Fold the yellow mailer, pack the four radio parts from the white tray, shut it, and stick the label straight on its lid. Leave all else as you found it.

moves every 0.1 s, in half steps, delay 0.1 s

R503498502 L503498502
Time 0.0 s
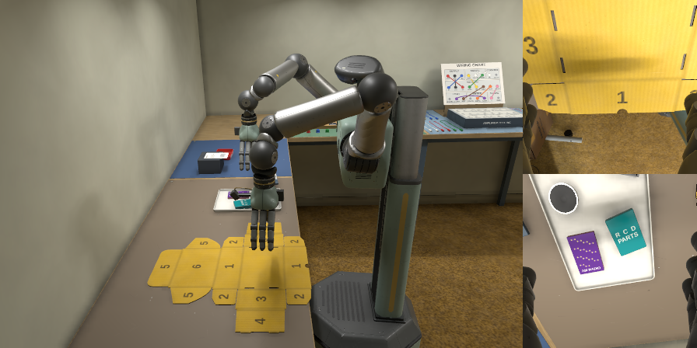C524 R488637600500600500488500401126t500425645i523574647m500574647r477574647e537557660 L503651489501600500513500599126t500576645i523426647m500426647r477426647e576553493

Lt500502499i500498499m500498499r500498499
Lt500510494i500490495m500490495r500490495
L502498501t500519487i500480489m500480489r500480489
Lt500524482i500475484m500475484r500475484
Lt500520484i500480486m500480486r500480486
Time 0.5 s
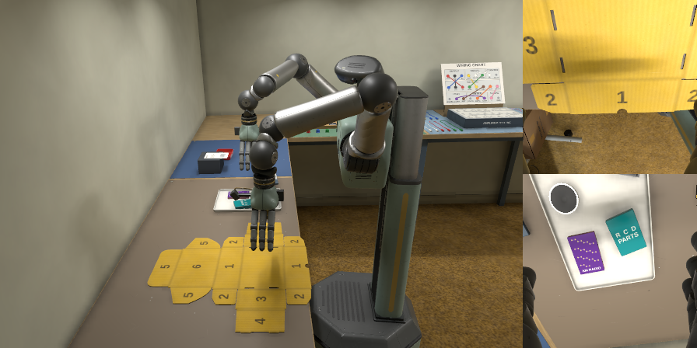C524 R488637600500600500488500401126t500425645i523574647m500574647r477574647e537557660 L503651489501600500513500599126t500586639i523413640m500413640r477413640e576553493

hold
hold
hold
hold
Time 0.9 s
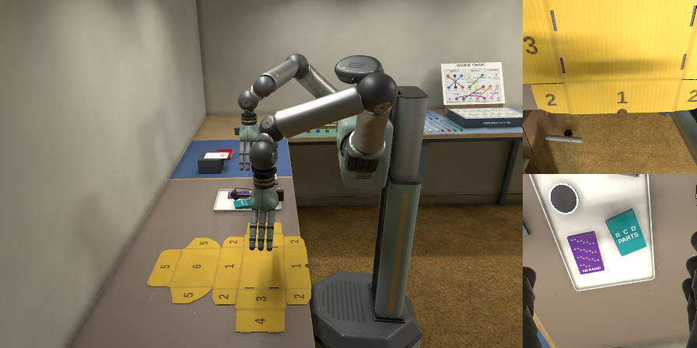C524 R488637600500600500488500401126t500425645i523574647m500574647r477574647e537557660 L503651489501600500513500599126t500602625i523398629m500398629r477398629e576553493

hold
L502498501502498501500
L503500500503496502500
L503502500505492504500
L503502500506490505500
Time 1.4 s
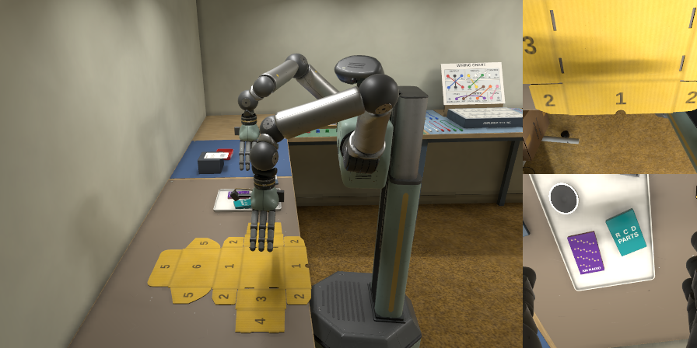C524 R488637600500600500488500401126t500425645i523574647m500574647r477574647e537557660 L503652489500600502511498599126t500602625i523398629m500398629r477398629e577554493

L503504500508488506500
L502506501510484507500
L500508503514482508500e520522477
L500510503516480509500e522526477
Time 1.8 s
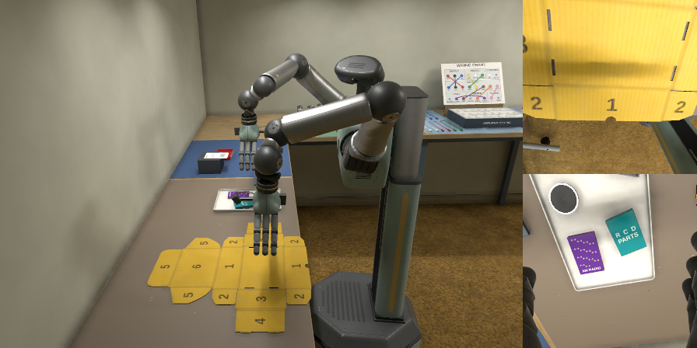C524 R488637600500600500488500401126t500425645i523574647m500574647r477574647e537557660 L503653489494600508500492600126t500602625i523398629m500398629r477398629e581558488

L498512506518478509500e524534471
L496514509521476508500
R502498501 L493516512524474508500
L488518519526474509500
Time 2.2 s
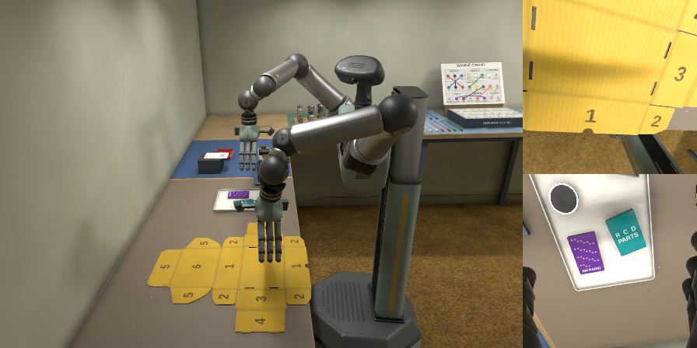C524 R488637600500600500488500401126t500425645i523574647m500574647r477574647e537557660 L501657490486597522484476596126t500602625i523398629m500398629r477398629e587564482

L485518524527476508500
L482518531531476506500
L477518538532474504500
L472516547533476502500e502570467
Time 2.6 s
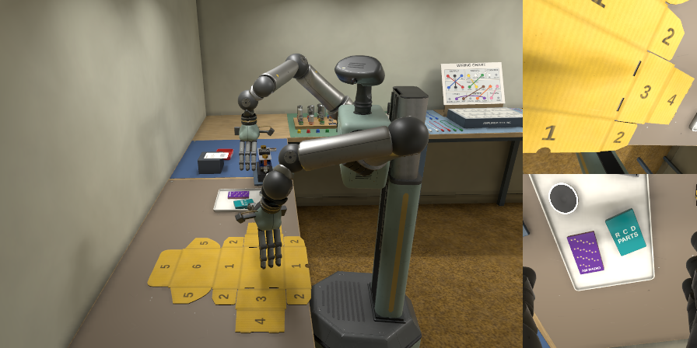C524 R488637600500600500488500401126t500425645i523574647m500574647r477574647e537557659 L497661496475589538468455583126t500602625i523398629m500398629r477398629e591576475

L469512554536478502500e497578468
L464508561536480502500e490574473
L462504571538482499500e480574477
L464500575538486493500e473570480
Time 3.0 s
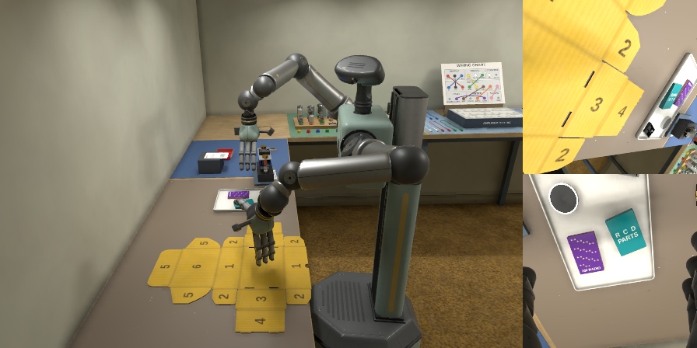C524 R488637599500600500488500401126t500425645i523574647m500574647r477574647e537557660 L489663509467576556456435562126t500602625i523398629m500398629r477398629e591592468

L463498582537490490500e459572484
L466498589537494488500e451568488
L471498596534498481500e439560494
L478498596531502476500e430554500
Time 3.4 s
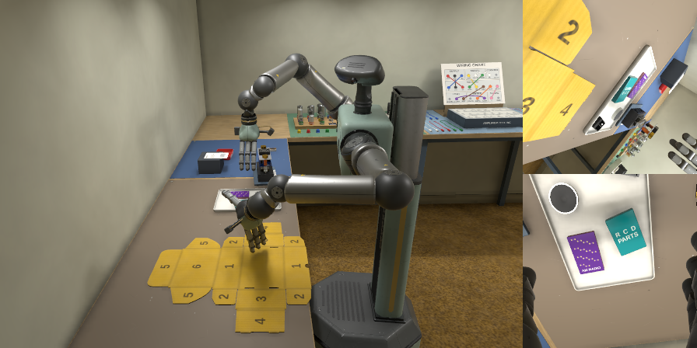C524 R488637600500600500488500401126t500425645i523574647m500574647r477574647e537557660 L481663528469560573446425538126t500602625i523398629m500398629r477398629e583607465

L483498600524506471500e418548506
L487496598518508469500e412534514
L494502601511512466500e407526520
L497500600504514465500e400510530
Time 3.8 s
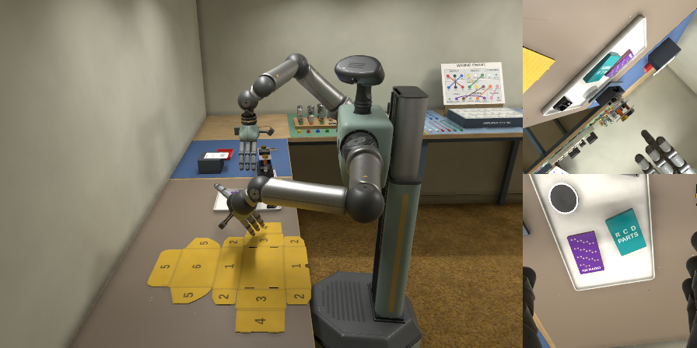C524 R488637600500600500488500401126t500425645i523574647m500574647r477574647e537557660 L478663550485552584430434529126t500602625i523398629m500398629r477398629e566617466

L500494597495514466500e398492539
L502494587487512468500e402480544
L506494579480510470500e406470549
L506494569475506474500e416458552
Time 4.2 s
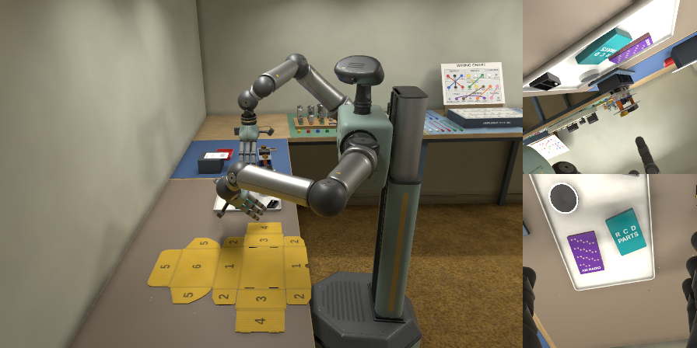C524 R488637600500600500488500401126t500425645i523574647m500574647r477574647e538557660 L478663570508558581419456539126t500602625i523398629m500398629r477398629e545617474

L505492556470504477500e424446558
L505490544466502479500e432434564
L502488534462498484500e442430564
L499486522460494487500e454426565
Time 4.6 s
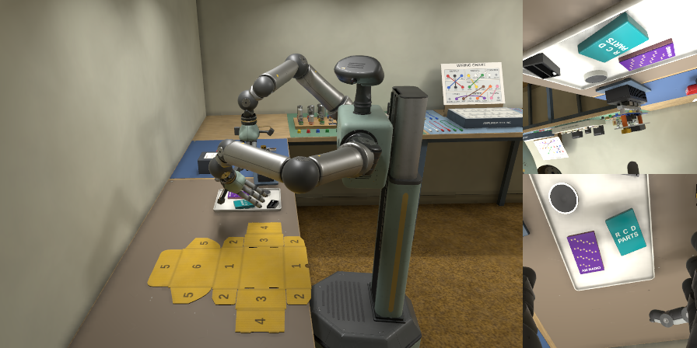C524 R488637600500600500488500401126t500425645i523574647m500574647r477574647e538557659 L479662580521573565415481549126t500602625i523398629m500398629r477398629e528605486

L497482510459490492500e465426564
L496478502461488496500e476428562
L492474497461486498500e483426562
L492472491462486501500e492428561
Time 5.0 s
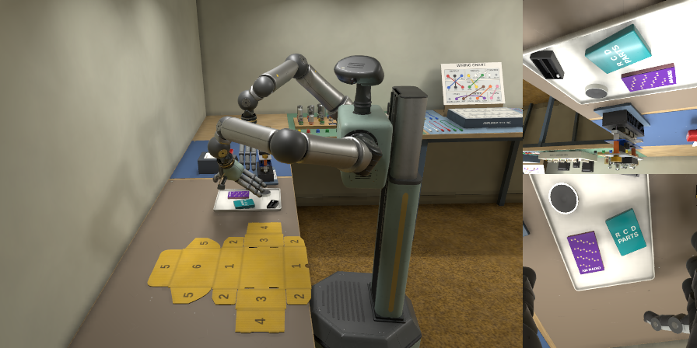C524 R488637600500600500488500401126t500425645i523574647m500574647r477574647e538557659 L477659581522588542410501544126t500602625i523398629m500398629r477398629e521589499

L490470487465484504500e497432560
L489468484466482505500e502440554
L490466483471482506500e506444549
L492466481474484508500e509450544
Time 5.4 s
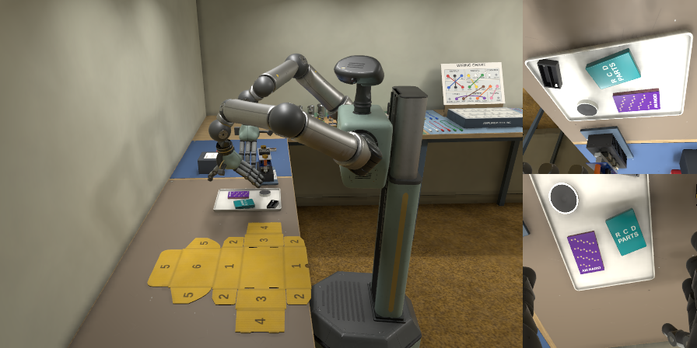C524 R488637600500600500488500401126t500425645i523574647m500574647r477574647e538557659 L474653577515597520405508531126t500602625i523398629m500398629r477398629e521574511

L492468481477484508500e510458543
L492468484480486507500e510464540
L497472488484488505500e509472532
L497478490486490505500e506478525
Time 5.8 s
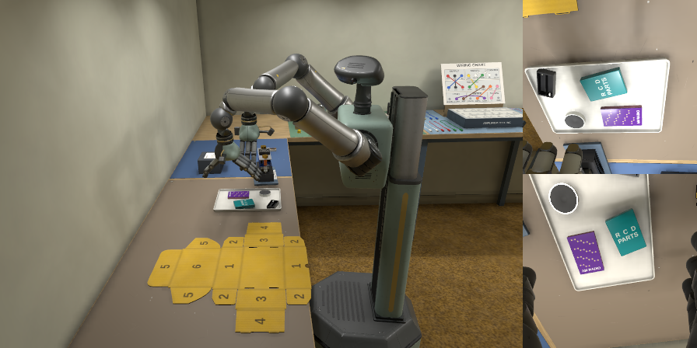C524 R488637600500600500488500401126t500425645i523574647m500574647r477574647e538557659 L472646572508600506402507518126t500602625i523398629m500398629r477398629e524564519

L499484492489492504500e504484521
L499488494e502490514
L501492498496498502500
hold
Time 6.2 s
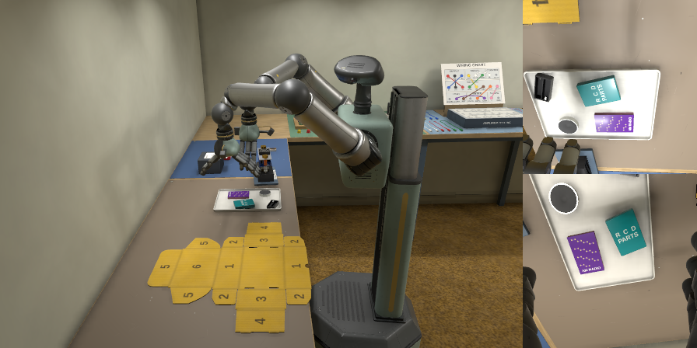C524 R488637600500600500488500401126t500425645i523574647m500574647r477574647e538557659 L471643570506600500401506513126t500602625i523398629m500398629r477398629e525560523

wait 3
L503498502
L505498504
hold
hold
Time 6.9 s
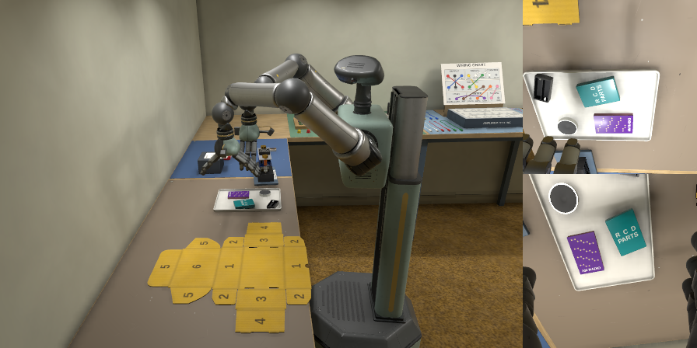C524 R488637600500600500488500401126t500425645i523574647m500574647r477574647e538557659 L471643570505600499401505513126t500602625i523398629m500398629r477398629e525560523

hold
Rt500496498i500504498m500504498r500504498
Rt500487492i500514493m500514493r500514493
Rt500478485i500523487m500523487r500523487
Rt500476482i500524484m500524484r500524484
Rt500482485i500517487m500517487r500517487
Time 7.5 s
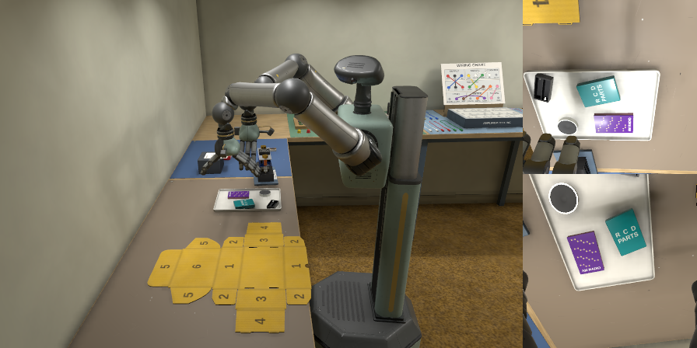C524 R488637600500600500488500401126t500416640i523585641m500585641r477585641e538557659 L471643570505600499401505513126t500602625i523398629m500398629r477398629e525560523

hold
Ri500506495
Ri500506495
R502498504i500506495
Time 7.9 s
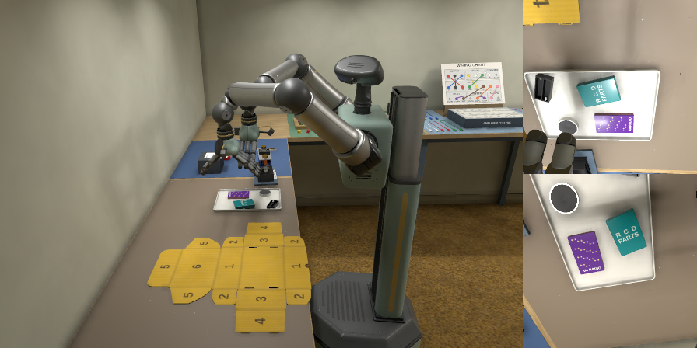C524 R488637600500600500488500401126t500399626i523599631m500601630r477601630e538557659 L471643570505600499401506513126t500602625i523398629m500398629r477397628e525560523

R502500524498488499500i500506495
R501500548498474499500i500506495 L502498504e502494507
R499502574497460500500 Lr500501501e506490509
R499506594498450499500i500499501
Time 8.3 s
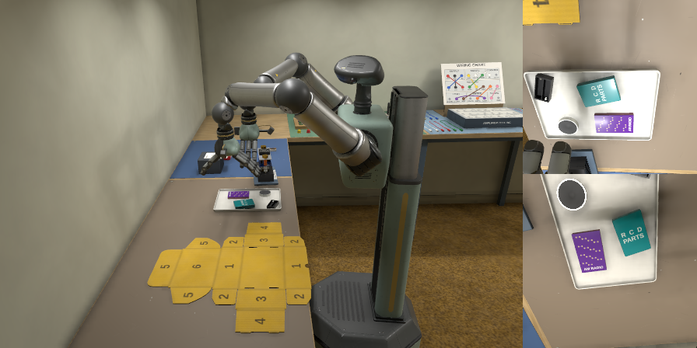C524 R488637604500600500497500400126t500398625i523604627m500601630r477601630e538556664 L471643570505600499401505513126t500602625i523398629m500398629r477397628e526559524

R500506600498446499500i500497502 L503498502500500500500
R498504599498444499500
R498504599498442499500e528488556
R498504596498440499500e528486546
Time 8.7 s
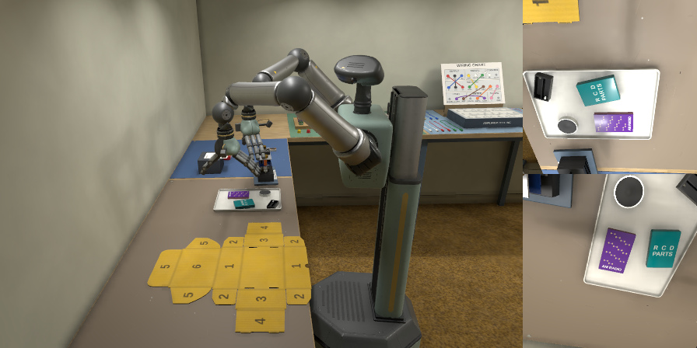C524 R487639626501600498537498407126t500398625i523602629m500601630r477601630e542554680 L471643571505600499401505513126t500602625i523398629m500398629r477398629e526559524

R498506599500440497500
R499506602500440497500e516504549
R498506599498442499500e505518556
R497506598498442499500e500524557
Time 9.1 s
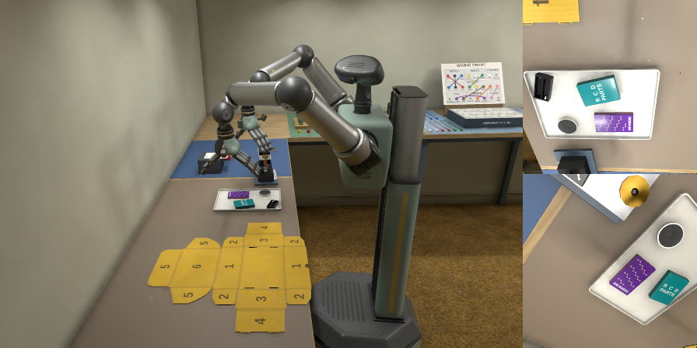C524 R486640647503600498574496433126t500398625i523601630m500601630r477601630e548552692 L471643571505600499401505513126t500602625i523398629m500398629r477398629e526559524

R497506598498442499500e506516545
R499506594498444499500e511510536 L504498501
R500502580500454500500e507510528
R499502564500464500500e504508518 L503498500502500501500
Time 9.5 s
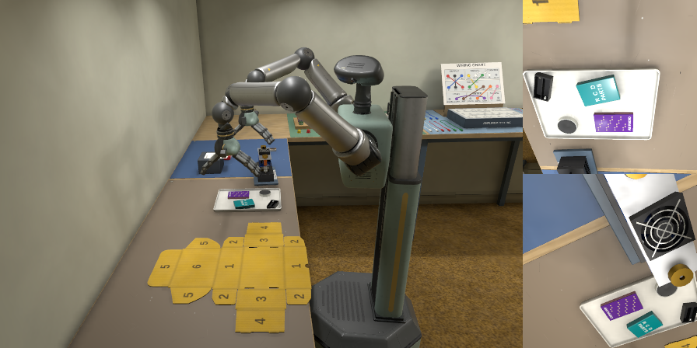C524 R485642669505600498595495471126t500398625i523601630m500601630r477601630e550555704 L471643571505600499401505513126t500602625i523398629m500398629r477398629e527559524

R501502536501480498500e499504504
R502498511
hold
hold
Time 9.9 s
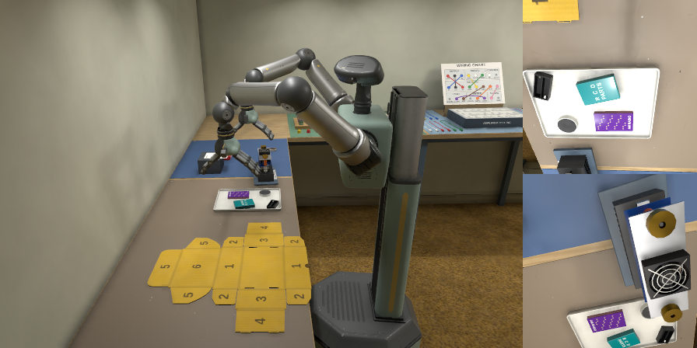C524 R485642678506600499599494487126t500398625i523601630m500601630r477601630e551556707 L471642571505600500401505513126t500602625i523398629m500398629r477398629e527559523

L503498500
hold
R503498500
L502498497
hold
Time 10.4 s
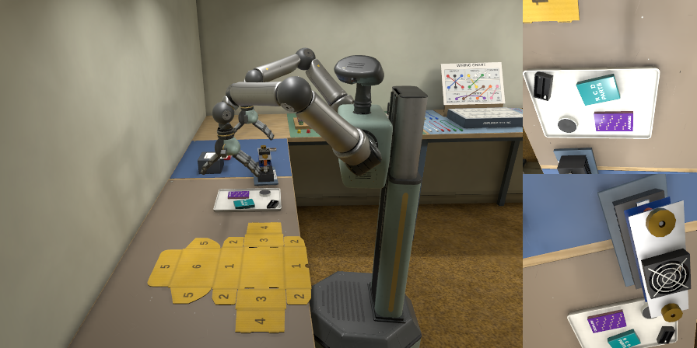C524 R485642678506600499599494487126t500398625i523601630m500601630r477601630e551556706 L471642571505600500401505513126t500602625i523398629m500398629r477398629e527559523

R503498500
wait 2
R503496500 L502496501e500492510
R503486500e498490499 L502486501e500484510
R503472500e498474499 L503470500e498472506
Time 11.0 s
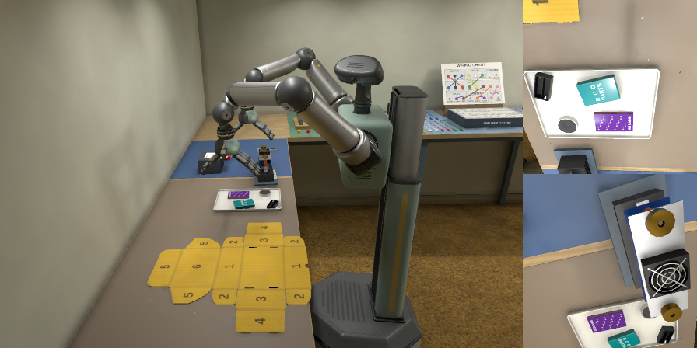C524 R485642678506600499599494487126t500398625i523601630m500601630r477601630e551556706 L471642571505600500401505513126t500602625i523398629m500398629r477398629e527558524

R503458500e497462498 L503458500e496462505
R503448500e498456496 L503448500e497456508
R503446500e499456494 L503448500e498456509
R503454500e498460496 L502454501e497460508
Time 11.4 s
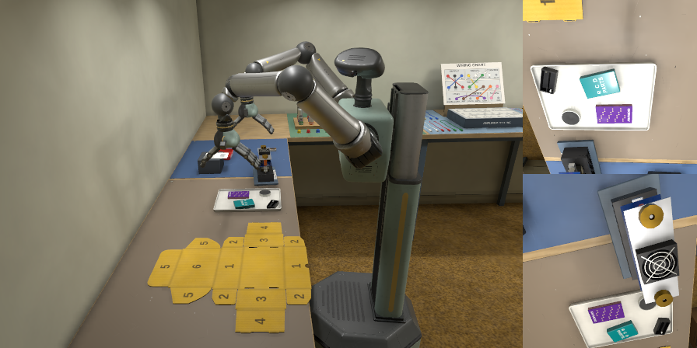C524 R485633678506600499599494487126t500398625i523601630m500601630r477601630e552548706 L471634570505600500401505513126t500602625i523398629m500398629r477398629e528550524

R503460500e494462498 L502458501e495462506
R502462501e494464498 L503462500e495464504
R500462500e496464499 L503462500e495464504
R503460500e496462499 L503460500e495462504
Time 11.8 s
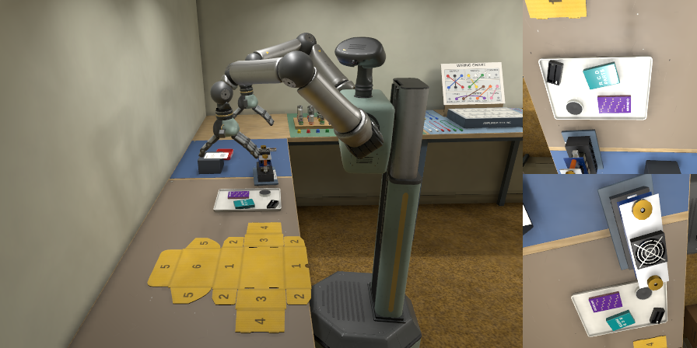C524 R485624678506600499599494487126t500398625i523601630m500601630r477601630e552539706 L471624571505600500401505513126t500602625i523398629m500398629r477398629e528541524

R504456498e497460498 L503456500e496460505
R503458500e497460498 L503458500e496462505
R503464500e494462498 L503464500e494464505
R503476500e492470501 L503478500e492470501
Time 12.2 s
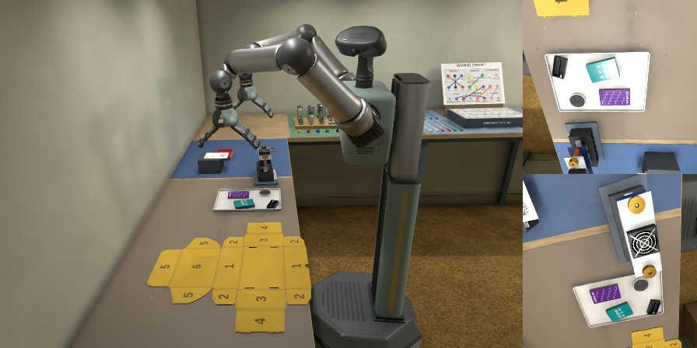C524 R485615678506600499599494487126t500398625i523601630m500601630r477601630e552530706 L471615571505600500401505513126t500602625i523398629m500398629r477398629e528532524

L503490500e493486502
hold
hold
hold
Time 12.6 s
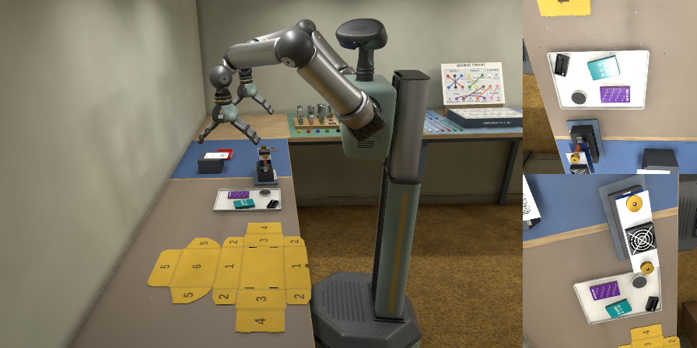C524 R485612678506600499599494487126t500398625i523601630m500601630r477601630e551526707 L471613571505600500401505513126t500602625i523398629m500398629r477398629e527528524

hold
hold
B499505501
B496513502
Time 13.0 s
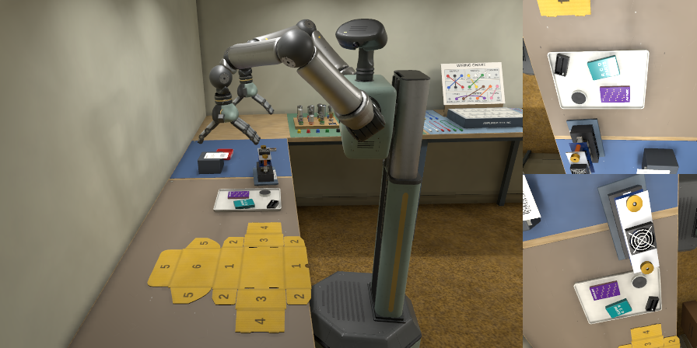C524 R485612678506600499599494487126t500398625i523601630m500601630r477601630e551526706 L471612571505600500401505513126t500602625i523398629m500398629r477398629e527528524

B494521502
B492529503
B489536505
B487543506
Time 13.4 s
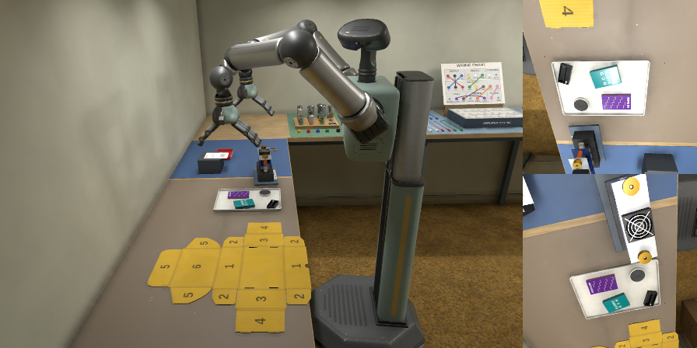C524 R486612669506600499599494487126t500398625i523601630m500601630r477601630e552526697 L473612562505600499401505512126t500602625i523398629m500398629r477398629e529528514

B486549506
B484555506
B483558507
B482562508
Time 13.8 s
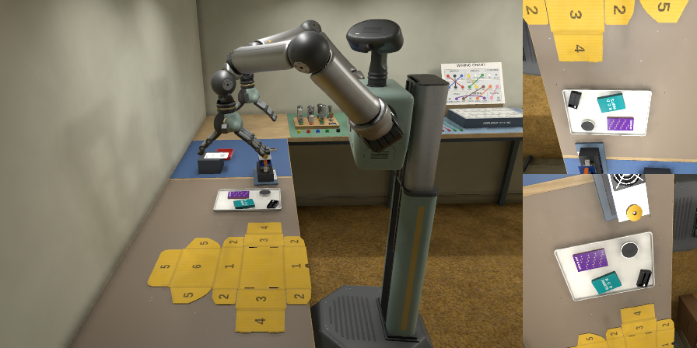C524 R488612644506600499599494489126t500398625i523601630m500601630r477601630e554526675 L477612537505600500401505510126t500602625i523398629m500398629r477398629e535528491

B481565509
B481566509
B480568509
B480566508
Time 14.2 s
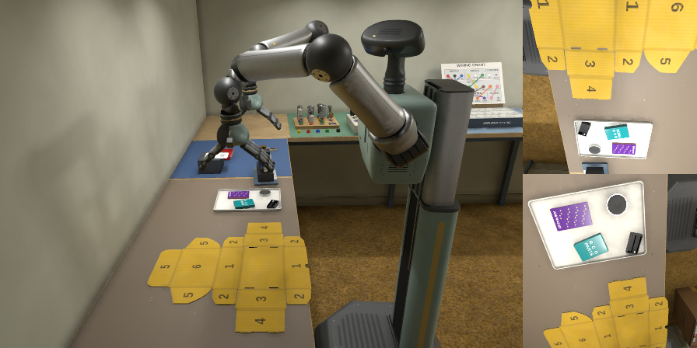C524 R492612612506600500600494492126t500398625i523601630m500601630r477601630e557526644 L484612504505600500400505508126t500602625i523398629m500398629r477398629e542528460

B481565508
B482561508
B483558508
B485553507
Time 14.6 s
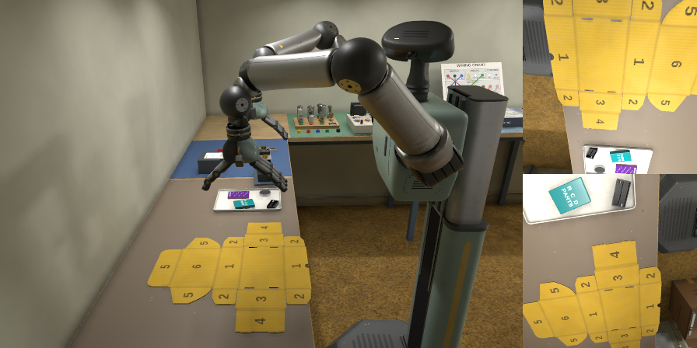C524 R496612583506600500600494494126t500398625i523601630m500601630r477601630e561526613 L490612475505600500400505506126t500602625i523398629m500398629r477398629e551528429

B486549506
B487543505
B490535504
B492527504
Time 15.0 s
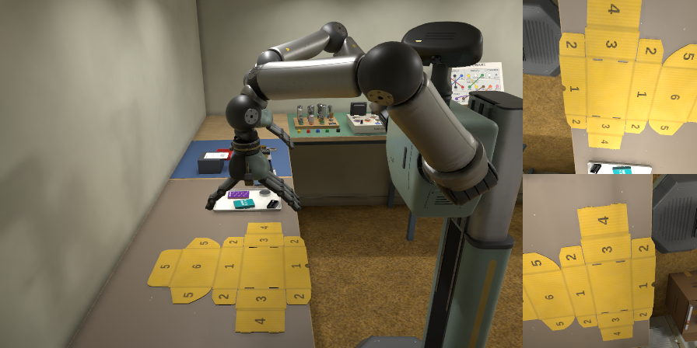C524 R501612555506600500600494496126t500398625i523601630m500601630r477601630e564526590 L497612447505600501400505503126t500602625i523398629m500398629r477398629e558528406

B494520503
B497511501
hold
hold
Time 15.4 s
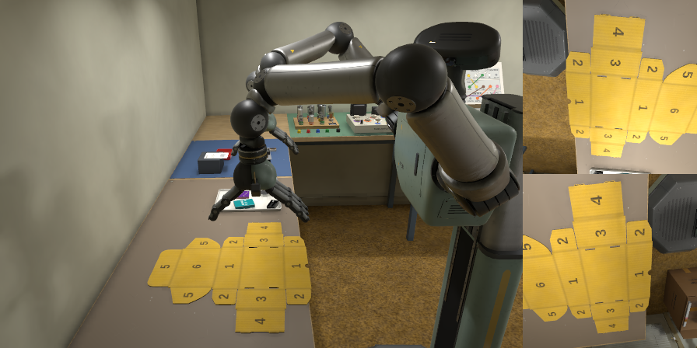C524 R503612545506600500600494497126t500398625i523601630m500601630r477601630e566526580 L500612437505600501400505503126t500602625i523398629m500398629r477398629e561528396

hold
R503498500
hold
hold
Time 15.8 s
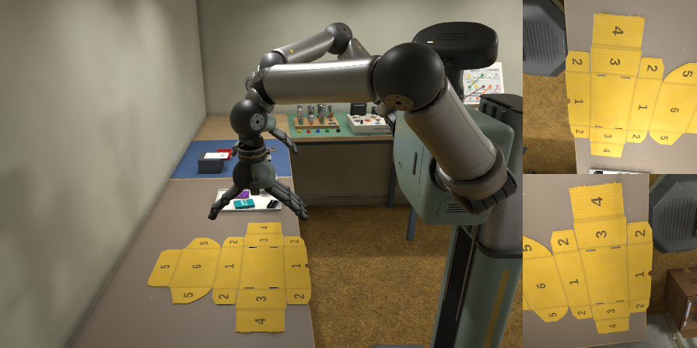C524 R503612546506600500600494497126t500398625i523601630m500601630r477601630e566526581 L500612438505600500400505503126t500602625i523398629m500398629r477398629e561528396

hold
hold
R503522502 L503522502
R503548502 L503548502
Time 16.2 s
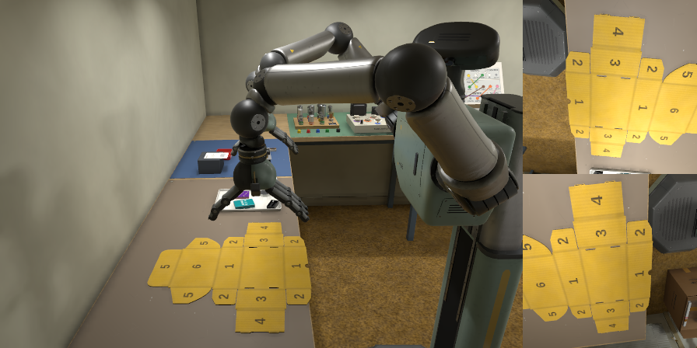C524 R503612545506600500600494497126t500398625i523601630m500601630r477601630e566526580 L500612437505600500400505503126t500602625i523398629m500398629r477398629e561528396

R503572502e470542523 L502572501
R500586503e464556528 L500586503
R502594504e462558527 L502592504
R504592505e462564527 L502592504e460558487
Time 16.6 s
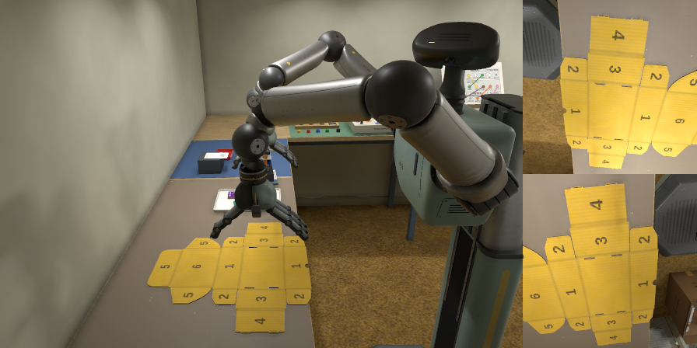C524 R503627545506600500600494497126t500398625i523601630m500601630r477601630e560534585 L500627438505600500400505503126t500602625i523398629m500398629r477398629e556535393

R505590504e466566522 L503590502e460562490
R505594504500498500500e464576521 L504596501500498500500e460570493
R503592502 L503592502e462570494
R502596504e472570511 L502596504499500502500e464566501
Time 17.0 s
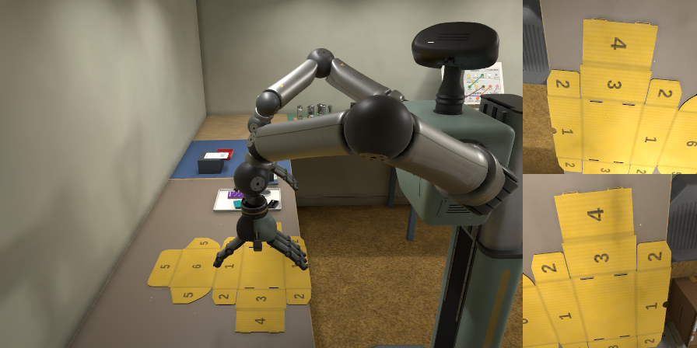C524 R503647546506600500600494498126t500398625i523601630m500601630r477601630e553548591 L500648438505600500400505502126t500602625i523398629m500398629r477398629e548547390

R502594504500500503500e473574510 L502594504e468568503
R504588505 L503588502e472570501
R503574502 L503574502500500500500e476558505
R504556501e486544499 L502556501e483540510
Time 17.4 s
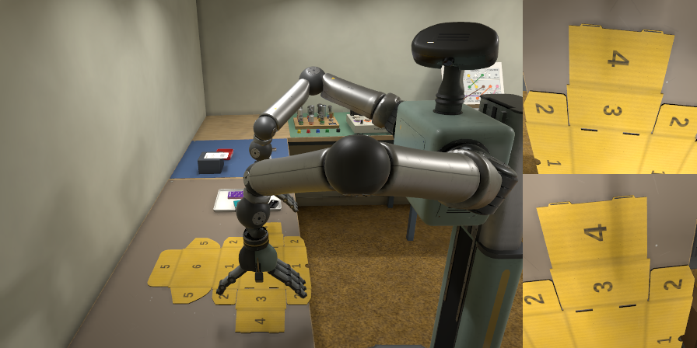C524 R502668547505600500600495498126t500398625i523601630m500601630r477601630e547563593 L500668439505600500400505502126t500602625i523398629m500398629r477398629e542562390

R503528500 L502528501
hold
hold
hold
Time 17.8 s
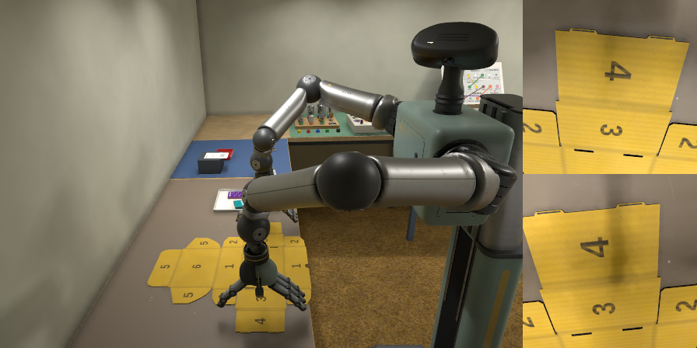C524 R503676547505600500600495498126t500398625i523601630m500601630r477601630e546569593 L500677440505600500400505502126t500602625i523398629m500398629r477398629e540567390

R503518502 L507522500
R505538504500498500500 L510546503
R506546502 L509552502
R508540499 L510540500500498500500
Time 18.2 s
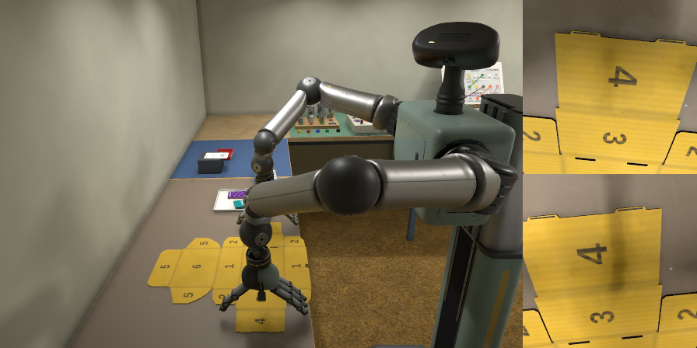C524 R503681548505600500600495498126t500398625i523601630m500601630r477601630e545571593 L502681440505600500400505502126t500602625i523398629m500398629r477398629e539570391

R524524498 L524522498
R538508499 L536508499
R532502501 L527500500
hold
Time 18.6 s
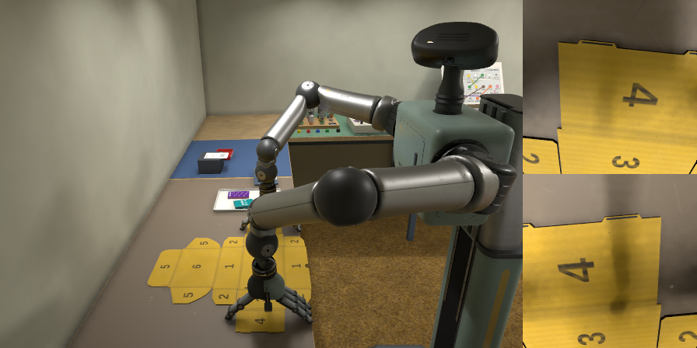C524 R507686547504600500600496498126t500397624i523601630m500601630r477601630e546574595 L506687440505600500400505501126t500603624i523398629m500398629r477398629e539574389

hold
Rt500501501 Lt500499501
R503502500
B499500500
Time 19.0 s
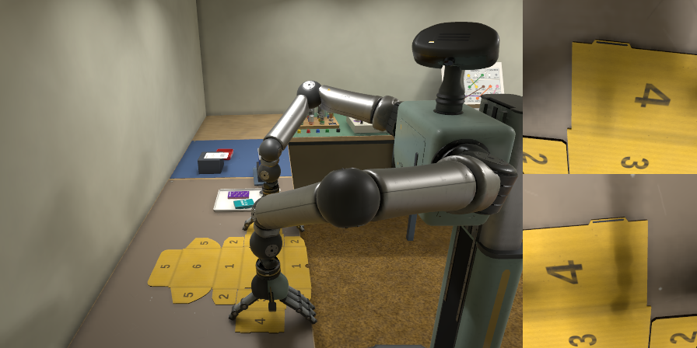C524 R508686548504600500600496498126t500397624i523601630m500601630r477601630e546574595 L507687440505600500400505501126t500603624i523398629m500398629r477398629e539574389

Lt500499501 B498500501
Rt500502501 L503500500 B496499501
B495499501
Lt500498501 B493498501
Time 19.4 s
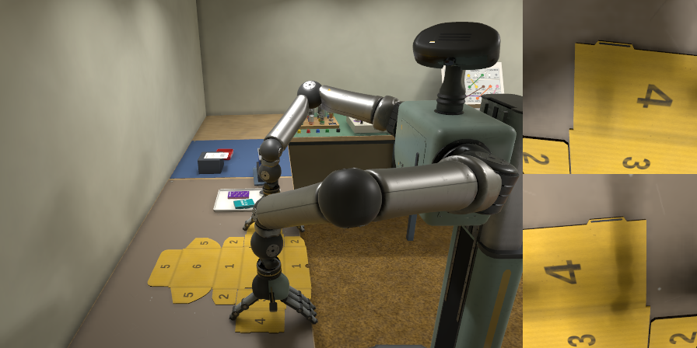C524 R508686547503600500600497498126t500397624i523601630m500601630r477601630e547574595 L508687440505600500400505501126t500603624i523398629m500398629r477398629e540574389

B492498502
Rt500501501 B491498502
B491498502
Lt500499501 B491498502
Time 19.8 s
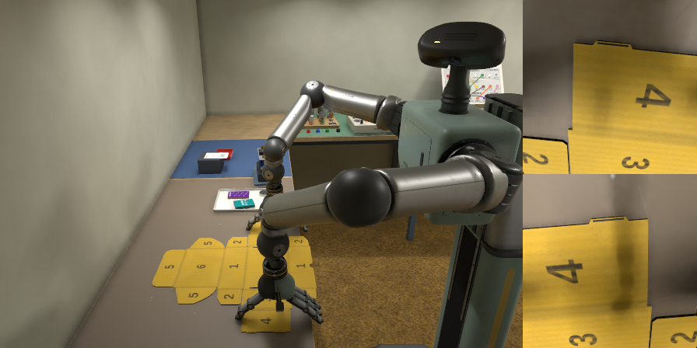C524 R512686548503600500600497499126t500398625i523601630m500601630r477601630e550574596 L512687440505600500400505501126t500602625i523398629m500398629r477398629e544574389

B490498503
B490498502
Lt500499501 B490498502
B491498502
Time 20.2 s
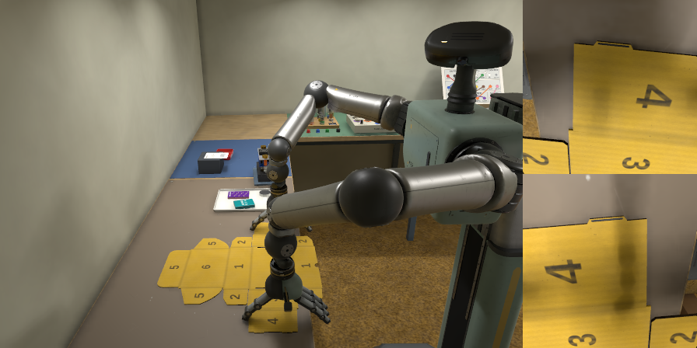C524 R515686547503600500600497500126t500397624i523601630m500601630r477601630e553574596 L516687440505600500400505500126t500602625i523398629m500398629r477398629e549574389

B492498502
Rt500502502 B493499502
B494499502
B495499501
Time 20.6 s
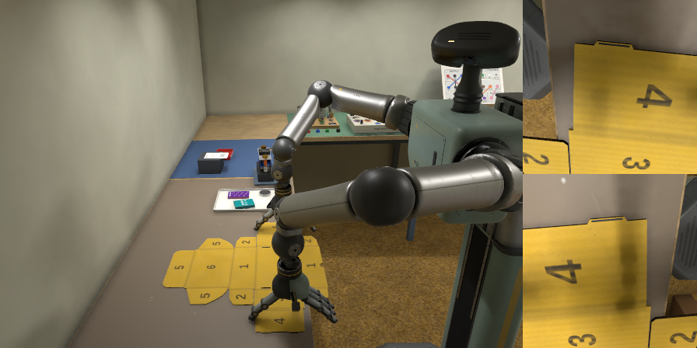C524 R519686547503600500600497500126t500397624i523601630m500601630r477601630e556574596 L520687440505600500400505499126t500603624i523398629m500398629r477398629e553574389

B496499500
hold
B496499501
B486497504
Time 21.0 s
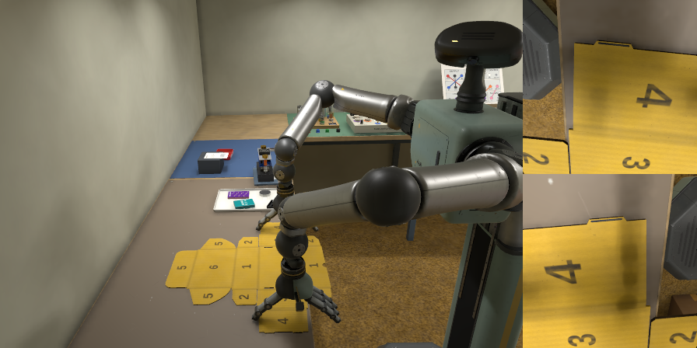C524 R521686548503600500600497501126t500397624i523601630m500601630r477601630e558574596 L522687440505600500400505499126t500603625i523398629m500398629r477398629e555574389

Rt500503503 B475495506
Lt500498502 B471494506
Rt500504503 B479495505
hold
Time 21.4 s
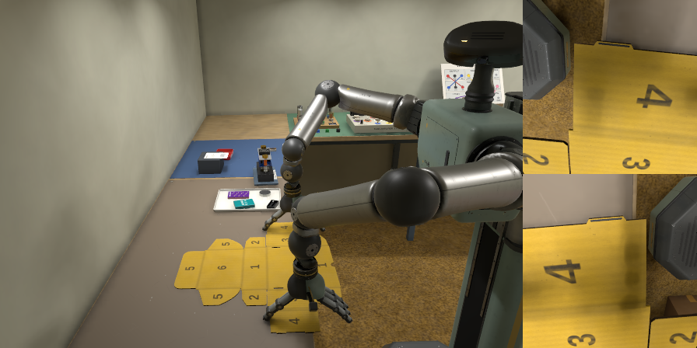C524 R529686547503600500600497502126t500397624i523601630m500601630r477601630e565574597 L532687440504600500400504498126t500603625i523398629m500398629r477398629e566573389

Lt500500499
hold
hold
Rt500502502 Lt500501500
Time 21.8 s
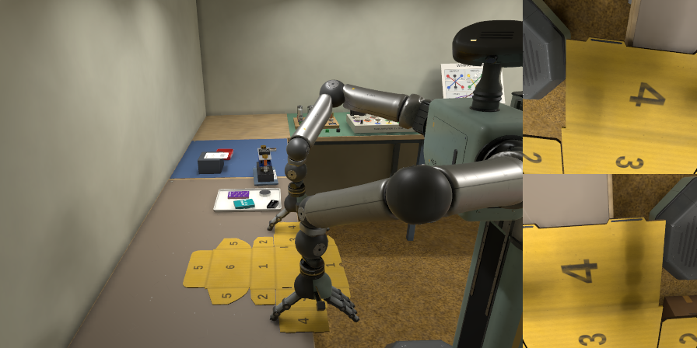C524 R530686547503600500600497502126t500398625i523601630m500601630r477601630e566574597 L533688440505600500400505497126t500602625i523398629m500398629r477398629e568574390

hold
Rt500502502
hold
hold
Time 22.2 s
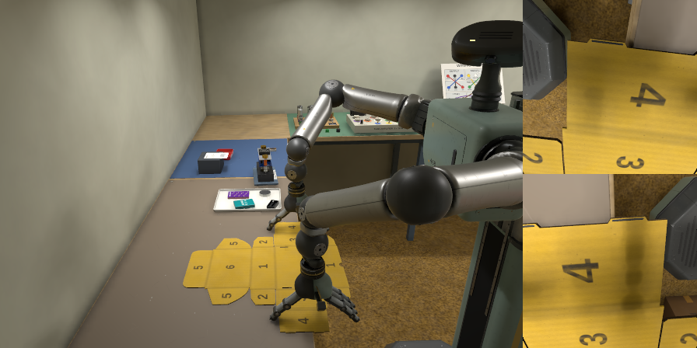C524 R530686548503600500600497502126t500397624i523601630m500601630r477601630e566574597 L534687440505600500400505497126t500603624i523398629m500398629r477398629e568574390

R503474500501502498500 L498474499500502500500
R503450500500502497500t500503503i500499500m500499500r500499500 L494450498t500497502i500502501m500502501r500502501
R506448499t500501501 L492450501500502500500i500501501m500501501r500501501
R508460499500502497500t500501501i500498501m500498501r500498501 L492464501t500493505i500503502m500503502r500503502
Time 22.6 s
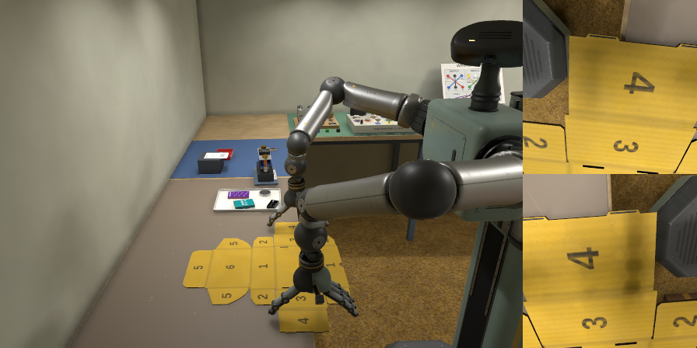C524 R530680547504600500600496502126t500399626i523599631m500599631r477599631e567572598 L533681440505600500400505498126t500602625i523399629m500399629r477399630e569571389

R510476497 L489478502500496500500t500498502
R509486494t500505504i500498502m500498502r500498502 L488488503500492500500t500497504i500505503m500505503r500505503
R512490494500498500500t500501501i500498501m500498501r500498501 L489492504500488500500t500498503i500505503m500505503r500505503
R513490492t500504504i500494503m500494503r500494503 L489492504500482500500t500495504i500506503m500506503r500506503
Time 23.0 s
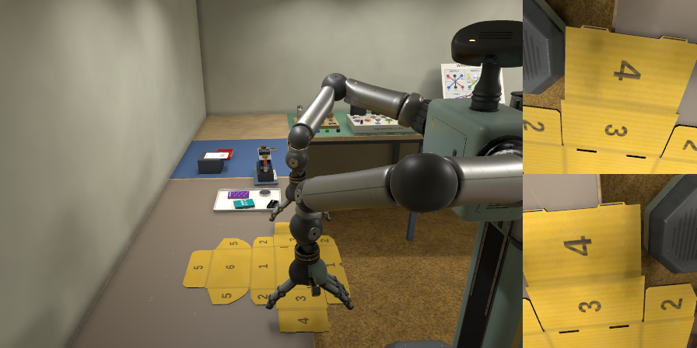C524 R532675547505600500600495501126t500401628i523597632m500597632r477597632e569569599 L530677440505600500400505495126t500599628i523403632m500403632r477403632e569568390

R516490492499498502500t500504504i500495502m500495502r500495502 L490492507500478500500t500494505i500505502m500505502
R517492490500496503500t500506505i500495503m500495503r500495503 L490492510500476500500t500493506i500506503m500506503r500505503
R516492489500496503500t500506505i500495504m500495504r500495504 L490492510499472502500t500491507i500505503m500505503r500505503
R517492488499496502500t500507506 L492494511499470502500t500494504i500506505m500506505r500506504
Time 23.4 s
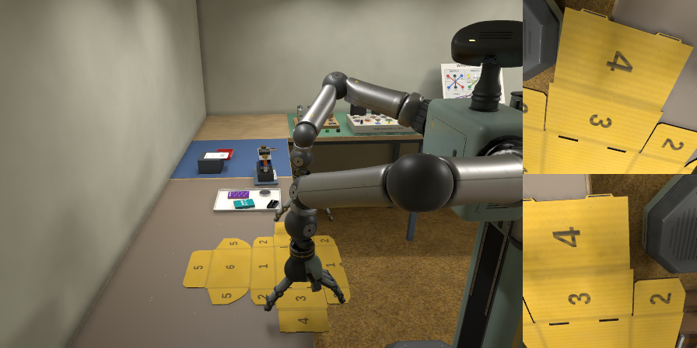C524 R535674545504600500600496503126t500405632i523591635m500591635r477591635e570568599 L527675442505600501403505478126t500593634i523409635m500409635r477408635e568569391

R518492486499496502500t500509507i500495504m500495504r500495504 L490494513499468502500t500493505i500508507m500508507r500505504
R518494486500496503500t500506505i500495504m500494504r500494504 L491494516499464502500t500493505i500510507m500510507r500506504e491502516
R519494484500496503500t500508505i500494504m500494504r500494504 L492494517500462500500t500491506i500506503m500506503r500508505
R520494483499496504500t500508505i500494504m500493504r500493504 L492494517500460500500t500495503i500506503m500506503r500510506
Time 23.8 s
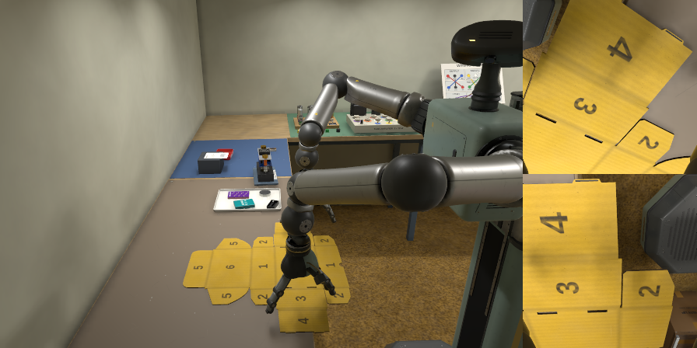C524 R539672542502600500600498506126t500413638i523585640m500585640r477585640e570567599 L525674445503600501412503453126t500585639i523418642m500418642r477415640e567570393

R522496481499496504500t500509505i500493504m500495503r500495503 L491496518497458500500t500494503i500505503m500505503r500511506
R522496481499496504500t500506503i500494503m500494503r500494503 L492496521497458500500t500494503i500505503m500505503r500510504
R520496480499494504500t500505503i500494504 L493496522499460502500t500492503i500507503m500507503r500508502
R518494479499494504500t500505503i500494503m500495503r500495503e496490489 L493496522499460502500t500491503r500503501
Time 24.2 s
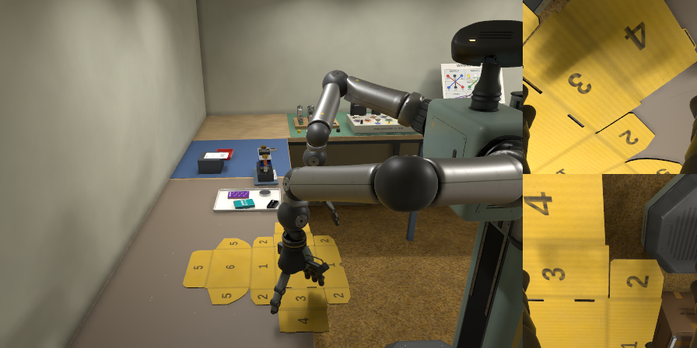C524 R543671538498600499600502510126t500421643i523578644m500579644r477579644e570566599 L522674450503600501431503428126t500579643i523424645m500424645r477427646e565572397

R520494477499496504500t500508502m500493503r500493503 L494496525499458502500t500492501i500507501m500507501r500503500
R520496477500496507500t500510501i500493501m500491502r500491502 L494496525499460502500t500494500i500508500m500508500r500506500
R521498476500494507500t500509500 L494496525499462502500t500497500i500505500m500505500
R522498474498494506500t500504500i500494500m500495500r500495500 L496496529499462502500t500496500i500505500m500505500r500506500e489504524
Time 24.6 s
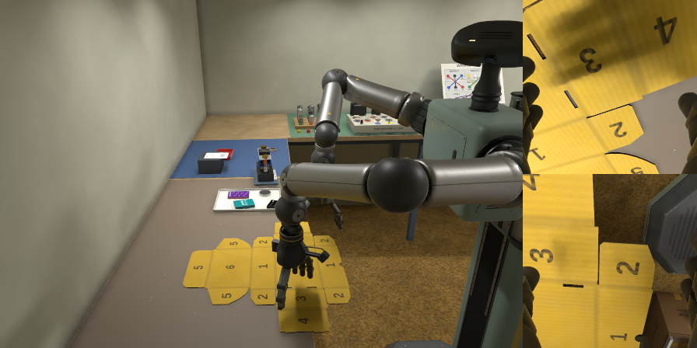C524 R546671533495600499599505513126t500428645i523573647m500572647r477572647e569565597 L521673454502600501453501412121t500570645i523431647m500431647r477431646e563574400

R519496474498496506500i500496500m500495500r500495500 L497498530499464502500t500493500i500505500m500505500r500506500e488502529
R518496473500496507500t500503500i500495500m500495500r500495500 L496498532500468500500t500490500i500507500m500507500r500506500e489498532
R519498472498496509500t500507500i500496500m500495500r500495500 L496498532500472500500t500490500r500506500e490498530
R517498470498496509500t500509500i500495500m500496500r500496500 L498496533499476502500t500492500i500506500m500506500r500506500
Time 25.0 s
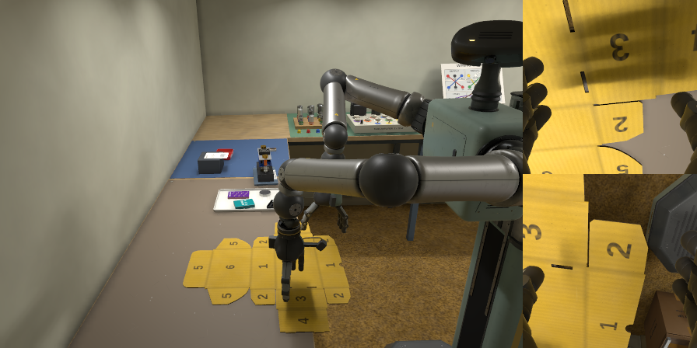C524 R550670527489599498598511517113t500433645i523565647m500564647r477564647e567564593 L519673462501600500481501402105t500562645i523439647m500439647r477440646e560574406

R516498472498496509500t500509500i500493500m500496500r500496500 L498498536499478502500t500493500i500505500m500505500r500506500
R514498471498496509500t500507500i500495500m500494500r500494500 L498498536500482500500t500494500i500506500m500506500r500506500e491498536
R513498470498496509500t500507500i500494500m500496500r500496500 L499498534500486500500t500494500i500505500m500505500r500506500
R514500468499496512500t500506500i500495500m500496500r500496500 L501498538500490503500t500493500i500506500m500506500r500506500
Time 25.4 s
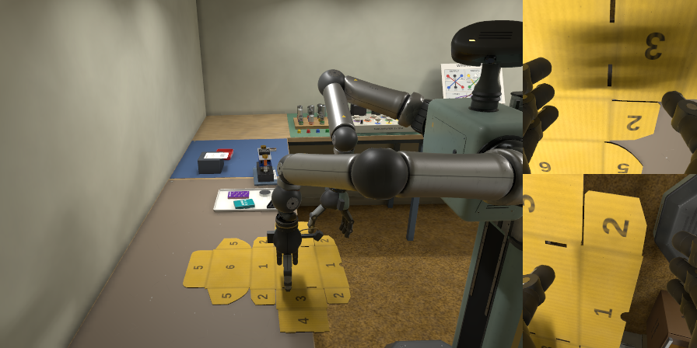C524 R553670520482598496596518520098t500443646i523558647m500558647r477558647e564564588 L518673469501600500497500400092t500555645i523445646m500445646r477447646e558574413

R512506467498498513500m500495500r500495500 L502504541t500493500i500505500m500505500r500506500
R510512467498498513500t500499500i500496500 L502512544500498500500i500505500m500505500r500505500
R508522469496498515500t500499500i500496500m500495500r500495500 L501524546t500501499i500505500m500505500
R508530473497500518500t500500499i500496500m500496500r500496500 L500532543t500501499i500504500m500504500
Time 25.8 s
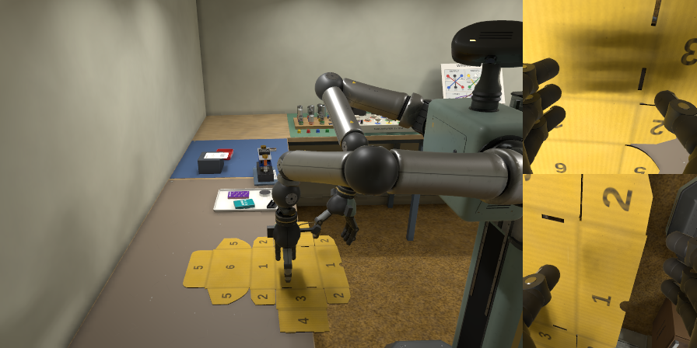C524 R555672513473596494594528521090t500446646i523553647m500553647r477553647e560565579 L518675479500600500501500400080t500548645i523451646m500451646r477453646e556575420

R505522484t500502499 L501522526t500499499i500503500m500503500
R502506494499500504500i500500499m500499500r500499500 Lt500499500i500502500m500502500r500502500
Rt500509500i500495500m500495500r500495500 L504498498t500491500i500506500m500506500r500506500
Rt500499500i500499500m500499500r500499500 Lt500499500i500501500m500501500r500501500
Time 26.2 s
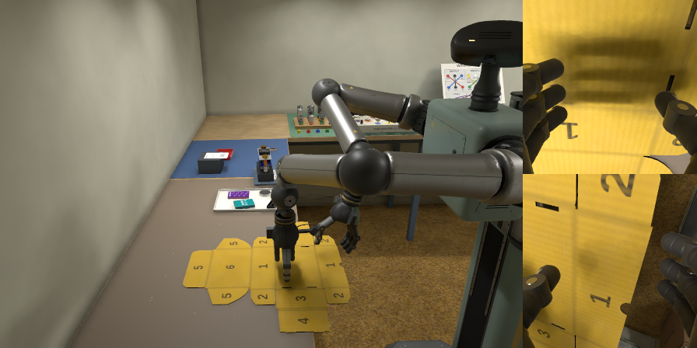C524 R555676510467594493592534520086t500447645i523550647m500550647r477550647e557569573 L518679483500600500501500400077t500549645i523455646m500455646r477455646e555579426

Rt500502500i500498500m500498500r500498500 Lt500499500
Rt500498500i500501500m500502500r500502500 Li500498500m500498500
hold
L501500498
Ri500501500
L501498498
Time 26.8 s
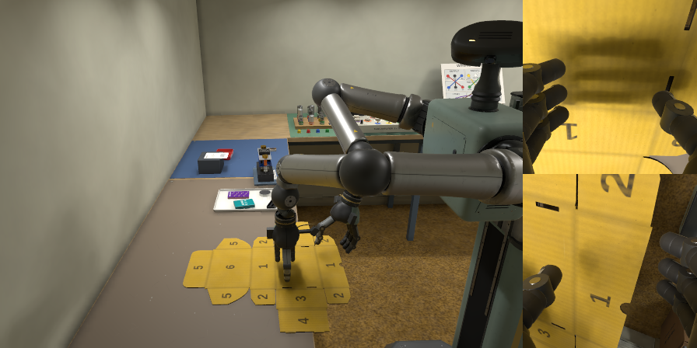C524 R555676510467594493592534520084t500448645i523549647m500550647r477550647e557569573 L518679483500600500501500400073t500546645i523455646m500455646r477456646e555579426

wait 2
R503514500499500504500 L503508500
R503530500497500508500e493526490 L503518500
R501536498497500510500 L500524500
R498532499496500515500 L500522500
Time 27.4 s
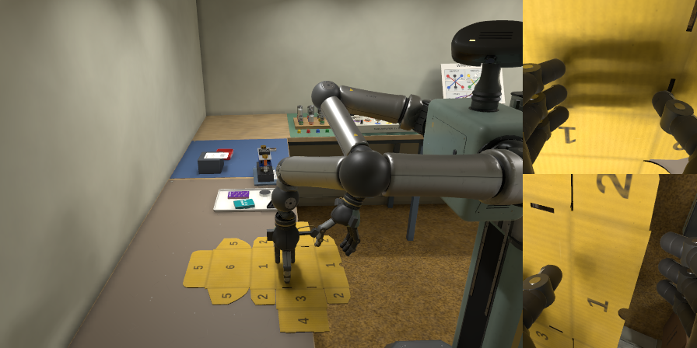C524 R555679510464593492591537520084t500449645i523549647m500550647r477550647e557571572 L518681483500600500501500400073t500546645i523455646m500455646r477456646e555580426

R491522498496500522500 L501516498
R483512500495502526500 L501518498r500498501
R474502501495500524500 Li500498501m500498501
R470496503496500519500 Lr500497501
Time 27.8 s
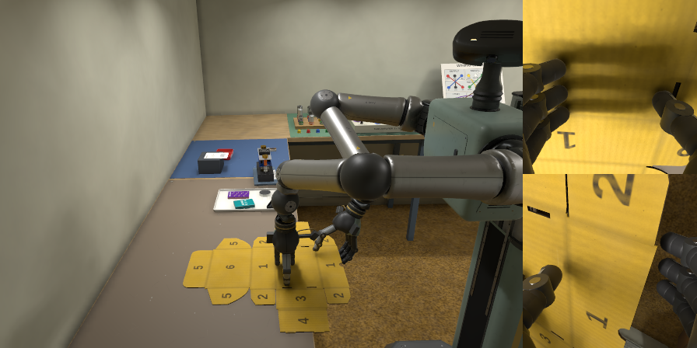C524 R553684510450586490584551518084t500449645i523549647m500550647r477550647e554578566 L518682483500600501500501400073t500547644i523456646m500456646r477456646e555581426

R482494501497500510500 Lt500501501
R494496501499500504500
Li500497501m500497501r500496501
R500500500
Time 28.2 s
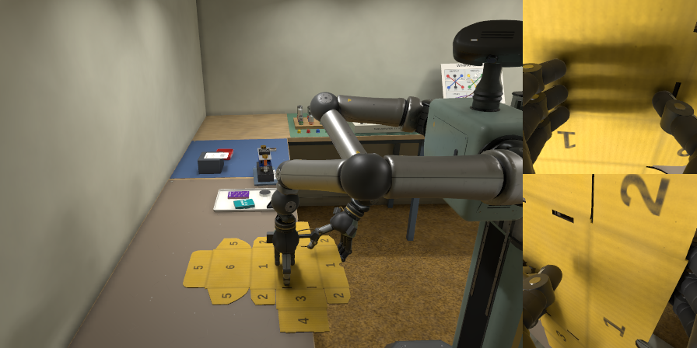C524 R549684510443581488579559517084t500449645i523549647m500550647r477550647e554579566 L518682483500600501500501400073t500546645i523456646m500456646r477456646e555581426

hold
Lm500496501r500495501
L501516498i500496501
Li500496500
Lm500496500r500495500
L502516501t500503500
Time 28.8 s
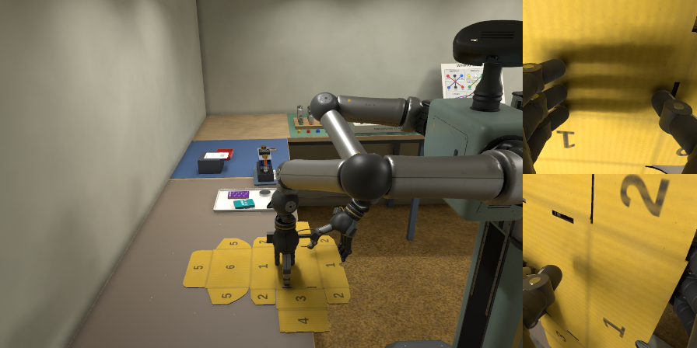C524 R549684510442581488579559517084t500449645i523549647m500550647r477550647e554579566 L518682483500600501500501400073t500546645i523455647m500455647r477456647e555581426

Lr500495500
hold
Lr500494500
R500496500 Li500499500m500495500
R500480500499500502500 Lt500503500
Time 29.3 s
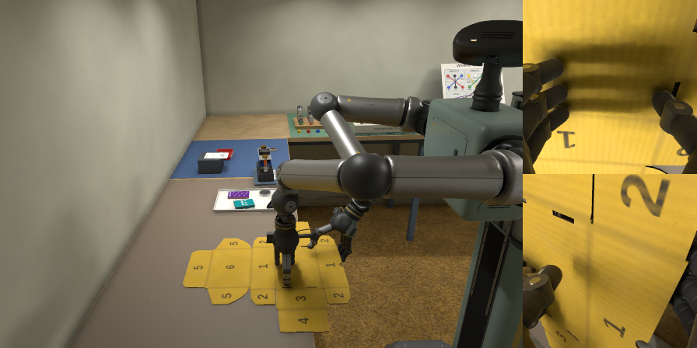C524 R549684510442581488579559517084t500449645i523549647m500550647r477550647e554579566 L517682483500600501500501400073t500546645i523454647m500456647r477456647e555581426

R503462500499500504500
R503454500499500504500e503460482
R501452498499500504500 L501514498
R496452499499500504500 Lt500503501
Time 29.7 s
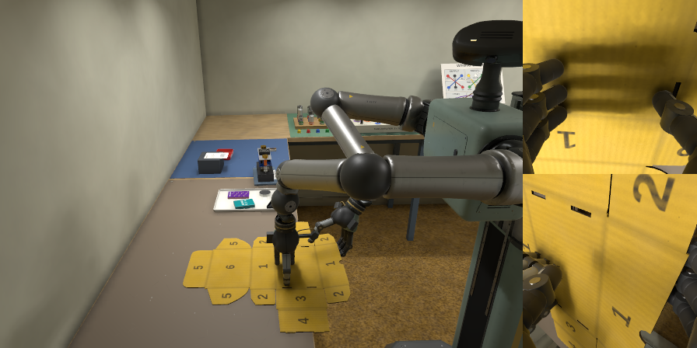C524 R549677510441579487578561517084t500449645i523552646m500550647r477550647e555574564 L517682483500600501501501400074t500547645i523454646m500455646r477454646e555581426

R489454502500500507500i500496500 Li500500501
R482456501 L503516500r500501500
R476460499i500495500m500499500 Lr500503500
R468464499 Lt500497500i500502501m500502500r500502500
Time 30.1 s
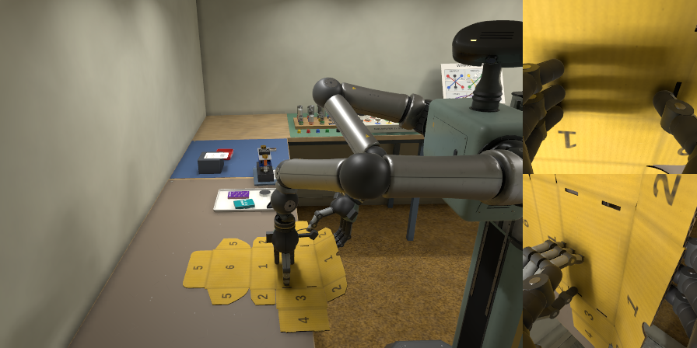C524 R547668511437577486575564516085t500449645i523553646m500551647r477550647e557566565 L517682484500600500501500400077t500547645i523455646m500453646r477450647e555581427

R461470498500500500500i500492501m500498500 L504518495499502502500t500489499i500506500m500507500r500505500
R457478498i500491501m500497500 Lt500482498i500509500m500511500r500507500
R456486499i500490501 Lm500510500r500507500
R454494498i500489501e509504534 Lt500489499i500506500m500507500r500506500
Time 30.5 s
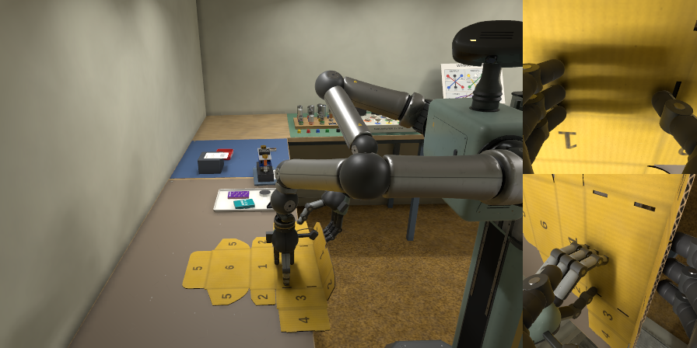C524 R539662511437577487575564516085t500449645i523555646m500551647r477550647e560563575 L517682484500600500501500400072t500544645i523456646m500455646r477454647e555581427

R452502497i500488500m500497500e506508525 L505516496t500497500i500501500m500503500
R457508498i500488500m500497500 Lt500503500i500499500m500501500r500502500
R461514498i500488500m500499500 Lt500505501i500498501m500500501
R468518499i500488500m500501500 L506518495t500506501i500497500m500499500r500500501
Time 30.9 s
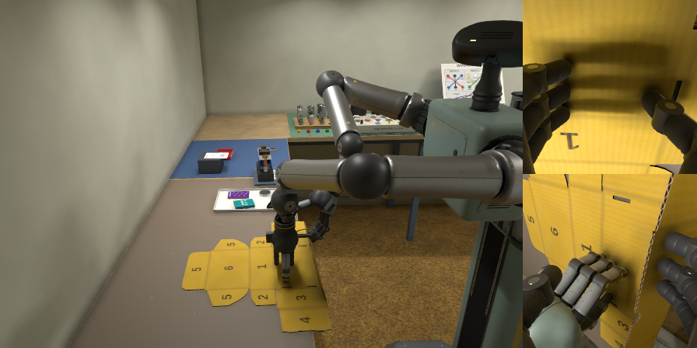C524 R530661511437577487575564516083t500449645i523553646m500549647r477550647e561564580 L517682484499600501500501400061t500537644i523460646m500458646r477457646e555581426

R476518499 Lt500507501
R486514499 Li500496500m500498500r500499500
Ri500494501 Lt500508501i500496501
Lm500497501
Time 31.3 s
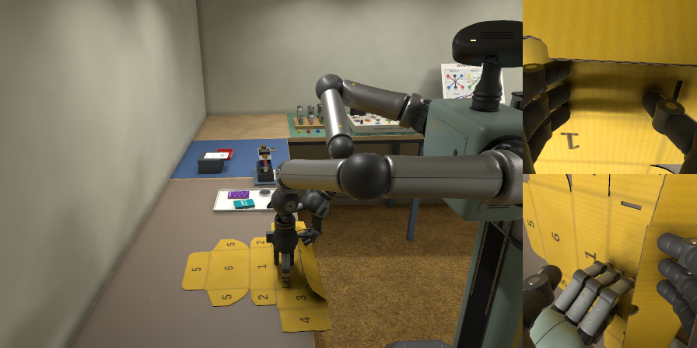C524 R524664511438577487575564516084t500448645i523547646m500549647r477550647e561567582 L517682484499600501500501400061t500537644i523459646m500458646r477457646e555582426

Ri500495501
Ri500496501 Lt500508501
hold
Ri500497501 Lr500499500
Ri500497501
Ri500498501
hold
Ri500499501
hold
Ri500500501
hold
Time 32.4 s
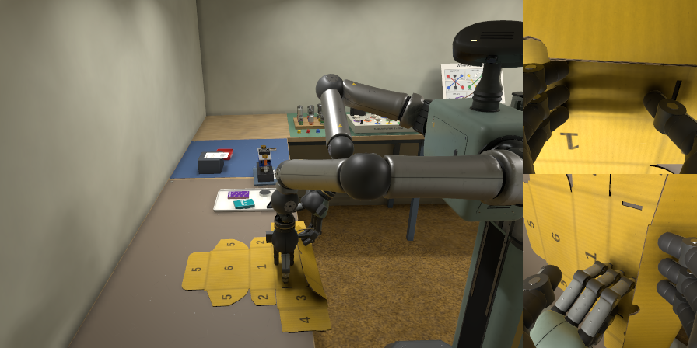C524 R524664511438577487576564516084t500448645i523548647m500549647r477550647e561567582 L517682484499600501500501400063t500539644i523458646m500458646r477456646e555582427

hold
Ri500501501
hold
hold
Ri500502501
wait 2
Ri500502501
Ri500503501
hold
Ri500503500
hold
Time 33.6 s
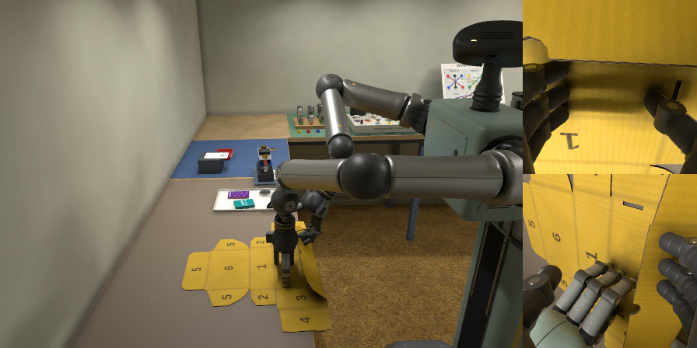C524 R524664511438577487575564516084t500448645i523549647m500549647r477550647e561567582 L517682484499600501500501400063t500539644i523458646m500458646r477456646e555582427

Ri500504500
hold
Ri500504500
hold
hold
Ri500504500
hold
Ri500505500
hold
hold
hold
hold
hold
Ri500505500
hold
hold
hold
hold
Ri500506500
hold
hold
hold
hold
hold
hold
hold
hold
hold
hold
Ri500505500
hold
hold
Ri500504501
hold
hold
hold
Ri500504500
hold
hold
hold
hold
hold
hold
hold
hold
hold
Ri500503500
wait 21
R523494500i500502500
R548482499
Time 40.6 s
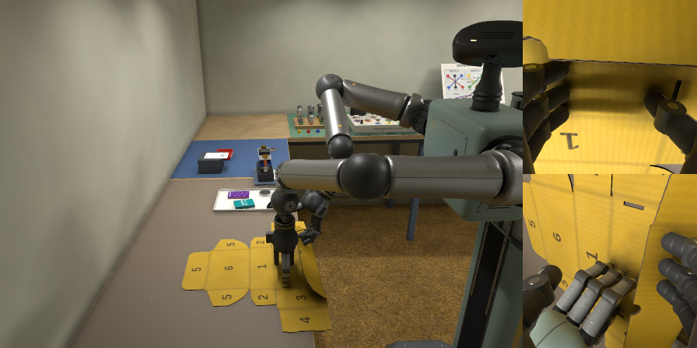C524 R524664511437577487575564516084t500449645i523550647m500549647r477550647e561567582 L517682484499600501500501400064t500539644i523458646m500458646r477456646e555582427

R570486497500500497500
R574494498502500491500e496480469
R553494502499502484500i500499500e506478499
R527486508495504476500i500498500
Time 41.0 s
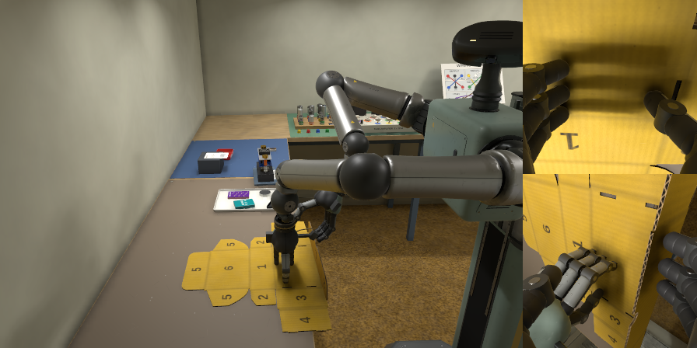C524 R537661511440579487577562516084t500449645i523552647m500549647r477550647e561563578 L517682484500600501500501400064t500539644i523459646m500458646r477456646e555581426

R508468516491506476500
R501456518487506480500
R500470510
R500488503
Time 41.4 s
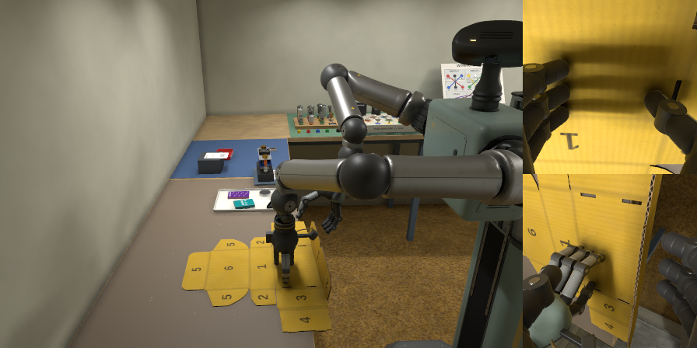C524 R540655514452586484586549510084t500449645i523550647m500549647r477550647e567559590 L517682484500600501500501400064t500539644i523459646m500458646r477456646e555581426

hold
R500500497
hold
hold
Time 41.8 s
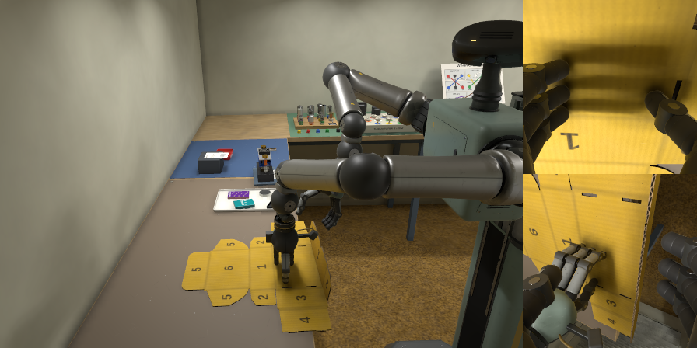C524 R540654514453587483587549509084t500449645i523550647m500549647r477550647e568558592 L517682484500600501500501400064t500540644i523459646m500458646r477456646e555581427

R500502497
hold
R498500499
hold
hold
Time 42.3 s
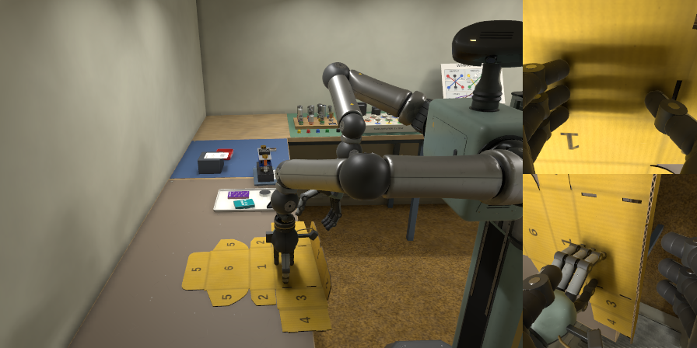C524 R540654514453587483587549509084t500449645i523550647m500549647r477550647e568559592 L517682484500600501500501400064t500540644i523459646m500458646r477456646e555581427

R501500498
R499498512496502492500t500501500i500499500r500499500 L505516494
R496494535490504480500 L504512495498500499500
R488490559481506468500m500499500r500499500 L502508494498498499500
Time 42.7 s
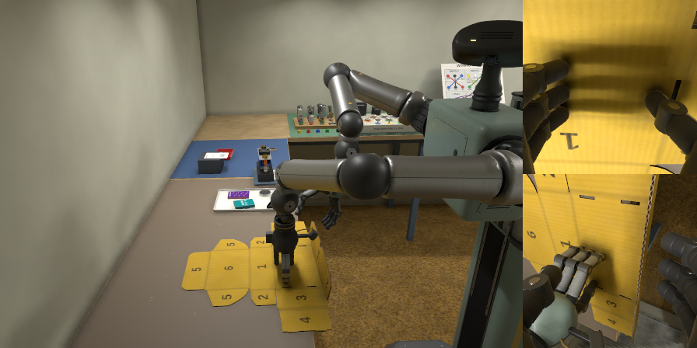C524 R540654516457588482589545507083t500449645i523550647m500549647r477550647e569559594 L517682484500600501500501400065t500540644i523458646m500457646r477456646e555581427

R480488577474508458500t500506500i500497500m500496500r500497500 L501502496497496500500
R472490581470510453500t500501500i500498500m500498500r500499500 L499496494497496500500i500498500m500499500
R462492574470514450500t500502500m500498500r500499500e544526548 L498492496498496499500i500499500m500501500
R457496558473514450500t500511500i500494500m500494500r500494500 L500490497t500503500i500499500m500499500r500499500
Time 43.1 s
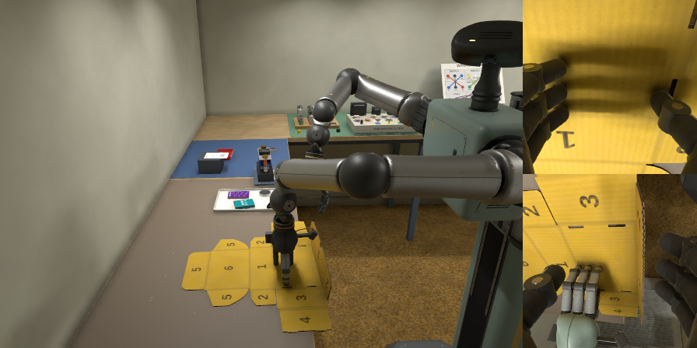C524 R534652533484593466599515495078t500451645i523548646m500547646r477548647e585567616 L516682483500600500502500400072t500545645i523456647m500455647r477456646e555581426

R450498540473516450500t500499500i500498500m500498500r500499500 L505492496t500502500i500499500m500499500
R445508524474518448500t500499500r500499500 L517496498
R432520514474522448500t500497500r500501500 L534498498
R428530506478522453500r500499500 L546500499
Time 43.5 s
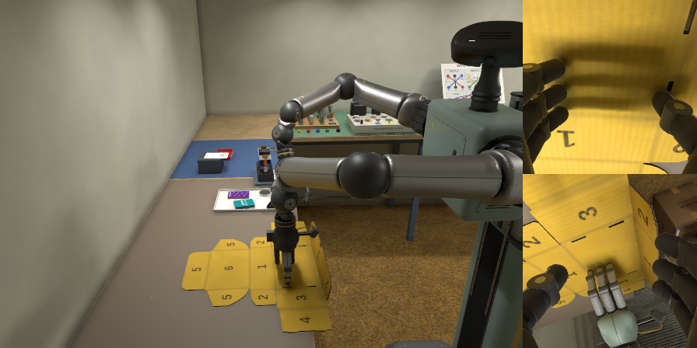C524 R523653541514584447595473483074t500453645i523545646m500545646r477546647e582571614 L519681483501600500503500400074t500546645i523455647m500455647r477455646e555581426

R428538503483520460500e418536406 L550500500e500488490
R432542501485518466500e425540396 L549500502e500476497
R440552497491514478500e435554396 L536502499e500488500
R449564492496508489500e449568402 L524508498
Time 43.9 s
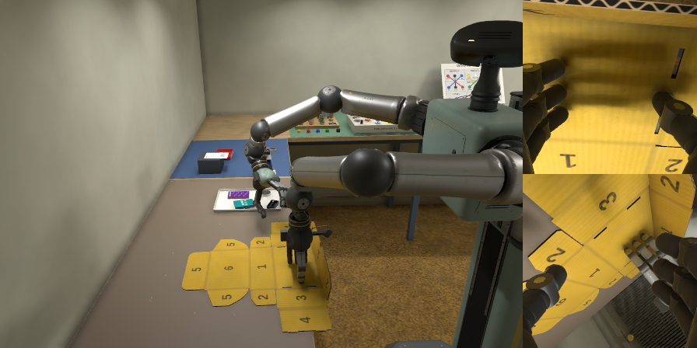C524 R507662541529569434580444477075t500453645i523546646m500545646r477545647e565579595 L529681483501600499503499400074t500546645i523455647m500455647r477455646e556578423

R466560482498504496500 L510516497
R484546481 L504520498
R496524489 L502518497
hold
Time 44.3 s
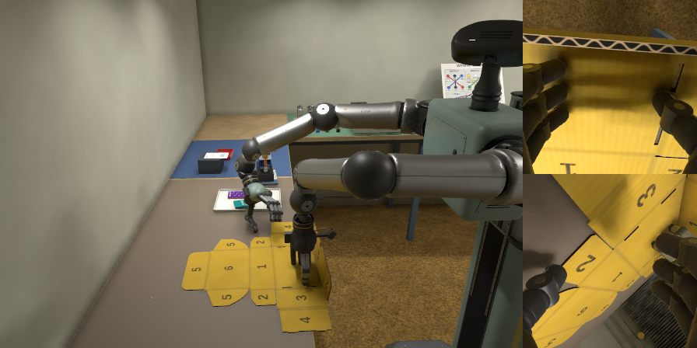C524 R501673538530567432577441476075t500453645i523546646m500545646r477545647e557591580 L530682484500600501503501400073t500546645i523456646m500455646r477456646e556578421

hold
Lr500498501
L502516497496498502500i500498500
R500498497499502502500 L505516496496498512500
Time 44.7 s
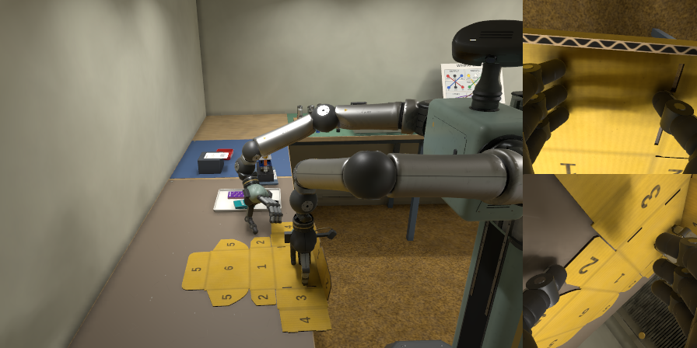C524 R501674538530567432577441476075t500453645i523546646m500545646r477545647e557592579 L530682484500600501503501400073t500547645i523456646m500456646r477456646e556578421

R499498494496502502500 L505516496494500521500i500498501m500498501
R501500488493504500500 L505516496496500522500r500497501
R499500484492504497500 L505518496494498521500i500498502
R499500482491504496500 L504518495495498516500
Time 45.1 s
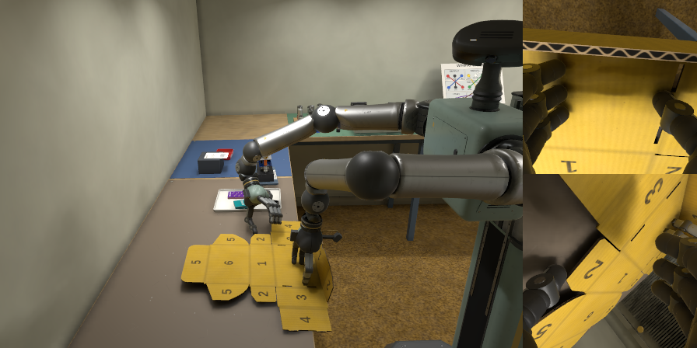C524 R500674536528564429577440476075t500453645i523546646m500545646r477545647e558593580 L531682484486599501503502400074t500547645i523455646m500455646r477456647e556578419

R500500477488504496500 L502518497496500512500i500497501
R500502470486504495500 L500518497492500507500i500497501m500497501
R499500462482502494500 Li500497501r500497500
R500500453477502490500
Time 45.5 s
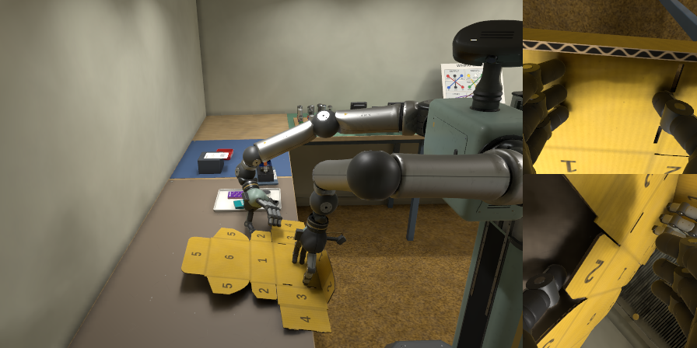C524 R500674530528556422574435480075t500453645i523546646m500545646r477545647e558597579 L532682484479598501503502400074t500547645i523455646m500455647r477456647e556577418

R499500444474502488500 L498518496494498501500
R498500443473500490500
R500500453477500490500
R503500472486500495500 Lr500497499
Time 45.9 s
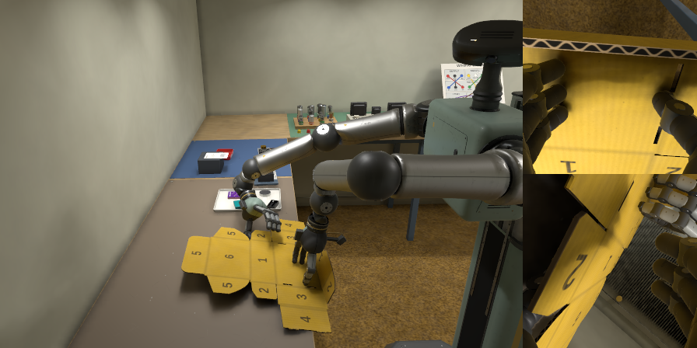C524 R500673519532538413568427493074t500453645i523546646m500545646r477545647e557607570 L532682484478598502503502400074t500547645i523455646m500455647r477455647e557577418

hold
R500498500 L498518499
Li500497501r500501500
hold
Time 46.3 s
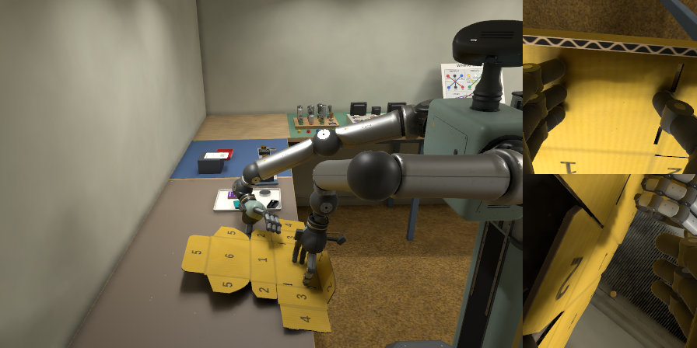C524 R500673517533535412567426496074t500453645i523546646m500545646r477545647e557611567 L532682484478598501503502400074t500547645i523455646m500455647r477452646e556577418

L497514498494498498500m500497500r500502500
L497500498494498488500i500496501
L491486498495498476500r500501500
L473478500496498472500i500497501m500499500
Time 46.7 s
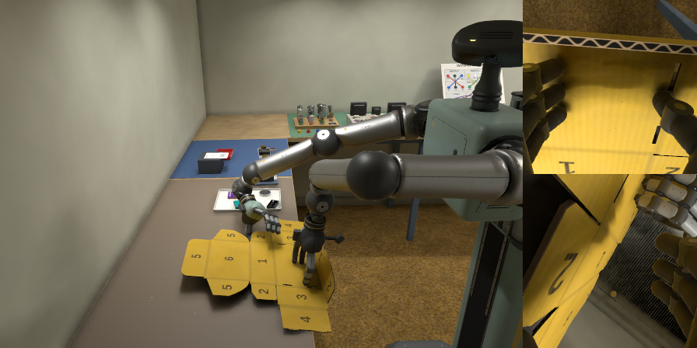C524 R499674517533534412567426496074t500454645i523546646m500545646r477545647e557611567 L531682483485599500503501400076t500547645i523453647m500453647r477454646e556577418

L464480498498500473500i500501500m500501500e496492532
L476500499499500484500i500503499m500502500e496502529
L491520498
L498530499500500500500
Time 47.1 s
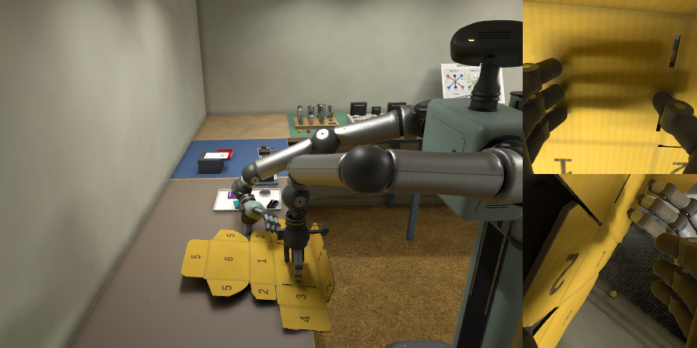C524 R499674517533534412567426496074t500453645i523546646m500545646r477545647e557610568 L525680483501600499503499400075t500547645i523454647m500454647r477454646e556576424

L500532497
Rt500500499 L501526496
Lr500499501
Rt500502500 Lr500498502
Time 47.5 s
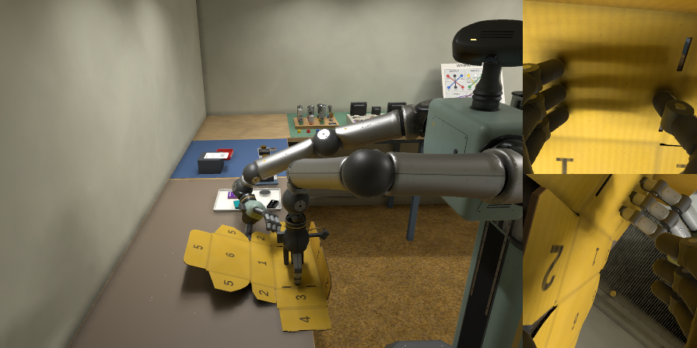C524 R500673517532534412567426496076t500451645i523546646m500545646r477545647e557611567 L525682484500600500503501400075t500547645i523455646m500455646r477456646e555579424

L502522494m500500501
Rt500502500
R503500500502504501500t500500501i500498500m500499500r500499500 Li500500501
R514496498501510508500t500506500i500497500m500497500r500497500e504480551
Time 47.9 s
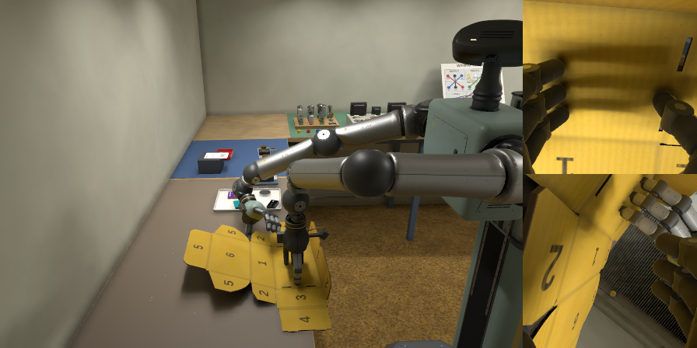C524 R500673517532534412567426496076t500452644i523546646m500545646r477545647e557611567 L525682484500600501503501400074t500547645i523455646m500455646r477456646e556579424

R530490497501514518500t500514500i500492500m500492500r500493500e523482602 Lr500497502
R535484496505512526500t500525497i500488499m500488499r500488499e545502626 Lm500500501
R531484496509510532500t500533494i500485498m500485498r500485498e560522620
R525488494509510534500t500523496i500492499m500492499r500492499 Lt500500501r500496501
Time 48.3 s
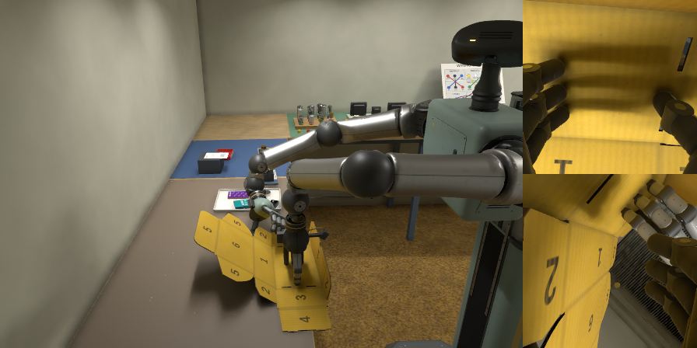C524 R504672516518541410577438487059t500460645i523537646m500536646r477537646e563609586 L525682484500600501503501400074t500547645i523455647m500455647r477456647e556579423

R520492493510510533500t500497501i500503501m500503501r500503501
R518494493510512533500t500489502m500507501r500507501 Lr500495501
R516496492510512533500t500493502i500501501m500502501r500501501
R516500492513512532500t500496501i500501500m500501500r500501500
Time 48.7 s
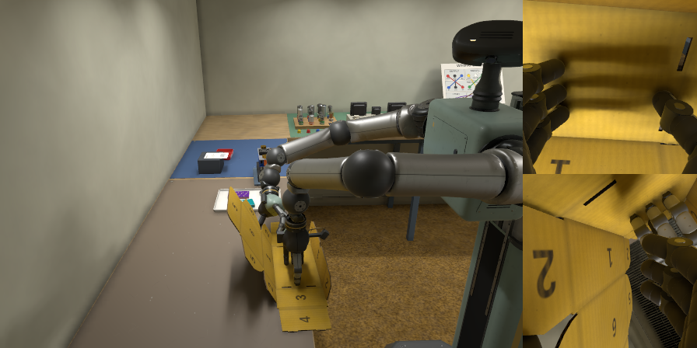C524 R507671516499550413589460476057t500461645i523536647m500535646r477536646e576614605 L525682484500600501503501400074t500547645i523455647m500455647r477456647e556579423

R516500492513512532500t500498500i500499500m500499500r500499500
R516500492513512532500t500505499i500498500m500498500r500498500 Lr500494500
R513502492514512531500t500517497i500493499m500493499r500493499
R510504493514510531500t500527494i500488498m500488498r500488498
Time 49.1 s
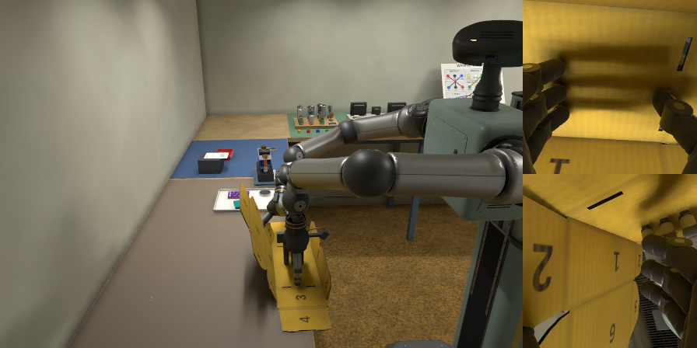C524 R510672515479556420593486465059t500458645i523534647m500534646r477534646e586616614 L525682484500600501503501400074t500547645i523455647m500455647r477456647e556579423

R512504491516508532500t500532491i500485497m500486497r500486497 Lt500501500r500494500
R513506492518508533500t500520495i500492499m500493499r500493499
R513506492516508532500t500493503i500506502m500506502r500506502 Lr500493501
R509506494510506520500t500486504 Lm500499500
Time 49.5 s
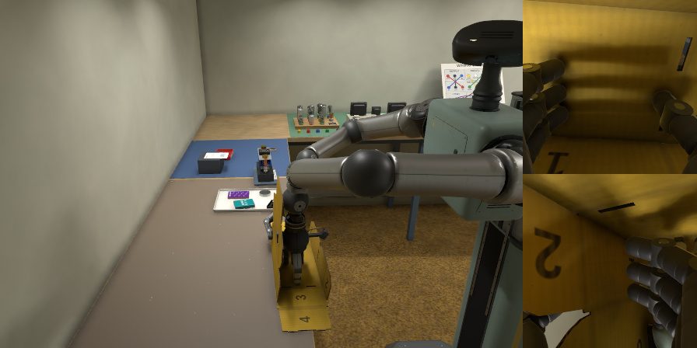C524 R510673515460558429590512459026t500479641i523521644m500522644r477522644e592617618 L525682484500600501503501400074t500547645i523455647m500455647r477455646e556579424

R508504496505502506500t500485504i500509502m500508502r500508502
R504502495t500489502
hold
hold
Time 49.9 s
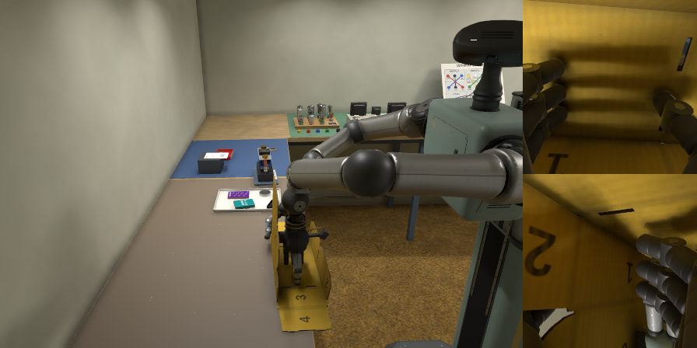C524 R511673515455558432589519458051t500463646i523531647m500531647r477530647e593618619 L525682484500600501503501400074t500547645i523455647m500455647r477454647e556579423

Rt500499500
Rt500502500
R498510499t500504500
R494524501500498500500t500505500
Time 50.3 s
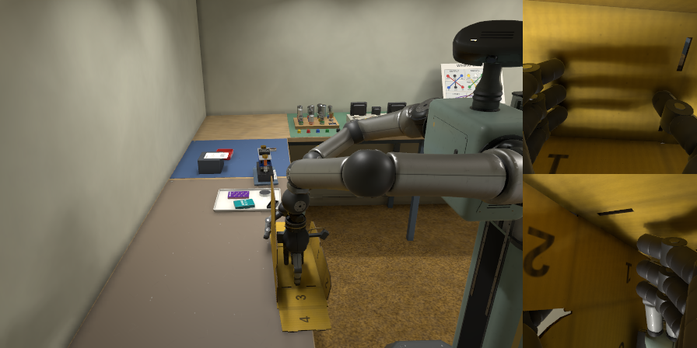C524 R511673514455558432589519458053t500461646i523531647m500531647r477531647e593618619 L525682484500600501503501400074t500547645i523455647m500455647r477454647e556579423

R496530499t500506500 Lr500495500
R500532500t500506499
R504532501501500498500i500497500m500498500r500497500 Lt500502500
R504530501t500512497i500494499m500494499r500494499 Li500501500
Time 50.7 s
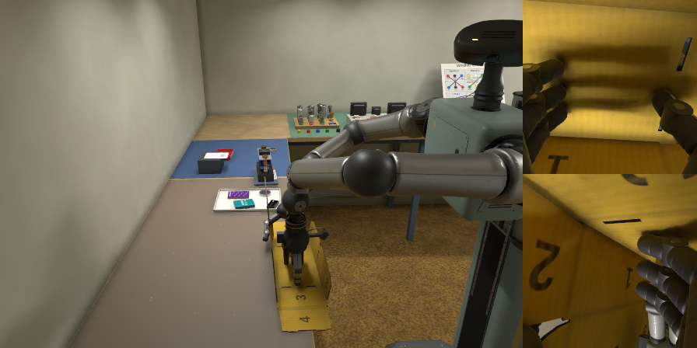C524 R510675514455557431589520459050t500463645i523531646m500531647r477531647e593619618 L525682484500600501503501400074t500546645i523454647m500454646r477454647e555579424

R503528502t500517496i500490499m500491498r500491498
R502526501t500513497i500493499m500494498r500494498 Lr500496501
R500524503t500505499i500496500m500499499r500498499 Lm500500501
R499522504t500498501i500498501m500503501r500503501
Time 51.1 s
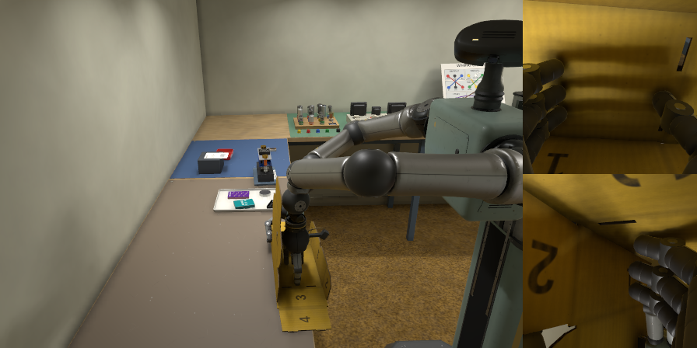C524 R511676514456557431589519459032t500474643i523528645m500523645r477523645e592619618 L525682484500600501503501400075t500547645i523454646m500454646r477454646e555579424

Rt500495501i500499501m500504501r500504501
Rt500495501i500500501m500504501r500504501 Lr500496501
Rt500495501r500503501
Ri500501502m500502501 Lt500502501
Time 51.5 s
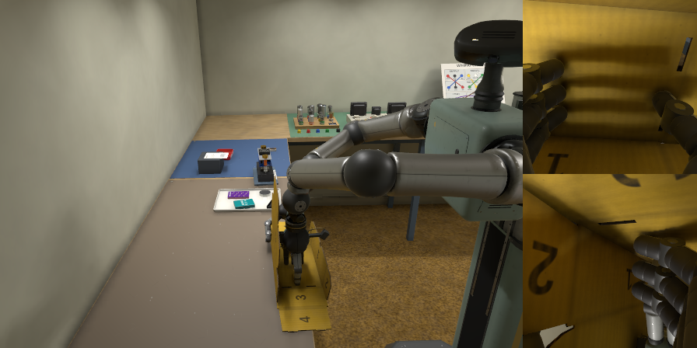C524 R511676514456557431589519459041t500469644i523528645m500527646r477527646e592619618 L525682484500600501503501400074t500547645i523455646m500455646r477454647e555579424

Rt500497501m500502501
Rr500502500 Lr500497501
Rt500498500i500502501
Rm500501500 L501500496497498498500
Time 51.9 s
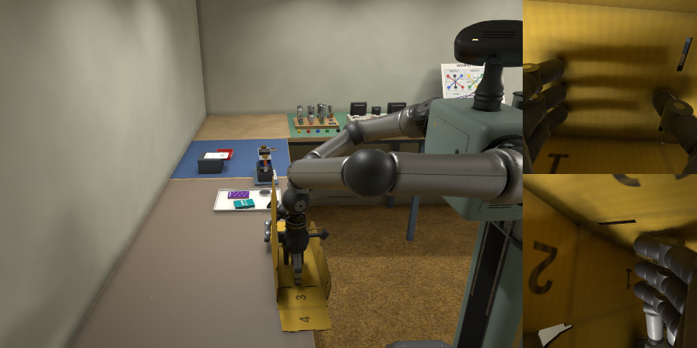C524 R511676514457558431589519459047t500465645i523528645m500529647r477529647e592619618 L525682484500600501503501400074t500547645i523455646m500455647r477454647e555579424

L500472497497496498500
Rt500503500i500500502m500499500r500499500 L500434500498496499500t500500499m500501500r500499500
Rt500507499i500497501m500497499r500497499 L504404498r500502499e512432494
R504520505t500512498i500495501m500494499r500494499 L508402493t500499499r500503499e518416496
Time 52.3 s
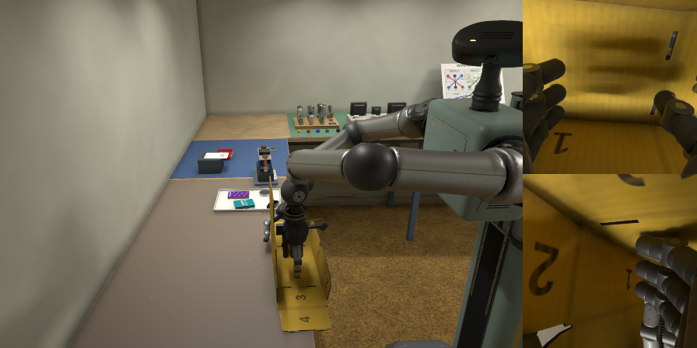C524 R510676514457558431590518460048t500464645i523530645m500530647r477529647e592619618 L525673483501600500505500400076t500548645i523455646m500454647r477452647e556575423

Ri500495501 L505410486i500501500r500499499e520428490
Rt500507499i500494500m500496499r500496499 L506440469503508502500t500497500i500502500m500503500r500501500e519458462
R502522504t500502500i500495501m500499500r500498500 L506468449508520509500t500496500i500503500m500504499r500505500
Rt500499501i500496501r500500501 L505486426515536516500t500495500i500504500m500504499r500505500
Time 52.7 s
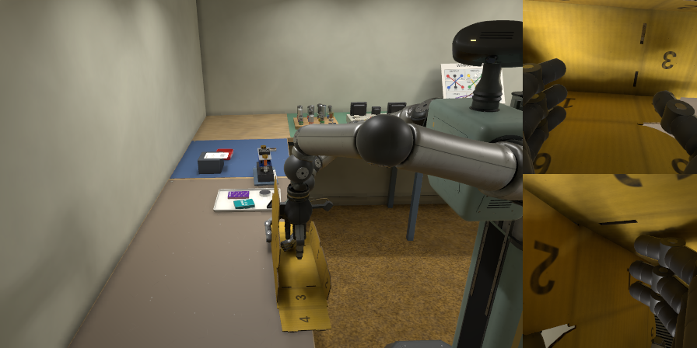C524 R510676514457557431589518459035t500472643i523529645m500524646r477524645e593619618 L526657479499600501501501400073t500546645i523456646m500456647r477453647e560560419

Rt500498501i500497501m500502501r500502501 L506492412519550522500t500495500i500505500m500504500r500505500
Rt500497501i500498501 L507496410522556524500t500495500i500505500m500504500r500505500
R499522504 L506498419522558524500t500498500i500501500m500501500r500501500e577518368
Rt500498500i500499501m500501500 L504500431521558526500t500488499i500506500m500507500r500507500
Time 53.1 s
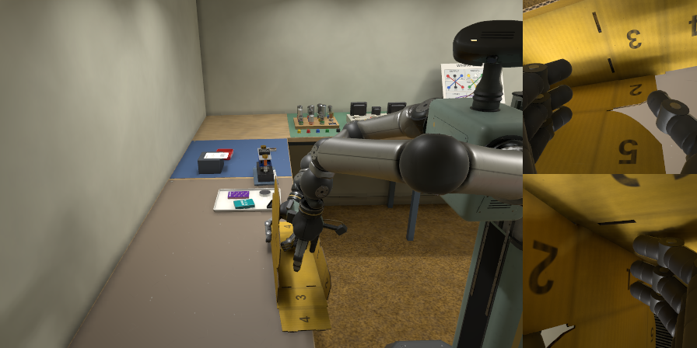C524 R511676514457558431589519459039t500469644i523528645m500526646r477525646e593619618 L527655461486597519463513408063t500541645i523461647m500461646r477460647e571561390

Rm500501500r500501500 L503504440521558526500t500498500i500502500m500502500r500502500
Rt500499500 L496510449522556524500t500496500i500505500m500505500r500505500
Rm500501500r500501500 L492516457524558525500t500496500i500505500m500505500r500505500
L486522465522558527500
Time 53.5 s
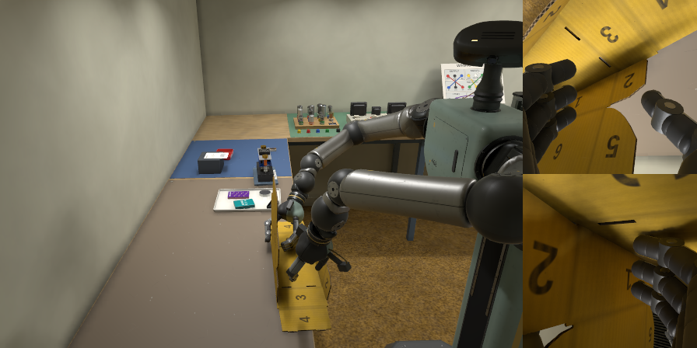C524 R511676514457558431590518459042t500467644i523528645m500527646r477526646e593619618 L527656449482589542425515435055t500537645i523464647m500464646r477463647e588568368

Rr500501500 L480526467521558526500t500495500i500505500m500505500r500506500e522530477
L474532471521556526500t500496500i500505500m500505500r500505500e501524496
Ri500500501 L469542472521556526500t500495500i500505500m500506500r500506500e482526507
Rt500499500 L464548478517544520500i500505500r500505500e466528519
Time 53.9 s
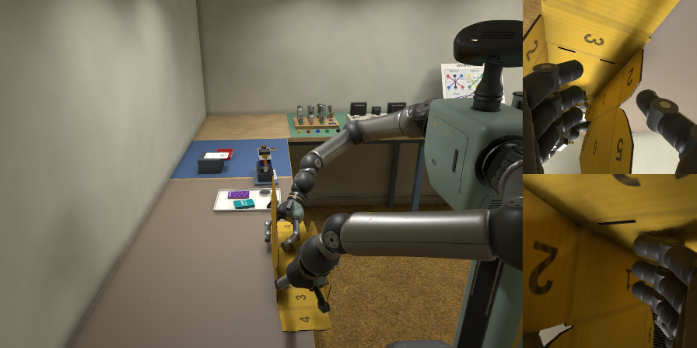C524 R511676514457558431590518459043t500467644i523528645m500527646r477527646e593619618 L523662442489577563403506475044t500532645i523470647m500470647r477469647e594576362

L460550487512528514500t500496500i500505500m500505500r500505500e460538527
L458556513505514506500t500496500i500505500m500505500r500505500e451544536
R501522506 L457558538t500496500i500504500r500505500
L468542556t500496500i500503500
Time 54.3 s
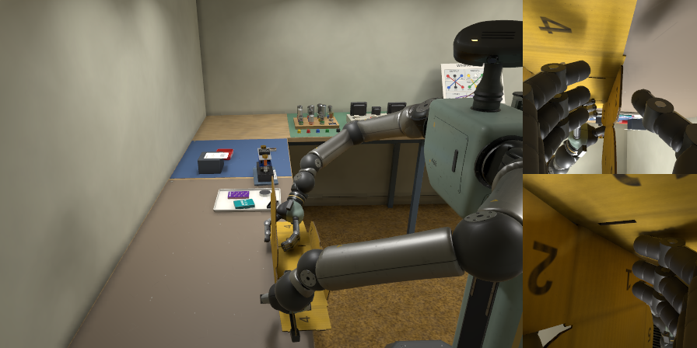C524 R511676514457558431590519459044t500466644i523528645m500527646r477527646e593619618 L514673442496571570400500494034t500527645i523476647m500476646r477475647e585583367

Rt500501501 L487522560499500502500t500492498i500504499m500504499r500504499
L499504542t500500501i500501500m500501500r500501500
L504500515t500499500r500501500
Lt500501501r500499500
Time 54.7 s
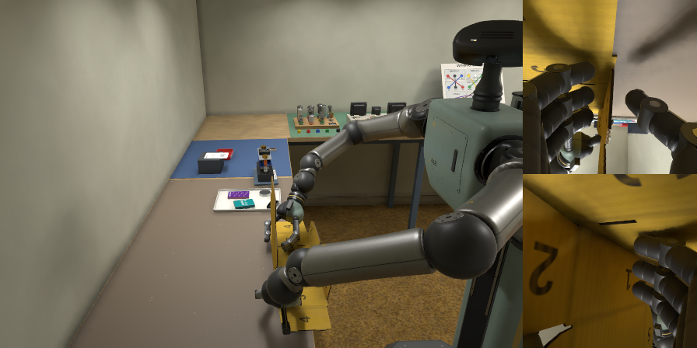C524 R511676514457558431590519459044t500466645i523528645m500527646r477527646e593619618 L511678452495571570400499494027t500523644i523479646m500479646r477479646e578588374

hold
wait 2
L499500502
L498500503
hold
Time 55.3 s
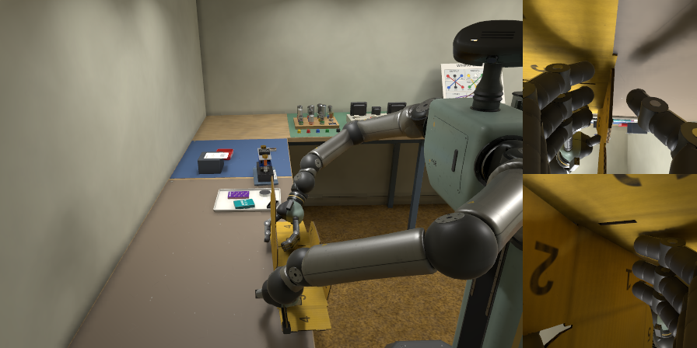C524 R511676514457558431589519459044t500466645i523528645m500527646r477527646e593619618 L511678452495571570400499494028t500524645i523478646m500479646r477478646e578588374

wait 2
Rm500501500
R499522504502500501500i500501502m500502500r500502500 L500500500
R499522504503498500500t500501500i500503502m500504500r500505500
R498522506t500500499i500504502m500505500r500505500
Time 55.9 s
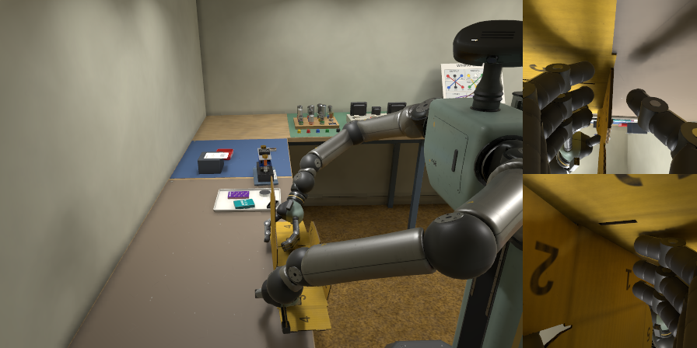C524 R510676514457558431590518460045t500466645i523529645m500528646r477528646e592619618 L511678452495571570400499494028t500524645i523478646m500479646r477478646e578588374

Rt500500499i500505502r500504500
Rt500500499
Rt500500501i500505502
hold
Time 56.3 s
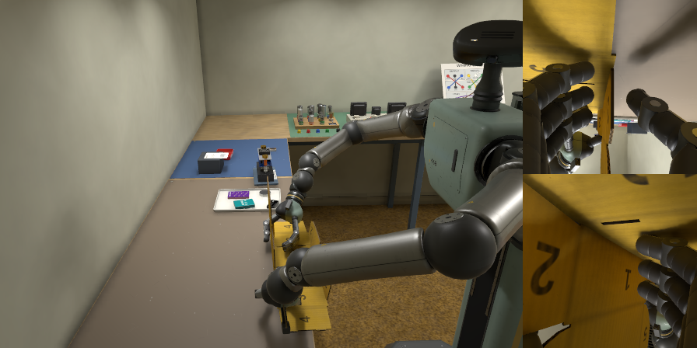C524 R510676514458558430590518461050t500465645i523530645m500532646r477532646e592618618 L511678452495571570400499494028t500524645i523478646m500479646r477478646e578588374

Ri500506503
Ri500506503
R502522504t500502500i500507503
hold
Ri500508503
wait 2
Ri500509503 L517498510501502498500
L534496518
Ri500510503 L544496518501502498500
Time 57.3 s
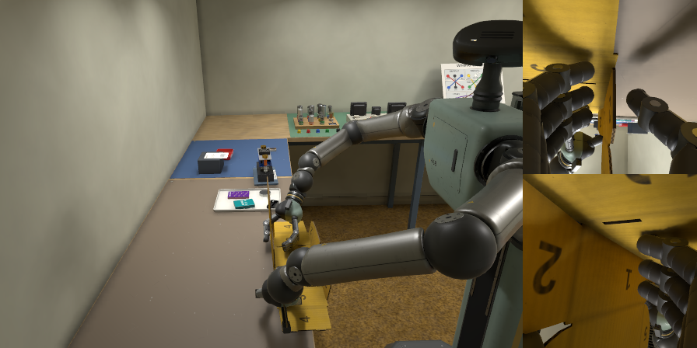C524 R510675514458559430590518461049t500466645i523531646m500532646r477532646e592618618 L512678453496571570400499495028t500524645i523478646m500479646r477478646e579588374

L549498514
Rt500501499 L546500522
Ri500511503 L539502534
L529502544
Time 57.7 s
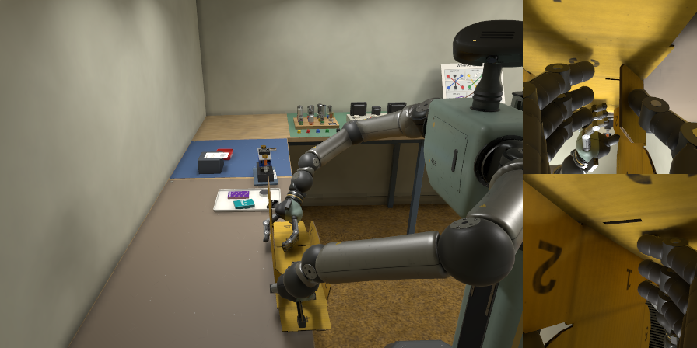C524 R510675514458559431590518461049t500466645i523531646m500532646r477532646e592618618 L522677457497571571400500495029t500525645i523478646m500479646r477478646e583588370

Ri500511504 L518502549500496500500
Ri500512504 L508500553500480500500t500498499e491508506
L499500554500466500500e494510505
Ri500512503 L492500551500458500500t500498500
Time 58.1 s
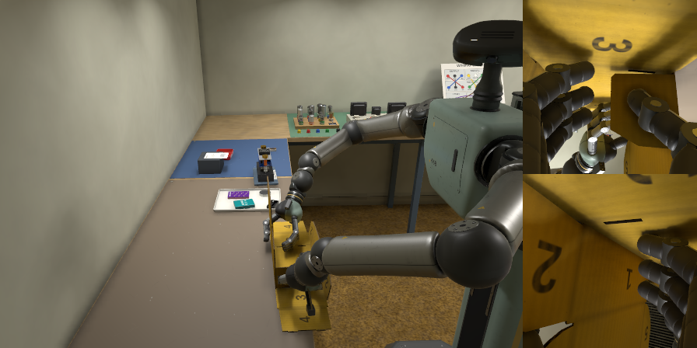C524 R510675514458558430590518461049t500466644i523531647m500532646r477532646e592618618 L526677467492571570401500489028t500524645i523478646m500479646r477478646e582589370

L481500548500456500500
R504524501t500500501i500513502 L473500542502460501500
L470500533502466501500
Rt500500501 L481500518500480500500
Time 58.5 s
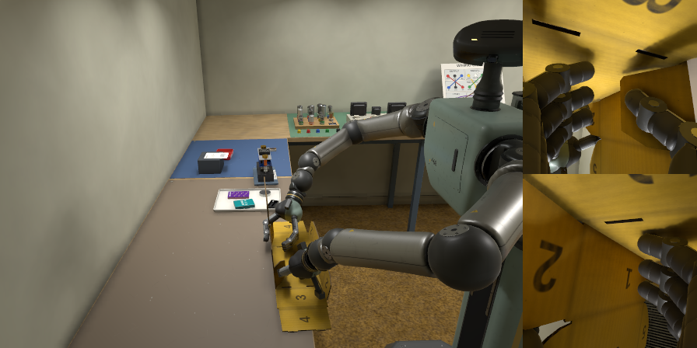C524 R510675514458558430590518461049t500466644i523532647m500532646r477532646e592618618 L522677478471571565409500459026t500522645i523478646m500479646r477478646e580593373

R506522499 L496498502500496500500t500501500
L519498482500520500500t500502500
Ri500513502 L534500461500540500500
L526500435500554500500e518476479
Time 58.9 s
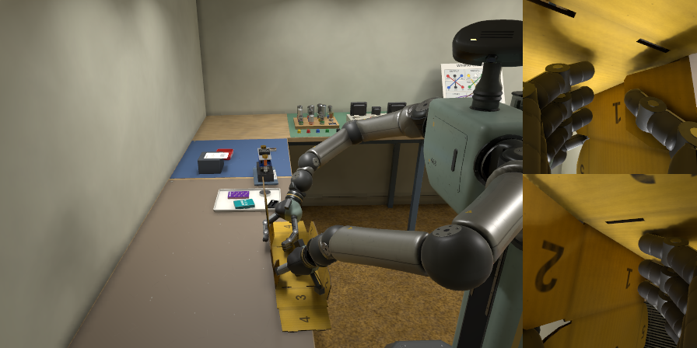C524 R510675515458558430590518461050t500465645i523532647m500532646r477532646e592618618 L521677479469571564410500456026t500522645i523478646m500479646r477478646e579593373

L516500415500560500500t500503501i500499500m500498500r500499500e512472487
L513494402497544498500e516470482
L522490401492522497500i500498500m500498500r500498500e531472476
Ri500513501 L534486408488508499500t500501500e544472465
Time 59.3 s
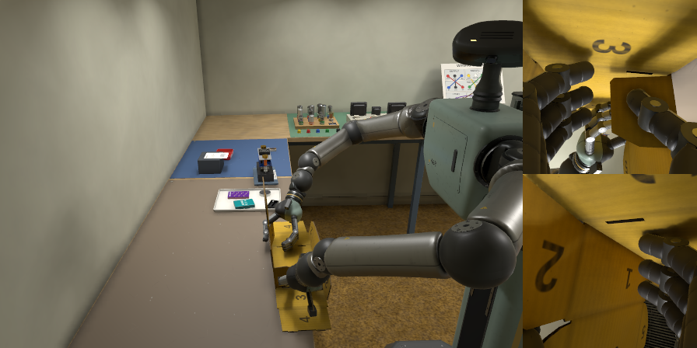C524 R509675514458558431590518461050t500465645i523533647m500532646r477532646e592618618 L526677462494571570400500492029t500524645i523478647m500477646r477477646e584588369

L549486422485502504500t500497499i500502500m500502500r500501500e556474459
Rt500501499 L567498448478500519500t500497499i500501500m500501500r500501500e572488451
L583512472472500537500t500494499i500503500m500502500r500502500e587510448
L584518488464502548500t500497500m500502500r500502500e581522456
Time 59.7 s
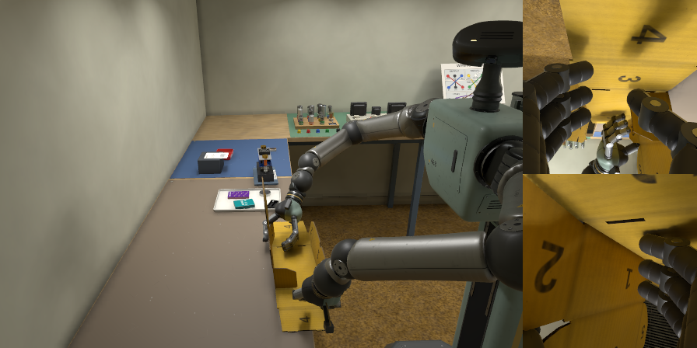C524 R509675514458558431590518461050t500465645i523533646m500532646r477532646e592618618 L537675445492579561400494495028t500524645i523478647m500478646r477477646e597583359

L575520496460502550500t500496500i500505500m500505500r500504500e554520475
R506522502i500513502 L558522506457500550500t500497500i500505500r500504500e520526490
L539520514456498549500t500496500i500505500m500505500r500504500e477532510
R506524502 L529520524454498548500t500496500i500504500m500505500r500504500e436542532
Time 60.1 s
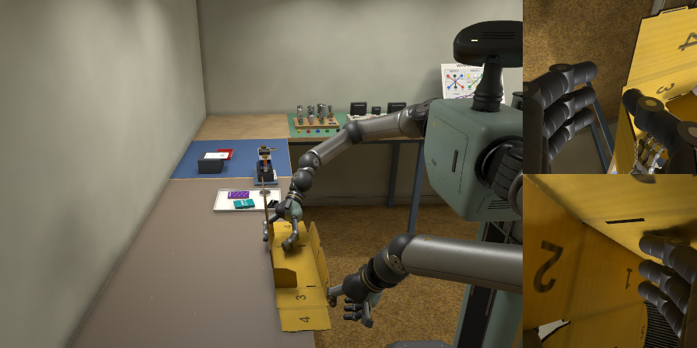C524 R510675514458558431590519461049t500466644i523533646m500532646r477532646e592618618 L552679443462584538410457503021t500519645i523482647m500481646r477480646e610588353

L522518534460498543500r500504500e420552547
Rt500500501i500513503 L509516544476498525500t500499500i500501500m500501500r500501500e404544561
L498512553490498507500t500496498i500503499m500502499r500502499e385528586
L481504548498496503500t500501500i500499500m500499500r500501500e395514586
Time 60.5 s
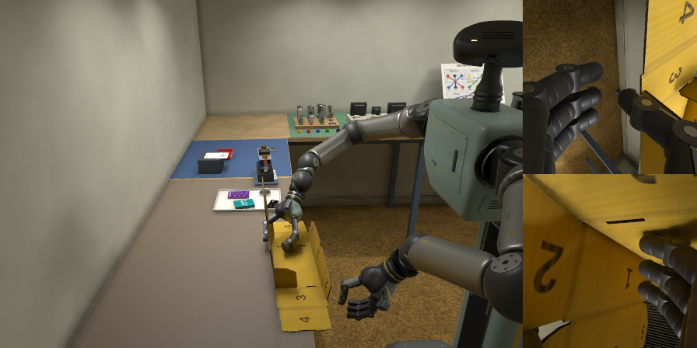C524 R510675514458558431590518461049t500466644i523533646m500532646r477532646e592619618 L557683450438577516425436517013t500516645i523485647m500486646r477484646e593598362

Rt500501500 L462500527i500499500e442498554
L452502504500494500500t500505502i500495501m500496501r500497501e475492524
L458502493500490497500t500505501i500496500m500496500e480496520
R506522499t500501500 L468502496499490494500e475498526
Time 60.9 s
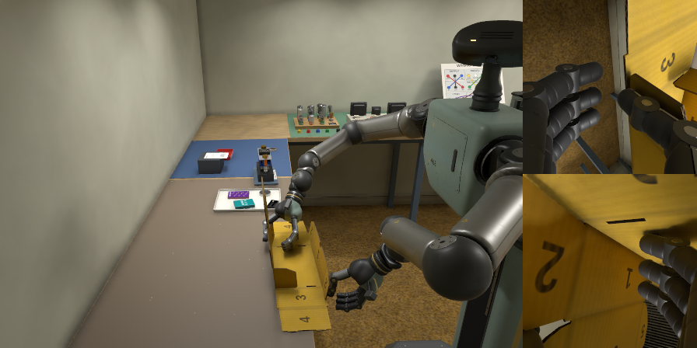C524 R509675514458558430590518461050t500465645i523533647m500532646r477532646e592618618 L550684457437576514425435516014t500516644i523485646m500485646r477484646e579598374

L479502502499490494500t500508500i500495500m500495500r500495500
L482502507500490490500t500505500i500498500m500498500r500498500
L480496513498486483500t500509500i500496500m500496500r500495500
Rt500501500 L478488519496482472500t500506501i500498500m500498500r500498500e447458568
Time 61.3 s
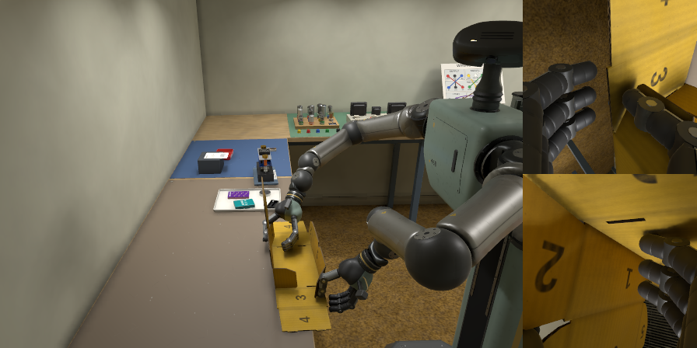C524 R509675514458558431590518461050t500465645i523533647m500532646r477532646e592618618 L545684457440580509421439510023t500521644i523480647m500480646r477480647e573598381

L474476531496478455500t500510501i500495500m500495500r500495500e450420577
L474466538498478446500t500511500i500493500m500493500r500494500e460402573
Ri500513502 L479458542500484447500t500511500i500494500r500494500e474408565
L486458545502490454500t500506500i500498500m500498500r500498500e482430557
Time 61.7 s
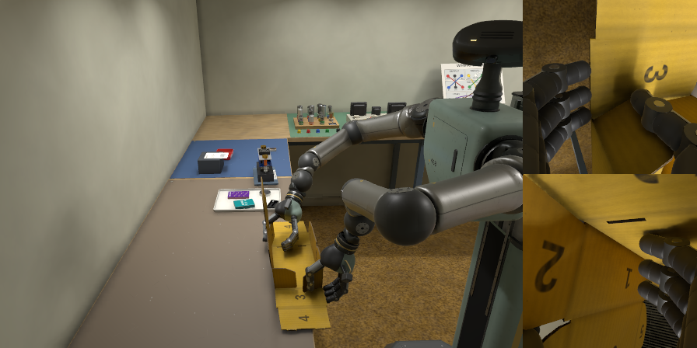C524 R509675514458558430590518461050t500465645i523533647m500532646r477532646e592618618 L540681463466594500406466499036t500529645i523475647m500475647r477476647e563583396

Rt500502500 L491464548504492465500t500504500e486454552
L497476548502496477500t500495499i500503499m500503499r500504499e487472550
L502486544502498487500t500490498i500505499m500505499r500506499
L505492536500498493500t500487498i500506499m500506499r500507499
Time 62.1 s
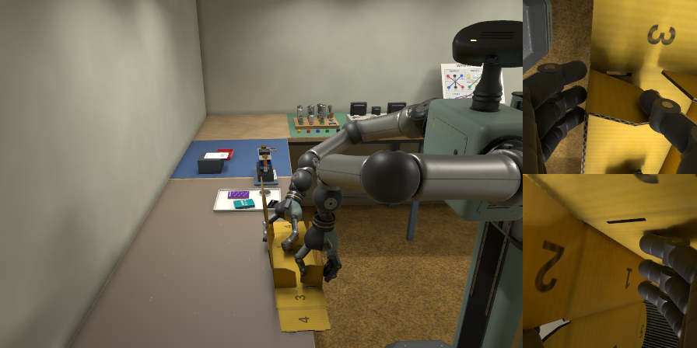C524 R509675514458558430590518461049t500466645i523533647m500532646r477532646e592618618 L539674472492600499401491492044t500535645i523473647m500473646r477472647e560572408

Rt500501500 L507498528501500496500
Ri500512502 L507498520502500497500m500504500r500506499
L509498514t500499500m500502500r500505499
L508500509i500501500
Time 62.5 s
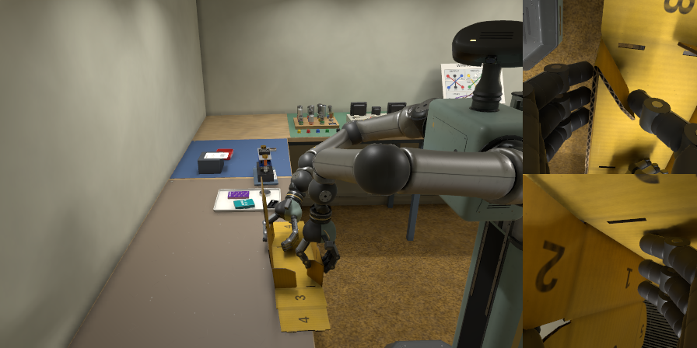C524 R509675514458558430590518461049t500466645i523533647m500532646r477532646e592618618 L540673479496600500400496491028t500524643i523478646m500478646r477477646e558572413

Li500501500m500501500
L501500498t500500501
hold
Li500501500
Lt500498500m500501500r500502500
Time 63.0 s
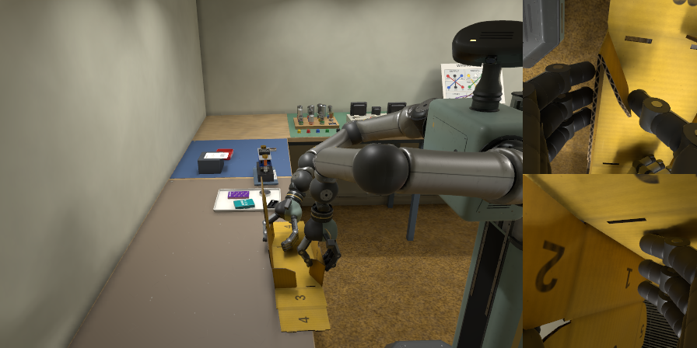C524 R509675514458558430590518461049t500466645i523533647m500532646r477532646e592618618 L541673480496600500400496491027t500524644i523479646m500480646r477480646e558572414

Li500501500
Rt500500499i500512501
Li500501501r500503500
Ri500511501 L501500496m500501500
Li500501500
Ri500511502 Lt500498499
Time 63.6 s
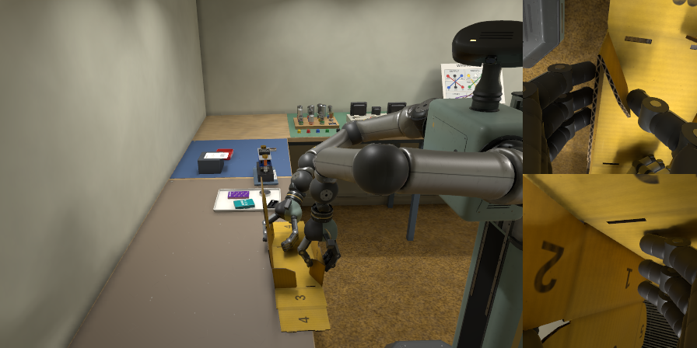C524 R509675514458558430590518461049t500466644i523533646m500532646r477532646e592618618 L541673480496600500400496491026t500524644i523480646m500480646r477480646e558572414

Rt500500501 Li500502499m500501500r500503499
Lt500498500i500501500
hold
Lm500501500
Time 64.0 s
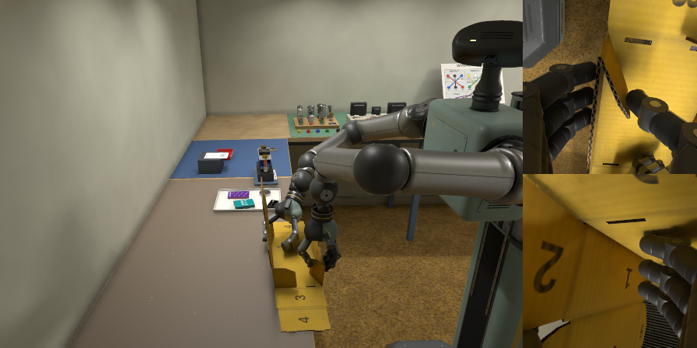C524 R509675514458558430590518461050t500465645i523533646m500532646r477532646e592618618 L541673480496600500400496491025t500523644i523482646m500481646r477480646e558572414

Rt500502500 Lt500498500r500503499
L498500496i500501500m500502500r500504499
Ri500511503 L495500494r500503499
L494500488t500499500m500501500r500501500
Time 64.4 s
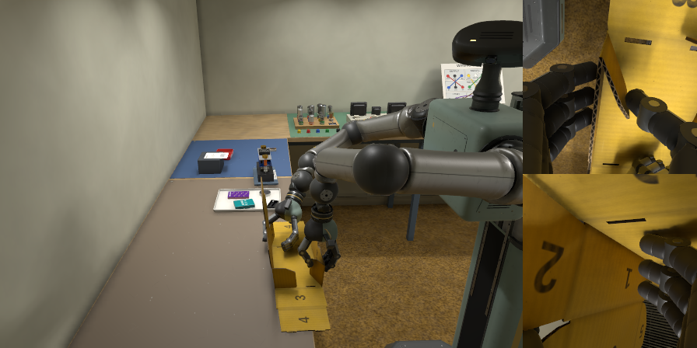C524 R509675514458558430590518461050t500465645i523533646m500532646r477532646e592618618 L541673480496600500400496491024t500522644i523482646m500481646r477481646e558572414

L494500485499500502500t500501500i500499500m500499500r500500501
L494500481r500499500
L495502476499500504500t500500499i500499500m500500499r500501500
L496506465500502510500t500500499m500501500r500501499
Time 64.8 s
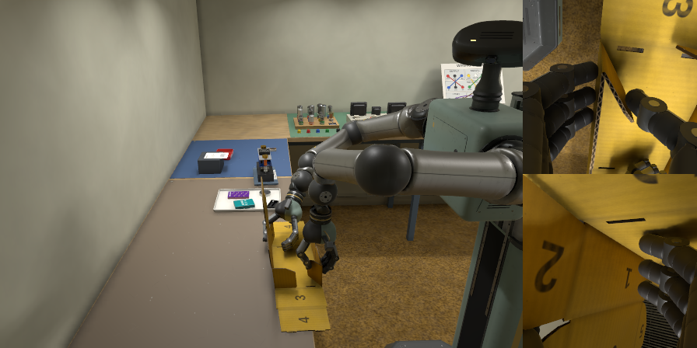C524 R509675514458558430590518461050t500465645i523533647m500532646r477532646e592618618 L539673477495600499400495492025t500523645i523481646m500480646r477479647e559572412

L496512455499504514500t500501500i500499500m500499500r500500499
Rt500502500 L500524447498506523500t500505500i500496500m500496500r500497499
L507532448498508533500t500507501i500491500m500492500r500492499
L509524464500508527500m500491500r500492500
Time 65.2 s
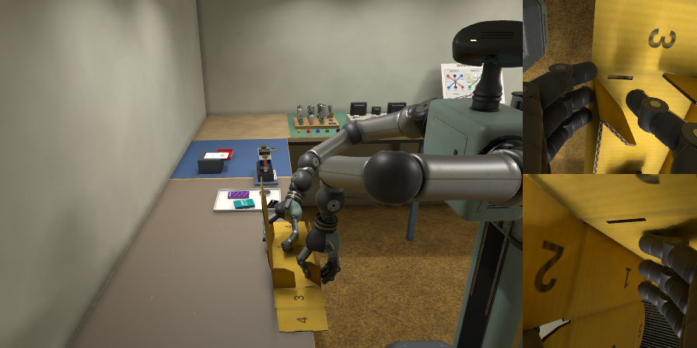C524 R509675514458558430590518461050t500466645i523533647m500532646r477532646e592618618 L539676468484599499401484494028t500524644i523480646m500478646r477477646e561573404

Lm500494500r500494500
Ri500512501 Lm500498500r500498500
Lr500501500
Lt500501500
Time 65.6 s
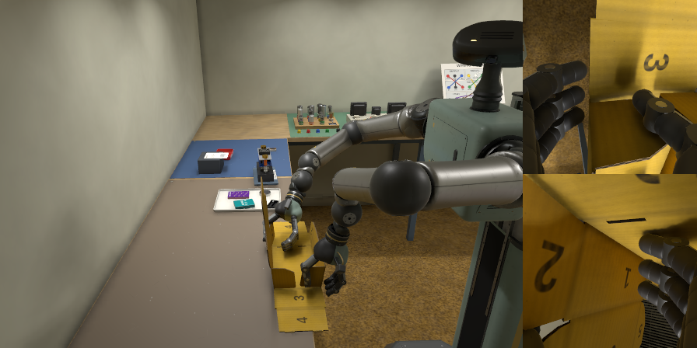C524 R509675514458558430590518461049t500466645i523533647m500532646r477532646e592618618 L539679464472596500404472498041t500529645i523472646m500471646r477470646e563575399

Rt500501500
Ri500511502 L503494490i500499500
L506482469e516482472
L510470447
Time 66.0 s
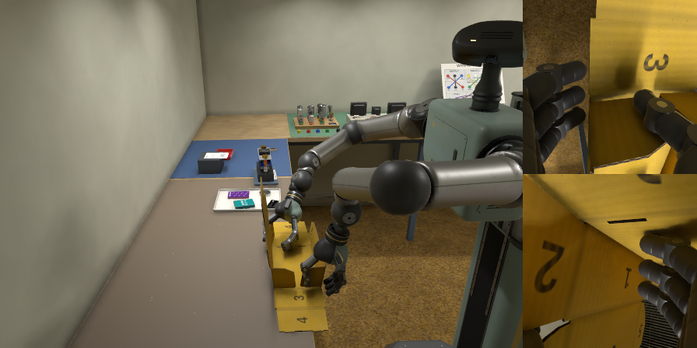C524 R509675514458558430590518460049t500466645i523533646m500532646r477532646e592618618 L540678463472596500404472498041t500530645i523472646m500471646r477471646e563575399

L513466432
L515470426501498498500t500504500i500497500m500497500r500497500
L512482431504494498500t500505500i500496500m500496500r500496500
L510492440508488496500t500503500i500497500m500497500r500497500
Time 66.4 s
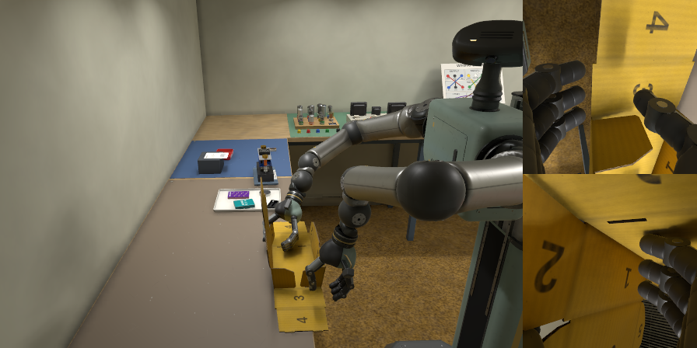C524 R509675514458558430590518460049t500466645i523533646m500532646r477532646e592618618 L542672450473596500404473497042t500530645i523471646m500471646r477471646e572570385

Ri500511502 L512496444513480492500t500505500i500495500m500495500r500495500
L512496444518474489500t500503500i500497500m500498500r500497500e565512434
Ri500510502 L511496446524468485500t500506500i500495500m500495500r500494500e572514434
L510496447528460483500t500503500i500498500m500498500r500498500
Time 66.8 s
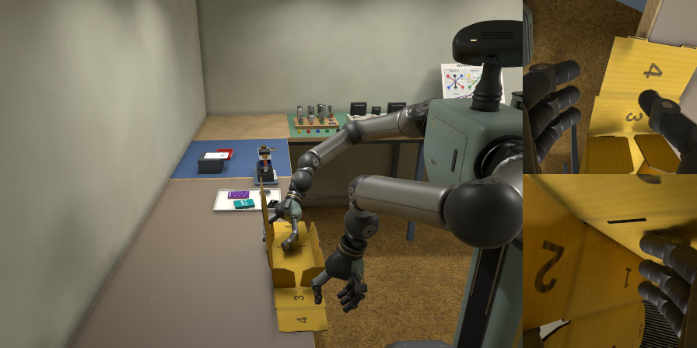C524 R509675514458558430590518460049t500466645i523533646m500532646r477532646e592618618 L544670437477597506404479481051t500535645i523466646m500466646r477467646e585572369

Rt500501500 L510498450533454482500t500505500i500495500m500495500r500495500
Rt500500499 L509498452536450479500t500502500i500498500m500498500r500498500
L509498454537450478500t500505500i500495500m500495500r500495500
L510500457538448479500t500502500i500498500m500498500r500498500
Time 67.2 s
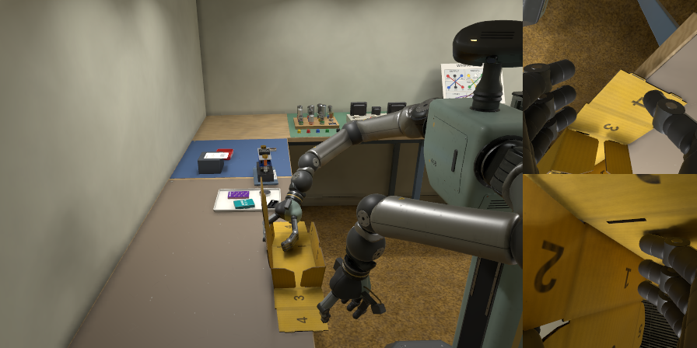C524 R509675514458558431590518460049t500466645i523533646m500532646r477532646e592618618 L547670426486596523415500447059t500539645i523462646m500463646r477462646e603578357

Rt500501500 L509500462537448480500t500505500i500495500m500495500r500495500
L509500464536450479500t500502500i500498500m500498500r500498500
Rt500501501i500511502 L508500469536450479500t500505500i500495500m500495500r500495500
L510500470536450479500t500502500i500498500m500498500r500499500
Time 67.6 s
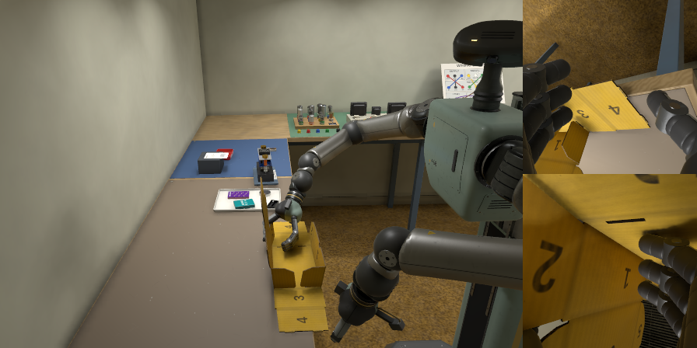C524 R509675514458558431590518461050t500465644i523532646m500532646r477532646e592618618 L548670418488589545444531423066t500542645i523459646m500459646r477459646e619585350

L510500470534452481500t500505500i500495500m500495500r500496500
L509500472533454482500t500502500i500499500m500499500r500499500
L507500478528460486500t500505500i500496500m500496500r500495500
L506500482524466488500t500502500i500499500m500499500r500498500
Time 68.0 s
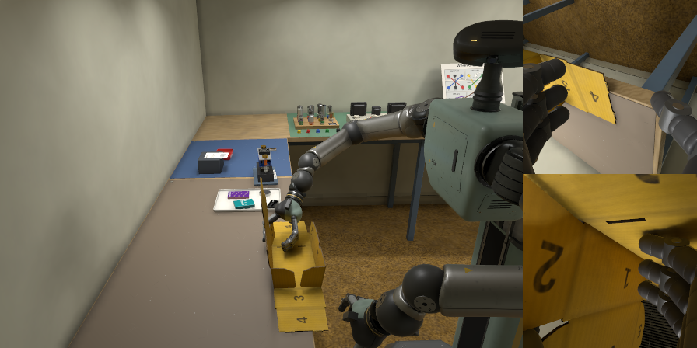C524 R509675514458558431590518461050t500465645i523532646m500532646r477532646e592618618 L550670412481577561480558421073t500546645i523455646m500455646r477456646e633589347

Rt500502500 L505502486518476489500t500505500i500495500m500495500r500495500
L504504491513482492500t500502500i500499500m500498500r500499500
L501508496508490496500t500505500i500495500m500495500r500496500
Ri500511502 L498524499504496498500t500507500i500493500m500493500r500493500
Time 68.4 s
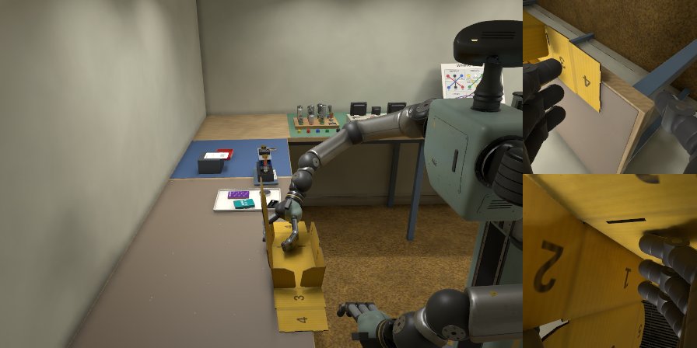C524 R509675514458558431590518461050t500465645i523533646m500532646r477532646e592618618 L551670409473569567501570428079t500549645i523452646m500452646r477452646e641591347

R506524502t500502500 L490556500t500510500i500490500m500490500r500490500
Ri500512502 L484584498t500512500i500489500m500489500r500489500
L481596498t500513500i500489500m500489500r500488500
Rt500502500 L483596500t500512500i500488500m500489500r500488500
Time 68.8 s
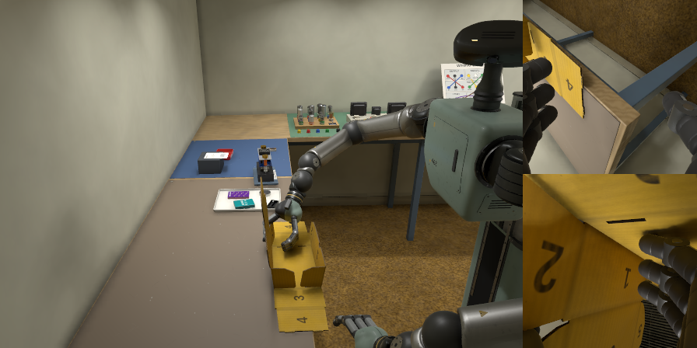C524 R509675514458558431590518461050t500465645i523533646m500532646r477532646e592618618 L549681408473568568504571430097t500557645i523443646m500443647r477443647e634591347

L487580500t500509500m500492500
L492558501
L496526502i500499500
hold
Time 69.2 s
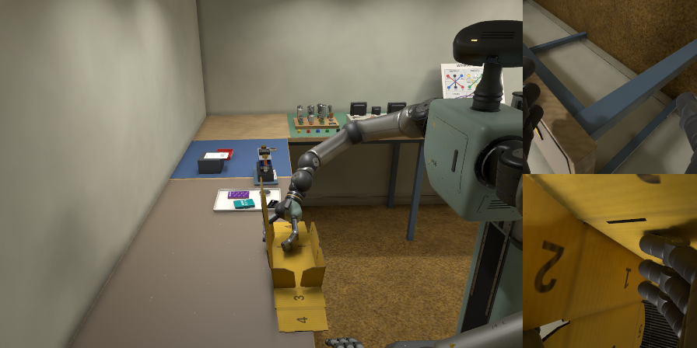C524 R509675514458558431590518461049t500466645i523533646m500532646r477532646e592618618 L546699408473568568504571430119t500569645i523431646m500432647r477432646e622595349

hold
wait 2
Ri500511502
L499498502
L499498504
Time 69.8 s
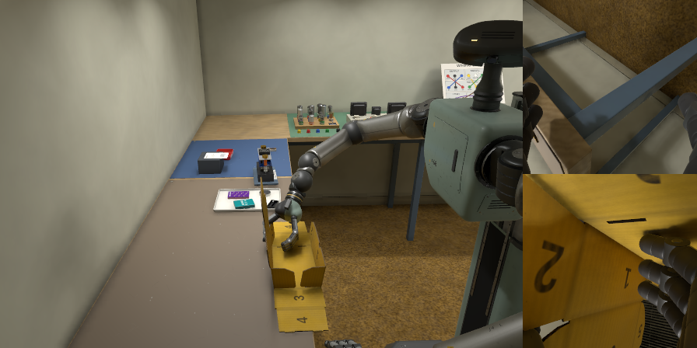C524 R509675514458558431590518461049t500466645i523533646m500532646r477532646e592618618 L546700408473568568504571430121t500570645i523431646m500432647r477431646e621595350

Rt500502499
hold
hold
R509522502t500501500i500506502m500499500 L500498500
R509522502502502501500t500500501i500502501r500499500
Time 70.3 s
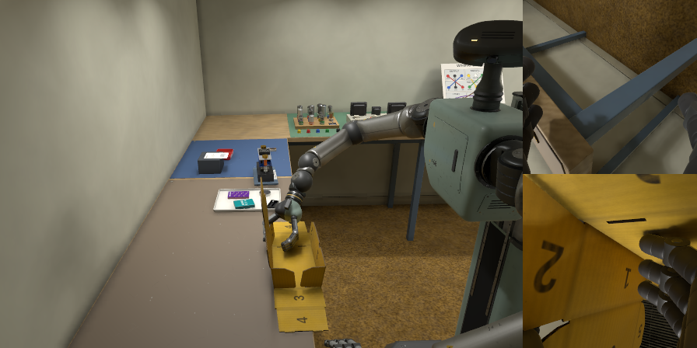C524 R509675514458558431590518461049t500467644i523533646m500532646r477532646e592618618 L546700409473568568504571430121t500570645i523431646m500432647r477431646e621595350

R509522502500504503500t500504500i500499500m500498500r500498500
R508522503t500510498i500496499m500495499r500495499
Rt500515497i500495500m500494499r500493499
Rt500511498i500496500r500495499
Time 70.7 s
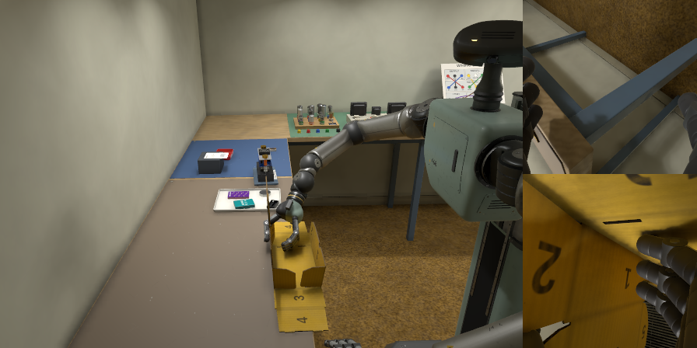C524 R510675514456557431589519459043t500469644i523530646m500530646r477529646e593619618 L546699408473568568504571430121t500570645i523431646m500432647r477431646e621595350

Rt500504499i500498500m500499500r500499500
Rt500499501i500499501m500502501r500502501
Rt500497501i500500501m500504501r500504501
Rt500496501i500501501
R504522505m500503500r500503500
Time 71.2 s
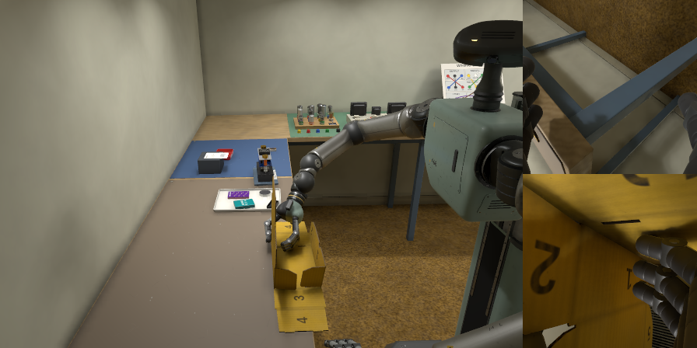C524 R510675514456557431589519459038t500473644i523530645m500528646r477527646e593619618 L546699408473568568504571430121t500570645i523431646m500432647r477431646e621595350

Rt500497501i500502501
R504524505r500502500
Rm500501500
hold
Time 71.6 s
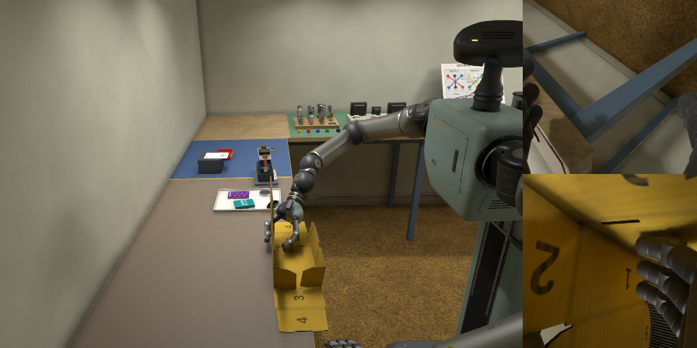C524 R510675514456557431589519459046t500468645i523530645m500531646r477531646e593619618 L546699408473568568504571430121t500570645i523431646m500432647r477431646e621595350

hold
Rt500501500 L484510508
Rt500502499 L471518518
Rr500499500 L476512542
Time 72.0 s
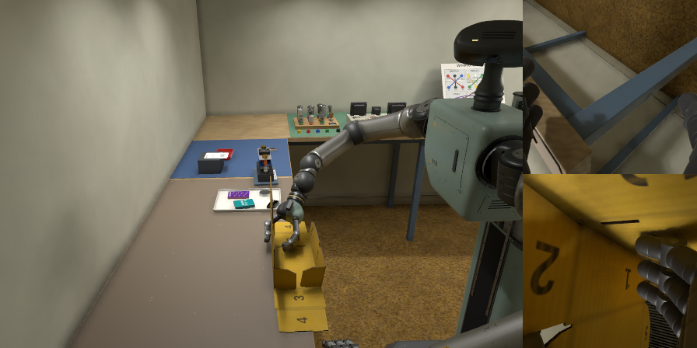C524 R510676514456557431589519459047t500467645i523529645m500531646r477531646e593619618 L544701409473568568503571430121t500570645i523431646m500432647r477431646e620596350

L489502562497500500500
Rt500502500i500501502m500499500 L498498573
Rt500503500i500501501r500499500 L498498573
L495498576
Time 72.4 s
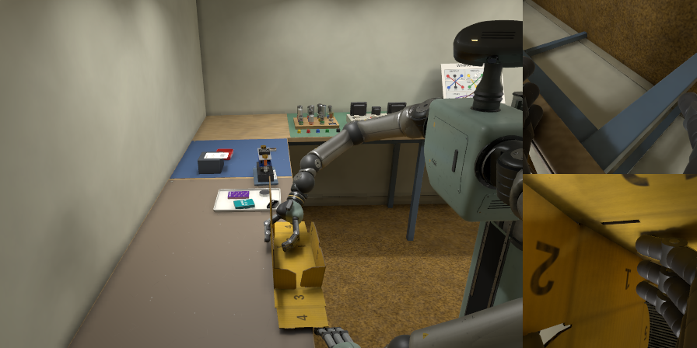C524 R510676514456557431589519459046t500468644i523529645m500531646r477531646e593619618 L541702422473569567503571429121t500570645i523431646m500432647r477432647e614598352

L497496570t500498500i500502500m500502500r500502500
Rt500501500 L497484558t500495501i500502501m500502501r500502501
Ri500502502r500501500 L494472541496498502500t500489502i500506501m500505501r500505501
Rt500499500m500501500 L492454527492496504500t500478503i500511502m500511502r500511502
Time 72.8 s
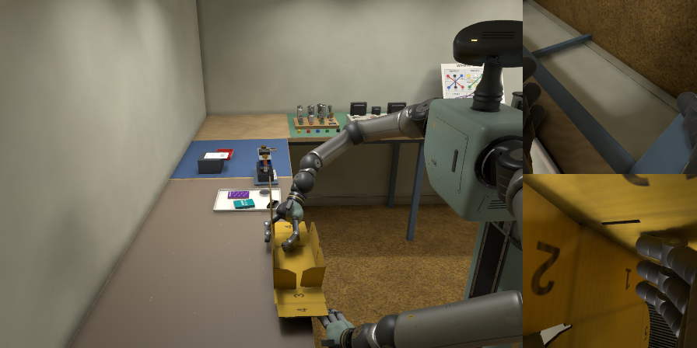C524 R510676514456557431589519459045t500469644i523530645m500531646r477530646e593619618 L541700436473569567503570429117t500568645i523433647m500433647r477434647e608600354

L487438520488494506500t500475503i500513503m500513503r500511502e504472495
L483434520484492508500t500468500i500517502m500517502r500513501
Rt500502500 L492446521481492508500t500476498i500513501m500513501r500511500
Rt500505500i500500501m500498500r500498500 L494450521480490510500t500482497i500511500m500511500r500510500
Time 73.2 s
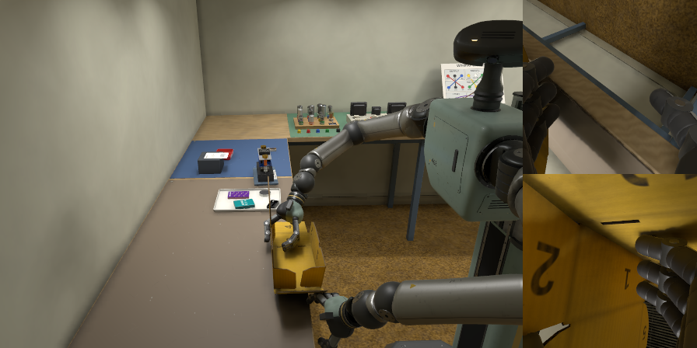C524 R510676514456557431589519459047t500467644i523529645m500531646r477531646e593619618 L538688440466574558503563422075t500541648i523448649m500448650r477449650e609595353

Rt500507499 L490446523478490513500t500488496i500509499m500509499r500508499
L483440522475492514500t500489495i500510498m500510498r500509498
Rt500503500 L479440522476492512500t500489494i500510497m500510497r500510497
Rt500501500i500501501r500501500 L475438524477492510500t500499498i500503498m500503498r500504498e448466526
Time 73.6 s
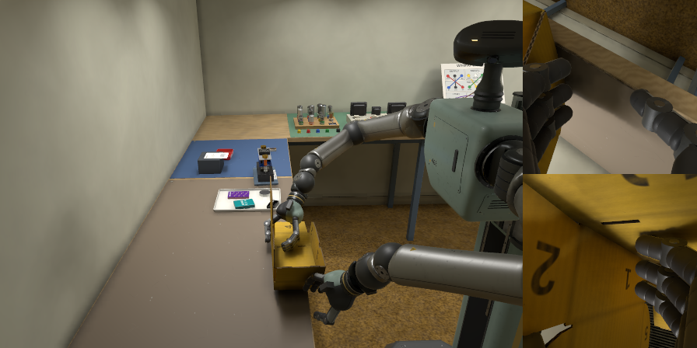C524 R510676514456557431589519459042t500470644i523530645m500530646r477529646e593619618 L535676444455579543503549413047t500525644i523461648m500461648r477460648e607591354

Rt500499501m500501500 L474438525480494510500t500506501i500503499m500504499r500505499e440458530
Rt500499500i500502501r500502500 L471438528481496508500t500516503i500498500m500499500r500499500e437458538
Rt500498501m500502500 L471440528484496508500t500510502i500503500m500503500r500503500e440462540
L473446530488496506500t500510501i500498500m500499500r500499500e447460540
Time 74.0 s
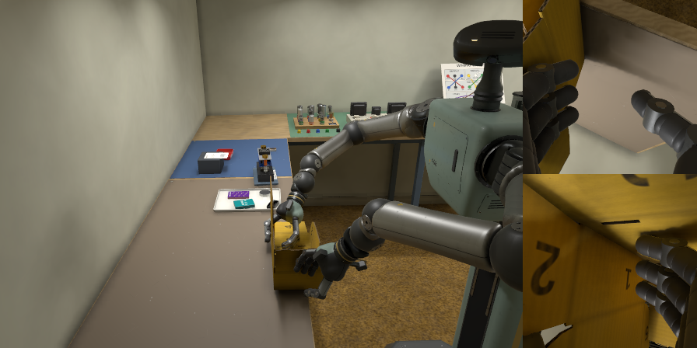C524 R510676514456557431589519459044t500469644i523530645m500530646r477530646e593619618 L529663449448580529503536407048t500530644i523466647m500465647r477465647e596583360

Ri500502502 L475452526491496506500t500509500i500494500m500496500r500496500
Rr500501500 L484470518t500511500i500488500m500492500r500492500
Rt500501500 L495492506497500500500i500487500
Rr500499500 L500500500i500489500
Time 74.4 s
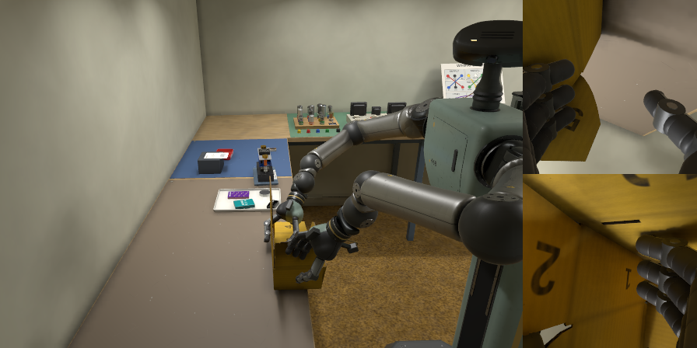C524 R510675514456557431589519459047t500467645i523530645m500531646r477531646e593619618 L525655453444579524504531405063t500540645i523460647m500460647r477460647e587576367

Rt500502499i500501501r500499500 Li500493499
Rt500503499m500499500
hold
Li500499500
Rt500501500 L500502503i500501500
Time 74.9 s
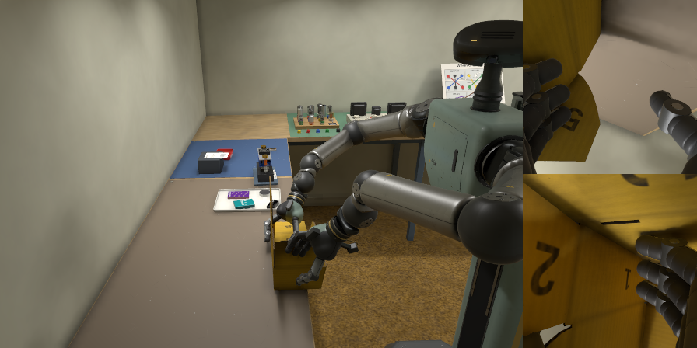C524 R510676514456557431589519459045t500468644i523529645m500531646r477531646e593619618 L525655453444580524504531405069t500544645i523453646m500458647r477458647e587576367

hold
Rt500500501i500502502m500501500r500501500 Li500502500
Li500502501
Li500503501
L500506503509500502500i500503500
Rt500501500 L500516507522498504500
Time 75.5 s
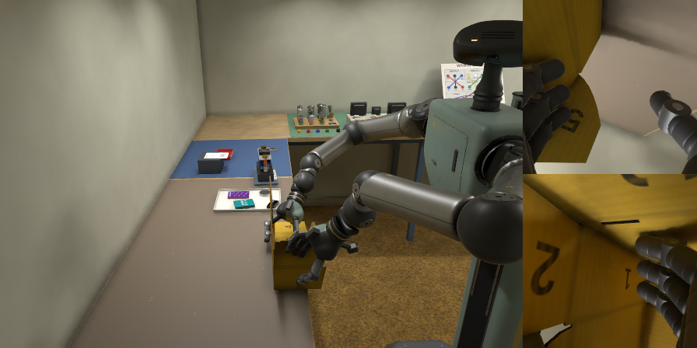C524 R510675514456557431589519459047t500467645i523529645m500531646r477531646e593619618 L525655453444580524504531405069t500544645i523455647m500458647r477458647e586576367

L498522509532498507500t500499500i500500499
L496524512536498509500i500501500m500501500r500501500
L494524515534496511500t500498500
L493524522534496511500t500494500i500503501m500503500r500503500
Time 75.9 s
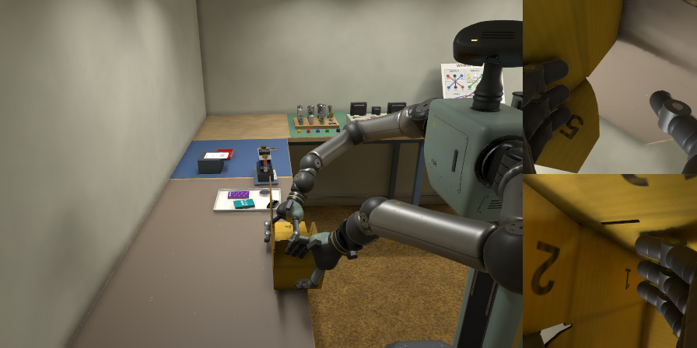C524 R510675514456557431589519459047t500467645i523529645m500531646r477531646e593619618 L524659456441571539504551414069t500544645i523458646m500458647r477458647e596586360

Ri500503501 L491522528530496513500t500488499i500505500m500506499r500506499
Rt500500499 L488520536523492512500t500482498i500507500m500510499r500510499
L486516542516490512500t500502500i500497501m500499500r500500501e472534521
Rt500501500 L485510546507490510500t500507501i500493502m500497501r500497501
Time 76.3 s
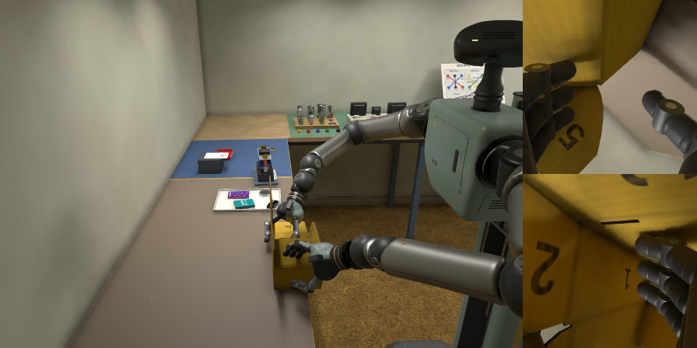C524 R510676514456557431589519459047t500467645i523529645m500531646r477531646e593619618 L523663461433555550503569428054t500535644i523465646m500463646r477463646e599596358

Rt500504500i500501502m500499500r500498500 L486508545497490510500t500509501i500492501m500497500r500497500
Rt500508499i500499501m500497499r500497499 L489508544490492510500i500495501m500499500r500498500
Rt500509498i500498501m500496499r500496499 L492508534481494508500r500500499
Rt500506499i500499501m500498500r500498500 L496508522470496503500i500501500
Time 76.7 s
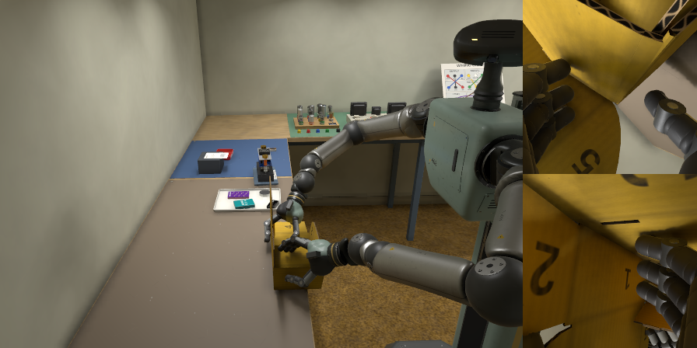C524 R510676514456557431589519459045t500468644i523529645m500531646r477530646e593619618 L520665470426550545502569428061t500540645i523459647m500461647r477461647e591601365

Rt500502500i500500501r500500501 L498510513464498501500t500498500i500501499m500501500r500501500e447480540
Rt500499501i500501502m500502501r500502501 L498510509463500500500t500494499i500504499m500503499r500503500
Rt500498500 L499510504464500498500m500503500
Rt500498500i500502501m500502500r500502500 L499508502467498498500t500494500m500503500r500503500
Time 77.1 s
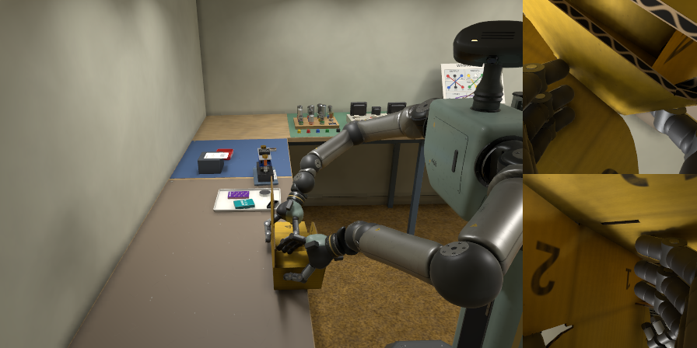C524 R510676514456557431589519459041t500471644i523529645m500529646r477529646e593619618 L519667473425558532502550414059t500539645i523459646m500462646r477462646e580599373

Rt500498500i500502501m500502500 L498510499467498498500t500495500i500504500m500503500r500503500
Rt500499501 L496510495470498497500t500495500i500504500m500503500r500503500
Rt500499501r500501500 L496510495472498497500i500505500m500503500r500503500
Rt500502500m500499500r500499500 L499510494476498499500t500496500i500506500m500504500r500504500
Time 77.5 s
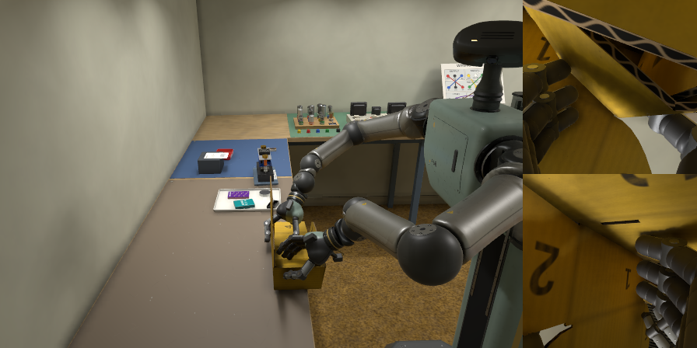C524 R510676514456557431589519459046t500468644i523529645m500531646r477531647e593619618 L519669472425564517502529404050t500533644i523460646m500466646r477465646e571598384

Rt500504500i500501502 L500508493478498499500i500506500
Rt500505499i500500501 L499506492481498498500t500497500i500506500m500503500r500503500
Rt500503500 Lt500497500i500506500m500503500r500503500
Rt500501500i500501501 Lt500497500i500506500m500503500r500503500
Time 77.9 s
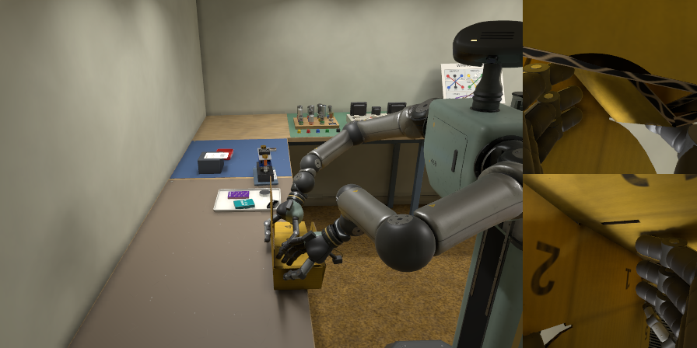C524 R510675514456557431589519459044t500469644i523529645m500530646r477530647e593619618 L518670471425566507503514401043t500530644i523463646m500469646r477469646e565599394

Ri500502501m500501500r500501500 L500500500500500500500t500497500i500507500m500503500r500503500
Rt500499500 Lt500497500m500503500r500503500
Lt500497500i500507500m500503500r500503500
Rt500499500m500501500r500501500 L501500496493500500500t500496499i500507499r500503499e489488514
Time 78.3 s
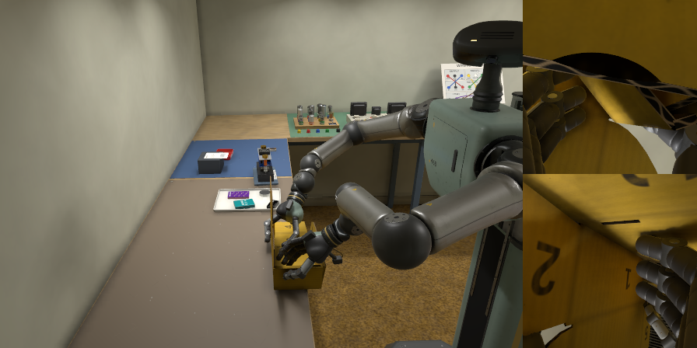C524 R510676514456557431589519459045t500469644i523530645m500531646r477530647e593619618 L518670471425566506503513401037t500527644i523465647m500472646r477472646e564599395

L501500488486500499500t500495499i500508499m500503500r500503500e480472533
Rt500501500 L500502487483500500500t500495499i500508499m500503500r500503500e476462545
Rt500504500i500501502m500499500r500499500 L499506492480500500500t500496499i500508499m500503499r500503500e474462555
Rt500505499i500500501m500498499r500498499 L499514494476500499500t500497499i500509499m500503499e473464572
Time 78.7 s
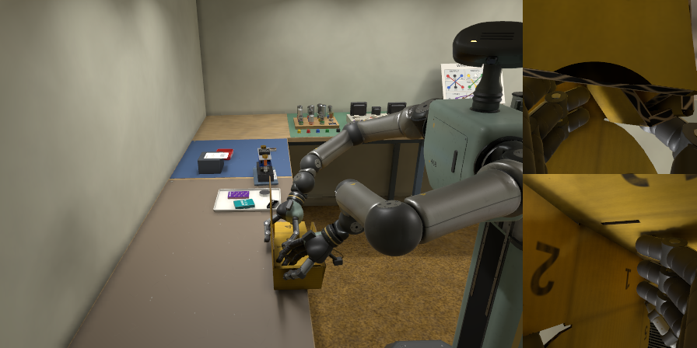C524 R510676514456557431589519459047t500467644i523530645m500531646r477531647e593620618 L518671470426567501503505400030t500523644i523466647m500475646r477475646e561594401

L500516497478498499500t500497500i500509499r500503500e477476568
Rt500503500i500500501m500499500r500499500e503508500 L500512497m500502500e490492533
Rt500501500i500501501r500501500 Lt500497499i500508499m500502500
Rt500500501m500501501 L501498498500500500500t500497499m500502500r500502499
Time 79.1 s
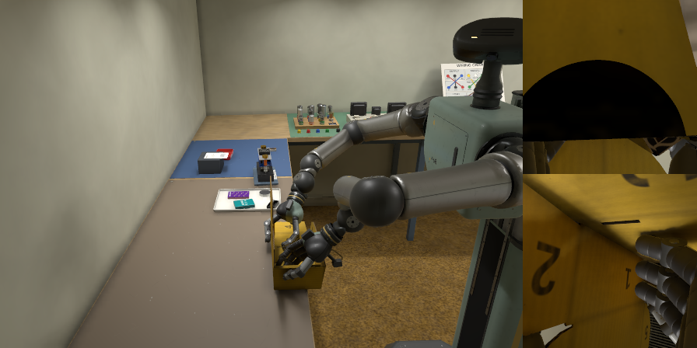C524 R510676514456557430589519459042t500470644i523530645m500530646r477529646e592619618 L518672469426566493503493400024t500520643i523469646m500478645r477478646e557588413

Lt500497499i500508499m500503500
Lt500495499i500511499m500505499r500503499
Lt500494499r500503500
Lt500494498i500512498m500505499r500504499
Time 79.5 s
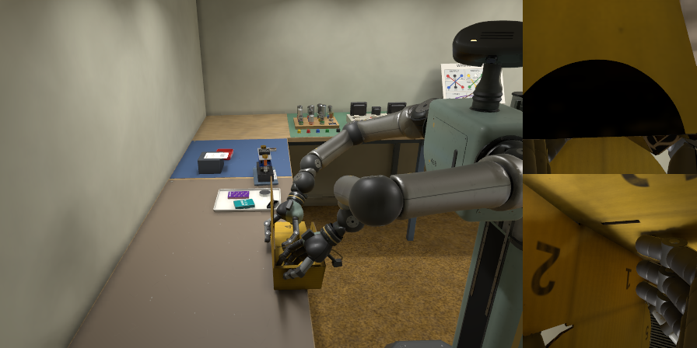C524 R510676514456557431589519459045t500469645i523530645m500531647r477530646e593619618 L518672469426566493503493400021t500518643i523470646m500479646r477480645e557588413

Lt500493498i500512498m500506499r500504500
Rt500499500i500502502 Lt500492498i500513498m500506499
Rm500501500r500501501 Lt500491497m500507499r500503500
Lt500490496i500514497m500507498r500503499
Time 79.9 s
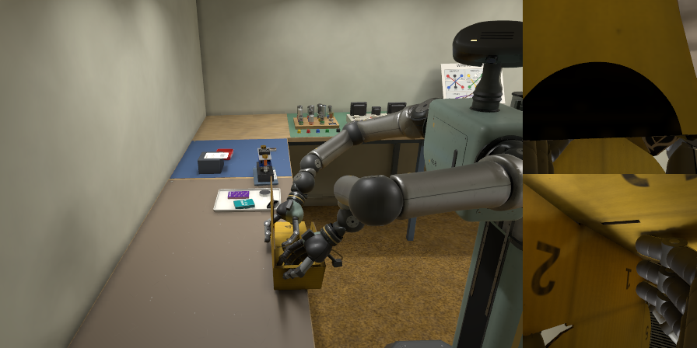C524 R510676514456557431589519459045t500469645i523530645m500531647r477530646e593619618 L518672469426566493503493400018t500516643i523471647m500480646r477484645e557588413

L498502499t500489496i500515497m500509498r500504499
Ri500503501 L498512496493500500500t500488495r500504499e495498516
L498520493487500498500t500487495i500515496m500509497e489490534
Rt500501500 L498522493488500499500i500515496m500510497r500503499e494496528
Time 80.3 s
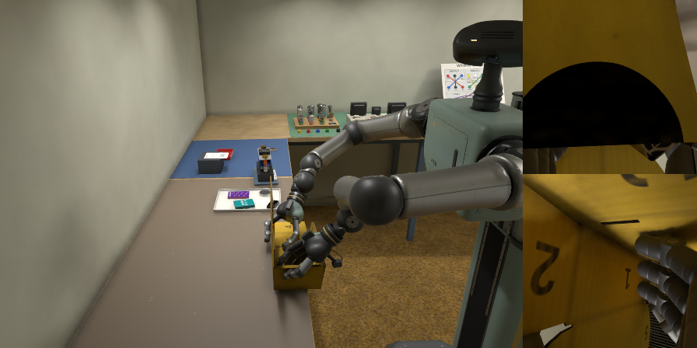C524 R510675514456557431589519459047t500467645i523529645m500531647r477532647e593619618 L518672469425566492503491400016t500515643i523473647m500481646r477488644e557588414

Ri500502502e504510501 Lt500486494i500515496e497504510
Rt500502500m500499500r500499500
R504524505 Lt500484493i500516496m500510497r500502499
hold
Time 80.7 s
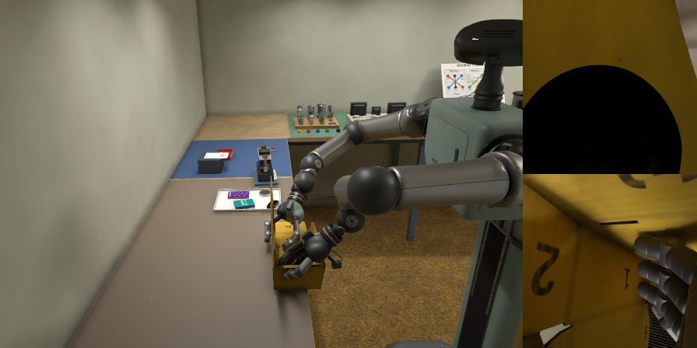C524 R511676514456557430589519459047t500467645i523528645m500531647r477531647e593619618 L518673469425565490503488401015t500515643i523474646m500482645r477490644e556586418

Rt500501500i500503501m500501500 L499518492497500498500
Rm500501500 L499518492507500498500t500482492i500517496m500511497r500503499e503496482
Rt500499500i500504501r500501500 L500518493518502499500e513492452
L500516493526502499500t500481491i500517496m500512497r500504499e520502427
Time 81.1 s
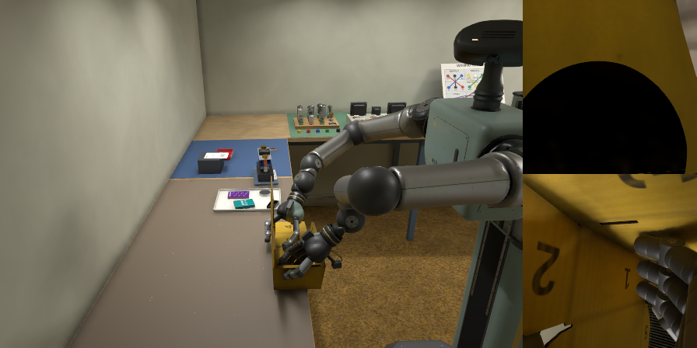C524 R510676514456557430589519459046t500468645i523528645m500531647r477531647e592619618 L518673469425566492503491400015t500514642i523475646m500482645r477490643e556585416

L502514494528500499500
Rt500501500i500503502 L502512494530500497500t500481490i500516496m500513496r500506498
Rt500505499i500502501m500498499r500498499 L502510494531502498500t500480490r500508497
Rt500507499i500500501m500497499r500497499 L502508494536502499500m500514495r500511496
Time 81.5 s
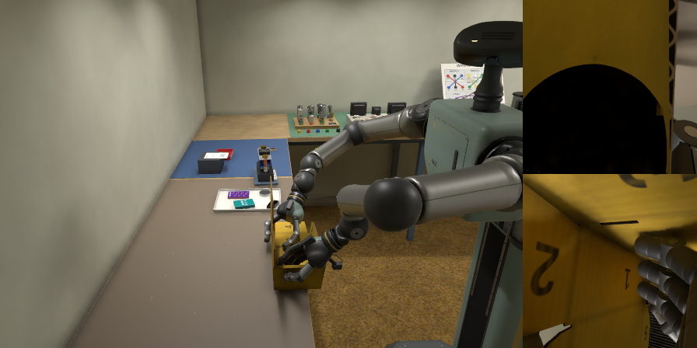C524 R510676514456557431589519459048t500466645i523529645m500532647r477532647e593619618 L518673469425566506503512401013t500513642i523478646m500482646r477486645e562585400

L502506494536502499500
Rt500504500i500501501m500499500 L501504496523500500500t500480490m500516494r500516494
Rt500501500m500501500r500501500 L500504497510500500500t500480489r500518493
Rt500499500i500502501 Lt500480489m500517493r500520492
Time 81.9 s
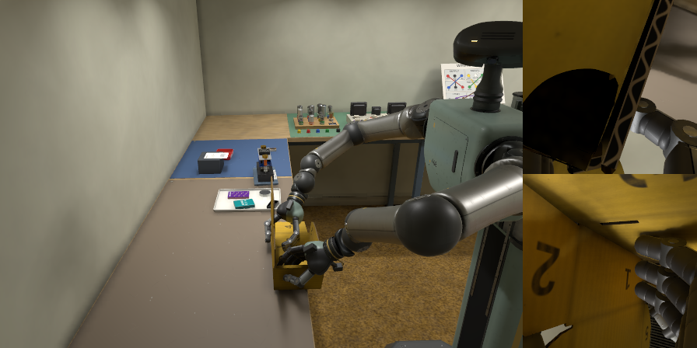C524 R510676514456557431589519459042t500470644i523529645m500529646r477529646e593619618 L518673468425563520502532405012t500511641i523481646m500482646r477482646e570585384

Ri500502502m500502501
R504524505 Lt500479488i500512496m500518493r500521491
Rt500499501r500501501
R501524506503500500500t500498501i500503502m500501500r500502501
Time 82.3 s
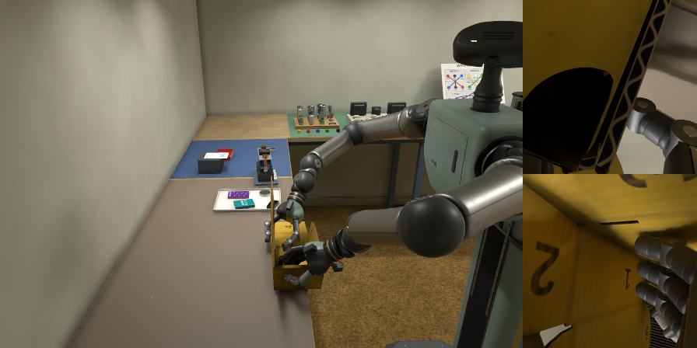C524 R510676514456557431589519459045t500468644i523529645m500531647r477530646e593619618 L518673468425563521502533406012t500511641i523482646m500482646r477482646e571585384

R501524506503498500500
Rt500499500i500504502
R501524506503500500500t500499500
Ri500504502
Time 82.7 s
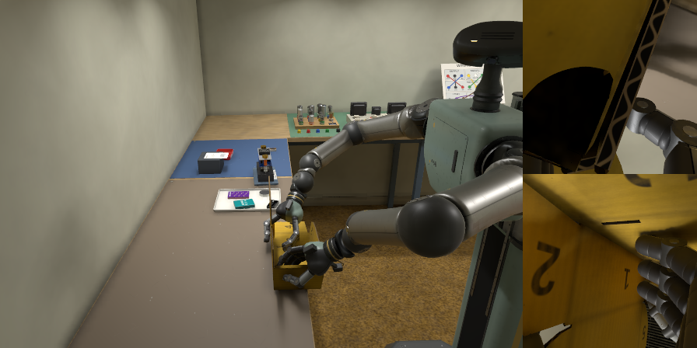C524 R510676514457558430590518460048t500466645i523529645m500532647r477532647e592619618 L518673468425563521501533406012t500511641i523482646m500482646r477482646e571585384

Ri500505502
Ri500505503 Lt500479489i500511496r500522491
Ri500506503 L500504500501498498500
L502506501490498497500
Ri500507503 L502508501475498496500
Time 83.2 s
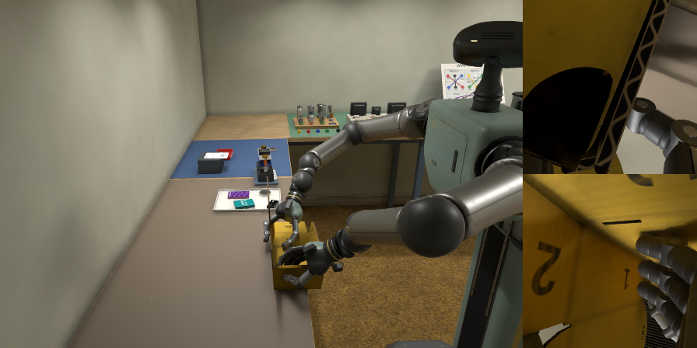C524 R510675514458558430590518461049t500465645i523530645m500532647r477532647e592619618 L518673468425563521501533406011t500511641i523482646m500482646r477482646e570585384

Rt500501500 L502510501470498497500
Ri500508503 L503510500467496498500t500480490i500511496m500517493r500519491
Ri500508503 L503512500465496496500t500484492i500509497m500514495r500514493
Ri500509503 L503514500462498497500t500488495i500507498m500510497r500510496e460506607
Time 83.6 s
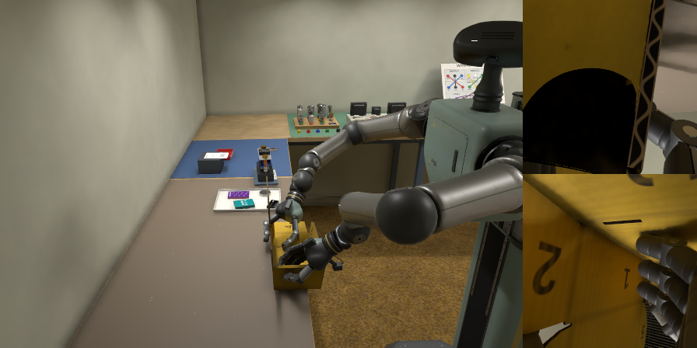C524 R510675514458558430590518461049t500465645i523530646m500532647r477532647e592619618 L518673468425566507502513401011t500512642i523480646m500483646r477486645e563586396

L503516500462498497500t500495498i500504500m500504500r500503500e463486620
L504516498464498498500t500502501i500501500m500499501r500495503e472472624
Ri500509503 L502514497474498498500t500488495i500510497m500506498r500500501e485482586
Ri500510503 L500512493t500476487i500519494m500513495r500508497e494496538
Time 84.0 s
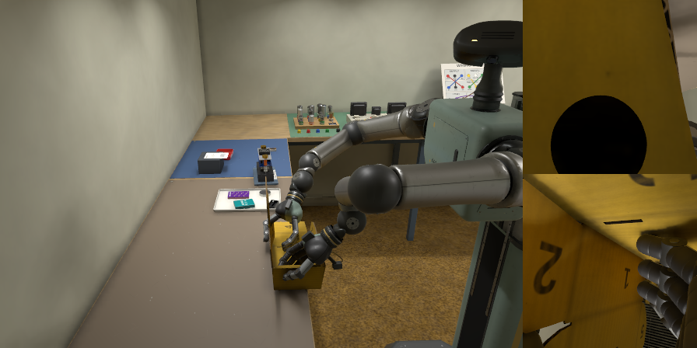C524 R510675514458558430590518461049t500466645i523531646m500532647r477532647e592619618 L518673469425566490502488401015t500515643i523475647m500482646r477489644e556583419

Ri500510502 Lt500470483i500523493m500516494r500513495
Lm500516494
Rt500501501i500511502 L502510494t500473484m500517494r500509496
hold
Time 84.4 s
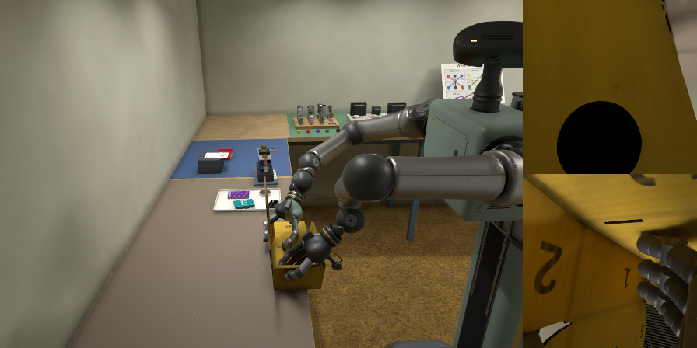C524 R510675514458558430590518461049t500466645i523531646m500532647r477532647e592619618 L518674469426566487503484401013t500513643i523475646m500482646r477490644e555581423

Rt500502500
Ri500511502
Lt500475485i500521493m500516494
Rt500501500 L502508494t500479489i500518495m500513496r500506498
Ri500512502 L502504494t500482491i500517496m500512496r500504499e499488514
Lt500484492i500516496m500511497r500503499
Lt500485493i500516496m500510497r500502499
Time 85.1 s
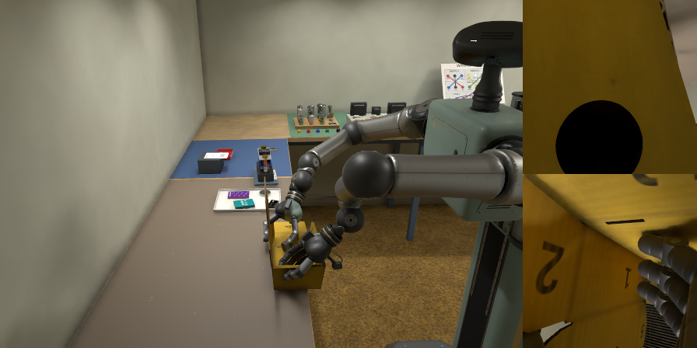C524 R510675514458558430590518460048t500467645i523532646m500532647r477532647e592619618 L518674469426566487503484401013t500513643i523475646m500482646r477490644e555580424

Rt500499500 Lt500486494i500515496m500509497
Lt500487494r500501499
R506526502i500512502m500501500r500501500 Li500514497r500501500
R509514512503504500500t500496500i500516502m500504500r500504500 Lt500488495m500508498
R511498526504506501500t500498500i500514502m500501500r500502500 Lr500501500
R507484550506490492500t500495500i500517501m500504500r500504500
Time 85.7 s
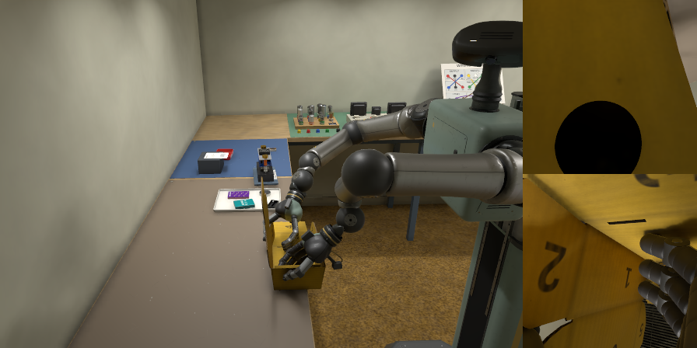C524 R510675516457558431590518459052t500465645i523535648m500534647r477533647e592618618 L518674469426566487503484401014t500514643i523474647m500482646r477489645e555579425

R503470570509468482500t500497500i500510500m500501500r500502500
R498464573510462477500t500495500i500503499m500505500r500505500 Li500513497
R499472562511466478500i500494499
R500482543509474484500t500494500i500496499m500507500r500507500
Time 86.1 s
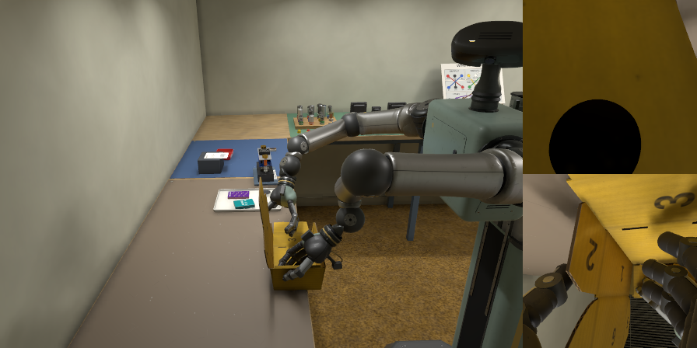C524 R511670530480567429598507479058t500461645i523547648m500536647r477537647e591610620 L518674469426566487503484401014t500514644i523475647m500482646r477489645e555579425

R504490528509484492500t500497500i500495499m500503500r500503500
R508494523511490496500t500495500i500501499m500506500r500505500
R509496522510492497500t500498500i500499500m500502500r500502500
R508496519508492499500t500495500i500504500m500505500r500505500
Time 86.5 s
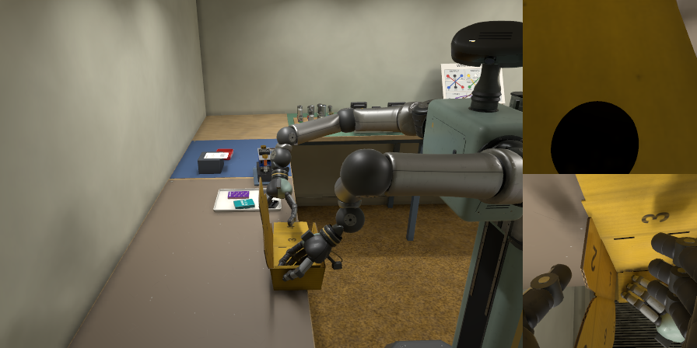C524 R512668537492573432600502491068t500456645i523543647m500542647r477542647e585605618 L518674469426566487503484401015t500514644i523475647m500482646r477489645e555579425

R510496517508494499500t500498500i500501500m500501500r500502500
R511496516510494497500t500496500i500504500m500504500r500504500
R514498515508494496500t500498500i500501500m500502500r500501500 Lr500500501
R513498512507496498500t500495500i500504500m500505500r500505500
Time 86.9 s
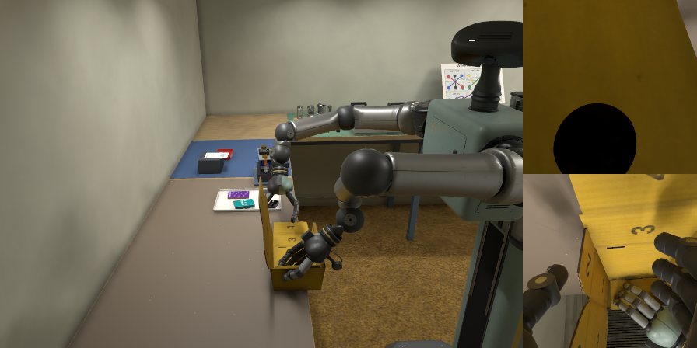C524 R514668541497577436600501496074t500453645i523545647m500545647r477545647e584602617 L518674469426566487503484401015t500514644i523475647m500482646r477489645e555579425

R513498512507496500500t500498500i500501500m500501500r500502500
R513498510507496500500t500496500i500504500m500504500r500505500
R514498508506496499500t500499500i500501500m500501500r500501500
R514498508506496499500t500496500i500505500m500504500r500504500
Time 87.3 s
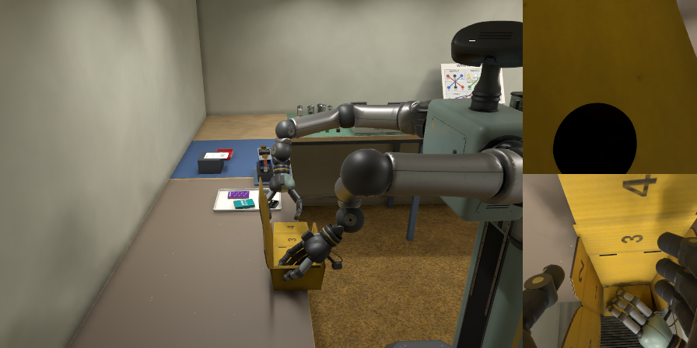C524 R517668544499580440600501499080t500450645i523548647m500548647r477549647e585601618 L518674469426566487503484401015t500514644i523475647m500482646r477488646e555579425

R514498505t500499500i500501500m500501500r500501500
R515498504503498500500t500496500i500504500m500504500r500504500
R512498504504498501500t500499500i500501500m500501500r500501500
R512498504503498500500t500495500i500504500m500504500r500504500
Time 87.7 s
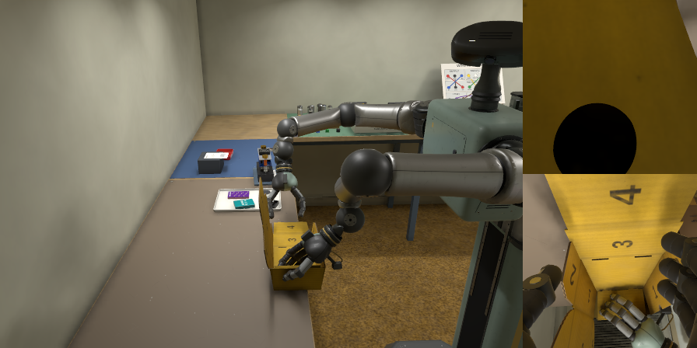C524 R520668546501582442600500501085t500448645i523551647m500551647r477551647e586600619 L518674469426566487503484401015t500514644i523475647m500482646r477488646e555579425

R512498501503498500500t500499500i500501500m500501500r500501500
R511500498500498500500t500495500i500504500m500504500r500504500
R510502497t500499500i500501500m500501500r500501500
R510506493497498500500t500495500i500504500m500504500r500504500
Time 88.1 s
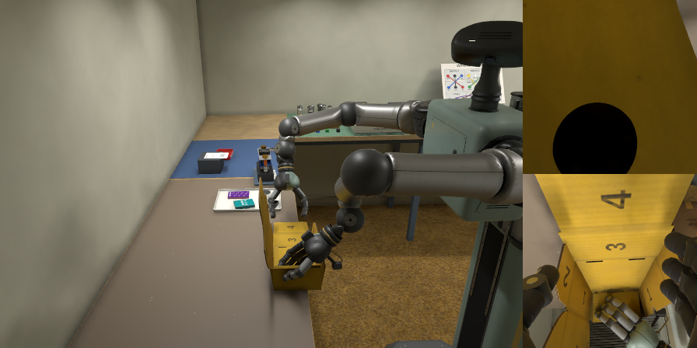C524 R522668546501582443600500503091t500445645i523553647m500553647r477554647e587599620 L518674469426566487503484401014t500514644i523475647m500482646r477488646e555579425

R510512487496498499500t500499500i500501500m500501500r500501500
R510520483493500500500t500495500i500504500m500504500r500504500
R510524480492500501500t500499499i500501499m500501499r500501499 Lt500487494m500507498r500501499
R510526477490500500500t500495499i500504499m500505499r500504499
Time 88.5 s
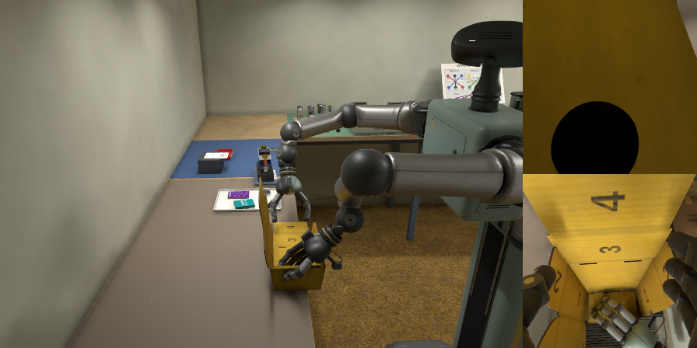C524 R523672544502580439600500503096t500442645i523556647m500556647r477556647e588601620 L518674469426566487503484401014t500514644i523475647m500482646r477488646e555579425

R508524476490502500500t500493500i500507500m500507500r500507500e501512498
R506516485t500490500i500510500m500510500r500510500
R502504494497500500500t500491501i500511500m500511500r500511500
Rt500490500i500509500m500508500r500508500
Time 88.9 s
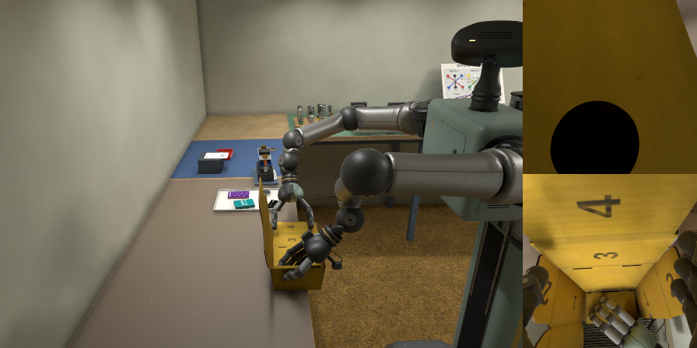C524 R525676540501576435600500503112t500435645i523564647m500565647r477564647e589604621 L518674469426566487503484401014t500514644i523475647m500482646r477488645e555579425

Rt500489498i500511498m500511498r500513497
R504498498t500490497i500511496m500511496r500517494
Rt500487494i500512494m500513494r500521490
Rt500485492i500512493m500512493r500522487
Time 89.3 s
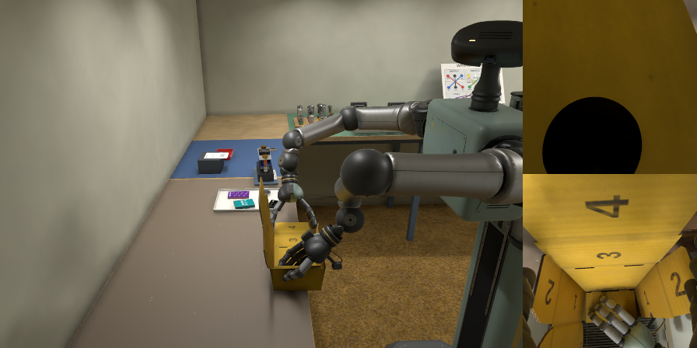C524 R524676540502576435600500503126t500425644i523576645m500575645r477575646e589604621 L518674469426566487503484401014t500514644i523475647m500482646r477488645e555579425

Rt500485491i500512492m500512492r500522484
Rt500487490i500511492m500511492r500511491
Rt500491493m500508495r500501498
Rr500495503
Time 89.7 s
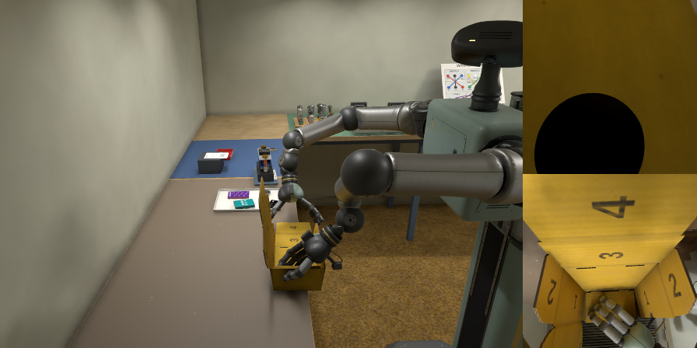C524 R525676540502576435600500503126t500409635i523591636m500591636r477598631e589604621 L518674469426566487503483401014t500514644i523475646m500482646r477488645e555579425

R501498496t500501501i500498502m500498502r500498501
R504498485494504501500i500497502r500496502
R505496474487506500500t500504503i500495503r500495503
R507494470486506499500t500504503i500495504m500497502r500495504
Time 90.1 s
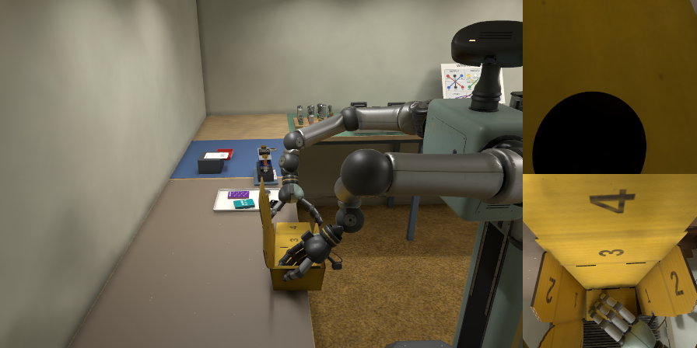C524 R525676538501574432600500501126t500408634i523591636m500591636r477593634e589605621 L518674469426566487503483401014t500514644i523475646m500482646r477488645e555579425

R506494472488506499500t500503503m500495504r500494505
R505496476490506500500t500503503i500496503m500493505r500495504
R505496484492504501500t500505504i500494504m500493505r500493505
R503496490t500506504i500494504m500492505r500493504
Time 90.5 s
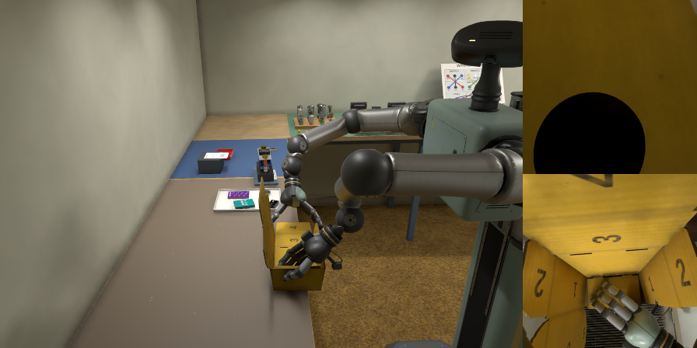C524 R526675533498568426600500497126t500411637i523586639m500586640r477587639e592607622 L518674469426566487503483401014t500514644i523475646m500482646r477488645e555579425

Rt500502501i500495503m500498501r500493504
R502498494t500502501i500498501m500497501r500497502
Rt500506503i500498500m500496501r500498501
R502498497500500500500t500507504i500499500m500496502
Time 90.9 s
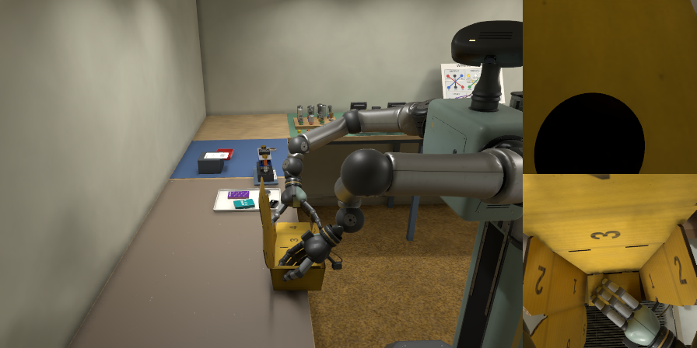C524 R526675532497567426600500497126t500414638i523581643m500581642r477582642e592608622 L518674469426566487503483401014t500514644i523476646m500482646r477488645e555579424

Rt500506503
R501498498r500498500
Rt500502501i500499501m500497501r500498501
hold
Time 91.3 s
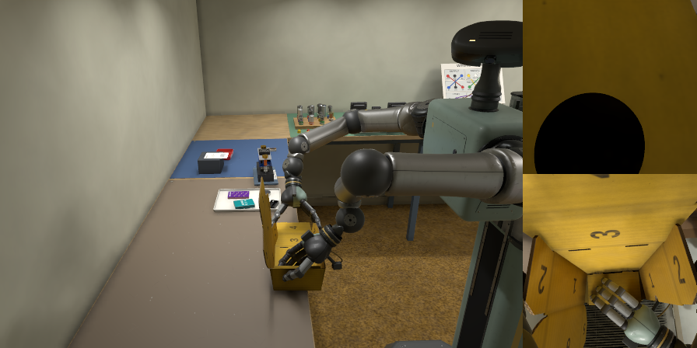C524 R526674532497566425600500497126t500419641i523580643m500579644r477580643e593608622 L518674469426566487503483401014t500514644i523476646m500482646r477488645e555579424

R501498498
Rm500499501r500498501
Rt500503502i500498501m500498502r500496502
Ri500497501m500497502
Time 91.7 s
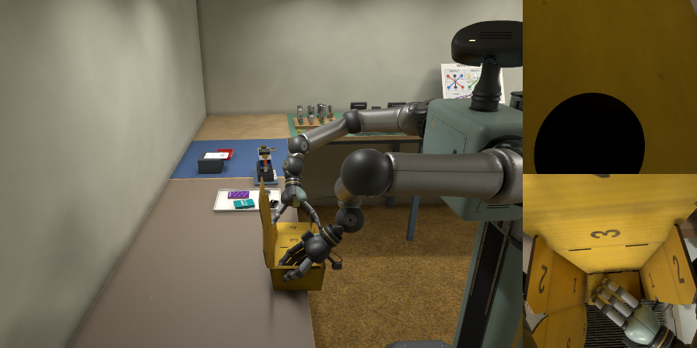C524 R526674532497567425600500497126t500419641i523579643m500577644r477580643e593608622 L518674469426566487503483401014t500514644i523476646m500482646r477488645e555579424

Rt500504502r500496502
R501498498t500505502i500497501m500496501r500496502
R502498497498500499500t500507503i500496503m500495502r500494503
Rt500507503i500495503m500494502r500493503
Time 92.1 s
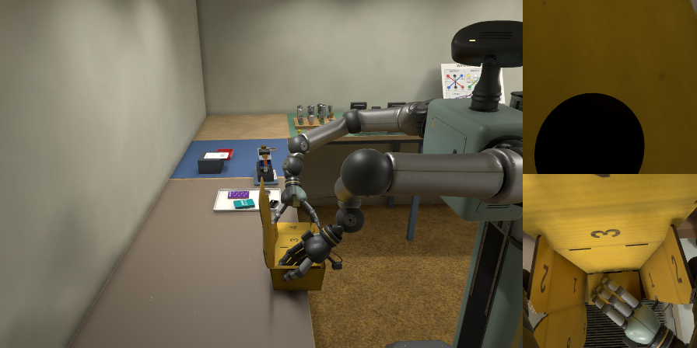C524 R526674532497567425600500497126t500422643i523576644m500574646r477577644e593608622 L518674469426566487503483401014t500514644i523476646m500482646r477488645e555579424

Rt500507503i500495502m500495502r500492503
R502498494499500502500t500508504i500494503m500494502r500492504 Lt500486493i500511497
R502500491t500510503i500493502m500493501r500489503
R500500490t500509503i500494502m500494501r500489503
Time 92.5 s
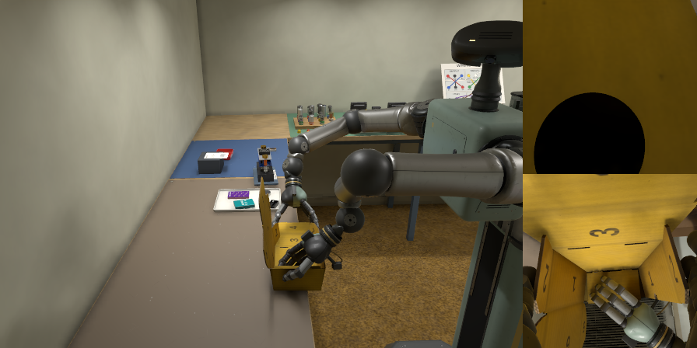C524 R526674532498565424600500497121t500429646i523570648m500567648r477572647e593608622 L518674469426566487503483401014t500514644i523476646m500482646r477488645e555579424

R500498490497500500500t500508502i500495501m500495500
R500498490t500507501i500496500m500497500r500491502
R500498487497500500500t500508501i500496500m500496500r500491502
R501498486t500508501i500496500m500496500r500489502
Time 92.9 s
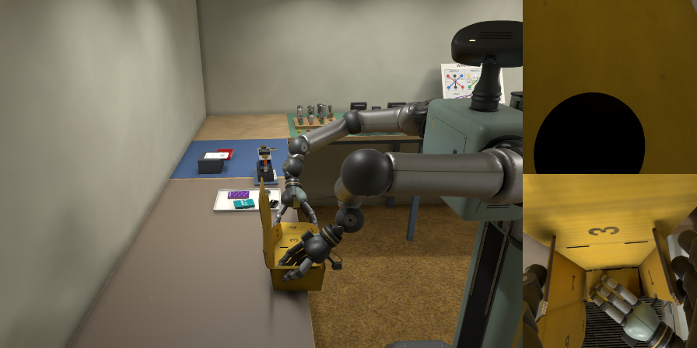C524 R526674531498564423600500497108t500436648i523563649m500561649r477567648e593609622 L518674468426566487503483401014t500515644i523476646m500483646r477488645e555579424

R501498486497500500500t500509501i500495500m500495500r500488502
R502500484t500510500i500495500m500495500r500488502
R500500483497502500500t500510500i500495500m500495500r500489501
R502500481496502499500t500505499m500497499
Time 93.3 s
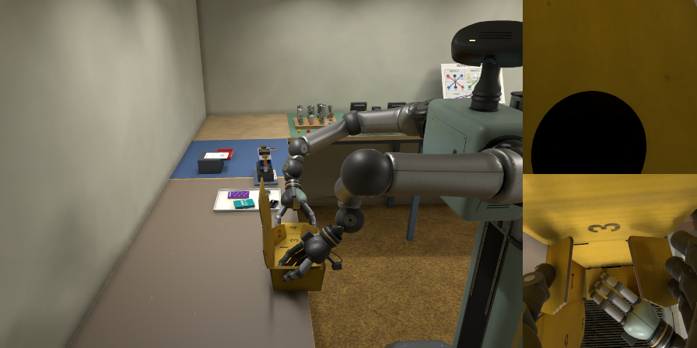C524 R526674529498563422600500497094t500444648i523558649m500556649r477560649e592609622 L518674468426566487503483401014t500515644i523476646m500483646r477488645e555579424

R501500478i500500499m500500499r500498499
R499498474497500500500t500497498i500502498m500502498r500500498 Li500510498m500506498r500499500
R498498469i500501498m500502499 Lt500484493m500505499r500502499
R498496459t500499499i500500499m500500499r500495500
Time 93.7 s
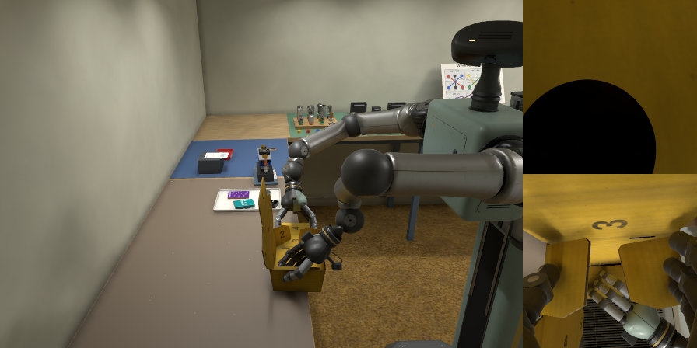C524 R526675525498561421600500497092t500445647i523557648m500554648r477562647e592611621 L518674468426566486503483402015t500516644i523477646m500483646r477488645e555579424

R500496450t500502499i500498500m500498500r500492501
R500496450i500497500m500497500r500492501 Lt500483492i500507499m500504499
R504496455t500504500
R505496464t500506501m500498500r500497501 Lt500483493i500507498m500504498
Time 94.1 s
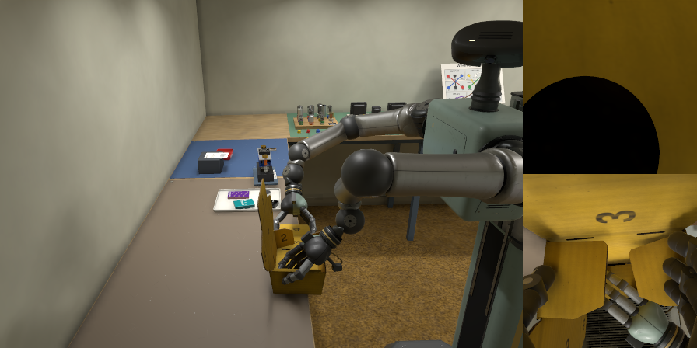C524 R525675519496562421600499494094t500442645i523555647m500553647r477555647e589613618 L518674466426566485503482402016t500520645i523479646m500486645r477490644e555579424

Rt500509501i500498500m500498500r500498500
Rt500510501i500498500m500498500r500498500 Lm500503499
Rt500512501i500498500m500498500
Rt500512501i500498500m500498500r500499500 Li500505499
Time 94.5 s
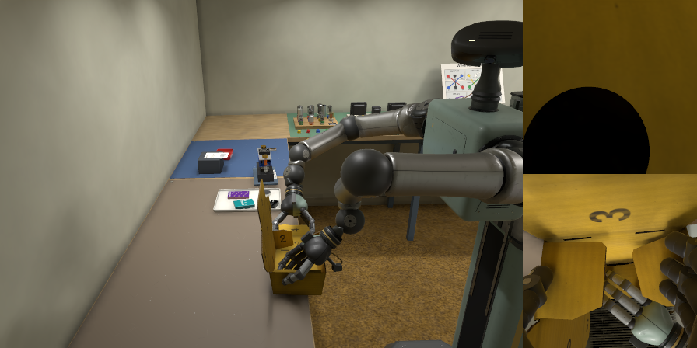C524 R524675518494562421600499492093t500441645i523553647m500551647r477552647e589613618 L518674466426566485504481402016t500522645i523481645m500488644r477490644e555579424

Rt500512501i500498500m500498500r500499500
Rt500513501i500498500m500497500r500498500
Ri500498500
Rt500513501i500498500r500498500
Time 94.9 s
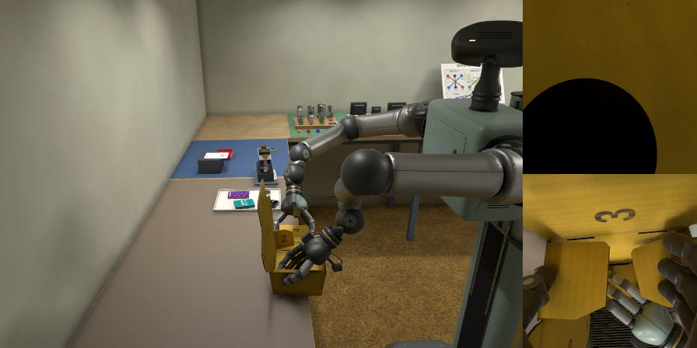C524 R524675518494562421600499492087t500444645i523551647m500549647r477551647e589613618 L518674466426566485504481402016t500522645i523482646m500488644r477490644e555579424

R506494472t500513501i500498500m500498500
R505494466t500514501i500498500m500498500r500498500
R506496462t500514501i500498500m500498500
R508496463t500514501i500498500m500498500r500498500
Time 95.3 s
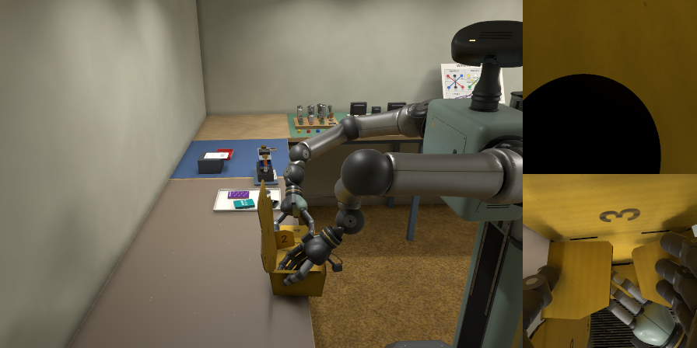C524 R524675517494562422600499491083t500447645i523549647m500547647r477549647e589613618 L518674466426566485504481402018t500524646i523483645m500489644r477490644e555579424

R508494463t500515501i500497500m500498500
R509494462t500516501m500498500r500498501
R509494462t500516501r500498501
R510496460t500515501i500498500m500498500
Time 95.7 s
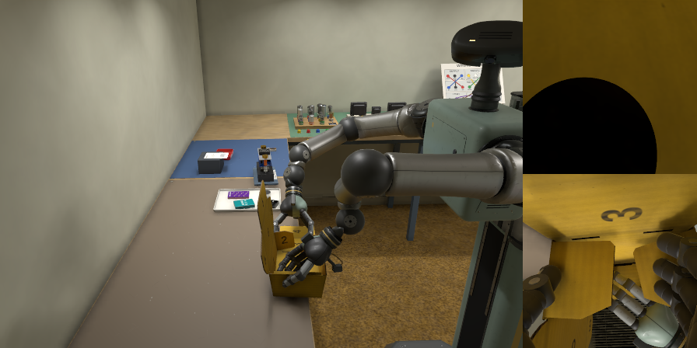C524 R524675516493562422600499490079t500448645i523547647m500545647r477547647e588614617 L518674466426565484504481402021t500528646i523484645m500489644r477490644e555579424

R510496460t500512501i500499500m500499500r500499500
R512496461t500506501i500501500m500502500r500501500 Lt500473491
Rt500502500m500504500r500502499
R512494464494484501500i500499499m500500499r500501499
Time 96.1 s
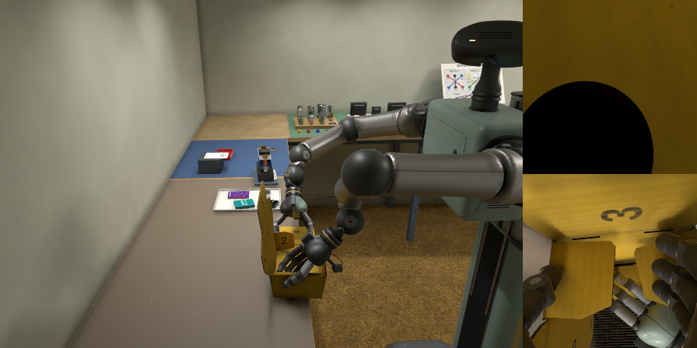C524 R523675515492562422599500490080t500448645i523546647m500545647r477546648e588614617 L518674465426566484504481402022t500529647i523484645m500489644r477490644e555579424

R511494468490484503500i500501499m500501499
R512494477486484502500t500520501i500494500m500493500r500495500
R513494490486484502500t500535498i500488499m500487499r500489499
R511492498490486503500t500548493i500481498m500481498r500482498
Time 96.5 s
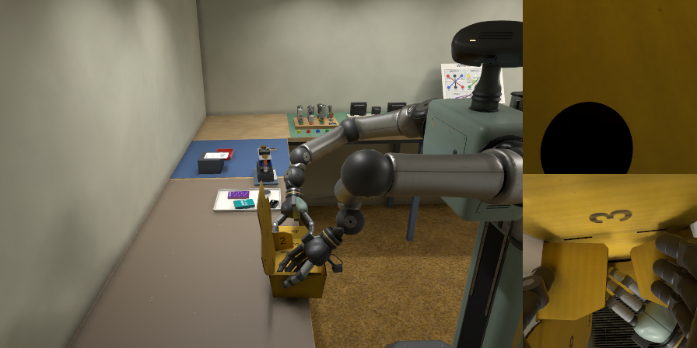C524 R524675515493558419600499491082t500444644i523544647m500543647r477543647e589615617 L518674465426566484504481402022t500529647i523484645m500489644r477490644e555579424

R511492506493488502500
R510490513496488502500t500526494i500492499m500493499r500492499
R508488533506490502500t500482505i500507502m500508502r500507502
R505488554514494501500t500477508i500503502m500503502r500502502 Lt500482494i500503499m500505499
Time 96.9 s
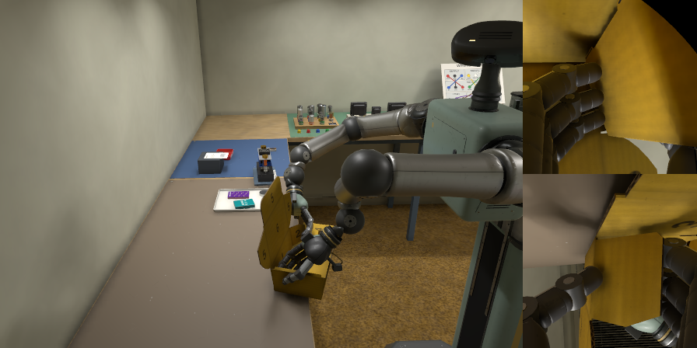C524 R525674521496556417600500494025t500485638i523529645m500527645r477528645e592614620 L518674467426566486502482402015t500519645i523484645m500486645r477489644e555579424

R504488558518496499500t500474506i500505501m500505501r500505501 Lt500486495m500507498r500505499
R502490551520498500500t500493502i500499500m500499500r500499500 Li500505498m500508497r500505498
R502494531516498499500t500497500i500502500m500503500r500503500
R504498515508498499500i500502500m500503500r500503500
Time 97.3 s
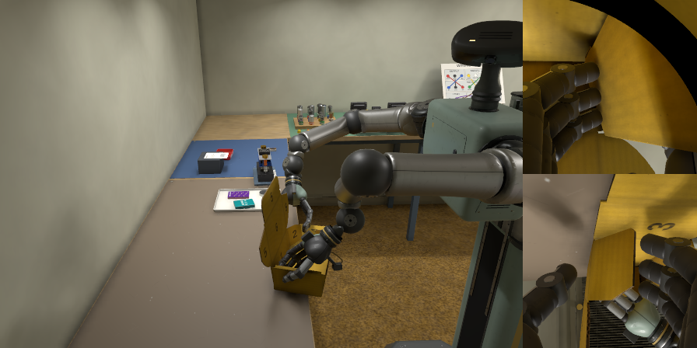C524 R526672532497566425600500496053t500462646i523533647m500533646r477533647e593608622 L518674468426566486502482402014t500517644i523483645m500486645r477488645e555579425

R501498508506500499500t500497499i500506500m500507500r500506500
R502500507504500501500t500500499i500502500m500502500r500502500
R502498507504500501500t500497500i500504500m500504500r500504500
R501498506t500499500i500501500m500501500r500502500
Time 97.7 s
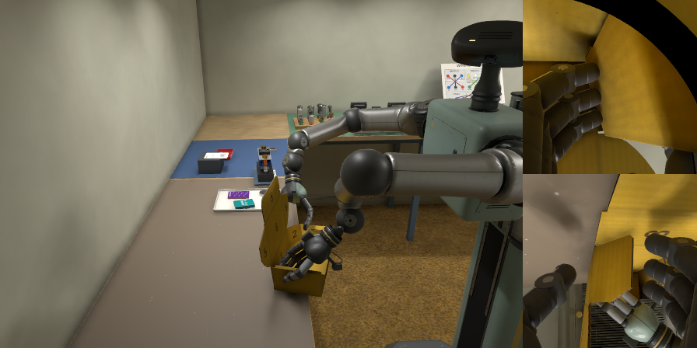C524 R526672535498569428600500497058t500461645i523537647m500537646r477537647e593607623 L518674468426566486503482402014t500517644i523483645m500486645r477488645e555579425

R502498504503500500500t500495500i500505500m500505500r500505500
R503498502503500500500t500498500i500501500m500501500r500501500
R502498501503500500500t500495500i500504500m500504500r500504500
R500498503t500498500i500501500m500501500r500501500
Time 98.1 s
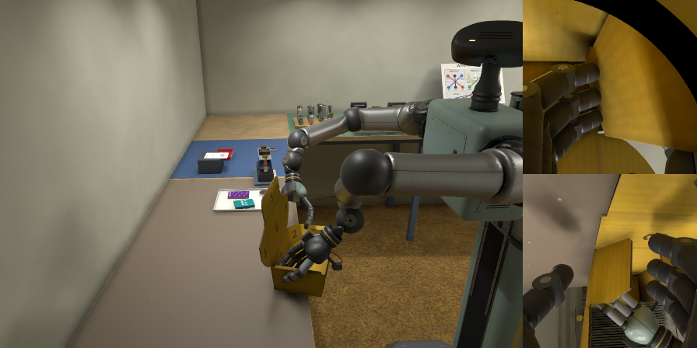C524 R526672536498571429600500496064t500459645i523540647m500540646r477540647e593606623 L518674468426566486503482402014t500517644i523483645m500486645r477488645e555579425

R502498501502500501500t500495500i500505500m500505500r500505500
R502498501t500499500i500501500m500502500r500501500
R502498501503500500500t500496500i500504500m500505500r500504500
Rt500498500i500501500m500501500r500501500 Lt500488496m500509497r500505498
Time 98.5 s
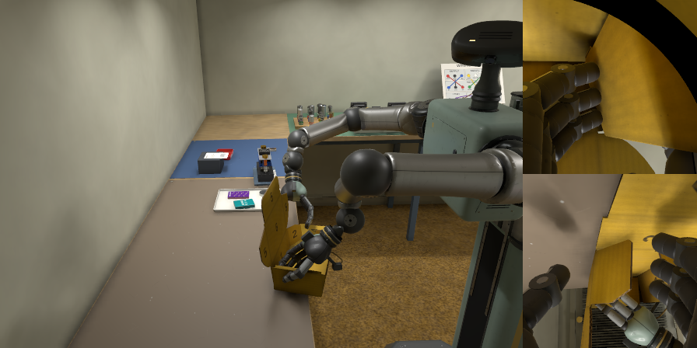C524 R526672537497571430600500496070t500456645i523543647m500543646r477543647e593606623 L518674468426566486503482402014t500517644i523483645m500486645r477488645e555579425

Rt500495500i500505500m500504500r500505500
Rt500498500i500502500m500501500r500502500
Rt500496500i500505500m500504500r500505500
R501498498t500493500i500507500m500507500r500506500
Rt500490500i500510500m500510500r500510500
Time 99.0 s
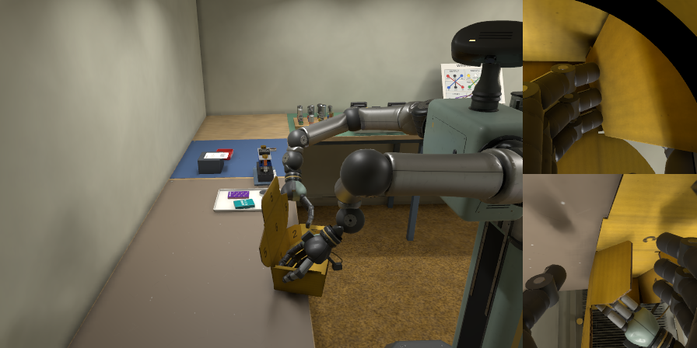C524 R526672537498572431600500496078t500452645i523547647m500547647r477547647e593606623 L518674468426566486503482402014t500517645i523483645m500486645r477488644e555579425

Rt500488500i500511500m500511500r500511500
Rt500487500i500511500m500512500r500512500
Rt500488500i500511500m500512500r500512500
Rt500486500i500512500m500512500r500512500
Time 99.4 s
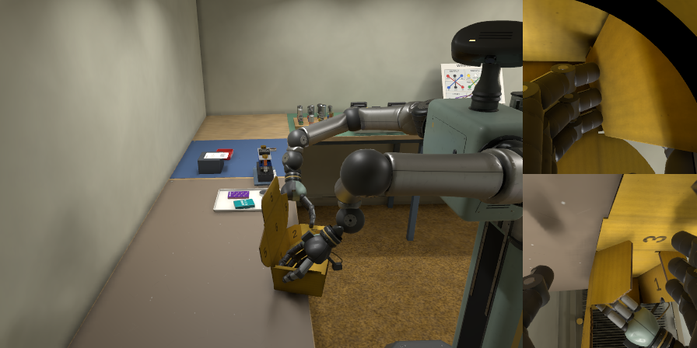C524 R526672537498572431600500496103t500439645i523560647m500560647r477560647e593606623 L518674468426566486503482402014t500517645i523483645m500486645r477488644e555579425

Ri500510500m500511500r500511500
Rt500494501i500508500
Rt500495500 Lt500489496m500510496
hold
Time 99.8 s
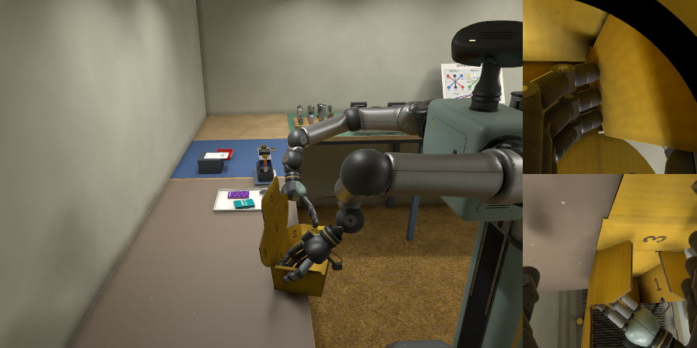C524 R526672537498572431600500496126t500428646i523573647m500573647r477573647e593606623 L518674468426566486503482402014t500517645i523483645m500486645r477488644e555579425

Rt500498499
hold
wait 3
R504496498
hold
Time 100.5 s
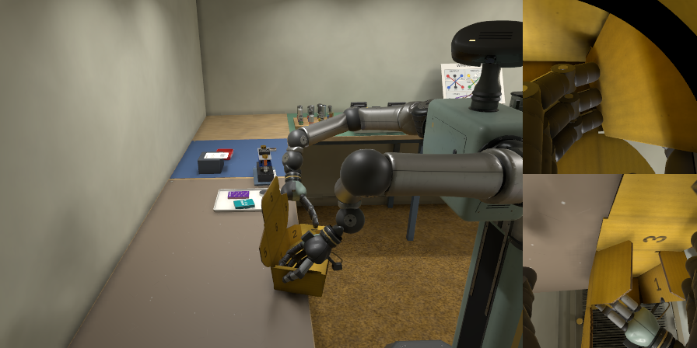C524 R526672537498572431600500496126t500425645i523574647m500573647r477573647e593606623 L518674468426566486503482402014t500517645i523483645m500486645r477488644e555579425

hold
hold
R518500493504506501500t500496498i500503498m500504498r500504498
R536500489510514500500t500498499i500501499m500502499r500502499
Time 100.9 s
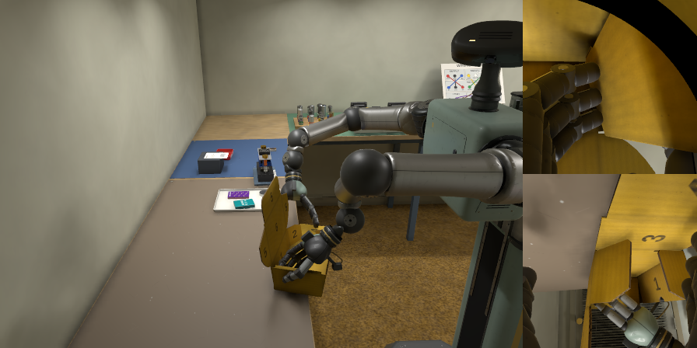C524 R526672537497572431600500496126t500425645i523574647m500573647r477573647e593605623 L518674468426566486503483402014t500517645i523483645m500486645r477488644e555579425

R542498487510516500500t500495497i500505497m500505497r500505497
R538498486506514499500t500499500i500501500m500500501r500499500
R534500488503512500500t500497498i500503498m500503498r500503498
R530498490502510501500t500500501i500499500m500500501r500500501e517492510
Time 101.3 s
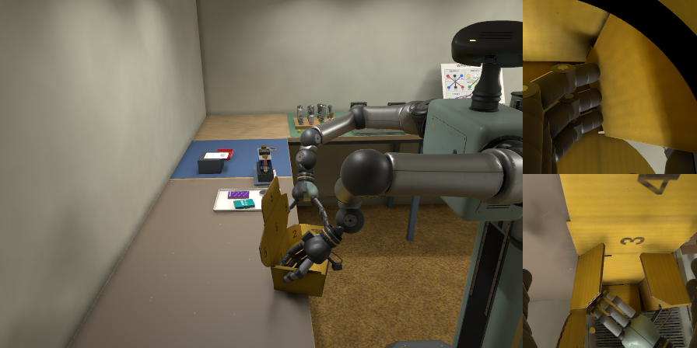C524 R535672534490576436599500485126t500422643i523577645m500577645r477576645e599605627 L518674468426566486503483402014t500517645i523483645m500486645r477488644e555579425

R527498490500508500500t500497498i500503498m500503498r500504498
R524498488500508500500t500500501i500500501m500499500r500499500
R520500490500508500500t500497498i500503498m500502498r500502498 Lt500489497m500511495r500505498
R516500492497506500500t500499500i500501500m500501500r500501500 Li500506499r500506498
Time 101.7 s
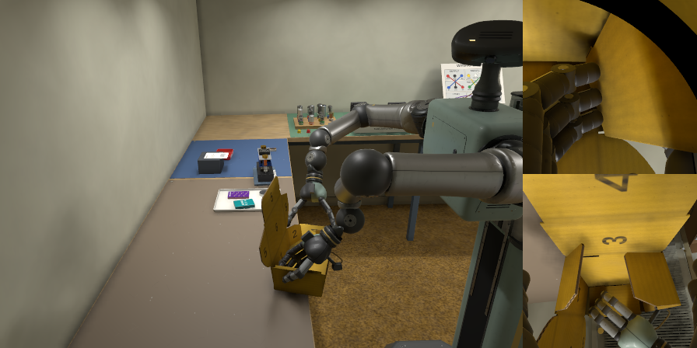C524 R540672532485576437597500478126t500420643i523578644m500577645r477577645e603604629 L518674468426566486503482402014t500517645i523483645m500486645r477488644e555579425

R512500491492506501500t500496497i500504497m500505497r500505497
R507500490488506503500t500499499i500501499m500501499r500501499
R504500488478504506500t500496498i500504498m500504498r500504498 Lt500487496i500506498m500512495r500507498
R502498484470502507500t500499500i500501500m500501500r500501500
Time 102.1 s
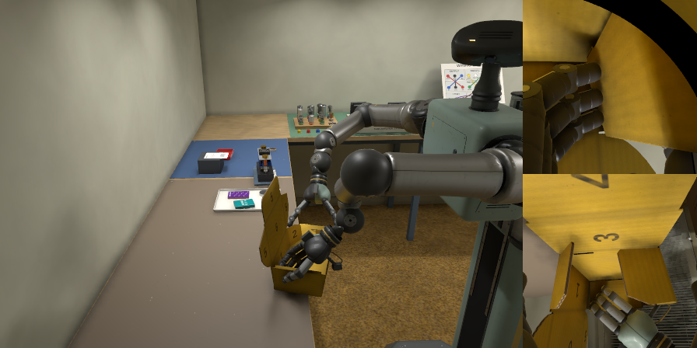C524 R542672531481571432596500474126t500418641i523580643m500580643r477580643e607604631 L518674468426566486503483402013t500518645i523484645m500487644r477489644e555579425

R499498482466500509500t500496498i500504498m500504498r500504498
R497500478467500510500t500501500i500499500m500499500r500499500
R494500471473500510500t500497498i500503498m500503498r500503498
R492498461477500508500t500494496i500506496m500506496r500506496
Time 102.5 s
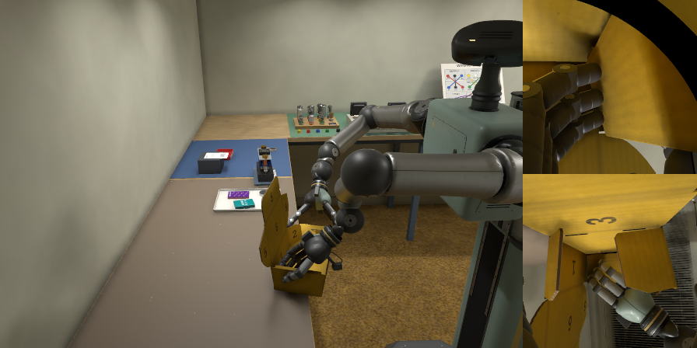C524 R541672526477552418596500473126t500416640i523582642m500582642r477582642e612607632 L518674468426566486502482402013t500518646i523485645m500487644r477489645e555579425

R489500454t500490493i500510493m500510493r500510493
R490500450496500502500t500501500i500499500m500499500r500499500
R489498454t500499499i500500499m500500499r500500499
R492500464500500500500t500497497i500502498m500502498r500502498
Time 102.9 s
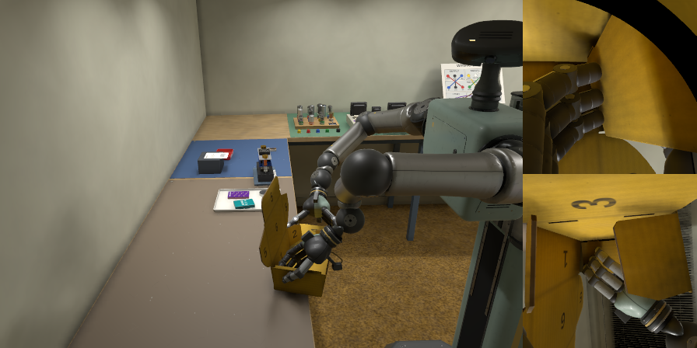C524 R539672516476544413596500474126t500411637i523588638m500588638r477588638e609613629 L518674468426566486502483402013t500518645i523485645m500487644r477489645e555579425

R496500479t500492494i500508495m500508495r500508495
Rt500489491i500510494m500510494r500510494
hold
Rt500498498i500501499m500501499r500501499
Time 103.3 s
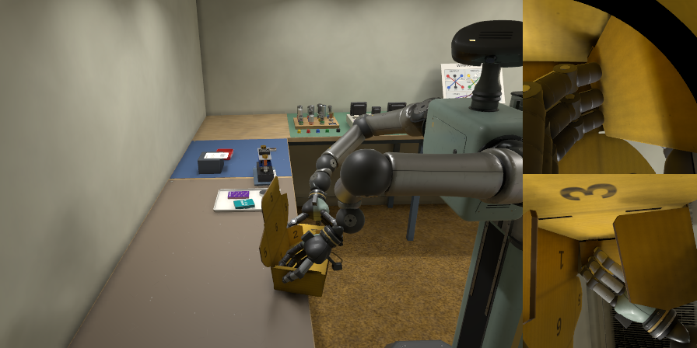C524 R537672513476544413596500474126t500404631i523595634m500595634r477595634e606615627 L518674468426566486502483402013t500518645i523485645m500487644r477489645e555579425

Rt500502501
Ri500498501m500498501
hold
Ri500498501m500499501r500499501
R501498498t500503503i500497502m500497502r500497502
Rt500505504i500497502
Rt500499500i500499501m500500499r500500499
Rt500502502i500499501m500499501r500499501
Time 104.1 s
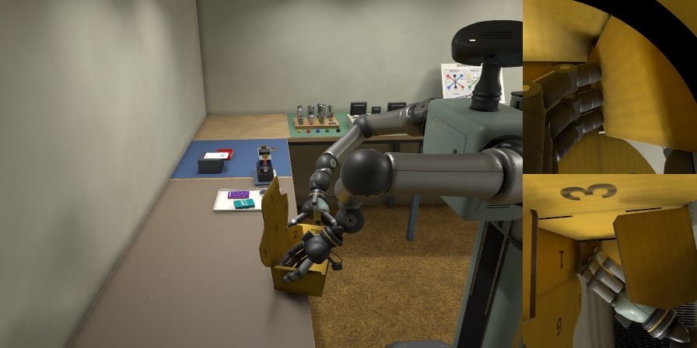C524 R537672513476544413596500474126t500406632i523592635m500592635r477592635e606615627 L518674468426566486502483402013t500518646i523485645m500487644r477489645e555579425

Rt500509505i500495502m500496502r500496502
Rt500502502i500500499m500499501r500498501
Rt500503502i500497502m500497502r500497502
Rt500502501m500497501r500498501
Rt500512506i500493504m500492504r500493504
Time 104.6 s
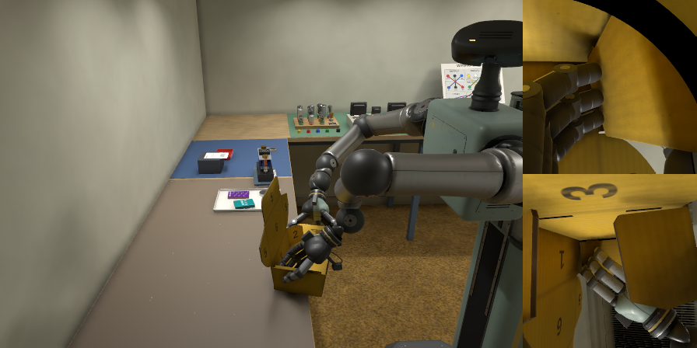C524 R537672513476544413596500474126t500409635i523590636m500590636r477590636e606615627 L518674468426566486502483402013t500518646i523485645m500487644r477489645e555579425

Rt500517508i500490505m500490505r500490505
R501498498t500526511i500486507m500487507r500486507
Rt500530510i500485506m500486506r500485506
Rm500487505r500484506
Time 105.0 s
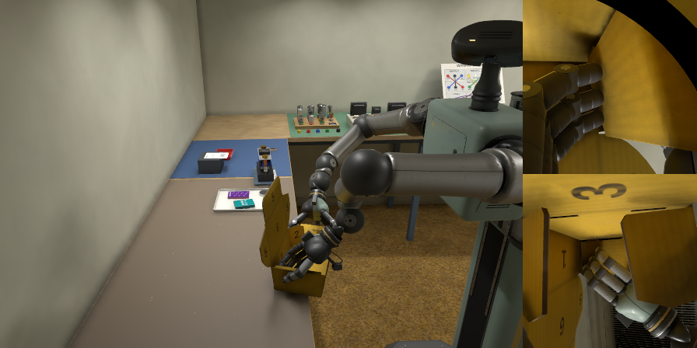C524 R537672513476544413596500474126t500420640i523581641m500582641r477584639e606615627 L518674468426566486502482402013t500518646i523485645m500488644r477489645e555579425

Rt500524507i500488505m500485507r500483508
Rt500516506i500493504m500488506r500486507 Lm500510496r500507497
Rt500508504i500497503m500492505r500490506
Rt500502501i500501500m500496502r500494503
Rt500499500i500504499m500498501r500496503
R497502498500498500500t500496498i500505497m500499500r500497501
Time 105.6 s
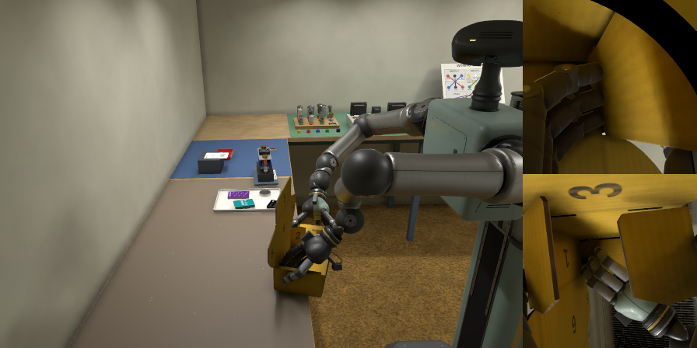C524 R538672514477544413597500474126t500422643i523575645m500580643r477582641e606615627 L518674468426566486502482402012t500518646i523486645m500488644r477490644e555579425

R488498506500492500500t500496498i500504498m500499500 L502502504
R479496514502488501500t500497498i500503498m500501500r500497501 L501502508e500492517
R472498517502484501500t500498499i500502499r500498501e471492488 L502502511e501484526
R471498518500482500500i500502499m500501500 L502500511e500484523
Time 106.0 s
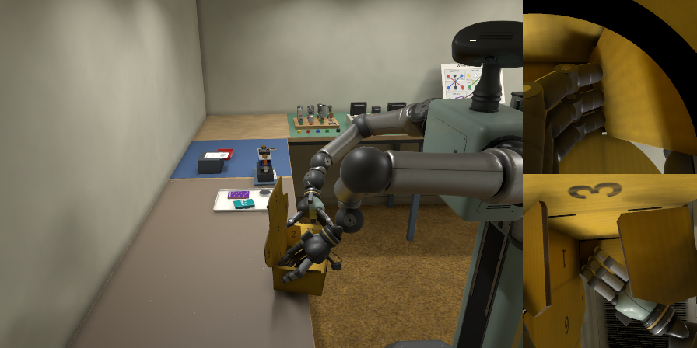C524 R534672515482544412598500480126t500417640i523580643m500581642r477583641e604614627 L518674469426566486503483402012t500518646i523485645m500489644r477491644e555578426

R468498519500482500500r500498501 L500502510e500488520
R470498513500484500500r500499501 L501502508e501486518
R468498513502484501500t500501501i500501500 L501500508t500486495i500506498m500510496e501488518
R472498511502484501500 L501500508e501492518
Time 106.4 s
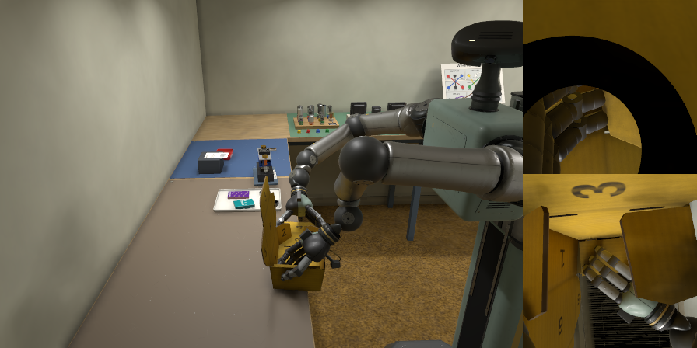C524 R528672519494544411600500493126t500414639i523581642m500583642r477585640e597613623 L517674471426566486503483402011t500518646i523484645m500489644r477493643e555575431

R484498505500490500500 Li500508497r500502499e501492508
R496498499500496500500
hold
Rr500498501
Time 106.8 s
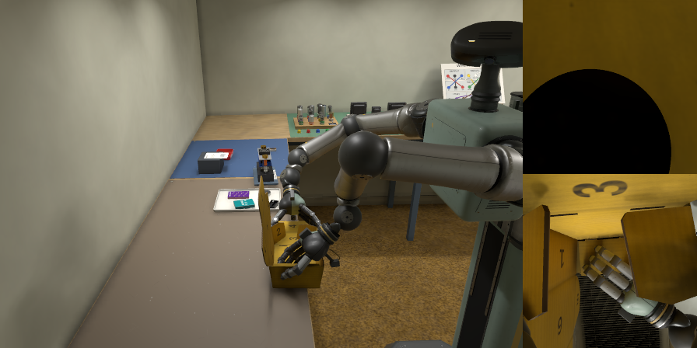C524 R525672521499544410600500499126t500414639i523582642m500583642r477585640e591613620 L517674472426566486503483402010t500517646i523484645m500490644r477494643e556573434

Lt500489497i500506498m500507498r500501500
Lt500496499i500502499m500502499
Lt500501500i500499500m500499500r500499500
hold
Lt500501500i500499500m500499500r500498500
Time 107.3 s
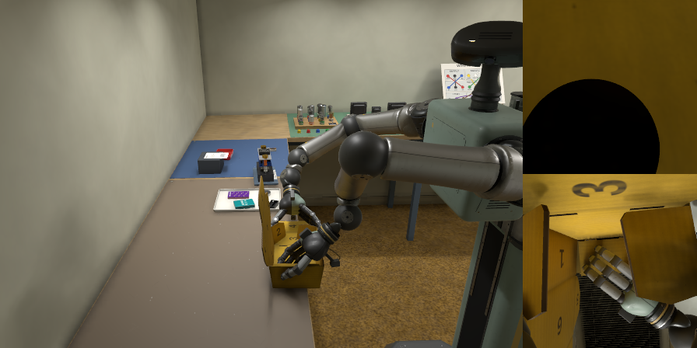C524 R525672521499544410600500499126t500414639i523582642m500583642r477585641e591612620 L517674472426566486503483402013t500519646i523483645m500488644r477494643e556573434

hold
Lt500501499i500499500m500498500r500497500
Li500499500r500498500
hold
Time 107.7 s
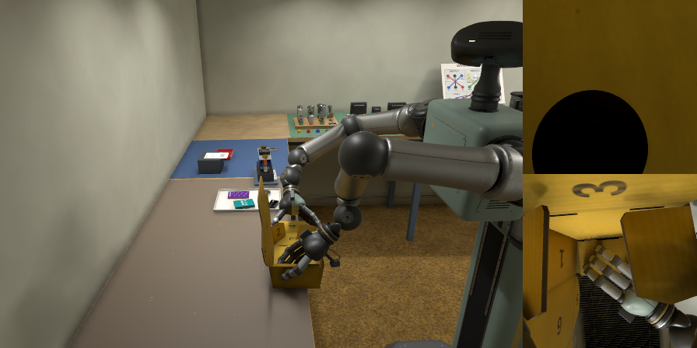C524 R525672521499544410600500499126t500413639i523582642m500583642r477585641e591613620 L517674472426566486503483402016t500521646i523481646m500487644r477491643e556573434

hold
Lm500501500
Rt500501500r500499500 Li500500499
R502498497500502500500t500502501r500498501
R504500495t500508504i500496502m500496502r500495502
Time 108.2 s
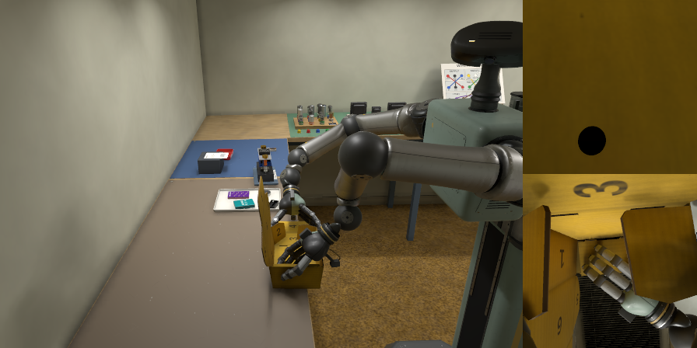C524 R525672521499544410600500499126t500414639i523582642m500582642r477584641e591612620 L517674472426566486503483402017t500522646i523480646m500487644r477491643e556573434

R502500497500502500500t500516508i500492504m500491504r500490505 Li500501500
R501500496500504500500t500529511i500485506m500484506r500484507 Lt500498500
R504500495t500536510i500482506m500481506r500481507
R504500495t500528507i500486504m500483505r500485505
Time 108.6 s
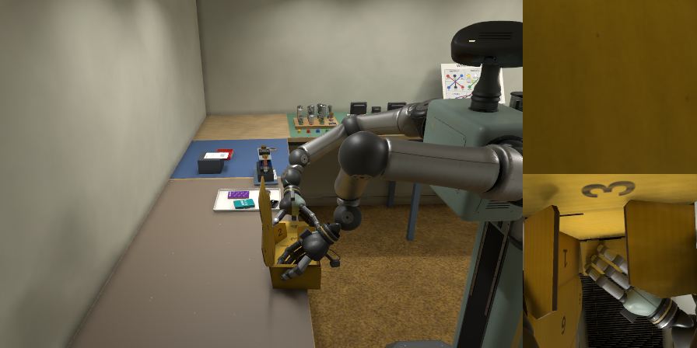C524 R524672520498544410600499497126t500423643i523575645m500578644r477578644e592613620 L517674472426566486503483402018t500522646i523480645m500487644r477491643e556573434

Rt500523506i500485505m500483506r500484506 Lt500497499
Rt500515505i500489505m500487506r500489505 Lt500496499
Rt500507503i500493503m500491504r500493503 Li500502500
Rt500504502i500496502m500494503r500496502
R500502493t500502500i500499500m500498500r500498500 Lt500495499
Rt500502500i500500499m500500499r500499500 Lt500495498
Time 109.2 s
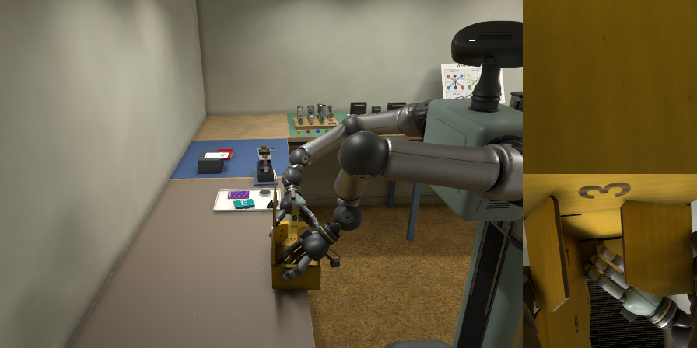C524 R525672521498544410600499497126t500426646i523572647m500575646r477576646e592613620 L517674472426566486503483402018t500523646i523480645m500487644r477491643e556573434

R498500493t500502500i500500499r500500499
R498500496t500501500i500501500m500501500r500500501 Lt500494498
Rt500501500r500500501
Rt500498499i500502500m500501500r500501500
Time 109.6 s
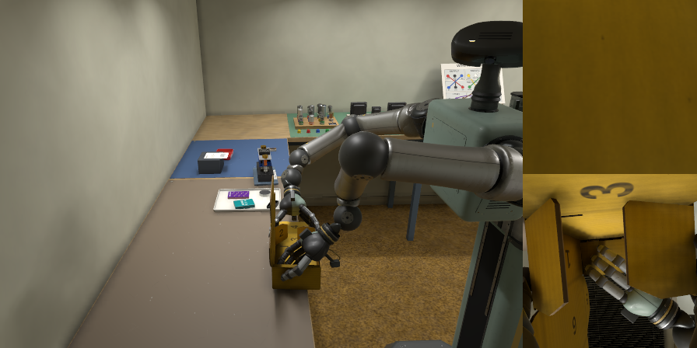C524 R524672520498544410600499497126t500425644i523575645m500578644r477578644e592613620 L517674472426566486503483402017t500522646i523481645m500487644r477491643e556573433

Rt500497498i500502499m500502499r500502499
Ri500502499m500502499 Lt500494498
Rt500498499i500502499
Ri500501499r500499500
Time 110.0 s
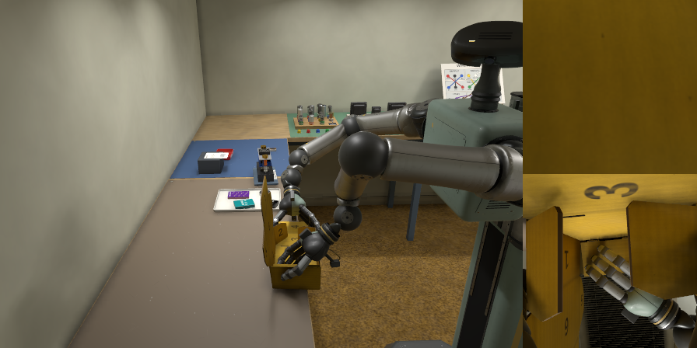C524 R524672520498544410600499497126t500422642i523578645m500581643r477582643e592613620 L517674472426566486503483402016t500521645i523481645m500487644r477491643e556573434

Ri500500499 Lt500495499
Rt500501500i500499500
Rm500499500 Lt500496499i500499501m500496502r500493504
Rt500502501r500498501 L502500497500504500500t500491497i500502500m500499501r500496503
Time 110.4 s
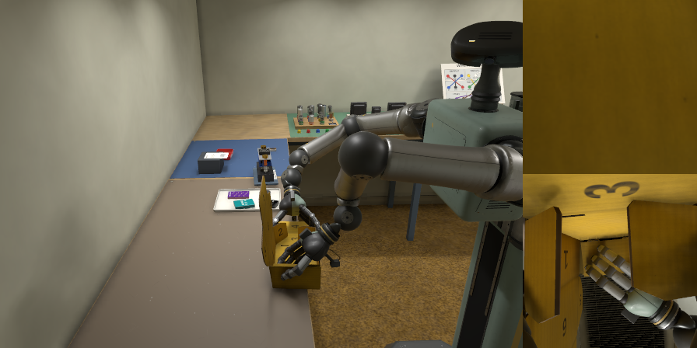C524 R524672520497544410600499497126t500421642i523579644m500582643r477582642e592613620 L517674472426566486503483402016t500520645i523481645m500487644r477490643e556573434

Rt500496498i500501500m500496501r500497501 L502502491502506501500t500484493i500506498m500504499r500501500
Rt500503502i500496502m500493503r500494503 L501502488502508501500t500475488i500513496m500511497r500510496
Rt500512505i500492503m500489505r500490504 L500502490503510500500t500472484i500516494m500514494r500513494
Rt500519507i500489504m500488505r500490504 L500502493503508500500t500477487i500514495m500514494r500511495
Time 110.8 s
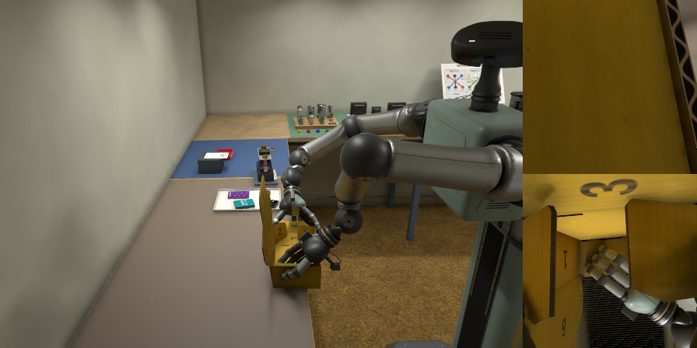C524 R524672520497544410600499497126t500420641i523578644m500579643r477580643e592613620 L517675470425566491498483401005t500511642i523486644m500488645r477491644e556573430

Rt500516506i500491503m500490504r500492503 L502502491502508501500t500477487i500514495m500516493r500512495
Rt500512506i500493503m500492504r500495503 Lt500478488m500516494
Rt500509504i500494502m500493503r500496502
Rt500507503i500496501m500495502r500497501 L501502496498500499500r500512495
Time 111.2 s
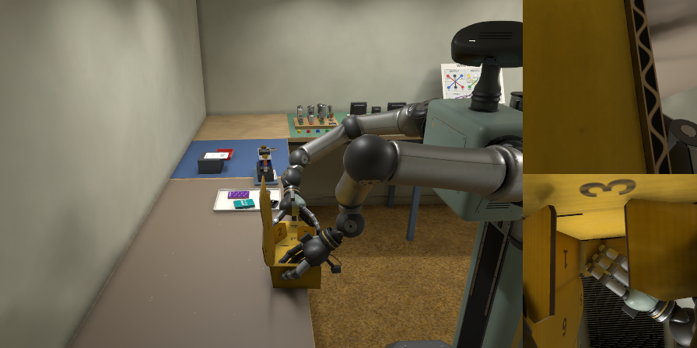C524 R524672520497544410600499497126t500421642i523577645m500579644r477579644e592613620 L517675470425566495493485401004t500510641i523486644m500489645r477491644e556572424

Rt500504502i500498501m500496502r500499501
Rt500502501m500497501r500499500
Rt500501501i500499501m500498501r500501500
Rt500501500
Rt500501500i500499500m500498501
Rt500501500m500499501
Rt500499500
Ri500500501
R501498496i500500501
R502498494i500500501 Lt500479489i500515494m500516492r500512494
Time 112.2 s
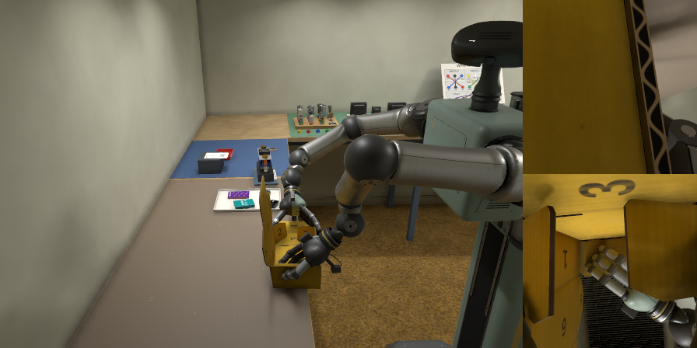C524 R524672520498544410600499497126t500418641i523578644m500580644r477581643e592613620 L517675470425566495493485401004t500510642i523486644m500489645r477492644e557572424

R503498492i500499500
hold
R504498495
Rt500501500r500499500
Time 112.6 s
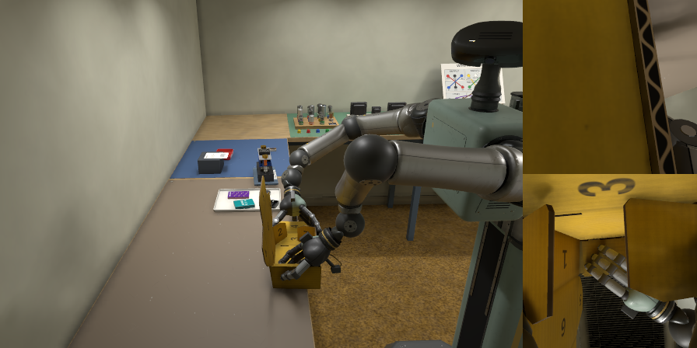C524 R525672520497544410600499497126t500417641i523578645m500580644r477581643e592613620 L517675470425566495493485401004t500511642i523486644m500489645r477492644e557572424

hold
Rt500501500
Rt500502501r500499500
Rt500506503i500498500r500497501
Rt500510505i500496502m500497501r500495502
Rt500510505i500496502r500496502
Ri500495502m500496501r500496502
Rt500509504m500496502
Rr500495502
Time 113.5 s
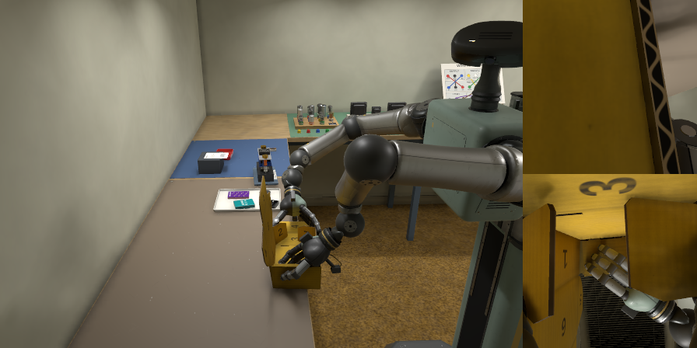C524 R525672519497544410600499496126t500420642i523577644m500579644r477579644e592613620 L517675470425566495493485401004t500511642i523486644m500489644r477492644e557572424

Ri500495502 Lt500479490r500513494
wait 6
L502510497t500485493i500512495m500514494r500510495
L504518495t500489496i500509496m500511495r500508496
R501500496 L504526495t500492497i500507497m500510496r500507497
L504532495t500488494i500503500m500504499r500502500e495532496
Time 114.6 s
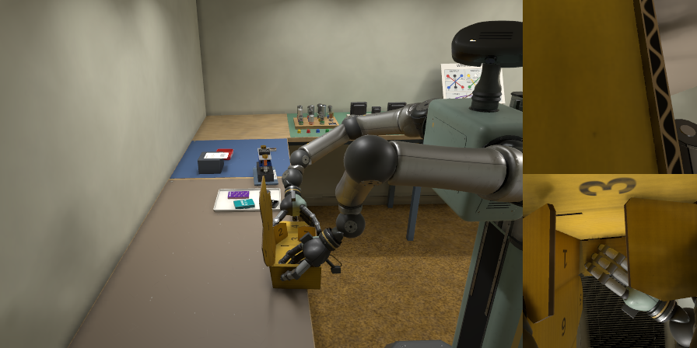C524 R525672519497544410600499496126t500420642i523577645m500580644r477578644e592613620 L517675470424565495493485401004t500511643i523487644m500490644r477493643e556572424

Rt500509504i500494503 Lt500488494i500502500m500503500r500501501e496530492
Ri500493503m500496502r500495503 L503522492t500489495i500501501m500502500r500500501
Ri500493503r500494503 Li500501500m500502500
Ri500492503m500495502 Lt500491496r500501500
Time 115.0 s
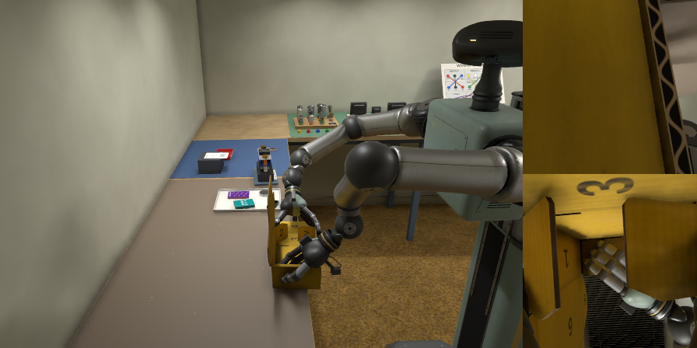C524 R525672519497544410600500496126t500424644i523576645m500579644r477577644e592613620 L517677470426567495493485401005t500512643i523487644m500490645r477492644e556575422

Rt500504502i500495502m500497501r500495502 Lm500502499
Rt500501501i500496502r500497502 Lt500492496
Rt500499500i500498501r500498501 L504518495498500506500m500502499r500501499
Rt500499500m500498501r500499501 L504522495492500507500t500490496i500503499m500504499r500502499
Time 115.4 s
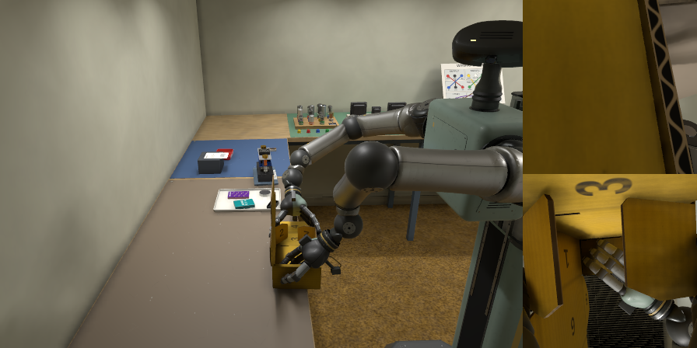C524 R525672520497544410600499497126t500424644i523576646m500578645r477577645e592613620 L517678470427568494494485401006t500512643i523486645m500489645r477492645e556575422

Rt500499500 L504524495487502508500t500491497
Rt500499500i500498501r500498501 L504524495487502508500r500502500
Ri500499500 Li500503500
Rt500501500
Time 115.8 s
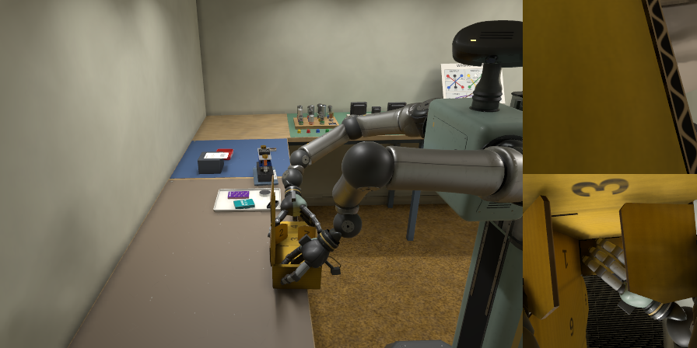C524 R525672519498544410600499497126t500420642i523576646m500579644r477580644e592613620 L517678470427567490494479402006t500513643i523486644m500490645r477492644e555576427

L503520492
Rt500501500
L503524492
Rt500503502m500498501r500494502 L503528492
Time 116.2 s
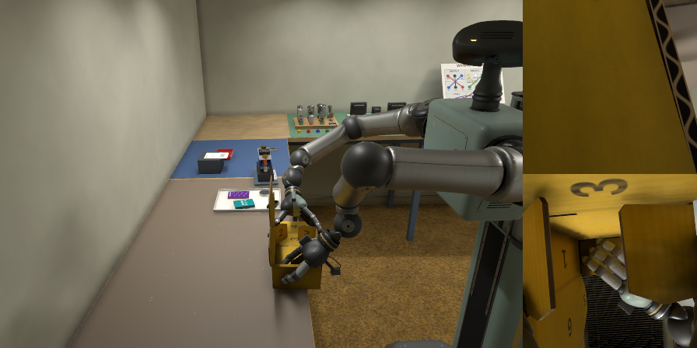C524 R525672519498544410600499497126t500419642i523576645m500579644r477580644e592613620 L517678470426567489494478403006t500513644i523486644m500490645r477493644e555577427

Rt500506503i500498501m500497501r500493503 L503528492
Rt500507503
hold
Rt500506503i500497502m500496502r500493503
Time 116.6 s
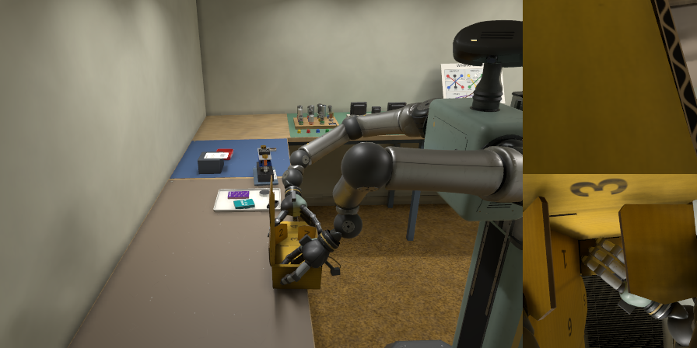C524 R525672519498544410600499497126t500420642i523576645m500579644r477579644e591613620 L517679470426566489495478402006t500514644i523487643m500491645r477493644e555577428

Rt500507503i500495502m500495503r500491504
Rm500494503
Rt500504502i500496501m500495502r500493503 L504530491
Rt500501501i500498501m500496502r500495502 L503534492
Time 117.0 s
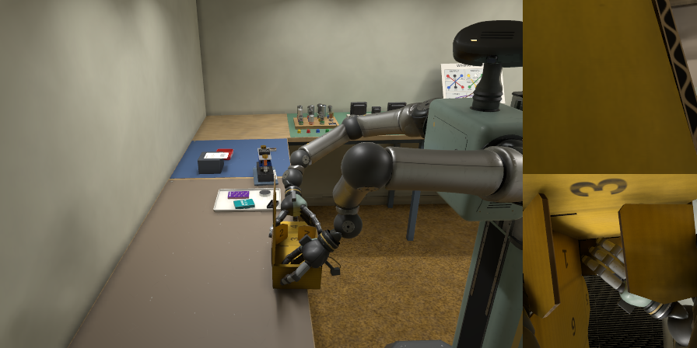C524 R525672519498544410600499497126t500423644i523575646m500579645r477579644e592613620 L517679470426566489495478402006t500514644i523487643m500491645r477493644e555577428

Ri500499500m500498501
Rt500501500r500496501
Rt500501500i500499500
Rt500500499
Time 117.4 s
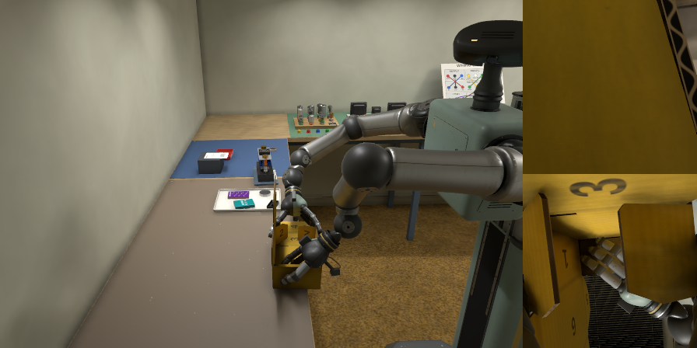C524 R525672519498544410600499497126t500421643i523575646m500579645r477578644e591613620 L517679470426566489495479402006t500515644i523488643m500491644r477493644e555578428

Rt500499500i500500501m500497501r500497502
hold
Rt500502501i500499501m500498501r500496502
Rt500503501
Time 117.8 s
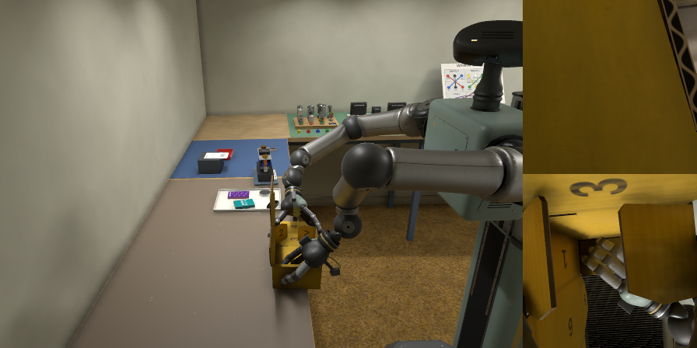C524 R525672519498544410600499497126t500419642i523576646m500579644r477579644e591613619 L517679470426566489495479402006t500515644i523488642m500491644r477493644e555578428

Rt500502501m500497501r500496502
Ri500499500 L506536489
L506538489
hold
Rt500501500r500497501
hold
Rt500501501i500498501
Rt500505502i500497501m500498501r500494502
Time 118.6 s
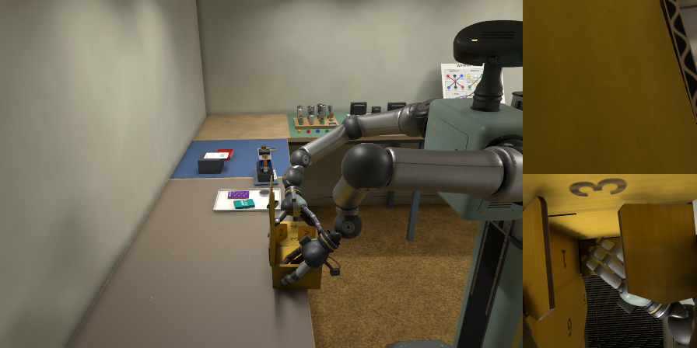C524 R525672519498544410600499497126t500419641i523576646m500579644r477579644e591614619 L517679471426566490495479402006t500515644i523489642m500492644r477493644e555578428

Rt500509504i500495502m500497502r500493503 L506536489
Rt500510505m500496502 L506524489
R494500498i500495502m500495502r500493503 L504512491
R486500499t500506503 L496508492498502503500
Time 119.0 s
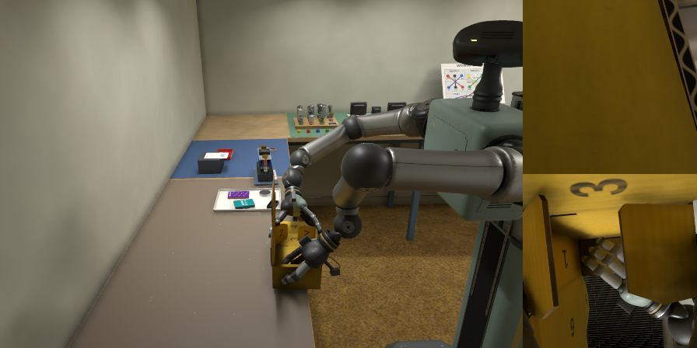C524 R525672519498544410600499497126t500422643i523575646m500579644r477578644e591614620 L517679470426566489495479402006t500515644i523488642m500492644r477493644e555578428

R476498499t500503501i500496502m500496502r500494503 L485506494498502503500
R467500500t500501500i500497501m500497501r500495502 L474506495e500498500
R464500501t500499499r500496502 L468506499
R465500504 L467506500
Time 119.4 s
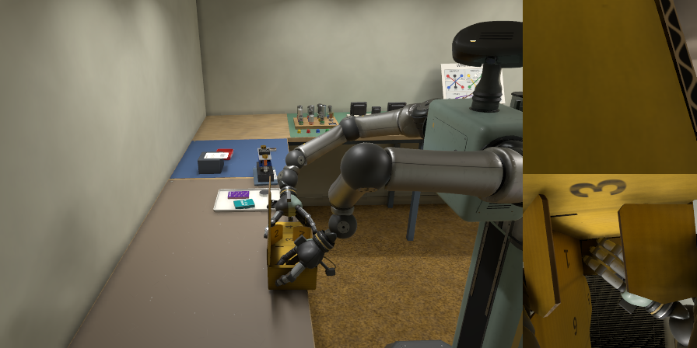C524 R520672519498544410600499497126t500423643i523575646m500579644r477579644e589614618 L513679470426566488496478403006t500515644i523488643m500491644r477493644e555577428

R468500503t500499500i500498501 L470506500e500512483
R476500502500502503500t500499500 L482506497e499514484
Ri500499500r500497501
Ri500499500
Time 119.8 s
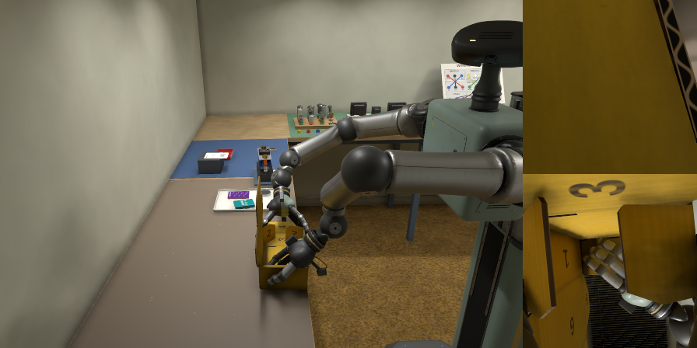C524 R515672519498544410600500497126t500419642i523576646m500578644r477579644e585613615 L507679470426566488496478403006t500515644i523488643m500491645r477493644e555578425

R499500502
Rt500501500 L501498498500500500500
hold
Lt500488495i500502500m500503499r500501500
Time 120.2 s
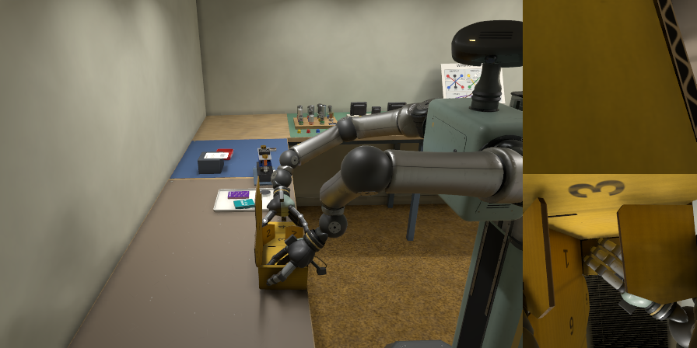C524 R515672519497544410600500497126t500419642i523576646m500578644r477579644e585613615 L507678470427567487497478403006t500514644i523488644m500490645r477493644e555578426

hold
hold
L503498500500500500500
hold
Li500504500m500504499
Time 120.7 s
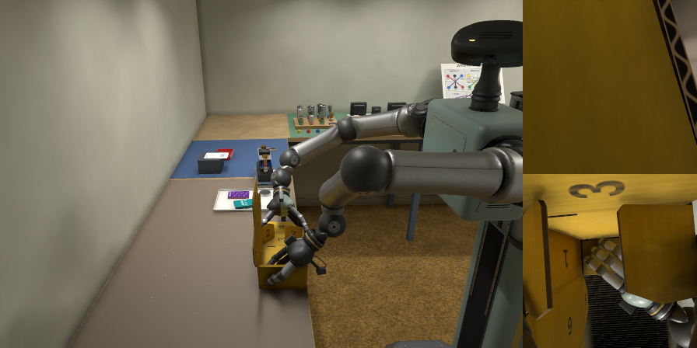C524 R515672520497544410600500497126t500419641i523576645m500578644r477579644e585613615 L507678470427567487497478403006t500514644i523487644m500490645r477493645e555578426

hold
Rt500503502i500498501m500499501r500496502 Lt500492497i500503500m500503499
Rt500507503i500497501m500498501r500495502 Lt500497499i500501500m500501500r500501500
Rt500511505i500495502m500496502r500494503 Lt500501500i500499500m500499500r500499500
hold
Ri500494502r500493503 Li500498500m500499500r500498500
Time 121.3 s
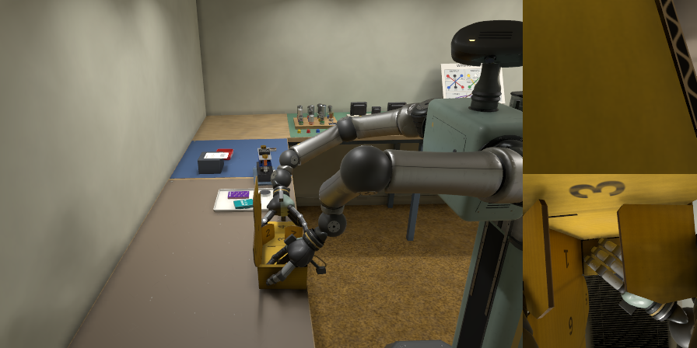C524 R515672520497544410600500497126t500421643i523575646m500578644r477578644e585613615 L507678470427567487497478403007t500515645i523487644m500490645r477493645e555578426

Rt500503502i500496502r500495502 Lt500500499m500498500r500498500
Rt500501500i500497501m500498501r500497501 Lt500502499i500497500m500497500r500496500
Rt500500499i500498501m500499501r500498501 Lt500502499i500496500m500497500r500497500
Rt500500499 Lt500502499
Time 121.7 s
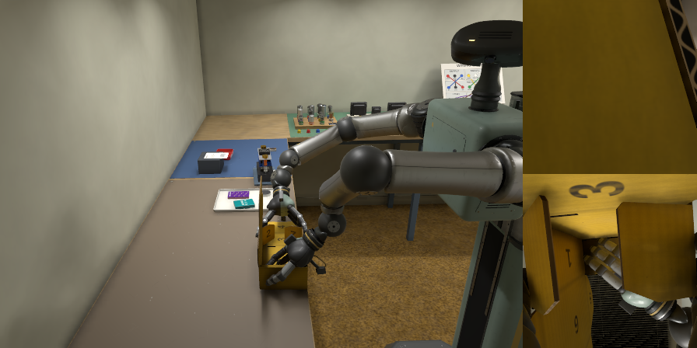C524 R515672520497544410600500497126t500423644i523574646m500577645r477576645e585613615 L507678470427567487497478403011t500517645i523486644m500488645r477491645e555578426

Rt500499500i500499501r500499501 Li500497501
L502498497500502503500t500501500i500497501
Rm500498501 L504494495503506512500
Ri500499500 L505488494504508521500t500499501
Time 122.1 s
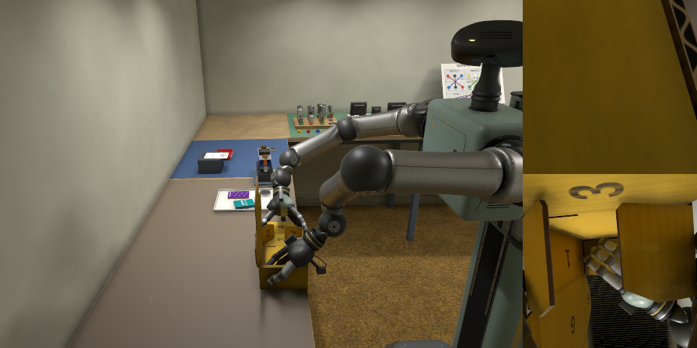C524 R515672520497544410600500497126t500420642i523575646m500578645r477578645e585613615 L507678470426566487497478403015t500519644i523483644m500486645r477489645e555578426

Rt500501501 L506484492504506521500
Rr500498501 L504480491504504521500i500502500
Ri500501500 L504486495
Lt500496499i500503500
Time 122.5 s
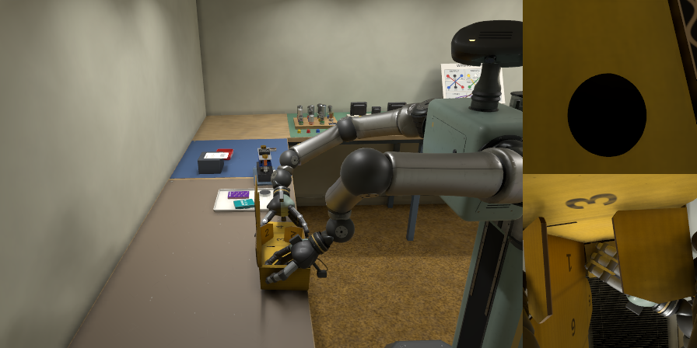C524 R515672520497544410600500496126t500418642i523574646m500577646r477579644e586613615 L507675469417556491497481402017t500521646i523480645m500486645r477489645e555579425

L503496500500504503500t500495498i500504499
R501498498500500500500t500502500 Lt500497499i500497501m500499501r500498502
Lt500498499m500502501r500501502
hold
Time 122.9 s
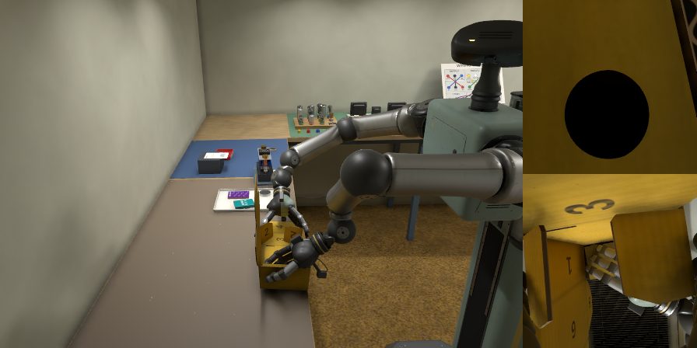C524 R515672520497544410600500496126t500418642i523575646m500577646r477580644e586613615 L507674469416554492497481402017t500521645i523481645m500486646r477489645e555579425

Lm500504501r500504501
Lm500499500r500505500
Lm500499500r500506500
Lt500496499m500502499r500501499
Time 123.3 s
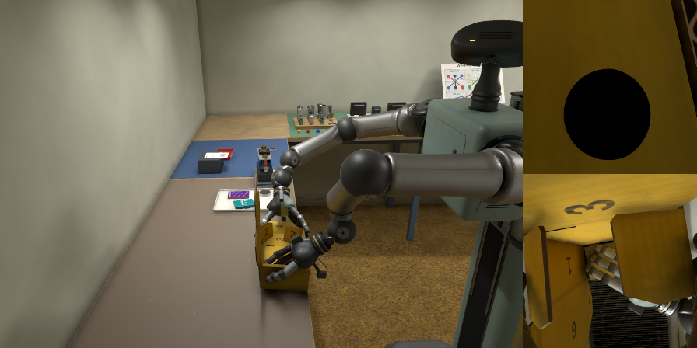C524 R515672520497544410600500496126t500419641i523575646m500577646r477580644e586613615 L507674469416554492497481402017t500521645i523478646m500487647r477491647e555579425

Lt500491497i500503499m500506498r500502498
Lt500487495i500506499m500509497r500503497
L506498499t500486495r500504498
hold
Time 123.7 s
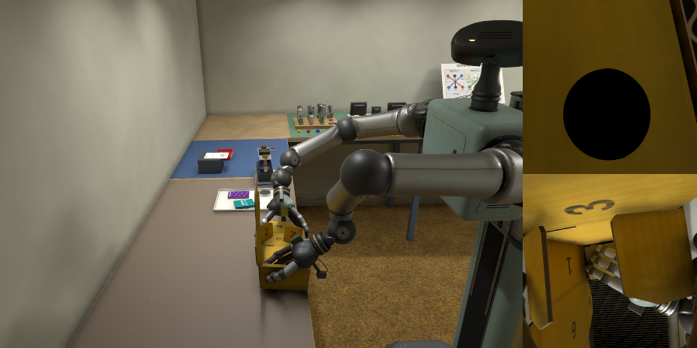C524 R515672520497544410600500496126t500419641i523575646m500577646r477580644e586613615 L507674469416554492497481402014t500520645i523479646m500488646r477495645e555579425

Lt500487495i500503499r500503499
Lt500487495m500505499
hold
Lm500504499
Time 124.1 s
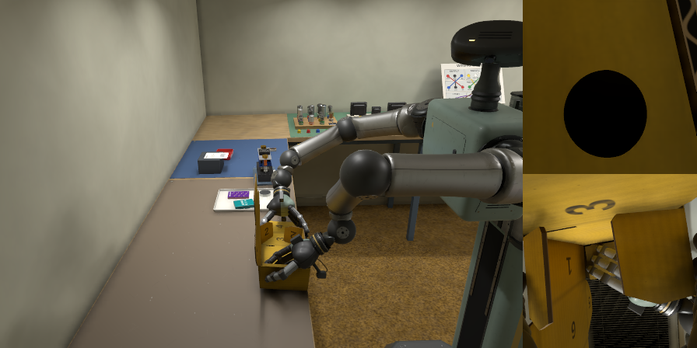C524 R515672520496544410600500496126t500419641i523575646m500577646r477580644e586613615 L507674469416554491498480402010t500518645i523483645m500491646r477497644e555580425

hold
hold
L507506500
L510514500
L512520501503506502500
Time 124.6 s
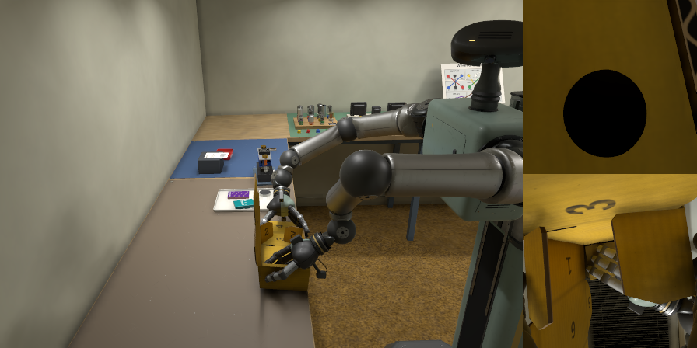C524 R515672520496544410600500496126t500419641i523575646m500577646r477580644e586613615 L507674469416554491498480402009t500518645i523484645m500492646r477497644e555580425

L513524500t500487495i500501500r500503499e498518489
L514522498m500504498e497520490
L514520498
hold
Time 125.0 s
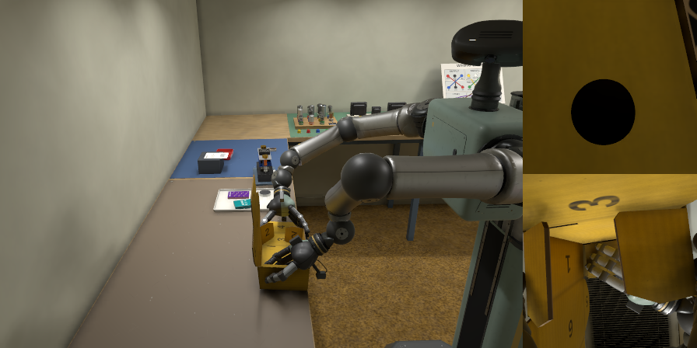C524 R515672520496544410600500496126t500419641i523575646m500577645r477580644e586613615 L507675469417556491498481402007t500518645i523484645m500493645r477497644e555581423

Lr500502500
hold
L514508498504506508500
L511500496508506509500e503508472
L504496495517508510500e506502445
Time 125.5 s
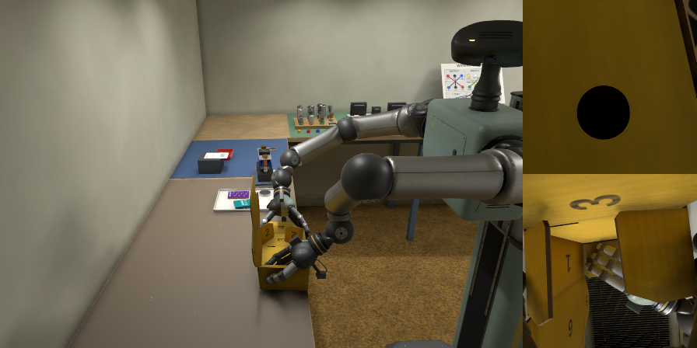C524 R515672520497544410600499496126t500419641i523575646m500578645r477580644e586614615 L507676469418557491498481402006t500517645i523485644m500493645r477498645e555581423

L499496494523508510500r500502499e516488435
L501498498520508507500
Rm500497501 L506498502r500504498
Rt500501501i500502498m500501499r500497501 Lm500502500
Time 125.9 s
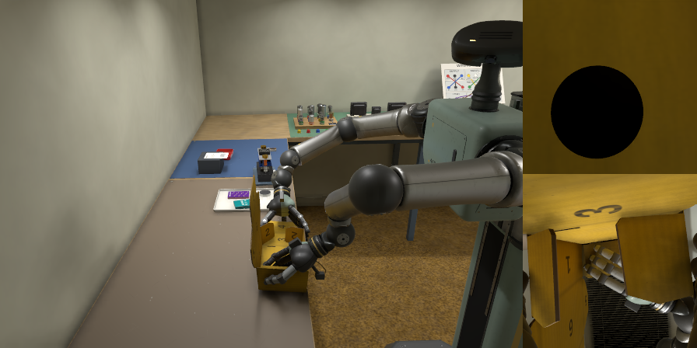C524 R515672519497544410600500496126t500420642i523575646m500577646r477580644e586614615 L506675468417555496499492400006t500518645i523485644m500494645r477496645e557582413

Rt500501501r500496501
Rr500495502 L506500505
Rr500494503
Ri500501500r500493503
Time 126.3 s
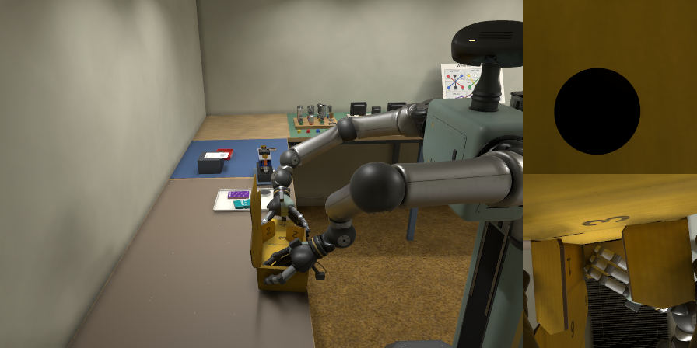C524 R515672520497544410600500496126t500420642i523576645m500578645r477581643e586613615 L506675468417555497498493400006t500518645i523485644m500494645r477497645e557581412

R501498498m500499500r500492503 L501498498500500500500
Rr500491503
Rr500492503
Lm500502499
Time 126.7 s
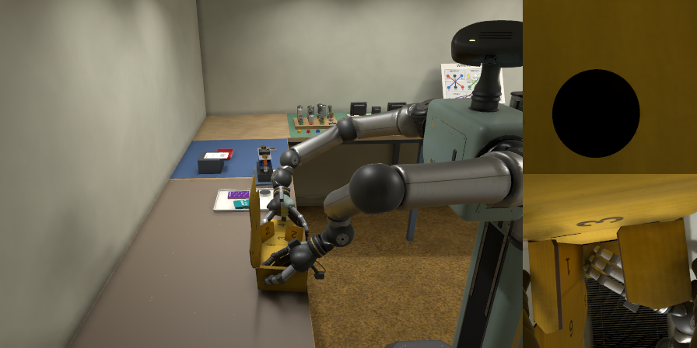C524 R515672520497544410600500496126t500420643i523578645m500577645r477578644e586613615 L505675467417556496499492400006t500517645i523485644m500494645r477496645e557582413

hold
L506500502
R502498497t500501501 L509500504502504504500r500505498
R504498495r500494503 L511500506504506505500
R504498495500498500500t500502501 L511502506
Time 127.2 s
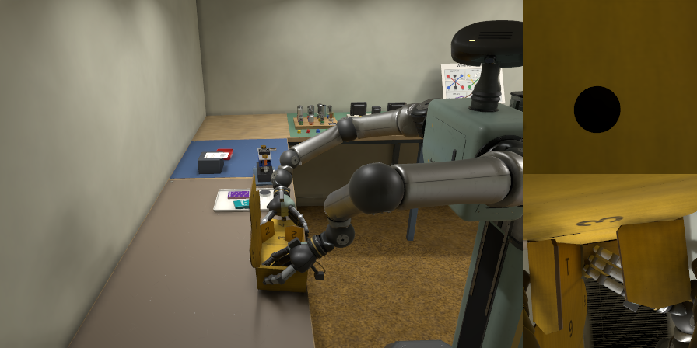C524 R515672520497544410600500497126t500420643i523578645m500577645r477577644e586613615 L505675468417555497499492400006t500517645i523485644m500494645r477496645e557582413

Rt500501500
hold
Rr500491504
L509504502
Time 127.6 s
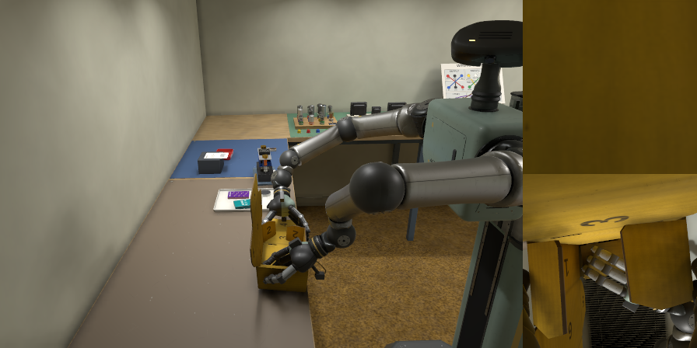C524 R515672519498544410600500498126t500421643i523578645m500577645r477579644e585613615 L506675468416555498498493400006t500517645i523485644m500494645r477496645e557581412

L509510502
L508516503
Rr500491504 L509522502
Rt500501501r500491504 L509526502r500503498e500516503
Rr500489504 Le500518500
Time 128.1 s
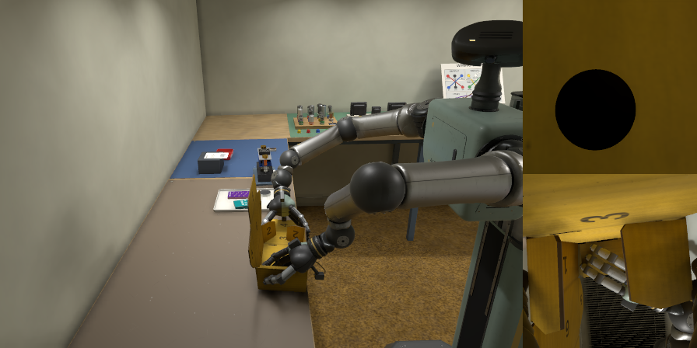C524 R516672519498544410600500498126t500420642i523578645m500577645r477579644e585613615 L505676468417556498498493400005t500517645i523485644m500494645r477496645e557581412

Lm500502499
Rt500503502
Rt500504502r500489504
L512516501
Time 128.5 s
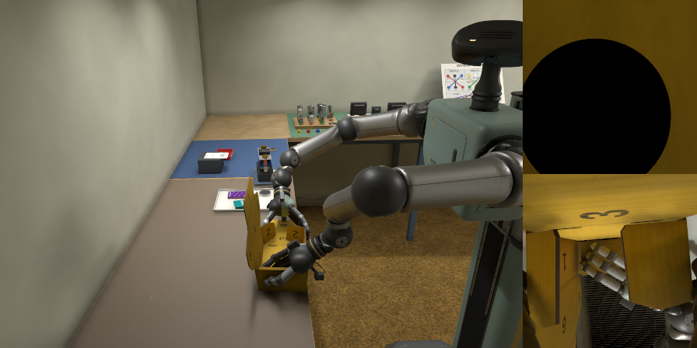C524 R516672520498544410600500498126t500419642i523578645m500577645r477578644e585613615 L505677468418558498498493400005t500517645i523485644m500494645r477496645e558583411

L512522501
Rt500505502 L512528501
Rr500488504
hold
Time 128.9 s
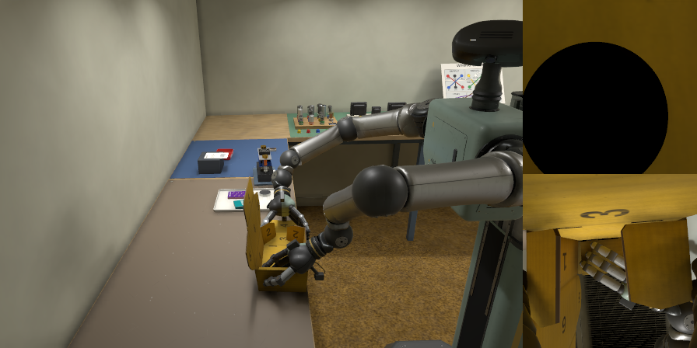C524 R516672520498544410600500497126t500420643i523578645m500577645r477578644e585613615 L505677468419559498498493400005t500517645i523485644m500494645r477496645e558582410

Rt500505502 L512526501
hold
Rt500506502 L512528501
Rr500487505 L512532501
L512536501
R498496496 L510536500r500503499
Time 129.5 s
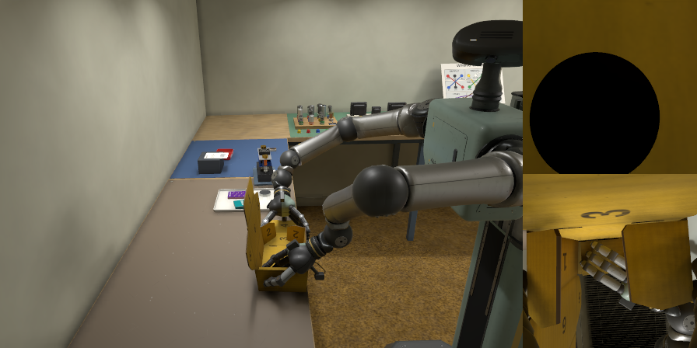C524 R516672520498544410600500497126t500420642i523578645m500577645r477578644e585613615 L505677468420560498497493400005t500517645i523485644m500494645r477496645e558582410

Rt500506503 L510536500501502518500
Rr500486505
hold
Rt500503501i500499500m500501499r500495502
R499498492500502500500t500505502i500497501m500499500r500497501
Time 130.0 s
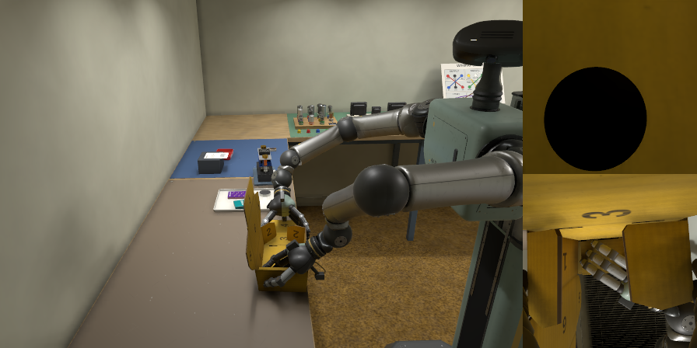C524 R516672520498544410600500497126t500421643i523578645m500577645r477579644e585613615 L506678468421561498497494400005t500517645i523485644m500494645r477496645e558582410

R498498489t500508503i500496502m500498501r500496502
R500498487500502500500t500510504i500495502m500496502r500492503
R501498486t500509504
R502498484500502500500t500508504m500494503
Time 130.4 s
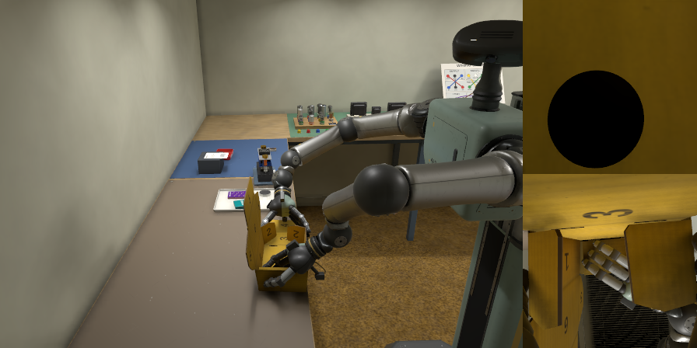C524 R515672519496544410600500496126t500422643i523573647m500578644r477581643e586614615 L506678468421561499497494400005t500517645i523485644m500494645r477496645e558582410

R502498481r500490505
hold
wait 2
Rt500507503i500499500m500495502r500491504 L508534503
L509534504
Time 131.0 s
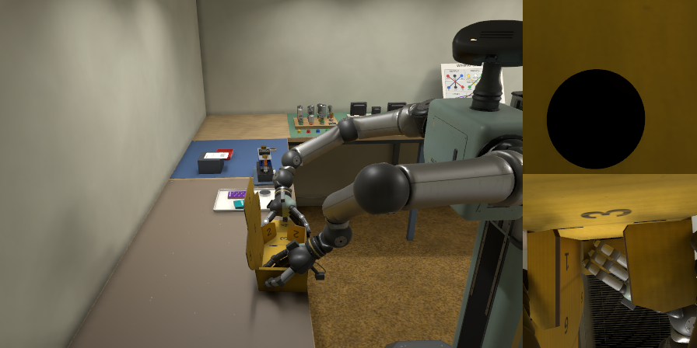C524 R516672519495544410600500495126t500421643i523573646m500578644r477581643e586614615 L506678468421561499497494400006t500517645i523485644m500494645r477496645e558581410

Rt500506502i500500501m500496501r500492503 L508534506
hold
Ri500499501r500490505 L510534507
Rt500508504i500497501r500489505
Rm500495503 L510534507
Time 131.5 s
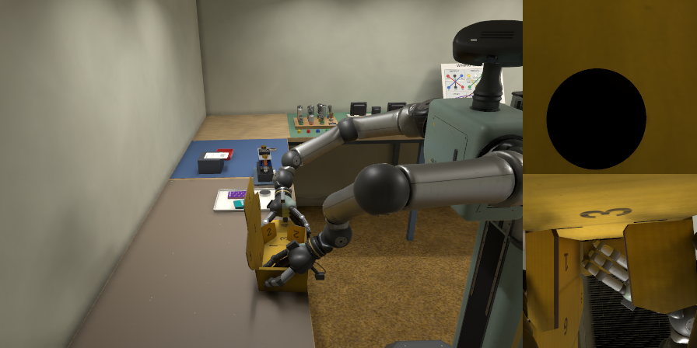C524 R516672518496544410600500495126t500421642i523575647m500579644r477582642e586614615 L506678469421561499496494400006t500518645i523485644m500494645r477496645e558581410

Rr500488505
hold
hold
hold
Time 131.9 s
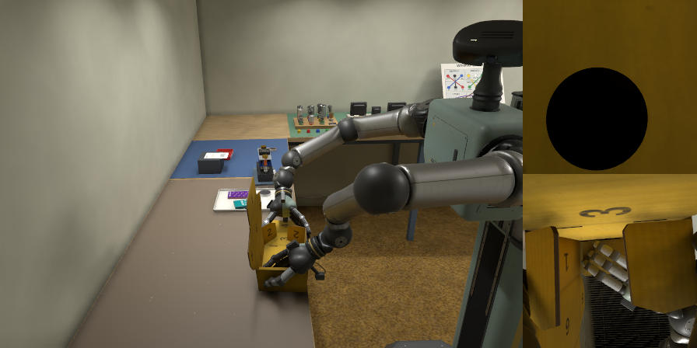C524 R516672518496544410600500495126t500421643i523574647m500578644r477581643e586614615 L506678469420561499496494400006t500518645i523485644m500495645r477497645e558581410

R498498489 L510526503
R500498490 L510518500503502520500e496520512
R502498494 L510510497502504521500e496516505
R502498497 L509504494500506520500e502506501
R502500497 L509500494501508518500e499492502
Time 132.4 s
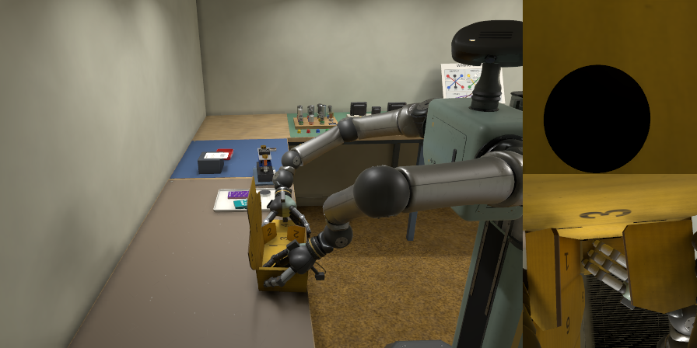C524 R516672518496544410600500495126t500421643i523574647m500578645r477581643e586614615 L506677468420560499496494400006t500518645i523485644m500495645r477497645e558583408

Rt500506502m500496501r500488505 L508498496501510516500r500503499e502482501
R502502501t500505502i500499500r500489504 L510498497493512512500e500486503
Rm500497501r500490504 L510500500489512512500e499496504
Rr500488505 L510500503487510508500e497502510
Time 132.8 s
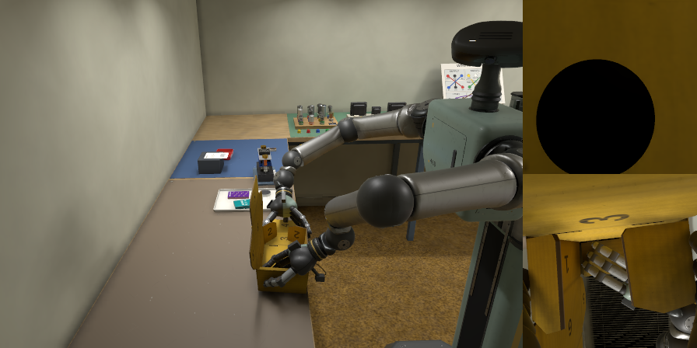C524 R516672518495544410600500495126t500422644i523572647m500577645r477581643e587614616 L506676467418557500496493400006t500518645i523485644m500495645r477497645e559585405

Rt500505502m500497501r500487505 L510502503485508506500e494506518
Rt500506503i500499501m500496502r500486506 L510502507485506506500m500503499
Rt500505502m500497501r500488505 L508500506486504505500
Rt500504502m500498501r500489505 L508500506
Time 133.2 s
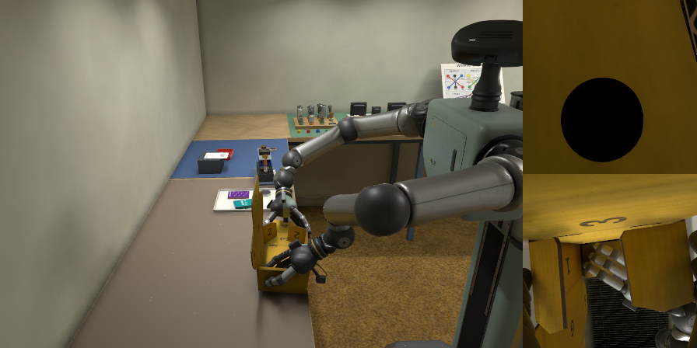C524 R516672518496544410600500495126t500423644i523572647m500576645r477580643e587614616 L506676467417556494494482402006t500517645i523485644m500494645r477498645e559590407

Rt500503501i500501499m500499500r500491503 L508500506498504506500
Rm500500501r500492503
Rt500502501i500502499m500501500r500493503 Lr500501500
hold
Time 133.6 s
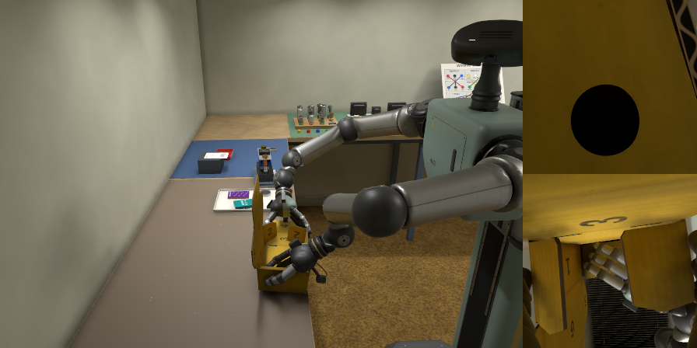C524 R516672519496544410600500496126t500423644i523571647m500577645r477581643e587614616 L506676467417556493493478403006t500517645i523485644m500494645r477498644e558591409

Rt500501501i500502500 L507506500
Rr500493504 L507510498
Rt500501500r500493503 L505516496
Ri500501499m500499500 L505520494500502507500
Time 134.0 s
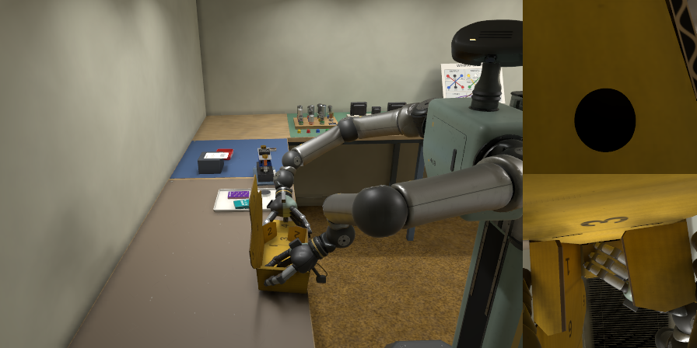C524 R516672519496544410600500495126t500422644i523574647m500578645r477582643e587614616 L506676467418556493493479403006t500517645i523485644m500494645r477498645e558591408

Rr500494502 Lm500503499r500501499
Rt500502501i500500499m500498501r500494503 L506520495
Rt500505502i500498501m500497501r500492504 L506518495500502510500t500487495i500501500m500504499r500503499
Rt500508504i500496502m500496502r500490505
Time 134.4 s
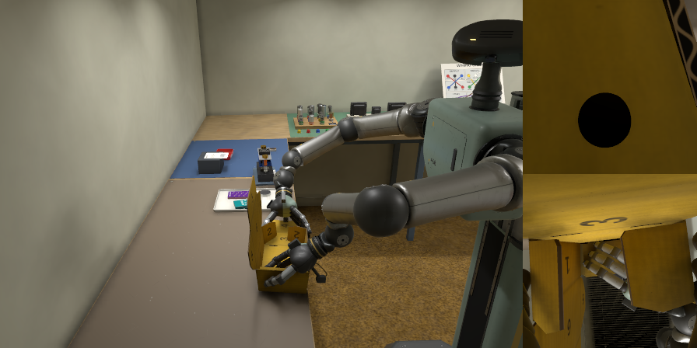C524 R516672519496544410600500495126t500421643i523574646m500577645r477581643e587614615 L506677467419558493493479403006t500517645i523485644m500493645r477498645e559591408

Lt500488495
R501498496t500505503i500499501m500498501r500493503 L507518498
Rt500503501m500499500 L507524498
Rt500502501i500502499r500494502 L507528498
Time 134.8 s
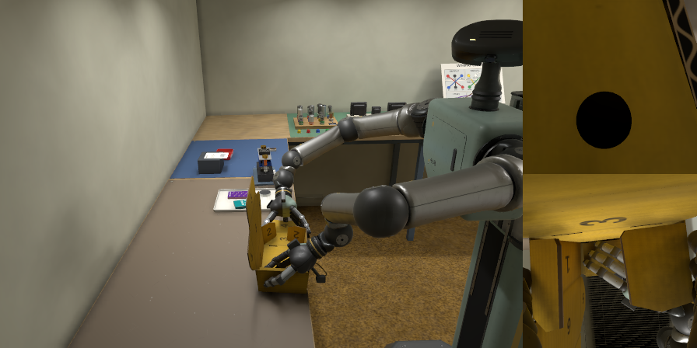C524 R516672519496544410600500495126t500422644i523571648m500576646r477580644e586614615 L506677467419559492494479402006t500516645i523486644m500493646r477498645e559591408

Rm500500499r500495502 L507530498
Ri500502499m500501500
Rt500503501r500496502
hold
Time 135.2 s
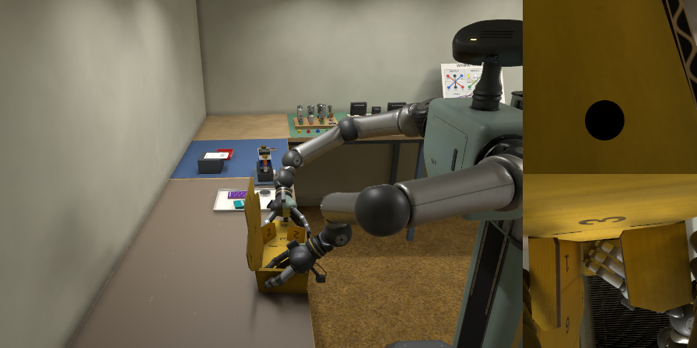C524 R516672519496544410600499495126t500421643i523573647m500576645r477579644e586614615 L506677467420560493493479402006t500516645i523486644m500493646r477498645e559591407

Rr500497501
Rt500502501 L510532497
L510536497
L508538496
hold
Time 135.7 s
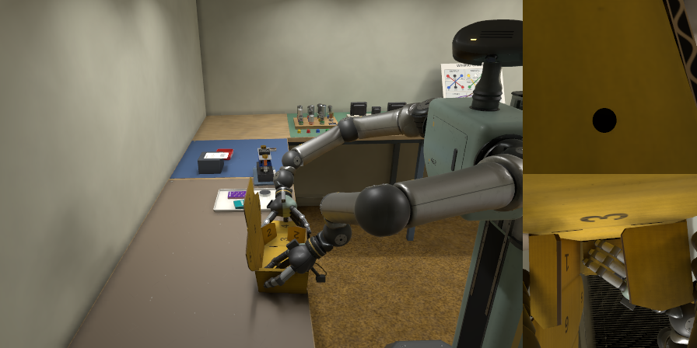C524 R516672519496544410600499495126t500421643i523574647m500577645r477580643e586614615 L506678467421561493493479402006t500516645i523486644m500493646r477498645e559590407

hold
Rt500503501m500499500r500496502
R501498496t500507503i500498501m500497501r500494503
R502498494t500512505i500495502m500495502r500491504
Rt500516506i500494502m500493503r500489505
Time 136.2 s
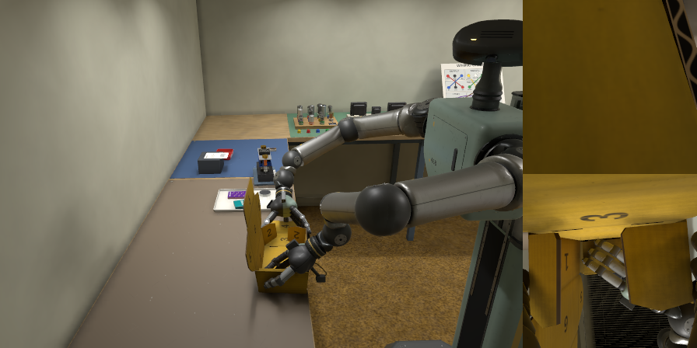C524 R516672519495544410600500495126t500421643i523573647m500576645r477579644e586614615 L506678467421561493492479402006t500516645i523486644m500493646r477498645e559590407

R502498494r500489504
R503500492i500496501m500493502r500489504
R504500491m500493502r500488504
hold
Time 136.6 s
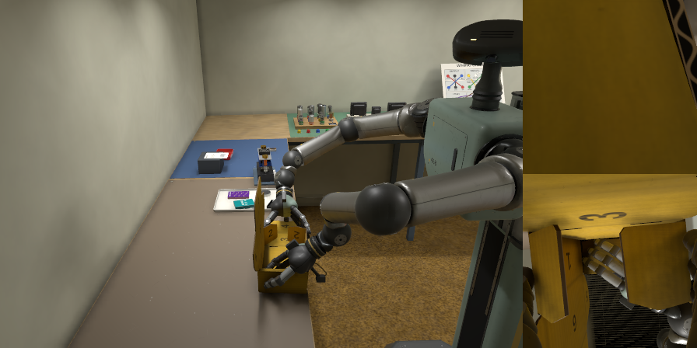C524 R517672519495544410600500495126t500425645i523567649m500574646r477577645e587614616 L506678467421561493492479402006t500516645i523486644m500493646r477498645e559590407

Rr500490504
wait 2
L509526494
L510516493498502519500
L509506492
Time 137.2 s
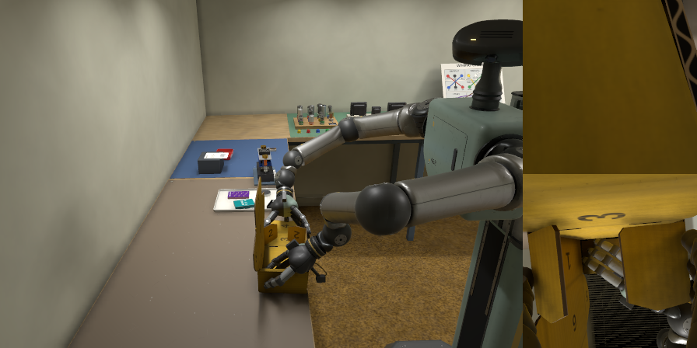C524 R517672519495544410600500495126t500424645i523567649m500574646r477577645e587614616 L506678467421561493492479402006t500516645i523486644m500493646r477498645e559590407

Rt500513504i500498500m500492503r500487505 L508496493t500491496m500504498r500502499
L507496498t500497499m500501500r500501500
Lt500501500m500499500r500499500
Li500499500
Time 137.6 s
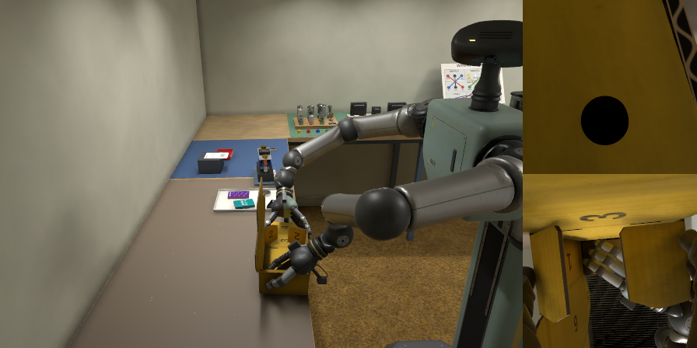C524 R517672517496544410600501495126t500426645i523565649m500573646r477578645e587614616 L506677465420560492493478403006t500516645i523486644m500493646r477498645e559592406

Rt500510503m500494502 Li500498500m500498500r500498500
Lt500500499r500497500
Lt500501499i500496500m500497500r500495501
Lt500505499i500492501m500490500r500487502
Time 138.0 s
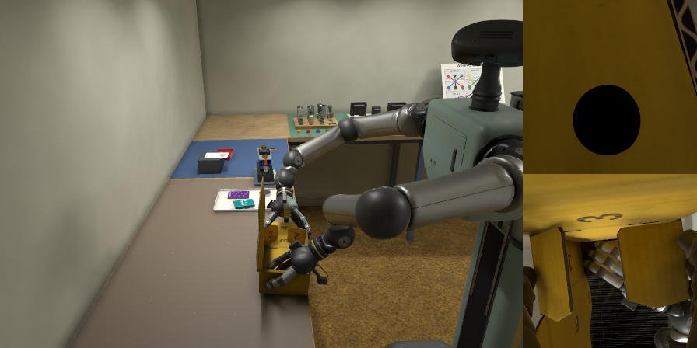C524 R517672518495544410600501495126t500426645i523564649m500572647r477577645e587614616 L507677465419558493493479403012t500520645i523484644m500491646r477497644e559591406

Lt500509499i500486502m500482500r500477502
Rt500505502i500503499m500499501r500492503 Lt500509499i500484502m500486500r500473501
Rt500503501i500504499m500502500r500495502 Lt500508499i500484501r500476500
Rt500505502i500503499m500502500r500498501 L506504499499500504500t500503500i500487501r500493500
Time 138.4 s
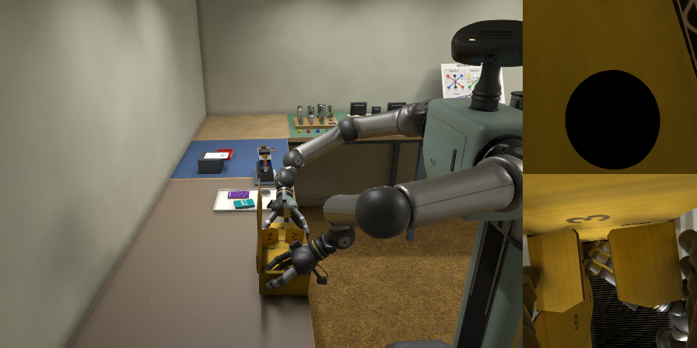C524 R517672518495544410600500495123t500428646i523565649m500568648r477572647e587614616 L506676465418557494492479403029t500526645i523477645m500480646r477483646e559591406

Rt500506502m500500499r500497501 Lt500498501m500500501r500502501
Rt500508502i500499500m500498500 Lt500496501r500506501
Rt500509502r500495501
Rt500509503i500498501m500498501 Li500494502r500503500
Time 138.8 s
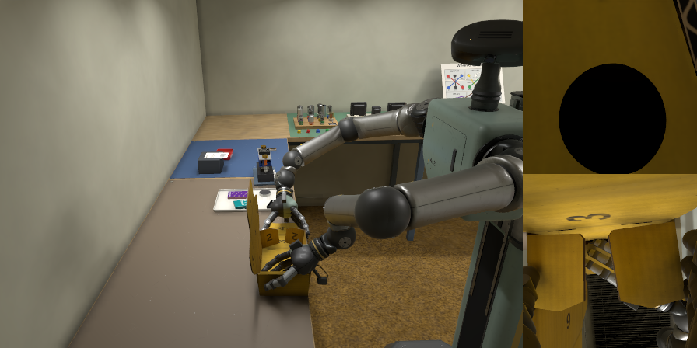C524 R517672518495544410600500494123t500428646i523567648m500569648r477573647e587614616 L507676465418556494492479403037t500529645i523467646m500475647r477472647e559591406

Rt500509503i500497501r500493502 Li500495502
Rt500508502i500498500 Lt500499500
Rt500506501m500499500r500495502 Lt500496499i500499501m500503499r500502500
Ri500501499 Lt500491498i500503500m500505499r500504499
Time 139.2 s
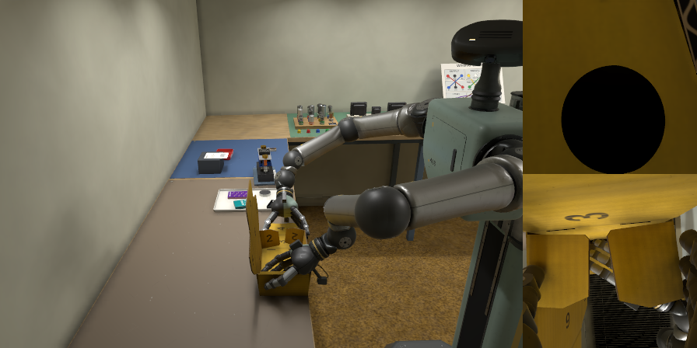C524 R517672518495544410600500494119t500432647i523565649m500568649r477572647e587614616 L507676466418556494493479403035t500527645i523467646m500475647r477475647e559591406

Rt500502500m500500499r500496501 L504506498502500504500t500486496i500506499m500507498r500506498
Rt500501500i500502499m500501499r500497501 L507498500513500502500t500489497
Rt500500499i500502499m500502499r500497500 L511492506523500502500r500503499e508468479
Rt500499499i500502499r500498500 L511490506518502503500t500494498i500501500m500501500r500500501e506470485
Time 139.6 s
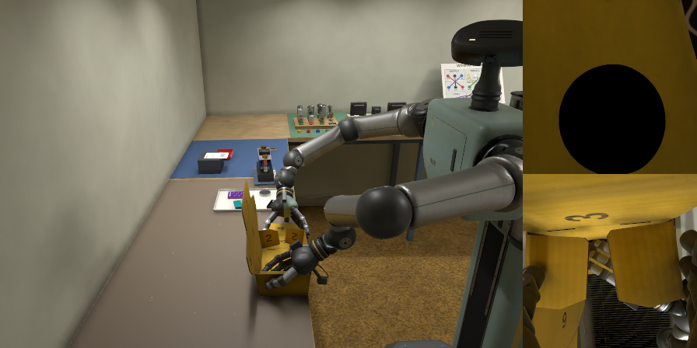C524 R517672518495544410600500494118t500432647i523566648m500568648r477572647e587614616 L507676465418557495493483402026t500524645i523470646m500481645r477480645e560590404

Ri500502499 Lt500495499i500499500m500499501r500499501
R502498497t500498500m500501500 Lt500495499i500498501m500498501r500498501
Rt500498500 Lt500496499m500498501
Ri500501500m500501500r500498501 Lt500496499i500498500r500498500
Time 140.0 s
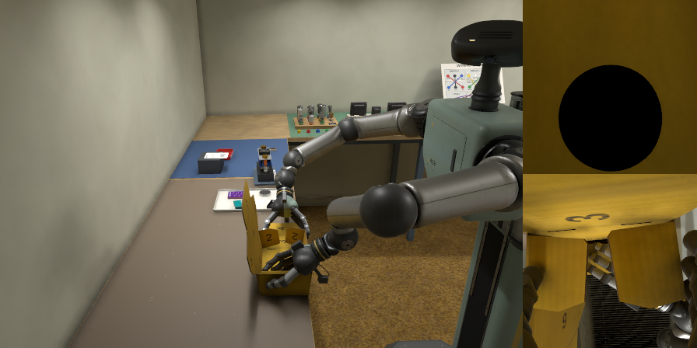C524 R517672518495544410600500494121t500431646i523568647m500569647r477573646e587614616 L507675466417556499494490401028t500526645i523470646m500481646r477479646e560587402

Lt500496499m500498500
Ri500501500 Lt500496499
Lt500496499
Lt500495499i500501500
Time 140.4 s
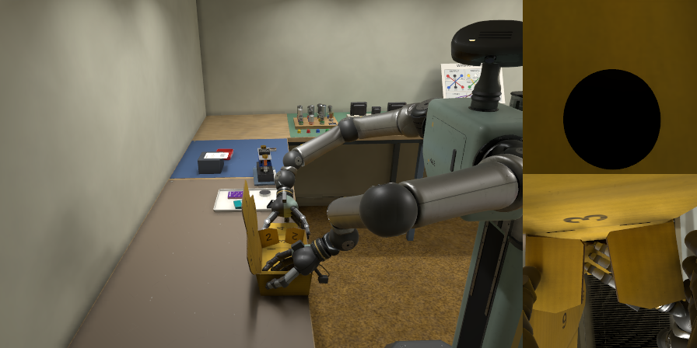C524 R517672518495544410600500494124t500429645i523569647m500570647r477573646e587614616 L508675466417556499494490401031t500528645i523468646m500479646r477478646e560587402

Lt500492498i500502500m500501500r500501500
Rt500499500m500501500 Lt500490498i500504500m500503500r500502500
R501498496i500502500r500499501
R499498494500498500500t500498500 Lt500491498i500502500m500502500
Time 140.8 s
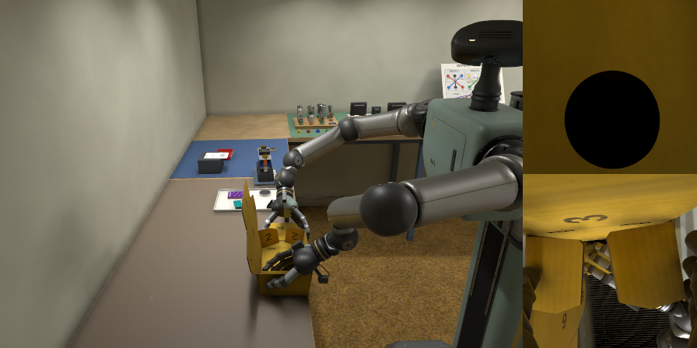C524 R517672518495544410600500495125t500428645i523569647m500571647r477573646e587614616 L507675466417556499494490401029t500527645i523469646m500480646r477479646e560587402

R498498493500496500500t500495499i500506499m500504499r500502500 Lt500493498i500501500m500499500
R499500492t500497500i500503500m500502500r500499501 Lt500494498r500499500
Rt500495498i500505498m500504498r500501499 Lt500495499i500499500
R500498493500496500500t500498500i500501500m500501500r500498501 Lt500496499m500498500r500498500
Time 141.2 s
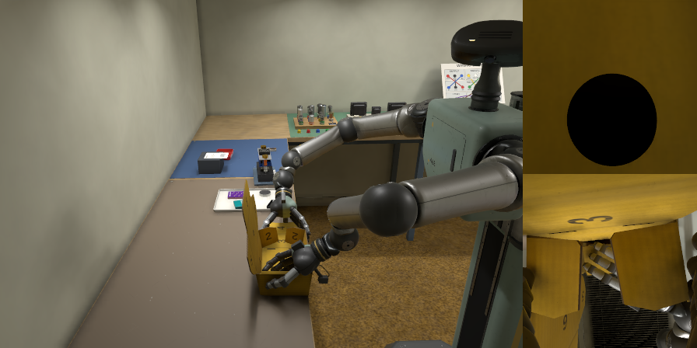C524 R516672517496544410600500496126t500423644i523574646m500574647r477577646e586614615 L507675466417556499494490401029t500527645i523470647m500480646r477479646e560587402

R499498492t500495497i500504498m500504497r500502498
R499498492t500499499i500501500m500501499r500499500 Lt500496499
R500498493500498500500t500497497i500504497m500504497r500502498
R500498493t500500499i500501500m500501500r500498501 Lt500494499i500501500m500501500
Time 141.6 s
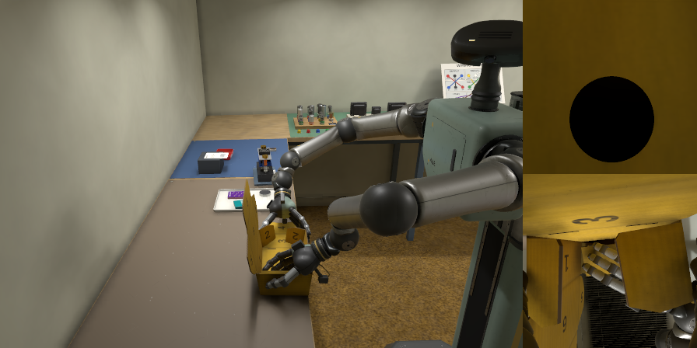C524 R516672516498544410600500497126t500419642i523577645m500576645r477580643e585614614 L508675466417556500493490401031t500528645i523469646m500479646r477478646e560587402

R499498492500496500500t500497498i500504498m500504498r500501499 Lt500493498i500502500r500501500
R498498493t500498499i500502499m500502499r500499500
R498498493502498501500t500495497i500505497m500505497r500502498
Rt500494496i500507495m500508495r500505496 Lt500496499i500501499r500500501
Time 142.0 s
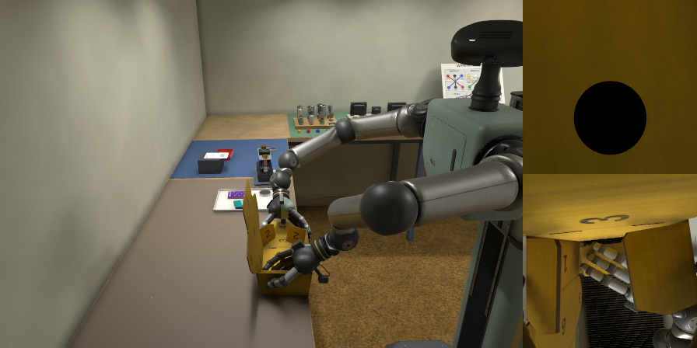C524 R515672515500544410600500499126t500416640i523580643m500580643r477583641e584614613 L508675466417556500493490401029t500526645i523469647m500480646r477478646e560586402

Rt500491494i500510493m500510493r500509493 Li500501500m500499501r500499501
R501498498500500500500t500490492i500512492m500512492r500512491 Lt500498500
Rt500490492i500511492m500511492r500514490 Lm500499500
Li500501500
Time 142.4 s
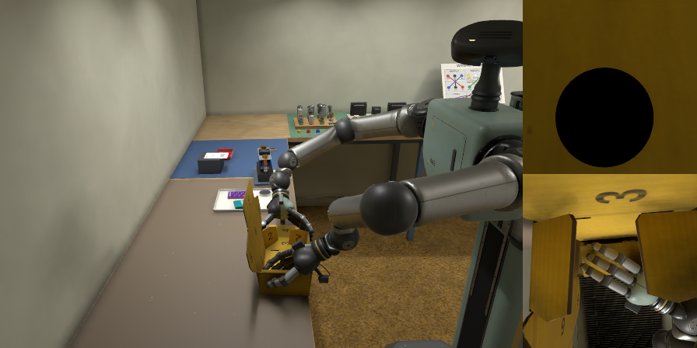C524 R515672515500544410600500500126t500408634i523591636m500591636r477593634e583614612 L508675466417556500493490401029t500526645i523468647m500479647r477477647e560586402

Ri500504497m500504497r500504497 Lr500499500
Ri500502499r500501499
R504500498t500498499i500503499m500502499 Lt500498499r500500499
R511498498500506500500t500498499i500502499r500502499 L502496497500502503500t500495499i500503500m500501500r500502500
R520496497500512500500t500499499 L503494492501502506500m500502500
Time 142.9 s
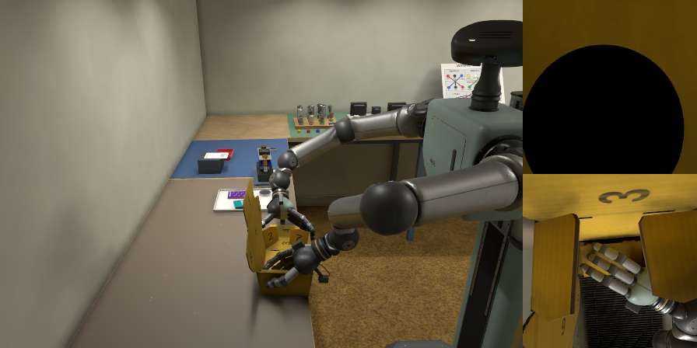C524 R515672515500544410600500500126t500403630i523597632m500596632r477596633e583614612 L508675466417556500493490401029t500526645i523468647m500479646r477477647e560586402

R517494490500510500500 Lt500495499i500504500r500502500
R508494486t500503502i500499500m500498501r500498501 L502494497500500503500t500495498i500504499m500502499r500502499
R502498484t500501501i500500499m500499500r500499500 Lt500494498i500505499m500502499r500502499
R500500487t500504503i500499501m500499501r500499501 Lt500493498m500503499r500502499
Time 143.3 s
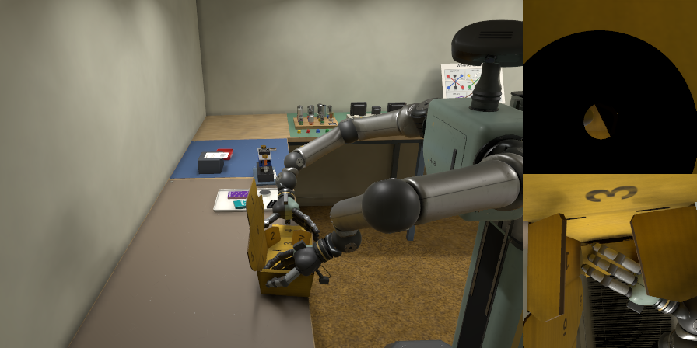C524 R518671514494544410600500494126t500402629i523597632m500597632r477598632e587615615 L508674465416554501493490401026t500523645i523470647m500480646r477479646e561585401

Rt500501501i500499501m500499501r500499501 Lt500494499
Rt500502502i500499501m500499501r500498501 Lt500494498i500504499
Rt500504503i500496502m500496502r500496502 Lt500494498i500505499m500503499r500501500
Rt500503502i500498501m500498501r500498501 Lt500493498m500504499
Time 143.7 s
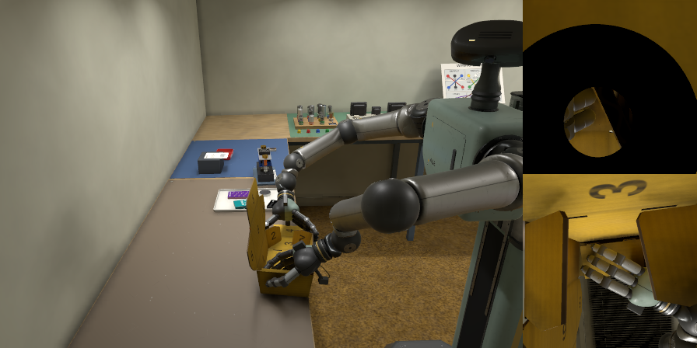C524 R517672512495544410600500494126t500404631i523596633m500596633r477595633e586616614 L508674465416554501493490401023t500521644i523471646m500481646r477481645e561585401

Rt500503502i500496502m500496502r500497502 Lt500492498i500507499m500506499r500503500
Rt500502502i500501500m500501500r500499501
Rt500505504i500499501m500499501r500497502 Lr500503499
Rt500508505i500498501m500498501r500496502 Lt500491498i500506499m500506499
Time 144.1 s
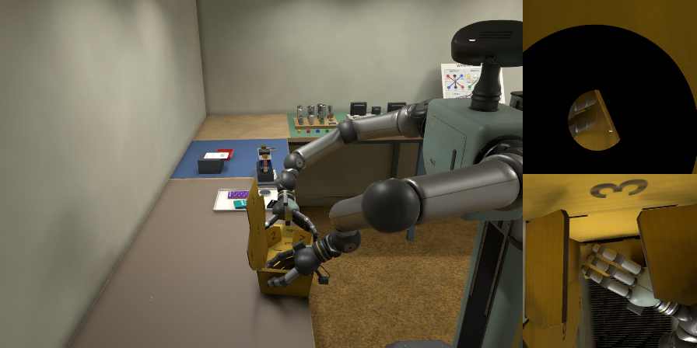C524 R517672512495544410600500494126t500407633i523593635m500593635r477593634e586616614 L508674465416554501493490401021t500521644i523473646m500482646r477483645e561585401

R502498497 Lt500491497r500502500
Rt500508504i500496502m500496502r500494503
Rt500495497i500499500m500499500r500499501 L503498500499502502500
Rt500496498i500498501m500498501r500501499 Lt500493498m500505499
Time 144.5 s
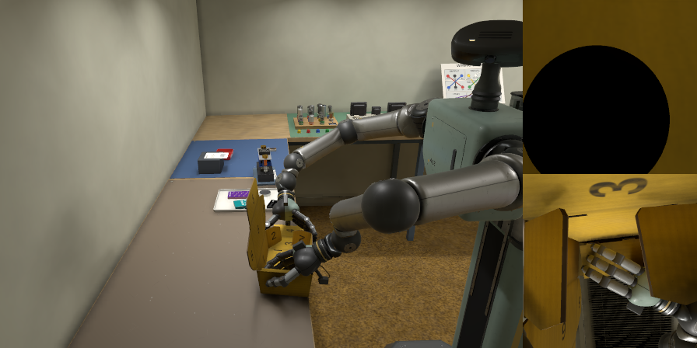C524 R517672512495544410600500494126t500415638i523591636m500591636r477591635e586616614 L508674465416554501493490401020t500520645i523473646m500482646r477485645e561585401

Ri500500501m500500501r500501499 Lt500494498i500504499m500504499r500499500
Rt500502501i500498501m500498501r500499501 Lt500495499m500503499
Rt500506503i500497502m500496502r500496502 Lt500496499i500502499m500502499r500498500
Rt500508505i500495502m500495503r500495503 Lt500497499i500503499
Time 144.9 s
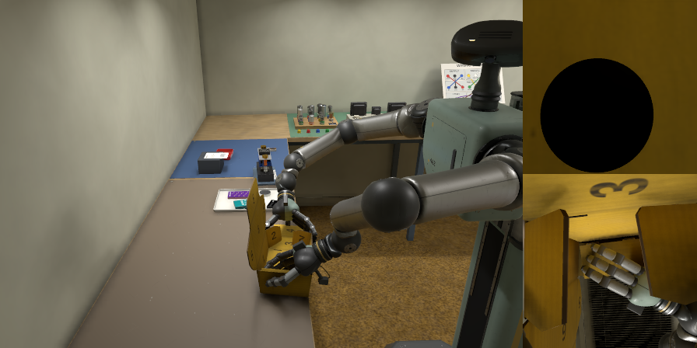C524 R517672512495544410600500494126t500412637i523589637m500590636r477591635e586616614 L508674465415553501492490401021t500521645i523473646m500482646r477484645e561584402

Rt500507504 Lr500498501
Rt500505503i500497501m500496502 Lt500496499
Rt500505503i500497502m500495503r500496503 L504498501t500493498i500504499m500504499r500501500
Rt500495498i500503499m500501499r500503498
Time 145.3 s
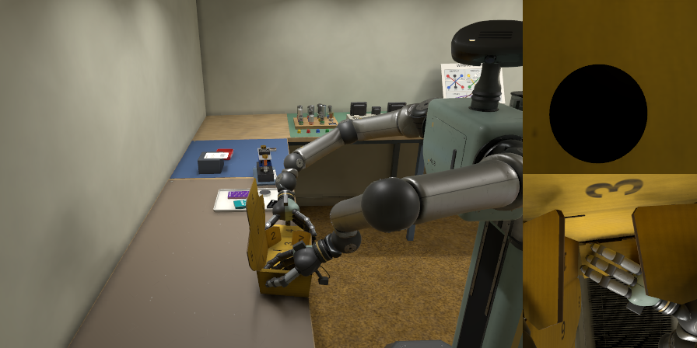C524 R518672512495544410600500494126t500419641i523585639m500587638r477588637e586616614 L508674465415553501492490401022t500522645i523473646m500482646r477482646e561584401

R500500500t500495498i500501501m500502499
Rt500497499i500504499m500501500r500501500
Rt500503502i500499500m500497502r500497502
Rt500509504i500497501m500494503r500494504 Lt500494498m500503499
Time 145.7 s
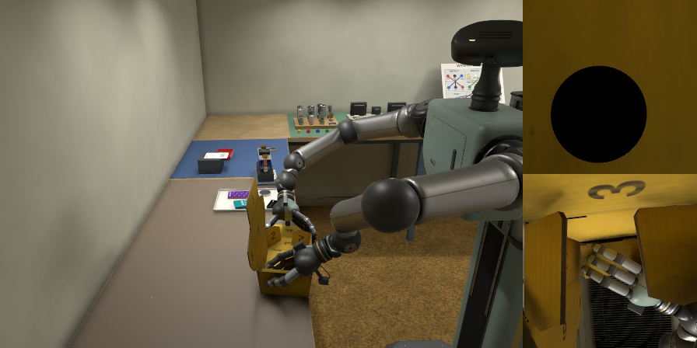C524 R517672512495544410600500494126t500416640i523587639m500590637r477591636e586616614 L508674465415553501492490401021t500521645i523473646m500483646r477484646e561585401

Rt500506503i500498501m500495503r500496503 Lt500495498r500499500
Rt500506502i500499500r500496502 Li500503500
R501500498t500504502i500499501m500496503r500496503 Lt500495499m500502500
Rt500505502i500497501m500494503r500494503 Lt500494498m500503499
Lt500493498i500504499m500504499r500501500
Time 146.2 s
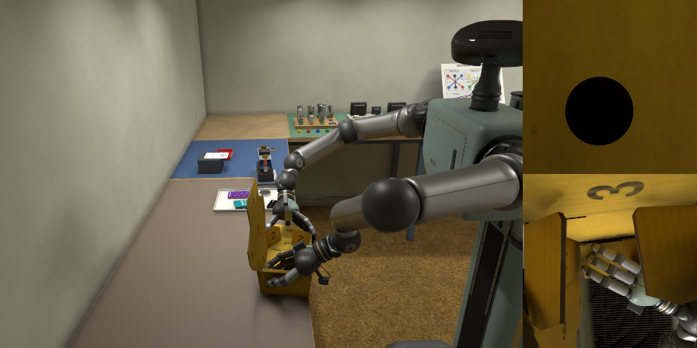C524 R517672512495544410600500494126t500422643i523584640m500587638r477589637e586616614 L508674465415553501492490401022t500522645i523473646m500483646r477483646e561585401

R501502498t500504502i500498501m500493503r500494503 L503498500
Ri500499501 Lm500503499
Lt500494498
Rm500495503 Li500503499r500499500
Rt500506502i500498501m500494503r500494503 Lt500495499
R503500500t500510504i500496502m500491504r500492504 Li500502500m500502500
Rt500511504i500495502m500491505r500491505 Li500503500
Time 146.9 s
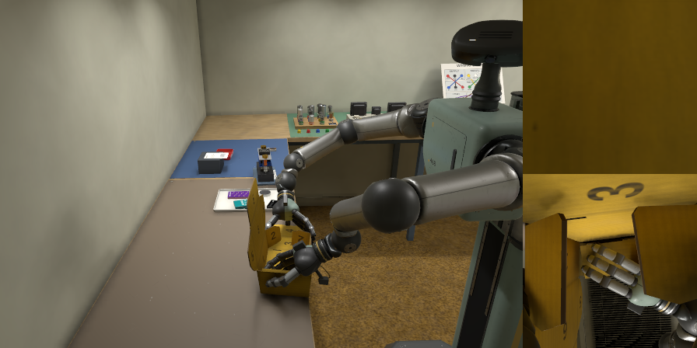C524 R517672512495544410600500494126t500424644i523581641m500586639r477587638e586616614 L508674465416554501493490401021t500521645i523474646m500483646r477483646e561585401

R503500500 Lm500503499
R503498500i500496502
R503498500t500510504m500491504 Lt500496499i500502499
R504498501i500496502m500491504 Lt500497499m500502499
Rt500510504 Lm500502500r500499501
R502498501500500500500 Li500502500
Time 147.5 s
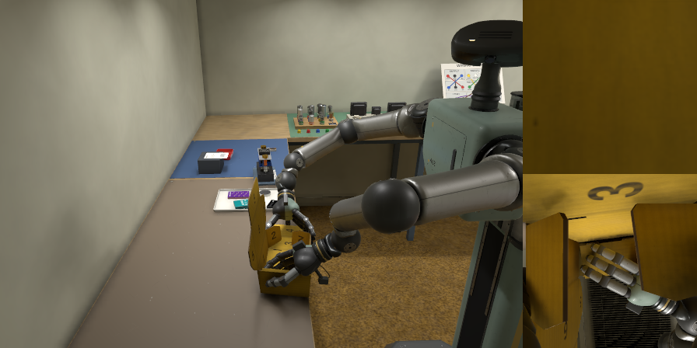C524 R518672513495544410600500494126t500425644i523580642m500584640r477585640e586615615 L508674465416554501493490401020t500521645i523474646m500483646r477483646e561585401

R502498501t500511504i500495502m500491504 Lt500496499r500500501
Lr500501500
Lm500503499
Lt500497499i500501500m500502499r500500499
Lt500495499i500503500m500504499
Lt500486495i500508498m500508497r500505498
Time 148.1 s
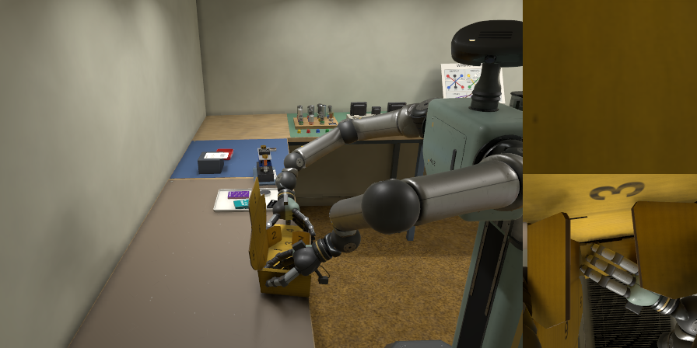C524 R518671513495544410600500494126t500426645i523579643m500584640r477584640e587615615 L508674465416554501493490401021t500521645i523474646m500483646r477483646e561585401

Ri500494502 L504498498500504503500t500476489i500514496m500514495r500511496
L502498497500506503500t500469483i500518494m500518493r500515494
hold
Rt500512504i500492504m500488506r500491504 L504498498500508503500t500470484i500518494m500519492r500508497
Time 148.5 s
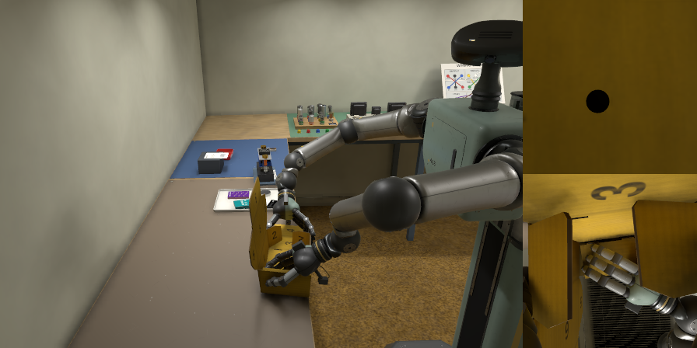C524 R518671513495544410600500494126t500427645i523578643m500583640r477584640e587615615 L507674465416554501492490401016t500517644i523476645m500484646r477491643e561583401

Li500517495e501476498
Rr500491505 L506498499499508502500
Rt500512504 L506498499e502482497
L506498499500508503500e501478498
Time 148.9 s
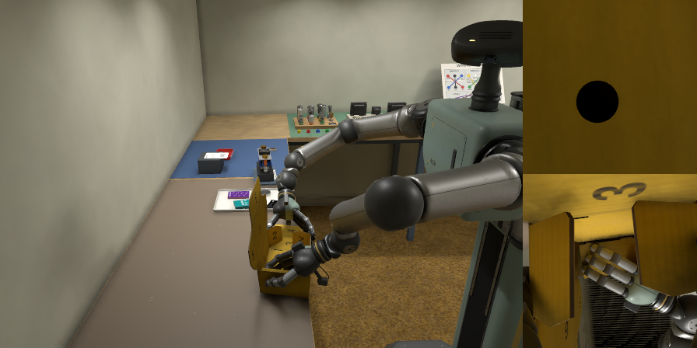C524 R518671513495544410600500494126t500427645i523576644m500583641r477583641e587616615 L507674464416554502491490401015t500517644i523477645m500484645r477491643e562583400

L507498500500508503500
hold
hold
hold
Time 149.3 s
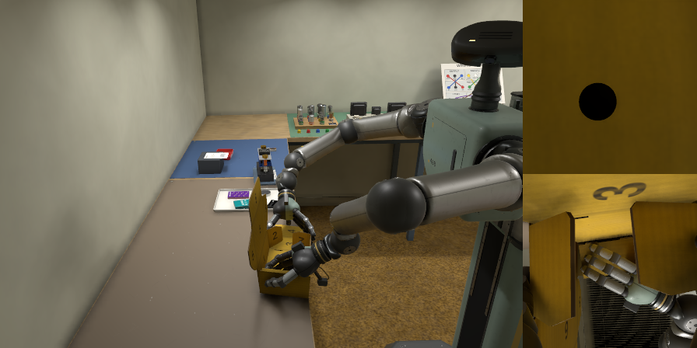C524 R518671513495544410600500494126t500427645i523576645m500583642r477584641e587616615 L507674464416554502491490401015t500517644i523477645m500484645r477492643e562583399

L507506500t500476488i500514496m500516494r500505498
L506512502t500480492i500511497m500514496r500503500e499486504
L507518500t500483493i500509497m500512496r500501500e499490504
L507524500t500485495i500508498e497490510
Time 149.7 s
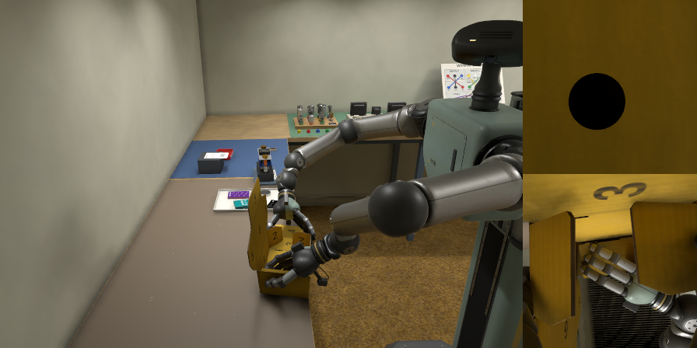C524 R518671513495544410600499494126t500427645i523575645m500583642r477583641e586616615 L507674464416555503491491401016t500517644i523477645m500484646r477491643e563584397

Lt500485494i500506499m500508498r500499500e491484518
Lt500486494i500505499
Lm500507498
Lt500487495i500504499r500499501
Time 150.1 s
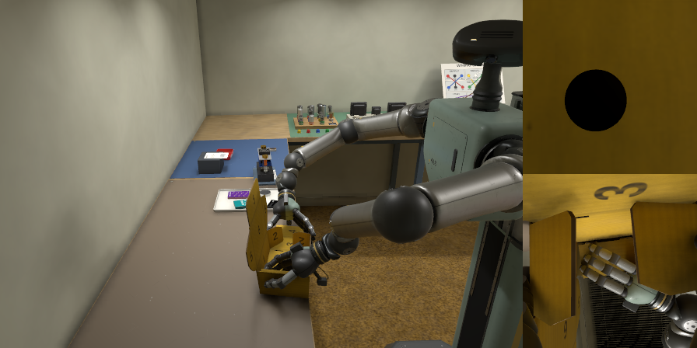C524 R518672513496544410600497494126t500427645i523575645m500583642r477583641e586616614 L506675464417556504491493401016t500518644i523477646m500484646r477490644e564586395

Rt500517505i500493503m500487506r500490504 Lt500484494i500506499m500509498r500501500
Rt500531506i500487504m500480507r500484506 Lt500474487i500512497m500514495r500507498
R500498500t500534506i500485505m500478508r500482507 L511518498t500470484i500515496m500517494r500510496
Rt500536506i500484505m500476508r500480508
R501498498i500487504m500475509r500478508 L511516498t500477489i500510497m500512495r500506497
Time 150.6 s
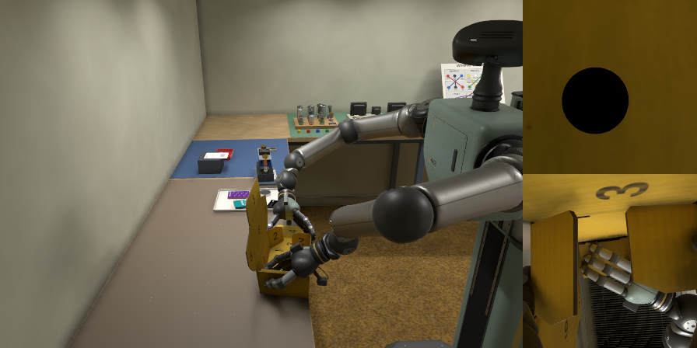C524 R518672513495544410600497494126t500430646i523572646m500583642r477584641e586616615 L506675464417556504491493401015t500517644i523478645m500485646r477491644e564586395

Ri500490503m500474509 Lt500492497i500503499m500504499r500502499
R502498497500498503500 Lt500501500i500499500m500499500r500499500
hold
Ri500493502r500476509 L508514499t500501500i500499500r500499500
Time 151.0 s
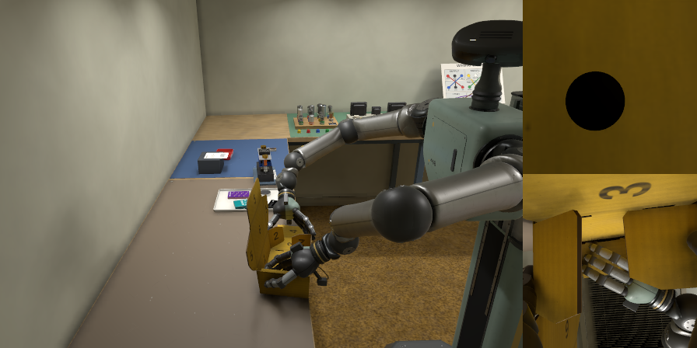C524 R518671514496544410600497494126t500431647i523569648m500582642r477584641e586615615 L507675464417556504490492401017t500518644i523477646m500484646r477490644e563586395

R504504495500502503500t500532501i500490502m500477507r500476508 Lm500499500r500499500
Rt500530499i500491502m500487504r500470510 Lt500501499i500498500m500498500r500497500
Rt500525499m500491503r500475509
Rt500514497m500495501r500486504 Lt500501500
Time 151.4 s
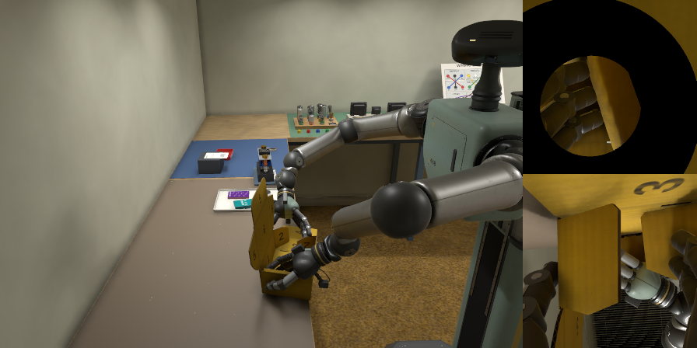C524 R518671514495544410600498494089t500452651i523557650m500559650r477569647e587615615 L508676464417556505487491401022t500520644i523475646m500481646r477488644e563584396

R512506491t500503498i500502499m500498500r500496501
Rt500497498i500505498m500502498r500501499
R510500490501498498500t500491499i500507498m500506498r500505498 Li500501499m500502499
Rt500482498i500510497m500509497r500510497 Lr500501500
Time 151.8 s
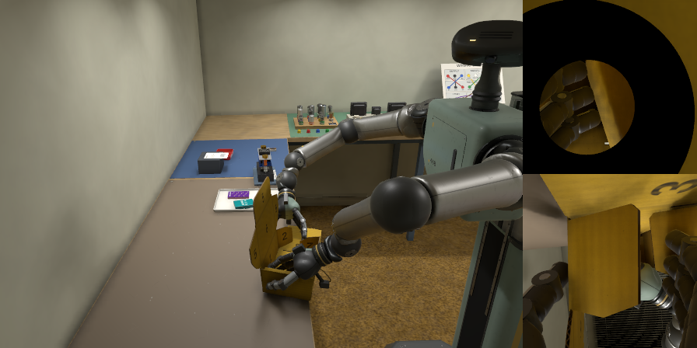C524 R518671514495544410600498493083t500456649i523556650m500556651r477556651e587615615 L508676464418556507486491401024t500521644i523473646m500479646r477486644e563582396

Rt500477497i500510497m500511497r500512496 Li500502499
R504502498t500480496i500508497m500510496r500512496 Li500502500m500503499
Rt500487497m500508497r500512496 Lr500502500
Rm500506498r500513496
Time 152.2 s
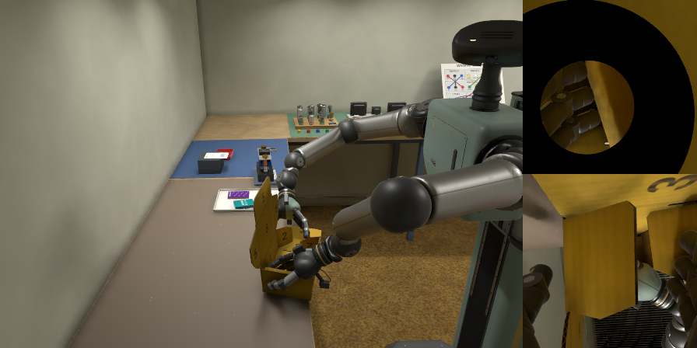C524 R518671513495544410600498494112t500436647i523566647m500566648r477560649e587615615 L508676464417556507486491401024t500521644i523473645m500479646r477486644e563582397

Rm500502499r500512496 Li500503500
Ri500501500m500499500r500513496 Lm500504500
Rm500498501
Rr500509497
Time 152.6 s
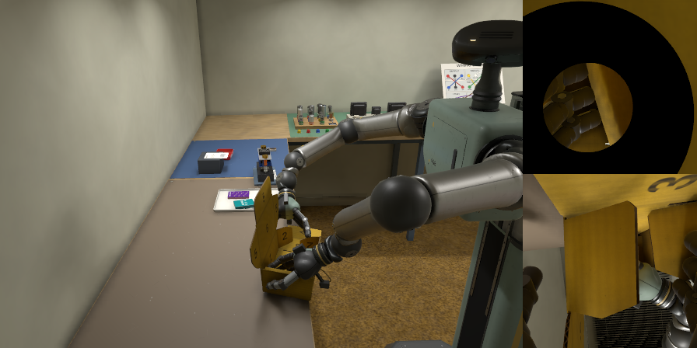C524 R518671513496544410600497494122t500430645i523568646m500570646r477568647e587615615 L508676464417556507486491401024t500521644i523474646m500480646r477487644e563582397

R504500498t500499500r500505498 L498506499500496507500m500503499
R503500502t500496500i500504500m500503500r500507498 L504502498499500502500m500503499e502512494
R505498506t500499500i500501500m500502500r500503500 L510496500499506494500e510512473
R508496516t500496500i500504500m500505500r500505500 L513490500499508492500m500503499e516516462
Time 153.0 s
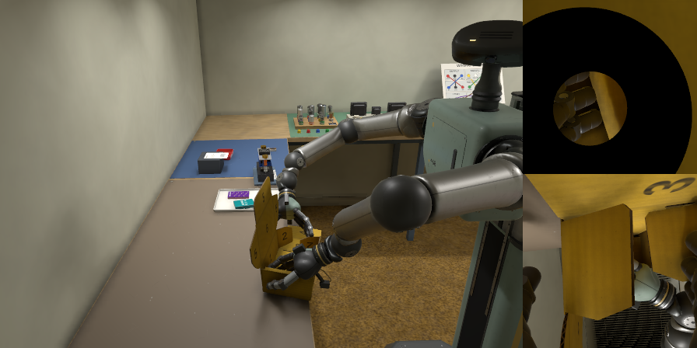C524 R519671513496544410600497494124t500429645i523570646m500570646r477575644e587615615 L508676465418557508484491402022t500521644i523475646m500481646r477487644e563582396

R512496524t500499500i500501500m500502500r500500501 L516486502500510490500e520512463
R514494528t500495499i500504499m500505499r500502500 L513488502500508490500m500502499r500499500e511502478
R515494534503502500500t500498500i500502500m500501500r500496502 L509490502500506493500t500498499
R521494538516508499500t500495498i500505498m500503498r500499500 L503494502500504497500m500501499
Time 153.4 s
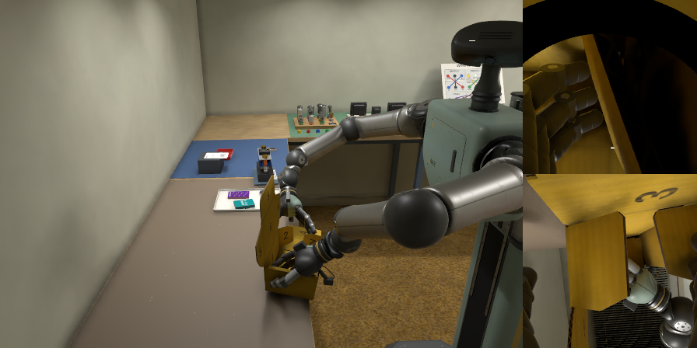C524 R521671518496544410600498494126t500425645i523573646m500574646r477579644e590614618 L511675465424564513477492403022t500522645i523475646m500482646r477488644e567584388

R533494542532514497500t500499500i500501500m500499500r500496502 Li500500499
R543490542548518496500t500496498i500503498m500503498r500501499 L503498500t500498499
R548488543556520495500t500499500i500501500m500501500r500500499 Lt500497499m500501500
R549474542548514496500t500496497i500505497m500505497r500504497 Lm500500501
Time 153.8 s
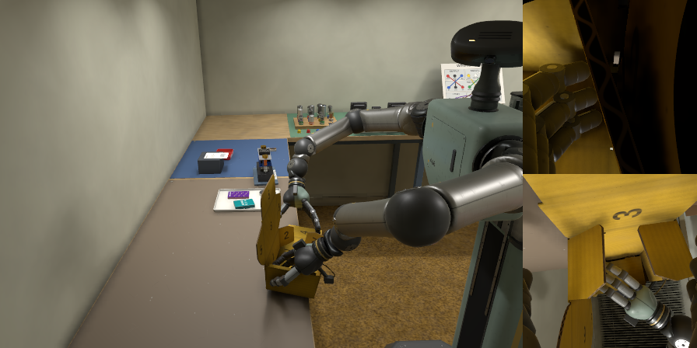C524 R526670526490559420599497486126t500422644i523576645m500576645r477577645e597607625 L511674466425565514475492403022t500522644i523475645m500482645r477487644e568583388

R544460538534508495500t500499500i500501500m500501500r500501500
R528458523522504494500t500496497i500504498m500504498r500504498 Li500500501
R513458510516504492500t500499499i500501500m500501500r500501500
R502466497512510491500t500498499i500501499m500501499r500501499
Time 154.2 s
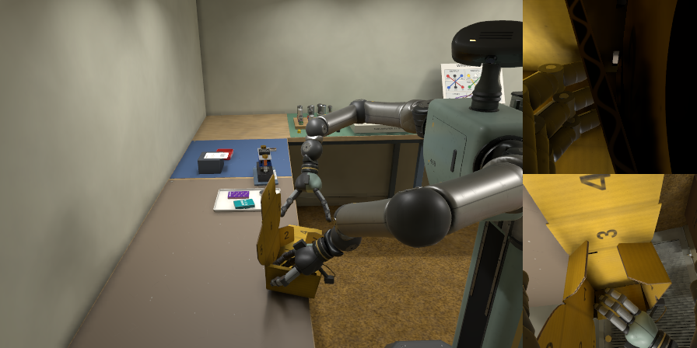C524 R536663536485582444597501475126t500419642i523579644m500580644r477580644e599599628 L511674466425565514475492403022t500521644i523474645m500481646r477487644e568583388

R500472493512516491500t500503502i500497502m500497502r500497502 Lm500501499
R502476491512522491500t500505502r500497501
R500478490510526490500t500504502i500498501m500498501r500498501
R498480489508530489500t500505502i500495502m500496502r500496502e467482480
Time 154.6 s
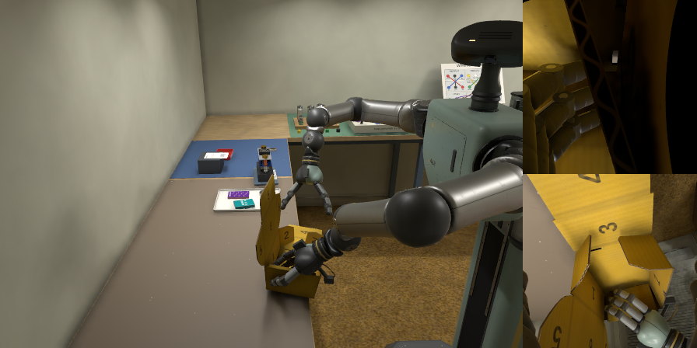C524 R536657535485587454593497464126t500420643i523579644m500579644r477579644e594596625 L511674466425565514475492403023t500521644i523474646m500481646r477487644e568583388

R498482486507534488500t500502502i500494502m500494502r500496503
R496484485507538488500t500503501m500494501r500496502e464476475 Lt500498500i500502500
R498486483507542488500t500504501i500495501m500495501r500494501e466466475
R498488483507542488500t500507500i500494500m500495500r500494500e463458472 Li500502499
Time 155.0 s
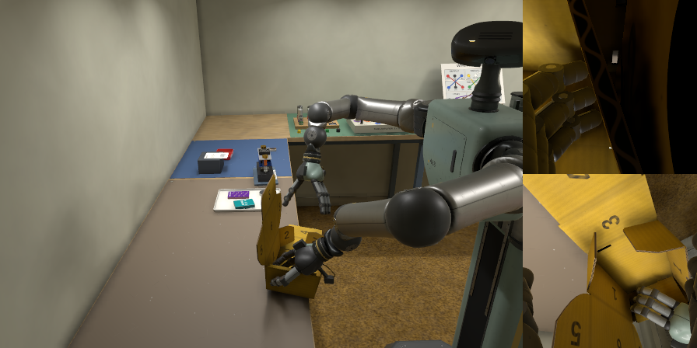C524 R535654533482591462580491441126t500423645i523573646m500573646r477575646e587592621 L511674466425565514475492403022t500521644i523474646m500481646r477487644e568583388

R497490480507542488500t500509500i500494500m500495500r500494500e461452466
R496492479507540488500t500508500i500496500m500495500r500496500e460452460
R494490478507540488500t500504500i500495500m500494500r500495500e461446456
R494492478507538488500t500504500i500495500m500495500r500496500e463444452
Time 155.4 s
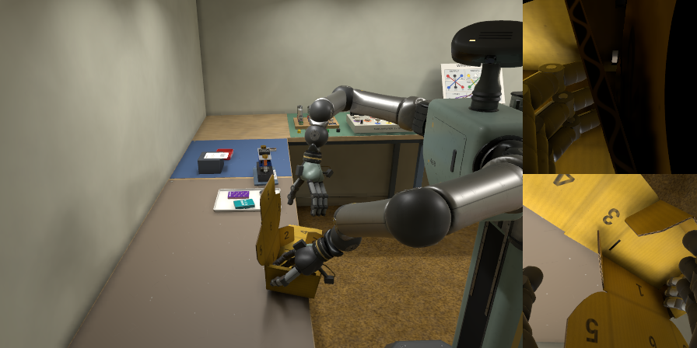C524 R534652530481594472560488421119t500431645i523567647m500567647r477568647e579582614 L511674465425565514475492403022t500521644i523474646m500481646r477487644e568583388

R492492474507538488500t500507500i500494500m500494500r500495500e462444441
R487494460508538486500t500509500i500496500m500495500r500493500e455444424 Lm500501500
R480492443509540484500t500508500i500495500m500494500r500491500e449440402
R474494425511540486500t500507500i500493500r500489500e448440379
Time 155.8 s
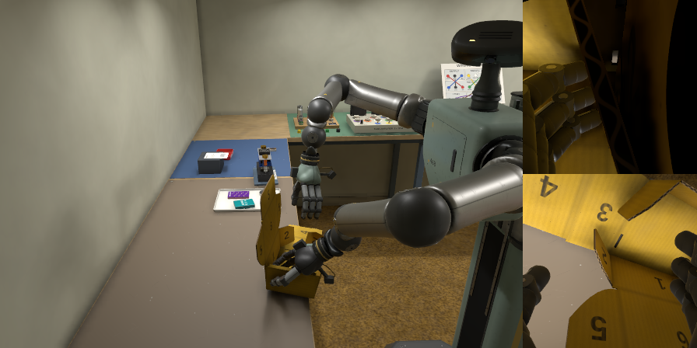C524 R531650523484597483529488405104t500439645i523560647m500560647r477561647e571569601 L511674466425565514475492403022t500521644i523475645m500481646r477487644e568583388

R468494413511542486500t500506500m500494500r500491500e452450361
R465494406509542484500t500506500i500493500m500495500r500496500e461466356
R465496406509542484500t500506500i500495500m500494500r500496500e472478354 Lt500499499
R471496418508536489500t500507500i500496500m500495500r500496500e483490370
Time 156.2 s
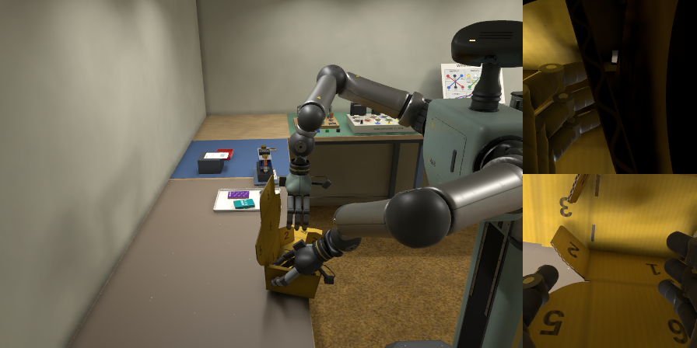C524 R525650507492599493501493400092t500445645i523554647m500555647r477551647e561558573 L511674465425565514475492403022t500521644i523474645m500481646r477487644e568583388

R478496436506526492500i500495500m500495500r500496500e494494395 Li500501500
R490498467502514497500t500500499i500495500m500495500r500496500e500496440
Rt500500499m500496500
R502498504t500501500i500497500
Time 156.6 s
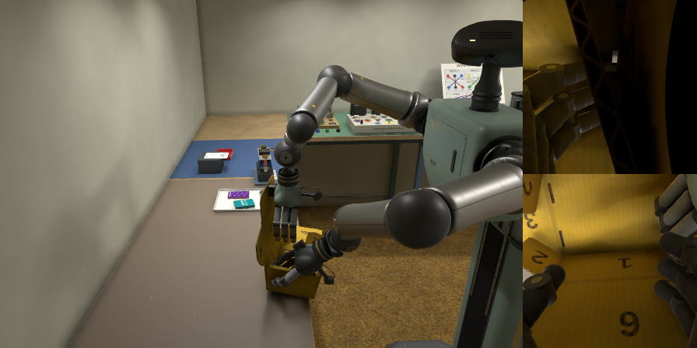C524 R519649491500600500476500403079t500451645i523548647m500548647r477547647e559555550 L511674465425565514475493403022t500521644i523474646m500481646r477487644e568583388

Rt500499500i500499500m500499500
Rt500508500i500495500m500495500r500495500
Rt500501500i500499500m500499500r500499500
R503500502t500503500i500498500m500498500r500499500 L504496498
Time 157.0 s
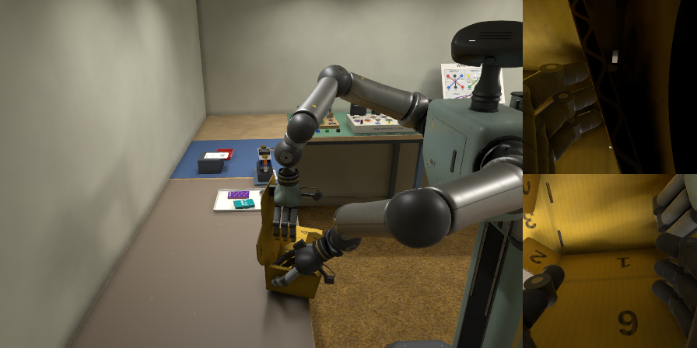C524 R519649491500600500476500403077t500451645i523545647m500545647r477545647e559555551 L511674465425565514475492403022t500521644i523474646m500481646r477487644e568583388

R502500504t500499500i500502500m500502500r500502500
Lt500499500
hold
hold
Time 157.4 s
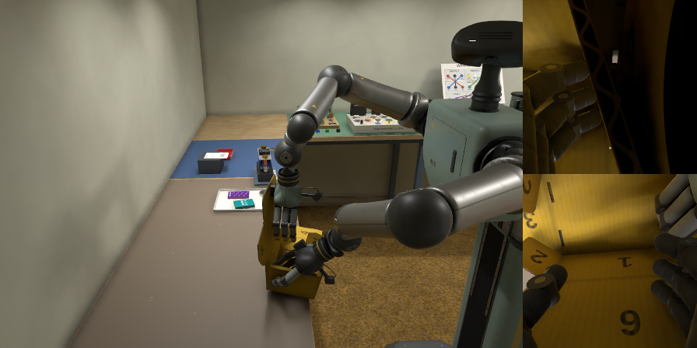C524 R519649491500600500476500403074t500453645i523545647m500545647r477545647e559555551 L512674465425565514475493403022t500521644i523474646m500481646r477487644e568583387

L503498500t500498500r500497502
R503498502 L504498498498498499500t500491497i500504500m500505499r500501501
L504498498t500483494i500509499m500509498r500505499
L504500498497498500500t500479491i500511498m500512497r500509497
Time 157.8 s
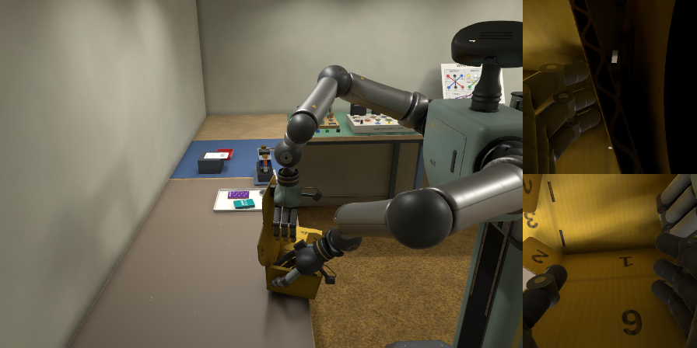C524 R519649491500600500476500403075t500453645i523545647m500545647r477545647e559555551 L512674464425565513476492403020t500519644i523475646m500482646r477486645e568583387

L502500497t500482492i500510497m500511496r500508497
L502498497t500482492i500511497m500514496r500510497
Li500511497m500514495
hold
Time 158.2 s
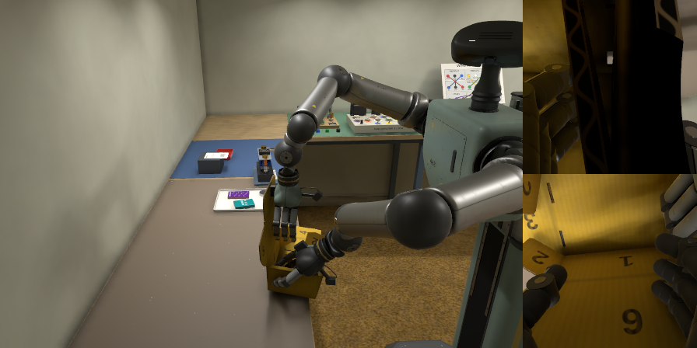C524 R519649491500600500476500403075t500453645i523545647m500545647r477545647e559555551 L512674463425565512477491403013t500515643i523479646m500484646r477489645e568583387

L502500501t500482492r500509497
L502508501
L502514501
L503510502
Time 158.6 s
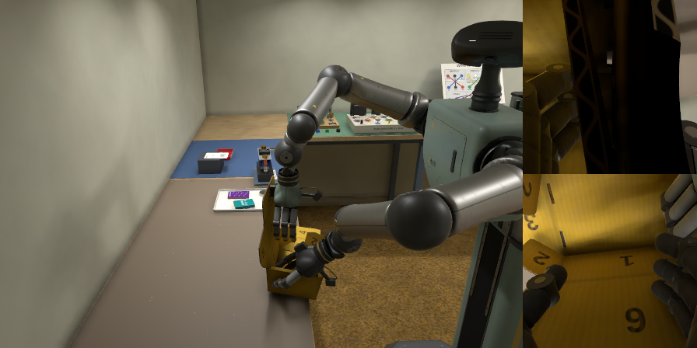C524 R519649491500600500476500403075t500453645i523545647m500545647r477545647e559555551 L512675463425565512477491403013t500515643i523479646m500485646r477490645e568584387

Lt500479489i500512496m500514494r500510496
Lt500476487i500514495m500516493r500511495
L503504502t500473485i500516494m500518492r500513494
R501500498 L503504502499500502500i500514495m500517493
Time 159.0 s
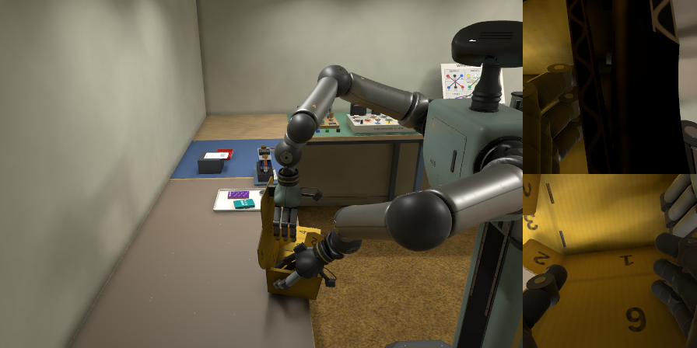C524 R519649491500600500476500403075t500453645i523545647m500545647r477545647e559555551 L512676463426566512477491403011t500514643i523481645m500486645r477490645e568584388

R497502478500498500500 Li500514495m500517493r500514494
R492504457
R490510443500496500500
R489514442500496500500
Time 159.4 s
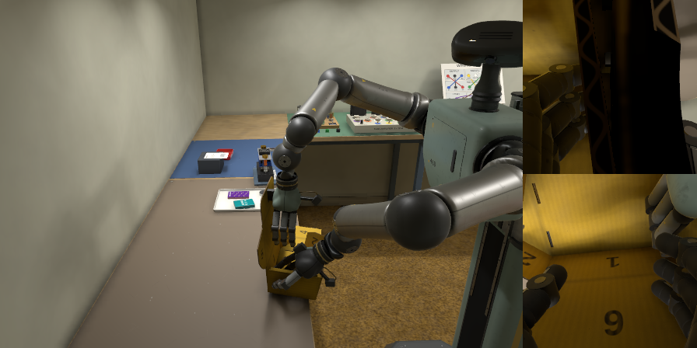C524 R518650484500600500478500403075t500453645i523545647m500545647r477545647e559557546 L512676463426566512477491403010t500514642i523482645m500486645r477491644e568584388

R490520453500496500500
R494526468
R495528484
R495528494
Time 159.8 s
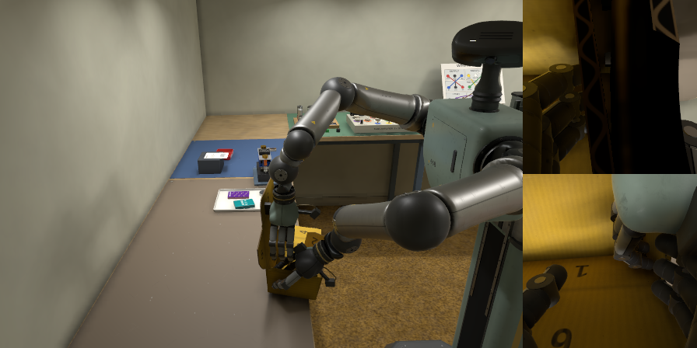C524 R516656475501600500480500402075t500453645i523545647m500545647r477545647e559562533 L512676463426566512477491403010t500513642i523482645m500486645r477491644e568584388

R498518499
hold
hold
hold
hold
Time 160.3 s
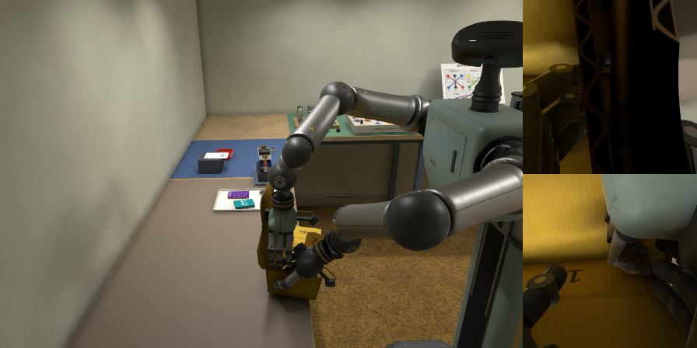C524 R515659474500600500480500402075t500453645i523545647m500545647r477545647e558565531 L512676463426566512477491403010t500514642i523482645m500486645r477491644e568584388

R502500501
R502506501
R503510502
R502510504
R502510504
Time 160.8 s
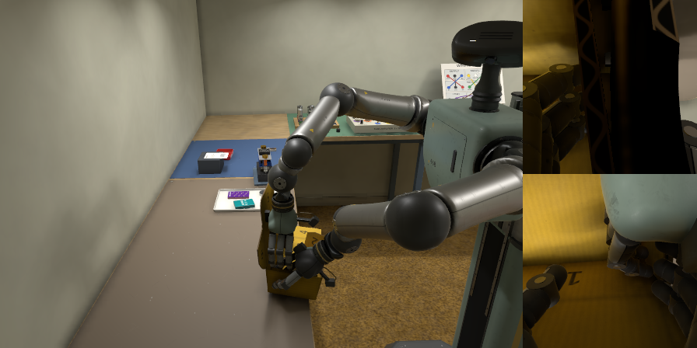C524 R515660474500600500480500402075t500453645i523545647m500545647r477545647e558565531 L512676463426566512477491403010t500514642i523482645m500486645r477491644e568584388

R502510501
R503510500
R503508500 L505502504
R503506500r500502500
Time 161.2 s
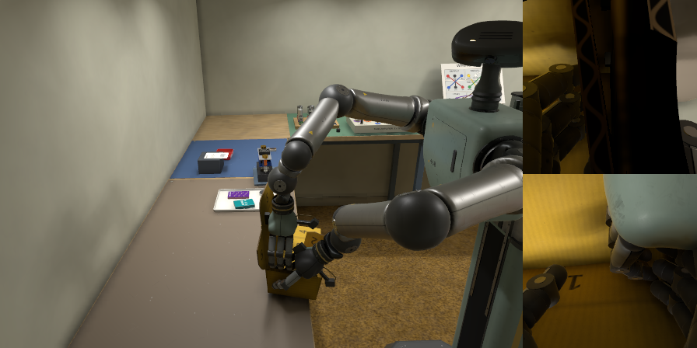C524 R515662475500600500480500402074t500453645i523545647m500544647r477544647e558567532 L512676463426567511477491403009t500514642i523482645m500487645r477491645e568584388

hold
Rr500503500
Rm500502500
R503494500i500502500
R503484500r500504500
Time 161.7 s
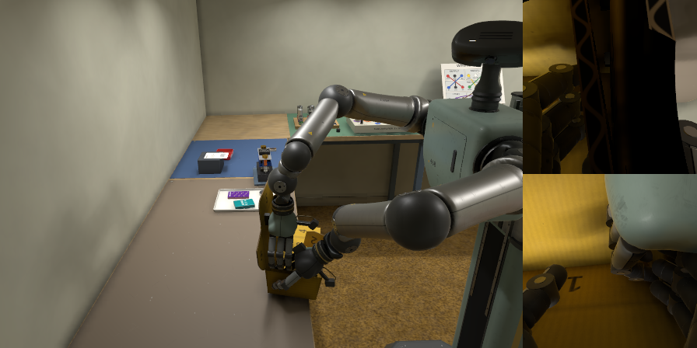C524 R515663475500600499480499402074t500453645i523544647m500544647r477544647e558567532 L512676463426567511477491403009t500514642i523482645m500487645r477491645e568584388

R502480494m500503500
R500480490m500501500e508490479
R500488490i500499500r500503499e508492483
R502494497m500499500
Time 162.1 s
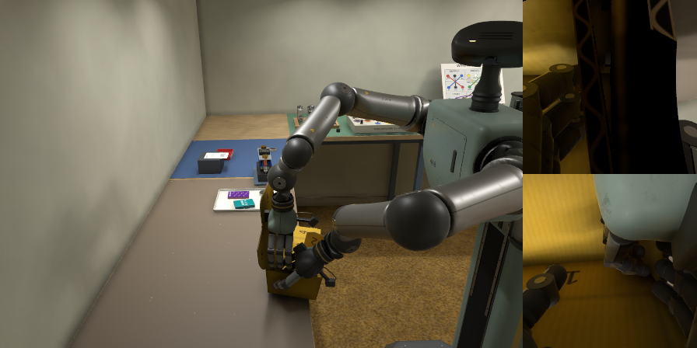C524 R515659473500600500480500402076t500453645i523546647m500546647r477546647e559565530 L512676463426566511477491403009t500514642i523482645m500487645r477491645e568584388

Rr500500499
Rr500498500
hold
hold
hold
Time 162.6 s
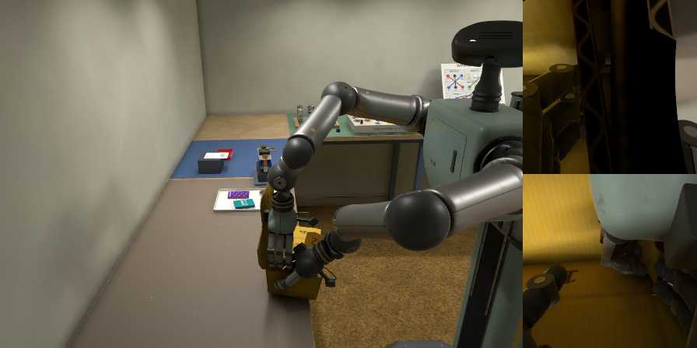C524 R515659472500600500480500402075t500453645i523545647m500546647r477546646e559564529 L512676463426566512477491403009t500514642i523482645m500487645r477491645e568584388

R500498503
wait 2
Lt500475487m500517493r500513495
R503502502
R503508502
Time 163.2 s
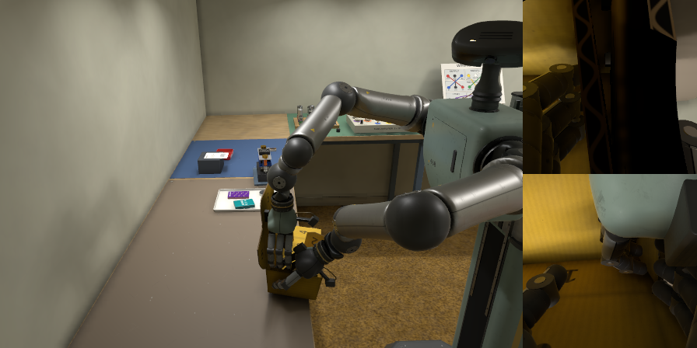C524 R514659473500600500480500402075t500453645i523545647m500546647r477545646e559564529 L512676463426566512477491403009t500514642i523482645m500487645r477491645e568584388

R502510504
R502512504r500499501
R502514504
R505516504
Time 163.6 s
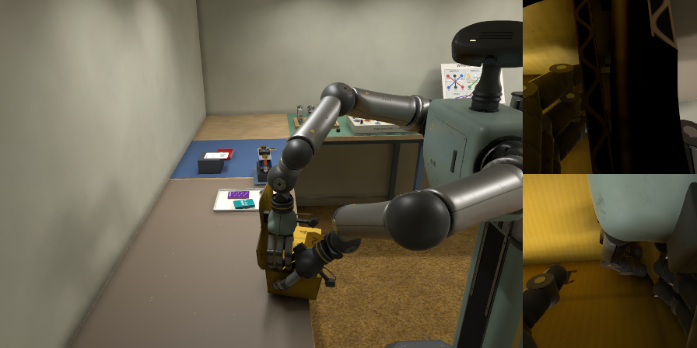C524 R514660472500600499480499402075t500453645i523545647m500546647r477547646e559565530 L512676463426567511477491403009t500513643i523482645m500487646r477491645e568584388

R503498502500500500500r500497501 L502498501500500500500
R505496504501500498500
hold
hold
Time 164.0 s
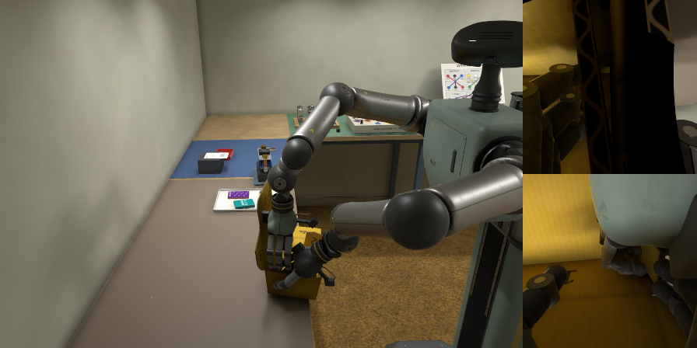C524 R514660473499600499480498402075t500453645i523545647m500545646r477546647e558565531 L511677463428568511476491403009t500513643i523482645m500487646r477491645e567584388

hold
hold
R505506504504500498500 Lt500478489i500512496m500516493r500512495
R505510504 Lt500483492i500509497m500513494r500508496
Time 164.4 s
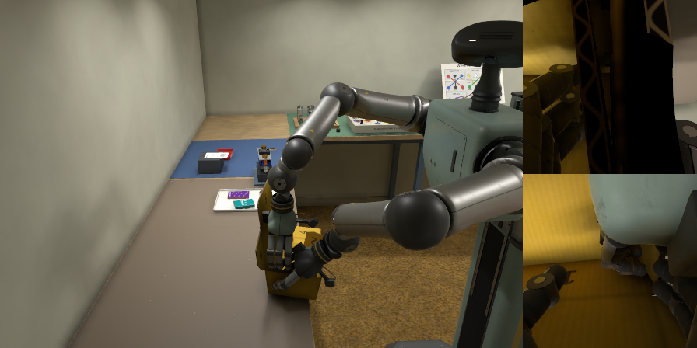C524 R514660472499600499480499402075t500453645i523545647m500545646r477546647e558565531 L512676463427568511477491403009t500513643i523482645m500487646r477491645e567584388

R506512505r500497500 Lm500514494r500509496
R505514506502502497500 Lt500479490i500511496m500515493r500511495
Lt500476487i500513495m500517492r500513494
R506512505r500496501 Lt500475486i500514495m500518492
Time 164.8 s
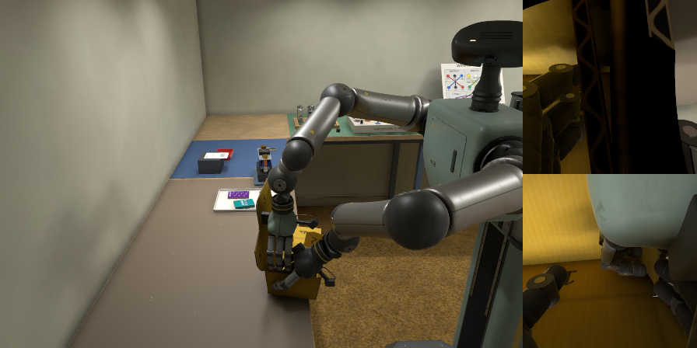C524 R514661472500600499479499402075t500453645i523545647m500546646r477547646e558566530 L512677463428568511477491403010t500514643i523482645m500486646r477491645e567584388

Rr500496501 Lt500474485i500516494m500520491r500515493
Rr500496501 Lt500474486
Rr500495501
R508514506m500499501 L503496502
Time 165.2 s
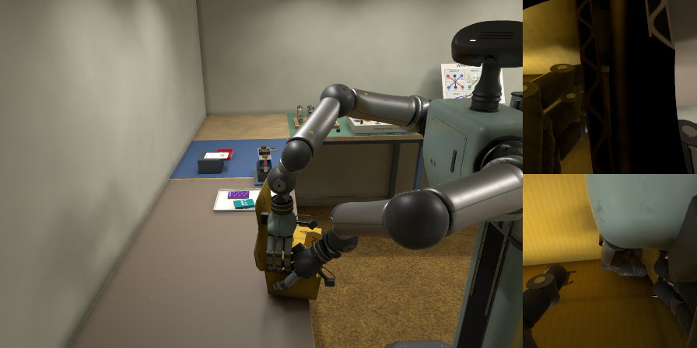C524 R514661472500600499479499402075t500453645i523545647m500546646r477547646e558566530 L511677463428569511477491403008t500513643i523483645m500487646r477491645e567584388

R508516506 L503498502
R508520506i500501500r500495501 L503500502
R508522506m500498501 L503502502
Rr500494501
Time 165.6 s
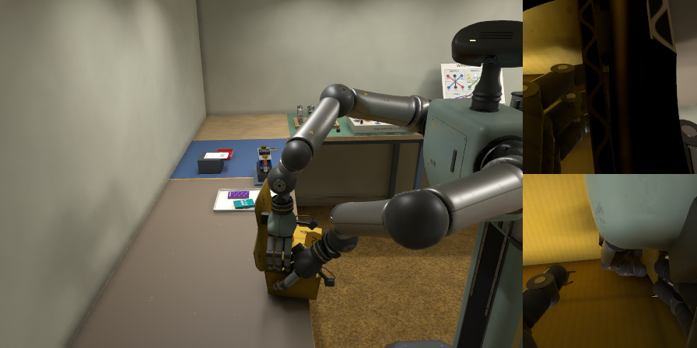C524 R514661472499600498479498402075t500453645i523545646m500546647r477546646e558566531 L511677463429569511477491403008t500513643i523483645m500487646r477491645e567584389

R509520504508498496500
hold
Ri500500501r500494501
hold
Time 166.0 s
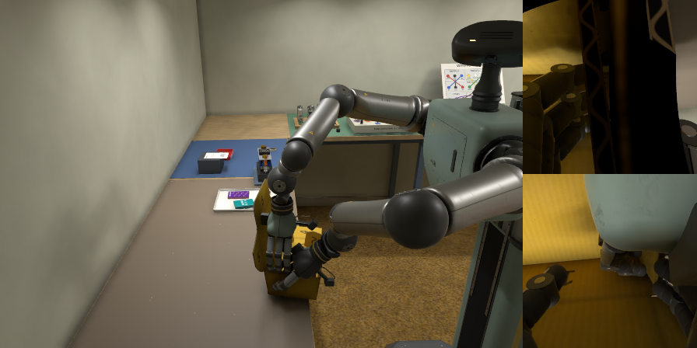C524 R514662472499600498479498402075t500453645i523546646m500546647r477546646e558566531 L511677463429570511476491403008t500513643i523483645m500487646r477491645e567584389

R510522507
R511524508m500497500r500494501
Ri500499500
R514526508
R514528508
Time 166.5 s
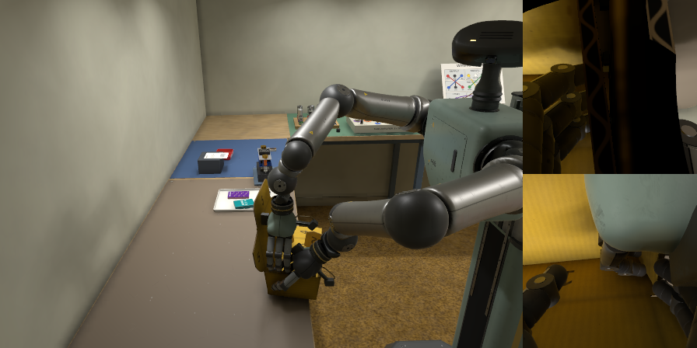C524 R514662472498600498479497402075t500453645i523546647m500546646r477546646e558566531 L511677463429570511477491403008t500513643i523483645m500487646r477491645e567584389

R514530511m500497501
Rr500493502
hold
hold
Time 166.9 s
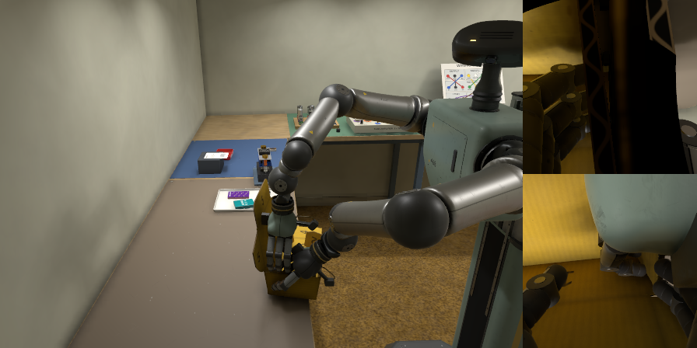C524 R514662472498600497479496402075t500453645i523546646m500546646r477546646e558566532 L511677463429570511477491403008t500513643i523483645m500487646r477491645e567584389

R514526508m500496501
R514524508i500498501
R512520507r500492501
R512518507
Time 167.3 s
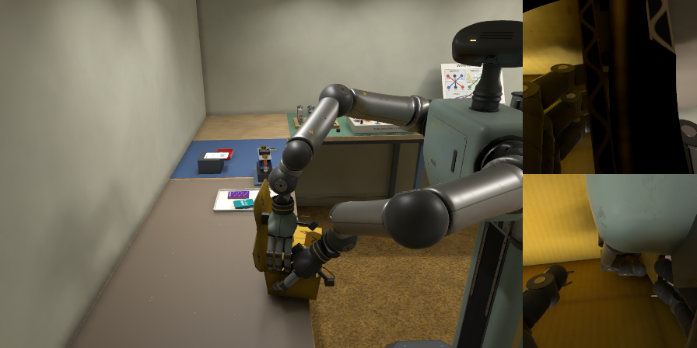C524 R514662472498600497479496402076t500453645i523546646m500546647r477546647e558566532 L511677463429570511477491403008t500513643i523483645m500487646r477491645e567584389

R512516507r500492501
R514514508i500498500m500496501r500492501
R512510507i500497500
R512508507m500495500r500491501
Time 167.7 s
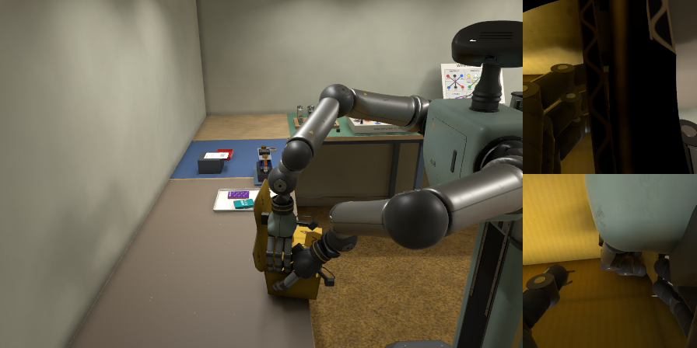C524 R514662472498600498479498402075t500453645i523546647m500546647r477546647e558566531 L511677463429570511476491403008t500512643i523483645m500487646r477491645e567584389

Rr500491500
hold
hold
L502498501500500500500
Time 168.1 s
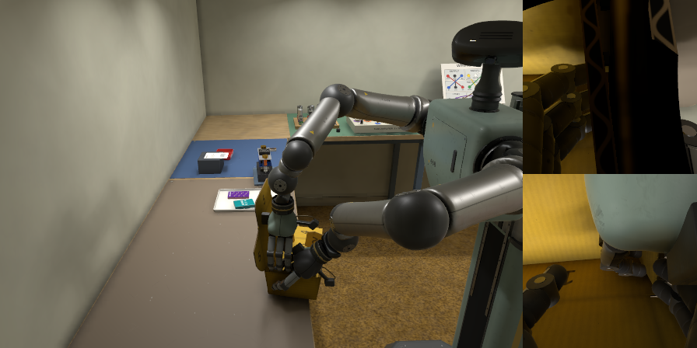C524 R514661472499600499479499402074t500453645i523544647m500545647r477545647e558566530 L511677463429569511476491403008t500512643i523483645m500487646r477491645e567584389

Ri500499500
hold
hold
L502498501500500500500
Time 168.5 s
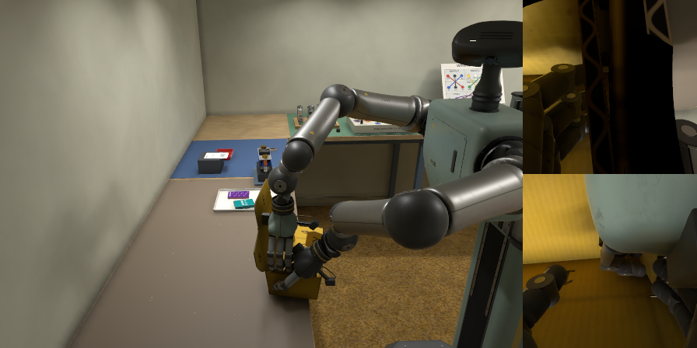C524 R515661472500600499479499402074t500453645i523544647m500545647r477545647e558566530 L512677463430571511476491403008t500512643i523483645m500487646r477491645e567584389

hold
Rr500492500
Ri500499500
Ri500500499 L502498501500500500500
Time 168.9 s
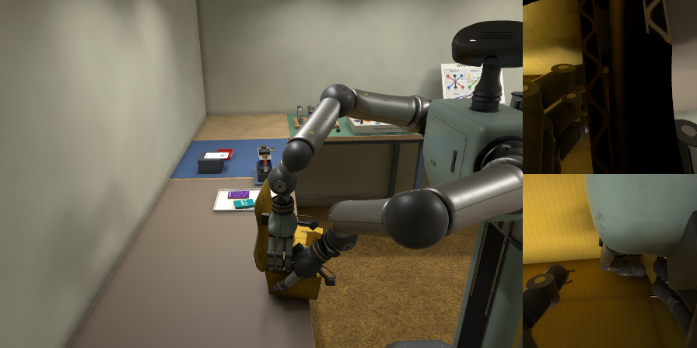C524 R515661472500600499479499402074t500453645i523544647m500545647r477545647e558566530 L512677463430571511476491403007t500512643i523483645m500487646r477491645e567584389

Ri500500499
Ri500501500m500496499
hold
Lt500479490i500511496m500516493r500512495
Rm500497500r500492500 Lt500492497i500504499m500506498r500505499
Lt500501500i500499500m500499500r500499500
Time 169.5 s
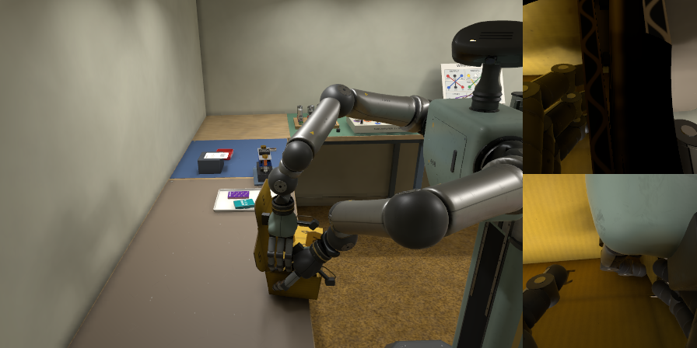C524 R515661472499600499480499402074t500453645i523545646m500545646r477545647e558566530 L512677463431571511476492403008t500513643i523483645m500487646r477491645e567584389

hold
Lt500500499
Lt500500499i500501499m500500499r500500499
Lt500501499i500500499m500500499r500499499
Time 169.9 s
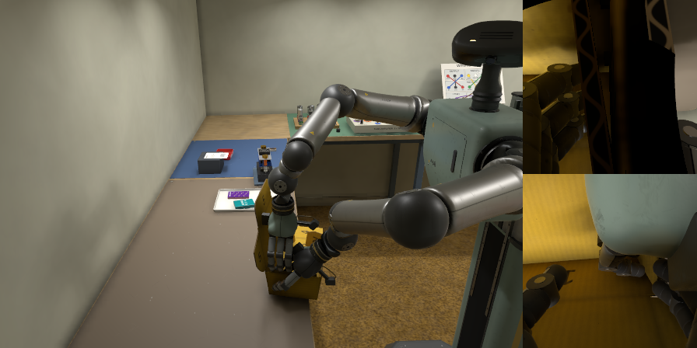C524 R515661472499600499480499402074t500453645i523545646m500545646r477546647e558566530 L512677463431571511476492403013t500515644i523480646m500484646r477489645e567584389

Rm500497501
Lr500499500
Ri500499501
hold
Rr500491500 Li500503499
Lr500501500
Ri500499500 Lt500503502i500498501m500499501r500498502
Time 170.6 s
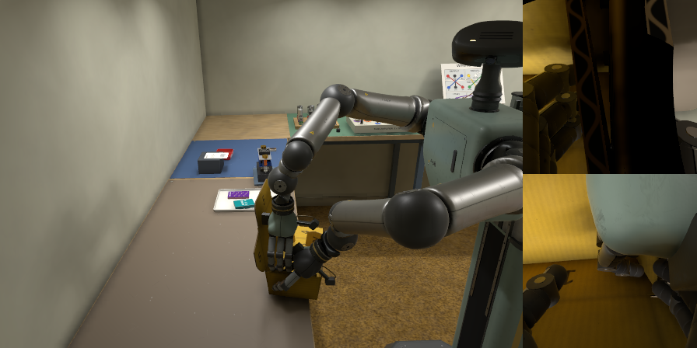C524 R515661472500600499480499402074t500453645i523545647m500545646r477545647e558566530 L512677463431571511476492403015t500516643i523479645m500483646r477487645e567584389

Lt500499502r500501502
Lr500497501
Lt500497501i500499501r500497501
Rm500498501 Lt500496500
Lt500495500
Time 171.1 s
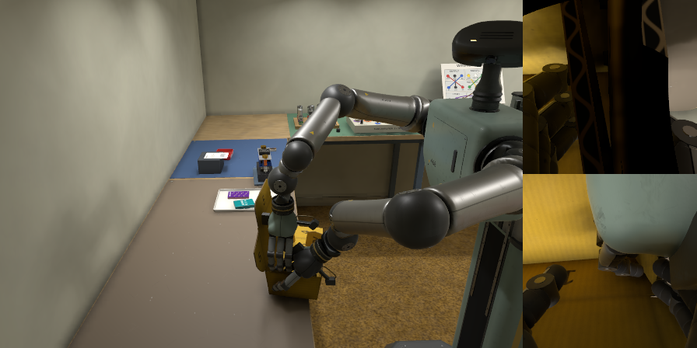C524 R515661472500600499479499402074t500453645i523545647m500545647r477545647e558566530 L512677463431571511476492403016t500515645i523476647m500481647r477486646e567584389

L500500503t500495500
Lt500490496i500507499m500507498r500505499
Ri500500499r500491499 Lt500479488i500514496m500514495r500512496
Lt500470480i500519493m500520492r500518492
Li500515494m500517493
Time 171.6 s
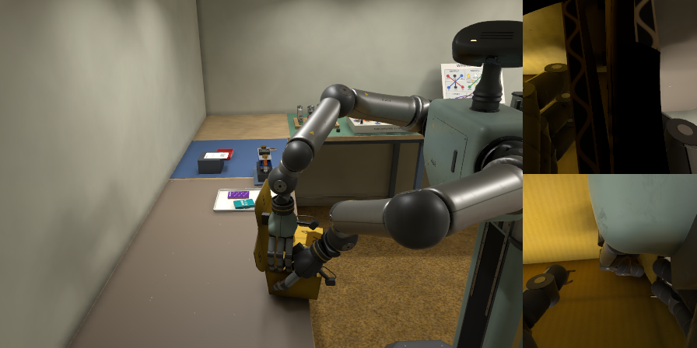C524 R515661472500600499480499402074t500453645i523545647m500545647r477545647e558566530 L512677463431571511476491403010t500511645i523479646m500484646r477488646e567584389

Rm500499500r500494500 Lt500472482i500511496m500516494r500517493
Lt500473483
Ri500500501m500501500r500496501 Lr500516494
hold
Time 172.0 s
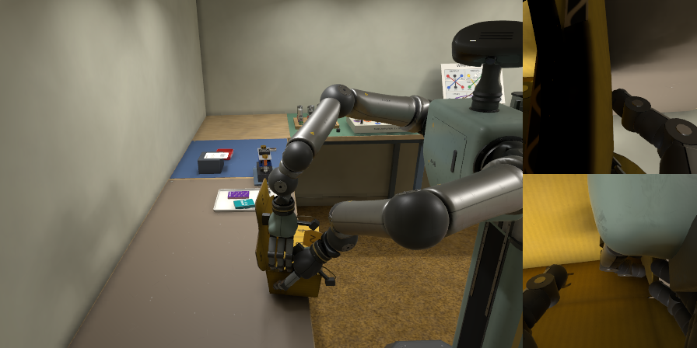C524 R515662472500600500480500402073t500453645i523545646m500543647r477542645e558566530 L512677463431571511475492403003t500508642i523484645m500487646r477490645e567584389

Rm500501500r500497502
Rm500501500r500497502
Rr500498502
L500496503
Rr500499502
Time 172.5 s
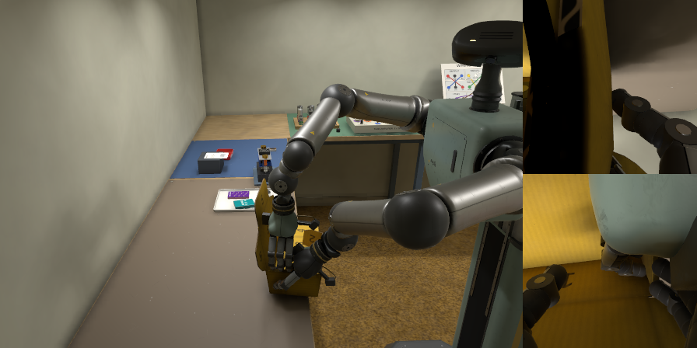C524 R515661473499600500480500402074t500453645i523545647m500544647r477543646e558566530 L512677463431571512475492403003t500508643i523484645m500487646r477490645e567584389

hold
Rr500499501
hold
R504502505502498497500m500501500r500498500
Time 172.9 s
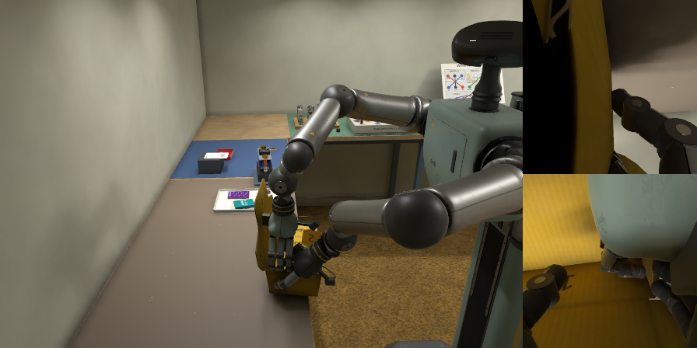C524 R515662473500600500480500402074t500453645i523545647m500545647r477545647e558566530 L512677464431571512475492403003t500508643i523483645m500487646r477490645e567584389

R504494508502494497500
R504490511503492500500 Lt500475484m500516493r500516493
R505492514
R505498514501498498500 Lt500479488i500509497m500514494r500514494
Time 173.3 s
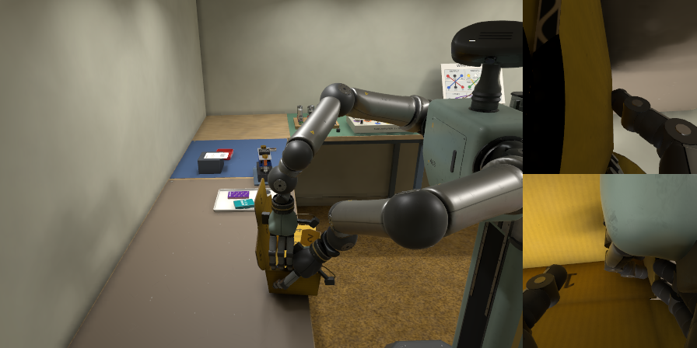C524 R515661474500600501484501401075t500453645i523545647m500545647r477545647e559565530 L512677464430571512476492403003t500508643i523483645m500487646r477490645e567584389

R504506511 L502498501t500483491i500506498m500511495r500511495
R502512507 Lt500480489i500508497m500513494r500513494
R504516505r500495500 Lt500477486i500510496m500515493r500515493
R504520505m500499500r500495500 Lt500474484i500512496m500517493r500516493
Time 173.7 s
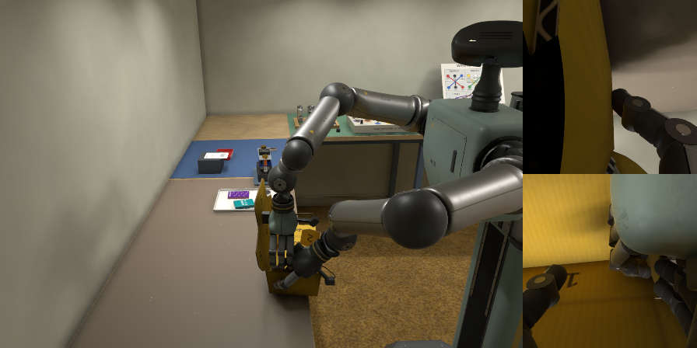C524 R515661475500600500485500401076t500453645i523545647m500546647r477547647e558565531 L512677464431571511476492403004t500508643i523483645m500487646r477490645e567584389

R502524507503500500500r500495500
R504526508m500499500 Li500513496r500517492
Lm500517492
Ri500499500m500498500
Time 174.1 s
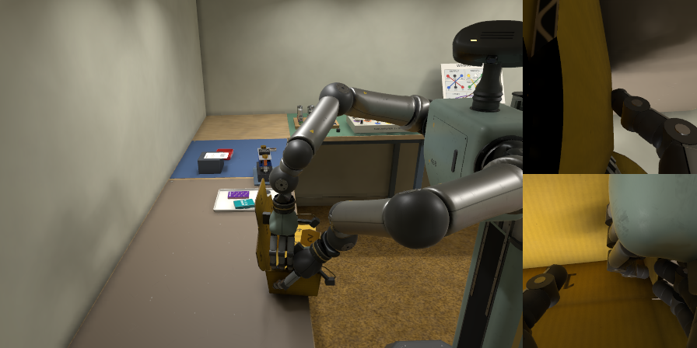C524 R515662474499600498485498401075t500453645i523546647m500546646r477546646e558566533 L512677464431571511476492403003t500508643i523483645m500487646r477490645e567584389

Rr500495501 Lt500478488i500510497m500515494r500515494
Lt500483491i500507498m500512495r500512495
hold
R504524511 L499496502
R504526511
R506528512m500498501r500495502 Lt500481490i500509497m500513495r500513494
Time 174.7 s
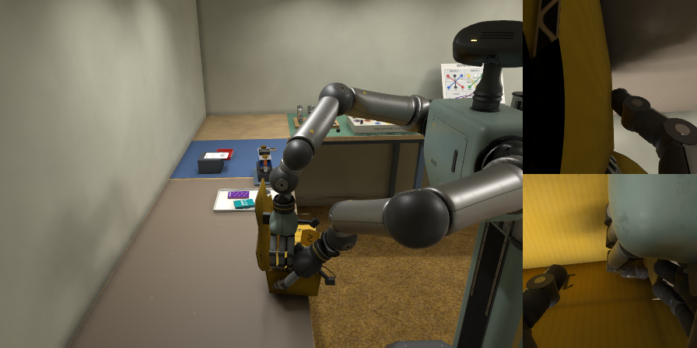C524 R515662474499600497485497401075t500453645i523546646m500546646r477545646e557566534 L512677464431571511476492403004t500508643i523483646m500487646r477490645e567584389

R505528514 L498498503t500478487i500510496m500515493r500515493
R505530514 Lt500475485i500512496m500517493r500517492
R505532514 Lt500474483i500513495m500517492
R505534514 Lm500518492r500518491
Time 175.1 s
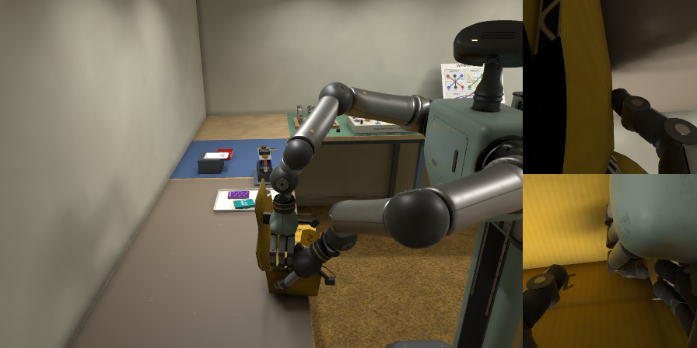C524 R515662474498600496485496401076t500453645i523546646m500546646r477546646e557566535 L512677464430571511476491403003t500508643i523483646m500487646r477490645e567584389

R506534515i500498501r500494503 L499498504
Rm500497502
Ri500497501m500496502
hold
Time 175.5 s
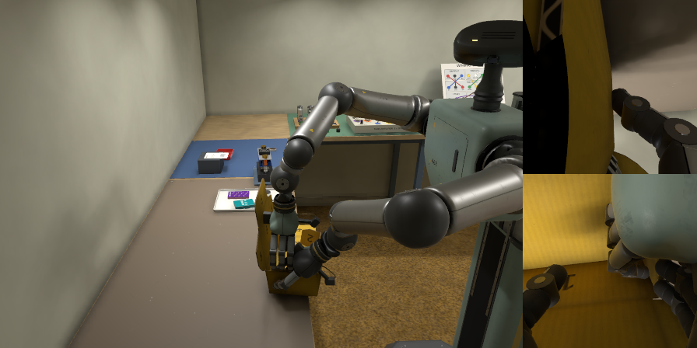C524 R515662475498600496485495401076t500453645i523547646m500547646r477547647e557566536 L512677464430571511476491403003t500508643i523483645m500487646r477491645e567584389

Ri500496501m500495501r500492502
R505530514
R505518514513498492500m500495501 L498500503
R506508512i500496500r500491501 L498502503
R507498510i500495500m500494501
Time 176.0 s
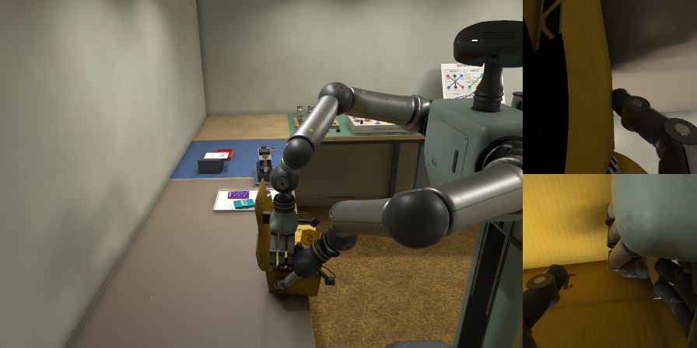C524 R515662475498600496486496401076t500453645i523547647m500547647r477547647e557566536 L512677464430571511476492403003t500508643i523483645m500487646r477491645e567584389

R510486510510500497500m500494500 L500502503
R510476510r500490500
R512462517504498498500m500499499r500496499 L503504500
R520442533m500503500r500504499
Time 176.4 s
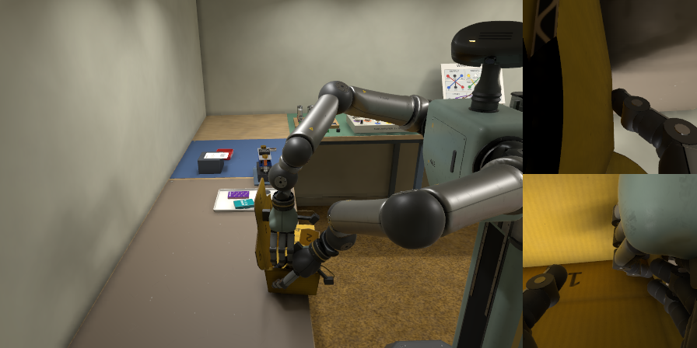C524 R515659477500600501486501401071t500453645i523544647m500542647r477540648e558564534 L511677465430571511476491403003t500508643i523483645m500487646r477491645e567584390

R531444556500496500500t500498500i500500499m500506500r500509499e506452565
R536466582496490502500t500497499i500500499m500506499r500509499e504460598
R536488602495480504500t500498500i500493500e506474619
R534498608492472507500t500495500i500498500m500505499r500506500e513484630 L500504500
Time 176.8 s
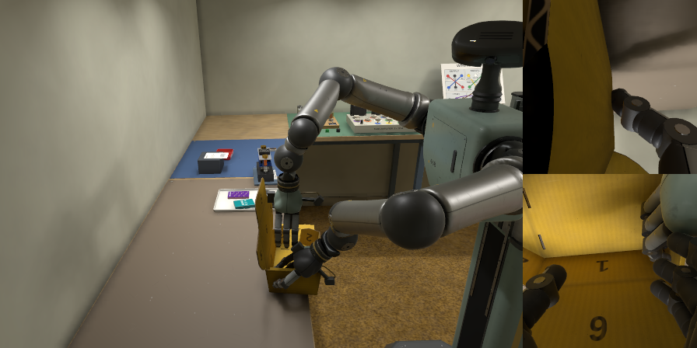C524 R520650487499600501488501401077t500452645i523551646m500546647r477545647e559555547 L512677464429570511476491403003t500508643i523483645m500487646r477491645e566584390

R528500603490466510500t500497500i500502500m500503500r500503500e524488628
R528502606489462512500t500494500i500507500m500505500r500505500
R529502604489458514500t500499500i500503500m500501500r500501500
R527504600488454516500t500496500i500505500m500504500r500504500
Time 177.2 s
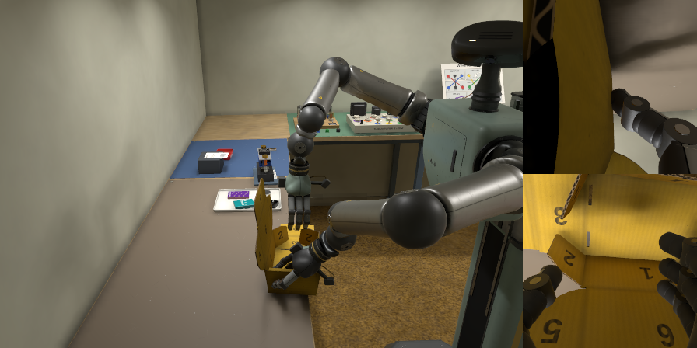C524 R526650510492599493513494401085t500448645i523549646m500550646r477550647e565552577 L511677464430571511476492403003t500508643i523483645m500487646r477491645e567584389

R522504584486454515500t500499500i500501500m500501500r500501500
R518504563488458513500t500495500i500504500m500504500r500504500e554516588 Lt500475485r500519491
R510504540492460511500t500498500i500501500m500501500r500501500
R508506526494462511500t500495500i500504500m500504500r500504500
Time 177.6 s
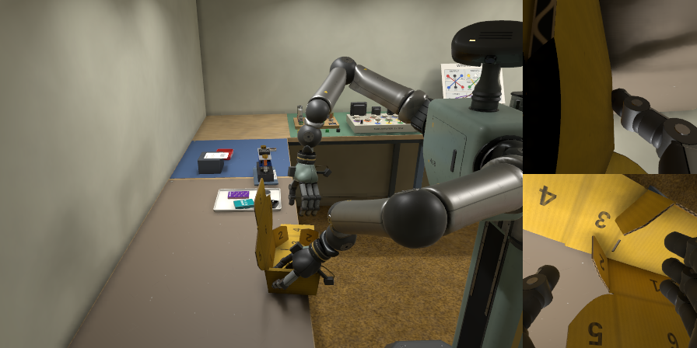C524 R530651529485597479546489412090t500446645i523553647m500553646r477553647e577555603 L511677464430571511476492403003t500508643i523483645m500487646r477491645e567584389

R507508520494462511500t500499500i500502500m500501500r500501500
R506508519494462511500t500495500i500505500m500505500r500505500
R506510519494462511500t500499500i500501500m500502500r500502500
R507512518494460511500t500495500i500504500m500505500r500505500e520532530
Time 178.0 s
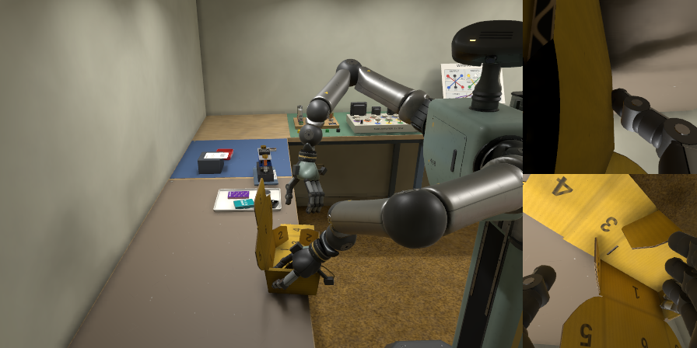C524 R531653534484594471570490429096t500443645i523556647m500556647r477556647e584559612 L511677464430571511476492403003t500508643i523483645m500487646r477491645e567584389

R506514515494460511500t500498500i500501500m500501500r500501500e517536528
R505516514493462510500t500495500i500505500m500504500r500504500e515532524
R503516512493464510500t500498500i500502500m500501500r500501500e513532520
R503516512492466511500t500495500i500505500m500505500r500505500
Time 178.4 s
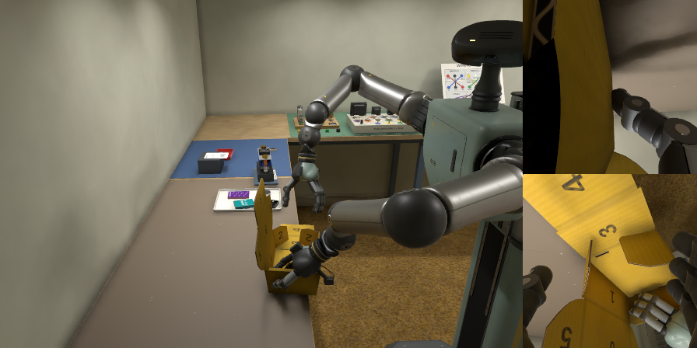C524 R532656537487592462588494453102t500439645i523559647m500559647r477559647e589566619 L511677464430571511476492403003t500508643i523483645m500487646r477491645e567584389

R504516508490468510500t500498500i500501500m500502500r500502500
R502516507488472509500t500495500i500504500m500505500r500505500
R504520505486478509500t500499500i500502500m500502500r500501500
R502520504483482510500t500496500i500505500m500505500r500504500
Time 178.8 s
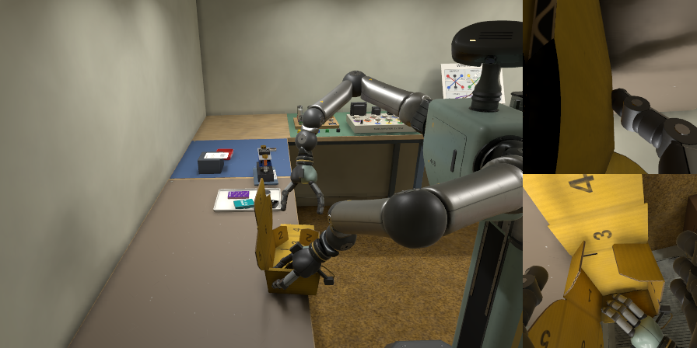C524 R533660539490588453597498477110t500435645i523562647m500563647r477563647e592571623 L511677464430571511476492403003t500508643i523483645m500487646r477491645e567584389

R500522500474486508500t500498500i500502500m500501500r500501500
R496528492457492508500t500495500i500504500m500504500r500505500
R492534484444498508500t500498500i500501500m500501500r500502500
R487534478440502507500t500495500i500504500m500505500r500505500
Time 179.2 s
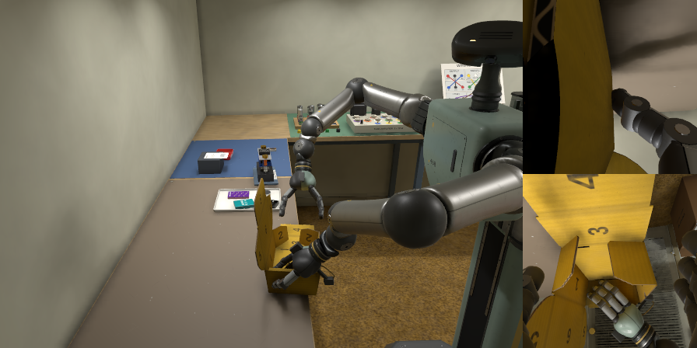C524 R532665539491575434599501487118t500432645i523567647m500567647r477566647e597580627 L511677464430571511476492403003t500508643i523483645m500487646r477491645e567584389

R488530466448502506500t500498500i500502500m500501500r500501500
R490524450466502505500t500495500i500505500m500504500r500504500
R491514438485502504500t500494498i500506498m500506498r500506498
R494508435t500491496i500509496m500510496r500509496
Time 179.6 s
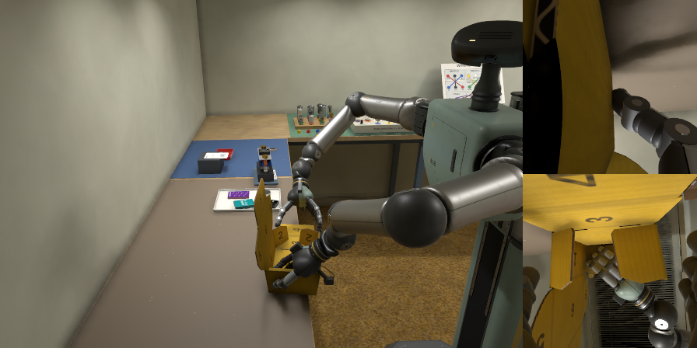C524 R529671531488546412599500487125t500428645i523571647m500570647r477571647e596593627 L511677464430571511476491403003t500508643i523483645m500487646r477491645e567584389

R495502446t500489494i500510494m500511494r500511494
R499500472t500488493i500512493m500512493r500512493
Rt500487492i500512492m500512492r500512492
Rt500487491i500513492m500512492r500512492
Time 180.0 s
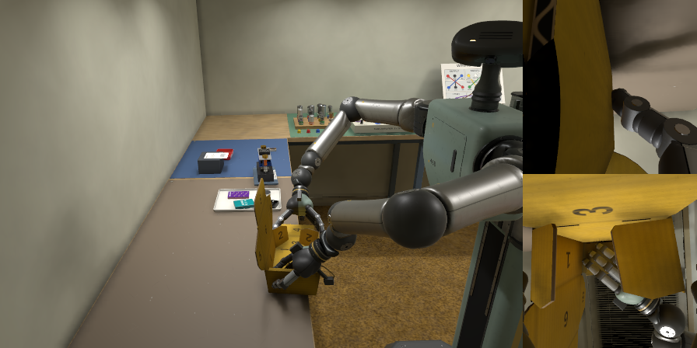C524 R528672521487545411599501486126t500417640i523582642m500582641r477582642e591596623 L511677464430571511476492403003t500508643i523483645m500487646r477491645e567584389

Rt500488491i500512493m500511493r500512493
Ri500508495m500508495r500508495
hold
R500500497
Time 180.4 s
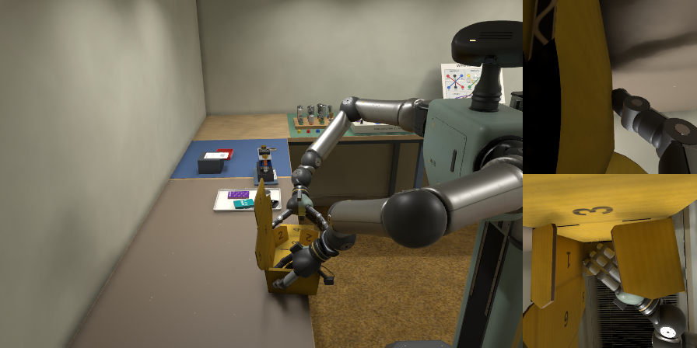C524 R528672521487545411599501486126t500406632i523595634m500594634r477595634e591596623 L511677464430571511476492403003t500508643i523483645m500487646r477491645e567584389

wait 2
R501498498
hold
R502498497t500501500i500499500m500499500r500499500 Lt500476486i500511496r500517491
R498498486 Lt500482491i500508498m500515494r500515493
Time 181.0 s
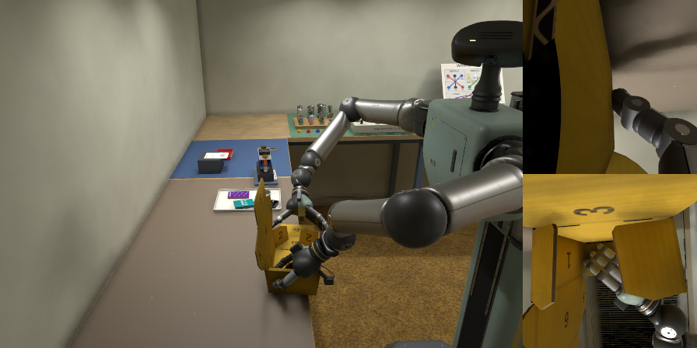C524 R528673521487545411599501486126t500402630i523597632m500596632r477597632e590596623 L511677464430571511476492403003t500508643i523483645m500487646r477491645e567584389

R494498475t500502502i500499501m500499501r500499501 Lt500485493i500506499m500512495r500513494
R492498471500498500500t500501501 Lt500488494i500504499m500511495
R494500475t500504503i500498501m500498501r500498501 Lt500489496m500510496r500511495
R496500485t500500501i500501500m500501500r500501500 Lt500490496i500503499m500509496
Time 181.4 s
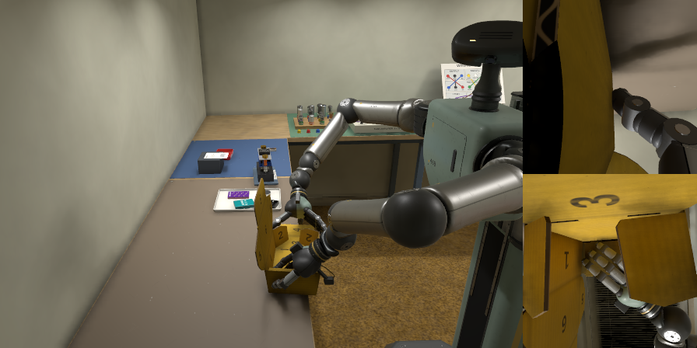C524 R526672516488545411599501487126t500404631i523595633m500595633r477595633e587597621 L511677464430571511476492403004t500509644i523483646m500487646r477491645e567584389

R500498493t500504503i500499501m500499501r500499501 Lt500491497r500510496
Rt500499500m500500499 Li500502500m500508497
Rt500503502i500500499m500500499r500500499 Lt500492497r500509496
Ri500497501m500497501r500497501
Ri500502499m500499501r500502499
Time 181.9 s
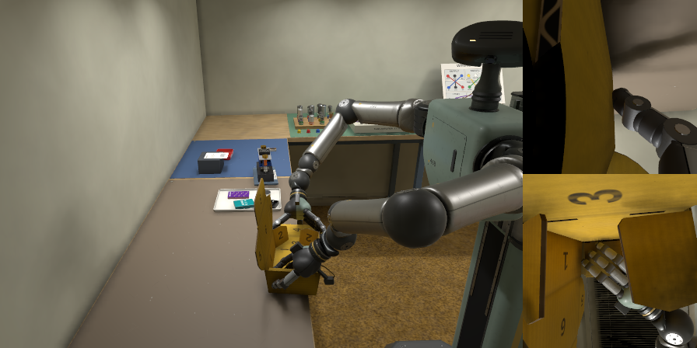C524 R526673515488545411599500487126t500406633i523594634m500593634r477594634e586597620 L511677464430571511476491403005t500509644i523483646m500487646r477491645e567584389

Rt500504503i500500501m500498502r500500501
Rt500501501i500499501r500499501 Li500502499m500507497
Rt500502502i500496502m500496503r500496502
Ri500497501m500497502r500497501
Ri500497501r500497501 Lt500493497
Rt500503502i500496503m500497502r500496503
Rt500504502i500498501m500498501r500498501
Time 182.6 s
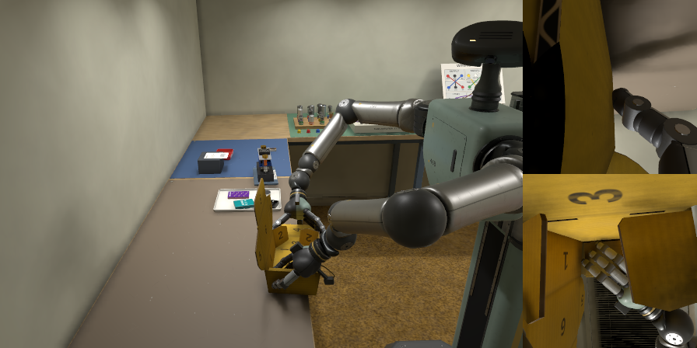C524 R526672515488545411599501487126t500409636i523591635m500589637r477591635e586597620 L511677464430571511476491403005t500509644i523482646m500487646r477491645e567584389

Rt500507504i500497502m500496502r500497502
Rt500502501
Ri500499500m500499500r500500501
Rt500504502i500498501m500498501r500498501
Rt500509504i500496502m500496502r500495502
Rt500511505i500495503m500495503r500494503
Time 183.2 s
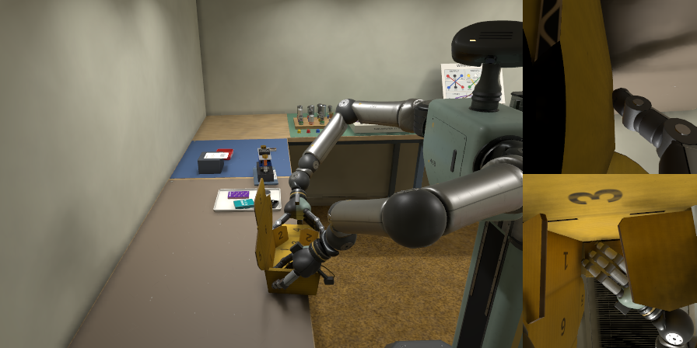C524 R526672515488545411599501487126t500414638i523587638m500585639r477588638e586597620 L511677464430571511476491403005t500509644i523483646m500487646r477491645e567584389

hold
hold
Rr500495503
Ri500499501m500497502r500494503
hold
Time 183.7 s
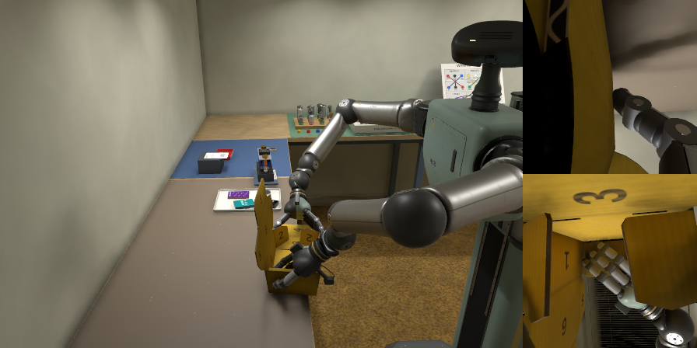C524 R526672515488545411599501487126t500418640i523582641m500583641r477586639e586597620 L511677464430571511476491403005t500509644i523483646m500487646r477491645e567584389

hold
Rt500507504i500499501m500496502r500494503 Li500501500m500506498
Lt500494498i500500501m500505498r500507497
Ri500499501 Lt500495498i500499500r500506497
Rt500509504i500498501m500496502r500493504
Rt500508504 Lt500496499m500504499r500505498
Rt500506503i500499500m500497502r500494504 Li500502499
Rr500493504 Lt500497499
Rt500511505i500498501m500494503r500491505 Lr500504499
R504500495t500513506i500497502m500493503r500490505 Li500501500m500503499
R504500495500500500500t500519508i500494503m500490504r500487506
R504500495t500522508i500493503m500489504r500486506
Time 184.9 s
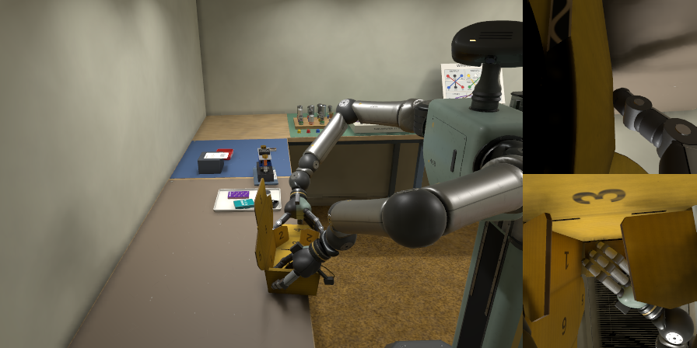C524 R526672515488545411599501486126t500418641i523579643m500581642r477585640e587597620 L511677464430571511476491403006t500510645i523482646m500487646r477491645e567584389

R505500494t500522508i500494502
Rt500518506i500493502m500491504
Rt500510504i500498501m500495503r500497502 Lr500503499
R505502494500498500500t500505503i500500501m500497502r500499501
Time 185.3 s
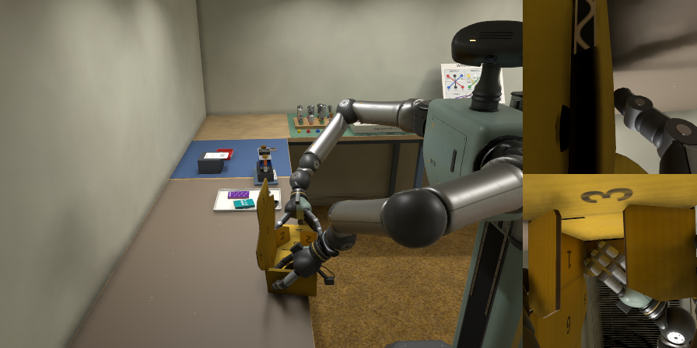C524 R526672515487544411599501485126t500423644i523575645m500577644r477578643e587597620 L511678464430571511476491403006t500511645i523483646m500487646r477491645e567584389

Rt500502501i500501500m500498501r500501500
Rt500501501m500499501r500501500
Rt500501500i500501500r500502499
Rt500501500i500504498m500499500r500501500
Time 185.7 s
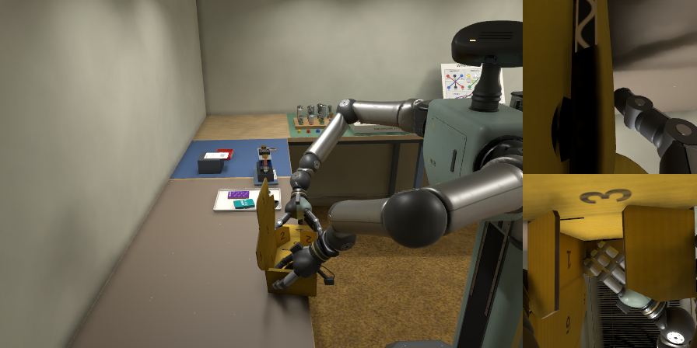C524 R526672515487544411599500485126t500421643i523575645m500578644r477579643e587597620 L511678464430571511476491403006t500511645i523483646m500487646r477491645e567584389

Rt500501500m500499500
Rt500500501m500500499
Rt500500501
Rt500501500i500499500m500500501
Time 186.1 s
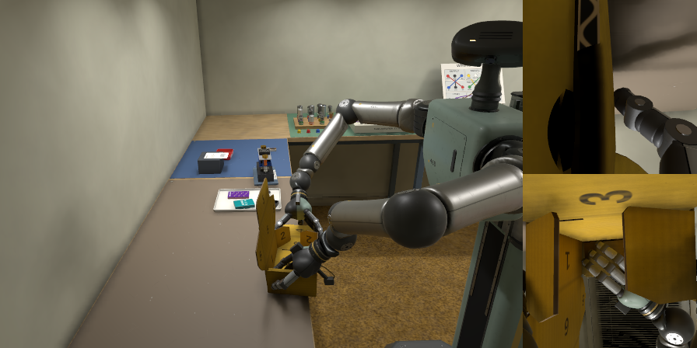C524 R526673514487544411599500486126t500420642i523579643m500578644r477581643e587597620 L511678464430571511476491403006t500511645i523483646m500487646r477491645e567584389

Rt500503501i500501500m500502500r500497501
R502498497t500504502i500503499m500503499r500499501
Rt500508504i500501500m500500499r500496502e492496494
Rt500514506i500496502m500496501r500494503
Rt500517506i500493502m500494502r500491503
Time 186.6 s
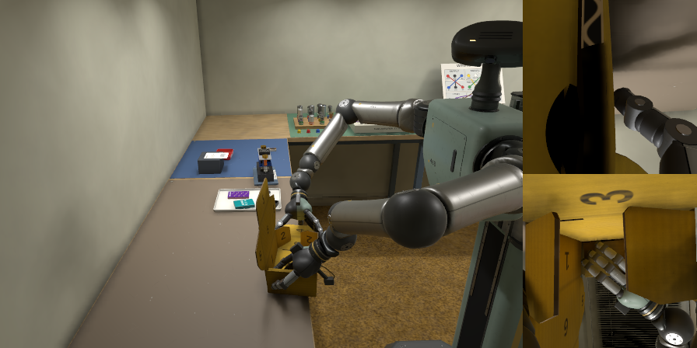C524 R526672514487544411599500486126t500420643i523581643m500580643r477581643e586597620 L511678464430571511476491403006t500511645i523483646m500487646r477491645e567584389

Rt500514505i500495502
Rt500520506i500494502m500492503r500487505
Rt500520506i500494502m500490503r500487505
Rt500517506i500496502m500492504r500488505 Lt500494498m500501500
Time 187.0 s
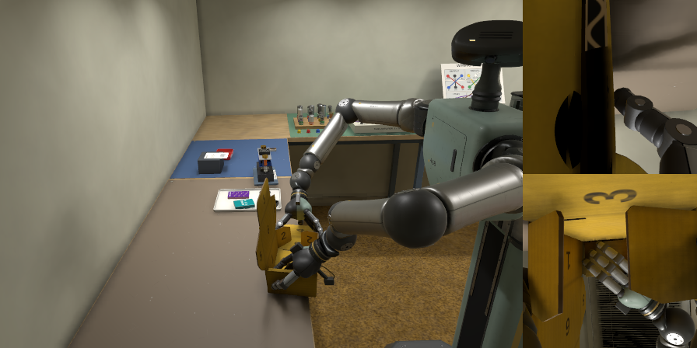C524 R526672514487544411599501486126t500424644i523576644m500579643r477580643e586596620 L511678464430571511475491403006t500511645i523483646m500487646r477491645e567584389

Rt500512504i500498501m500494502r500492503
Rt500507503i500501500m500498501r500495502
Rt500504502i500502499m500499500r500497502
Rt500502501i500503499m500501500r500498501
Rt500501500i500504498m500501500r500498501
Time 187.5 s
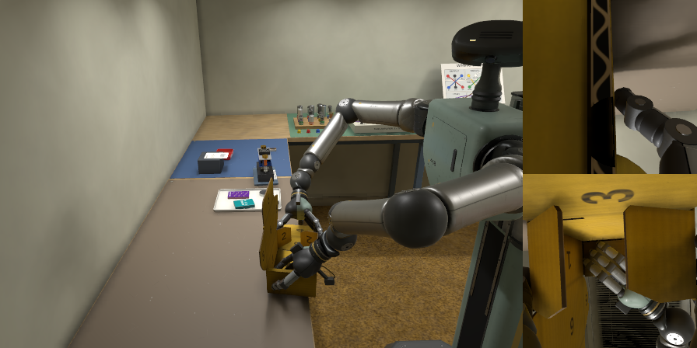C524 R526672514487544411599501486126t500424645i523576645m500578644r477579644e586596620 L512678464431571511475491404007t500511645i523483646m500487646r477491645e567584389

Rt500501500m500501500r500498501
Rr500497502
Rt500505502i500499500m500499500r500495502
Rt500510504i500496502m500496501r500492503 Lt500486493i500504499m500505498r500506498
Rt500512505i500495502m500495502 Lt500476486i500510496m500511495r500511495
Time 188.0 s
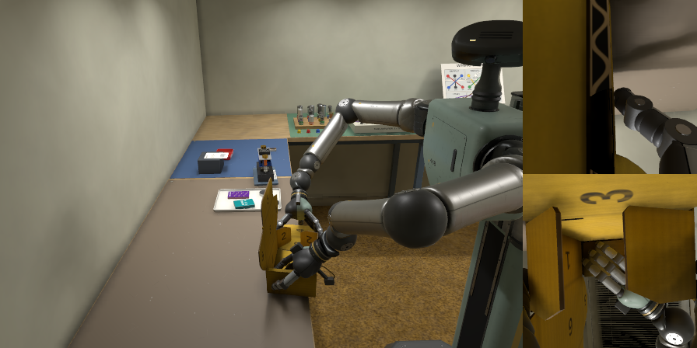C524 R526672514487544411599500486126t500423644i523579643m500579644r477579644e586597620 L512678464431571511475491403006t500511645i523483646m500487646r477491645e567584389

Rt500515505i500495502m500495502r500491503 Lt500469479i500514494m500515493r500516493
Rt500513505r500493503
Rt500508503i500501500m500498501r500495502 Li500512495m500515494r500516493
Rt500504502i500502500m500500501r500497502 Lt500470481
Rt500502501i500503499m500501500r500497501
Rt500501500i500504498r500498501
Rt500501500r500497501 L502502501497500500500
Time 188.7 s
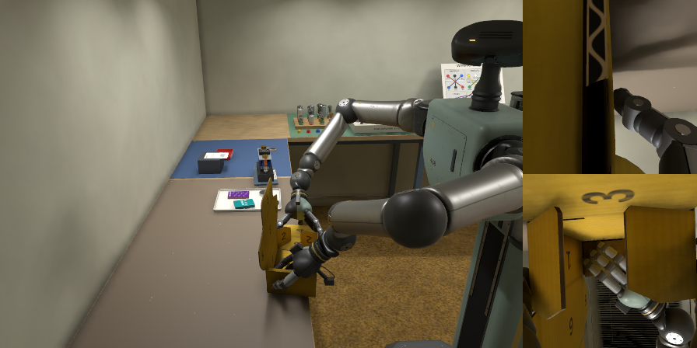C524 R526672514487544411599501486126t500424644i523577644m500579644r477579644e586596620 L511678464431571511475491403003t500509644i523485645m500488646r477491644e567584389

Rt500502501i500502499m500501499 L502504501494500501500
Rt500505502i500499500m500499500r500495502 L503506502493498502500
Rt500511504i500496502m500497501r500493503 L503506502494498501500
Rt500516506i500493503m500494503r500491504 L503508502493498500500
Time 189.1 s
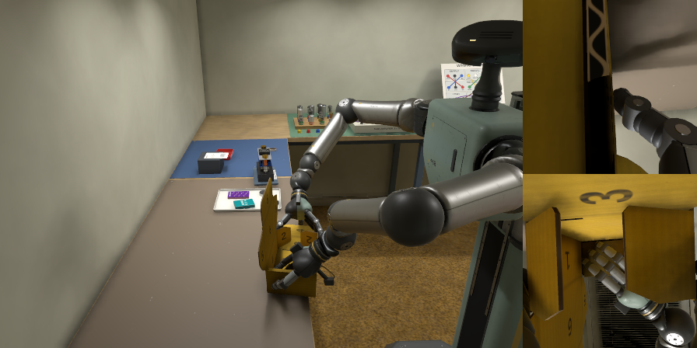C524 R526672514487544411599500486126t500422644i523580643m500579644r477578644e586597620 L511678464430571509475488404003t500509644i523485645m500488646r477492644e566584391

Rt500519506i500493503m500493503r500489504 L503510502492498501500
Rt500520506i500493503m500492503r500488505 L503512502493498502500
Rt500513504i500498500m500496501r500492503 L503512502493498502500i500514495r500514495
Rt500507503i500501500m500498501r500495503
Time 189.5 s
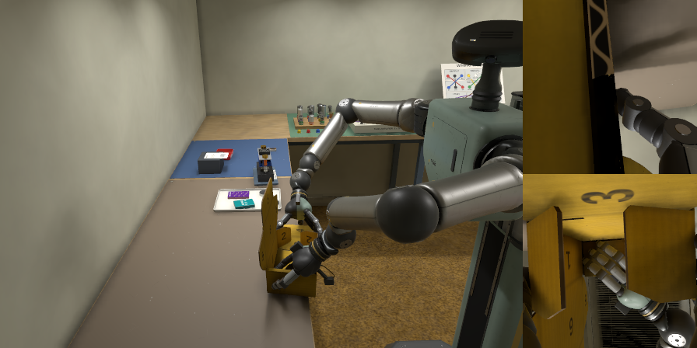C524 R526672514487544411599501486126t500425645i523575645m500577644r477578644e586596620 L511678464430571507475485404003t500509644i523484645m500488646r477493644e565584393

Rt500503502i500503499m500499500r500496502
Rt500502501i500504499m500501500r500497501
Rt500501500i500503498m500501499r500497501
Ri500503498m500502499r500499500 Lt500474485i500512496m500512496r500510497
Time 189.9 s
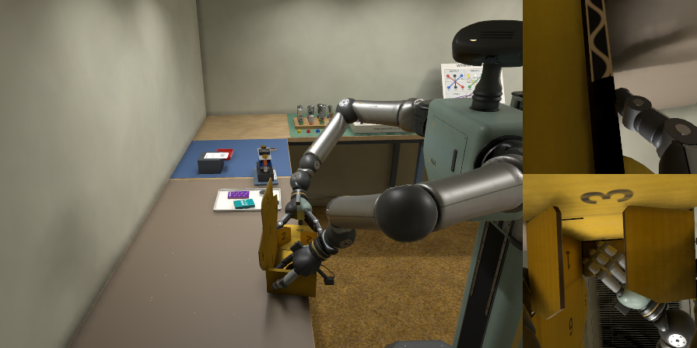C524 R526672514487544411599501486126t500423644i523577644m500578644r477578644e586597620 L511678464430571507475484405004t500510644i523484645m500489646r477493644e564584393

Rt500502501i500502499r500498501 L502514501499496504500t500478488i500510497m500509497r500507498
Rt500506503i500500501m500499501r500496502 L502516501500496507500t500481490i500508498m500507498r500506499
Rt500512505i500496502m500496502r500493503 L503518500498498509500t500483491i500506498m500508497r500505498
Rt500519506i500492503m500492503r500490504 L503518500497498510500t500484492i500505498m500507497r500505498
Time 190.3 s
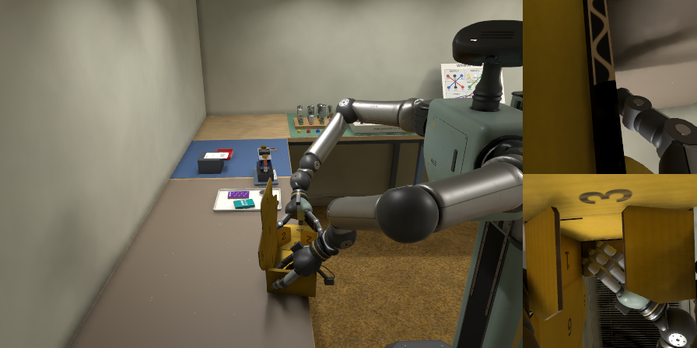C524 R526672514487544411599500486126t500422643i523580643m500579643r477578644e586597620 L511678464429570507475484404004t500510644i523484645m500488646r477493645e565584393

Rt500516505i500494502m500494502 L503520500499496512500t500485493i500505499r500504499
Rt500515505i500495502m500494502r500489504 L502522501499496514500t500486493i500505499m500506498
Rt500509504i500499501m500496502r500492504 L502524501t500487494i500504499
Rt500506503i500501500m500498501r500494503 L502524501499498514500r500504499
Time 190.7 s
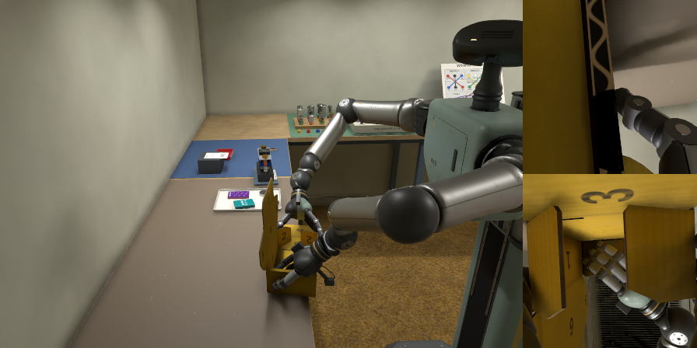C524 R526672514487544411599501486126t500425645i523575645m500577644r477578644e586597620 L512678464428569507475484404005t500510644i523483645m500487646r477492644e565585393

Rt500504502i500502499m500499501r500496502 Lt500488494m500506498
Rt500503502i500503499m500501500r500496502
Rr500497502
Rt500503501i500503499r500497501 Lr500504499
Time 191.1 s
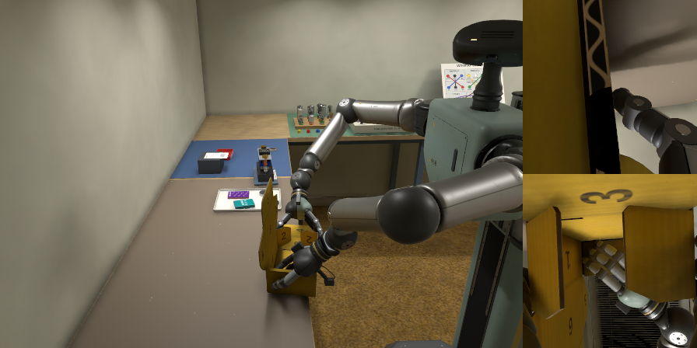C524 R526672514487544411599501486126t500423644i523576645m500578644r477578644e586597620 L511678464428570507475484405005t500510644i523483645m500487646r477492645e565585393

Rm500501499r500497501 Li500504499
Rt500503501r500498501 Lt500481489i500509497m500510496r500508497
Ri500501499 L503520500502498511500t500471482i500515495m500516493r500514494
Rt500504502r500497501 L503518500502498507500t500470481m500517493
Rt500508503i500498500m500498501r500495502 L503514500504498505500i500515495
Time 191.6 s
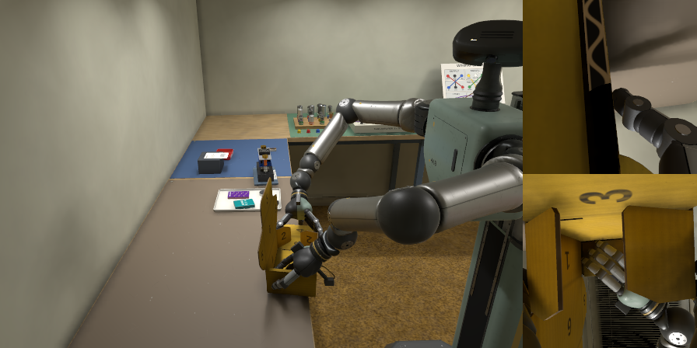C524 R526672514487544411599500486126t500422643i523579644m500579644r477579644e586597620 L511678464429570507475485404004t500509644i523483645m500487646r477492645e565585392

Rt500510504i500497501m500497501r500494502 L503512500503498502500t500471481
Rt500513505i500496502m500495502r500493503 L503510500502500501500r500515494
Rt500516506i500494503m500494503r500490504 L503510500502500501500
Rt500519506i500494502m500493503r500488504
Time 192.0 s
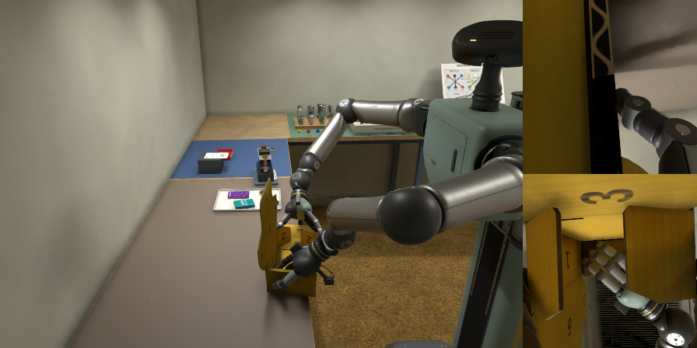C524 R526672514487544411599500486126t500423644i523577644m500577644r477578644e586597620 L511678464430571508475487404003t500509644i523484645m500488646r477492645e566584391

Rt500513505i500498501m500495502r500492503
Rt500508503i500501500m500497501r500494503
Rt500505502i500502499m500499500r500496502
Rt500503501i500501500r500498501
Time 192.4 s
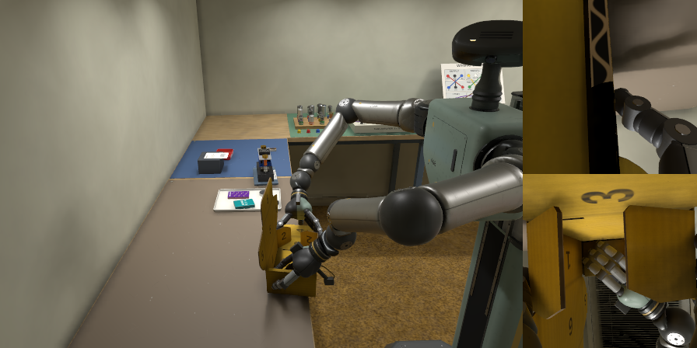C524 R526672514487544411599500486126t500424645i523575645m500577644r477578644e586596620 L511678464430571509475488404003t500509644i523484645m500488646r477492645e566584391

Rt500501500i500499500m500499500r500499500
Rt500501500m500501500
Rt500501500i500500501r500500499
Rt500501500i500501500m500501499r500501499
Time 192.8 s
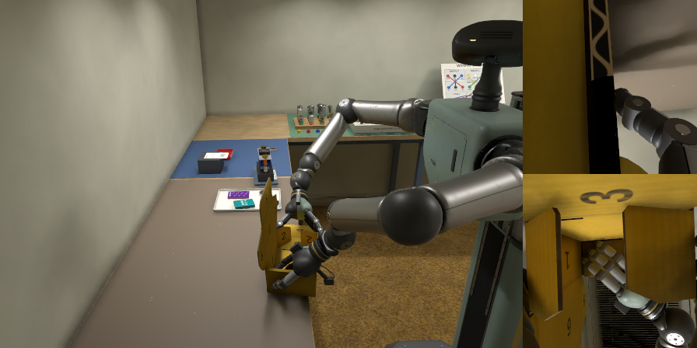C524 R526672514487544411599500486126t500422643i523575645m500578644r477579643e586597620 L511678464430571509475488404003t500509644i523484645m500488646r477492645e566584391

Rt500500501i500502500m500501499
Rt500496498i500504498m500505497r500506497
Rt500491494i500510494m500510494r500509494
Rt500487490i500513491m500512492r500511492
Ri500510493m500508494r500508495
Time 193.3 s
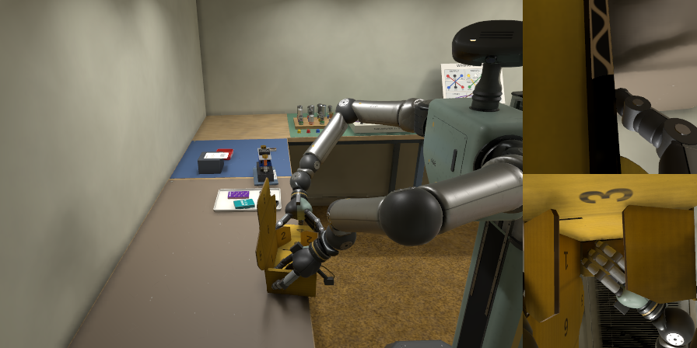C524 R526672514487544411599500486126t500417640i523582642m500584640r477585639e586597620 L511678464430571509476488404003t500509644i523484645m500488646r477492645e566584391

Rt500494496m500504498r500504498
Rm500501500r500500501
R506500512500502500500t500498499i500502498m500501499r500500499
R514500535500506500500r500500499
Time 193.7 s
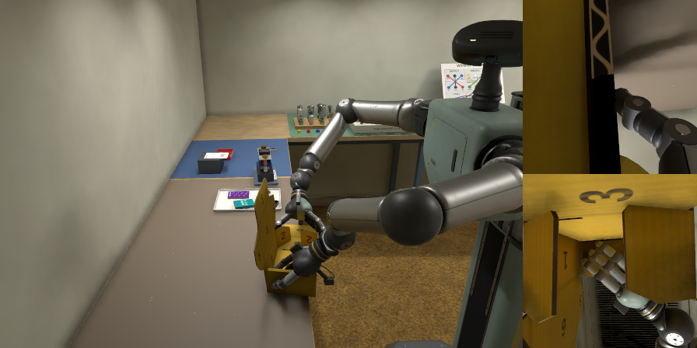C524 R526672514487544411599500486126t500409634i523590637m500590636r477591636e586597620 L511678464430571509476488404003t500509644i523484645m500488646r477492645e566584391

R518496563500506500500t500501500i500499500m500499500r500499500
R519488584t500501501i500499501m500499501
R519478582511500498500t500502502i500498502m500498502r500498502
R517470560534498495500t500505503i500498501m500498501r500499501
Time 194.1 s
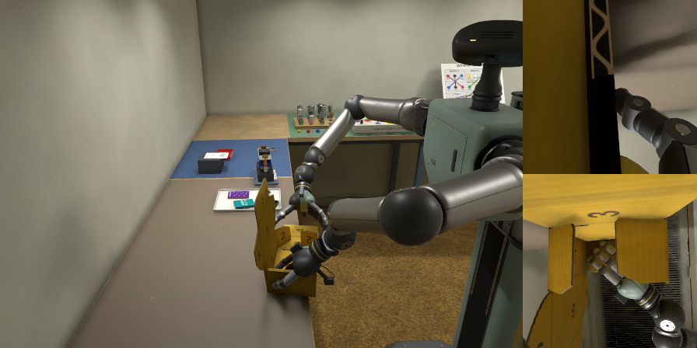C524 R530671529484545412598500483126t500409634i523590636m500590636r477590636e596595627 L511678464430571509476488404003t500509644i523484645m500488646r477492645e566584391

R517464540552498491500t500501501i500499501m500500501r500501500e510436507
R516464525560498490500t500502501m500499500r500500501e481428488 Le496502509
R512466514558502489500t500509505i500495503m500496503r500496503
R506470505548508489500t500500501i500499500m500498501r500498501
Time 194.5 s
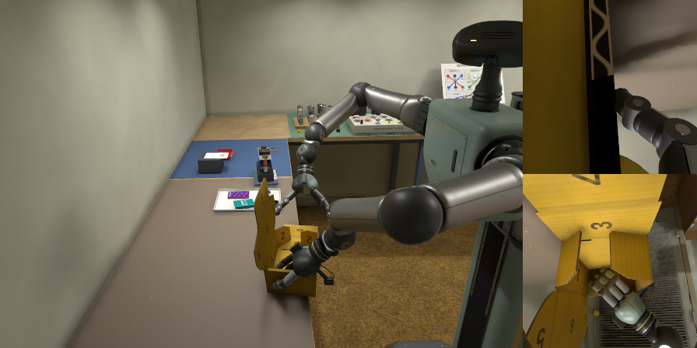C524 R534664538488575434599501483126t500411636i523589637m500589637r477590637e600583629 L511678464430571509476488404003t500509644i523484645m500488646r477492645e566584391

R501474498533514490500t500503502i500496503m500496503r500495503
R499476494523520490500t500502502i500497503m500496503r500494504
R499478492517524490500t500506504i500493505m500493505r500491506
R498480489513526490500i500495503m500496503r500495503
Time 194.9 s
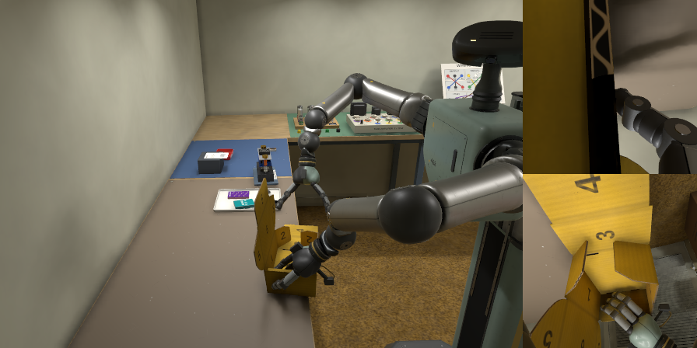C524 R534659539488588454596498471126t500415639i523585640m500584640r477584641e593574624 L511678464430571509476488404003t500509644i523484645m500488646r477492645e565584392

R498482489510528490500t500506503i500494503m500494503r500495503
R498484489507532490500t500506503i500495503m500495503r500495503
R498484486507534490500t500508504i500493504m500492504r500492504
R499486484506536489500t500509503i500491503m500491503r500495503
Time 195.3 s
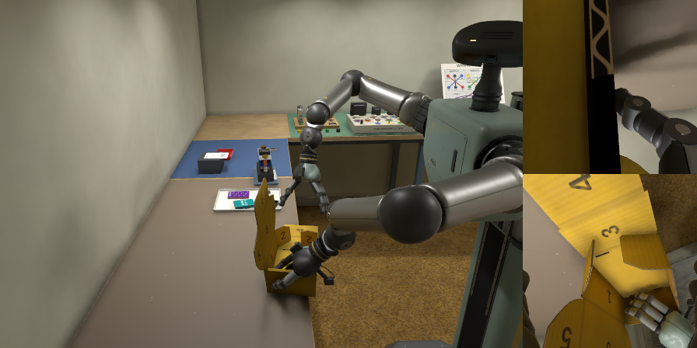C524 R533656536485592463586494449126t500421643i523578644m500578644r477578645e589570620 L511678464430571509476488404003t500509644i523484645m500488646r477492645e566584392

R498486483504538491500t500509502i500489502m500489502r500494501e476478472
R496488482504540491500t500507501i500493501m500494501r500494501
R496488479506538489500t500504500i500495500m500495500r500492500
R496488479506538489500i500496500m500496500r500496500
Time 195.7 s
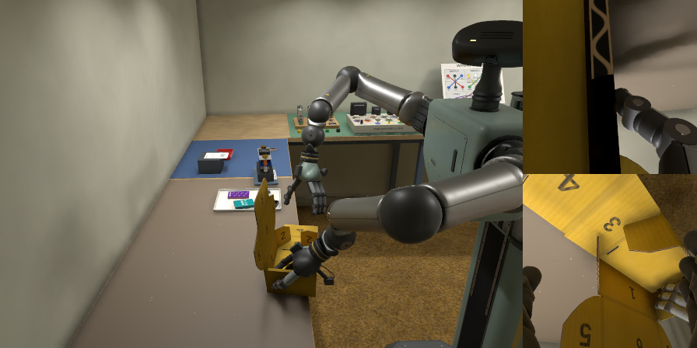C524 R533653533483594471567490427120t500430645i523567647m500567647r477569647e584565615 L511678464430571509476488404003t500509644i523484645m500488646r477492645e566584392

R494490478507538490500t500504500i500496500r500495500
R494490475508536489500t500507500i500496500m500496500r500496500
R490490463510538487500t500510500i500494500m500494500r500493500
R484490445511544486500t500509500i500496500m500496500r500492500
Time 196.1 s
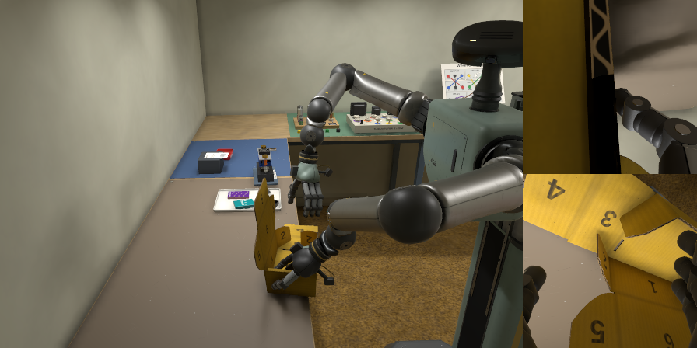C524 R531651528484597481543489410110t500435646i523562647m500562647r477563647e577562606 L511678464430571509476488404003t500509644i523484645m500488646r477492645e566584392

R476492425513548482500t500508499i500494499m500494499r500490499e436476379
R471492408513550482500t500506500i500496500m500496500r500497500e439480362
R468490399512548484500t500506500i500494500m500494500r500496500e448490353
R468492399511540486500t500506500i500495500m500495500r500495500e466486352
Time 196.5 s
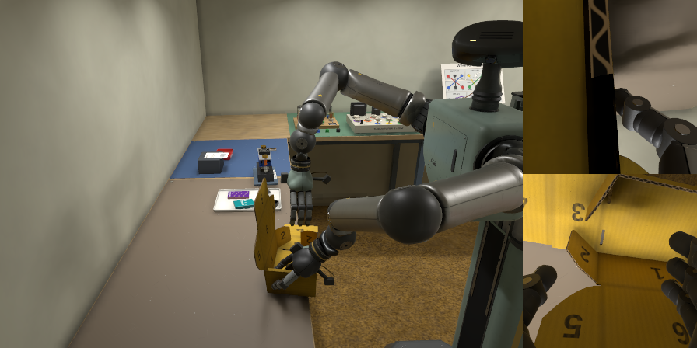C524 R526649511493600494507495400095t500444645i523556647m500556647r477555647e564557582 L511678464430571509476488404003t500509644i523484645m500488646r477491645e565584392

R470496400508532489500t500507500i500492500m500492500r500494500e479492354
R469498404506522495500t500507500i500495500m500495500e492498367
R467508408502514497500i500495500m500495500r500495500e500506373
R466522412t500499500i500496500m500496500
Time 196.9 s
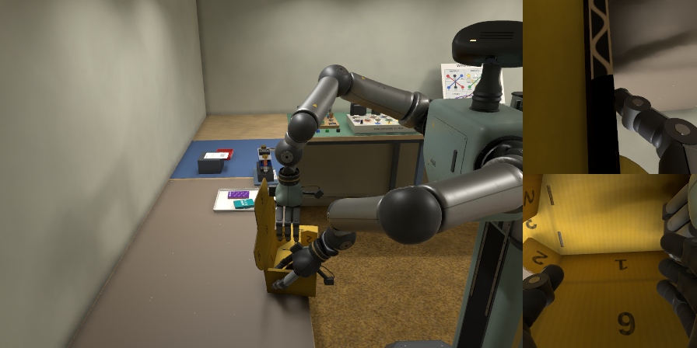C524 R519649489501600501485501401081t500451645i523549647m500549647r477549647e559555551 L511678464430571509476488404003t500509644i523484645m500488646r477491645e565584392

R473538430t500499499m500496500r500496500
R482550457t500501499
R490542483t500502500i500498500m500498500r500498500
R497520498t500511500i500493500m500494500r500494500
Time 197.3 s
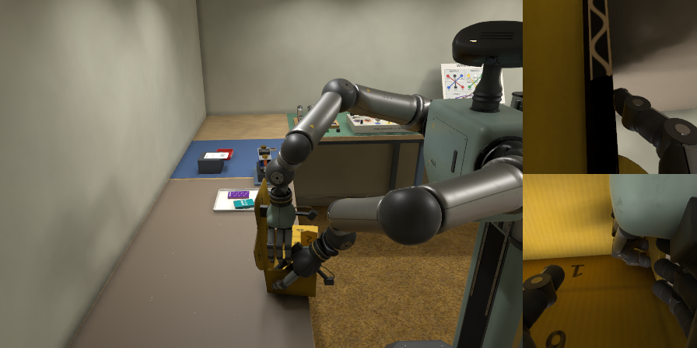C524 R514658475501600501484501401077t500451645i523546647m500546647r477546647e559562531 L511678464430571509476488404003t500509644i523484645m500488646r477491645e565584392

Rt500501500i500499500m500499500r500499500
Ri500501500m500501500r500501500
Rt500497500
hold
hold
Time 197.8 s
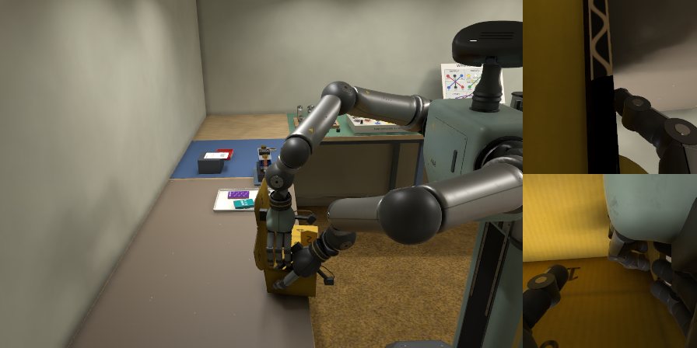C524 R514659475501600501484501401074t500454645i523545647m500545647r477545647e559564530 L511678464430571509476488404003t500509644i523484645m500488646r477491645e565584392

R501500506
hold
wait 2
R502502501
R502506501
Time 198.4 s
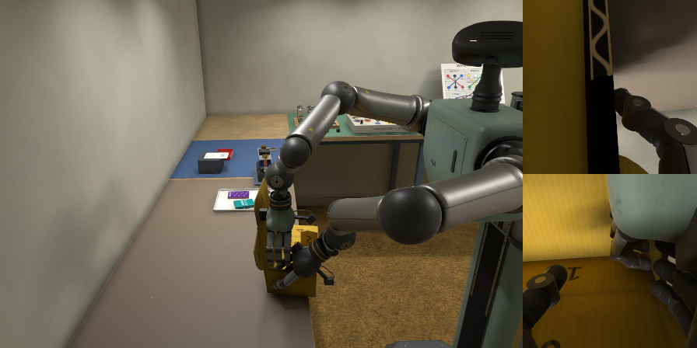C524 R514659476501600501484501401074t500453645i523545647m500545647r477545647e559564531 L511678464430571509476488404003t500509644i523484645m500488646r477491645e565584392

R502510501
R503510502
R503510502
R502510501
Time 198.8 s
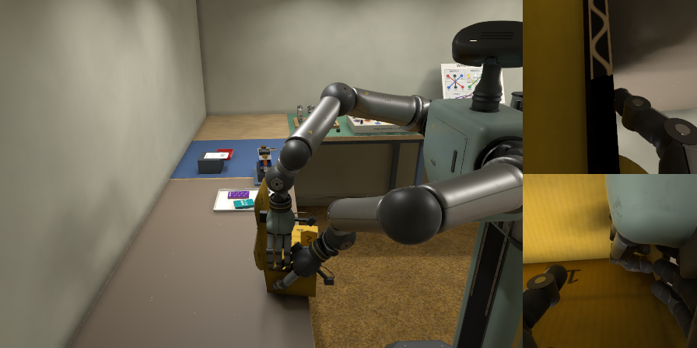C524 R514661476501600501484501401074t500453645i523545647m500545647r477545647e558565531 L511678464430571509476488404003t500509644i523484645m500488646r477491645e565584392

R502508501
R502500501 L502500501500500500500
hold
L502500501
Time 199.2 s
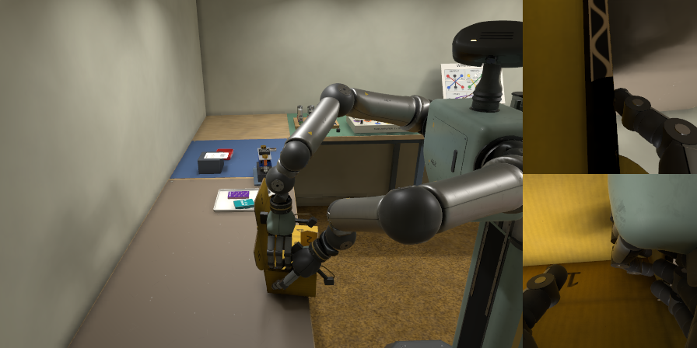C524 R514662476501600500484500401074t500453645i523544646m500544646r477544647e558566531 L511678464431571509475488404003t500509644i523484645m500488646r477491645e566584392

hold
Ri500502500r500502500
Rm500502500
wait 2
R503504502r500502500
R503508502
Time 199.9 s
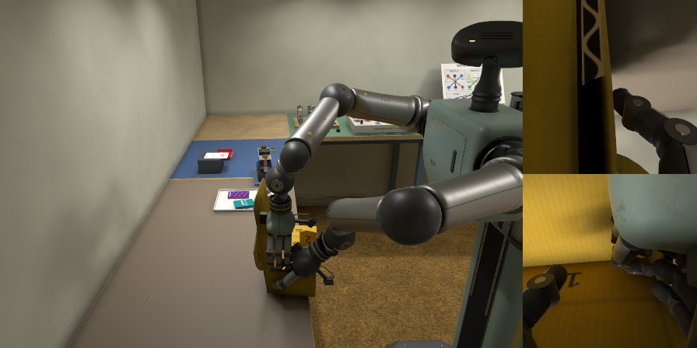C524 R514662476501600501484501401074t500453645i523544647m500545647r477545647e558566531 L511678464430571509476489404003t500509644i523484645m500488646r477492645e566584391

R505512504i500503500m500502500 Lr500516493
R505514504503500500500r500502500
R506518502
R506516499
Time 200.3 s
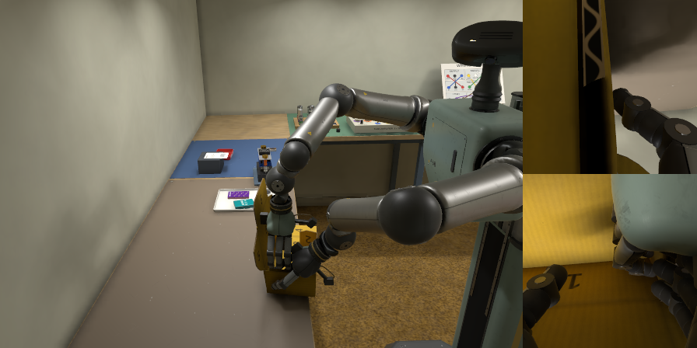C524 R514663476500600500483501401074t500453645i523544646m500544646r477545646e558566532 L511678464430571509476488404003t500509644i523484645m500488646r477492645e566584391

R504514501m500503501r500503500 L502500504
R504514501i500505501m500504501
hold
hold
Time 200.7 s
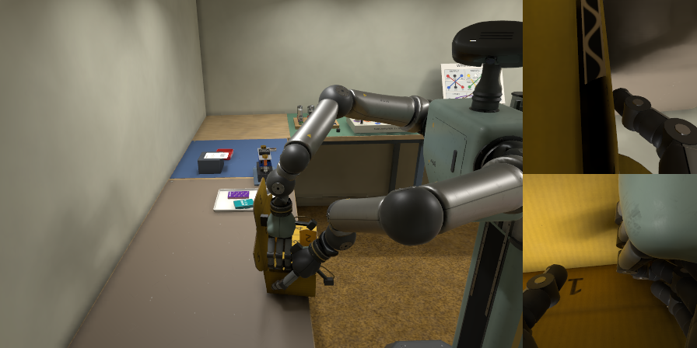C524 R514665477500600500483500401073t500453645i523543646m500544647r477544646e557567532 L511678464430571509475489404003t500509644i523484645m500488646r477492645e566584391

Ri500506500
R504500498503500500500m500505500
R502492497
R501484496502500501500i500506500m500505499r500503500
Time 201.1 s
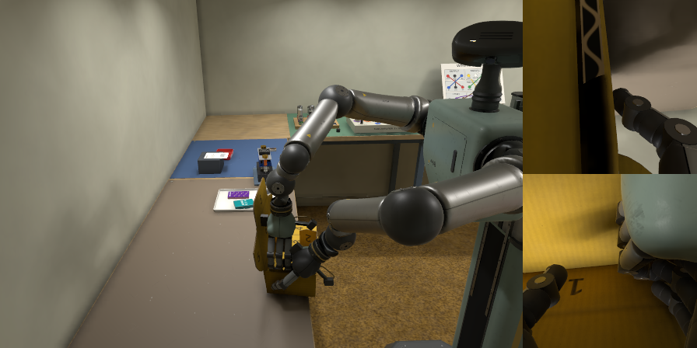C524 R514664477501600500483501401074t500453645i523544647m500544647r477545646e557567533 L511678464431571510475489404003t500509644i523484645m500488646r477492645e566584391

R501480496i500506500r500503500
R502478497
R502480494i500505499r500501500
R500486493i500502499m500499500r500498500
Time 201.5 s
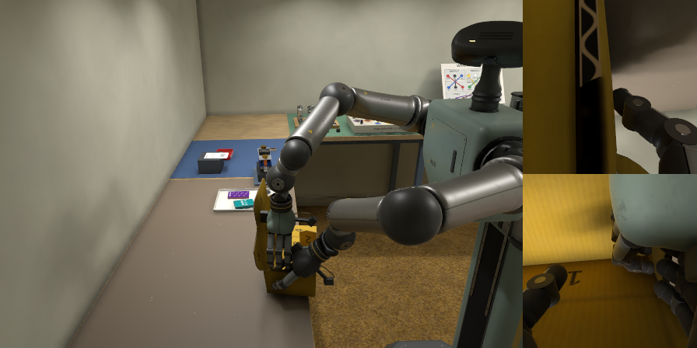C524 R514661476500600501483501401077t500453645i523548647m500548646r477547647e558565532 L511678464430571509475489404003t500509644i523484645m500488646r477492645e566584391

R500492490i500497500m500497500
R500496493i500496500
hold
hold
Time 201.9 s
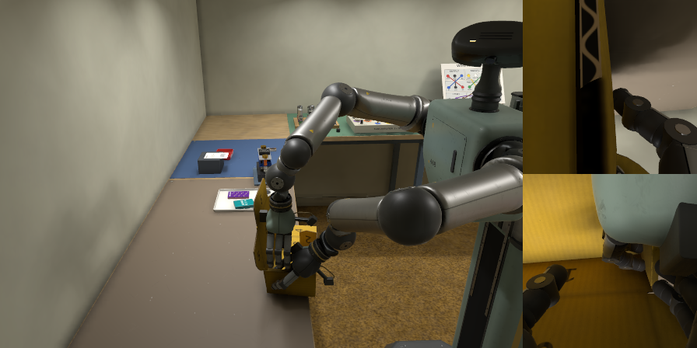C524 R513659473500600501483501401075t500453645i523547647m500546646r477546647e559565529 L511678464430571509475489404003t500509644i523484645m500488646r477492645e566584391

hold
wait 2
R503502502
R502508504
R500510503
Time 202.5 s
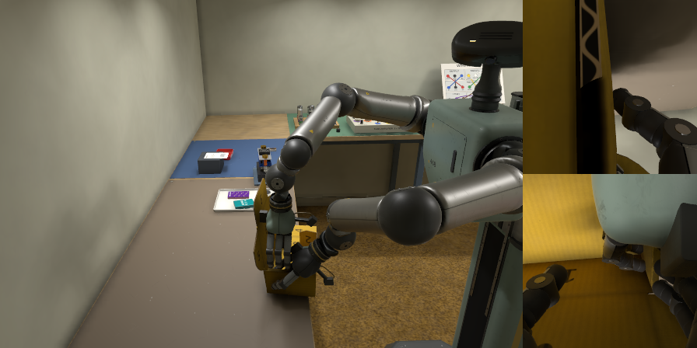C524 R513660473500600501483501401075t500453645i523546647m500546646r477546647e559565529 L511678464430571509475488404003t500509644i523484645m500488646r477492645e566584391

R502510501
R503510502
R503506502
hold
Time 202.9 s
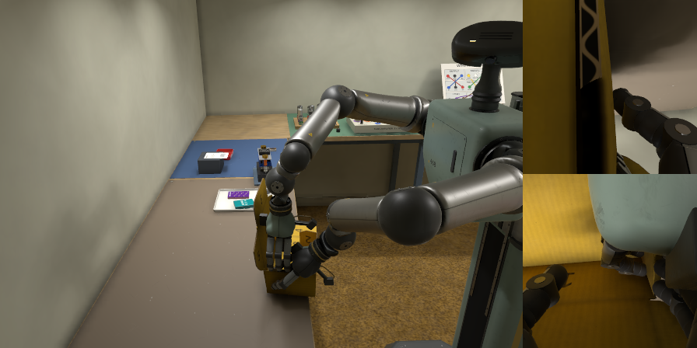C524 R513662473500600501483501401075t500453645i523546646m500546646r477546646e559567529 L511678464430571509475489404003t500509644i523484645m500488646r477492645e566584391

R502502504
hold
Ri500499500r500499500
R504504505m500499501
R504508505
R504510508
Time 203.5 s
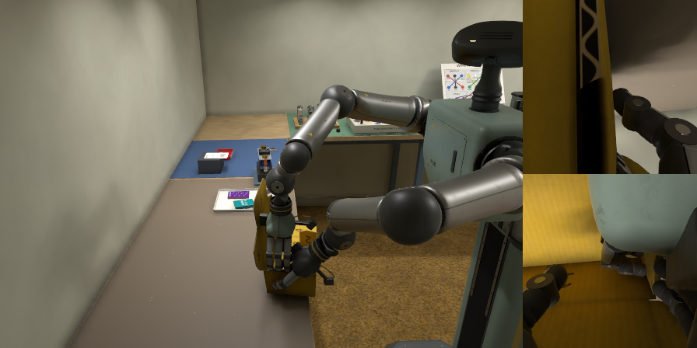C524 R513662473500600500483500401075t500453645i523545646m500546646r477546646e558567529 L511678464430571509475488404003t500509644i523484645m500488646r477492645e566584392

R504512508r500499501
R504514508
R506518509
R506520509i500499501
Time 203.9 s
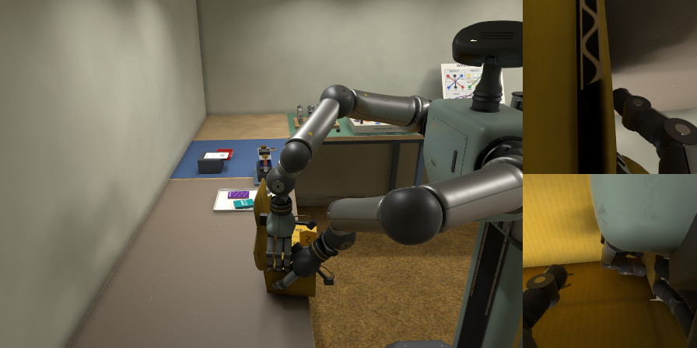C524 R513662474499600499483499401076t500453645i523546646m500546646r477546646e558567531 L511678464430571509475488404003t500509644i523484645m500488646r477492645e566584392

R506522512m500498501r500498501
hold
R506522509i500498501
R506522509m500497501r500497501
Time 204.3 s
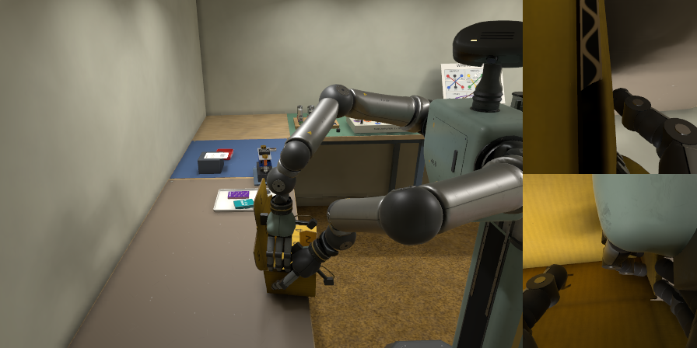C524 R513662474499600497483497401076t500453645i523546646m500547647r477547647e557567533 L511678464430571509475488404003t500509644i523484645m500488646r477492645e566584392

Rr500496501
Ri500497501m500496501 L500500503
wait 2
Rm500496500r500496500
Lt500472482m500514494
Rr500496500 Lt500486493i500506498m500507498r500508497
Ri500497501 Lt500501500i500500501m500501500r500501500
Li500499500m500499500r500499500
hold
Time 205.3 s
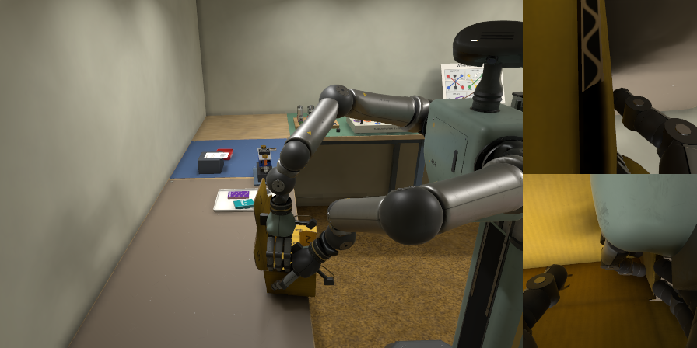C524 R513663474499600497483497401075t500453645i523546646m500546646r477546646e557567533 L511678464430571509475488404005t500510644i523484646m500488646r477491645e566584392

Rm500496501 Lt500500499i500499500m500499500r500499500
Rr500495501 Li500498500m500498500r500498500
Lt500503500i500496500m500496500r500496500
Lt500503500
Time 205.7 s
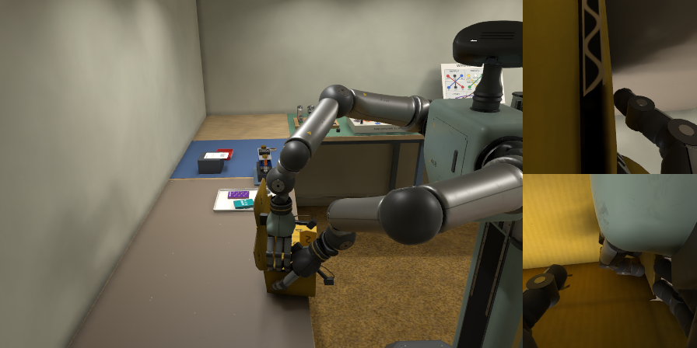C524 R513663474499600497483497401075t500453645i523545647m500546647r477546646e557567533 L511678464430571509475488404009t500512644i523482646m500485646r477489646e565584392

Lm500498500r500498500
Lt500501500i500498500
Rm500495501 Lm500501500
Lm500502500
Rm500495500r500495500
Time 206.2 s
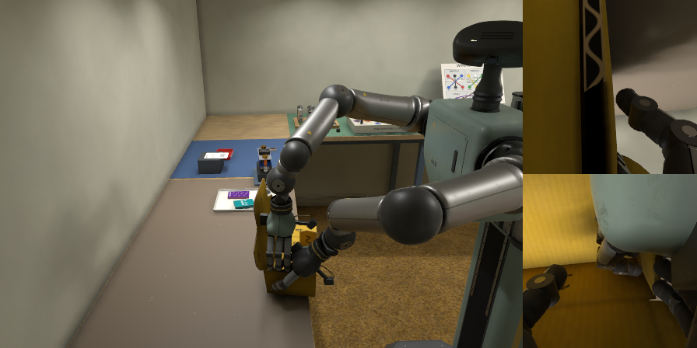C524 R513663474499600497483497401075t500453645i523545647m500545647r477545647e557567533 L511678464430571509475489404014t500515644i523479646m500483646r477487646e565584392

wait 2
L500498500i500501500m500502499
L502496501t500501501i500498501m500501500r500498501
L502496501t500498501i500502501m500499500r500501501
Lt500496501i500503501r500503501
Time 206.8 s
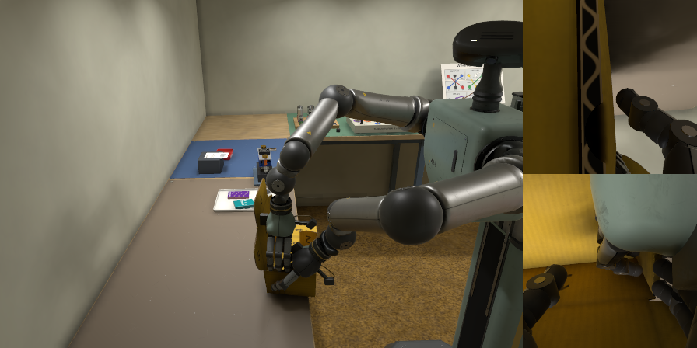C524 R513663474499600497483497401074t500453645i523545646m500545646r477545646e557567533 L511678464430571509475489404014t500515645i523478646m500483647r477486646e566584392

Rm500496501 Lt500495500i500504500
Lt500494500i500500499r500505500
Lt500494500i500499500r500503500
Lt500496498i500503499m500502499r500502499
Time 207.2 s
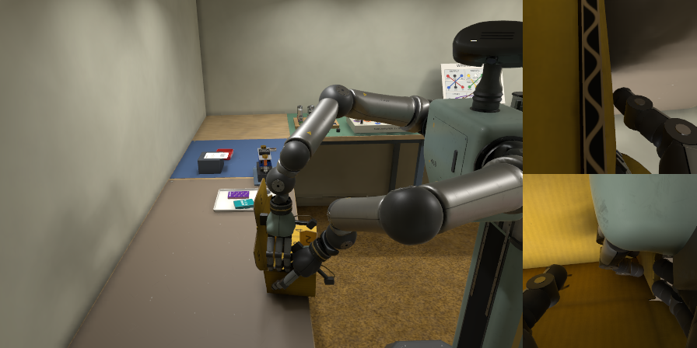C524 R513663474499600497483497401075t500453645i523545647m500545646r477545646e557567533 L511677464430571509476488404011t500511645i523479646m500483646r477488647e566584392

Lt500492496i500506499m500505499r500505498
Lt500487493i500509498m500507498r500509496
Lt500487493
Lt500486493i500508498m500506498r500509496
Rm500497501 Li500507498
Rr500496501
hold
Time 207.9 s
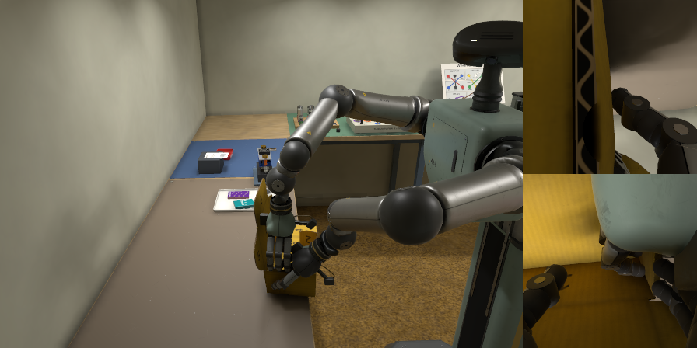C524 R513663474499600497483497401075t500453645i523545647m500545647r477545646e557567533 L511677464430571509476488404005t500509644i523483646m500486646r477490646e566584391

R506524512
R506526512
R508528513r500495501
R506530515
R506532515
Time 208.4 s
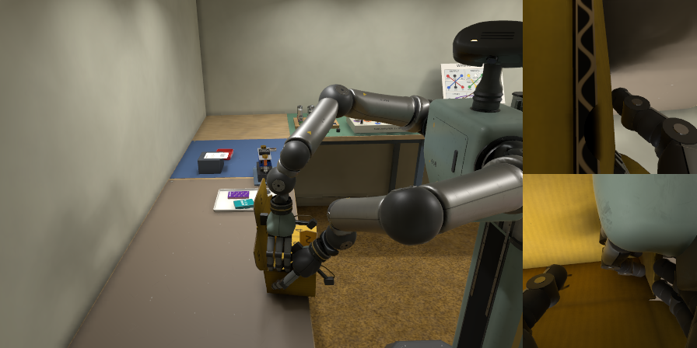C524 R513663474499600496483496401075t500453645i523545647m500545647r477546647e557567533 L511677464430571509476488404005t500509644i523483646m500486646r477490646e566584391

R506534515
hold
R506534515
hold
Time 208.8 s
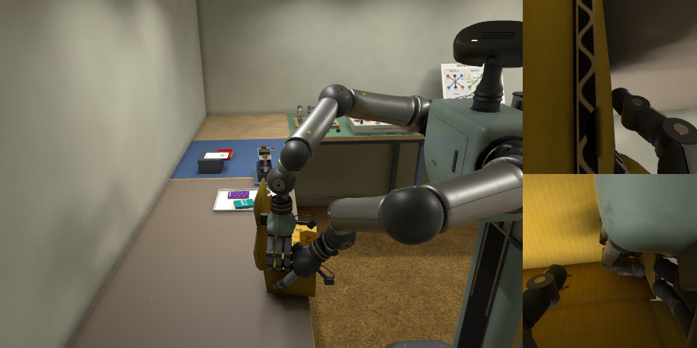C524 R513663474498600495484495401075t500453645i523546646m500546647r477546647e557567534 L511677464430571509476488404005t500509644i523483646m500486646r477490646e566584392

hold
R508538516
R507540518
R508542519m500496501
R508544519
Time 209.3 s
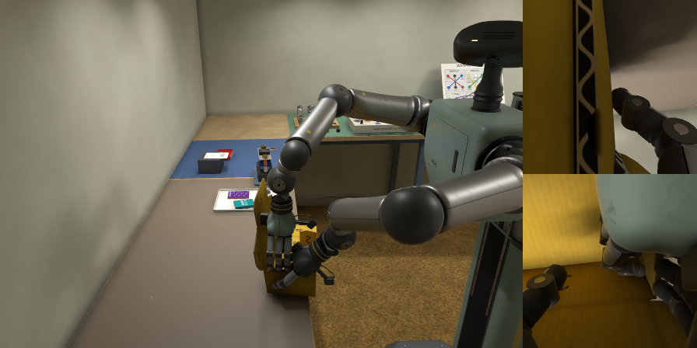C524 R513663474498600495484494402075t500453645i523546646m500546646r477546647e557567535 L511677464430571509476488404005t500509644i523483646m500486646r477490646e566584392

Rm500495501r500493501
R507544518i500495501
Rm500494501
R508544519i500495501
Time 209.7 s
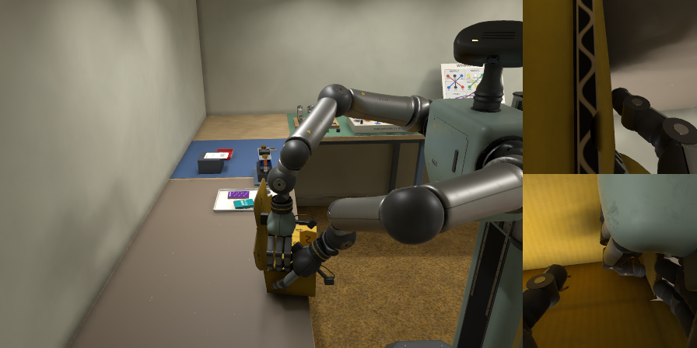C524 R513663474498600493484493402076t500453645i523546646m500546646r477546646e556568536 L511677464430571509476488404005t500509644i523483646m500486646r477490646e566584392

Ri500495501m500494501r500493501
Ri500494501r500492501
hold
hold
Ri500494502
hold
Rm500493502r500492501 Lt500487494i500507498r500508497
hold
Ri500493502r500491501
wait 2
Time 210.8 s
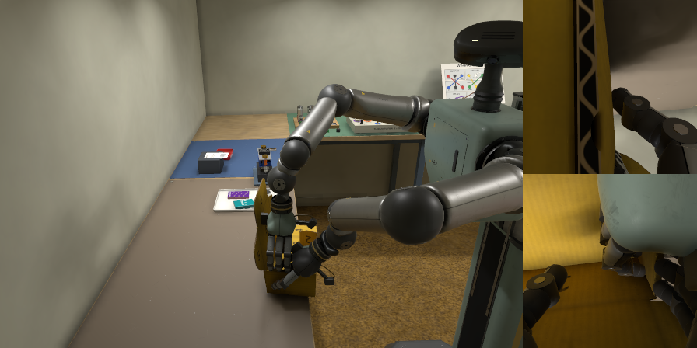C524 R513663474498600493484493402076t500453645i523546646m500546646r477546646e556568537 L511677464430571509476488404005t500509645i523483646m500486646r477490646e566584392

R507542518 L502498504500498503500t500489495
R508538516 L503498502499496504500i500506498r500507497
R506536515i500493501m500493501 L505498504499496504500t500490495m500504498
R508532513m500493501 L505500504499496504500m500504499r500507498
R508530513 L505500504500496507500i500505499
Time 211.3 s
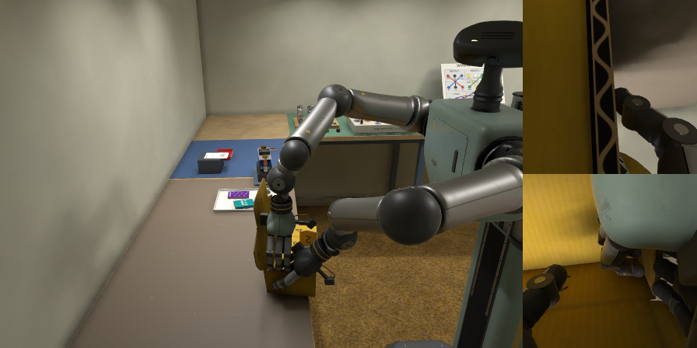C524 R513663474499600493484493402075t500453645i523545647m500545647r477545647e557568536 L511677464429570508478488403005t500509645i523483646m500486646r477490646e565585392

R508526513 L506500505500496507500t500490496
R506524512 L506500505498494509500r500507497
R507520510 L508500506497492510500
R507518510 L508502506499492512500
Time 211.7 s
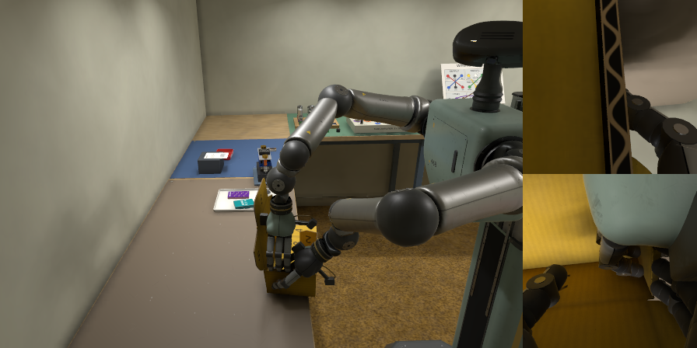C524 R513663473499600495484495401073t500453645i523544647m500543647r477544647e557567534 L512677464427568506480487403006t500509645i523483646m500486646r477489647e565585393

R506516509i500497501m500497501r500495500 L506502505499492512500
Ri500498501m500498501r500496500 L506504502
Ri500499501m500499501
Ri500500501r500497500
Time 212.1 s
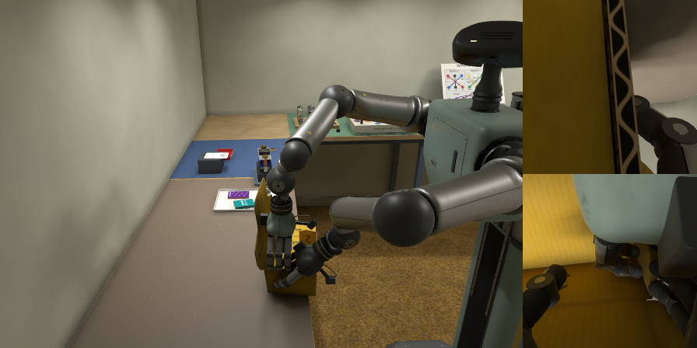C524 R513662473499600497484497401071t500453645i523541647m500542647r477542647e558567532 L512677464426567505482487402006t500509645i523483647m500485646r477489647e564586394

Ri500501501m500501500r500498500
Ri500502500m500501500r500498500 Lt500494497i500504499m500503499r500506498
Rm500502500r500499500 Lt500498499i500501499m500501499r500502499
Ri500502500 Lt500501500i500499500m500499500r500499500
R504516508i500503500m500502500
Rr500499500 L505506504498496509500t500501500i500499500m500499500r500499500
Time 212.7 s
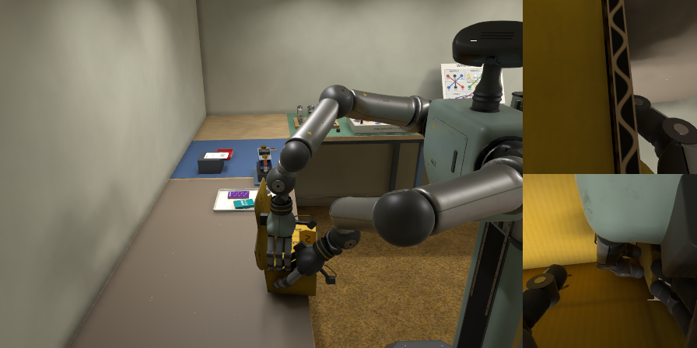C524 R513662474499600498483498401073t500453645i523543647m500543647r477544647e558567532 L512677464425566505482487402008t500510645i523482647m500484646r477487648e564586394

Rm500502500 Lt500501500i500499500m500499500r500499500
Ri500503501 Li500499500m500499500
Rm500502501 Lt500504500i500496500m500496500r500496500
Ri500503501m500502501 Lm500497500
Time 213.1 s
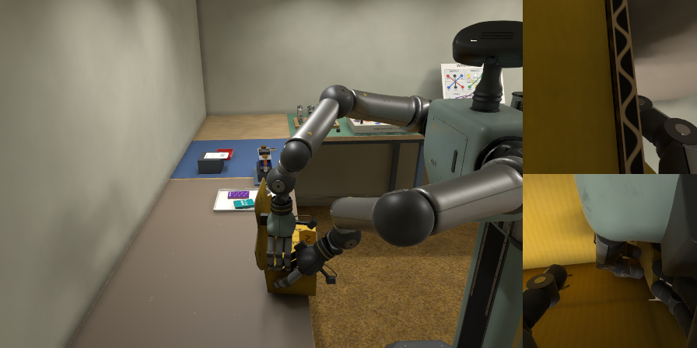C524 R514662474499600498483498401074t500453645i523544646m500544646r477545646e558567532 L512676464425566504483487402010t500511646i523480647m500483646r477486648e564587395

Rr500499501 Li500498500m500499500
Ri500504501m500503501 Lt500505499i500501500r500499499
Li500502500m500502500
Li500503500m500502500r500501499
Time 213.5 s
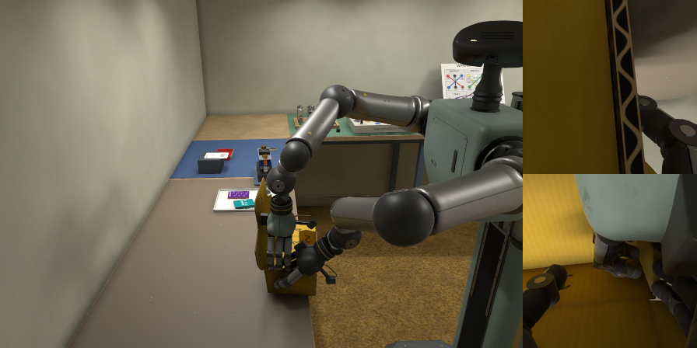C524 R514662474499600498483498401074t500453645i523544647m500545647r477545647e558567532 L512676464425566504483487402016t500516645i523478647m500481646r477483647e564587395

Li500503500m500502500
Ri500504501 Li500503500
Li500503500
Li500503500
Rm500503501 L504508501498496506500
Ri500505500m500503500 L506506502494492508500
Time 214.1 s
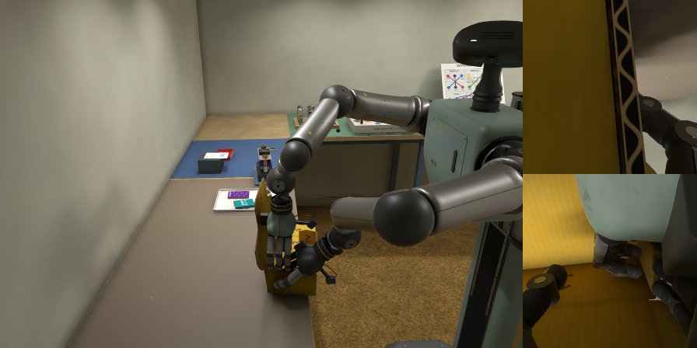C524 R514662474500600498484498401074t500453645i523544647m500545647r477545647e558567532 L512676465425566504483487402017t500518645i523482647m500484646r477484647e564587395

L505500504491488508500i500503499
Rm500504500 L502500504490486507500
L500498503490486510500i500503499
L500500503491488508500e479520562
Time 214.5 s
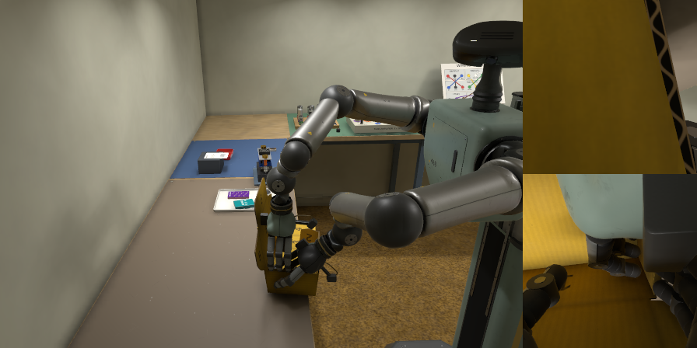C524 R514662474499600498484498401076t500453645i523546647m500546646r477546647e558567532 L513676465423564497489482402017t500518645i523483647m500484646r477484647e561592401

Rm500502501 L500502503492490504500e482498564
L500502503493490502500i500501500e481480566
Ri500499501r500497501 L500502500495492504500e483470560
Ri500498500m500501501 L498500499496496502500
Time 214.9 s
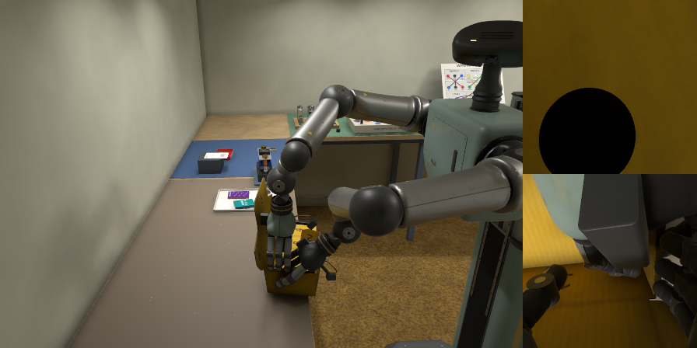C524 R513662474499600498483498401076t500453645i523549647m500546646r477546646e558567532 L513676465422561488496477403017t500518645i523484646m500484646r477484647e557592414

hold
Ri500497500
Ri500497500r500496501
Ri500497500m500501501
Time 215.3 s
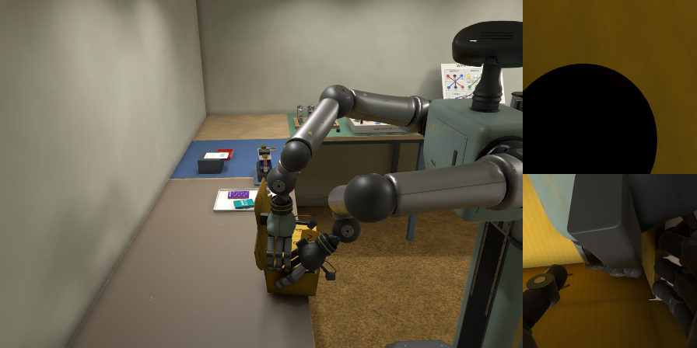C524 R513662474499600498483498401075t500453645i523548647m500546647r477546647e558567532 L513676465421560486498475403017t500518645i523484647m500484646r477484647e556589418

Ri500496500
hold
Ri500496500
Rr500497500
hold
hold
L502502501
Ri500497500
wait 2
Ri500497500 L501500498504504498500
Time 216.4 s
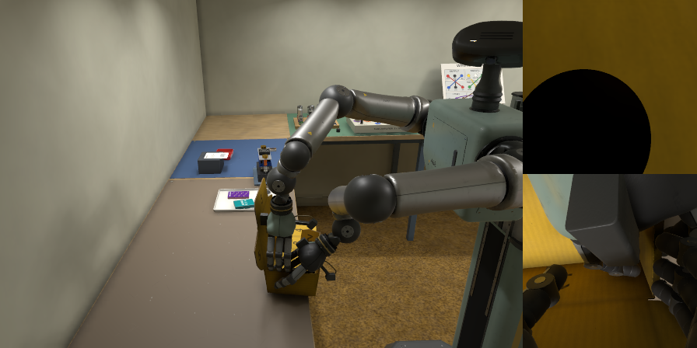C524 R513662474499600498483498401074t500453645i523546647m500545647r477545647e558567532 L513677465421560486498475403017t500518645i523484647m500484646r477484647e556590418

L502498497509508494500i500500499r500499500
L502496497512508494500
Rr500498501 L503494500512508494500
Ri500497500 L503494500512508494500i500501500
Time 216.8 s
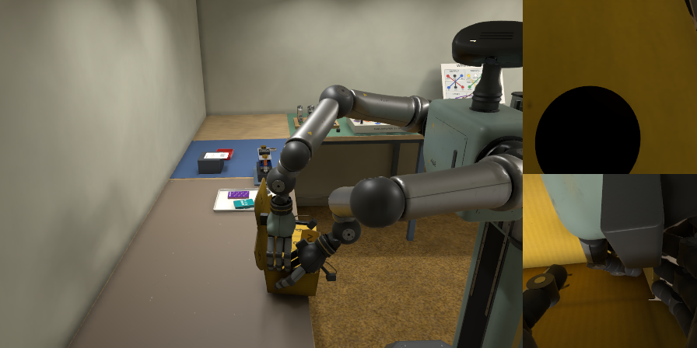C524 R513662474499600498483498401074t500453645i523545647m500545647r477545646e558567532 L513677465423563492494480402017t500518645i523483646m500484646r477483647e558588410

L503492500511508496500
L503494500511506496500
L502492501512506497500
L502492501512506497500e517484460
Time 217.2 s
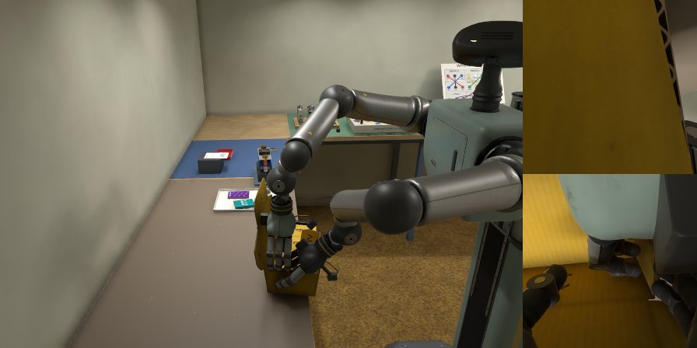C524 R513662474499600498483498401074t500453645i523545647m500545647r477545647e558567532 L513675465425566501488489401017t500518645i523482647m500484646r477483647e562584400

Rm500502501 L503492500511504496500e517486468
L501490498511504496500e518488466
L500490500512504497500i500502499e517488468
Li500503499e509496482
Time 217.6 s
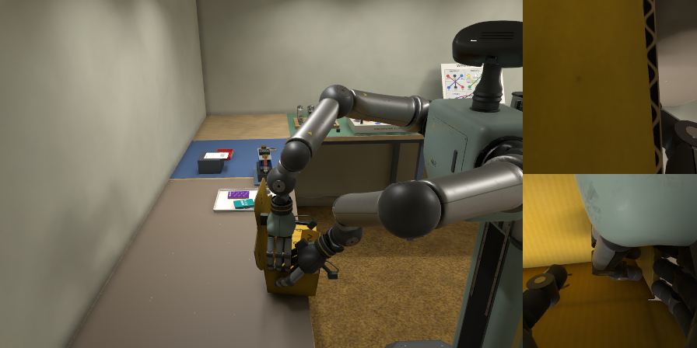C524 R513662474499600498483498401074t500453645i523545647m500545647r477545647e558567532 L514674464427568509485498401017t500518645i523482647m500484646r477483647e566581392

Rr500499500
hold
Rm500503500
Lt500499500i500501500m500501500r500502500
Lt500496500i500500501m500504500r500505500
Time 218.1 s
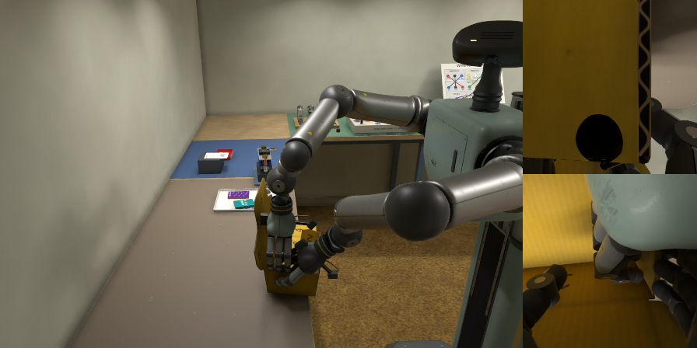C524 R513662474499600498483498401075t500453645i523545647m500545646r477545646e558567532 L514673465428568512484501401017t500518645i523483646m500484646r477483647e567581389

Ri500496500 Li500499500
Lt500496500i500500499m500504500r500505500
Rm500502501 Lt500496500i500500499m500499500r500505500
Lt500496501r500501500
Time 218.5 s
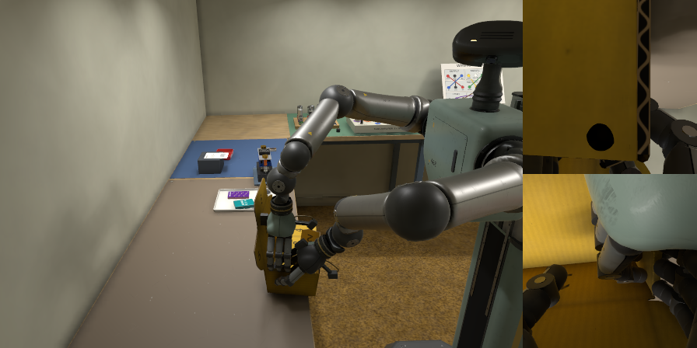C524 R513662474499600498483498401075t500453645i523545647m500545646r477545646e558567532 L514673465428568512484501401012t500515645i523482647m500485647r477487647e567581389

Lt500498500
Rr500499501 Lt500490495i500506498m500508497r500508496
Lt500478488i500513496m500515495r500515494
Lt500470480i500518493m500520492r500521490
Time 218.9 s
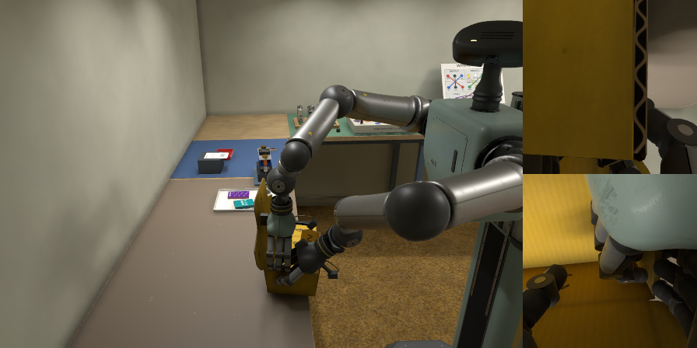C524 R513662474499600498483498401075t500453645i523545646m500545646r477545646e558567532 L513673464428568512484501401007t500511644i523484646m500486646r477488647e567581389

Rm500503502 Lt500473482i500513495m500515494
Lt500472482m500516494r500520491
Ri500497500
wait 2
R502506507m500503501 L503500502
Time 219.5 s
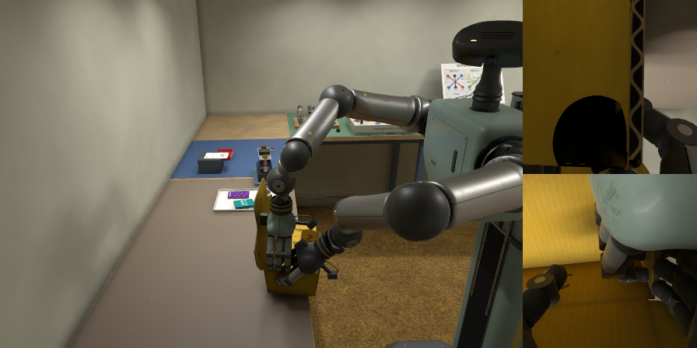C524 R513662474499600498483498401074t500453645i523545646m500545647r477545647e558567532 L513673464428568512484501401003t500510643i523488644m500489646r477489646e567581389

R501494508507498498500 L503502502
R501484508r500499501 L502504501
R503474510503498500500
R508460519i500502500m500498499r500500499
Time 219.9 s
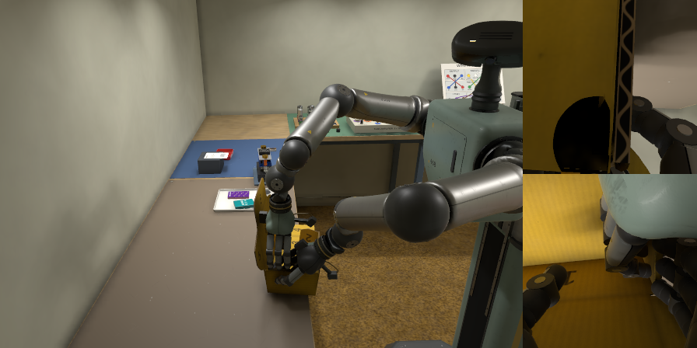C524 R513660475500600500484500401077t500453645i523543646m500548648r477545647e558566531 L513673464427568513484501401003t500510643i523488644m500489646r477489646e567581389

R514454535t500499500i500504500m500499499r500502499 L502504501
R523456560
R532466584499496502500t500498500i500504500m500501500r500503500e502460594
R536480602498486503500t500496500i500501500m500504500r500504500
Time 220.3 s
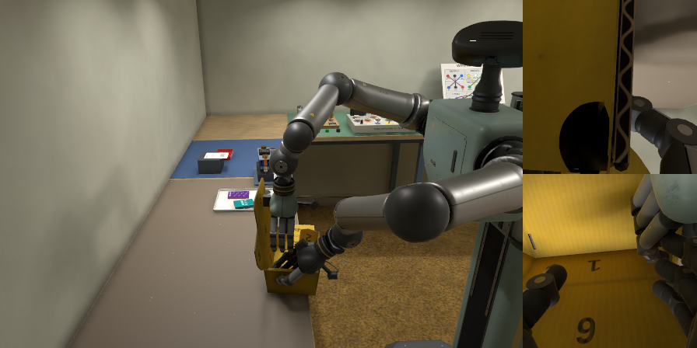C524 R516651484499600500485500401076t500453645i523554646m500546647r477546647e558559540 L513673465427568513484501401003t500510643i523488644m500489646r477490646e567581389

R538496609495476506500i500494501m500503500r500503500
R536502609492468511500t500494500i500502501m500505500r500505500
R536502609489460512500t500498500i500499500m500501500r500501500e537490640
R535502606488454513500t500496500i500503500m500504500r500504500
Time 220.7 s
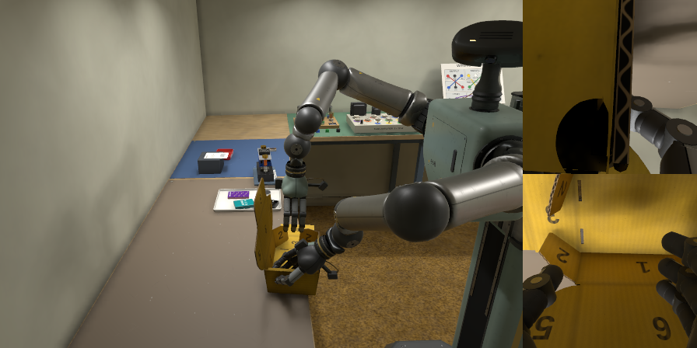C524 R524650507492600495505495400084t500449645i523551647m500550647r477550647e562553569 L513673465427568513484501401003t500510643i523488644m500489646r477490646e567581389

R533504602488450516500t500498500i500501500m500501500r500501500
R529506582488454516500t500495500i500505500m500505500r500505500
R522504561489458514500t500499500i500501500m500501500r500501500
R513504542490458513500t500496500i500504500m500504500r500504500 Lt500473483i500512495
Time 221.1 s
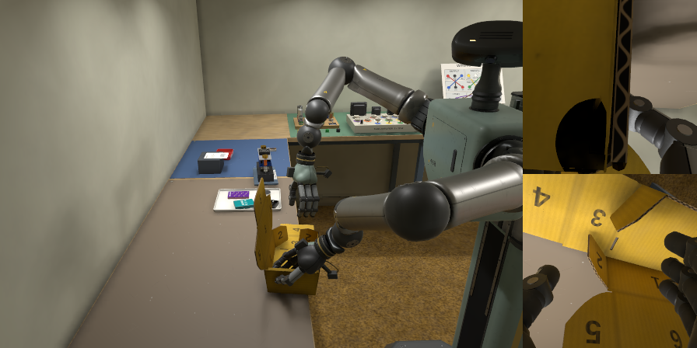C524 R530651527485597481540489409090t500446645i523553647m500553647r477553647e574555599 L513673465427568513484501401003t500510643i523488644m500489646r477490646e567581389

R508506529492460511500t500499500i500501500m500501500r500501500e537518550
R507510520493462510500t500495500i500504500m500504500r500504500e528514536
R506510519494460511500t500498500i500501500m500501500r500501500
R506512519494458511500t500495500i500504500m500504500r500504500
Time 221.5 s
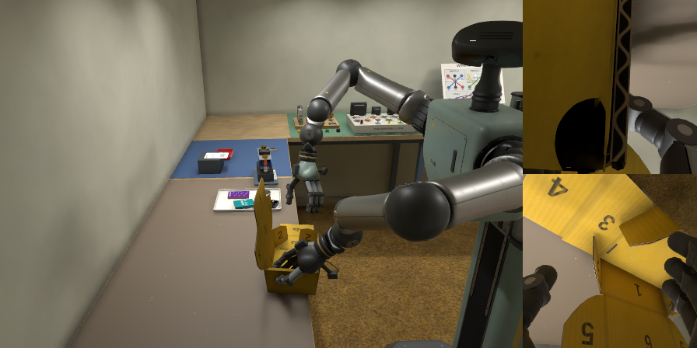C524 R531652533483594471567489426095t500443646i523556647m500556647r477556647e583559611 L513673465428568513484501401003t500510643i523488644m500489646r477490646e567581389

R507514518494460511500t500498500i500501500m500501500r500501500e520538533
R506514515494460511500t500495500i500504500m500505500r500505500e517538528
R505514514494462511500t500499499i500501499m500502499r500502499
R502514511492464511500t500496499i500504499m500505499r500505499
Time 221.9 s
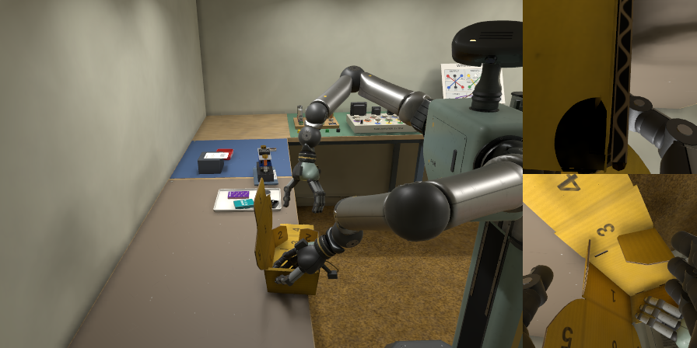C524 R532656537486591462587493451102t500440646i523559647m500559647r477559647e588566618 L513673465427568512484501401003t500510643i523488644m500489646r477490646e567581389

R503516510492466511500t500498500i500502500m500501500r500501500
R504518508490470510500t500495500i500505500m500504500r500504500
R502520507487474510500t500499500i500501500m500499500r500500501
R504520505483478510500t500497500i500503500m500503500r500503500
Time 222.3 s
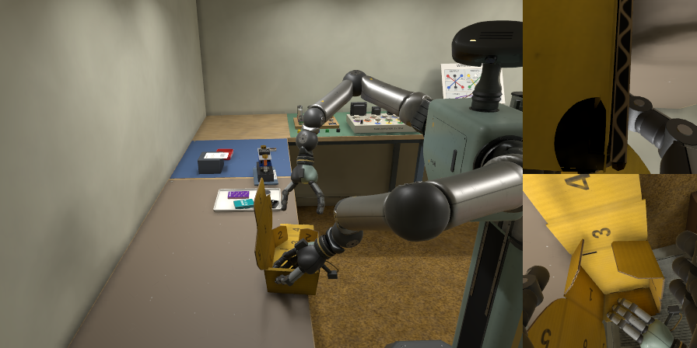C524 R533659539489587453596498474109t500436645i523563647m500562647r477562647e592570622 L513673465427568513484501401003t500510643i523488644m500489646r477490646e567581389

R503522502478482509500t500499500i500501500m500501500r500501500e518544519
R497526498466488509500t500495500i500504500m500505500r500504500
R493532490450494510500t500499500i500501500m500501500r500501500
R489534482440500510500t500496500i500503500m500504500r500504500
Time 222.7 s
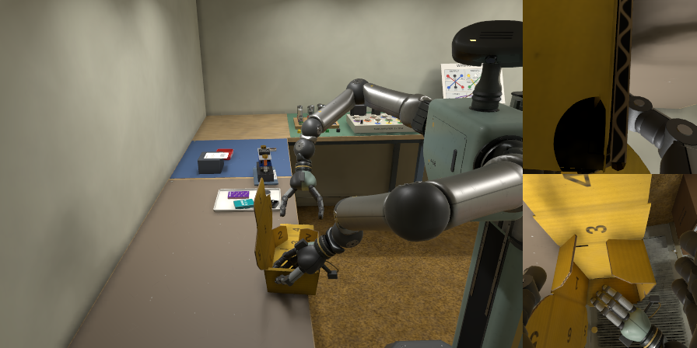C524 R532665539490574434599500486114t500433645i523565647m500565647r477565647e597579627 L513673465427568513484501401003t500510643i523488644m500489646r477490646e567581389

R486534472438504509500t500499500i500501500m500501500r500501500
R486528455458504506500t500496500i500504500m500504500r500504500
R488520439478502503500t500494500i500506500m500506500r500506500 Li500513494
R490510430t500491499i500509499m500509499r500509499
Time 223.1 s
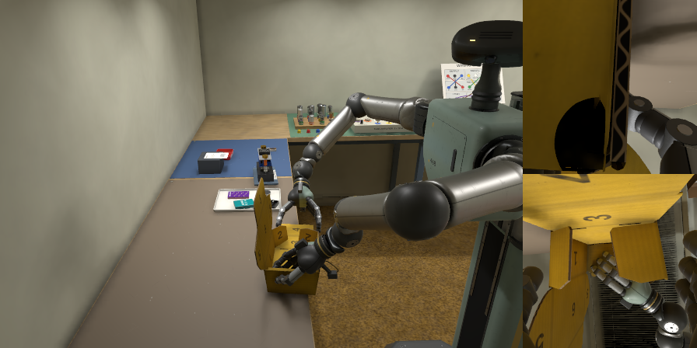C524 R529671531486546412599500485120t500431645i523568646m500568647r477568647e598593628 L513673465427568512484501401003t500510643i523488644m500489646r477490646e567581389

R494506435497502500500t500489497i500510497m500510497r500510497
R497500460t500488495i500511495m500511495r500511495e472502481
R500498487t500488493i500511493m500511493r500511493e484496491
R501498498t500487491i500512491m500512491r500512491e497500498
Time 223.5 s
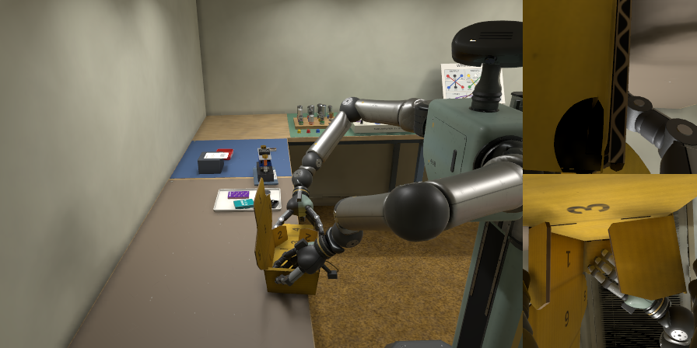C524 R527672520486544411599500484126t500419642i523580643m500580643r477580643e591596623 L513673465427568513484501401003t500510643i523488644m500489646r477490646e567581389

Rt500487490i500513491m500512491r500512491
Rt500488490i500512492m500512492r500512492
hold
hold
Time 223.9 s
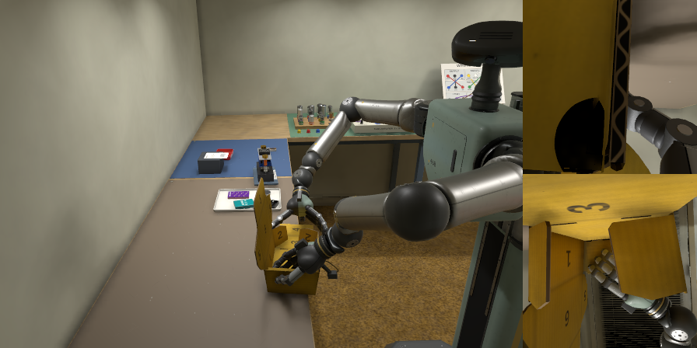C524 R527672520485544411599500484126t500406632i523594634m500594634r477594634e591596623 L513673465427568513484501401003t500510643i523488644m500489646r477490646e567581389

hold
R501498496
hold
hold
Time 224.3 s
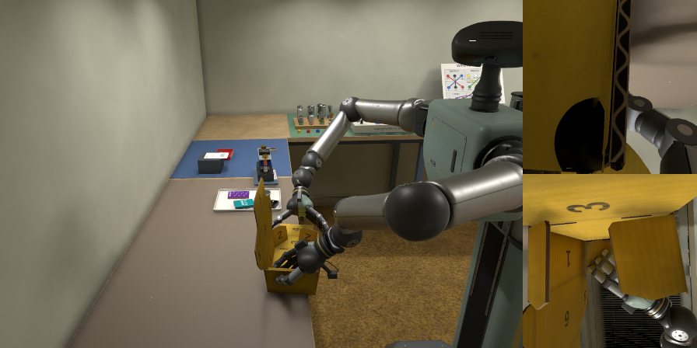C524 R527672520486544411599500484126t500403629i523595633m500596632r477596632e590596623 L513673465427568513484501401003t500510643i523488644m500489646r477490646e567581389

hold
R497500488500498500500t500501501i500501500m500499500r500499500 Lt500478488i500511496m500512495r500515494
R491500476500494500500i500498501m500498501r500498501 Lt500483492i500508497m500509497r500512496
R489498472t500500501i500499500m500499500r500499500 Lt500489495i500505498m500506498r500509497
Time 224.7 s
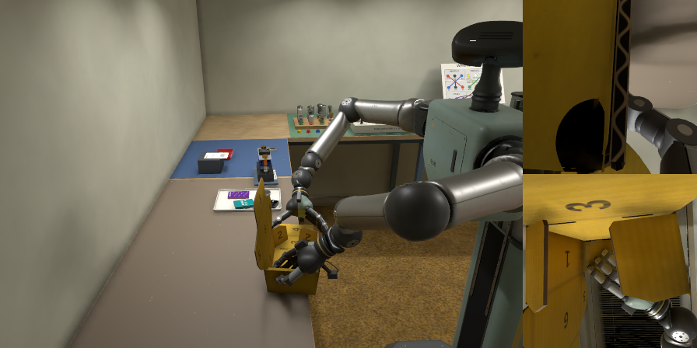C524 R527672519486543411599500484126t500403629i523596633m500596633r477596633e589596622 L513673465427568513484501401003t500510643i523488644m500489646r477490646e567581389

R491498478500496500500t500503502i500497502m500499501r500499501 Lt500491496i500504498m500505498r500508497
R498498486t500502502i500499501 Lt500493497i500503499m500504498r500507497
Lt500494498i500502499m500503499r500506498
Lt500495499
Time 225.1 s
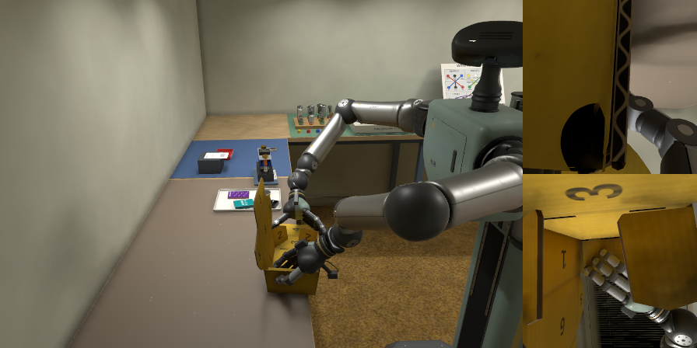C524 R525672514489543411599500488126t500404631i523594634m500594634r477594634e585597619 L513673465427568513484501401005t500511644i523488645m500488646r477489647e567581389

Rt500502501i500499500m500499500r500499500 Lt500496499i500501500m500502500
Rt500502501i500501499m500501499r500501499
Rt500504503i500499500m500499500r500499500 Lr500505498
Rt500500501m500499501r500499501
Rm500499501r500499501 Lt500497498m500502499
Rt500503502i500497502m500496502r500496502
Rm500497502r500497502 Lt500497499
Rt500504503i500496503m500496503r500496503 Li500501500m500501500
Rt500504503i500499501m500501500r500499501
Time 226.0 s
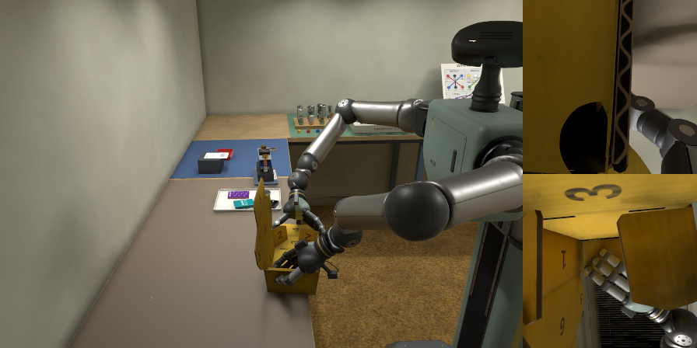C524 R525672514489543411599500488126t500409635i523591636m500590636r477590636e585597619 L513673465427568513484501401006t500512644i523487645m500488646r477489646e567581389

Rt500500501m500499501 Lr500504499
Rt500501500i500499501m500498501r500499501
R501500498
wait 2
R501498498
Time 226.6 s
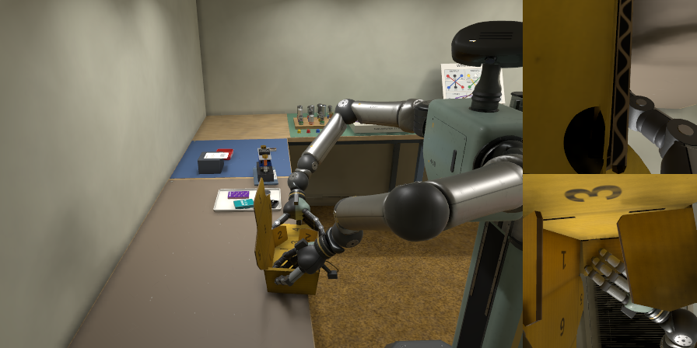C524 R525672514489543411599500488126t500411636i523588638m500588638r477588638e585597619 L513674465427568513484501401006t500512644i523487645m500488647r477489647e567581389

Rt500499500i500498502m500499501r500497502
Ri500499500m500501500r500499501
Rt500504502i500496502m500497501r500495502
Rt500501501i500498501m500499501r500499501
Rt500504503i500497502m500496503r500498502
Ri500498502r500499501
Rt500503502i500498501m500498501r500497501
Rt500512506i500494503m500494503r500492504
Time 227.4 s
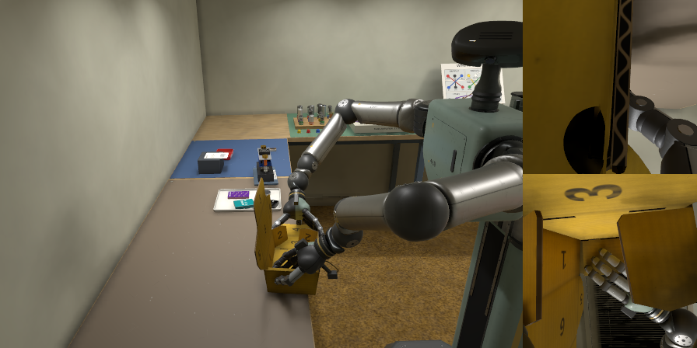C524 R525672514489543411599500488126t500413638i523584640m500585640r477585640e585597619 L513674465427568512484501401006t500512644i523487645m500488647r477489647e567581389

Rt500521508i500490504m500490504r500488505
Rt500526510i500487505m500487505r500485506
Rt500523508r500487505
Rt500525508i500484507m500483507r500482507
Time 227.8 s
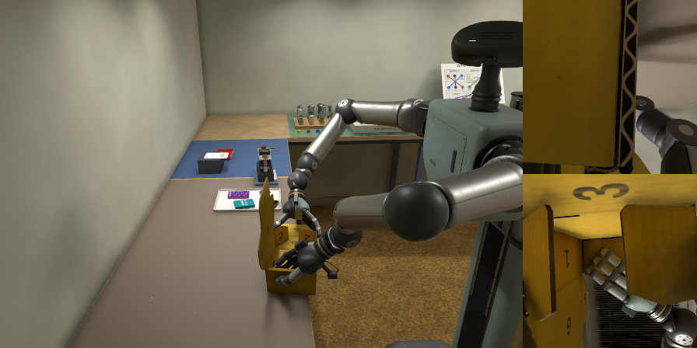C524 R525672514489543411599500487126t500424643i523576644m500577643r477577644e585597619 L513674465427568512484501401006t500512644i523487645m500488647r477489647e567581389

Rt500517506i500487506m500488506r500487506
Rt500508503i500494503m500494503r500494503
Rt500501499i500501498m500501498r500501498
R500502493t500501499i500502498m500502498r500502498
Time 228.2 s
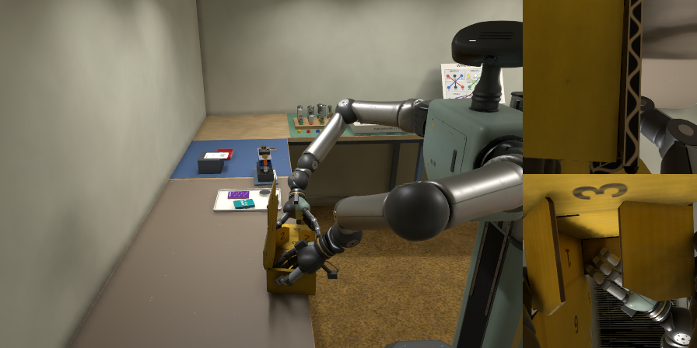C524 R525672515489543411599500488126t500426645i523573646m500574646r477574646e586597619 L513674465427568512484501401006t500512644i523487645m500488647r477489647e567581389

Rt500500499i500502499r500502499
Ri500502500m500502500r500502500
Rt500499500i500502500m500502500
hold
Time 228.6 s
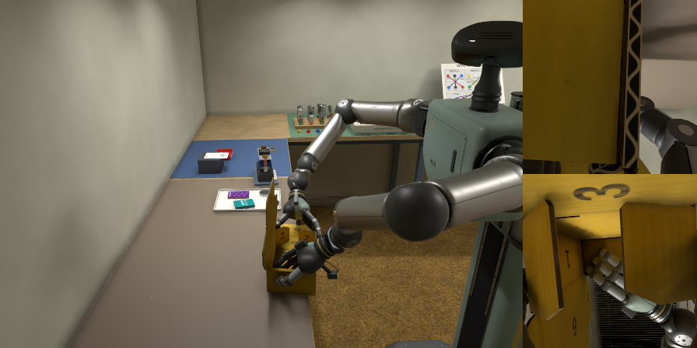C524 R525672514489543411599500488126t500424643i523577644m500577644r477578644e585597619 L513674465427568512484501401006t500512644i523487645m500488647r477489647e567581389

Rt500501500
hold
Rt500503501r500499501
Rt500503501
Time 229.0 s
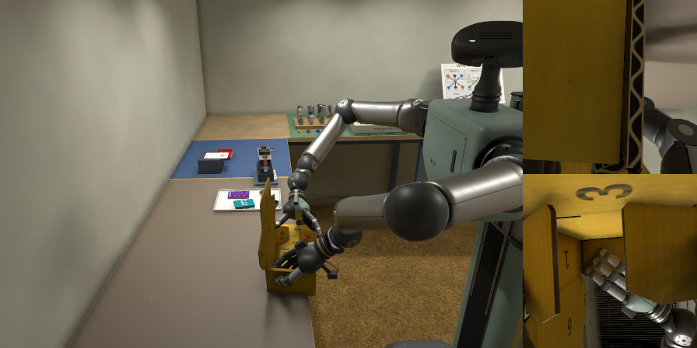C524 R525672514489543411599500488126t500423642i523578644m500579643r477579643e585597619 L513674465427568512484501401006t500512644i523487645m500488647r477489647e567581389

Rt500504501r500498501
Rt500495499r500501500
Rt500504503i500497501m500497501r500494502
Rt500515506i500491503m500491503r500489504
Rt500526508i500488504m500488504r500486505
Rt500526508i500487505m500488505r500487505
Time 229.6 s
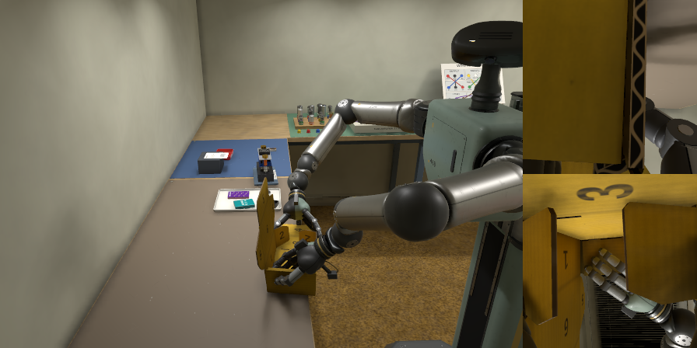C524 R525672514489543411599500488126t500422643i523576645m500577644r477578644e585597619 L513674465427568512484501401006t500512644i523487645m500488647r477489647e567581389

Rt500521507i500487506m500488506r500486506
Rt500512505i500491504m500491504r500490504
Rt500507503i500493503m500494503r500493503 Lt500495498i500499500m500503499r500505498
Rt500505502i500495502m500495502r500495502
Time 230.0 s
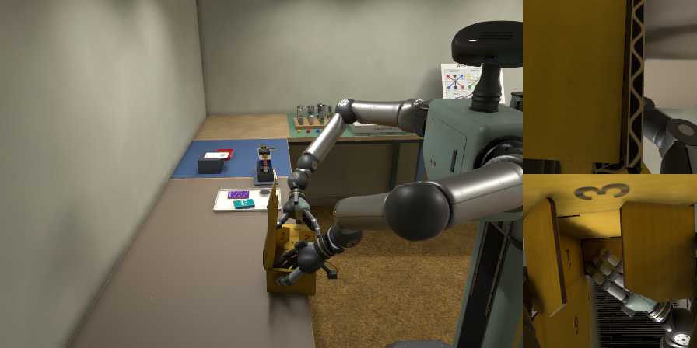C524 R525672514489543411599500488126t500425645i523574647m500575646r477575646e585597619 L513674465427568512484501401006t500512644i523487645m500488646r477489647e567581389

Rt500504502i500496502m500497502r500496502
Rt500502501i500497501m500497501r500497501
Rt500502501i500497501m500497501
Rt500501501i500498501m500498501r500497501
Rr500498501
hold
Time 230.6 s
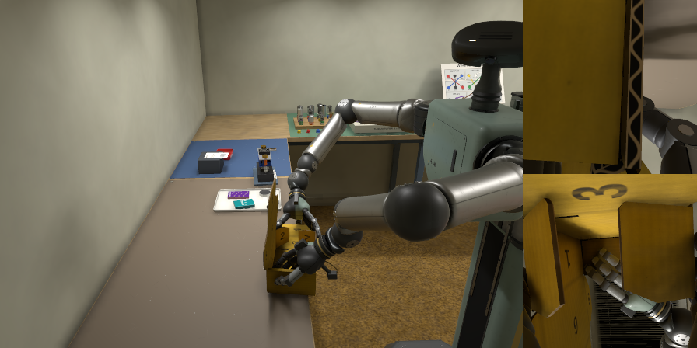C524 R525672514489543411599500488126t500422644i523574647m500576646r477575645e585597619 L513674465427568512484501401006t500512644i523487645m500489646r477490647e567581389

Rt500502501i500498500
Lt500488495i500504499m500505498r500508497
Ri500499500 Lt500478488i500510496m500511495r500514494
Lt500470482i500514494m500515493r500518492
hold
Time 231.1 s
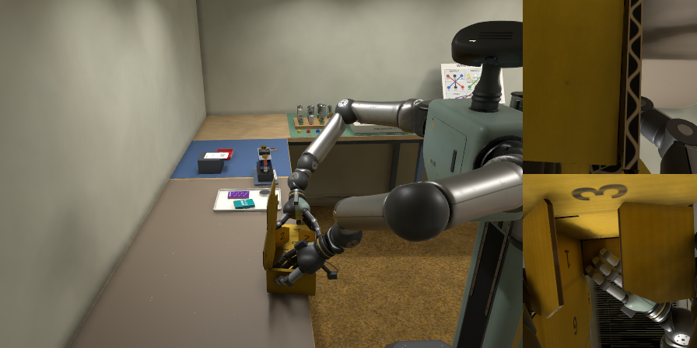C524 R525672514489543411599500488126t500422644i523575646m500576646r477576645e585597619 L513674465427568512484501401004t500511644i523489645m500489646r477490646e567581389

Rm500498500 Li500512495m500515494r500518492
Rt500501500i500498501
hold
Rm500499501
Rt500502501 L504504501497500500500
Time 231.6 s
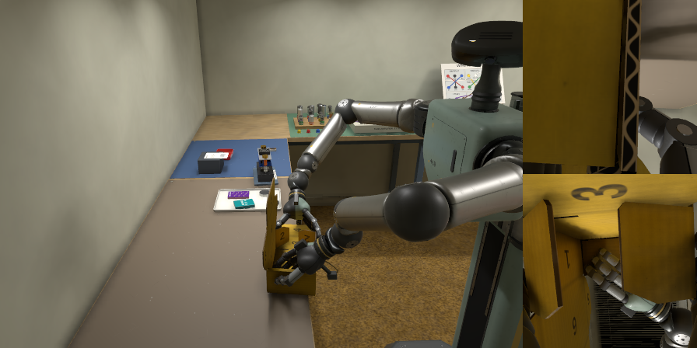C524 R525672514489543411599500488126t500422643i523575646m500576645r477576645e585597619 L513674465427568512484501401003t500510644i523489644m500489646r477490646e567581389

L504506501496500499500
L504508501494500498500
L504512501493500500500
L504514501493500500500
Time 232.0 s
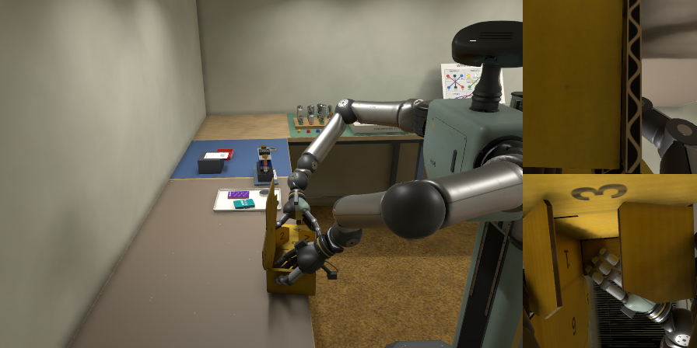C524 R525672514489543411599500488126t500421643i523575646m500576646r477576645e585597619 L513674465427568511484498401003t500510644i523489644m500490646r477491646e566581391

L504516501494500498500
L504518501494500498500
L504518501494500498500t500471481m500516493
hold
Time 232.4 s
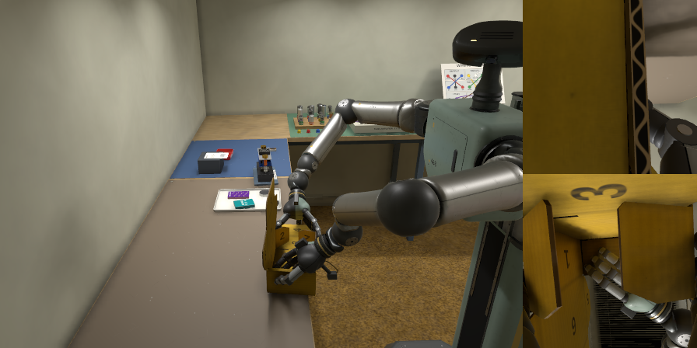C524 R525672514489543411599500488126t500421643i523574646m500576646r477576645e585597619 L513674465426567508484494401003t500510644i523488644m500490646r477491646e565581393

hold
L504520501497500498500
L504524501
L504526501495500496500
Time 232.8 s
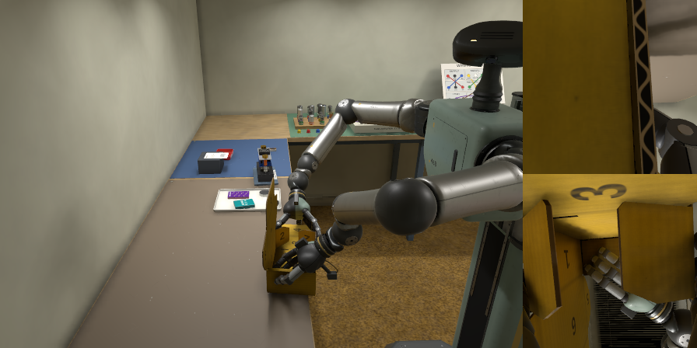C524 R525672514489543411599500488126t500421643i523574646m500576646r477576645e585597619 L513674465426567506485492401003t500511644i523489644m500490646r477492646e564582395

L504528501495500496500
L506530499495500496500
L504532498494500495500
L504534498494500495500
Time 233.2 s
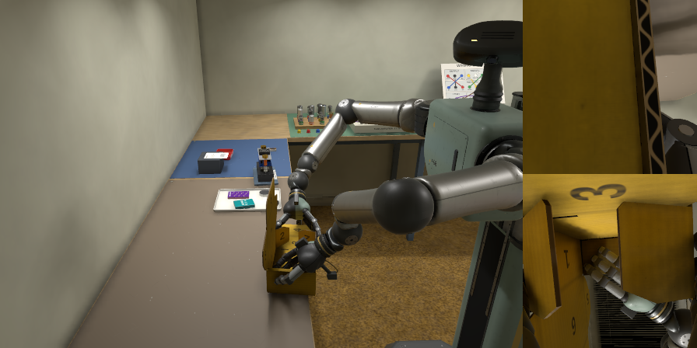C524 R525672514489543411599500488126t500421643i523574646m500576646r477576645e585597619 L513674465425566505485491402003t500511644i523489644m500491645r477492645e563582396

L506536499
L504536498495502496500
L504536498
hold
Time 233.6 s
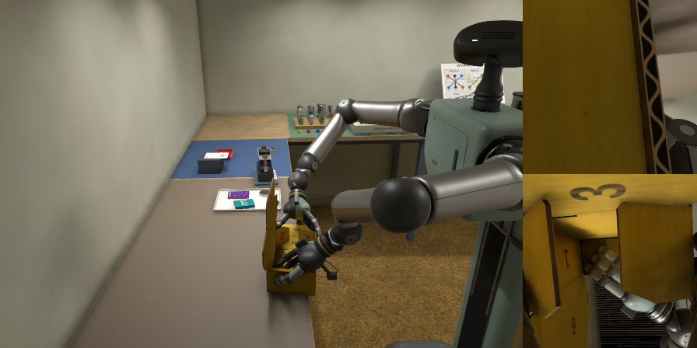C524 R525672514489543411599500488126t500421643i523574646m500576646r477576646e585597619 L513674465425566504485488402003t500511643i523488644m500491645r477493645e563583398

hold
L504538498
L504540498
L504542498
L504544498
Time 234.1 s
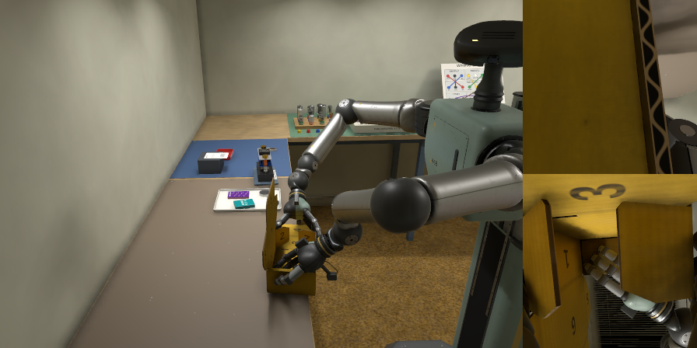C524 R525672514489543411599500488126t500421643i523574647m500576646r477575646e585597619 L513675465425566503485488402003t500512643i523489644m500491645r477493645e562583398

L504542498
L504540498
hold
hold
hold
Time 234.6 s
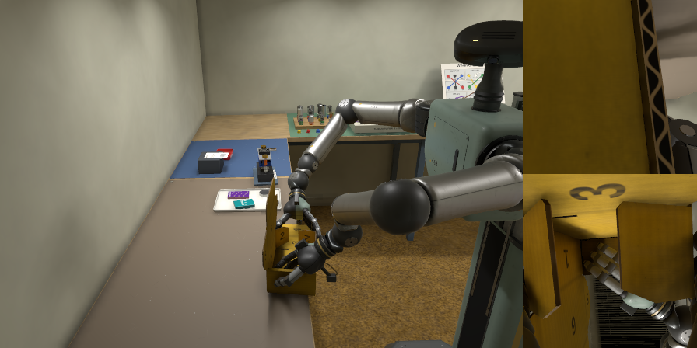C524 R525672514489543411599500488126t500421643i523574647m500576646r477575646e585597619 L513676465425566503485488402003t500512643i523489644m500491645r477494645e562584398

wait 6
L504538498499500494500
hold
hold
hold
hold
hold
L504536498497500498500t500474486i500510497m500512495r500512495
L504534498497500500500t500479490i500507498m500509497r500508497
L503534500499500502500t500482492i500505499m500507498r500507498
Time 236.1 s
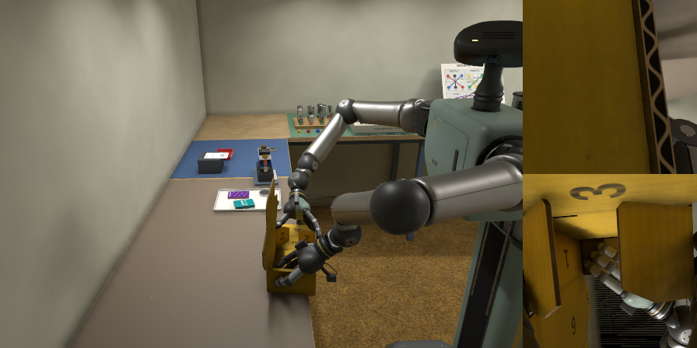C524 R525672514489543411599500488126t500421643i523574647m500576646r477575646e585597619 L513676465425566503485487402003t500512643i523489644m500491645r477494645e562584398

L503532500498500503500t500485494i500503500m500505499r500505499e491514516
L503530500498500506500t500486495r500504499
L503528500498500509500t500487495i500502500m500504499
L503526500499500512500t500488496r500503499
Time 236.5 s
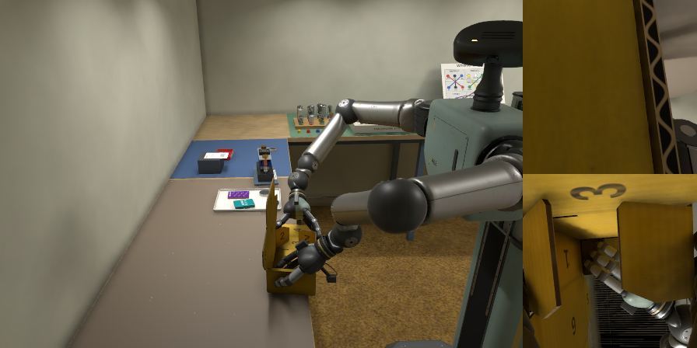C524 R525672514489543411599500488126t500421643i523574647m500576646r477575646e585597619 L513676465424565503485486402005t500513644i523488645m500491645r477493645e562584399

L502526501498500513500m500503499
L502524501498500516500t500489496i500502500
L502522501498500519500
Lt500490496i500502499r500503499
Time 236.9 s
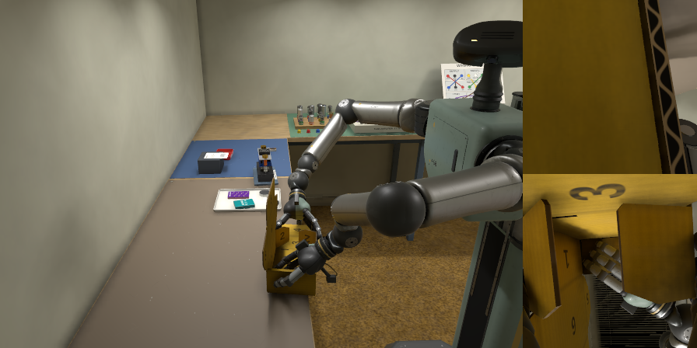C524 R525672514489543411599500488126t500421643i523574646m500577646r477577645e585597619 L513676465423564502486486402005t500513644i523487645m500490646r477493646e562586399

Li500502499
hold
hold
L500514503501502508500t500488495i500503499m500505498r500504498
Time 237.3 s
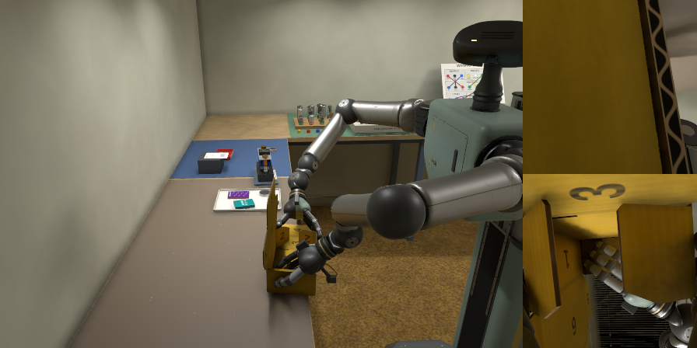C524 R525672514489543411599500488126t500421643i523574646m500577646r477577645e585597619 L513676465423563501487485402005t500513644i523486646m500490646r477492646e562587399

L500506503502502501500r500505498
L502500501502502501500i500504499
L502496501502500501500
R498500499502496501500 L508496499502494501500
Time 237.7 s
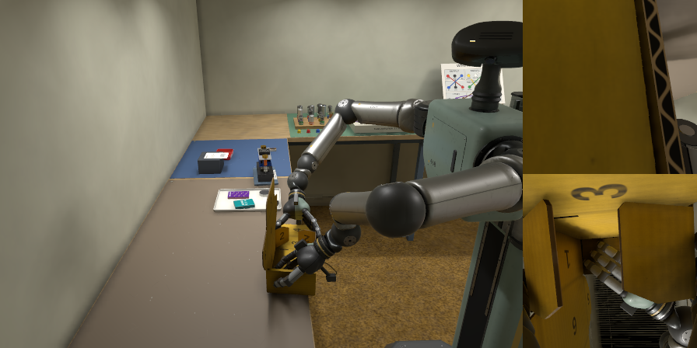C524 R525672514489543411599500488126t500421643i523574646m500577646r477576645e585597619 L513676465425566502486487402005t500513644i523487646m500490646r477492645e562585399

R496500499502490501500 L514496498500488500500
R490500497500484500500 L521498496500484500500
R486500499500482500500 L521498496502480501500e480506553
R491500498 L512498497500486503500e485500544
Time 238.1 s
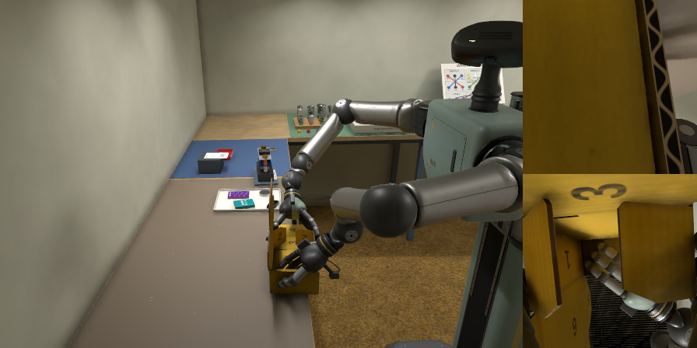C524 R523672514497544410600500497126t500421643i523574646m500577646r477576645e582596617 L515676464426567496495488401005t500513644i523487646m500490646r477492646e560588403

R498500499499496502500 L506496499499494502500
hold
hold
R502500497 L503500500t500491496i500502499m500504499r500504499
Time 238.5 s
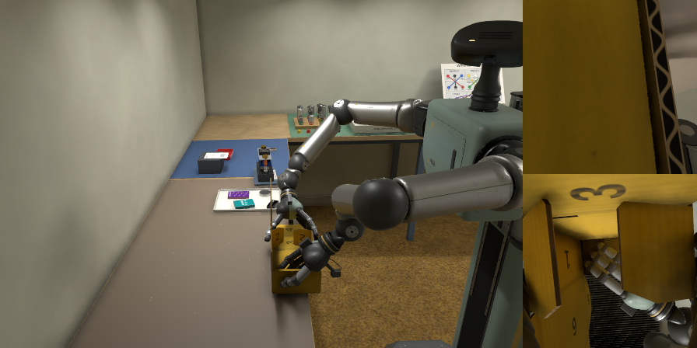C524 R522672514500543410600500500126t500421643i523574646m500577646r477576645e580596615 L516676464425566492499487401005t500512644i523487646m500490646r477492646e558587408

L503502500503500500500t500497499i500501500m500501500r500501500
L504502501504500501500t500501500i500499500m500499500r500499500
L506502499504500501500m500500499r500500499
L507500500506500499500
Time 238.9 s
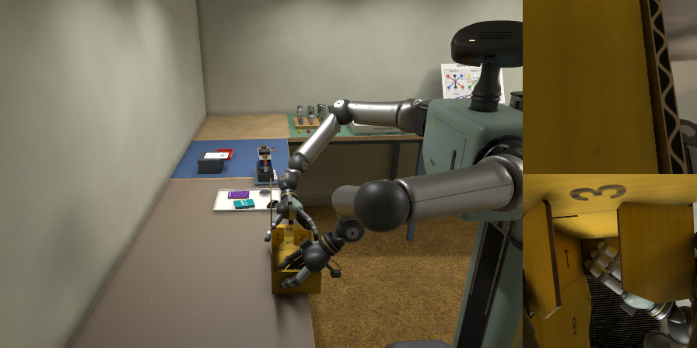C524 R522672514500543410600500500126t500421643i523574646m500576646r477576645e580596615 L516676464425566494499489401008t500514645i523486646m500489646r477491646e559588407

L508500499507498498500
L514498498508498486500t500500499i500498500m500498500r500498500
L521496498509500474500t500504499i500494500m500494500r500494500
L524490498508500469500t500507499i500492500m500492501r500488501
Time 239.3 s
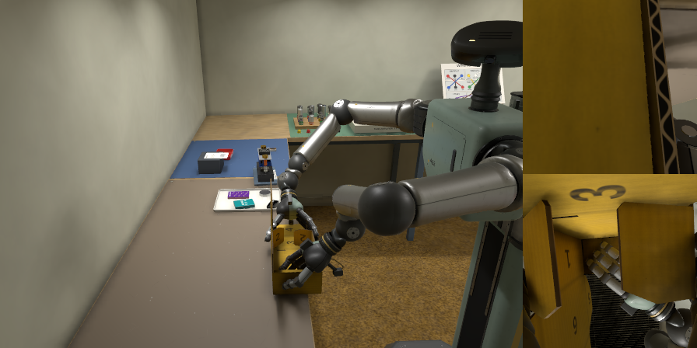C524 R522672514500543410600500500126t500421643i523574646m500577646r477576645e580596615 L518676464430572496499494400010t500516645i523485646m500488645r477490645e560587404

L521488498508498466500t500508500i500494501m500493501r500490501
L518486499506498465500t500505501i500497501m500495501e509476482
L518476499504500465500t500502501i500500501e506466492
L516450502502500471500i500501500e506440502
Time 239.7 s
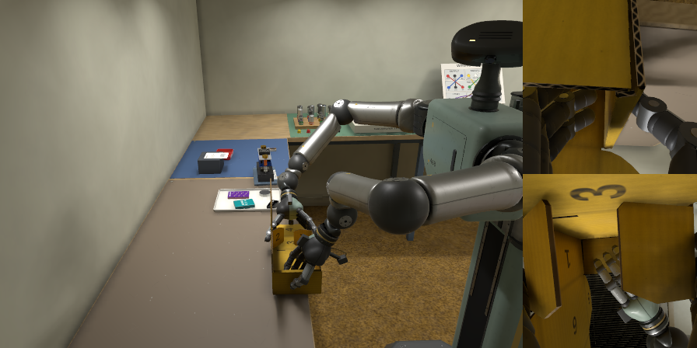C524 R522672514500543410600500500126t500421643i523574646m500577646r477576645e580596615 L523674464450587500499499400024t500522645i523479647m500481646r477480646e563582397

L512428504500500473500t500498500i500502500m500501500r500501500e508418513
L509438514499500474500t500497499e503434522
L508458526500500473500t500491497i500505499m500505499r500504499e495456536
L507480550502500471500t500497500i500503500m500502500r500502500e484472561
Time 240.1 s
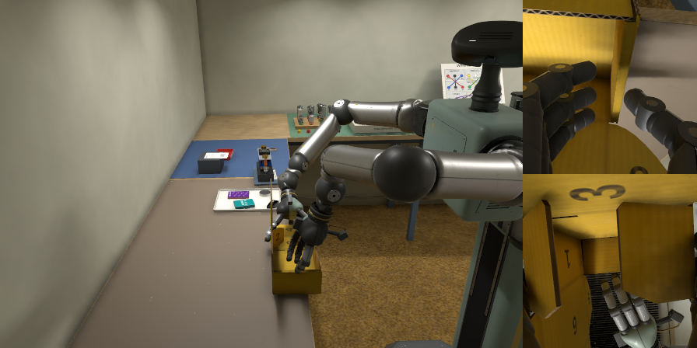C524 R522672514500543410600500500126t500421643i523574646m500576646r477576645e580596615 L526662466469595500499499400022t500521645i523480647m500481646r477481646e564568399

L504496568500500473500t500499500i500501500m500501500r500501500e478478583
L500520560500500473500t500492498i500505499m500504499r500504499e476500582
L493544540499500474500t500500501i500501500m500500501r500500501
L489568522500500480500m500499500
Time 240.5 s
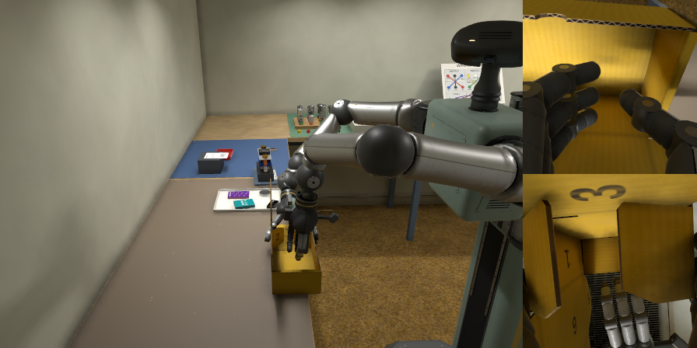C524 R522672514500543410600500500126t500421643i523574646m500576646r477576645e580596615 L526662478487599500499499400016t500517644i523483646m500483646r477483646e560564414

L489578512502500484500t500492497i500505499m500505499r500505499
L492566504502500491500t500501501i500500501m500501500r500501500
L497548500t500496499i500502500m500502500r500503499
L501538498t500504502i500498501m500499501r500500501
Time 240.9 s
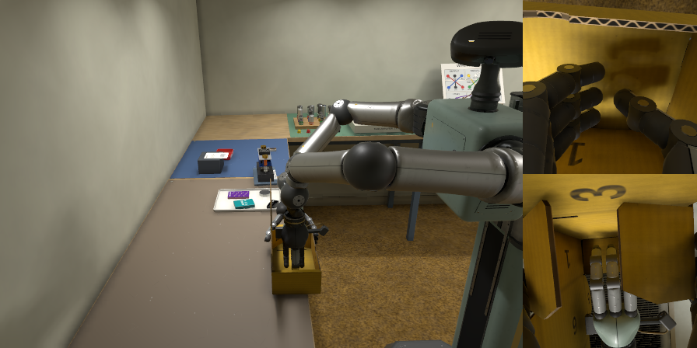C524 R522672514500543410600500500126t500421643i523574646m500576646r477576645e580596615 L524679482500600500499500400009t500513644i523486646m500486646r477485646e556574422

L502532497i500499500
L502520497
Lt500503501r500499501
Lt500504501i500498501m500498501
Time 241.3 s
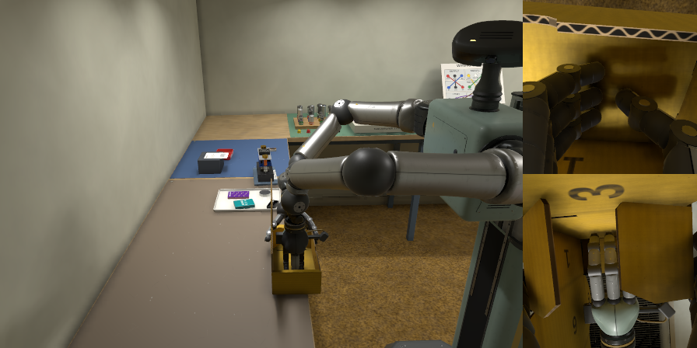C524 R523672514500543410600500500126t500421643i523574647m500576646r477575646e580596615 L524682482499600500499500400010t500514644i523487646m500486646r477486646e556578423

Li500497501r500498501
Lt500504502
Lt500505502m500497501r500497501
Li500496502
Lm500496502
Lt500506503i500495502r500496502
hold
Lt500507503
Li500494502m500495502
Lt500508503r500495502
Rt500502501r500499501
R501500498t500501500i500499500r500499500 Lt500509504i500494503
R503500502t500499500i500501500m500501500r500500499 Li500493503m500494503
R504502515r500501499 Lt500510504
R502504527t500501500i500501500r500501500 Lr500495502
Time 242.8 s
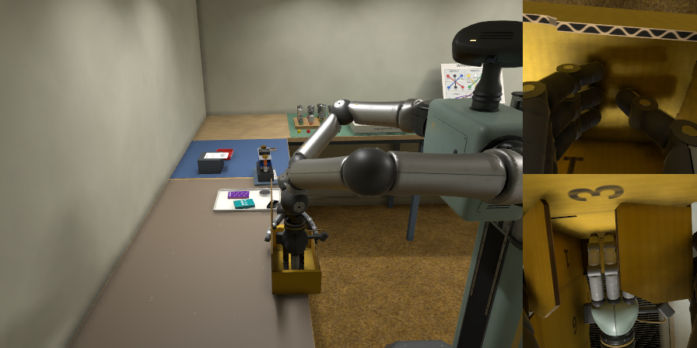C524 R523672514500543410600500500126t500420643i523574647m500576646r477575646e580596615 L524682482500600500499500400011t500514644i523486646m500486646r477486646e556578423

R500502533t500501500r500501500 L502516497t500511503m500494502r500495502
R499502534503500500500t500501500i500501499m500500499 Lt500511503i500493502r500495502
R500502527t500501500 Lt500512503m500493502
R498500519506500499500t500503502i500498500m500496501r500499501
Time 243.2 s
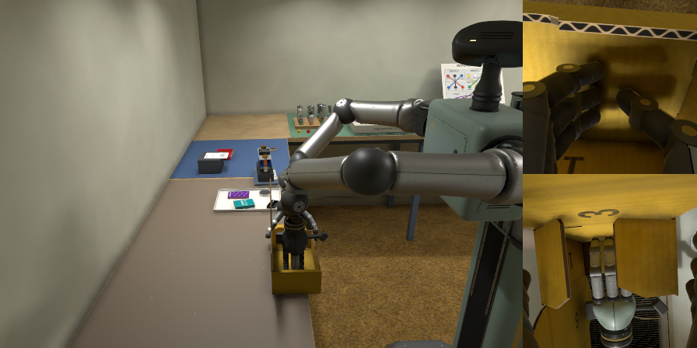C524 R523673522500544410600500500126t500421643i523575646m500577646r477576645e583596617 L524682482500600500499500400011t500515645i523486647m500486647r477485647e556578423

R499502514510500500500t500505502m500496501r500496501 Li500493502m500493502
R500500513512500501500t500504502i500498501m500498501r500499500 Lt500511503
R500500510513500500500t500501501i500498501m500498501r500499501 Lt500511503r500495501
R500500507514500501500t500503500i500495500m500495500r500497500
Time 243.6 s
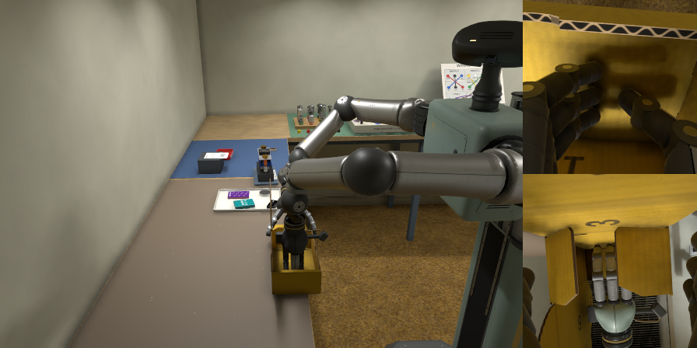C524 R523674526500549413600500500126t500424645i523573646m500573646r477574646e584593618 L524682482500600500499500400014t500516645i523485647m500485647r477485647e556578423

R501498506516500499500t500507500r500493501
R501498506516500499500t500510500i500495500m500494500r500492501
R500498503514500501500t500510500i500496500m500496500r500492500
R500498503514500501500t500509500i500494500m500494500
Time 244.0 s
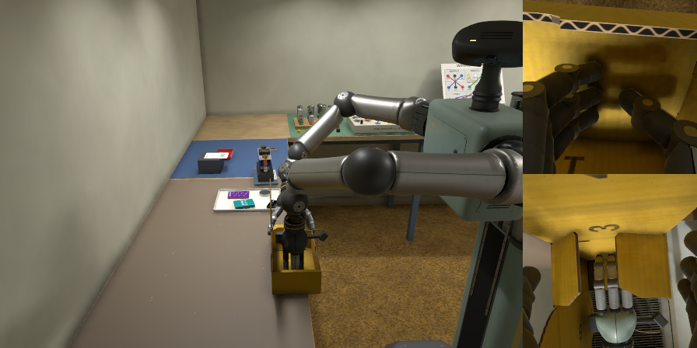C524 R523674528500558419600500500120t500431645i523568647m500568647r477568647e583589618 L524682482500600500499500400014t500517645i523485647m500485647r477484647e556578423

R500500503513500500500t500508500i500492500m500492500r500493500
R500500500508500499500t500507500i500495500m500495500 Lr500497501
Rt500506500i500494500m500494500r500493500
R501498498503500500500t500506500i500495500m500495500 Lr500498501
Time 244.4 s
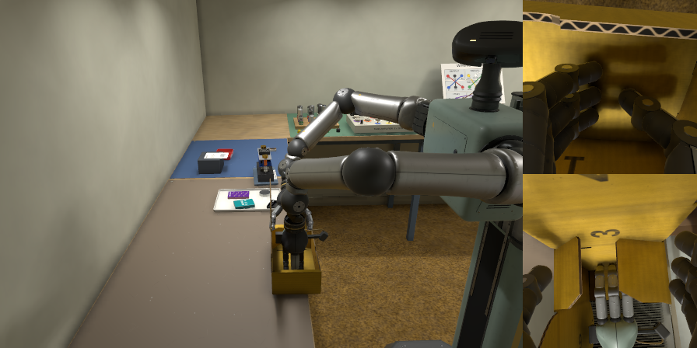C524 R523674529499565424600500499102t500440645i523560647m500560647r477560647e582586617 L524682482500600500499500400014t500517645i523485647m500485647r477484647e556578423

R500498497t500506500i500492500m500492500r500493500 Lt500510503
R499498494t500506500i500491500m500490500 Lm500493501
R500500493499500502500t500506500i500490500m500490500r500493500 Lr500499501
R500500493t500506500i500495500m500495500 Lt500509503
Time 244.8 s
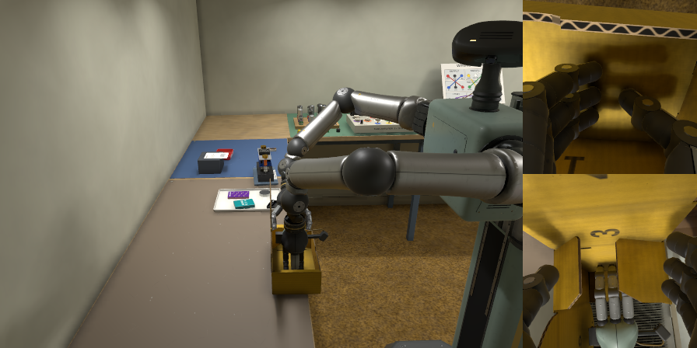C524 R523674528500566425600500499089t500446646i523553647m500552647r477554647e582585617 L524682482500600500499500400015t500517645i523485647m500485647r477484647e556578423

R500500493497500500500t500506500i500496500m500495500r500493500 Lm500496501
R500498493t500506499i500494500m500494500r500491500 Li500495502r500499501
R500500493t500507499i500491500m500491500r500489500 Lm500498501
R502500491498500499500t500508500i500490500m500495500r500489500 Lt500508503
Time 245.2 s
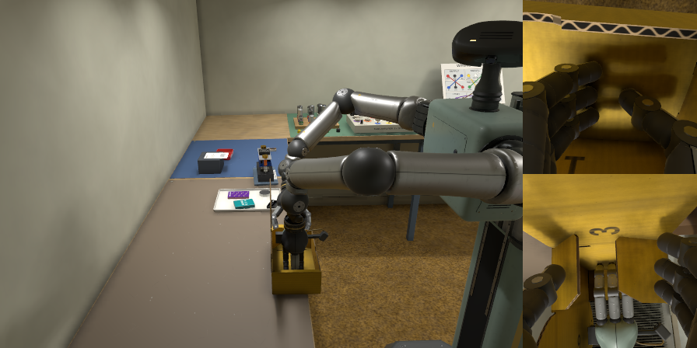C524 R523674527499565424600501500075t500452646i523546647m500545647r477546647e582586617 L524682482499600500499500400018t500517645i523484647m500482647r477484647e556578423

R502500491t500508500i500495500m500495500r500495500 Lm500499502r500499501
R500500493497500500500t500508500i500495500m500494500r500495500 Lm500500501
R500500490497500500500t500509500i500495500m500491500r500495500 Lt500507502m500500501
R500500490497500500500t500505500i500495500m500495500r500495500 Lm500501501r500499500
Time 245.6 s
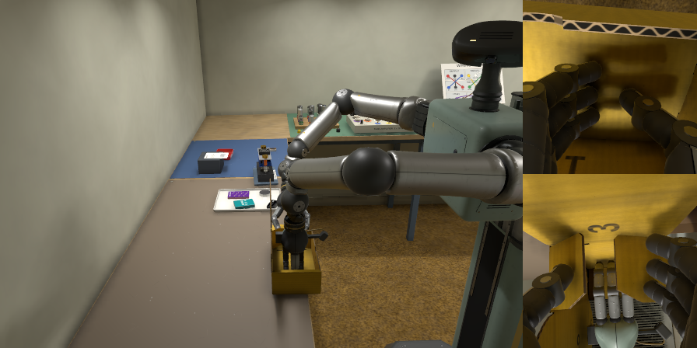C524 R523674526499563423600500500061t500460645i523538647m500538647r477537647e581587616 L524682482499600500499500400018t500518645i523484647m500482647r477485647e556578423

Rt500499500i500495500m500495500r500495500 L503516492t500506502
Rt500501500i500499500m500499500r500499500 Li500496501r500499500
Rt500506499i500498499m500497499r500498499 Lt500505502m500502500
Rt500509498i500497499m500497499r500497499 Lr500501500
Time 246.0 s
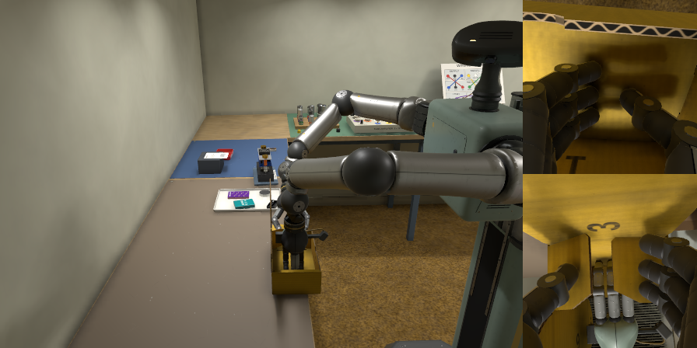C524 R523674525499562422600500500052t500463645i523533647m500532647r477533647e581588616 L524682482500600500499500400017t500518645i523484647m500483647r477484647e556578423

Rt500507499 Li500497501
Rt500505499m500497500r500497500 Lt500504502m500503500
Rt500504500i500498500m500497500r500497500 Li500498501
Ri500497500m500497500r500497500
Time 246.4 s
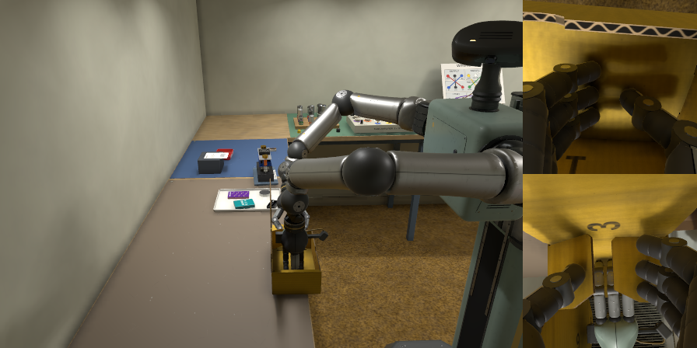C524 R523674525499562422600501500042t500470644i523530646m500529646r477531646e581588616 L524682482500600500499500400017t500518645i523483647m500483647r477485647e556578423

R501498496t500504500m500497500r500497500 Lt500503501m500504499
R502500491498500499500t500505499i500496500m500497500r500496500 Li500499500
R501500486497500500500t500506499i500496500m500496500r500496500 Lm500505499
R500500483497500500500t500506499i500496500m500496500r500495500 Lt500503501m500501499
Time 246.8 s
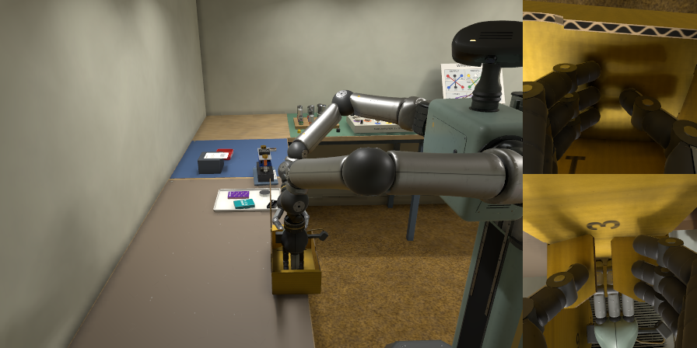C524 R523674524500562421600500500035t500473644i523527646m500526646r477528646e581588616 L524682482500600500499500400015t500517645i523483647m500485647r477485647e556578423

R501500478497500500500i500497500 Li500501500m500499500r500500499
R500500473m500498500
R500500463498500499500i500498500m500498500r500497500 Lt500502501
R502498454t500502500i500498500m500498500 Li500502500
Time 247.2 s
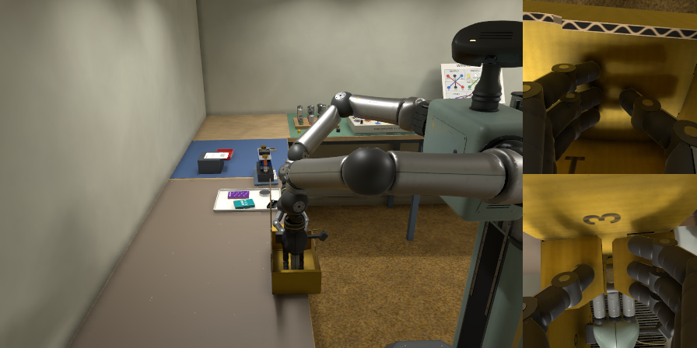C524 R523674520499560420600501499027t500478643i523523646m500522646r477523646e580589615 L524682482500600500499500400014t500517645i523483647m500486646r477485646e556578423

R501498456
R501500466t500499501i500500501m500501500r500501500 Lt500498500m500501500
R500500477t500493502i500504501m500505501r500505501 L502516494t500494498i500504499m500503499r500502499
R498500483t500491502i500506501m500507501r500507501 Lt500490496i500506498m500505498r500504499
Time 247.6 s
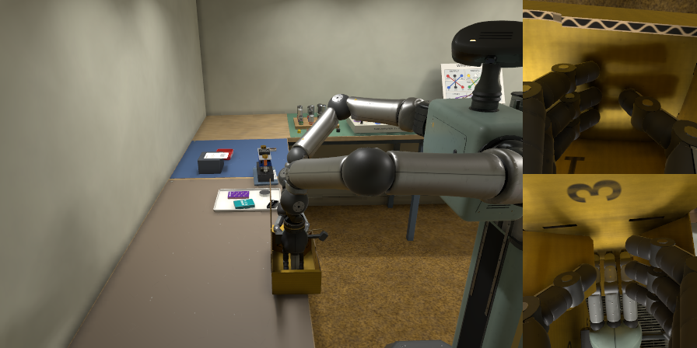C524 R523674512500560420600500500024t500479643i523522646m500521646r477521646e577591612 L524682482500600500499500400014t500517645i523482647m500486646r477485646e556578423

R498500486t500493502i500503500m500504501r500505501 L504516495r500504499
R498500489t500491501i500505500m500505500r500508500 Lt500492497
R501498488t500494501i500502500m500502500r500505500 Lt500506503i500500502m500495502r500497502
R501498488t500491500i500505500m500505500r500508500 L503514490m500494503r500495503
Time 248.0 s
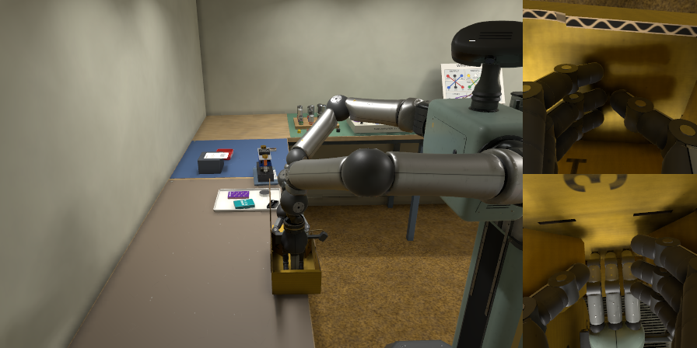C524 R522674509500560420600500500036t500473645i523526647m500526647r477526647e575591610 L524683483500600501499501400001t500509641i523486644m500490644r477489644e556578423

R501500488t500495500i500501500m500502500r500504500 L503516490i500499503m500493503r500494503
R502500491t500492500i500504500m500505500r500507500 Lt500507503i500499503m500493503r500494503
R500500493t500495500m500503500r500505500 Lt500508503m500492503r500494503
R500500493t500492499i500506500m500506500r500508500 Lt500508503r500494503
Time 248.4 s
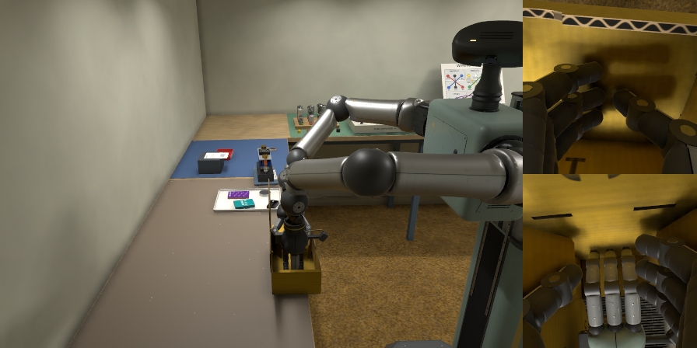C524 R522674507500560420600500500046t500466645i523530647m500530647r477531647e575591609 L524682482500600501499501400006t500512643i523485646m500488646r477488646e556578423

Rt500489499i500508500m500508500r500511500 L503518492t500508502m500492502r500493502
Rt500485499i500510500m500510500r500515500 Lt500508502m500492502r500493502
R499500502497500500500t500493500i500503500m500503500r500508500 L503518492t500508502i500499502r500493502
R502500511490500500500t500493500i500503500m500502500r500508500 L503516492t500508503r500493502
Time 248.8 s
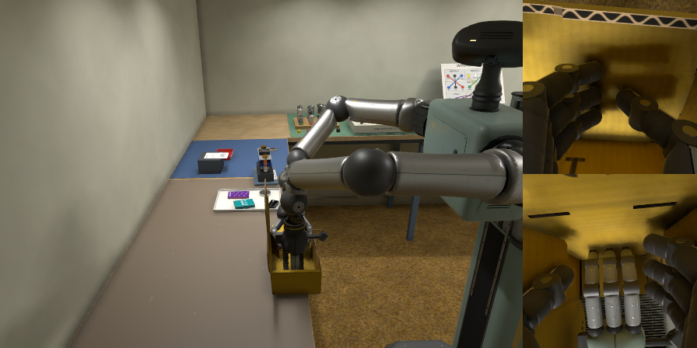C524 R522674507500560420600500499063t500458645i523537647m500538647r477540647e574592609 L524682482500600501499501400012t500515644i523485646m500485646r477486646e556578423

R504498525487500500500t500504500i500497500m500497500r500497500
R504496538t500505500r500496500
R502494551500500500500i500498500m500498500r500495500e516486519 Lm500496502
R500492563509500502500t500501501r500500499 L503516492
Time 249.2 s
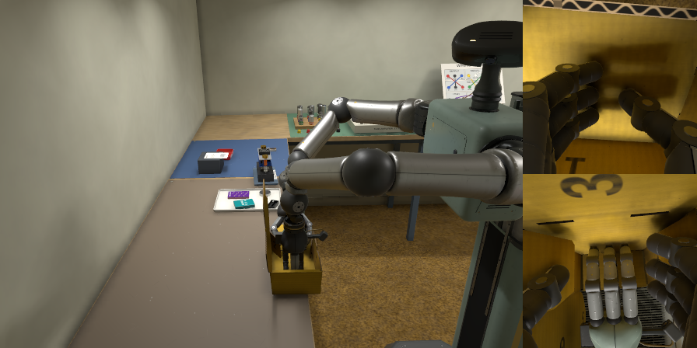C524 R523674512499554416600500499064t500457645i523538647m500538647r477540647e578593613 L524682482500600501499501400017t500517645i523485647m500483647r477484647e556578423

R500490563517498500500t500506500i500498500m500498500r500497500 Lm500498501
R502492557521498498500t500502500i500501500m500501500r500500499 Lr500497501
R500492540517500500500r500500501 Li500499501
R500496517r500501500 Lm500499501r500498501
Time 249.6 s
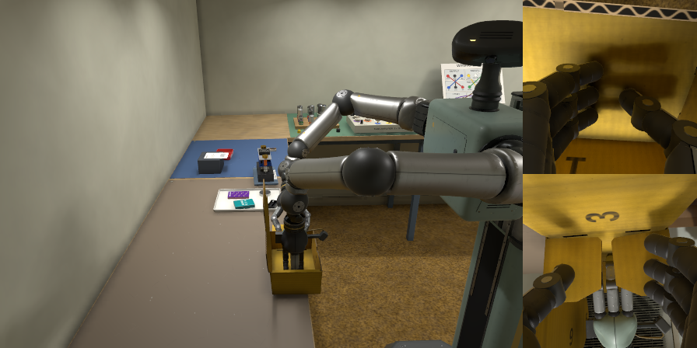C524 R523672526500563422600500500059t500461645i523537647m500537647r477537646e582587617 L524682482500600501499501400017t500517645i523485647m500483647r477483647e556578423

R500498503503500500500
Lr500499501
R500500497 Lm500500501
Lt500505502i500498500
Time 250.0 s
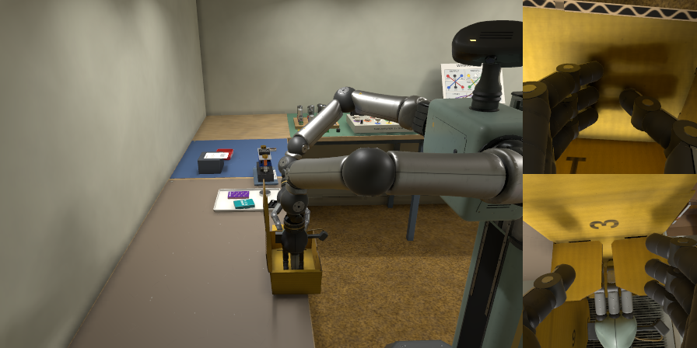C524 R523672528499566425600500500060t500461645i523538647m500538647r477538647e583585618 L524682482500600501499501400017t500517645i523486647m500483647r477483647e556578423

Lr500499500
R498500496 Lm500501500r500500501
R499502494 Lr500500501
Lr500501500
Lt500504502m500502500
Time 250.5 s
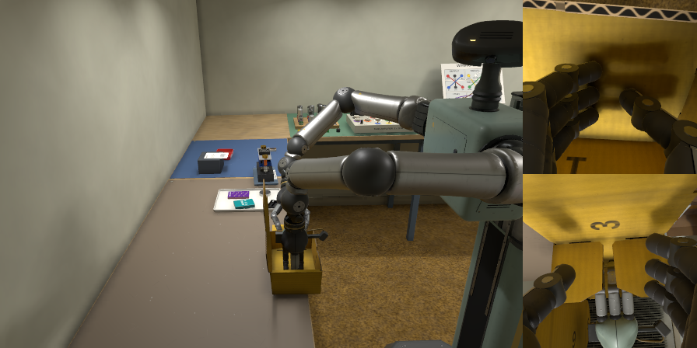C524 R523672528499566425600500500060t500461645i523538647m500538647r477538646e582585617 L524682483499600500499500400017t500517645i523484647m500483647r477484647e556578423

hold
R500496503503500500500t500498500i500502500m500502500r500501500
R498480519514498501500t500497500i500503500m500503500r500503500 Lm500503500
R499464534528498503500t500498500i500502500m500501500r500501500e508464506 Lr500502500
R501458546532500501500t500495500i500504500m500504500r500504500 Li500500499m500503499r500502499
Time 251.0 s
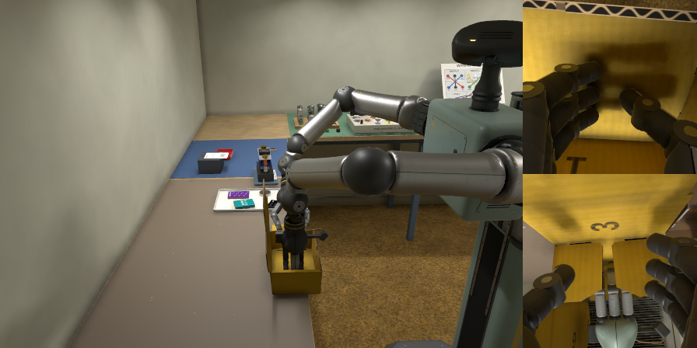C524 R523671530500569427600501500062t500460645i523539647m500539647r477539646e583583617 L524682483499600500499500400016t500517645i523484647m500483647r477484647e556578423

R502464554530504497500t500498500i500501500m500501500r500501500 Lt500503501m500504499
R504478558518510489500t500495500i500504500m500505500r500505500 Li500501500
R513492560510520480500t500499500i500501500m500501500r500502500
R524500561500534473500t500496500i500505500m500504500r500505500 Lt500505502
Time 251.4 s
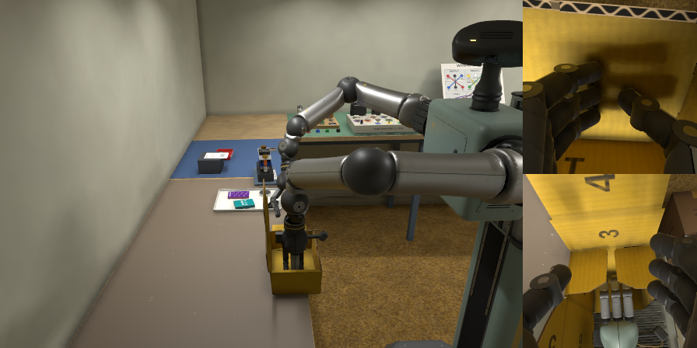C524 R523664540499581441600500498067t500457645i523541647m500541647r477541647e586576619 L524682482499600500499500400013t500516645i523484646m500485647r477485646e556578423

R533502560494546468500t500499500i500502500m500501500r500501500
R536502555491552466500t500495500i500505500m500505500r500504500 Lr500499500
R538502549489556464500t500498500i500501500m500501500r500501500
R539502542488554466500t500495500i500504500m500505500r500504500 Lm500499500
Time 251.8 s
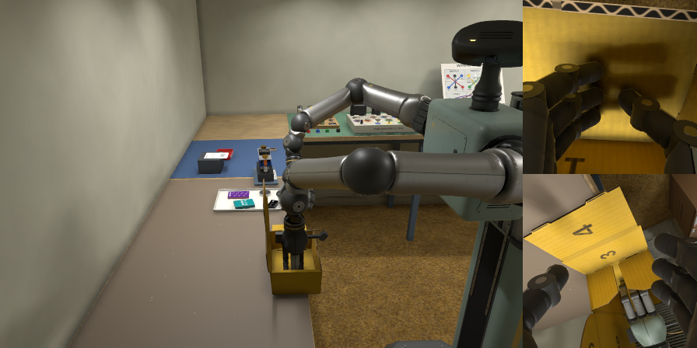C524 R529664555499580439590475465073t500454645i523545647m500545647r477545647e597579627 L524682482500600500499500400012t500516644i523485646m500487646r477486646e556578423

R537502540487554468500t500498500i500501500m500501500r500501500 Lm500498500
R537504538487554468500t500495500i500504500m500505500r500505500
R538504536485556466500t500499500i500501500m500501500r500501500 Lt500505503
R539504534485558466500t500496500i500504500m500504500r500505500
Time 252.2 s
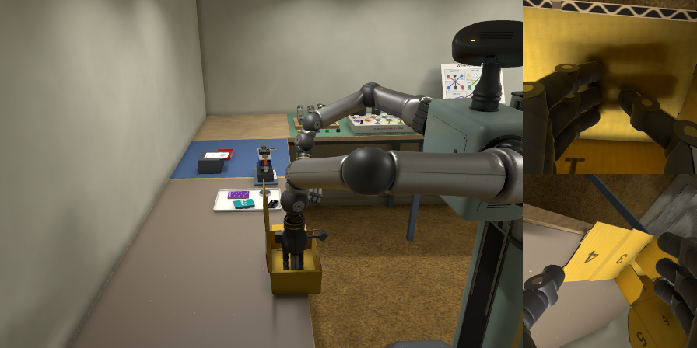C524 R537665565492574434560451437080t500451645i523548647m500548647r477547647e613585635 L524682482500600500499500400013t500516644i523485646m500486646r477485646e556578423

R539506534486556469500t500499500i500501500m500501500r500501500
R538508533487552470500t500495500i500505500m500504500r500504500
R532508527489546474500t500499500i500501500m500501500r500501500 Lt500506502
R522514517492532484500t500496500i500504500m500504500r500504500 L504518495
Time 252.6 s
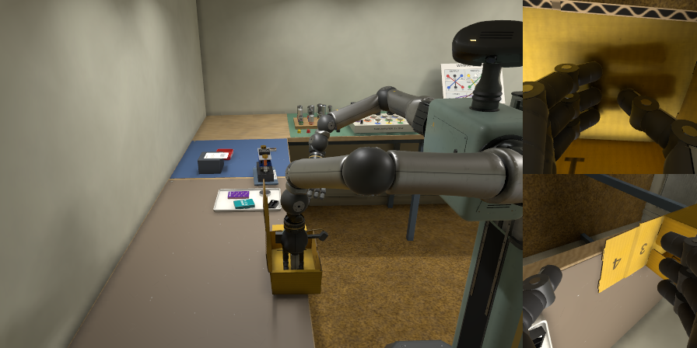C524 R545666573480570431517433427085t500448645i523550647m500551647r477551647e631590638 L524682482500600499499499400013t500516645i523485647m500485646r477485646e556578423

R511526508496516492500t500493500i500506500m500507500r500507500
R498552503t500490500i500510500m500510500r500510500
R488578499t500488500i500511500m500511500r500511500
R484592498t500488500i500512500m500511500r500511500
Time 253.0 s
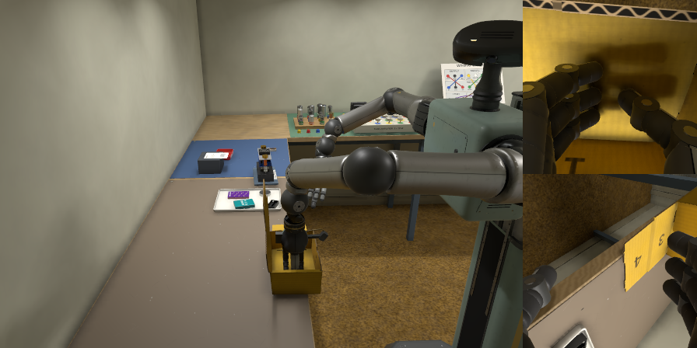C524 R548673576475569432500430429098t500442645i523557647m500557647r477557647e635591639 L524682482499600500499500400013t500516645i523485646m500485646r477485646e556578424

R484598498500500500500 Li500500501
R486582499t500494500
R488564499t500498500 L503516492
R494532498t500499500
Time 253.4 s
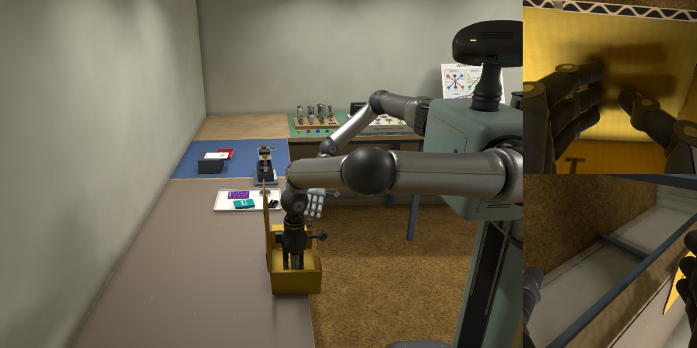C524 R544693576476569431500429429120t500431645i523569647m500568647r477568647e621593637 L524682482500600499499499400014t500517645i523485646m500485646r477485646e556578424

Re494510498
hold
hold
R498498499
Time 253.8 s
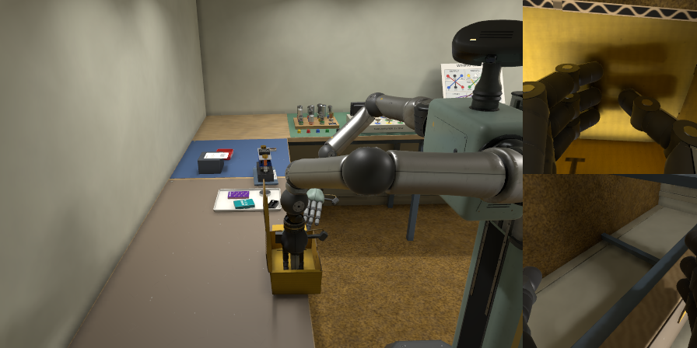C524 R544698576476569432500429429121t500430645i523569647m500568647r477568647e618595636 L524682482500600500499500400014t500516645i523485646m500485646r477485646e556578423

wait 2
R501498498
hold
R500496500
Li500499501
Lt500505503
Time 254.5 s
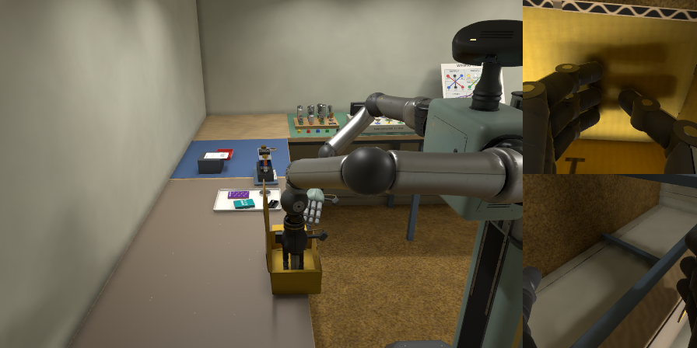C524 R543697576475569432500430429121t500430645i523569647m500568647r477568647e619595636 L524682482500600500499500400014t500516645i523485647m500485646r477485646e556578423

hold
R493504492
R481514486
R478516469 L504516495
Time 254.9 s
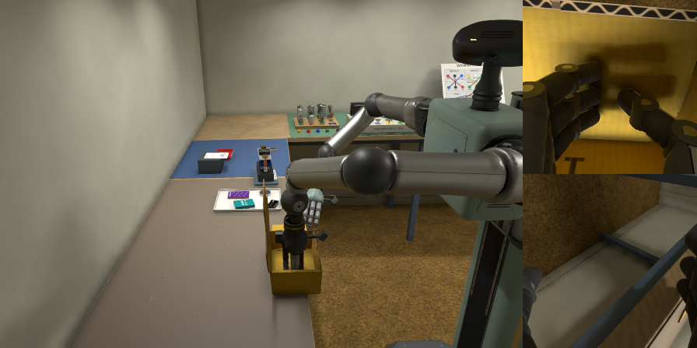C524 R542698575475569432500430429121t500430645i523569647m500568647r477568647e618595636 L524682482500600500499500400013t500516645i523485647m500485646r477485646e556578423

R489508444
R499500432 Lt500506502
R501498428
R501498428
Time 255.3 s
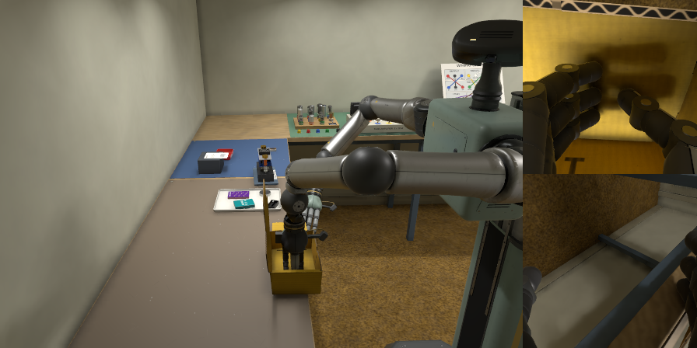C524 R540700563476569432500429429121t500430645i523569647m500568647r477568647e612597634 L524682482500600500499500400013t500516645i523485647m500485646r477485646e556578423

R500496430
R500490437t500502500i500498500m500498500r500499500
R498482449503502500500t500506501r500498500
R496466465506502502500t500516504i500493502m500494502r500493502e491488498
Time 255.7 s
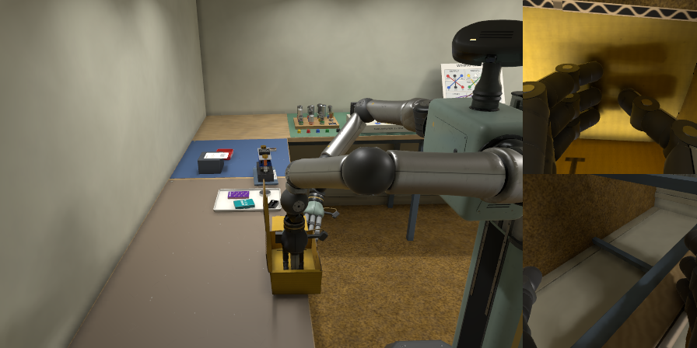C524 R540699549475569432499430429119t500431645i523568647m500567647r477568647e607599632 L524682482500600500499500400013t500516645i523485647m500485646r477485646e556578423

R492444477509504504500t500529503i500487503m500487503r500486503e502476504
R490438483512506507500t500528502i500486502m500486502r500486502e510474507
R492442481517508510500t500530499i500485502m500484502r500485502
R493450480520508510500t500515498i500492500m500492500r500492500
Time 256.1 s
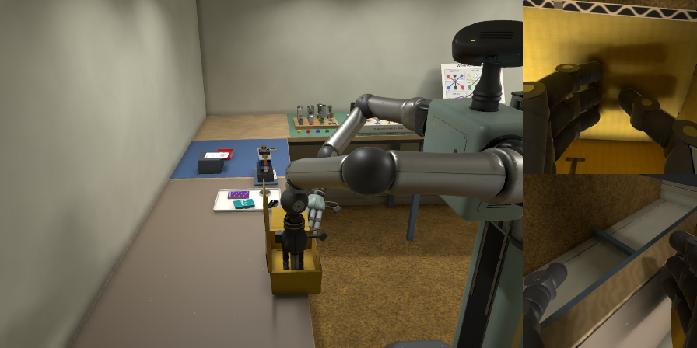C524 R538688545470573438499435424082t500456649i523555650m500555650r477553650e607595632 L524682482500600500499500400014t500516645i523485647m500485646r477485646e556578423

R492450477522508511500t500516496i500490499m500490499r500491499
R487450478522508514500t500506497i500494498m500495498r500495498
R476444479522508514500t500513495i500489498m500490498r500490498
R468442479522506511500t500488499i500495498m500496498r500496498
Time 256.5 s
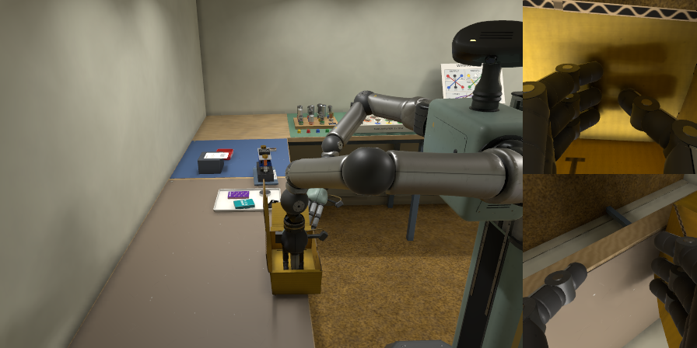C524 R535677541459578453500448414054t500471646i523544649m500543649r477543649e606592632 L524682482500600500499500400014t500516645i523485647m500485646r477485646e556578423

R465442476522506511500t500483499i500500498m500501497r500502498
R466440475520506510500t500487500i500498498m500498498r500499498e440464467
R471440476517504508500t500490500i500503499m500502499r500502499e442456464 Lt500505501
R472440474514504508500t500498500i500500499m500499500r500499499
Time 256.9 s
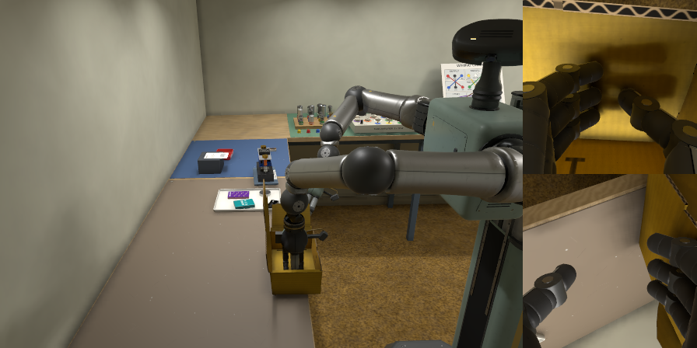C524 R528664536451580467500461408062t500461645i523538646m500540646r477540647e595586627 L524682482500600500499500400014t500516645i523485647m500485646r477485646e556577424

R473444472512504507500t500495500i500505500m500503500r500503500
R475456466507504508500t500497500r500502500 Li500498501
R484484465493504510500i500505500 Lt500504502
R491506468480504510500t500499500i500503500m500500501r500500501
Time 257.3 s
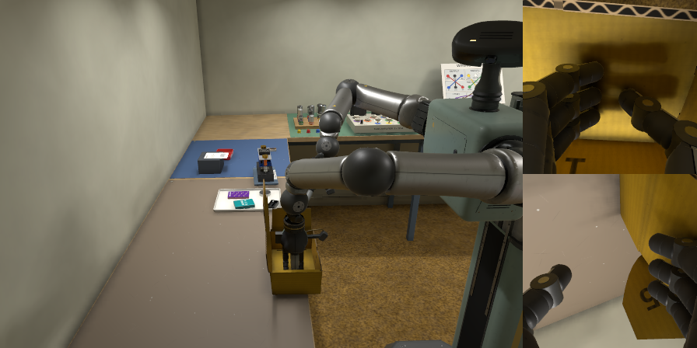C524 R522654530445579473499467406067t500457645i523541646m500542646r477542646e585578619 L524682482500600500499500400014t500517644i523486646m500485646r477485646e556578423

R495520476471504508500 L505516494m500500501
R497524480467504508500t500501500i500500501r500499500
R499524482464504508500m500499500 Lr500501501
R498524479466506509500i500500501 Li500497501
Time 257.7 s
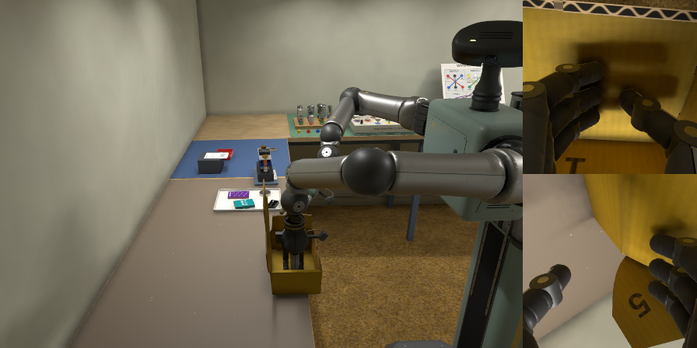C524 R521657525439568458499447415067t500457645i523540646m500541647r477541647e590587623 L524682482500600500499500400014t500517644i523486646m500486646r477485646e556578423

R496526475467508510500t500505500i500499501m500497500r500498500e518544509
R492522467474508511500t500501500i500502500m500499500r500499500 Lt500503502
R489512462487510510500 Lm500499500
R489508454499510512500t500499500i500502500 Lm500498501
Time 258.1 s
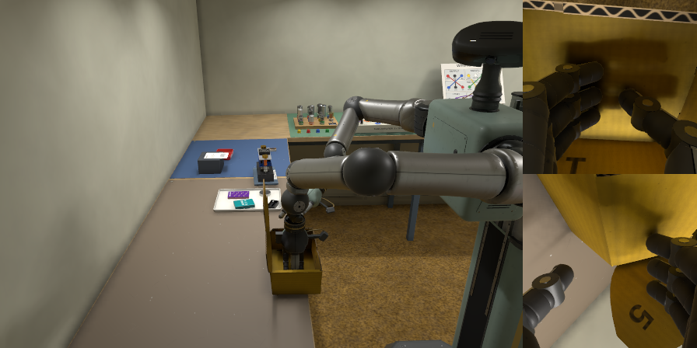C524 R520662520432553449499430429064t500459645i523539646m500540647r477540647e594596626 L524682482499600500499500400014t500517645i523485646m500486647r477485647e556578423

R489506454506510512500t500500501
R492508464516506509500t500501500i500499500m500499500r500499500
R495510476529504504500 Lr500501499
R498510486536502502500
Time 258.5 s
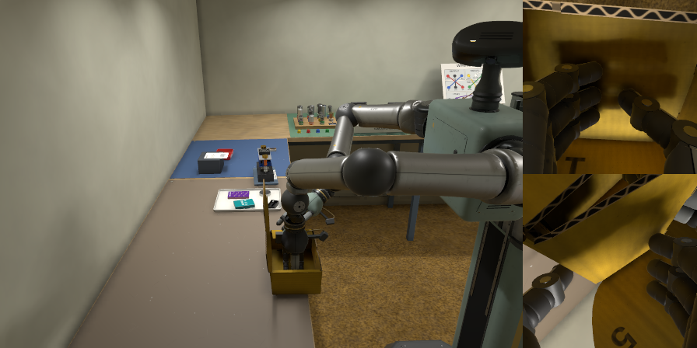C524 R517663512426552457499435424064t500459645i523540646m500540647r477540647e586601619 L524682482499600500499500400014t500516645i523485646m500485647r477485647e556578423

R500510490537500500500t500505499i500497500m500497499r500497500
R498508493537500500500e444476445 Lt500504502i500498501
R497508498536500499500e443478442 Lm500499500
R496510502533500500500m500499500
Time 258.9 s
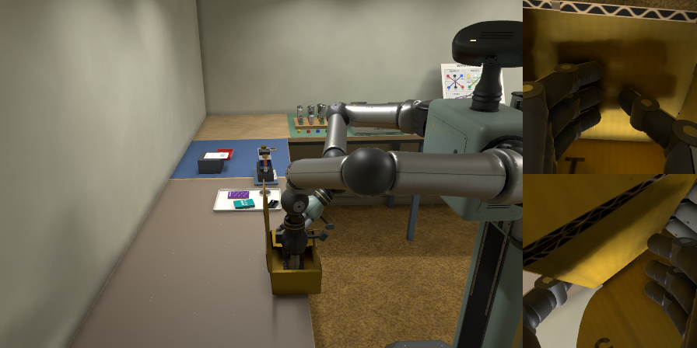C524 R517665510425560472500458409058t500462644i523539646m500537646r477538647e575598609 L524682482499600500499500400014t500516645i523485647m500485647r477486646e556578423

R498510503530502500500
R498508503528502499500
R498508503526500499500 Lr500499501
R498508506523500500500
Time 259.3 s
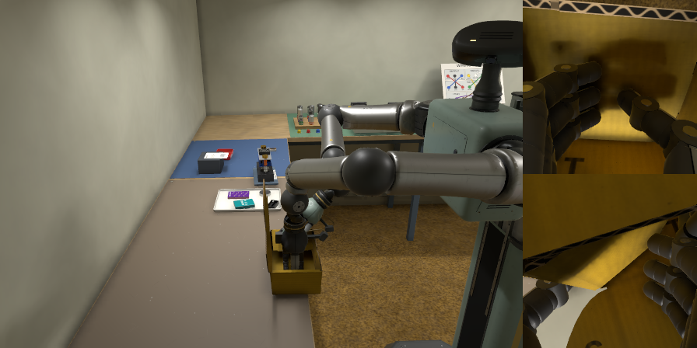C524 R517667511426565485500478403056t500463644i523539646m500537646r477537647e565596596 L524682482500600500499500400014t500516645i523484647m500484646r477486646e556578423

R500506507520502500500 Li500499502
R500504507517502500500e478492456
R500504507516500499500t500504500i500493500m500497500r500497500e482480461 Lt500505502
R501504508516500499500e483474460 Li500499501m500501500
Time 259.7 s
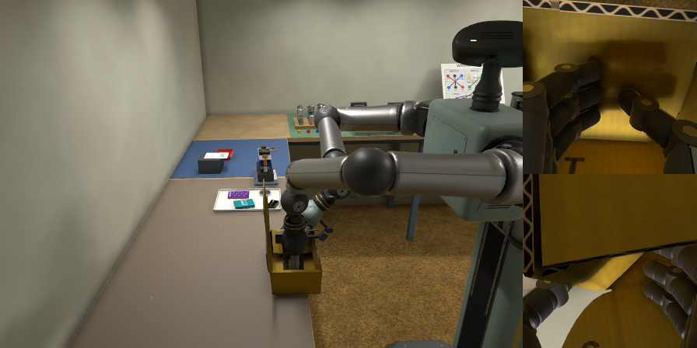C524 R517668513425566494499491400056t500464644i523541646m500537646r477537647e561596587 L524682482500600500499500400014t500516645i523485647m500484647r477485647e556578423

R501504508520502500500m500497500r500497500e480470447 Lt500505502
R498512506523502500500t500503500i500492500m500497500r500497500e477468430 Li500499501
R499526502528500499500t500503500m500497500r500497500e475460406
R498524503526500499500t500503500i500493500m500497500r500497500e479462412
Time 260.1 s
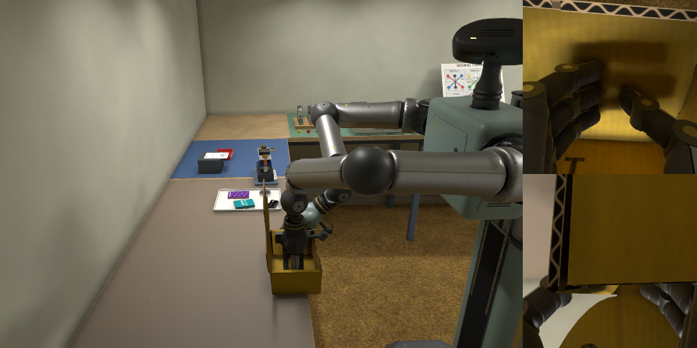C524 R516671515426567504499505400049t500467644i523537647m500533646r477534647e556589576 L524682482500600500499500400014t500516645i523485647m500485646r477485647e556577423

Rt500504500i500494500m500497500r500497500
Rt500505499i500494499m500496499r500496499 L504516495
R500500503502500501500t500506499i500493499m500496499r500495499 Li500500501
Rt500506499i500492499m500495500r500495499 Lt500506502
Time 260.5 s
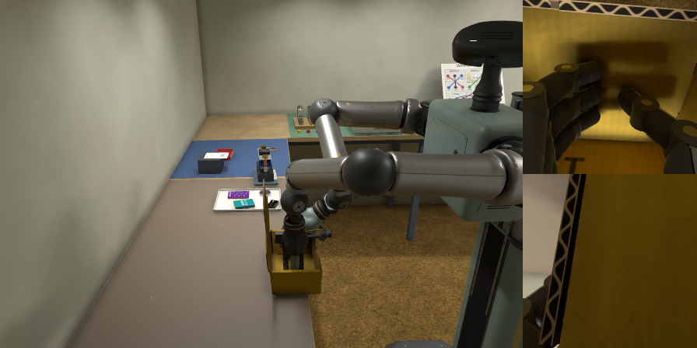C524 R516673515426566510499514401041t500471644i523533647m500530646r477530646e554584565 L524682482500600500499500400013t500516645i523485647m500485646r477485647e556578423

Rt500506499i500492499m500496500r500496500
Rt500506499i500491499m500495500r500496500 Lr500499500
R500500500t500507499i500490499m500495500r500495500
Rt500507498i500489498m500495499r500495499
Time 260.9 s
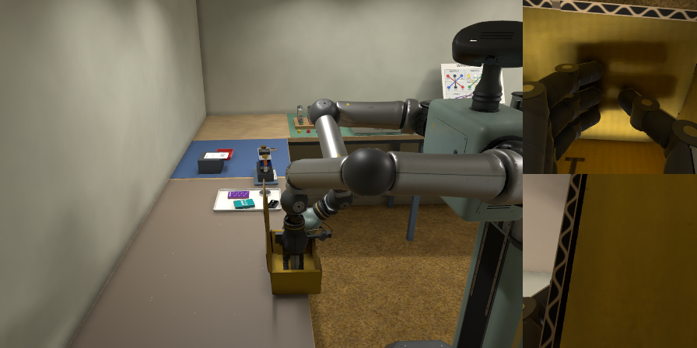C524 R516673515425566510499514401030t500477643i523531647m500525646r477525646e554584564 L524682482500600500499500400014t500516645i523485647m500485646r477485647e556578423

Rt500507498i500488498m500495499r500495499
Rt500507498i500487498m500494499r500495499
Rt500506499i500487498m500494499r500495499
Rt500506499i500486498m500494499r500495499
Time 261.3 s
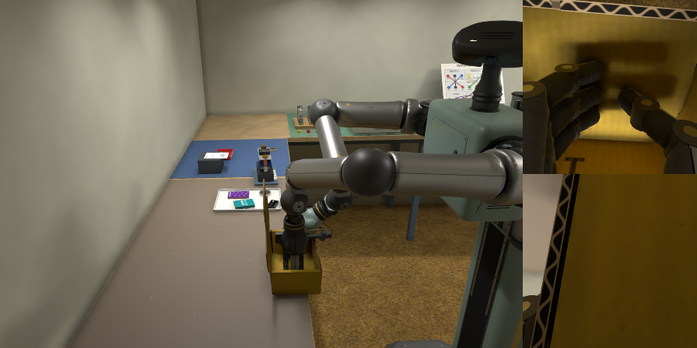C524 R516673514425566510499514401019t500484641i523529647m500521645r477520645e554584564 L524682482500600500499500400014t500516645i523485647m500485646r477485647e556578423

Rt500506498i500485497m500493498r500496499
Rt500508498i500484497m500492499r500496500
Rt500509497i500483496m500492498
Rm500491498r500497500
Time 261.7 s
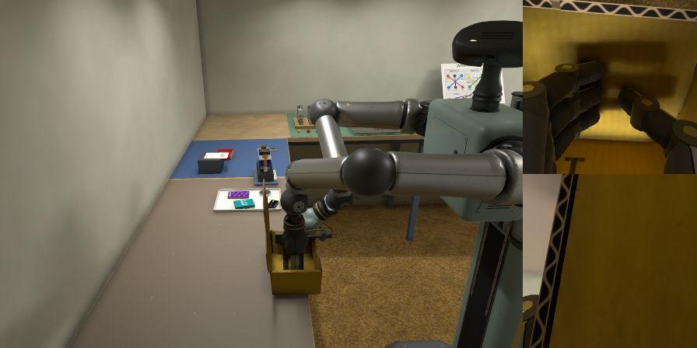C524 R516673514425566510499514401017t500485642i523528647m500520646r477515644e554584564 L524682482500600500499500400014t500516645i523485647m500485646r477485647e556578423

Rt500511496i500482496m500490497r500496499
Rt500512495i500481495m500489497
Ri500481495r500497499 Li500500501
Rt500513494i500480495m500488497r500496499 Li500500501
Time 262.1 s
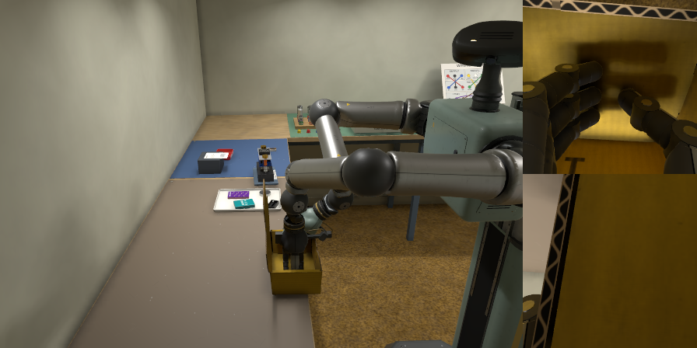C524 R516673514425566510499514401015t500486642i523527647m500519646r477512644e554584564 L524682482500600500499500400014t500516645i523485647m500485646r477485647e556578423

Rt500514494r500496499 Li500500501
Rt500515493m500489496r500495498 Li500500501
Rt500516493m500489497r500495499 Li500499500
Rt500516492i500486496m500489496r500494498 Li500499500
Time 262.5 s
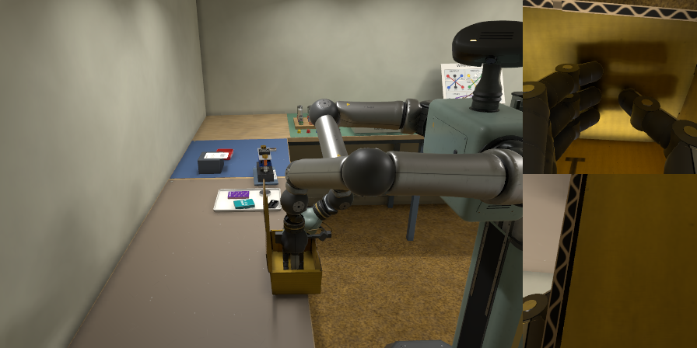C524 R516673515425566510499514401009t500489641i523520647m500515645r477511644e554584564 L524682482500600500499500400014t500517645i523485647m500485646r477485647e556578423

Rt500516492m500489497r500492498
Rt500515493i500492498 Lr500501500
Ri500492498
R501502498500500500500
R500504497499500502500t500516492i500491497r500491497e498496493
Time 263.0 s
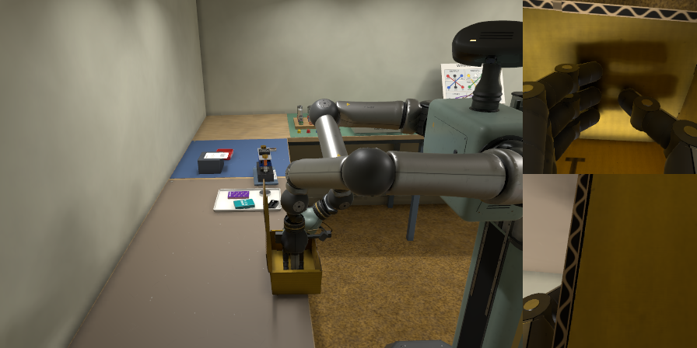C524 R516673515425566510499514401005t500490641i523515646m500513645r477510644e554584564 L524682482499600500499500400014t500516645i523485646m500485646r477485647e556578423

R498506499499500504500t500517491i500490497m500489496r500490497e499488484 Lt500505502
R498510499499500504500t500520489i500489497m500488496r500489496e499492484 Li500500501
R497512498498500503500t500522487i500488496m500487495r500488495e497496488
R496514499498500503500t500523487m500486495r500487495e498496489
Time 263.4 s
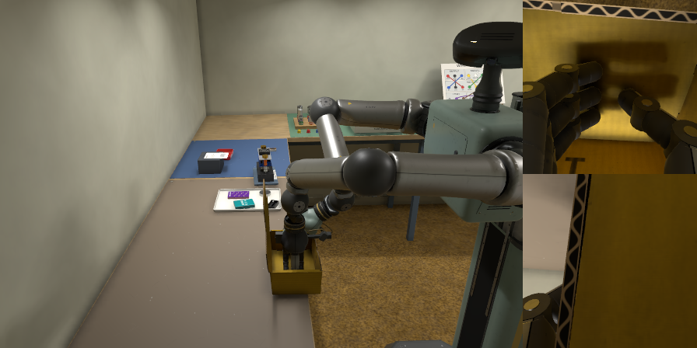C524 R516673515423563509499513401004t500490642i523514646m500512645r477510644e554582562 L524682482499600500499500400014t500516645i523485646m500485646r477485647e556578423

Rt500524486m500486494r500487494e498498489 L504518495
Ri500483493r500488495
R496514499
hold
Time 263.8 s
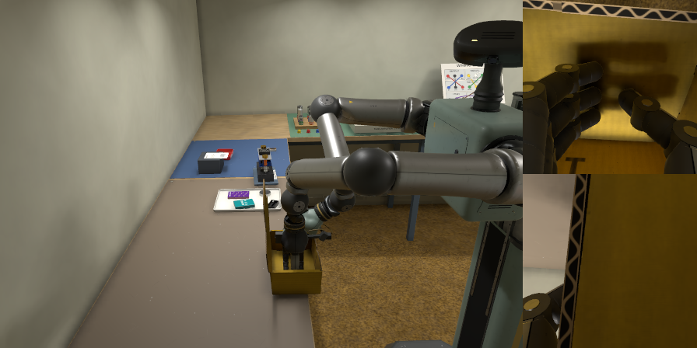C524 R516673515422562508499512401004t500490641i523514645m500512645r477510644e553580560 L524682482499600500499500400014t500517645i523485647m500485646r477485647e556578424

hold
R496516499502500501500t500520489i500486495m500488495r500491496e498504486
R496518499503500502500t500514493i500490497m500491497r500494498e498500473
R497518498503500502500t500511496i500492498m500493498r500496499e497500468 Lt500504503
R496520499503500502500t500509496i500493498m500495498r500497499e497504470
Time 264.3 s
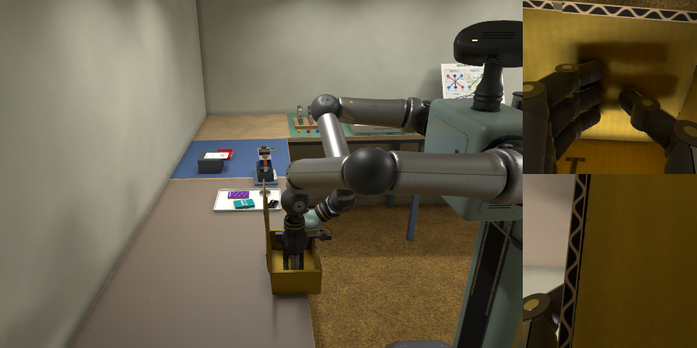C524 R516674515421561508499513401004t500490642i523513645m500512645r477510644e553579558 L524682482499600500499500400014t500517645i523485647m500485646r477485647e556578424

R496520499503500502500t500508498i500494499m500496499r500498500e498502469
R497520500505500504500t500507497i500495499m500497499r500499500e497508460
R497522500505500506500t500507498e498510456 Lt500505502
R497522500506500509500t500507498i500496499m500498500r500500499e498518453 L504518495
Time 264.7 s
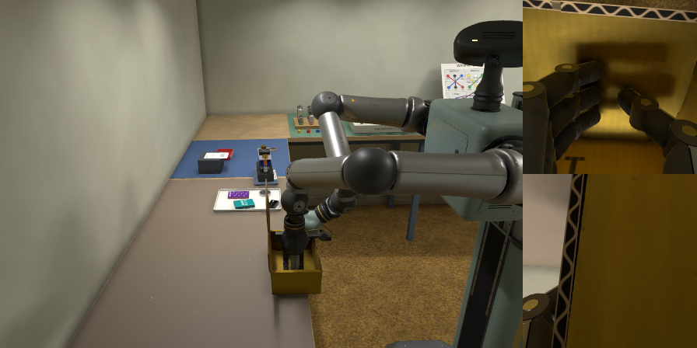C524 R516674514421561508500513401006t500488643i523513646m500511645r477509645e554576554 L524682482499600500499500400013t500516645i523485647m500485646r477485647e556578424

Rt500506498r500501500e497526458
hold
Ri500497499
Rt500506498
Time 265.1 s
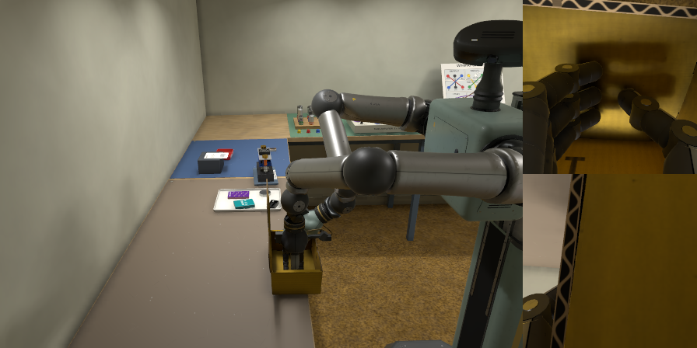C524 R516674514422562508501513401006t500487643i523513646m500511645r477510644e554575553 L524682482499600500499500400013t500516645i523485647m500485646r477485647e556578424

L503514492
R499510502502502507500m500499499 L504500488t500505501
R498502499502502504500 L504484485498498499500i500501500
R496500499502500504500i500496499m500498499 L498464489500498500500
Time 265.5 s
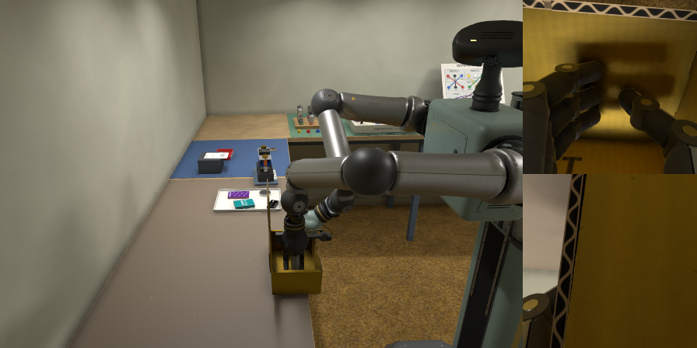C524 R516675514423563508500513401007t500487643i523513646m500511645r477510645e554574554 L524682481500600499499499400015t500518646i523485647m500485646r477485647e556578423

R490498497r500499500 L491448496t500499499i500500499
R477498500 L476446499t500497499
R464500501 L464450501
R456500502m500497499 L459450502
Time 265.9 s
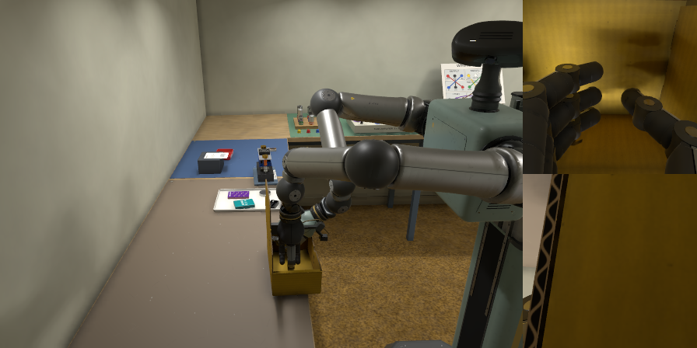C524 R512674514422562508500513401007t500488643i523513646m500512645r477511645e554574555 L520672480500600500500500400016t500519645i523485646m500485646r477485647e557573421

R457500500t500503499i500497499m500498500r500499500e498520529 L463448500499500502500t500500499i500499500m500498500r500498500
R459500502i500498500e498530539 L469444494500502507500e508464509
R463500502499502502500e499528532 L476442489500502513500t500501500i500498500r500498500
R464500501t500505499e500518520 L482444484500500517500r500498500
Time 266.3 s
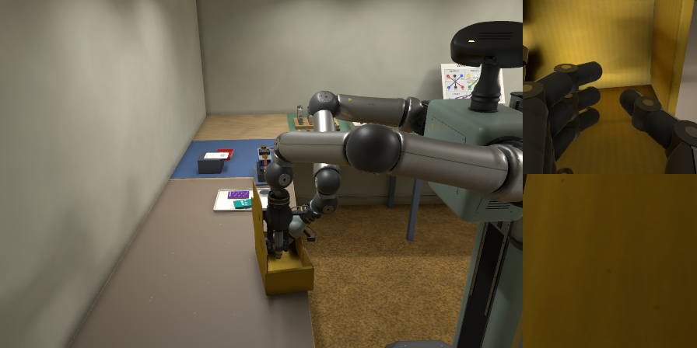C524 R502674514422562509500514401007t500487644i523512646m500512646r477511645e554577561 L511660479496600499499499400016t500518645i523484646m500484646r477484647e558566424

R467500500 L486452482501500518500m500499500
R481500498t500506498r500497499 L492472487500500513500
Rt500506497i500498499m500497499
R500500500500500500500t500504498i500499499m500498499r500498499
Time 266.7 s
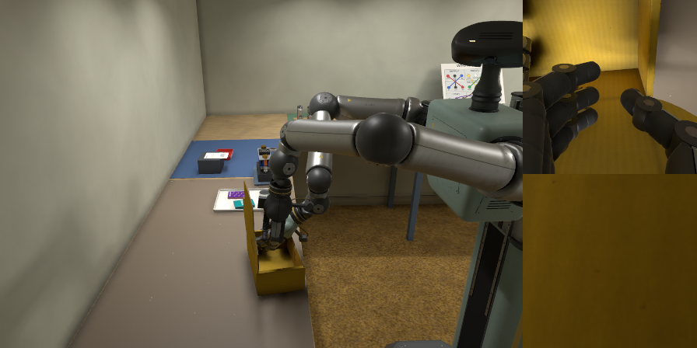C524 R496674514422561509499513401007t500487644i523512646m500512646r477512646e554579564 L508652476486599500499499400018t500519645i523483646m500483647r477483647e561559419

hold
Ri500499500
Rm500498500r500497499
R504500501
R506500502
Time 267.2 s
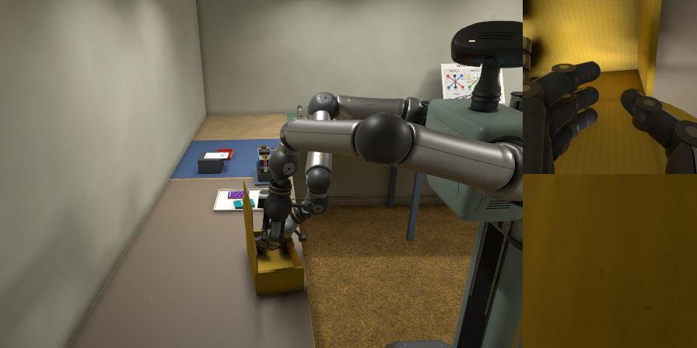C524 R496674514422561509499514401008t500487644i523512646m500512646r477512645e554578564 L508652476486599499499499400018t500519645i523483646m500483647r477483647e561559419

hold
R504500501t500506498i500498499m500497499
Rt500507497i500497499r500496499 L503498500
Rt500508497m500496499
Rt500512494i500494498m500494498r500493498 L508496493499498502500
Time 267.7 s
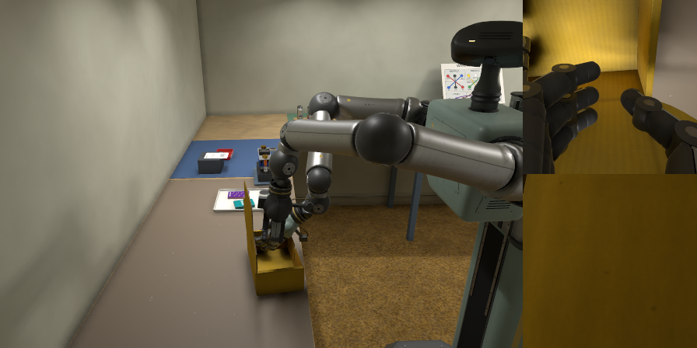C524 R497674514422562509499513401007t500487644i523512646m500512646r477511645e554578564 L508652476486599499499499400018t500519645i523483646m500483647r477483647e561559419

R503500502498500499500t500516492i500492497m500492497r500491497 L516492482500496503500
R503500502496502499500t500508497i500496499m500496499r500496499 L520488473501494506500
R502498504494502498500t500499500i500501500m500501500r500501500 L520488470500494507500
R502498504495502496500 L520490473499494504500r500501500e514482475
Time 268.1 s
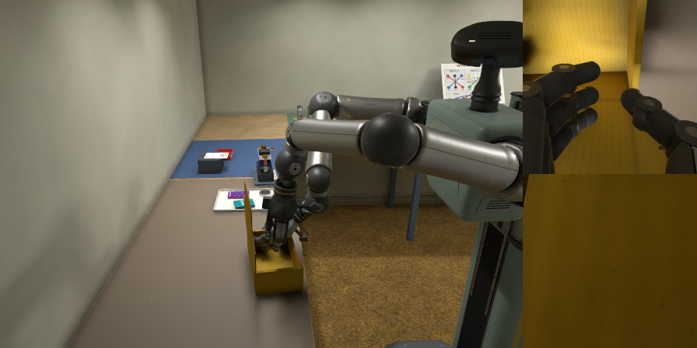C524 R497674515422562508499511401006t500487644i523511646m500511646r477511646e554578565 L511650472483599499502499400018t500519645i523483646m500483647r477483647e562558414

R500498503496502495500t500499500i500502500m500501500r500501500 L520490473499494504500
R502496504494502491500i500501500 L522486471498494506500
R505496504492502487500 L524486468498494506500
R512494501492500481500t500496500i500504500m500504500r500504500 L524486468499494504500t500499500i500501500m500501500e517488470
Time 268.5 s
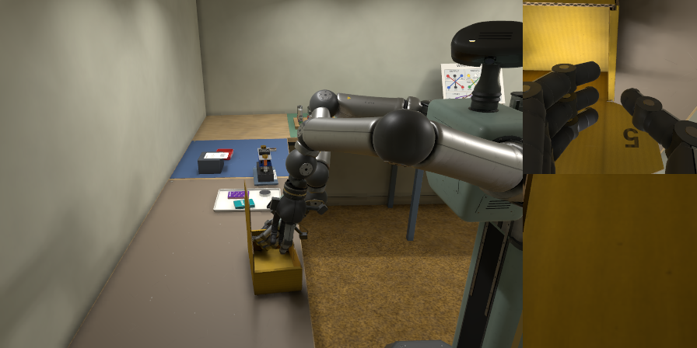C524 R497674515426567507498508400009t500486644i523513646m500513646r477513646e555577568 L515648465479598497507499400018t500519645i523483646m500483647r477483647e565555407

R518492499492500471500t500492500i500506500m500507500r500508500 L522488471499494504500e520476477
R522490501491502466500t500495500i500503500m500504500r500504500 L520488473498494506500e520476480
R522488501492502464500t500495500i500505500m500505500r500505500 L520488473500494507500e518484479
R520480500495500464500i500503501r500502501 L519490474499496504500
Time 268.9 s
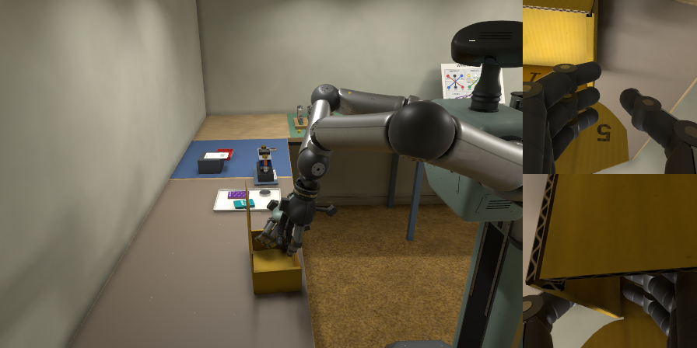C524 R501673515443582502498502400020t500480644i523517646m500518646r477518646e557574574 L520645459475597496512499401017t500518645i523484646m500484646r477483647e570550401

R514462498499500464500t500498501 L516488475499496504500
R514436495501502468500t500500501i500500501m500500501r500500501 L519490474499494504500r500501500
R518414493501502476500i500499500e510448490 L522488471499494504500
R529402504499504484500t500502500i500498500m500498500r500498500e518442506 L524486468501494506500
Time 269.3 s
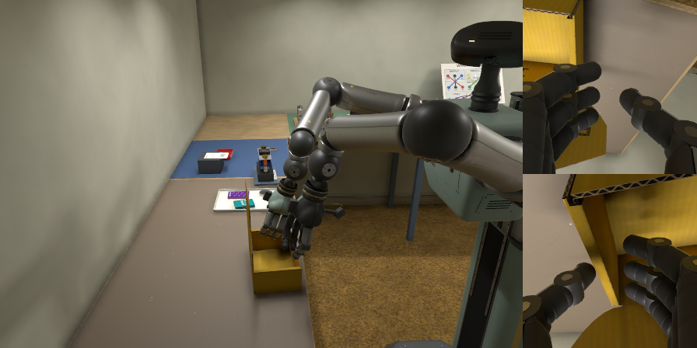C524 R504663515464593501498501400024t500479645i523520647m500520647r477520647e558568575 L523643453472596495515499401017t500518645i523484646m500484646r477484647e574549396

R545408524499508494500t500505498i500496499m500498499r500497499e528442526 L525484466500492507500
R556422542500514500500t500502500i500498500m500498500r500498500e537442538 L525484466498492506500t500499500i500501500m500501500
R564436558502518501500t500504498i500498499m500498499r500498499e546434539 L523486470498494506500
R568450566502520504500t500510496i500495498m500494498r500495498e549440544 L520488473498494506500e521492478
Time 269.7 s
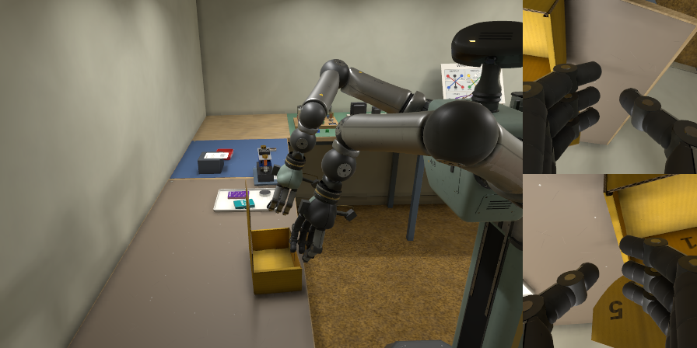C524 R515644521468595503491500400019t500482644i523517647m500518646r477518646e565555581 L528640445467594493521500402016t500517645i523484646m500484646r477484646e579548389

R568460569501520506500t500501501i500498500m500498500r500498500e554446545 L519490474499494504500e524480488
R564472565501520506500t500502500i500499500m500499500r500499500e549460542 L516492479499496504500e522480491
R555480556501518506500t500508497i500495499m500496499r500495499 L514492485e514490491
R537490538502512504500t500498502i500500501m500500501r500500501 L510494490499498502500
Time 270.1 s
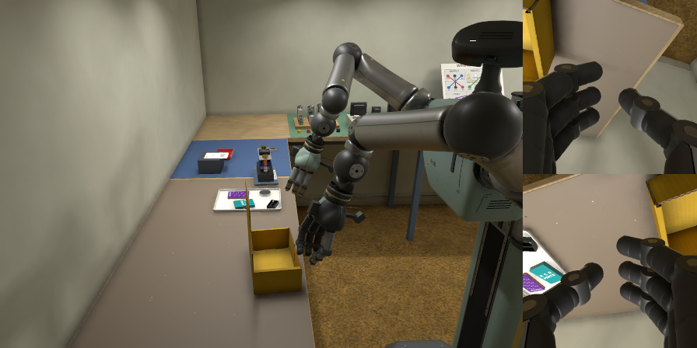C524 R529637535465593509476500403013t500485644i523515646m500515646r477515646e577542591 L531638440464593491524500403015t500517645i523485646m500485646r477484646e585544385

R514496515t500505499i500498500m500498500r500498500
Rt500494502i500502501m500502501r500502501
hold
R503498500t500495502
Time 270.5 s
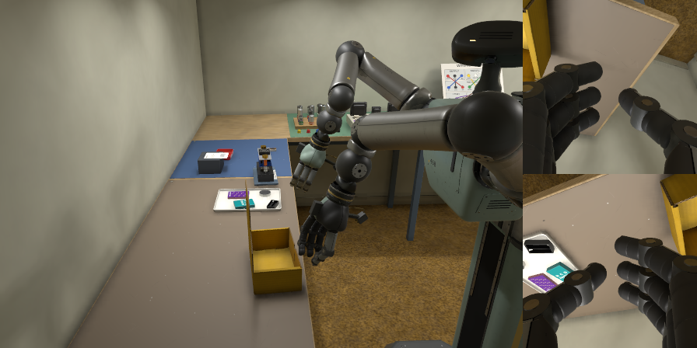C524 R531636539464593511473500404010t500487644i523513646m500514646r477514646e580541595 L532638439464593491525500403015t500517645i523485646m500485646r477484646e586544384

R504498501
Rt500499501
Ri500501500 L502496501
hold
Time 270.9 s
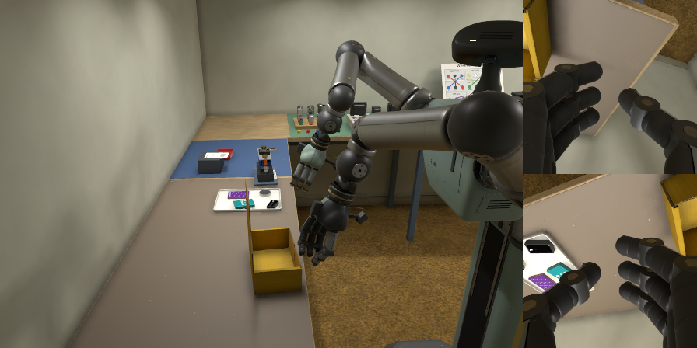C524 R532636539464593511473501404014t500483645i523514646m500515646r477515646e580541595 L532638439464593491525500403015t500517645i523485646m500485646r477484646e586544384

hold
hold
R503494500 L503494500
R503482500e498484499 L503482500e499484502
R502466501e498468499 L502466501e499468502
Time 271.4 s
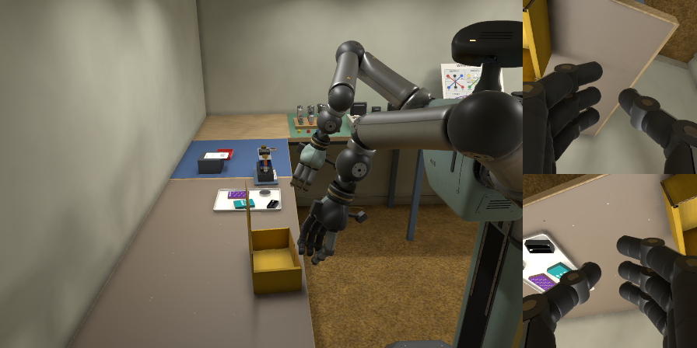C524 R532636539464593511473501404014t500483645i523515646m500515646r477515646e580541595 L532637439464593491525500403015t500517645i523485646m500485646r477484646e586543384

R502454501e500460500 L503454502e499460502
R503450500e500460500 L504450501e500460500
R503454500e498460499 L503454500e500460500
R502460501e498462499 L503458500e497460500
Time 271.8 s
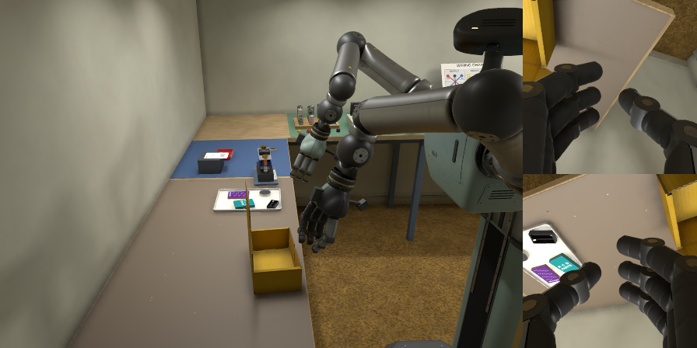C524 R532626539464593511473501404014t500483645i523515646m500515646r477515646e580533595 L532628439464593491525500403015t500517645i523485646m500485646r477484646e586535384

R502462501e497462498 L502462501e496462502
R503464500e496464499 L502466501e496464502
R503476500e492472497 L503476500e493470502
hold
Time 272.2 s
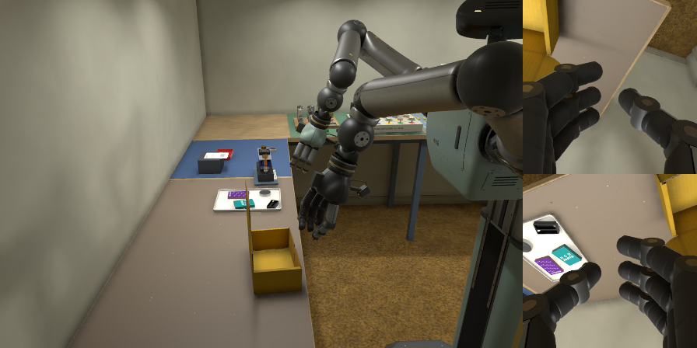C524 R532618539464593511473501404014t500483645i523515646m500515646r477515646e580524595 L532619439464593491525500403015t500517645i523485646m500485646r477484646e586526384

hold
hold
hold
hold
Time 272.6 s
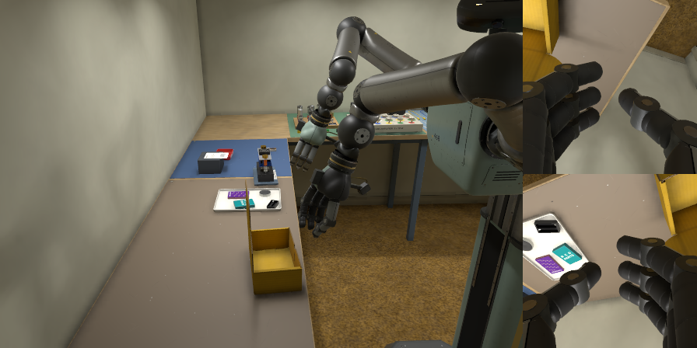C524 R532617539464593511473501404014t500483645i523515646m500515646r477515646e580522594 L532619439464593491525500403015t500517645i523485646m500485646r477484646e586524384

B502499501
B510497506
B521493514
B533489521
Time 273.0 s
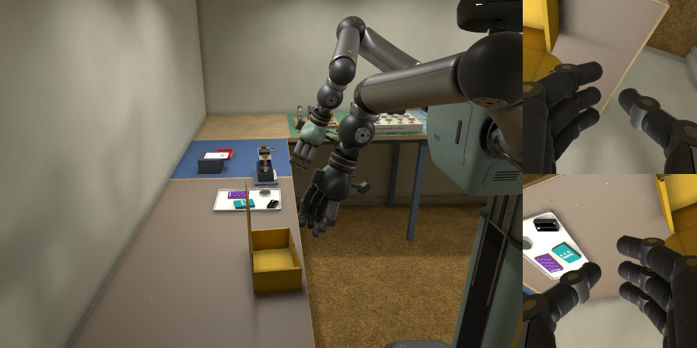C524 R531616538463592511474501404014t500483645i523515646m500515646r477515646e577522594 L532618439464593490525500403015t500517645i523485646m500485646r477484646e585524384

B542486526
B546484528
B547484529
R507494500 B543486527
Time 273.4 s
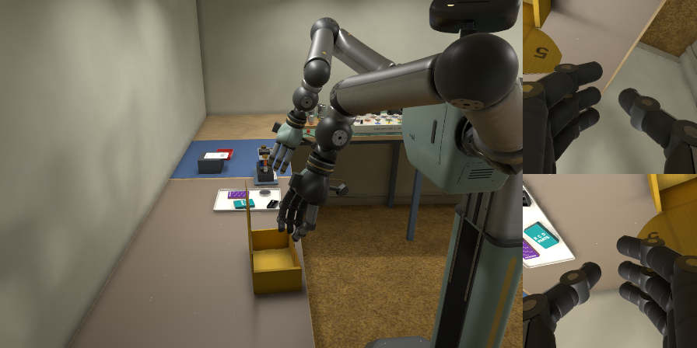C524 R509617534463593508481501402014t500483645i523515646m500515646r477515646e553523593 L518619435465593488532500405015t500517645i523485646m500485646r477484646e576524384

B534489522
B524492516
B512496508
L507496500
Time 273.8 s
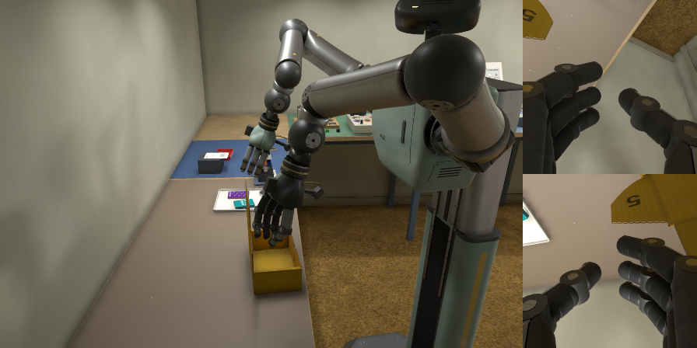C524 R491617528463593505487501401014t500483645i523515646m500515646r477515646e531522591 L506619430466593485539500408015t500517645i523485646m500485646r477484646e569524383

hold
hold
hold
hold
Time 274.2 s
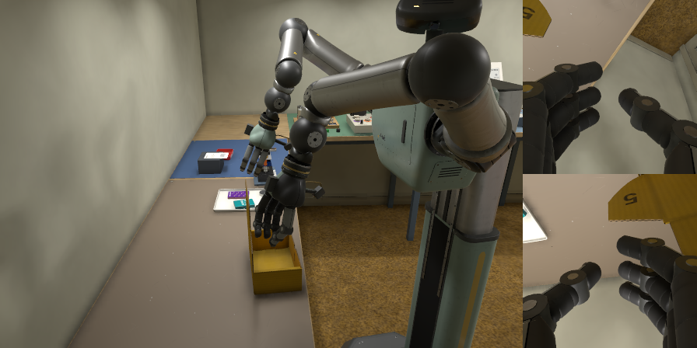C524 R492616528462592505488501401014t500483645i523515646m500515646r477515646e530522591 L507618430465593485539500408015t500517645i523485646m500485646r477484646e568524383

hold
hold
hold
hold
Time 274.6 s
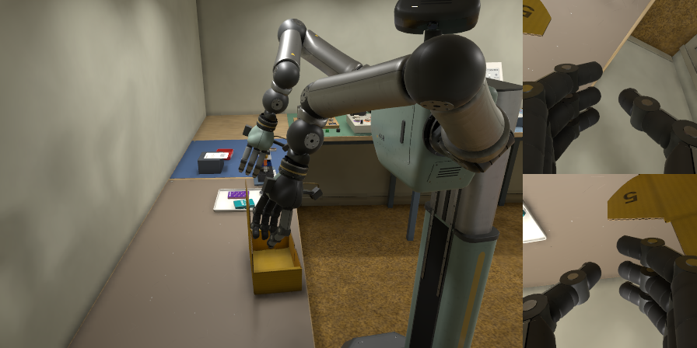C524 R490617528463593505488501401014t500483645i523515646m500515646r477515646e530522590 L506619430466593485539500408015t500517645i523485646m500485646r477484646e568524383

R500504513500498497500t500499500i500501500m500501500r500501500 L516504489500502500500
R497512528499498492500t500498500i500502500m500502500r500502500 L525512476501504498500
R498514533497498490500t500495500i500505500m500505500r500506500 L530516473501506496500
R498514533499496492500t500498500i500502500m500502500r500502500 L533514472501506496500
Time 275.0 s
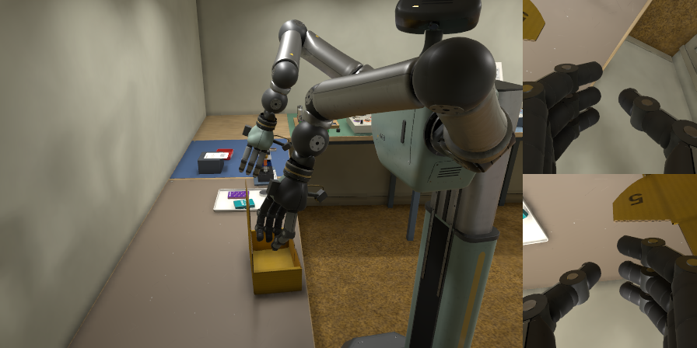C524 R490618530464593505489501401015t500483645i523515646m500515646r477515646e530524594 L508619428466593486538500408015t500517645i523485646m500485646r477484646e570526380

R499514532500496490500t500496499i500504500m500504500r500504500 L535514474500506497500
R499512532500496490500t500498499i500501500m500502500r500501500 L533514472501506498500
R497512530499498492500t500495500i500505500m500505500r500505500 L530514473501506498500
R497514530499498492500t500498500i500502500m500502500r500502500 L530512473500504497500
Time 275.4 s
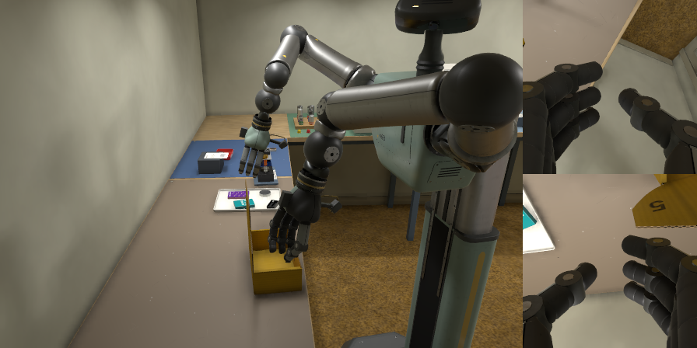C524 R489621538472596503492501400023t500479645i523519646m500519646r477519646e532528601 L516623422467594488533500406015t500517645i523485646m500485646r477484646e577530373

R498514533499496492500t500495500i500505500m500505500r500505500 L532512474500504497500
R496512535499496492500t500498500i500502500m500502500r500502500e510512520 L532514474501506496500e535520474
R497512530499498492500t500495500i500505500m500505500r500505500e506508515 L532514474502506497500e538520476
R499512532500498490500t500498500i500502500m500502500r500502500 L532514471501506498500e541524476
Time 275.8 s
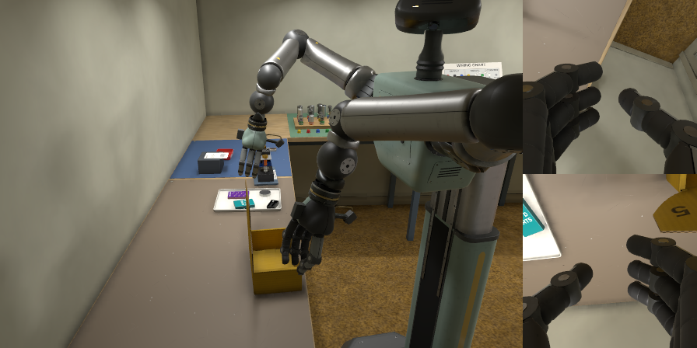C524 R488625545478598501494500400031t500475645i523523646m500524646r477523646e534532607 L522626416469595490529499404015t500517645i523485646m500485646r477484646e585535367

R498514533500496490500t500495500i500505500m500505500r500505500 L532514471500506497500e538530476
R496514532499496492500t500498500i500502500m500501500r500502500 L532514474500504497500e537532478
R496514532499498492500t500495500i500505500m500504500r500505500 L532514474500504497500e538532479
R498514533499498492500t500498500i500502500m500501500r500502500 L533514472501506496500e544532478
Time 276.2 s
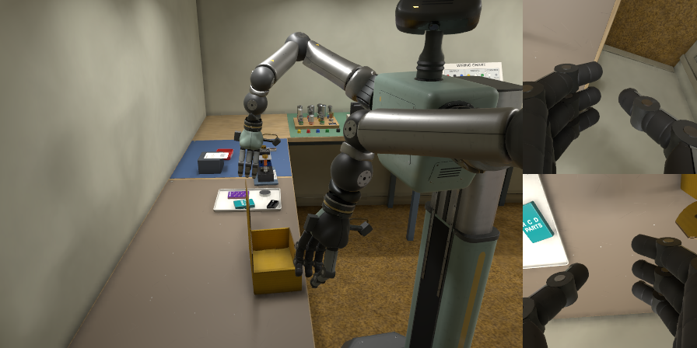C524 R487628551485599500497500400038t500472645i523527647m500527646r477527646e536535611 L529630410470595492525500403015t500517645i523485646m500485646r477484646e595542361

R499512532499496492500t500495500i500504500m500505500r500504500 L532512474502506497500
R497512530499496492500t500498500i500501500m500502500r500501500 L532514474501504498500
R499514532500498490500t500495500i500504500m500505500r500504500 L533514472500504497500
R496514532500498490500t500498500i500502500m500502500r500502500 L530514473500506497500
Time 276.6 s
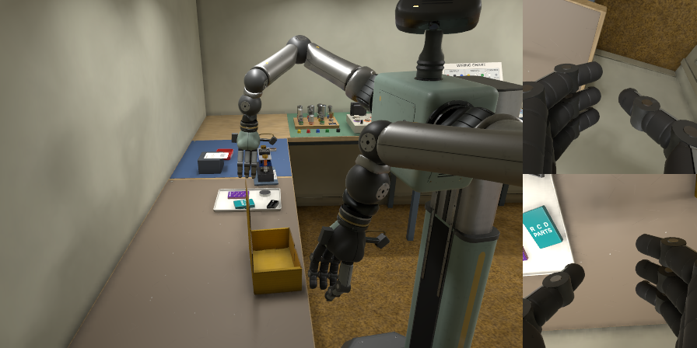C524 R486631558492600499499499400045t500468645i523530647m500531646r477530646e537537614 L535633404472596494521500402015t500517645i523485646m500485646r477484646e606550357

R496512532499496492500t500495500i500505500m500504500r500505500 L530514473500506497500
R497512530498496493500t500493500i500507500m500507500r500507500 L529512474500504497500
R500506520t500490500i500510500m500510500r500510500 L521506486
R502502507501500498500t500488500i500511500m500512500r500511500
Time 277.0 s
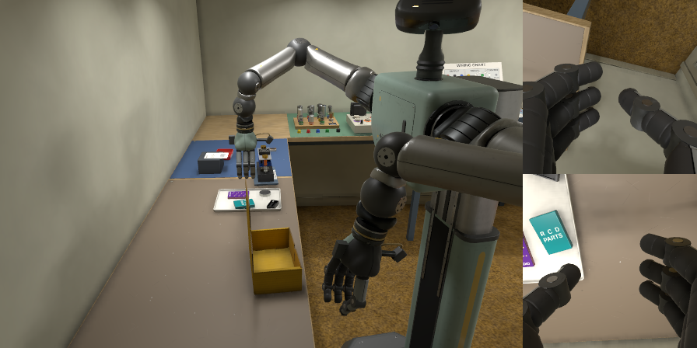C524 R485634565499600498501498400053t500464645i523535647m500534646r477535646e537540615 L542636397474596495517500402015t500517645i523485646m500485646r477484646e616561355

Rt500487500i500512500m500512500r500512500
R500500500500500500500t500487500i500512500m500512500r500512500
Rt500489500i500510500m500510500r500510500
hold
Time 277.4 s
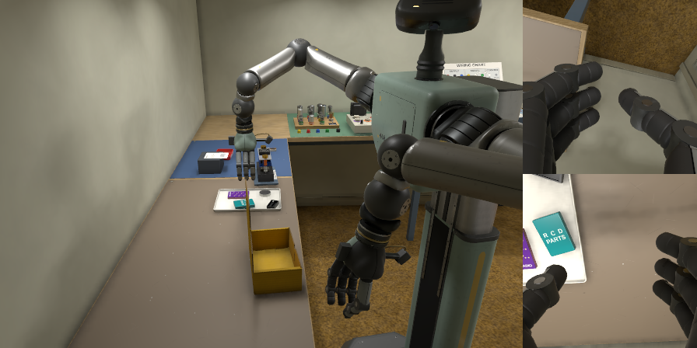C524 R485635566500600498501498400080t500451645i523548647m500548647r477548647e537540615 L542636397474596495517500402015t500517645i523485646m500485646r477484646e616561354

hold
R502496501
hold
hold
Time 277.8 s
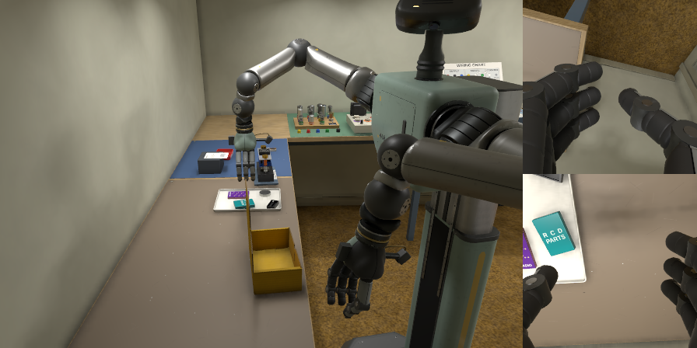C524 R485634566500600498501498400092t500445645i523554647m500554647r477554647e537540615 L542636397474596495517500402015t500517645i523485646m500485646r477484646e616561354

hold
B498498495
B494491481
L503498502500502500500 B488483463
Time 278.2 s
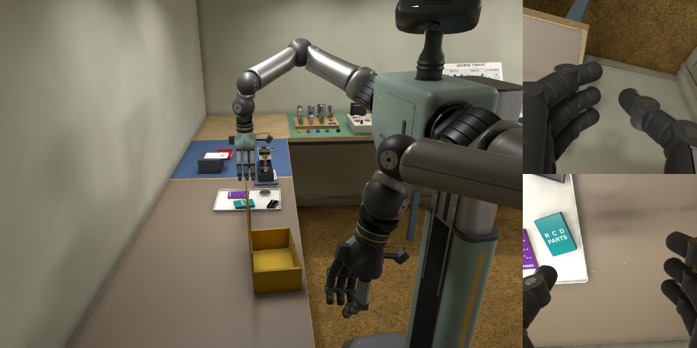C524 R486634568500600498500498400093t500444645i523554647m500554647r477554647e538540616 L541637398474597496516500401015t500517645i523485646m500485646r477484646e616561355

B483478451
B482478449
B485481458
B492489476
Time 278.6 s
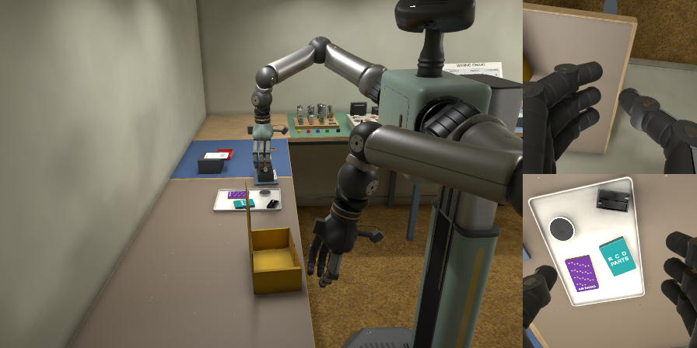C524 R503635598499600498486498401093t500444645i523554647m500554647r477554647e559540636 L534636422474597499501499400015t500517645i523485646m500485646r477484646e602561366

hold
hold
hold
hold
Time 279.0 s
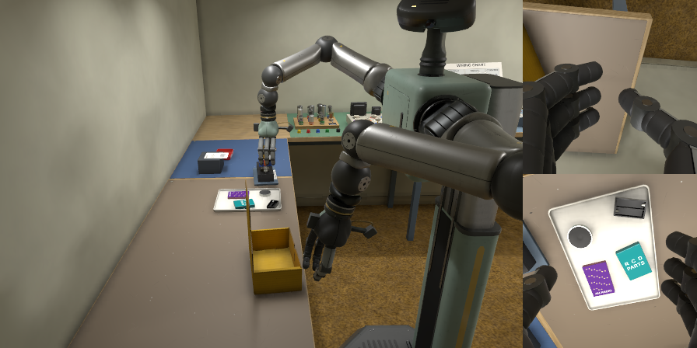C524 R505634601500600498484498401093t500444645i523554647m500554647r477554647e565540640 L532637424474597500499500400015t500517645i523485646m500485646r477484646e598562370

hold
hold
hold
hold
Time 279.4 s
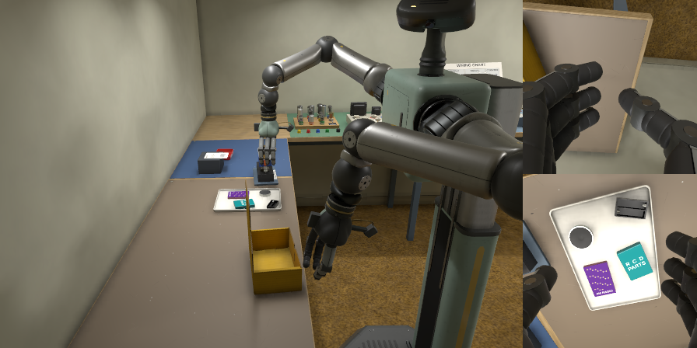C524 R506634602499600498483498401093t500444645i523554647m500554647r477554647e566540641 L533636426474596500499500400015t500517645i523485646m500485646r477484646e598562370

hold
hold
R494508498500484500500
R487518498500470500500
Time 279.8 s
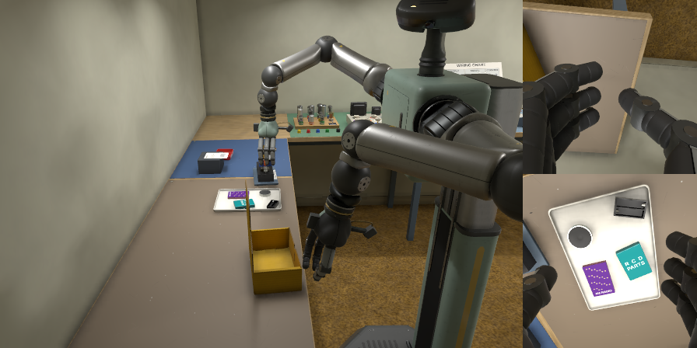C524 R506635601500600498485498401093t500444645i523554647m500554647r477554647e566540641 L532637425474597500499500400015t500517645i523485646m500485646r477484646e598562370

R482522497500464500500
R482520494500462500500
R483520492499464502500e478516489
R485518494499464502500e480522493
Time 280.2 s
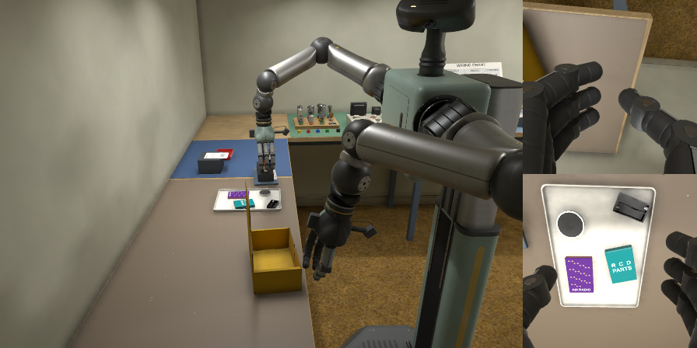C524 R501640600500600498513498401093t500444645i523554647m500554647r477554647e561541637 L532637425474597500499500400015t500517645i523485646m500485646r477484646e598562370

R485518496500464500500t500499500i500501500r500501500e478512486
R485518496500464500500e478512486
R485518496500464500500e480520490
R485518494500464500500
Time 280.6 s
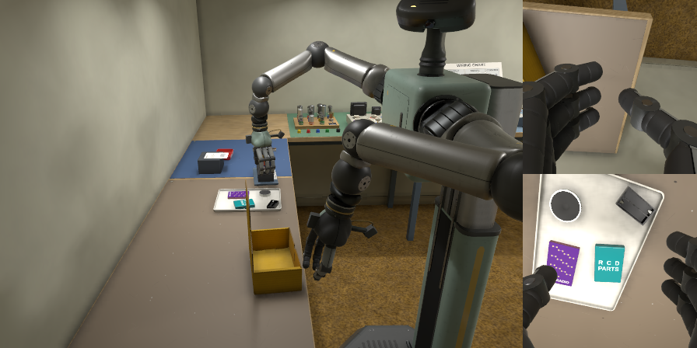C524 R498644599501600498540498408093t500444645i523554647m500554647r477554647e557544635 L532636425474597500499500400015t500517645i523485646m500485646r477484646e598562370

R485518494499464502500
R485518496499464502500
R485516496500464500500
R485516496500464500500e479518484
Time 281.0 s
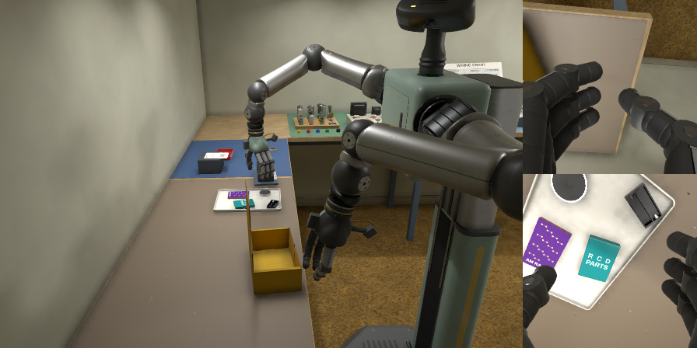C524 R494648598501600499563498423093t500444645i523555647m500554647r477555647e553547633 L532637425474597500499500400015t500517645i523485646m500485646r477484646e598562370

R486518495500464500500e483522490
R488518496500464500500i500501500m500501500r500501500
R485516496499464502500
R486518495499464502500e484522488
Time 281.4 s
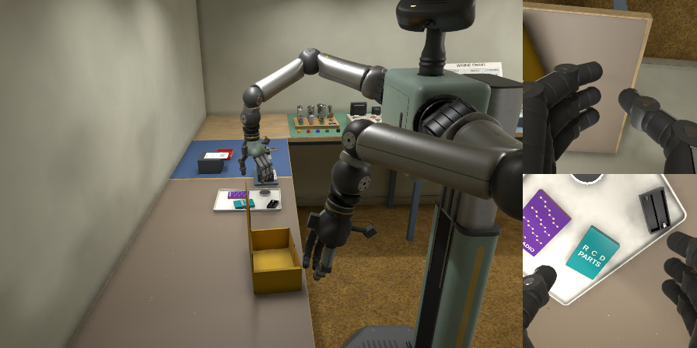C524 R490652597502600499582498443094t500444645i523555647m500555647r477555647e549550630 L532636425474597500499500400015t500517645i523485646m500485646r477484646e598561370

R486518495500464500500
R485516496500464500500
R484516495500464500500
R484518495499464502500e483516482
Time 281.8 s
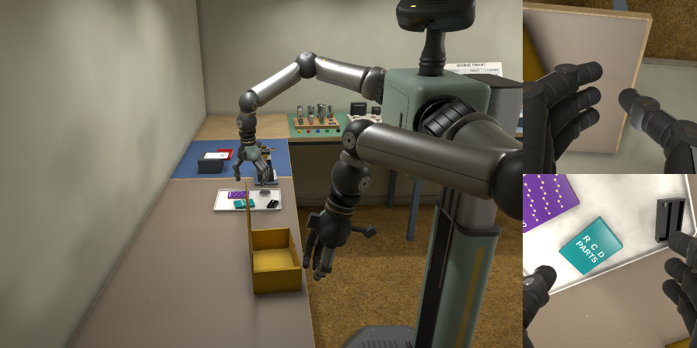C524 R486656595502600499595498468094t500444645i523555647m500555647r477555647e546553627 L532637425474597500499500400015t500517645i523485646m500485646r477484646e598562370

R484520495499464502500e485524486
R486520495500464500500t500499500m500501500r500501500
R484520495500462500500
R482518494500464500500e482514477
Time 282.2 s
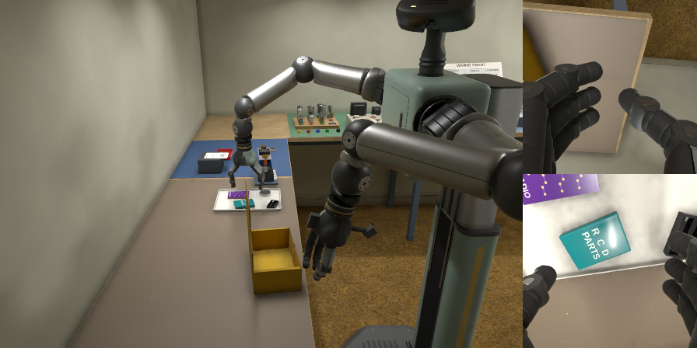C524 R483661594502600500600498495094t500443645i523555647m500555647r477555647e543556623 L532636425474597500499500400015t500517645i523485646m500485646r477484646e598562370

R482520494500464500500e483526480
R484520495499466502500
R491512498499478502500
R500502500
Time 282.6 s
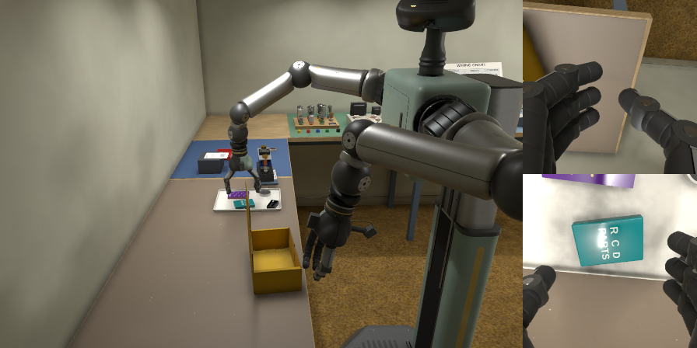C524 R479665593502600500598498519095t500443645i523555647m500556647r477556647e539560619 L532637425474597500499500400015t500517645i523485646m500485646r477484646e598562370

hold
hold
R502520501
R503542502
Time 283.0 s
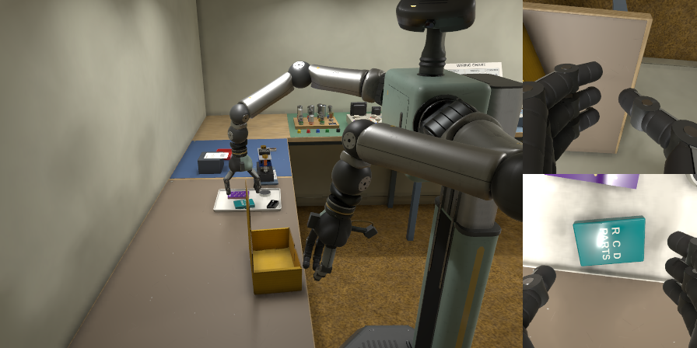C524 R478666593502600500597499522095t500443645i523555647m500556647r477556647e539560618 L532637425474597500499500400015t500517645i523485646m500485646r477484646e598562370

R504548501
R503542500
R503538502
R503534502
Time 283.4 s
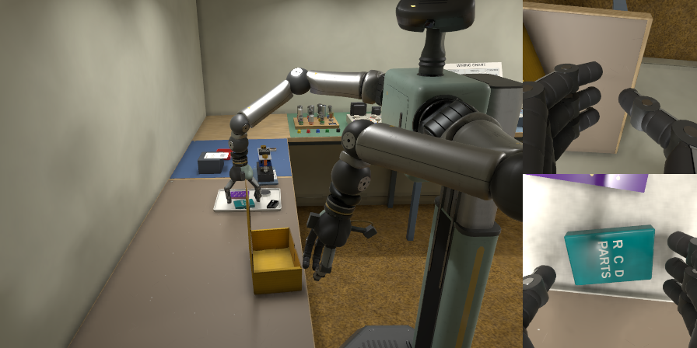C524 R478676593502600500597498522095t500443645i523555647m500556647r477556647e538566617 L532637425474597500499500400015t500517645i523485646m500485646r477484646e598562370

R503520500
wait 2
Rt500502500i500499500m500498500r500499500
Rt500506500i500495500m500495500r500495500
Rt500509500i500492500m500492500r500492500
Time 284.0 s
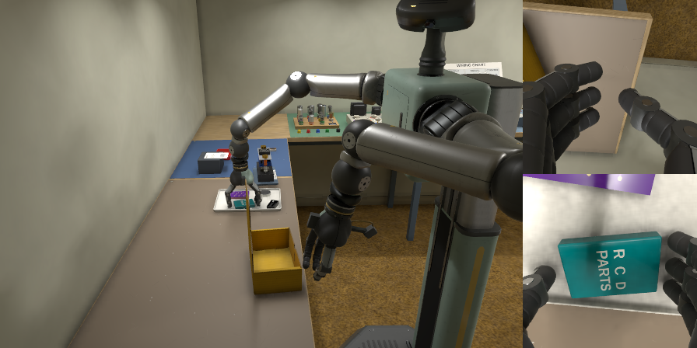C524 R479680593502600500598498522095t500443645i523555647m500555647r477556647e537569616 L532637425474597500499500400015t500517645i523485646m500485646r477484646e598562370

Rt500511500i500489500m500489500r500489500
Rt500509500i500496500m500495500r500490500
Rt500507500i500495500m500495500r500495500
Rt500495500i500499500m500499500r500501500
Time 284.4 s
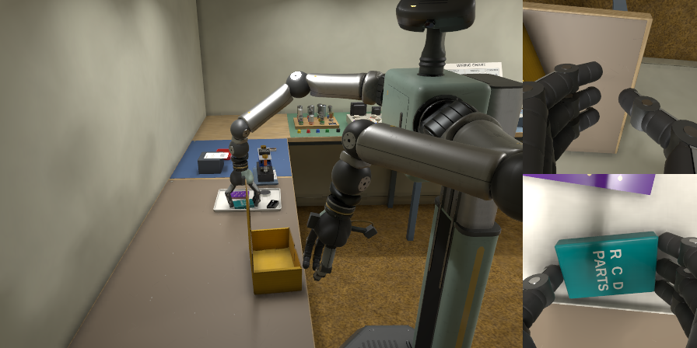C524 R479680593502600500598498522079t500451645i523547647m500547647r477547647e537569616 L532637425474597500499500400015t500517645i523485646m500485646r477484646e598562370

Rt500499500i500497500m500497500r500499500
Rt500503500i500496500m500496500r500497500
Rr500496500
Rt500508500i500494500m500494500r500493500
Rt500508500m500494500
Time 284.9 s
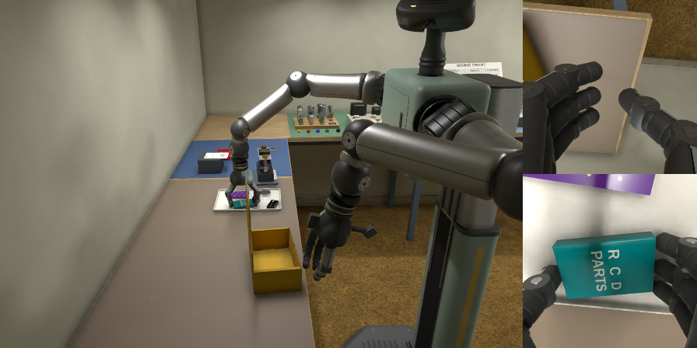C524 R479680593502600500598498522077t500450645i523544647m500544647r477544647e537569616 L532637425474597500499500400015t500517645i523485646m500485646r477484646e598562370

Rm500494500
Rt500509500
hold
R502496501
R502476501
R503454502
R504438501500506500500
R507434500500512500500
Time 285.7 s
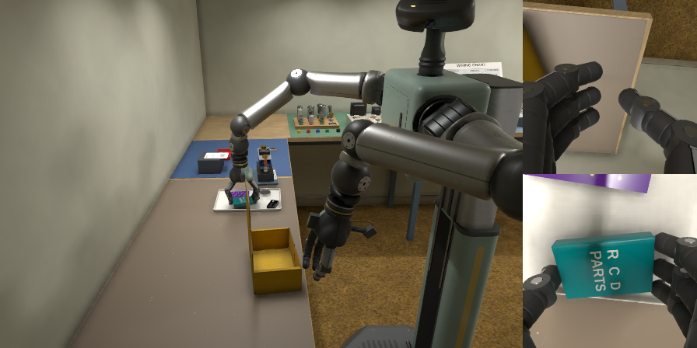C524 R478675593502600500597498522076t500450645i523543647m500543647r477544647e538566617 L532637425474597500499500400015t500517645i523485646m500485646r477484646e598562370

R511448498500522500500
R515470496501532498500
R516482495501536498500
R516488495500536500500
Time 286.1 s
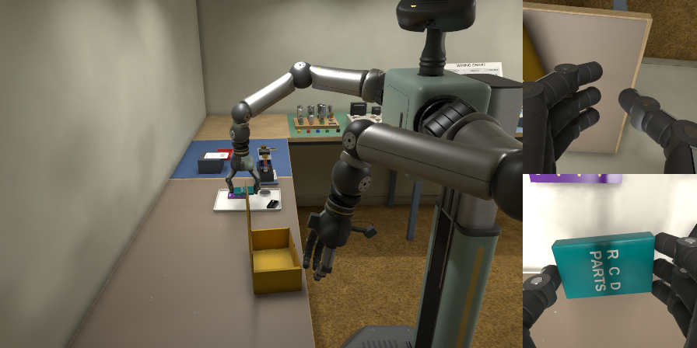C524 R480664592502600500600498506076t500450645i523543647m500543647r477544647e540561621 L532636425474597500499500400015t500517645i523485646m500485646r477484646e598562370

R519490494500536500500
R520490493500536500500
R518490493500536500500
R517490490500536500500
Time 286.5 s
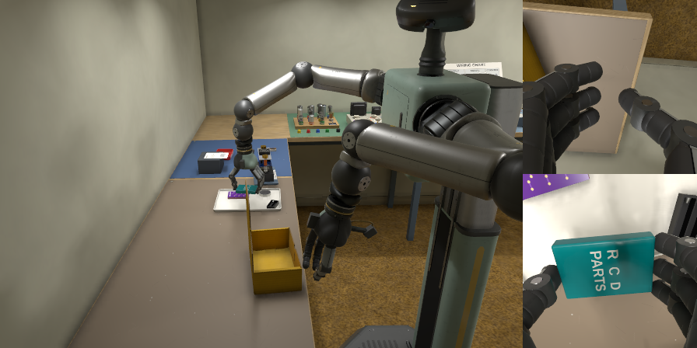C524 R483662591502600500598498482076t500450645i523543647m500543647r477544647e542561624 L532637425474597500499500400015t500517645i523485646m500485646r477484646e598562370

R518490486500536500500
R518488479500536500500
R521488466500536500500e496498495
R521486448500536500500e489484482
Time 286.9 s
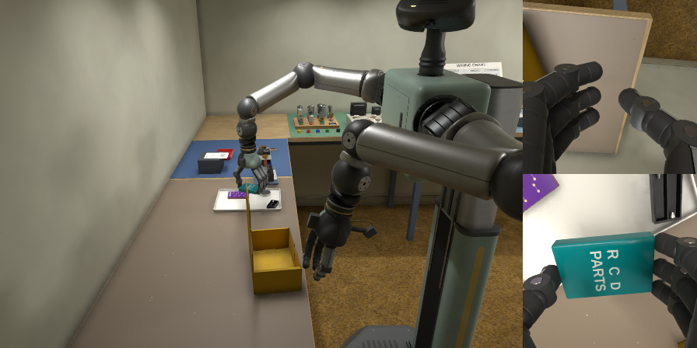C524 R488660587502600499588498452076t500450645i523543647m500543647r477544647e544562626 L532637425474597500499500400015t500517645i523485646m500485646r477484646e598562370

R522486431500538500500e482486471
R521488418500536500500e476488462
R523490410500536500500e472484451
R523488402500536500500
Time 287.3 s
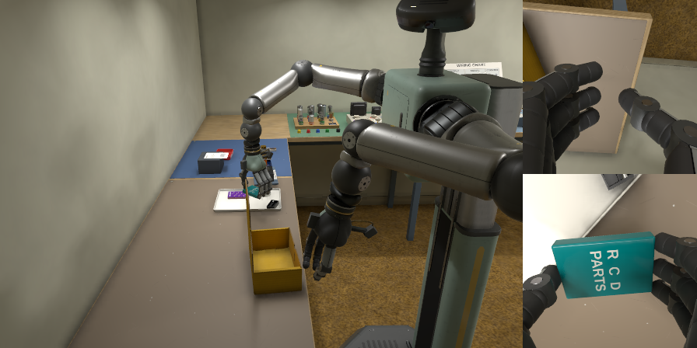C524 R492658573501600499571498430076t500450645i523543647m500543647r477544647e541559621 L532636425474597500499500400015t500517645i523485646m500485646r477484646e598562370

R523490400500534500500
R522492397500532500500e469488434
R523492400500532500500e471482426
R523490400500530500500
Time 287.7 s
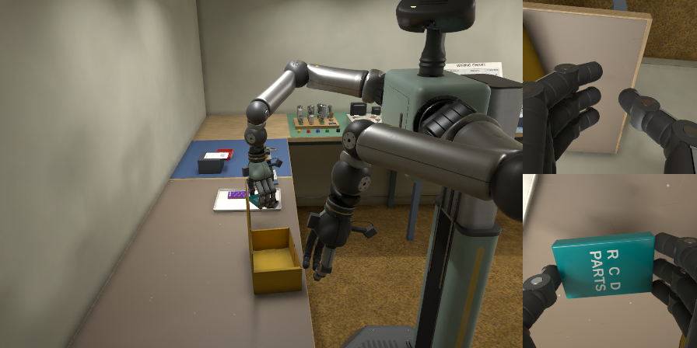C524 R497656550501600499551498414076t500450645i523543647m500543647r477544647e534557608 L532637425474597500499500400015t500517645i523485646m500485646r477484646e598562370

R524494401500528500500e476498422
R524494398499528502500e479490414
R523494400499528502500e484496415
R523494400500526500500
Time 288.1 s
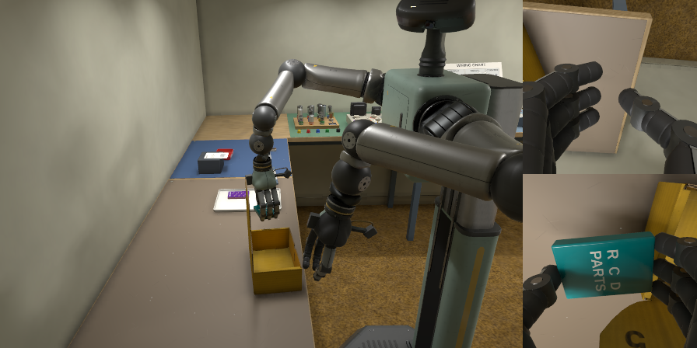C524 R501655528501600499531499405076t500450645i523543647m500543647r477544647e529555591 L532637425474597500499500400015t500517645i523485646m500485646r477484646e598562370

R523494402500524500500e492502407
R522498401499522502500e498494409
R516518412499514502500e502508411
R509542424
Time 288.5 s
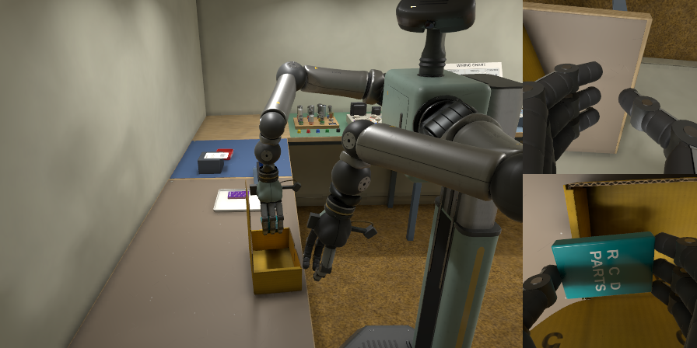C524 R506654505500600499512499401076t500450645i523543647m500543647r477544647e527554571 L532637425474597500499500400015t500517645i523485646m500485646r477484646e598562370

R504568445
R500582467
R500572483
R503556492
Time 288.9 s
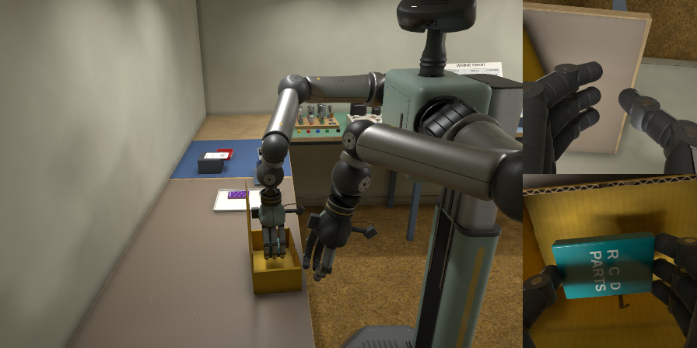C524 R507668492501600499510499401076t500450645i523543647m500543647r477544647e528564556 L532637425474597500499500400015t500517645i523485646m500485646r477484646e597561370

R503544500
R503540500t500507500i500496500m500496500r500496500
R503522500t500502500i500499500m500499500r500499500
R502506501t500499500i500501500m500501500r500501500
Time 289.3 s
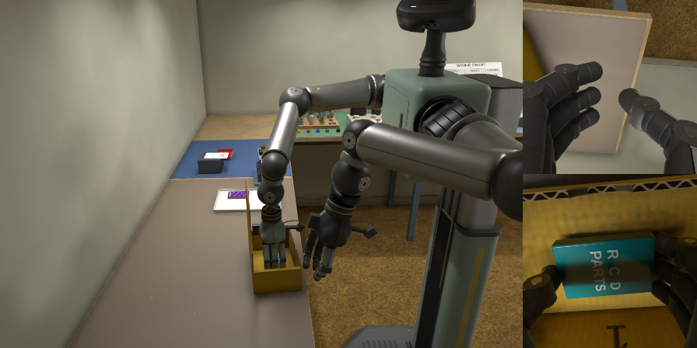C524 R507679490500600499510499401076t500450645i523543647m500543647r477544647e529572553 L532637425474597500499500400015t500517645i523485646m500485646r477484646e597561370

hold
Rt500499500i500501500m500501500r500501500
Rt500499500i500502500m500501500r500501500
Rt500497500i500503500m500503500r500503500
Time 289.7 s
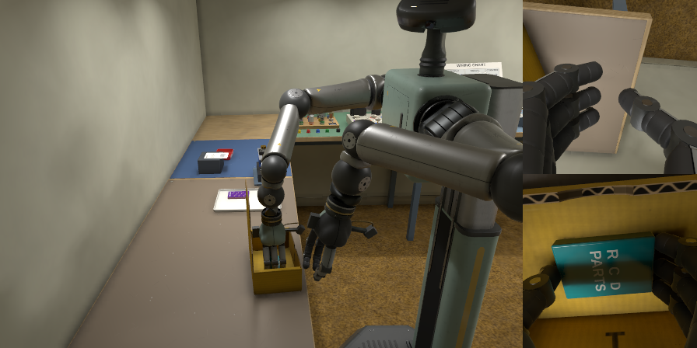C524 R507680490500600498510498401079t500448645i523544647m500545647r477545647e529573553 L532637425474597500499500400015t500517645i523485646m500485646r477484646e597561370

Rt500496500i500507500m500507500r500506500
Rt500497500r500506500
Rt500499500
Rt500501500
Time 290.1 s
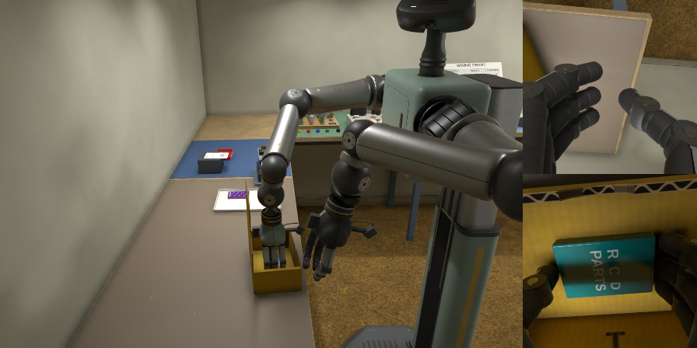C524 R507680490500600498510498401086t500446645i523549647m500549647r477548647e529573553 L532637425474597500499500400015t500517645i523485646m500485646r477484646e597561370

hold
Rt500501500
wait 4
R502498504
hold
hold
hold
R503476502t500498500i500503500m500503500r500503500
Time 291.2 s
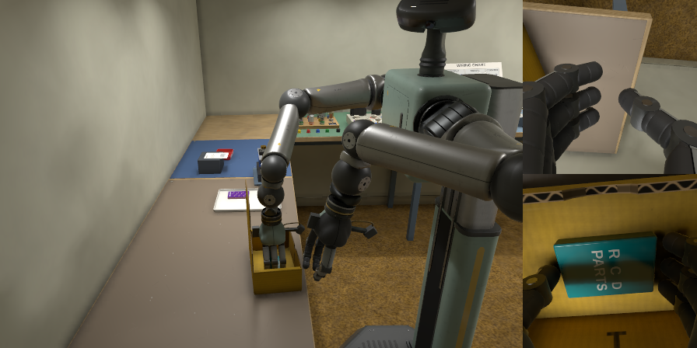C524 R507680491500600498510498401088t500447645i523551647m500551647r477551647e529573553 L532637425474597500499500400015t500517645i523485646m500485646r477484646e597561370

R504450505
R506424509500502500500m500502500
R505406516
R503414542
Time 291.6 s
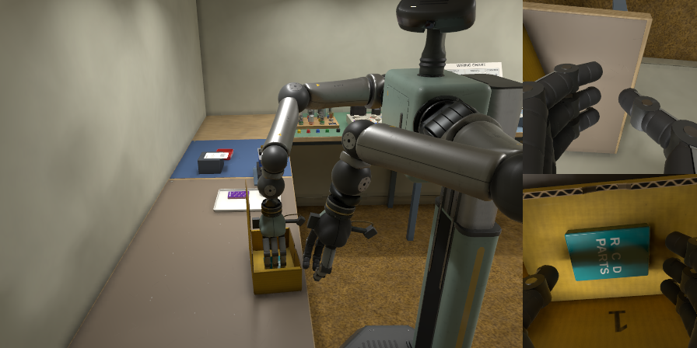C524 R507671491500600498510498400091t500445645i523554647m500554647r477554647e528567556 L532637425474597500499500400015t500517645i523485646m500485646r477484646e597561370

R499438572
R492462591500496500500
R486480605500490500500
R483490610500482497500e507478588
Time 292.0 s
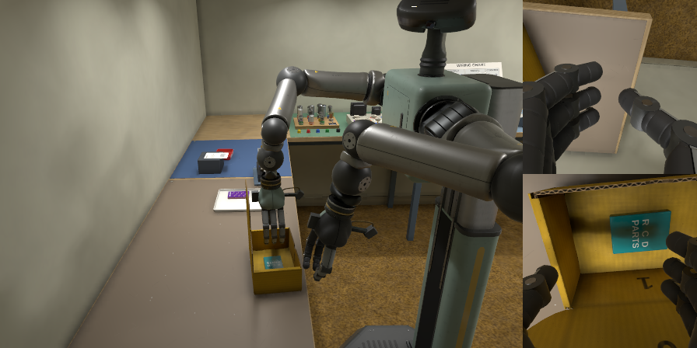C524 R506656504499600498511498401091t500445645i523554647m500554647r477554647e527557572 L532637425474597500499500400015t500517645i523485646m500485646r477484646e597561370

R480492607500476497500
R478494603500474500500
R479498604500474500500
R480500607500476500500
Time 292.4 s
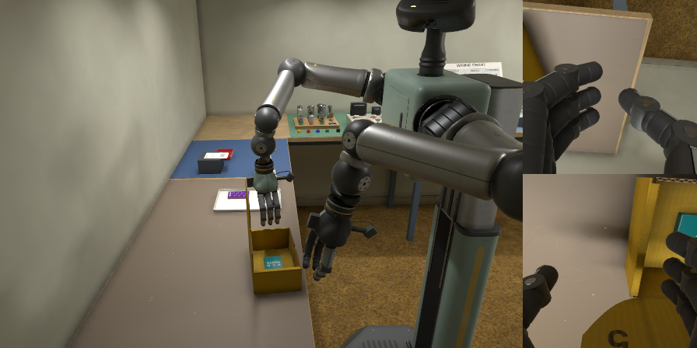C524 R502655528500600498527498404091t500445645i523554647m500554647r477554647e529553591 L532637425474597500499500400015t500517645i523485646m500485646r477484646e598562370

R481502608500478500500e524488565
R481502608500480500500
R482502607500482500500
R482504607500482500500
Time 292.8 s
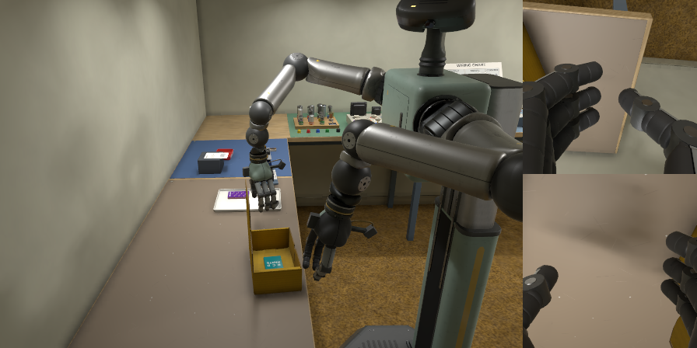C524 R497655551501600498543498410091t500445645i523554647m500554647r477554647e535551607 L532637425474597500499500400015t500517645i523485646m500485646r477484646e598562370

R482504604502482501500
R481504606502480501500
R482506607501480498500e525514544
R482506607501480498500e524518541
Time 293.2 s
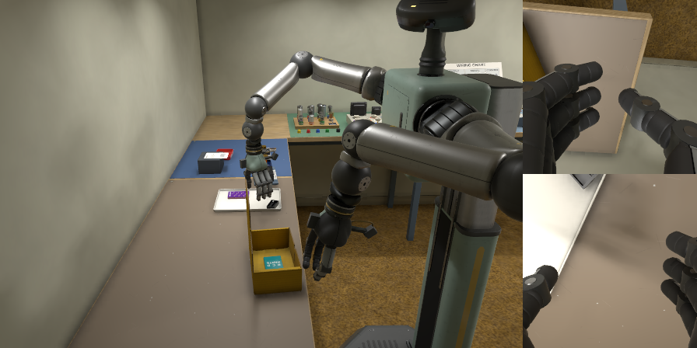C524 R492657574501600498555498417091t500445645i523554647m500554647r477554647e542551620 L532637425474597500499500400015t500517645i523485646m500485646r477484646e598562370

R479508604500478500500e522524537
R478510606500474500500
R477510600500470500500
R475510584502466501500e502518507
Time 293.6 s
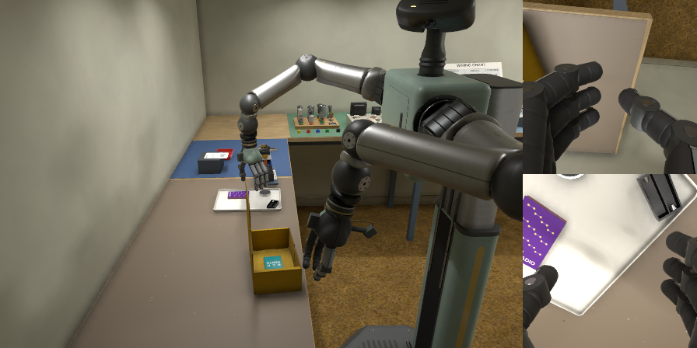C524 R487659598502600498569498427091t500445645i523554647m500554647r477554647e547555628 L532636425474597500499500400015t500517645i523485646m500485646r477484646e598562370

R474510561502464501500t500498500i500501500m500501500r500501500
R476512539500462500500t500497500i500502500m500503500r500502500
R476510522499462502500t500498500i500501500m500501500r500501500e483520482
R478510513499462502500t500497500i500503500m500503500r500503500e483522482
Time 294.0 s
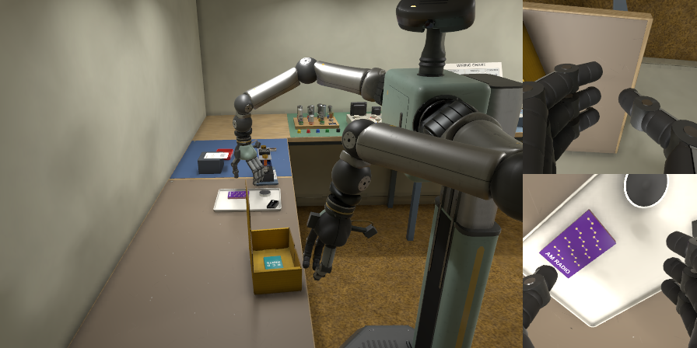C524 R481661612502600499586498448093t500444645i523555647m500554647r477554647e546558628 L532636425474597500499500400015t500517645i523485646m500485646r477484646e598562370

R479510512502462501500t500499500i500502500m500501500r500502500
R478508509502462501500t500496500i500504500m500504500r500504500
R478508506500462500500t500498500i500501500m500501500r500501500e479518474
R478508503500462500500t500495500i500504500m500504500r500504500e479522474
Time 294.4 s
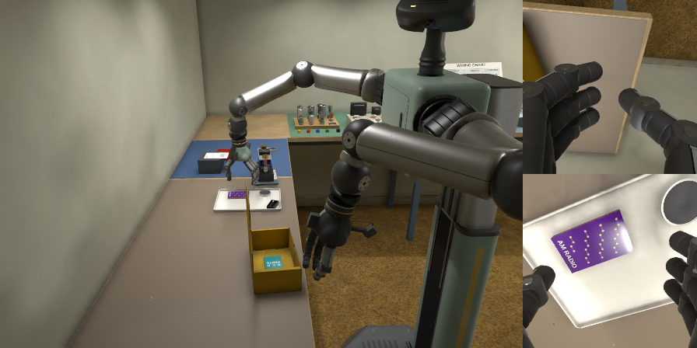C524 R476664615502600500597498475097t500442645i523557647m500557647r477557647e543561624 L532636425474597500499500400015t500517645i523485646m500485646r477484646e598562370

R482510501500466500500e479518474
R489504502499478502500t500497500e489510482
hold
hold
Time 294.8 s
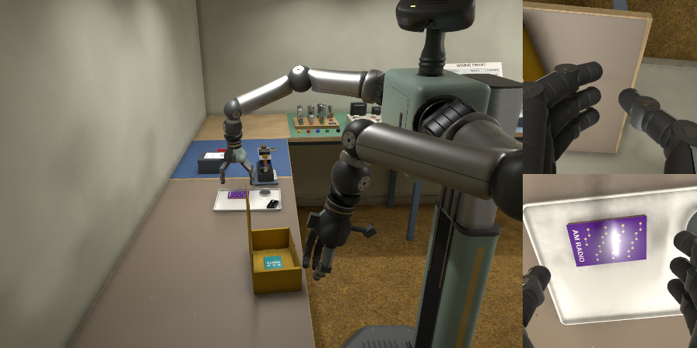C524 R471666615502600500600498499105t500438645i523560647m500560647r477560647e539564620 L532636425474597500499500400015t500517645i523485646m500485646r477484646e598562370

hold
R503498500
hold
R508492499500508500500t500502500i500501500
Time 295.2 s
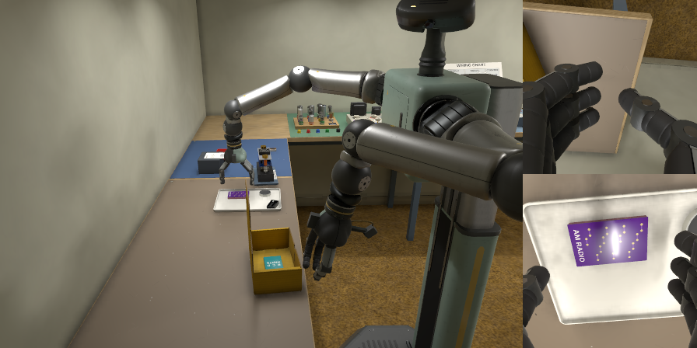C524 R472666615502600500600498499106t500437645i523561647m500560647r477560647e540564620 L532637425474597500499500400015t500517645i523485646m500485646r477484646e598562370

R522480497500522500500t500501500i500500499
R532472494500532500500t500501500i500501500r500501500
R535472494500534500500t500505501i500499500m500499500r500499500
R532472494500536500500t500501500i500499500m500500499r500500499
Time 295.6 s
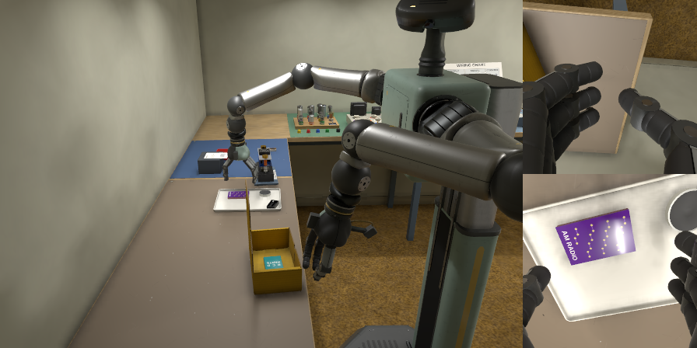C524 R476662614501600500598499482105t500438645i523561647m500560647r477561647e543562624 L532637425474597500499500400015t500517645i523485646m500485646r477484646e598562370

R534474495501536498500t500501500i500499500m500501500r500501500
R532474494500536500500t500504500i500498500m500498500r500499500
R530474493500534500500t500500499m500499500
R532474494500534500500t500501500i500499500m500498500
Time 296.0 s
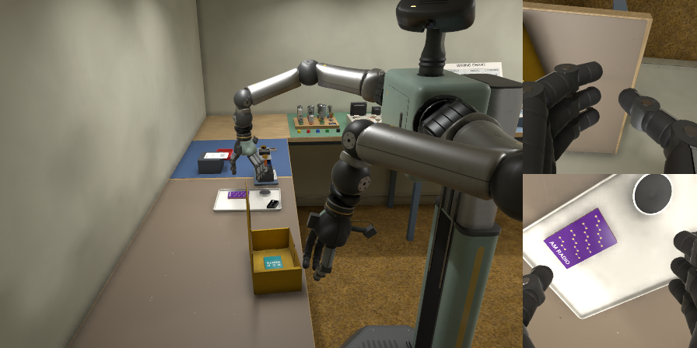C524 R483656613501600499590499456101t500441645i523560647m500560647r477561647e549560631 L532637425474597500499500400015t500517645i523485646m500485646r477484646e598562370

R532474494500534500500t500498500r500500499e520482517
R531474496500534500500r500501500e518476513
R530472493500534500500t500503500i500498500m500498500r500499500e516482512
R532474494498536499500t500501500i500499500m500499500e518484513
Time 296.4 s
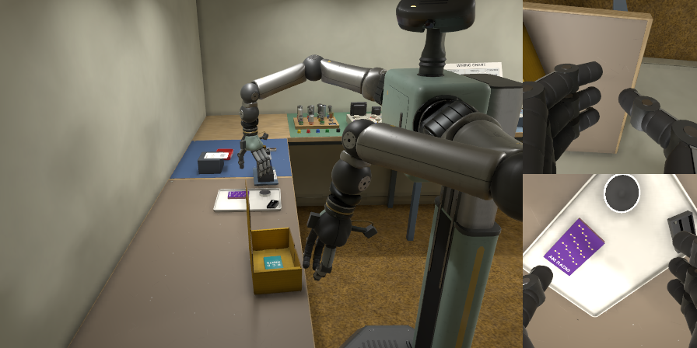C524 R489651612501600499575499434101t500440645i523559647m500559647r477560647e554557636 L532637425474597500499500400015t500517645i523485646m500485646r477484646e598562370

R531474496498536499500i500501500r500499500e516482509
R531474496500536500500t500504500i500498500m500498500r500497500e517484510
R530474493500534500500t500501500m500499500e519486512
R532472494500534500500i500499500r500499500e517486510
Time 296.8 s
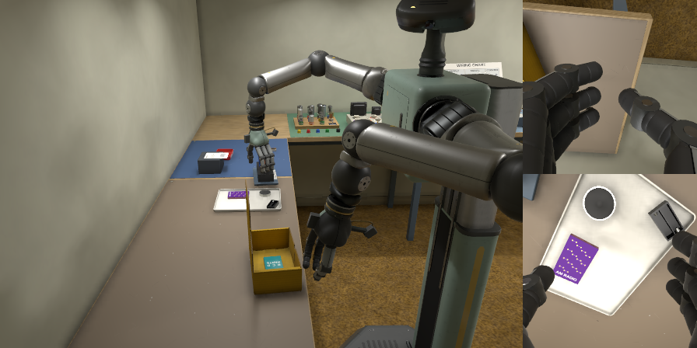C524 R495645610500600499555499416097t500443645i523558647m500557647r477558647e559553640 L532637425474597500499500400015t500517645i523485646m500485646r477484646e598562370

R532472494501534498500t500505500i500498500m500497500r500497500e517488510
R532474494500534500500t500501500m500498500r500498500e517482508
R533474492500536500500t500502500e520476507
R533472492500536500500t500498500r500499500e521480508
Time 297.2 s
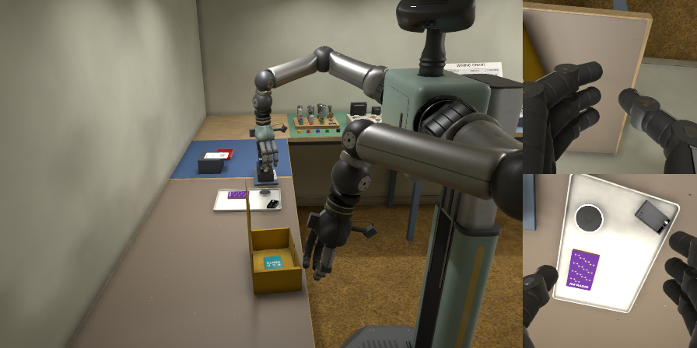C524 R502639609500600499531499405093t500445645i523556647m500555647r477556647e564550643 L532636425474597500499500400015t500517645i523485646m500485646r477484646e598562370

R534472495500534500500t500499500m500499500
R525478496498524499500t500504500i500497500m500496500r500497500
R513488500498512499500t500501500i500499500m500499500r500499500
Rt500499500i500499500
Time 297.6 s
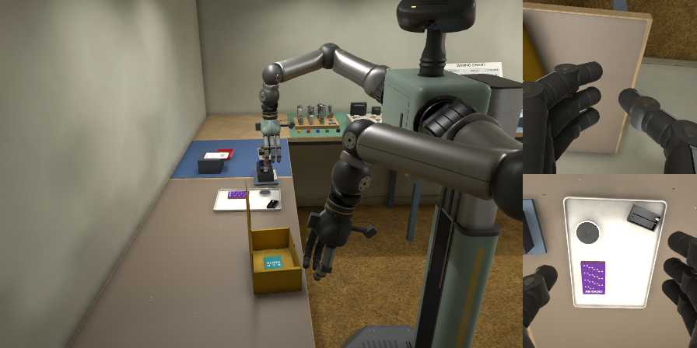C524 R508634608500600498510498401091t500445645i523555647m500553647r477554647e569547645 L532636425474597500499500400015t500517645i523485646m500485646r477484646e598562370

R501500498t500498500m500502500
hold
R496504502500492500500t500499500i500501500r500501500
R484516505500478500500
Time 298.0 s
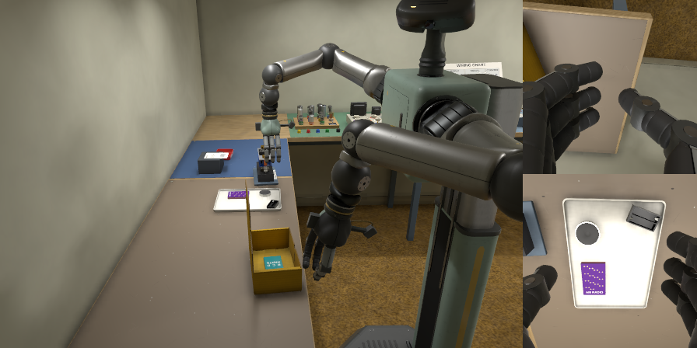C524 R508635608500600498510498401093t500444645i523554647m500554647r477554647e569547646 L532637425474597500499500400015t500517645i523485646m500485646r477484646e598562370

R472524507500468500500t500499500m500501500r500502500
R470526507500464500500
R472526507500464500500t500498500i500501500m500502500
R472524507500466500500
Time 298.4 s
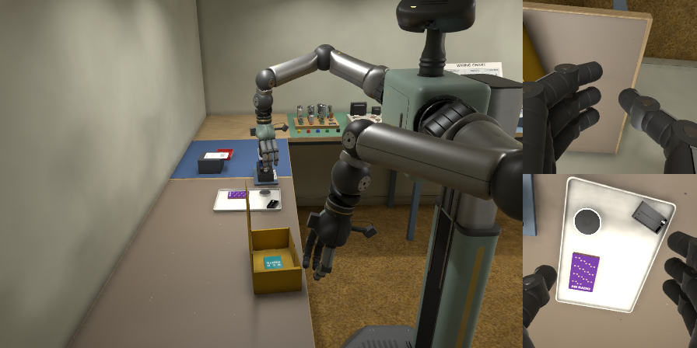C524 R501640609501600498533498406094t500444645i523555647m500555647r477556647e565548643 L532637425474597500499500400015t500517645i523485646m500485646r477484646e598562370

R472524507499466502500i500502500r500501500
R474522508500464503500m500501500
R474524508502464501500t500498500m500501500r500502500e472498477
R472524507500464500500
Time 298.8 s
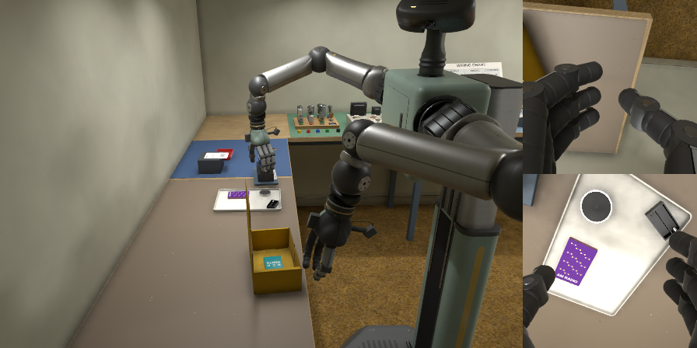C524 R495646611501600499557498418097t500442645i523557647m500556647r477556647e559549639 L532636425474597500499500400015t500517645i523485646m500485646r477484646e598562370

R472522507499466502500i500501500m500502500
R474522505499466502500
R475522506500466500500t500499500i500502500r500501500
R474524508500464500500e472518477
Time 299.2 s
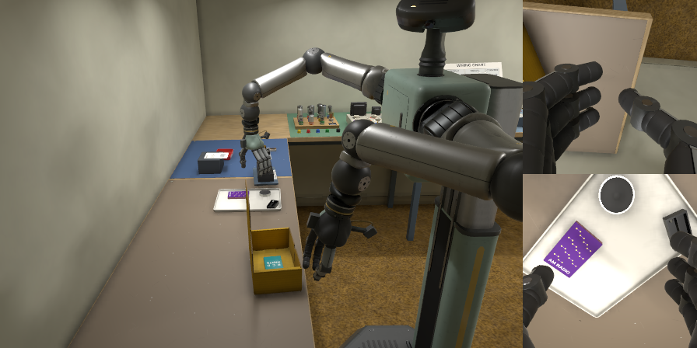C524 R489651612502600499577498436100t500441645i523557647m500558647r477557647e554550634 L532637425474597500499500400015t500517645i523485646m500485646r477484646e598562370

R472524507499464502500t500498500m500501500r500502500e476528482
R474524505499466502500e476532482
R475524506502466501500i500501500m500502500e476528479
R474524508502464501500e472522471
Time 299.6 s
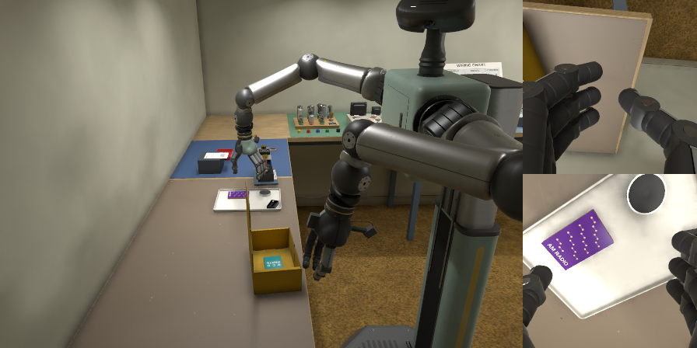C524 R482657613502600499591498459102t500439645i523558647m500559647r477559647e549555630 L532636425474597500499500400015t500517645i523485646m500485646r477484646e598562370

R471524506499464502500t500499500i500502500r500501500e473520470
R471522506499466502500e474524471
R472524507500466500500t500498500m500501500r500502500e472528467
R471524508500464500500e471532466
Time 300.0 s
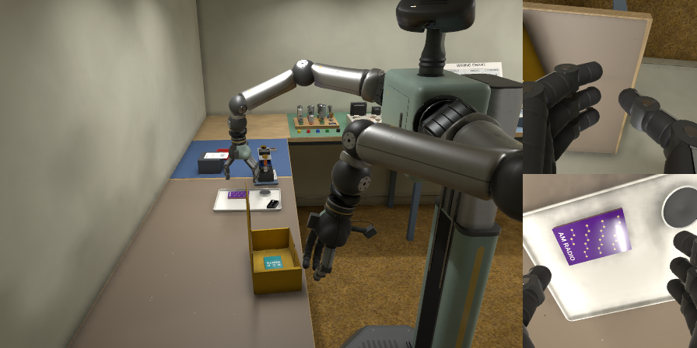C524 R476662615502600499599498485104t500439645i523560647m500560647r477560647e543559625 L532637425474597500499500400015t500517645i523485646m500485646r477484646e598562370

R478520506500474500500e476530472
R490508503502488501500e488516486
hold
R502496501499500502500
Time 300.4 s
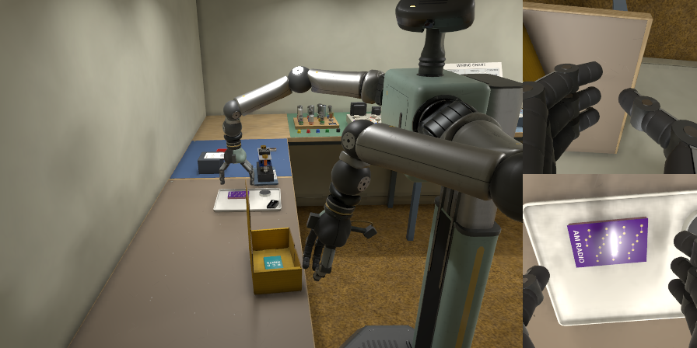C524 R471666615502600500600498500106t500437645i523560647m500560647r477561647e539565619 L532637425474597500499500400015t500517645i523485646m500485646r477484646e598562370

hold
hold
R517488498500514500500t500501500r500499500
R530476493500530500500i500500499m500499500
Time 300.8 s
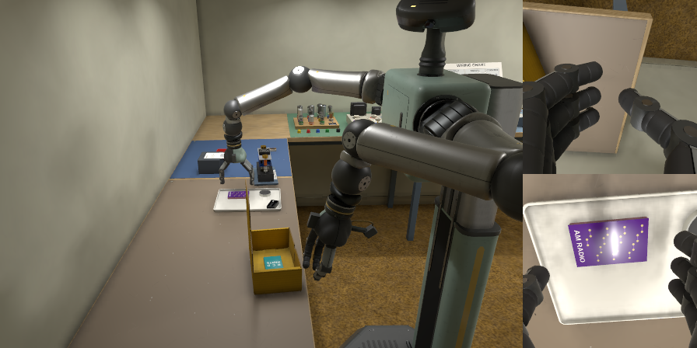C524 R471666616502600500600498500106t500437645i523560647m500560647r477561647e539565620 L532636425474597500499500400015t500517645i523485646m500485646r477484646e598562370

R535470494502536501500t500504500i500499500
R535470494500536500500t500501500
R532472494500534500500t500502500
R532474494500534500500t500505500i500497500m500498500r500497500
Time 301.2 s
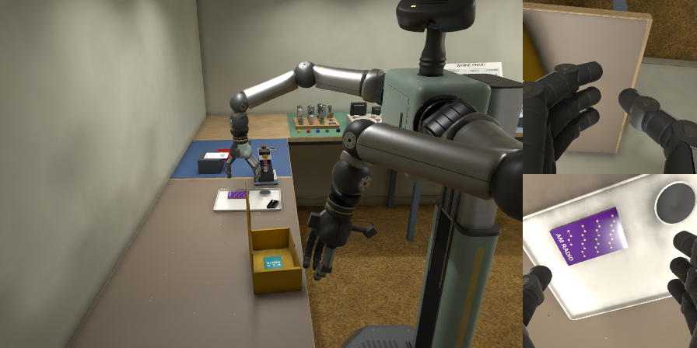C524 R479659614501600499596499473103t500439645i523559647m500560647r477560647e545562627 L532636425474597500499500400015t500517645i523485646m500485646r477484646e598562370

R532474494500534500500t500499500i500501500m500501500r500501500
R532474494500536500500t500503500i500498500m500498500r500498500
R532474494498536499500t500499500i500500499m500499500r500499500e516484515
R531474496500534497500t500502500i500498500e514478511
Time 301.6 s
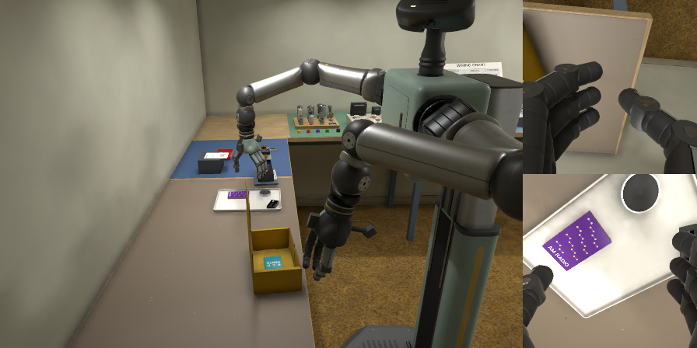C524 R485654612501600499585499448101t500441645i523558647m500559647r477559647e551560634 L532637425474597500499500400015t500517645i523485646m500485646r477484646e598562370

R530474493501534498500t500499500e516480512
R530476493500534500500t500501500i500498500m500499500r500499500e518484513
R529474494500536500500t500505500i500497500m500497500r500497500e519486514
R531472496500536500500t500500499i500499500m500501500r500501500e517482510
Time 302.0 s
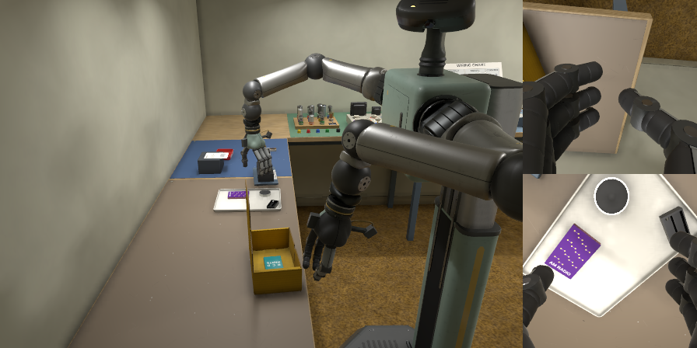C524 R491649611501600499569499427099t500441645i523557647m500558647r477558647e556555637 L532637425474597500499500400015t500517645i523485646m500485646r477484646e598562370

R532472494500536500500t500503500i500498500m500498500r500498500e520480513
R532474494500534500500t500499500i500501500m500499500r500499500e517476508
R530474493500534500500t500501500i500499500
R530474493500536500500t500505500i500496500m500497500r500497500
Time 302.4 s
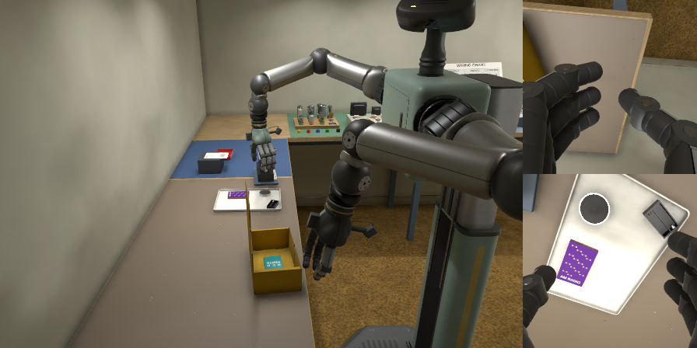C524 R498643610500600499547499412096t500443645i523555647m500556647r477556647e561551641 L532637425474597500499500400015t500517645i523485646m500485646r477484646e598562370

R532474494498536499500t500501500i500499500m500499500r500499500e520490513
R533472492498534499500t500504500i500498500m500498500r500498500e518478506
R535472494500534500500t500499500i500501500
R532474494500532500500
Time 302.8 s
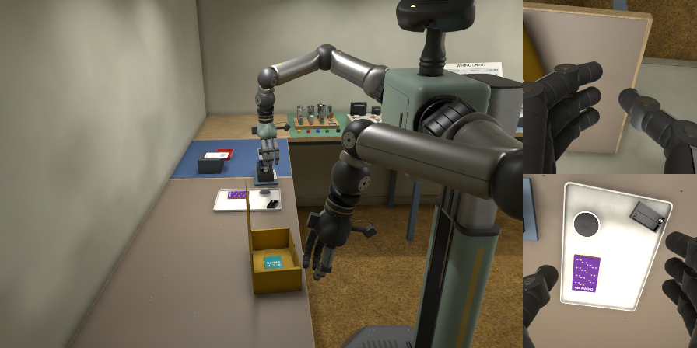C524 R505637608500600498522498402092t500446645i523553647m500555647r477555647e566548644 L532637425474597500499500400015t500517645i523485646m500485646r477484646e598562370

R520482497501520498500t500498500
hold
hold
hold
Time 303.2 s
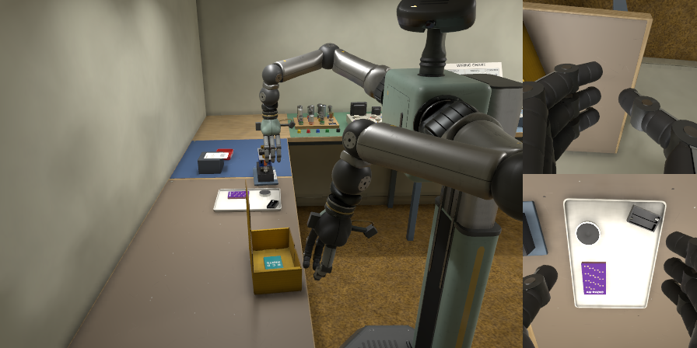C524 R508634608500600499509499400093t500444645i523554647m500554647r477554647e569547645 L532636425474597500499500400015t500517645i523485646m500485646r477484646e598562370

hold
hold
R504498498
hold
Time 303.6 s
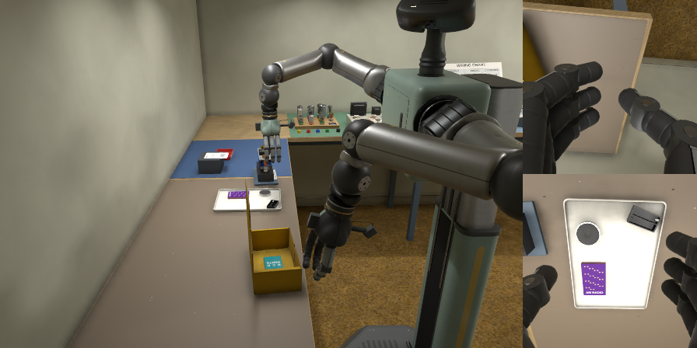C524 R508634608501600499510499400093t500444645i523554647m500554647r477554647e569547645 L532636425474597500499500400015t500517645i523485646m500485646r477484646e598562370

hold
hold
R490510503499486502500t500499500i500501500m500501500r500501500
R477522508499472502500t500498500i500502500
R471526508500466500500
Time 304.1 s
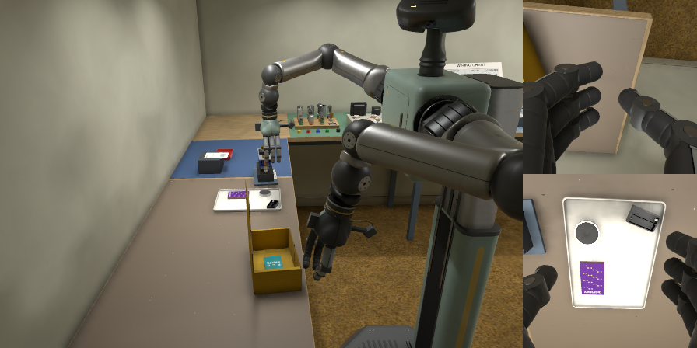C524 R507635607500600498514498401093t500444645i523554647m500554647r477554647e568547645 L532636425474597500499500400015t500517645i523485646m500485646r477484646e598562370

R470526507500464500500m500501500r500502500
R471524506500466500500i500501500m500501500
R474524508500466500500t500499500i500501500m500502500
R474524508499466502500e476502482
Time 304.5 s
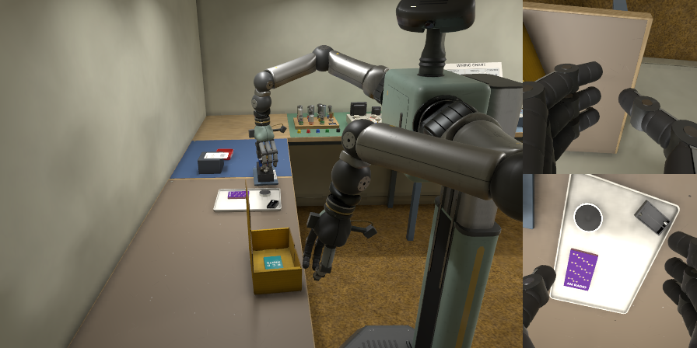C524 R500641609501600499539498408095t500443645i523555647m500555647r477556647e562549641 L532637425474597500499500400015t500517645i523485646m500485646r477484646e598562370

R474524508499464502500t500498500i500502500r500501500e472498477
R472522507499466502500m500501500
R474522505500466500500m500501500r500501500
R475524506500466500500i500501500r500501500
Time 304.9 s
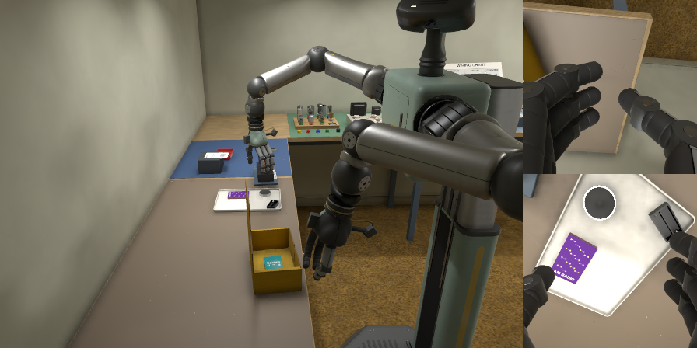C524 R493647611501600498562498422098t500442645i523557647m500557647r477557647e557549637 L532637425474597500499500400015t500517645i523485646m500485646r477484646e598562370

R472524507500466503500t500498500i500501500m500502500r500502500
R472522507500466503500e476520482
R474522508500464500500i500502500e474526481
R474524508500464500500
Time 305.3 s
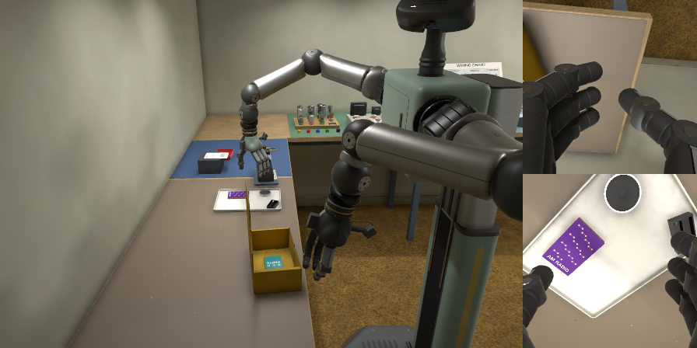C524 R487652612501600499581498441101t500440645i523558647m500558647r477558647e552552633 L532636425474597500499500400015t500517645i523485646m500485646r477484646e598562370

R472524507500466500500t500499500m500501500r500502500
R474522505500466500500e475526476
R474522505499466502500t500498500i500501500m500502500e475532476
R474524508499466502500e476526475
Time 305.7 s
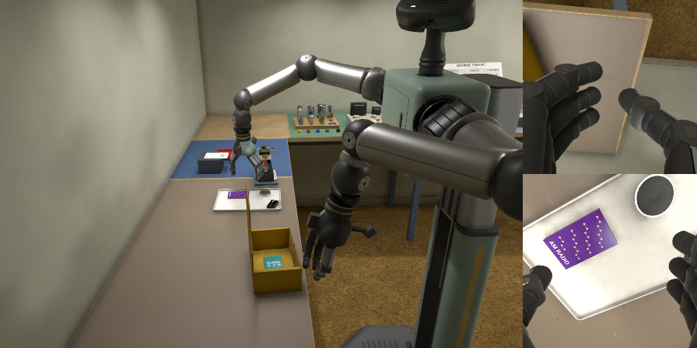C524 R481658613502600499594498465102t500439645i523559647m500559647r477559647e546556628 L532637425474597500499500400015t500517645i523485646m500485646r477484646e598562370

R471524508500464503500i500502500r500501500e474524468
R471526508502466501500e472528464
R474522505500468500500e472528467
R483512502500480500500
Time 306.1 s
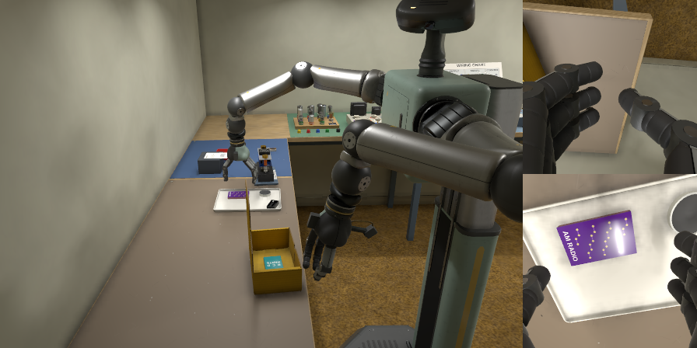C524 R474664615502600500600498490105t500438645i523561647m500560647r477560647e541562622 L532637425474597500499500400015t500517645i523485646m500485646r477484646e598562370

hold
hold
hold
R517488498499514502500i500499500
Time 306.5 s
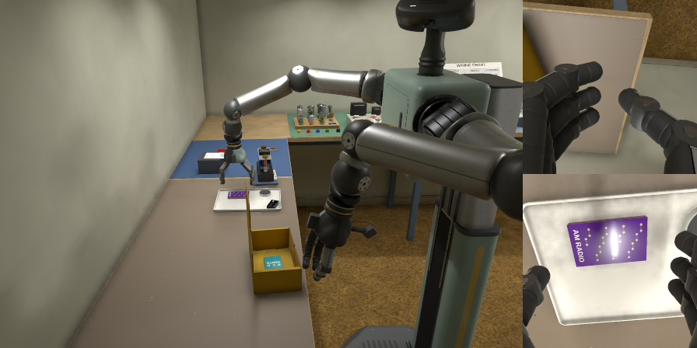C524 R472666615502600500600498499105t500438645i523561647m500560647r477561647e539564619 L532637425474597500499500400015t500517645i523485646m500485646r477484646e598562370

R529476494499530502500t500501500m500499500r500499500
R534470495500536500500t500504500
R535470494500536500500t500501500
R533474492500534500500t500502500
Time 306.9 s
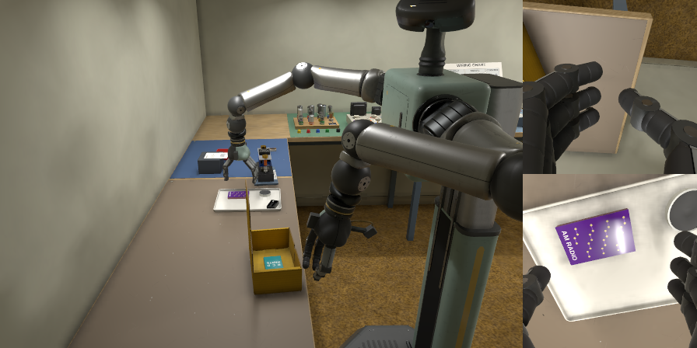C524 R476662614501600500598499482104t500438645i523560647m500560647r477560647e544562625 L532637425474597500499500400015t500517645i523485646m500485646r477484646e598562370

R532474494500534500500t500505500i500497500m500498500r500498500
R531474496500534500500t500499500i500501500m500501500r500501500
R532474494500534500500t500503500i500498500m500498500r500498500
R532474494501534498500t500499500i500499500m500499500r500499500
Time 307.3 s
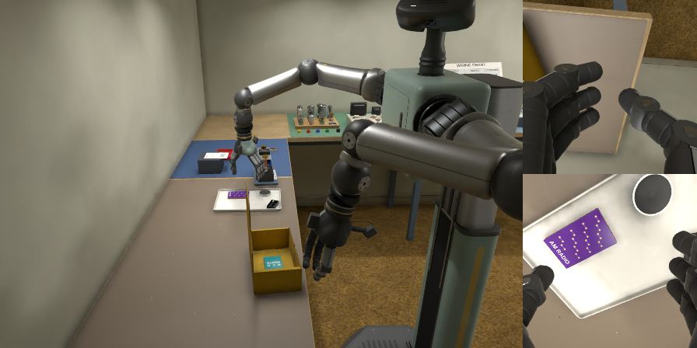C524 R483656613501600499590499456100t500441645i523559647m500559647r477559647e549560632 L532637425474597500499500400015t500517645i523485646m500485646r477484646e598561370

R530474493498536499500t500501500m500499500r500499500e514482511
R530474493498536499500t500505500i500497500m500497500r500497500
R532474494500534500500t500499500i500501500m500501500r500501500
R531474496500534500500t500502500i500498500m500499500r500499500e518482513
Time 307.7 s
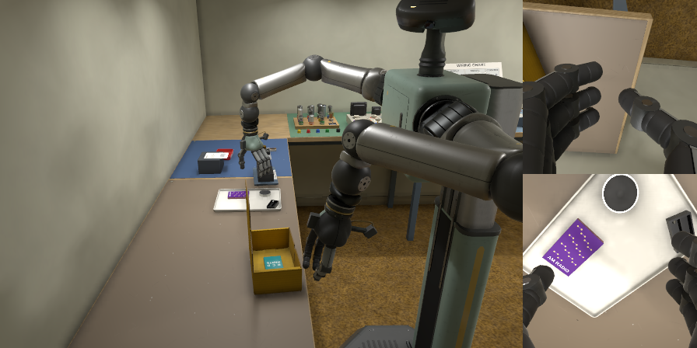C524 R489651611501600499575498434099t500442645i523558647m500558647r477558647e554557637 L532637425474597500499500400015t500517645i523485646m500485646r477484646e598562370

R531474496500534500500t500498500i500499500m500499500e515470506
R530474493500534500500t500501500m500499500
R530474493500536500500t500505500i500497500m500497500r500497500
R530472493500536500500t500500499i500499500m500499500r500498500e517486510
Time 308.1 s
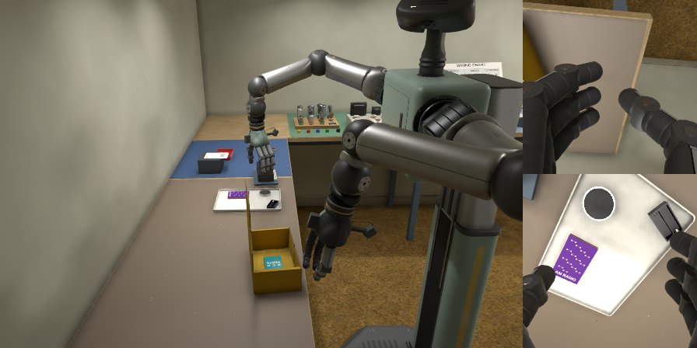C524 R496645610500600499555499417097t500442645i523557647m500557647r477558647e560552640 L532637425474597500499500400015t500517645i523485646m500485646r477484646e598562370

R532474494501534498500t500502500i500498500m500499500r500499500e517478508
R532472494500534500500t500498500i500499500r500499500e518482509
R533472492498534499500t500501500m500499500e520486510
R535472494498534499500t500505500i500497500m500497500r500497500e520490510
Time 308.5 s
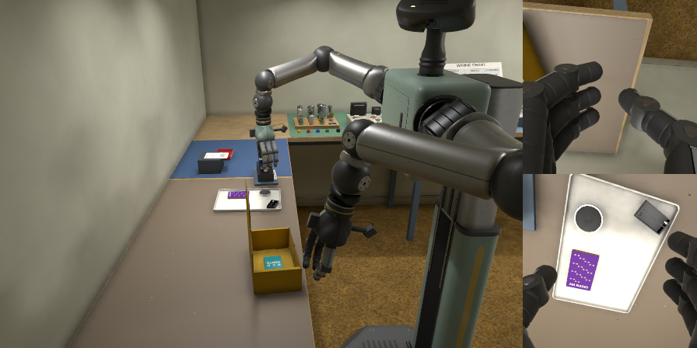C524 R502639609500600499531499405094t500444645i523555647m500556647r477556647e565549643 L532637425474597500499500400015t500517645i523485646m500485646r477484646e598562370

R531474496500532500500t500501500i500499500m500499500r500499500e520484507
R520482497500520500500t500499500
Ri500501500
hold
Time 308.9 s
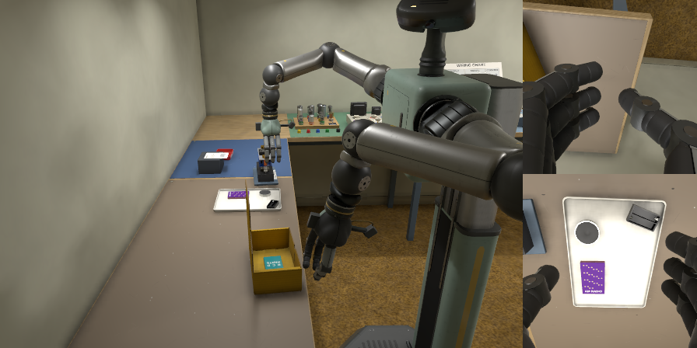C524 R508634607500600498510498401091t500446645i523554647m500554647r477554647e569546645 L532636425474597500499500400015t500517645i523485646m500485646r477484646e598562370

hold
hold
R489510504500486500500t500499500i500501500m500501500r500501500
R477522508500472500500i500502500
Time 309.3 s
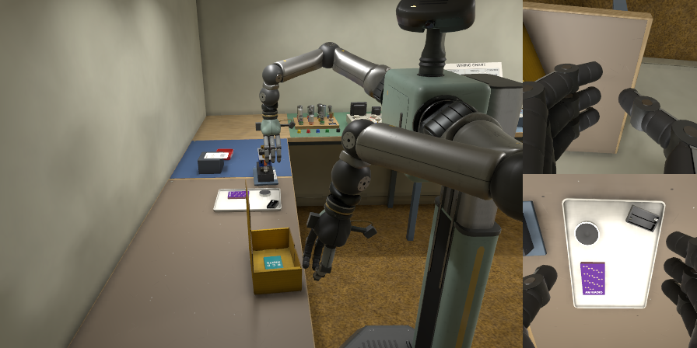C524 R508634607500600498510498400093t500444645i523554647m500554647r477554647e569546645 L532637425474597500499500400015t500517645i523485646m500485646r477484646e598562370

R472526507500466500500
R471526506500464500500t500498500m500502500r500502500
R472524507500466500500
R472524507499464502500i500501500
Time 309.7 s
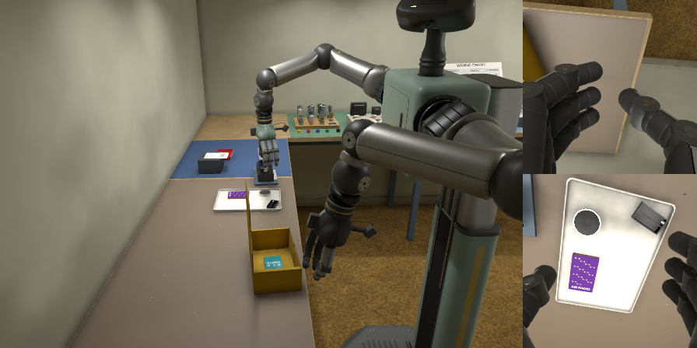C524 R502640609501600498533498406095t500443645i523556647m500555647r477555647e564547642 L532637425474597500499500400015t500517645i523485646m500485646r477484646e598562370

R474524508499464502500
R472524507502466501500t500499500i500502500m500501500r500501500
R472524507502466501500
R472524507499464502500t500498500m500502500r500502500
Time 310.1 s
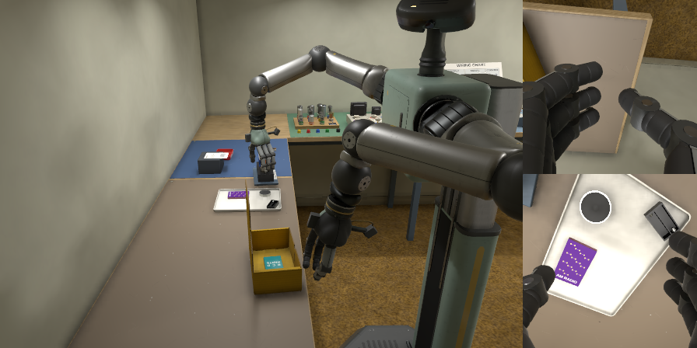C524 R495645610501600499557498418097t500442645i523556647m500557647r477557647e558549638 L532636425474597500499500400015t500517645i523485646m500485646r477484646e598562370

R474522508499466502500m500501500r500501500
R474522505500466500500i500501500m500501500r500501500
R474522505500466500500r500501500e471516476
R475524506500464500500t500498500i500502500m500501500e474526481
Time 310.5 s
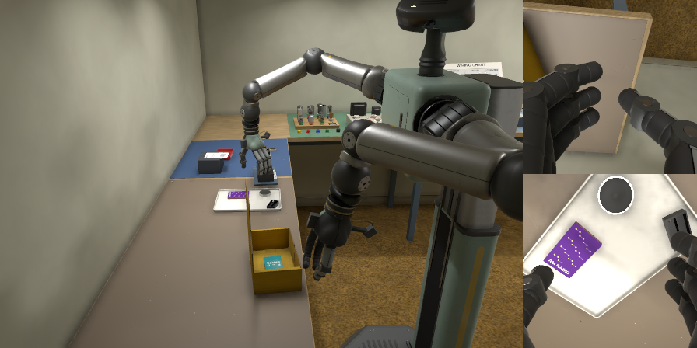C524 R489651612502600499577498436100t500441645i523557647m500558647r477558647e553550634 L532636425474597500499500400015t500517645i523485646m500485646r477484646e598562370

R474524508499464502500r500501500
R472522507499466502500m500502500r500502500
R472524507500466500500e473520472
R472524507502466501500t500499500i500501500e475530476
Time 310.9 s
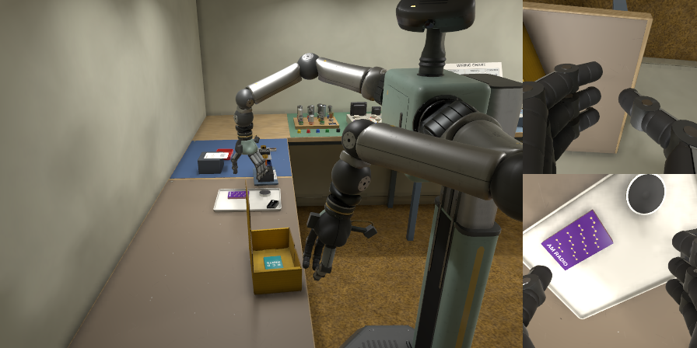C524 R482657613502600499591498459102t500439645i523559647m500558647r477559647e548554629 L532636425474597500499500400015t500517645i523485646m500485646r477484646e598562370

R472524507500466503500e475530474
R472524507499466502500t500498500i500502500m500502500r500501500e476526472
R472524507500466500500e472532464
R474522505500468500500e472526467
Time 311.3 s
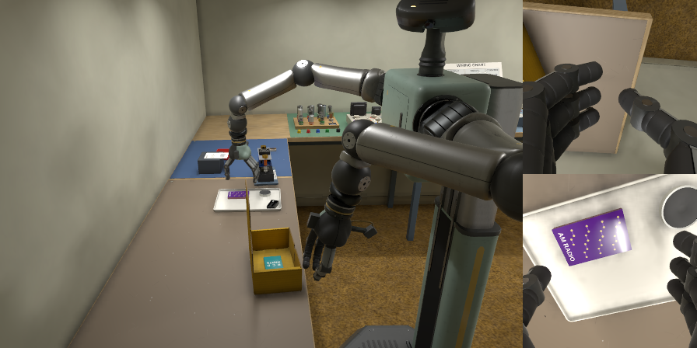C524 R476662615502600499599498484104t500438645i523560647m500560647r477560647e543560624 L532637425474597500499500400015t500517645i523485646m500485646r477484646e598562370

R485512504499480502500e485518476
R498502503
R503498502502500501500
hold
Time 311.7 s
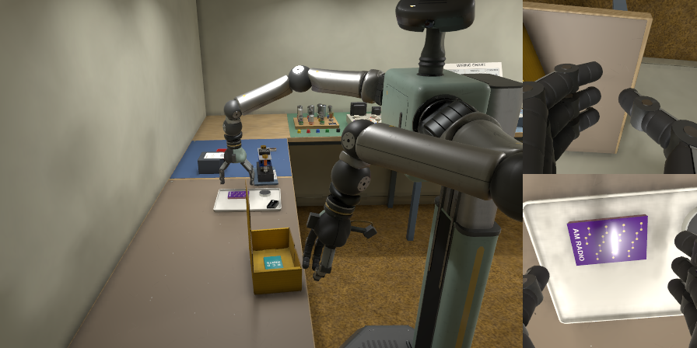C524 R472666615502600499600498499107t500437645i523561647m500561647r477560647e540564620 L532637425474597500499500400015t500517645i523485646m500485646r477484646e598562370

R504496501500502500500t500501500i500499500
R515488496500514500500t500504500
R528478493500528500500t500507500i500498500m500498500r500498500
R535472494500534500500t500501500i500499500m500499500r500499500
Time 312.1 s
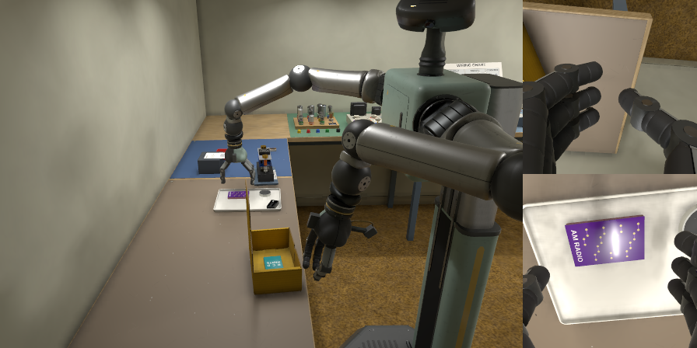C524 R473665615502600500600498495106t500438645i523560647m500561647r477560647e541563621 L532637425474597500499500400015t500517645i523485646m500485646r477484646e598562370

R535470496500536500500t500502500i500499500
R532472494500536500500t500498500
R532474494500534500500t500499500
R532474494500534500500t500504500i500498500m500498500r500498500
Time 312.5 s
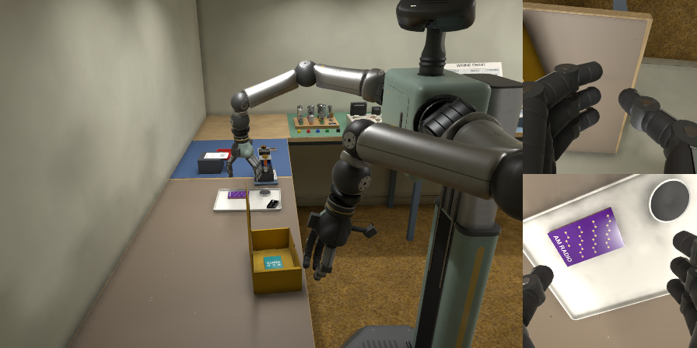C524 R480659614501600500595499468102t500441645i523559647m500560647r477559647e546561629 L532636425474597500499500400015t500517645i523485646m500485646r477484646e598562370

R532474494500536500500t500500499i500499500r500499500
R532474494500534500500t500502500m500499500
R532474494500534500500t500505500i500497500m500498500r500498500e516482512
R529474494500536500500t500499500i500499500r500499500e516472509
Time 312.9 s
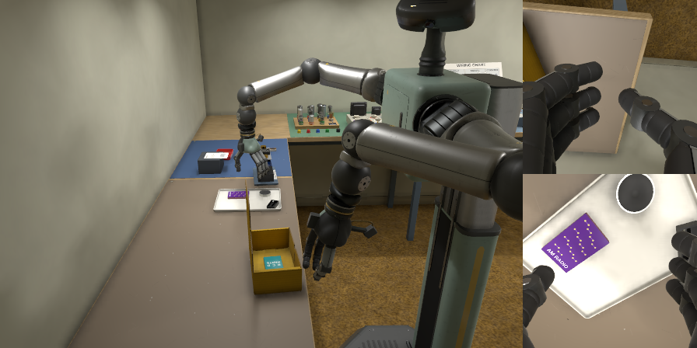C524 R486653612501600499583499445100t500442645i523558647m500559647r477558647e552559635 L532637425474597500499500400015t500517645i523485646m500485646r477484646e598562370

R529472494500536500500t500502500i500499500m500499500e516474509
R532474494498534499500t500498500
R532476494498534499500t500500501i500499500
R531474496500534500500t500504500i500497500m500498500r500498500e519490514
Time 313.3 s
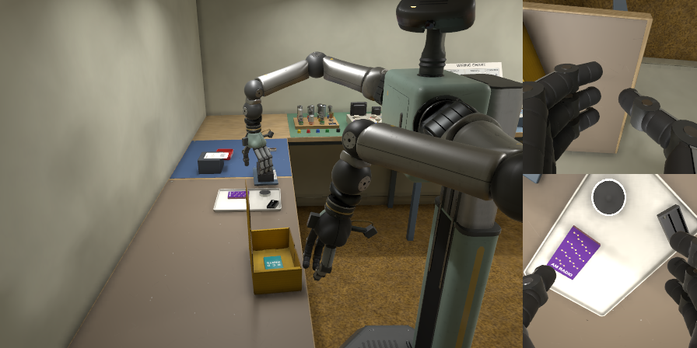C524 R493648611501600499566499425097t500443645i523557647m500558647r477558647e557554639 L532637425474597500499500400015t500517645i523485646m500485646r477484646e598562370

R531472496500534500500t500500499i500499500e517476508
R532472494501536498500t500502500m500499500r500499500
R533474492501536498500t500498500i500499500e517484508
R532474494500534500500t500500501e520490513
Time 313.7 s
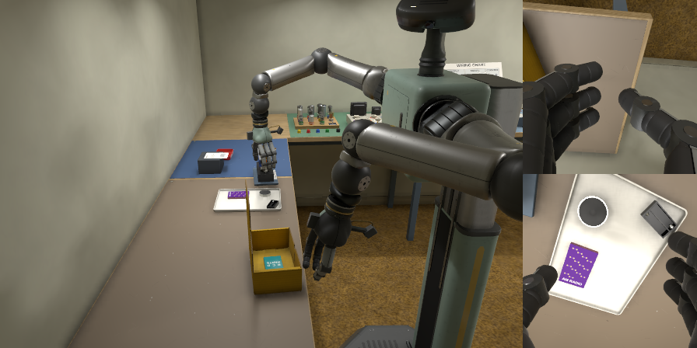C524 R499642610501600499543499410095t500444645i523556647m500556647r477556647e562551642 L532637425474597500499500400015t500517645i523485646m500485646r477484646e598562370

R532472494500534500500t500504500i500497500m500498500r500498500e522486511
R532472494500534500500t500501500i500499500e520486510
R530472493500532500500t500503500i500499500m500499500r500499500e518488509
R520484497500520500500t500498500i500501500e510490503
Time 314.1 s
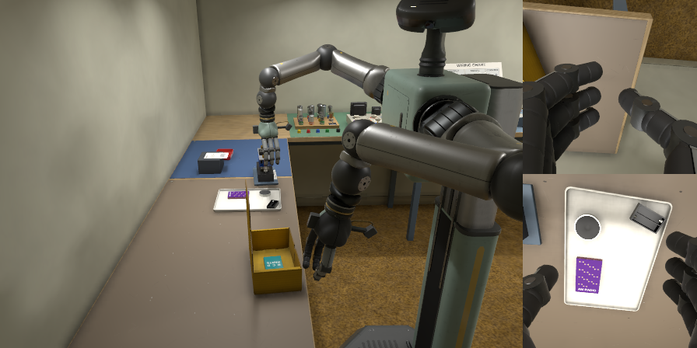C524 R506636608500600499518499402092t500445646i523554647m500555647r477555647e568548645 L532636425474597500499500400015t500517645i523485646m500485646r477484646e598562370

hold
Rm500499500r500499500
R500498500
hold
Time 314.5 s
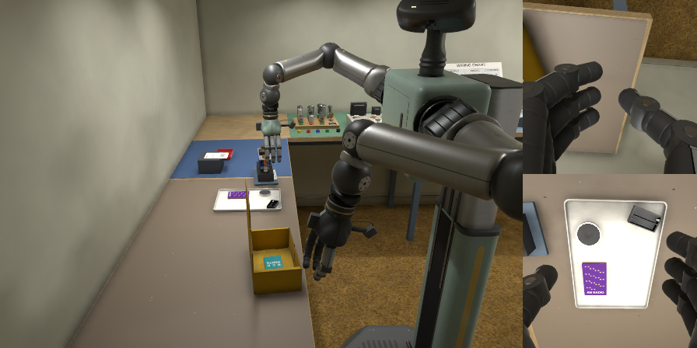C524 R508634608500600499509499400093t500444646i523554647m500555647r477555647e569547645 L532636425474597500499500400015t500517645i523485646m500485646r477484646e598562370

hold
R490510503500486500500m500501500r500501500
R476522505498470499500t500499500i500501500
R470528507498464499500
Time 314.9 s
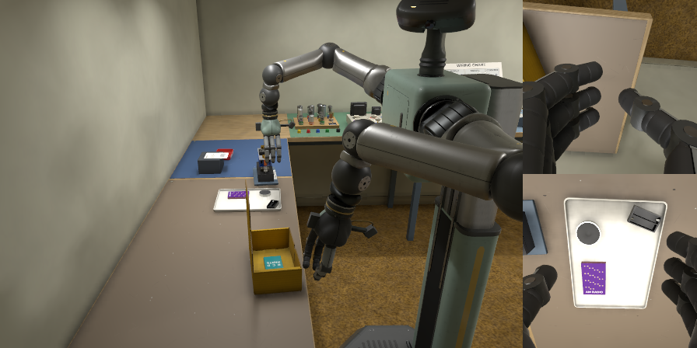C524 R507635608500600499513499401093t500444646i523554647m500554647r477554647e568547645 L532636425474597500499500400015t500517645i523485646m500485646r477484646e598562370

R470526507500466500500t500498500i500502500m500502500r500502500
R472524507499466502500
R474522505499464502500
R475524506502464501500i500501500
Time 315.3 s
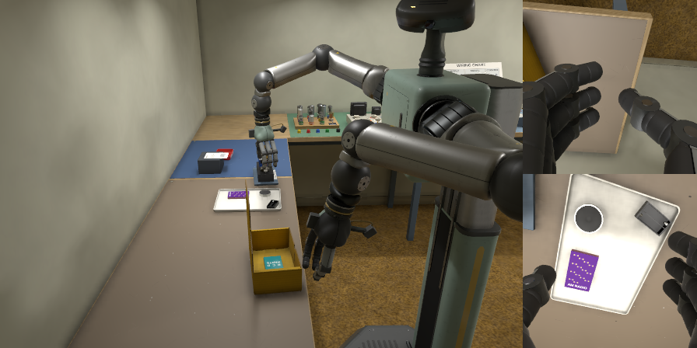C524 R500641609501600498539498408096t500443646i523556647m500556647r477556647e563548641 L532637425474597500499500400015t500517645i523485646m500485646r477484646e598562370

R472524507502466501500t500498500i500501500m500501500r500501500e471498476
R472524507500466500500
R472522507499466502500i500502500m500502500r500502500
R474524508499464502500
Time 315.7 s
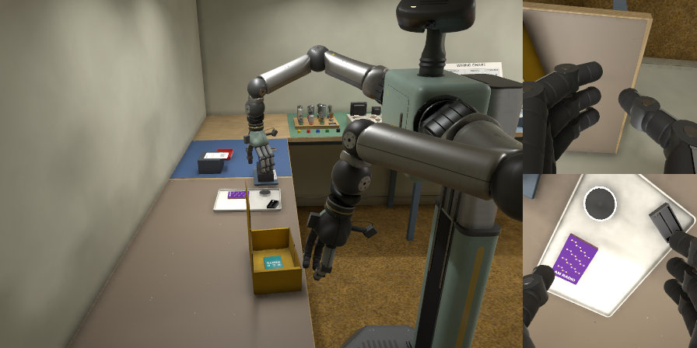C524 R494647611502600499562498422098t500441646i523557647m500557647r477557647e557548637 L532636425474597500499500400015t500517645i523485646m500485646r477484646e598562370

R474524508500464500500e475524484
R474522505500466500500
R475524506500466500500t500498500i500501500m500501500r500501500
R475522506499466502500t500498500
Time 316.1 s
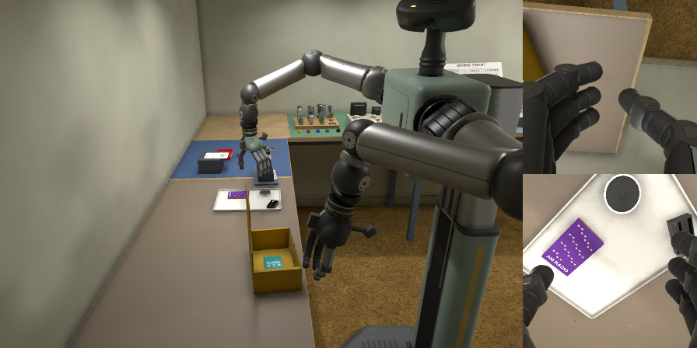C524 R487652612502600499581498441100t500441646i523558647m500558647r477558647e552552633 L532636425474597500499500400015t500517645i523485646m500485646r477484646e598562370

R474522505499466502500t500498500i500502500m500502500r500502500e479524482
R472524507500464503500t500499499e472528474
R472524507500466500500t500499499e473526472
R470524507500466500500e473530472
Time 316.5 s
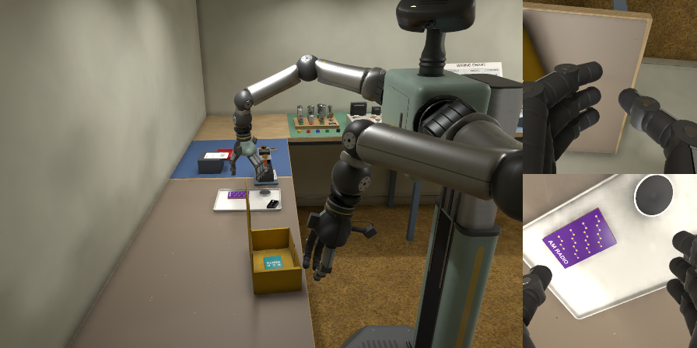C524 R481658613502600499594498465103t500439646i523559647m500560647r477559647e547556628 L532637425474597500499500400015t500517645i523485646m500485646r477484646e598562370

R472524507500466500500t500498500i500501500m500501500r500501500e473534470
R472524507500464500500
R474524505500468503500t500499500
R485512504500482503500
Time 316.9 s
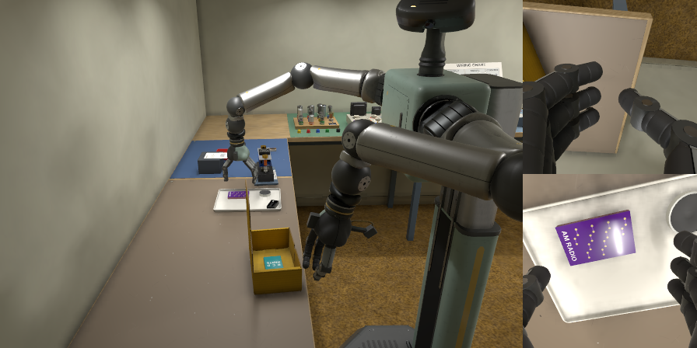C524 R474664615503600500600497491105t500438645i523560647m500560647r477560647e541562622 L532637425474597500499500400015t500517645i523485646m500485646r477484646e598562370

R498502503
R502498501500498500500
hold
hold
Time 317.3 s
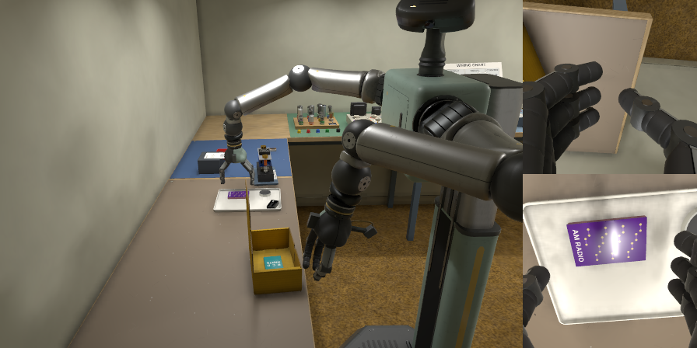C524 R472666615502600500600498500106t500437645i523560647m500560647r477560647e539564620 L532637425474597500499500400015t500517645i523485646m500485646r477484646e598562370

hold
hold
R517488498500516500500
R531476496500530500500t500501500
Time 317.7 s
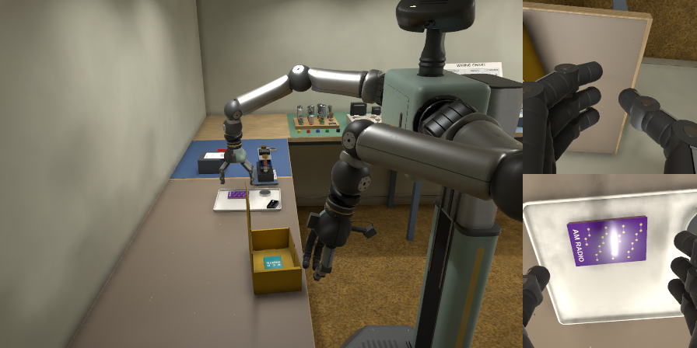C524 R472666615502600500600498499106t500437645i523560647m500560647r477560647e539564619 L532637425474597500499500400015t500517645i523485646m500485646r477484646e598562370

R535470494500534500500t500503501
R535470494500536500500t500507501i500498500m500498500r500498500
R533472492500536500500t500501500i500499500r500499500
R532472494500536500500t500502500m500499500
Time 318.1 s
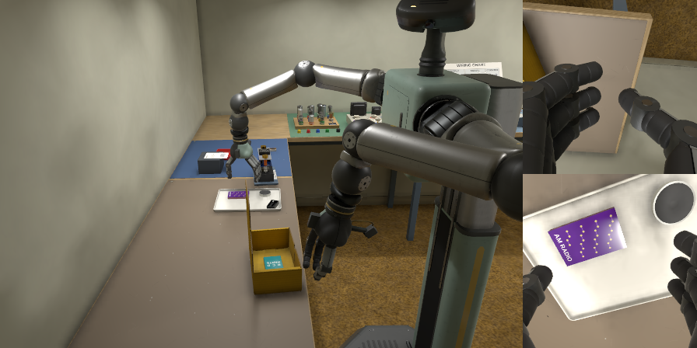C524 R479659614502600500596498472102t500441646i523560647m500560647r477560647e545561627 L532636425474597500499500400015t500517645i523485646m500485646r477484646e598562370

R532474494500534500500t500498499
R532474494500534500500t500499500
R529474494500534500500t500504500i500498500m500498500r500498500
R529474494500536500500t500501500e520484517
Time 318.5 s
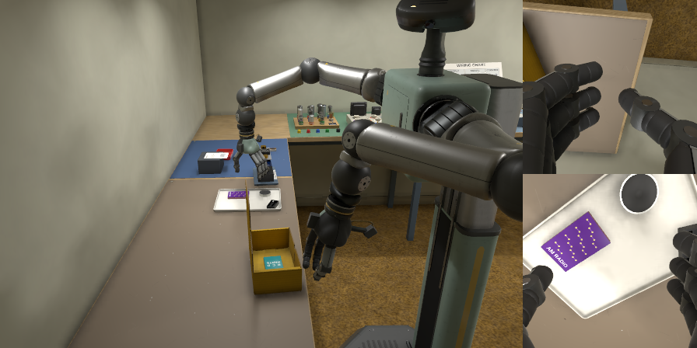C524 R485654612501600499585499448102t500440645i523559647m500559647r477560647e551559633 L532637425474597500499500400015t500517645i523485646m500485646r477484646e598562370

R532474494500534500500t500502500i500499500m500499500r500499500e518480513
R532474494500534500500t500505500i500498500m500498500r500498500e518484513
R532474494501534498500t500498500i500501500m500501500r500501500e516488512
R531474496500536500500t500501500i500499500m500499500r500499500e517480510
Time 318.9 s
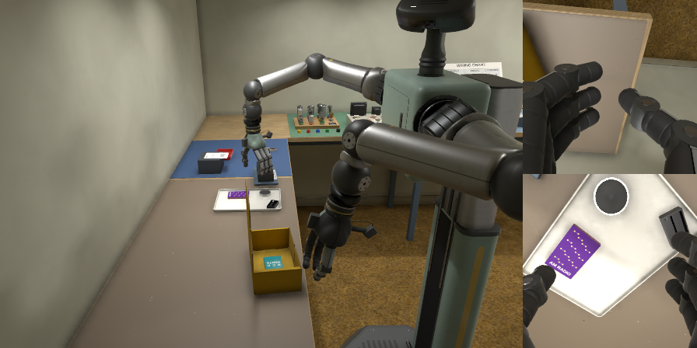C524 R492648611501600499568499427096t500444645i523558647m500557647r477558647e556555638 L532637425474597500499500400015t500517645i523485646m500485646r477484646e598562370

R529474494500536500500t500498500
R532474494498534499500t500501500m500500499r500500499e519486512
R532474494498534499500t500504500i500498500m500498500r500498500e519486512
R532472494500536500500t500500499e518484509
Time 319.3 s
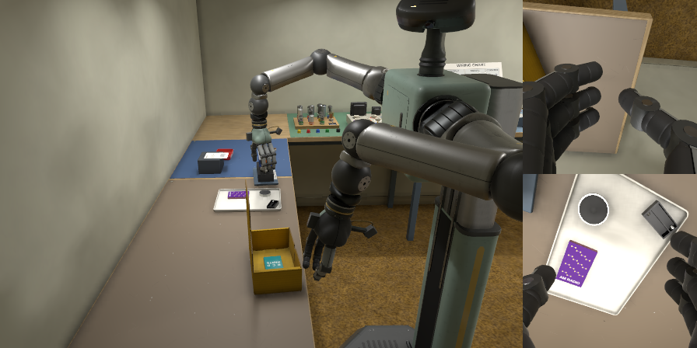C524 R498643610500600498547498412097t500443645i523557647m500557647r477557647e561552641 L532636425474597500499500400015t500517645i523485646m500485646r477484646e598562370

R532472494500536500500t500501500i500499500e518486509
R532472494500534500500t500504500i500498500m500497500r500497500e518486509
R532472494500534500500t500498500i500501500m500501500r500501500e520480507
R532474494500532500500t500502500i500498500m500499500r500499500e519476504
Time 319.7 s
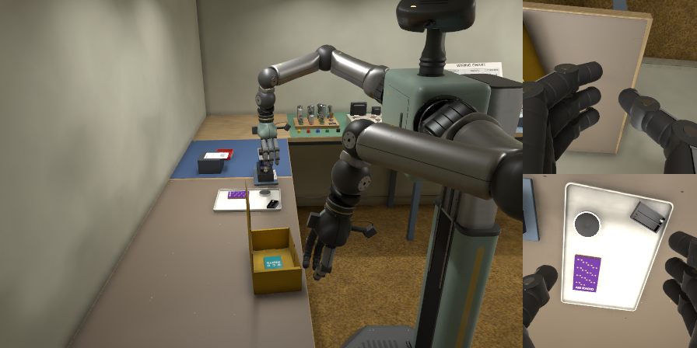C524 R505637608500600498521498402092t500445645i523556647m500555647r477555647e566548644 L532636425474597500499500400015t500517645i523485646m500485646r477484646e598562370

R521484496500520500500t500498500i500499500
Rt500502500m500498500r500498500
Rt500506500i500497500m500496500r500496500
Rt500499500i500499500m500499500r500499500
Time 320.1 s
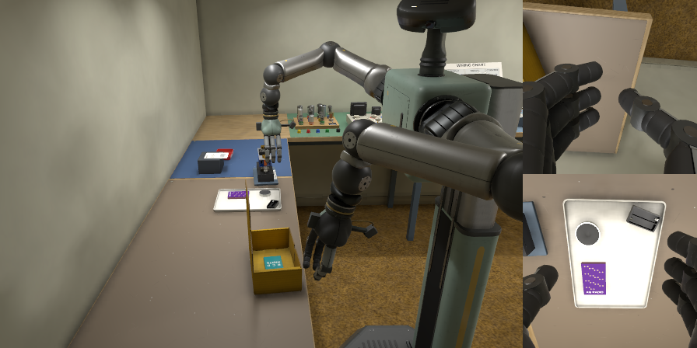C524 R508634608500600498509498400092t500445645i523555647m500554647r477555647e570546645 L532636425474597500499500400015t500517645i523485646m500485646r477484646e598562370

Rm500501500
Ri500501500
R496504502500492500500t500497500r500502500
R482514504500478500500i500501500
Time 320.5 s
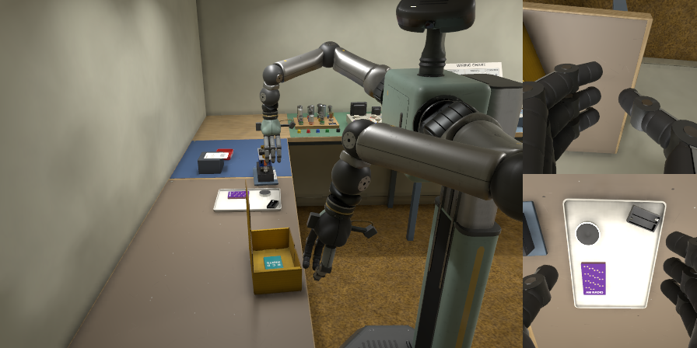C524 R508635608500600498510498401092t500445645i523554647m500554647r477554647e569546645 L532636425474597500499500400015t500517645i523485646m500485646r477484646e598562370

R472524507500468500500i500502500m500501500
R470526507500466500500
R471526508500466500500t500498500m500502500r500502500
R472524507499464502500
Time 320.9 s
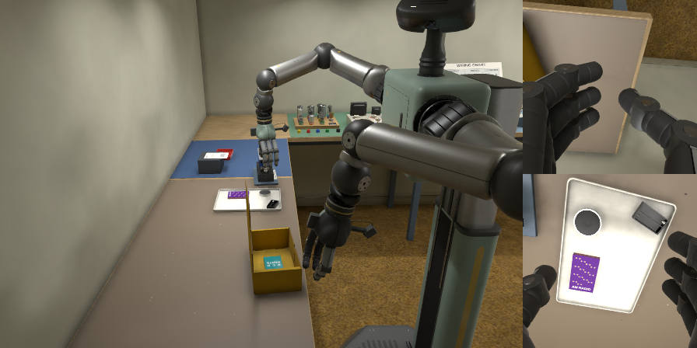C524 R502640609501600499533498406094t500443645i523555647m500555647r477555647e565546642 L532637425474597500499500400015t500517645i523485646m500485646r477484646e598562370

R474524508499464502500i500501500
R472522507500466500500
R472524507500466500500t500499500i500502500m500502500r500501500
R472524507500464500500
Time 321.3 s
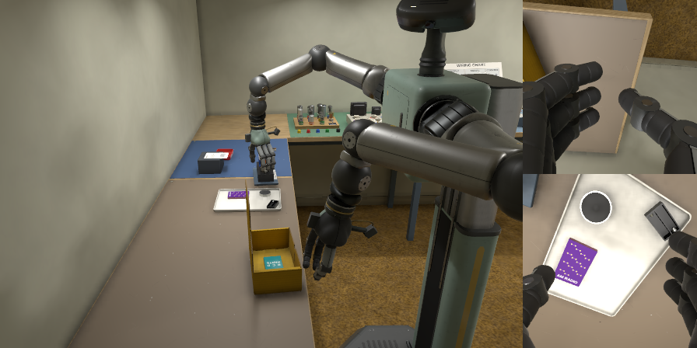C524 R495645610501600499557498418097t500442646i523556647m500556647r477556647e559548639 L532636425474597500499500400015t500517645i523485646m500485646r477484646e598562370

R475524506500466500500t500498500r500501500
R474522505500466503500
R475522506499466502500i500501500m500501500r500502500e478524486
R474522508499466502500e476530485
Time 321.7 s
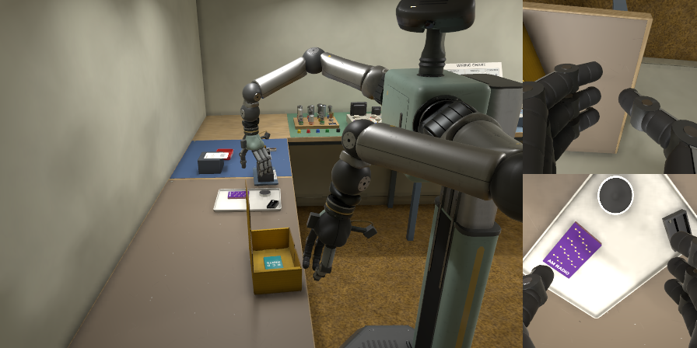C524 R489651612501600499577498436099t500441646i523557647m500558647r477557647e554549634 L532637425474597500499500400015t500517645i523485646m500485646r477484646e598562370

R474524508500466500500t500499500i500502500m500502500e474522478
R472522507500464500500e474518475
R472524507500464500500t500498500r500501500e473516472
R472524507500466503500t500498499e475526476
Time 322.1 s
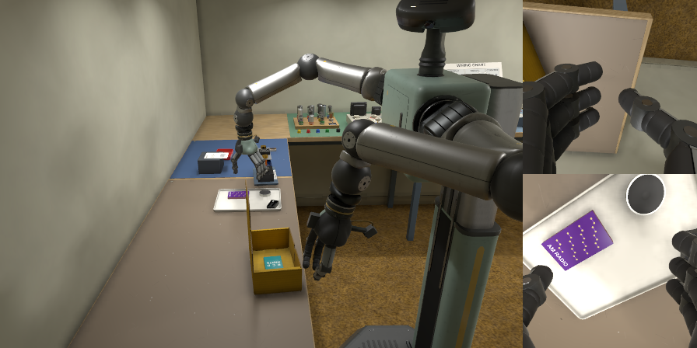C524 R482656613502600499591498459102t500440646i523559647m500559647r477559647e549555630 L532637425474597500499500400015t500517645i523485646m500485646r477484646e598562370

R472524507500466503500i500501499m500501499r500502499
R472524507500466500500i500501500
R471524506500466500500t500499500i500502500m500502500e471528466
R471524506500466500500t500499500r500501500e472538467
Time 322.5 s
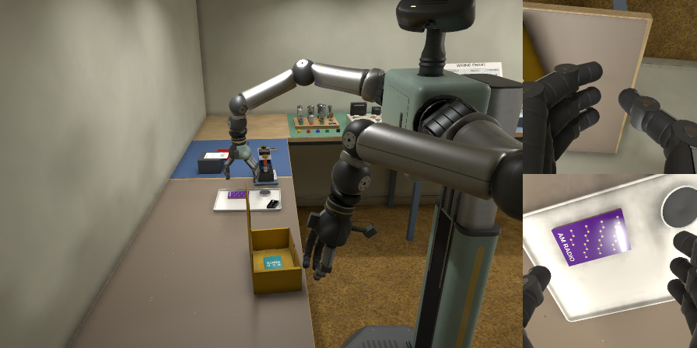C524 R476662614502600500599498484104t500438645i523560647m500560646r477560646e543559624 L532636425474597500499500400015t500517645i523485646m500485646r477484646e598562370

R480520507500474500500m500501500e479532472
R492508504500486503500
hold
hold
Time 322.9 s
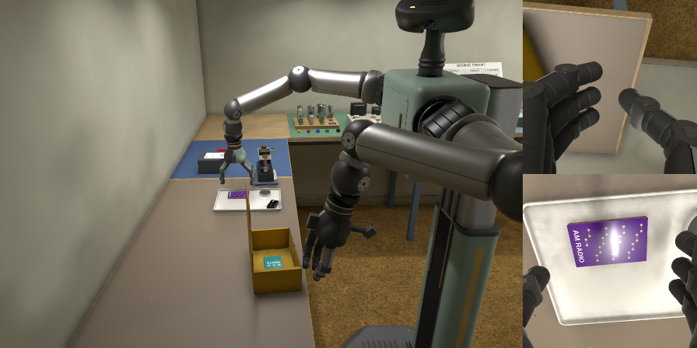C524 R472666615502600500600498500106t500438645i523561647m500561647r477561646e540565620 L532637425474597500499500400015t500517645i523485646m500485646r477484646e598562370

R503498500
R501512498
R503532500
R503546502
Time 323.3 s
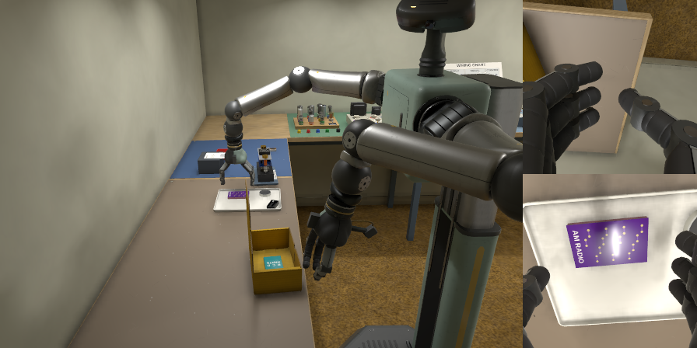C524 R472668615501600500600499500106t500437645i523561647m500561647r477561646e540565620 L532637425474597500499500400015t500517645i523485646m500485646r477484646e598562370

R502548501500498500500
R503542500
R503538500
R503526500
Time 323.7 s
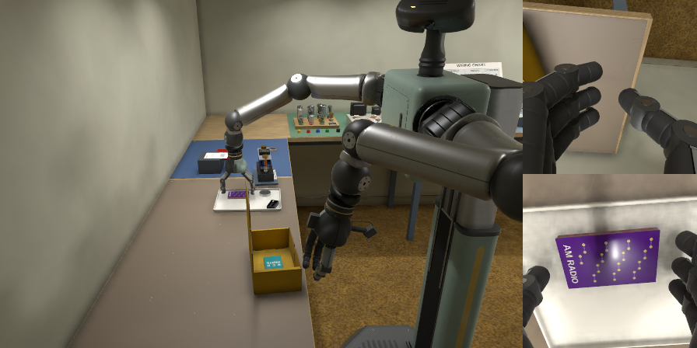C524 R472678615502600500600498500106t500437645i523561647m500561647r477561646e538571618 L532637425474597500499500400015t500517645i523485646m500485646r477484646e598562370

R503512500500500500500
R503502502
hold
Rt500504500i500497500m500496500r500496500
Rt500508500i500494500m500493500r500493500
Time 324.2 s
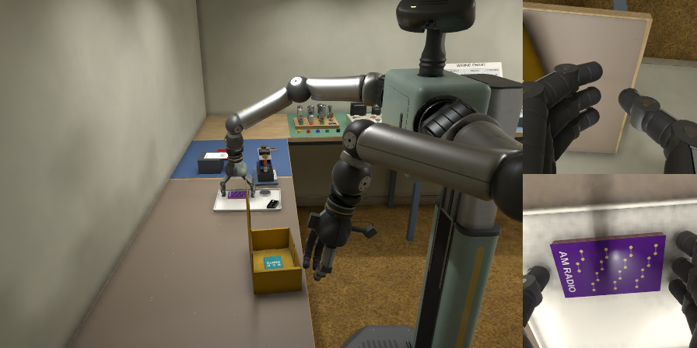C524 R472680615501600500600499501106t500437645i523561647m500561647r477561646e538574617 L532637425474597500499500400015t500517645i523485646m500485646r477484646e598562370

Rt500511500i500490500m500490500r500490500
Rt500511500i500489500m500489500r500489500
Ri500495500m500495500r500494500
Rt500507500i500496500m500495500r500495500
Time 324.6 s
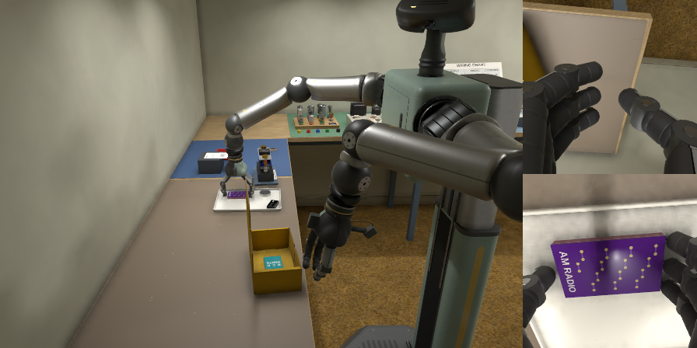C524 R472680615501600500600499500090t500444644i523553647m500552646r477552646e538574617 L532637425474597500499500400015t500517645i523485646m500485646r477484646e598562370

Rt500497501i500499500m500499500r500499500
Rt500499501i500498500m500497500r500498500
hold
Rt500504500i500496500m500495500r500495500
Rt500505500i500496500m500496500
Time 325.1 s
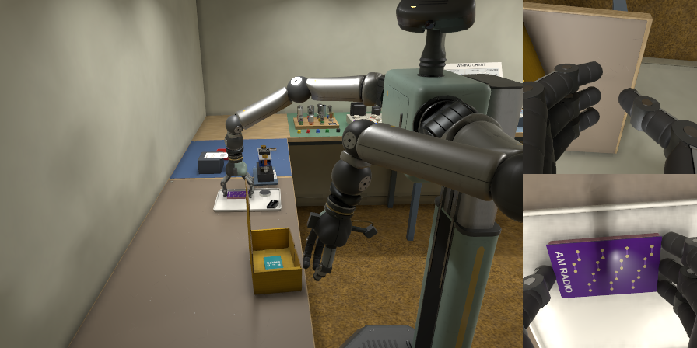C524 R472680615501600500600499500088t500443645i523550647m500549646r477549646e538574617 L532637425474597500499500400015t500517645i523485646m500485646r477484646e598562370

Ri500496500r500495500
hold
R503488500
R503470500
R503448500500502500500
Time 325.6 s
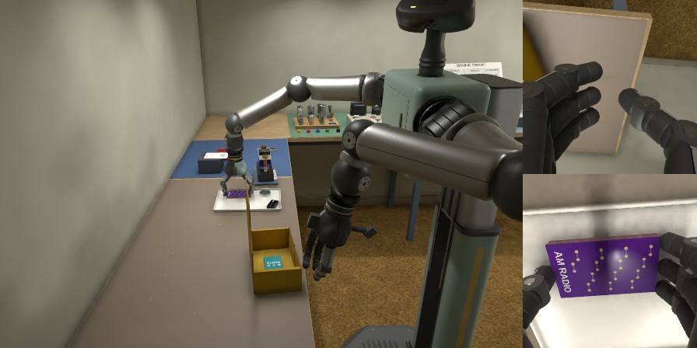C524 R472679615502600500600498500087t500444645i523548647m500548646r477548646e538573617 L532637425474597500499500400015t500517645i523485646m500485646r477484646e598562370

R506430499500506500500
R511434498500514500500
R520454497500524500500
R524474495498532499500
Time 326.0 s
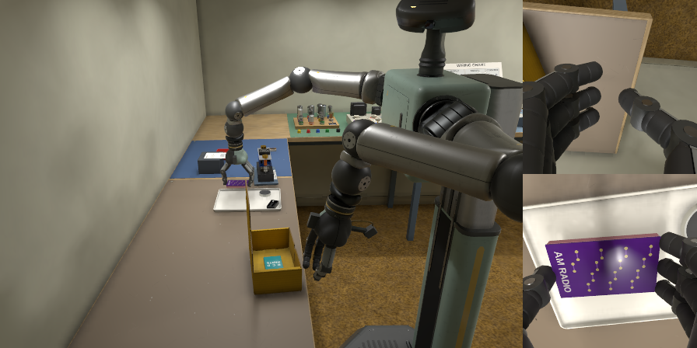C524 R473666615501600500600499493087t500444645i523548647m500548646r477548646e540565621 L532637425474597500499500400015t500517645i523485646m500485646r477484646e598562370

R524482495500536500500
R525488494500538500500
R526490492500536500500
R526490489500534500500
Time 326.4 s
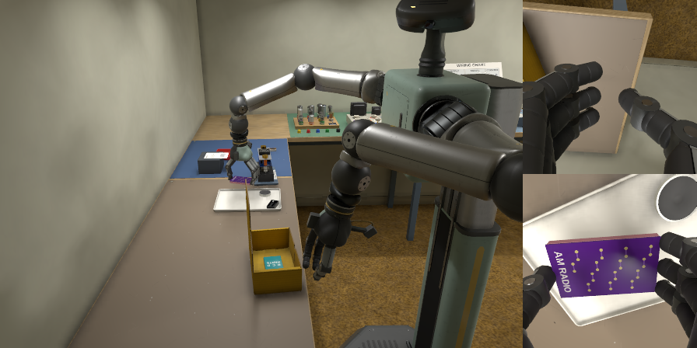C524 R478663614501600500594499466087t500444645i523548647m500548646r477548646e545564627 L532637425474597500499500400015t500517645i523485646m500485646r477484646e598562370

R526488489498534499500
R526488479498536499500
R528488463501536498500e505492506
R528486439501536498500e498478496
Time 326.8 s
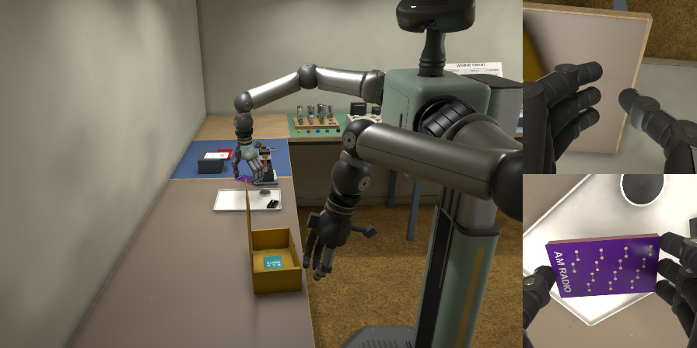C524 R483660610501600499581498442087t500444645i523548647m500548646r477548646e548564631 L532636425474597500499500400015t500517645i523485646m500485646r477484646e598562370

R527486418500532500500e491482488
R528488403500530500500e484490481
R526490399500526500500e477484470
R523492400500524500500e472486461
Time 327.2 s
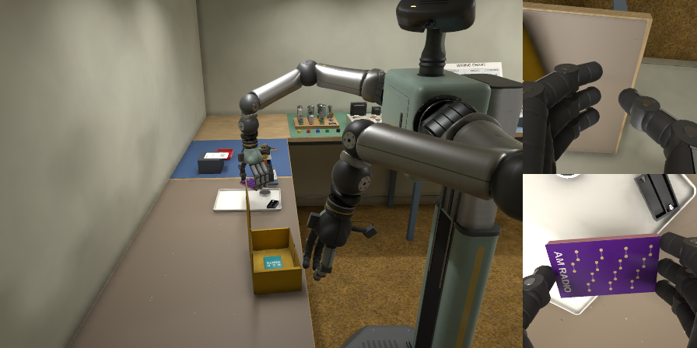C524 R489658591501600499565498424087t500444645i523548647m500548646r477548646e547560630 L532637425474597500499500400015t500517645i523485646m500485646r477484646e598562370

R521492398500522500500
R521492398500520500500
R523492400498518499500e466486445
R523494400498518499500e465482436
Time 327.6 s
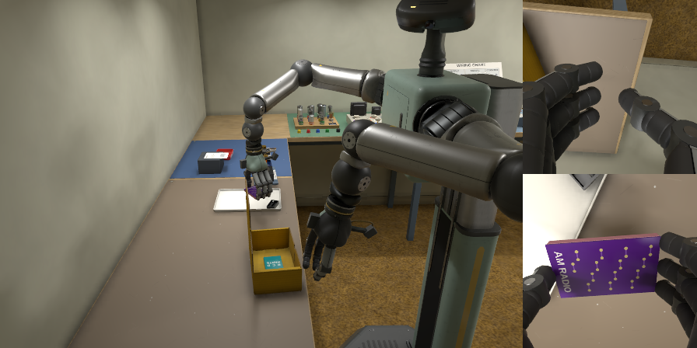C524 R494657569501600499552498415087t500444645i523548647m500548646r477548646e541559621 L532637425474597500499500400015t500517645i523485646m500485646r477484646e598562370

R521494398500518500500
R520494400500518500500
R520494400499520502500e471494428
R520494403499520502500e475484424
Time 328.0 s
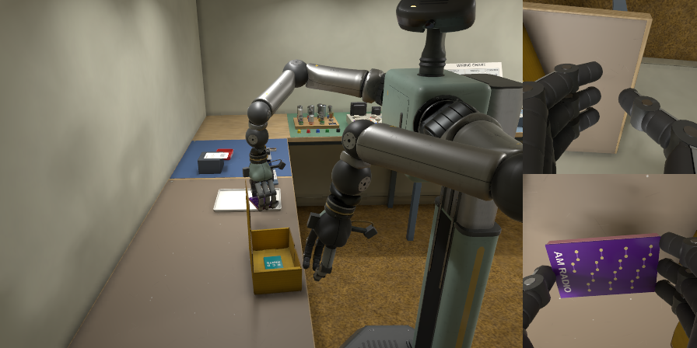C524 R498656546501600499540498408087t500444645i523548647m500548646r477548646e534557607 L532637425474597500499500400015t500517645i523485646m500485646r477484646e598562370

R523494402500520500500e477492420
R524494401500520500500
R523494402499522502500e485498416
R523494402499522502500e490488410
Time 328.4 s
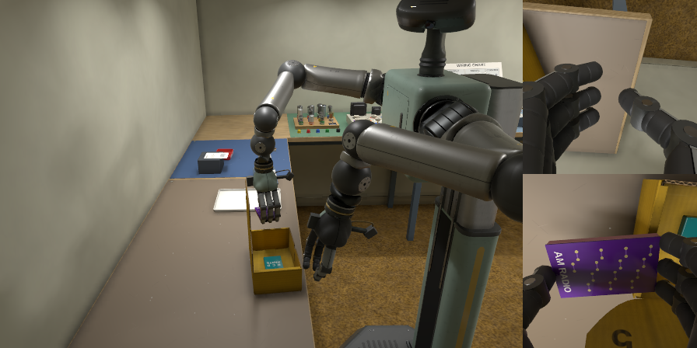C524 R503655524501600499525499403087t500444645i523548647m500548646r477548646e529555590 L532637425474597500499500400015t500517645i523485646m500485646r477484646e598562370

R522494401500520500500e493498410
R519504402500516500500e496514409
R514518408499512502500e500524410
R508540426
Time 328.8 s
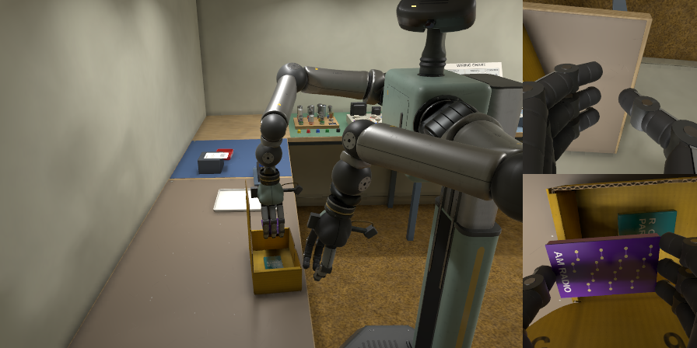C524 R507655502500600499511499401087t500444645i523548647m500548646r477548646e527555570 L532637425474597500499500400015t500517645i523485646m500485646r477484646e598561370

R503564450
R502572471
R502562487
R502548494
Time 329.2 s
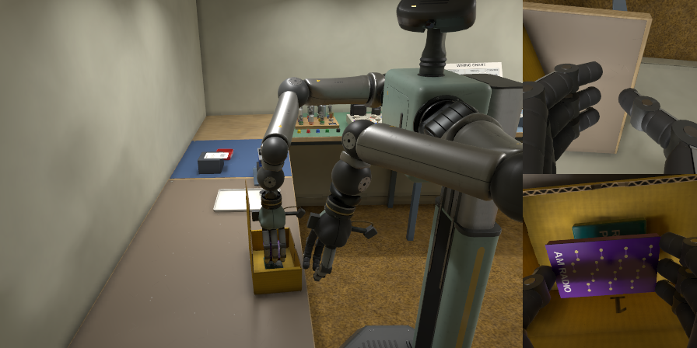C524 R507669491500600499510499400087t500444645i523548647m500548646r477548646e528565557 L532637425474597500499500400015t500517645i523485646m500485646r477484646e597561370

R504542498
R502532501t500502500i500498500m500498500r500498500
R502512501t500501500i500500501m500500501r500500501
Rt500499500i500501500m500501500r500501500
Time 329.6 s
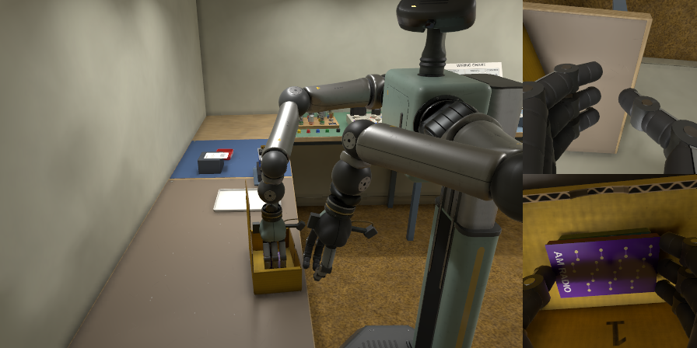C524 R507677490500600498510498400088t500443645i523548647m500548646r477548646e528571554 L532637425474597500499500400015t500517645i523485646m500485646r477484646e597561370

R503498502r500501500
Rt500499500i500501500m500501500r500501500
Rt500498500i500502500m500502500r500502500
Rt500495500i500506500m500505500r500505500
Rt500496500i500507500m500507500r500507500
Rt500499500
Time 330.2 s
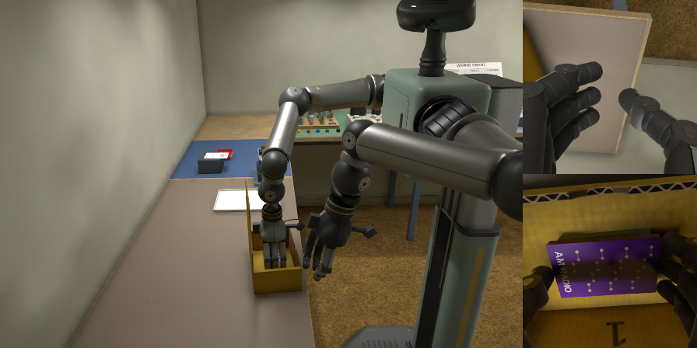C524 R507677490500600498510498401091t500442645i523550647m500550647r477550647e528571554 L532637425474597500499500400015t500517645i523485646m500485646r477484646e597561370

Rt500502500
hold
hold
Rt500501500
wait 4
R500498503
hold
hold
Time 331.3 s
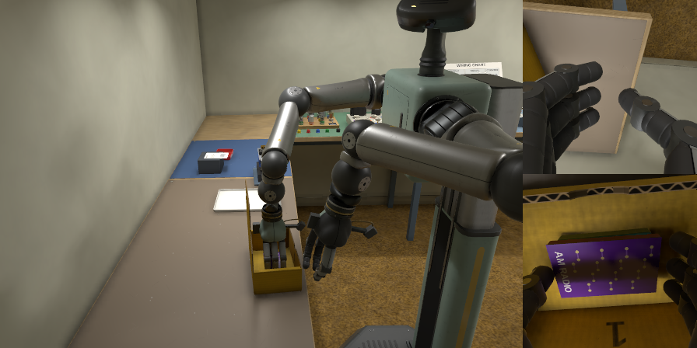C524 R507677490500600498510498401097t500442645i523556647m500556647r477556647e528571554 L532637425474597500499500400015t500517645i523485646m500485646r477484646e597561370

hold
R502478504t500498500i500502500m500503500r500503500
R504454505
R504428511i500502500
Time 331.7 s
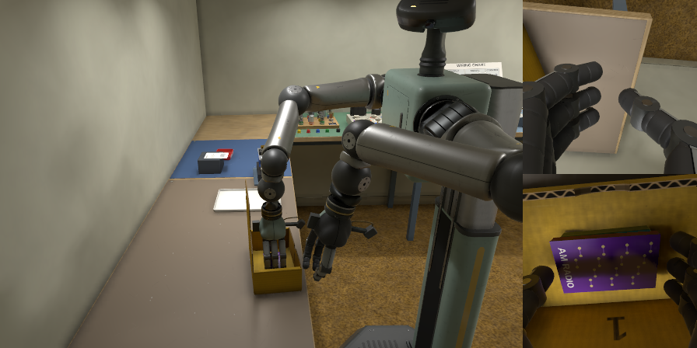C524 R507674491500600498510498401099t500441645i523557647m500557647r477557647e528570555 L532637425474597500499500400015t500517645i523485646m500485646r477484646e597561370

R507414520m500501500
R502426547
R496450575501502498500
R489470594501504498500
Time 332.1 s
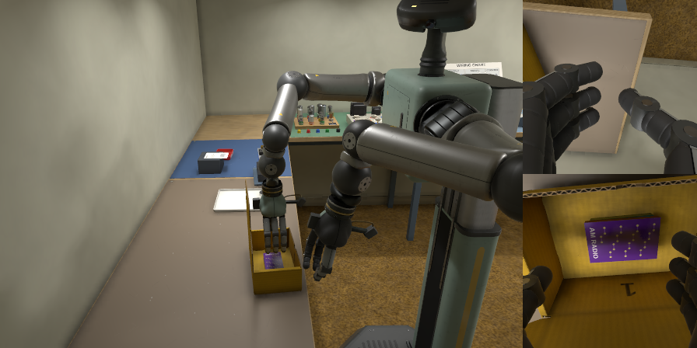C524 R507659498499600498510498400102t500440645i523558647m500559647r477559647e527561563 L532637425474597500499500400015t500517645i523485646m500485646r477484646e597561370

R486484599498506499500
R482490601500512500500
R480494600501516498500
R481496598501518498500e513494572
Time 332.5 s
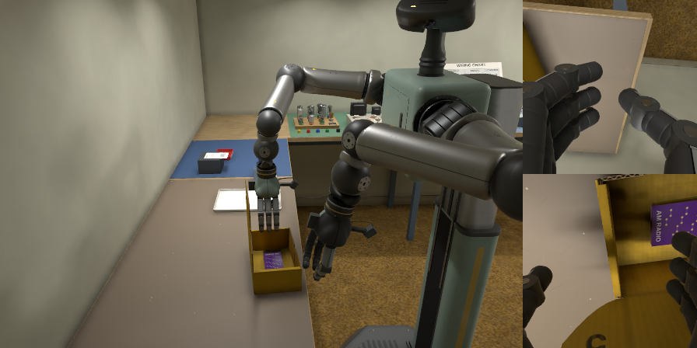C524 R503655520500600498503498400102t500440645i523558647m500559647r477559647e527558583 L532637425474597500499500400015t500517645i523485646m500485646r477484646e597561370

R484498598500520500500t500502500i500499500m500498500r500498500e518492573
R489498602500520500500i500501500m500499500r500499500
R492500604500520500500t500506501i500499500m500498500r500498500
R494504601500522500500t500503500i500498500m500498500r500498500
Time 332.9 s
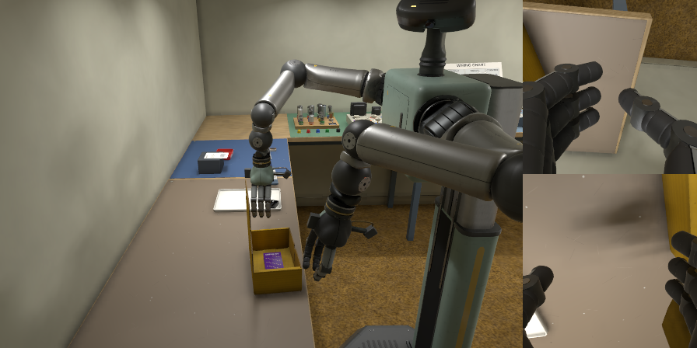C524 R500655541500600498488498401100t500441645i523558647m500558647r477558647e532556601 L532637425474597500499500400015t500517645i523485646m500485646r477484646e598562370

R496504602502524501500t500504500i500496500m500495500r500495500
R497506600502526501500i500496500m500495500r500495500e533502562
R498508603500528500500i500496500m500495500r500495500e538502563
R499508602500528500500t500502500i500496500m500495500r500495500
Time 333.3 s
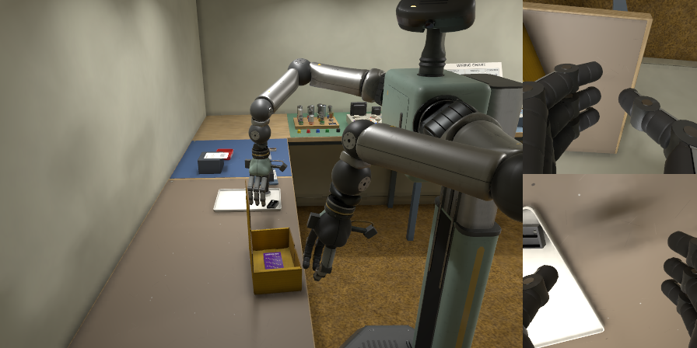C524 R498656563499600498469498405091t500445645i523555647m500554647r477553647e539557617 L532637425474597500499500400015t500517645i523485646m500485646r477484646e598562370

R500510603500528500500t500503500i500496500m500495500r500495500
R502514601500530500500i500496500m500495500r500495500
R503514600500532500500t500504500i500496500m500495500r500495500
R505516596500534500500i500496500m500495500r500495500e539510542
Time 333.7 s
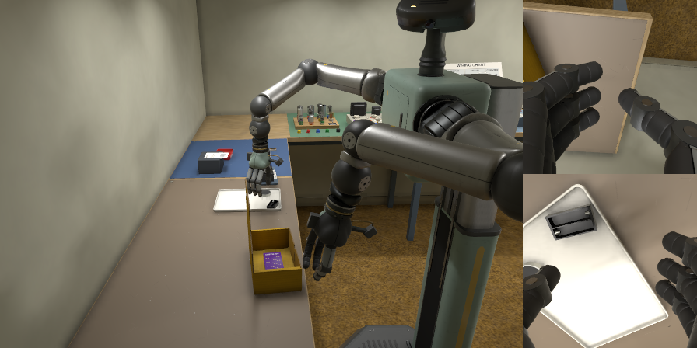C524 R498659586499600498449498414083t500447645i523551647m500548647r477548646e548560631 L532637425474597500499500400015t500517645i523485646m500485646r477484646e598562370

R506516595503534500500t500505500i500496500m500495500r500495500e537506538
R508516593502534501500i500496500m500495500r500496500e534510531
R510518590500534500500t500505500i500496500m500495500r500496500
R511516576500530500500i500495500r500497500
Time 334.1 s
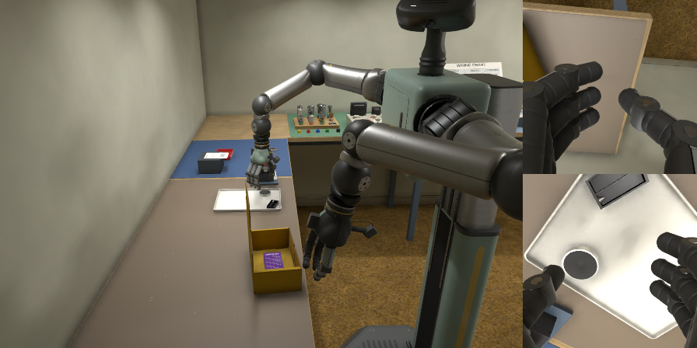C524 R499663607499600499428498431074t500451645i523546647m500543646r477543646e558562640 L532637425474597500499500400015t500517645i523485646m500485646r477484646e598561370

R510512560502524501500t500504500i500495500m500498500
R508506533502514501500t500504500i500496500
Rt500505500i500497500
R501498498t500503500m500498500r500497500
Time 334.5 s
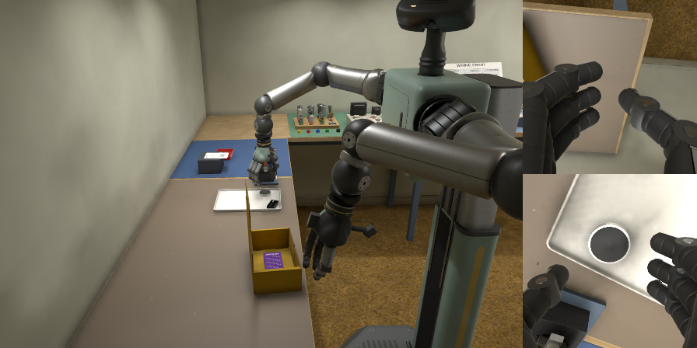C524 R500666618498600499418498442068t500455645i523541647m500540647r477541647e563564645 L532636425474597500499500400015t500517645i523485646m500485646r477484646e598562370

Rt500501500m500499500r500499500
Rt500502500i500499500m500499500r500499500
Rt500501500m500501500r500501500
hold
R501498498
hold
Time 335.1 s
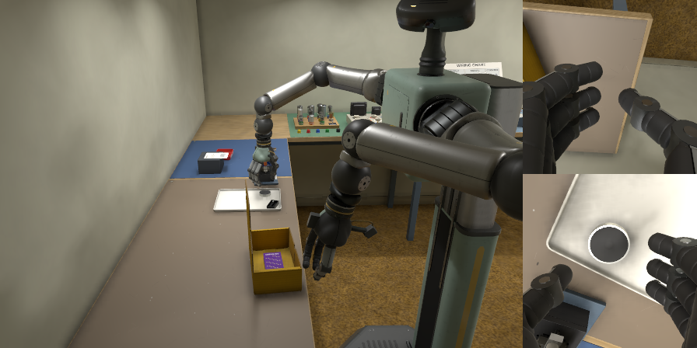C524 R500666618498600499418498442064t500458645i523540647m500540647r477540647e563564645 L532636425474597500499500400015t500517645i523485646m500485646r477484646e598562370

hold
hold
R503520500
R503542500
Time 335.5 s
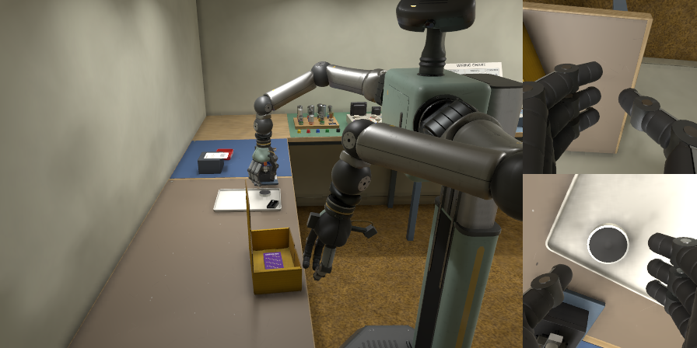C524 R500666617498600499418498442065t500458645i523540647m500540647r477540646e563564645 L532636425474597500499500400015t500517645i523485646m500485646r477484646e598562370

R503548500
R502544501
R502540501
R503532500
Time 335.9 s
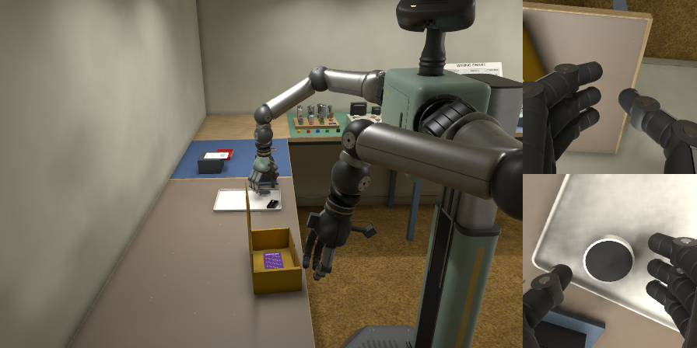C524 R500677617499600499418498442065t500458645i523540647m500540647r477540646e561569643 L532637425474597500499500400015t500517645i523485646m500485646r477484646e598562370

R503518500
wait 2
Rt500502500i500498500m500498500r500498500
Rt500505500i500495500m500495500r500495500
Rt500509500i500491500m500491500r500491500
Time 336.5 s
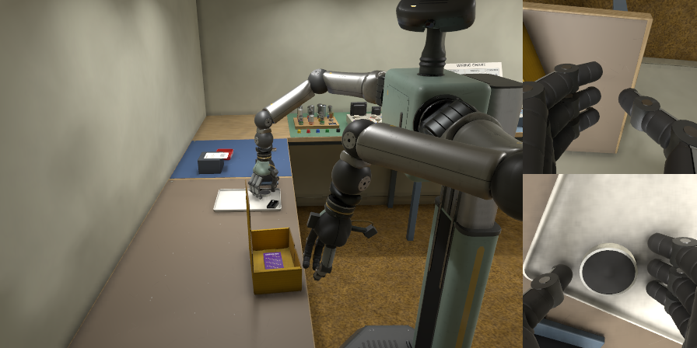C524 R500680617498600499418498442064t500458645i523539647m500540647r477540646e560571643 L532636425474597500499500400015t500517645i523485646m500485646r477484646e598562370

Rt500511500i500489500m500489500r500489500
Rt500502500i500499500m500499500r500499500
Rt500506499i500497499m500497499r500497499
Rt500506499i500498499m500497499r500498499
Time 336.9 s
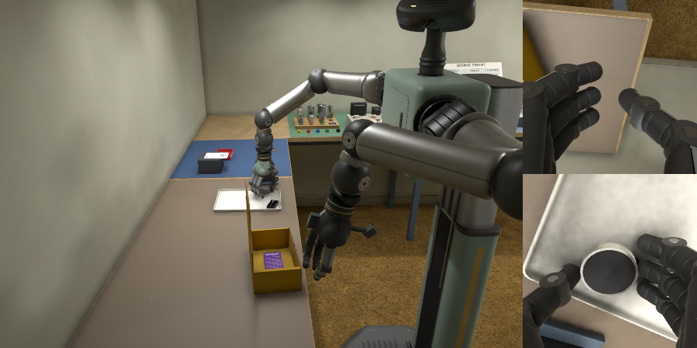C524 R500680617498600499418498442049t500466645i523531647m500532647r477532647e560571643 L532636425474597500499500400015t500517645i523485646m500485646r477484646e598562370

hold
Ri500497500
Rm500495500r500498500
Rt500504499i500498500
R502496501e495492496
R502478501t500505499m500494499r500499500
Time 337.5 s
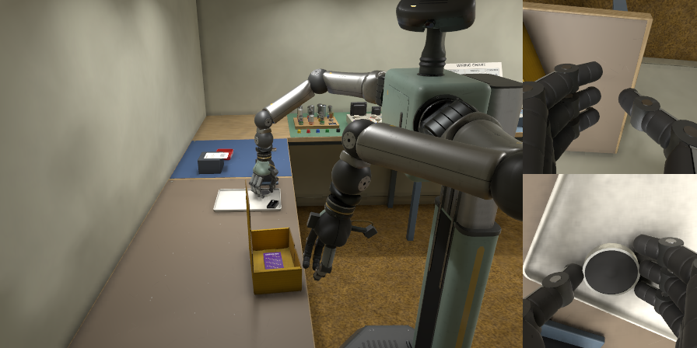C524 R500680617498600499418498442046t500468645i523528646m500532647r477528646e560571643 L532636425474597500499500400015t500517645i523485646m500485646r477484646e598562370

R502454497500498500500i500499500
R501432486500494500500
R500422467500488500500r500499500
R500434437500478500500
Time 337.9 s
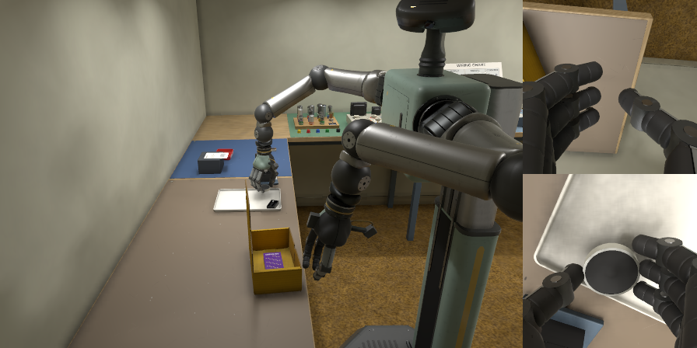C524 R500672616498600499420498441046t500469644i523527646m500532647r477528646e562567644 L532636425474597500499500400015t500517645i523485646m500485646r477484646e598562370

R498456409501470498500e463474470
R500472397501466498500e449478454
R498478396500464500500
R500484397498464499500
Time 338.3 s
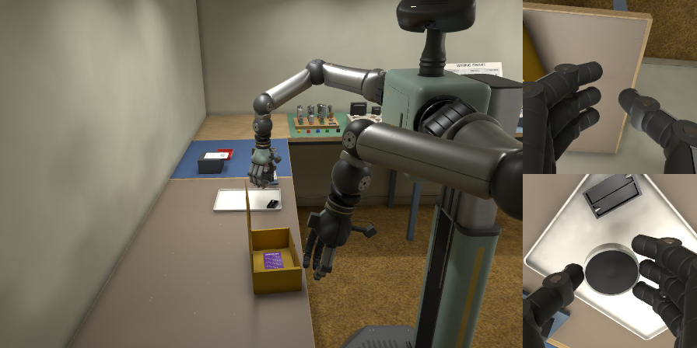C524 R499661598499600499434498425046t500469644i523527646m500532647r477527646e556561638 L532637425474597500499500400015t500517645i523485646m500485646r477484646e598562370

R499484394498464499500
R501486396500466500500
R502490394500466500500e449488432
R502490394497468500500e453490430
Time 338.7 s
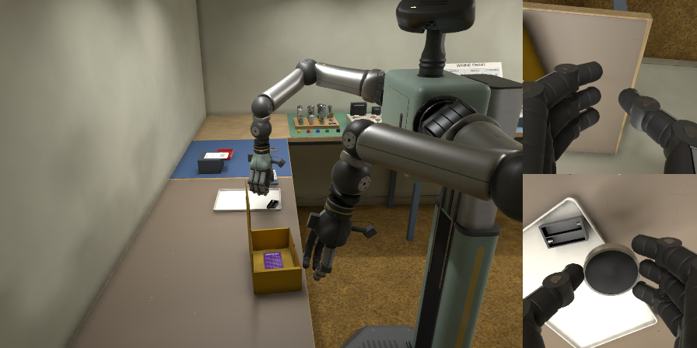C524 R499658575499600499456499410046t500469644i523527646m500532647r477527646e545559627 L532637425474597500499500400015t500517645i523485646m500485646r477484646e598562370

R502490394497470500500e457490428
R504492398500472500500
R505492396500472500500
R508494393498474499500
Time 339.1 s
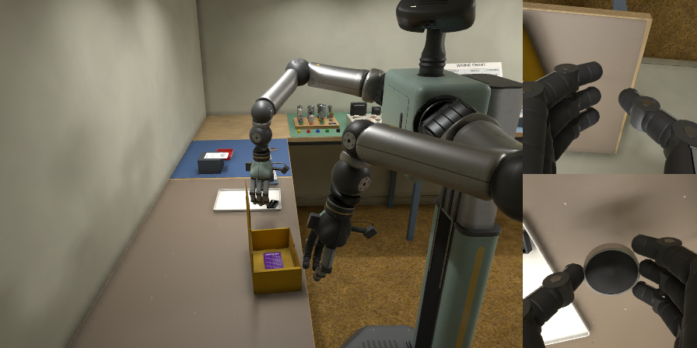C524 R499656552500600499478499402046t500469644i523527646m500532647r477527646e535557611 L532637425474597500499500400015t500517645i523485646m500485646r477484646e598562370

R508494396499478502500
R512492397499480502500e477494410
R518492399499482502500e483490410
R522494397499482502500e489482402
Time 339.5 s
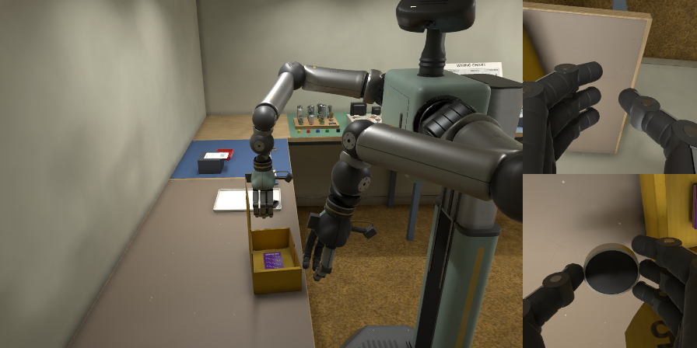C524 R501655528500600498496498400046t500469644i523527646m500532647r477527646e529556592 L532637425474597500499500400015t500517645i523485646m500485646r477484646e598562370

R524496401500484500500e494484401
R523498400500488500500e498500403
R518508403497494500500e501514408
R512540421497496500500
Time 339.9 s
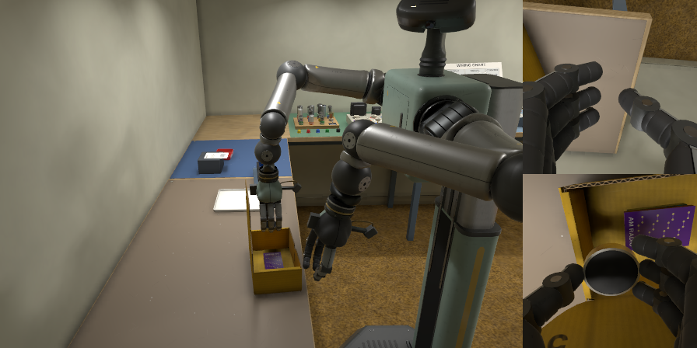C524 R506654505500600499508499400046t500469644i523527646m500532647r477527646e527554571 L532637425474597500499500400015t500517645i523485646m500485646r477484646e598562370

R504566445
R501568468
R500554487
R502548497
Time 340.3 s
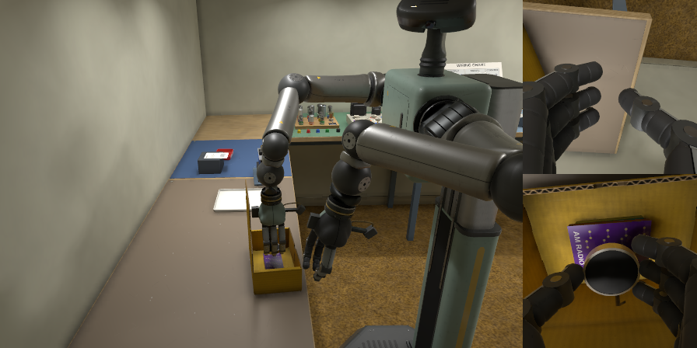C524 R507666491501600498510498400046t500469644i523527646m500532647r477527646e528563557 L532637425474597500499500400015t500517645i523485646m500485646r477484646e597561370

R504540501t500503500m500495499
R503522502t500501500m500498500
Rt500499500m500501500
R502498501500500500500i500501500r500501500
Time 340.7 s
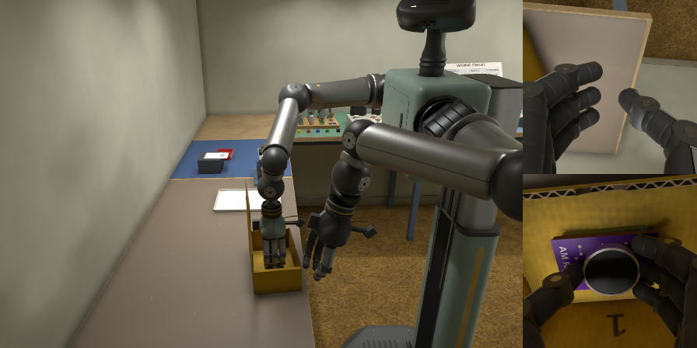C524 R507675490500600498510498400046t500469645i523527646m500532647r477527646e528569555 L532637425474597500499500400015t500517645i523485646m500485646r477484646e597561370

Rt500499500i500502500m500501500r500502500
Rt500499500m500501500
Rt500497500i500504500m500503500r500504500
Rt500493500i500508500m500505500r500507500
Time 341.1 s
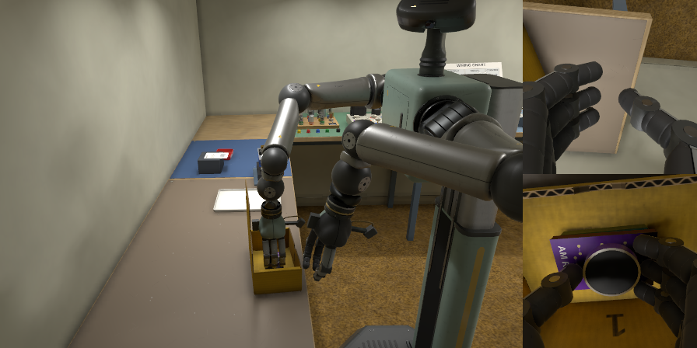C524 R507675490500600498510498400049t500467645i523528646m500534647r477528646e528569554 L532637425474597500499500400015t500517645i523485646m500485646r477484646e597561370

Rt500493500m500504500r500507501
Rt500496500m500502500
Rm500499500
hold
Rr500501500
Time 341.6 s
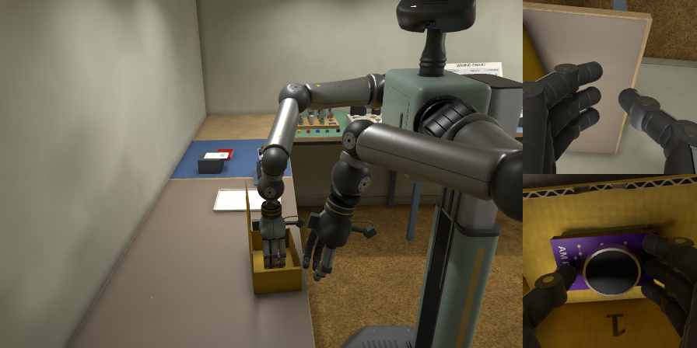C524 R507675490500600498510498400058t500462645i523536646m500537647r477536647e528569554 L532637425474597500499500400015t500517645i523485646m500485646r477484646e597561370

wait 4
R502498504
hold
hold
hold
R503476502t500497501i500503501m500502500r500503500
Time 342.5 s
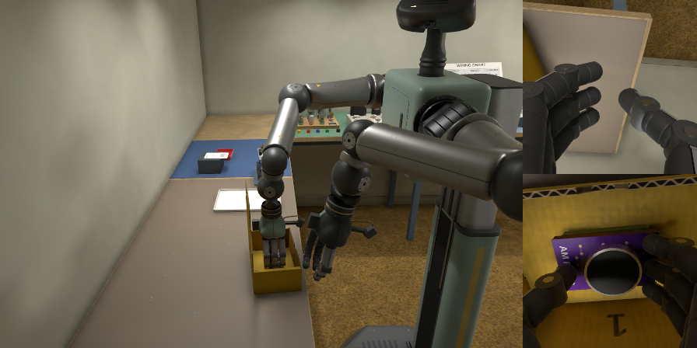C524 R507675491500600498510498400057t500462645i523536646m500537647r477536647e528569555 L532637425474597500499500400015t500517645i523485646m500485646r477484646e597561370

R502450507
R503428520t500498500
R505418536
R500438567
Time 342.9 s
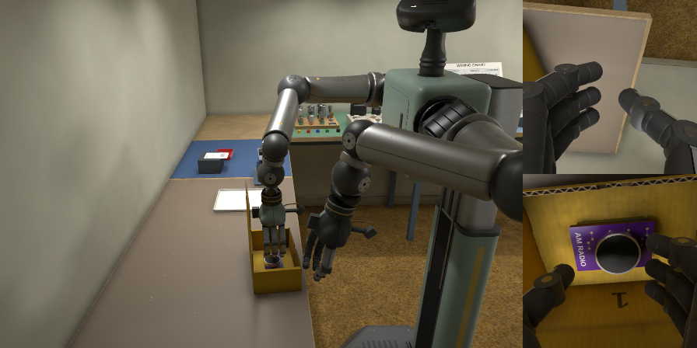C524 R507663493500600498510498400061t500460645i523538647m500538647r477539647e528563558 L532637425474597500499500400015t500517645i523485646m500485646r477484646e597561370

R495464596501504498500
R494482605501512498500
R492490607500520500500
R494494605500528500500
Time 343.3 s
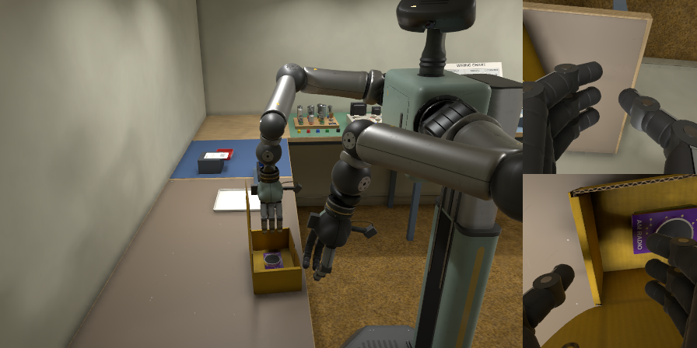C524 R506656513500600498504498400061t500460645i523538647m500538647r477539647e527556577 L532637425474597500499500400015t500517645i523485646m500485646r477484646e597561370

R494494601500534500500e515496584
R495496596500536500500e518498576
R497498588500538500500t500501500r500499500e520502570
R498500583501538498500e522502564
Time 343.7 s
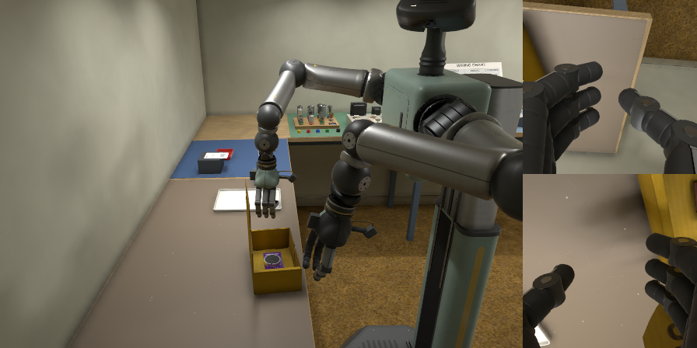C524 R504655535499600498478498402061t500460645i523538647m500538647r477539647e530556597 L532637425474597500499500400015t500517645i523485646m500485646r477484646e598561370

R497500580501536498500r500499500
R498502576502536501500i500499500m500499500
R500502573502536501500m500499500
R502502571500538500500t500501500r500499500
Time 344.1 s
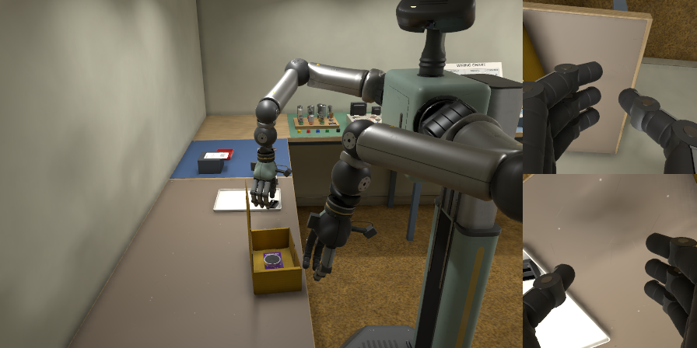C524 R503655552499600499451498413061t500460645i523538647m500538647r477538647e536557612 L532637425474597500499500400015t500517645i523485646m500485646r477484646e598562370

R500504567500538500500m500499500
R500506563500536500500t500504500i500498500m500498500r500498500
R501504558500536500500t500501500
R502504554502536501500t500503500e521500528
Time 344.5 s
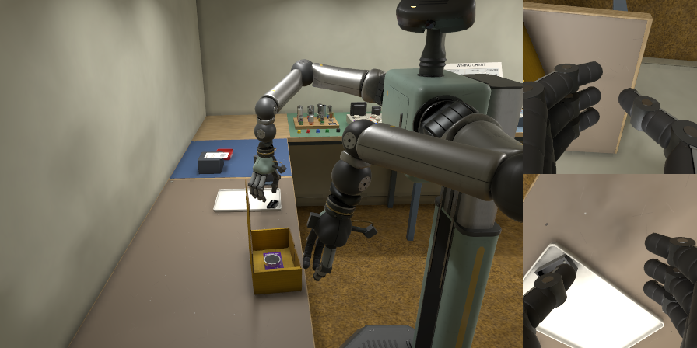C524 R503657566499600498429498430058t500462645i523537647m500537647r477537647e542559623 L532637425474597500499500400015t500517645i523485646m500485646r477484646e598562370

R503506550502536501500t500501500
R504506545500536500500t500501500
R505508544500538500500r500499500
R504508538500536500500
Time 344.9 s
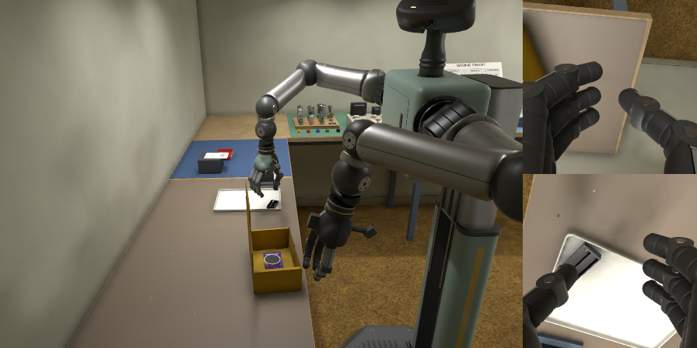C524 R503658577499600499412498453056t500463645i523536647m500536647r477536647e547560630 L532637425474597500499500400015t500517645i523485646m500485646r477484646e598562370

R504508535500536500500i500499500m500499500
R506510532500536500500r500499500
R507512528502538501500
R508512523502538501500
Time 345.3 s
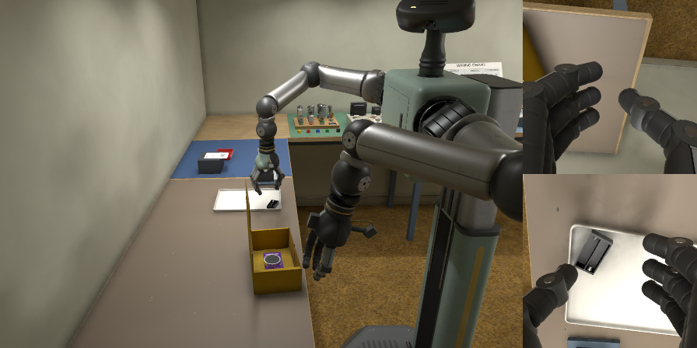C524 R504660584498600499402498479056t500463645i523536647m500536647r477536647e551563634 L532637425474597500499500400015t500517645i523485646m500485646r477484646e598562370

R508510519500536500500t500501500i500499500m500499500r500499500
R508512516500538500500t500504500i500498500m500498500r500498500e505502506
R508512513500536500500t500501500i500499500m500499500r500499500e503506502
R508514509500536500500e502508501
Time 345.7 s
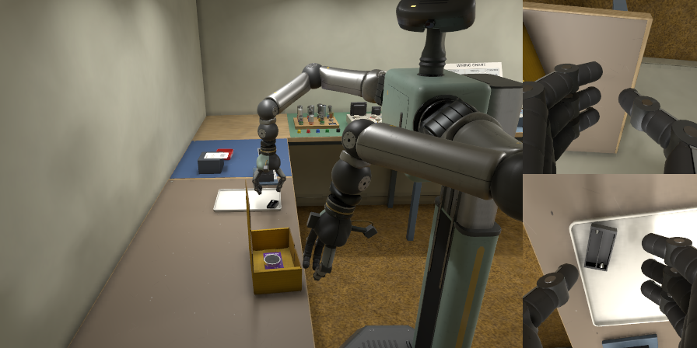C524 R505663588498600500400498508053t500464645i523535647m500535647r477535647e553565637 L532636425474597500499500400015t500517645i523485646m500485646r477484646e598562370

R508514506500534500500e502512504
R505506504502522501500
hold
hold
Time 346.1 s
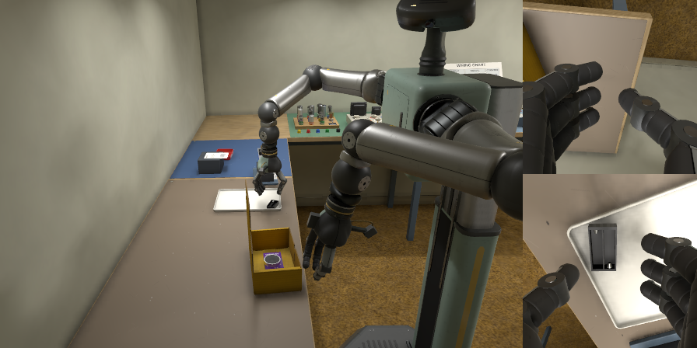C524 R506666590498600501404498528053t500464645i523534647m500535647r477534647e554566638 L532637425474597500499500400015t500517645i523485646m500485646r477484646e598561370

hold
hold
hold
R501498498
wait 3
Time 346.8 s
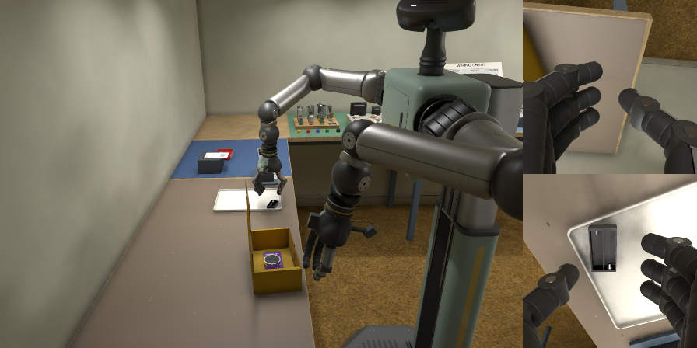C524 R506666589498600501404498528053t500464645i523534647m500535647r477534647e554566637 L532637425474597500499500400015t500517645i523485646m500485646r477484646e598561370

R496522495500506500500t500499500i500501500m500501500r500501500
R492546491500510500500
R492552491500508500500
R496544495t500499500r500501500
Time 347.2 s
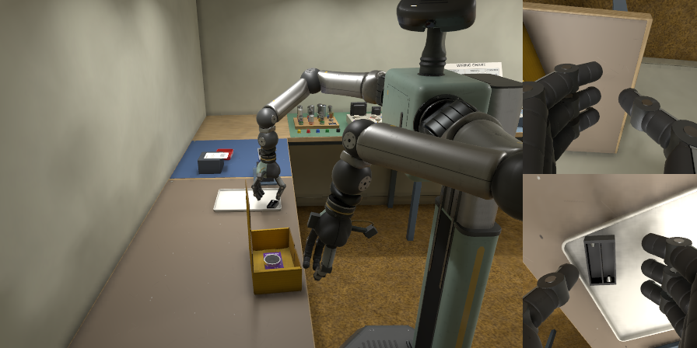C524 R504672588499600501405499532054t500464645i523535647m500535647r477535647e552569635 L532636425474597500499500400015t500517645i523485646m500485646r477484646e598561370

R501536498499502502500
R503532502t500502500i500498500m500498500r500498500
R505518504t500503500r500498500
R506506505t500506499i500497499m500497499r500497499
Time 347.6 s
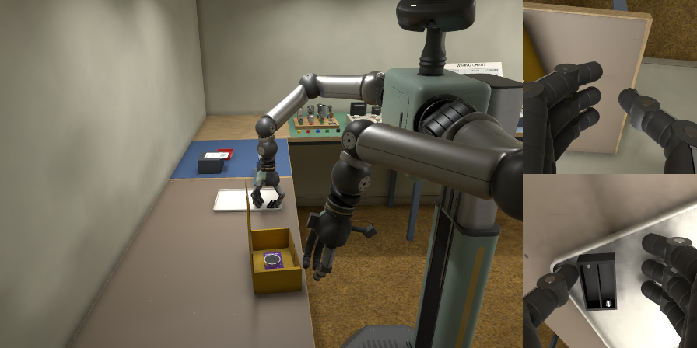C524 R504680587499600501406498533054t500464645i523535647m500535647r477535647e551574634 L532637425474597500499500400015t500517645i523485646m500485646r477484646e598561370

R507498508t500502500i500497500m500497500r500497500
R507498508t500505500i500494500m500495500r500495500
R508498506t500504500i500495500m500495500
R508498506t500505500i500495500m500495500r500495500
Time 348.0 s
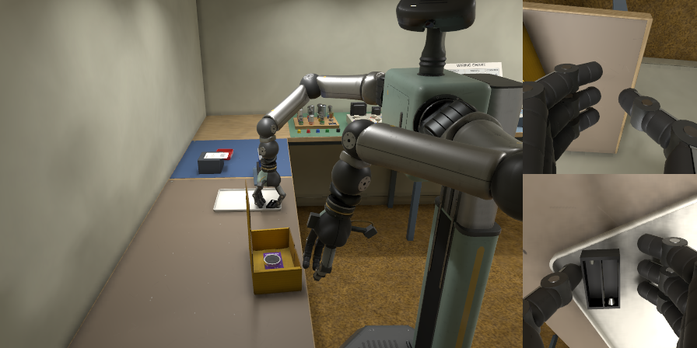C524 R505680589498600501406498533045t500468645i523530647m500531647r477531647e552574635 L532637425474597500499500400015t500517645i523485646m500485646r477484646e598561370

Rt500502500i500498500m500498500r500499500
Rt500505499i500497499m500497499r500497499
Rt500502500i500497500m500497500r500498500
Rt500504500i500495500m500495500r500494500
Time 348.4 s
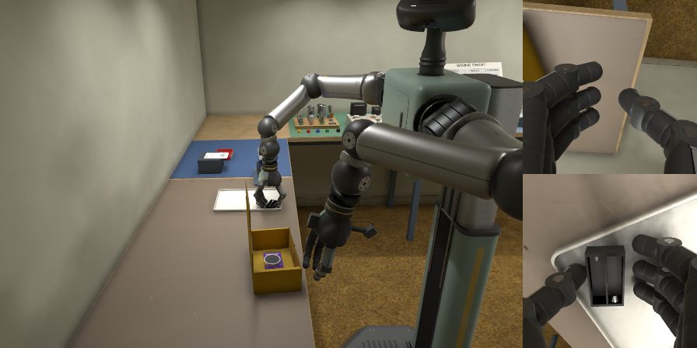C524 R506680589498600501406498533038t500472644i523527646m500527646r477527646e552574636 L532637425474597500499500400015t500517645i523485646m500485646r477484646e598561370

Rt500504500r500492500
Ri500495500m500495500r500496500
Rt500504500i500495500m500495500r500496500
Rt500499500i500499500m500498500r500500501
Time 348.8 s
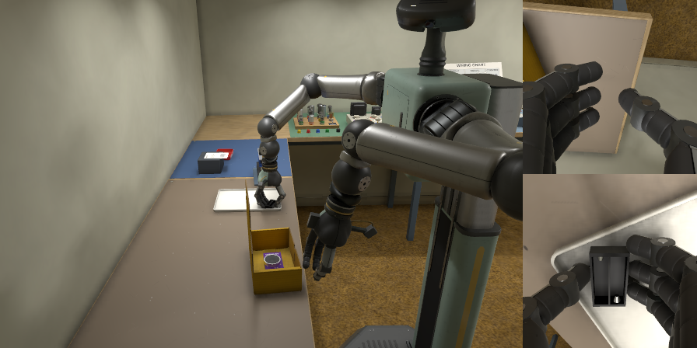C524 R505680589498600501406498533030t500475645i523522647m500523647r477521646e552574636 L532637425474597500499500400015t500517645i523485646m500485646r477484646e598561370

Rt500503500i500499500r500499500
Rt500506498i500498499m500498499r500498499
Rt500507498
Rt500507498i500497499m500496499r500497499
Ri500497499
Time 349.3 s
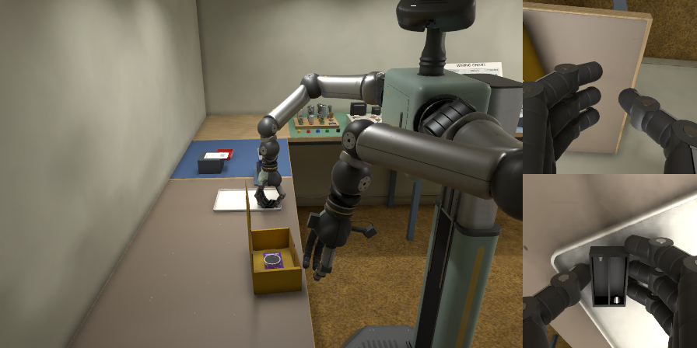C524 R505680589498600501406498533029t500476644i523521647m500522647r477521646e552574636 L532637425474597500499500400015t500517645i523485646m500485646r477484646e598561370

hold
hold
R502478501e497486498
R503454500e500472503 Le497500500
R501434496500496500500
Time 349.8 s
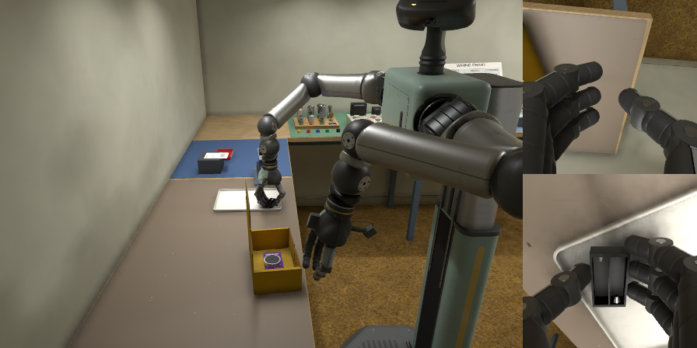C524 R505677589498600501406498533029t500476644i523521647m500522647r477520646e552573636 L532636425474597500499500400015t500517645i523485646m500485646r477484646e598561370

R503428492500488500500
R499440482500478500500
R498464476501468498500
R496474469498464499500
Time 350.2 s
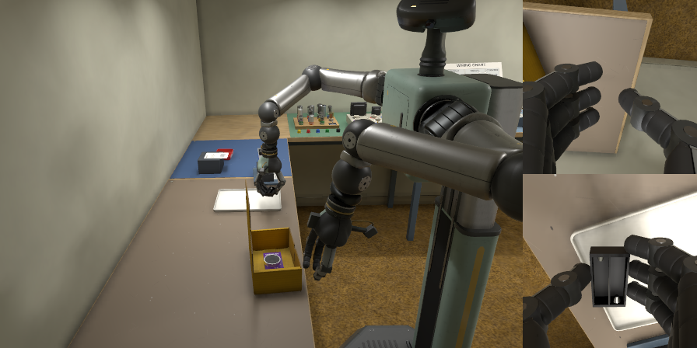C524 R505664586498600501402498522029t500476644i523521646m500522647r477520646e553566637 L532636425474597500499500400015t500517645i523485646m500485646r477484646e598562370

R498482469498464499500
R499486472500464500500
R500488470500464500500e481484478
R500490470500464500500e479474474
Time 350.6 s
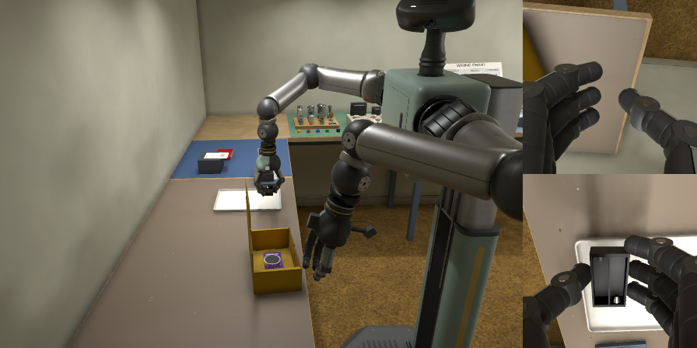C524 R504660580498600500400498494029t500476644i523521646m500522647r477520646e550564633 L532637425474597500499500400015t500517645i523485646m500485646r477484646e598562370

R498490469500464500500e479470472
R498490469500464500500e480476473
R501492468500464500500
R501492466498464499500
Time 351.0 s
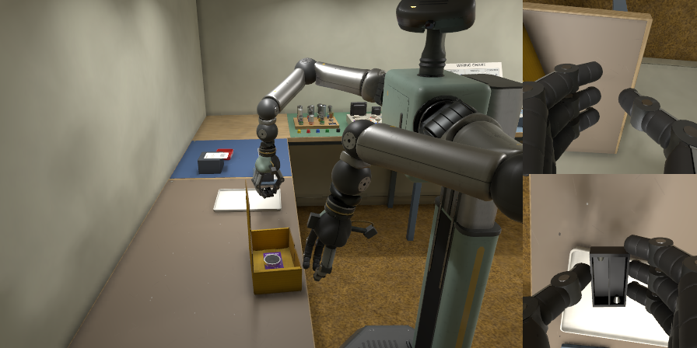C524 R504659572498600500406498466029t500476644i523521646m500522647r477520646e546558628 L532637425474597500499500400015t500517645i523485646m500485646r477484646e598562370

R501494466498466499500
R499494464499464502500
R499494464499464502500
R500494463500464500500
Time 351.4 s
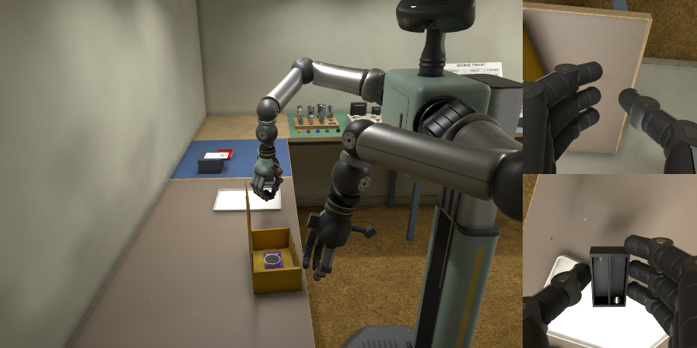C524 R504657564498600499418498442029t500476644i523521646m500522647r477520646e542557623 L532637425474597500499500400015t500517645i523485646m500485646r477484646e598562370

R502494461500464500500
R501494458500464500500e481488466
R501494456500464500500
R502494454500464500500
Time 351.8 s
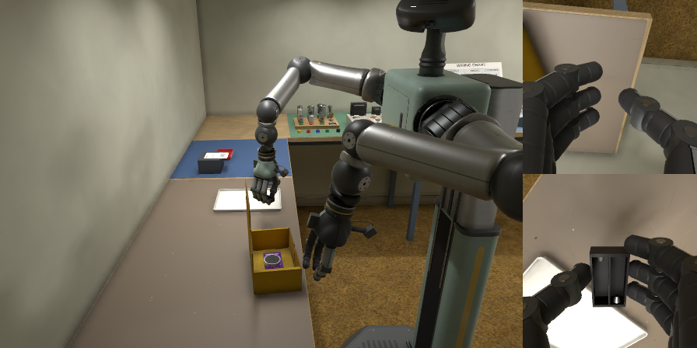C524 R503656555499600499438498422029t500476644i523521646m500522647r477520646e538555616 L532636425474597500499500400015t500517645i523485646m500485646r477484646e598562370

R502496451498464499500
R502496447498464499500
R503494442499464502500
R505494436499464502500e482488444
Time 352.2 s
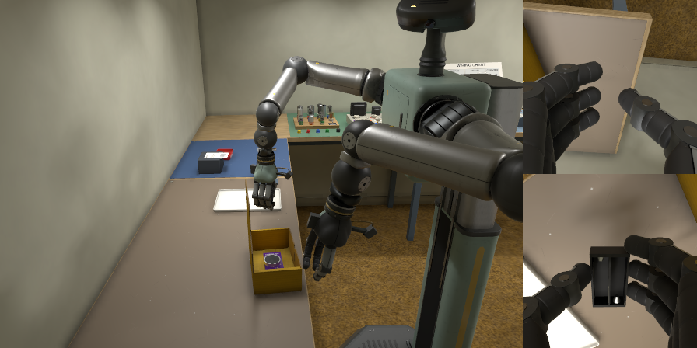C524 R504656543500600499461499408029t500476644i523521646m500522647r477520646e534554607 L532637425474597500499500400015t500517645i523485646m500485646r477484646e598562370

R506494429500464500500
R507494418500466500500
R510494407500466500500
R512494401499468502500
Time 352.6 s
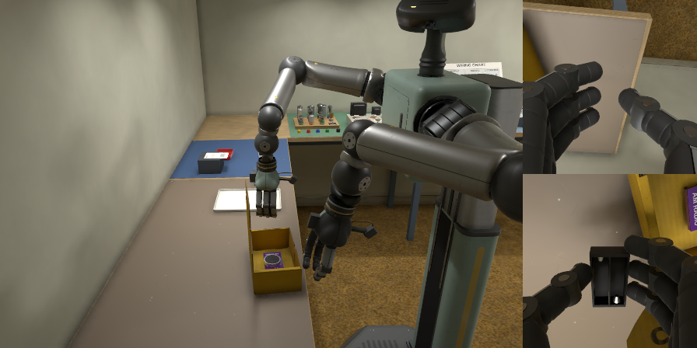C524 R505655526500600499487499401029t500476644i523521646m500522647r477520646e530552592 L532637425474597500499500400015t500517645i523485646m500485646r477484646e598562370

R511494398499472502500e491498406
R510496400498478499500e496500402
R509502402500484500500e500510403
R509528414499492502500e502528414
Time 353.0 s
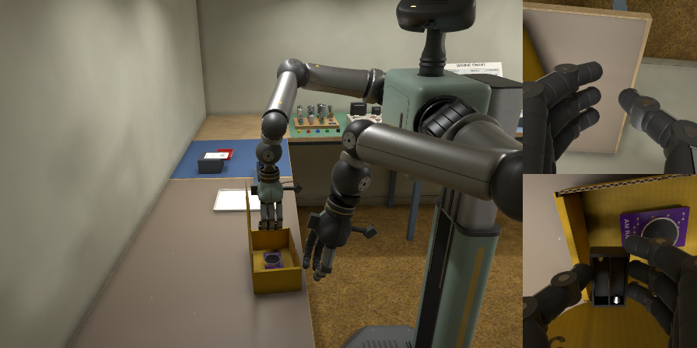C524 R507654504501600499507499400029t500476644i523521646m500522647r477520646e528552572 L532637425474597500499500400015t500517645i523485646m500485646r477484646e598562370

R506554435e502550431
R503558462e501554456
R504552485
R502544497
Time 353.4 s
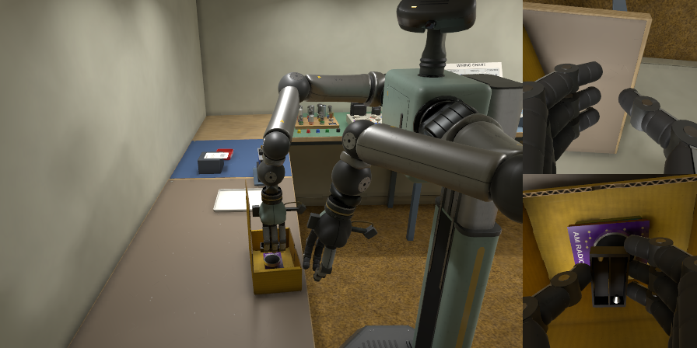C524 R508665491500600499509499400029t500476644i523521646m500522647r477520646e528561557 L532637425474597500499500400015t500517645i523485646m500485646r477484646e597562370

R503538500t500504499r500498500
R503522500500498500500t500501500i500499500m500499500r500499500
Rt500499500i500501500m500501500r500501500
hold
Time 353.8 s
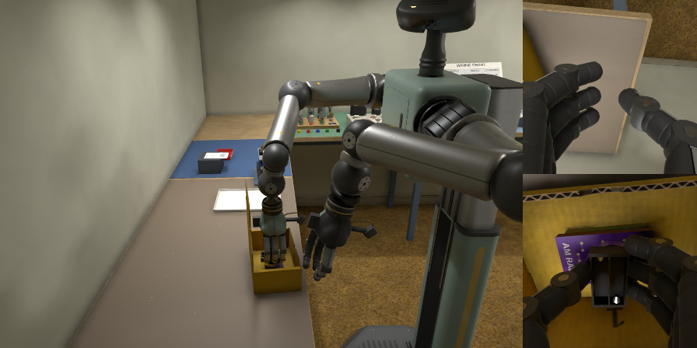C524 R508672490500600499510499401030t500475645i523521647m500522647r477521646e528566555 L532637425474597500499500400015t500517645i523485646m500485646r477484646e597562370

Rt500499500i500501500m500501500r500502500
Rt500499500i500502500m500501500
Rt500497500i500503500m500503500r500503500
Rt500497500i500504500m500504500r500503500
Ri500504500r500504500
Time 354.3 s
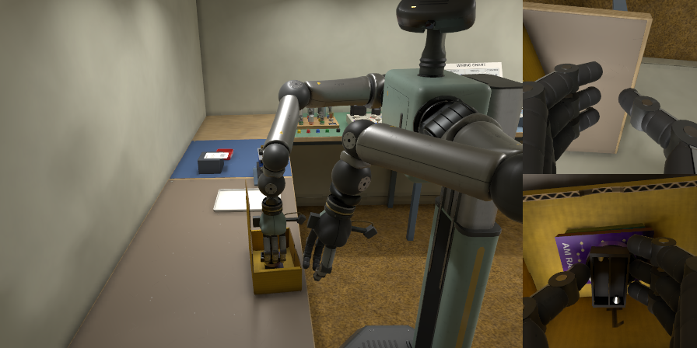C524 R508672490500600498510498401034t500473645i523524647m500525647r477523646e528566555 L532637425474597500499500400015t500517645i523485646m500485646r477484646e597562370

hold
Ri500502500r500503500
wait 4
R502498504
Rt500499500
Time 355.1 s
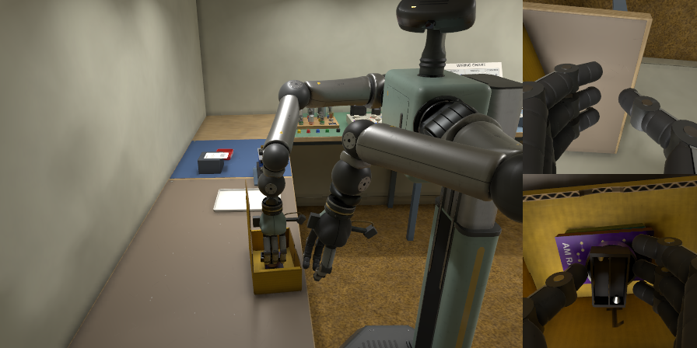C524 R508672490500600499510499401039t500471645i523527647m500528647r477528647e528566555 L532637425474597500499500400015t500517645i523485646m500485646r477484646e597562370

hold
hold
R502480504t500497500i500503500m500503500r500502500
R502460507
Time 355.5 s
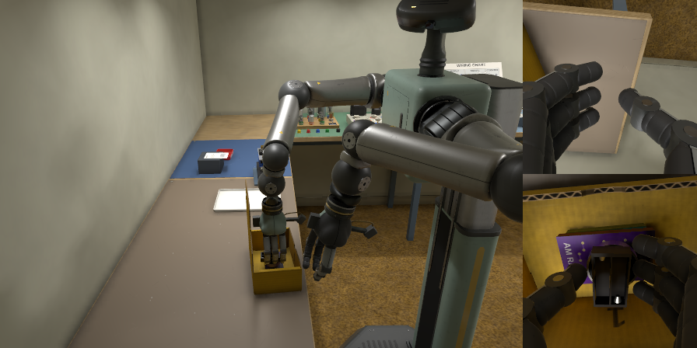C524 R508671491500600499510499401039t500471645i523527647m500528647r477528647e528566555 L532637425474597500499500400015t500517645i523485646m500485646r477484646e597562370

R502440521r500502500
R501434538
R499444562e497458558
R499460582e498464576
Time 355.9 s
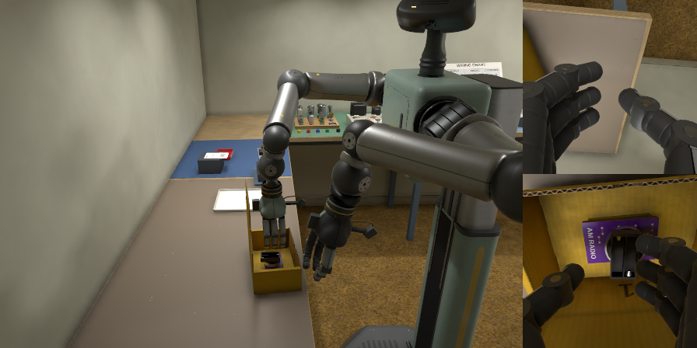C524 R507659496500600498510498401044t500468645i523530647m500530647r477530647e528559561 L532637425474597500499500400015t500517645i523485646m500485646r477484646e597562370

R510466590e502470584
R524466585e506474582
R530468567e509476564
R528474546
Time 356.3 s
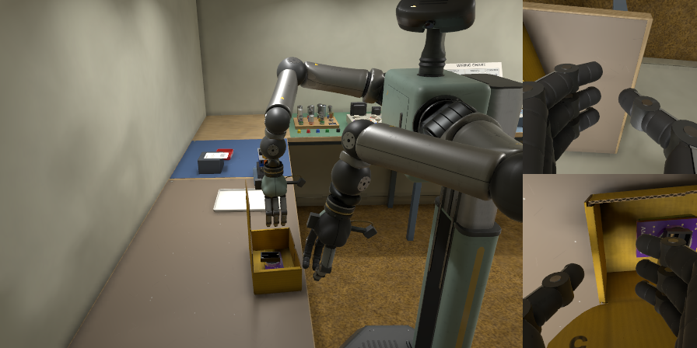C524 R510651515500600498510498401045t500468645i523530647m500530647r477530647e528552580 L532636425474597500499500400015t500517645i523485646m500485646r477484646e597562370

R518484523
R507494508
hold
hold
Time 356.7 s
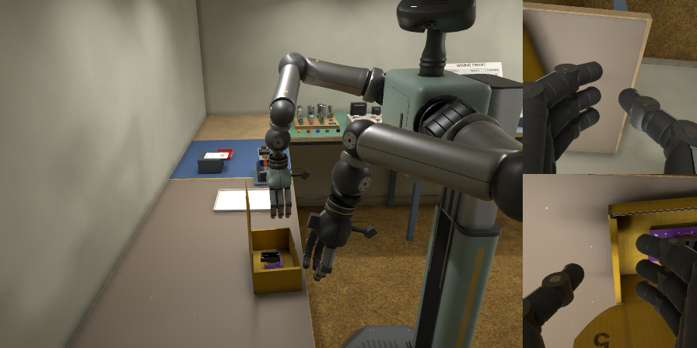C524 R513649519500600498510498401045t500468645i523530647m500530647r477530647e529549586 L532637425474597500499500400015t500517645i523485646m500485646r477484646e598562370

B499500501
B491504507
B478511517
B465517527
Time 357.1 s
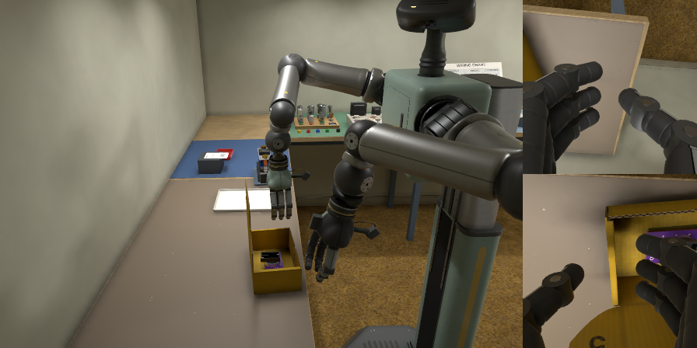C524 R514650517501600498511498401045t500468645i523530647m500530647r477530647e530549585 L535637423475597499500500400015t500517645i523485646m500485646r477484646e600562369

B459519532
B462518530
B473513522
B489505509
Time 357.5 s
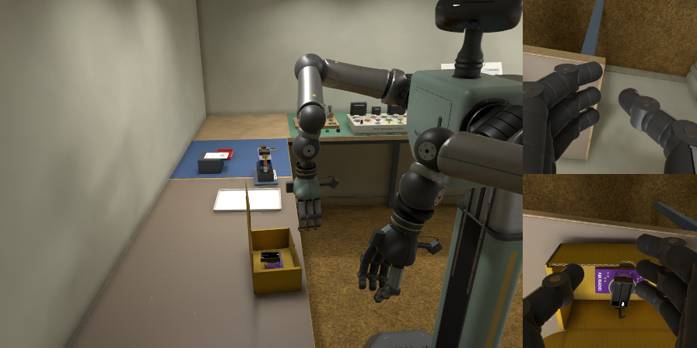C524 R534648497499600499521499402045t500468645i523530647m500530647r477530647e540549568 L563636406473596498509501400015t500517645i523485646m500485646r477484646e630562360

hold
hold
hold
hold
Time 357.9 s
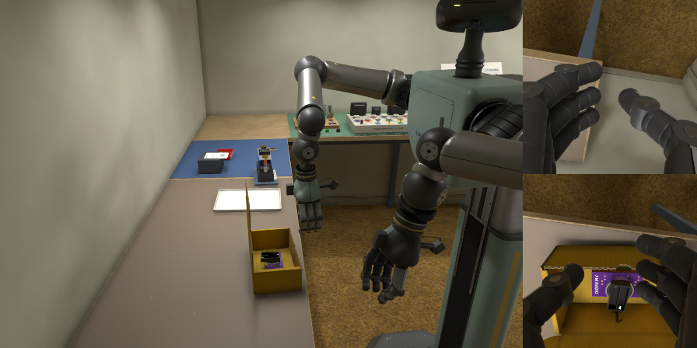C524 R532650498501600498521498402045t500468645i523530647m500530647r477530647e542549566 L561637407475597497510499400015t500517645i523485646m500485646r477484646e633561359

hold
hold
hold
hold
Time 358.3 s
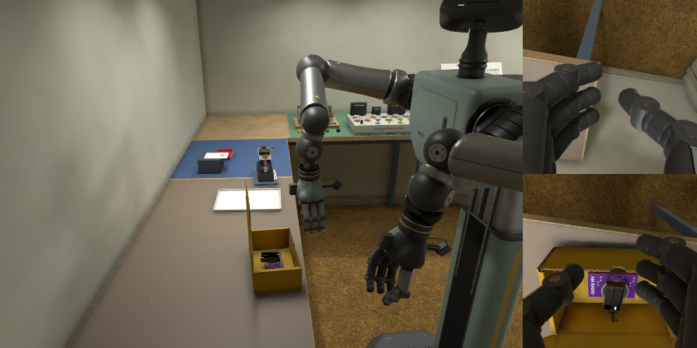C524 R534649496500600499521499402045t500468645i523530647m500530647r477530647e542549565 L564636405474596498510500401015t500517645i523485646m500485646r477484646e634562358

hold
hold
R506508499e500510497 L504508501e500510500
R504522501e500526497 L504522501e497524500
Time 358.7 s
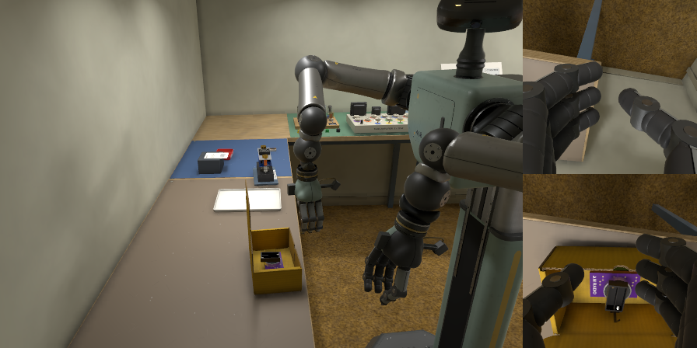C524 R533649497500600498521498402045t500468645i523530647m500530647r477530647e542549566 L563637406474597497510500400015t500517645i523485646m500485646r477484646e634562358

R500534503e500538497 L502532501e497534500
R499530502e501534498 L500530503e497530500
R500518503 L500518503e497518500
R503502502
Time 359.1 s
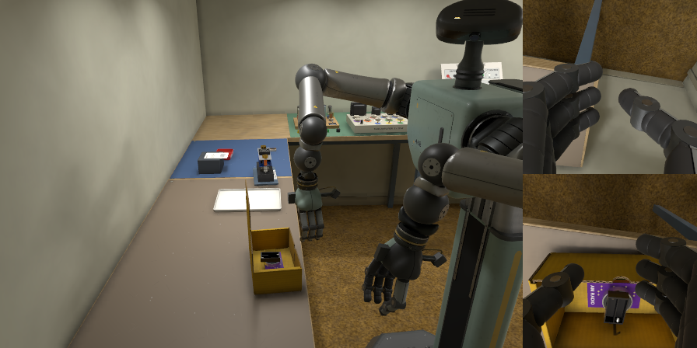C524 R533656497500600499521499402045t500468645i523530647m500530647r477530647e542556565 L563644406474597497510500400015t500517645i523485646m500485646r477484646e634568358

hold
hold
L503498502
hold
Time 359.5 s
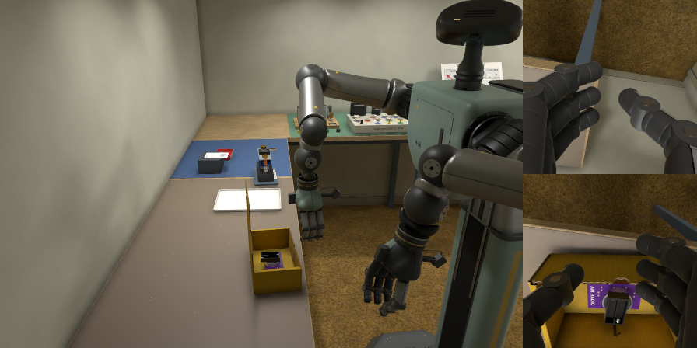C524 R533656497500600499521499402045t500468645i523530647m500530647r477530647e542556566 L563644406474597497510500400015t500517645i523485646m500485646r477484646e634569358

R496492515495508494500 L492494504506494495500
R488480536488520483500 L479486504519484484500t500501500i500499500
R479470554480532473500 L468478509530474477500m500499500r500499500e461474508
R474468561477538468500i500499500m500499500 L460476513536468472500
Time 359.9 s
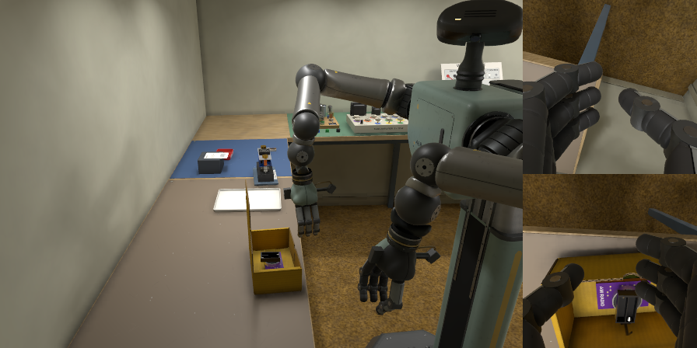C524 R532653501508599492511491401045t500468645i523530647m500530647r477530647e543557572 L560642406482598505518508402015t500517645i523484646m500485646r477484646e631566359

R473466560474542465500t500501500 L456478512540464467500t500502500i500499500m500498500
R476466555474544465500 L457476510541462468500t500501500m500499500
R477466550475544464500 L459478512541462468500t500502500i500498500m500498500r500498500
R475468546475542464500i500499500 L461480516541464468500t500501500i500499500m500499500r500499500
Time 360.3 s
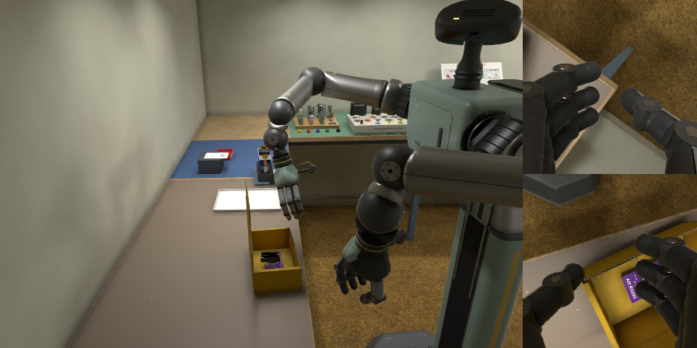C524 R526646513527591467474474407044t500469645i523530647m500530647r477530647e547562595 L551638409500595532549528417018t500518645i523483646m500483646r477483647e622561361

R475470544474542465500r500499500 L460480517541464468500t500502500i500498500m500498500r500498500
R473468542474542465500 L458480519541464468500t500501500i500499500m500499500r500499500
R473470540474540465500 L458482523538466469500t500502500i500498500m500498500r500498500
R472470537474542465500m500499500 L455482526540464467500t500501500i500499500m500499500r500499500
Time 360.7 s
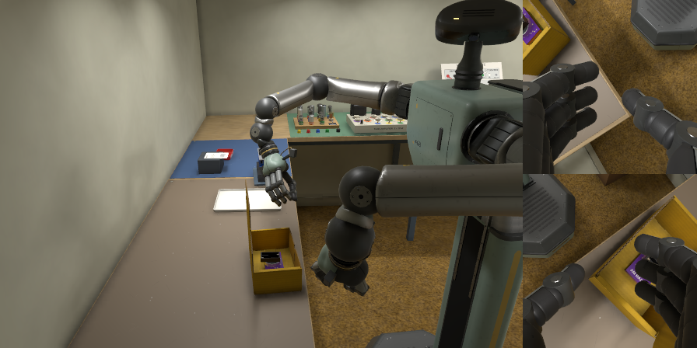C524 R520639522535573441440469426043t500469645i523529647m500530647r477529647e554570610 L541633413510579560576533444021t500520645i523482646m500482647r477482647e611560364

R471472536475544464500t500502500i500499500m500498500r500499500 L452482531541464468500t500503500i500497500m500498500r500497500
R467470530475542464500t500500501m500499500 L451484536541464468500t500501500i500499500m500499500r500499500
R462468527474542465500t500501500m500498500 L445484544541464468500t500503500i500497500m500497500r500497500
R458468523475542466500 L437484550538464469500t500501500i500500501m500499500r500499500
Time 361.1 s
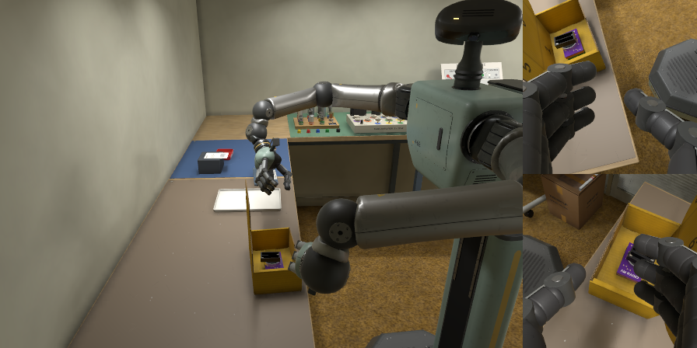C524 R512632529529550418413479456041t500470645i523528647m500528647r477528647e561579620 L530630421507555584594523477024t500522645i523480646m500480647r477480647e603566366

R456472519477538470500t500501500i500499500r500499500 L434484558536468472500t500503500i500497500m500497500r500497500
R454476511481530476500t500501500 L433484562530472477500t500500499i500499500m500501500r500501500
R452480504484524481500e499520494 L431488568522478484500t500503500i500497500m500497500r500497500e475554514
R453484500488518486500 L430490570516484489500t500501500i500499500m500499500r500500499e461542526
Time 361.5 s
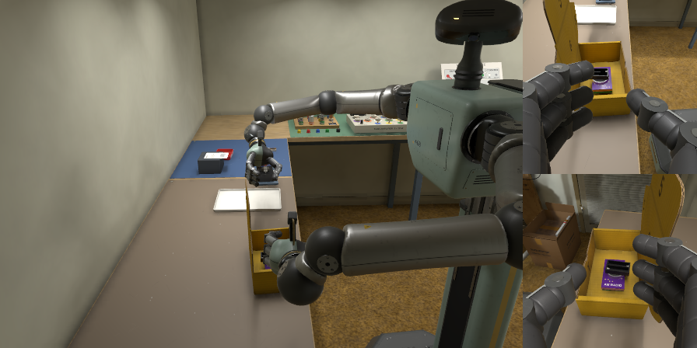C524 R501625532515531406402494483039t500470645i523528647m500527647r477528647e567589624 L514626435496532595600506502028t500523645i523478647m500478647r477478647e599579368

R453488492494512491500t500501500i500499500r500499500 L432492574510488493500t500504500i500497500m500496500r500496500e449534532
R453494480496506495500 L435496576505492496500t500504500i500496500m500496500r500496500
R460496463 L446496569
R474500451 L463498552i500498500
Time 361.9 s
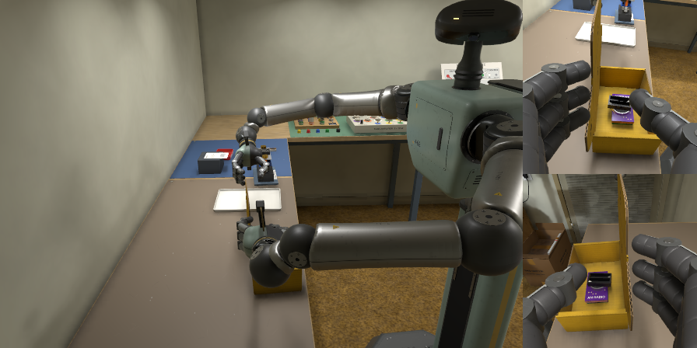C524 R491623530510526404401500490039t500471645i523527647m500527647r477527646e563590619 L501625449491526596600500509033t500526645i523475647m500475647r477476646e589586374

R488496459 L480496533
R499496482 L496498515
hold
hold
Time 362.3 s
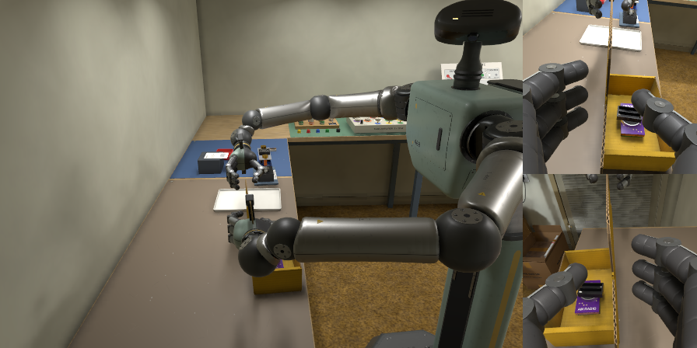C524 R487623522510526404401500490039t500471645i523527647m500527647r477527646e558591614 L495625456491526596600500510037t500528645i523473647m500473647r477474646e584588379

hold
hold
L501498498
R505498496 L502498497
hold
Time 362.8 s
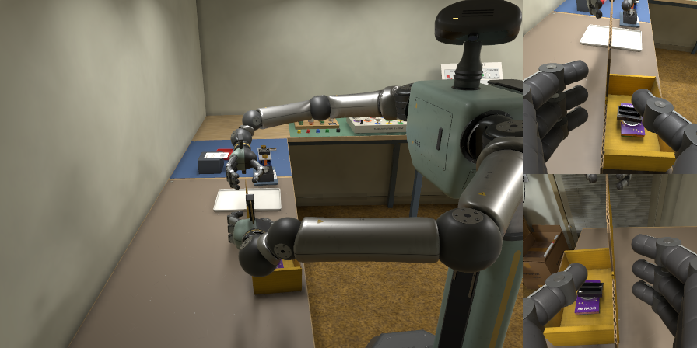C524 R487623522509526404400500490039t500471645i523527647m500527647r477527646e558591614 L495625456490526596600500510037t500528645i523473647m500473647r477474646e584588379

hold
R502498497i500499500m500499500 L502498504i500501500m500501500
R503498482t500502500m500498500r500499500 L500498520t500498500r500501500
R505498466t500508498i500496499m500495499r500496499 L498500536t500493498i500504499m500504499r500503499
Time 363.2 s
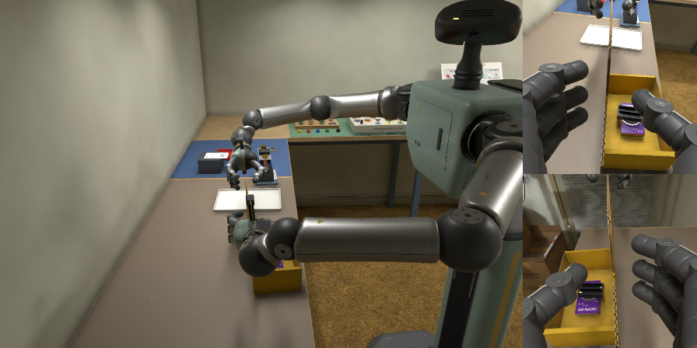C524 R487623522509526404400500490038t500471645i523527647m500527647r477527646e558591614 L495625456490526596599500510037t500528645i523473647m500473647r477474646e584588379

R505498456t500503500i500497500m500497500r500497500 L497500548t500497500i500503500m500503500r500503500
R506500452t500503499m500497499 L497498550t500496499
R508498453t500510497i500494498m500494498r500495499 L497498550t500489497i500506499m500506499r500506499
R506498462t500502500i500498500m500498500r500498500 L498498543t500499500i500502500m500502500r500501500
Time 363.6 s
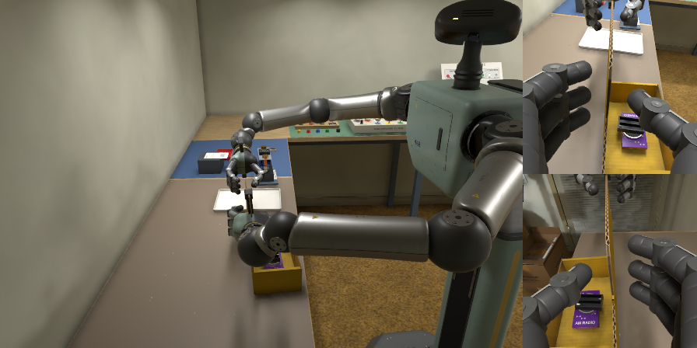C524 R488623513510526404401500490031t500475644i523524647m500523647r477524646e557593610 L494625466490526596600500510030t500524644i523476647m500476647r477476646e581590381

R505498476t500503500i500498500m500499500 L501498526t500498500i500502500m500502500r500502500
Rt500510497i500494499m500495499r500494499 Lt500491498i500506499m500506499r500506499
Rt500498501i500501500m500501500r500501500 Lt500502501i500501500m500500501r500499500
Rt500505499i500497499m500497499r500497499 Lt500495499i500504499m500503499r500503499
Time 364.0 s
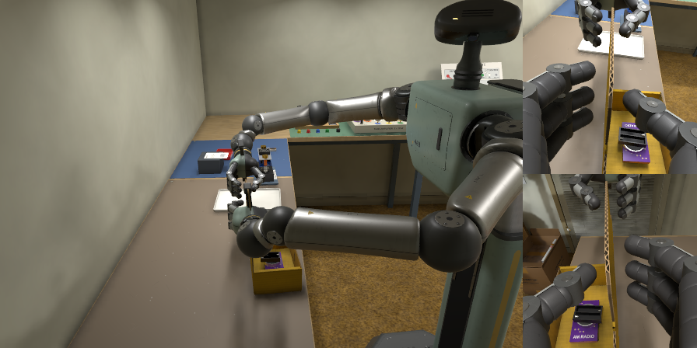C524 R488623507510526404400500490023t500480643i523520646m500520646r477521646e555595608 L493625471490526596600500510022t500519643i523480646m500480646r477479646e579591383

Rt500496502i500501501m500502501r500501501 L502498501t500503502i500500501m500500501r500499501
Rt500501502i500497501m500498501r500497501 Lt500499502i500503501m500504500r500503501
Rt500501502m500498501 Lt500499502i500503501
Ri500496500m500496500r500496500 Lt500497501i500505500m500505500r500504500
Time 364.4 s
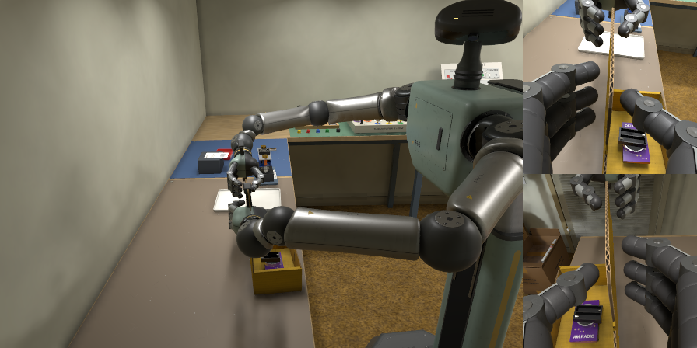C524 R488623507509526404400500490020t500482644i523518646m500519646r477519646e556595608 L493625471490526596599500510018t500518645i523483647m500483647r477481646e579592383

Rt500504500i500495500m500496500r500495500 Lt500495500i500506500m500505500r500505500
Rt500505500i500495500m500496500r500495500 Lt500495500i500506500m500505500r500505500
Rt500505500i500496500m500496500r500495500 Lt500495500i500505500m500505500r500505500
Rt500505500i500495500m500496500r500495500 Lt500495500i500506500m500505500r500505500
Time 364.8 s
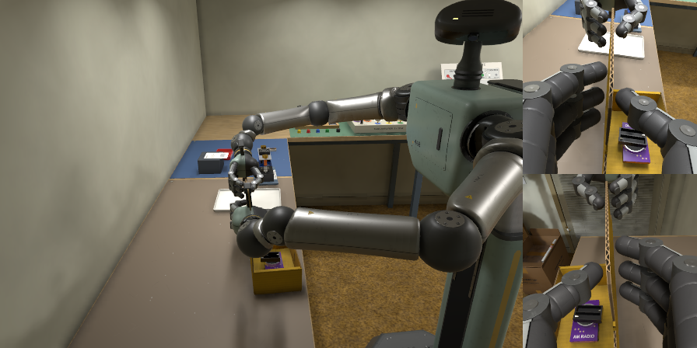C524 R488623507509526404400500490012t500486645i523513647m500515646r477514647e556595608 L493625471490526596600500510008t500514645i523489647m500488647r477486647e579591383

Rt500505500i500495500m500496500r500495500 Lt500495500i500506500m500505500r500505500
Rt500505500i500495500m500496500r500495500 Lt500495500m500505500r500505500
Rt500505500i500495500m500496500r500495500 Lt500500499i500501499m500504500r500505500
Rt500499500i500495500m500496500r500495500 Lt500498499i500503499m500501500r500503500
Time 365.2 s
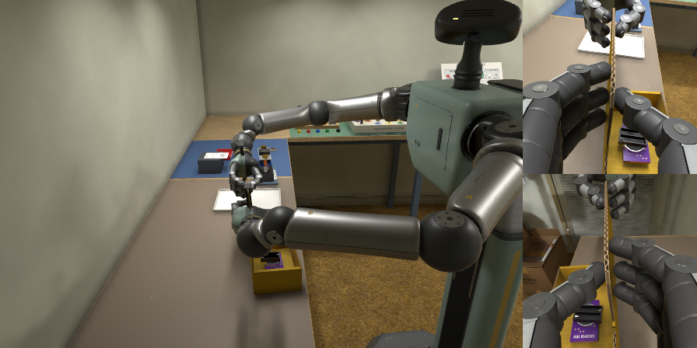C524 R488623507509526404400500490003t500490645i523508647m500510646r477509647e556595608 L493625471490526596599500510000t500510646i523493648m500492647r477492647e579591383

Ri500500499m500496501r500499500 Lt500488494i500508496m500506497r500504498
Rt500499499i500500499m500495500r500500499 Lt500478489i500513495m500510495r500508496
Rt500511496i500495498m500497498r500495498 Lt500473484i500515493m500513493r500511494
Rt500520491i500489496m500493496r500490496 Lt500474485
R503498500t500528485i500485494m500489494r500485494
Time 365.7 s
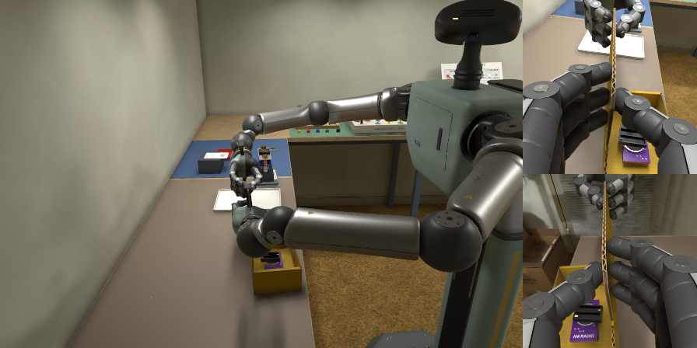C524 R488623507509526404400500490000t500489645i523507646m500507647r477507647e556595608 L493625471490526596599500510000t500509645i523494647m500494646r477494646e579592383

Rt500526485m500488494r500486493 Lm500513494
Ri500485493r500485493 Li500515493
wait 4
L504496501
R503496502
hold
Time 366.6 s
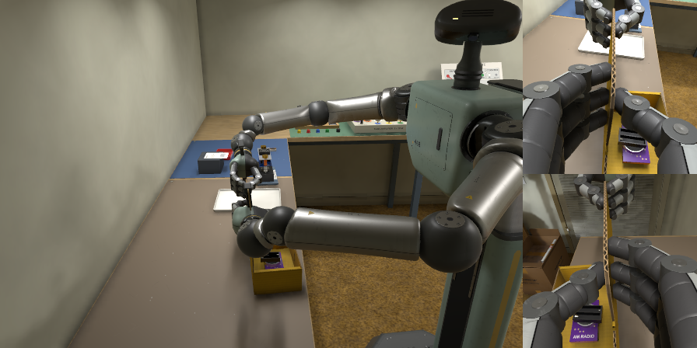C524 R488623507509526404400500490000t500492645i523506646m500507646r477507647e556595608 L493625471490526596599500510000t500509645i523494647m500494646r477494646e579592383

hold
hold
R509502502498500516500 L510502500498502516500
R516504502496500532500 L514504501496502532500e518502486
R519506502497500538500 L519506502497500538500e520502480
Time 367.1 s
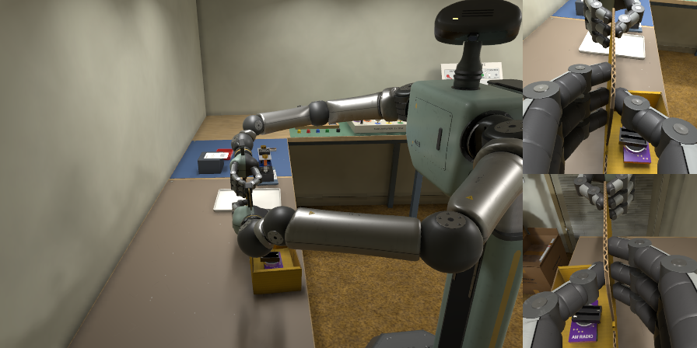C524 R489623507508526404401495490000t500492645i523506646m500507646r477507647e557595610 L494625472489526596599505510000t500509645i523494647m500494646r477494646e580592382

R519508502497500538500 L517510500497500538500
R516510502498500536500 L514512501495500536500
R513512502498500536500e517504520 L513514500495500536500
R513514502497500538500e517502520 L513514500495500536500
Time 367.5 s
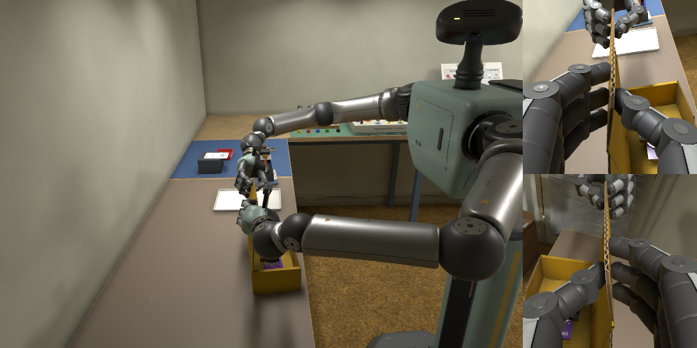C524 R492624508502524403405470491000t500492645i523506647m500507646r477506647e562598616 L497625472483524596595529509000t500509645i523494647m500494646r477494646e586592378

R514516501497500538500e517506518 L513516500494500538500
R514516501498500536500t500524486i500484492m500489495e519514514 L513516500494498538500
R514516501498500536500e516514512 L512516501495500536500
R512516501498500536500 L510518500495500536500
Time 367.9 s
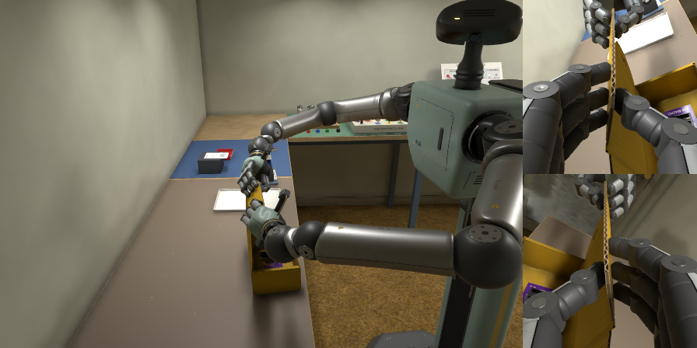C524 R494625508494521402419442492000t500492645i523506646m500507646r477507647e566599620 L500627472476521595581558508000t500508645i523494647m500494646r477493646e591594375

R512516501497500538500 L510518500497500538500
R512518501496500535500 L510518500495500536500
R514518501496500535500 L510518500494498538500
R512518501498500536500 L510520500495498536500
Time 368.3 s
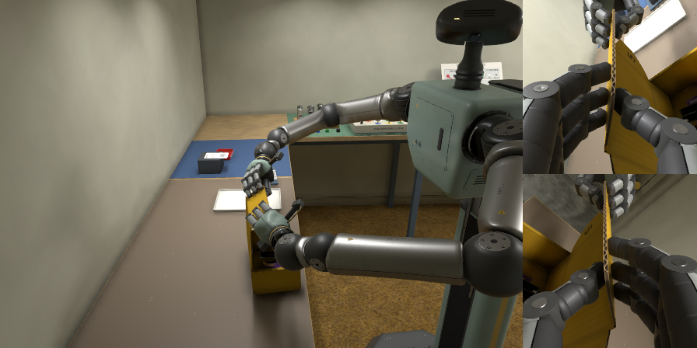C524 R496628508489516402438421495000t500492645i523506646m500507646r477507647e570601623 L502629472471515594562578506000t500508644i523494647m500493646r477493646e594596373

R512518501498498536500m500489495r500483492 L508520499495500536500
R510518500497498538500 L506520499495500536500t500476486m500514493r500512495
R507520500497500538500 L503520500495500536500
R506520499496500535500 L503520500495500536500
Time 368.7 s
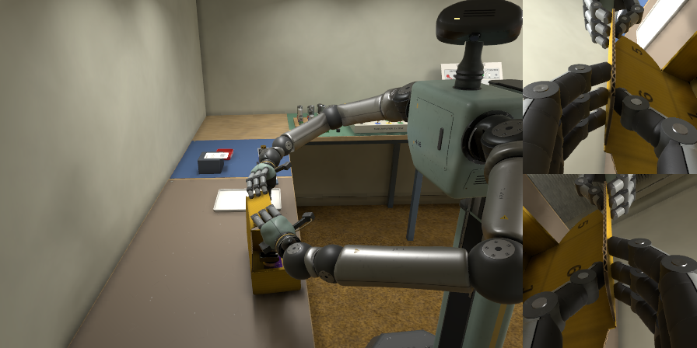C524 R498630508485510402463407497000t500492645i523506646m500507646r477507647e572604624 L504632473467509594537593504000t500508644i523494647m500493646r477493646e596599373

R506520499496500535500 L503520500495498536500
R506520499495500536500e498510493 L503520500497498538500e494512508
R504520501496500535500e496510492 L501520498497500538500e490512510
R503520500498498536500 L500520500495500536500
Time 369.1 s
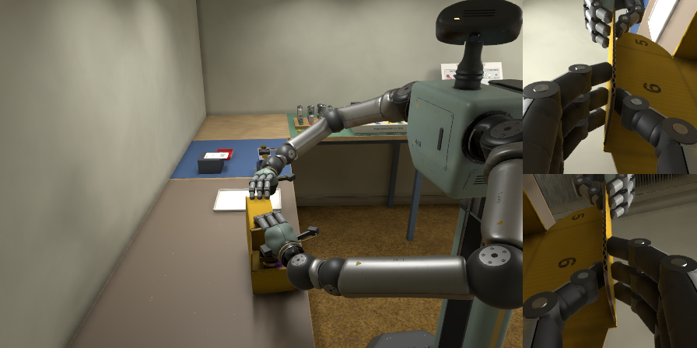C524 R499633508483502401490400500000t500492645i523505646m500507646r477507647e573607624 L504635473465502594510599502000t500508644i523494647m500493646r477492646e597602373

R503520500498498536500 L500520500494500535500
R503518500498500536500 L500520500494500538500
R501518498498500536500 L498518499495500536500
R500518500498500536500 L498518499494500535500
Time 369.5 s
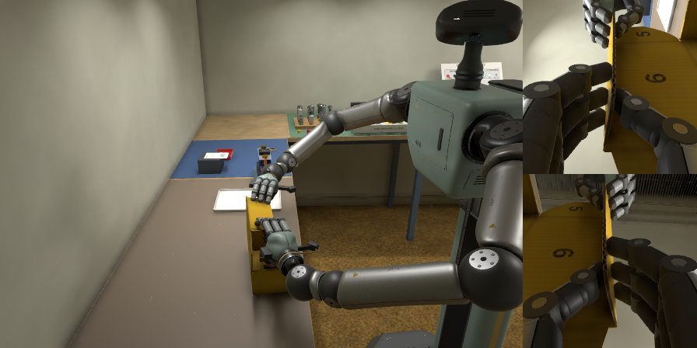C524 R499636508484495401518402502000t500492645i523505646m500507646r477507647e573609622 L504638473466495594482598499000t500508644i523494647m500493646r477492646e595605375

R498518499498500536500 L496518499495498536500
R496518499496498535500 L496518499495500536500
R496516499496498532500 L496516499496500532500t500477487m500515493r500513494
hold
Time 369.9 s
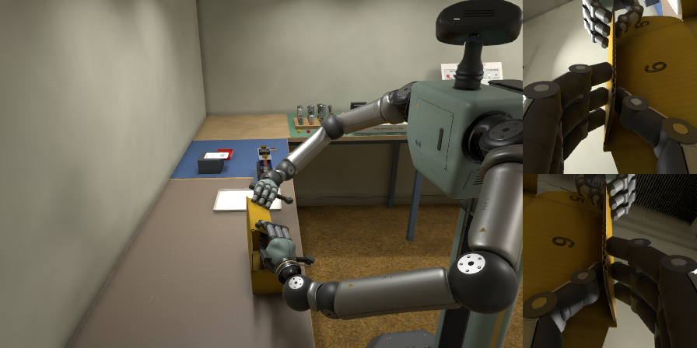C524 R498639508485489402542409504000t500492645i523505646m500507646r477507647e571613618 L503640472467489594458591496000t500508644i523494647m500493646r477492646e593609379

R503502500501500498500 L503502500500500500500
R507494500503500480500t500523487m500490495r500482491 L506494499502500481500
R507490500506500469500t500518491i500488495m500492497r500486494 L507490500502500471500t500482491i500511495m500511495r500510496
R507492500504500478500t500506497i500496498m500497499r500495498 L506492499501500478500t500494498i500504499m500504499r500503499
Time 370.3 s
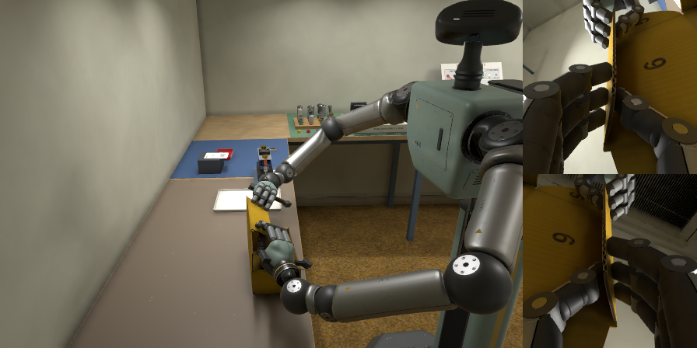C524 R498639508486487402547412505000t500492645i523505646m500507646r477507647e571613618 L503641472468487594453588496000t500508645i523494647m500493646r477492646e593610379

Rt500499500i500501500m500501500r500501500 Lt500501500i500499500m500499500r500499500
L500500500
Ri500501500m500501500r500501500 Lm500499500r500499500
Rt500500499m500501500r500501500 Lt500501499i500500499r500499499
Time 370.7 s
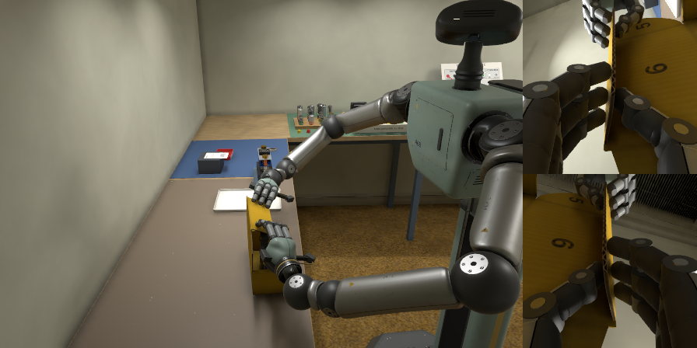C524 R498638508485490402538408504001t500490645i523507647m500508647r477509647e572612620 L503640472467490594462592497001t500510645i523492648m500491647r477491647e594608378

Rt500497500i500502500m500503500r500503500 Lt500503499i500498499m500498499r500497499
Rt500493499i500508499m500507499r500507499 Lt500508500i500492499m500493499r500493500
Rt500489500i500513499m500510500r500510499 Lt500510500i500487499m500489499r500490500
Rt500491500i500513499r500508500 Li500487499m500488500r500492501
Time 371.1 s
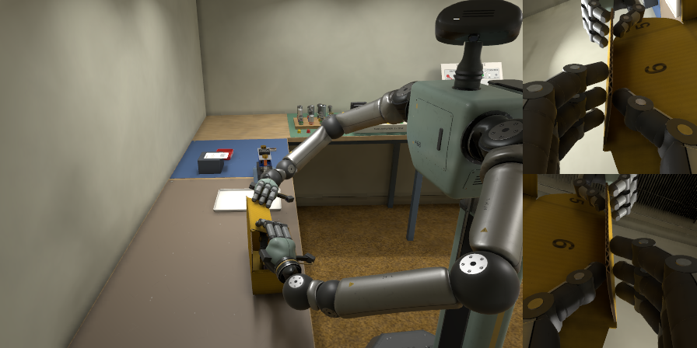C524 R498638508485490402538408504006t500488645i523510647m500511646r477512647e572612620 L503640472467490594462592497006t500512644i523489647m500489647r477488646e594608378

Ri500510499 Li500491499m500494500r500496500
Rt500498500i500506499m500502500 Lm500499500
Ri500503500
Ri500499501 Li500502499
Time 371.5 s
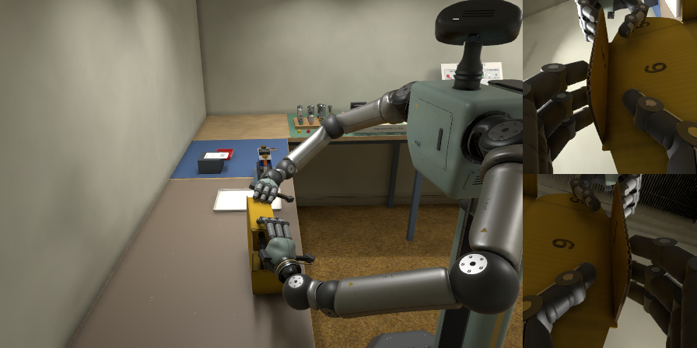C524 R498638508485490402538408504023t500479645i523524646m500519647r477519647e572612620 L503640472467490594462592497023t500520645i523475646m500479646r477481646e594608378

Ri500495501 Li500503499
Li500505500m500502500
Ri500495500 Li500505500
Ri500495500 Li500506500m500501500
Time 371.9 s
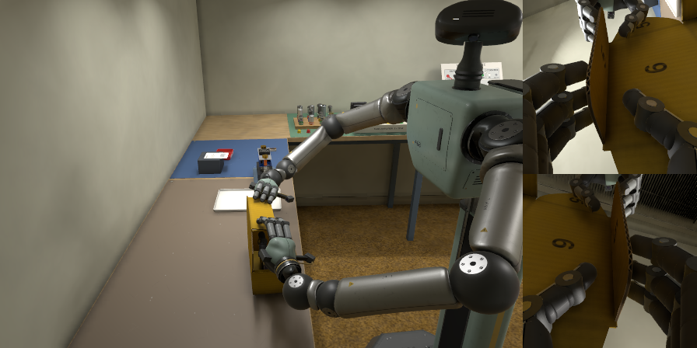C524 R498638508485490402538408504023t500479645i523523647m500520647r477519647e572612620 L503640472467490594462592497023t500520645i523476646m500480646r477481646e594608378

Li500506500
R500500500i500496500
L500500500i500505500
R501500498i500497499
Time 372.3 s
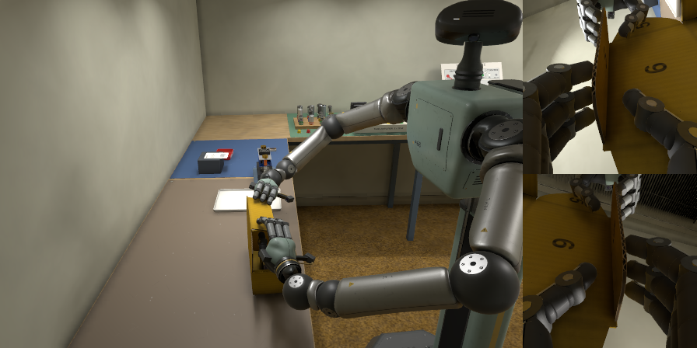C524 R498638508485490402538408504023t500479645i523520647m500520647r477519647e572612620 L503640472467490594462592497022t500520645i523480647m500481646r477481646e594608378

hold
hold
hold
R502494524502500491500t500499500i500500499 L505496476500498493500t500501500i500502499m500499500r500499500
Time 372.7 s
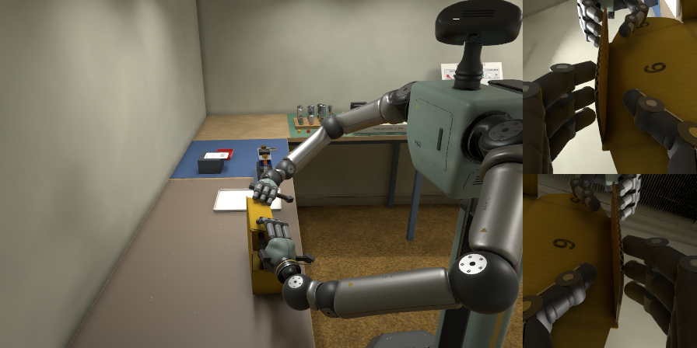C524 R498638508485490402538408504023t500479645i523518647m500520647r477519647e572612620 L503640472467490594462592497022t500520645i523481647m500481646r477481646e594608378

R499490552502500484500t500498500i500501500m500501500r500501500 L510492450502498484500t500502500i500500499m500498500r500498500
R498488576500500483500i500503500m500502500r500502500 L514488425502500481500e528474473
R494490588502498487500 L514490411498504486500t500502500i500499499
R487496590512492504500t500497500i500504500m500503500r500503500 L506494409488510503500t500503500i500496500m500497500r500497500
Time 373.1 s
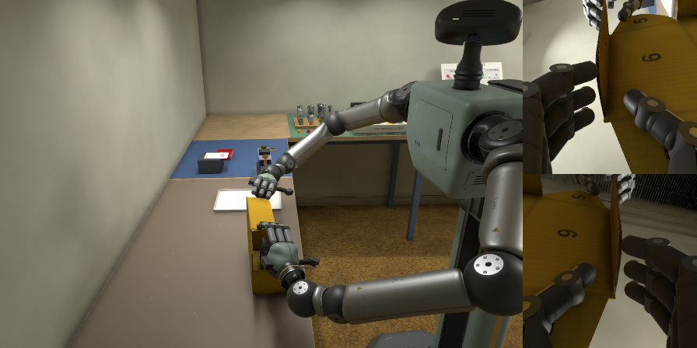C524 R497637518484492402529404503025t500478645i523519646m500520647r477520647e576609625 L504639462466492594471596497024t500522645i523481646m500480646r477480646e599605373

R482500581520484523500t500498500i500502500m500501500r500501500 L497498418476516519500m500498500r500498500
R479502562525478536500t500497500i500503500m500503500r500503500 L491500436467522530500t500503500i500496500m500497500r500497500
R479502544529474544500m500501500r500501500 L489500454464526538500i500497500
R484502528530472550500t500498500i500503500m500502500r500502500 L490500470463526542500t500502500m500498500
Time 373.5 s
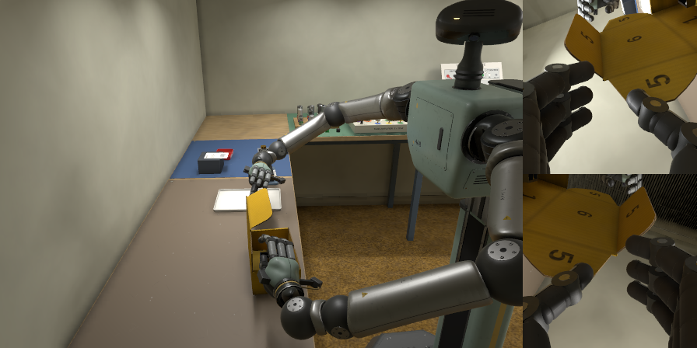C524 R494637535495504400542409494029t500476645i523522646m500522647r477522647e574600627 L504639445476505597460591486029t500524645i523478646m500477646r477477646e598596371

R486502519528472549500i500502500 L490502480463526542500t500502500i500498500m500498500r500498500
R486502515528474549500t500498500m500502500r500502500 L490502483462526544500
R488504513527474550500i500501500 L490502487463524542500i500498500
R488506509527474550500i500501500 L489504492465524544500t500501500
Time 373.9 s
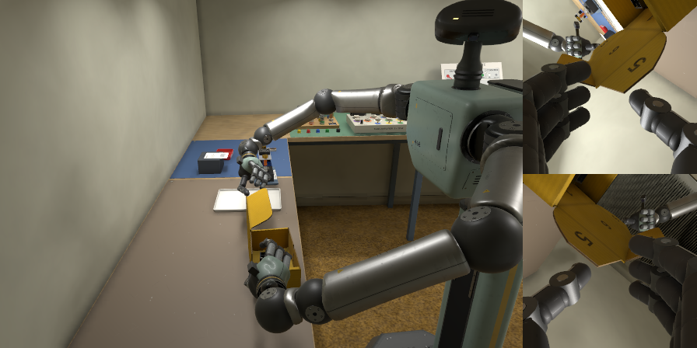C524 R490639540509527404574434488033t500474645i523525646m500524647r477524647e564585621 L502641439490527596430566475034t500526645i523475646m500475646r477475646e588583375

R488506506527474550500t500499500i500501500m500501500r500501500 L489506494464526545500t500501500m500499500r500499500
R489508504524474551500t500499500i500501500m500501500 L489506494465526546500
R489508502523474552500t500499500i500501500m500501500r500501500 L490506497465526546500t500501500m500499500e476452525
R490510500524474551500t500499500m500501500 L490510500466526545500t500501500e482466521
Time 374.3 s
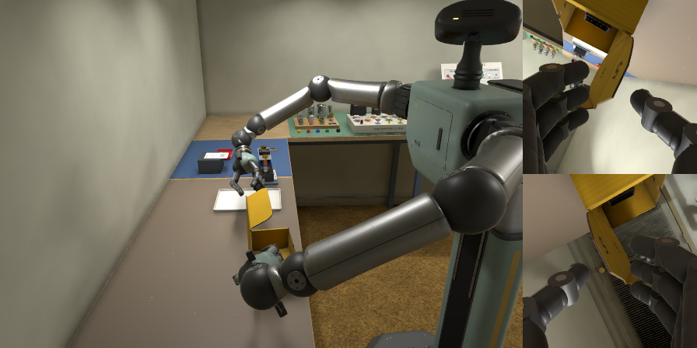C524 R487641542512549414595469496035t500473645i523526647m500525647r477525647e558572615 L499643437495549587408531477035t500527645i523474646m500474646r477474646e581569380

R491508498521474548500e490466477 L490508500469526544500e484472518
R496504499513484530500e494490491 L494504501480516527500
hold
hold
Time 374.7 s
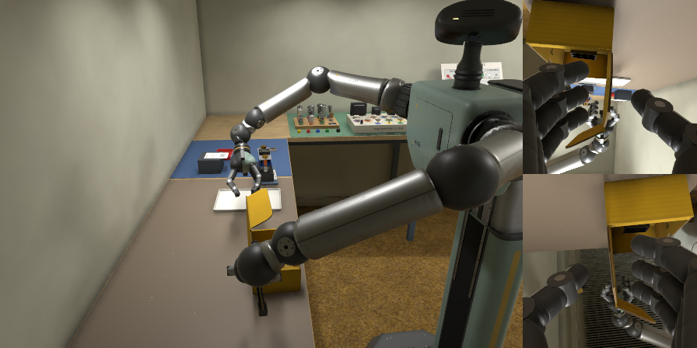C524 R485644542508564423600500510037t500472645i523526647m500526647r477526647e556564612 L497645436493564576400500490037t500528645i523474646m500474647r477474646e580562383

hold
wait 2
L504498501
hold
L503498502
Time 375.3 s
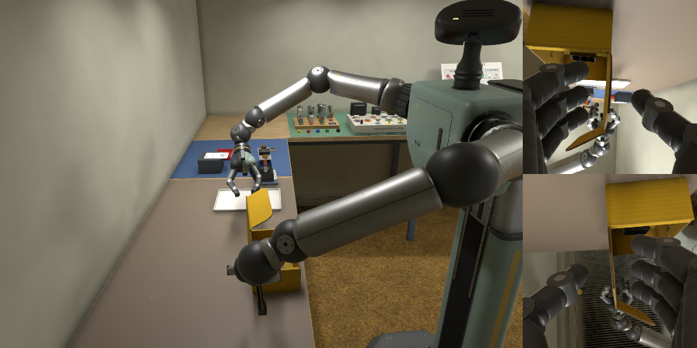C524 R485644542507564424600500510037t500472645i523526647m500526647r477526647e556564612 L497645436492565576400500490037t500528645i523474646m500474647r477474646e580562383

hold
hold
hold
R504498478500500503500t500501500i500499500m500499500r500499500 L502498521502500501500t500499500
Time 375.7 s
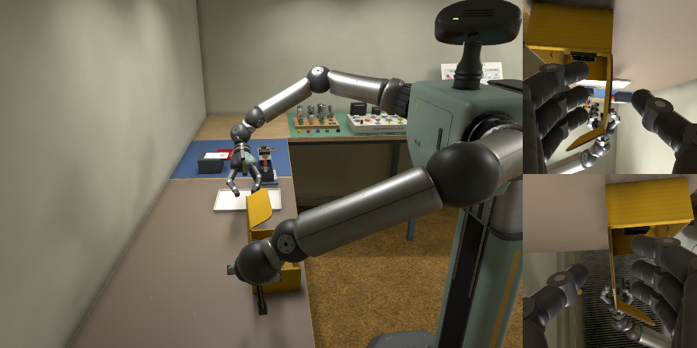C524 R485644542507564424600500510037t500472645i523526647m500526647r477526647e556564612 L497645437492565576400500490037t500528645i523474646m500474647r477474646e580562383

R508498456t500502500i500498500m500498500r500497500 L499498542500500503500t500495499i500502500m500503500r500502500e491514506
R508498446500500503500t500503499i500499499r500498499e488512486 L498498553t500499500i500501500m500501500r500501500e490518507
R506498445t500510497i500495499m500495499r500494498 L496498555500500503500t500496500i500504500m500504500r500504500e488520506
R508500446500500503500t500503500i500497500m500497500r500497500 L496498555499500504500t500498500i500501500m500501500r500501500
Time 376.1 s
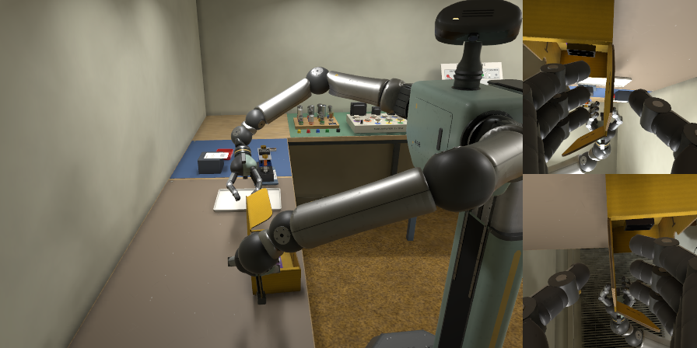C524 R486644533506564424600502510033t500474645i523525646m500525647r477524647e555565611 L496645446492564576400498490033t500526645i523475646m500475646r477475646e579564383

R507498450499500504500t500503500i500499501r500498500 L498498549t500491498i500504499m500505499r500504499
R506500472t500511497i500495499m500493498r500494499 L501498528t500499500i500500501m500501500r500501500
R504498491t500500501i500499500m500499500r500499500 Lt500498500i500501500m500501500
Rt500506498i500496499m500496499r500496499 Lt500491497i500505499m500505499r500505499
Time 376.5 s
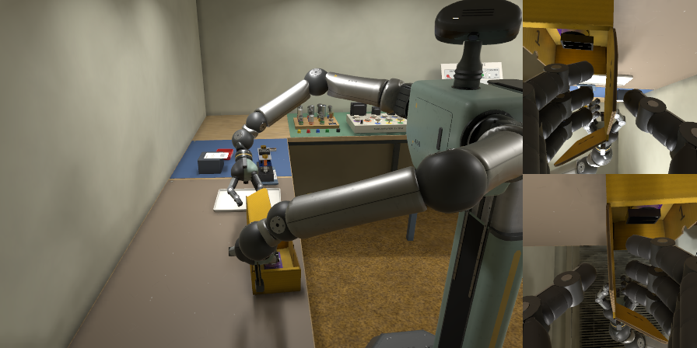C524 R486644524505564424599504510021t500481643i523521646m500520646r477519646e554565608 L495645454491565576401497490026t500521644i523477646m500478646r477478646e577565385

Rt500497502i500500501m500501501r500500501 Lt500501501i500501500m500501500r500500501
Rt500501502i500497501m500497501r500497501 Lt500498501i500503500m500503500r500503500
Rt500501502i500497501m500497501r500497501 Lt500499502i500503501m500503501r500503501
Rt500503501i500495500m500496500r500495500 Lr500505500
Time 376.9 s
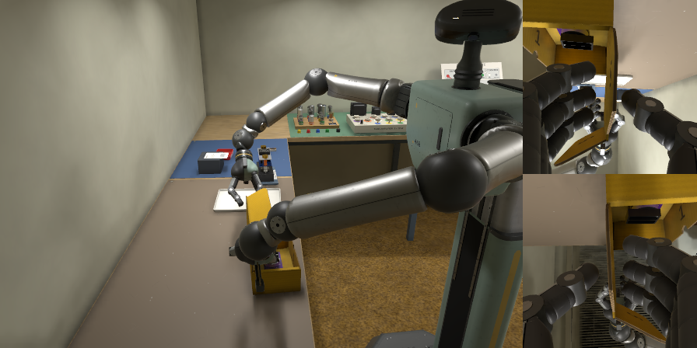C524 R486644525505564423599504510020t500481645i523519647m500518647r477517647e554565608 L495645454491564576401497490021t500519644i523480646m500480646r477480646e577565385

Rt500505500i500495500m500495500r500495500 Lt500496500i500504500m500504500r500505500
Rt500506500i500495500m500495500r500495500 Lt500495500i500505500m500505500r500505500
Rt500506500i500495500m500495500r500495500 Lt500495500i500505500m500505500r500505500
Rt500505500i500495500m500495500r500495500 Lt500495500i500505500m500505500r500505500
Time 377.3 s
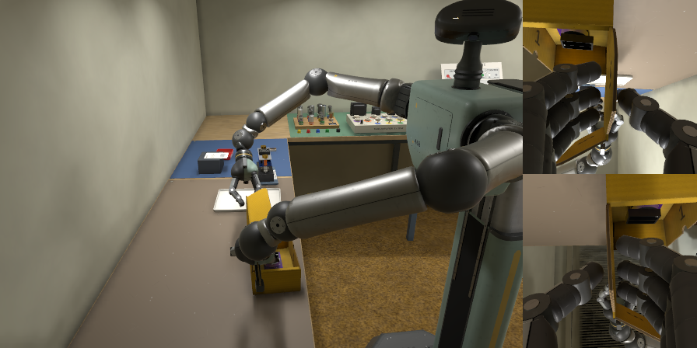C524 R486644525505564423599504510010t500486645i523514647m500513647r477512647e554565608 L495645454491564576401497490012t500515645i523485646m500485647r477485647e577565385

Rt500506500i500495500m500495500r500494500 Lt500495500i500505500m500505500r500505500
Rt500506500i500495500m500495500r500495500 Lt500495500i500505500m500505500r500505500
Ri500494500m500495500r500498500 Lt500495500i500505500m500505500r500505500
Rt500505498i500497499m500497499r500496499 Lt500501500i500505500m500505500r500505500
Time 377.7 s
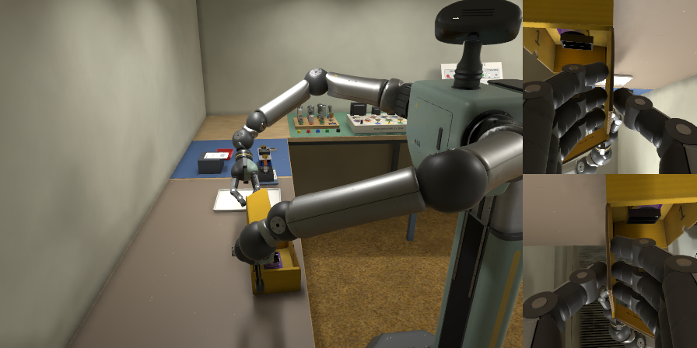C524 R486644525505564423599504510000t500491646i523509647m500509647r477508648e554565608 L495645454491564576401497490002t500510645i523490647m500491647r477491647e577565385

Rt500514492i500493496m500493496r500491496 Lt500499500i500501500m500501500r500501500
Rt500523486i500489494m500488494r500486493 Lt500489495i500505498m500505498r500504498
Rt500525484i500487493m500487493r500485492 Lt500478488i500508495m500509495r500508495
Rt500525485i500486494m500486494r500485493 Lt500474485i500512494m500512494r500512494
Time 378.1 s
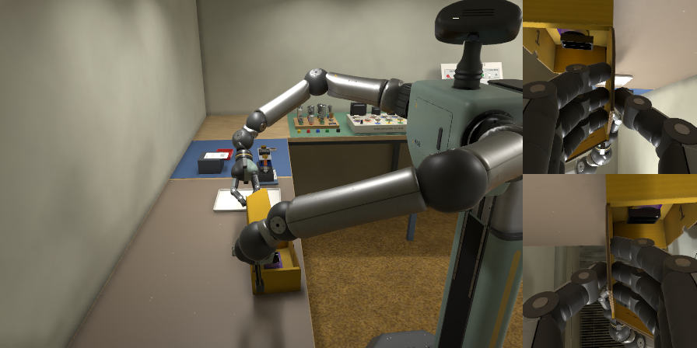C524 R486644525505564423599504510000t500492645i523508646m500507646r477507647e554565608 L495645454491564576401497490000t500509645i523492647m500493647r477493646e577565385

Lm500512494
Li500513494m500513494
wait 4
L501498498
hold
hold
hold
R510500500500516500500 L510500500502484501500
R517502500500530500500 L516502502502468501500
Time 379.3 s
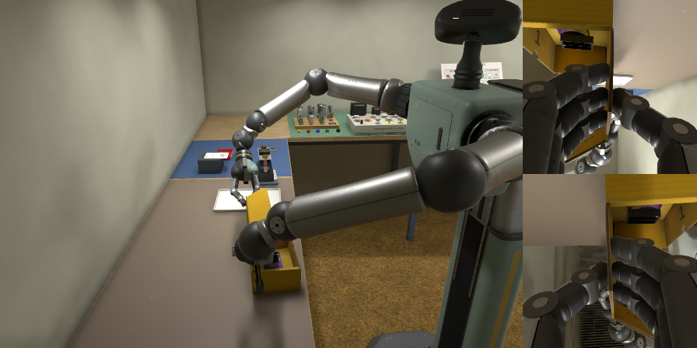C524 R486644524505564423599504510000t500492645i523508647m500507646r477507647e554565608 L495645454491564576401497490000t500508644i523492646m500493646r477493646e577565385

R523502500500536500500 L522504504500464500500
R521504498498538499500 L519504504500464500500
R518504496497536500500 L516506505502464501500
R518504496500536500500 L515506506503462500500
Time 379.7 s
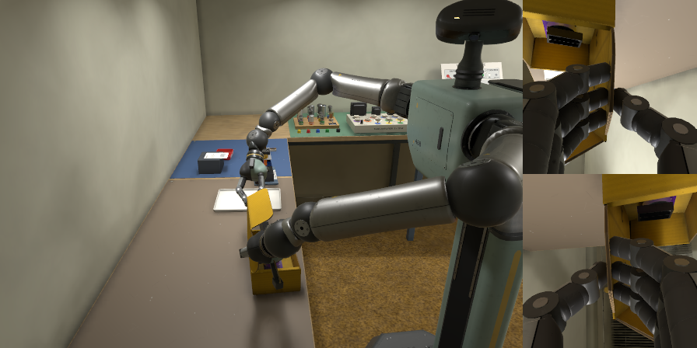C524 R490644524486564424599503484000t500492645i523507646m500507646r477507647e561567619 L498645455471564572406496466000t500508644i523493646m500493646r477493646e586567376

R519504494500538500500 L517506508501462498500
R518504493498538499500 L517508510501464498500i500511495r500514494
R518504493498538499500 L516508512501462498500e514504491
R516504489500536500500e502502501 L513508512500462500500
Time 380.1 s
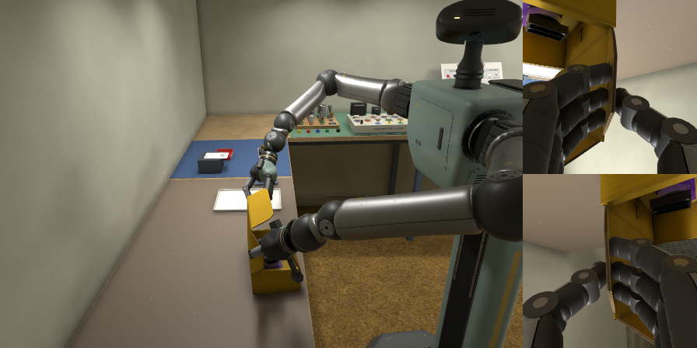C524 R493644524465563430591503458000t500492645i523507646m500507646r477507647e567570625 L501645456453563562419497441000t500508644i523494646m500493646r477492646e593570371

R516504489500536500500e497496498 L513508512500464500500
R514504488498538499500e490496490 L512506514501462498500
R514504488498538499500e487504488 L511508516501462498500
R514504488500536500500e478502479 L510508517501462498500
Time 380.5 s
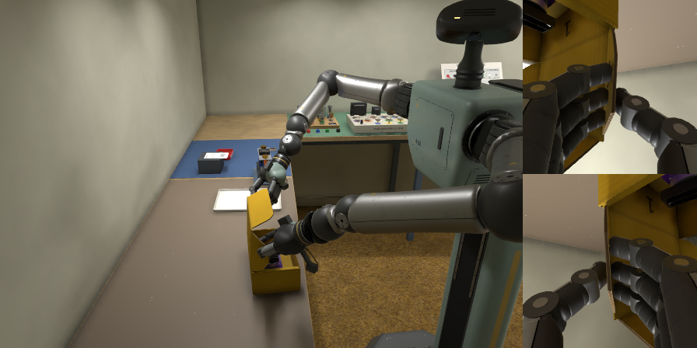C524 R495644522447562442576502434000t500492645i523507646m500507646r477507647e567570625 L503645458437562547439497421000t500508644i523494646m500493646r477492646e594570371

R512504487501536498500 L510508517501462498500
R512504487501538498500 L507508518500462497500
R511502486500538500500 L507508518500462497500
R511502486498538499500 L506508519501462498500
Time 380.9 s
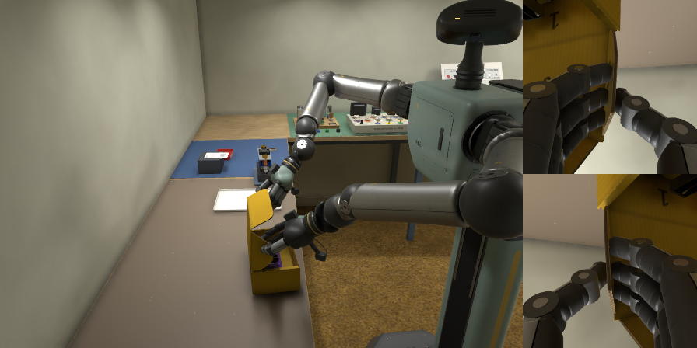C524 R497645519434562458555502416000t500492645i523507646m500507646r477507647e562570620 L505646461427562529463498407000t500508644i523494646m500493646r477492646e588570375

R509504484498538499500 L504508518501462498500
R506504485501538498500 L501508518500462497500
R504502485501536498500 L500508517500462497500
R502502484500538500500e446494375 L500508517501460498500
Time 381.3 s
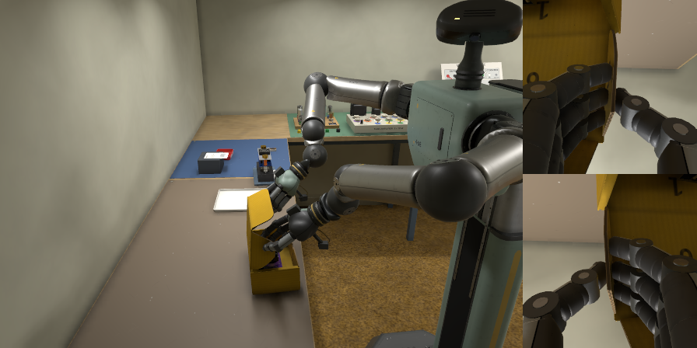C524 R499645517425561477530500405000t500492645i523507646m500507646r477507647e551569605 L506646464422561509489499401000t500508644i523494646m500493646r477492646e574569387

R503500482500540500500e453486360 L500508520501460498500e419492634
R502498484501534498500e467474370 L500504517500464497500e438462633
R501498498501508498500e493476462 L500502503498490499500e482466547
R500498513501482498500 L501502488498520499500
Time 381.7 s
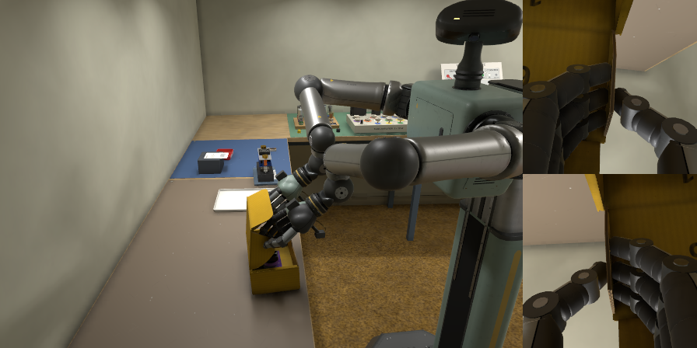C524 R499645513421561496505499400000t500492645i523507647m500507646r477507647e542566579 L505646467422561489515501401000t500508644i523494646m500493646r477493646e559566411

R502498517501468498500 L503502482498534496500
R501498516501464498500t500524486i500488494r500483492 L502502481498536496500e569498392
R497498518501462498500 L499502482498536499500
R497498518501462498500 L498502483500538500500
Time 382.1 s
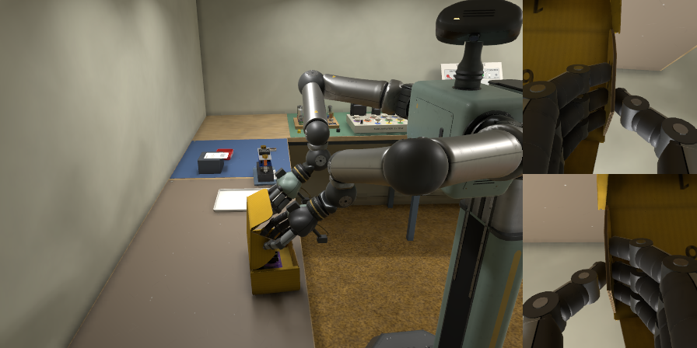C524 R499645516423562481524500403000t500492645i523507647m500507647r477507647e548565598 L506646465422562503495499400000t500508644i523493646m500493646r477492646e569564394

R495498516501462498500 L496502482500540500500
R494498515500462500500e546504565 L495502484500538500500
R491498516500462500500e544504555 L495502484498538499500
R492498514500464500500t500519490i500490496m500490496r500488495e533508540 L494500485498536499500t500482490i500508497m500511495r500511495
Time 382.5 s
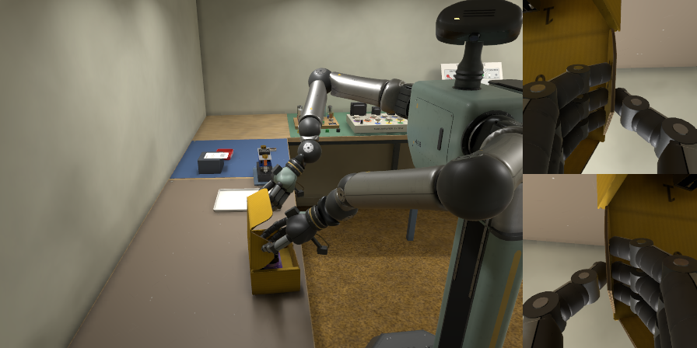C524 R498644518430562464546501411000t500492645i523507646m500507646r477507647e559566616 L505645462424562522471499404000t500508644i523493646m500493646r477492646e584566378

R494498508499476502500t500507497i500497498m500496498r500496498 L496500489500524500500t500494497i500503499m500504499r500504499
R498498503t500499500i500501500m500501500r500501500 Lt500501500i500499500m500499500r500499500
hold
Rt500499500i500501500m500501500r500501500 L502502501i500499500m500499500r500499500
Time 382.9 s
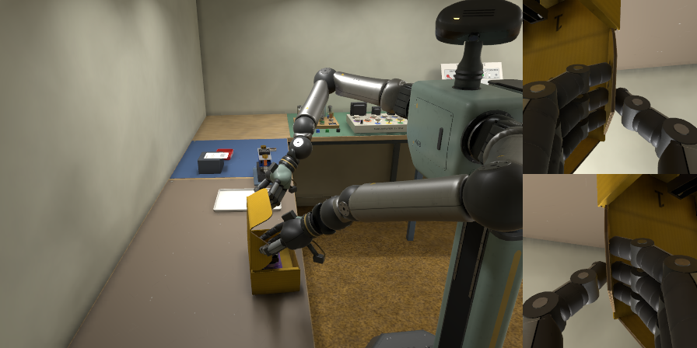C524 R497644521439562451564502423000t500491645i523508647m500508647r477508647e564567622 L504645460431562536453498412000t500509645i523493646m500492647r477492647e590567373

Ri500501500m500501500 Lt500500499i500499500m500499500r500499500
Rt500498500i500503500m500503500r500503500 L502500501t500502500i500497500m500497500r500497500
R503498500t500493499i500506500m500506500r500507499 Lt500507500i500493500m500492500r500493500
Rt500488499i500509500m500509500r500509499 Lt500512500i500490500m500490500r500490500
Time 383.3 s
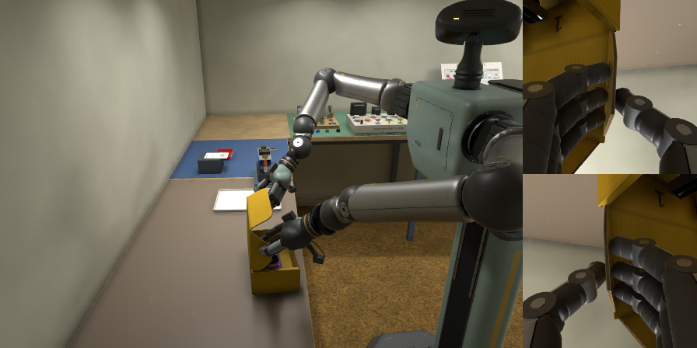C524 R496644521439562451564502423003t500489645i523509647m500510647r477510647e564567622 L504646460431562536453498412002t500511644i523491646m500491647r477490647e590567373

Ri500509500m500509500r500509500 Li500491500m500491500
Rt500493500r500506500 Lt500507500
Lt500503500
hold
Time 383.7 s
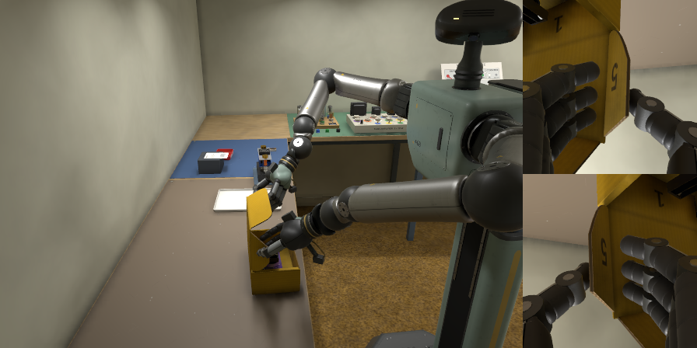C524 R497644520439562451564502423022t500479645i523518647m500519647r477519647e564567622 L504646460431562536452498412022t500521645i523482646m500481647r477481647e590567373

hold
R521498518500498500500t500498500i500502500m500502500r500502500 L524498485500502500500t500502500i500497500m500498500r500498500
R541500538501494498500 L547500470500506500500e554520465
R548498549500490500500t500496500i500504500m500504500r500504500e559524554 L557500460499510502500t500504500i500495500m500496500r500496500e572528457
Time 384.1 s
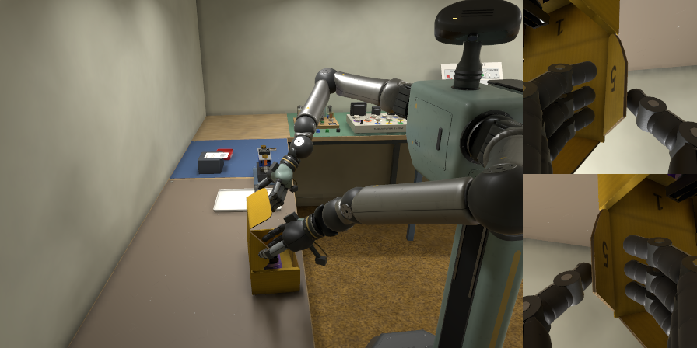C524 R499645523440562450565502424025t500478645i523520647m500521647r477521647e566568624 L507646458431563537451498413025t500522645i523480646m500479647r477479647e592567372

R541498546498482503500t500498500i500502500m500501500r500502500e566530555 L550500460500516503500t500502500i500498500m500498500r500498500e574528461
R520506540492464507500t500496500i500504500m500504500r500504500 L526506465507534508500t500505500i500496500m500495500r500495500e572534467
R496510529486448512500t500498500i500501500m500501500r500501500 L502510471511552516500t500502500i500498500m500498500r500498500
R480512520481442516500t500495500i500504500m500505500r500504500 L486512475514560521500t500505500i500495500m500495500r500495500
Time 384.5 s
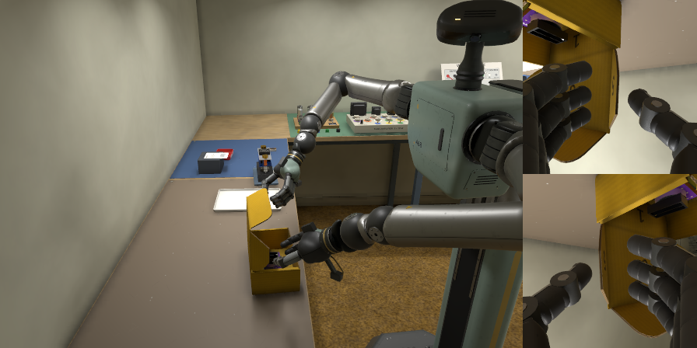C524 R506645532449558437579502438032t500475645i523524647m500524647r477524647e580573636 L516647450437558552435498424033t500526645i523476646m500476647r477476647e609574363

R475508514476440519500t500499500i500501500m500501500r500501500e478512489 L479508482518560523500t500502500i500498500m500499500r500499500
R474508508476440519500t500496500i500505500m500505500r500504500 L477508488520560523500t500505500i500496500m500496500r500496500
R471508506474440521500t500499500i500502500m500501500r500501500 L474506488522560524500t500502500i500499500m500499500r500499500
R466508502473442520500t500495500i500505500m500504500r500505500 L467506490522560524500t500504500i500496500m500495500r500495500
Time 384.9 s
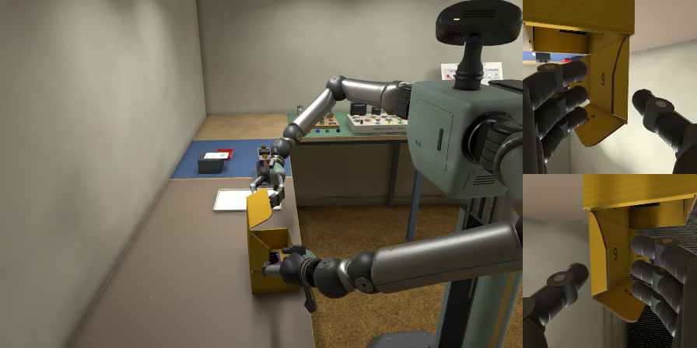C524 R500647534477540411597508478038t500472645i523527647m500527647r477527647e578577634 L511648447460540582409492459040t500529645i523472646m500472647r477472647e606578364

R463506500473442520500t500499500i500501500m500501500r500501500 L463504492522558524500t500501500i500498500m500498500r500498500
R464504498477448518500t500496500i500504500m500504500r500504500 L465504496519550522500t500504500i500496500m500496500r500496500
R467504498479456514500t500496500i500503500m500504500r500504500 L468506496516544519500
R476502499484466511500 L476502495514534515500
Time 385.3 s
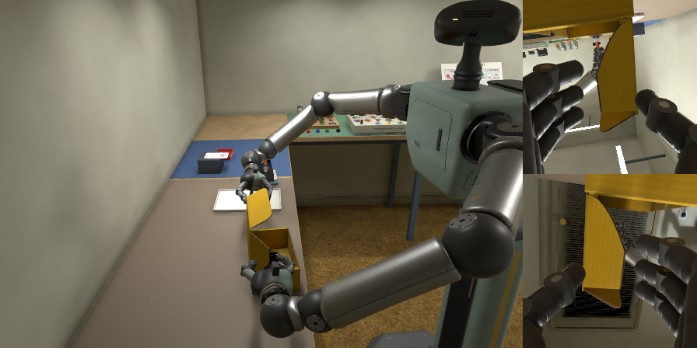C524 R492648534512522403596521517044t500469645i523530647m500530647r477530647e562589619 L503650446492522597402479497045t500532645i523469646m500469647r477469647e587589376

R490500500491484506500 L491500498508518506500
R500496500496496502500r500501500 L503496500
hold
hold
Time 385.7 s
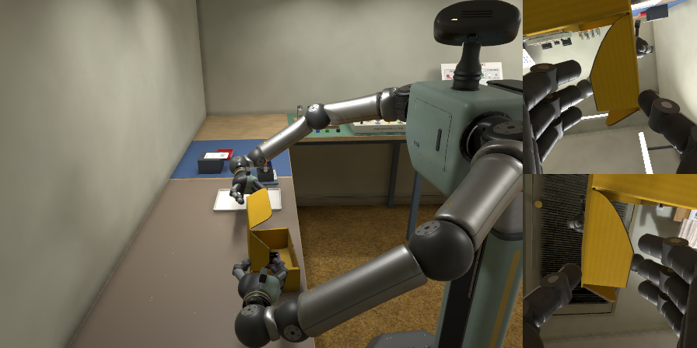C524 R490649534522517404593526526049t500466645i523532647m500532647r477533647e556598608 L500650445503517599404474508049t500534645i523468646m500468647r477468647e579597386

hold
hold
L499500502
hold
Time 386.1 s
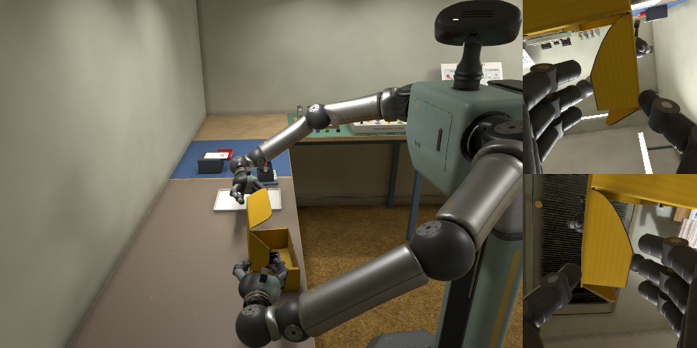C524 R490649534522517404593526526049t500466645i523532647m500532647r477533647e556598608 L500650445503517599404475507049t500534645i523468646m500468647r477468647e579598385

hold
hold
R493508482 L488508516
R485516464501500498500t500502500i500498500m500498500r500498500 L474516535500502500500t500498500i500501500m500502500r500502500
R492522441502500501500t500503500 L477522558499504502500
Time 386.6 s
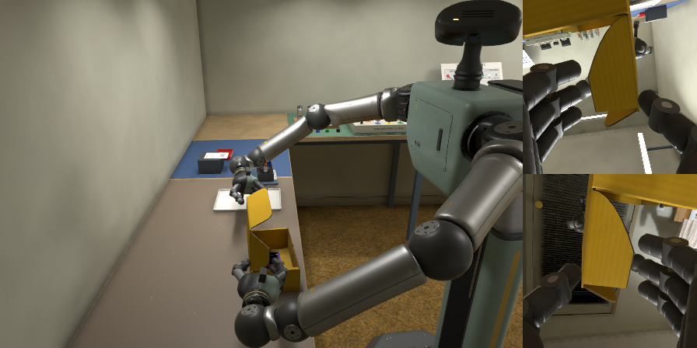C524 R489649532522517404593526526049t500466645i523532647m500532647r477533647e555599606 L499651446503517599404475507049t500534645i523468646m500468647r477468647e577599387

R504520431501498506500t500511498i500494499m500494499r500494499 L490522570499504504500t500489498i500505500m500506499r500506499
R516518432500496507500t500502500i500497500m500497500r500499500 L503518570498502506500t500498500i500502500m500503500r500501500
R514512448501498506500t500504499i500497499m500497499r500498499 L505512554498502506500t500499500i500501500m500501500r500501500
R510506470t500513497i500492499m500492499r500491499 L503504532t500490498i500506499m500506499r500508499
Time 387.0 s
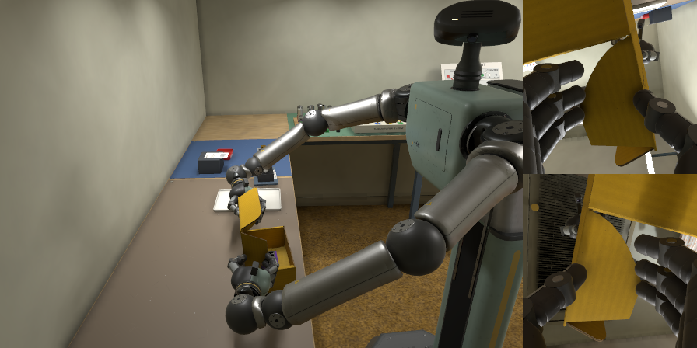C524 R489654519524517404592528528039t500472644i523528646m500529647r477530646e552602598 L496656460505518598404473510039t500528644i523471646m500472646r477470647e572602395

R510504473t500510498m500492498r500489498 Lt500487497i500509498m500509498r500513497
Rt500510499i500493499m500492499r500485498 Lt500488498m500509498r500515497
Rt500505500i500497499m500497499r500485497 Lt500492499
Rt500498502i500501500m500501500r500487498 Lt500500502i500499500m500500501r500514497
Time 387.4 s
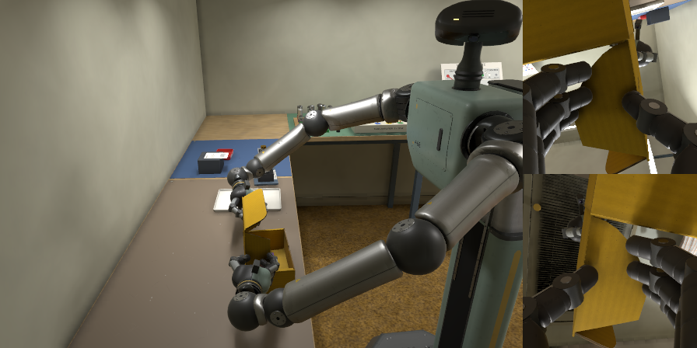C524 R489655517522518404592530526022t500482640i523521645m500521645r477536648e552602598 L495657461504518598405470509021t500517640i523478645m500479645r477465648e572602396

Rt500493504i500503501m500504501r500491499 Lt500506504i500499501m500498501r500508499
Rt500485506i500506502m500506502r500499501 Lt500521507i500494502m500493501r500495501
Rt500481506i500506501m500506501r500503500 Lt500525508m500494501
Rt500480506m500504501 L504498508t500526507m500495501
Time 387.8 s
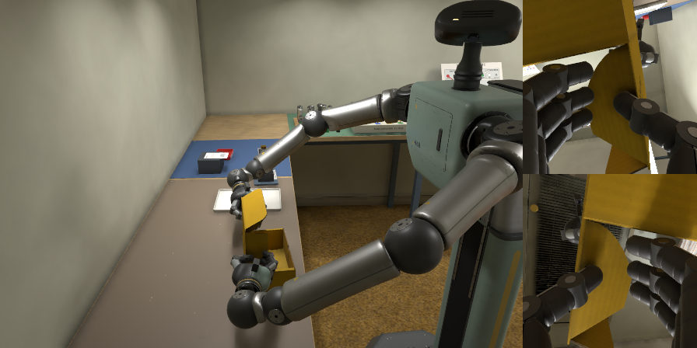C524 R489656516523518404592529527022t500484641i523523646m500523646r477525646e551602597 L496657463505518598405471510018t500514640i523477645m500478646r477478646e571602396

Rt500484503r500502500 Lt500520504
Rt500488502
Rt500493501
Rt500496500 Lt500502500
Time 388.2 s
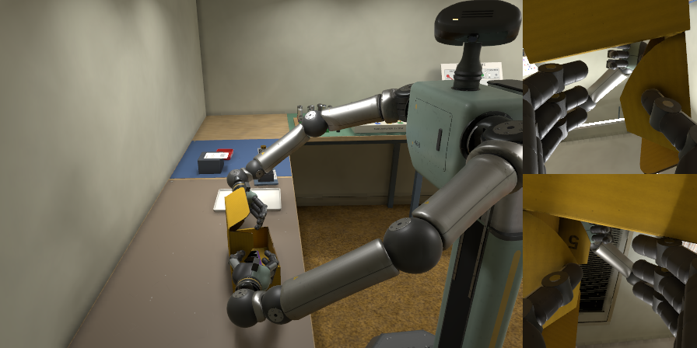C524 R490656515523518404592529528044t500466646i523527646m500527647r477528646e551602597 L496657464506518598405471511047t500538647i523473646m500473647r477473646e571602396

R503500500t500499500 L503502502t500498499
R503498500t500502500 L503498500t500496499
Rt500503500 L503496500t500494499
Rt500504499 Lt500493499
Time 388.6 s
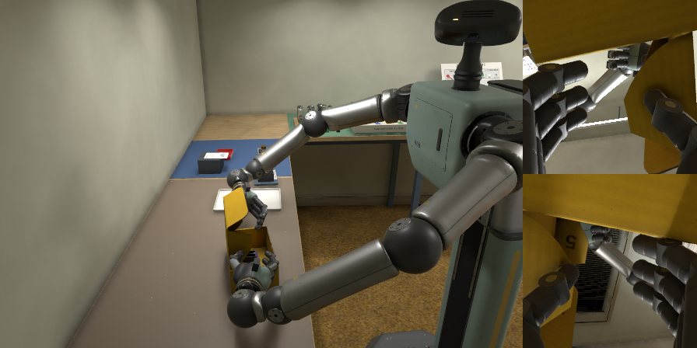C524 R490656515523518404592529528046t500464646i523527646m500527647r477528647e551602597 L496657464506518598405471511048t500538646i523473646m500473647r477473646e571602397

Rt500505499 Lt500493499
Rt500505499 Lt500493499
Rt500504499 Lt500494499
Rt500503499 Lt500495499
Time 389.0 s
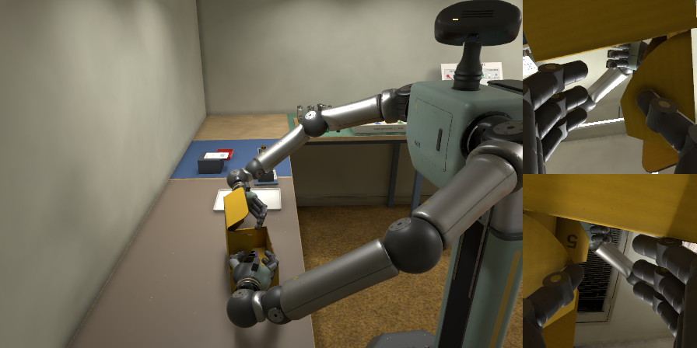C524 R490656515523518404592529528041t500469645i523527646m500527647r477528647e551602597 L496657464506518598405471511041t500532645i523473646m500473647r477473646e571602397

hold
Rt500502500
Rt500501500 Lt500499500
R504500501 L506502502
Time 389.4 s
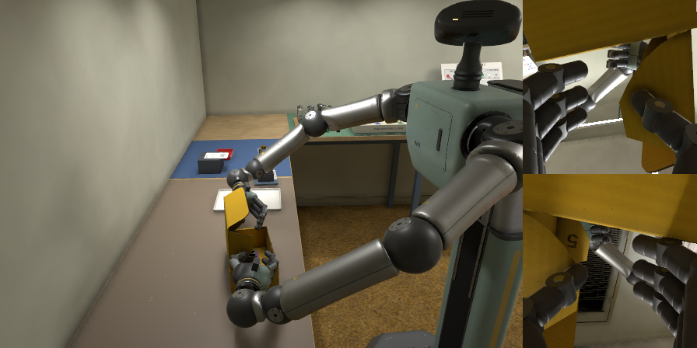C524 R490656515523518404592529528038t500472644i523527646m500527647r477528647e551602597 L496657464506518598405471511036t500527644i523473646m500473647r477473646e571602397

R507504500 L508506503
R507504500t500499501 L508508503499500502500t500501500
R504504501 L503506502t500501501
L502504501t500502501
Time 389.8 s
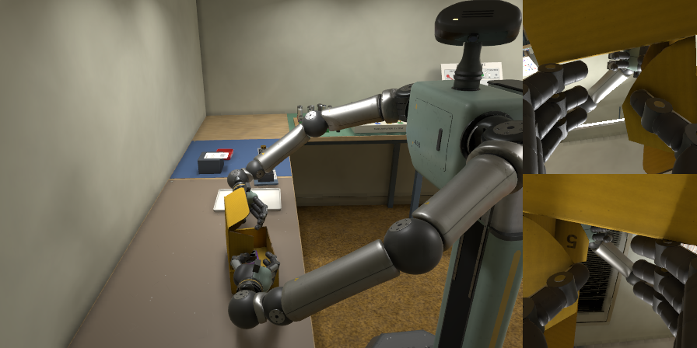C524 R490656515523518404592529528037t500473644i523526646m500527647r477528647e551602597 L497658464506518598405471511036t500527644i523473646m500473647r477473646e571603396

R503504500t500498501 L502504501
Ri500503501
Rt500498500 Lt500502500
Ri500504501
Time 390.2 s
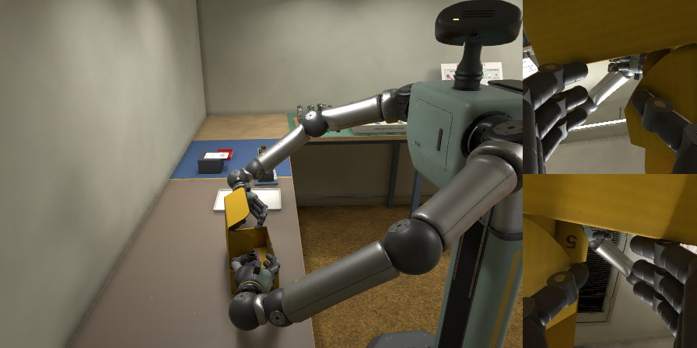C524 R490656515524518405592529528038t500472645i523525646m500527647r477528647e551602597 L497660464506518598405471511037t500528645i523473646m500473647r477473646e571604397

Rt500498500
hold
Ri500504501 L502502501
L502504501
L503502502t500502501
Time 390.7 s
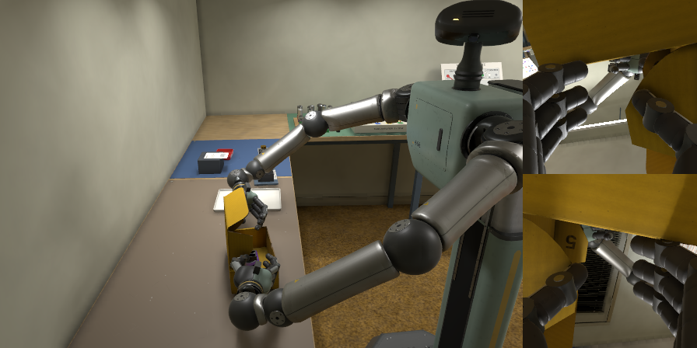C524 R490656515524518405592529528039t500471645i523526647m500527647r477528647e551602597 L497660464506518598405471511038t500529645i523473646m500473647r477473646e571604397

Ri500504501
Ri500504500
hold
Ri500505500
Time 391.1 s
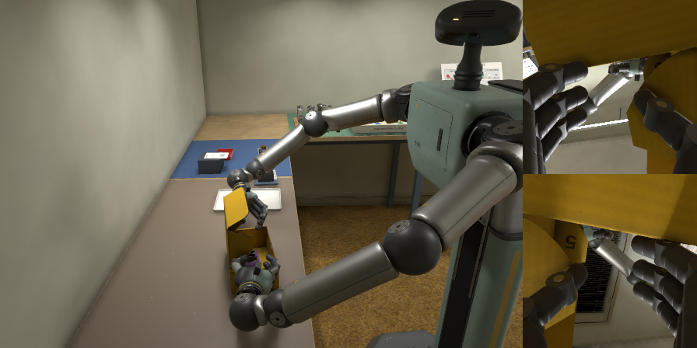C524 R490656515524518405592529528039t500471645i523527647m500527647r477528647e551602597 L497660464506518598405471511039t500530645i523473646m500473647r477473646e571604398

Lt500501500
Lt500499500
L502496504
Rt500498500
L503498502
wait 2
L502500501t500500499
L502502501
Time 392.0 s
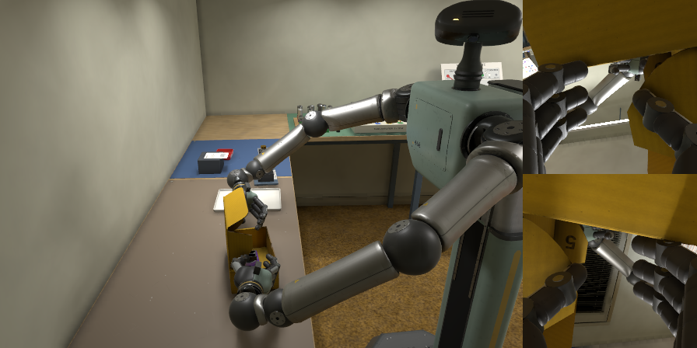C524 R490656515524518405592529528039t500471645i523527647m500527647r477528647e551602597 L497660464506518598405471511038t500529645i523473646m500473647r477473646e571604397

Rt500499500i500505501 L503502502
hold
Ri500506501
hold
hold
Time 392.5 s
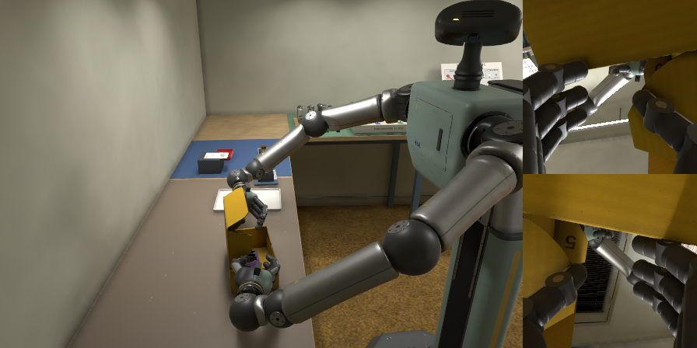C524 R490656515524518405592529528039t500471645i523527647m500527647r477528647e551602597 L497661464506518598405471511038t500529644i523473646m500473647r477473646e571604398

Ri500505500 L503502500
L502504501t500500501
hold
hold
hold
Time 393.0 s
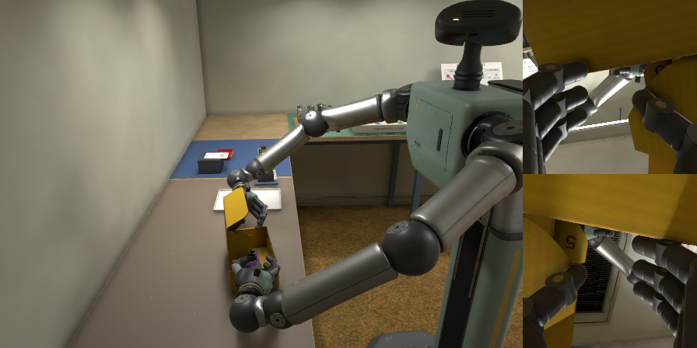C524 R490656515524518405592529528039t500471645i523527646m500527647r477528647e551602597 L497662464506518598405471511038t500529645i523473646m500473647r477473646e571605398

hold
R504490515i500506501 L505482486t500501500i500499500m500499500
R499476534t500497501i500508501m500502500r500502500 L509464472t500503500i500498500m500498500r500499500
R497466558t500496501i500505500m500503500 L511454456501498498500t500505500i500497500m500497500r500497500
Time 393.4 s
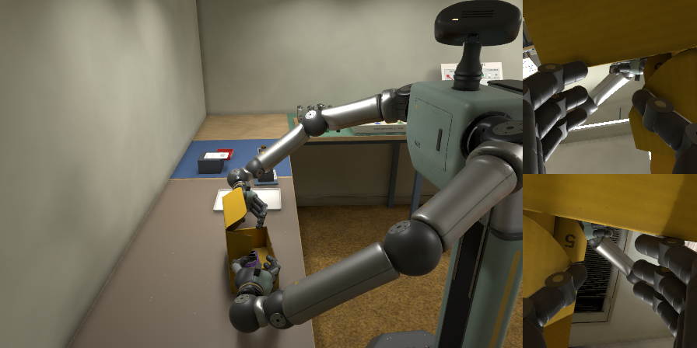C524 R490655517523518405592528528039t500471645i523531647m500527647r477528647e552602598 L497659462506518598405471511038t500529645i523473646m500473647r477473646e572604397

R497468578500502497500i500499500 L512454447501498496500t500503500i500499500m500498500r500498500
R498478589499502494500t500496500i500499499m500504500r500503500 L512464444502498494500t500504500i500496500m500496500r500496500
R498486586498502493500t500499500i500498500m500502500r500502500 L510474450503496492500t500501500i500498500m500498500r500498500
R499494572499502494500t500498500i500500499m500503500r500503500 L507486460502496494500t500502500i500496500m500497500r500497500
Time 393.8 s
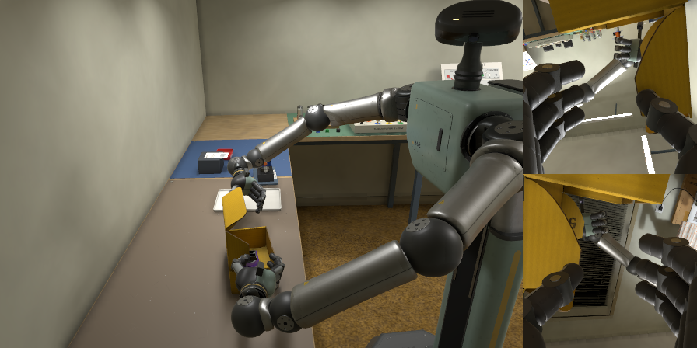C524 R489649535523517404593526527046t500467645i523532647m500531647r477530647e555599605 L499651451504517598404474509045t500533645i523470646m500470647r477470646e576598389

R500496553501502496500i500501500 L506494472501498496500m500498500
R501498528500500497500 L506498485
R504498508 L504498495501500498500
Lt500501500
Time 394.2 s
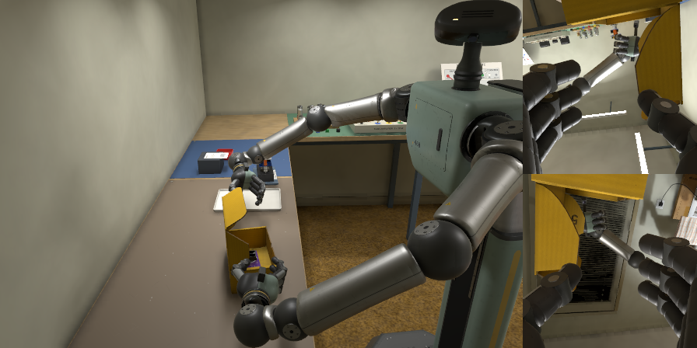C524 R488649544522516404594523526049t500466645i523533647m500533647r477532647e556600608 L500650446503516599403477507048t500534645i523467646m500468647r477468646e578598386

hold
R503498500
hold
B503497502
B513489507
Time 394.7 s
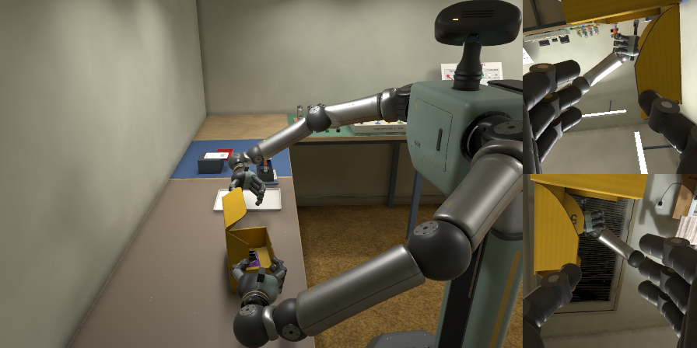C524 R488649544522516404594523526050t500466645i523533647m500533647r477532647e556600608 L499650446503516599403477507049t500534645i523467646m500468647r477468646e578598387

B525480514
L495502506498500499500 B533474518
B532475517
B523482512
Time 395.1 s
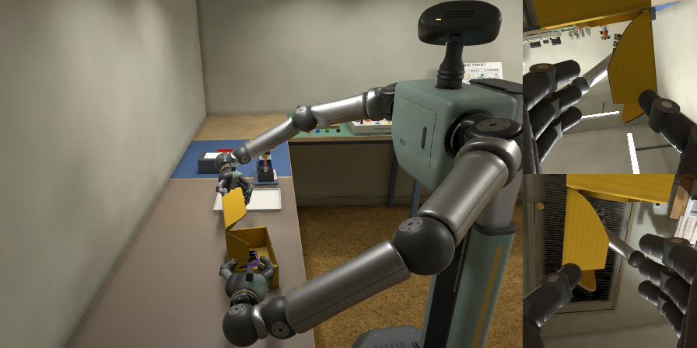C524 R474649545527516405593523530050t500466645i523533647m500533647r477532647e543601610 L490650447499516599403478503049t500534645i523467646m500468647r477468646e572599391

hold
hold
hold
hold
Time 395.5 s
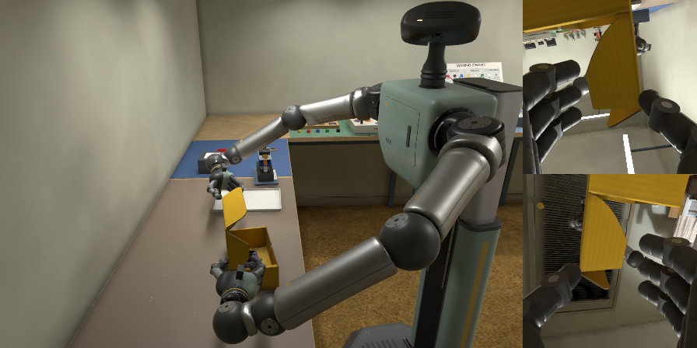C524 R470649545528516405592524531050t500466645i523533647m500533647r477532647e534600613 L487650447498516599403477501049t500534645i523467646m500468647r477468646e569598392

hold
hold
hold
hold
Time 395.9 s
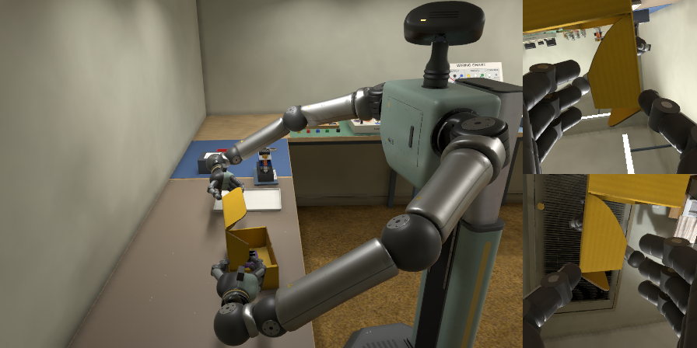C524 R469650545528516405592523531050t500466645i523533647m500533647r477532647e535600612 L486650447498516599402478501049t500534645i523467646m500468647r477468646e569598393

hold
hold
R500502483 L497502508
R500504463 L491506516
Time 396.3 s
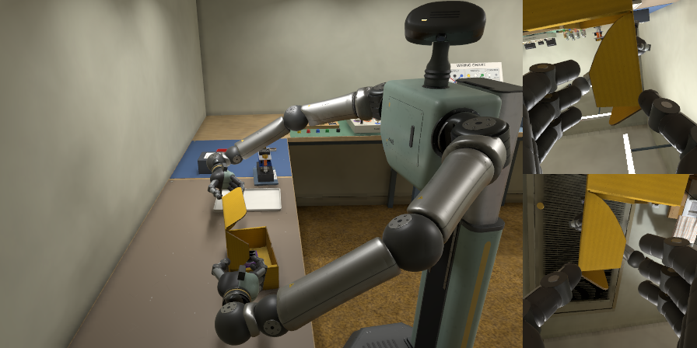C524 R470649544528516405592524531050t500466645i523533647m500533647r477532647e535600612 L487650447497516599403477501049t500534645i523467646m500468647r477468646e569598393

R500506447501500498500 L486510519
R498508439 L486510519
R500506443 L488508519
R501504456500502500500 L491508516500500500500
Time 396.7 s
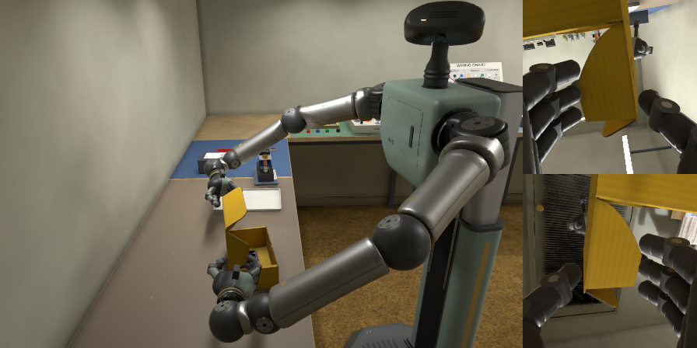C524 R469651533528517406592522532050t500466645i523533647m500533647r477532647e532601607 L483652451498516599403478501049t500534645i523467646m500468647r477468646e566600396

R501500478 L496504509
hold
R504498501500500500500 L503496502
hold
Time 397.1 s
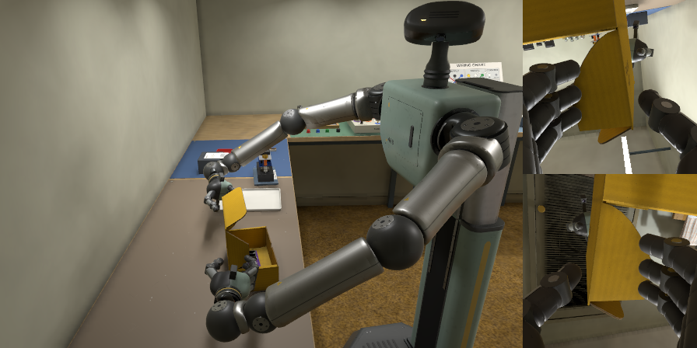C524 R469652528528516405592522531050t500466645i523533647m500533647r477532647e531602605 L482654453498516599403478502049t500534645i523467646m500468647r477468646e564602399

R503498500
hold
R507500488t500501499m500499500 L502500514t500497500i500503500m500502500r500502500
R512506464499498504500t500507499i500497500m500497500r500497500 L501506538498502503500t500493499m500503500r500503500
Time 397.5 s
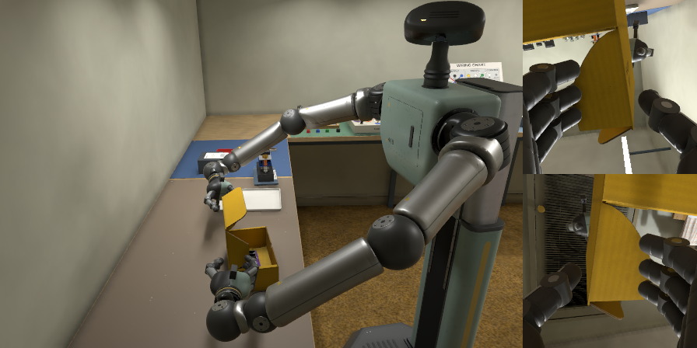C524 R469652528528516405593522531050t500466645i523533647m500533647r477532647e531602605 L482654453498516599403478501049t500534645i523467646m500468647r477468646e564602399

R516512449500496507500t500502500i500498500m500498500r500499500 L501512556498504506500t500499500i500501500m500501500r500501500
R518514446500496507500t500503500i500495500m500496500r500496500 L500514557498504506500t500497500i500503500m500503500r500503500
R516510459501496506500t500510498i500494499m500494499r500494499 L502512544498502506500t500492498i500504499m500504499r500504499
R510504480t500521493i500489497m500488497r500488497 L503504522t500482495i500509498m500510498r500509499
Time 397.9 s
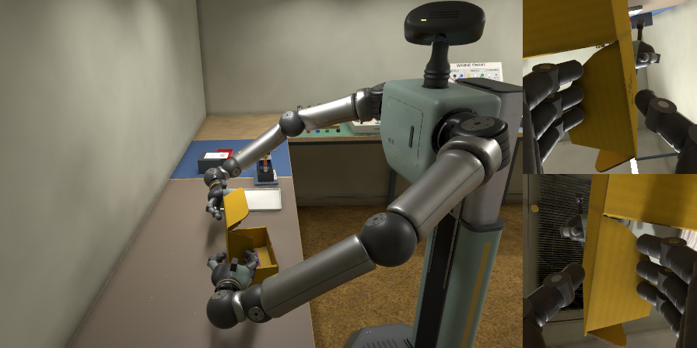C524 R472655517530517406591526533043t500469645i523530647m500530647r477530647e530602601 L482656464500517598404474504043t500531645i523470646m500470647r477470646e562602402

Rt500525491i500487497m500486497r500486497 L504500505t500475491i500513497m500513497r500513497
Rt500494502i500502501m500502501r500501501 Lt500505501i500499501m500499501r500500501
R502498501t500485504m500507502r500506502 Lt500513504r500496502
Rt500480505m500509502r500509502 Lt500518505r500492503
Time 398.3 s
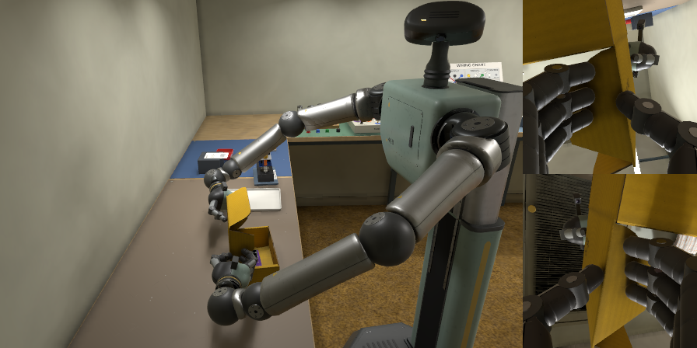C524 R472655516530518406590527534022t500482642i523522645m500522646r477522645e530602600 L482657465499518598404473504022t500518641i523477645m500478645r477478645e561602402

Rt500490502m500504501r500506502 Lt500509502r500493502
Rt500498500m500501500r500504501 Lt500503500r500495501
hold
R504496501
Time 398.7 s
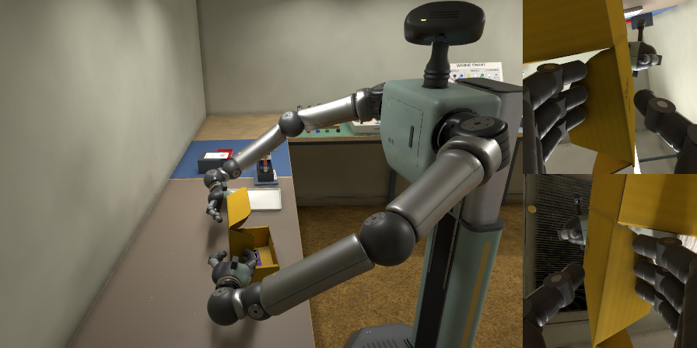C524 R472655516530518406590527534042t500469645i523527647m500528647r477530647e530602600 L482657465499518598404473504040t500530645i523472647m500473647r477471647e561602402

R506496502
R504496501r500499500 Lr500499500
hold
Rr500498500 Lr500501500
R503498500
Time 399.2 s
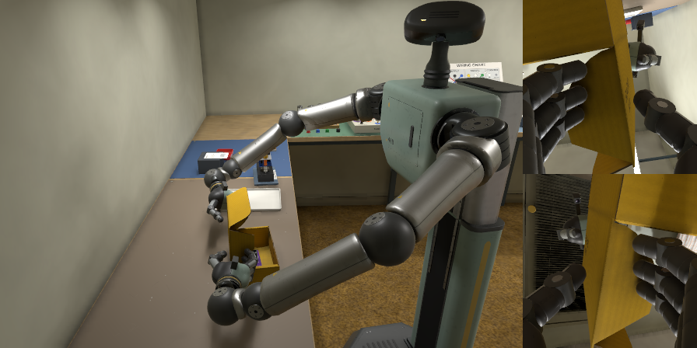C524 R472655516530518406590527534040t500470645i523527647m500528647r477531647e530602600 L482657465499518598404473504040t500530645i523472647m500473647r477470647e561602402

R503502500r500497499 L503502502
R503506500r500497499 L503506502
R503508500r500497499 L502508501r500501499
R503506500r500497500 L502508501
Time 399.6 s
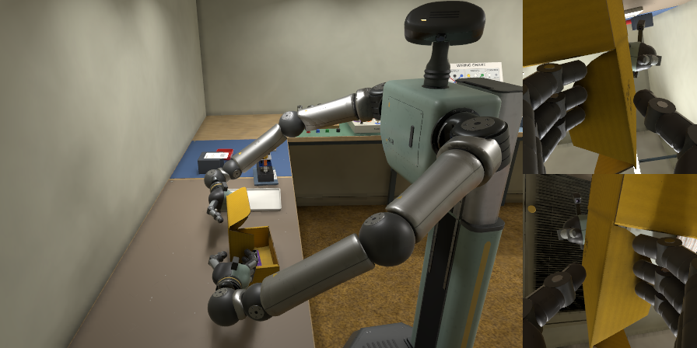C524 R473656516530518406590527534040t500470645i523527647m500528647r477529647e530603600 L482658465499518598404473504040t500530645i523472647m500473647r477471647e561603403

R503504500 L502508501r500502499
R503504500r500498500
L502506501r500501500
R501504498i500502500
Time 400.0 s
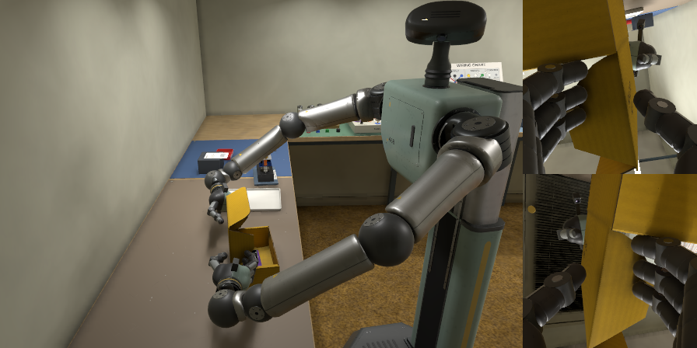C524 R473656516530518406590527534040t500470645i523526646m500528647r477527647e530604599 L482658465500517598404473504040t500530645i523473646m500473647r477472646e561604404

Ri500503500 L500504500r500501501
R500504500
Rr500501500 Li500498501
Ri500504501
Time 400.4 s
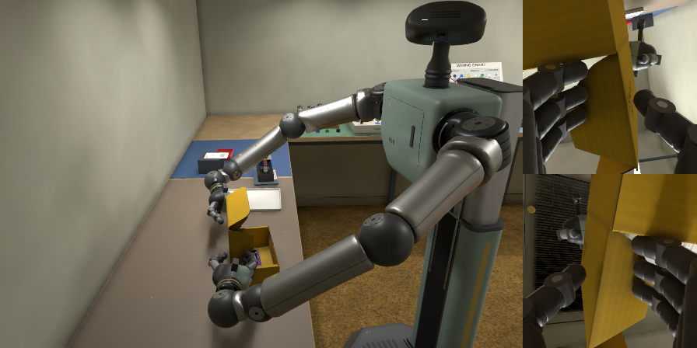C524 R473656516530518406590527534040t500470645i523526646m500528647r477527646e530604599 L482658465500517598404473504040t500530645i523473646m500473647r477472647e561604404

R502504501499502502500t500501500i500501501m500498500r500498500 L502504501499500502500
R506504505497504508500m500499500r500499500 L504504505495506506500i500498501
R511504508495504516500t500508498i500497499m500496499r500496499 L506504509490512513500t500499501i500500501m500501500r500502500
R512504507493502522500t500518495i500492498m500491498r500491498 L507502508490510517500t500498500i500501500m500502500
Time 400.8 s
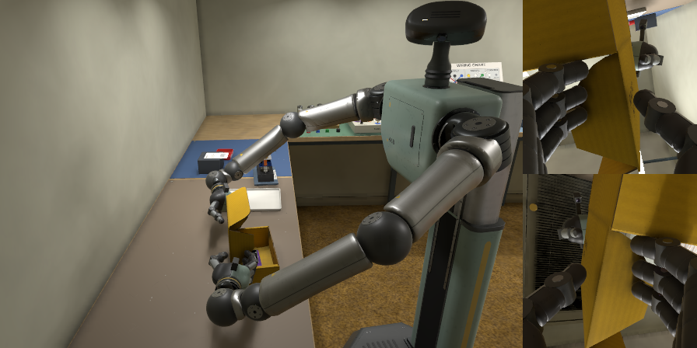C524 R473656517528517406590531532039t500471645i523525646m500527647r477526646e530604600 L482658466502519598405471508040t500530645i523474646m500473647r477473647e560603404

R511502506494500525500t500522493i500491498m500488497r500489498 L508504506493508520500t500494499i500503499m500504499r500504499
R509502502497498528500t500522491i500489497m500487496r500488497 L509504504495506524500t500488497i500505499m500507499r500506499
R510502500498496529500t500513495i500495499m500494498r500494498 L509502502495502526500t500499500i500499501m500501500r500501500
R513502502497496530500t500506499i500497501m500497501r500496500 L509502502497502528500
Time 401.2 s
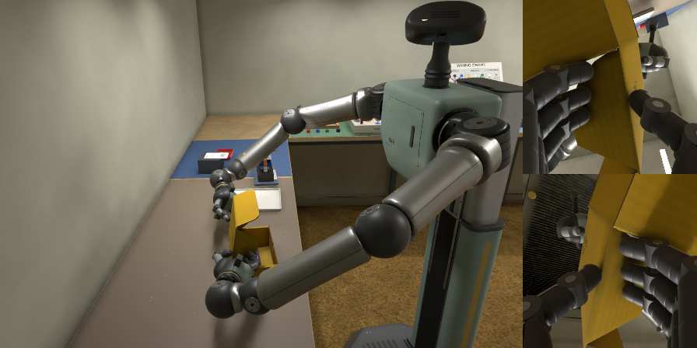C524 R475656517525519405582548532012t500485641i523516644m500515643r477516644e531601604 L484658467505525597411458515029t500524644i523478645m500477646r477476646e559599404

R515502504497496530500t500501501i500500501m500500501r500501501 L512502504497504528500
R514502501497496530500t500501500 L511504506496502529500t500502501i500495502
R514502501496496529500t500501499i500501500m500501499r500501500 L511504506494502528500t500500501i500496501m500501500r500501500
R516502499494496531500t500501498i500502499m500502499r500502499 L511504506495504526500t500499500i500495502m500501500
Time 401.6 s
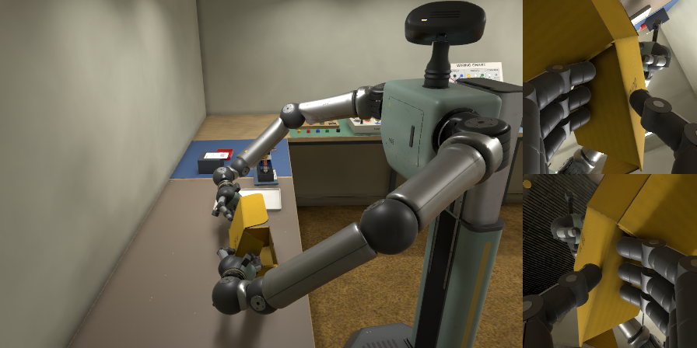C524 R477657518523523405569565533014t500484642i523515644m500515644r477515644e531597607 L486658467501528596421441518033t500527645i523479645m500476646r477476647e560595400

R514504498496496529500i500502500 L511504506495504526500t500499500
R510502497498498519500t500502499m500501500r500501500 L508502506498502516500i500494502
Rt500502499i500503501 L505502504t500499500i500492503
R507500498t500503499i500504501
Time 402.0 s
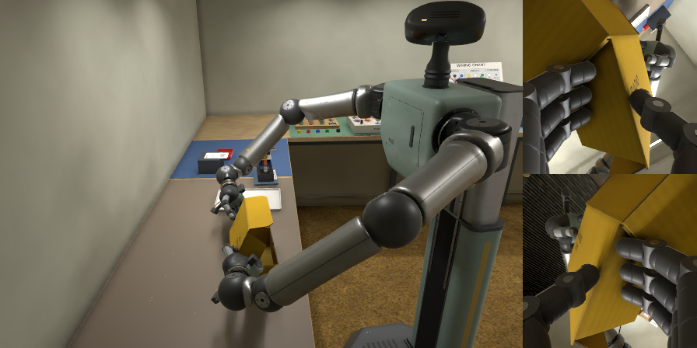C524 R478657518520525405557576532017t500482642i523514643m500516643r477516643e531593609 L487658467499531595431431521032t500526645i523480645m500477646r477476647e561590398

Lt500498500i500491503
R507502498498498503500t500504499i500505502r500501501 L504504505500500503500
R512502497496498515500t500504498 L508504506498502513500i500490502
R517504498497496528500t500505498i500505502 L512506507496502525500
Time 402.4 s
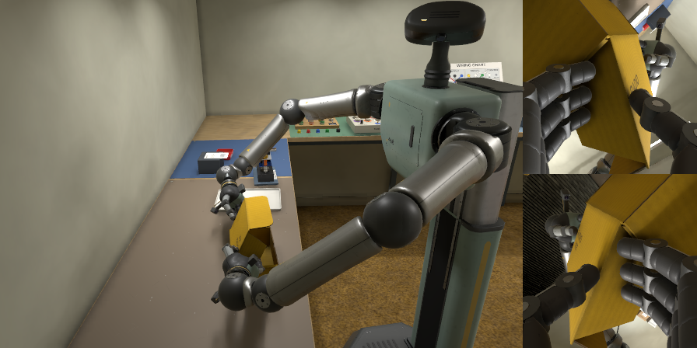C524 R478657518521525405556577532017t500482642i523515643m500516644r477516644e531593609 L487658467498531595432430521032t500526645i523479646m500477646r477476647e561590398

R518506496496496532500i500506502 L514506508496502529500t500498499r500501500
R518504496495496534500t500505498 L514506508497504530500i500489503
R518504496495496534500t500505498i500506503 L514504508496504532500i500488503
R518506496495496536500i500507503r500500499 L514506508496504532500r500502500
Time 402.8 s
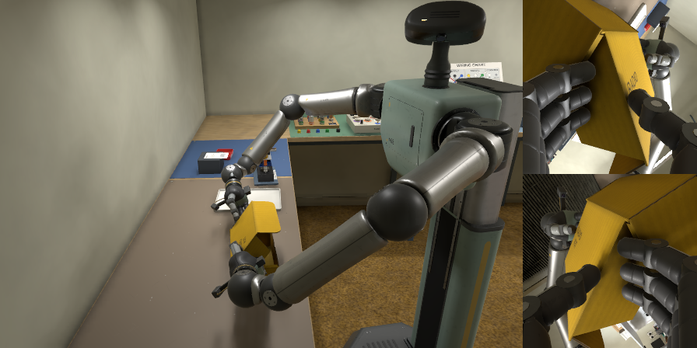C524 R480658519516527405534589531016t500483641i523515643m500516644r477517645e531589610 L489658467493534594450417526031t500525645i523479645m500477646r477476647e562585396

R519506494494496535500i500507503 L514506508496502532500t500499500i500487503
R518506493495496534500i500507503 L514506508496502532500
R518506493495496534500i500507503 L511506508496504532500t500501500i500487503
R518504493495496534500i500508503m500501500r500501500 L511508508496504532500
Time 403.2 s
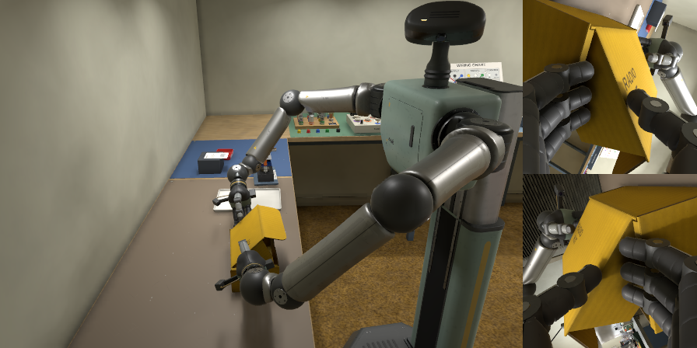C524 R482658519509528404510595529015t500484641i523517643m500517644r477517644e531585612 L491659467485535593472409530030t500524644i523477646m500477646r477476647e563580395

R515506494495496526500t500503499 L510506507497502528500
R513504492496496519500t500502499 L507504508498502519500i500487503r500502499
R510504493497498510500 L505504506500502510500i500488503
R509504492t500500499
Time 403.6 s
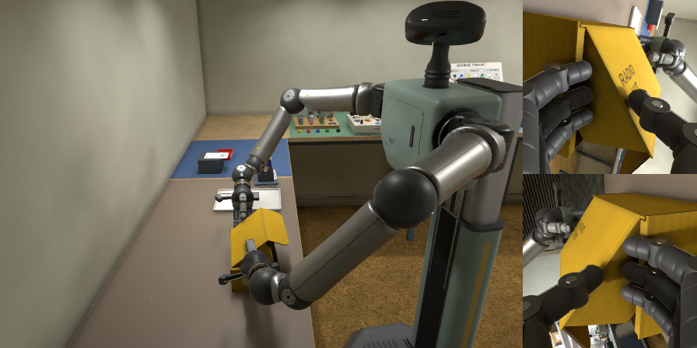C524 R484659519505527404492596526015t500486640i523520644m500518644r477516643e531583613 L493659468480535592489406533030t500525644i523476647m500477646r477478646e564578394

Rt500499500i500504501r500502501 Lr500499500
Rr500503501
Ri500503501r500503502
Rt500499501r500504502 Li500489502r500498501
R508502493
R508496499503500490500t500498502i500502501 Li500490502
R507490508504502478500r500505502e511502518
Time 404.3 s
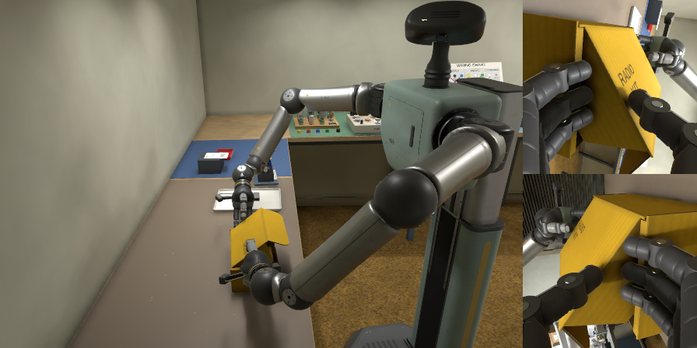C524 R484659519505527404491596526015t500485640i523520644m500518644r477516643e531583613 L493659467480535592490406533030t500525644i523476647m500477646r477478646e564577394

R504486511505504474500e515502526 Lr500497501
R503482512505504474500i500498499e512496524
R504484505506504479500t500497501i500499500m500502501r500501500e509496512 Lr500496501
R505490496505502486500t500494502i500501501m500504502r500502501e505500506 L504506505i500491502
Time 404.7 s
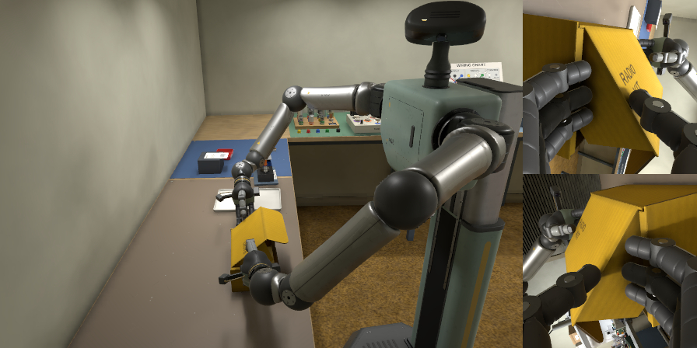C524 R484656521508529405509595530017t500483641i523521645m500518644r477520645e534582617 L493659468480534592490406533031t500526645i523475647m500477646r477478646e564578394

R508494486502500494500t500493503m500505503r500503501 Lt500499501
R509498484502500501500t500495503i500502502m500503502r500501501
R510504490502500514500t500498502i500501501m500502501e502500504 Lt500498501i500492502r500496502
R510506493503498522500t500506499i500498500m500498500r500497500e504498508 Lt500498500
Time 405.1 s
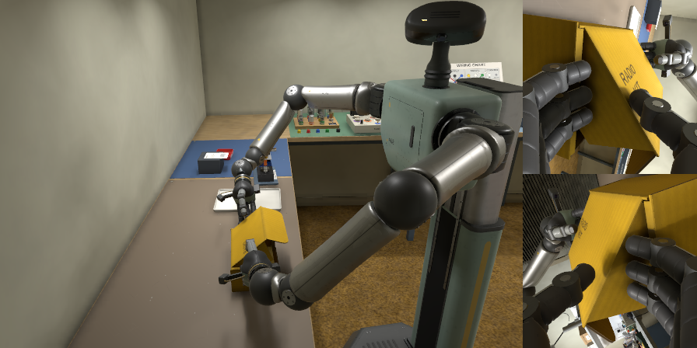C524 R486655519509531405515593532027t500477644i523522646m500522646r477522646e535581619 L493659468480534592490406533031t500526645i523475647m500477646r477478646e564578394

R508504493502498517500t500514495i500494499m500493498r500493498e500500500 Lr500495502
Rt500499500i500500501m500499500r500500501 Li500493501
Ri500501502m500501501r500502501 Lr500495501
Rt500493502
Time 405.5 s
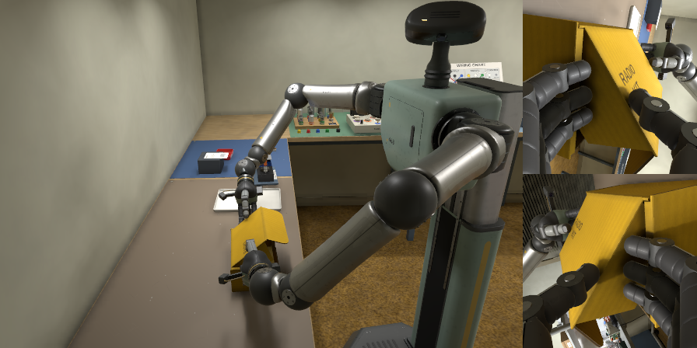C524 R487656519505534406505594534019t500482643i523521645m500518645r477518645e536580620 L493659468480534592490406533031t500525645i523475647m500477646r477478647e564578394

R504500495 Lt500498499r500494501
R504504495t500498501m500501500 Li500493501
R504506495i500502501 L504506505i500494501
R502506494t500501500
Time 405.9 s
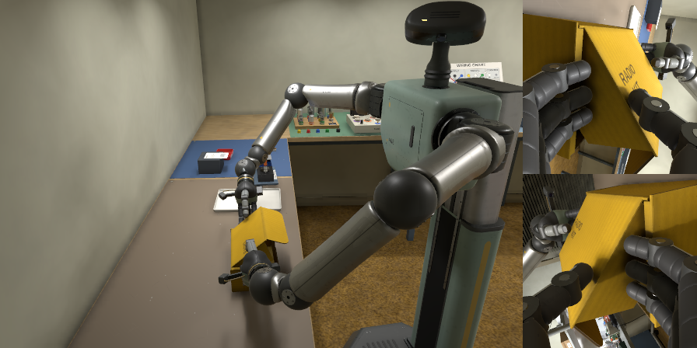C524 R487657519505534406505594534028t500476645i523521646m500521647r477521647e536580620 L493659468480534592490406533031t500525645i523475647m500477646r477478647e564578394

R502504494t500501500i500502501 Lr500493501
hold
Li500495500
R502504497i500503502
Rt500502500
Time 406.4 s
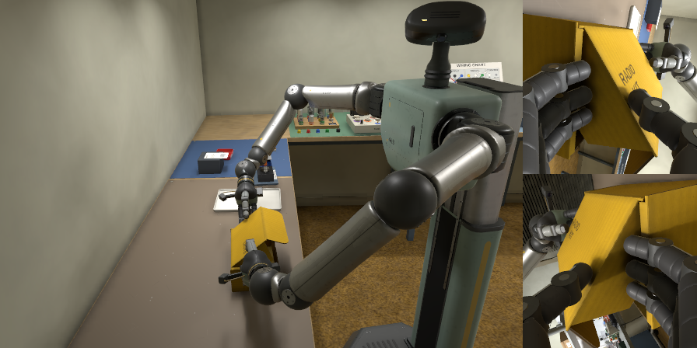C524 R487657519505534406505594534028t500476645i523520646m500521647r477522647e536581620 L493659468480534592490406533030t500525645i523475647m500477646r477477646e564578394

Li500496501r500493502
R502504494t500503499i500504501 Lr500492502
Ri500505501 Li500497501
hold
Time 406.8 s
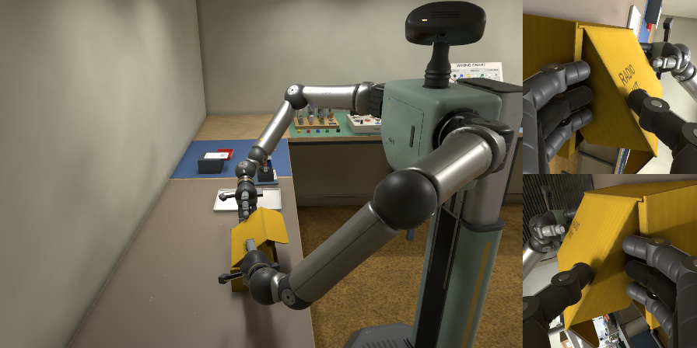C524 R487658519505534406505594534028t500476645i523520646m500521646r477522647e536581620 L493659468480534592490406533030t500525645i523475646m500477646r477477646e564578394

Rt500503499i500506502 L502504501504500495500t500501499i500496501m500497500r500490501
L496496489512506477500t500502499i500494501r500488501e509546492
Rt500503499m500501500 L488484476520510457500t500502500i500495501m500498500r500489502e515574494
Ri500506502 L488470469520504450500t500505501i500492501m500496500r500489501
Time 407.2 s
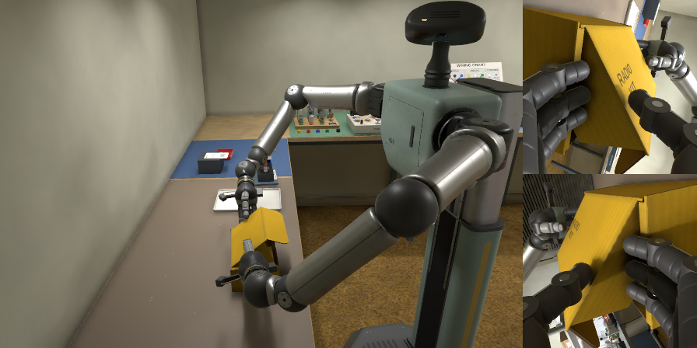C524 R487658519505534406505594534028t500476645i523520646m500521646r477522647e536581620 L492658467487531594480406528033t500526644i523473647m500475646r477470647e564582393

Ri500507502 L492458477512494451500i500499500m500497500r500500499
Rt500504499 L504442495495482456500t500506500i500498499m500494500r500502499e522448471
L515430514477472460500t500503500i500502499m500497500r500505499e540402460
L524432521463470460500t500505500i500498499m500496500r500501499e540394467
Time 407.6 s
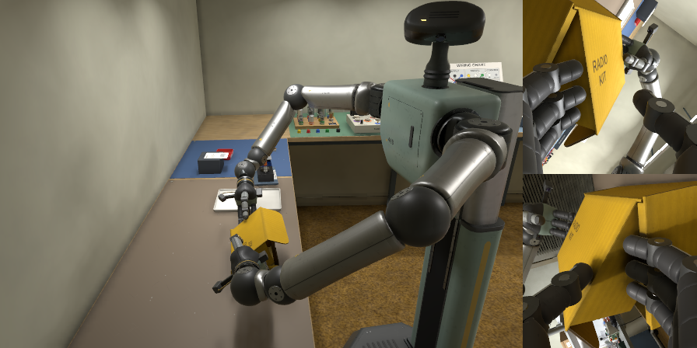C524 R486658519505534406504594534028t500476645i523520647m500521646r477522647e536581620 L490648463490532594446419522042t500530645i523469647m500471647r477467647e569583390

Ri500508501 L529444524457472458500t500502500i500499500m500498500r500501500e530412483
L525462526457472458500t500505500i500496500m500496500r500497500e505426506
Ri500507501 L523478530457472458500t500502500i500499500m500499500r500499500
L520488530457472458500t500505500i500496500m500496500r500496500
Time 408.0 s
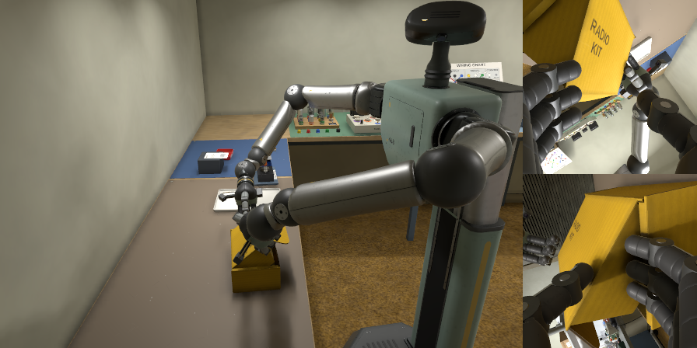C524 R486657518505533406504594534027t500477645i523521646m500522646r477522647e535581620 L496639468486563576419448527049t500534645i523467647m500467647r477467647e576563385

L517494530457470458500t500502500i500499500m500499500r500499500
L515496534458468459500t500505500i500496500m500495500r500496500
L515496536461468458500t500502500i500499500m500498500r500499500
Ri500507502 L514496541460468457500t500505500i500495500m500495500r500495500
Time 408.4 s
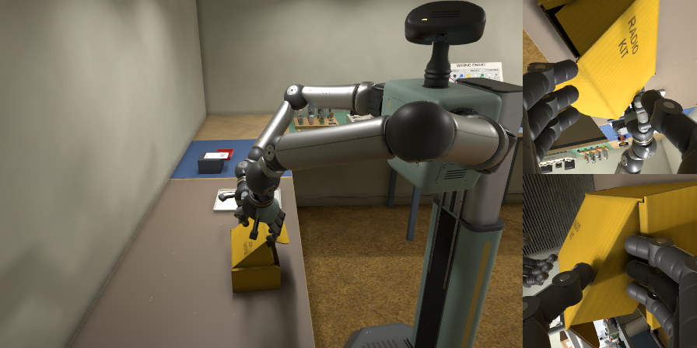C524 R486657518505533406504594534027t500477645i523521646m500522646r477522647e535581619 L499638474493584553404480519053t500536645i523465647m500465646r477465647e567549396

Rr500500499 L512498547461468458500t500501500i500498500m500499500r500498500
L509502562466474465500t500504500i500495500m500496500r500495500
L506508572474480471500t500505500i500495500m500495500r500495500
L502524567485488484500
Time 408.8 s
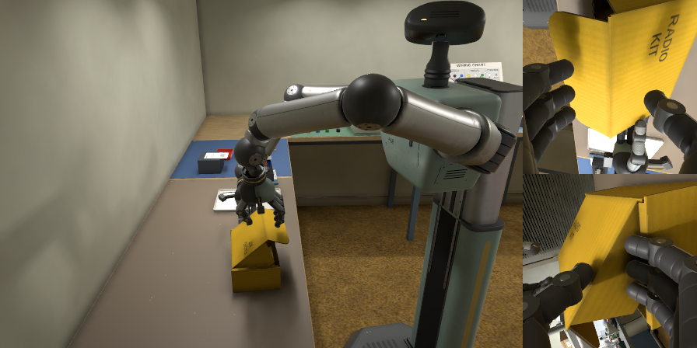C524 R486657519505533406504594533027t500477645i523521646m500522646r477522646e535581619 L502639486513596525401515496061t500540645i523461647m500461647r477461647e554542420

L501534548t500504500
Rr500500501 L502524521
Ri500508502 L502506504
hold
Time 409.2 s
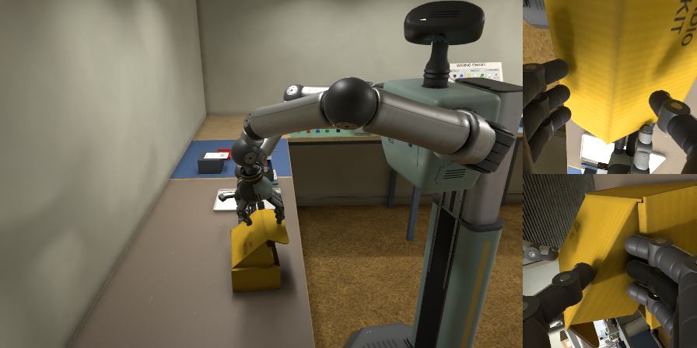C524 R486658519505533406504594533027t500477645i523521647m500522646r477522646e535581619 L502644494517596522402519492069t500544645i523458647m500458646r477458647e547546433

L501498498500500500500
hold
hold
hold
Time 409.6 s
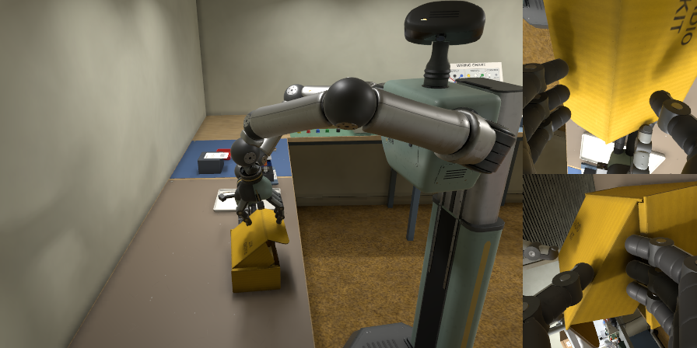C524 R486657519505533406504594533027t500477645i523522647m500522646r477522647e535581620 L502644495517596521402519492069t500544645i523458647m500458646r477458647e547546434

hold
L504500495
hold
Rt500503500i500507501
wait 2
L508520493500500507500
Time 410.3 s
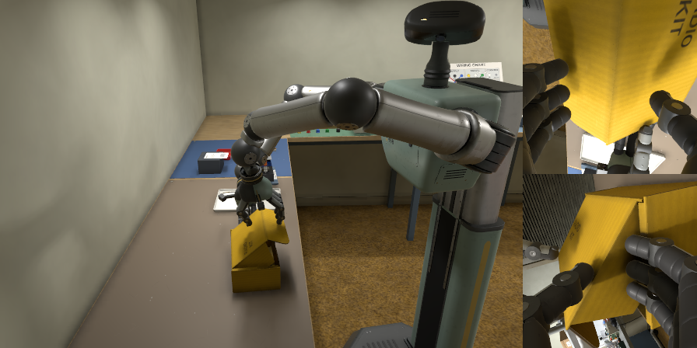C524 R486657519505533406504594533027t500477645i523522647m500522646r477522647e535581620 L502644494517596522402519492069t500544645i523458647m500458646r477458647e547546433

L512540491499500514500t500498500i500502500m500502500r500502500e503510480
Rt500503499 L510536493498500523500t500496500e506504475
L504520495496500532500t500491500i500504500m500504500r500504500
L501512498497500538500t500495500i500503500m500502500r500502500
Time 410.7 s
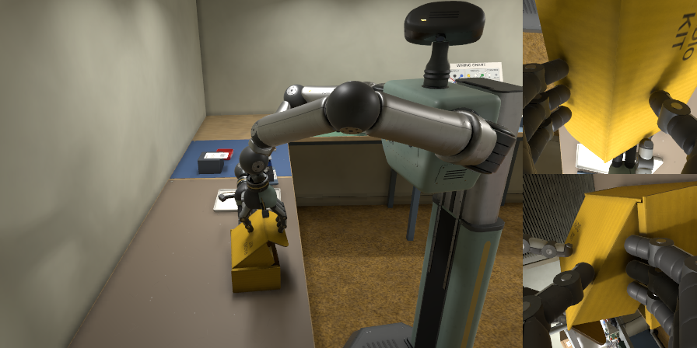C524 R486658519505533406504594533027t500478645i523521646m500522646r477522647e535581620 L503650493507598521401509492067t500543645i523458646m500459646r477459647e548547429

Ri500508502 L500512497498500539500t500495500i500504500m500504500r500503500
Rt500501499r500499499 L497510498498500533500t500495500i500505500m500504500r500504500
L495510496499500532500i500505500m500504500r500504500
Rt500499500 L495508496498500529500t500495499i500506500m500504500r500504500
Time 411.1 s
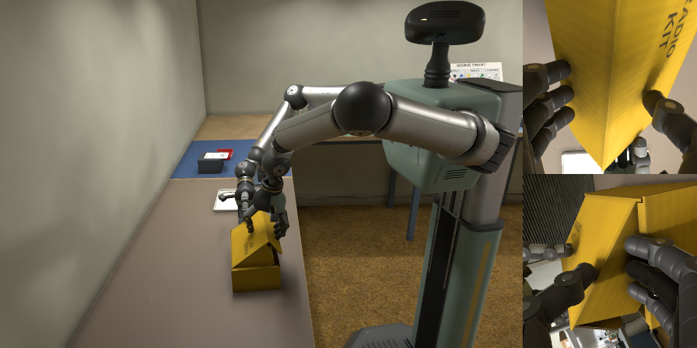C524 R486658519505533406504594534025t500479645i523521646m500522646r477522647e535581619 L502653493481596519402482492057t500537645i523461646m500462647r477462647e551546423

Rt500498500 L500510497500500523500t500496499i500506500m500504500r500504500
Rt500498501r500499500 L508520499500500513500t500496499i500506500m500504500r500504500
L516530499500500503500t500496500i500506500m500504500r500504500
L516522499t500496500m500504500r500504500
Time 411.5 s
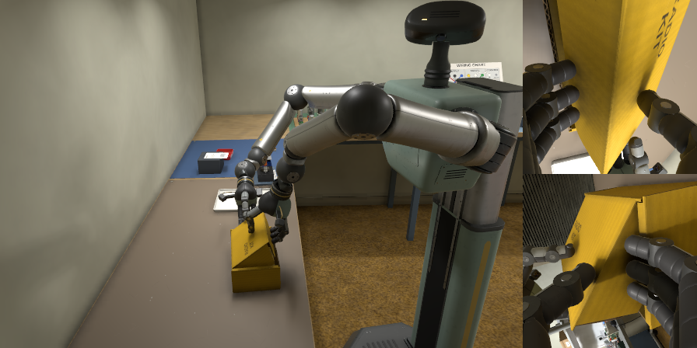C524 R486658519505533406504594534026t500478644i523521646m500522646r477522646e535581619 L502655493466592518406467492049t500533644i523465646m500466647r477466647e551547421

Rr500498500
Ri500509502 Lm500502500
hold
R504502498 L503504500500500497500
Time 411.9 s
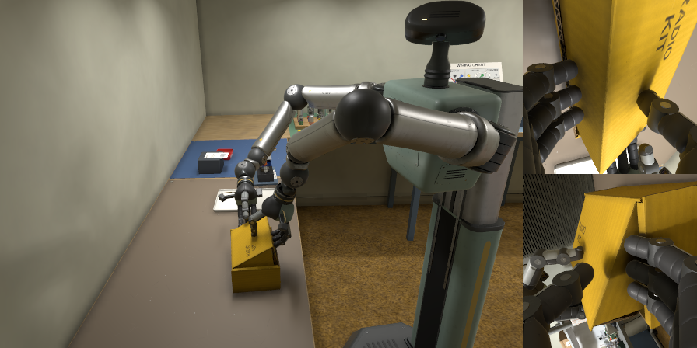C524 R486658519505533406504594534027t500477645i523521646m500522646r477522647e535581619 L503657493465592518406466491047t500533644i523466647m500468647r477470647e551549421

R503498502 L506504499499500484500e496498512
R502494507r500497500 L510504500502500471500
R503492510i500508502e507504510 L513504500502500467500
R503488510e509504512 L516504499504502465500
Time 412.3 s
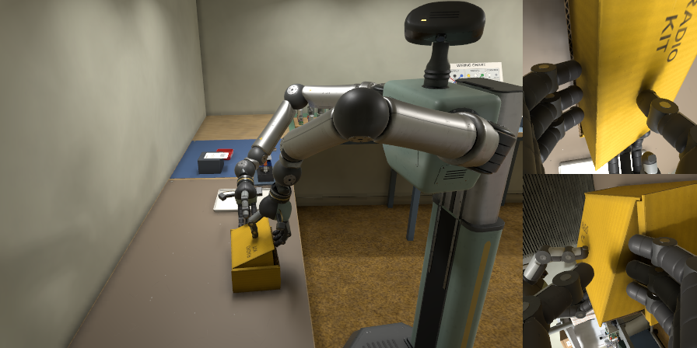C524 R486657520506534406504594534027t500477645i523526648m500522646r477521647e536581620 L504658493477596519403479491046t500532645i523469646m500469647r477470647e550549422

R503486510i500499500r500501500e509502514 L517502500502502464500t500495499i500503500m500503499r500502499
R502488507i500494498e507504510 L517502500501500468500t500494499i500504500r500503499
R502492504i500493498 L510500500503500480500t500493499m500504499
L506500499502500491500t500493499i500504500m500503500r500503500
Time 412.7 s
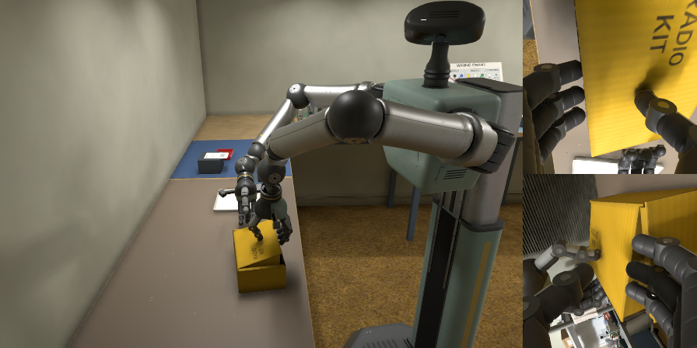C524 R486655522505533406505594534027t500477645i523526648m500522646r477521647e538581624 L507659493499598520400501491042t500530644i523470646m500471646r477472646e548550425

Ri500497499 Lt500492499i500505499m500504500r500503500
Ri500498500 L502498497500500500500t500491499i500506499m500504500r500503500
R503498500 Lt500490498m500505499r500504499
L501500498t500490498i500507499m500506499r500504499
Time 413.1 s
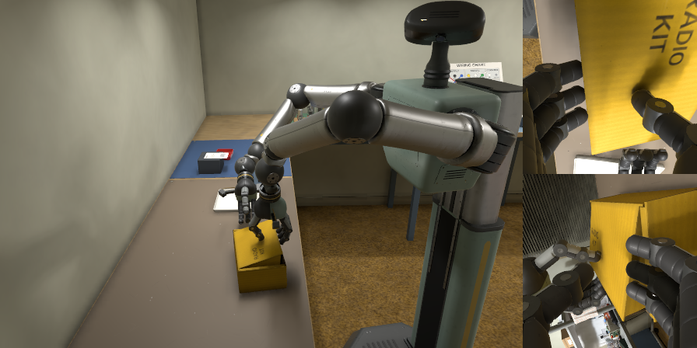C524 R486655522506533406504594534027t500477645i523522647m500522646r477521647e538581624 L507658493499598520400501491037t500527644i523471647m500472646r477474646e548550426

Lt500490497i500508498m500507498r500505499
Lt500490497i500509498m500508498r500506499
Lt500490497i500510498
R501498498 L503502500501500496500t500491498i500509498m500508499
R500496497 L503502500500502493500t500496500i500507499m500505500r500503500
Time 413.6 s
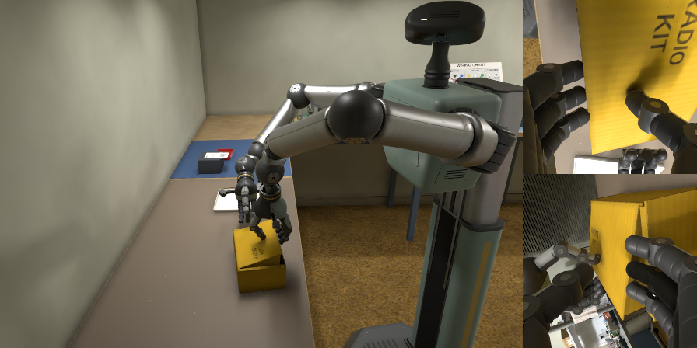C524 R487655522506533406504594534027t500477645i523521647m500522646r477521647e538581624 L507658493499598520400501491031t500522643i523472647m500473646r477476646e548550426

L502502501500502493500t500499500i500505499m500504499r500501500
Lt500501501i500504499m500503499r500499500
R503498500500502500500 L504504501t500502501i500503499m500502499r500499500
Lt500503501
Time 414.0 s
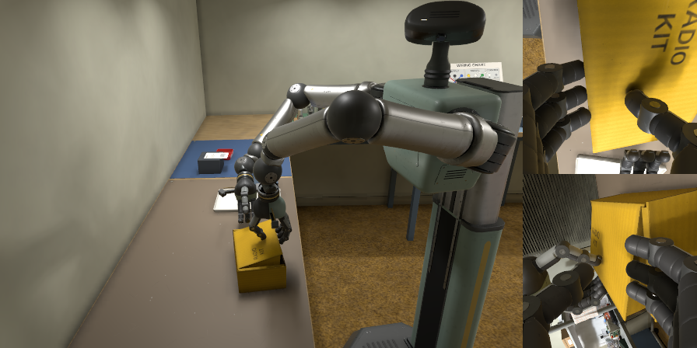C524 R486655522506533406504594534027t500477645i523521647m500522646r477521647e538581624 L507658493502598520400504492031t500522643i523472647m500474647r477476646e548550426

Lm500501500r500499501
R501500498 Lt500503501
Lt500503501i500502500r500499500
R501498498e500506500 Lr500499500
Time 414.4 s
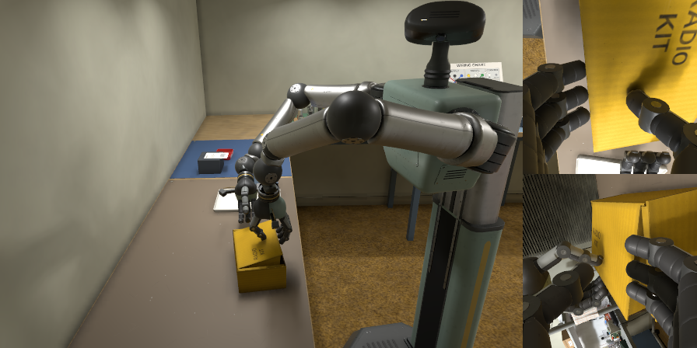C524 R486655522505533406505594534027t500477645i523521647m500522646r477521647e539581624 L507658494502598520400504492032t500523643i523473647m500474646r477475647e548551426

R500494503e503508502 L503506500500500493500t500505502i500501500m500499500r500498500
R501492508e505504506 L503508500501500488500t500506502i500499500m500498500r500497500
R501490508e507506508 L503510500502500487500t500507502r500497500
R501492508 L503508500502500487500m500498500
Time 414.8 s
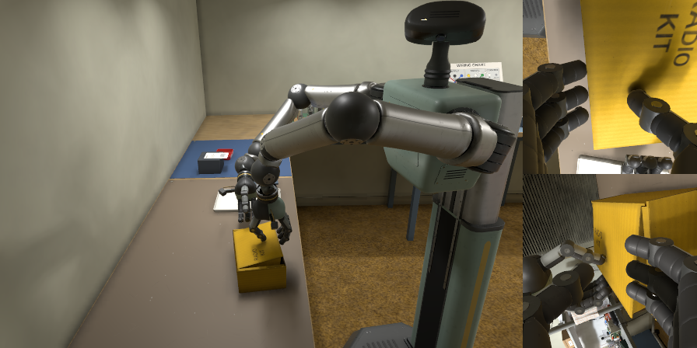C524 R486654523505533406505594534027t500477645i523521647m500522646r477521647e540582625 L508659494506598520401508492034t500525644i523472647m500473647r477474646e547552428

R502492507 L506506499501500488500t500506501
R502490507 L506506499501500488500t500506501
R502490507 L506508499502500487500
R501492508 L506508499502500487500t500505500
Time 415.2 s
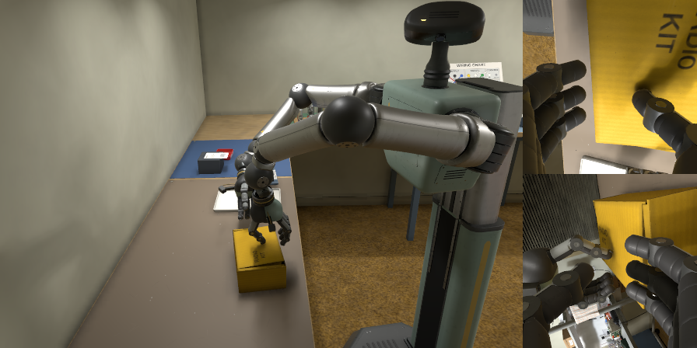C524 R486652525505533406505594534027t500477645i523521647m500522646r477521647e541581627 L508661494515597521402517492040t500529645i523472647m500471647r477472646e546554430

R500492507 L506508499501500488500
R501492506 L506508499501500488500
R502492504 L506506499502500491500
Lt500501501
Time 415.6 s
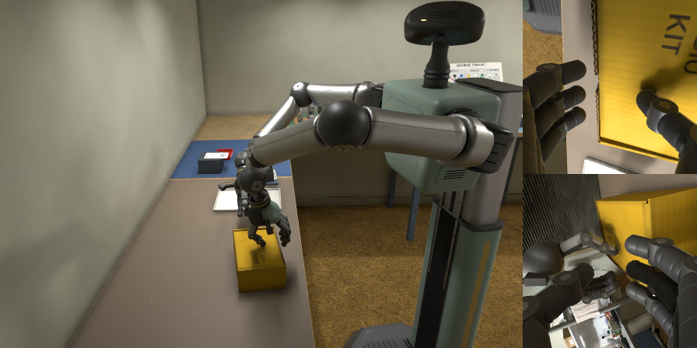C524 R486651527505533406505594534027t500477645i523521647m500522646r477521647e542581628 L509662494522595522403524492043t500532645i523472647m500471647r477472646e544556432

hold
Lt500500501
hold
Lt500500501
Lt500500501
R502498497 Lt500499501
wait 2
R502496501 L508502499
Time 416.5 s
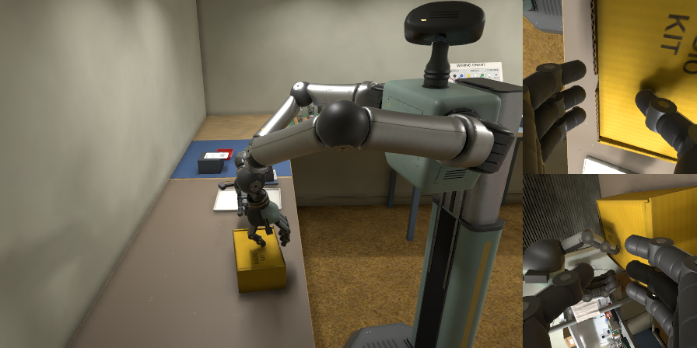C524 R486651527505533406505594534027t500477645i523521647m500522646r477521647e542580628 L508662494523595522404525492042t500531645i523472647m500471647r477472646e544556433

R501480516e514502515 L508490499t500499500
R501460536t500499500i500501500m500501500r500502500e524496525 L507472498501500496500t500497500i500502500m500502500r500502500
R503452560504506498500 L505446494500492497500t500496499
R507454570508514496500 L507432488496482499500t500490497i500506499m500505499r500505499
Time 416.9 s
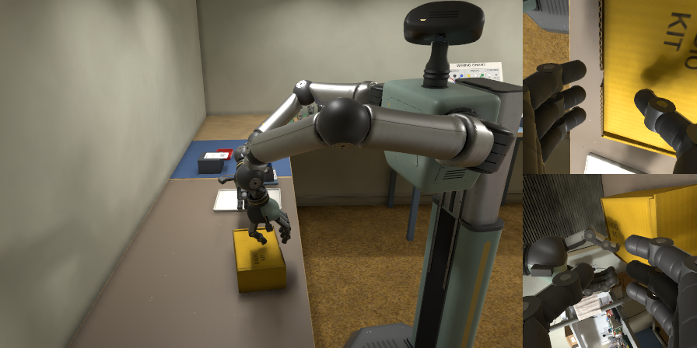C524 R485645533504534406505594534028t500477645i523522647m500522646r477522647e545580632 L509658493524594522404527491041t500530645i523472647m500472647r477472646e545555432

R520464567515526494500t500497500i500503500m500502500r500502500e571478558 L508432473493462500500t500496500i500503500m500502500r500502500
R530476553523538490500t500499500i500501500m500501500r500501500e584488561 L508446459488446499500t500496500m500502500
R536482539527544488500t500497500i500503500m500503500r500502500 L508458453486438499500t500488497i500507499m500507499r500507499
R535488524527544488500t500499500i500501500m500501500r500501500 L508470456486436499500t500499500i500503500m500502500r500502500
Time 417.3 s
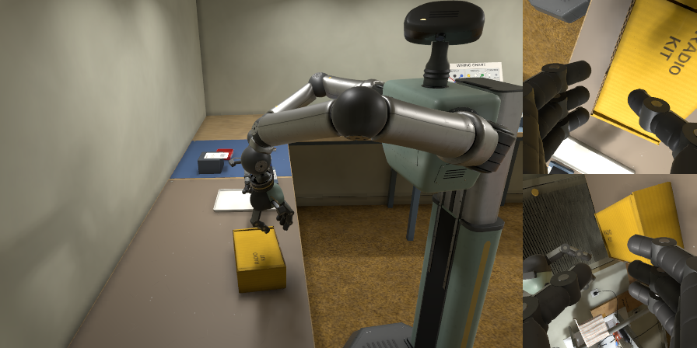C524 R489639547485546412520588543031t500475645i523524647m500523646r477524647e562575645 L510645487517596522412525459032t500524645i523476647m500475646r477475646e550548423

R532492517527546488500t500497500i500502500m500502500r500502500 L507478458486436499500t500499500i500501500r500501500e521492466
R530492513527544488500t500499500r500501500 L506484459484438501500t500495499i500503499m500503500r500502500e519492472
R532494511527544488500t500498500i500502500m500502500r500502500 L506486459484436501500t500501501i500501500m500500501r500500501e515494476
R532494507526544489500m500501500r500501500 L506488459486436499500t500499501i500503500m500504500r500504500e512498481
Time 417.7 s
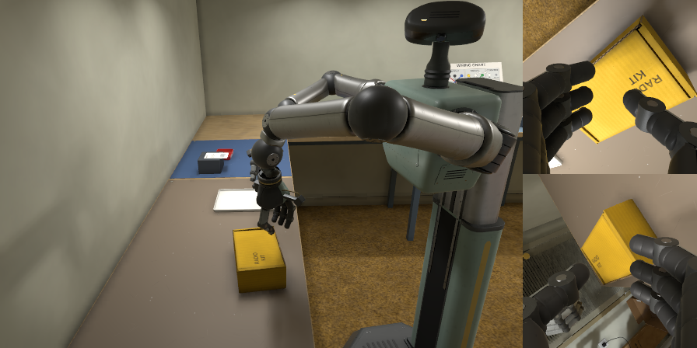C524 R496638551464564432544576548035t500473645i523525647m500525646r477525647e575574652 L510641478507598517442518421023t500519644i523480646m500479646r477478646e555546414

R534494505526546489500t500498500i500502500m500502500r500502500 L507492458486436499500t500498500m500502500r500502500e511498486
R533496502525546486500i500501500m500501500r500501500 L508494456486436499500t500490496i500506498m500506498r500506498e508498489
R533496500527544488500t500498500i500501500m500502500r500502500 L506494455484436501500t500500501i500502500m500502500r500502500e506498492
R528496499526542489500 L506496459486442499500t500498500m500502500e504490501
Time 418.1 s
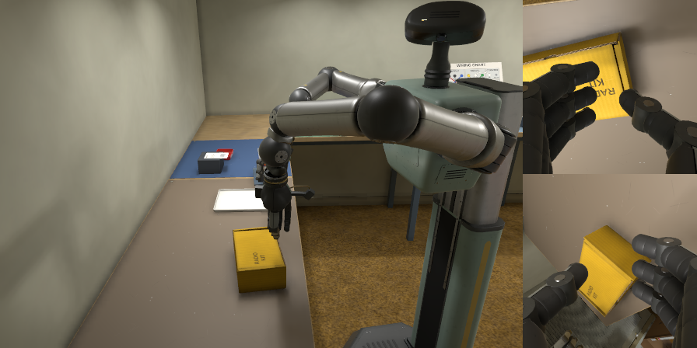C524 R503637553451578460566562541038t500471645i523527647m500527647r477527647e571570650 L511639469501600508487508401016t500515643i523483646m500482646r477482646e558546410

R518496499516526492500 L504498475493466500500t500492498i500504499m500505499r500504499e504486505
R507496498507510498500 L503498492497488500500t500503502i500499501m500500501r500501501e499494504
L504498501t500504502
hold
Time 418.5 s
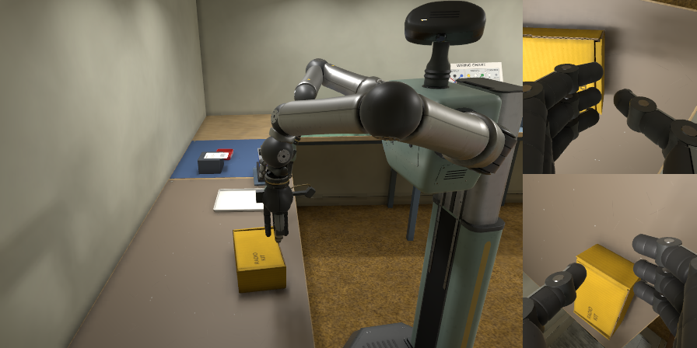C524 R505637553449583476575556536040t500470645i523527647m500528647r477528647e558561641 L511639464499600503509503400012t500514644i523485646m500484646r477484646e559544409

R503500500 Lm500499500r500499500
Lt500502500
hold
R502500497
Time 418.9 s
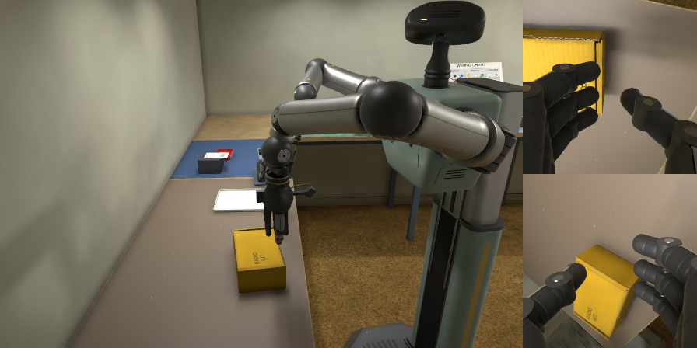C524 R505637554449583476575556536040t500470645i523527647m500528647r477528647e558561641 L512639464499600502508502400018t500519645i523483647m500483647r477483647e559544409

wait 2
R503498500
hold
R496496512500502500500
R483492532500504500500
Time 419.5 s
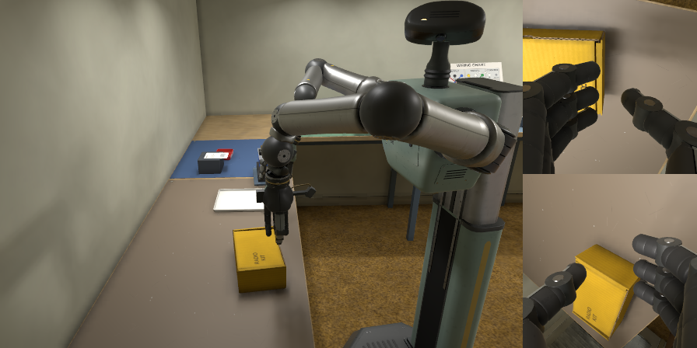C524 R506637554449583476575556536040t500470645i523527647m500528647r477528647e558561641 L512639464499600502508502400019t500519645i523483647m500483646r477483646e559544409

R474488555499508502500 Lt500498500i500501500m500501500
R464484575499510504500 Lt500495498i500503499m500502499r500502499
R461484586500510503500 Lt500499500i500501500m500501500r500501500
R458486589500512503500 Lt500495498i500503499m500502499r500503499
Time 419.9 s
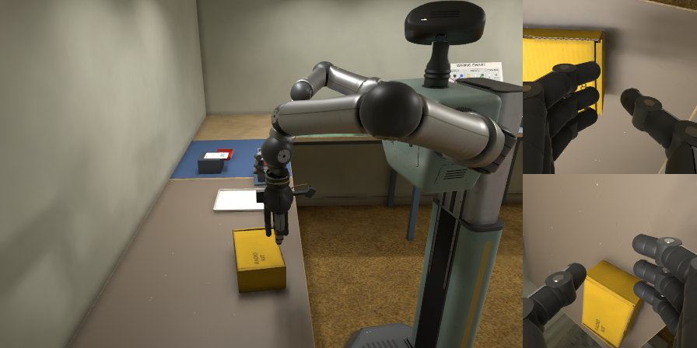C524 R499635565447582478576557532040t500470645i523527647m500528647r477528647e567565647 L512639464499600502508502400017t500518645i523484647m500483646r477483646e559544409

R457488590500514503500 Lt500500501i500501501m500500501r500500501
R459490592500512503500 Lt500499500i500501500m500501500r500500501
R462490591500512503500 Lt500494498i500503499m500503499r500503499
R463490590500512503500 Lt500500501i500501500m500502500r500502500
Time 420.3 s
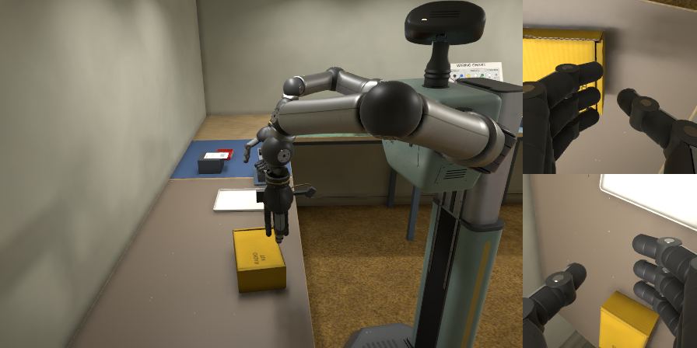C524 R490633586445581483578558525040t500470645i523527647m500528647r477528647e579571653 L512639464499600502508502400014t500516644i523485647m500484646r477484647e559544409

R464492591500512503500 Lt500497499i500503499m500502500r500502499
R466494589500510503500 Lt500502502i500500501m500499501r500500501
R466496595500512503500 Lt500499500m500499500
R469496594500512503500 Lt500495498i500502499m500502499r500502499
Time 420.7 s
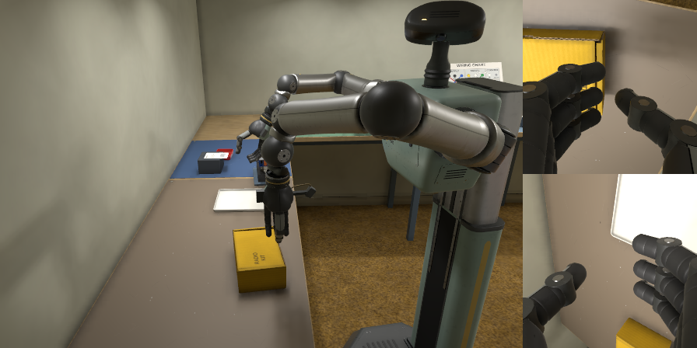C524 R481632606442580488578559518040t500470645i523527647m500528647r477528647e585575655 L512639464499600502508502400010t500514644i523487646m500486646r477486646e559544409

R472496594500510503500 Lt500499500i500501500m500501500r500501500
R474496595499510504500 Lt500498499i500502499r500502499
R476498595500510503500 Lt500494498i500504499m500503499r500504499
R478498596500510503500 Lt500501501i500501500m500502500r500502500
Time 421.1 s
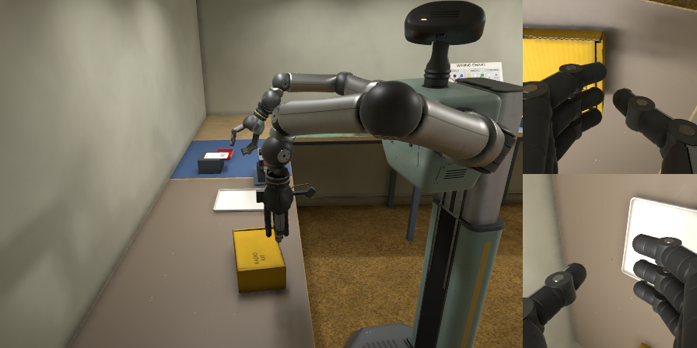C524 R474631628440579492579561511040t500470645i523527647m500528647r477528647e589576656 L512639464499600502508502400008t500512644i523488646m500487646r477487646e559544409

R479498594500510503500 Lt500499500m500501500r500501500
R482504594500510503500 Lt500494498i500503499m500504499r500503499
R480510593500510503500 Lt500500501i500501501m500501501r500501501
R482514597500510503500 Lt500498502i500503501m500503501r500503501
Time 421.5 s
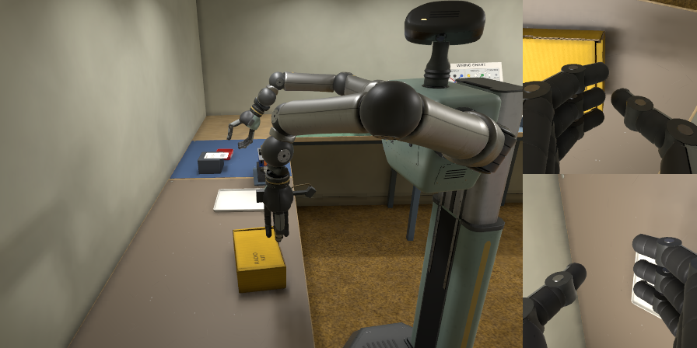C524 R469632649438578496578562505040t500470645i523527647m500528647r477528647e588576656 L512639464499600502508502400003t500510643i523490646m500489646r477489646e559544409

R482518597500510503500 Li500503501m500503501
R483522592500508503500 Lt500497501i500505500m500505500r500504500
R485526594502508501500e464490488 Lt500499500i500501500m500501500r500501500
R489528592502508501500e456486485 Lt500490495i500505498m500506498r500506498
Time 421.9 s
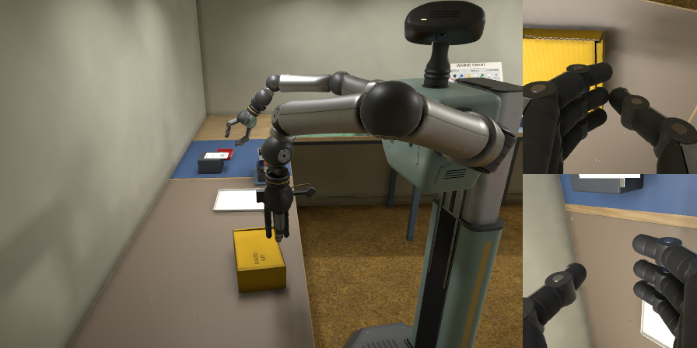C524 R464637671437577500577563500040t500470645i523527647m500528647r477528647e583576655 L512639464499600502508502400000t500508645i523493647m500492647r477492647e559544409

R489522584500508503500 Lt500479488i500511495m500512494r500511495
R494520568500508503500 Lt500470480i500516492m500518491r500517492
R496514545 Lt500477485i500511494m500516492r500511494
R501504518 Lt500486491i500502499m500514494r500502499
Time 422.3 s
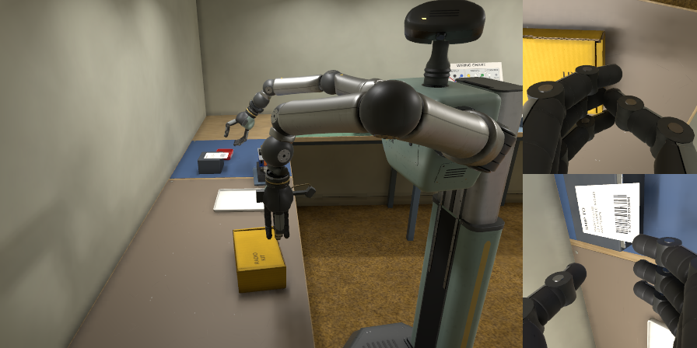C524 R461643690436577503577564496040t500470645i523527647m500528647r477528647e574574652 L512639464499600502508502400000t500501642i523503643m500490647r477502643e559543409

Lt500495496i500495503m500513495r500495503
Lt500501500i500492505m500509497r500491505
Lt500507502i500491505m500505499r500490505
hold
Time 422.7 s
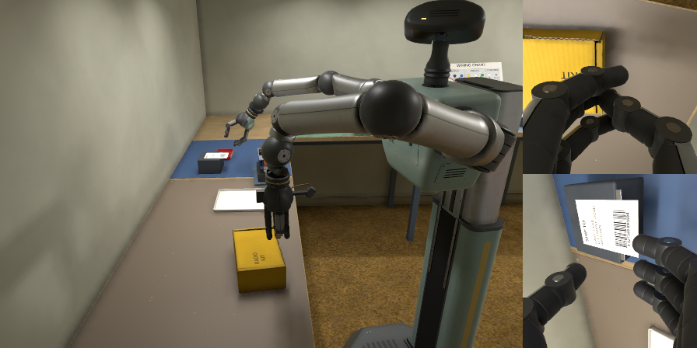C524 R461644692436577503577564495040t500470645i523527647m500528647r477528647e573574651 L512639464499600502508502400000t500500641i523503643m500488648r477502643e559543409

Lr500496502
R501496498
R501494498 Li500499500m500503499
Lt500489494i500505497m500509496r500506497
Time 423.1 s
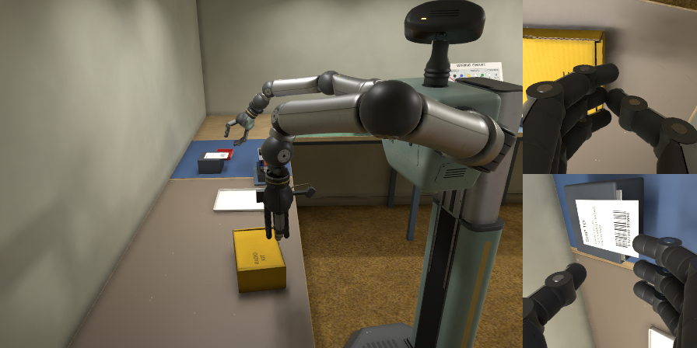C524 R461644692436577504576564495040t500470645i523527647m500528647r477528647e572574651 L512639464499600502508502400000t500506643i523497646m500491648r477496646e559543409

Lt500478486i500512494m500515493r500512494
Lt500475483i500513493m500517491r500514493
R502500497 Lt500484490i500506497m500514494r500506497
R500522500 Lt500493495i500498501m500512495r500498501
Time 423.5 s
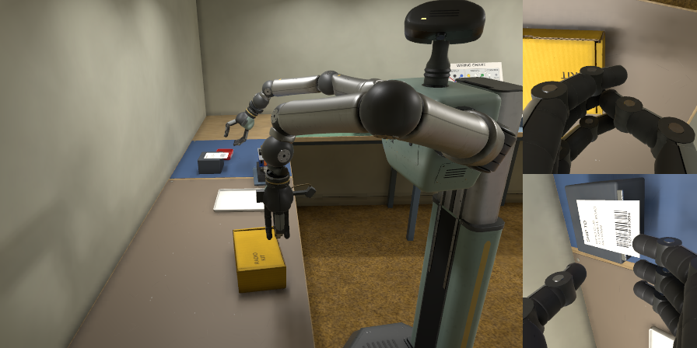C524 R461644692436577504576564495040t500470645i523527647m500528647r477528647e572574651 L512639464499600502508502400000t500499639i523506641m500489648r477505641e559543409

R495546504500498500500 Lt500502500i500493504m500510497r500493504
R488564506 Lt500507503i500490505m500506498r500490505
R481566506502498501500 Lt500509504i500491504m500504499r500491504
R480554503 Lt500507503
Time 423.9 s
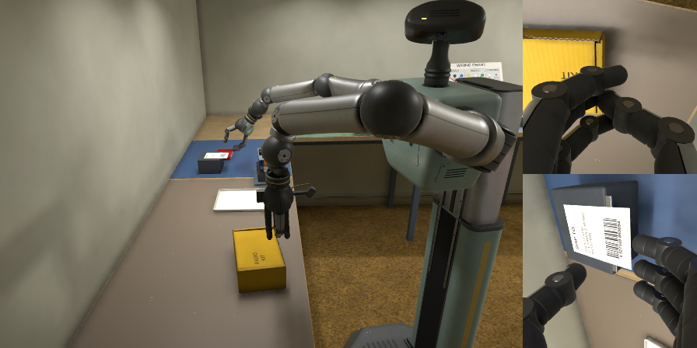C524 R459653694436577503577564496040t500470645i523527647m500528647r477528647e567577648 L512639464499600502508502400000t500500640i523503643m500489648r477501644e559543409

R480536500t500501500i500499500m500498500r500498500 Lm500502499
R481522498500500500500
R485516496 Lt500491495i500505498m500508497r500505498
R492508497 Lt500479486i500512494m500514493r500512494
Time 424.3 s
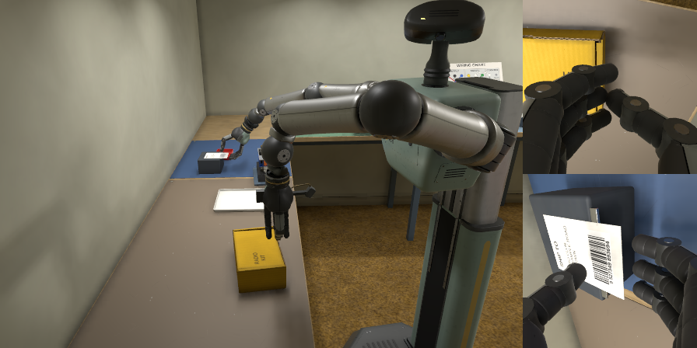C524 R454663694436577502577564497039t500471645i523527647m500527647r477527647e557585642 L512639464499600502508502400000t500506642i523497646m500491647r477496646e559543409

Lt500474481i500515492m500518491r500515492
Lt500482488i500508496m500514493r500509496
Rt500503500i500497500m500498500r500498500 Lt500492495i500500501m500512495r500500501
Rt500502499i500498499m500499500 Lt500500499i500493504m500510497r500493504
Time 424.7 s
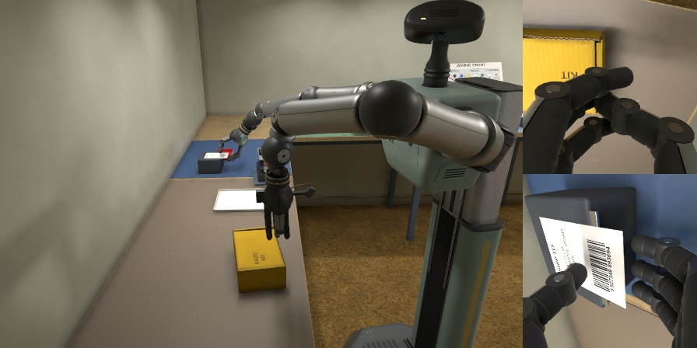C524 R452665694436577502577564497038t500471645i523527647m500526647r477526647e555587639 L512639464499600502508502400000t500496637i523509639m500489647r477508639e559543409

Rt500506498i500496499m500497499r500496499 Lt500506503i500491505m500506499r500491505
Rt500503500i500498500m500498500r500498500 Lt500511505i500490505m500503500r500490505
Rt500504499i500498500r500498499 Lm500502500r500492503
Rt500500501i500500501m500500501r500499500 Lt500507503
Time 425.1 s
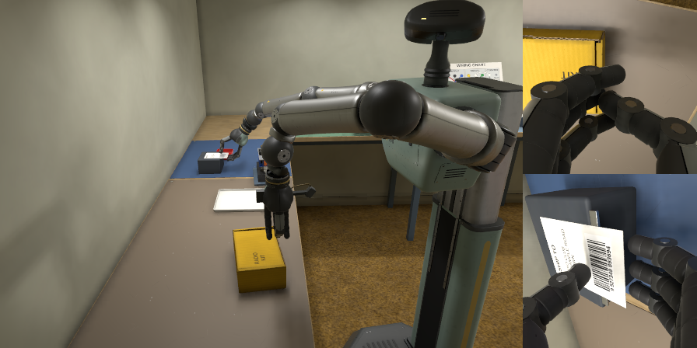C524 R452665694436577503577564497032t500475644i523523646m500524646r477523646e555587639 L512639464499600502508502400000t500501639i523501644m500490648r477500645e559543409

Rt500501500i500499500r500499500 Lt500499499i500500499m500504498r500500499
Rt500505499i500497499m500497499r500497500 Lt500485492i500508496m500511495r500508496
Rt500502500i500497500m500497500r500498500 Lt500474483i500514492m500517491r500515492
Ri500499500m500498500r500499500 Lt500477485m500516492r500512494
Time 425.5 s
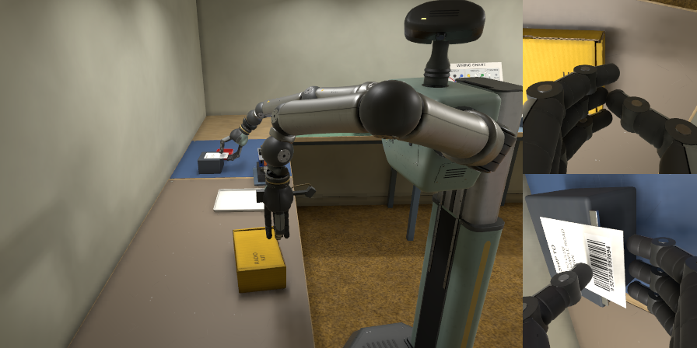C524 R452665694436577503577564497030t500476645i523522647m500524647r477522646e555587639 L512639464499600502508502400000t500504640i523499645m500492647r477498645e559543409

Rt500505498i500497499m500496499r500497499 Lt500487492i500504498m500513494r500504498
Rt500501500i500498500m500498500r500498500 Lt500496498i500496503m500511496r500496503
Rt500502500r500499500 Lt500502501i500491505m500508498r500492505
Rt500506499i500497500m500497500r500497500 Lt500508503i500490505m500505499r500490505
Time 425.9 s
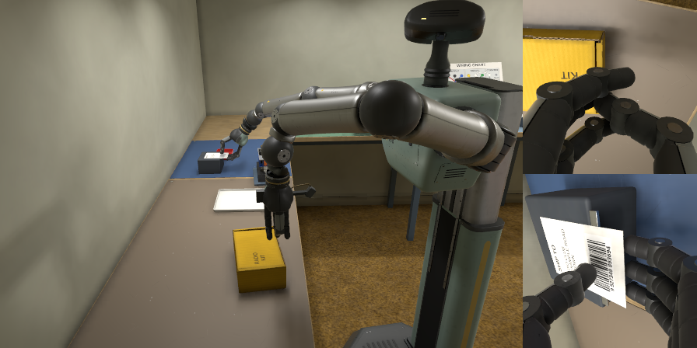C524 R452665694436577503577564497023t500480644i523519646m500520646r477519646e555587639 L512639464499600502508502400000t500496637i523508640m500489648r477507640e559543409

Rt500500501i500499500m500498500r500499500 Lt500511504i500491504m500502500r500491504
R505494496t500500501m500499500
Rt500501500i500498500m500499500r500499500
R504494498t500499501i500500501r500500501 Lt500491496i500504498m500508497r500504498
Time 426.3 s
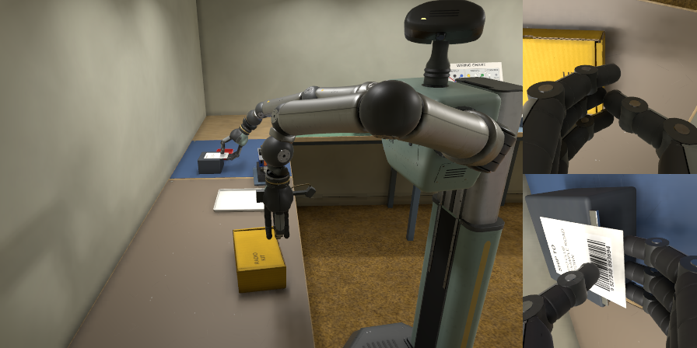C524 R452665694436577503577564497019t500481644i523518646m500518646r477518646e555587640 L512639464500600502508502400000t500505641i523498645m500490648r477497646e559543409

Rm500501500r500501500 Lt500478488i500511494m500515493r500511494
Rt500504499i500498500m500498500r500498500 Lt500473482i500515492m500518490r500515492
Rt500501500m500499500r500499500 Lt500482489i500508496m500514493r500508496
Rm500499500 Lt500492494i500500501m500513494r500500501
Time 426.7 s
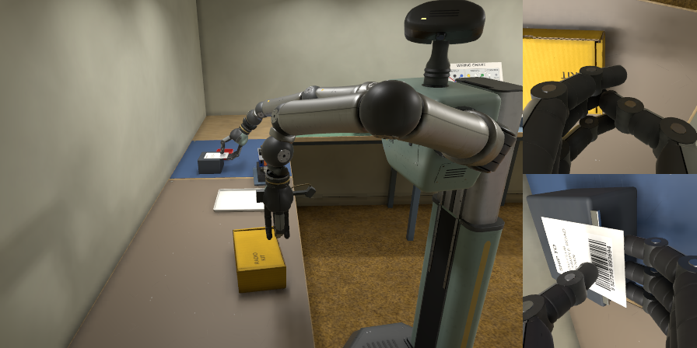C524 R452664694436577503577564497019t500481645i523518647m500518646r477518646e555587640 L512639464499600502508502400000t500498638i523506641m500490648r477505641e559543409

Rt500505499i500496499m500498500r500498500 Lt500500499i500493504m500510496r500493504
Rt500502500i500497500 Lt500505502i500491505m500507498r500491505
R504494495t500504500i500495500m500496500r500496500 Lt500510505i500490505m500503500r500490505
R504490495t500503501m500496500r500496500 Lt500509504m500502500r500492503
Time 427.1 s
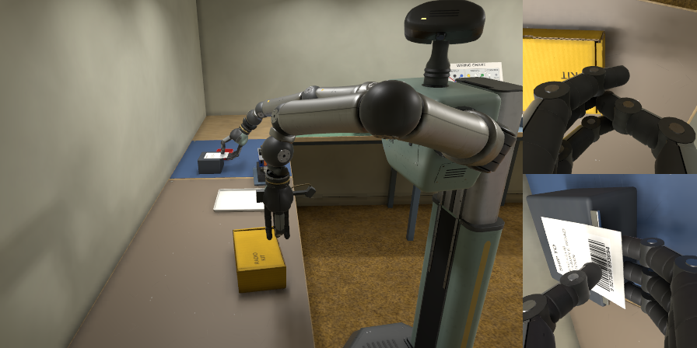C524 R452664694436577503577564497014t500485644i523514646m500516646r477516646e555587640 L512639464499600502508502400000t500499638i523504643m500489648r477503643e559543409

R504490498t500503501i500495500m500496500r500496500
Rt500504500i500495500m500496500r500496500 Lt500499499i500500499m500504498r500500499
Rt500505500i500495500m500496500r500496500 Lt500485492i500508496m500511495r500508496
Rt500505500i500495500m500496500r500496500 Lt500474483i500514492m500518491r500515492
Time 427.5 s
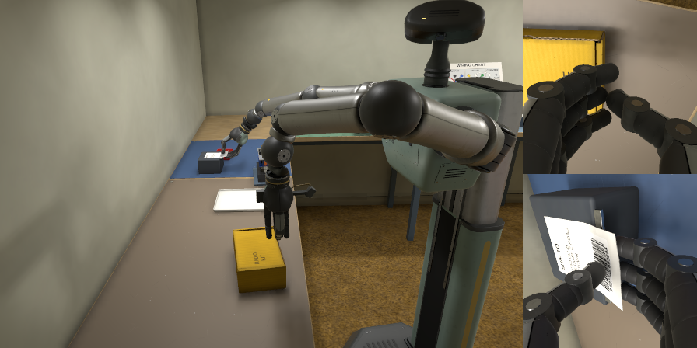C524 R452663694436577503577564497007t500488645i523509647m500512646r477512646e555586640 L512639464499600502508502400000t500506641i523498646m500491648r477496646e559543409

Rt500505500m500496500r500495500 Lt500477486m500516492r500512494
Rt500499500m500495500r500495500 Lt500487492i500504498m500514494r500504498
Rt500499500 Lt500496497i500496502m500512495r500496502
Rt500504498i500499499m500498499r500500499 Lt500502501i500491505m500509498r500492505
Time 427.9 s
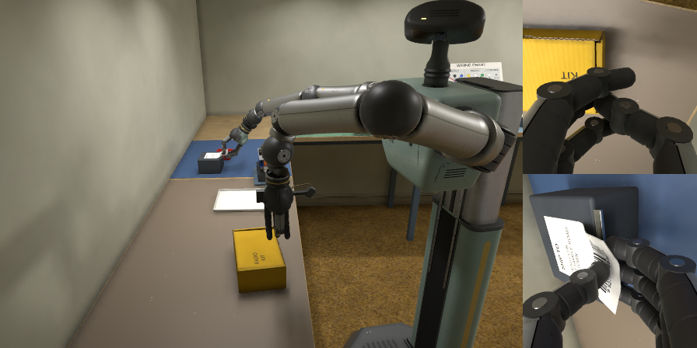C524 R452663694436577503577564497002t500491645i523505647m500510647r477507647e555586640 L512639464499600502508502400000t500496637i523510639m500489648r477508639e559543409

Rt500510495i500496498m500497498r500498498 Lt500508503i500490505m500505499r500490505
R502488497t500515493i500494497m500496497r500496497 L500500500t500510504i500491504m500502500r500491504
R504470495m500494497r500496498 L498500503i500494503
R505454496t500510496m500492497 L498500506
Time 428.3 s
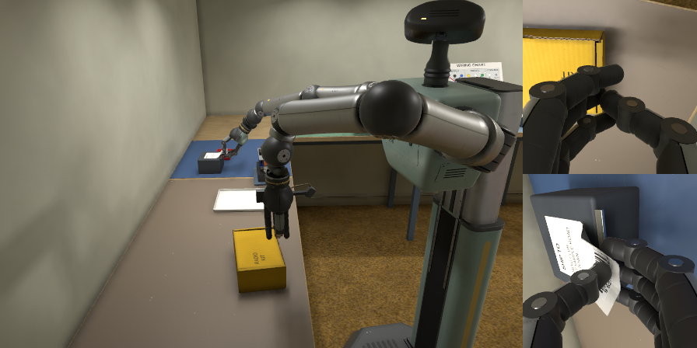C524 R452663694436577503577564497000t500494643i523502645m500509647r477504645e555586640 L511639464500600502508502400000t500502640i523500644m500490648r477499644e559544409

R508446496t500506498m500490496 L498500506t500497499i500501500m500505498r500501500
R505442496m500489495 L498500503t500484492i500508496m500512495r500508497
R502436497m500488495 L496500505t500474484i500514492m500518491r500514493
R502430497i500499500 L496502505t500477485i500512493
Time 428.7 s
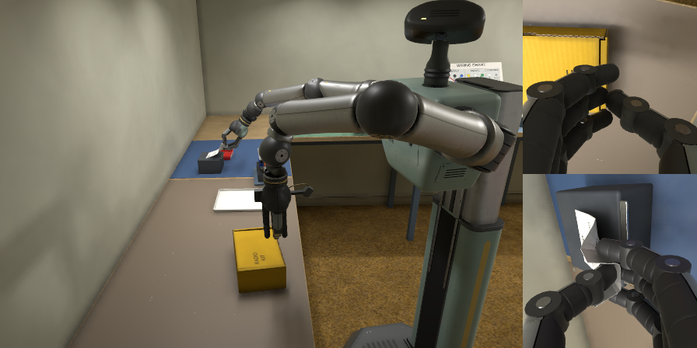C524 R453652694436577503577564497000t500497643i523499644m500510647r477502644e558579643 L510639466499600502508502400000t500504640i523499645m500492647r477498645e558544411

R504426498 L498502503500498500500t500486492i500504498m500514494r500504498
R505428494 L495500506t500495496i500496502m500512495r500496502
R505438484500496500500r500499500 L490500513t500502500i500492505m500509497r500492505
R509458462500490500500 L485504516t500507503i500490505m500505499r500490505
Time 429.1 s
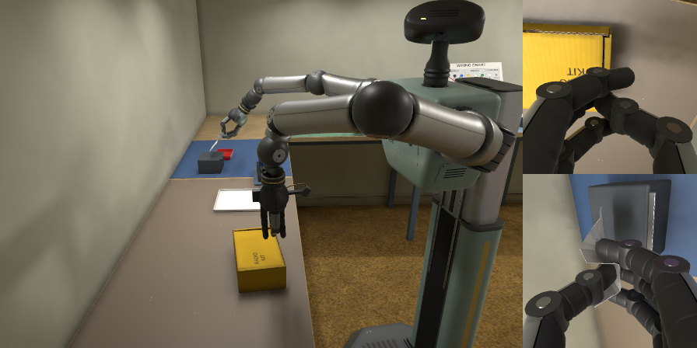C524 R453637694436577503577564497000t500497643i523498644m500510647r477502644e560571644 L509640467500600502509502400000t500497638i523508640m500489648r477507640e557544413

R517480428500484500500m500488495 L484504518500498500500t500510504i500491504m500503499r500491504
R525494404500478500500 L488502516
R525496394500474500500 L490502513
R524498395500474500500 L493502510t500498499i500501500m500504499r500501500
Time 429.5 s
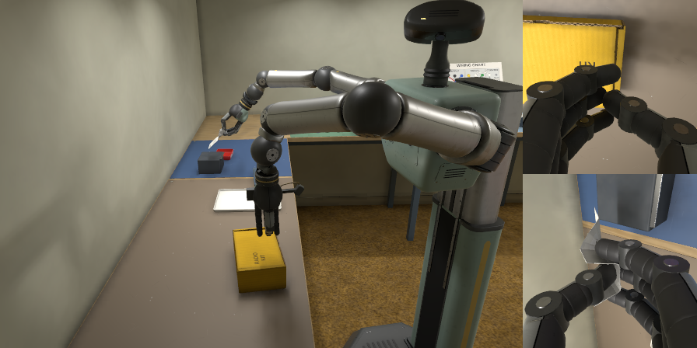C524 R455632680436577496577564506000t500497643i523498644m500510647r477501644e571569650 L505641471500600502510502401000t500505641i523498645m500490648r477497645e554545417

R523498392499472502500 L492502507t500484491i500508496m500511495r500508496
R525500394498472499500m500487494 L494502505t500474483i500514493m500517492r500514493
R523500392498472499500 L495500506t500477485m500516492
R522500394498472499500 L495500506t500487492i500504498m500513494r500504498
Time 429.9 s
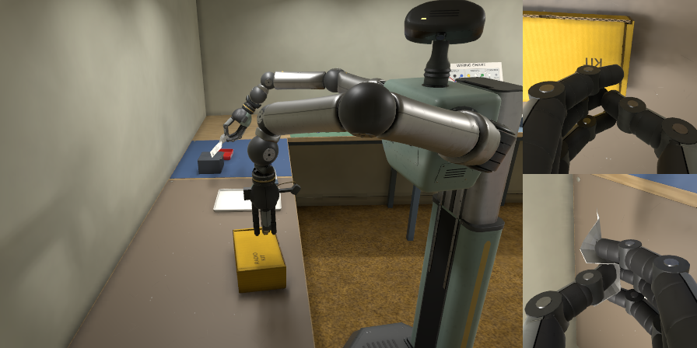C524 R460632657438577483574564521000t500497643i523498644m500510647r477501644e579572653 L503642473500600502510502401000t500500639i523504642m500491647r477503643e552546420

R524500395497472500500 L495500506502498501500t500496497i500496502m500511495r500496502
R524500398497472500500 L496500505t500503500i500492504m500508497r500492504
R524498395500470500500 L496500505t500508503i500490505m500505499r500490505
R522498397500472500500 L496500505t500510504i500491504m500502500r500491504
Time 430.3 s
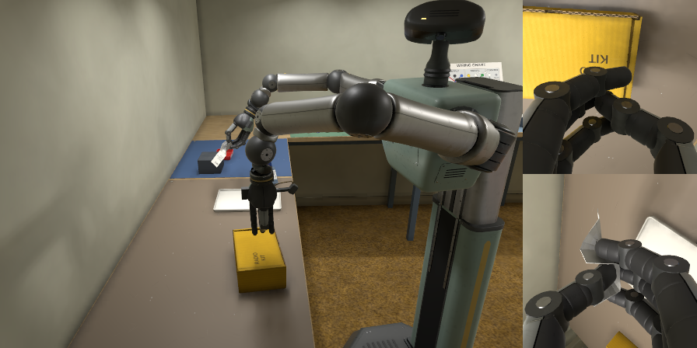C524 R465633634443577470568564535000t500497643i523498644m500510647r477501644e582574654 L502642475500600503511503401000t500498637i523506641m500489648r477505642e551546421

R522500394500470500500 L498500503i500494503
R522500397498470499500t500504499 L498500503
R524500395498470499500 L498500503t500492496i500504498m500508496r500504498
R521500398499472502500e473484490 L498500503t500479488i500511494m500515493r500511494e498502509
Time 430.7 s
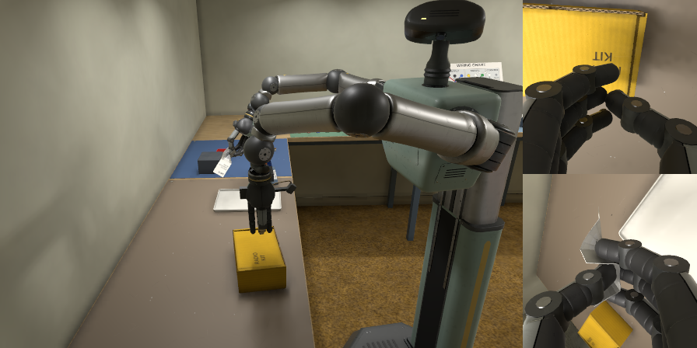C524 R470633611451577459559564550000t500497643i523498644m500510647r477501644e579573654 L500642476500600503511503401000t500506641i523498645m500490648r477496645e550547423

R522498394499470502500 L498500503500498500500t500510503i500498501m500501500r500498501e496500515
R522496397500470500500i500499500m500486494r500499500 L498500503t500510504m500501501r500496503e494502515
R524502398500472500500 L499500504t500510505
R524502395498472499500 L499500504t500506503m500502500
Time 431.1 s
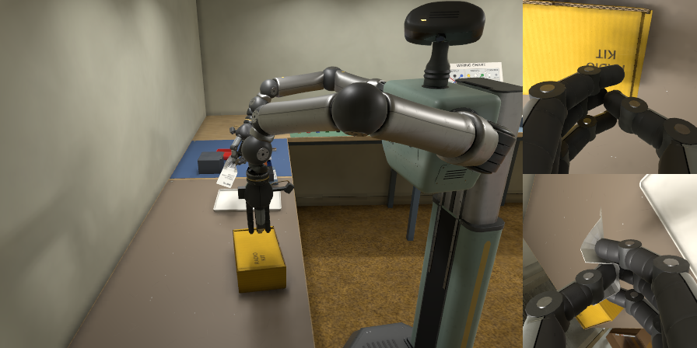C524 R474634588461577449546564562000t500497643i523498644m500510647r477501644e573569651 L499642477500600503512503401000t500507641i523500645m500491648r477499645e550547425

R524502395498470499500 L498500503m500502500
R521500396499472502500 L498500503t500500501
R521502398500472500500 L499500502m500502499
R522500394500472500500t500505498m500485493e441476458 L499500502
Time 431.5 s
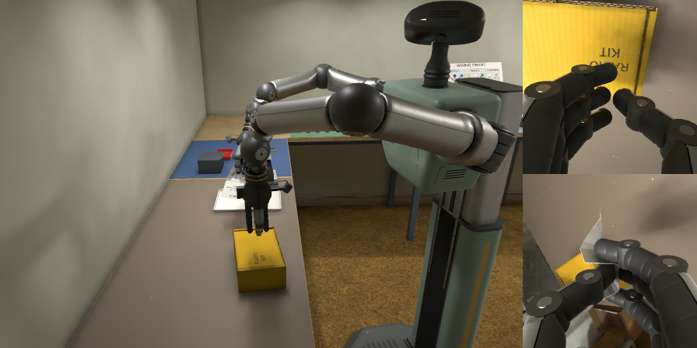C524 R479635565473577442532564570000t500497644i523497644m500510647r477500644e564566646 L498643479500600503512503401001t500512644i523496646m500493648r477496646e549547426

R522500394500472500500 L499500502t500498500
R521500396500472500500 L499500504t500497500
R521502398499474502500 L499500504m500501500
R522502394499474502500 L499500504t500497500
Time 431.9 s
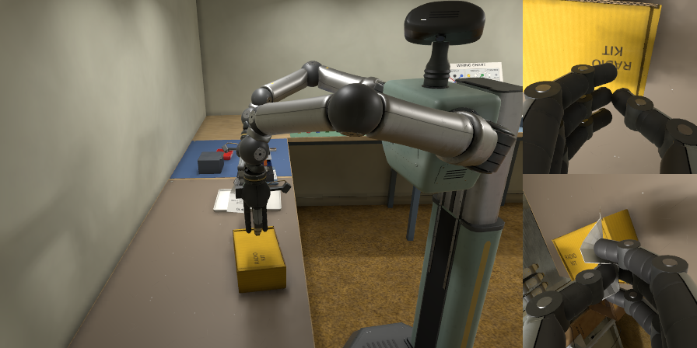C524 R483635542487577438516564575000t500497644i523497644m500509647r477500644e551562636 L497643479500600503512503401000t500510644i523496646m500494647r477496646e549547427

R521500396500474500500 L499498502t500496500
R522502397500474500500e442490424 L499498502t500498500m500503499r500501500
R521502398500476500500e448490423 L499500502500498500500t500486493i500507497m500510495r500508496
R518502409500480500500e454498425 Lt500491495i500505498m500508496r500505497
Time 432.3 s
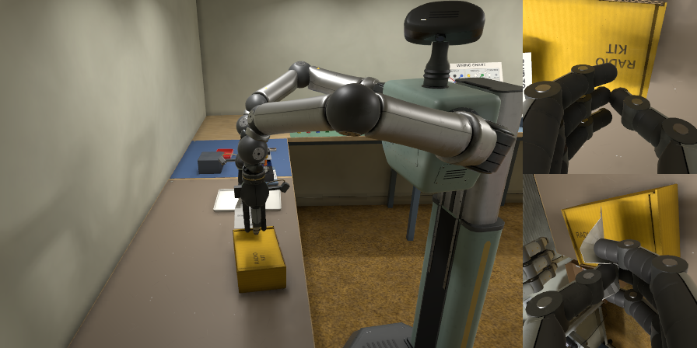C524 R488636519499577436501564577000t500497644i523497644m500509647r477500644e538560621 L496643481500600503512503401000t500508645i523496646m500494648r477496646e548548429

R516500425497482500500e466498439 L502498501t500498499i500501500m500504498r500501500
R512498451499488502500e478500459 L500498500r500497502
R507498478e488502479 L502498501t500501500m500504499
R505498496500500500500
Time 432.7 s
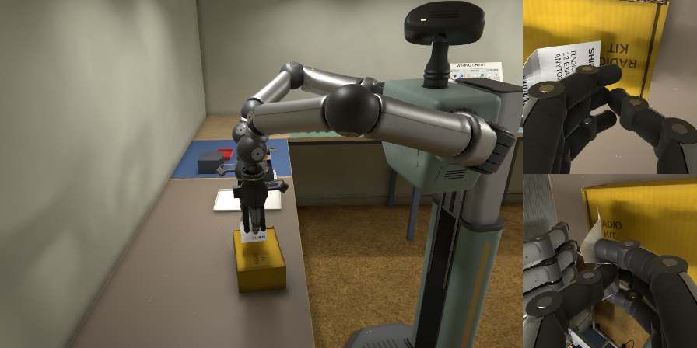C524 R491637502508577436490564576000t500497644i523497644m500509647r477500644e531559608 L496644481500600502513502401000t500507644i523499645m500493647r477500645e548548430

R503498502
hold
hold
R508518499 L505506506t500498499m500504498
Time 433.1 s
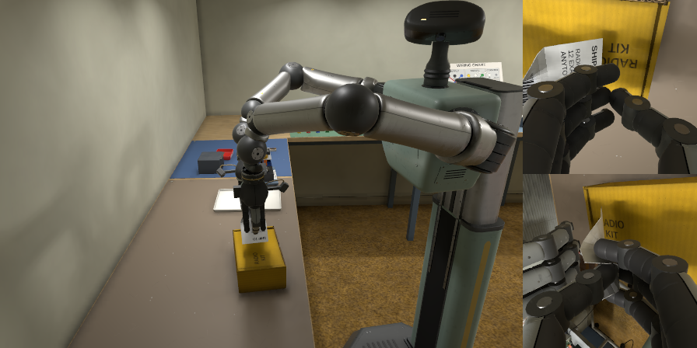C524 R492637502508577436490564576000t500497644i523497644m500509647r477500644e531559608 L496644481500600502513502401000t500509644i523498646m500494648r477498646e548548430

R514536501 L508514513
R512544504498498499500 L508518516
R506542505 L508522516
R503540512497500500500 L508526513
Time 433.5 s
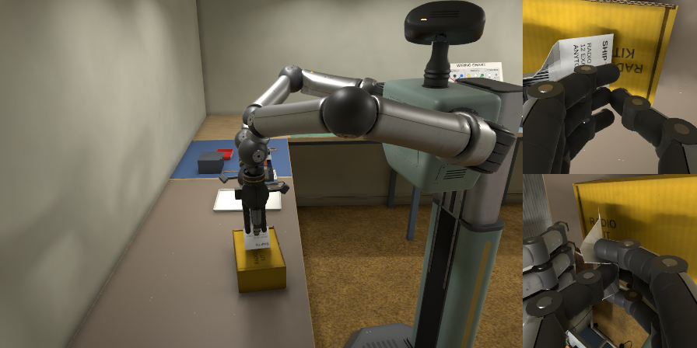C524 R493643502509576436490565576000t500497644i523497644m500509647r477500644e530563608 L497646483500600502513502401000t500508644i523498646m500494647r477498646e547549431

R501536518494500501500 L506526509
R500536520493500500500 L504526508
R500536520493500500500 L502526507m500503499
R501534518493500500500 L501530506
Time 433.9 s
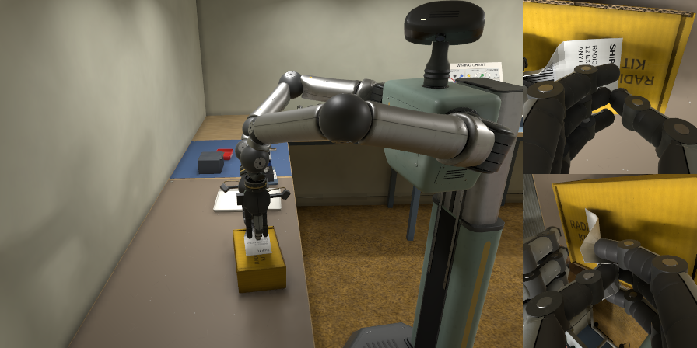C524 R493652506509574433490567573000t500497644i523497644m500509647r477500644e531569611 L498652486500600502513502401000t500508644i523498646m500494647r477498646e545553432

R501528516493500500500 L500534503
R501518508 L503536502
L502534504
L502532504
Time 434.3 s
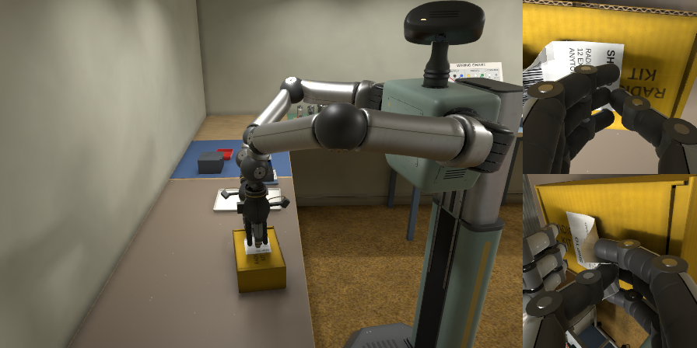C524 R493659509509571430490571570000t500497644i523497644m500509647r477500644e532574614 L497660487500600502513502401000t500508644i523498646m500494647r477498646e543558434

L500528503
L502518501
Lt500493497i500502499m500505498r500501499
Lt500481490i500508496m500512495r500508496
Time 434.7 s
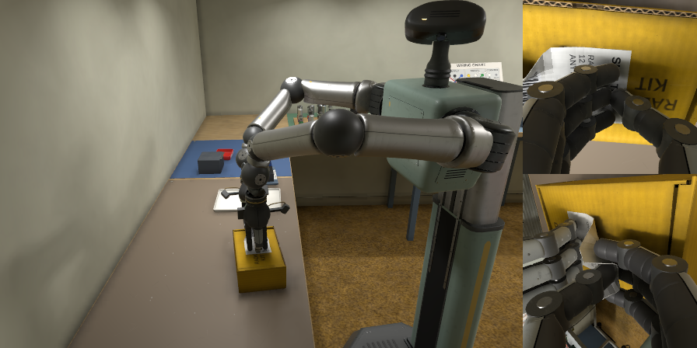C524 R493658509509571430490571570000t500497644i523497644m500509647r477500644e532573614 L497664488499600503513503401000t500509644i523498646m500495646r477499645e542561435

Lt500471482i500514492m500518491r500513492
Lt500471481i500513493r500513493
Lt500473482r500508496
Rt500502499m500492497 Lt500475483i500503499r500503499
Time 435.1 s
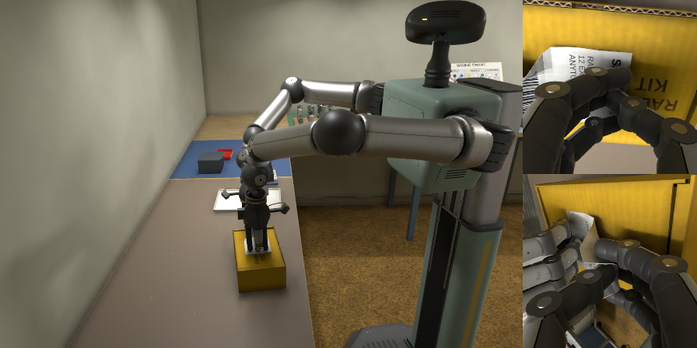C524 R493658509509571430490571570000t500497644i523497644m500509647r477500644e532574614 L497664488499600503513503401000t500504642i523509640m500494646r477510639e543561435

Rt500501500m500499500
Rt500499500i500501500m500501500r500501500 Li500499501
Rt500499500 Lr500499500
Rt500498500i500502500m500501499r500502500
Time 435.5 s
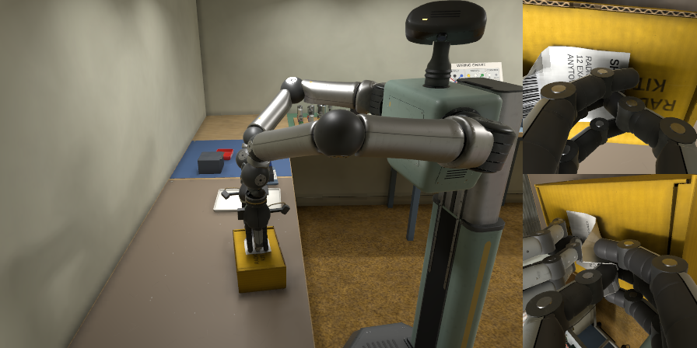C524 R493658509509571430490571570000t500496644i523497644m500510648r477500644e532574613 L497664488499600503513503401000t500503641i523512639m500493646r477513638e543561435

Rt500498500i500502500r500502500 Lt500477484
Rt500494500i500506501m500505500r500506501 Lt500482487i500498501m500517493r500497502
Rt500490501i500513502m500509500r500511502 Lt500488492i500495503m500513496r500495504
Rt500487501i500517502m500513499r500514502 Lt500494495i500492504m500509498r500492505
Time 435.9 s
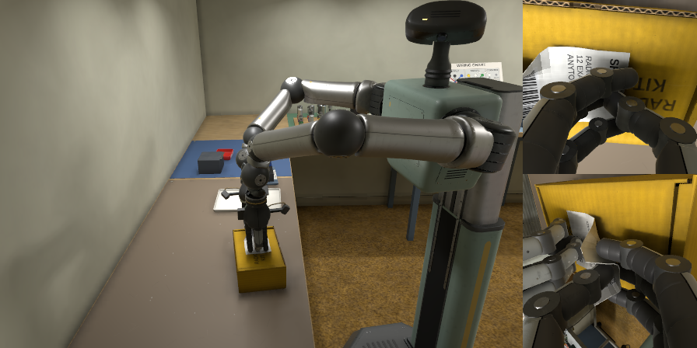C524 R493658509509571430490571570000t500494644i523500644m500512647r477503644e532574613 L497664488499600503513503401000t500503641i523512639m500493646r477511638e543561435

Ri500514502m500512499r500512502 Lt500500499i500491505m500505500r500491505
Ri500509501m500510498r500508501 Lt500505501i500490505m500501502r500490505
Rm500508499 Lt500505501m500499502r500493503
R499498512t500498500m500506499 Lt500498499i500498501m500502501r500497501
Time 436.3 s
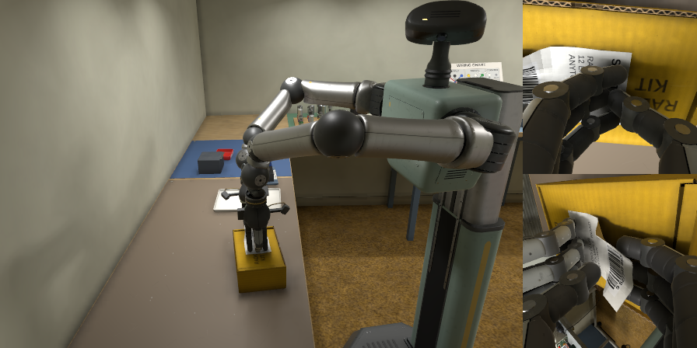C524 R493658508510571430490571570022t500482645i523516646m500522646r477516646e531574613 L497664488499600503513503401000t500507642i523503644m500494645r477503644e542561435

R499498522i500501500m500504500 Lt500484491i500507496m500509497r500504497
R496498529 L504512495498498499500t500473483i500513492m500516493r500511494
R496498532 Lt500473483i500513493m500517493r500511494
R496498532m500504501 Li500508496
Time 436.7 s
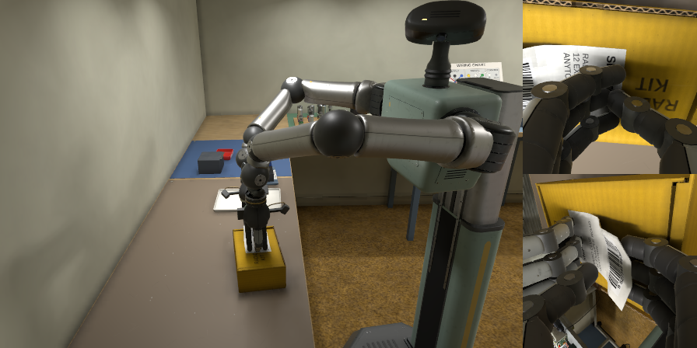C524 R493658511510570430490571570024t500481645i523517646m500522646r477518646e532574615 L497664489499600503513503401000t500505641i523505642m500494645r477505642e542561435

R496496532 Lt500479486i500502499m500520492
R495494534m500502501 Lr500501500
R496494535m500501501 Lm500522491
R495494536m500499500 Lt500480487
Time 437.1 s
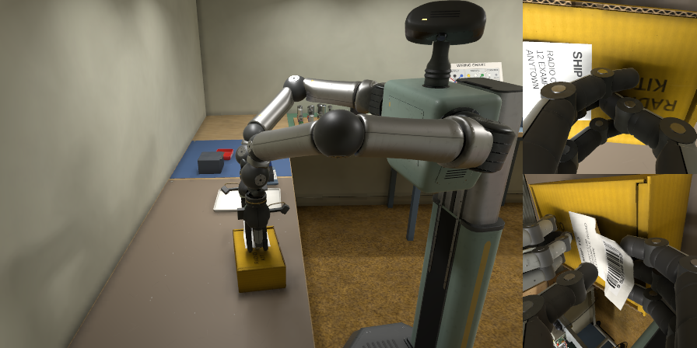C524 R492658518509571430490571570027t500480645i523518646m500525647r477518646e535573619 L497664489499600503513503401000t500500639i523512638m500491646r477512638e542561435

R496494539m500498500 Lt500485491i500497502m500519493r500497502
R497494530m500498500 Lt500491494i500495503m500515495r500494503
Rm500497500 Lt500496497i500492504m500511497r500492504
R500498500 Lt500502500i500491505m500507499r500491505
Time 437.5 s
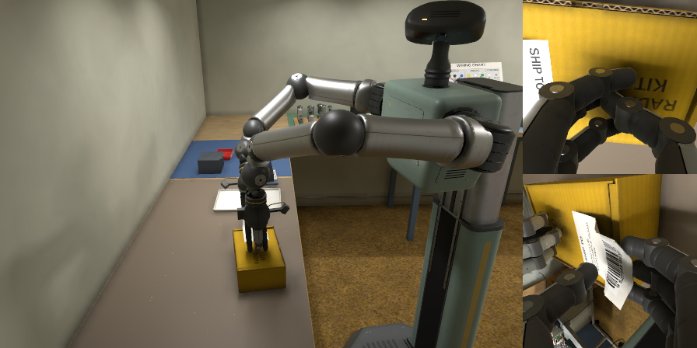C524 R491657526509571430490571570026t500480645i523518646m500524647r477518646e538572623 L497664489499600503514503401000t500501640i523510640m500491646r477510640e542561435

Rm500498500 Lt500507502i500490505m500503501r500490505
Rm500498500 Lt500507502m500502501
hold
hold
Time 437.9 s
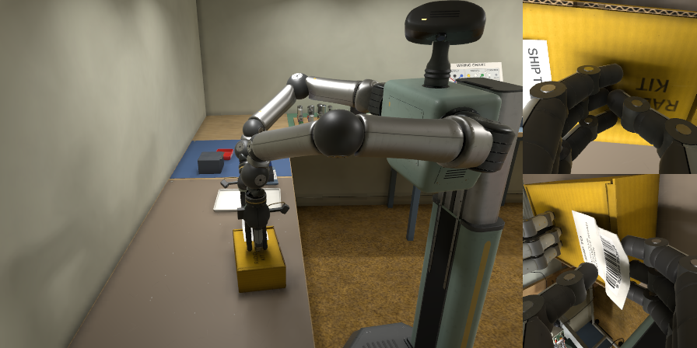C524 R491657526509571430490571570024t500480645i523518646m500522647r477518646e538572623 L497664489499600503513503401000t500507642i523501645m500493646r477501645e542561435

R500500497 Lt500496498i500502499m500504500r500500499
Lt500483491i500508496m500511496r500506497
L505512494t500473483i500514492m500517493r500512493
Lt500477485m500516493r500511494
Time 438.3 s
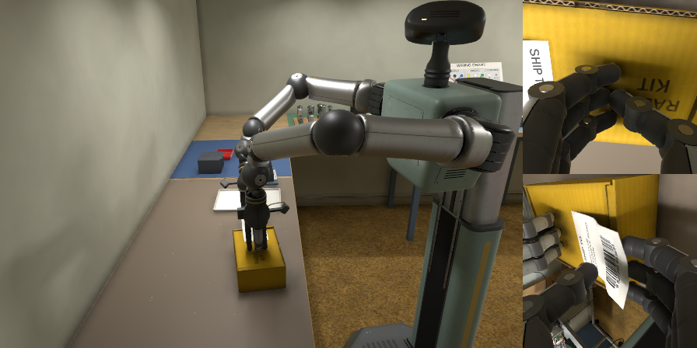C524 R490657526509571430490571570023t500480645i523518646m500520647r477518646e538572623 L497664489499600503513503401000t500507641i523500645m500494646r477501644e542562435

Rm500501500 Lt500486491i500504498m500513495r500504498
Lt500494496i500496503m500510497r500496503
Lt500501499i500492505m500507499r500492505
Lt500506502i500490505m500503501r500490505
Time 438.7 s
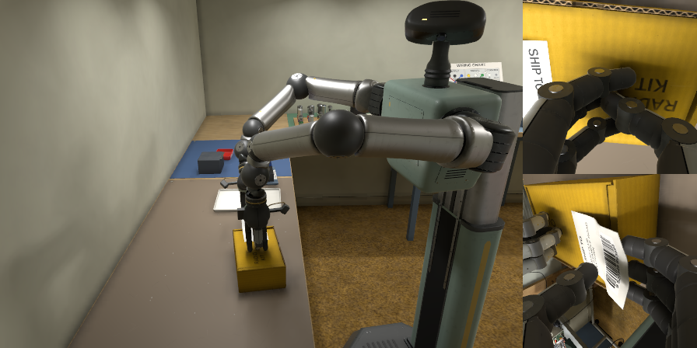C524 R490657526509571430490571570023t500480645i523518646m500521647r477518646e538572623 L497664489499600503514503401000t500502639i523509640m500492646r477509640e543562435

Lt500509503i500491504m500500502r500491504
hold
Rt500501500i500499500m500498500r500499500
Rt500504500i500496500m500495500r500496500 L504500491i500496501m500498502r500495502e500494507
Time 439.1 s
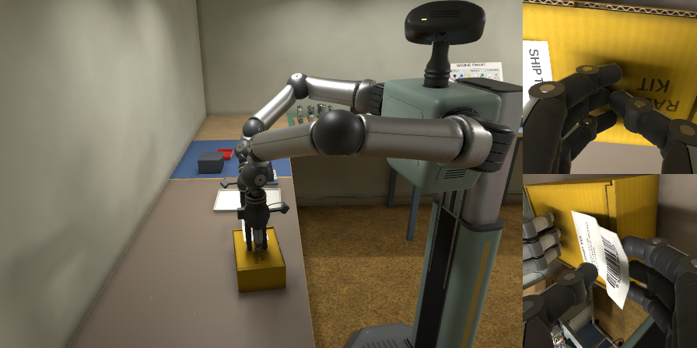C524 R490657526509571430490571570023t500480645i523518646m500521647r477518646e538572623 L497664489499600503513503401000t500510641i523499645m500493646r477500645e542562435

Rt500505500m500494500r500495500e496494495 L506486489t500504502i500493501m500495502r500491502
Rt500505500i500496500m500495500r500495500 L506476492t500508502i500488501m500491501r500487501
Rt500505500i500496500m500495500r500495500 L505470494t500504502i500492501m500495500r500492501
Rt500505500i500496500m500495500r500495500 L505474494t500505501i500492500m500494499r500492500
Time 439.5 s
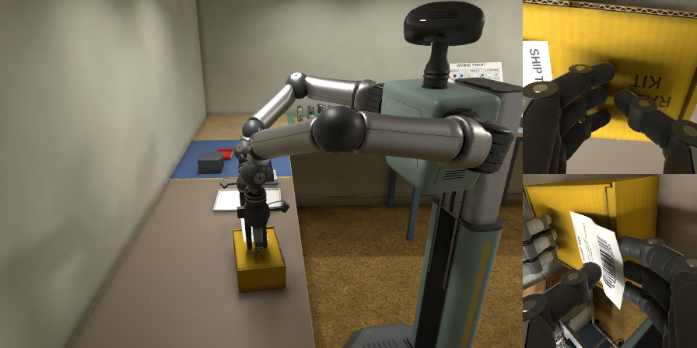C524 R490657526509571430490571570014t500484645i523514646m500516647r477514647e538571623 L497662488500600503514503401007t500514643i523493646m500489648r477493646e543559434

Rt500505500i500496500m500495500r500495500 L503482492t500502501
R503496500t500505500i500495500m500495500r500495500 L503488490t500505501i500493500m500495500r500493500
R502494497t500505500i500495500m500495500r500495500 L503488490t500502500i500497500m500498500r500496500
R504488495503500500500t500505500i500495500m500495500r500495500 L504488491t500505500i500495500m500496500r500494500
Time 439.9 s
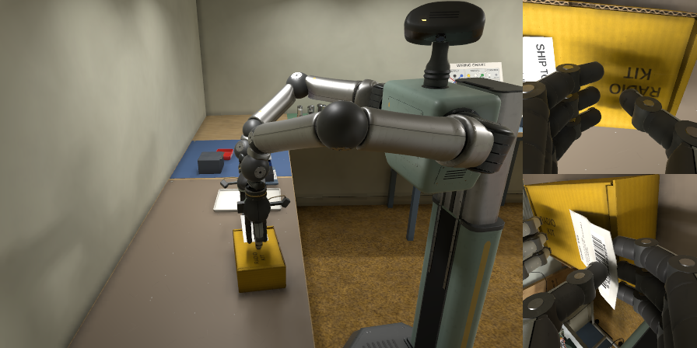C524 R490656526509571430490571570004t500489645i523510646m500511647r477509647e538571623 L497658486500600502514502401017t500518644i523485646m500483647r477485646e544556433

R504486495504500501500t500502500i500498500m500497500r500499500 L504490491t500502500i500498500m500498500r500498500
R502484494504500501500t500503498i500499499m500498499r500499499 L504490488t500504501i500495500m500496500r500495500
R502482497504500501500t500507496i500498498m500496497r500498498 L504492488t500501500i500498500m500498499r500498500
R502480497504500501500t500509495i500497498m500495497r500496498 L505492486502500501500t500505500i500495500m500496499r500495500
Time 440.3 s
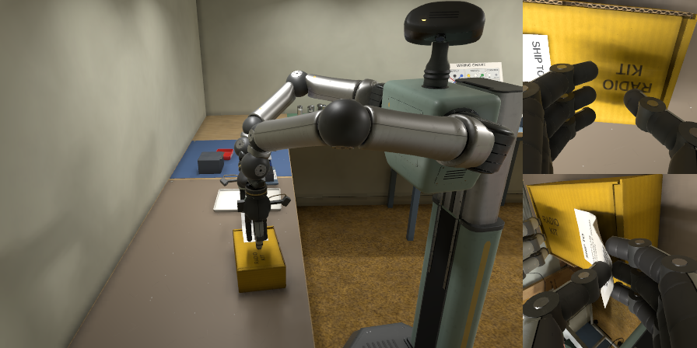C524 R490654525509572432490569572000t500492645i523506646m500508647r477506647e538569622 L498656484500600502514502401024t500521645i523481646m500480647r477480647e545555431

R502480494504500501500 L505492486t500501500i500499500m500499500r500499500
R503480492504500501500i500497500m500493498r500497499 L504492485t500504500i500496500m500496500r500496500
R503480492504500501500 L505492484t500502500i500498500m500498500r500499500
R503480492504500501500 L505492484t500505500i500495500m500495500r500495500
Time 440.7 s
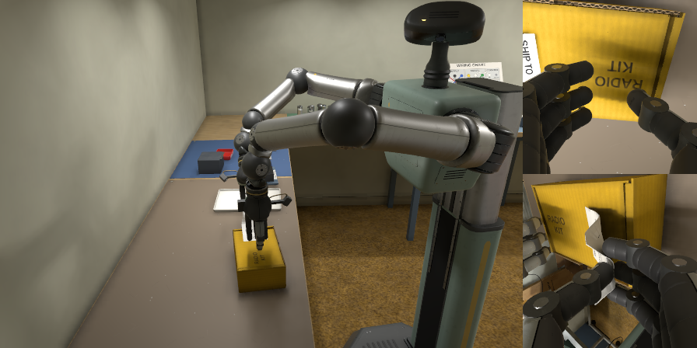C524 R491650525509575434490567574000t500495643i523503645m500509646r477502645e538566622 L498654482499600503513503401029t500524645i523477647m500477646r477477647e546554428

R503482492504500501500i500499499m500492497 L505492484t500502500i500499500m500499500r500499500
R503484492r500499500 L505494484503500500500t500504500i500496500m500496500r500496500
R503486492 L504494481t500502500i500499500m500499500r500499500
R503488492 L504494481t500505500i500495500m500495500r500495500
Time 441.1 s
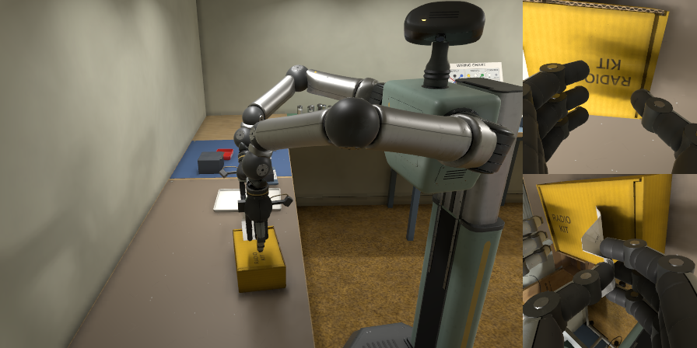C524 R491646523508576436490565576000t500495643i523502644m500509647r477501644e537563621 L499653478499600504514504401036t500528645i523474647m500474646r477474647e547553425

R503488490t500506498 L504494481502500501500t500501500i500499500m500499500r500499500
R504488485 L504494481t500504500i500496500m500496500r500496500
R504490481 L506494479t500501500i500499500m500499500r500499500
R506490479m500491496 L506496479t500505500i500495500m500495500r500495500
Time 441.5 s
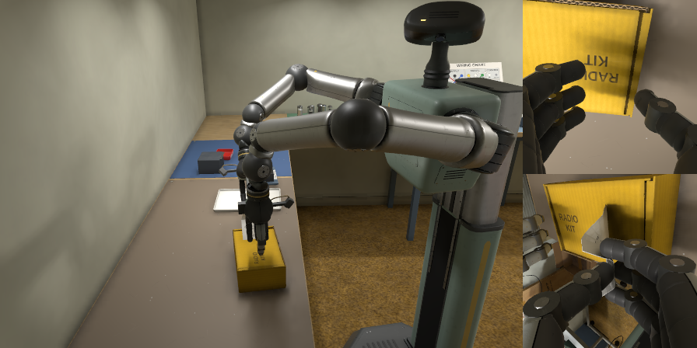C524 R491644521508576436490565576000t500495644i523502644m500509647r477501645e537563620 L499652474499600505514505401042t500531645i523471647m500471646r477471647e549553421

R507492478t500506497 L506496479503500500500t500501500i500499500m500499500r500499500
R506492472 L506496479t500504500i500496500m500496500r500496500e509494484
R506490469 L505496476t500502500i500499500m500499500r500499500
R506490469 L505496476502500501500t500505500i500495500m500496500r500496500
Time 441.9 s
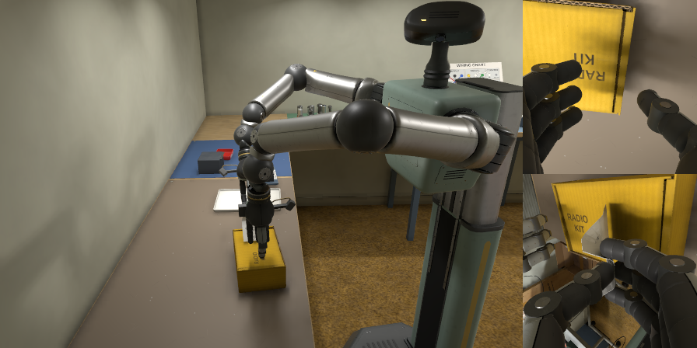C524 R492643516509576436490565576000t500495644i523502644m500509647r477501645e535562617 L500651470499600506514506401048t500533645i523468647m500468646r477468647e551552417

R507492468 L506498475t500501500i500499500m500499500r500499500
R506492465 L506498475503500500500t500504500i500496500m500496500r500496500
R508492463 L506498475t500501500i500499500m500499500r500499500
R508494463 L505498474502500501500t500505500i500496500m500495500r500495500
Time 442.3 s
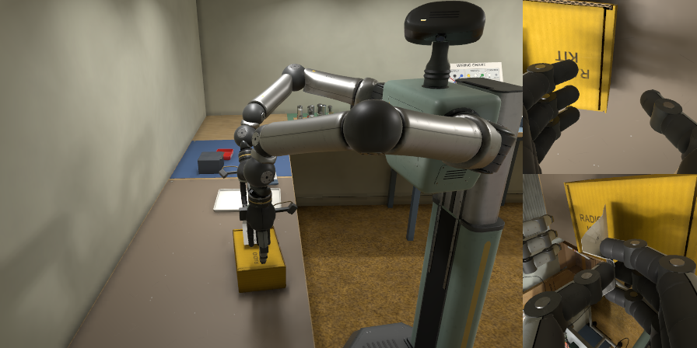C524 R493641509509576436490565576000t500495644i523502644m500509647r477501645e533562613 L500651465499600508513508401053t500536645i523465647m500466646r477466647e554552413

R506494465 L505498476503500502500t500507500i500493500m500493500r500493500
R505496476 L505498484t500510500i500490500m500490500r500490500
Lt500512500i500488500m500489500r500489500
Lt500513500i500488500m500488500r500488500
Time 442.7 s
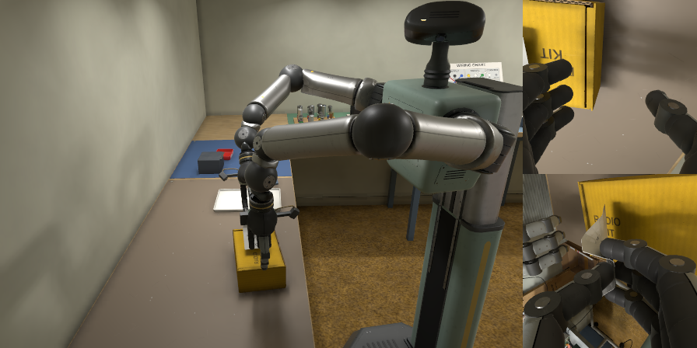C524 R494640502509576436490564576000t500495644i523502644m500509647r477501645e531562609 L501651460498600509513510401065t500542645i523459647m500459646r477459647e557552408

Lt500513500i500488500m500488500r500488500
Lt500513500i500488500m500488500r500488500
Lt500513500i500488500m500488500r500488500
R504498501 Lt500513500i500488500m500488500r500488500
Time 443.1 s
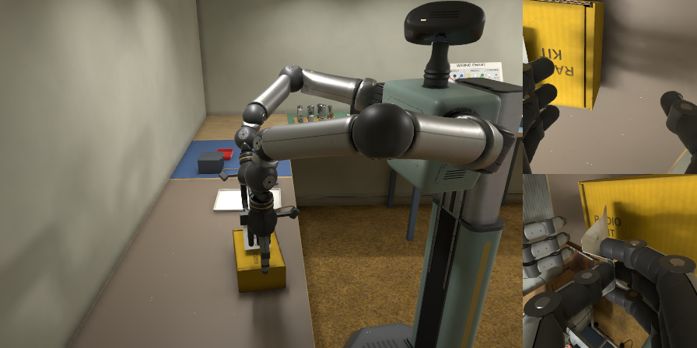C524 R493640502509576436490565576000t500495644i523502644m500509647r477501645e531562609 L501651460498600509513509401093t500556645i523445647m500445647r477445647e557552408

R503498502 Lt500513500i500488500m500488500r500488500
Rt500505498m500490496r500499500 Lt500511500i500490499m500490500r500489499
Lm500493500
Lt500504500i500497500m500497500r500497500
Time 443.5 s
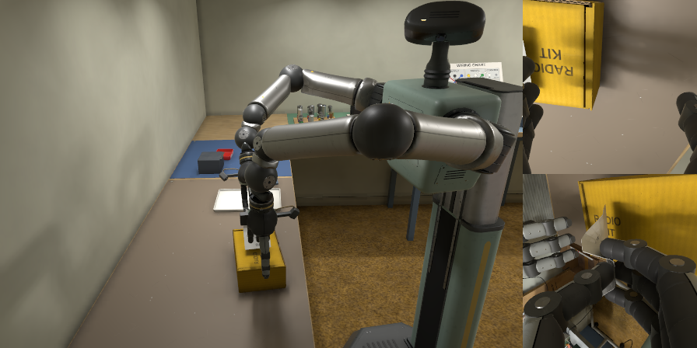C524 R494640502509576436490565576000t500495644i523502644m500509647r477501645e531562609 L501651460498600509514510401123t500570645i523430647m500430647r477430647e557552408

R503498500
hold
R504506501 L503500502
R505522504 L502502507
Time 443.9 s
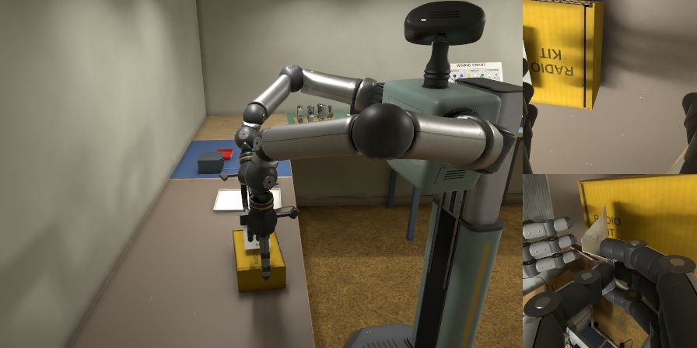C524 R494640502509576436490565576000t500495644i523502644m500508647r477500645e531562609 L501651460498600509514510401126t500574645i523427647m500427647r477427647e557552408

R502536507500498500500 L503506512
R502536511e495518496 L501510516
R501534516496500499500e499516504 L501514516
R501532518493500500500 L501516516
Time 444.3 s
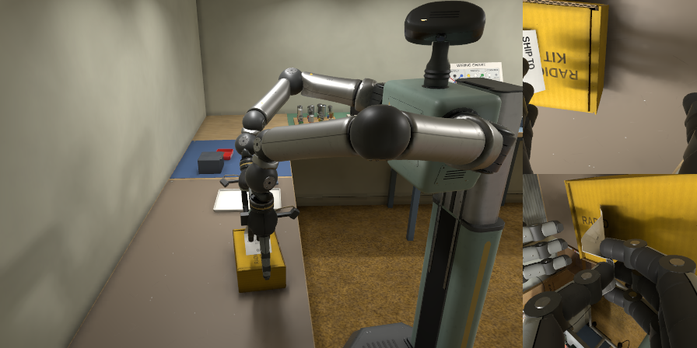C524 R494647504509576436489565576000t500495644i523502644m500508647r477500645e530565609 L501652462498600509514510401126t500574645i523427647m500427647r477427647e555553409

R501532518493500500500 L501520518
R500532517493500500500 L501524518
R498530516i500499500m500489495 L500528517
R499528514496500499500 L500530517
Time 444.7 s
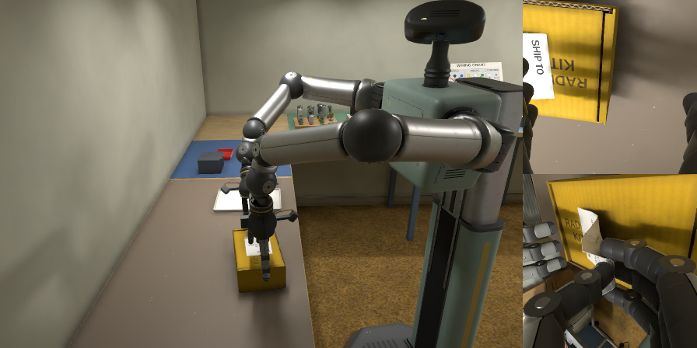C524 R493654507510573432490569572000t500495644i523502644m500508647r477500645e531569612 L501657466498600509514510401126t500574645i523427647m500427647r477427647e553556412

R502520511496502499500 L500524513
R502510507 L501512506
R503500502499500502500 L502502501500500500500
hold
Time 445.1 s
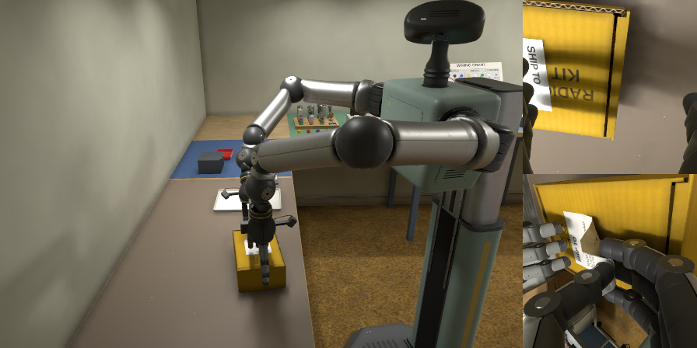C524 R493659510510571430491571570000t500495644i523501644m500508647r477500645e532573614 L500662469498600509514510401126t500574645i523427647m500427647r477427647e551559414

hold
hold
L503506500
L503516500
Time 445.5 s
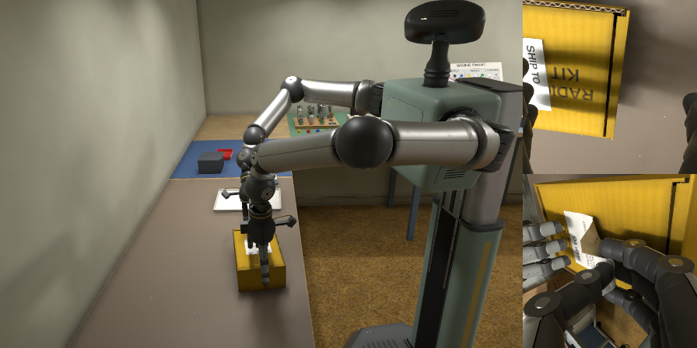C524 R493659510509571430490571570000t500495644i523501644m500508647r477500645e532573614 L500662469498600509514509401126t500574645i523427647m500427647r477427647e551559414

L502520497
L502518497
L503512500
L503504500
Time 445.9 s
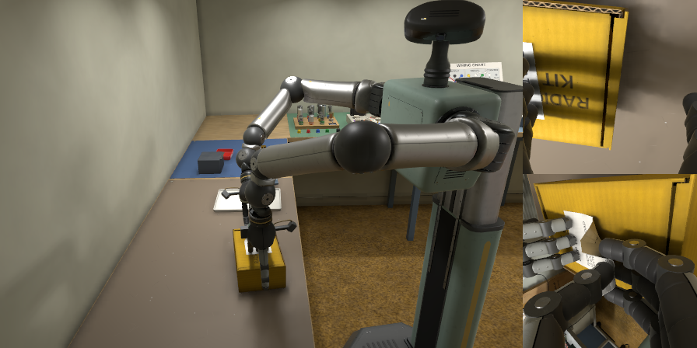C524 R493659510509571430490571570000t500495644i523501644m500508647r477500645e532573614 L500666469498600509514510401126t500574645i523427647m500427647r477426647e550562415

Lr500501500
R501500498 Li500501500
hold
L503504500m500501500
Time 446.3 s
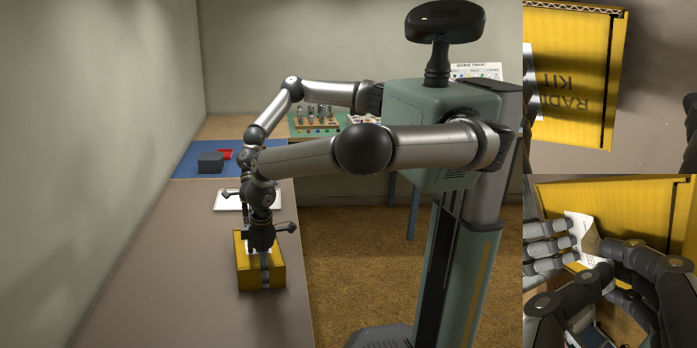C524 R493659510509571430490571570000t500495644i523501644m500508647r477500645e532573614 L500666469498599510514511401126t500574645i523426647m500426646r477426646e550562414

L503506500
Lr500502501
hold
Lm500502501
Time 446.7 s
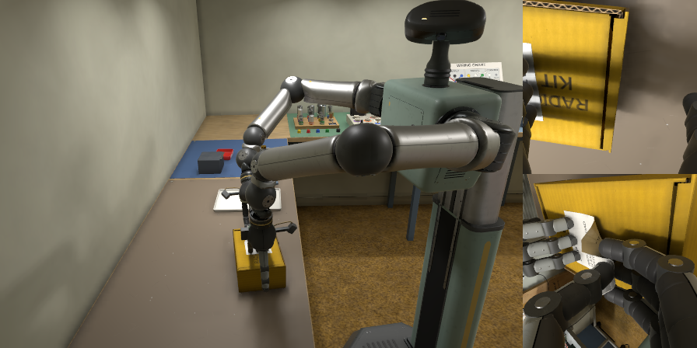C524 R493659510509571430490571570000t500495644i523501644m500508647r477500645e532573614 L500667469498599511514511402126t500574645i523426646m500426646r477426646e550562414

hold
Li500502501
L503506500
L503508500m500502501r500503501
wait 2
L503510500
Lm500502501
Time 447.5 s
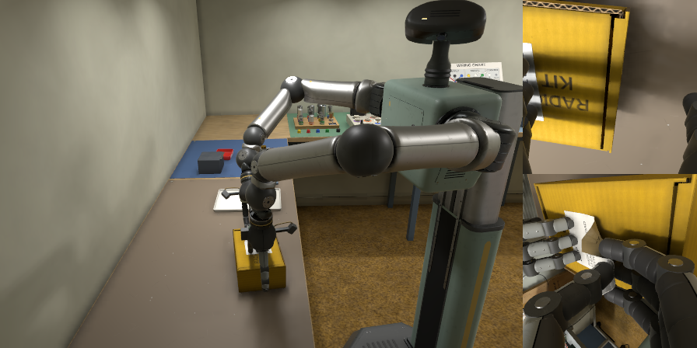C524 R493659510509571430490571570000t500495644i523501644m500508647r477500645e532573614 L500667469498599512513512402126t500574645i523427647m500427646r477427646e550563413

L503510500
Rt500505498m500488494
hold
hold
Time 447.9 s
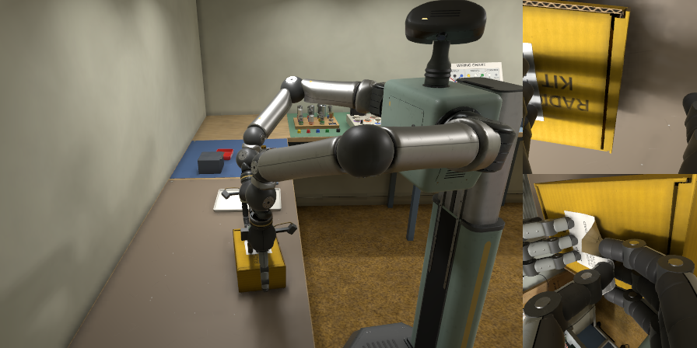C524 R493659510509571430490571570000t500495644i523501644m500508647r477500645e532573614 L500667469498599512513512402126t500574645i523427647m500427646r477427646e551563413

L504496501i500502501
L504484505e492482524
L500482517m500502501r500503501e488486529
L498484529i500499500m500499500r500499500e486492532
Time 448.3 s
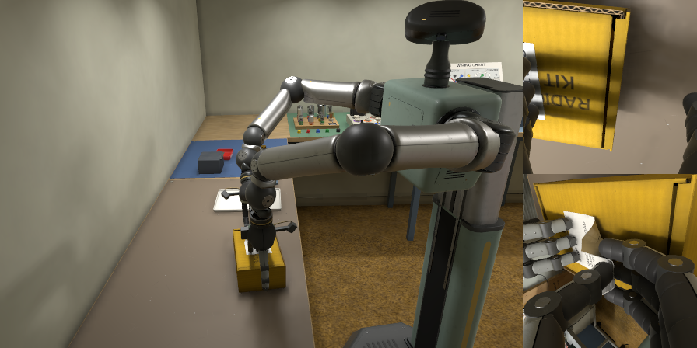C524 R493659510510571430490571570000t500495644i523501644m500508646r477500645e532573614 L500666469498599511513511402126t500574645i523428647m500428647r477428647e550561414

R504496501500500500500 L499492532
L499498532i500499499
L500510520
L501516508
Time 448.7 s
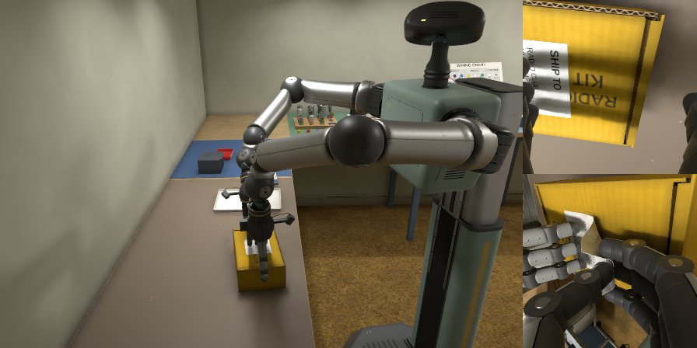C524 R493659510510571430490571570000t500495644i523501644m500508646r477500645e532573614 L499664476498600509514509401126t500574645i523427647m500427647r477427647e548560420

L502512501
hold
hold
Lm500501500
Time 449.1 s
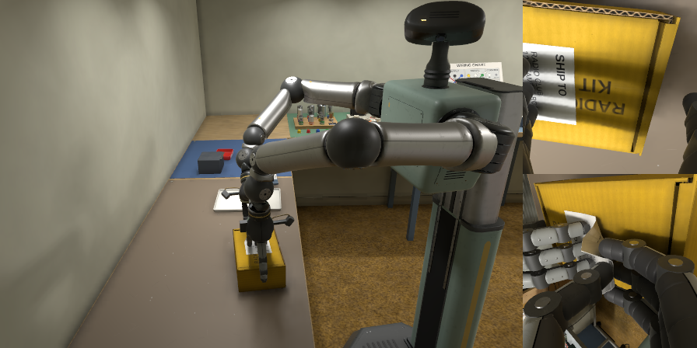C524 R493659510510571430490571570000t500495644i523501644m500508646r477500645e532573614 L499666477498599510514510401126t500574645i523427646m500427647r477427647e547562421

hold
L502506497
L502510497m500501500
L504512498m500501500
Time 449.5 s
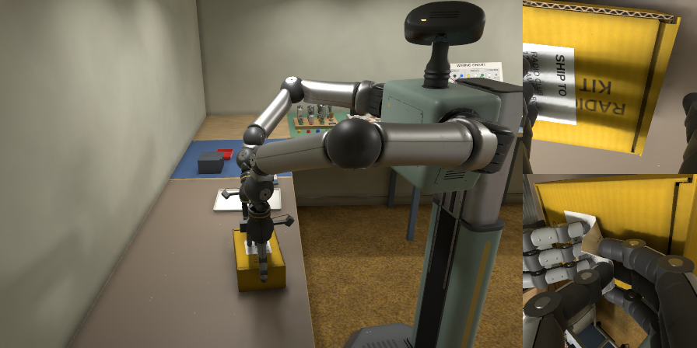C524 R493659510510571430490571570000t500495644i523501644m500508646r477500645e532573614 L499666477498599510513511401126t500574645i523427646m500427647r477427647e547562420

L503512500i500500501r500501500
hold
Lr500502501
hold
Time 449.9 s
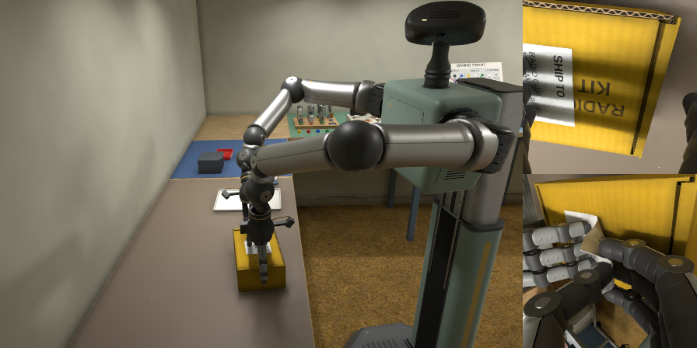C524 R493659510510571430490571570000t500494644i523501644m500508646r477500645e532573614 L499667477498599512513512402126t500574645i523426646m500426646r477426646e548563419

Lm500503501r500503501
Rt500504498m500491496
Rt500501500m500497499 L503512500i500501500
Rt500499500m500501500 Li500501500r500503501
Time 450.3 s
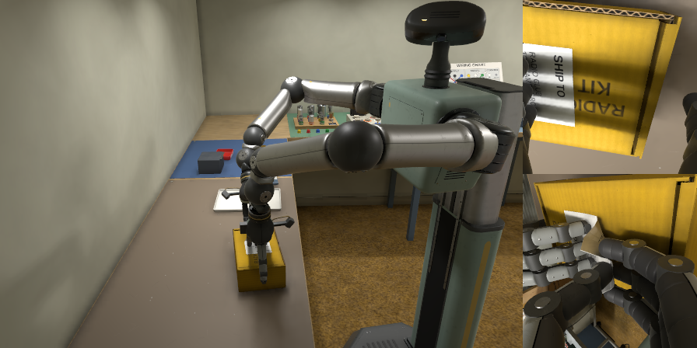C524 R493659510510571430490571570000t500494644i523501644m500508646r477500645e532573614 L499667477498599512513512402126t500574645i523426647m500426646r477426646e548563419

Ri500501500r500501500 L504514498m500503502
Rt500499500i500502500m500501500r500502500 Lr500504502
Rt500498500m500501500 L503514500i500502501
Rt500497500i500504500m500503499r500504500 L503514500m500504502
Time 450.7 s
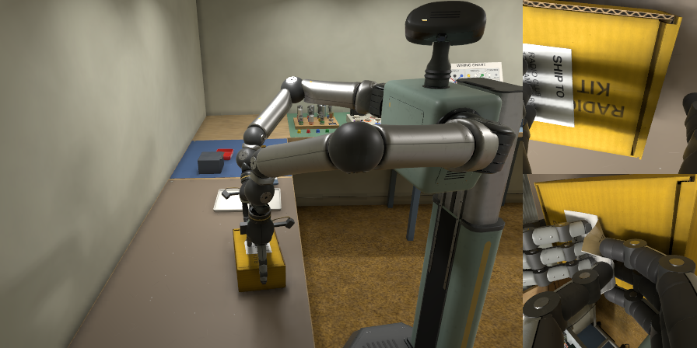C524 R493659510510571430490571570000t500493644i523502644m500510647r477501645e532573614 L499667477497599513513513402126t500574645i523426646m500426646r477426646e548563419

Rt500493500i500508501m500507499r500510501
Rt500489500i500513502m500512499r500514501 L503516500m500505502
Rt500490500i500512502m500512499r500513502 Li500503501r500505503
Ri500509501m500510499
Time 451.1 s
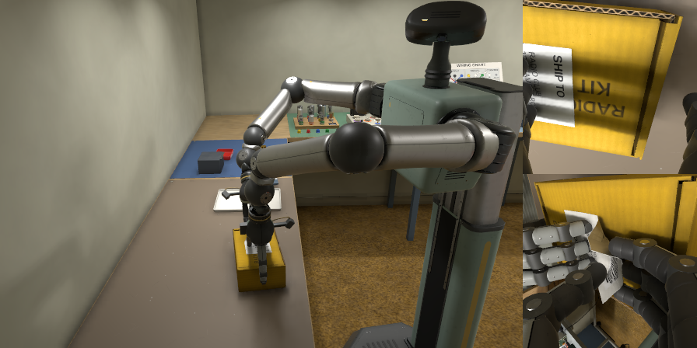C524 R493659509510571430490571570015t500486645i523511645m500518647r477511645e532573614 L499667477497599513513514402126t500574645i523426646m500426646r477426646e548563419

Rt500496500i500505501r500505501
Lr500506502
R499498512 Lm500506502
R497498518m500502500
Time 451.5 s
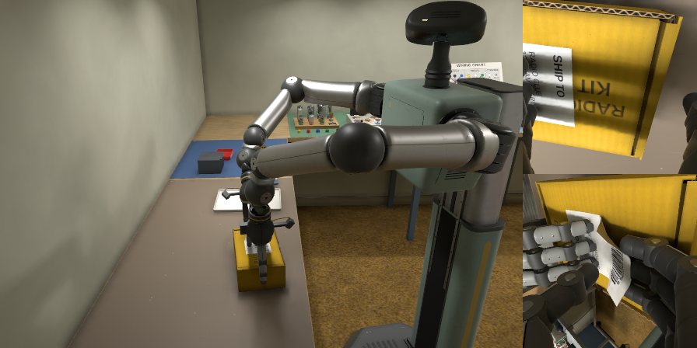C524 R493659509510571430490571570025t500481645i523518647m500524646r477518647e532573614 L499667477497599514513514402126t500574645i523426646m500426647r477426647e548563419

R497498520m500501500 Lr500507502
R496498522m500501500 Li500504501m500507502
Rm500501500 L506516492i500505502r500509503
R499498512m500501500 Li500506502m500509503r500510503
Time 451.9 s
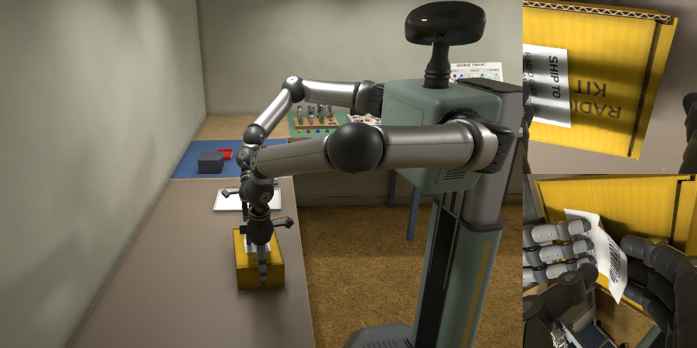C524 R493659512510570430490571570023t500481645i523518647m500522647r477518647e533573615 L499668478497599513513514402126t500574645i523424645m500424645r477424645e548563419

Rm500501500 Li500507503m500510504r500511504
L506516492r500512504
R500500500 L507518490i500508503m500511504r500512504
R500498503 Lr500512504
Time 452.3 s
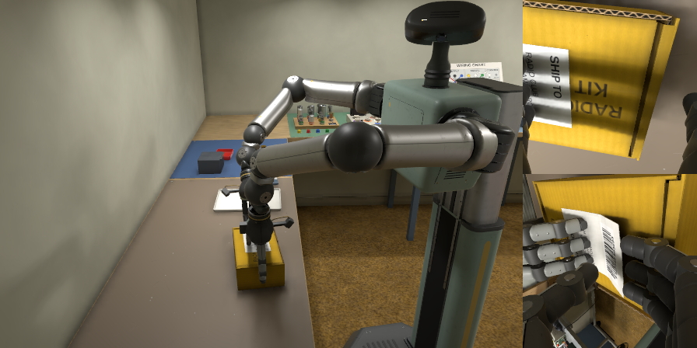C524 R493658514510571430490571570023t500481645i523518647m500521646r477518647e533573616 L499668478497599514513514402126t500574645i523425646m500425646r477425645e547564419

R498496509 Lm500511503r500512504
R499496512m500500501 Li500508503
R499496512m500498500 Lm500512504r500513505
R501496506m500497500
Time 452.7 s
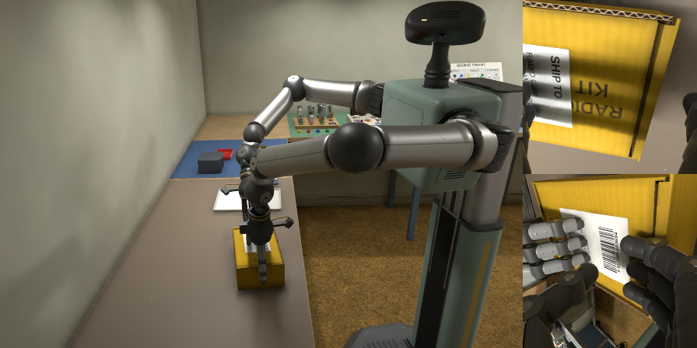C524 R492658516510571430490571570024t500481645i523518647m500522647r477518647e534573617 L499668478497599514513514402126t500575645i523426646m500426646r477425646e548564419

Rm500496500 Li500508503r500514505
Li500508503
Lm500512504
hold
Li500509503r500515505
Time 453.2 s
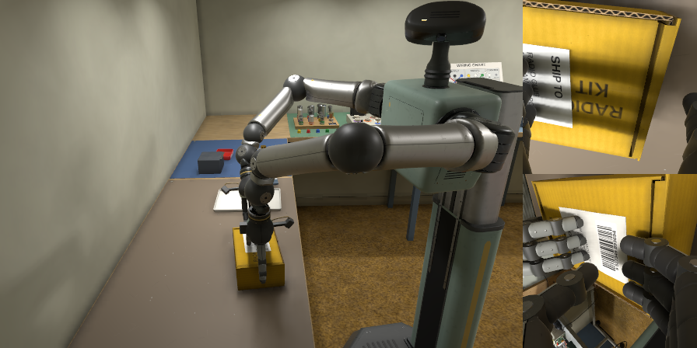C524 R492658517510571430490571570020t500481645i523518647m500518647r477518647e534572618 L499668479497599514513515402126t500574645i523426646m500426646r477426646e548564419

R500500497
hold
R501500496
hold
Lm500512505r500515505
hold
R498498509m500499500 L508516486
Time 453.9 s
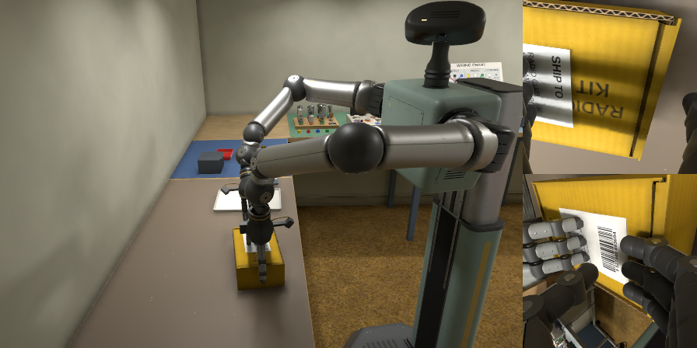C524 R492658516510571430490571570020t500481645i523518647m500518647r477518647e534573618 L499668479497599514513515402126t500574645i523427646m500427646r477426646e548564419

R496498529t500505499i500497499m500497499r500497499 L508508486r500516504
R495500544t500501500i500499500m500498500r500499500 L508500486m500513504
R497500548t500504500i500496500m500496500r500495500 L508492486m500512503
R498502543t500503500i500496500m500496500 L506484482485500496500t500498499i500501499m500503499r500502499
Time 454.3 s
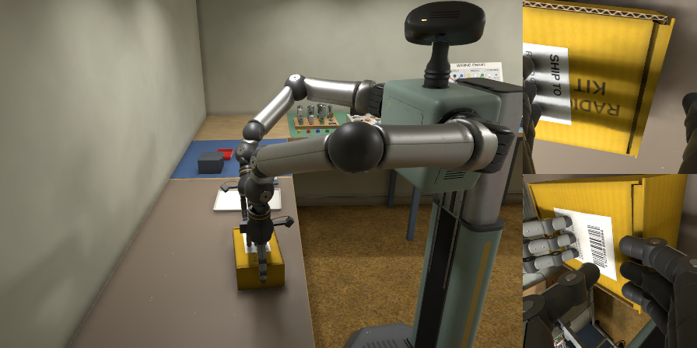C524 R491658522510571430490571570016t500483644i523516646m500516646r477517646e536572621 L499667478497599513513513402126t500574645i523431648m500430648r477432648e548563419

R497508538500502500500t500504501i500495500m500495500r500495500 L504478478476500495500t500494502i500499499m500497499r500498499
R497522528t500504501i500495500m500495500r500495500 L503476480472500494500t500484504i500503500m500499500r500501500
R498536519t500504500i500496500m500495500r500495500e493510492 L503480482472500494500t500471505i500512502m500510502r500510502
R502542504t500505500i500495500m500495500r500495500 L504492485481500496500t500502498i500498498m500497498r500497498
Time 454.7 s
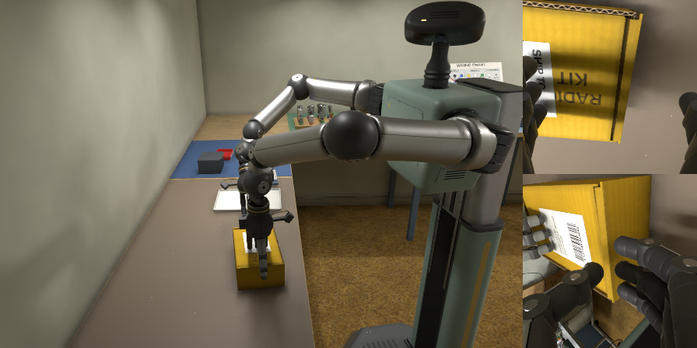C524 R490661530509571430491571570008t500486645i523512646m500511647r477512647e539573625 L499663473500600499513499401120t500569647i523433648m500432649r477435648e546558425

R504542485500502500500t500505500i500495500m500495500r500495500 L504504488491500498500t500508496i500495498m500497497
R505532476t500505500i500495500m500495500r500495500 L503514492
R504514481i500498500m500499500r500498500 L504520495r500496499
R503504490t500510496i500495498m500494498r500495498 L502522497t500503499
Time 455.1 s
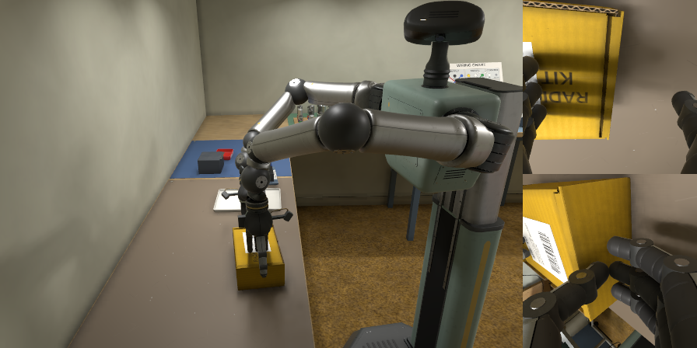C524 R490669529509570430492571570000t500491645i523507647m500506647r477506647e537577622 L499662471502599490513490401116t500567646i523433647m500433647r477434647e545557430

R501502496t500514493i500493497m500491496r500493497 L503520500497500498500r500498500
Rt500516491i500492496m500489495r500492496 Lr500498500
Rt500508496i500498499m500492497r500497499
Rt500499500i500503502m500496499r500503502 Lr500497500
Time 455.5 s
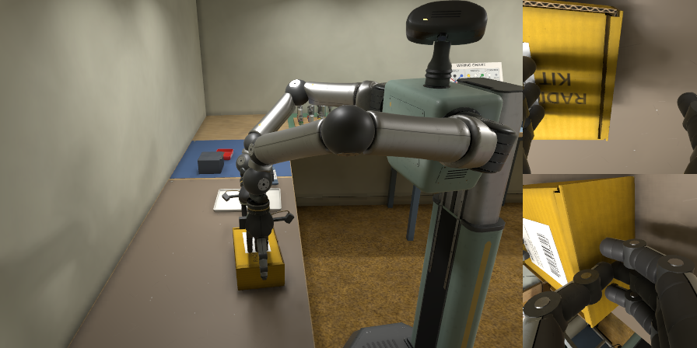C524 R490670528508571430491571570000t500495644i523500644m500507647r477500644e536577621 L499663471500600492513492401120t500570645i523432647m500432647r477433646e545558428

hold
Ri500504502
R499498502 Lr500496501
Ri500501500r500501500
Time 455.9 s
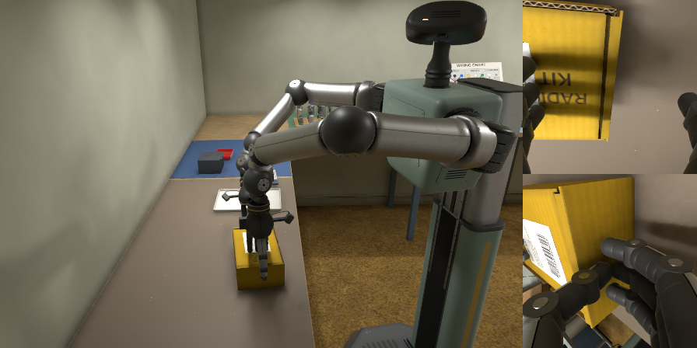C524 R490670528508571430491571570000t500493644i523503646m500507648r477502646e536577621 L499663471500600493513493401120t500570645i523432647m500432646r477433646e545558428

hold
Lr500495500
Lr500495499
L502518504
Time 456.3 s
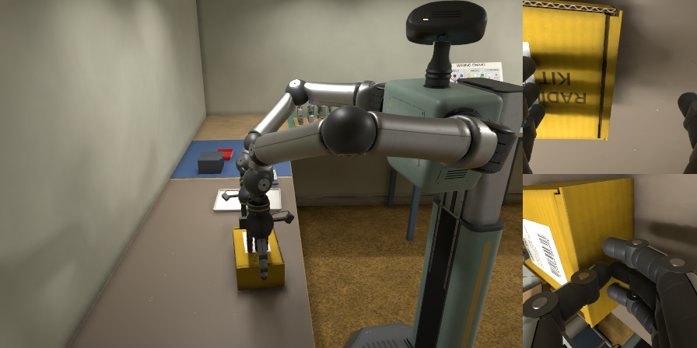C524 R490670528508571430491571570000t500492644i523504646m500507648r477503646e536577621 L499663470500600493513493401120t500570645i523432647m500432646r477433648e545558427

L500514513r500495498
R502500501 L500510523
L501508528
L503508530
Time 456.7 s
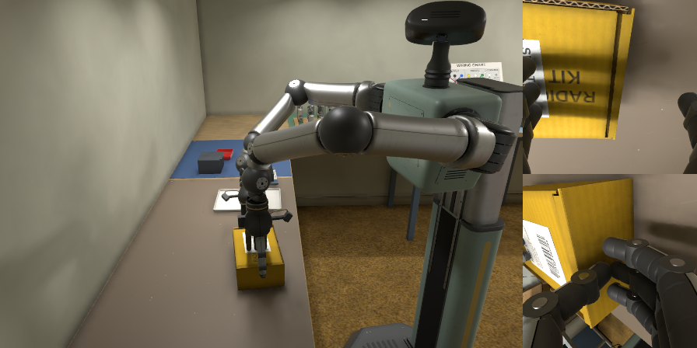C524 R490670528509571430492571570000t500492644i523504646m500507648r477503646e536577621 L498663473501600492513492401120t500570645i523432647m500432646r477430646e545558430

L504508528
Rt500502499 L504508528r500499500
L502508527
L501506528
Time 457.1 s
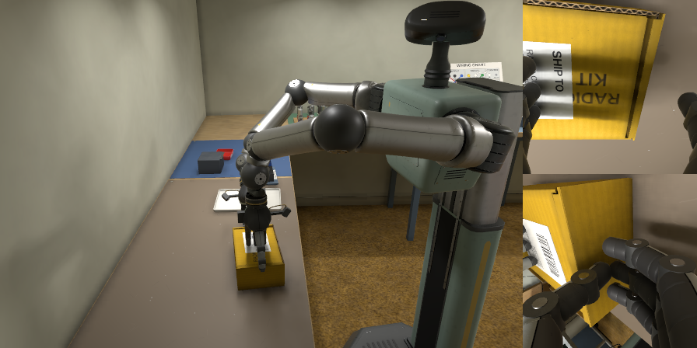C524 R490670528508571430492571570000t500492644i523504646m500507648r477503646e536577621 L498663479501600491514491401120t500570645i523432647m500433646r477430646e543559435

L501508528r500501500
L501508526
L501508526
L502506527r500498500
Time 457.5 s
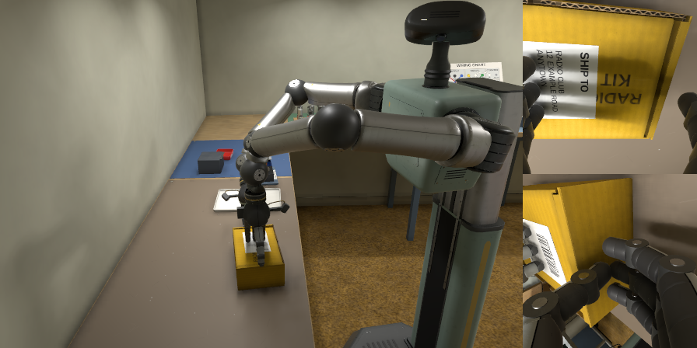C524 R490670528508571430492571570000t500492644i523504646m500507648r477503646e536577621 L497663485501600491514491401120t500570645i523432647m500432646r477433646e542560440

L502506527r500497500
L501508528
L502506527
L502508527r500497500
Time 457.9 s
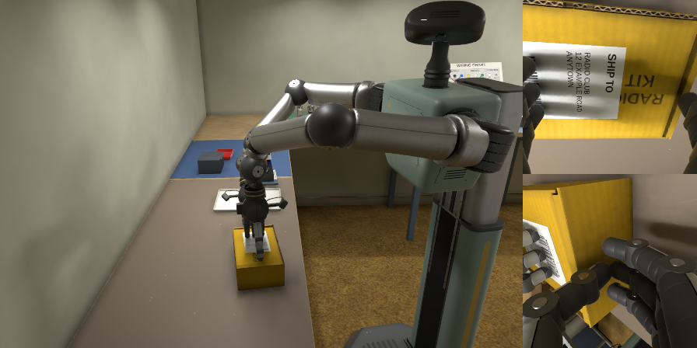C524 R490670528508571430492571570000t500492644i523504646m500507648r477503646e536577621 L497663491501600491514491401120t500570645i523432647m500432646r477433647e541560445

L501508526
L502508524
L502508517r500497499
hold
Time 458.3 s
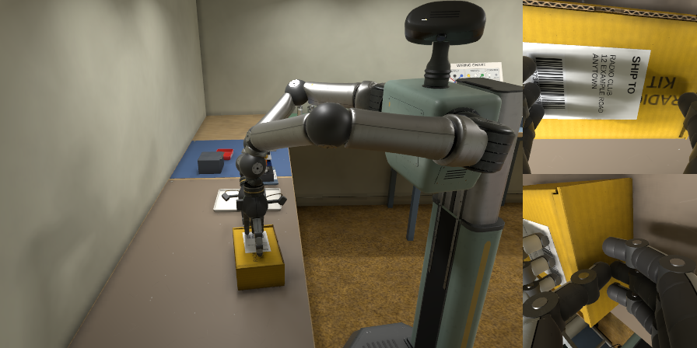C524 R490670528508571430492571570000t500492644i523504646m500507648r477503646e536577621 L496663496501600491514491401120t500570645i523432647m500432646r477433647e540561450

Lr500496499
hold
R502496501 L504502501
R497486520 L504482501r500496499e504476521
R497472540 L504456501e508458519
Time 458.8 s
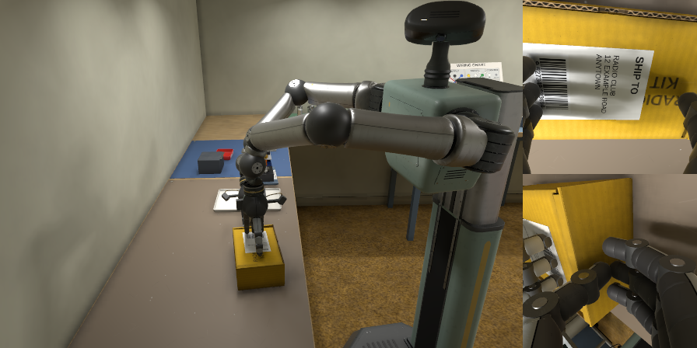C524 R490670529509571430492571570000t500492644i523504646m500507648r477503646e536577621 L496662496502600491514491401120t500570645i523432647m500432646r477430647e540561451

R498458549t500501499i500502500m500498498r500502500 L507438498r500501500e511456506
R501450546t500499500i500503501m500500499r500503501 L513438492r500502500e510464493
R503452540t500494501i500507501m500505500r500508501 L518444483r500503500e515454486
R502454534t500498501i500504501m500501500r500504501 L523452472503500500500e518450473
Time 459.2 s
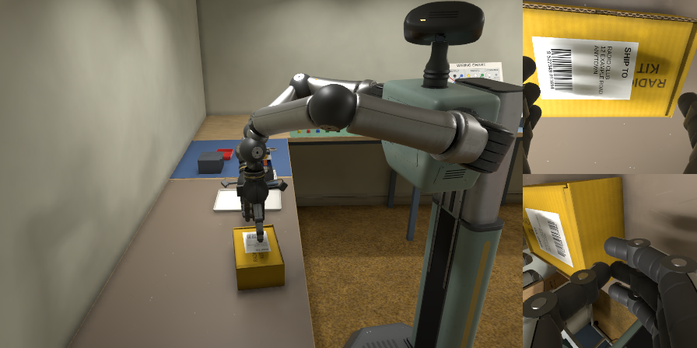C524 R489661539508570430491571570000t500492644i523506646m500508647r477505646e541573628 L497650496502599490513490401120t500570645i523432647m500432646r477431646e542552451

R506454532t500495500i500506500m500504499r500506500 L533456462504502501500r500501500
R511454528t500499500i500502500m500501499r500502500 L545458454504502501500
R514456525t500496500i500504500m500504500r500505500 L554462445506500499500
R516460522t500498500i500501500m500502500r500501500 L561468438506500499500
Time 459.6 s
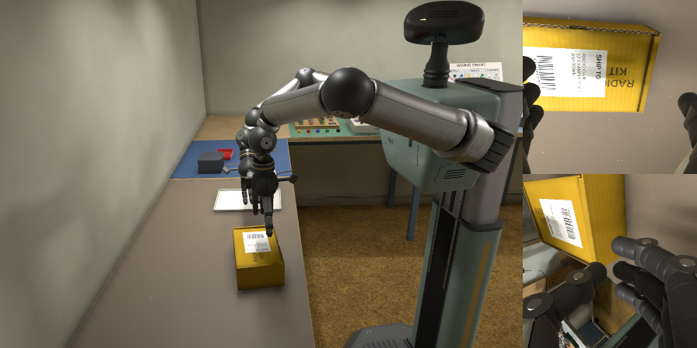C524 R490651546508571430492571570005t500488645i523511647m500510646r477511647e547568633 L505641487501600493512492401120t500570645i523432647m500432646r477432646e547542440

R520464517t500495500i500504500m500505500r500504500 L566476432506500499500
R519466514t500498500i500501500m500501500r500501500 L571480426506500499500e548484406
R520470510t500496500i500504500m500504500r500504500 L571484426506502499500e556486409
R521476508t500498500i500502500m500501500r500502500 L568490429504502501500
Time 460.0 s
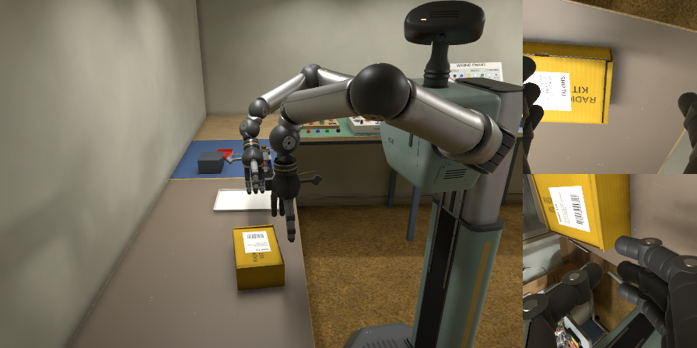C524 R494643551508571430491571570012t500485645i523513647m500514646r477513647e553565638 L519636472501600497512497401120t500570645i523432647m500432646r477432646e557538419

R518482506t500495500i500505500m500505500r500505500 L558496439504500501500
R514486501t500493500i500507500m500507500r500507500 L545498454504500498500
Rt500490500i500510500m500510500r500510500 L525500474
Rt500489500i500511500m500511500r500511500 L509500492
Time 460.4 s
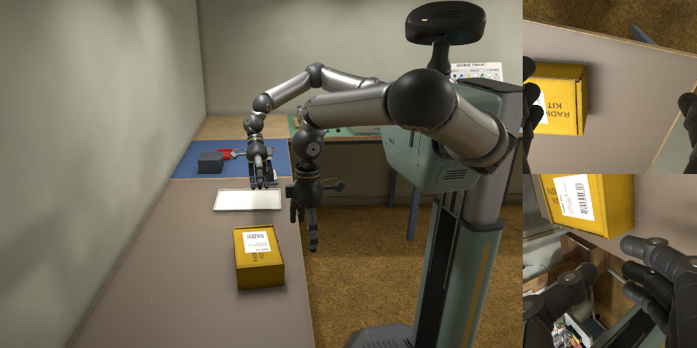C524 R497640551508571430491571570022t500480645i523519647m500519646r477519647e556565640 L531635460501600501512500401120t500570645i523432647m500432646r477432646e568538402

L503500500500500500500
Ri500505500 L502498501
Rt500497500
R504496498
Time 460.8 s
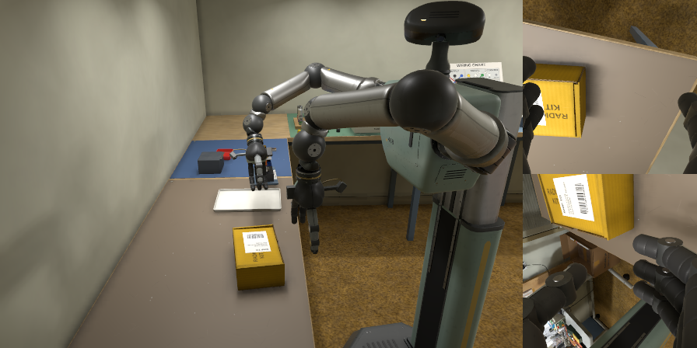C524 R497640552508571430492571570040t500471645i523528647m500528647r477528647e556565640 L531635460501600501511500401120t500570645i523432647m500432646r477432646e569538401

R504496498
R505496496
hold
hold
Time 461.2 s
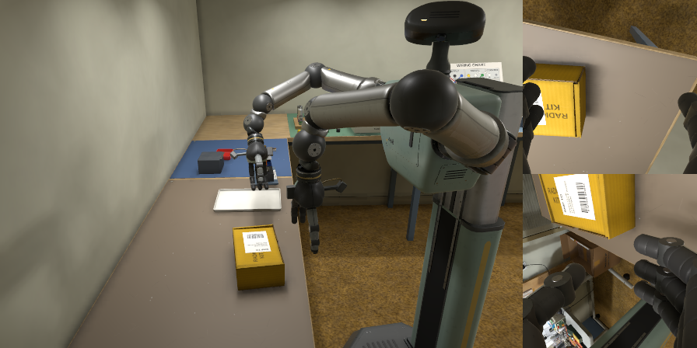C524 R497640551508571430491571570042t500470645i523529647m500529647r477529647e556565641 L531635460501600501511500401120t500570645i523432647m500432646r477432646e569538401

hold
hold
R503498500
hold
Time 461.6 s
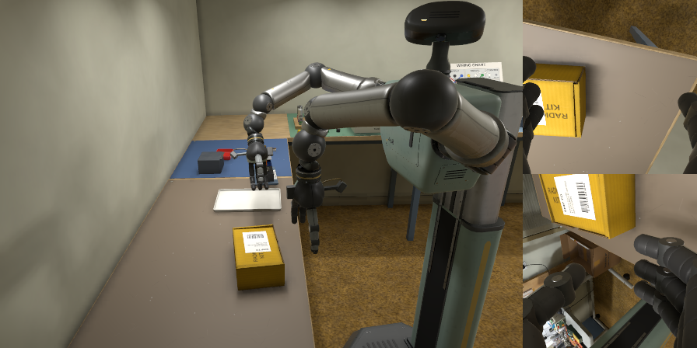C524 R497640551508571430491571570042t500470645i523529647m500529647r477529647e556565641 L531635460501600501511500401120t500570645i523432647m500432646r477432646e569538401

hold
hold
hold
hold
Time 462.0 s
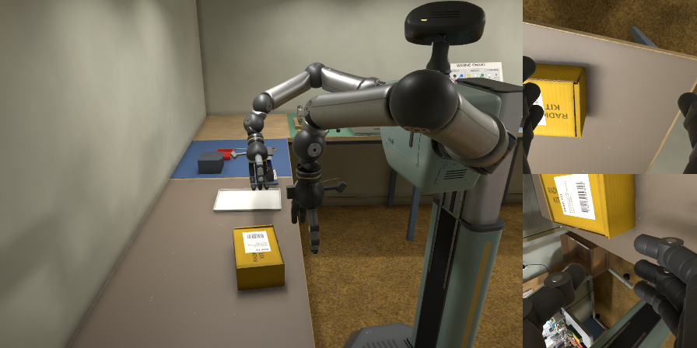C524 R497640551508571430491571570042t500470645i523529647m500529647r477529647e557565641 L531635460501600501511500401120t500570645i523432647m500432646r477432646e569538401

done
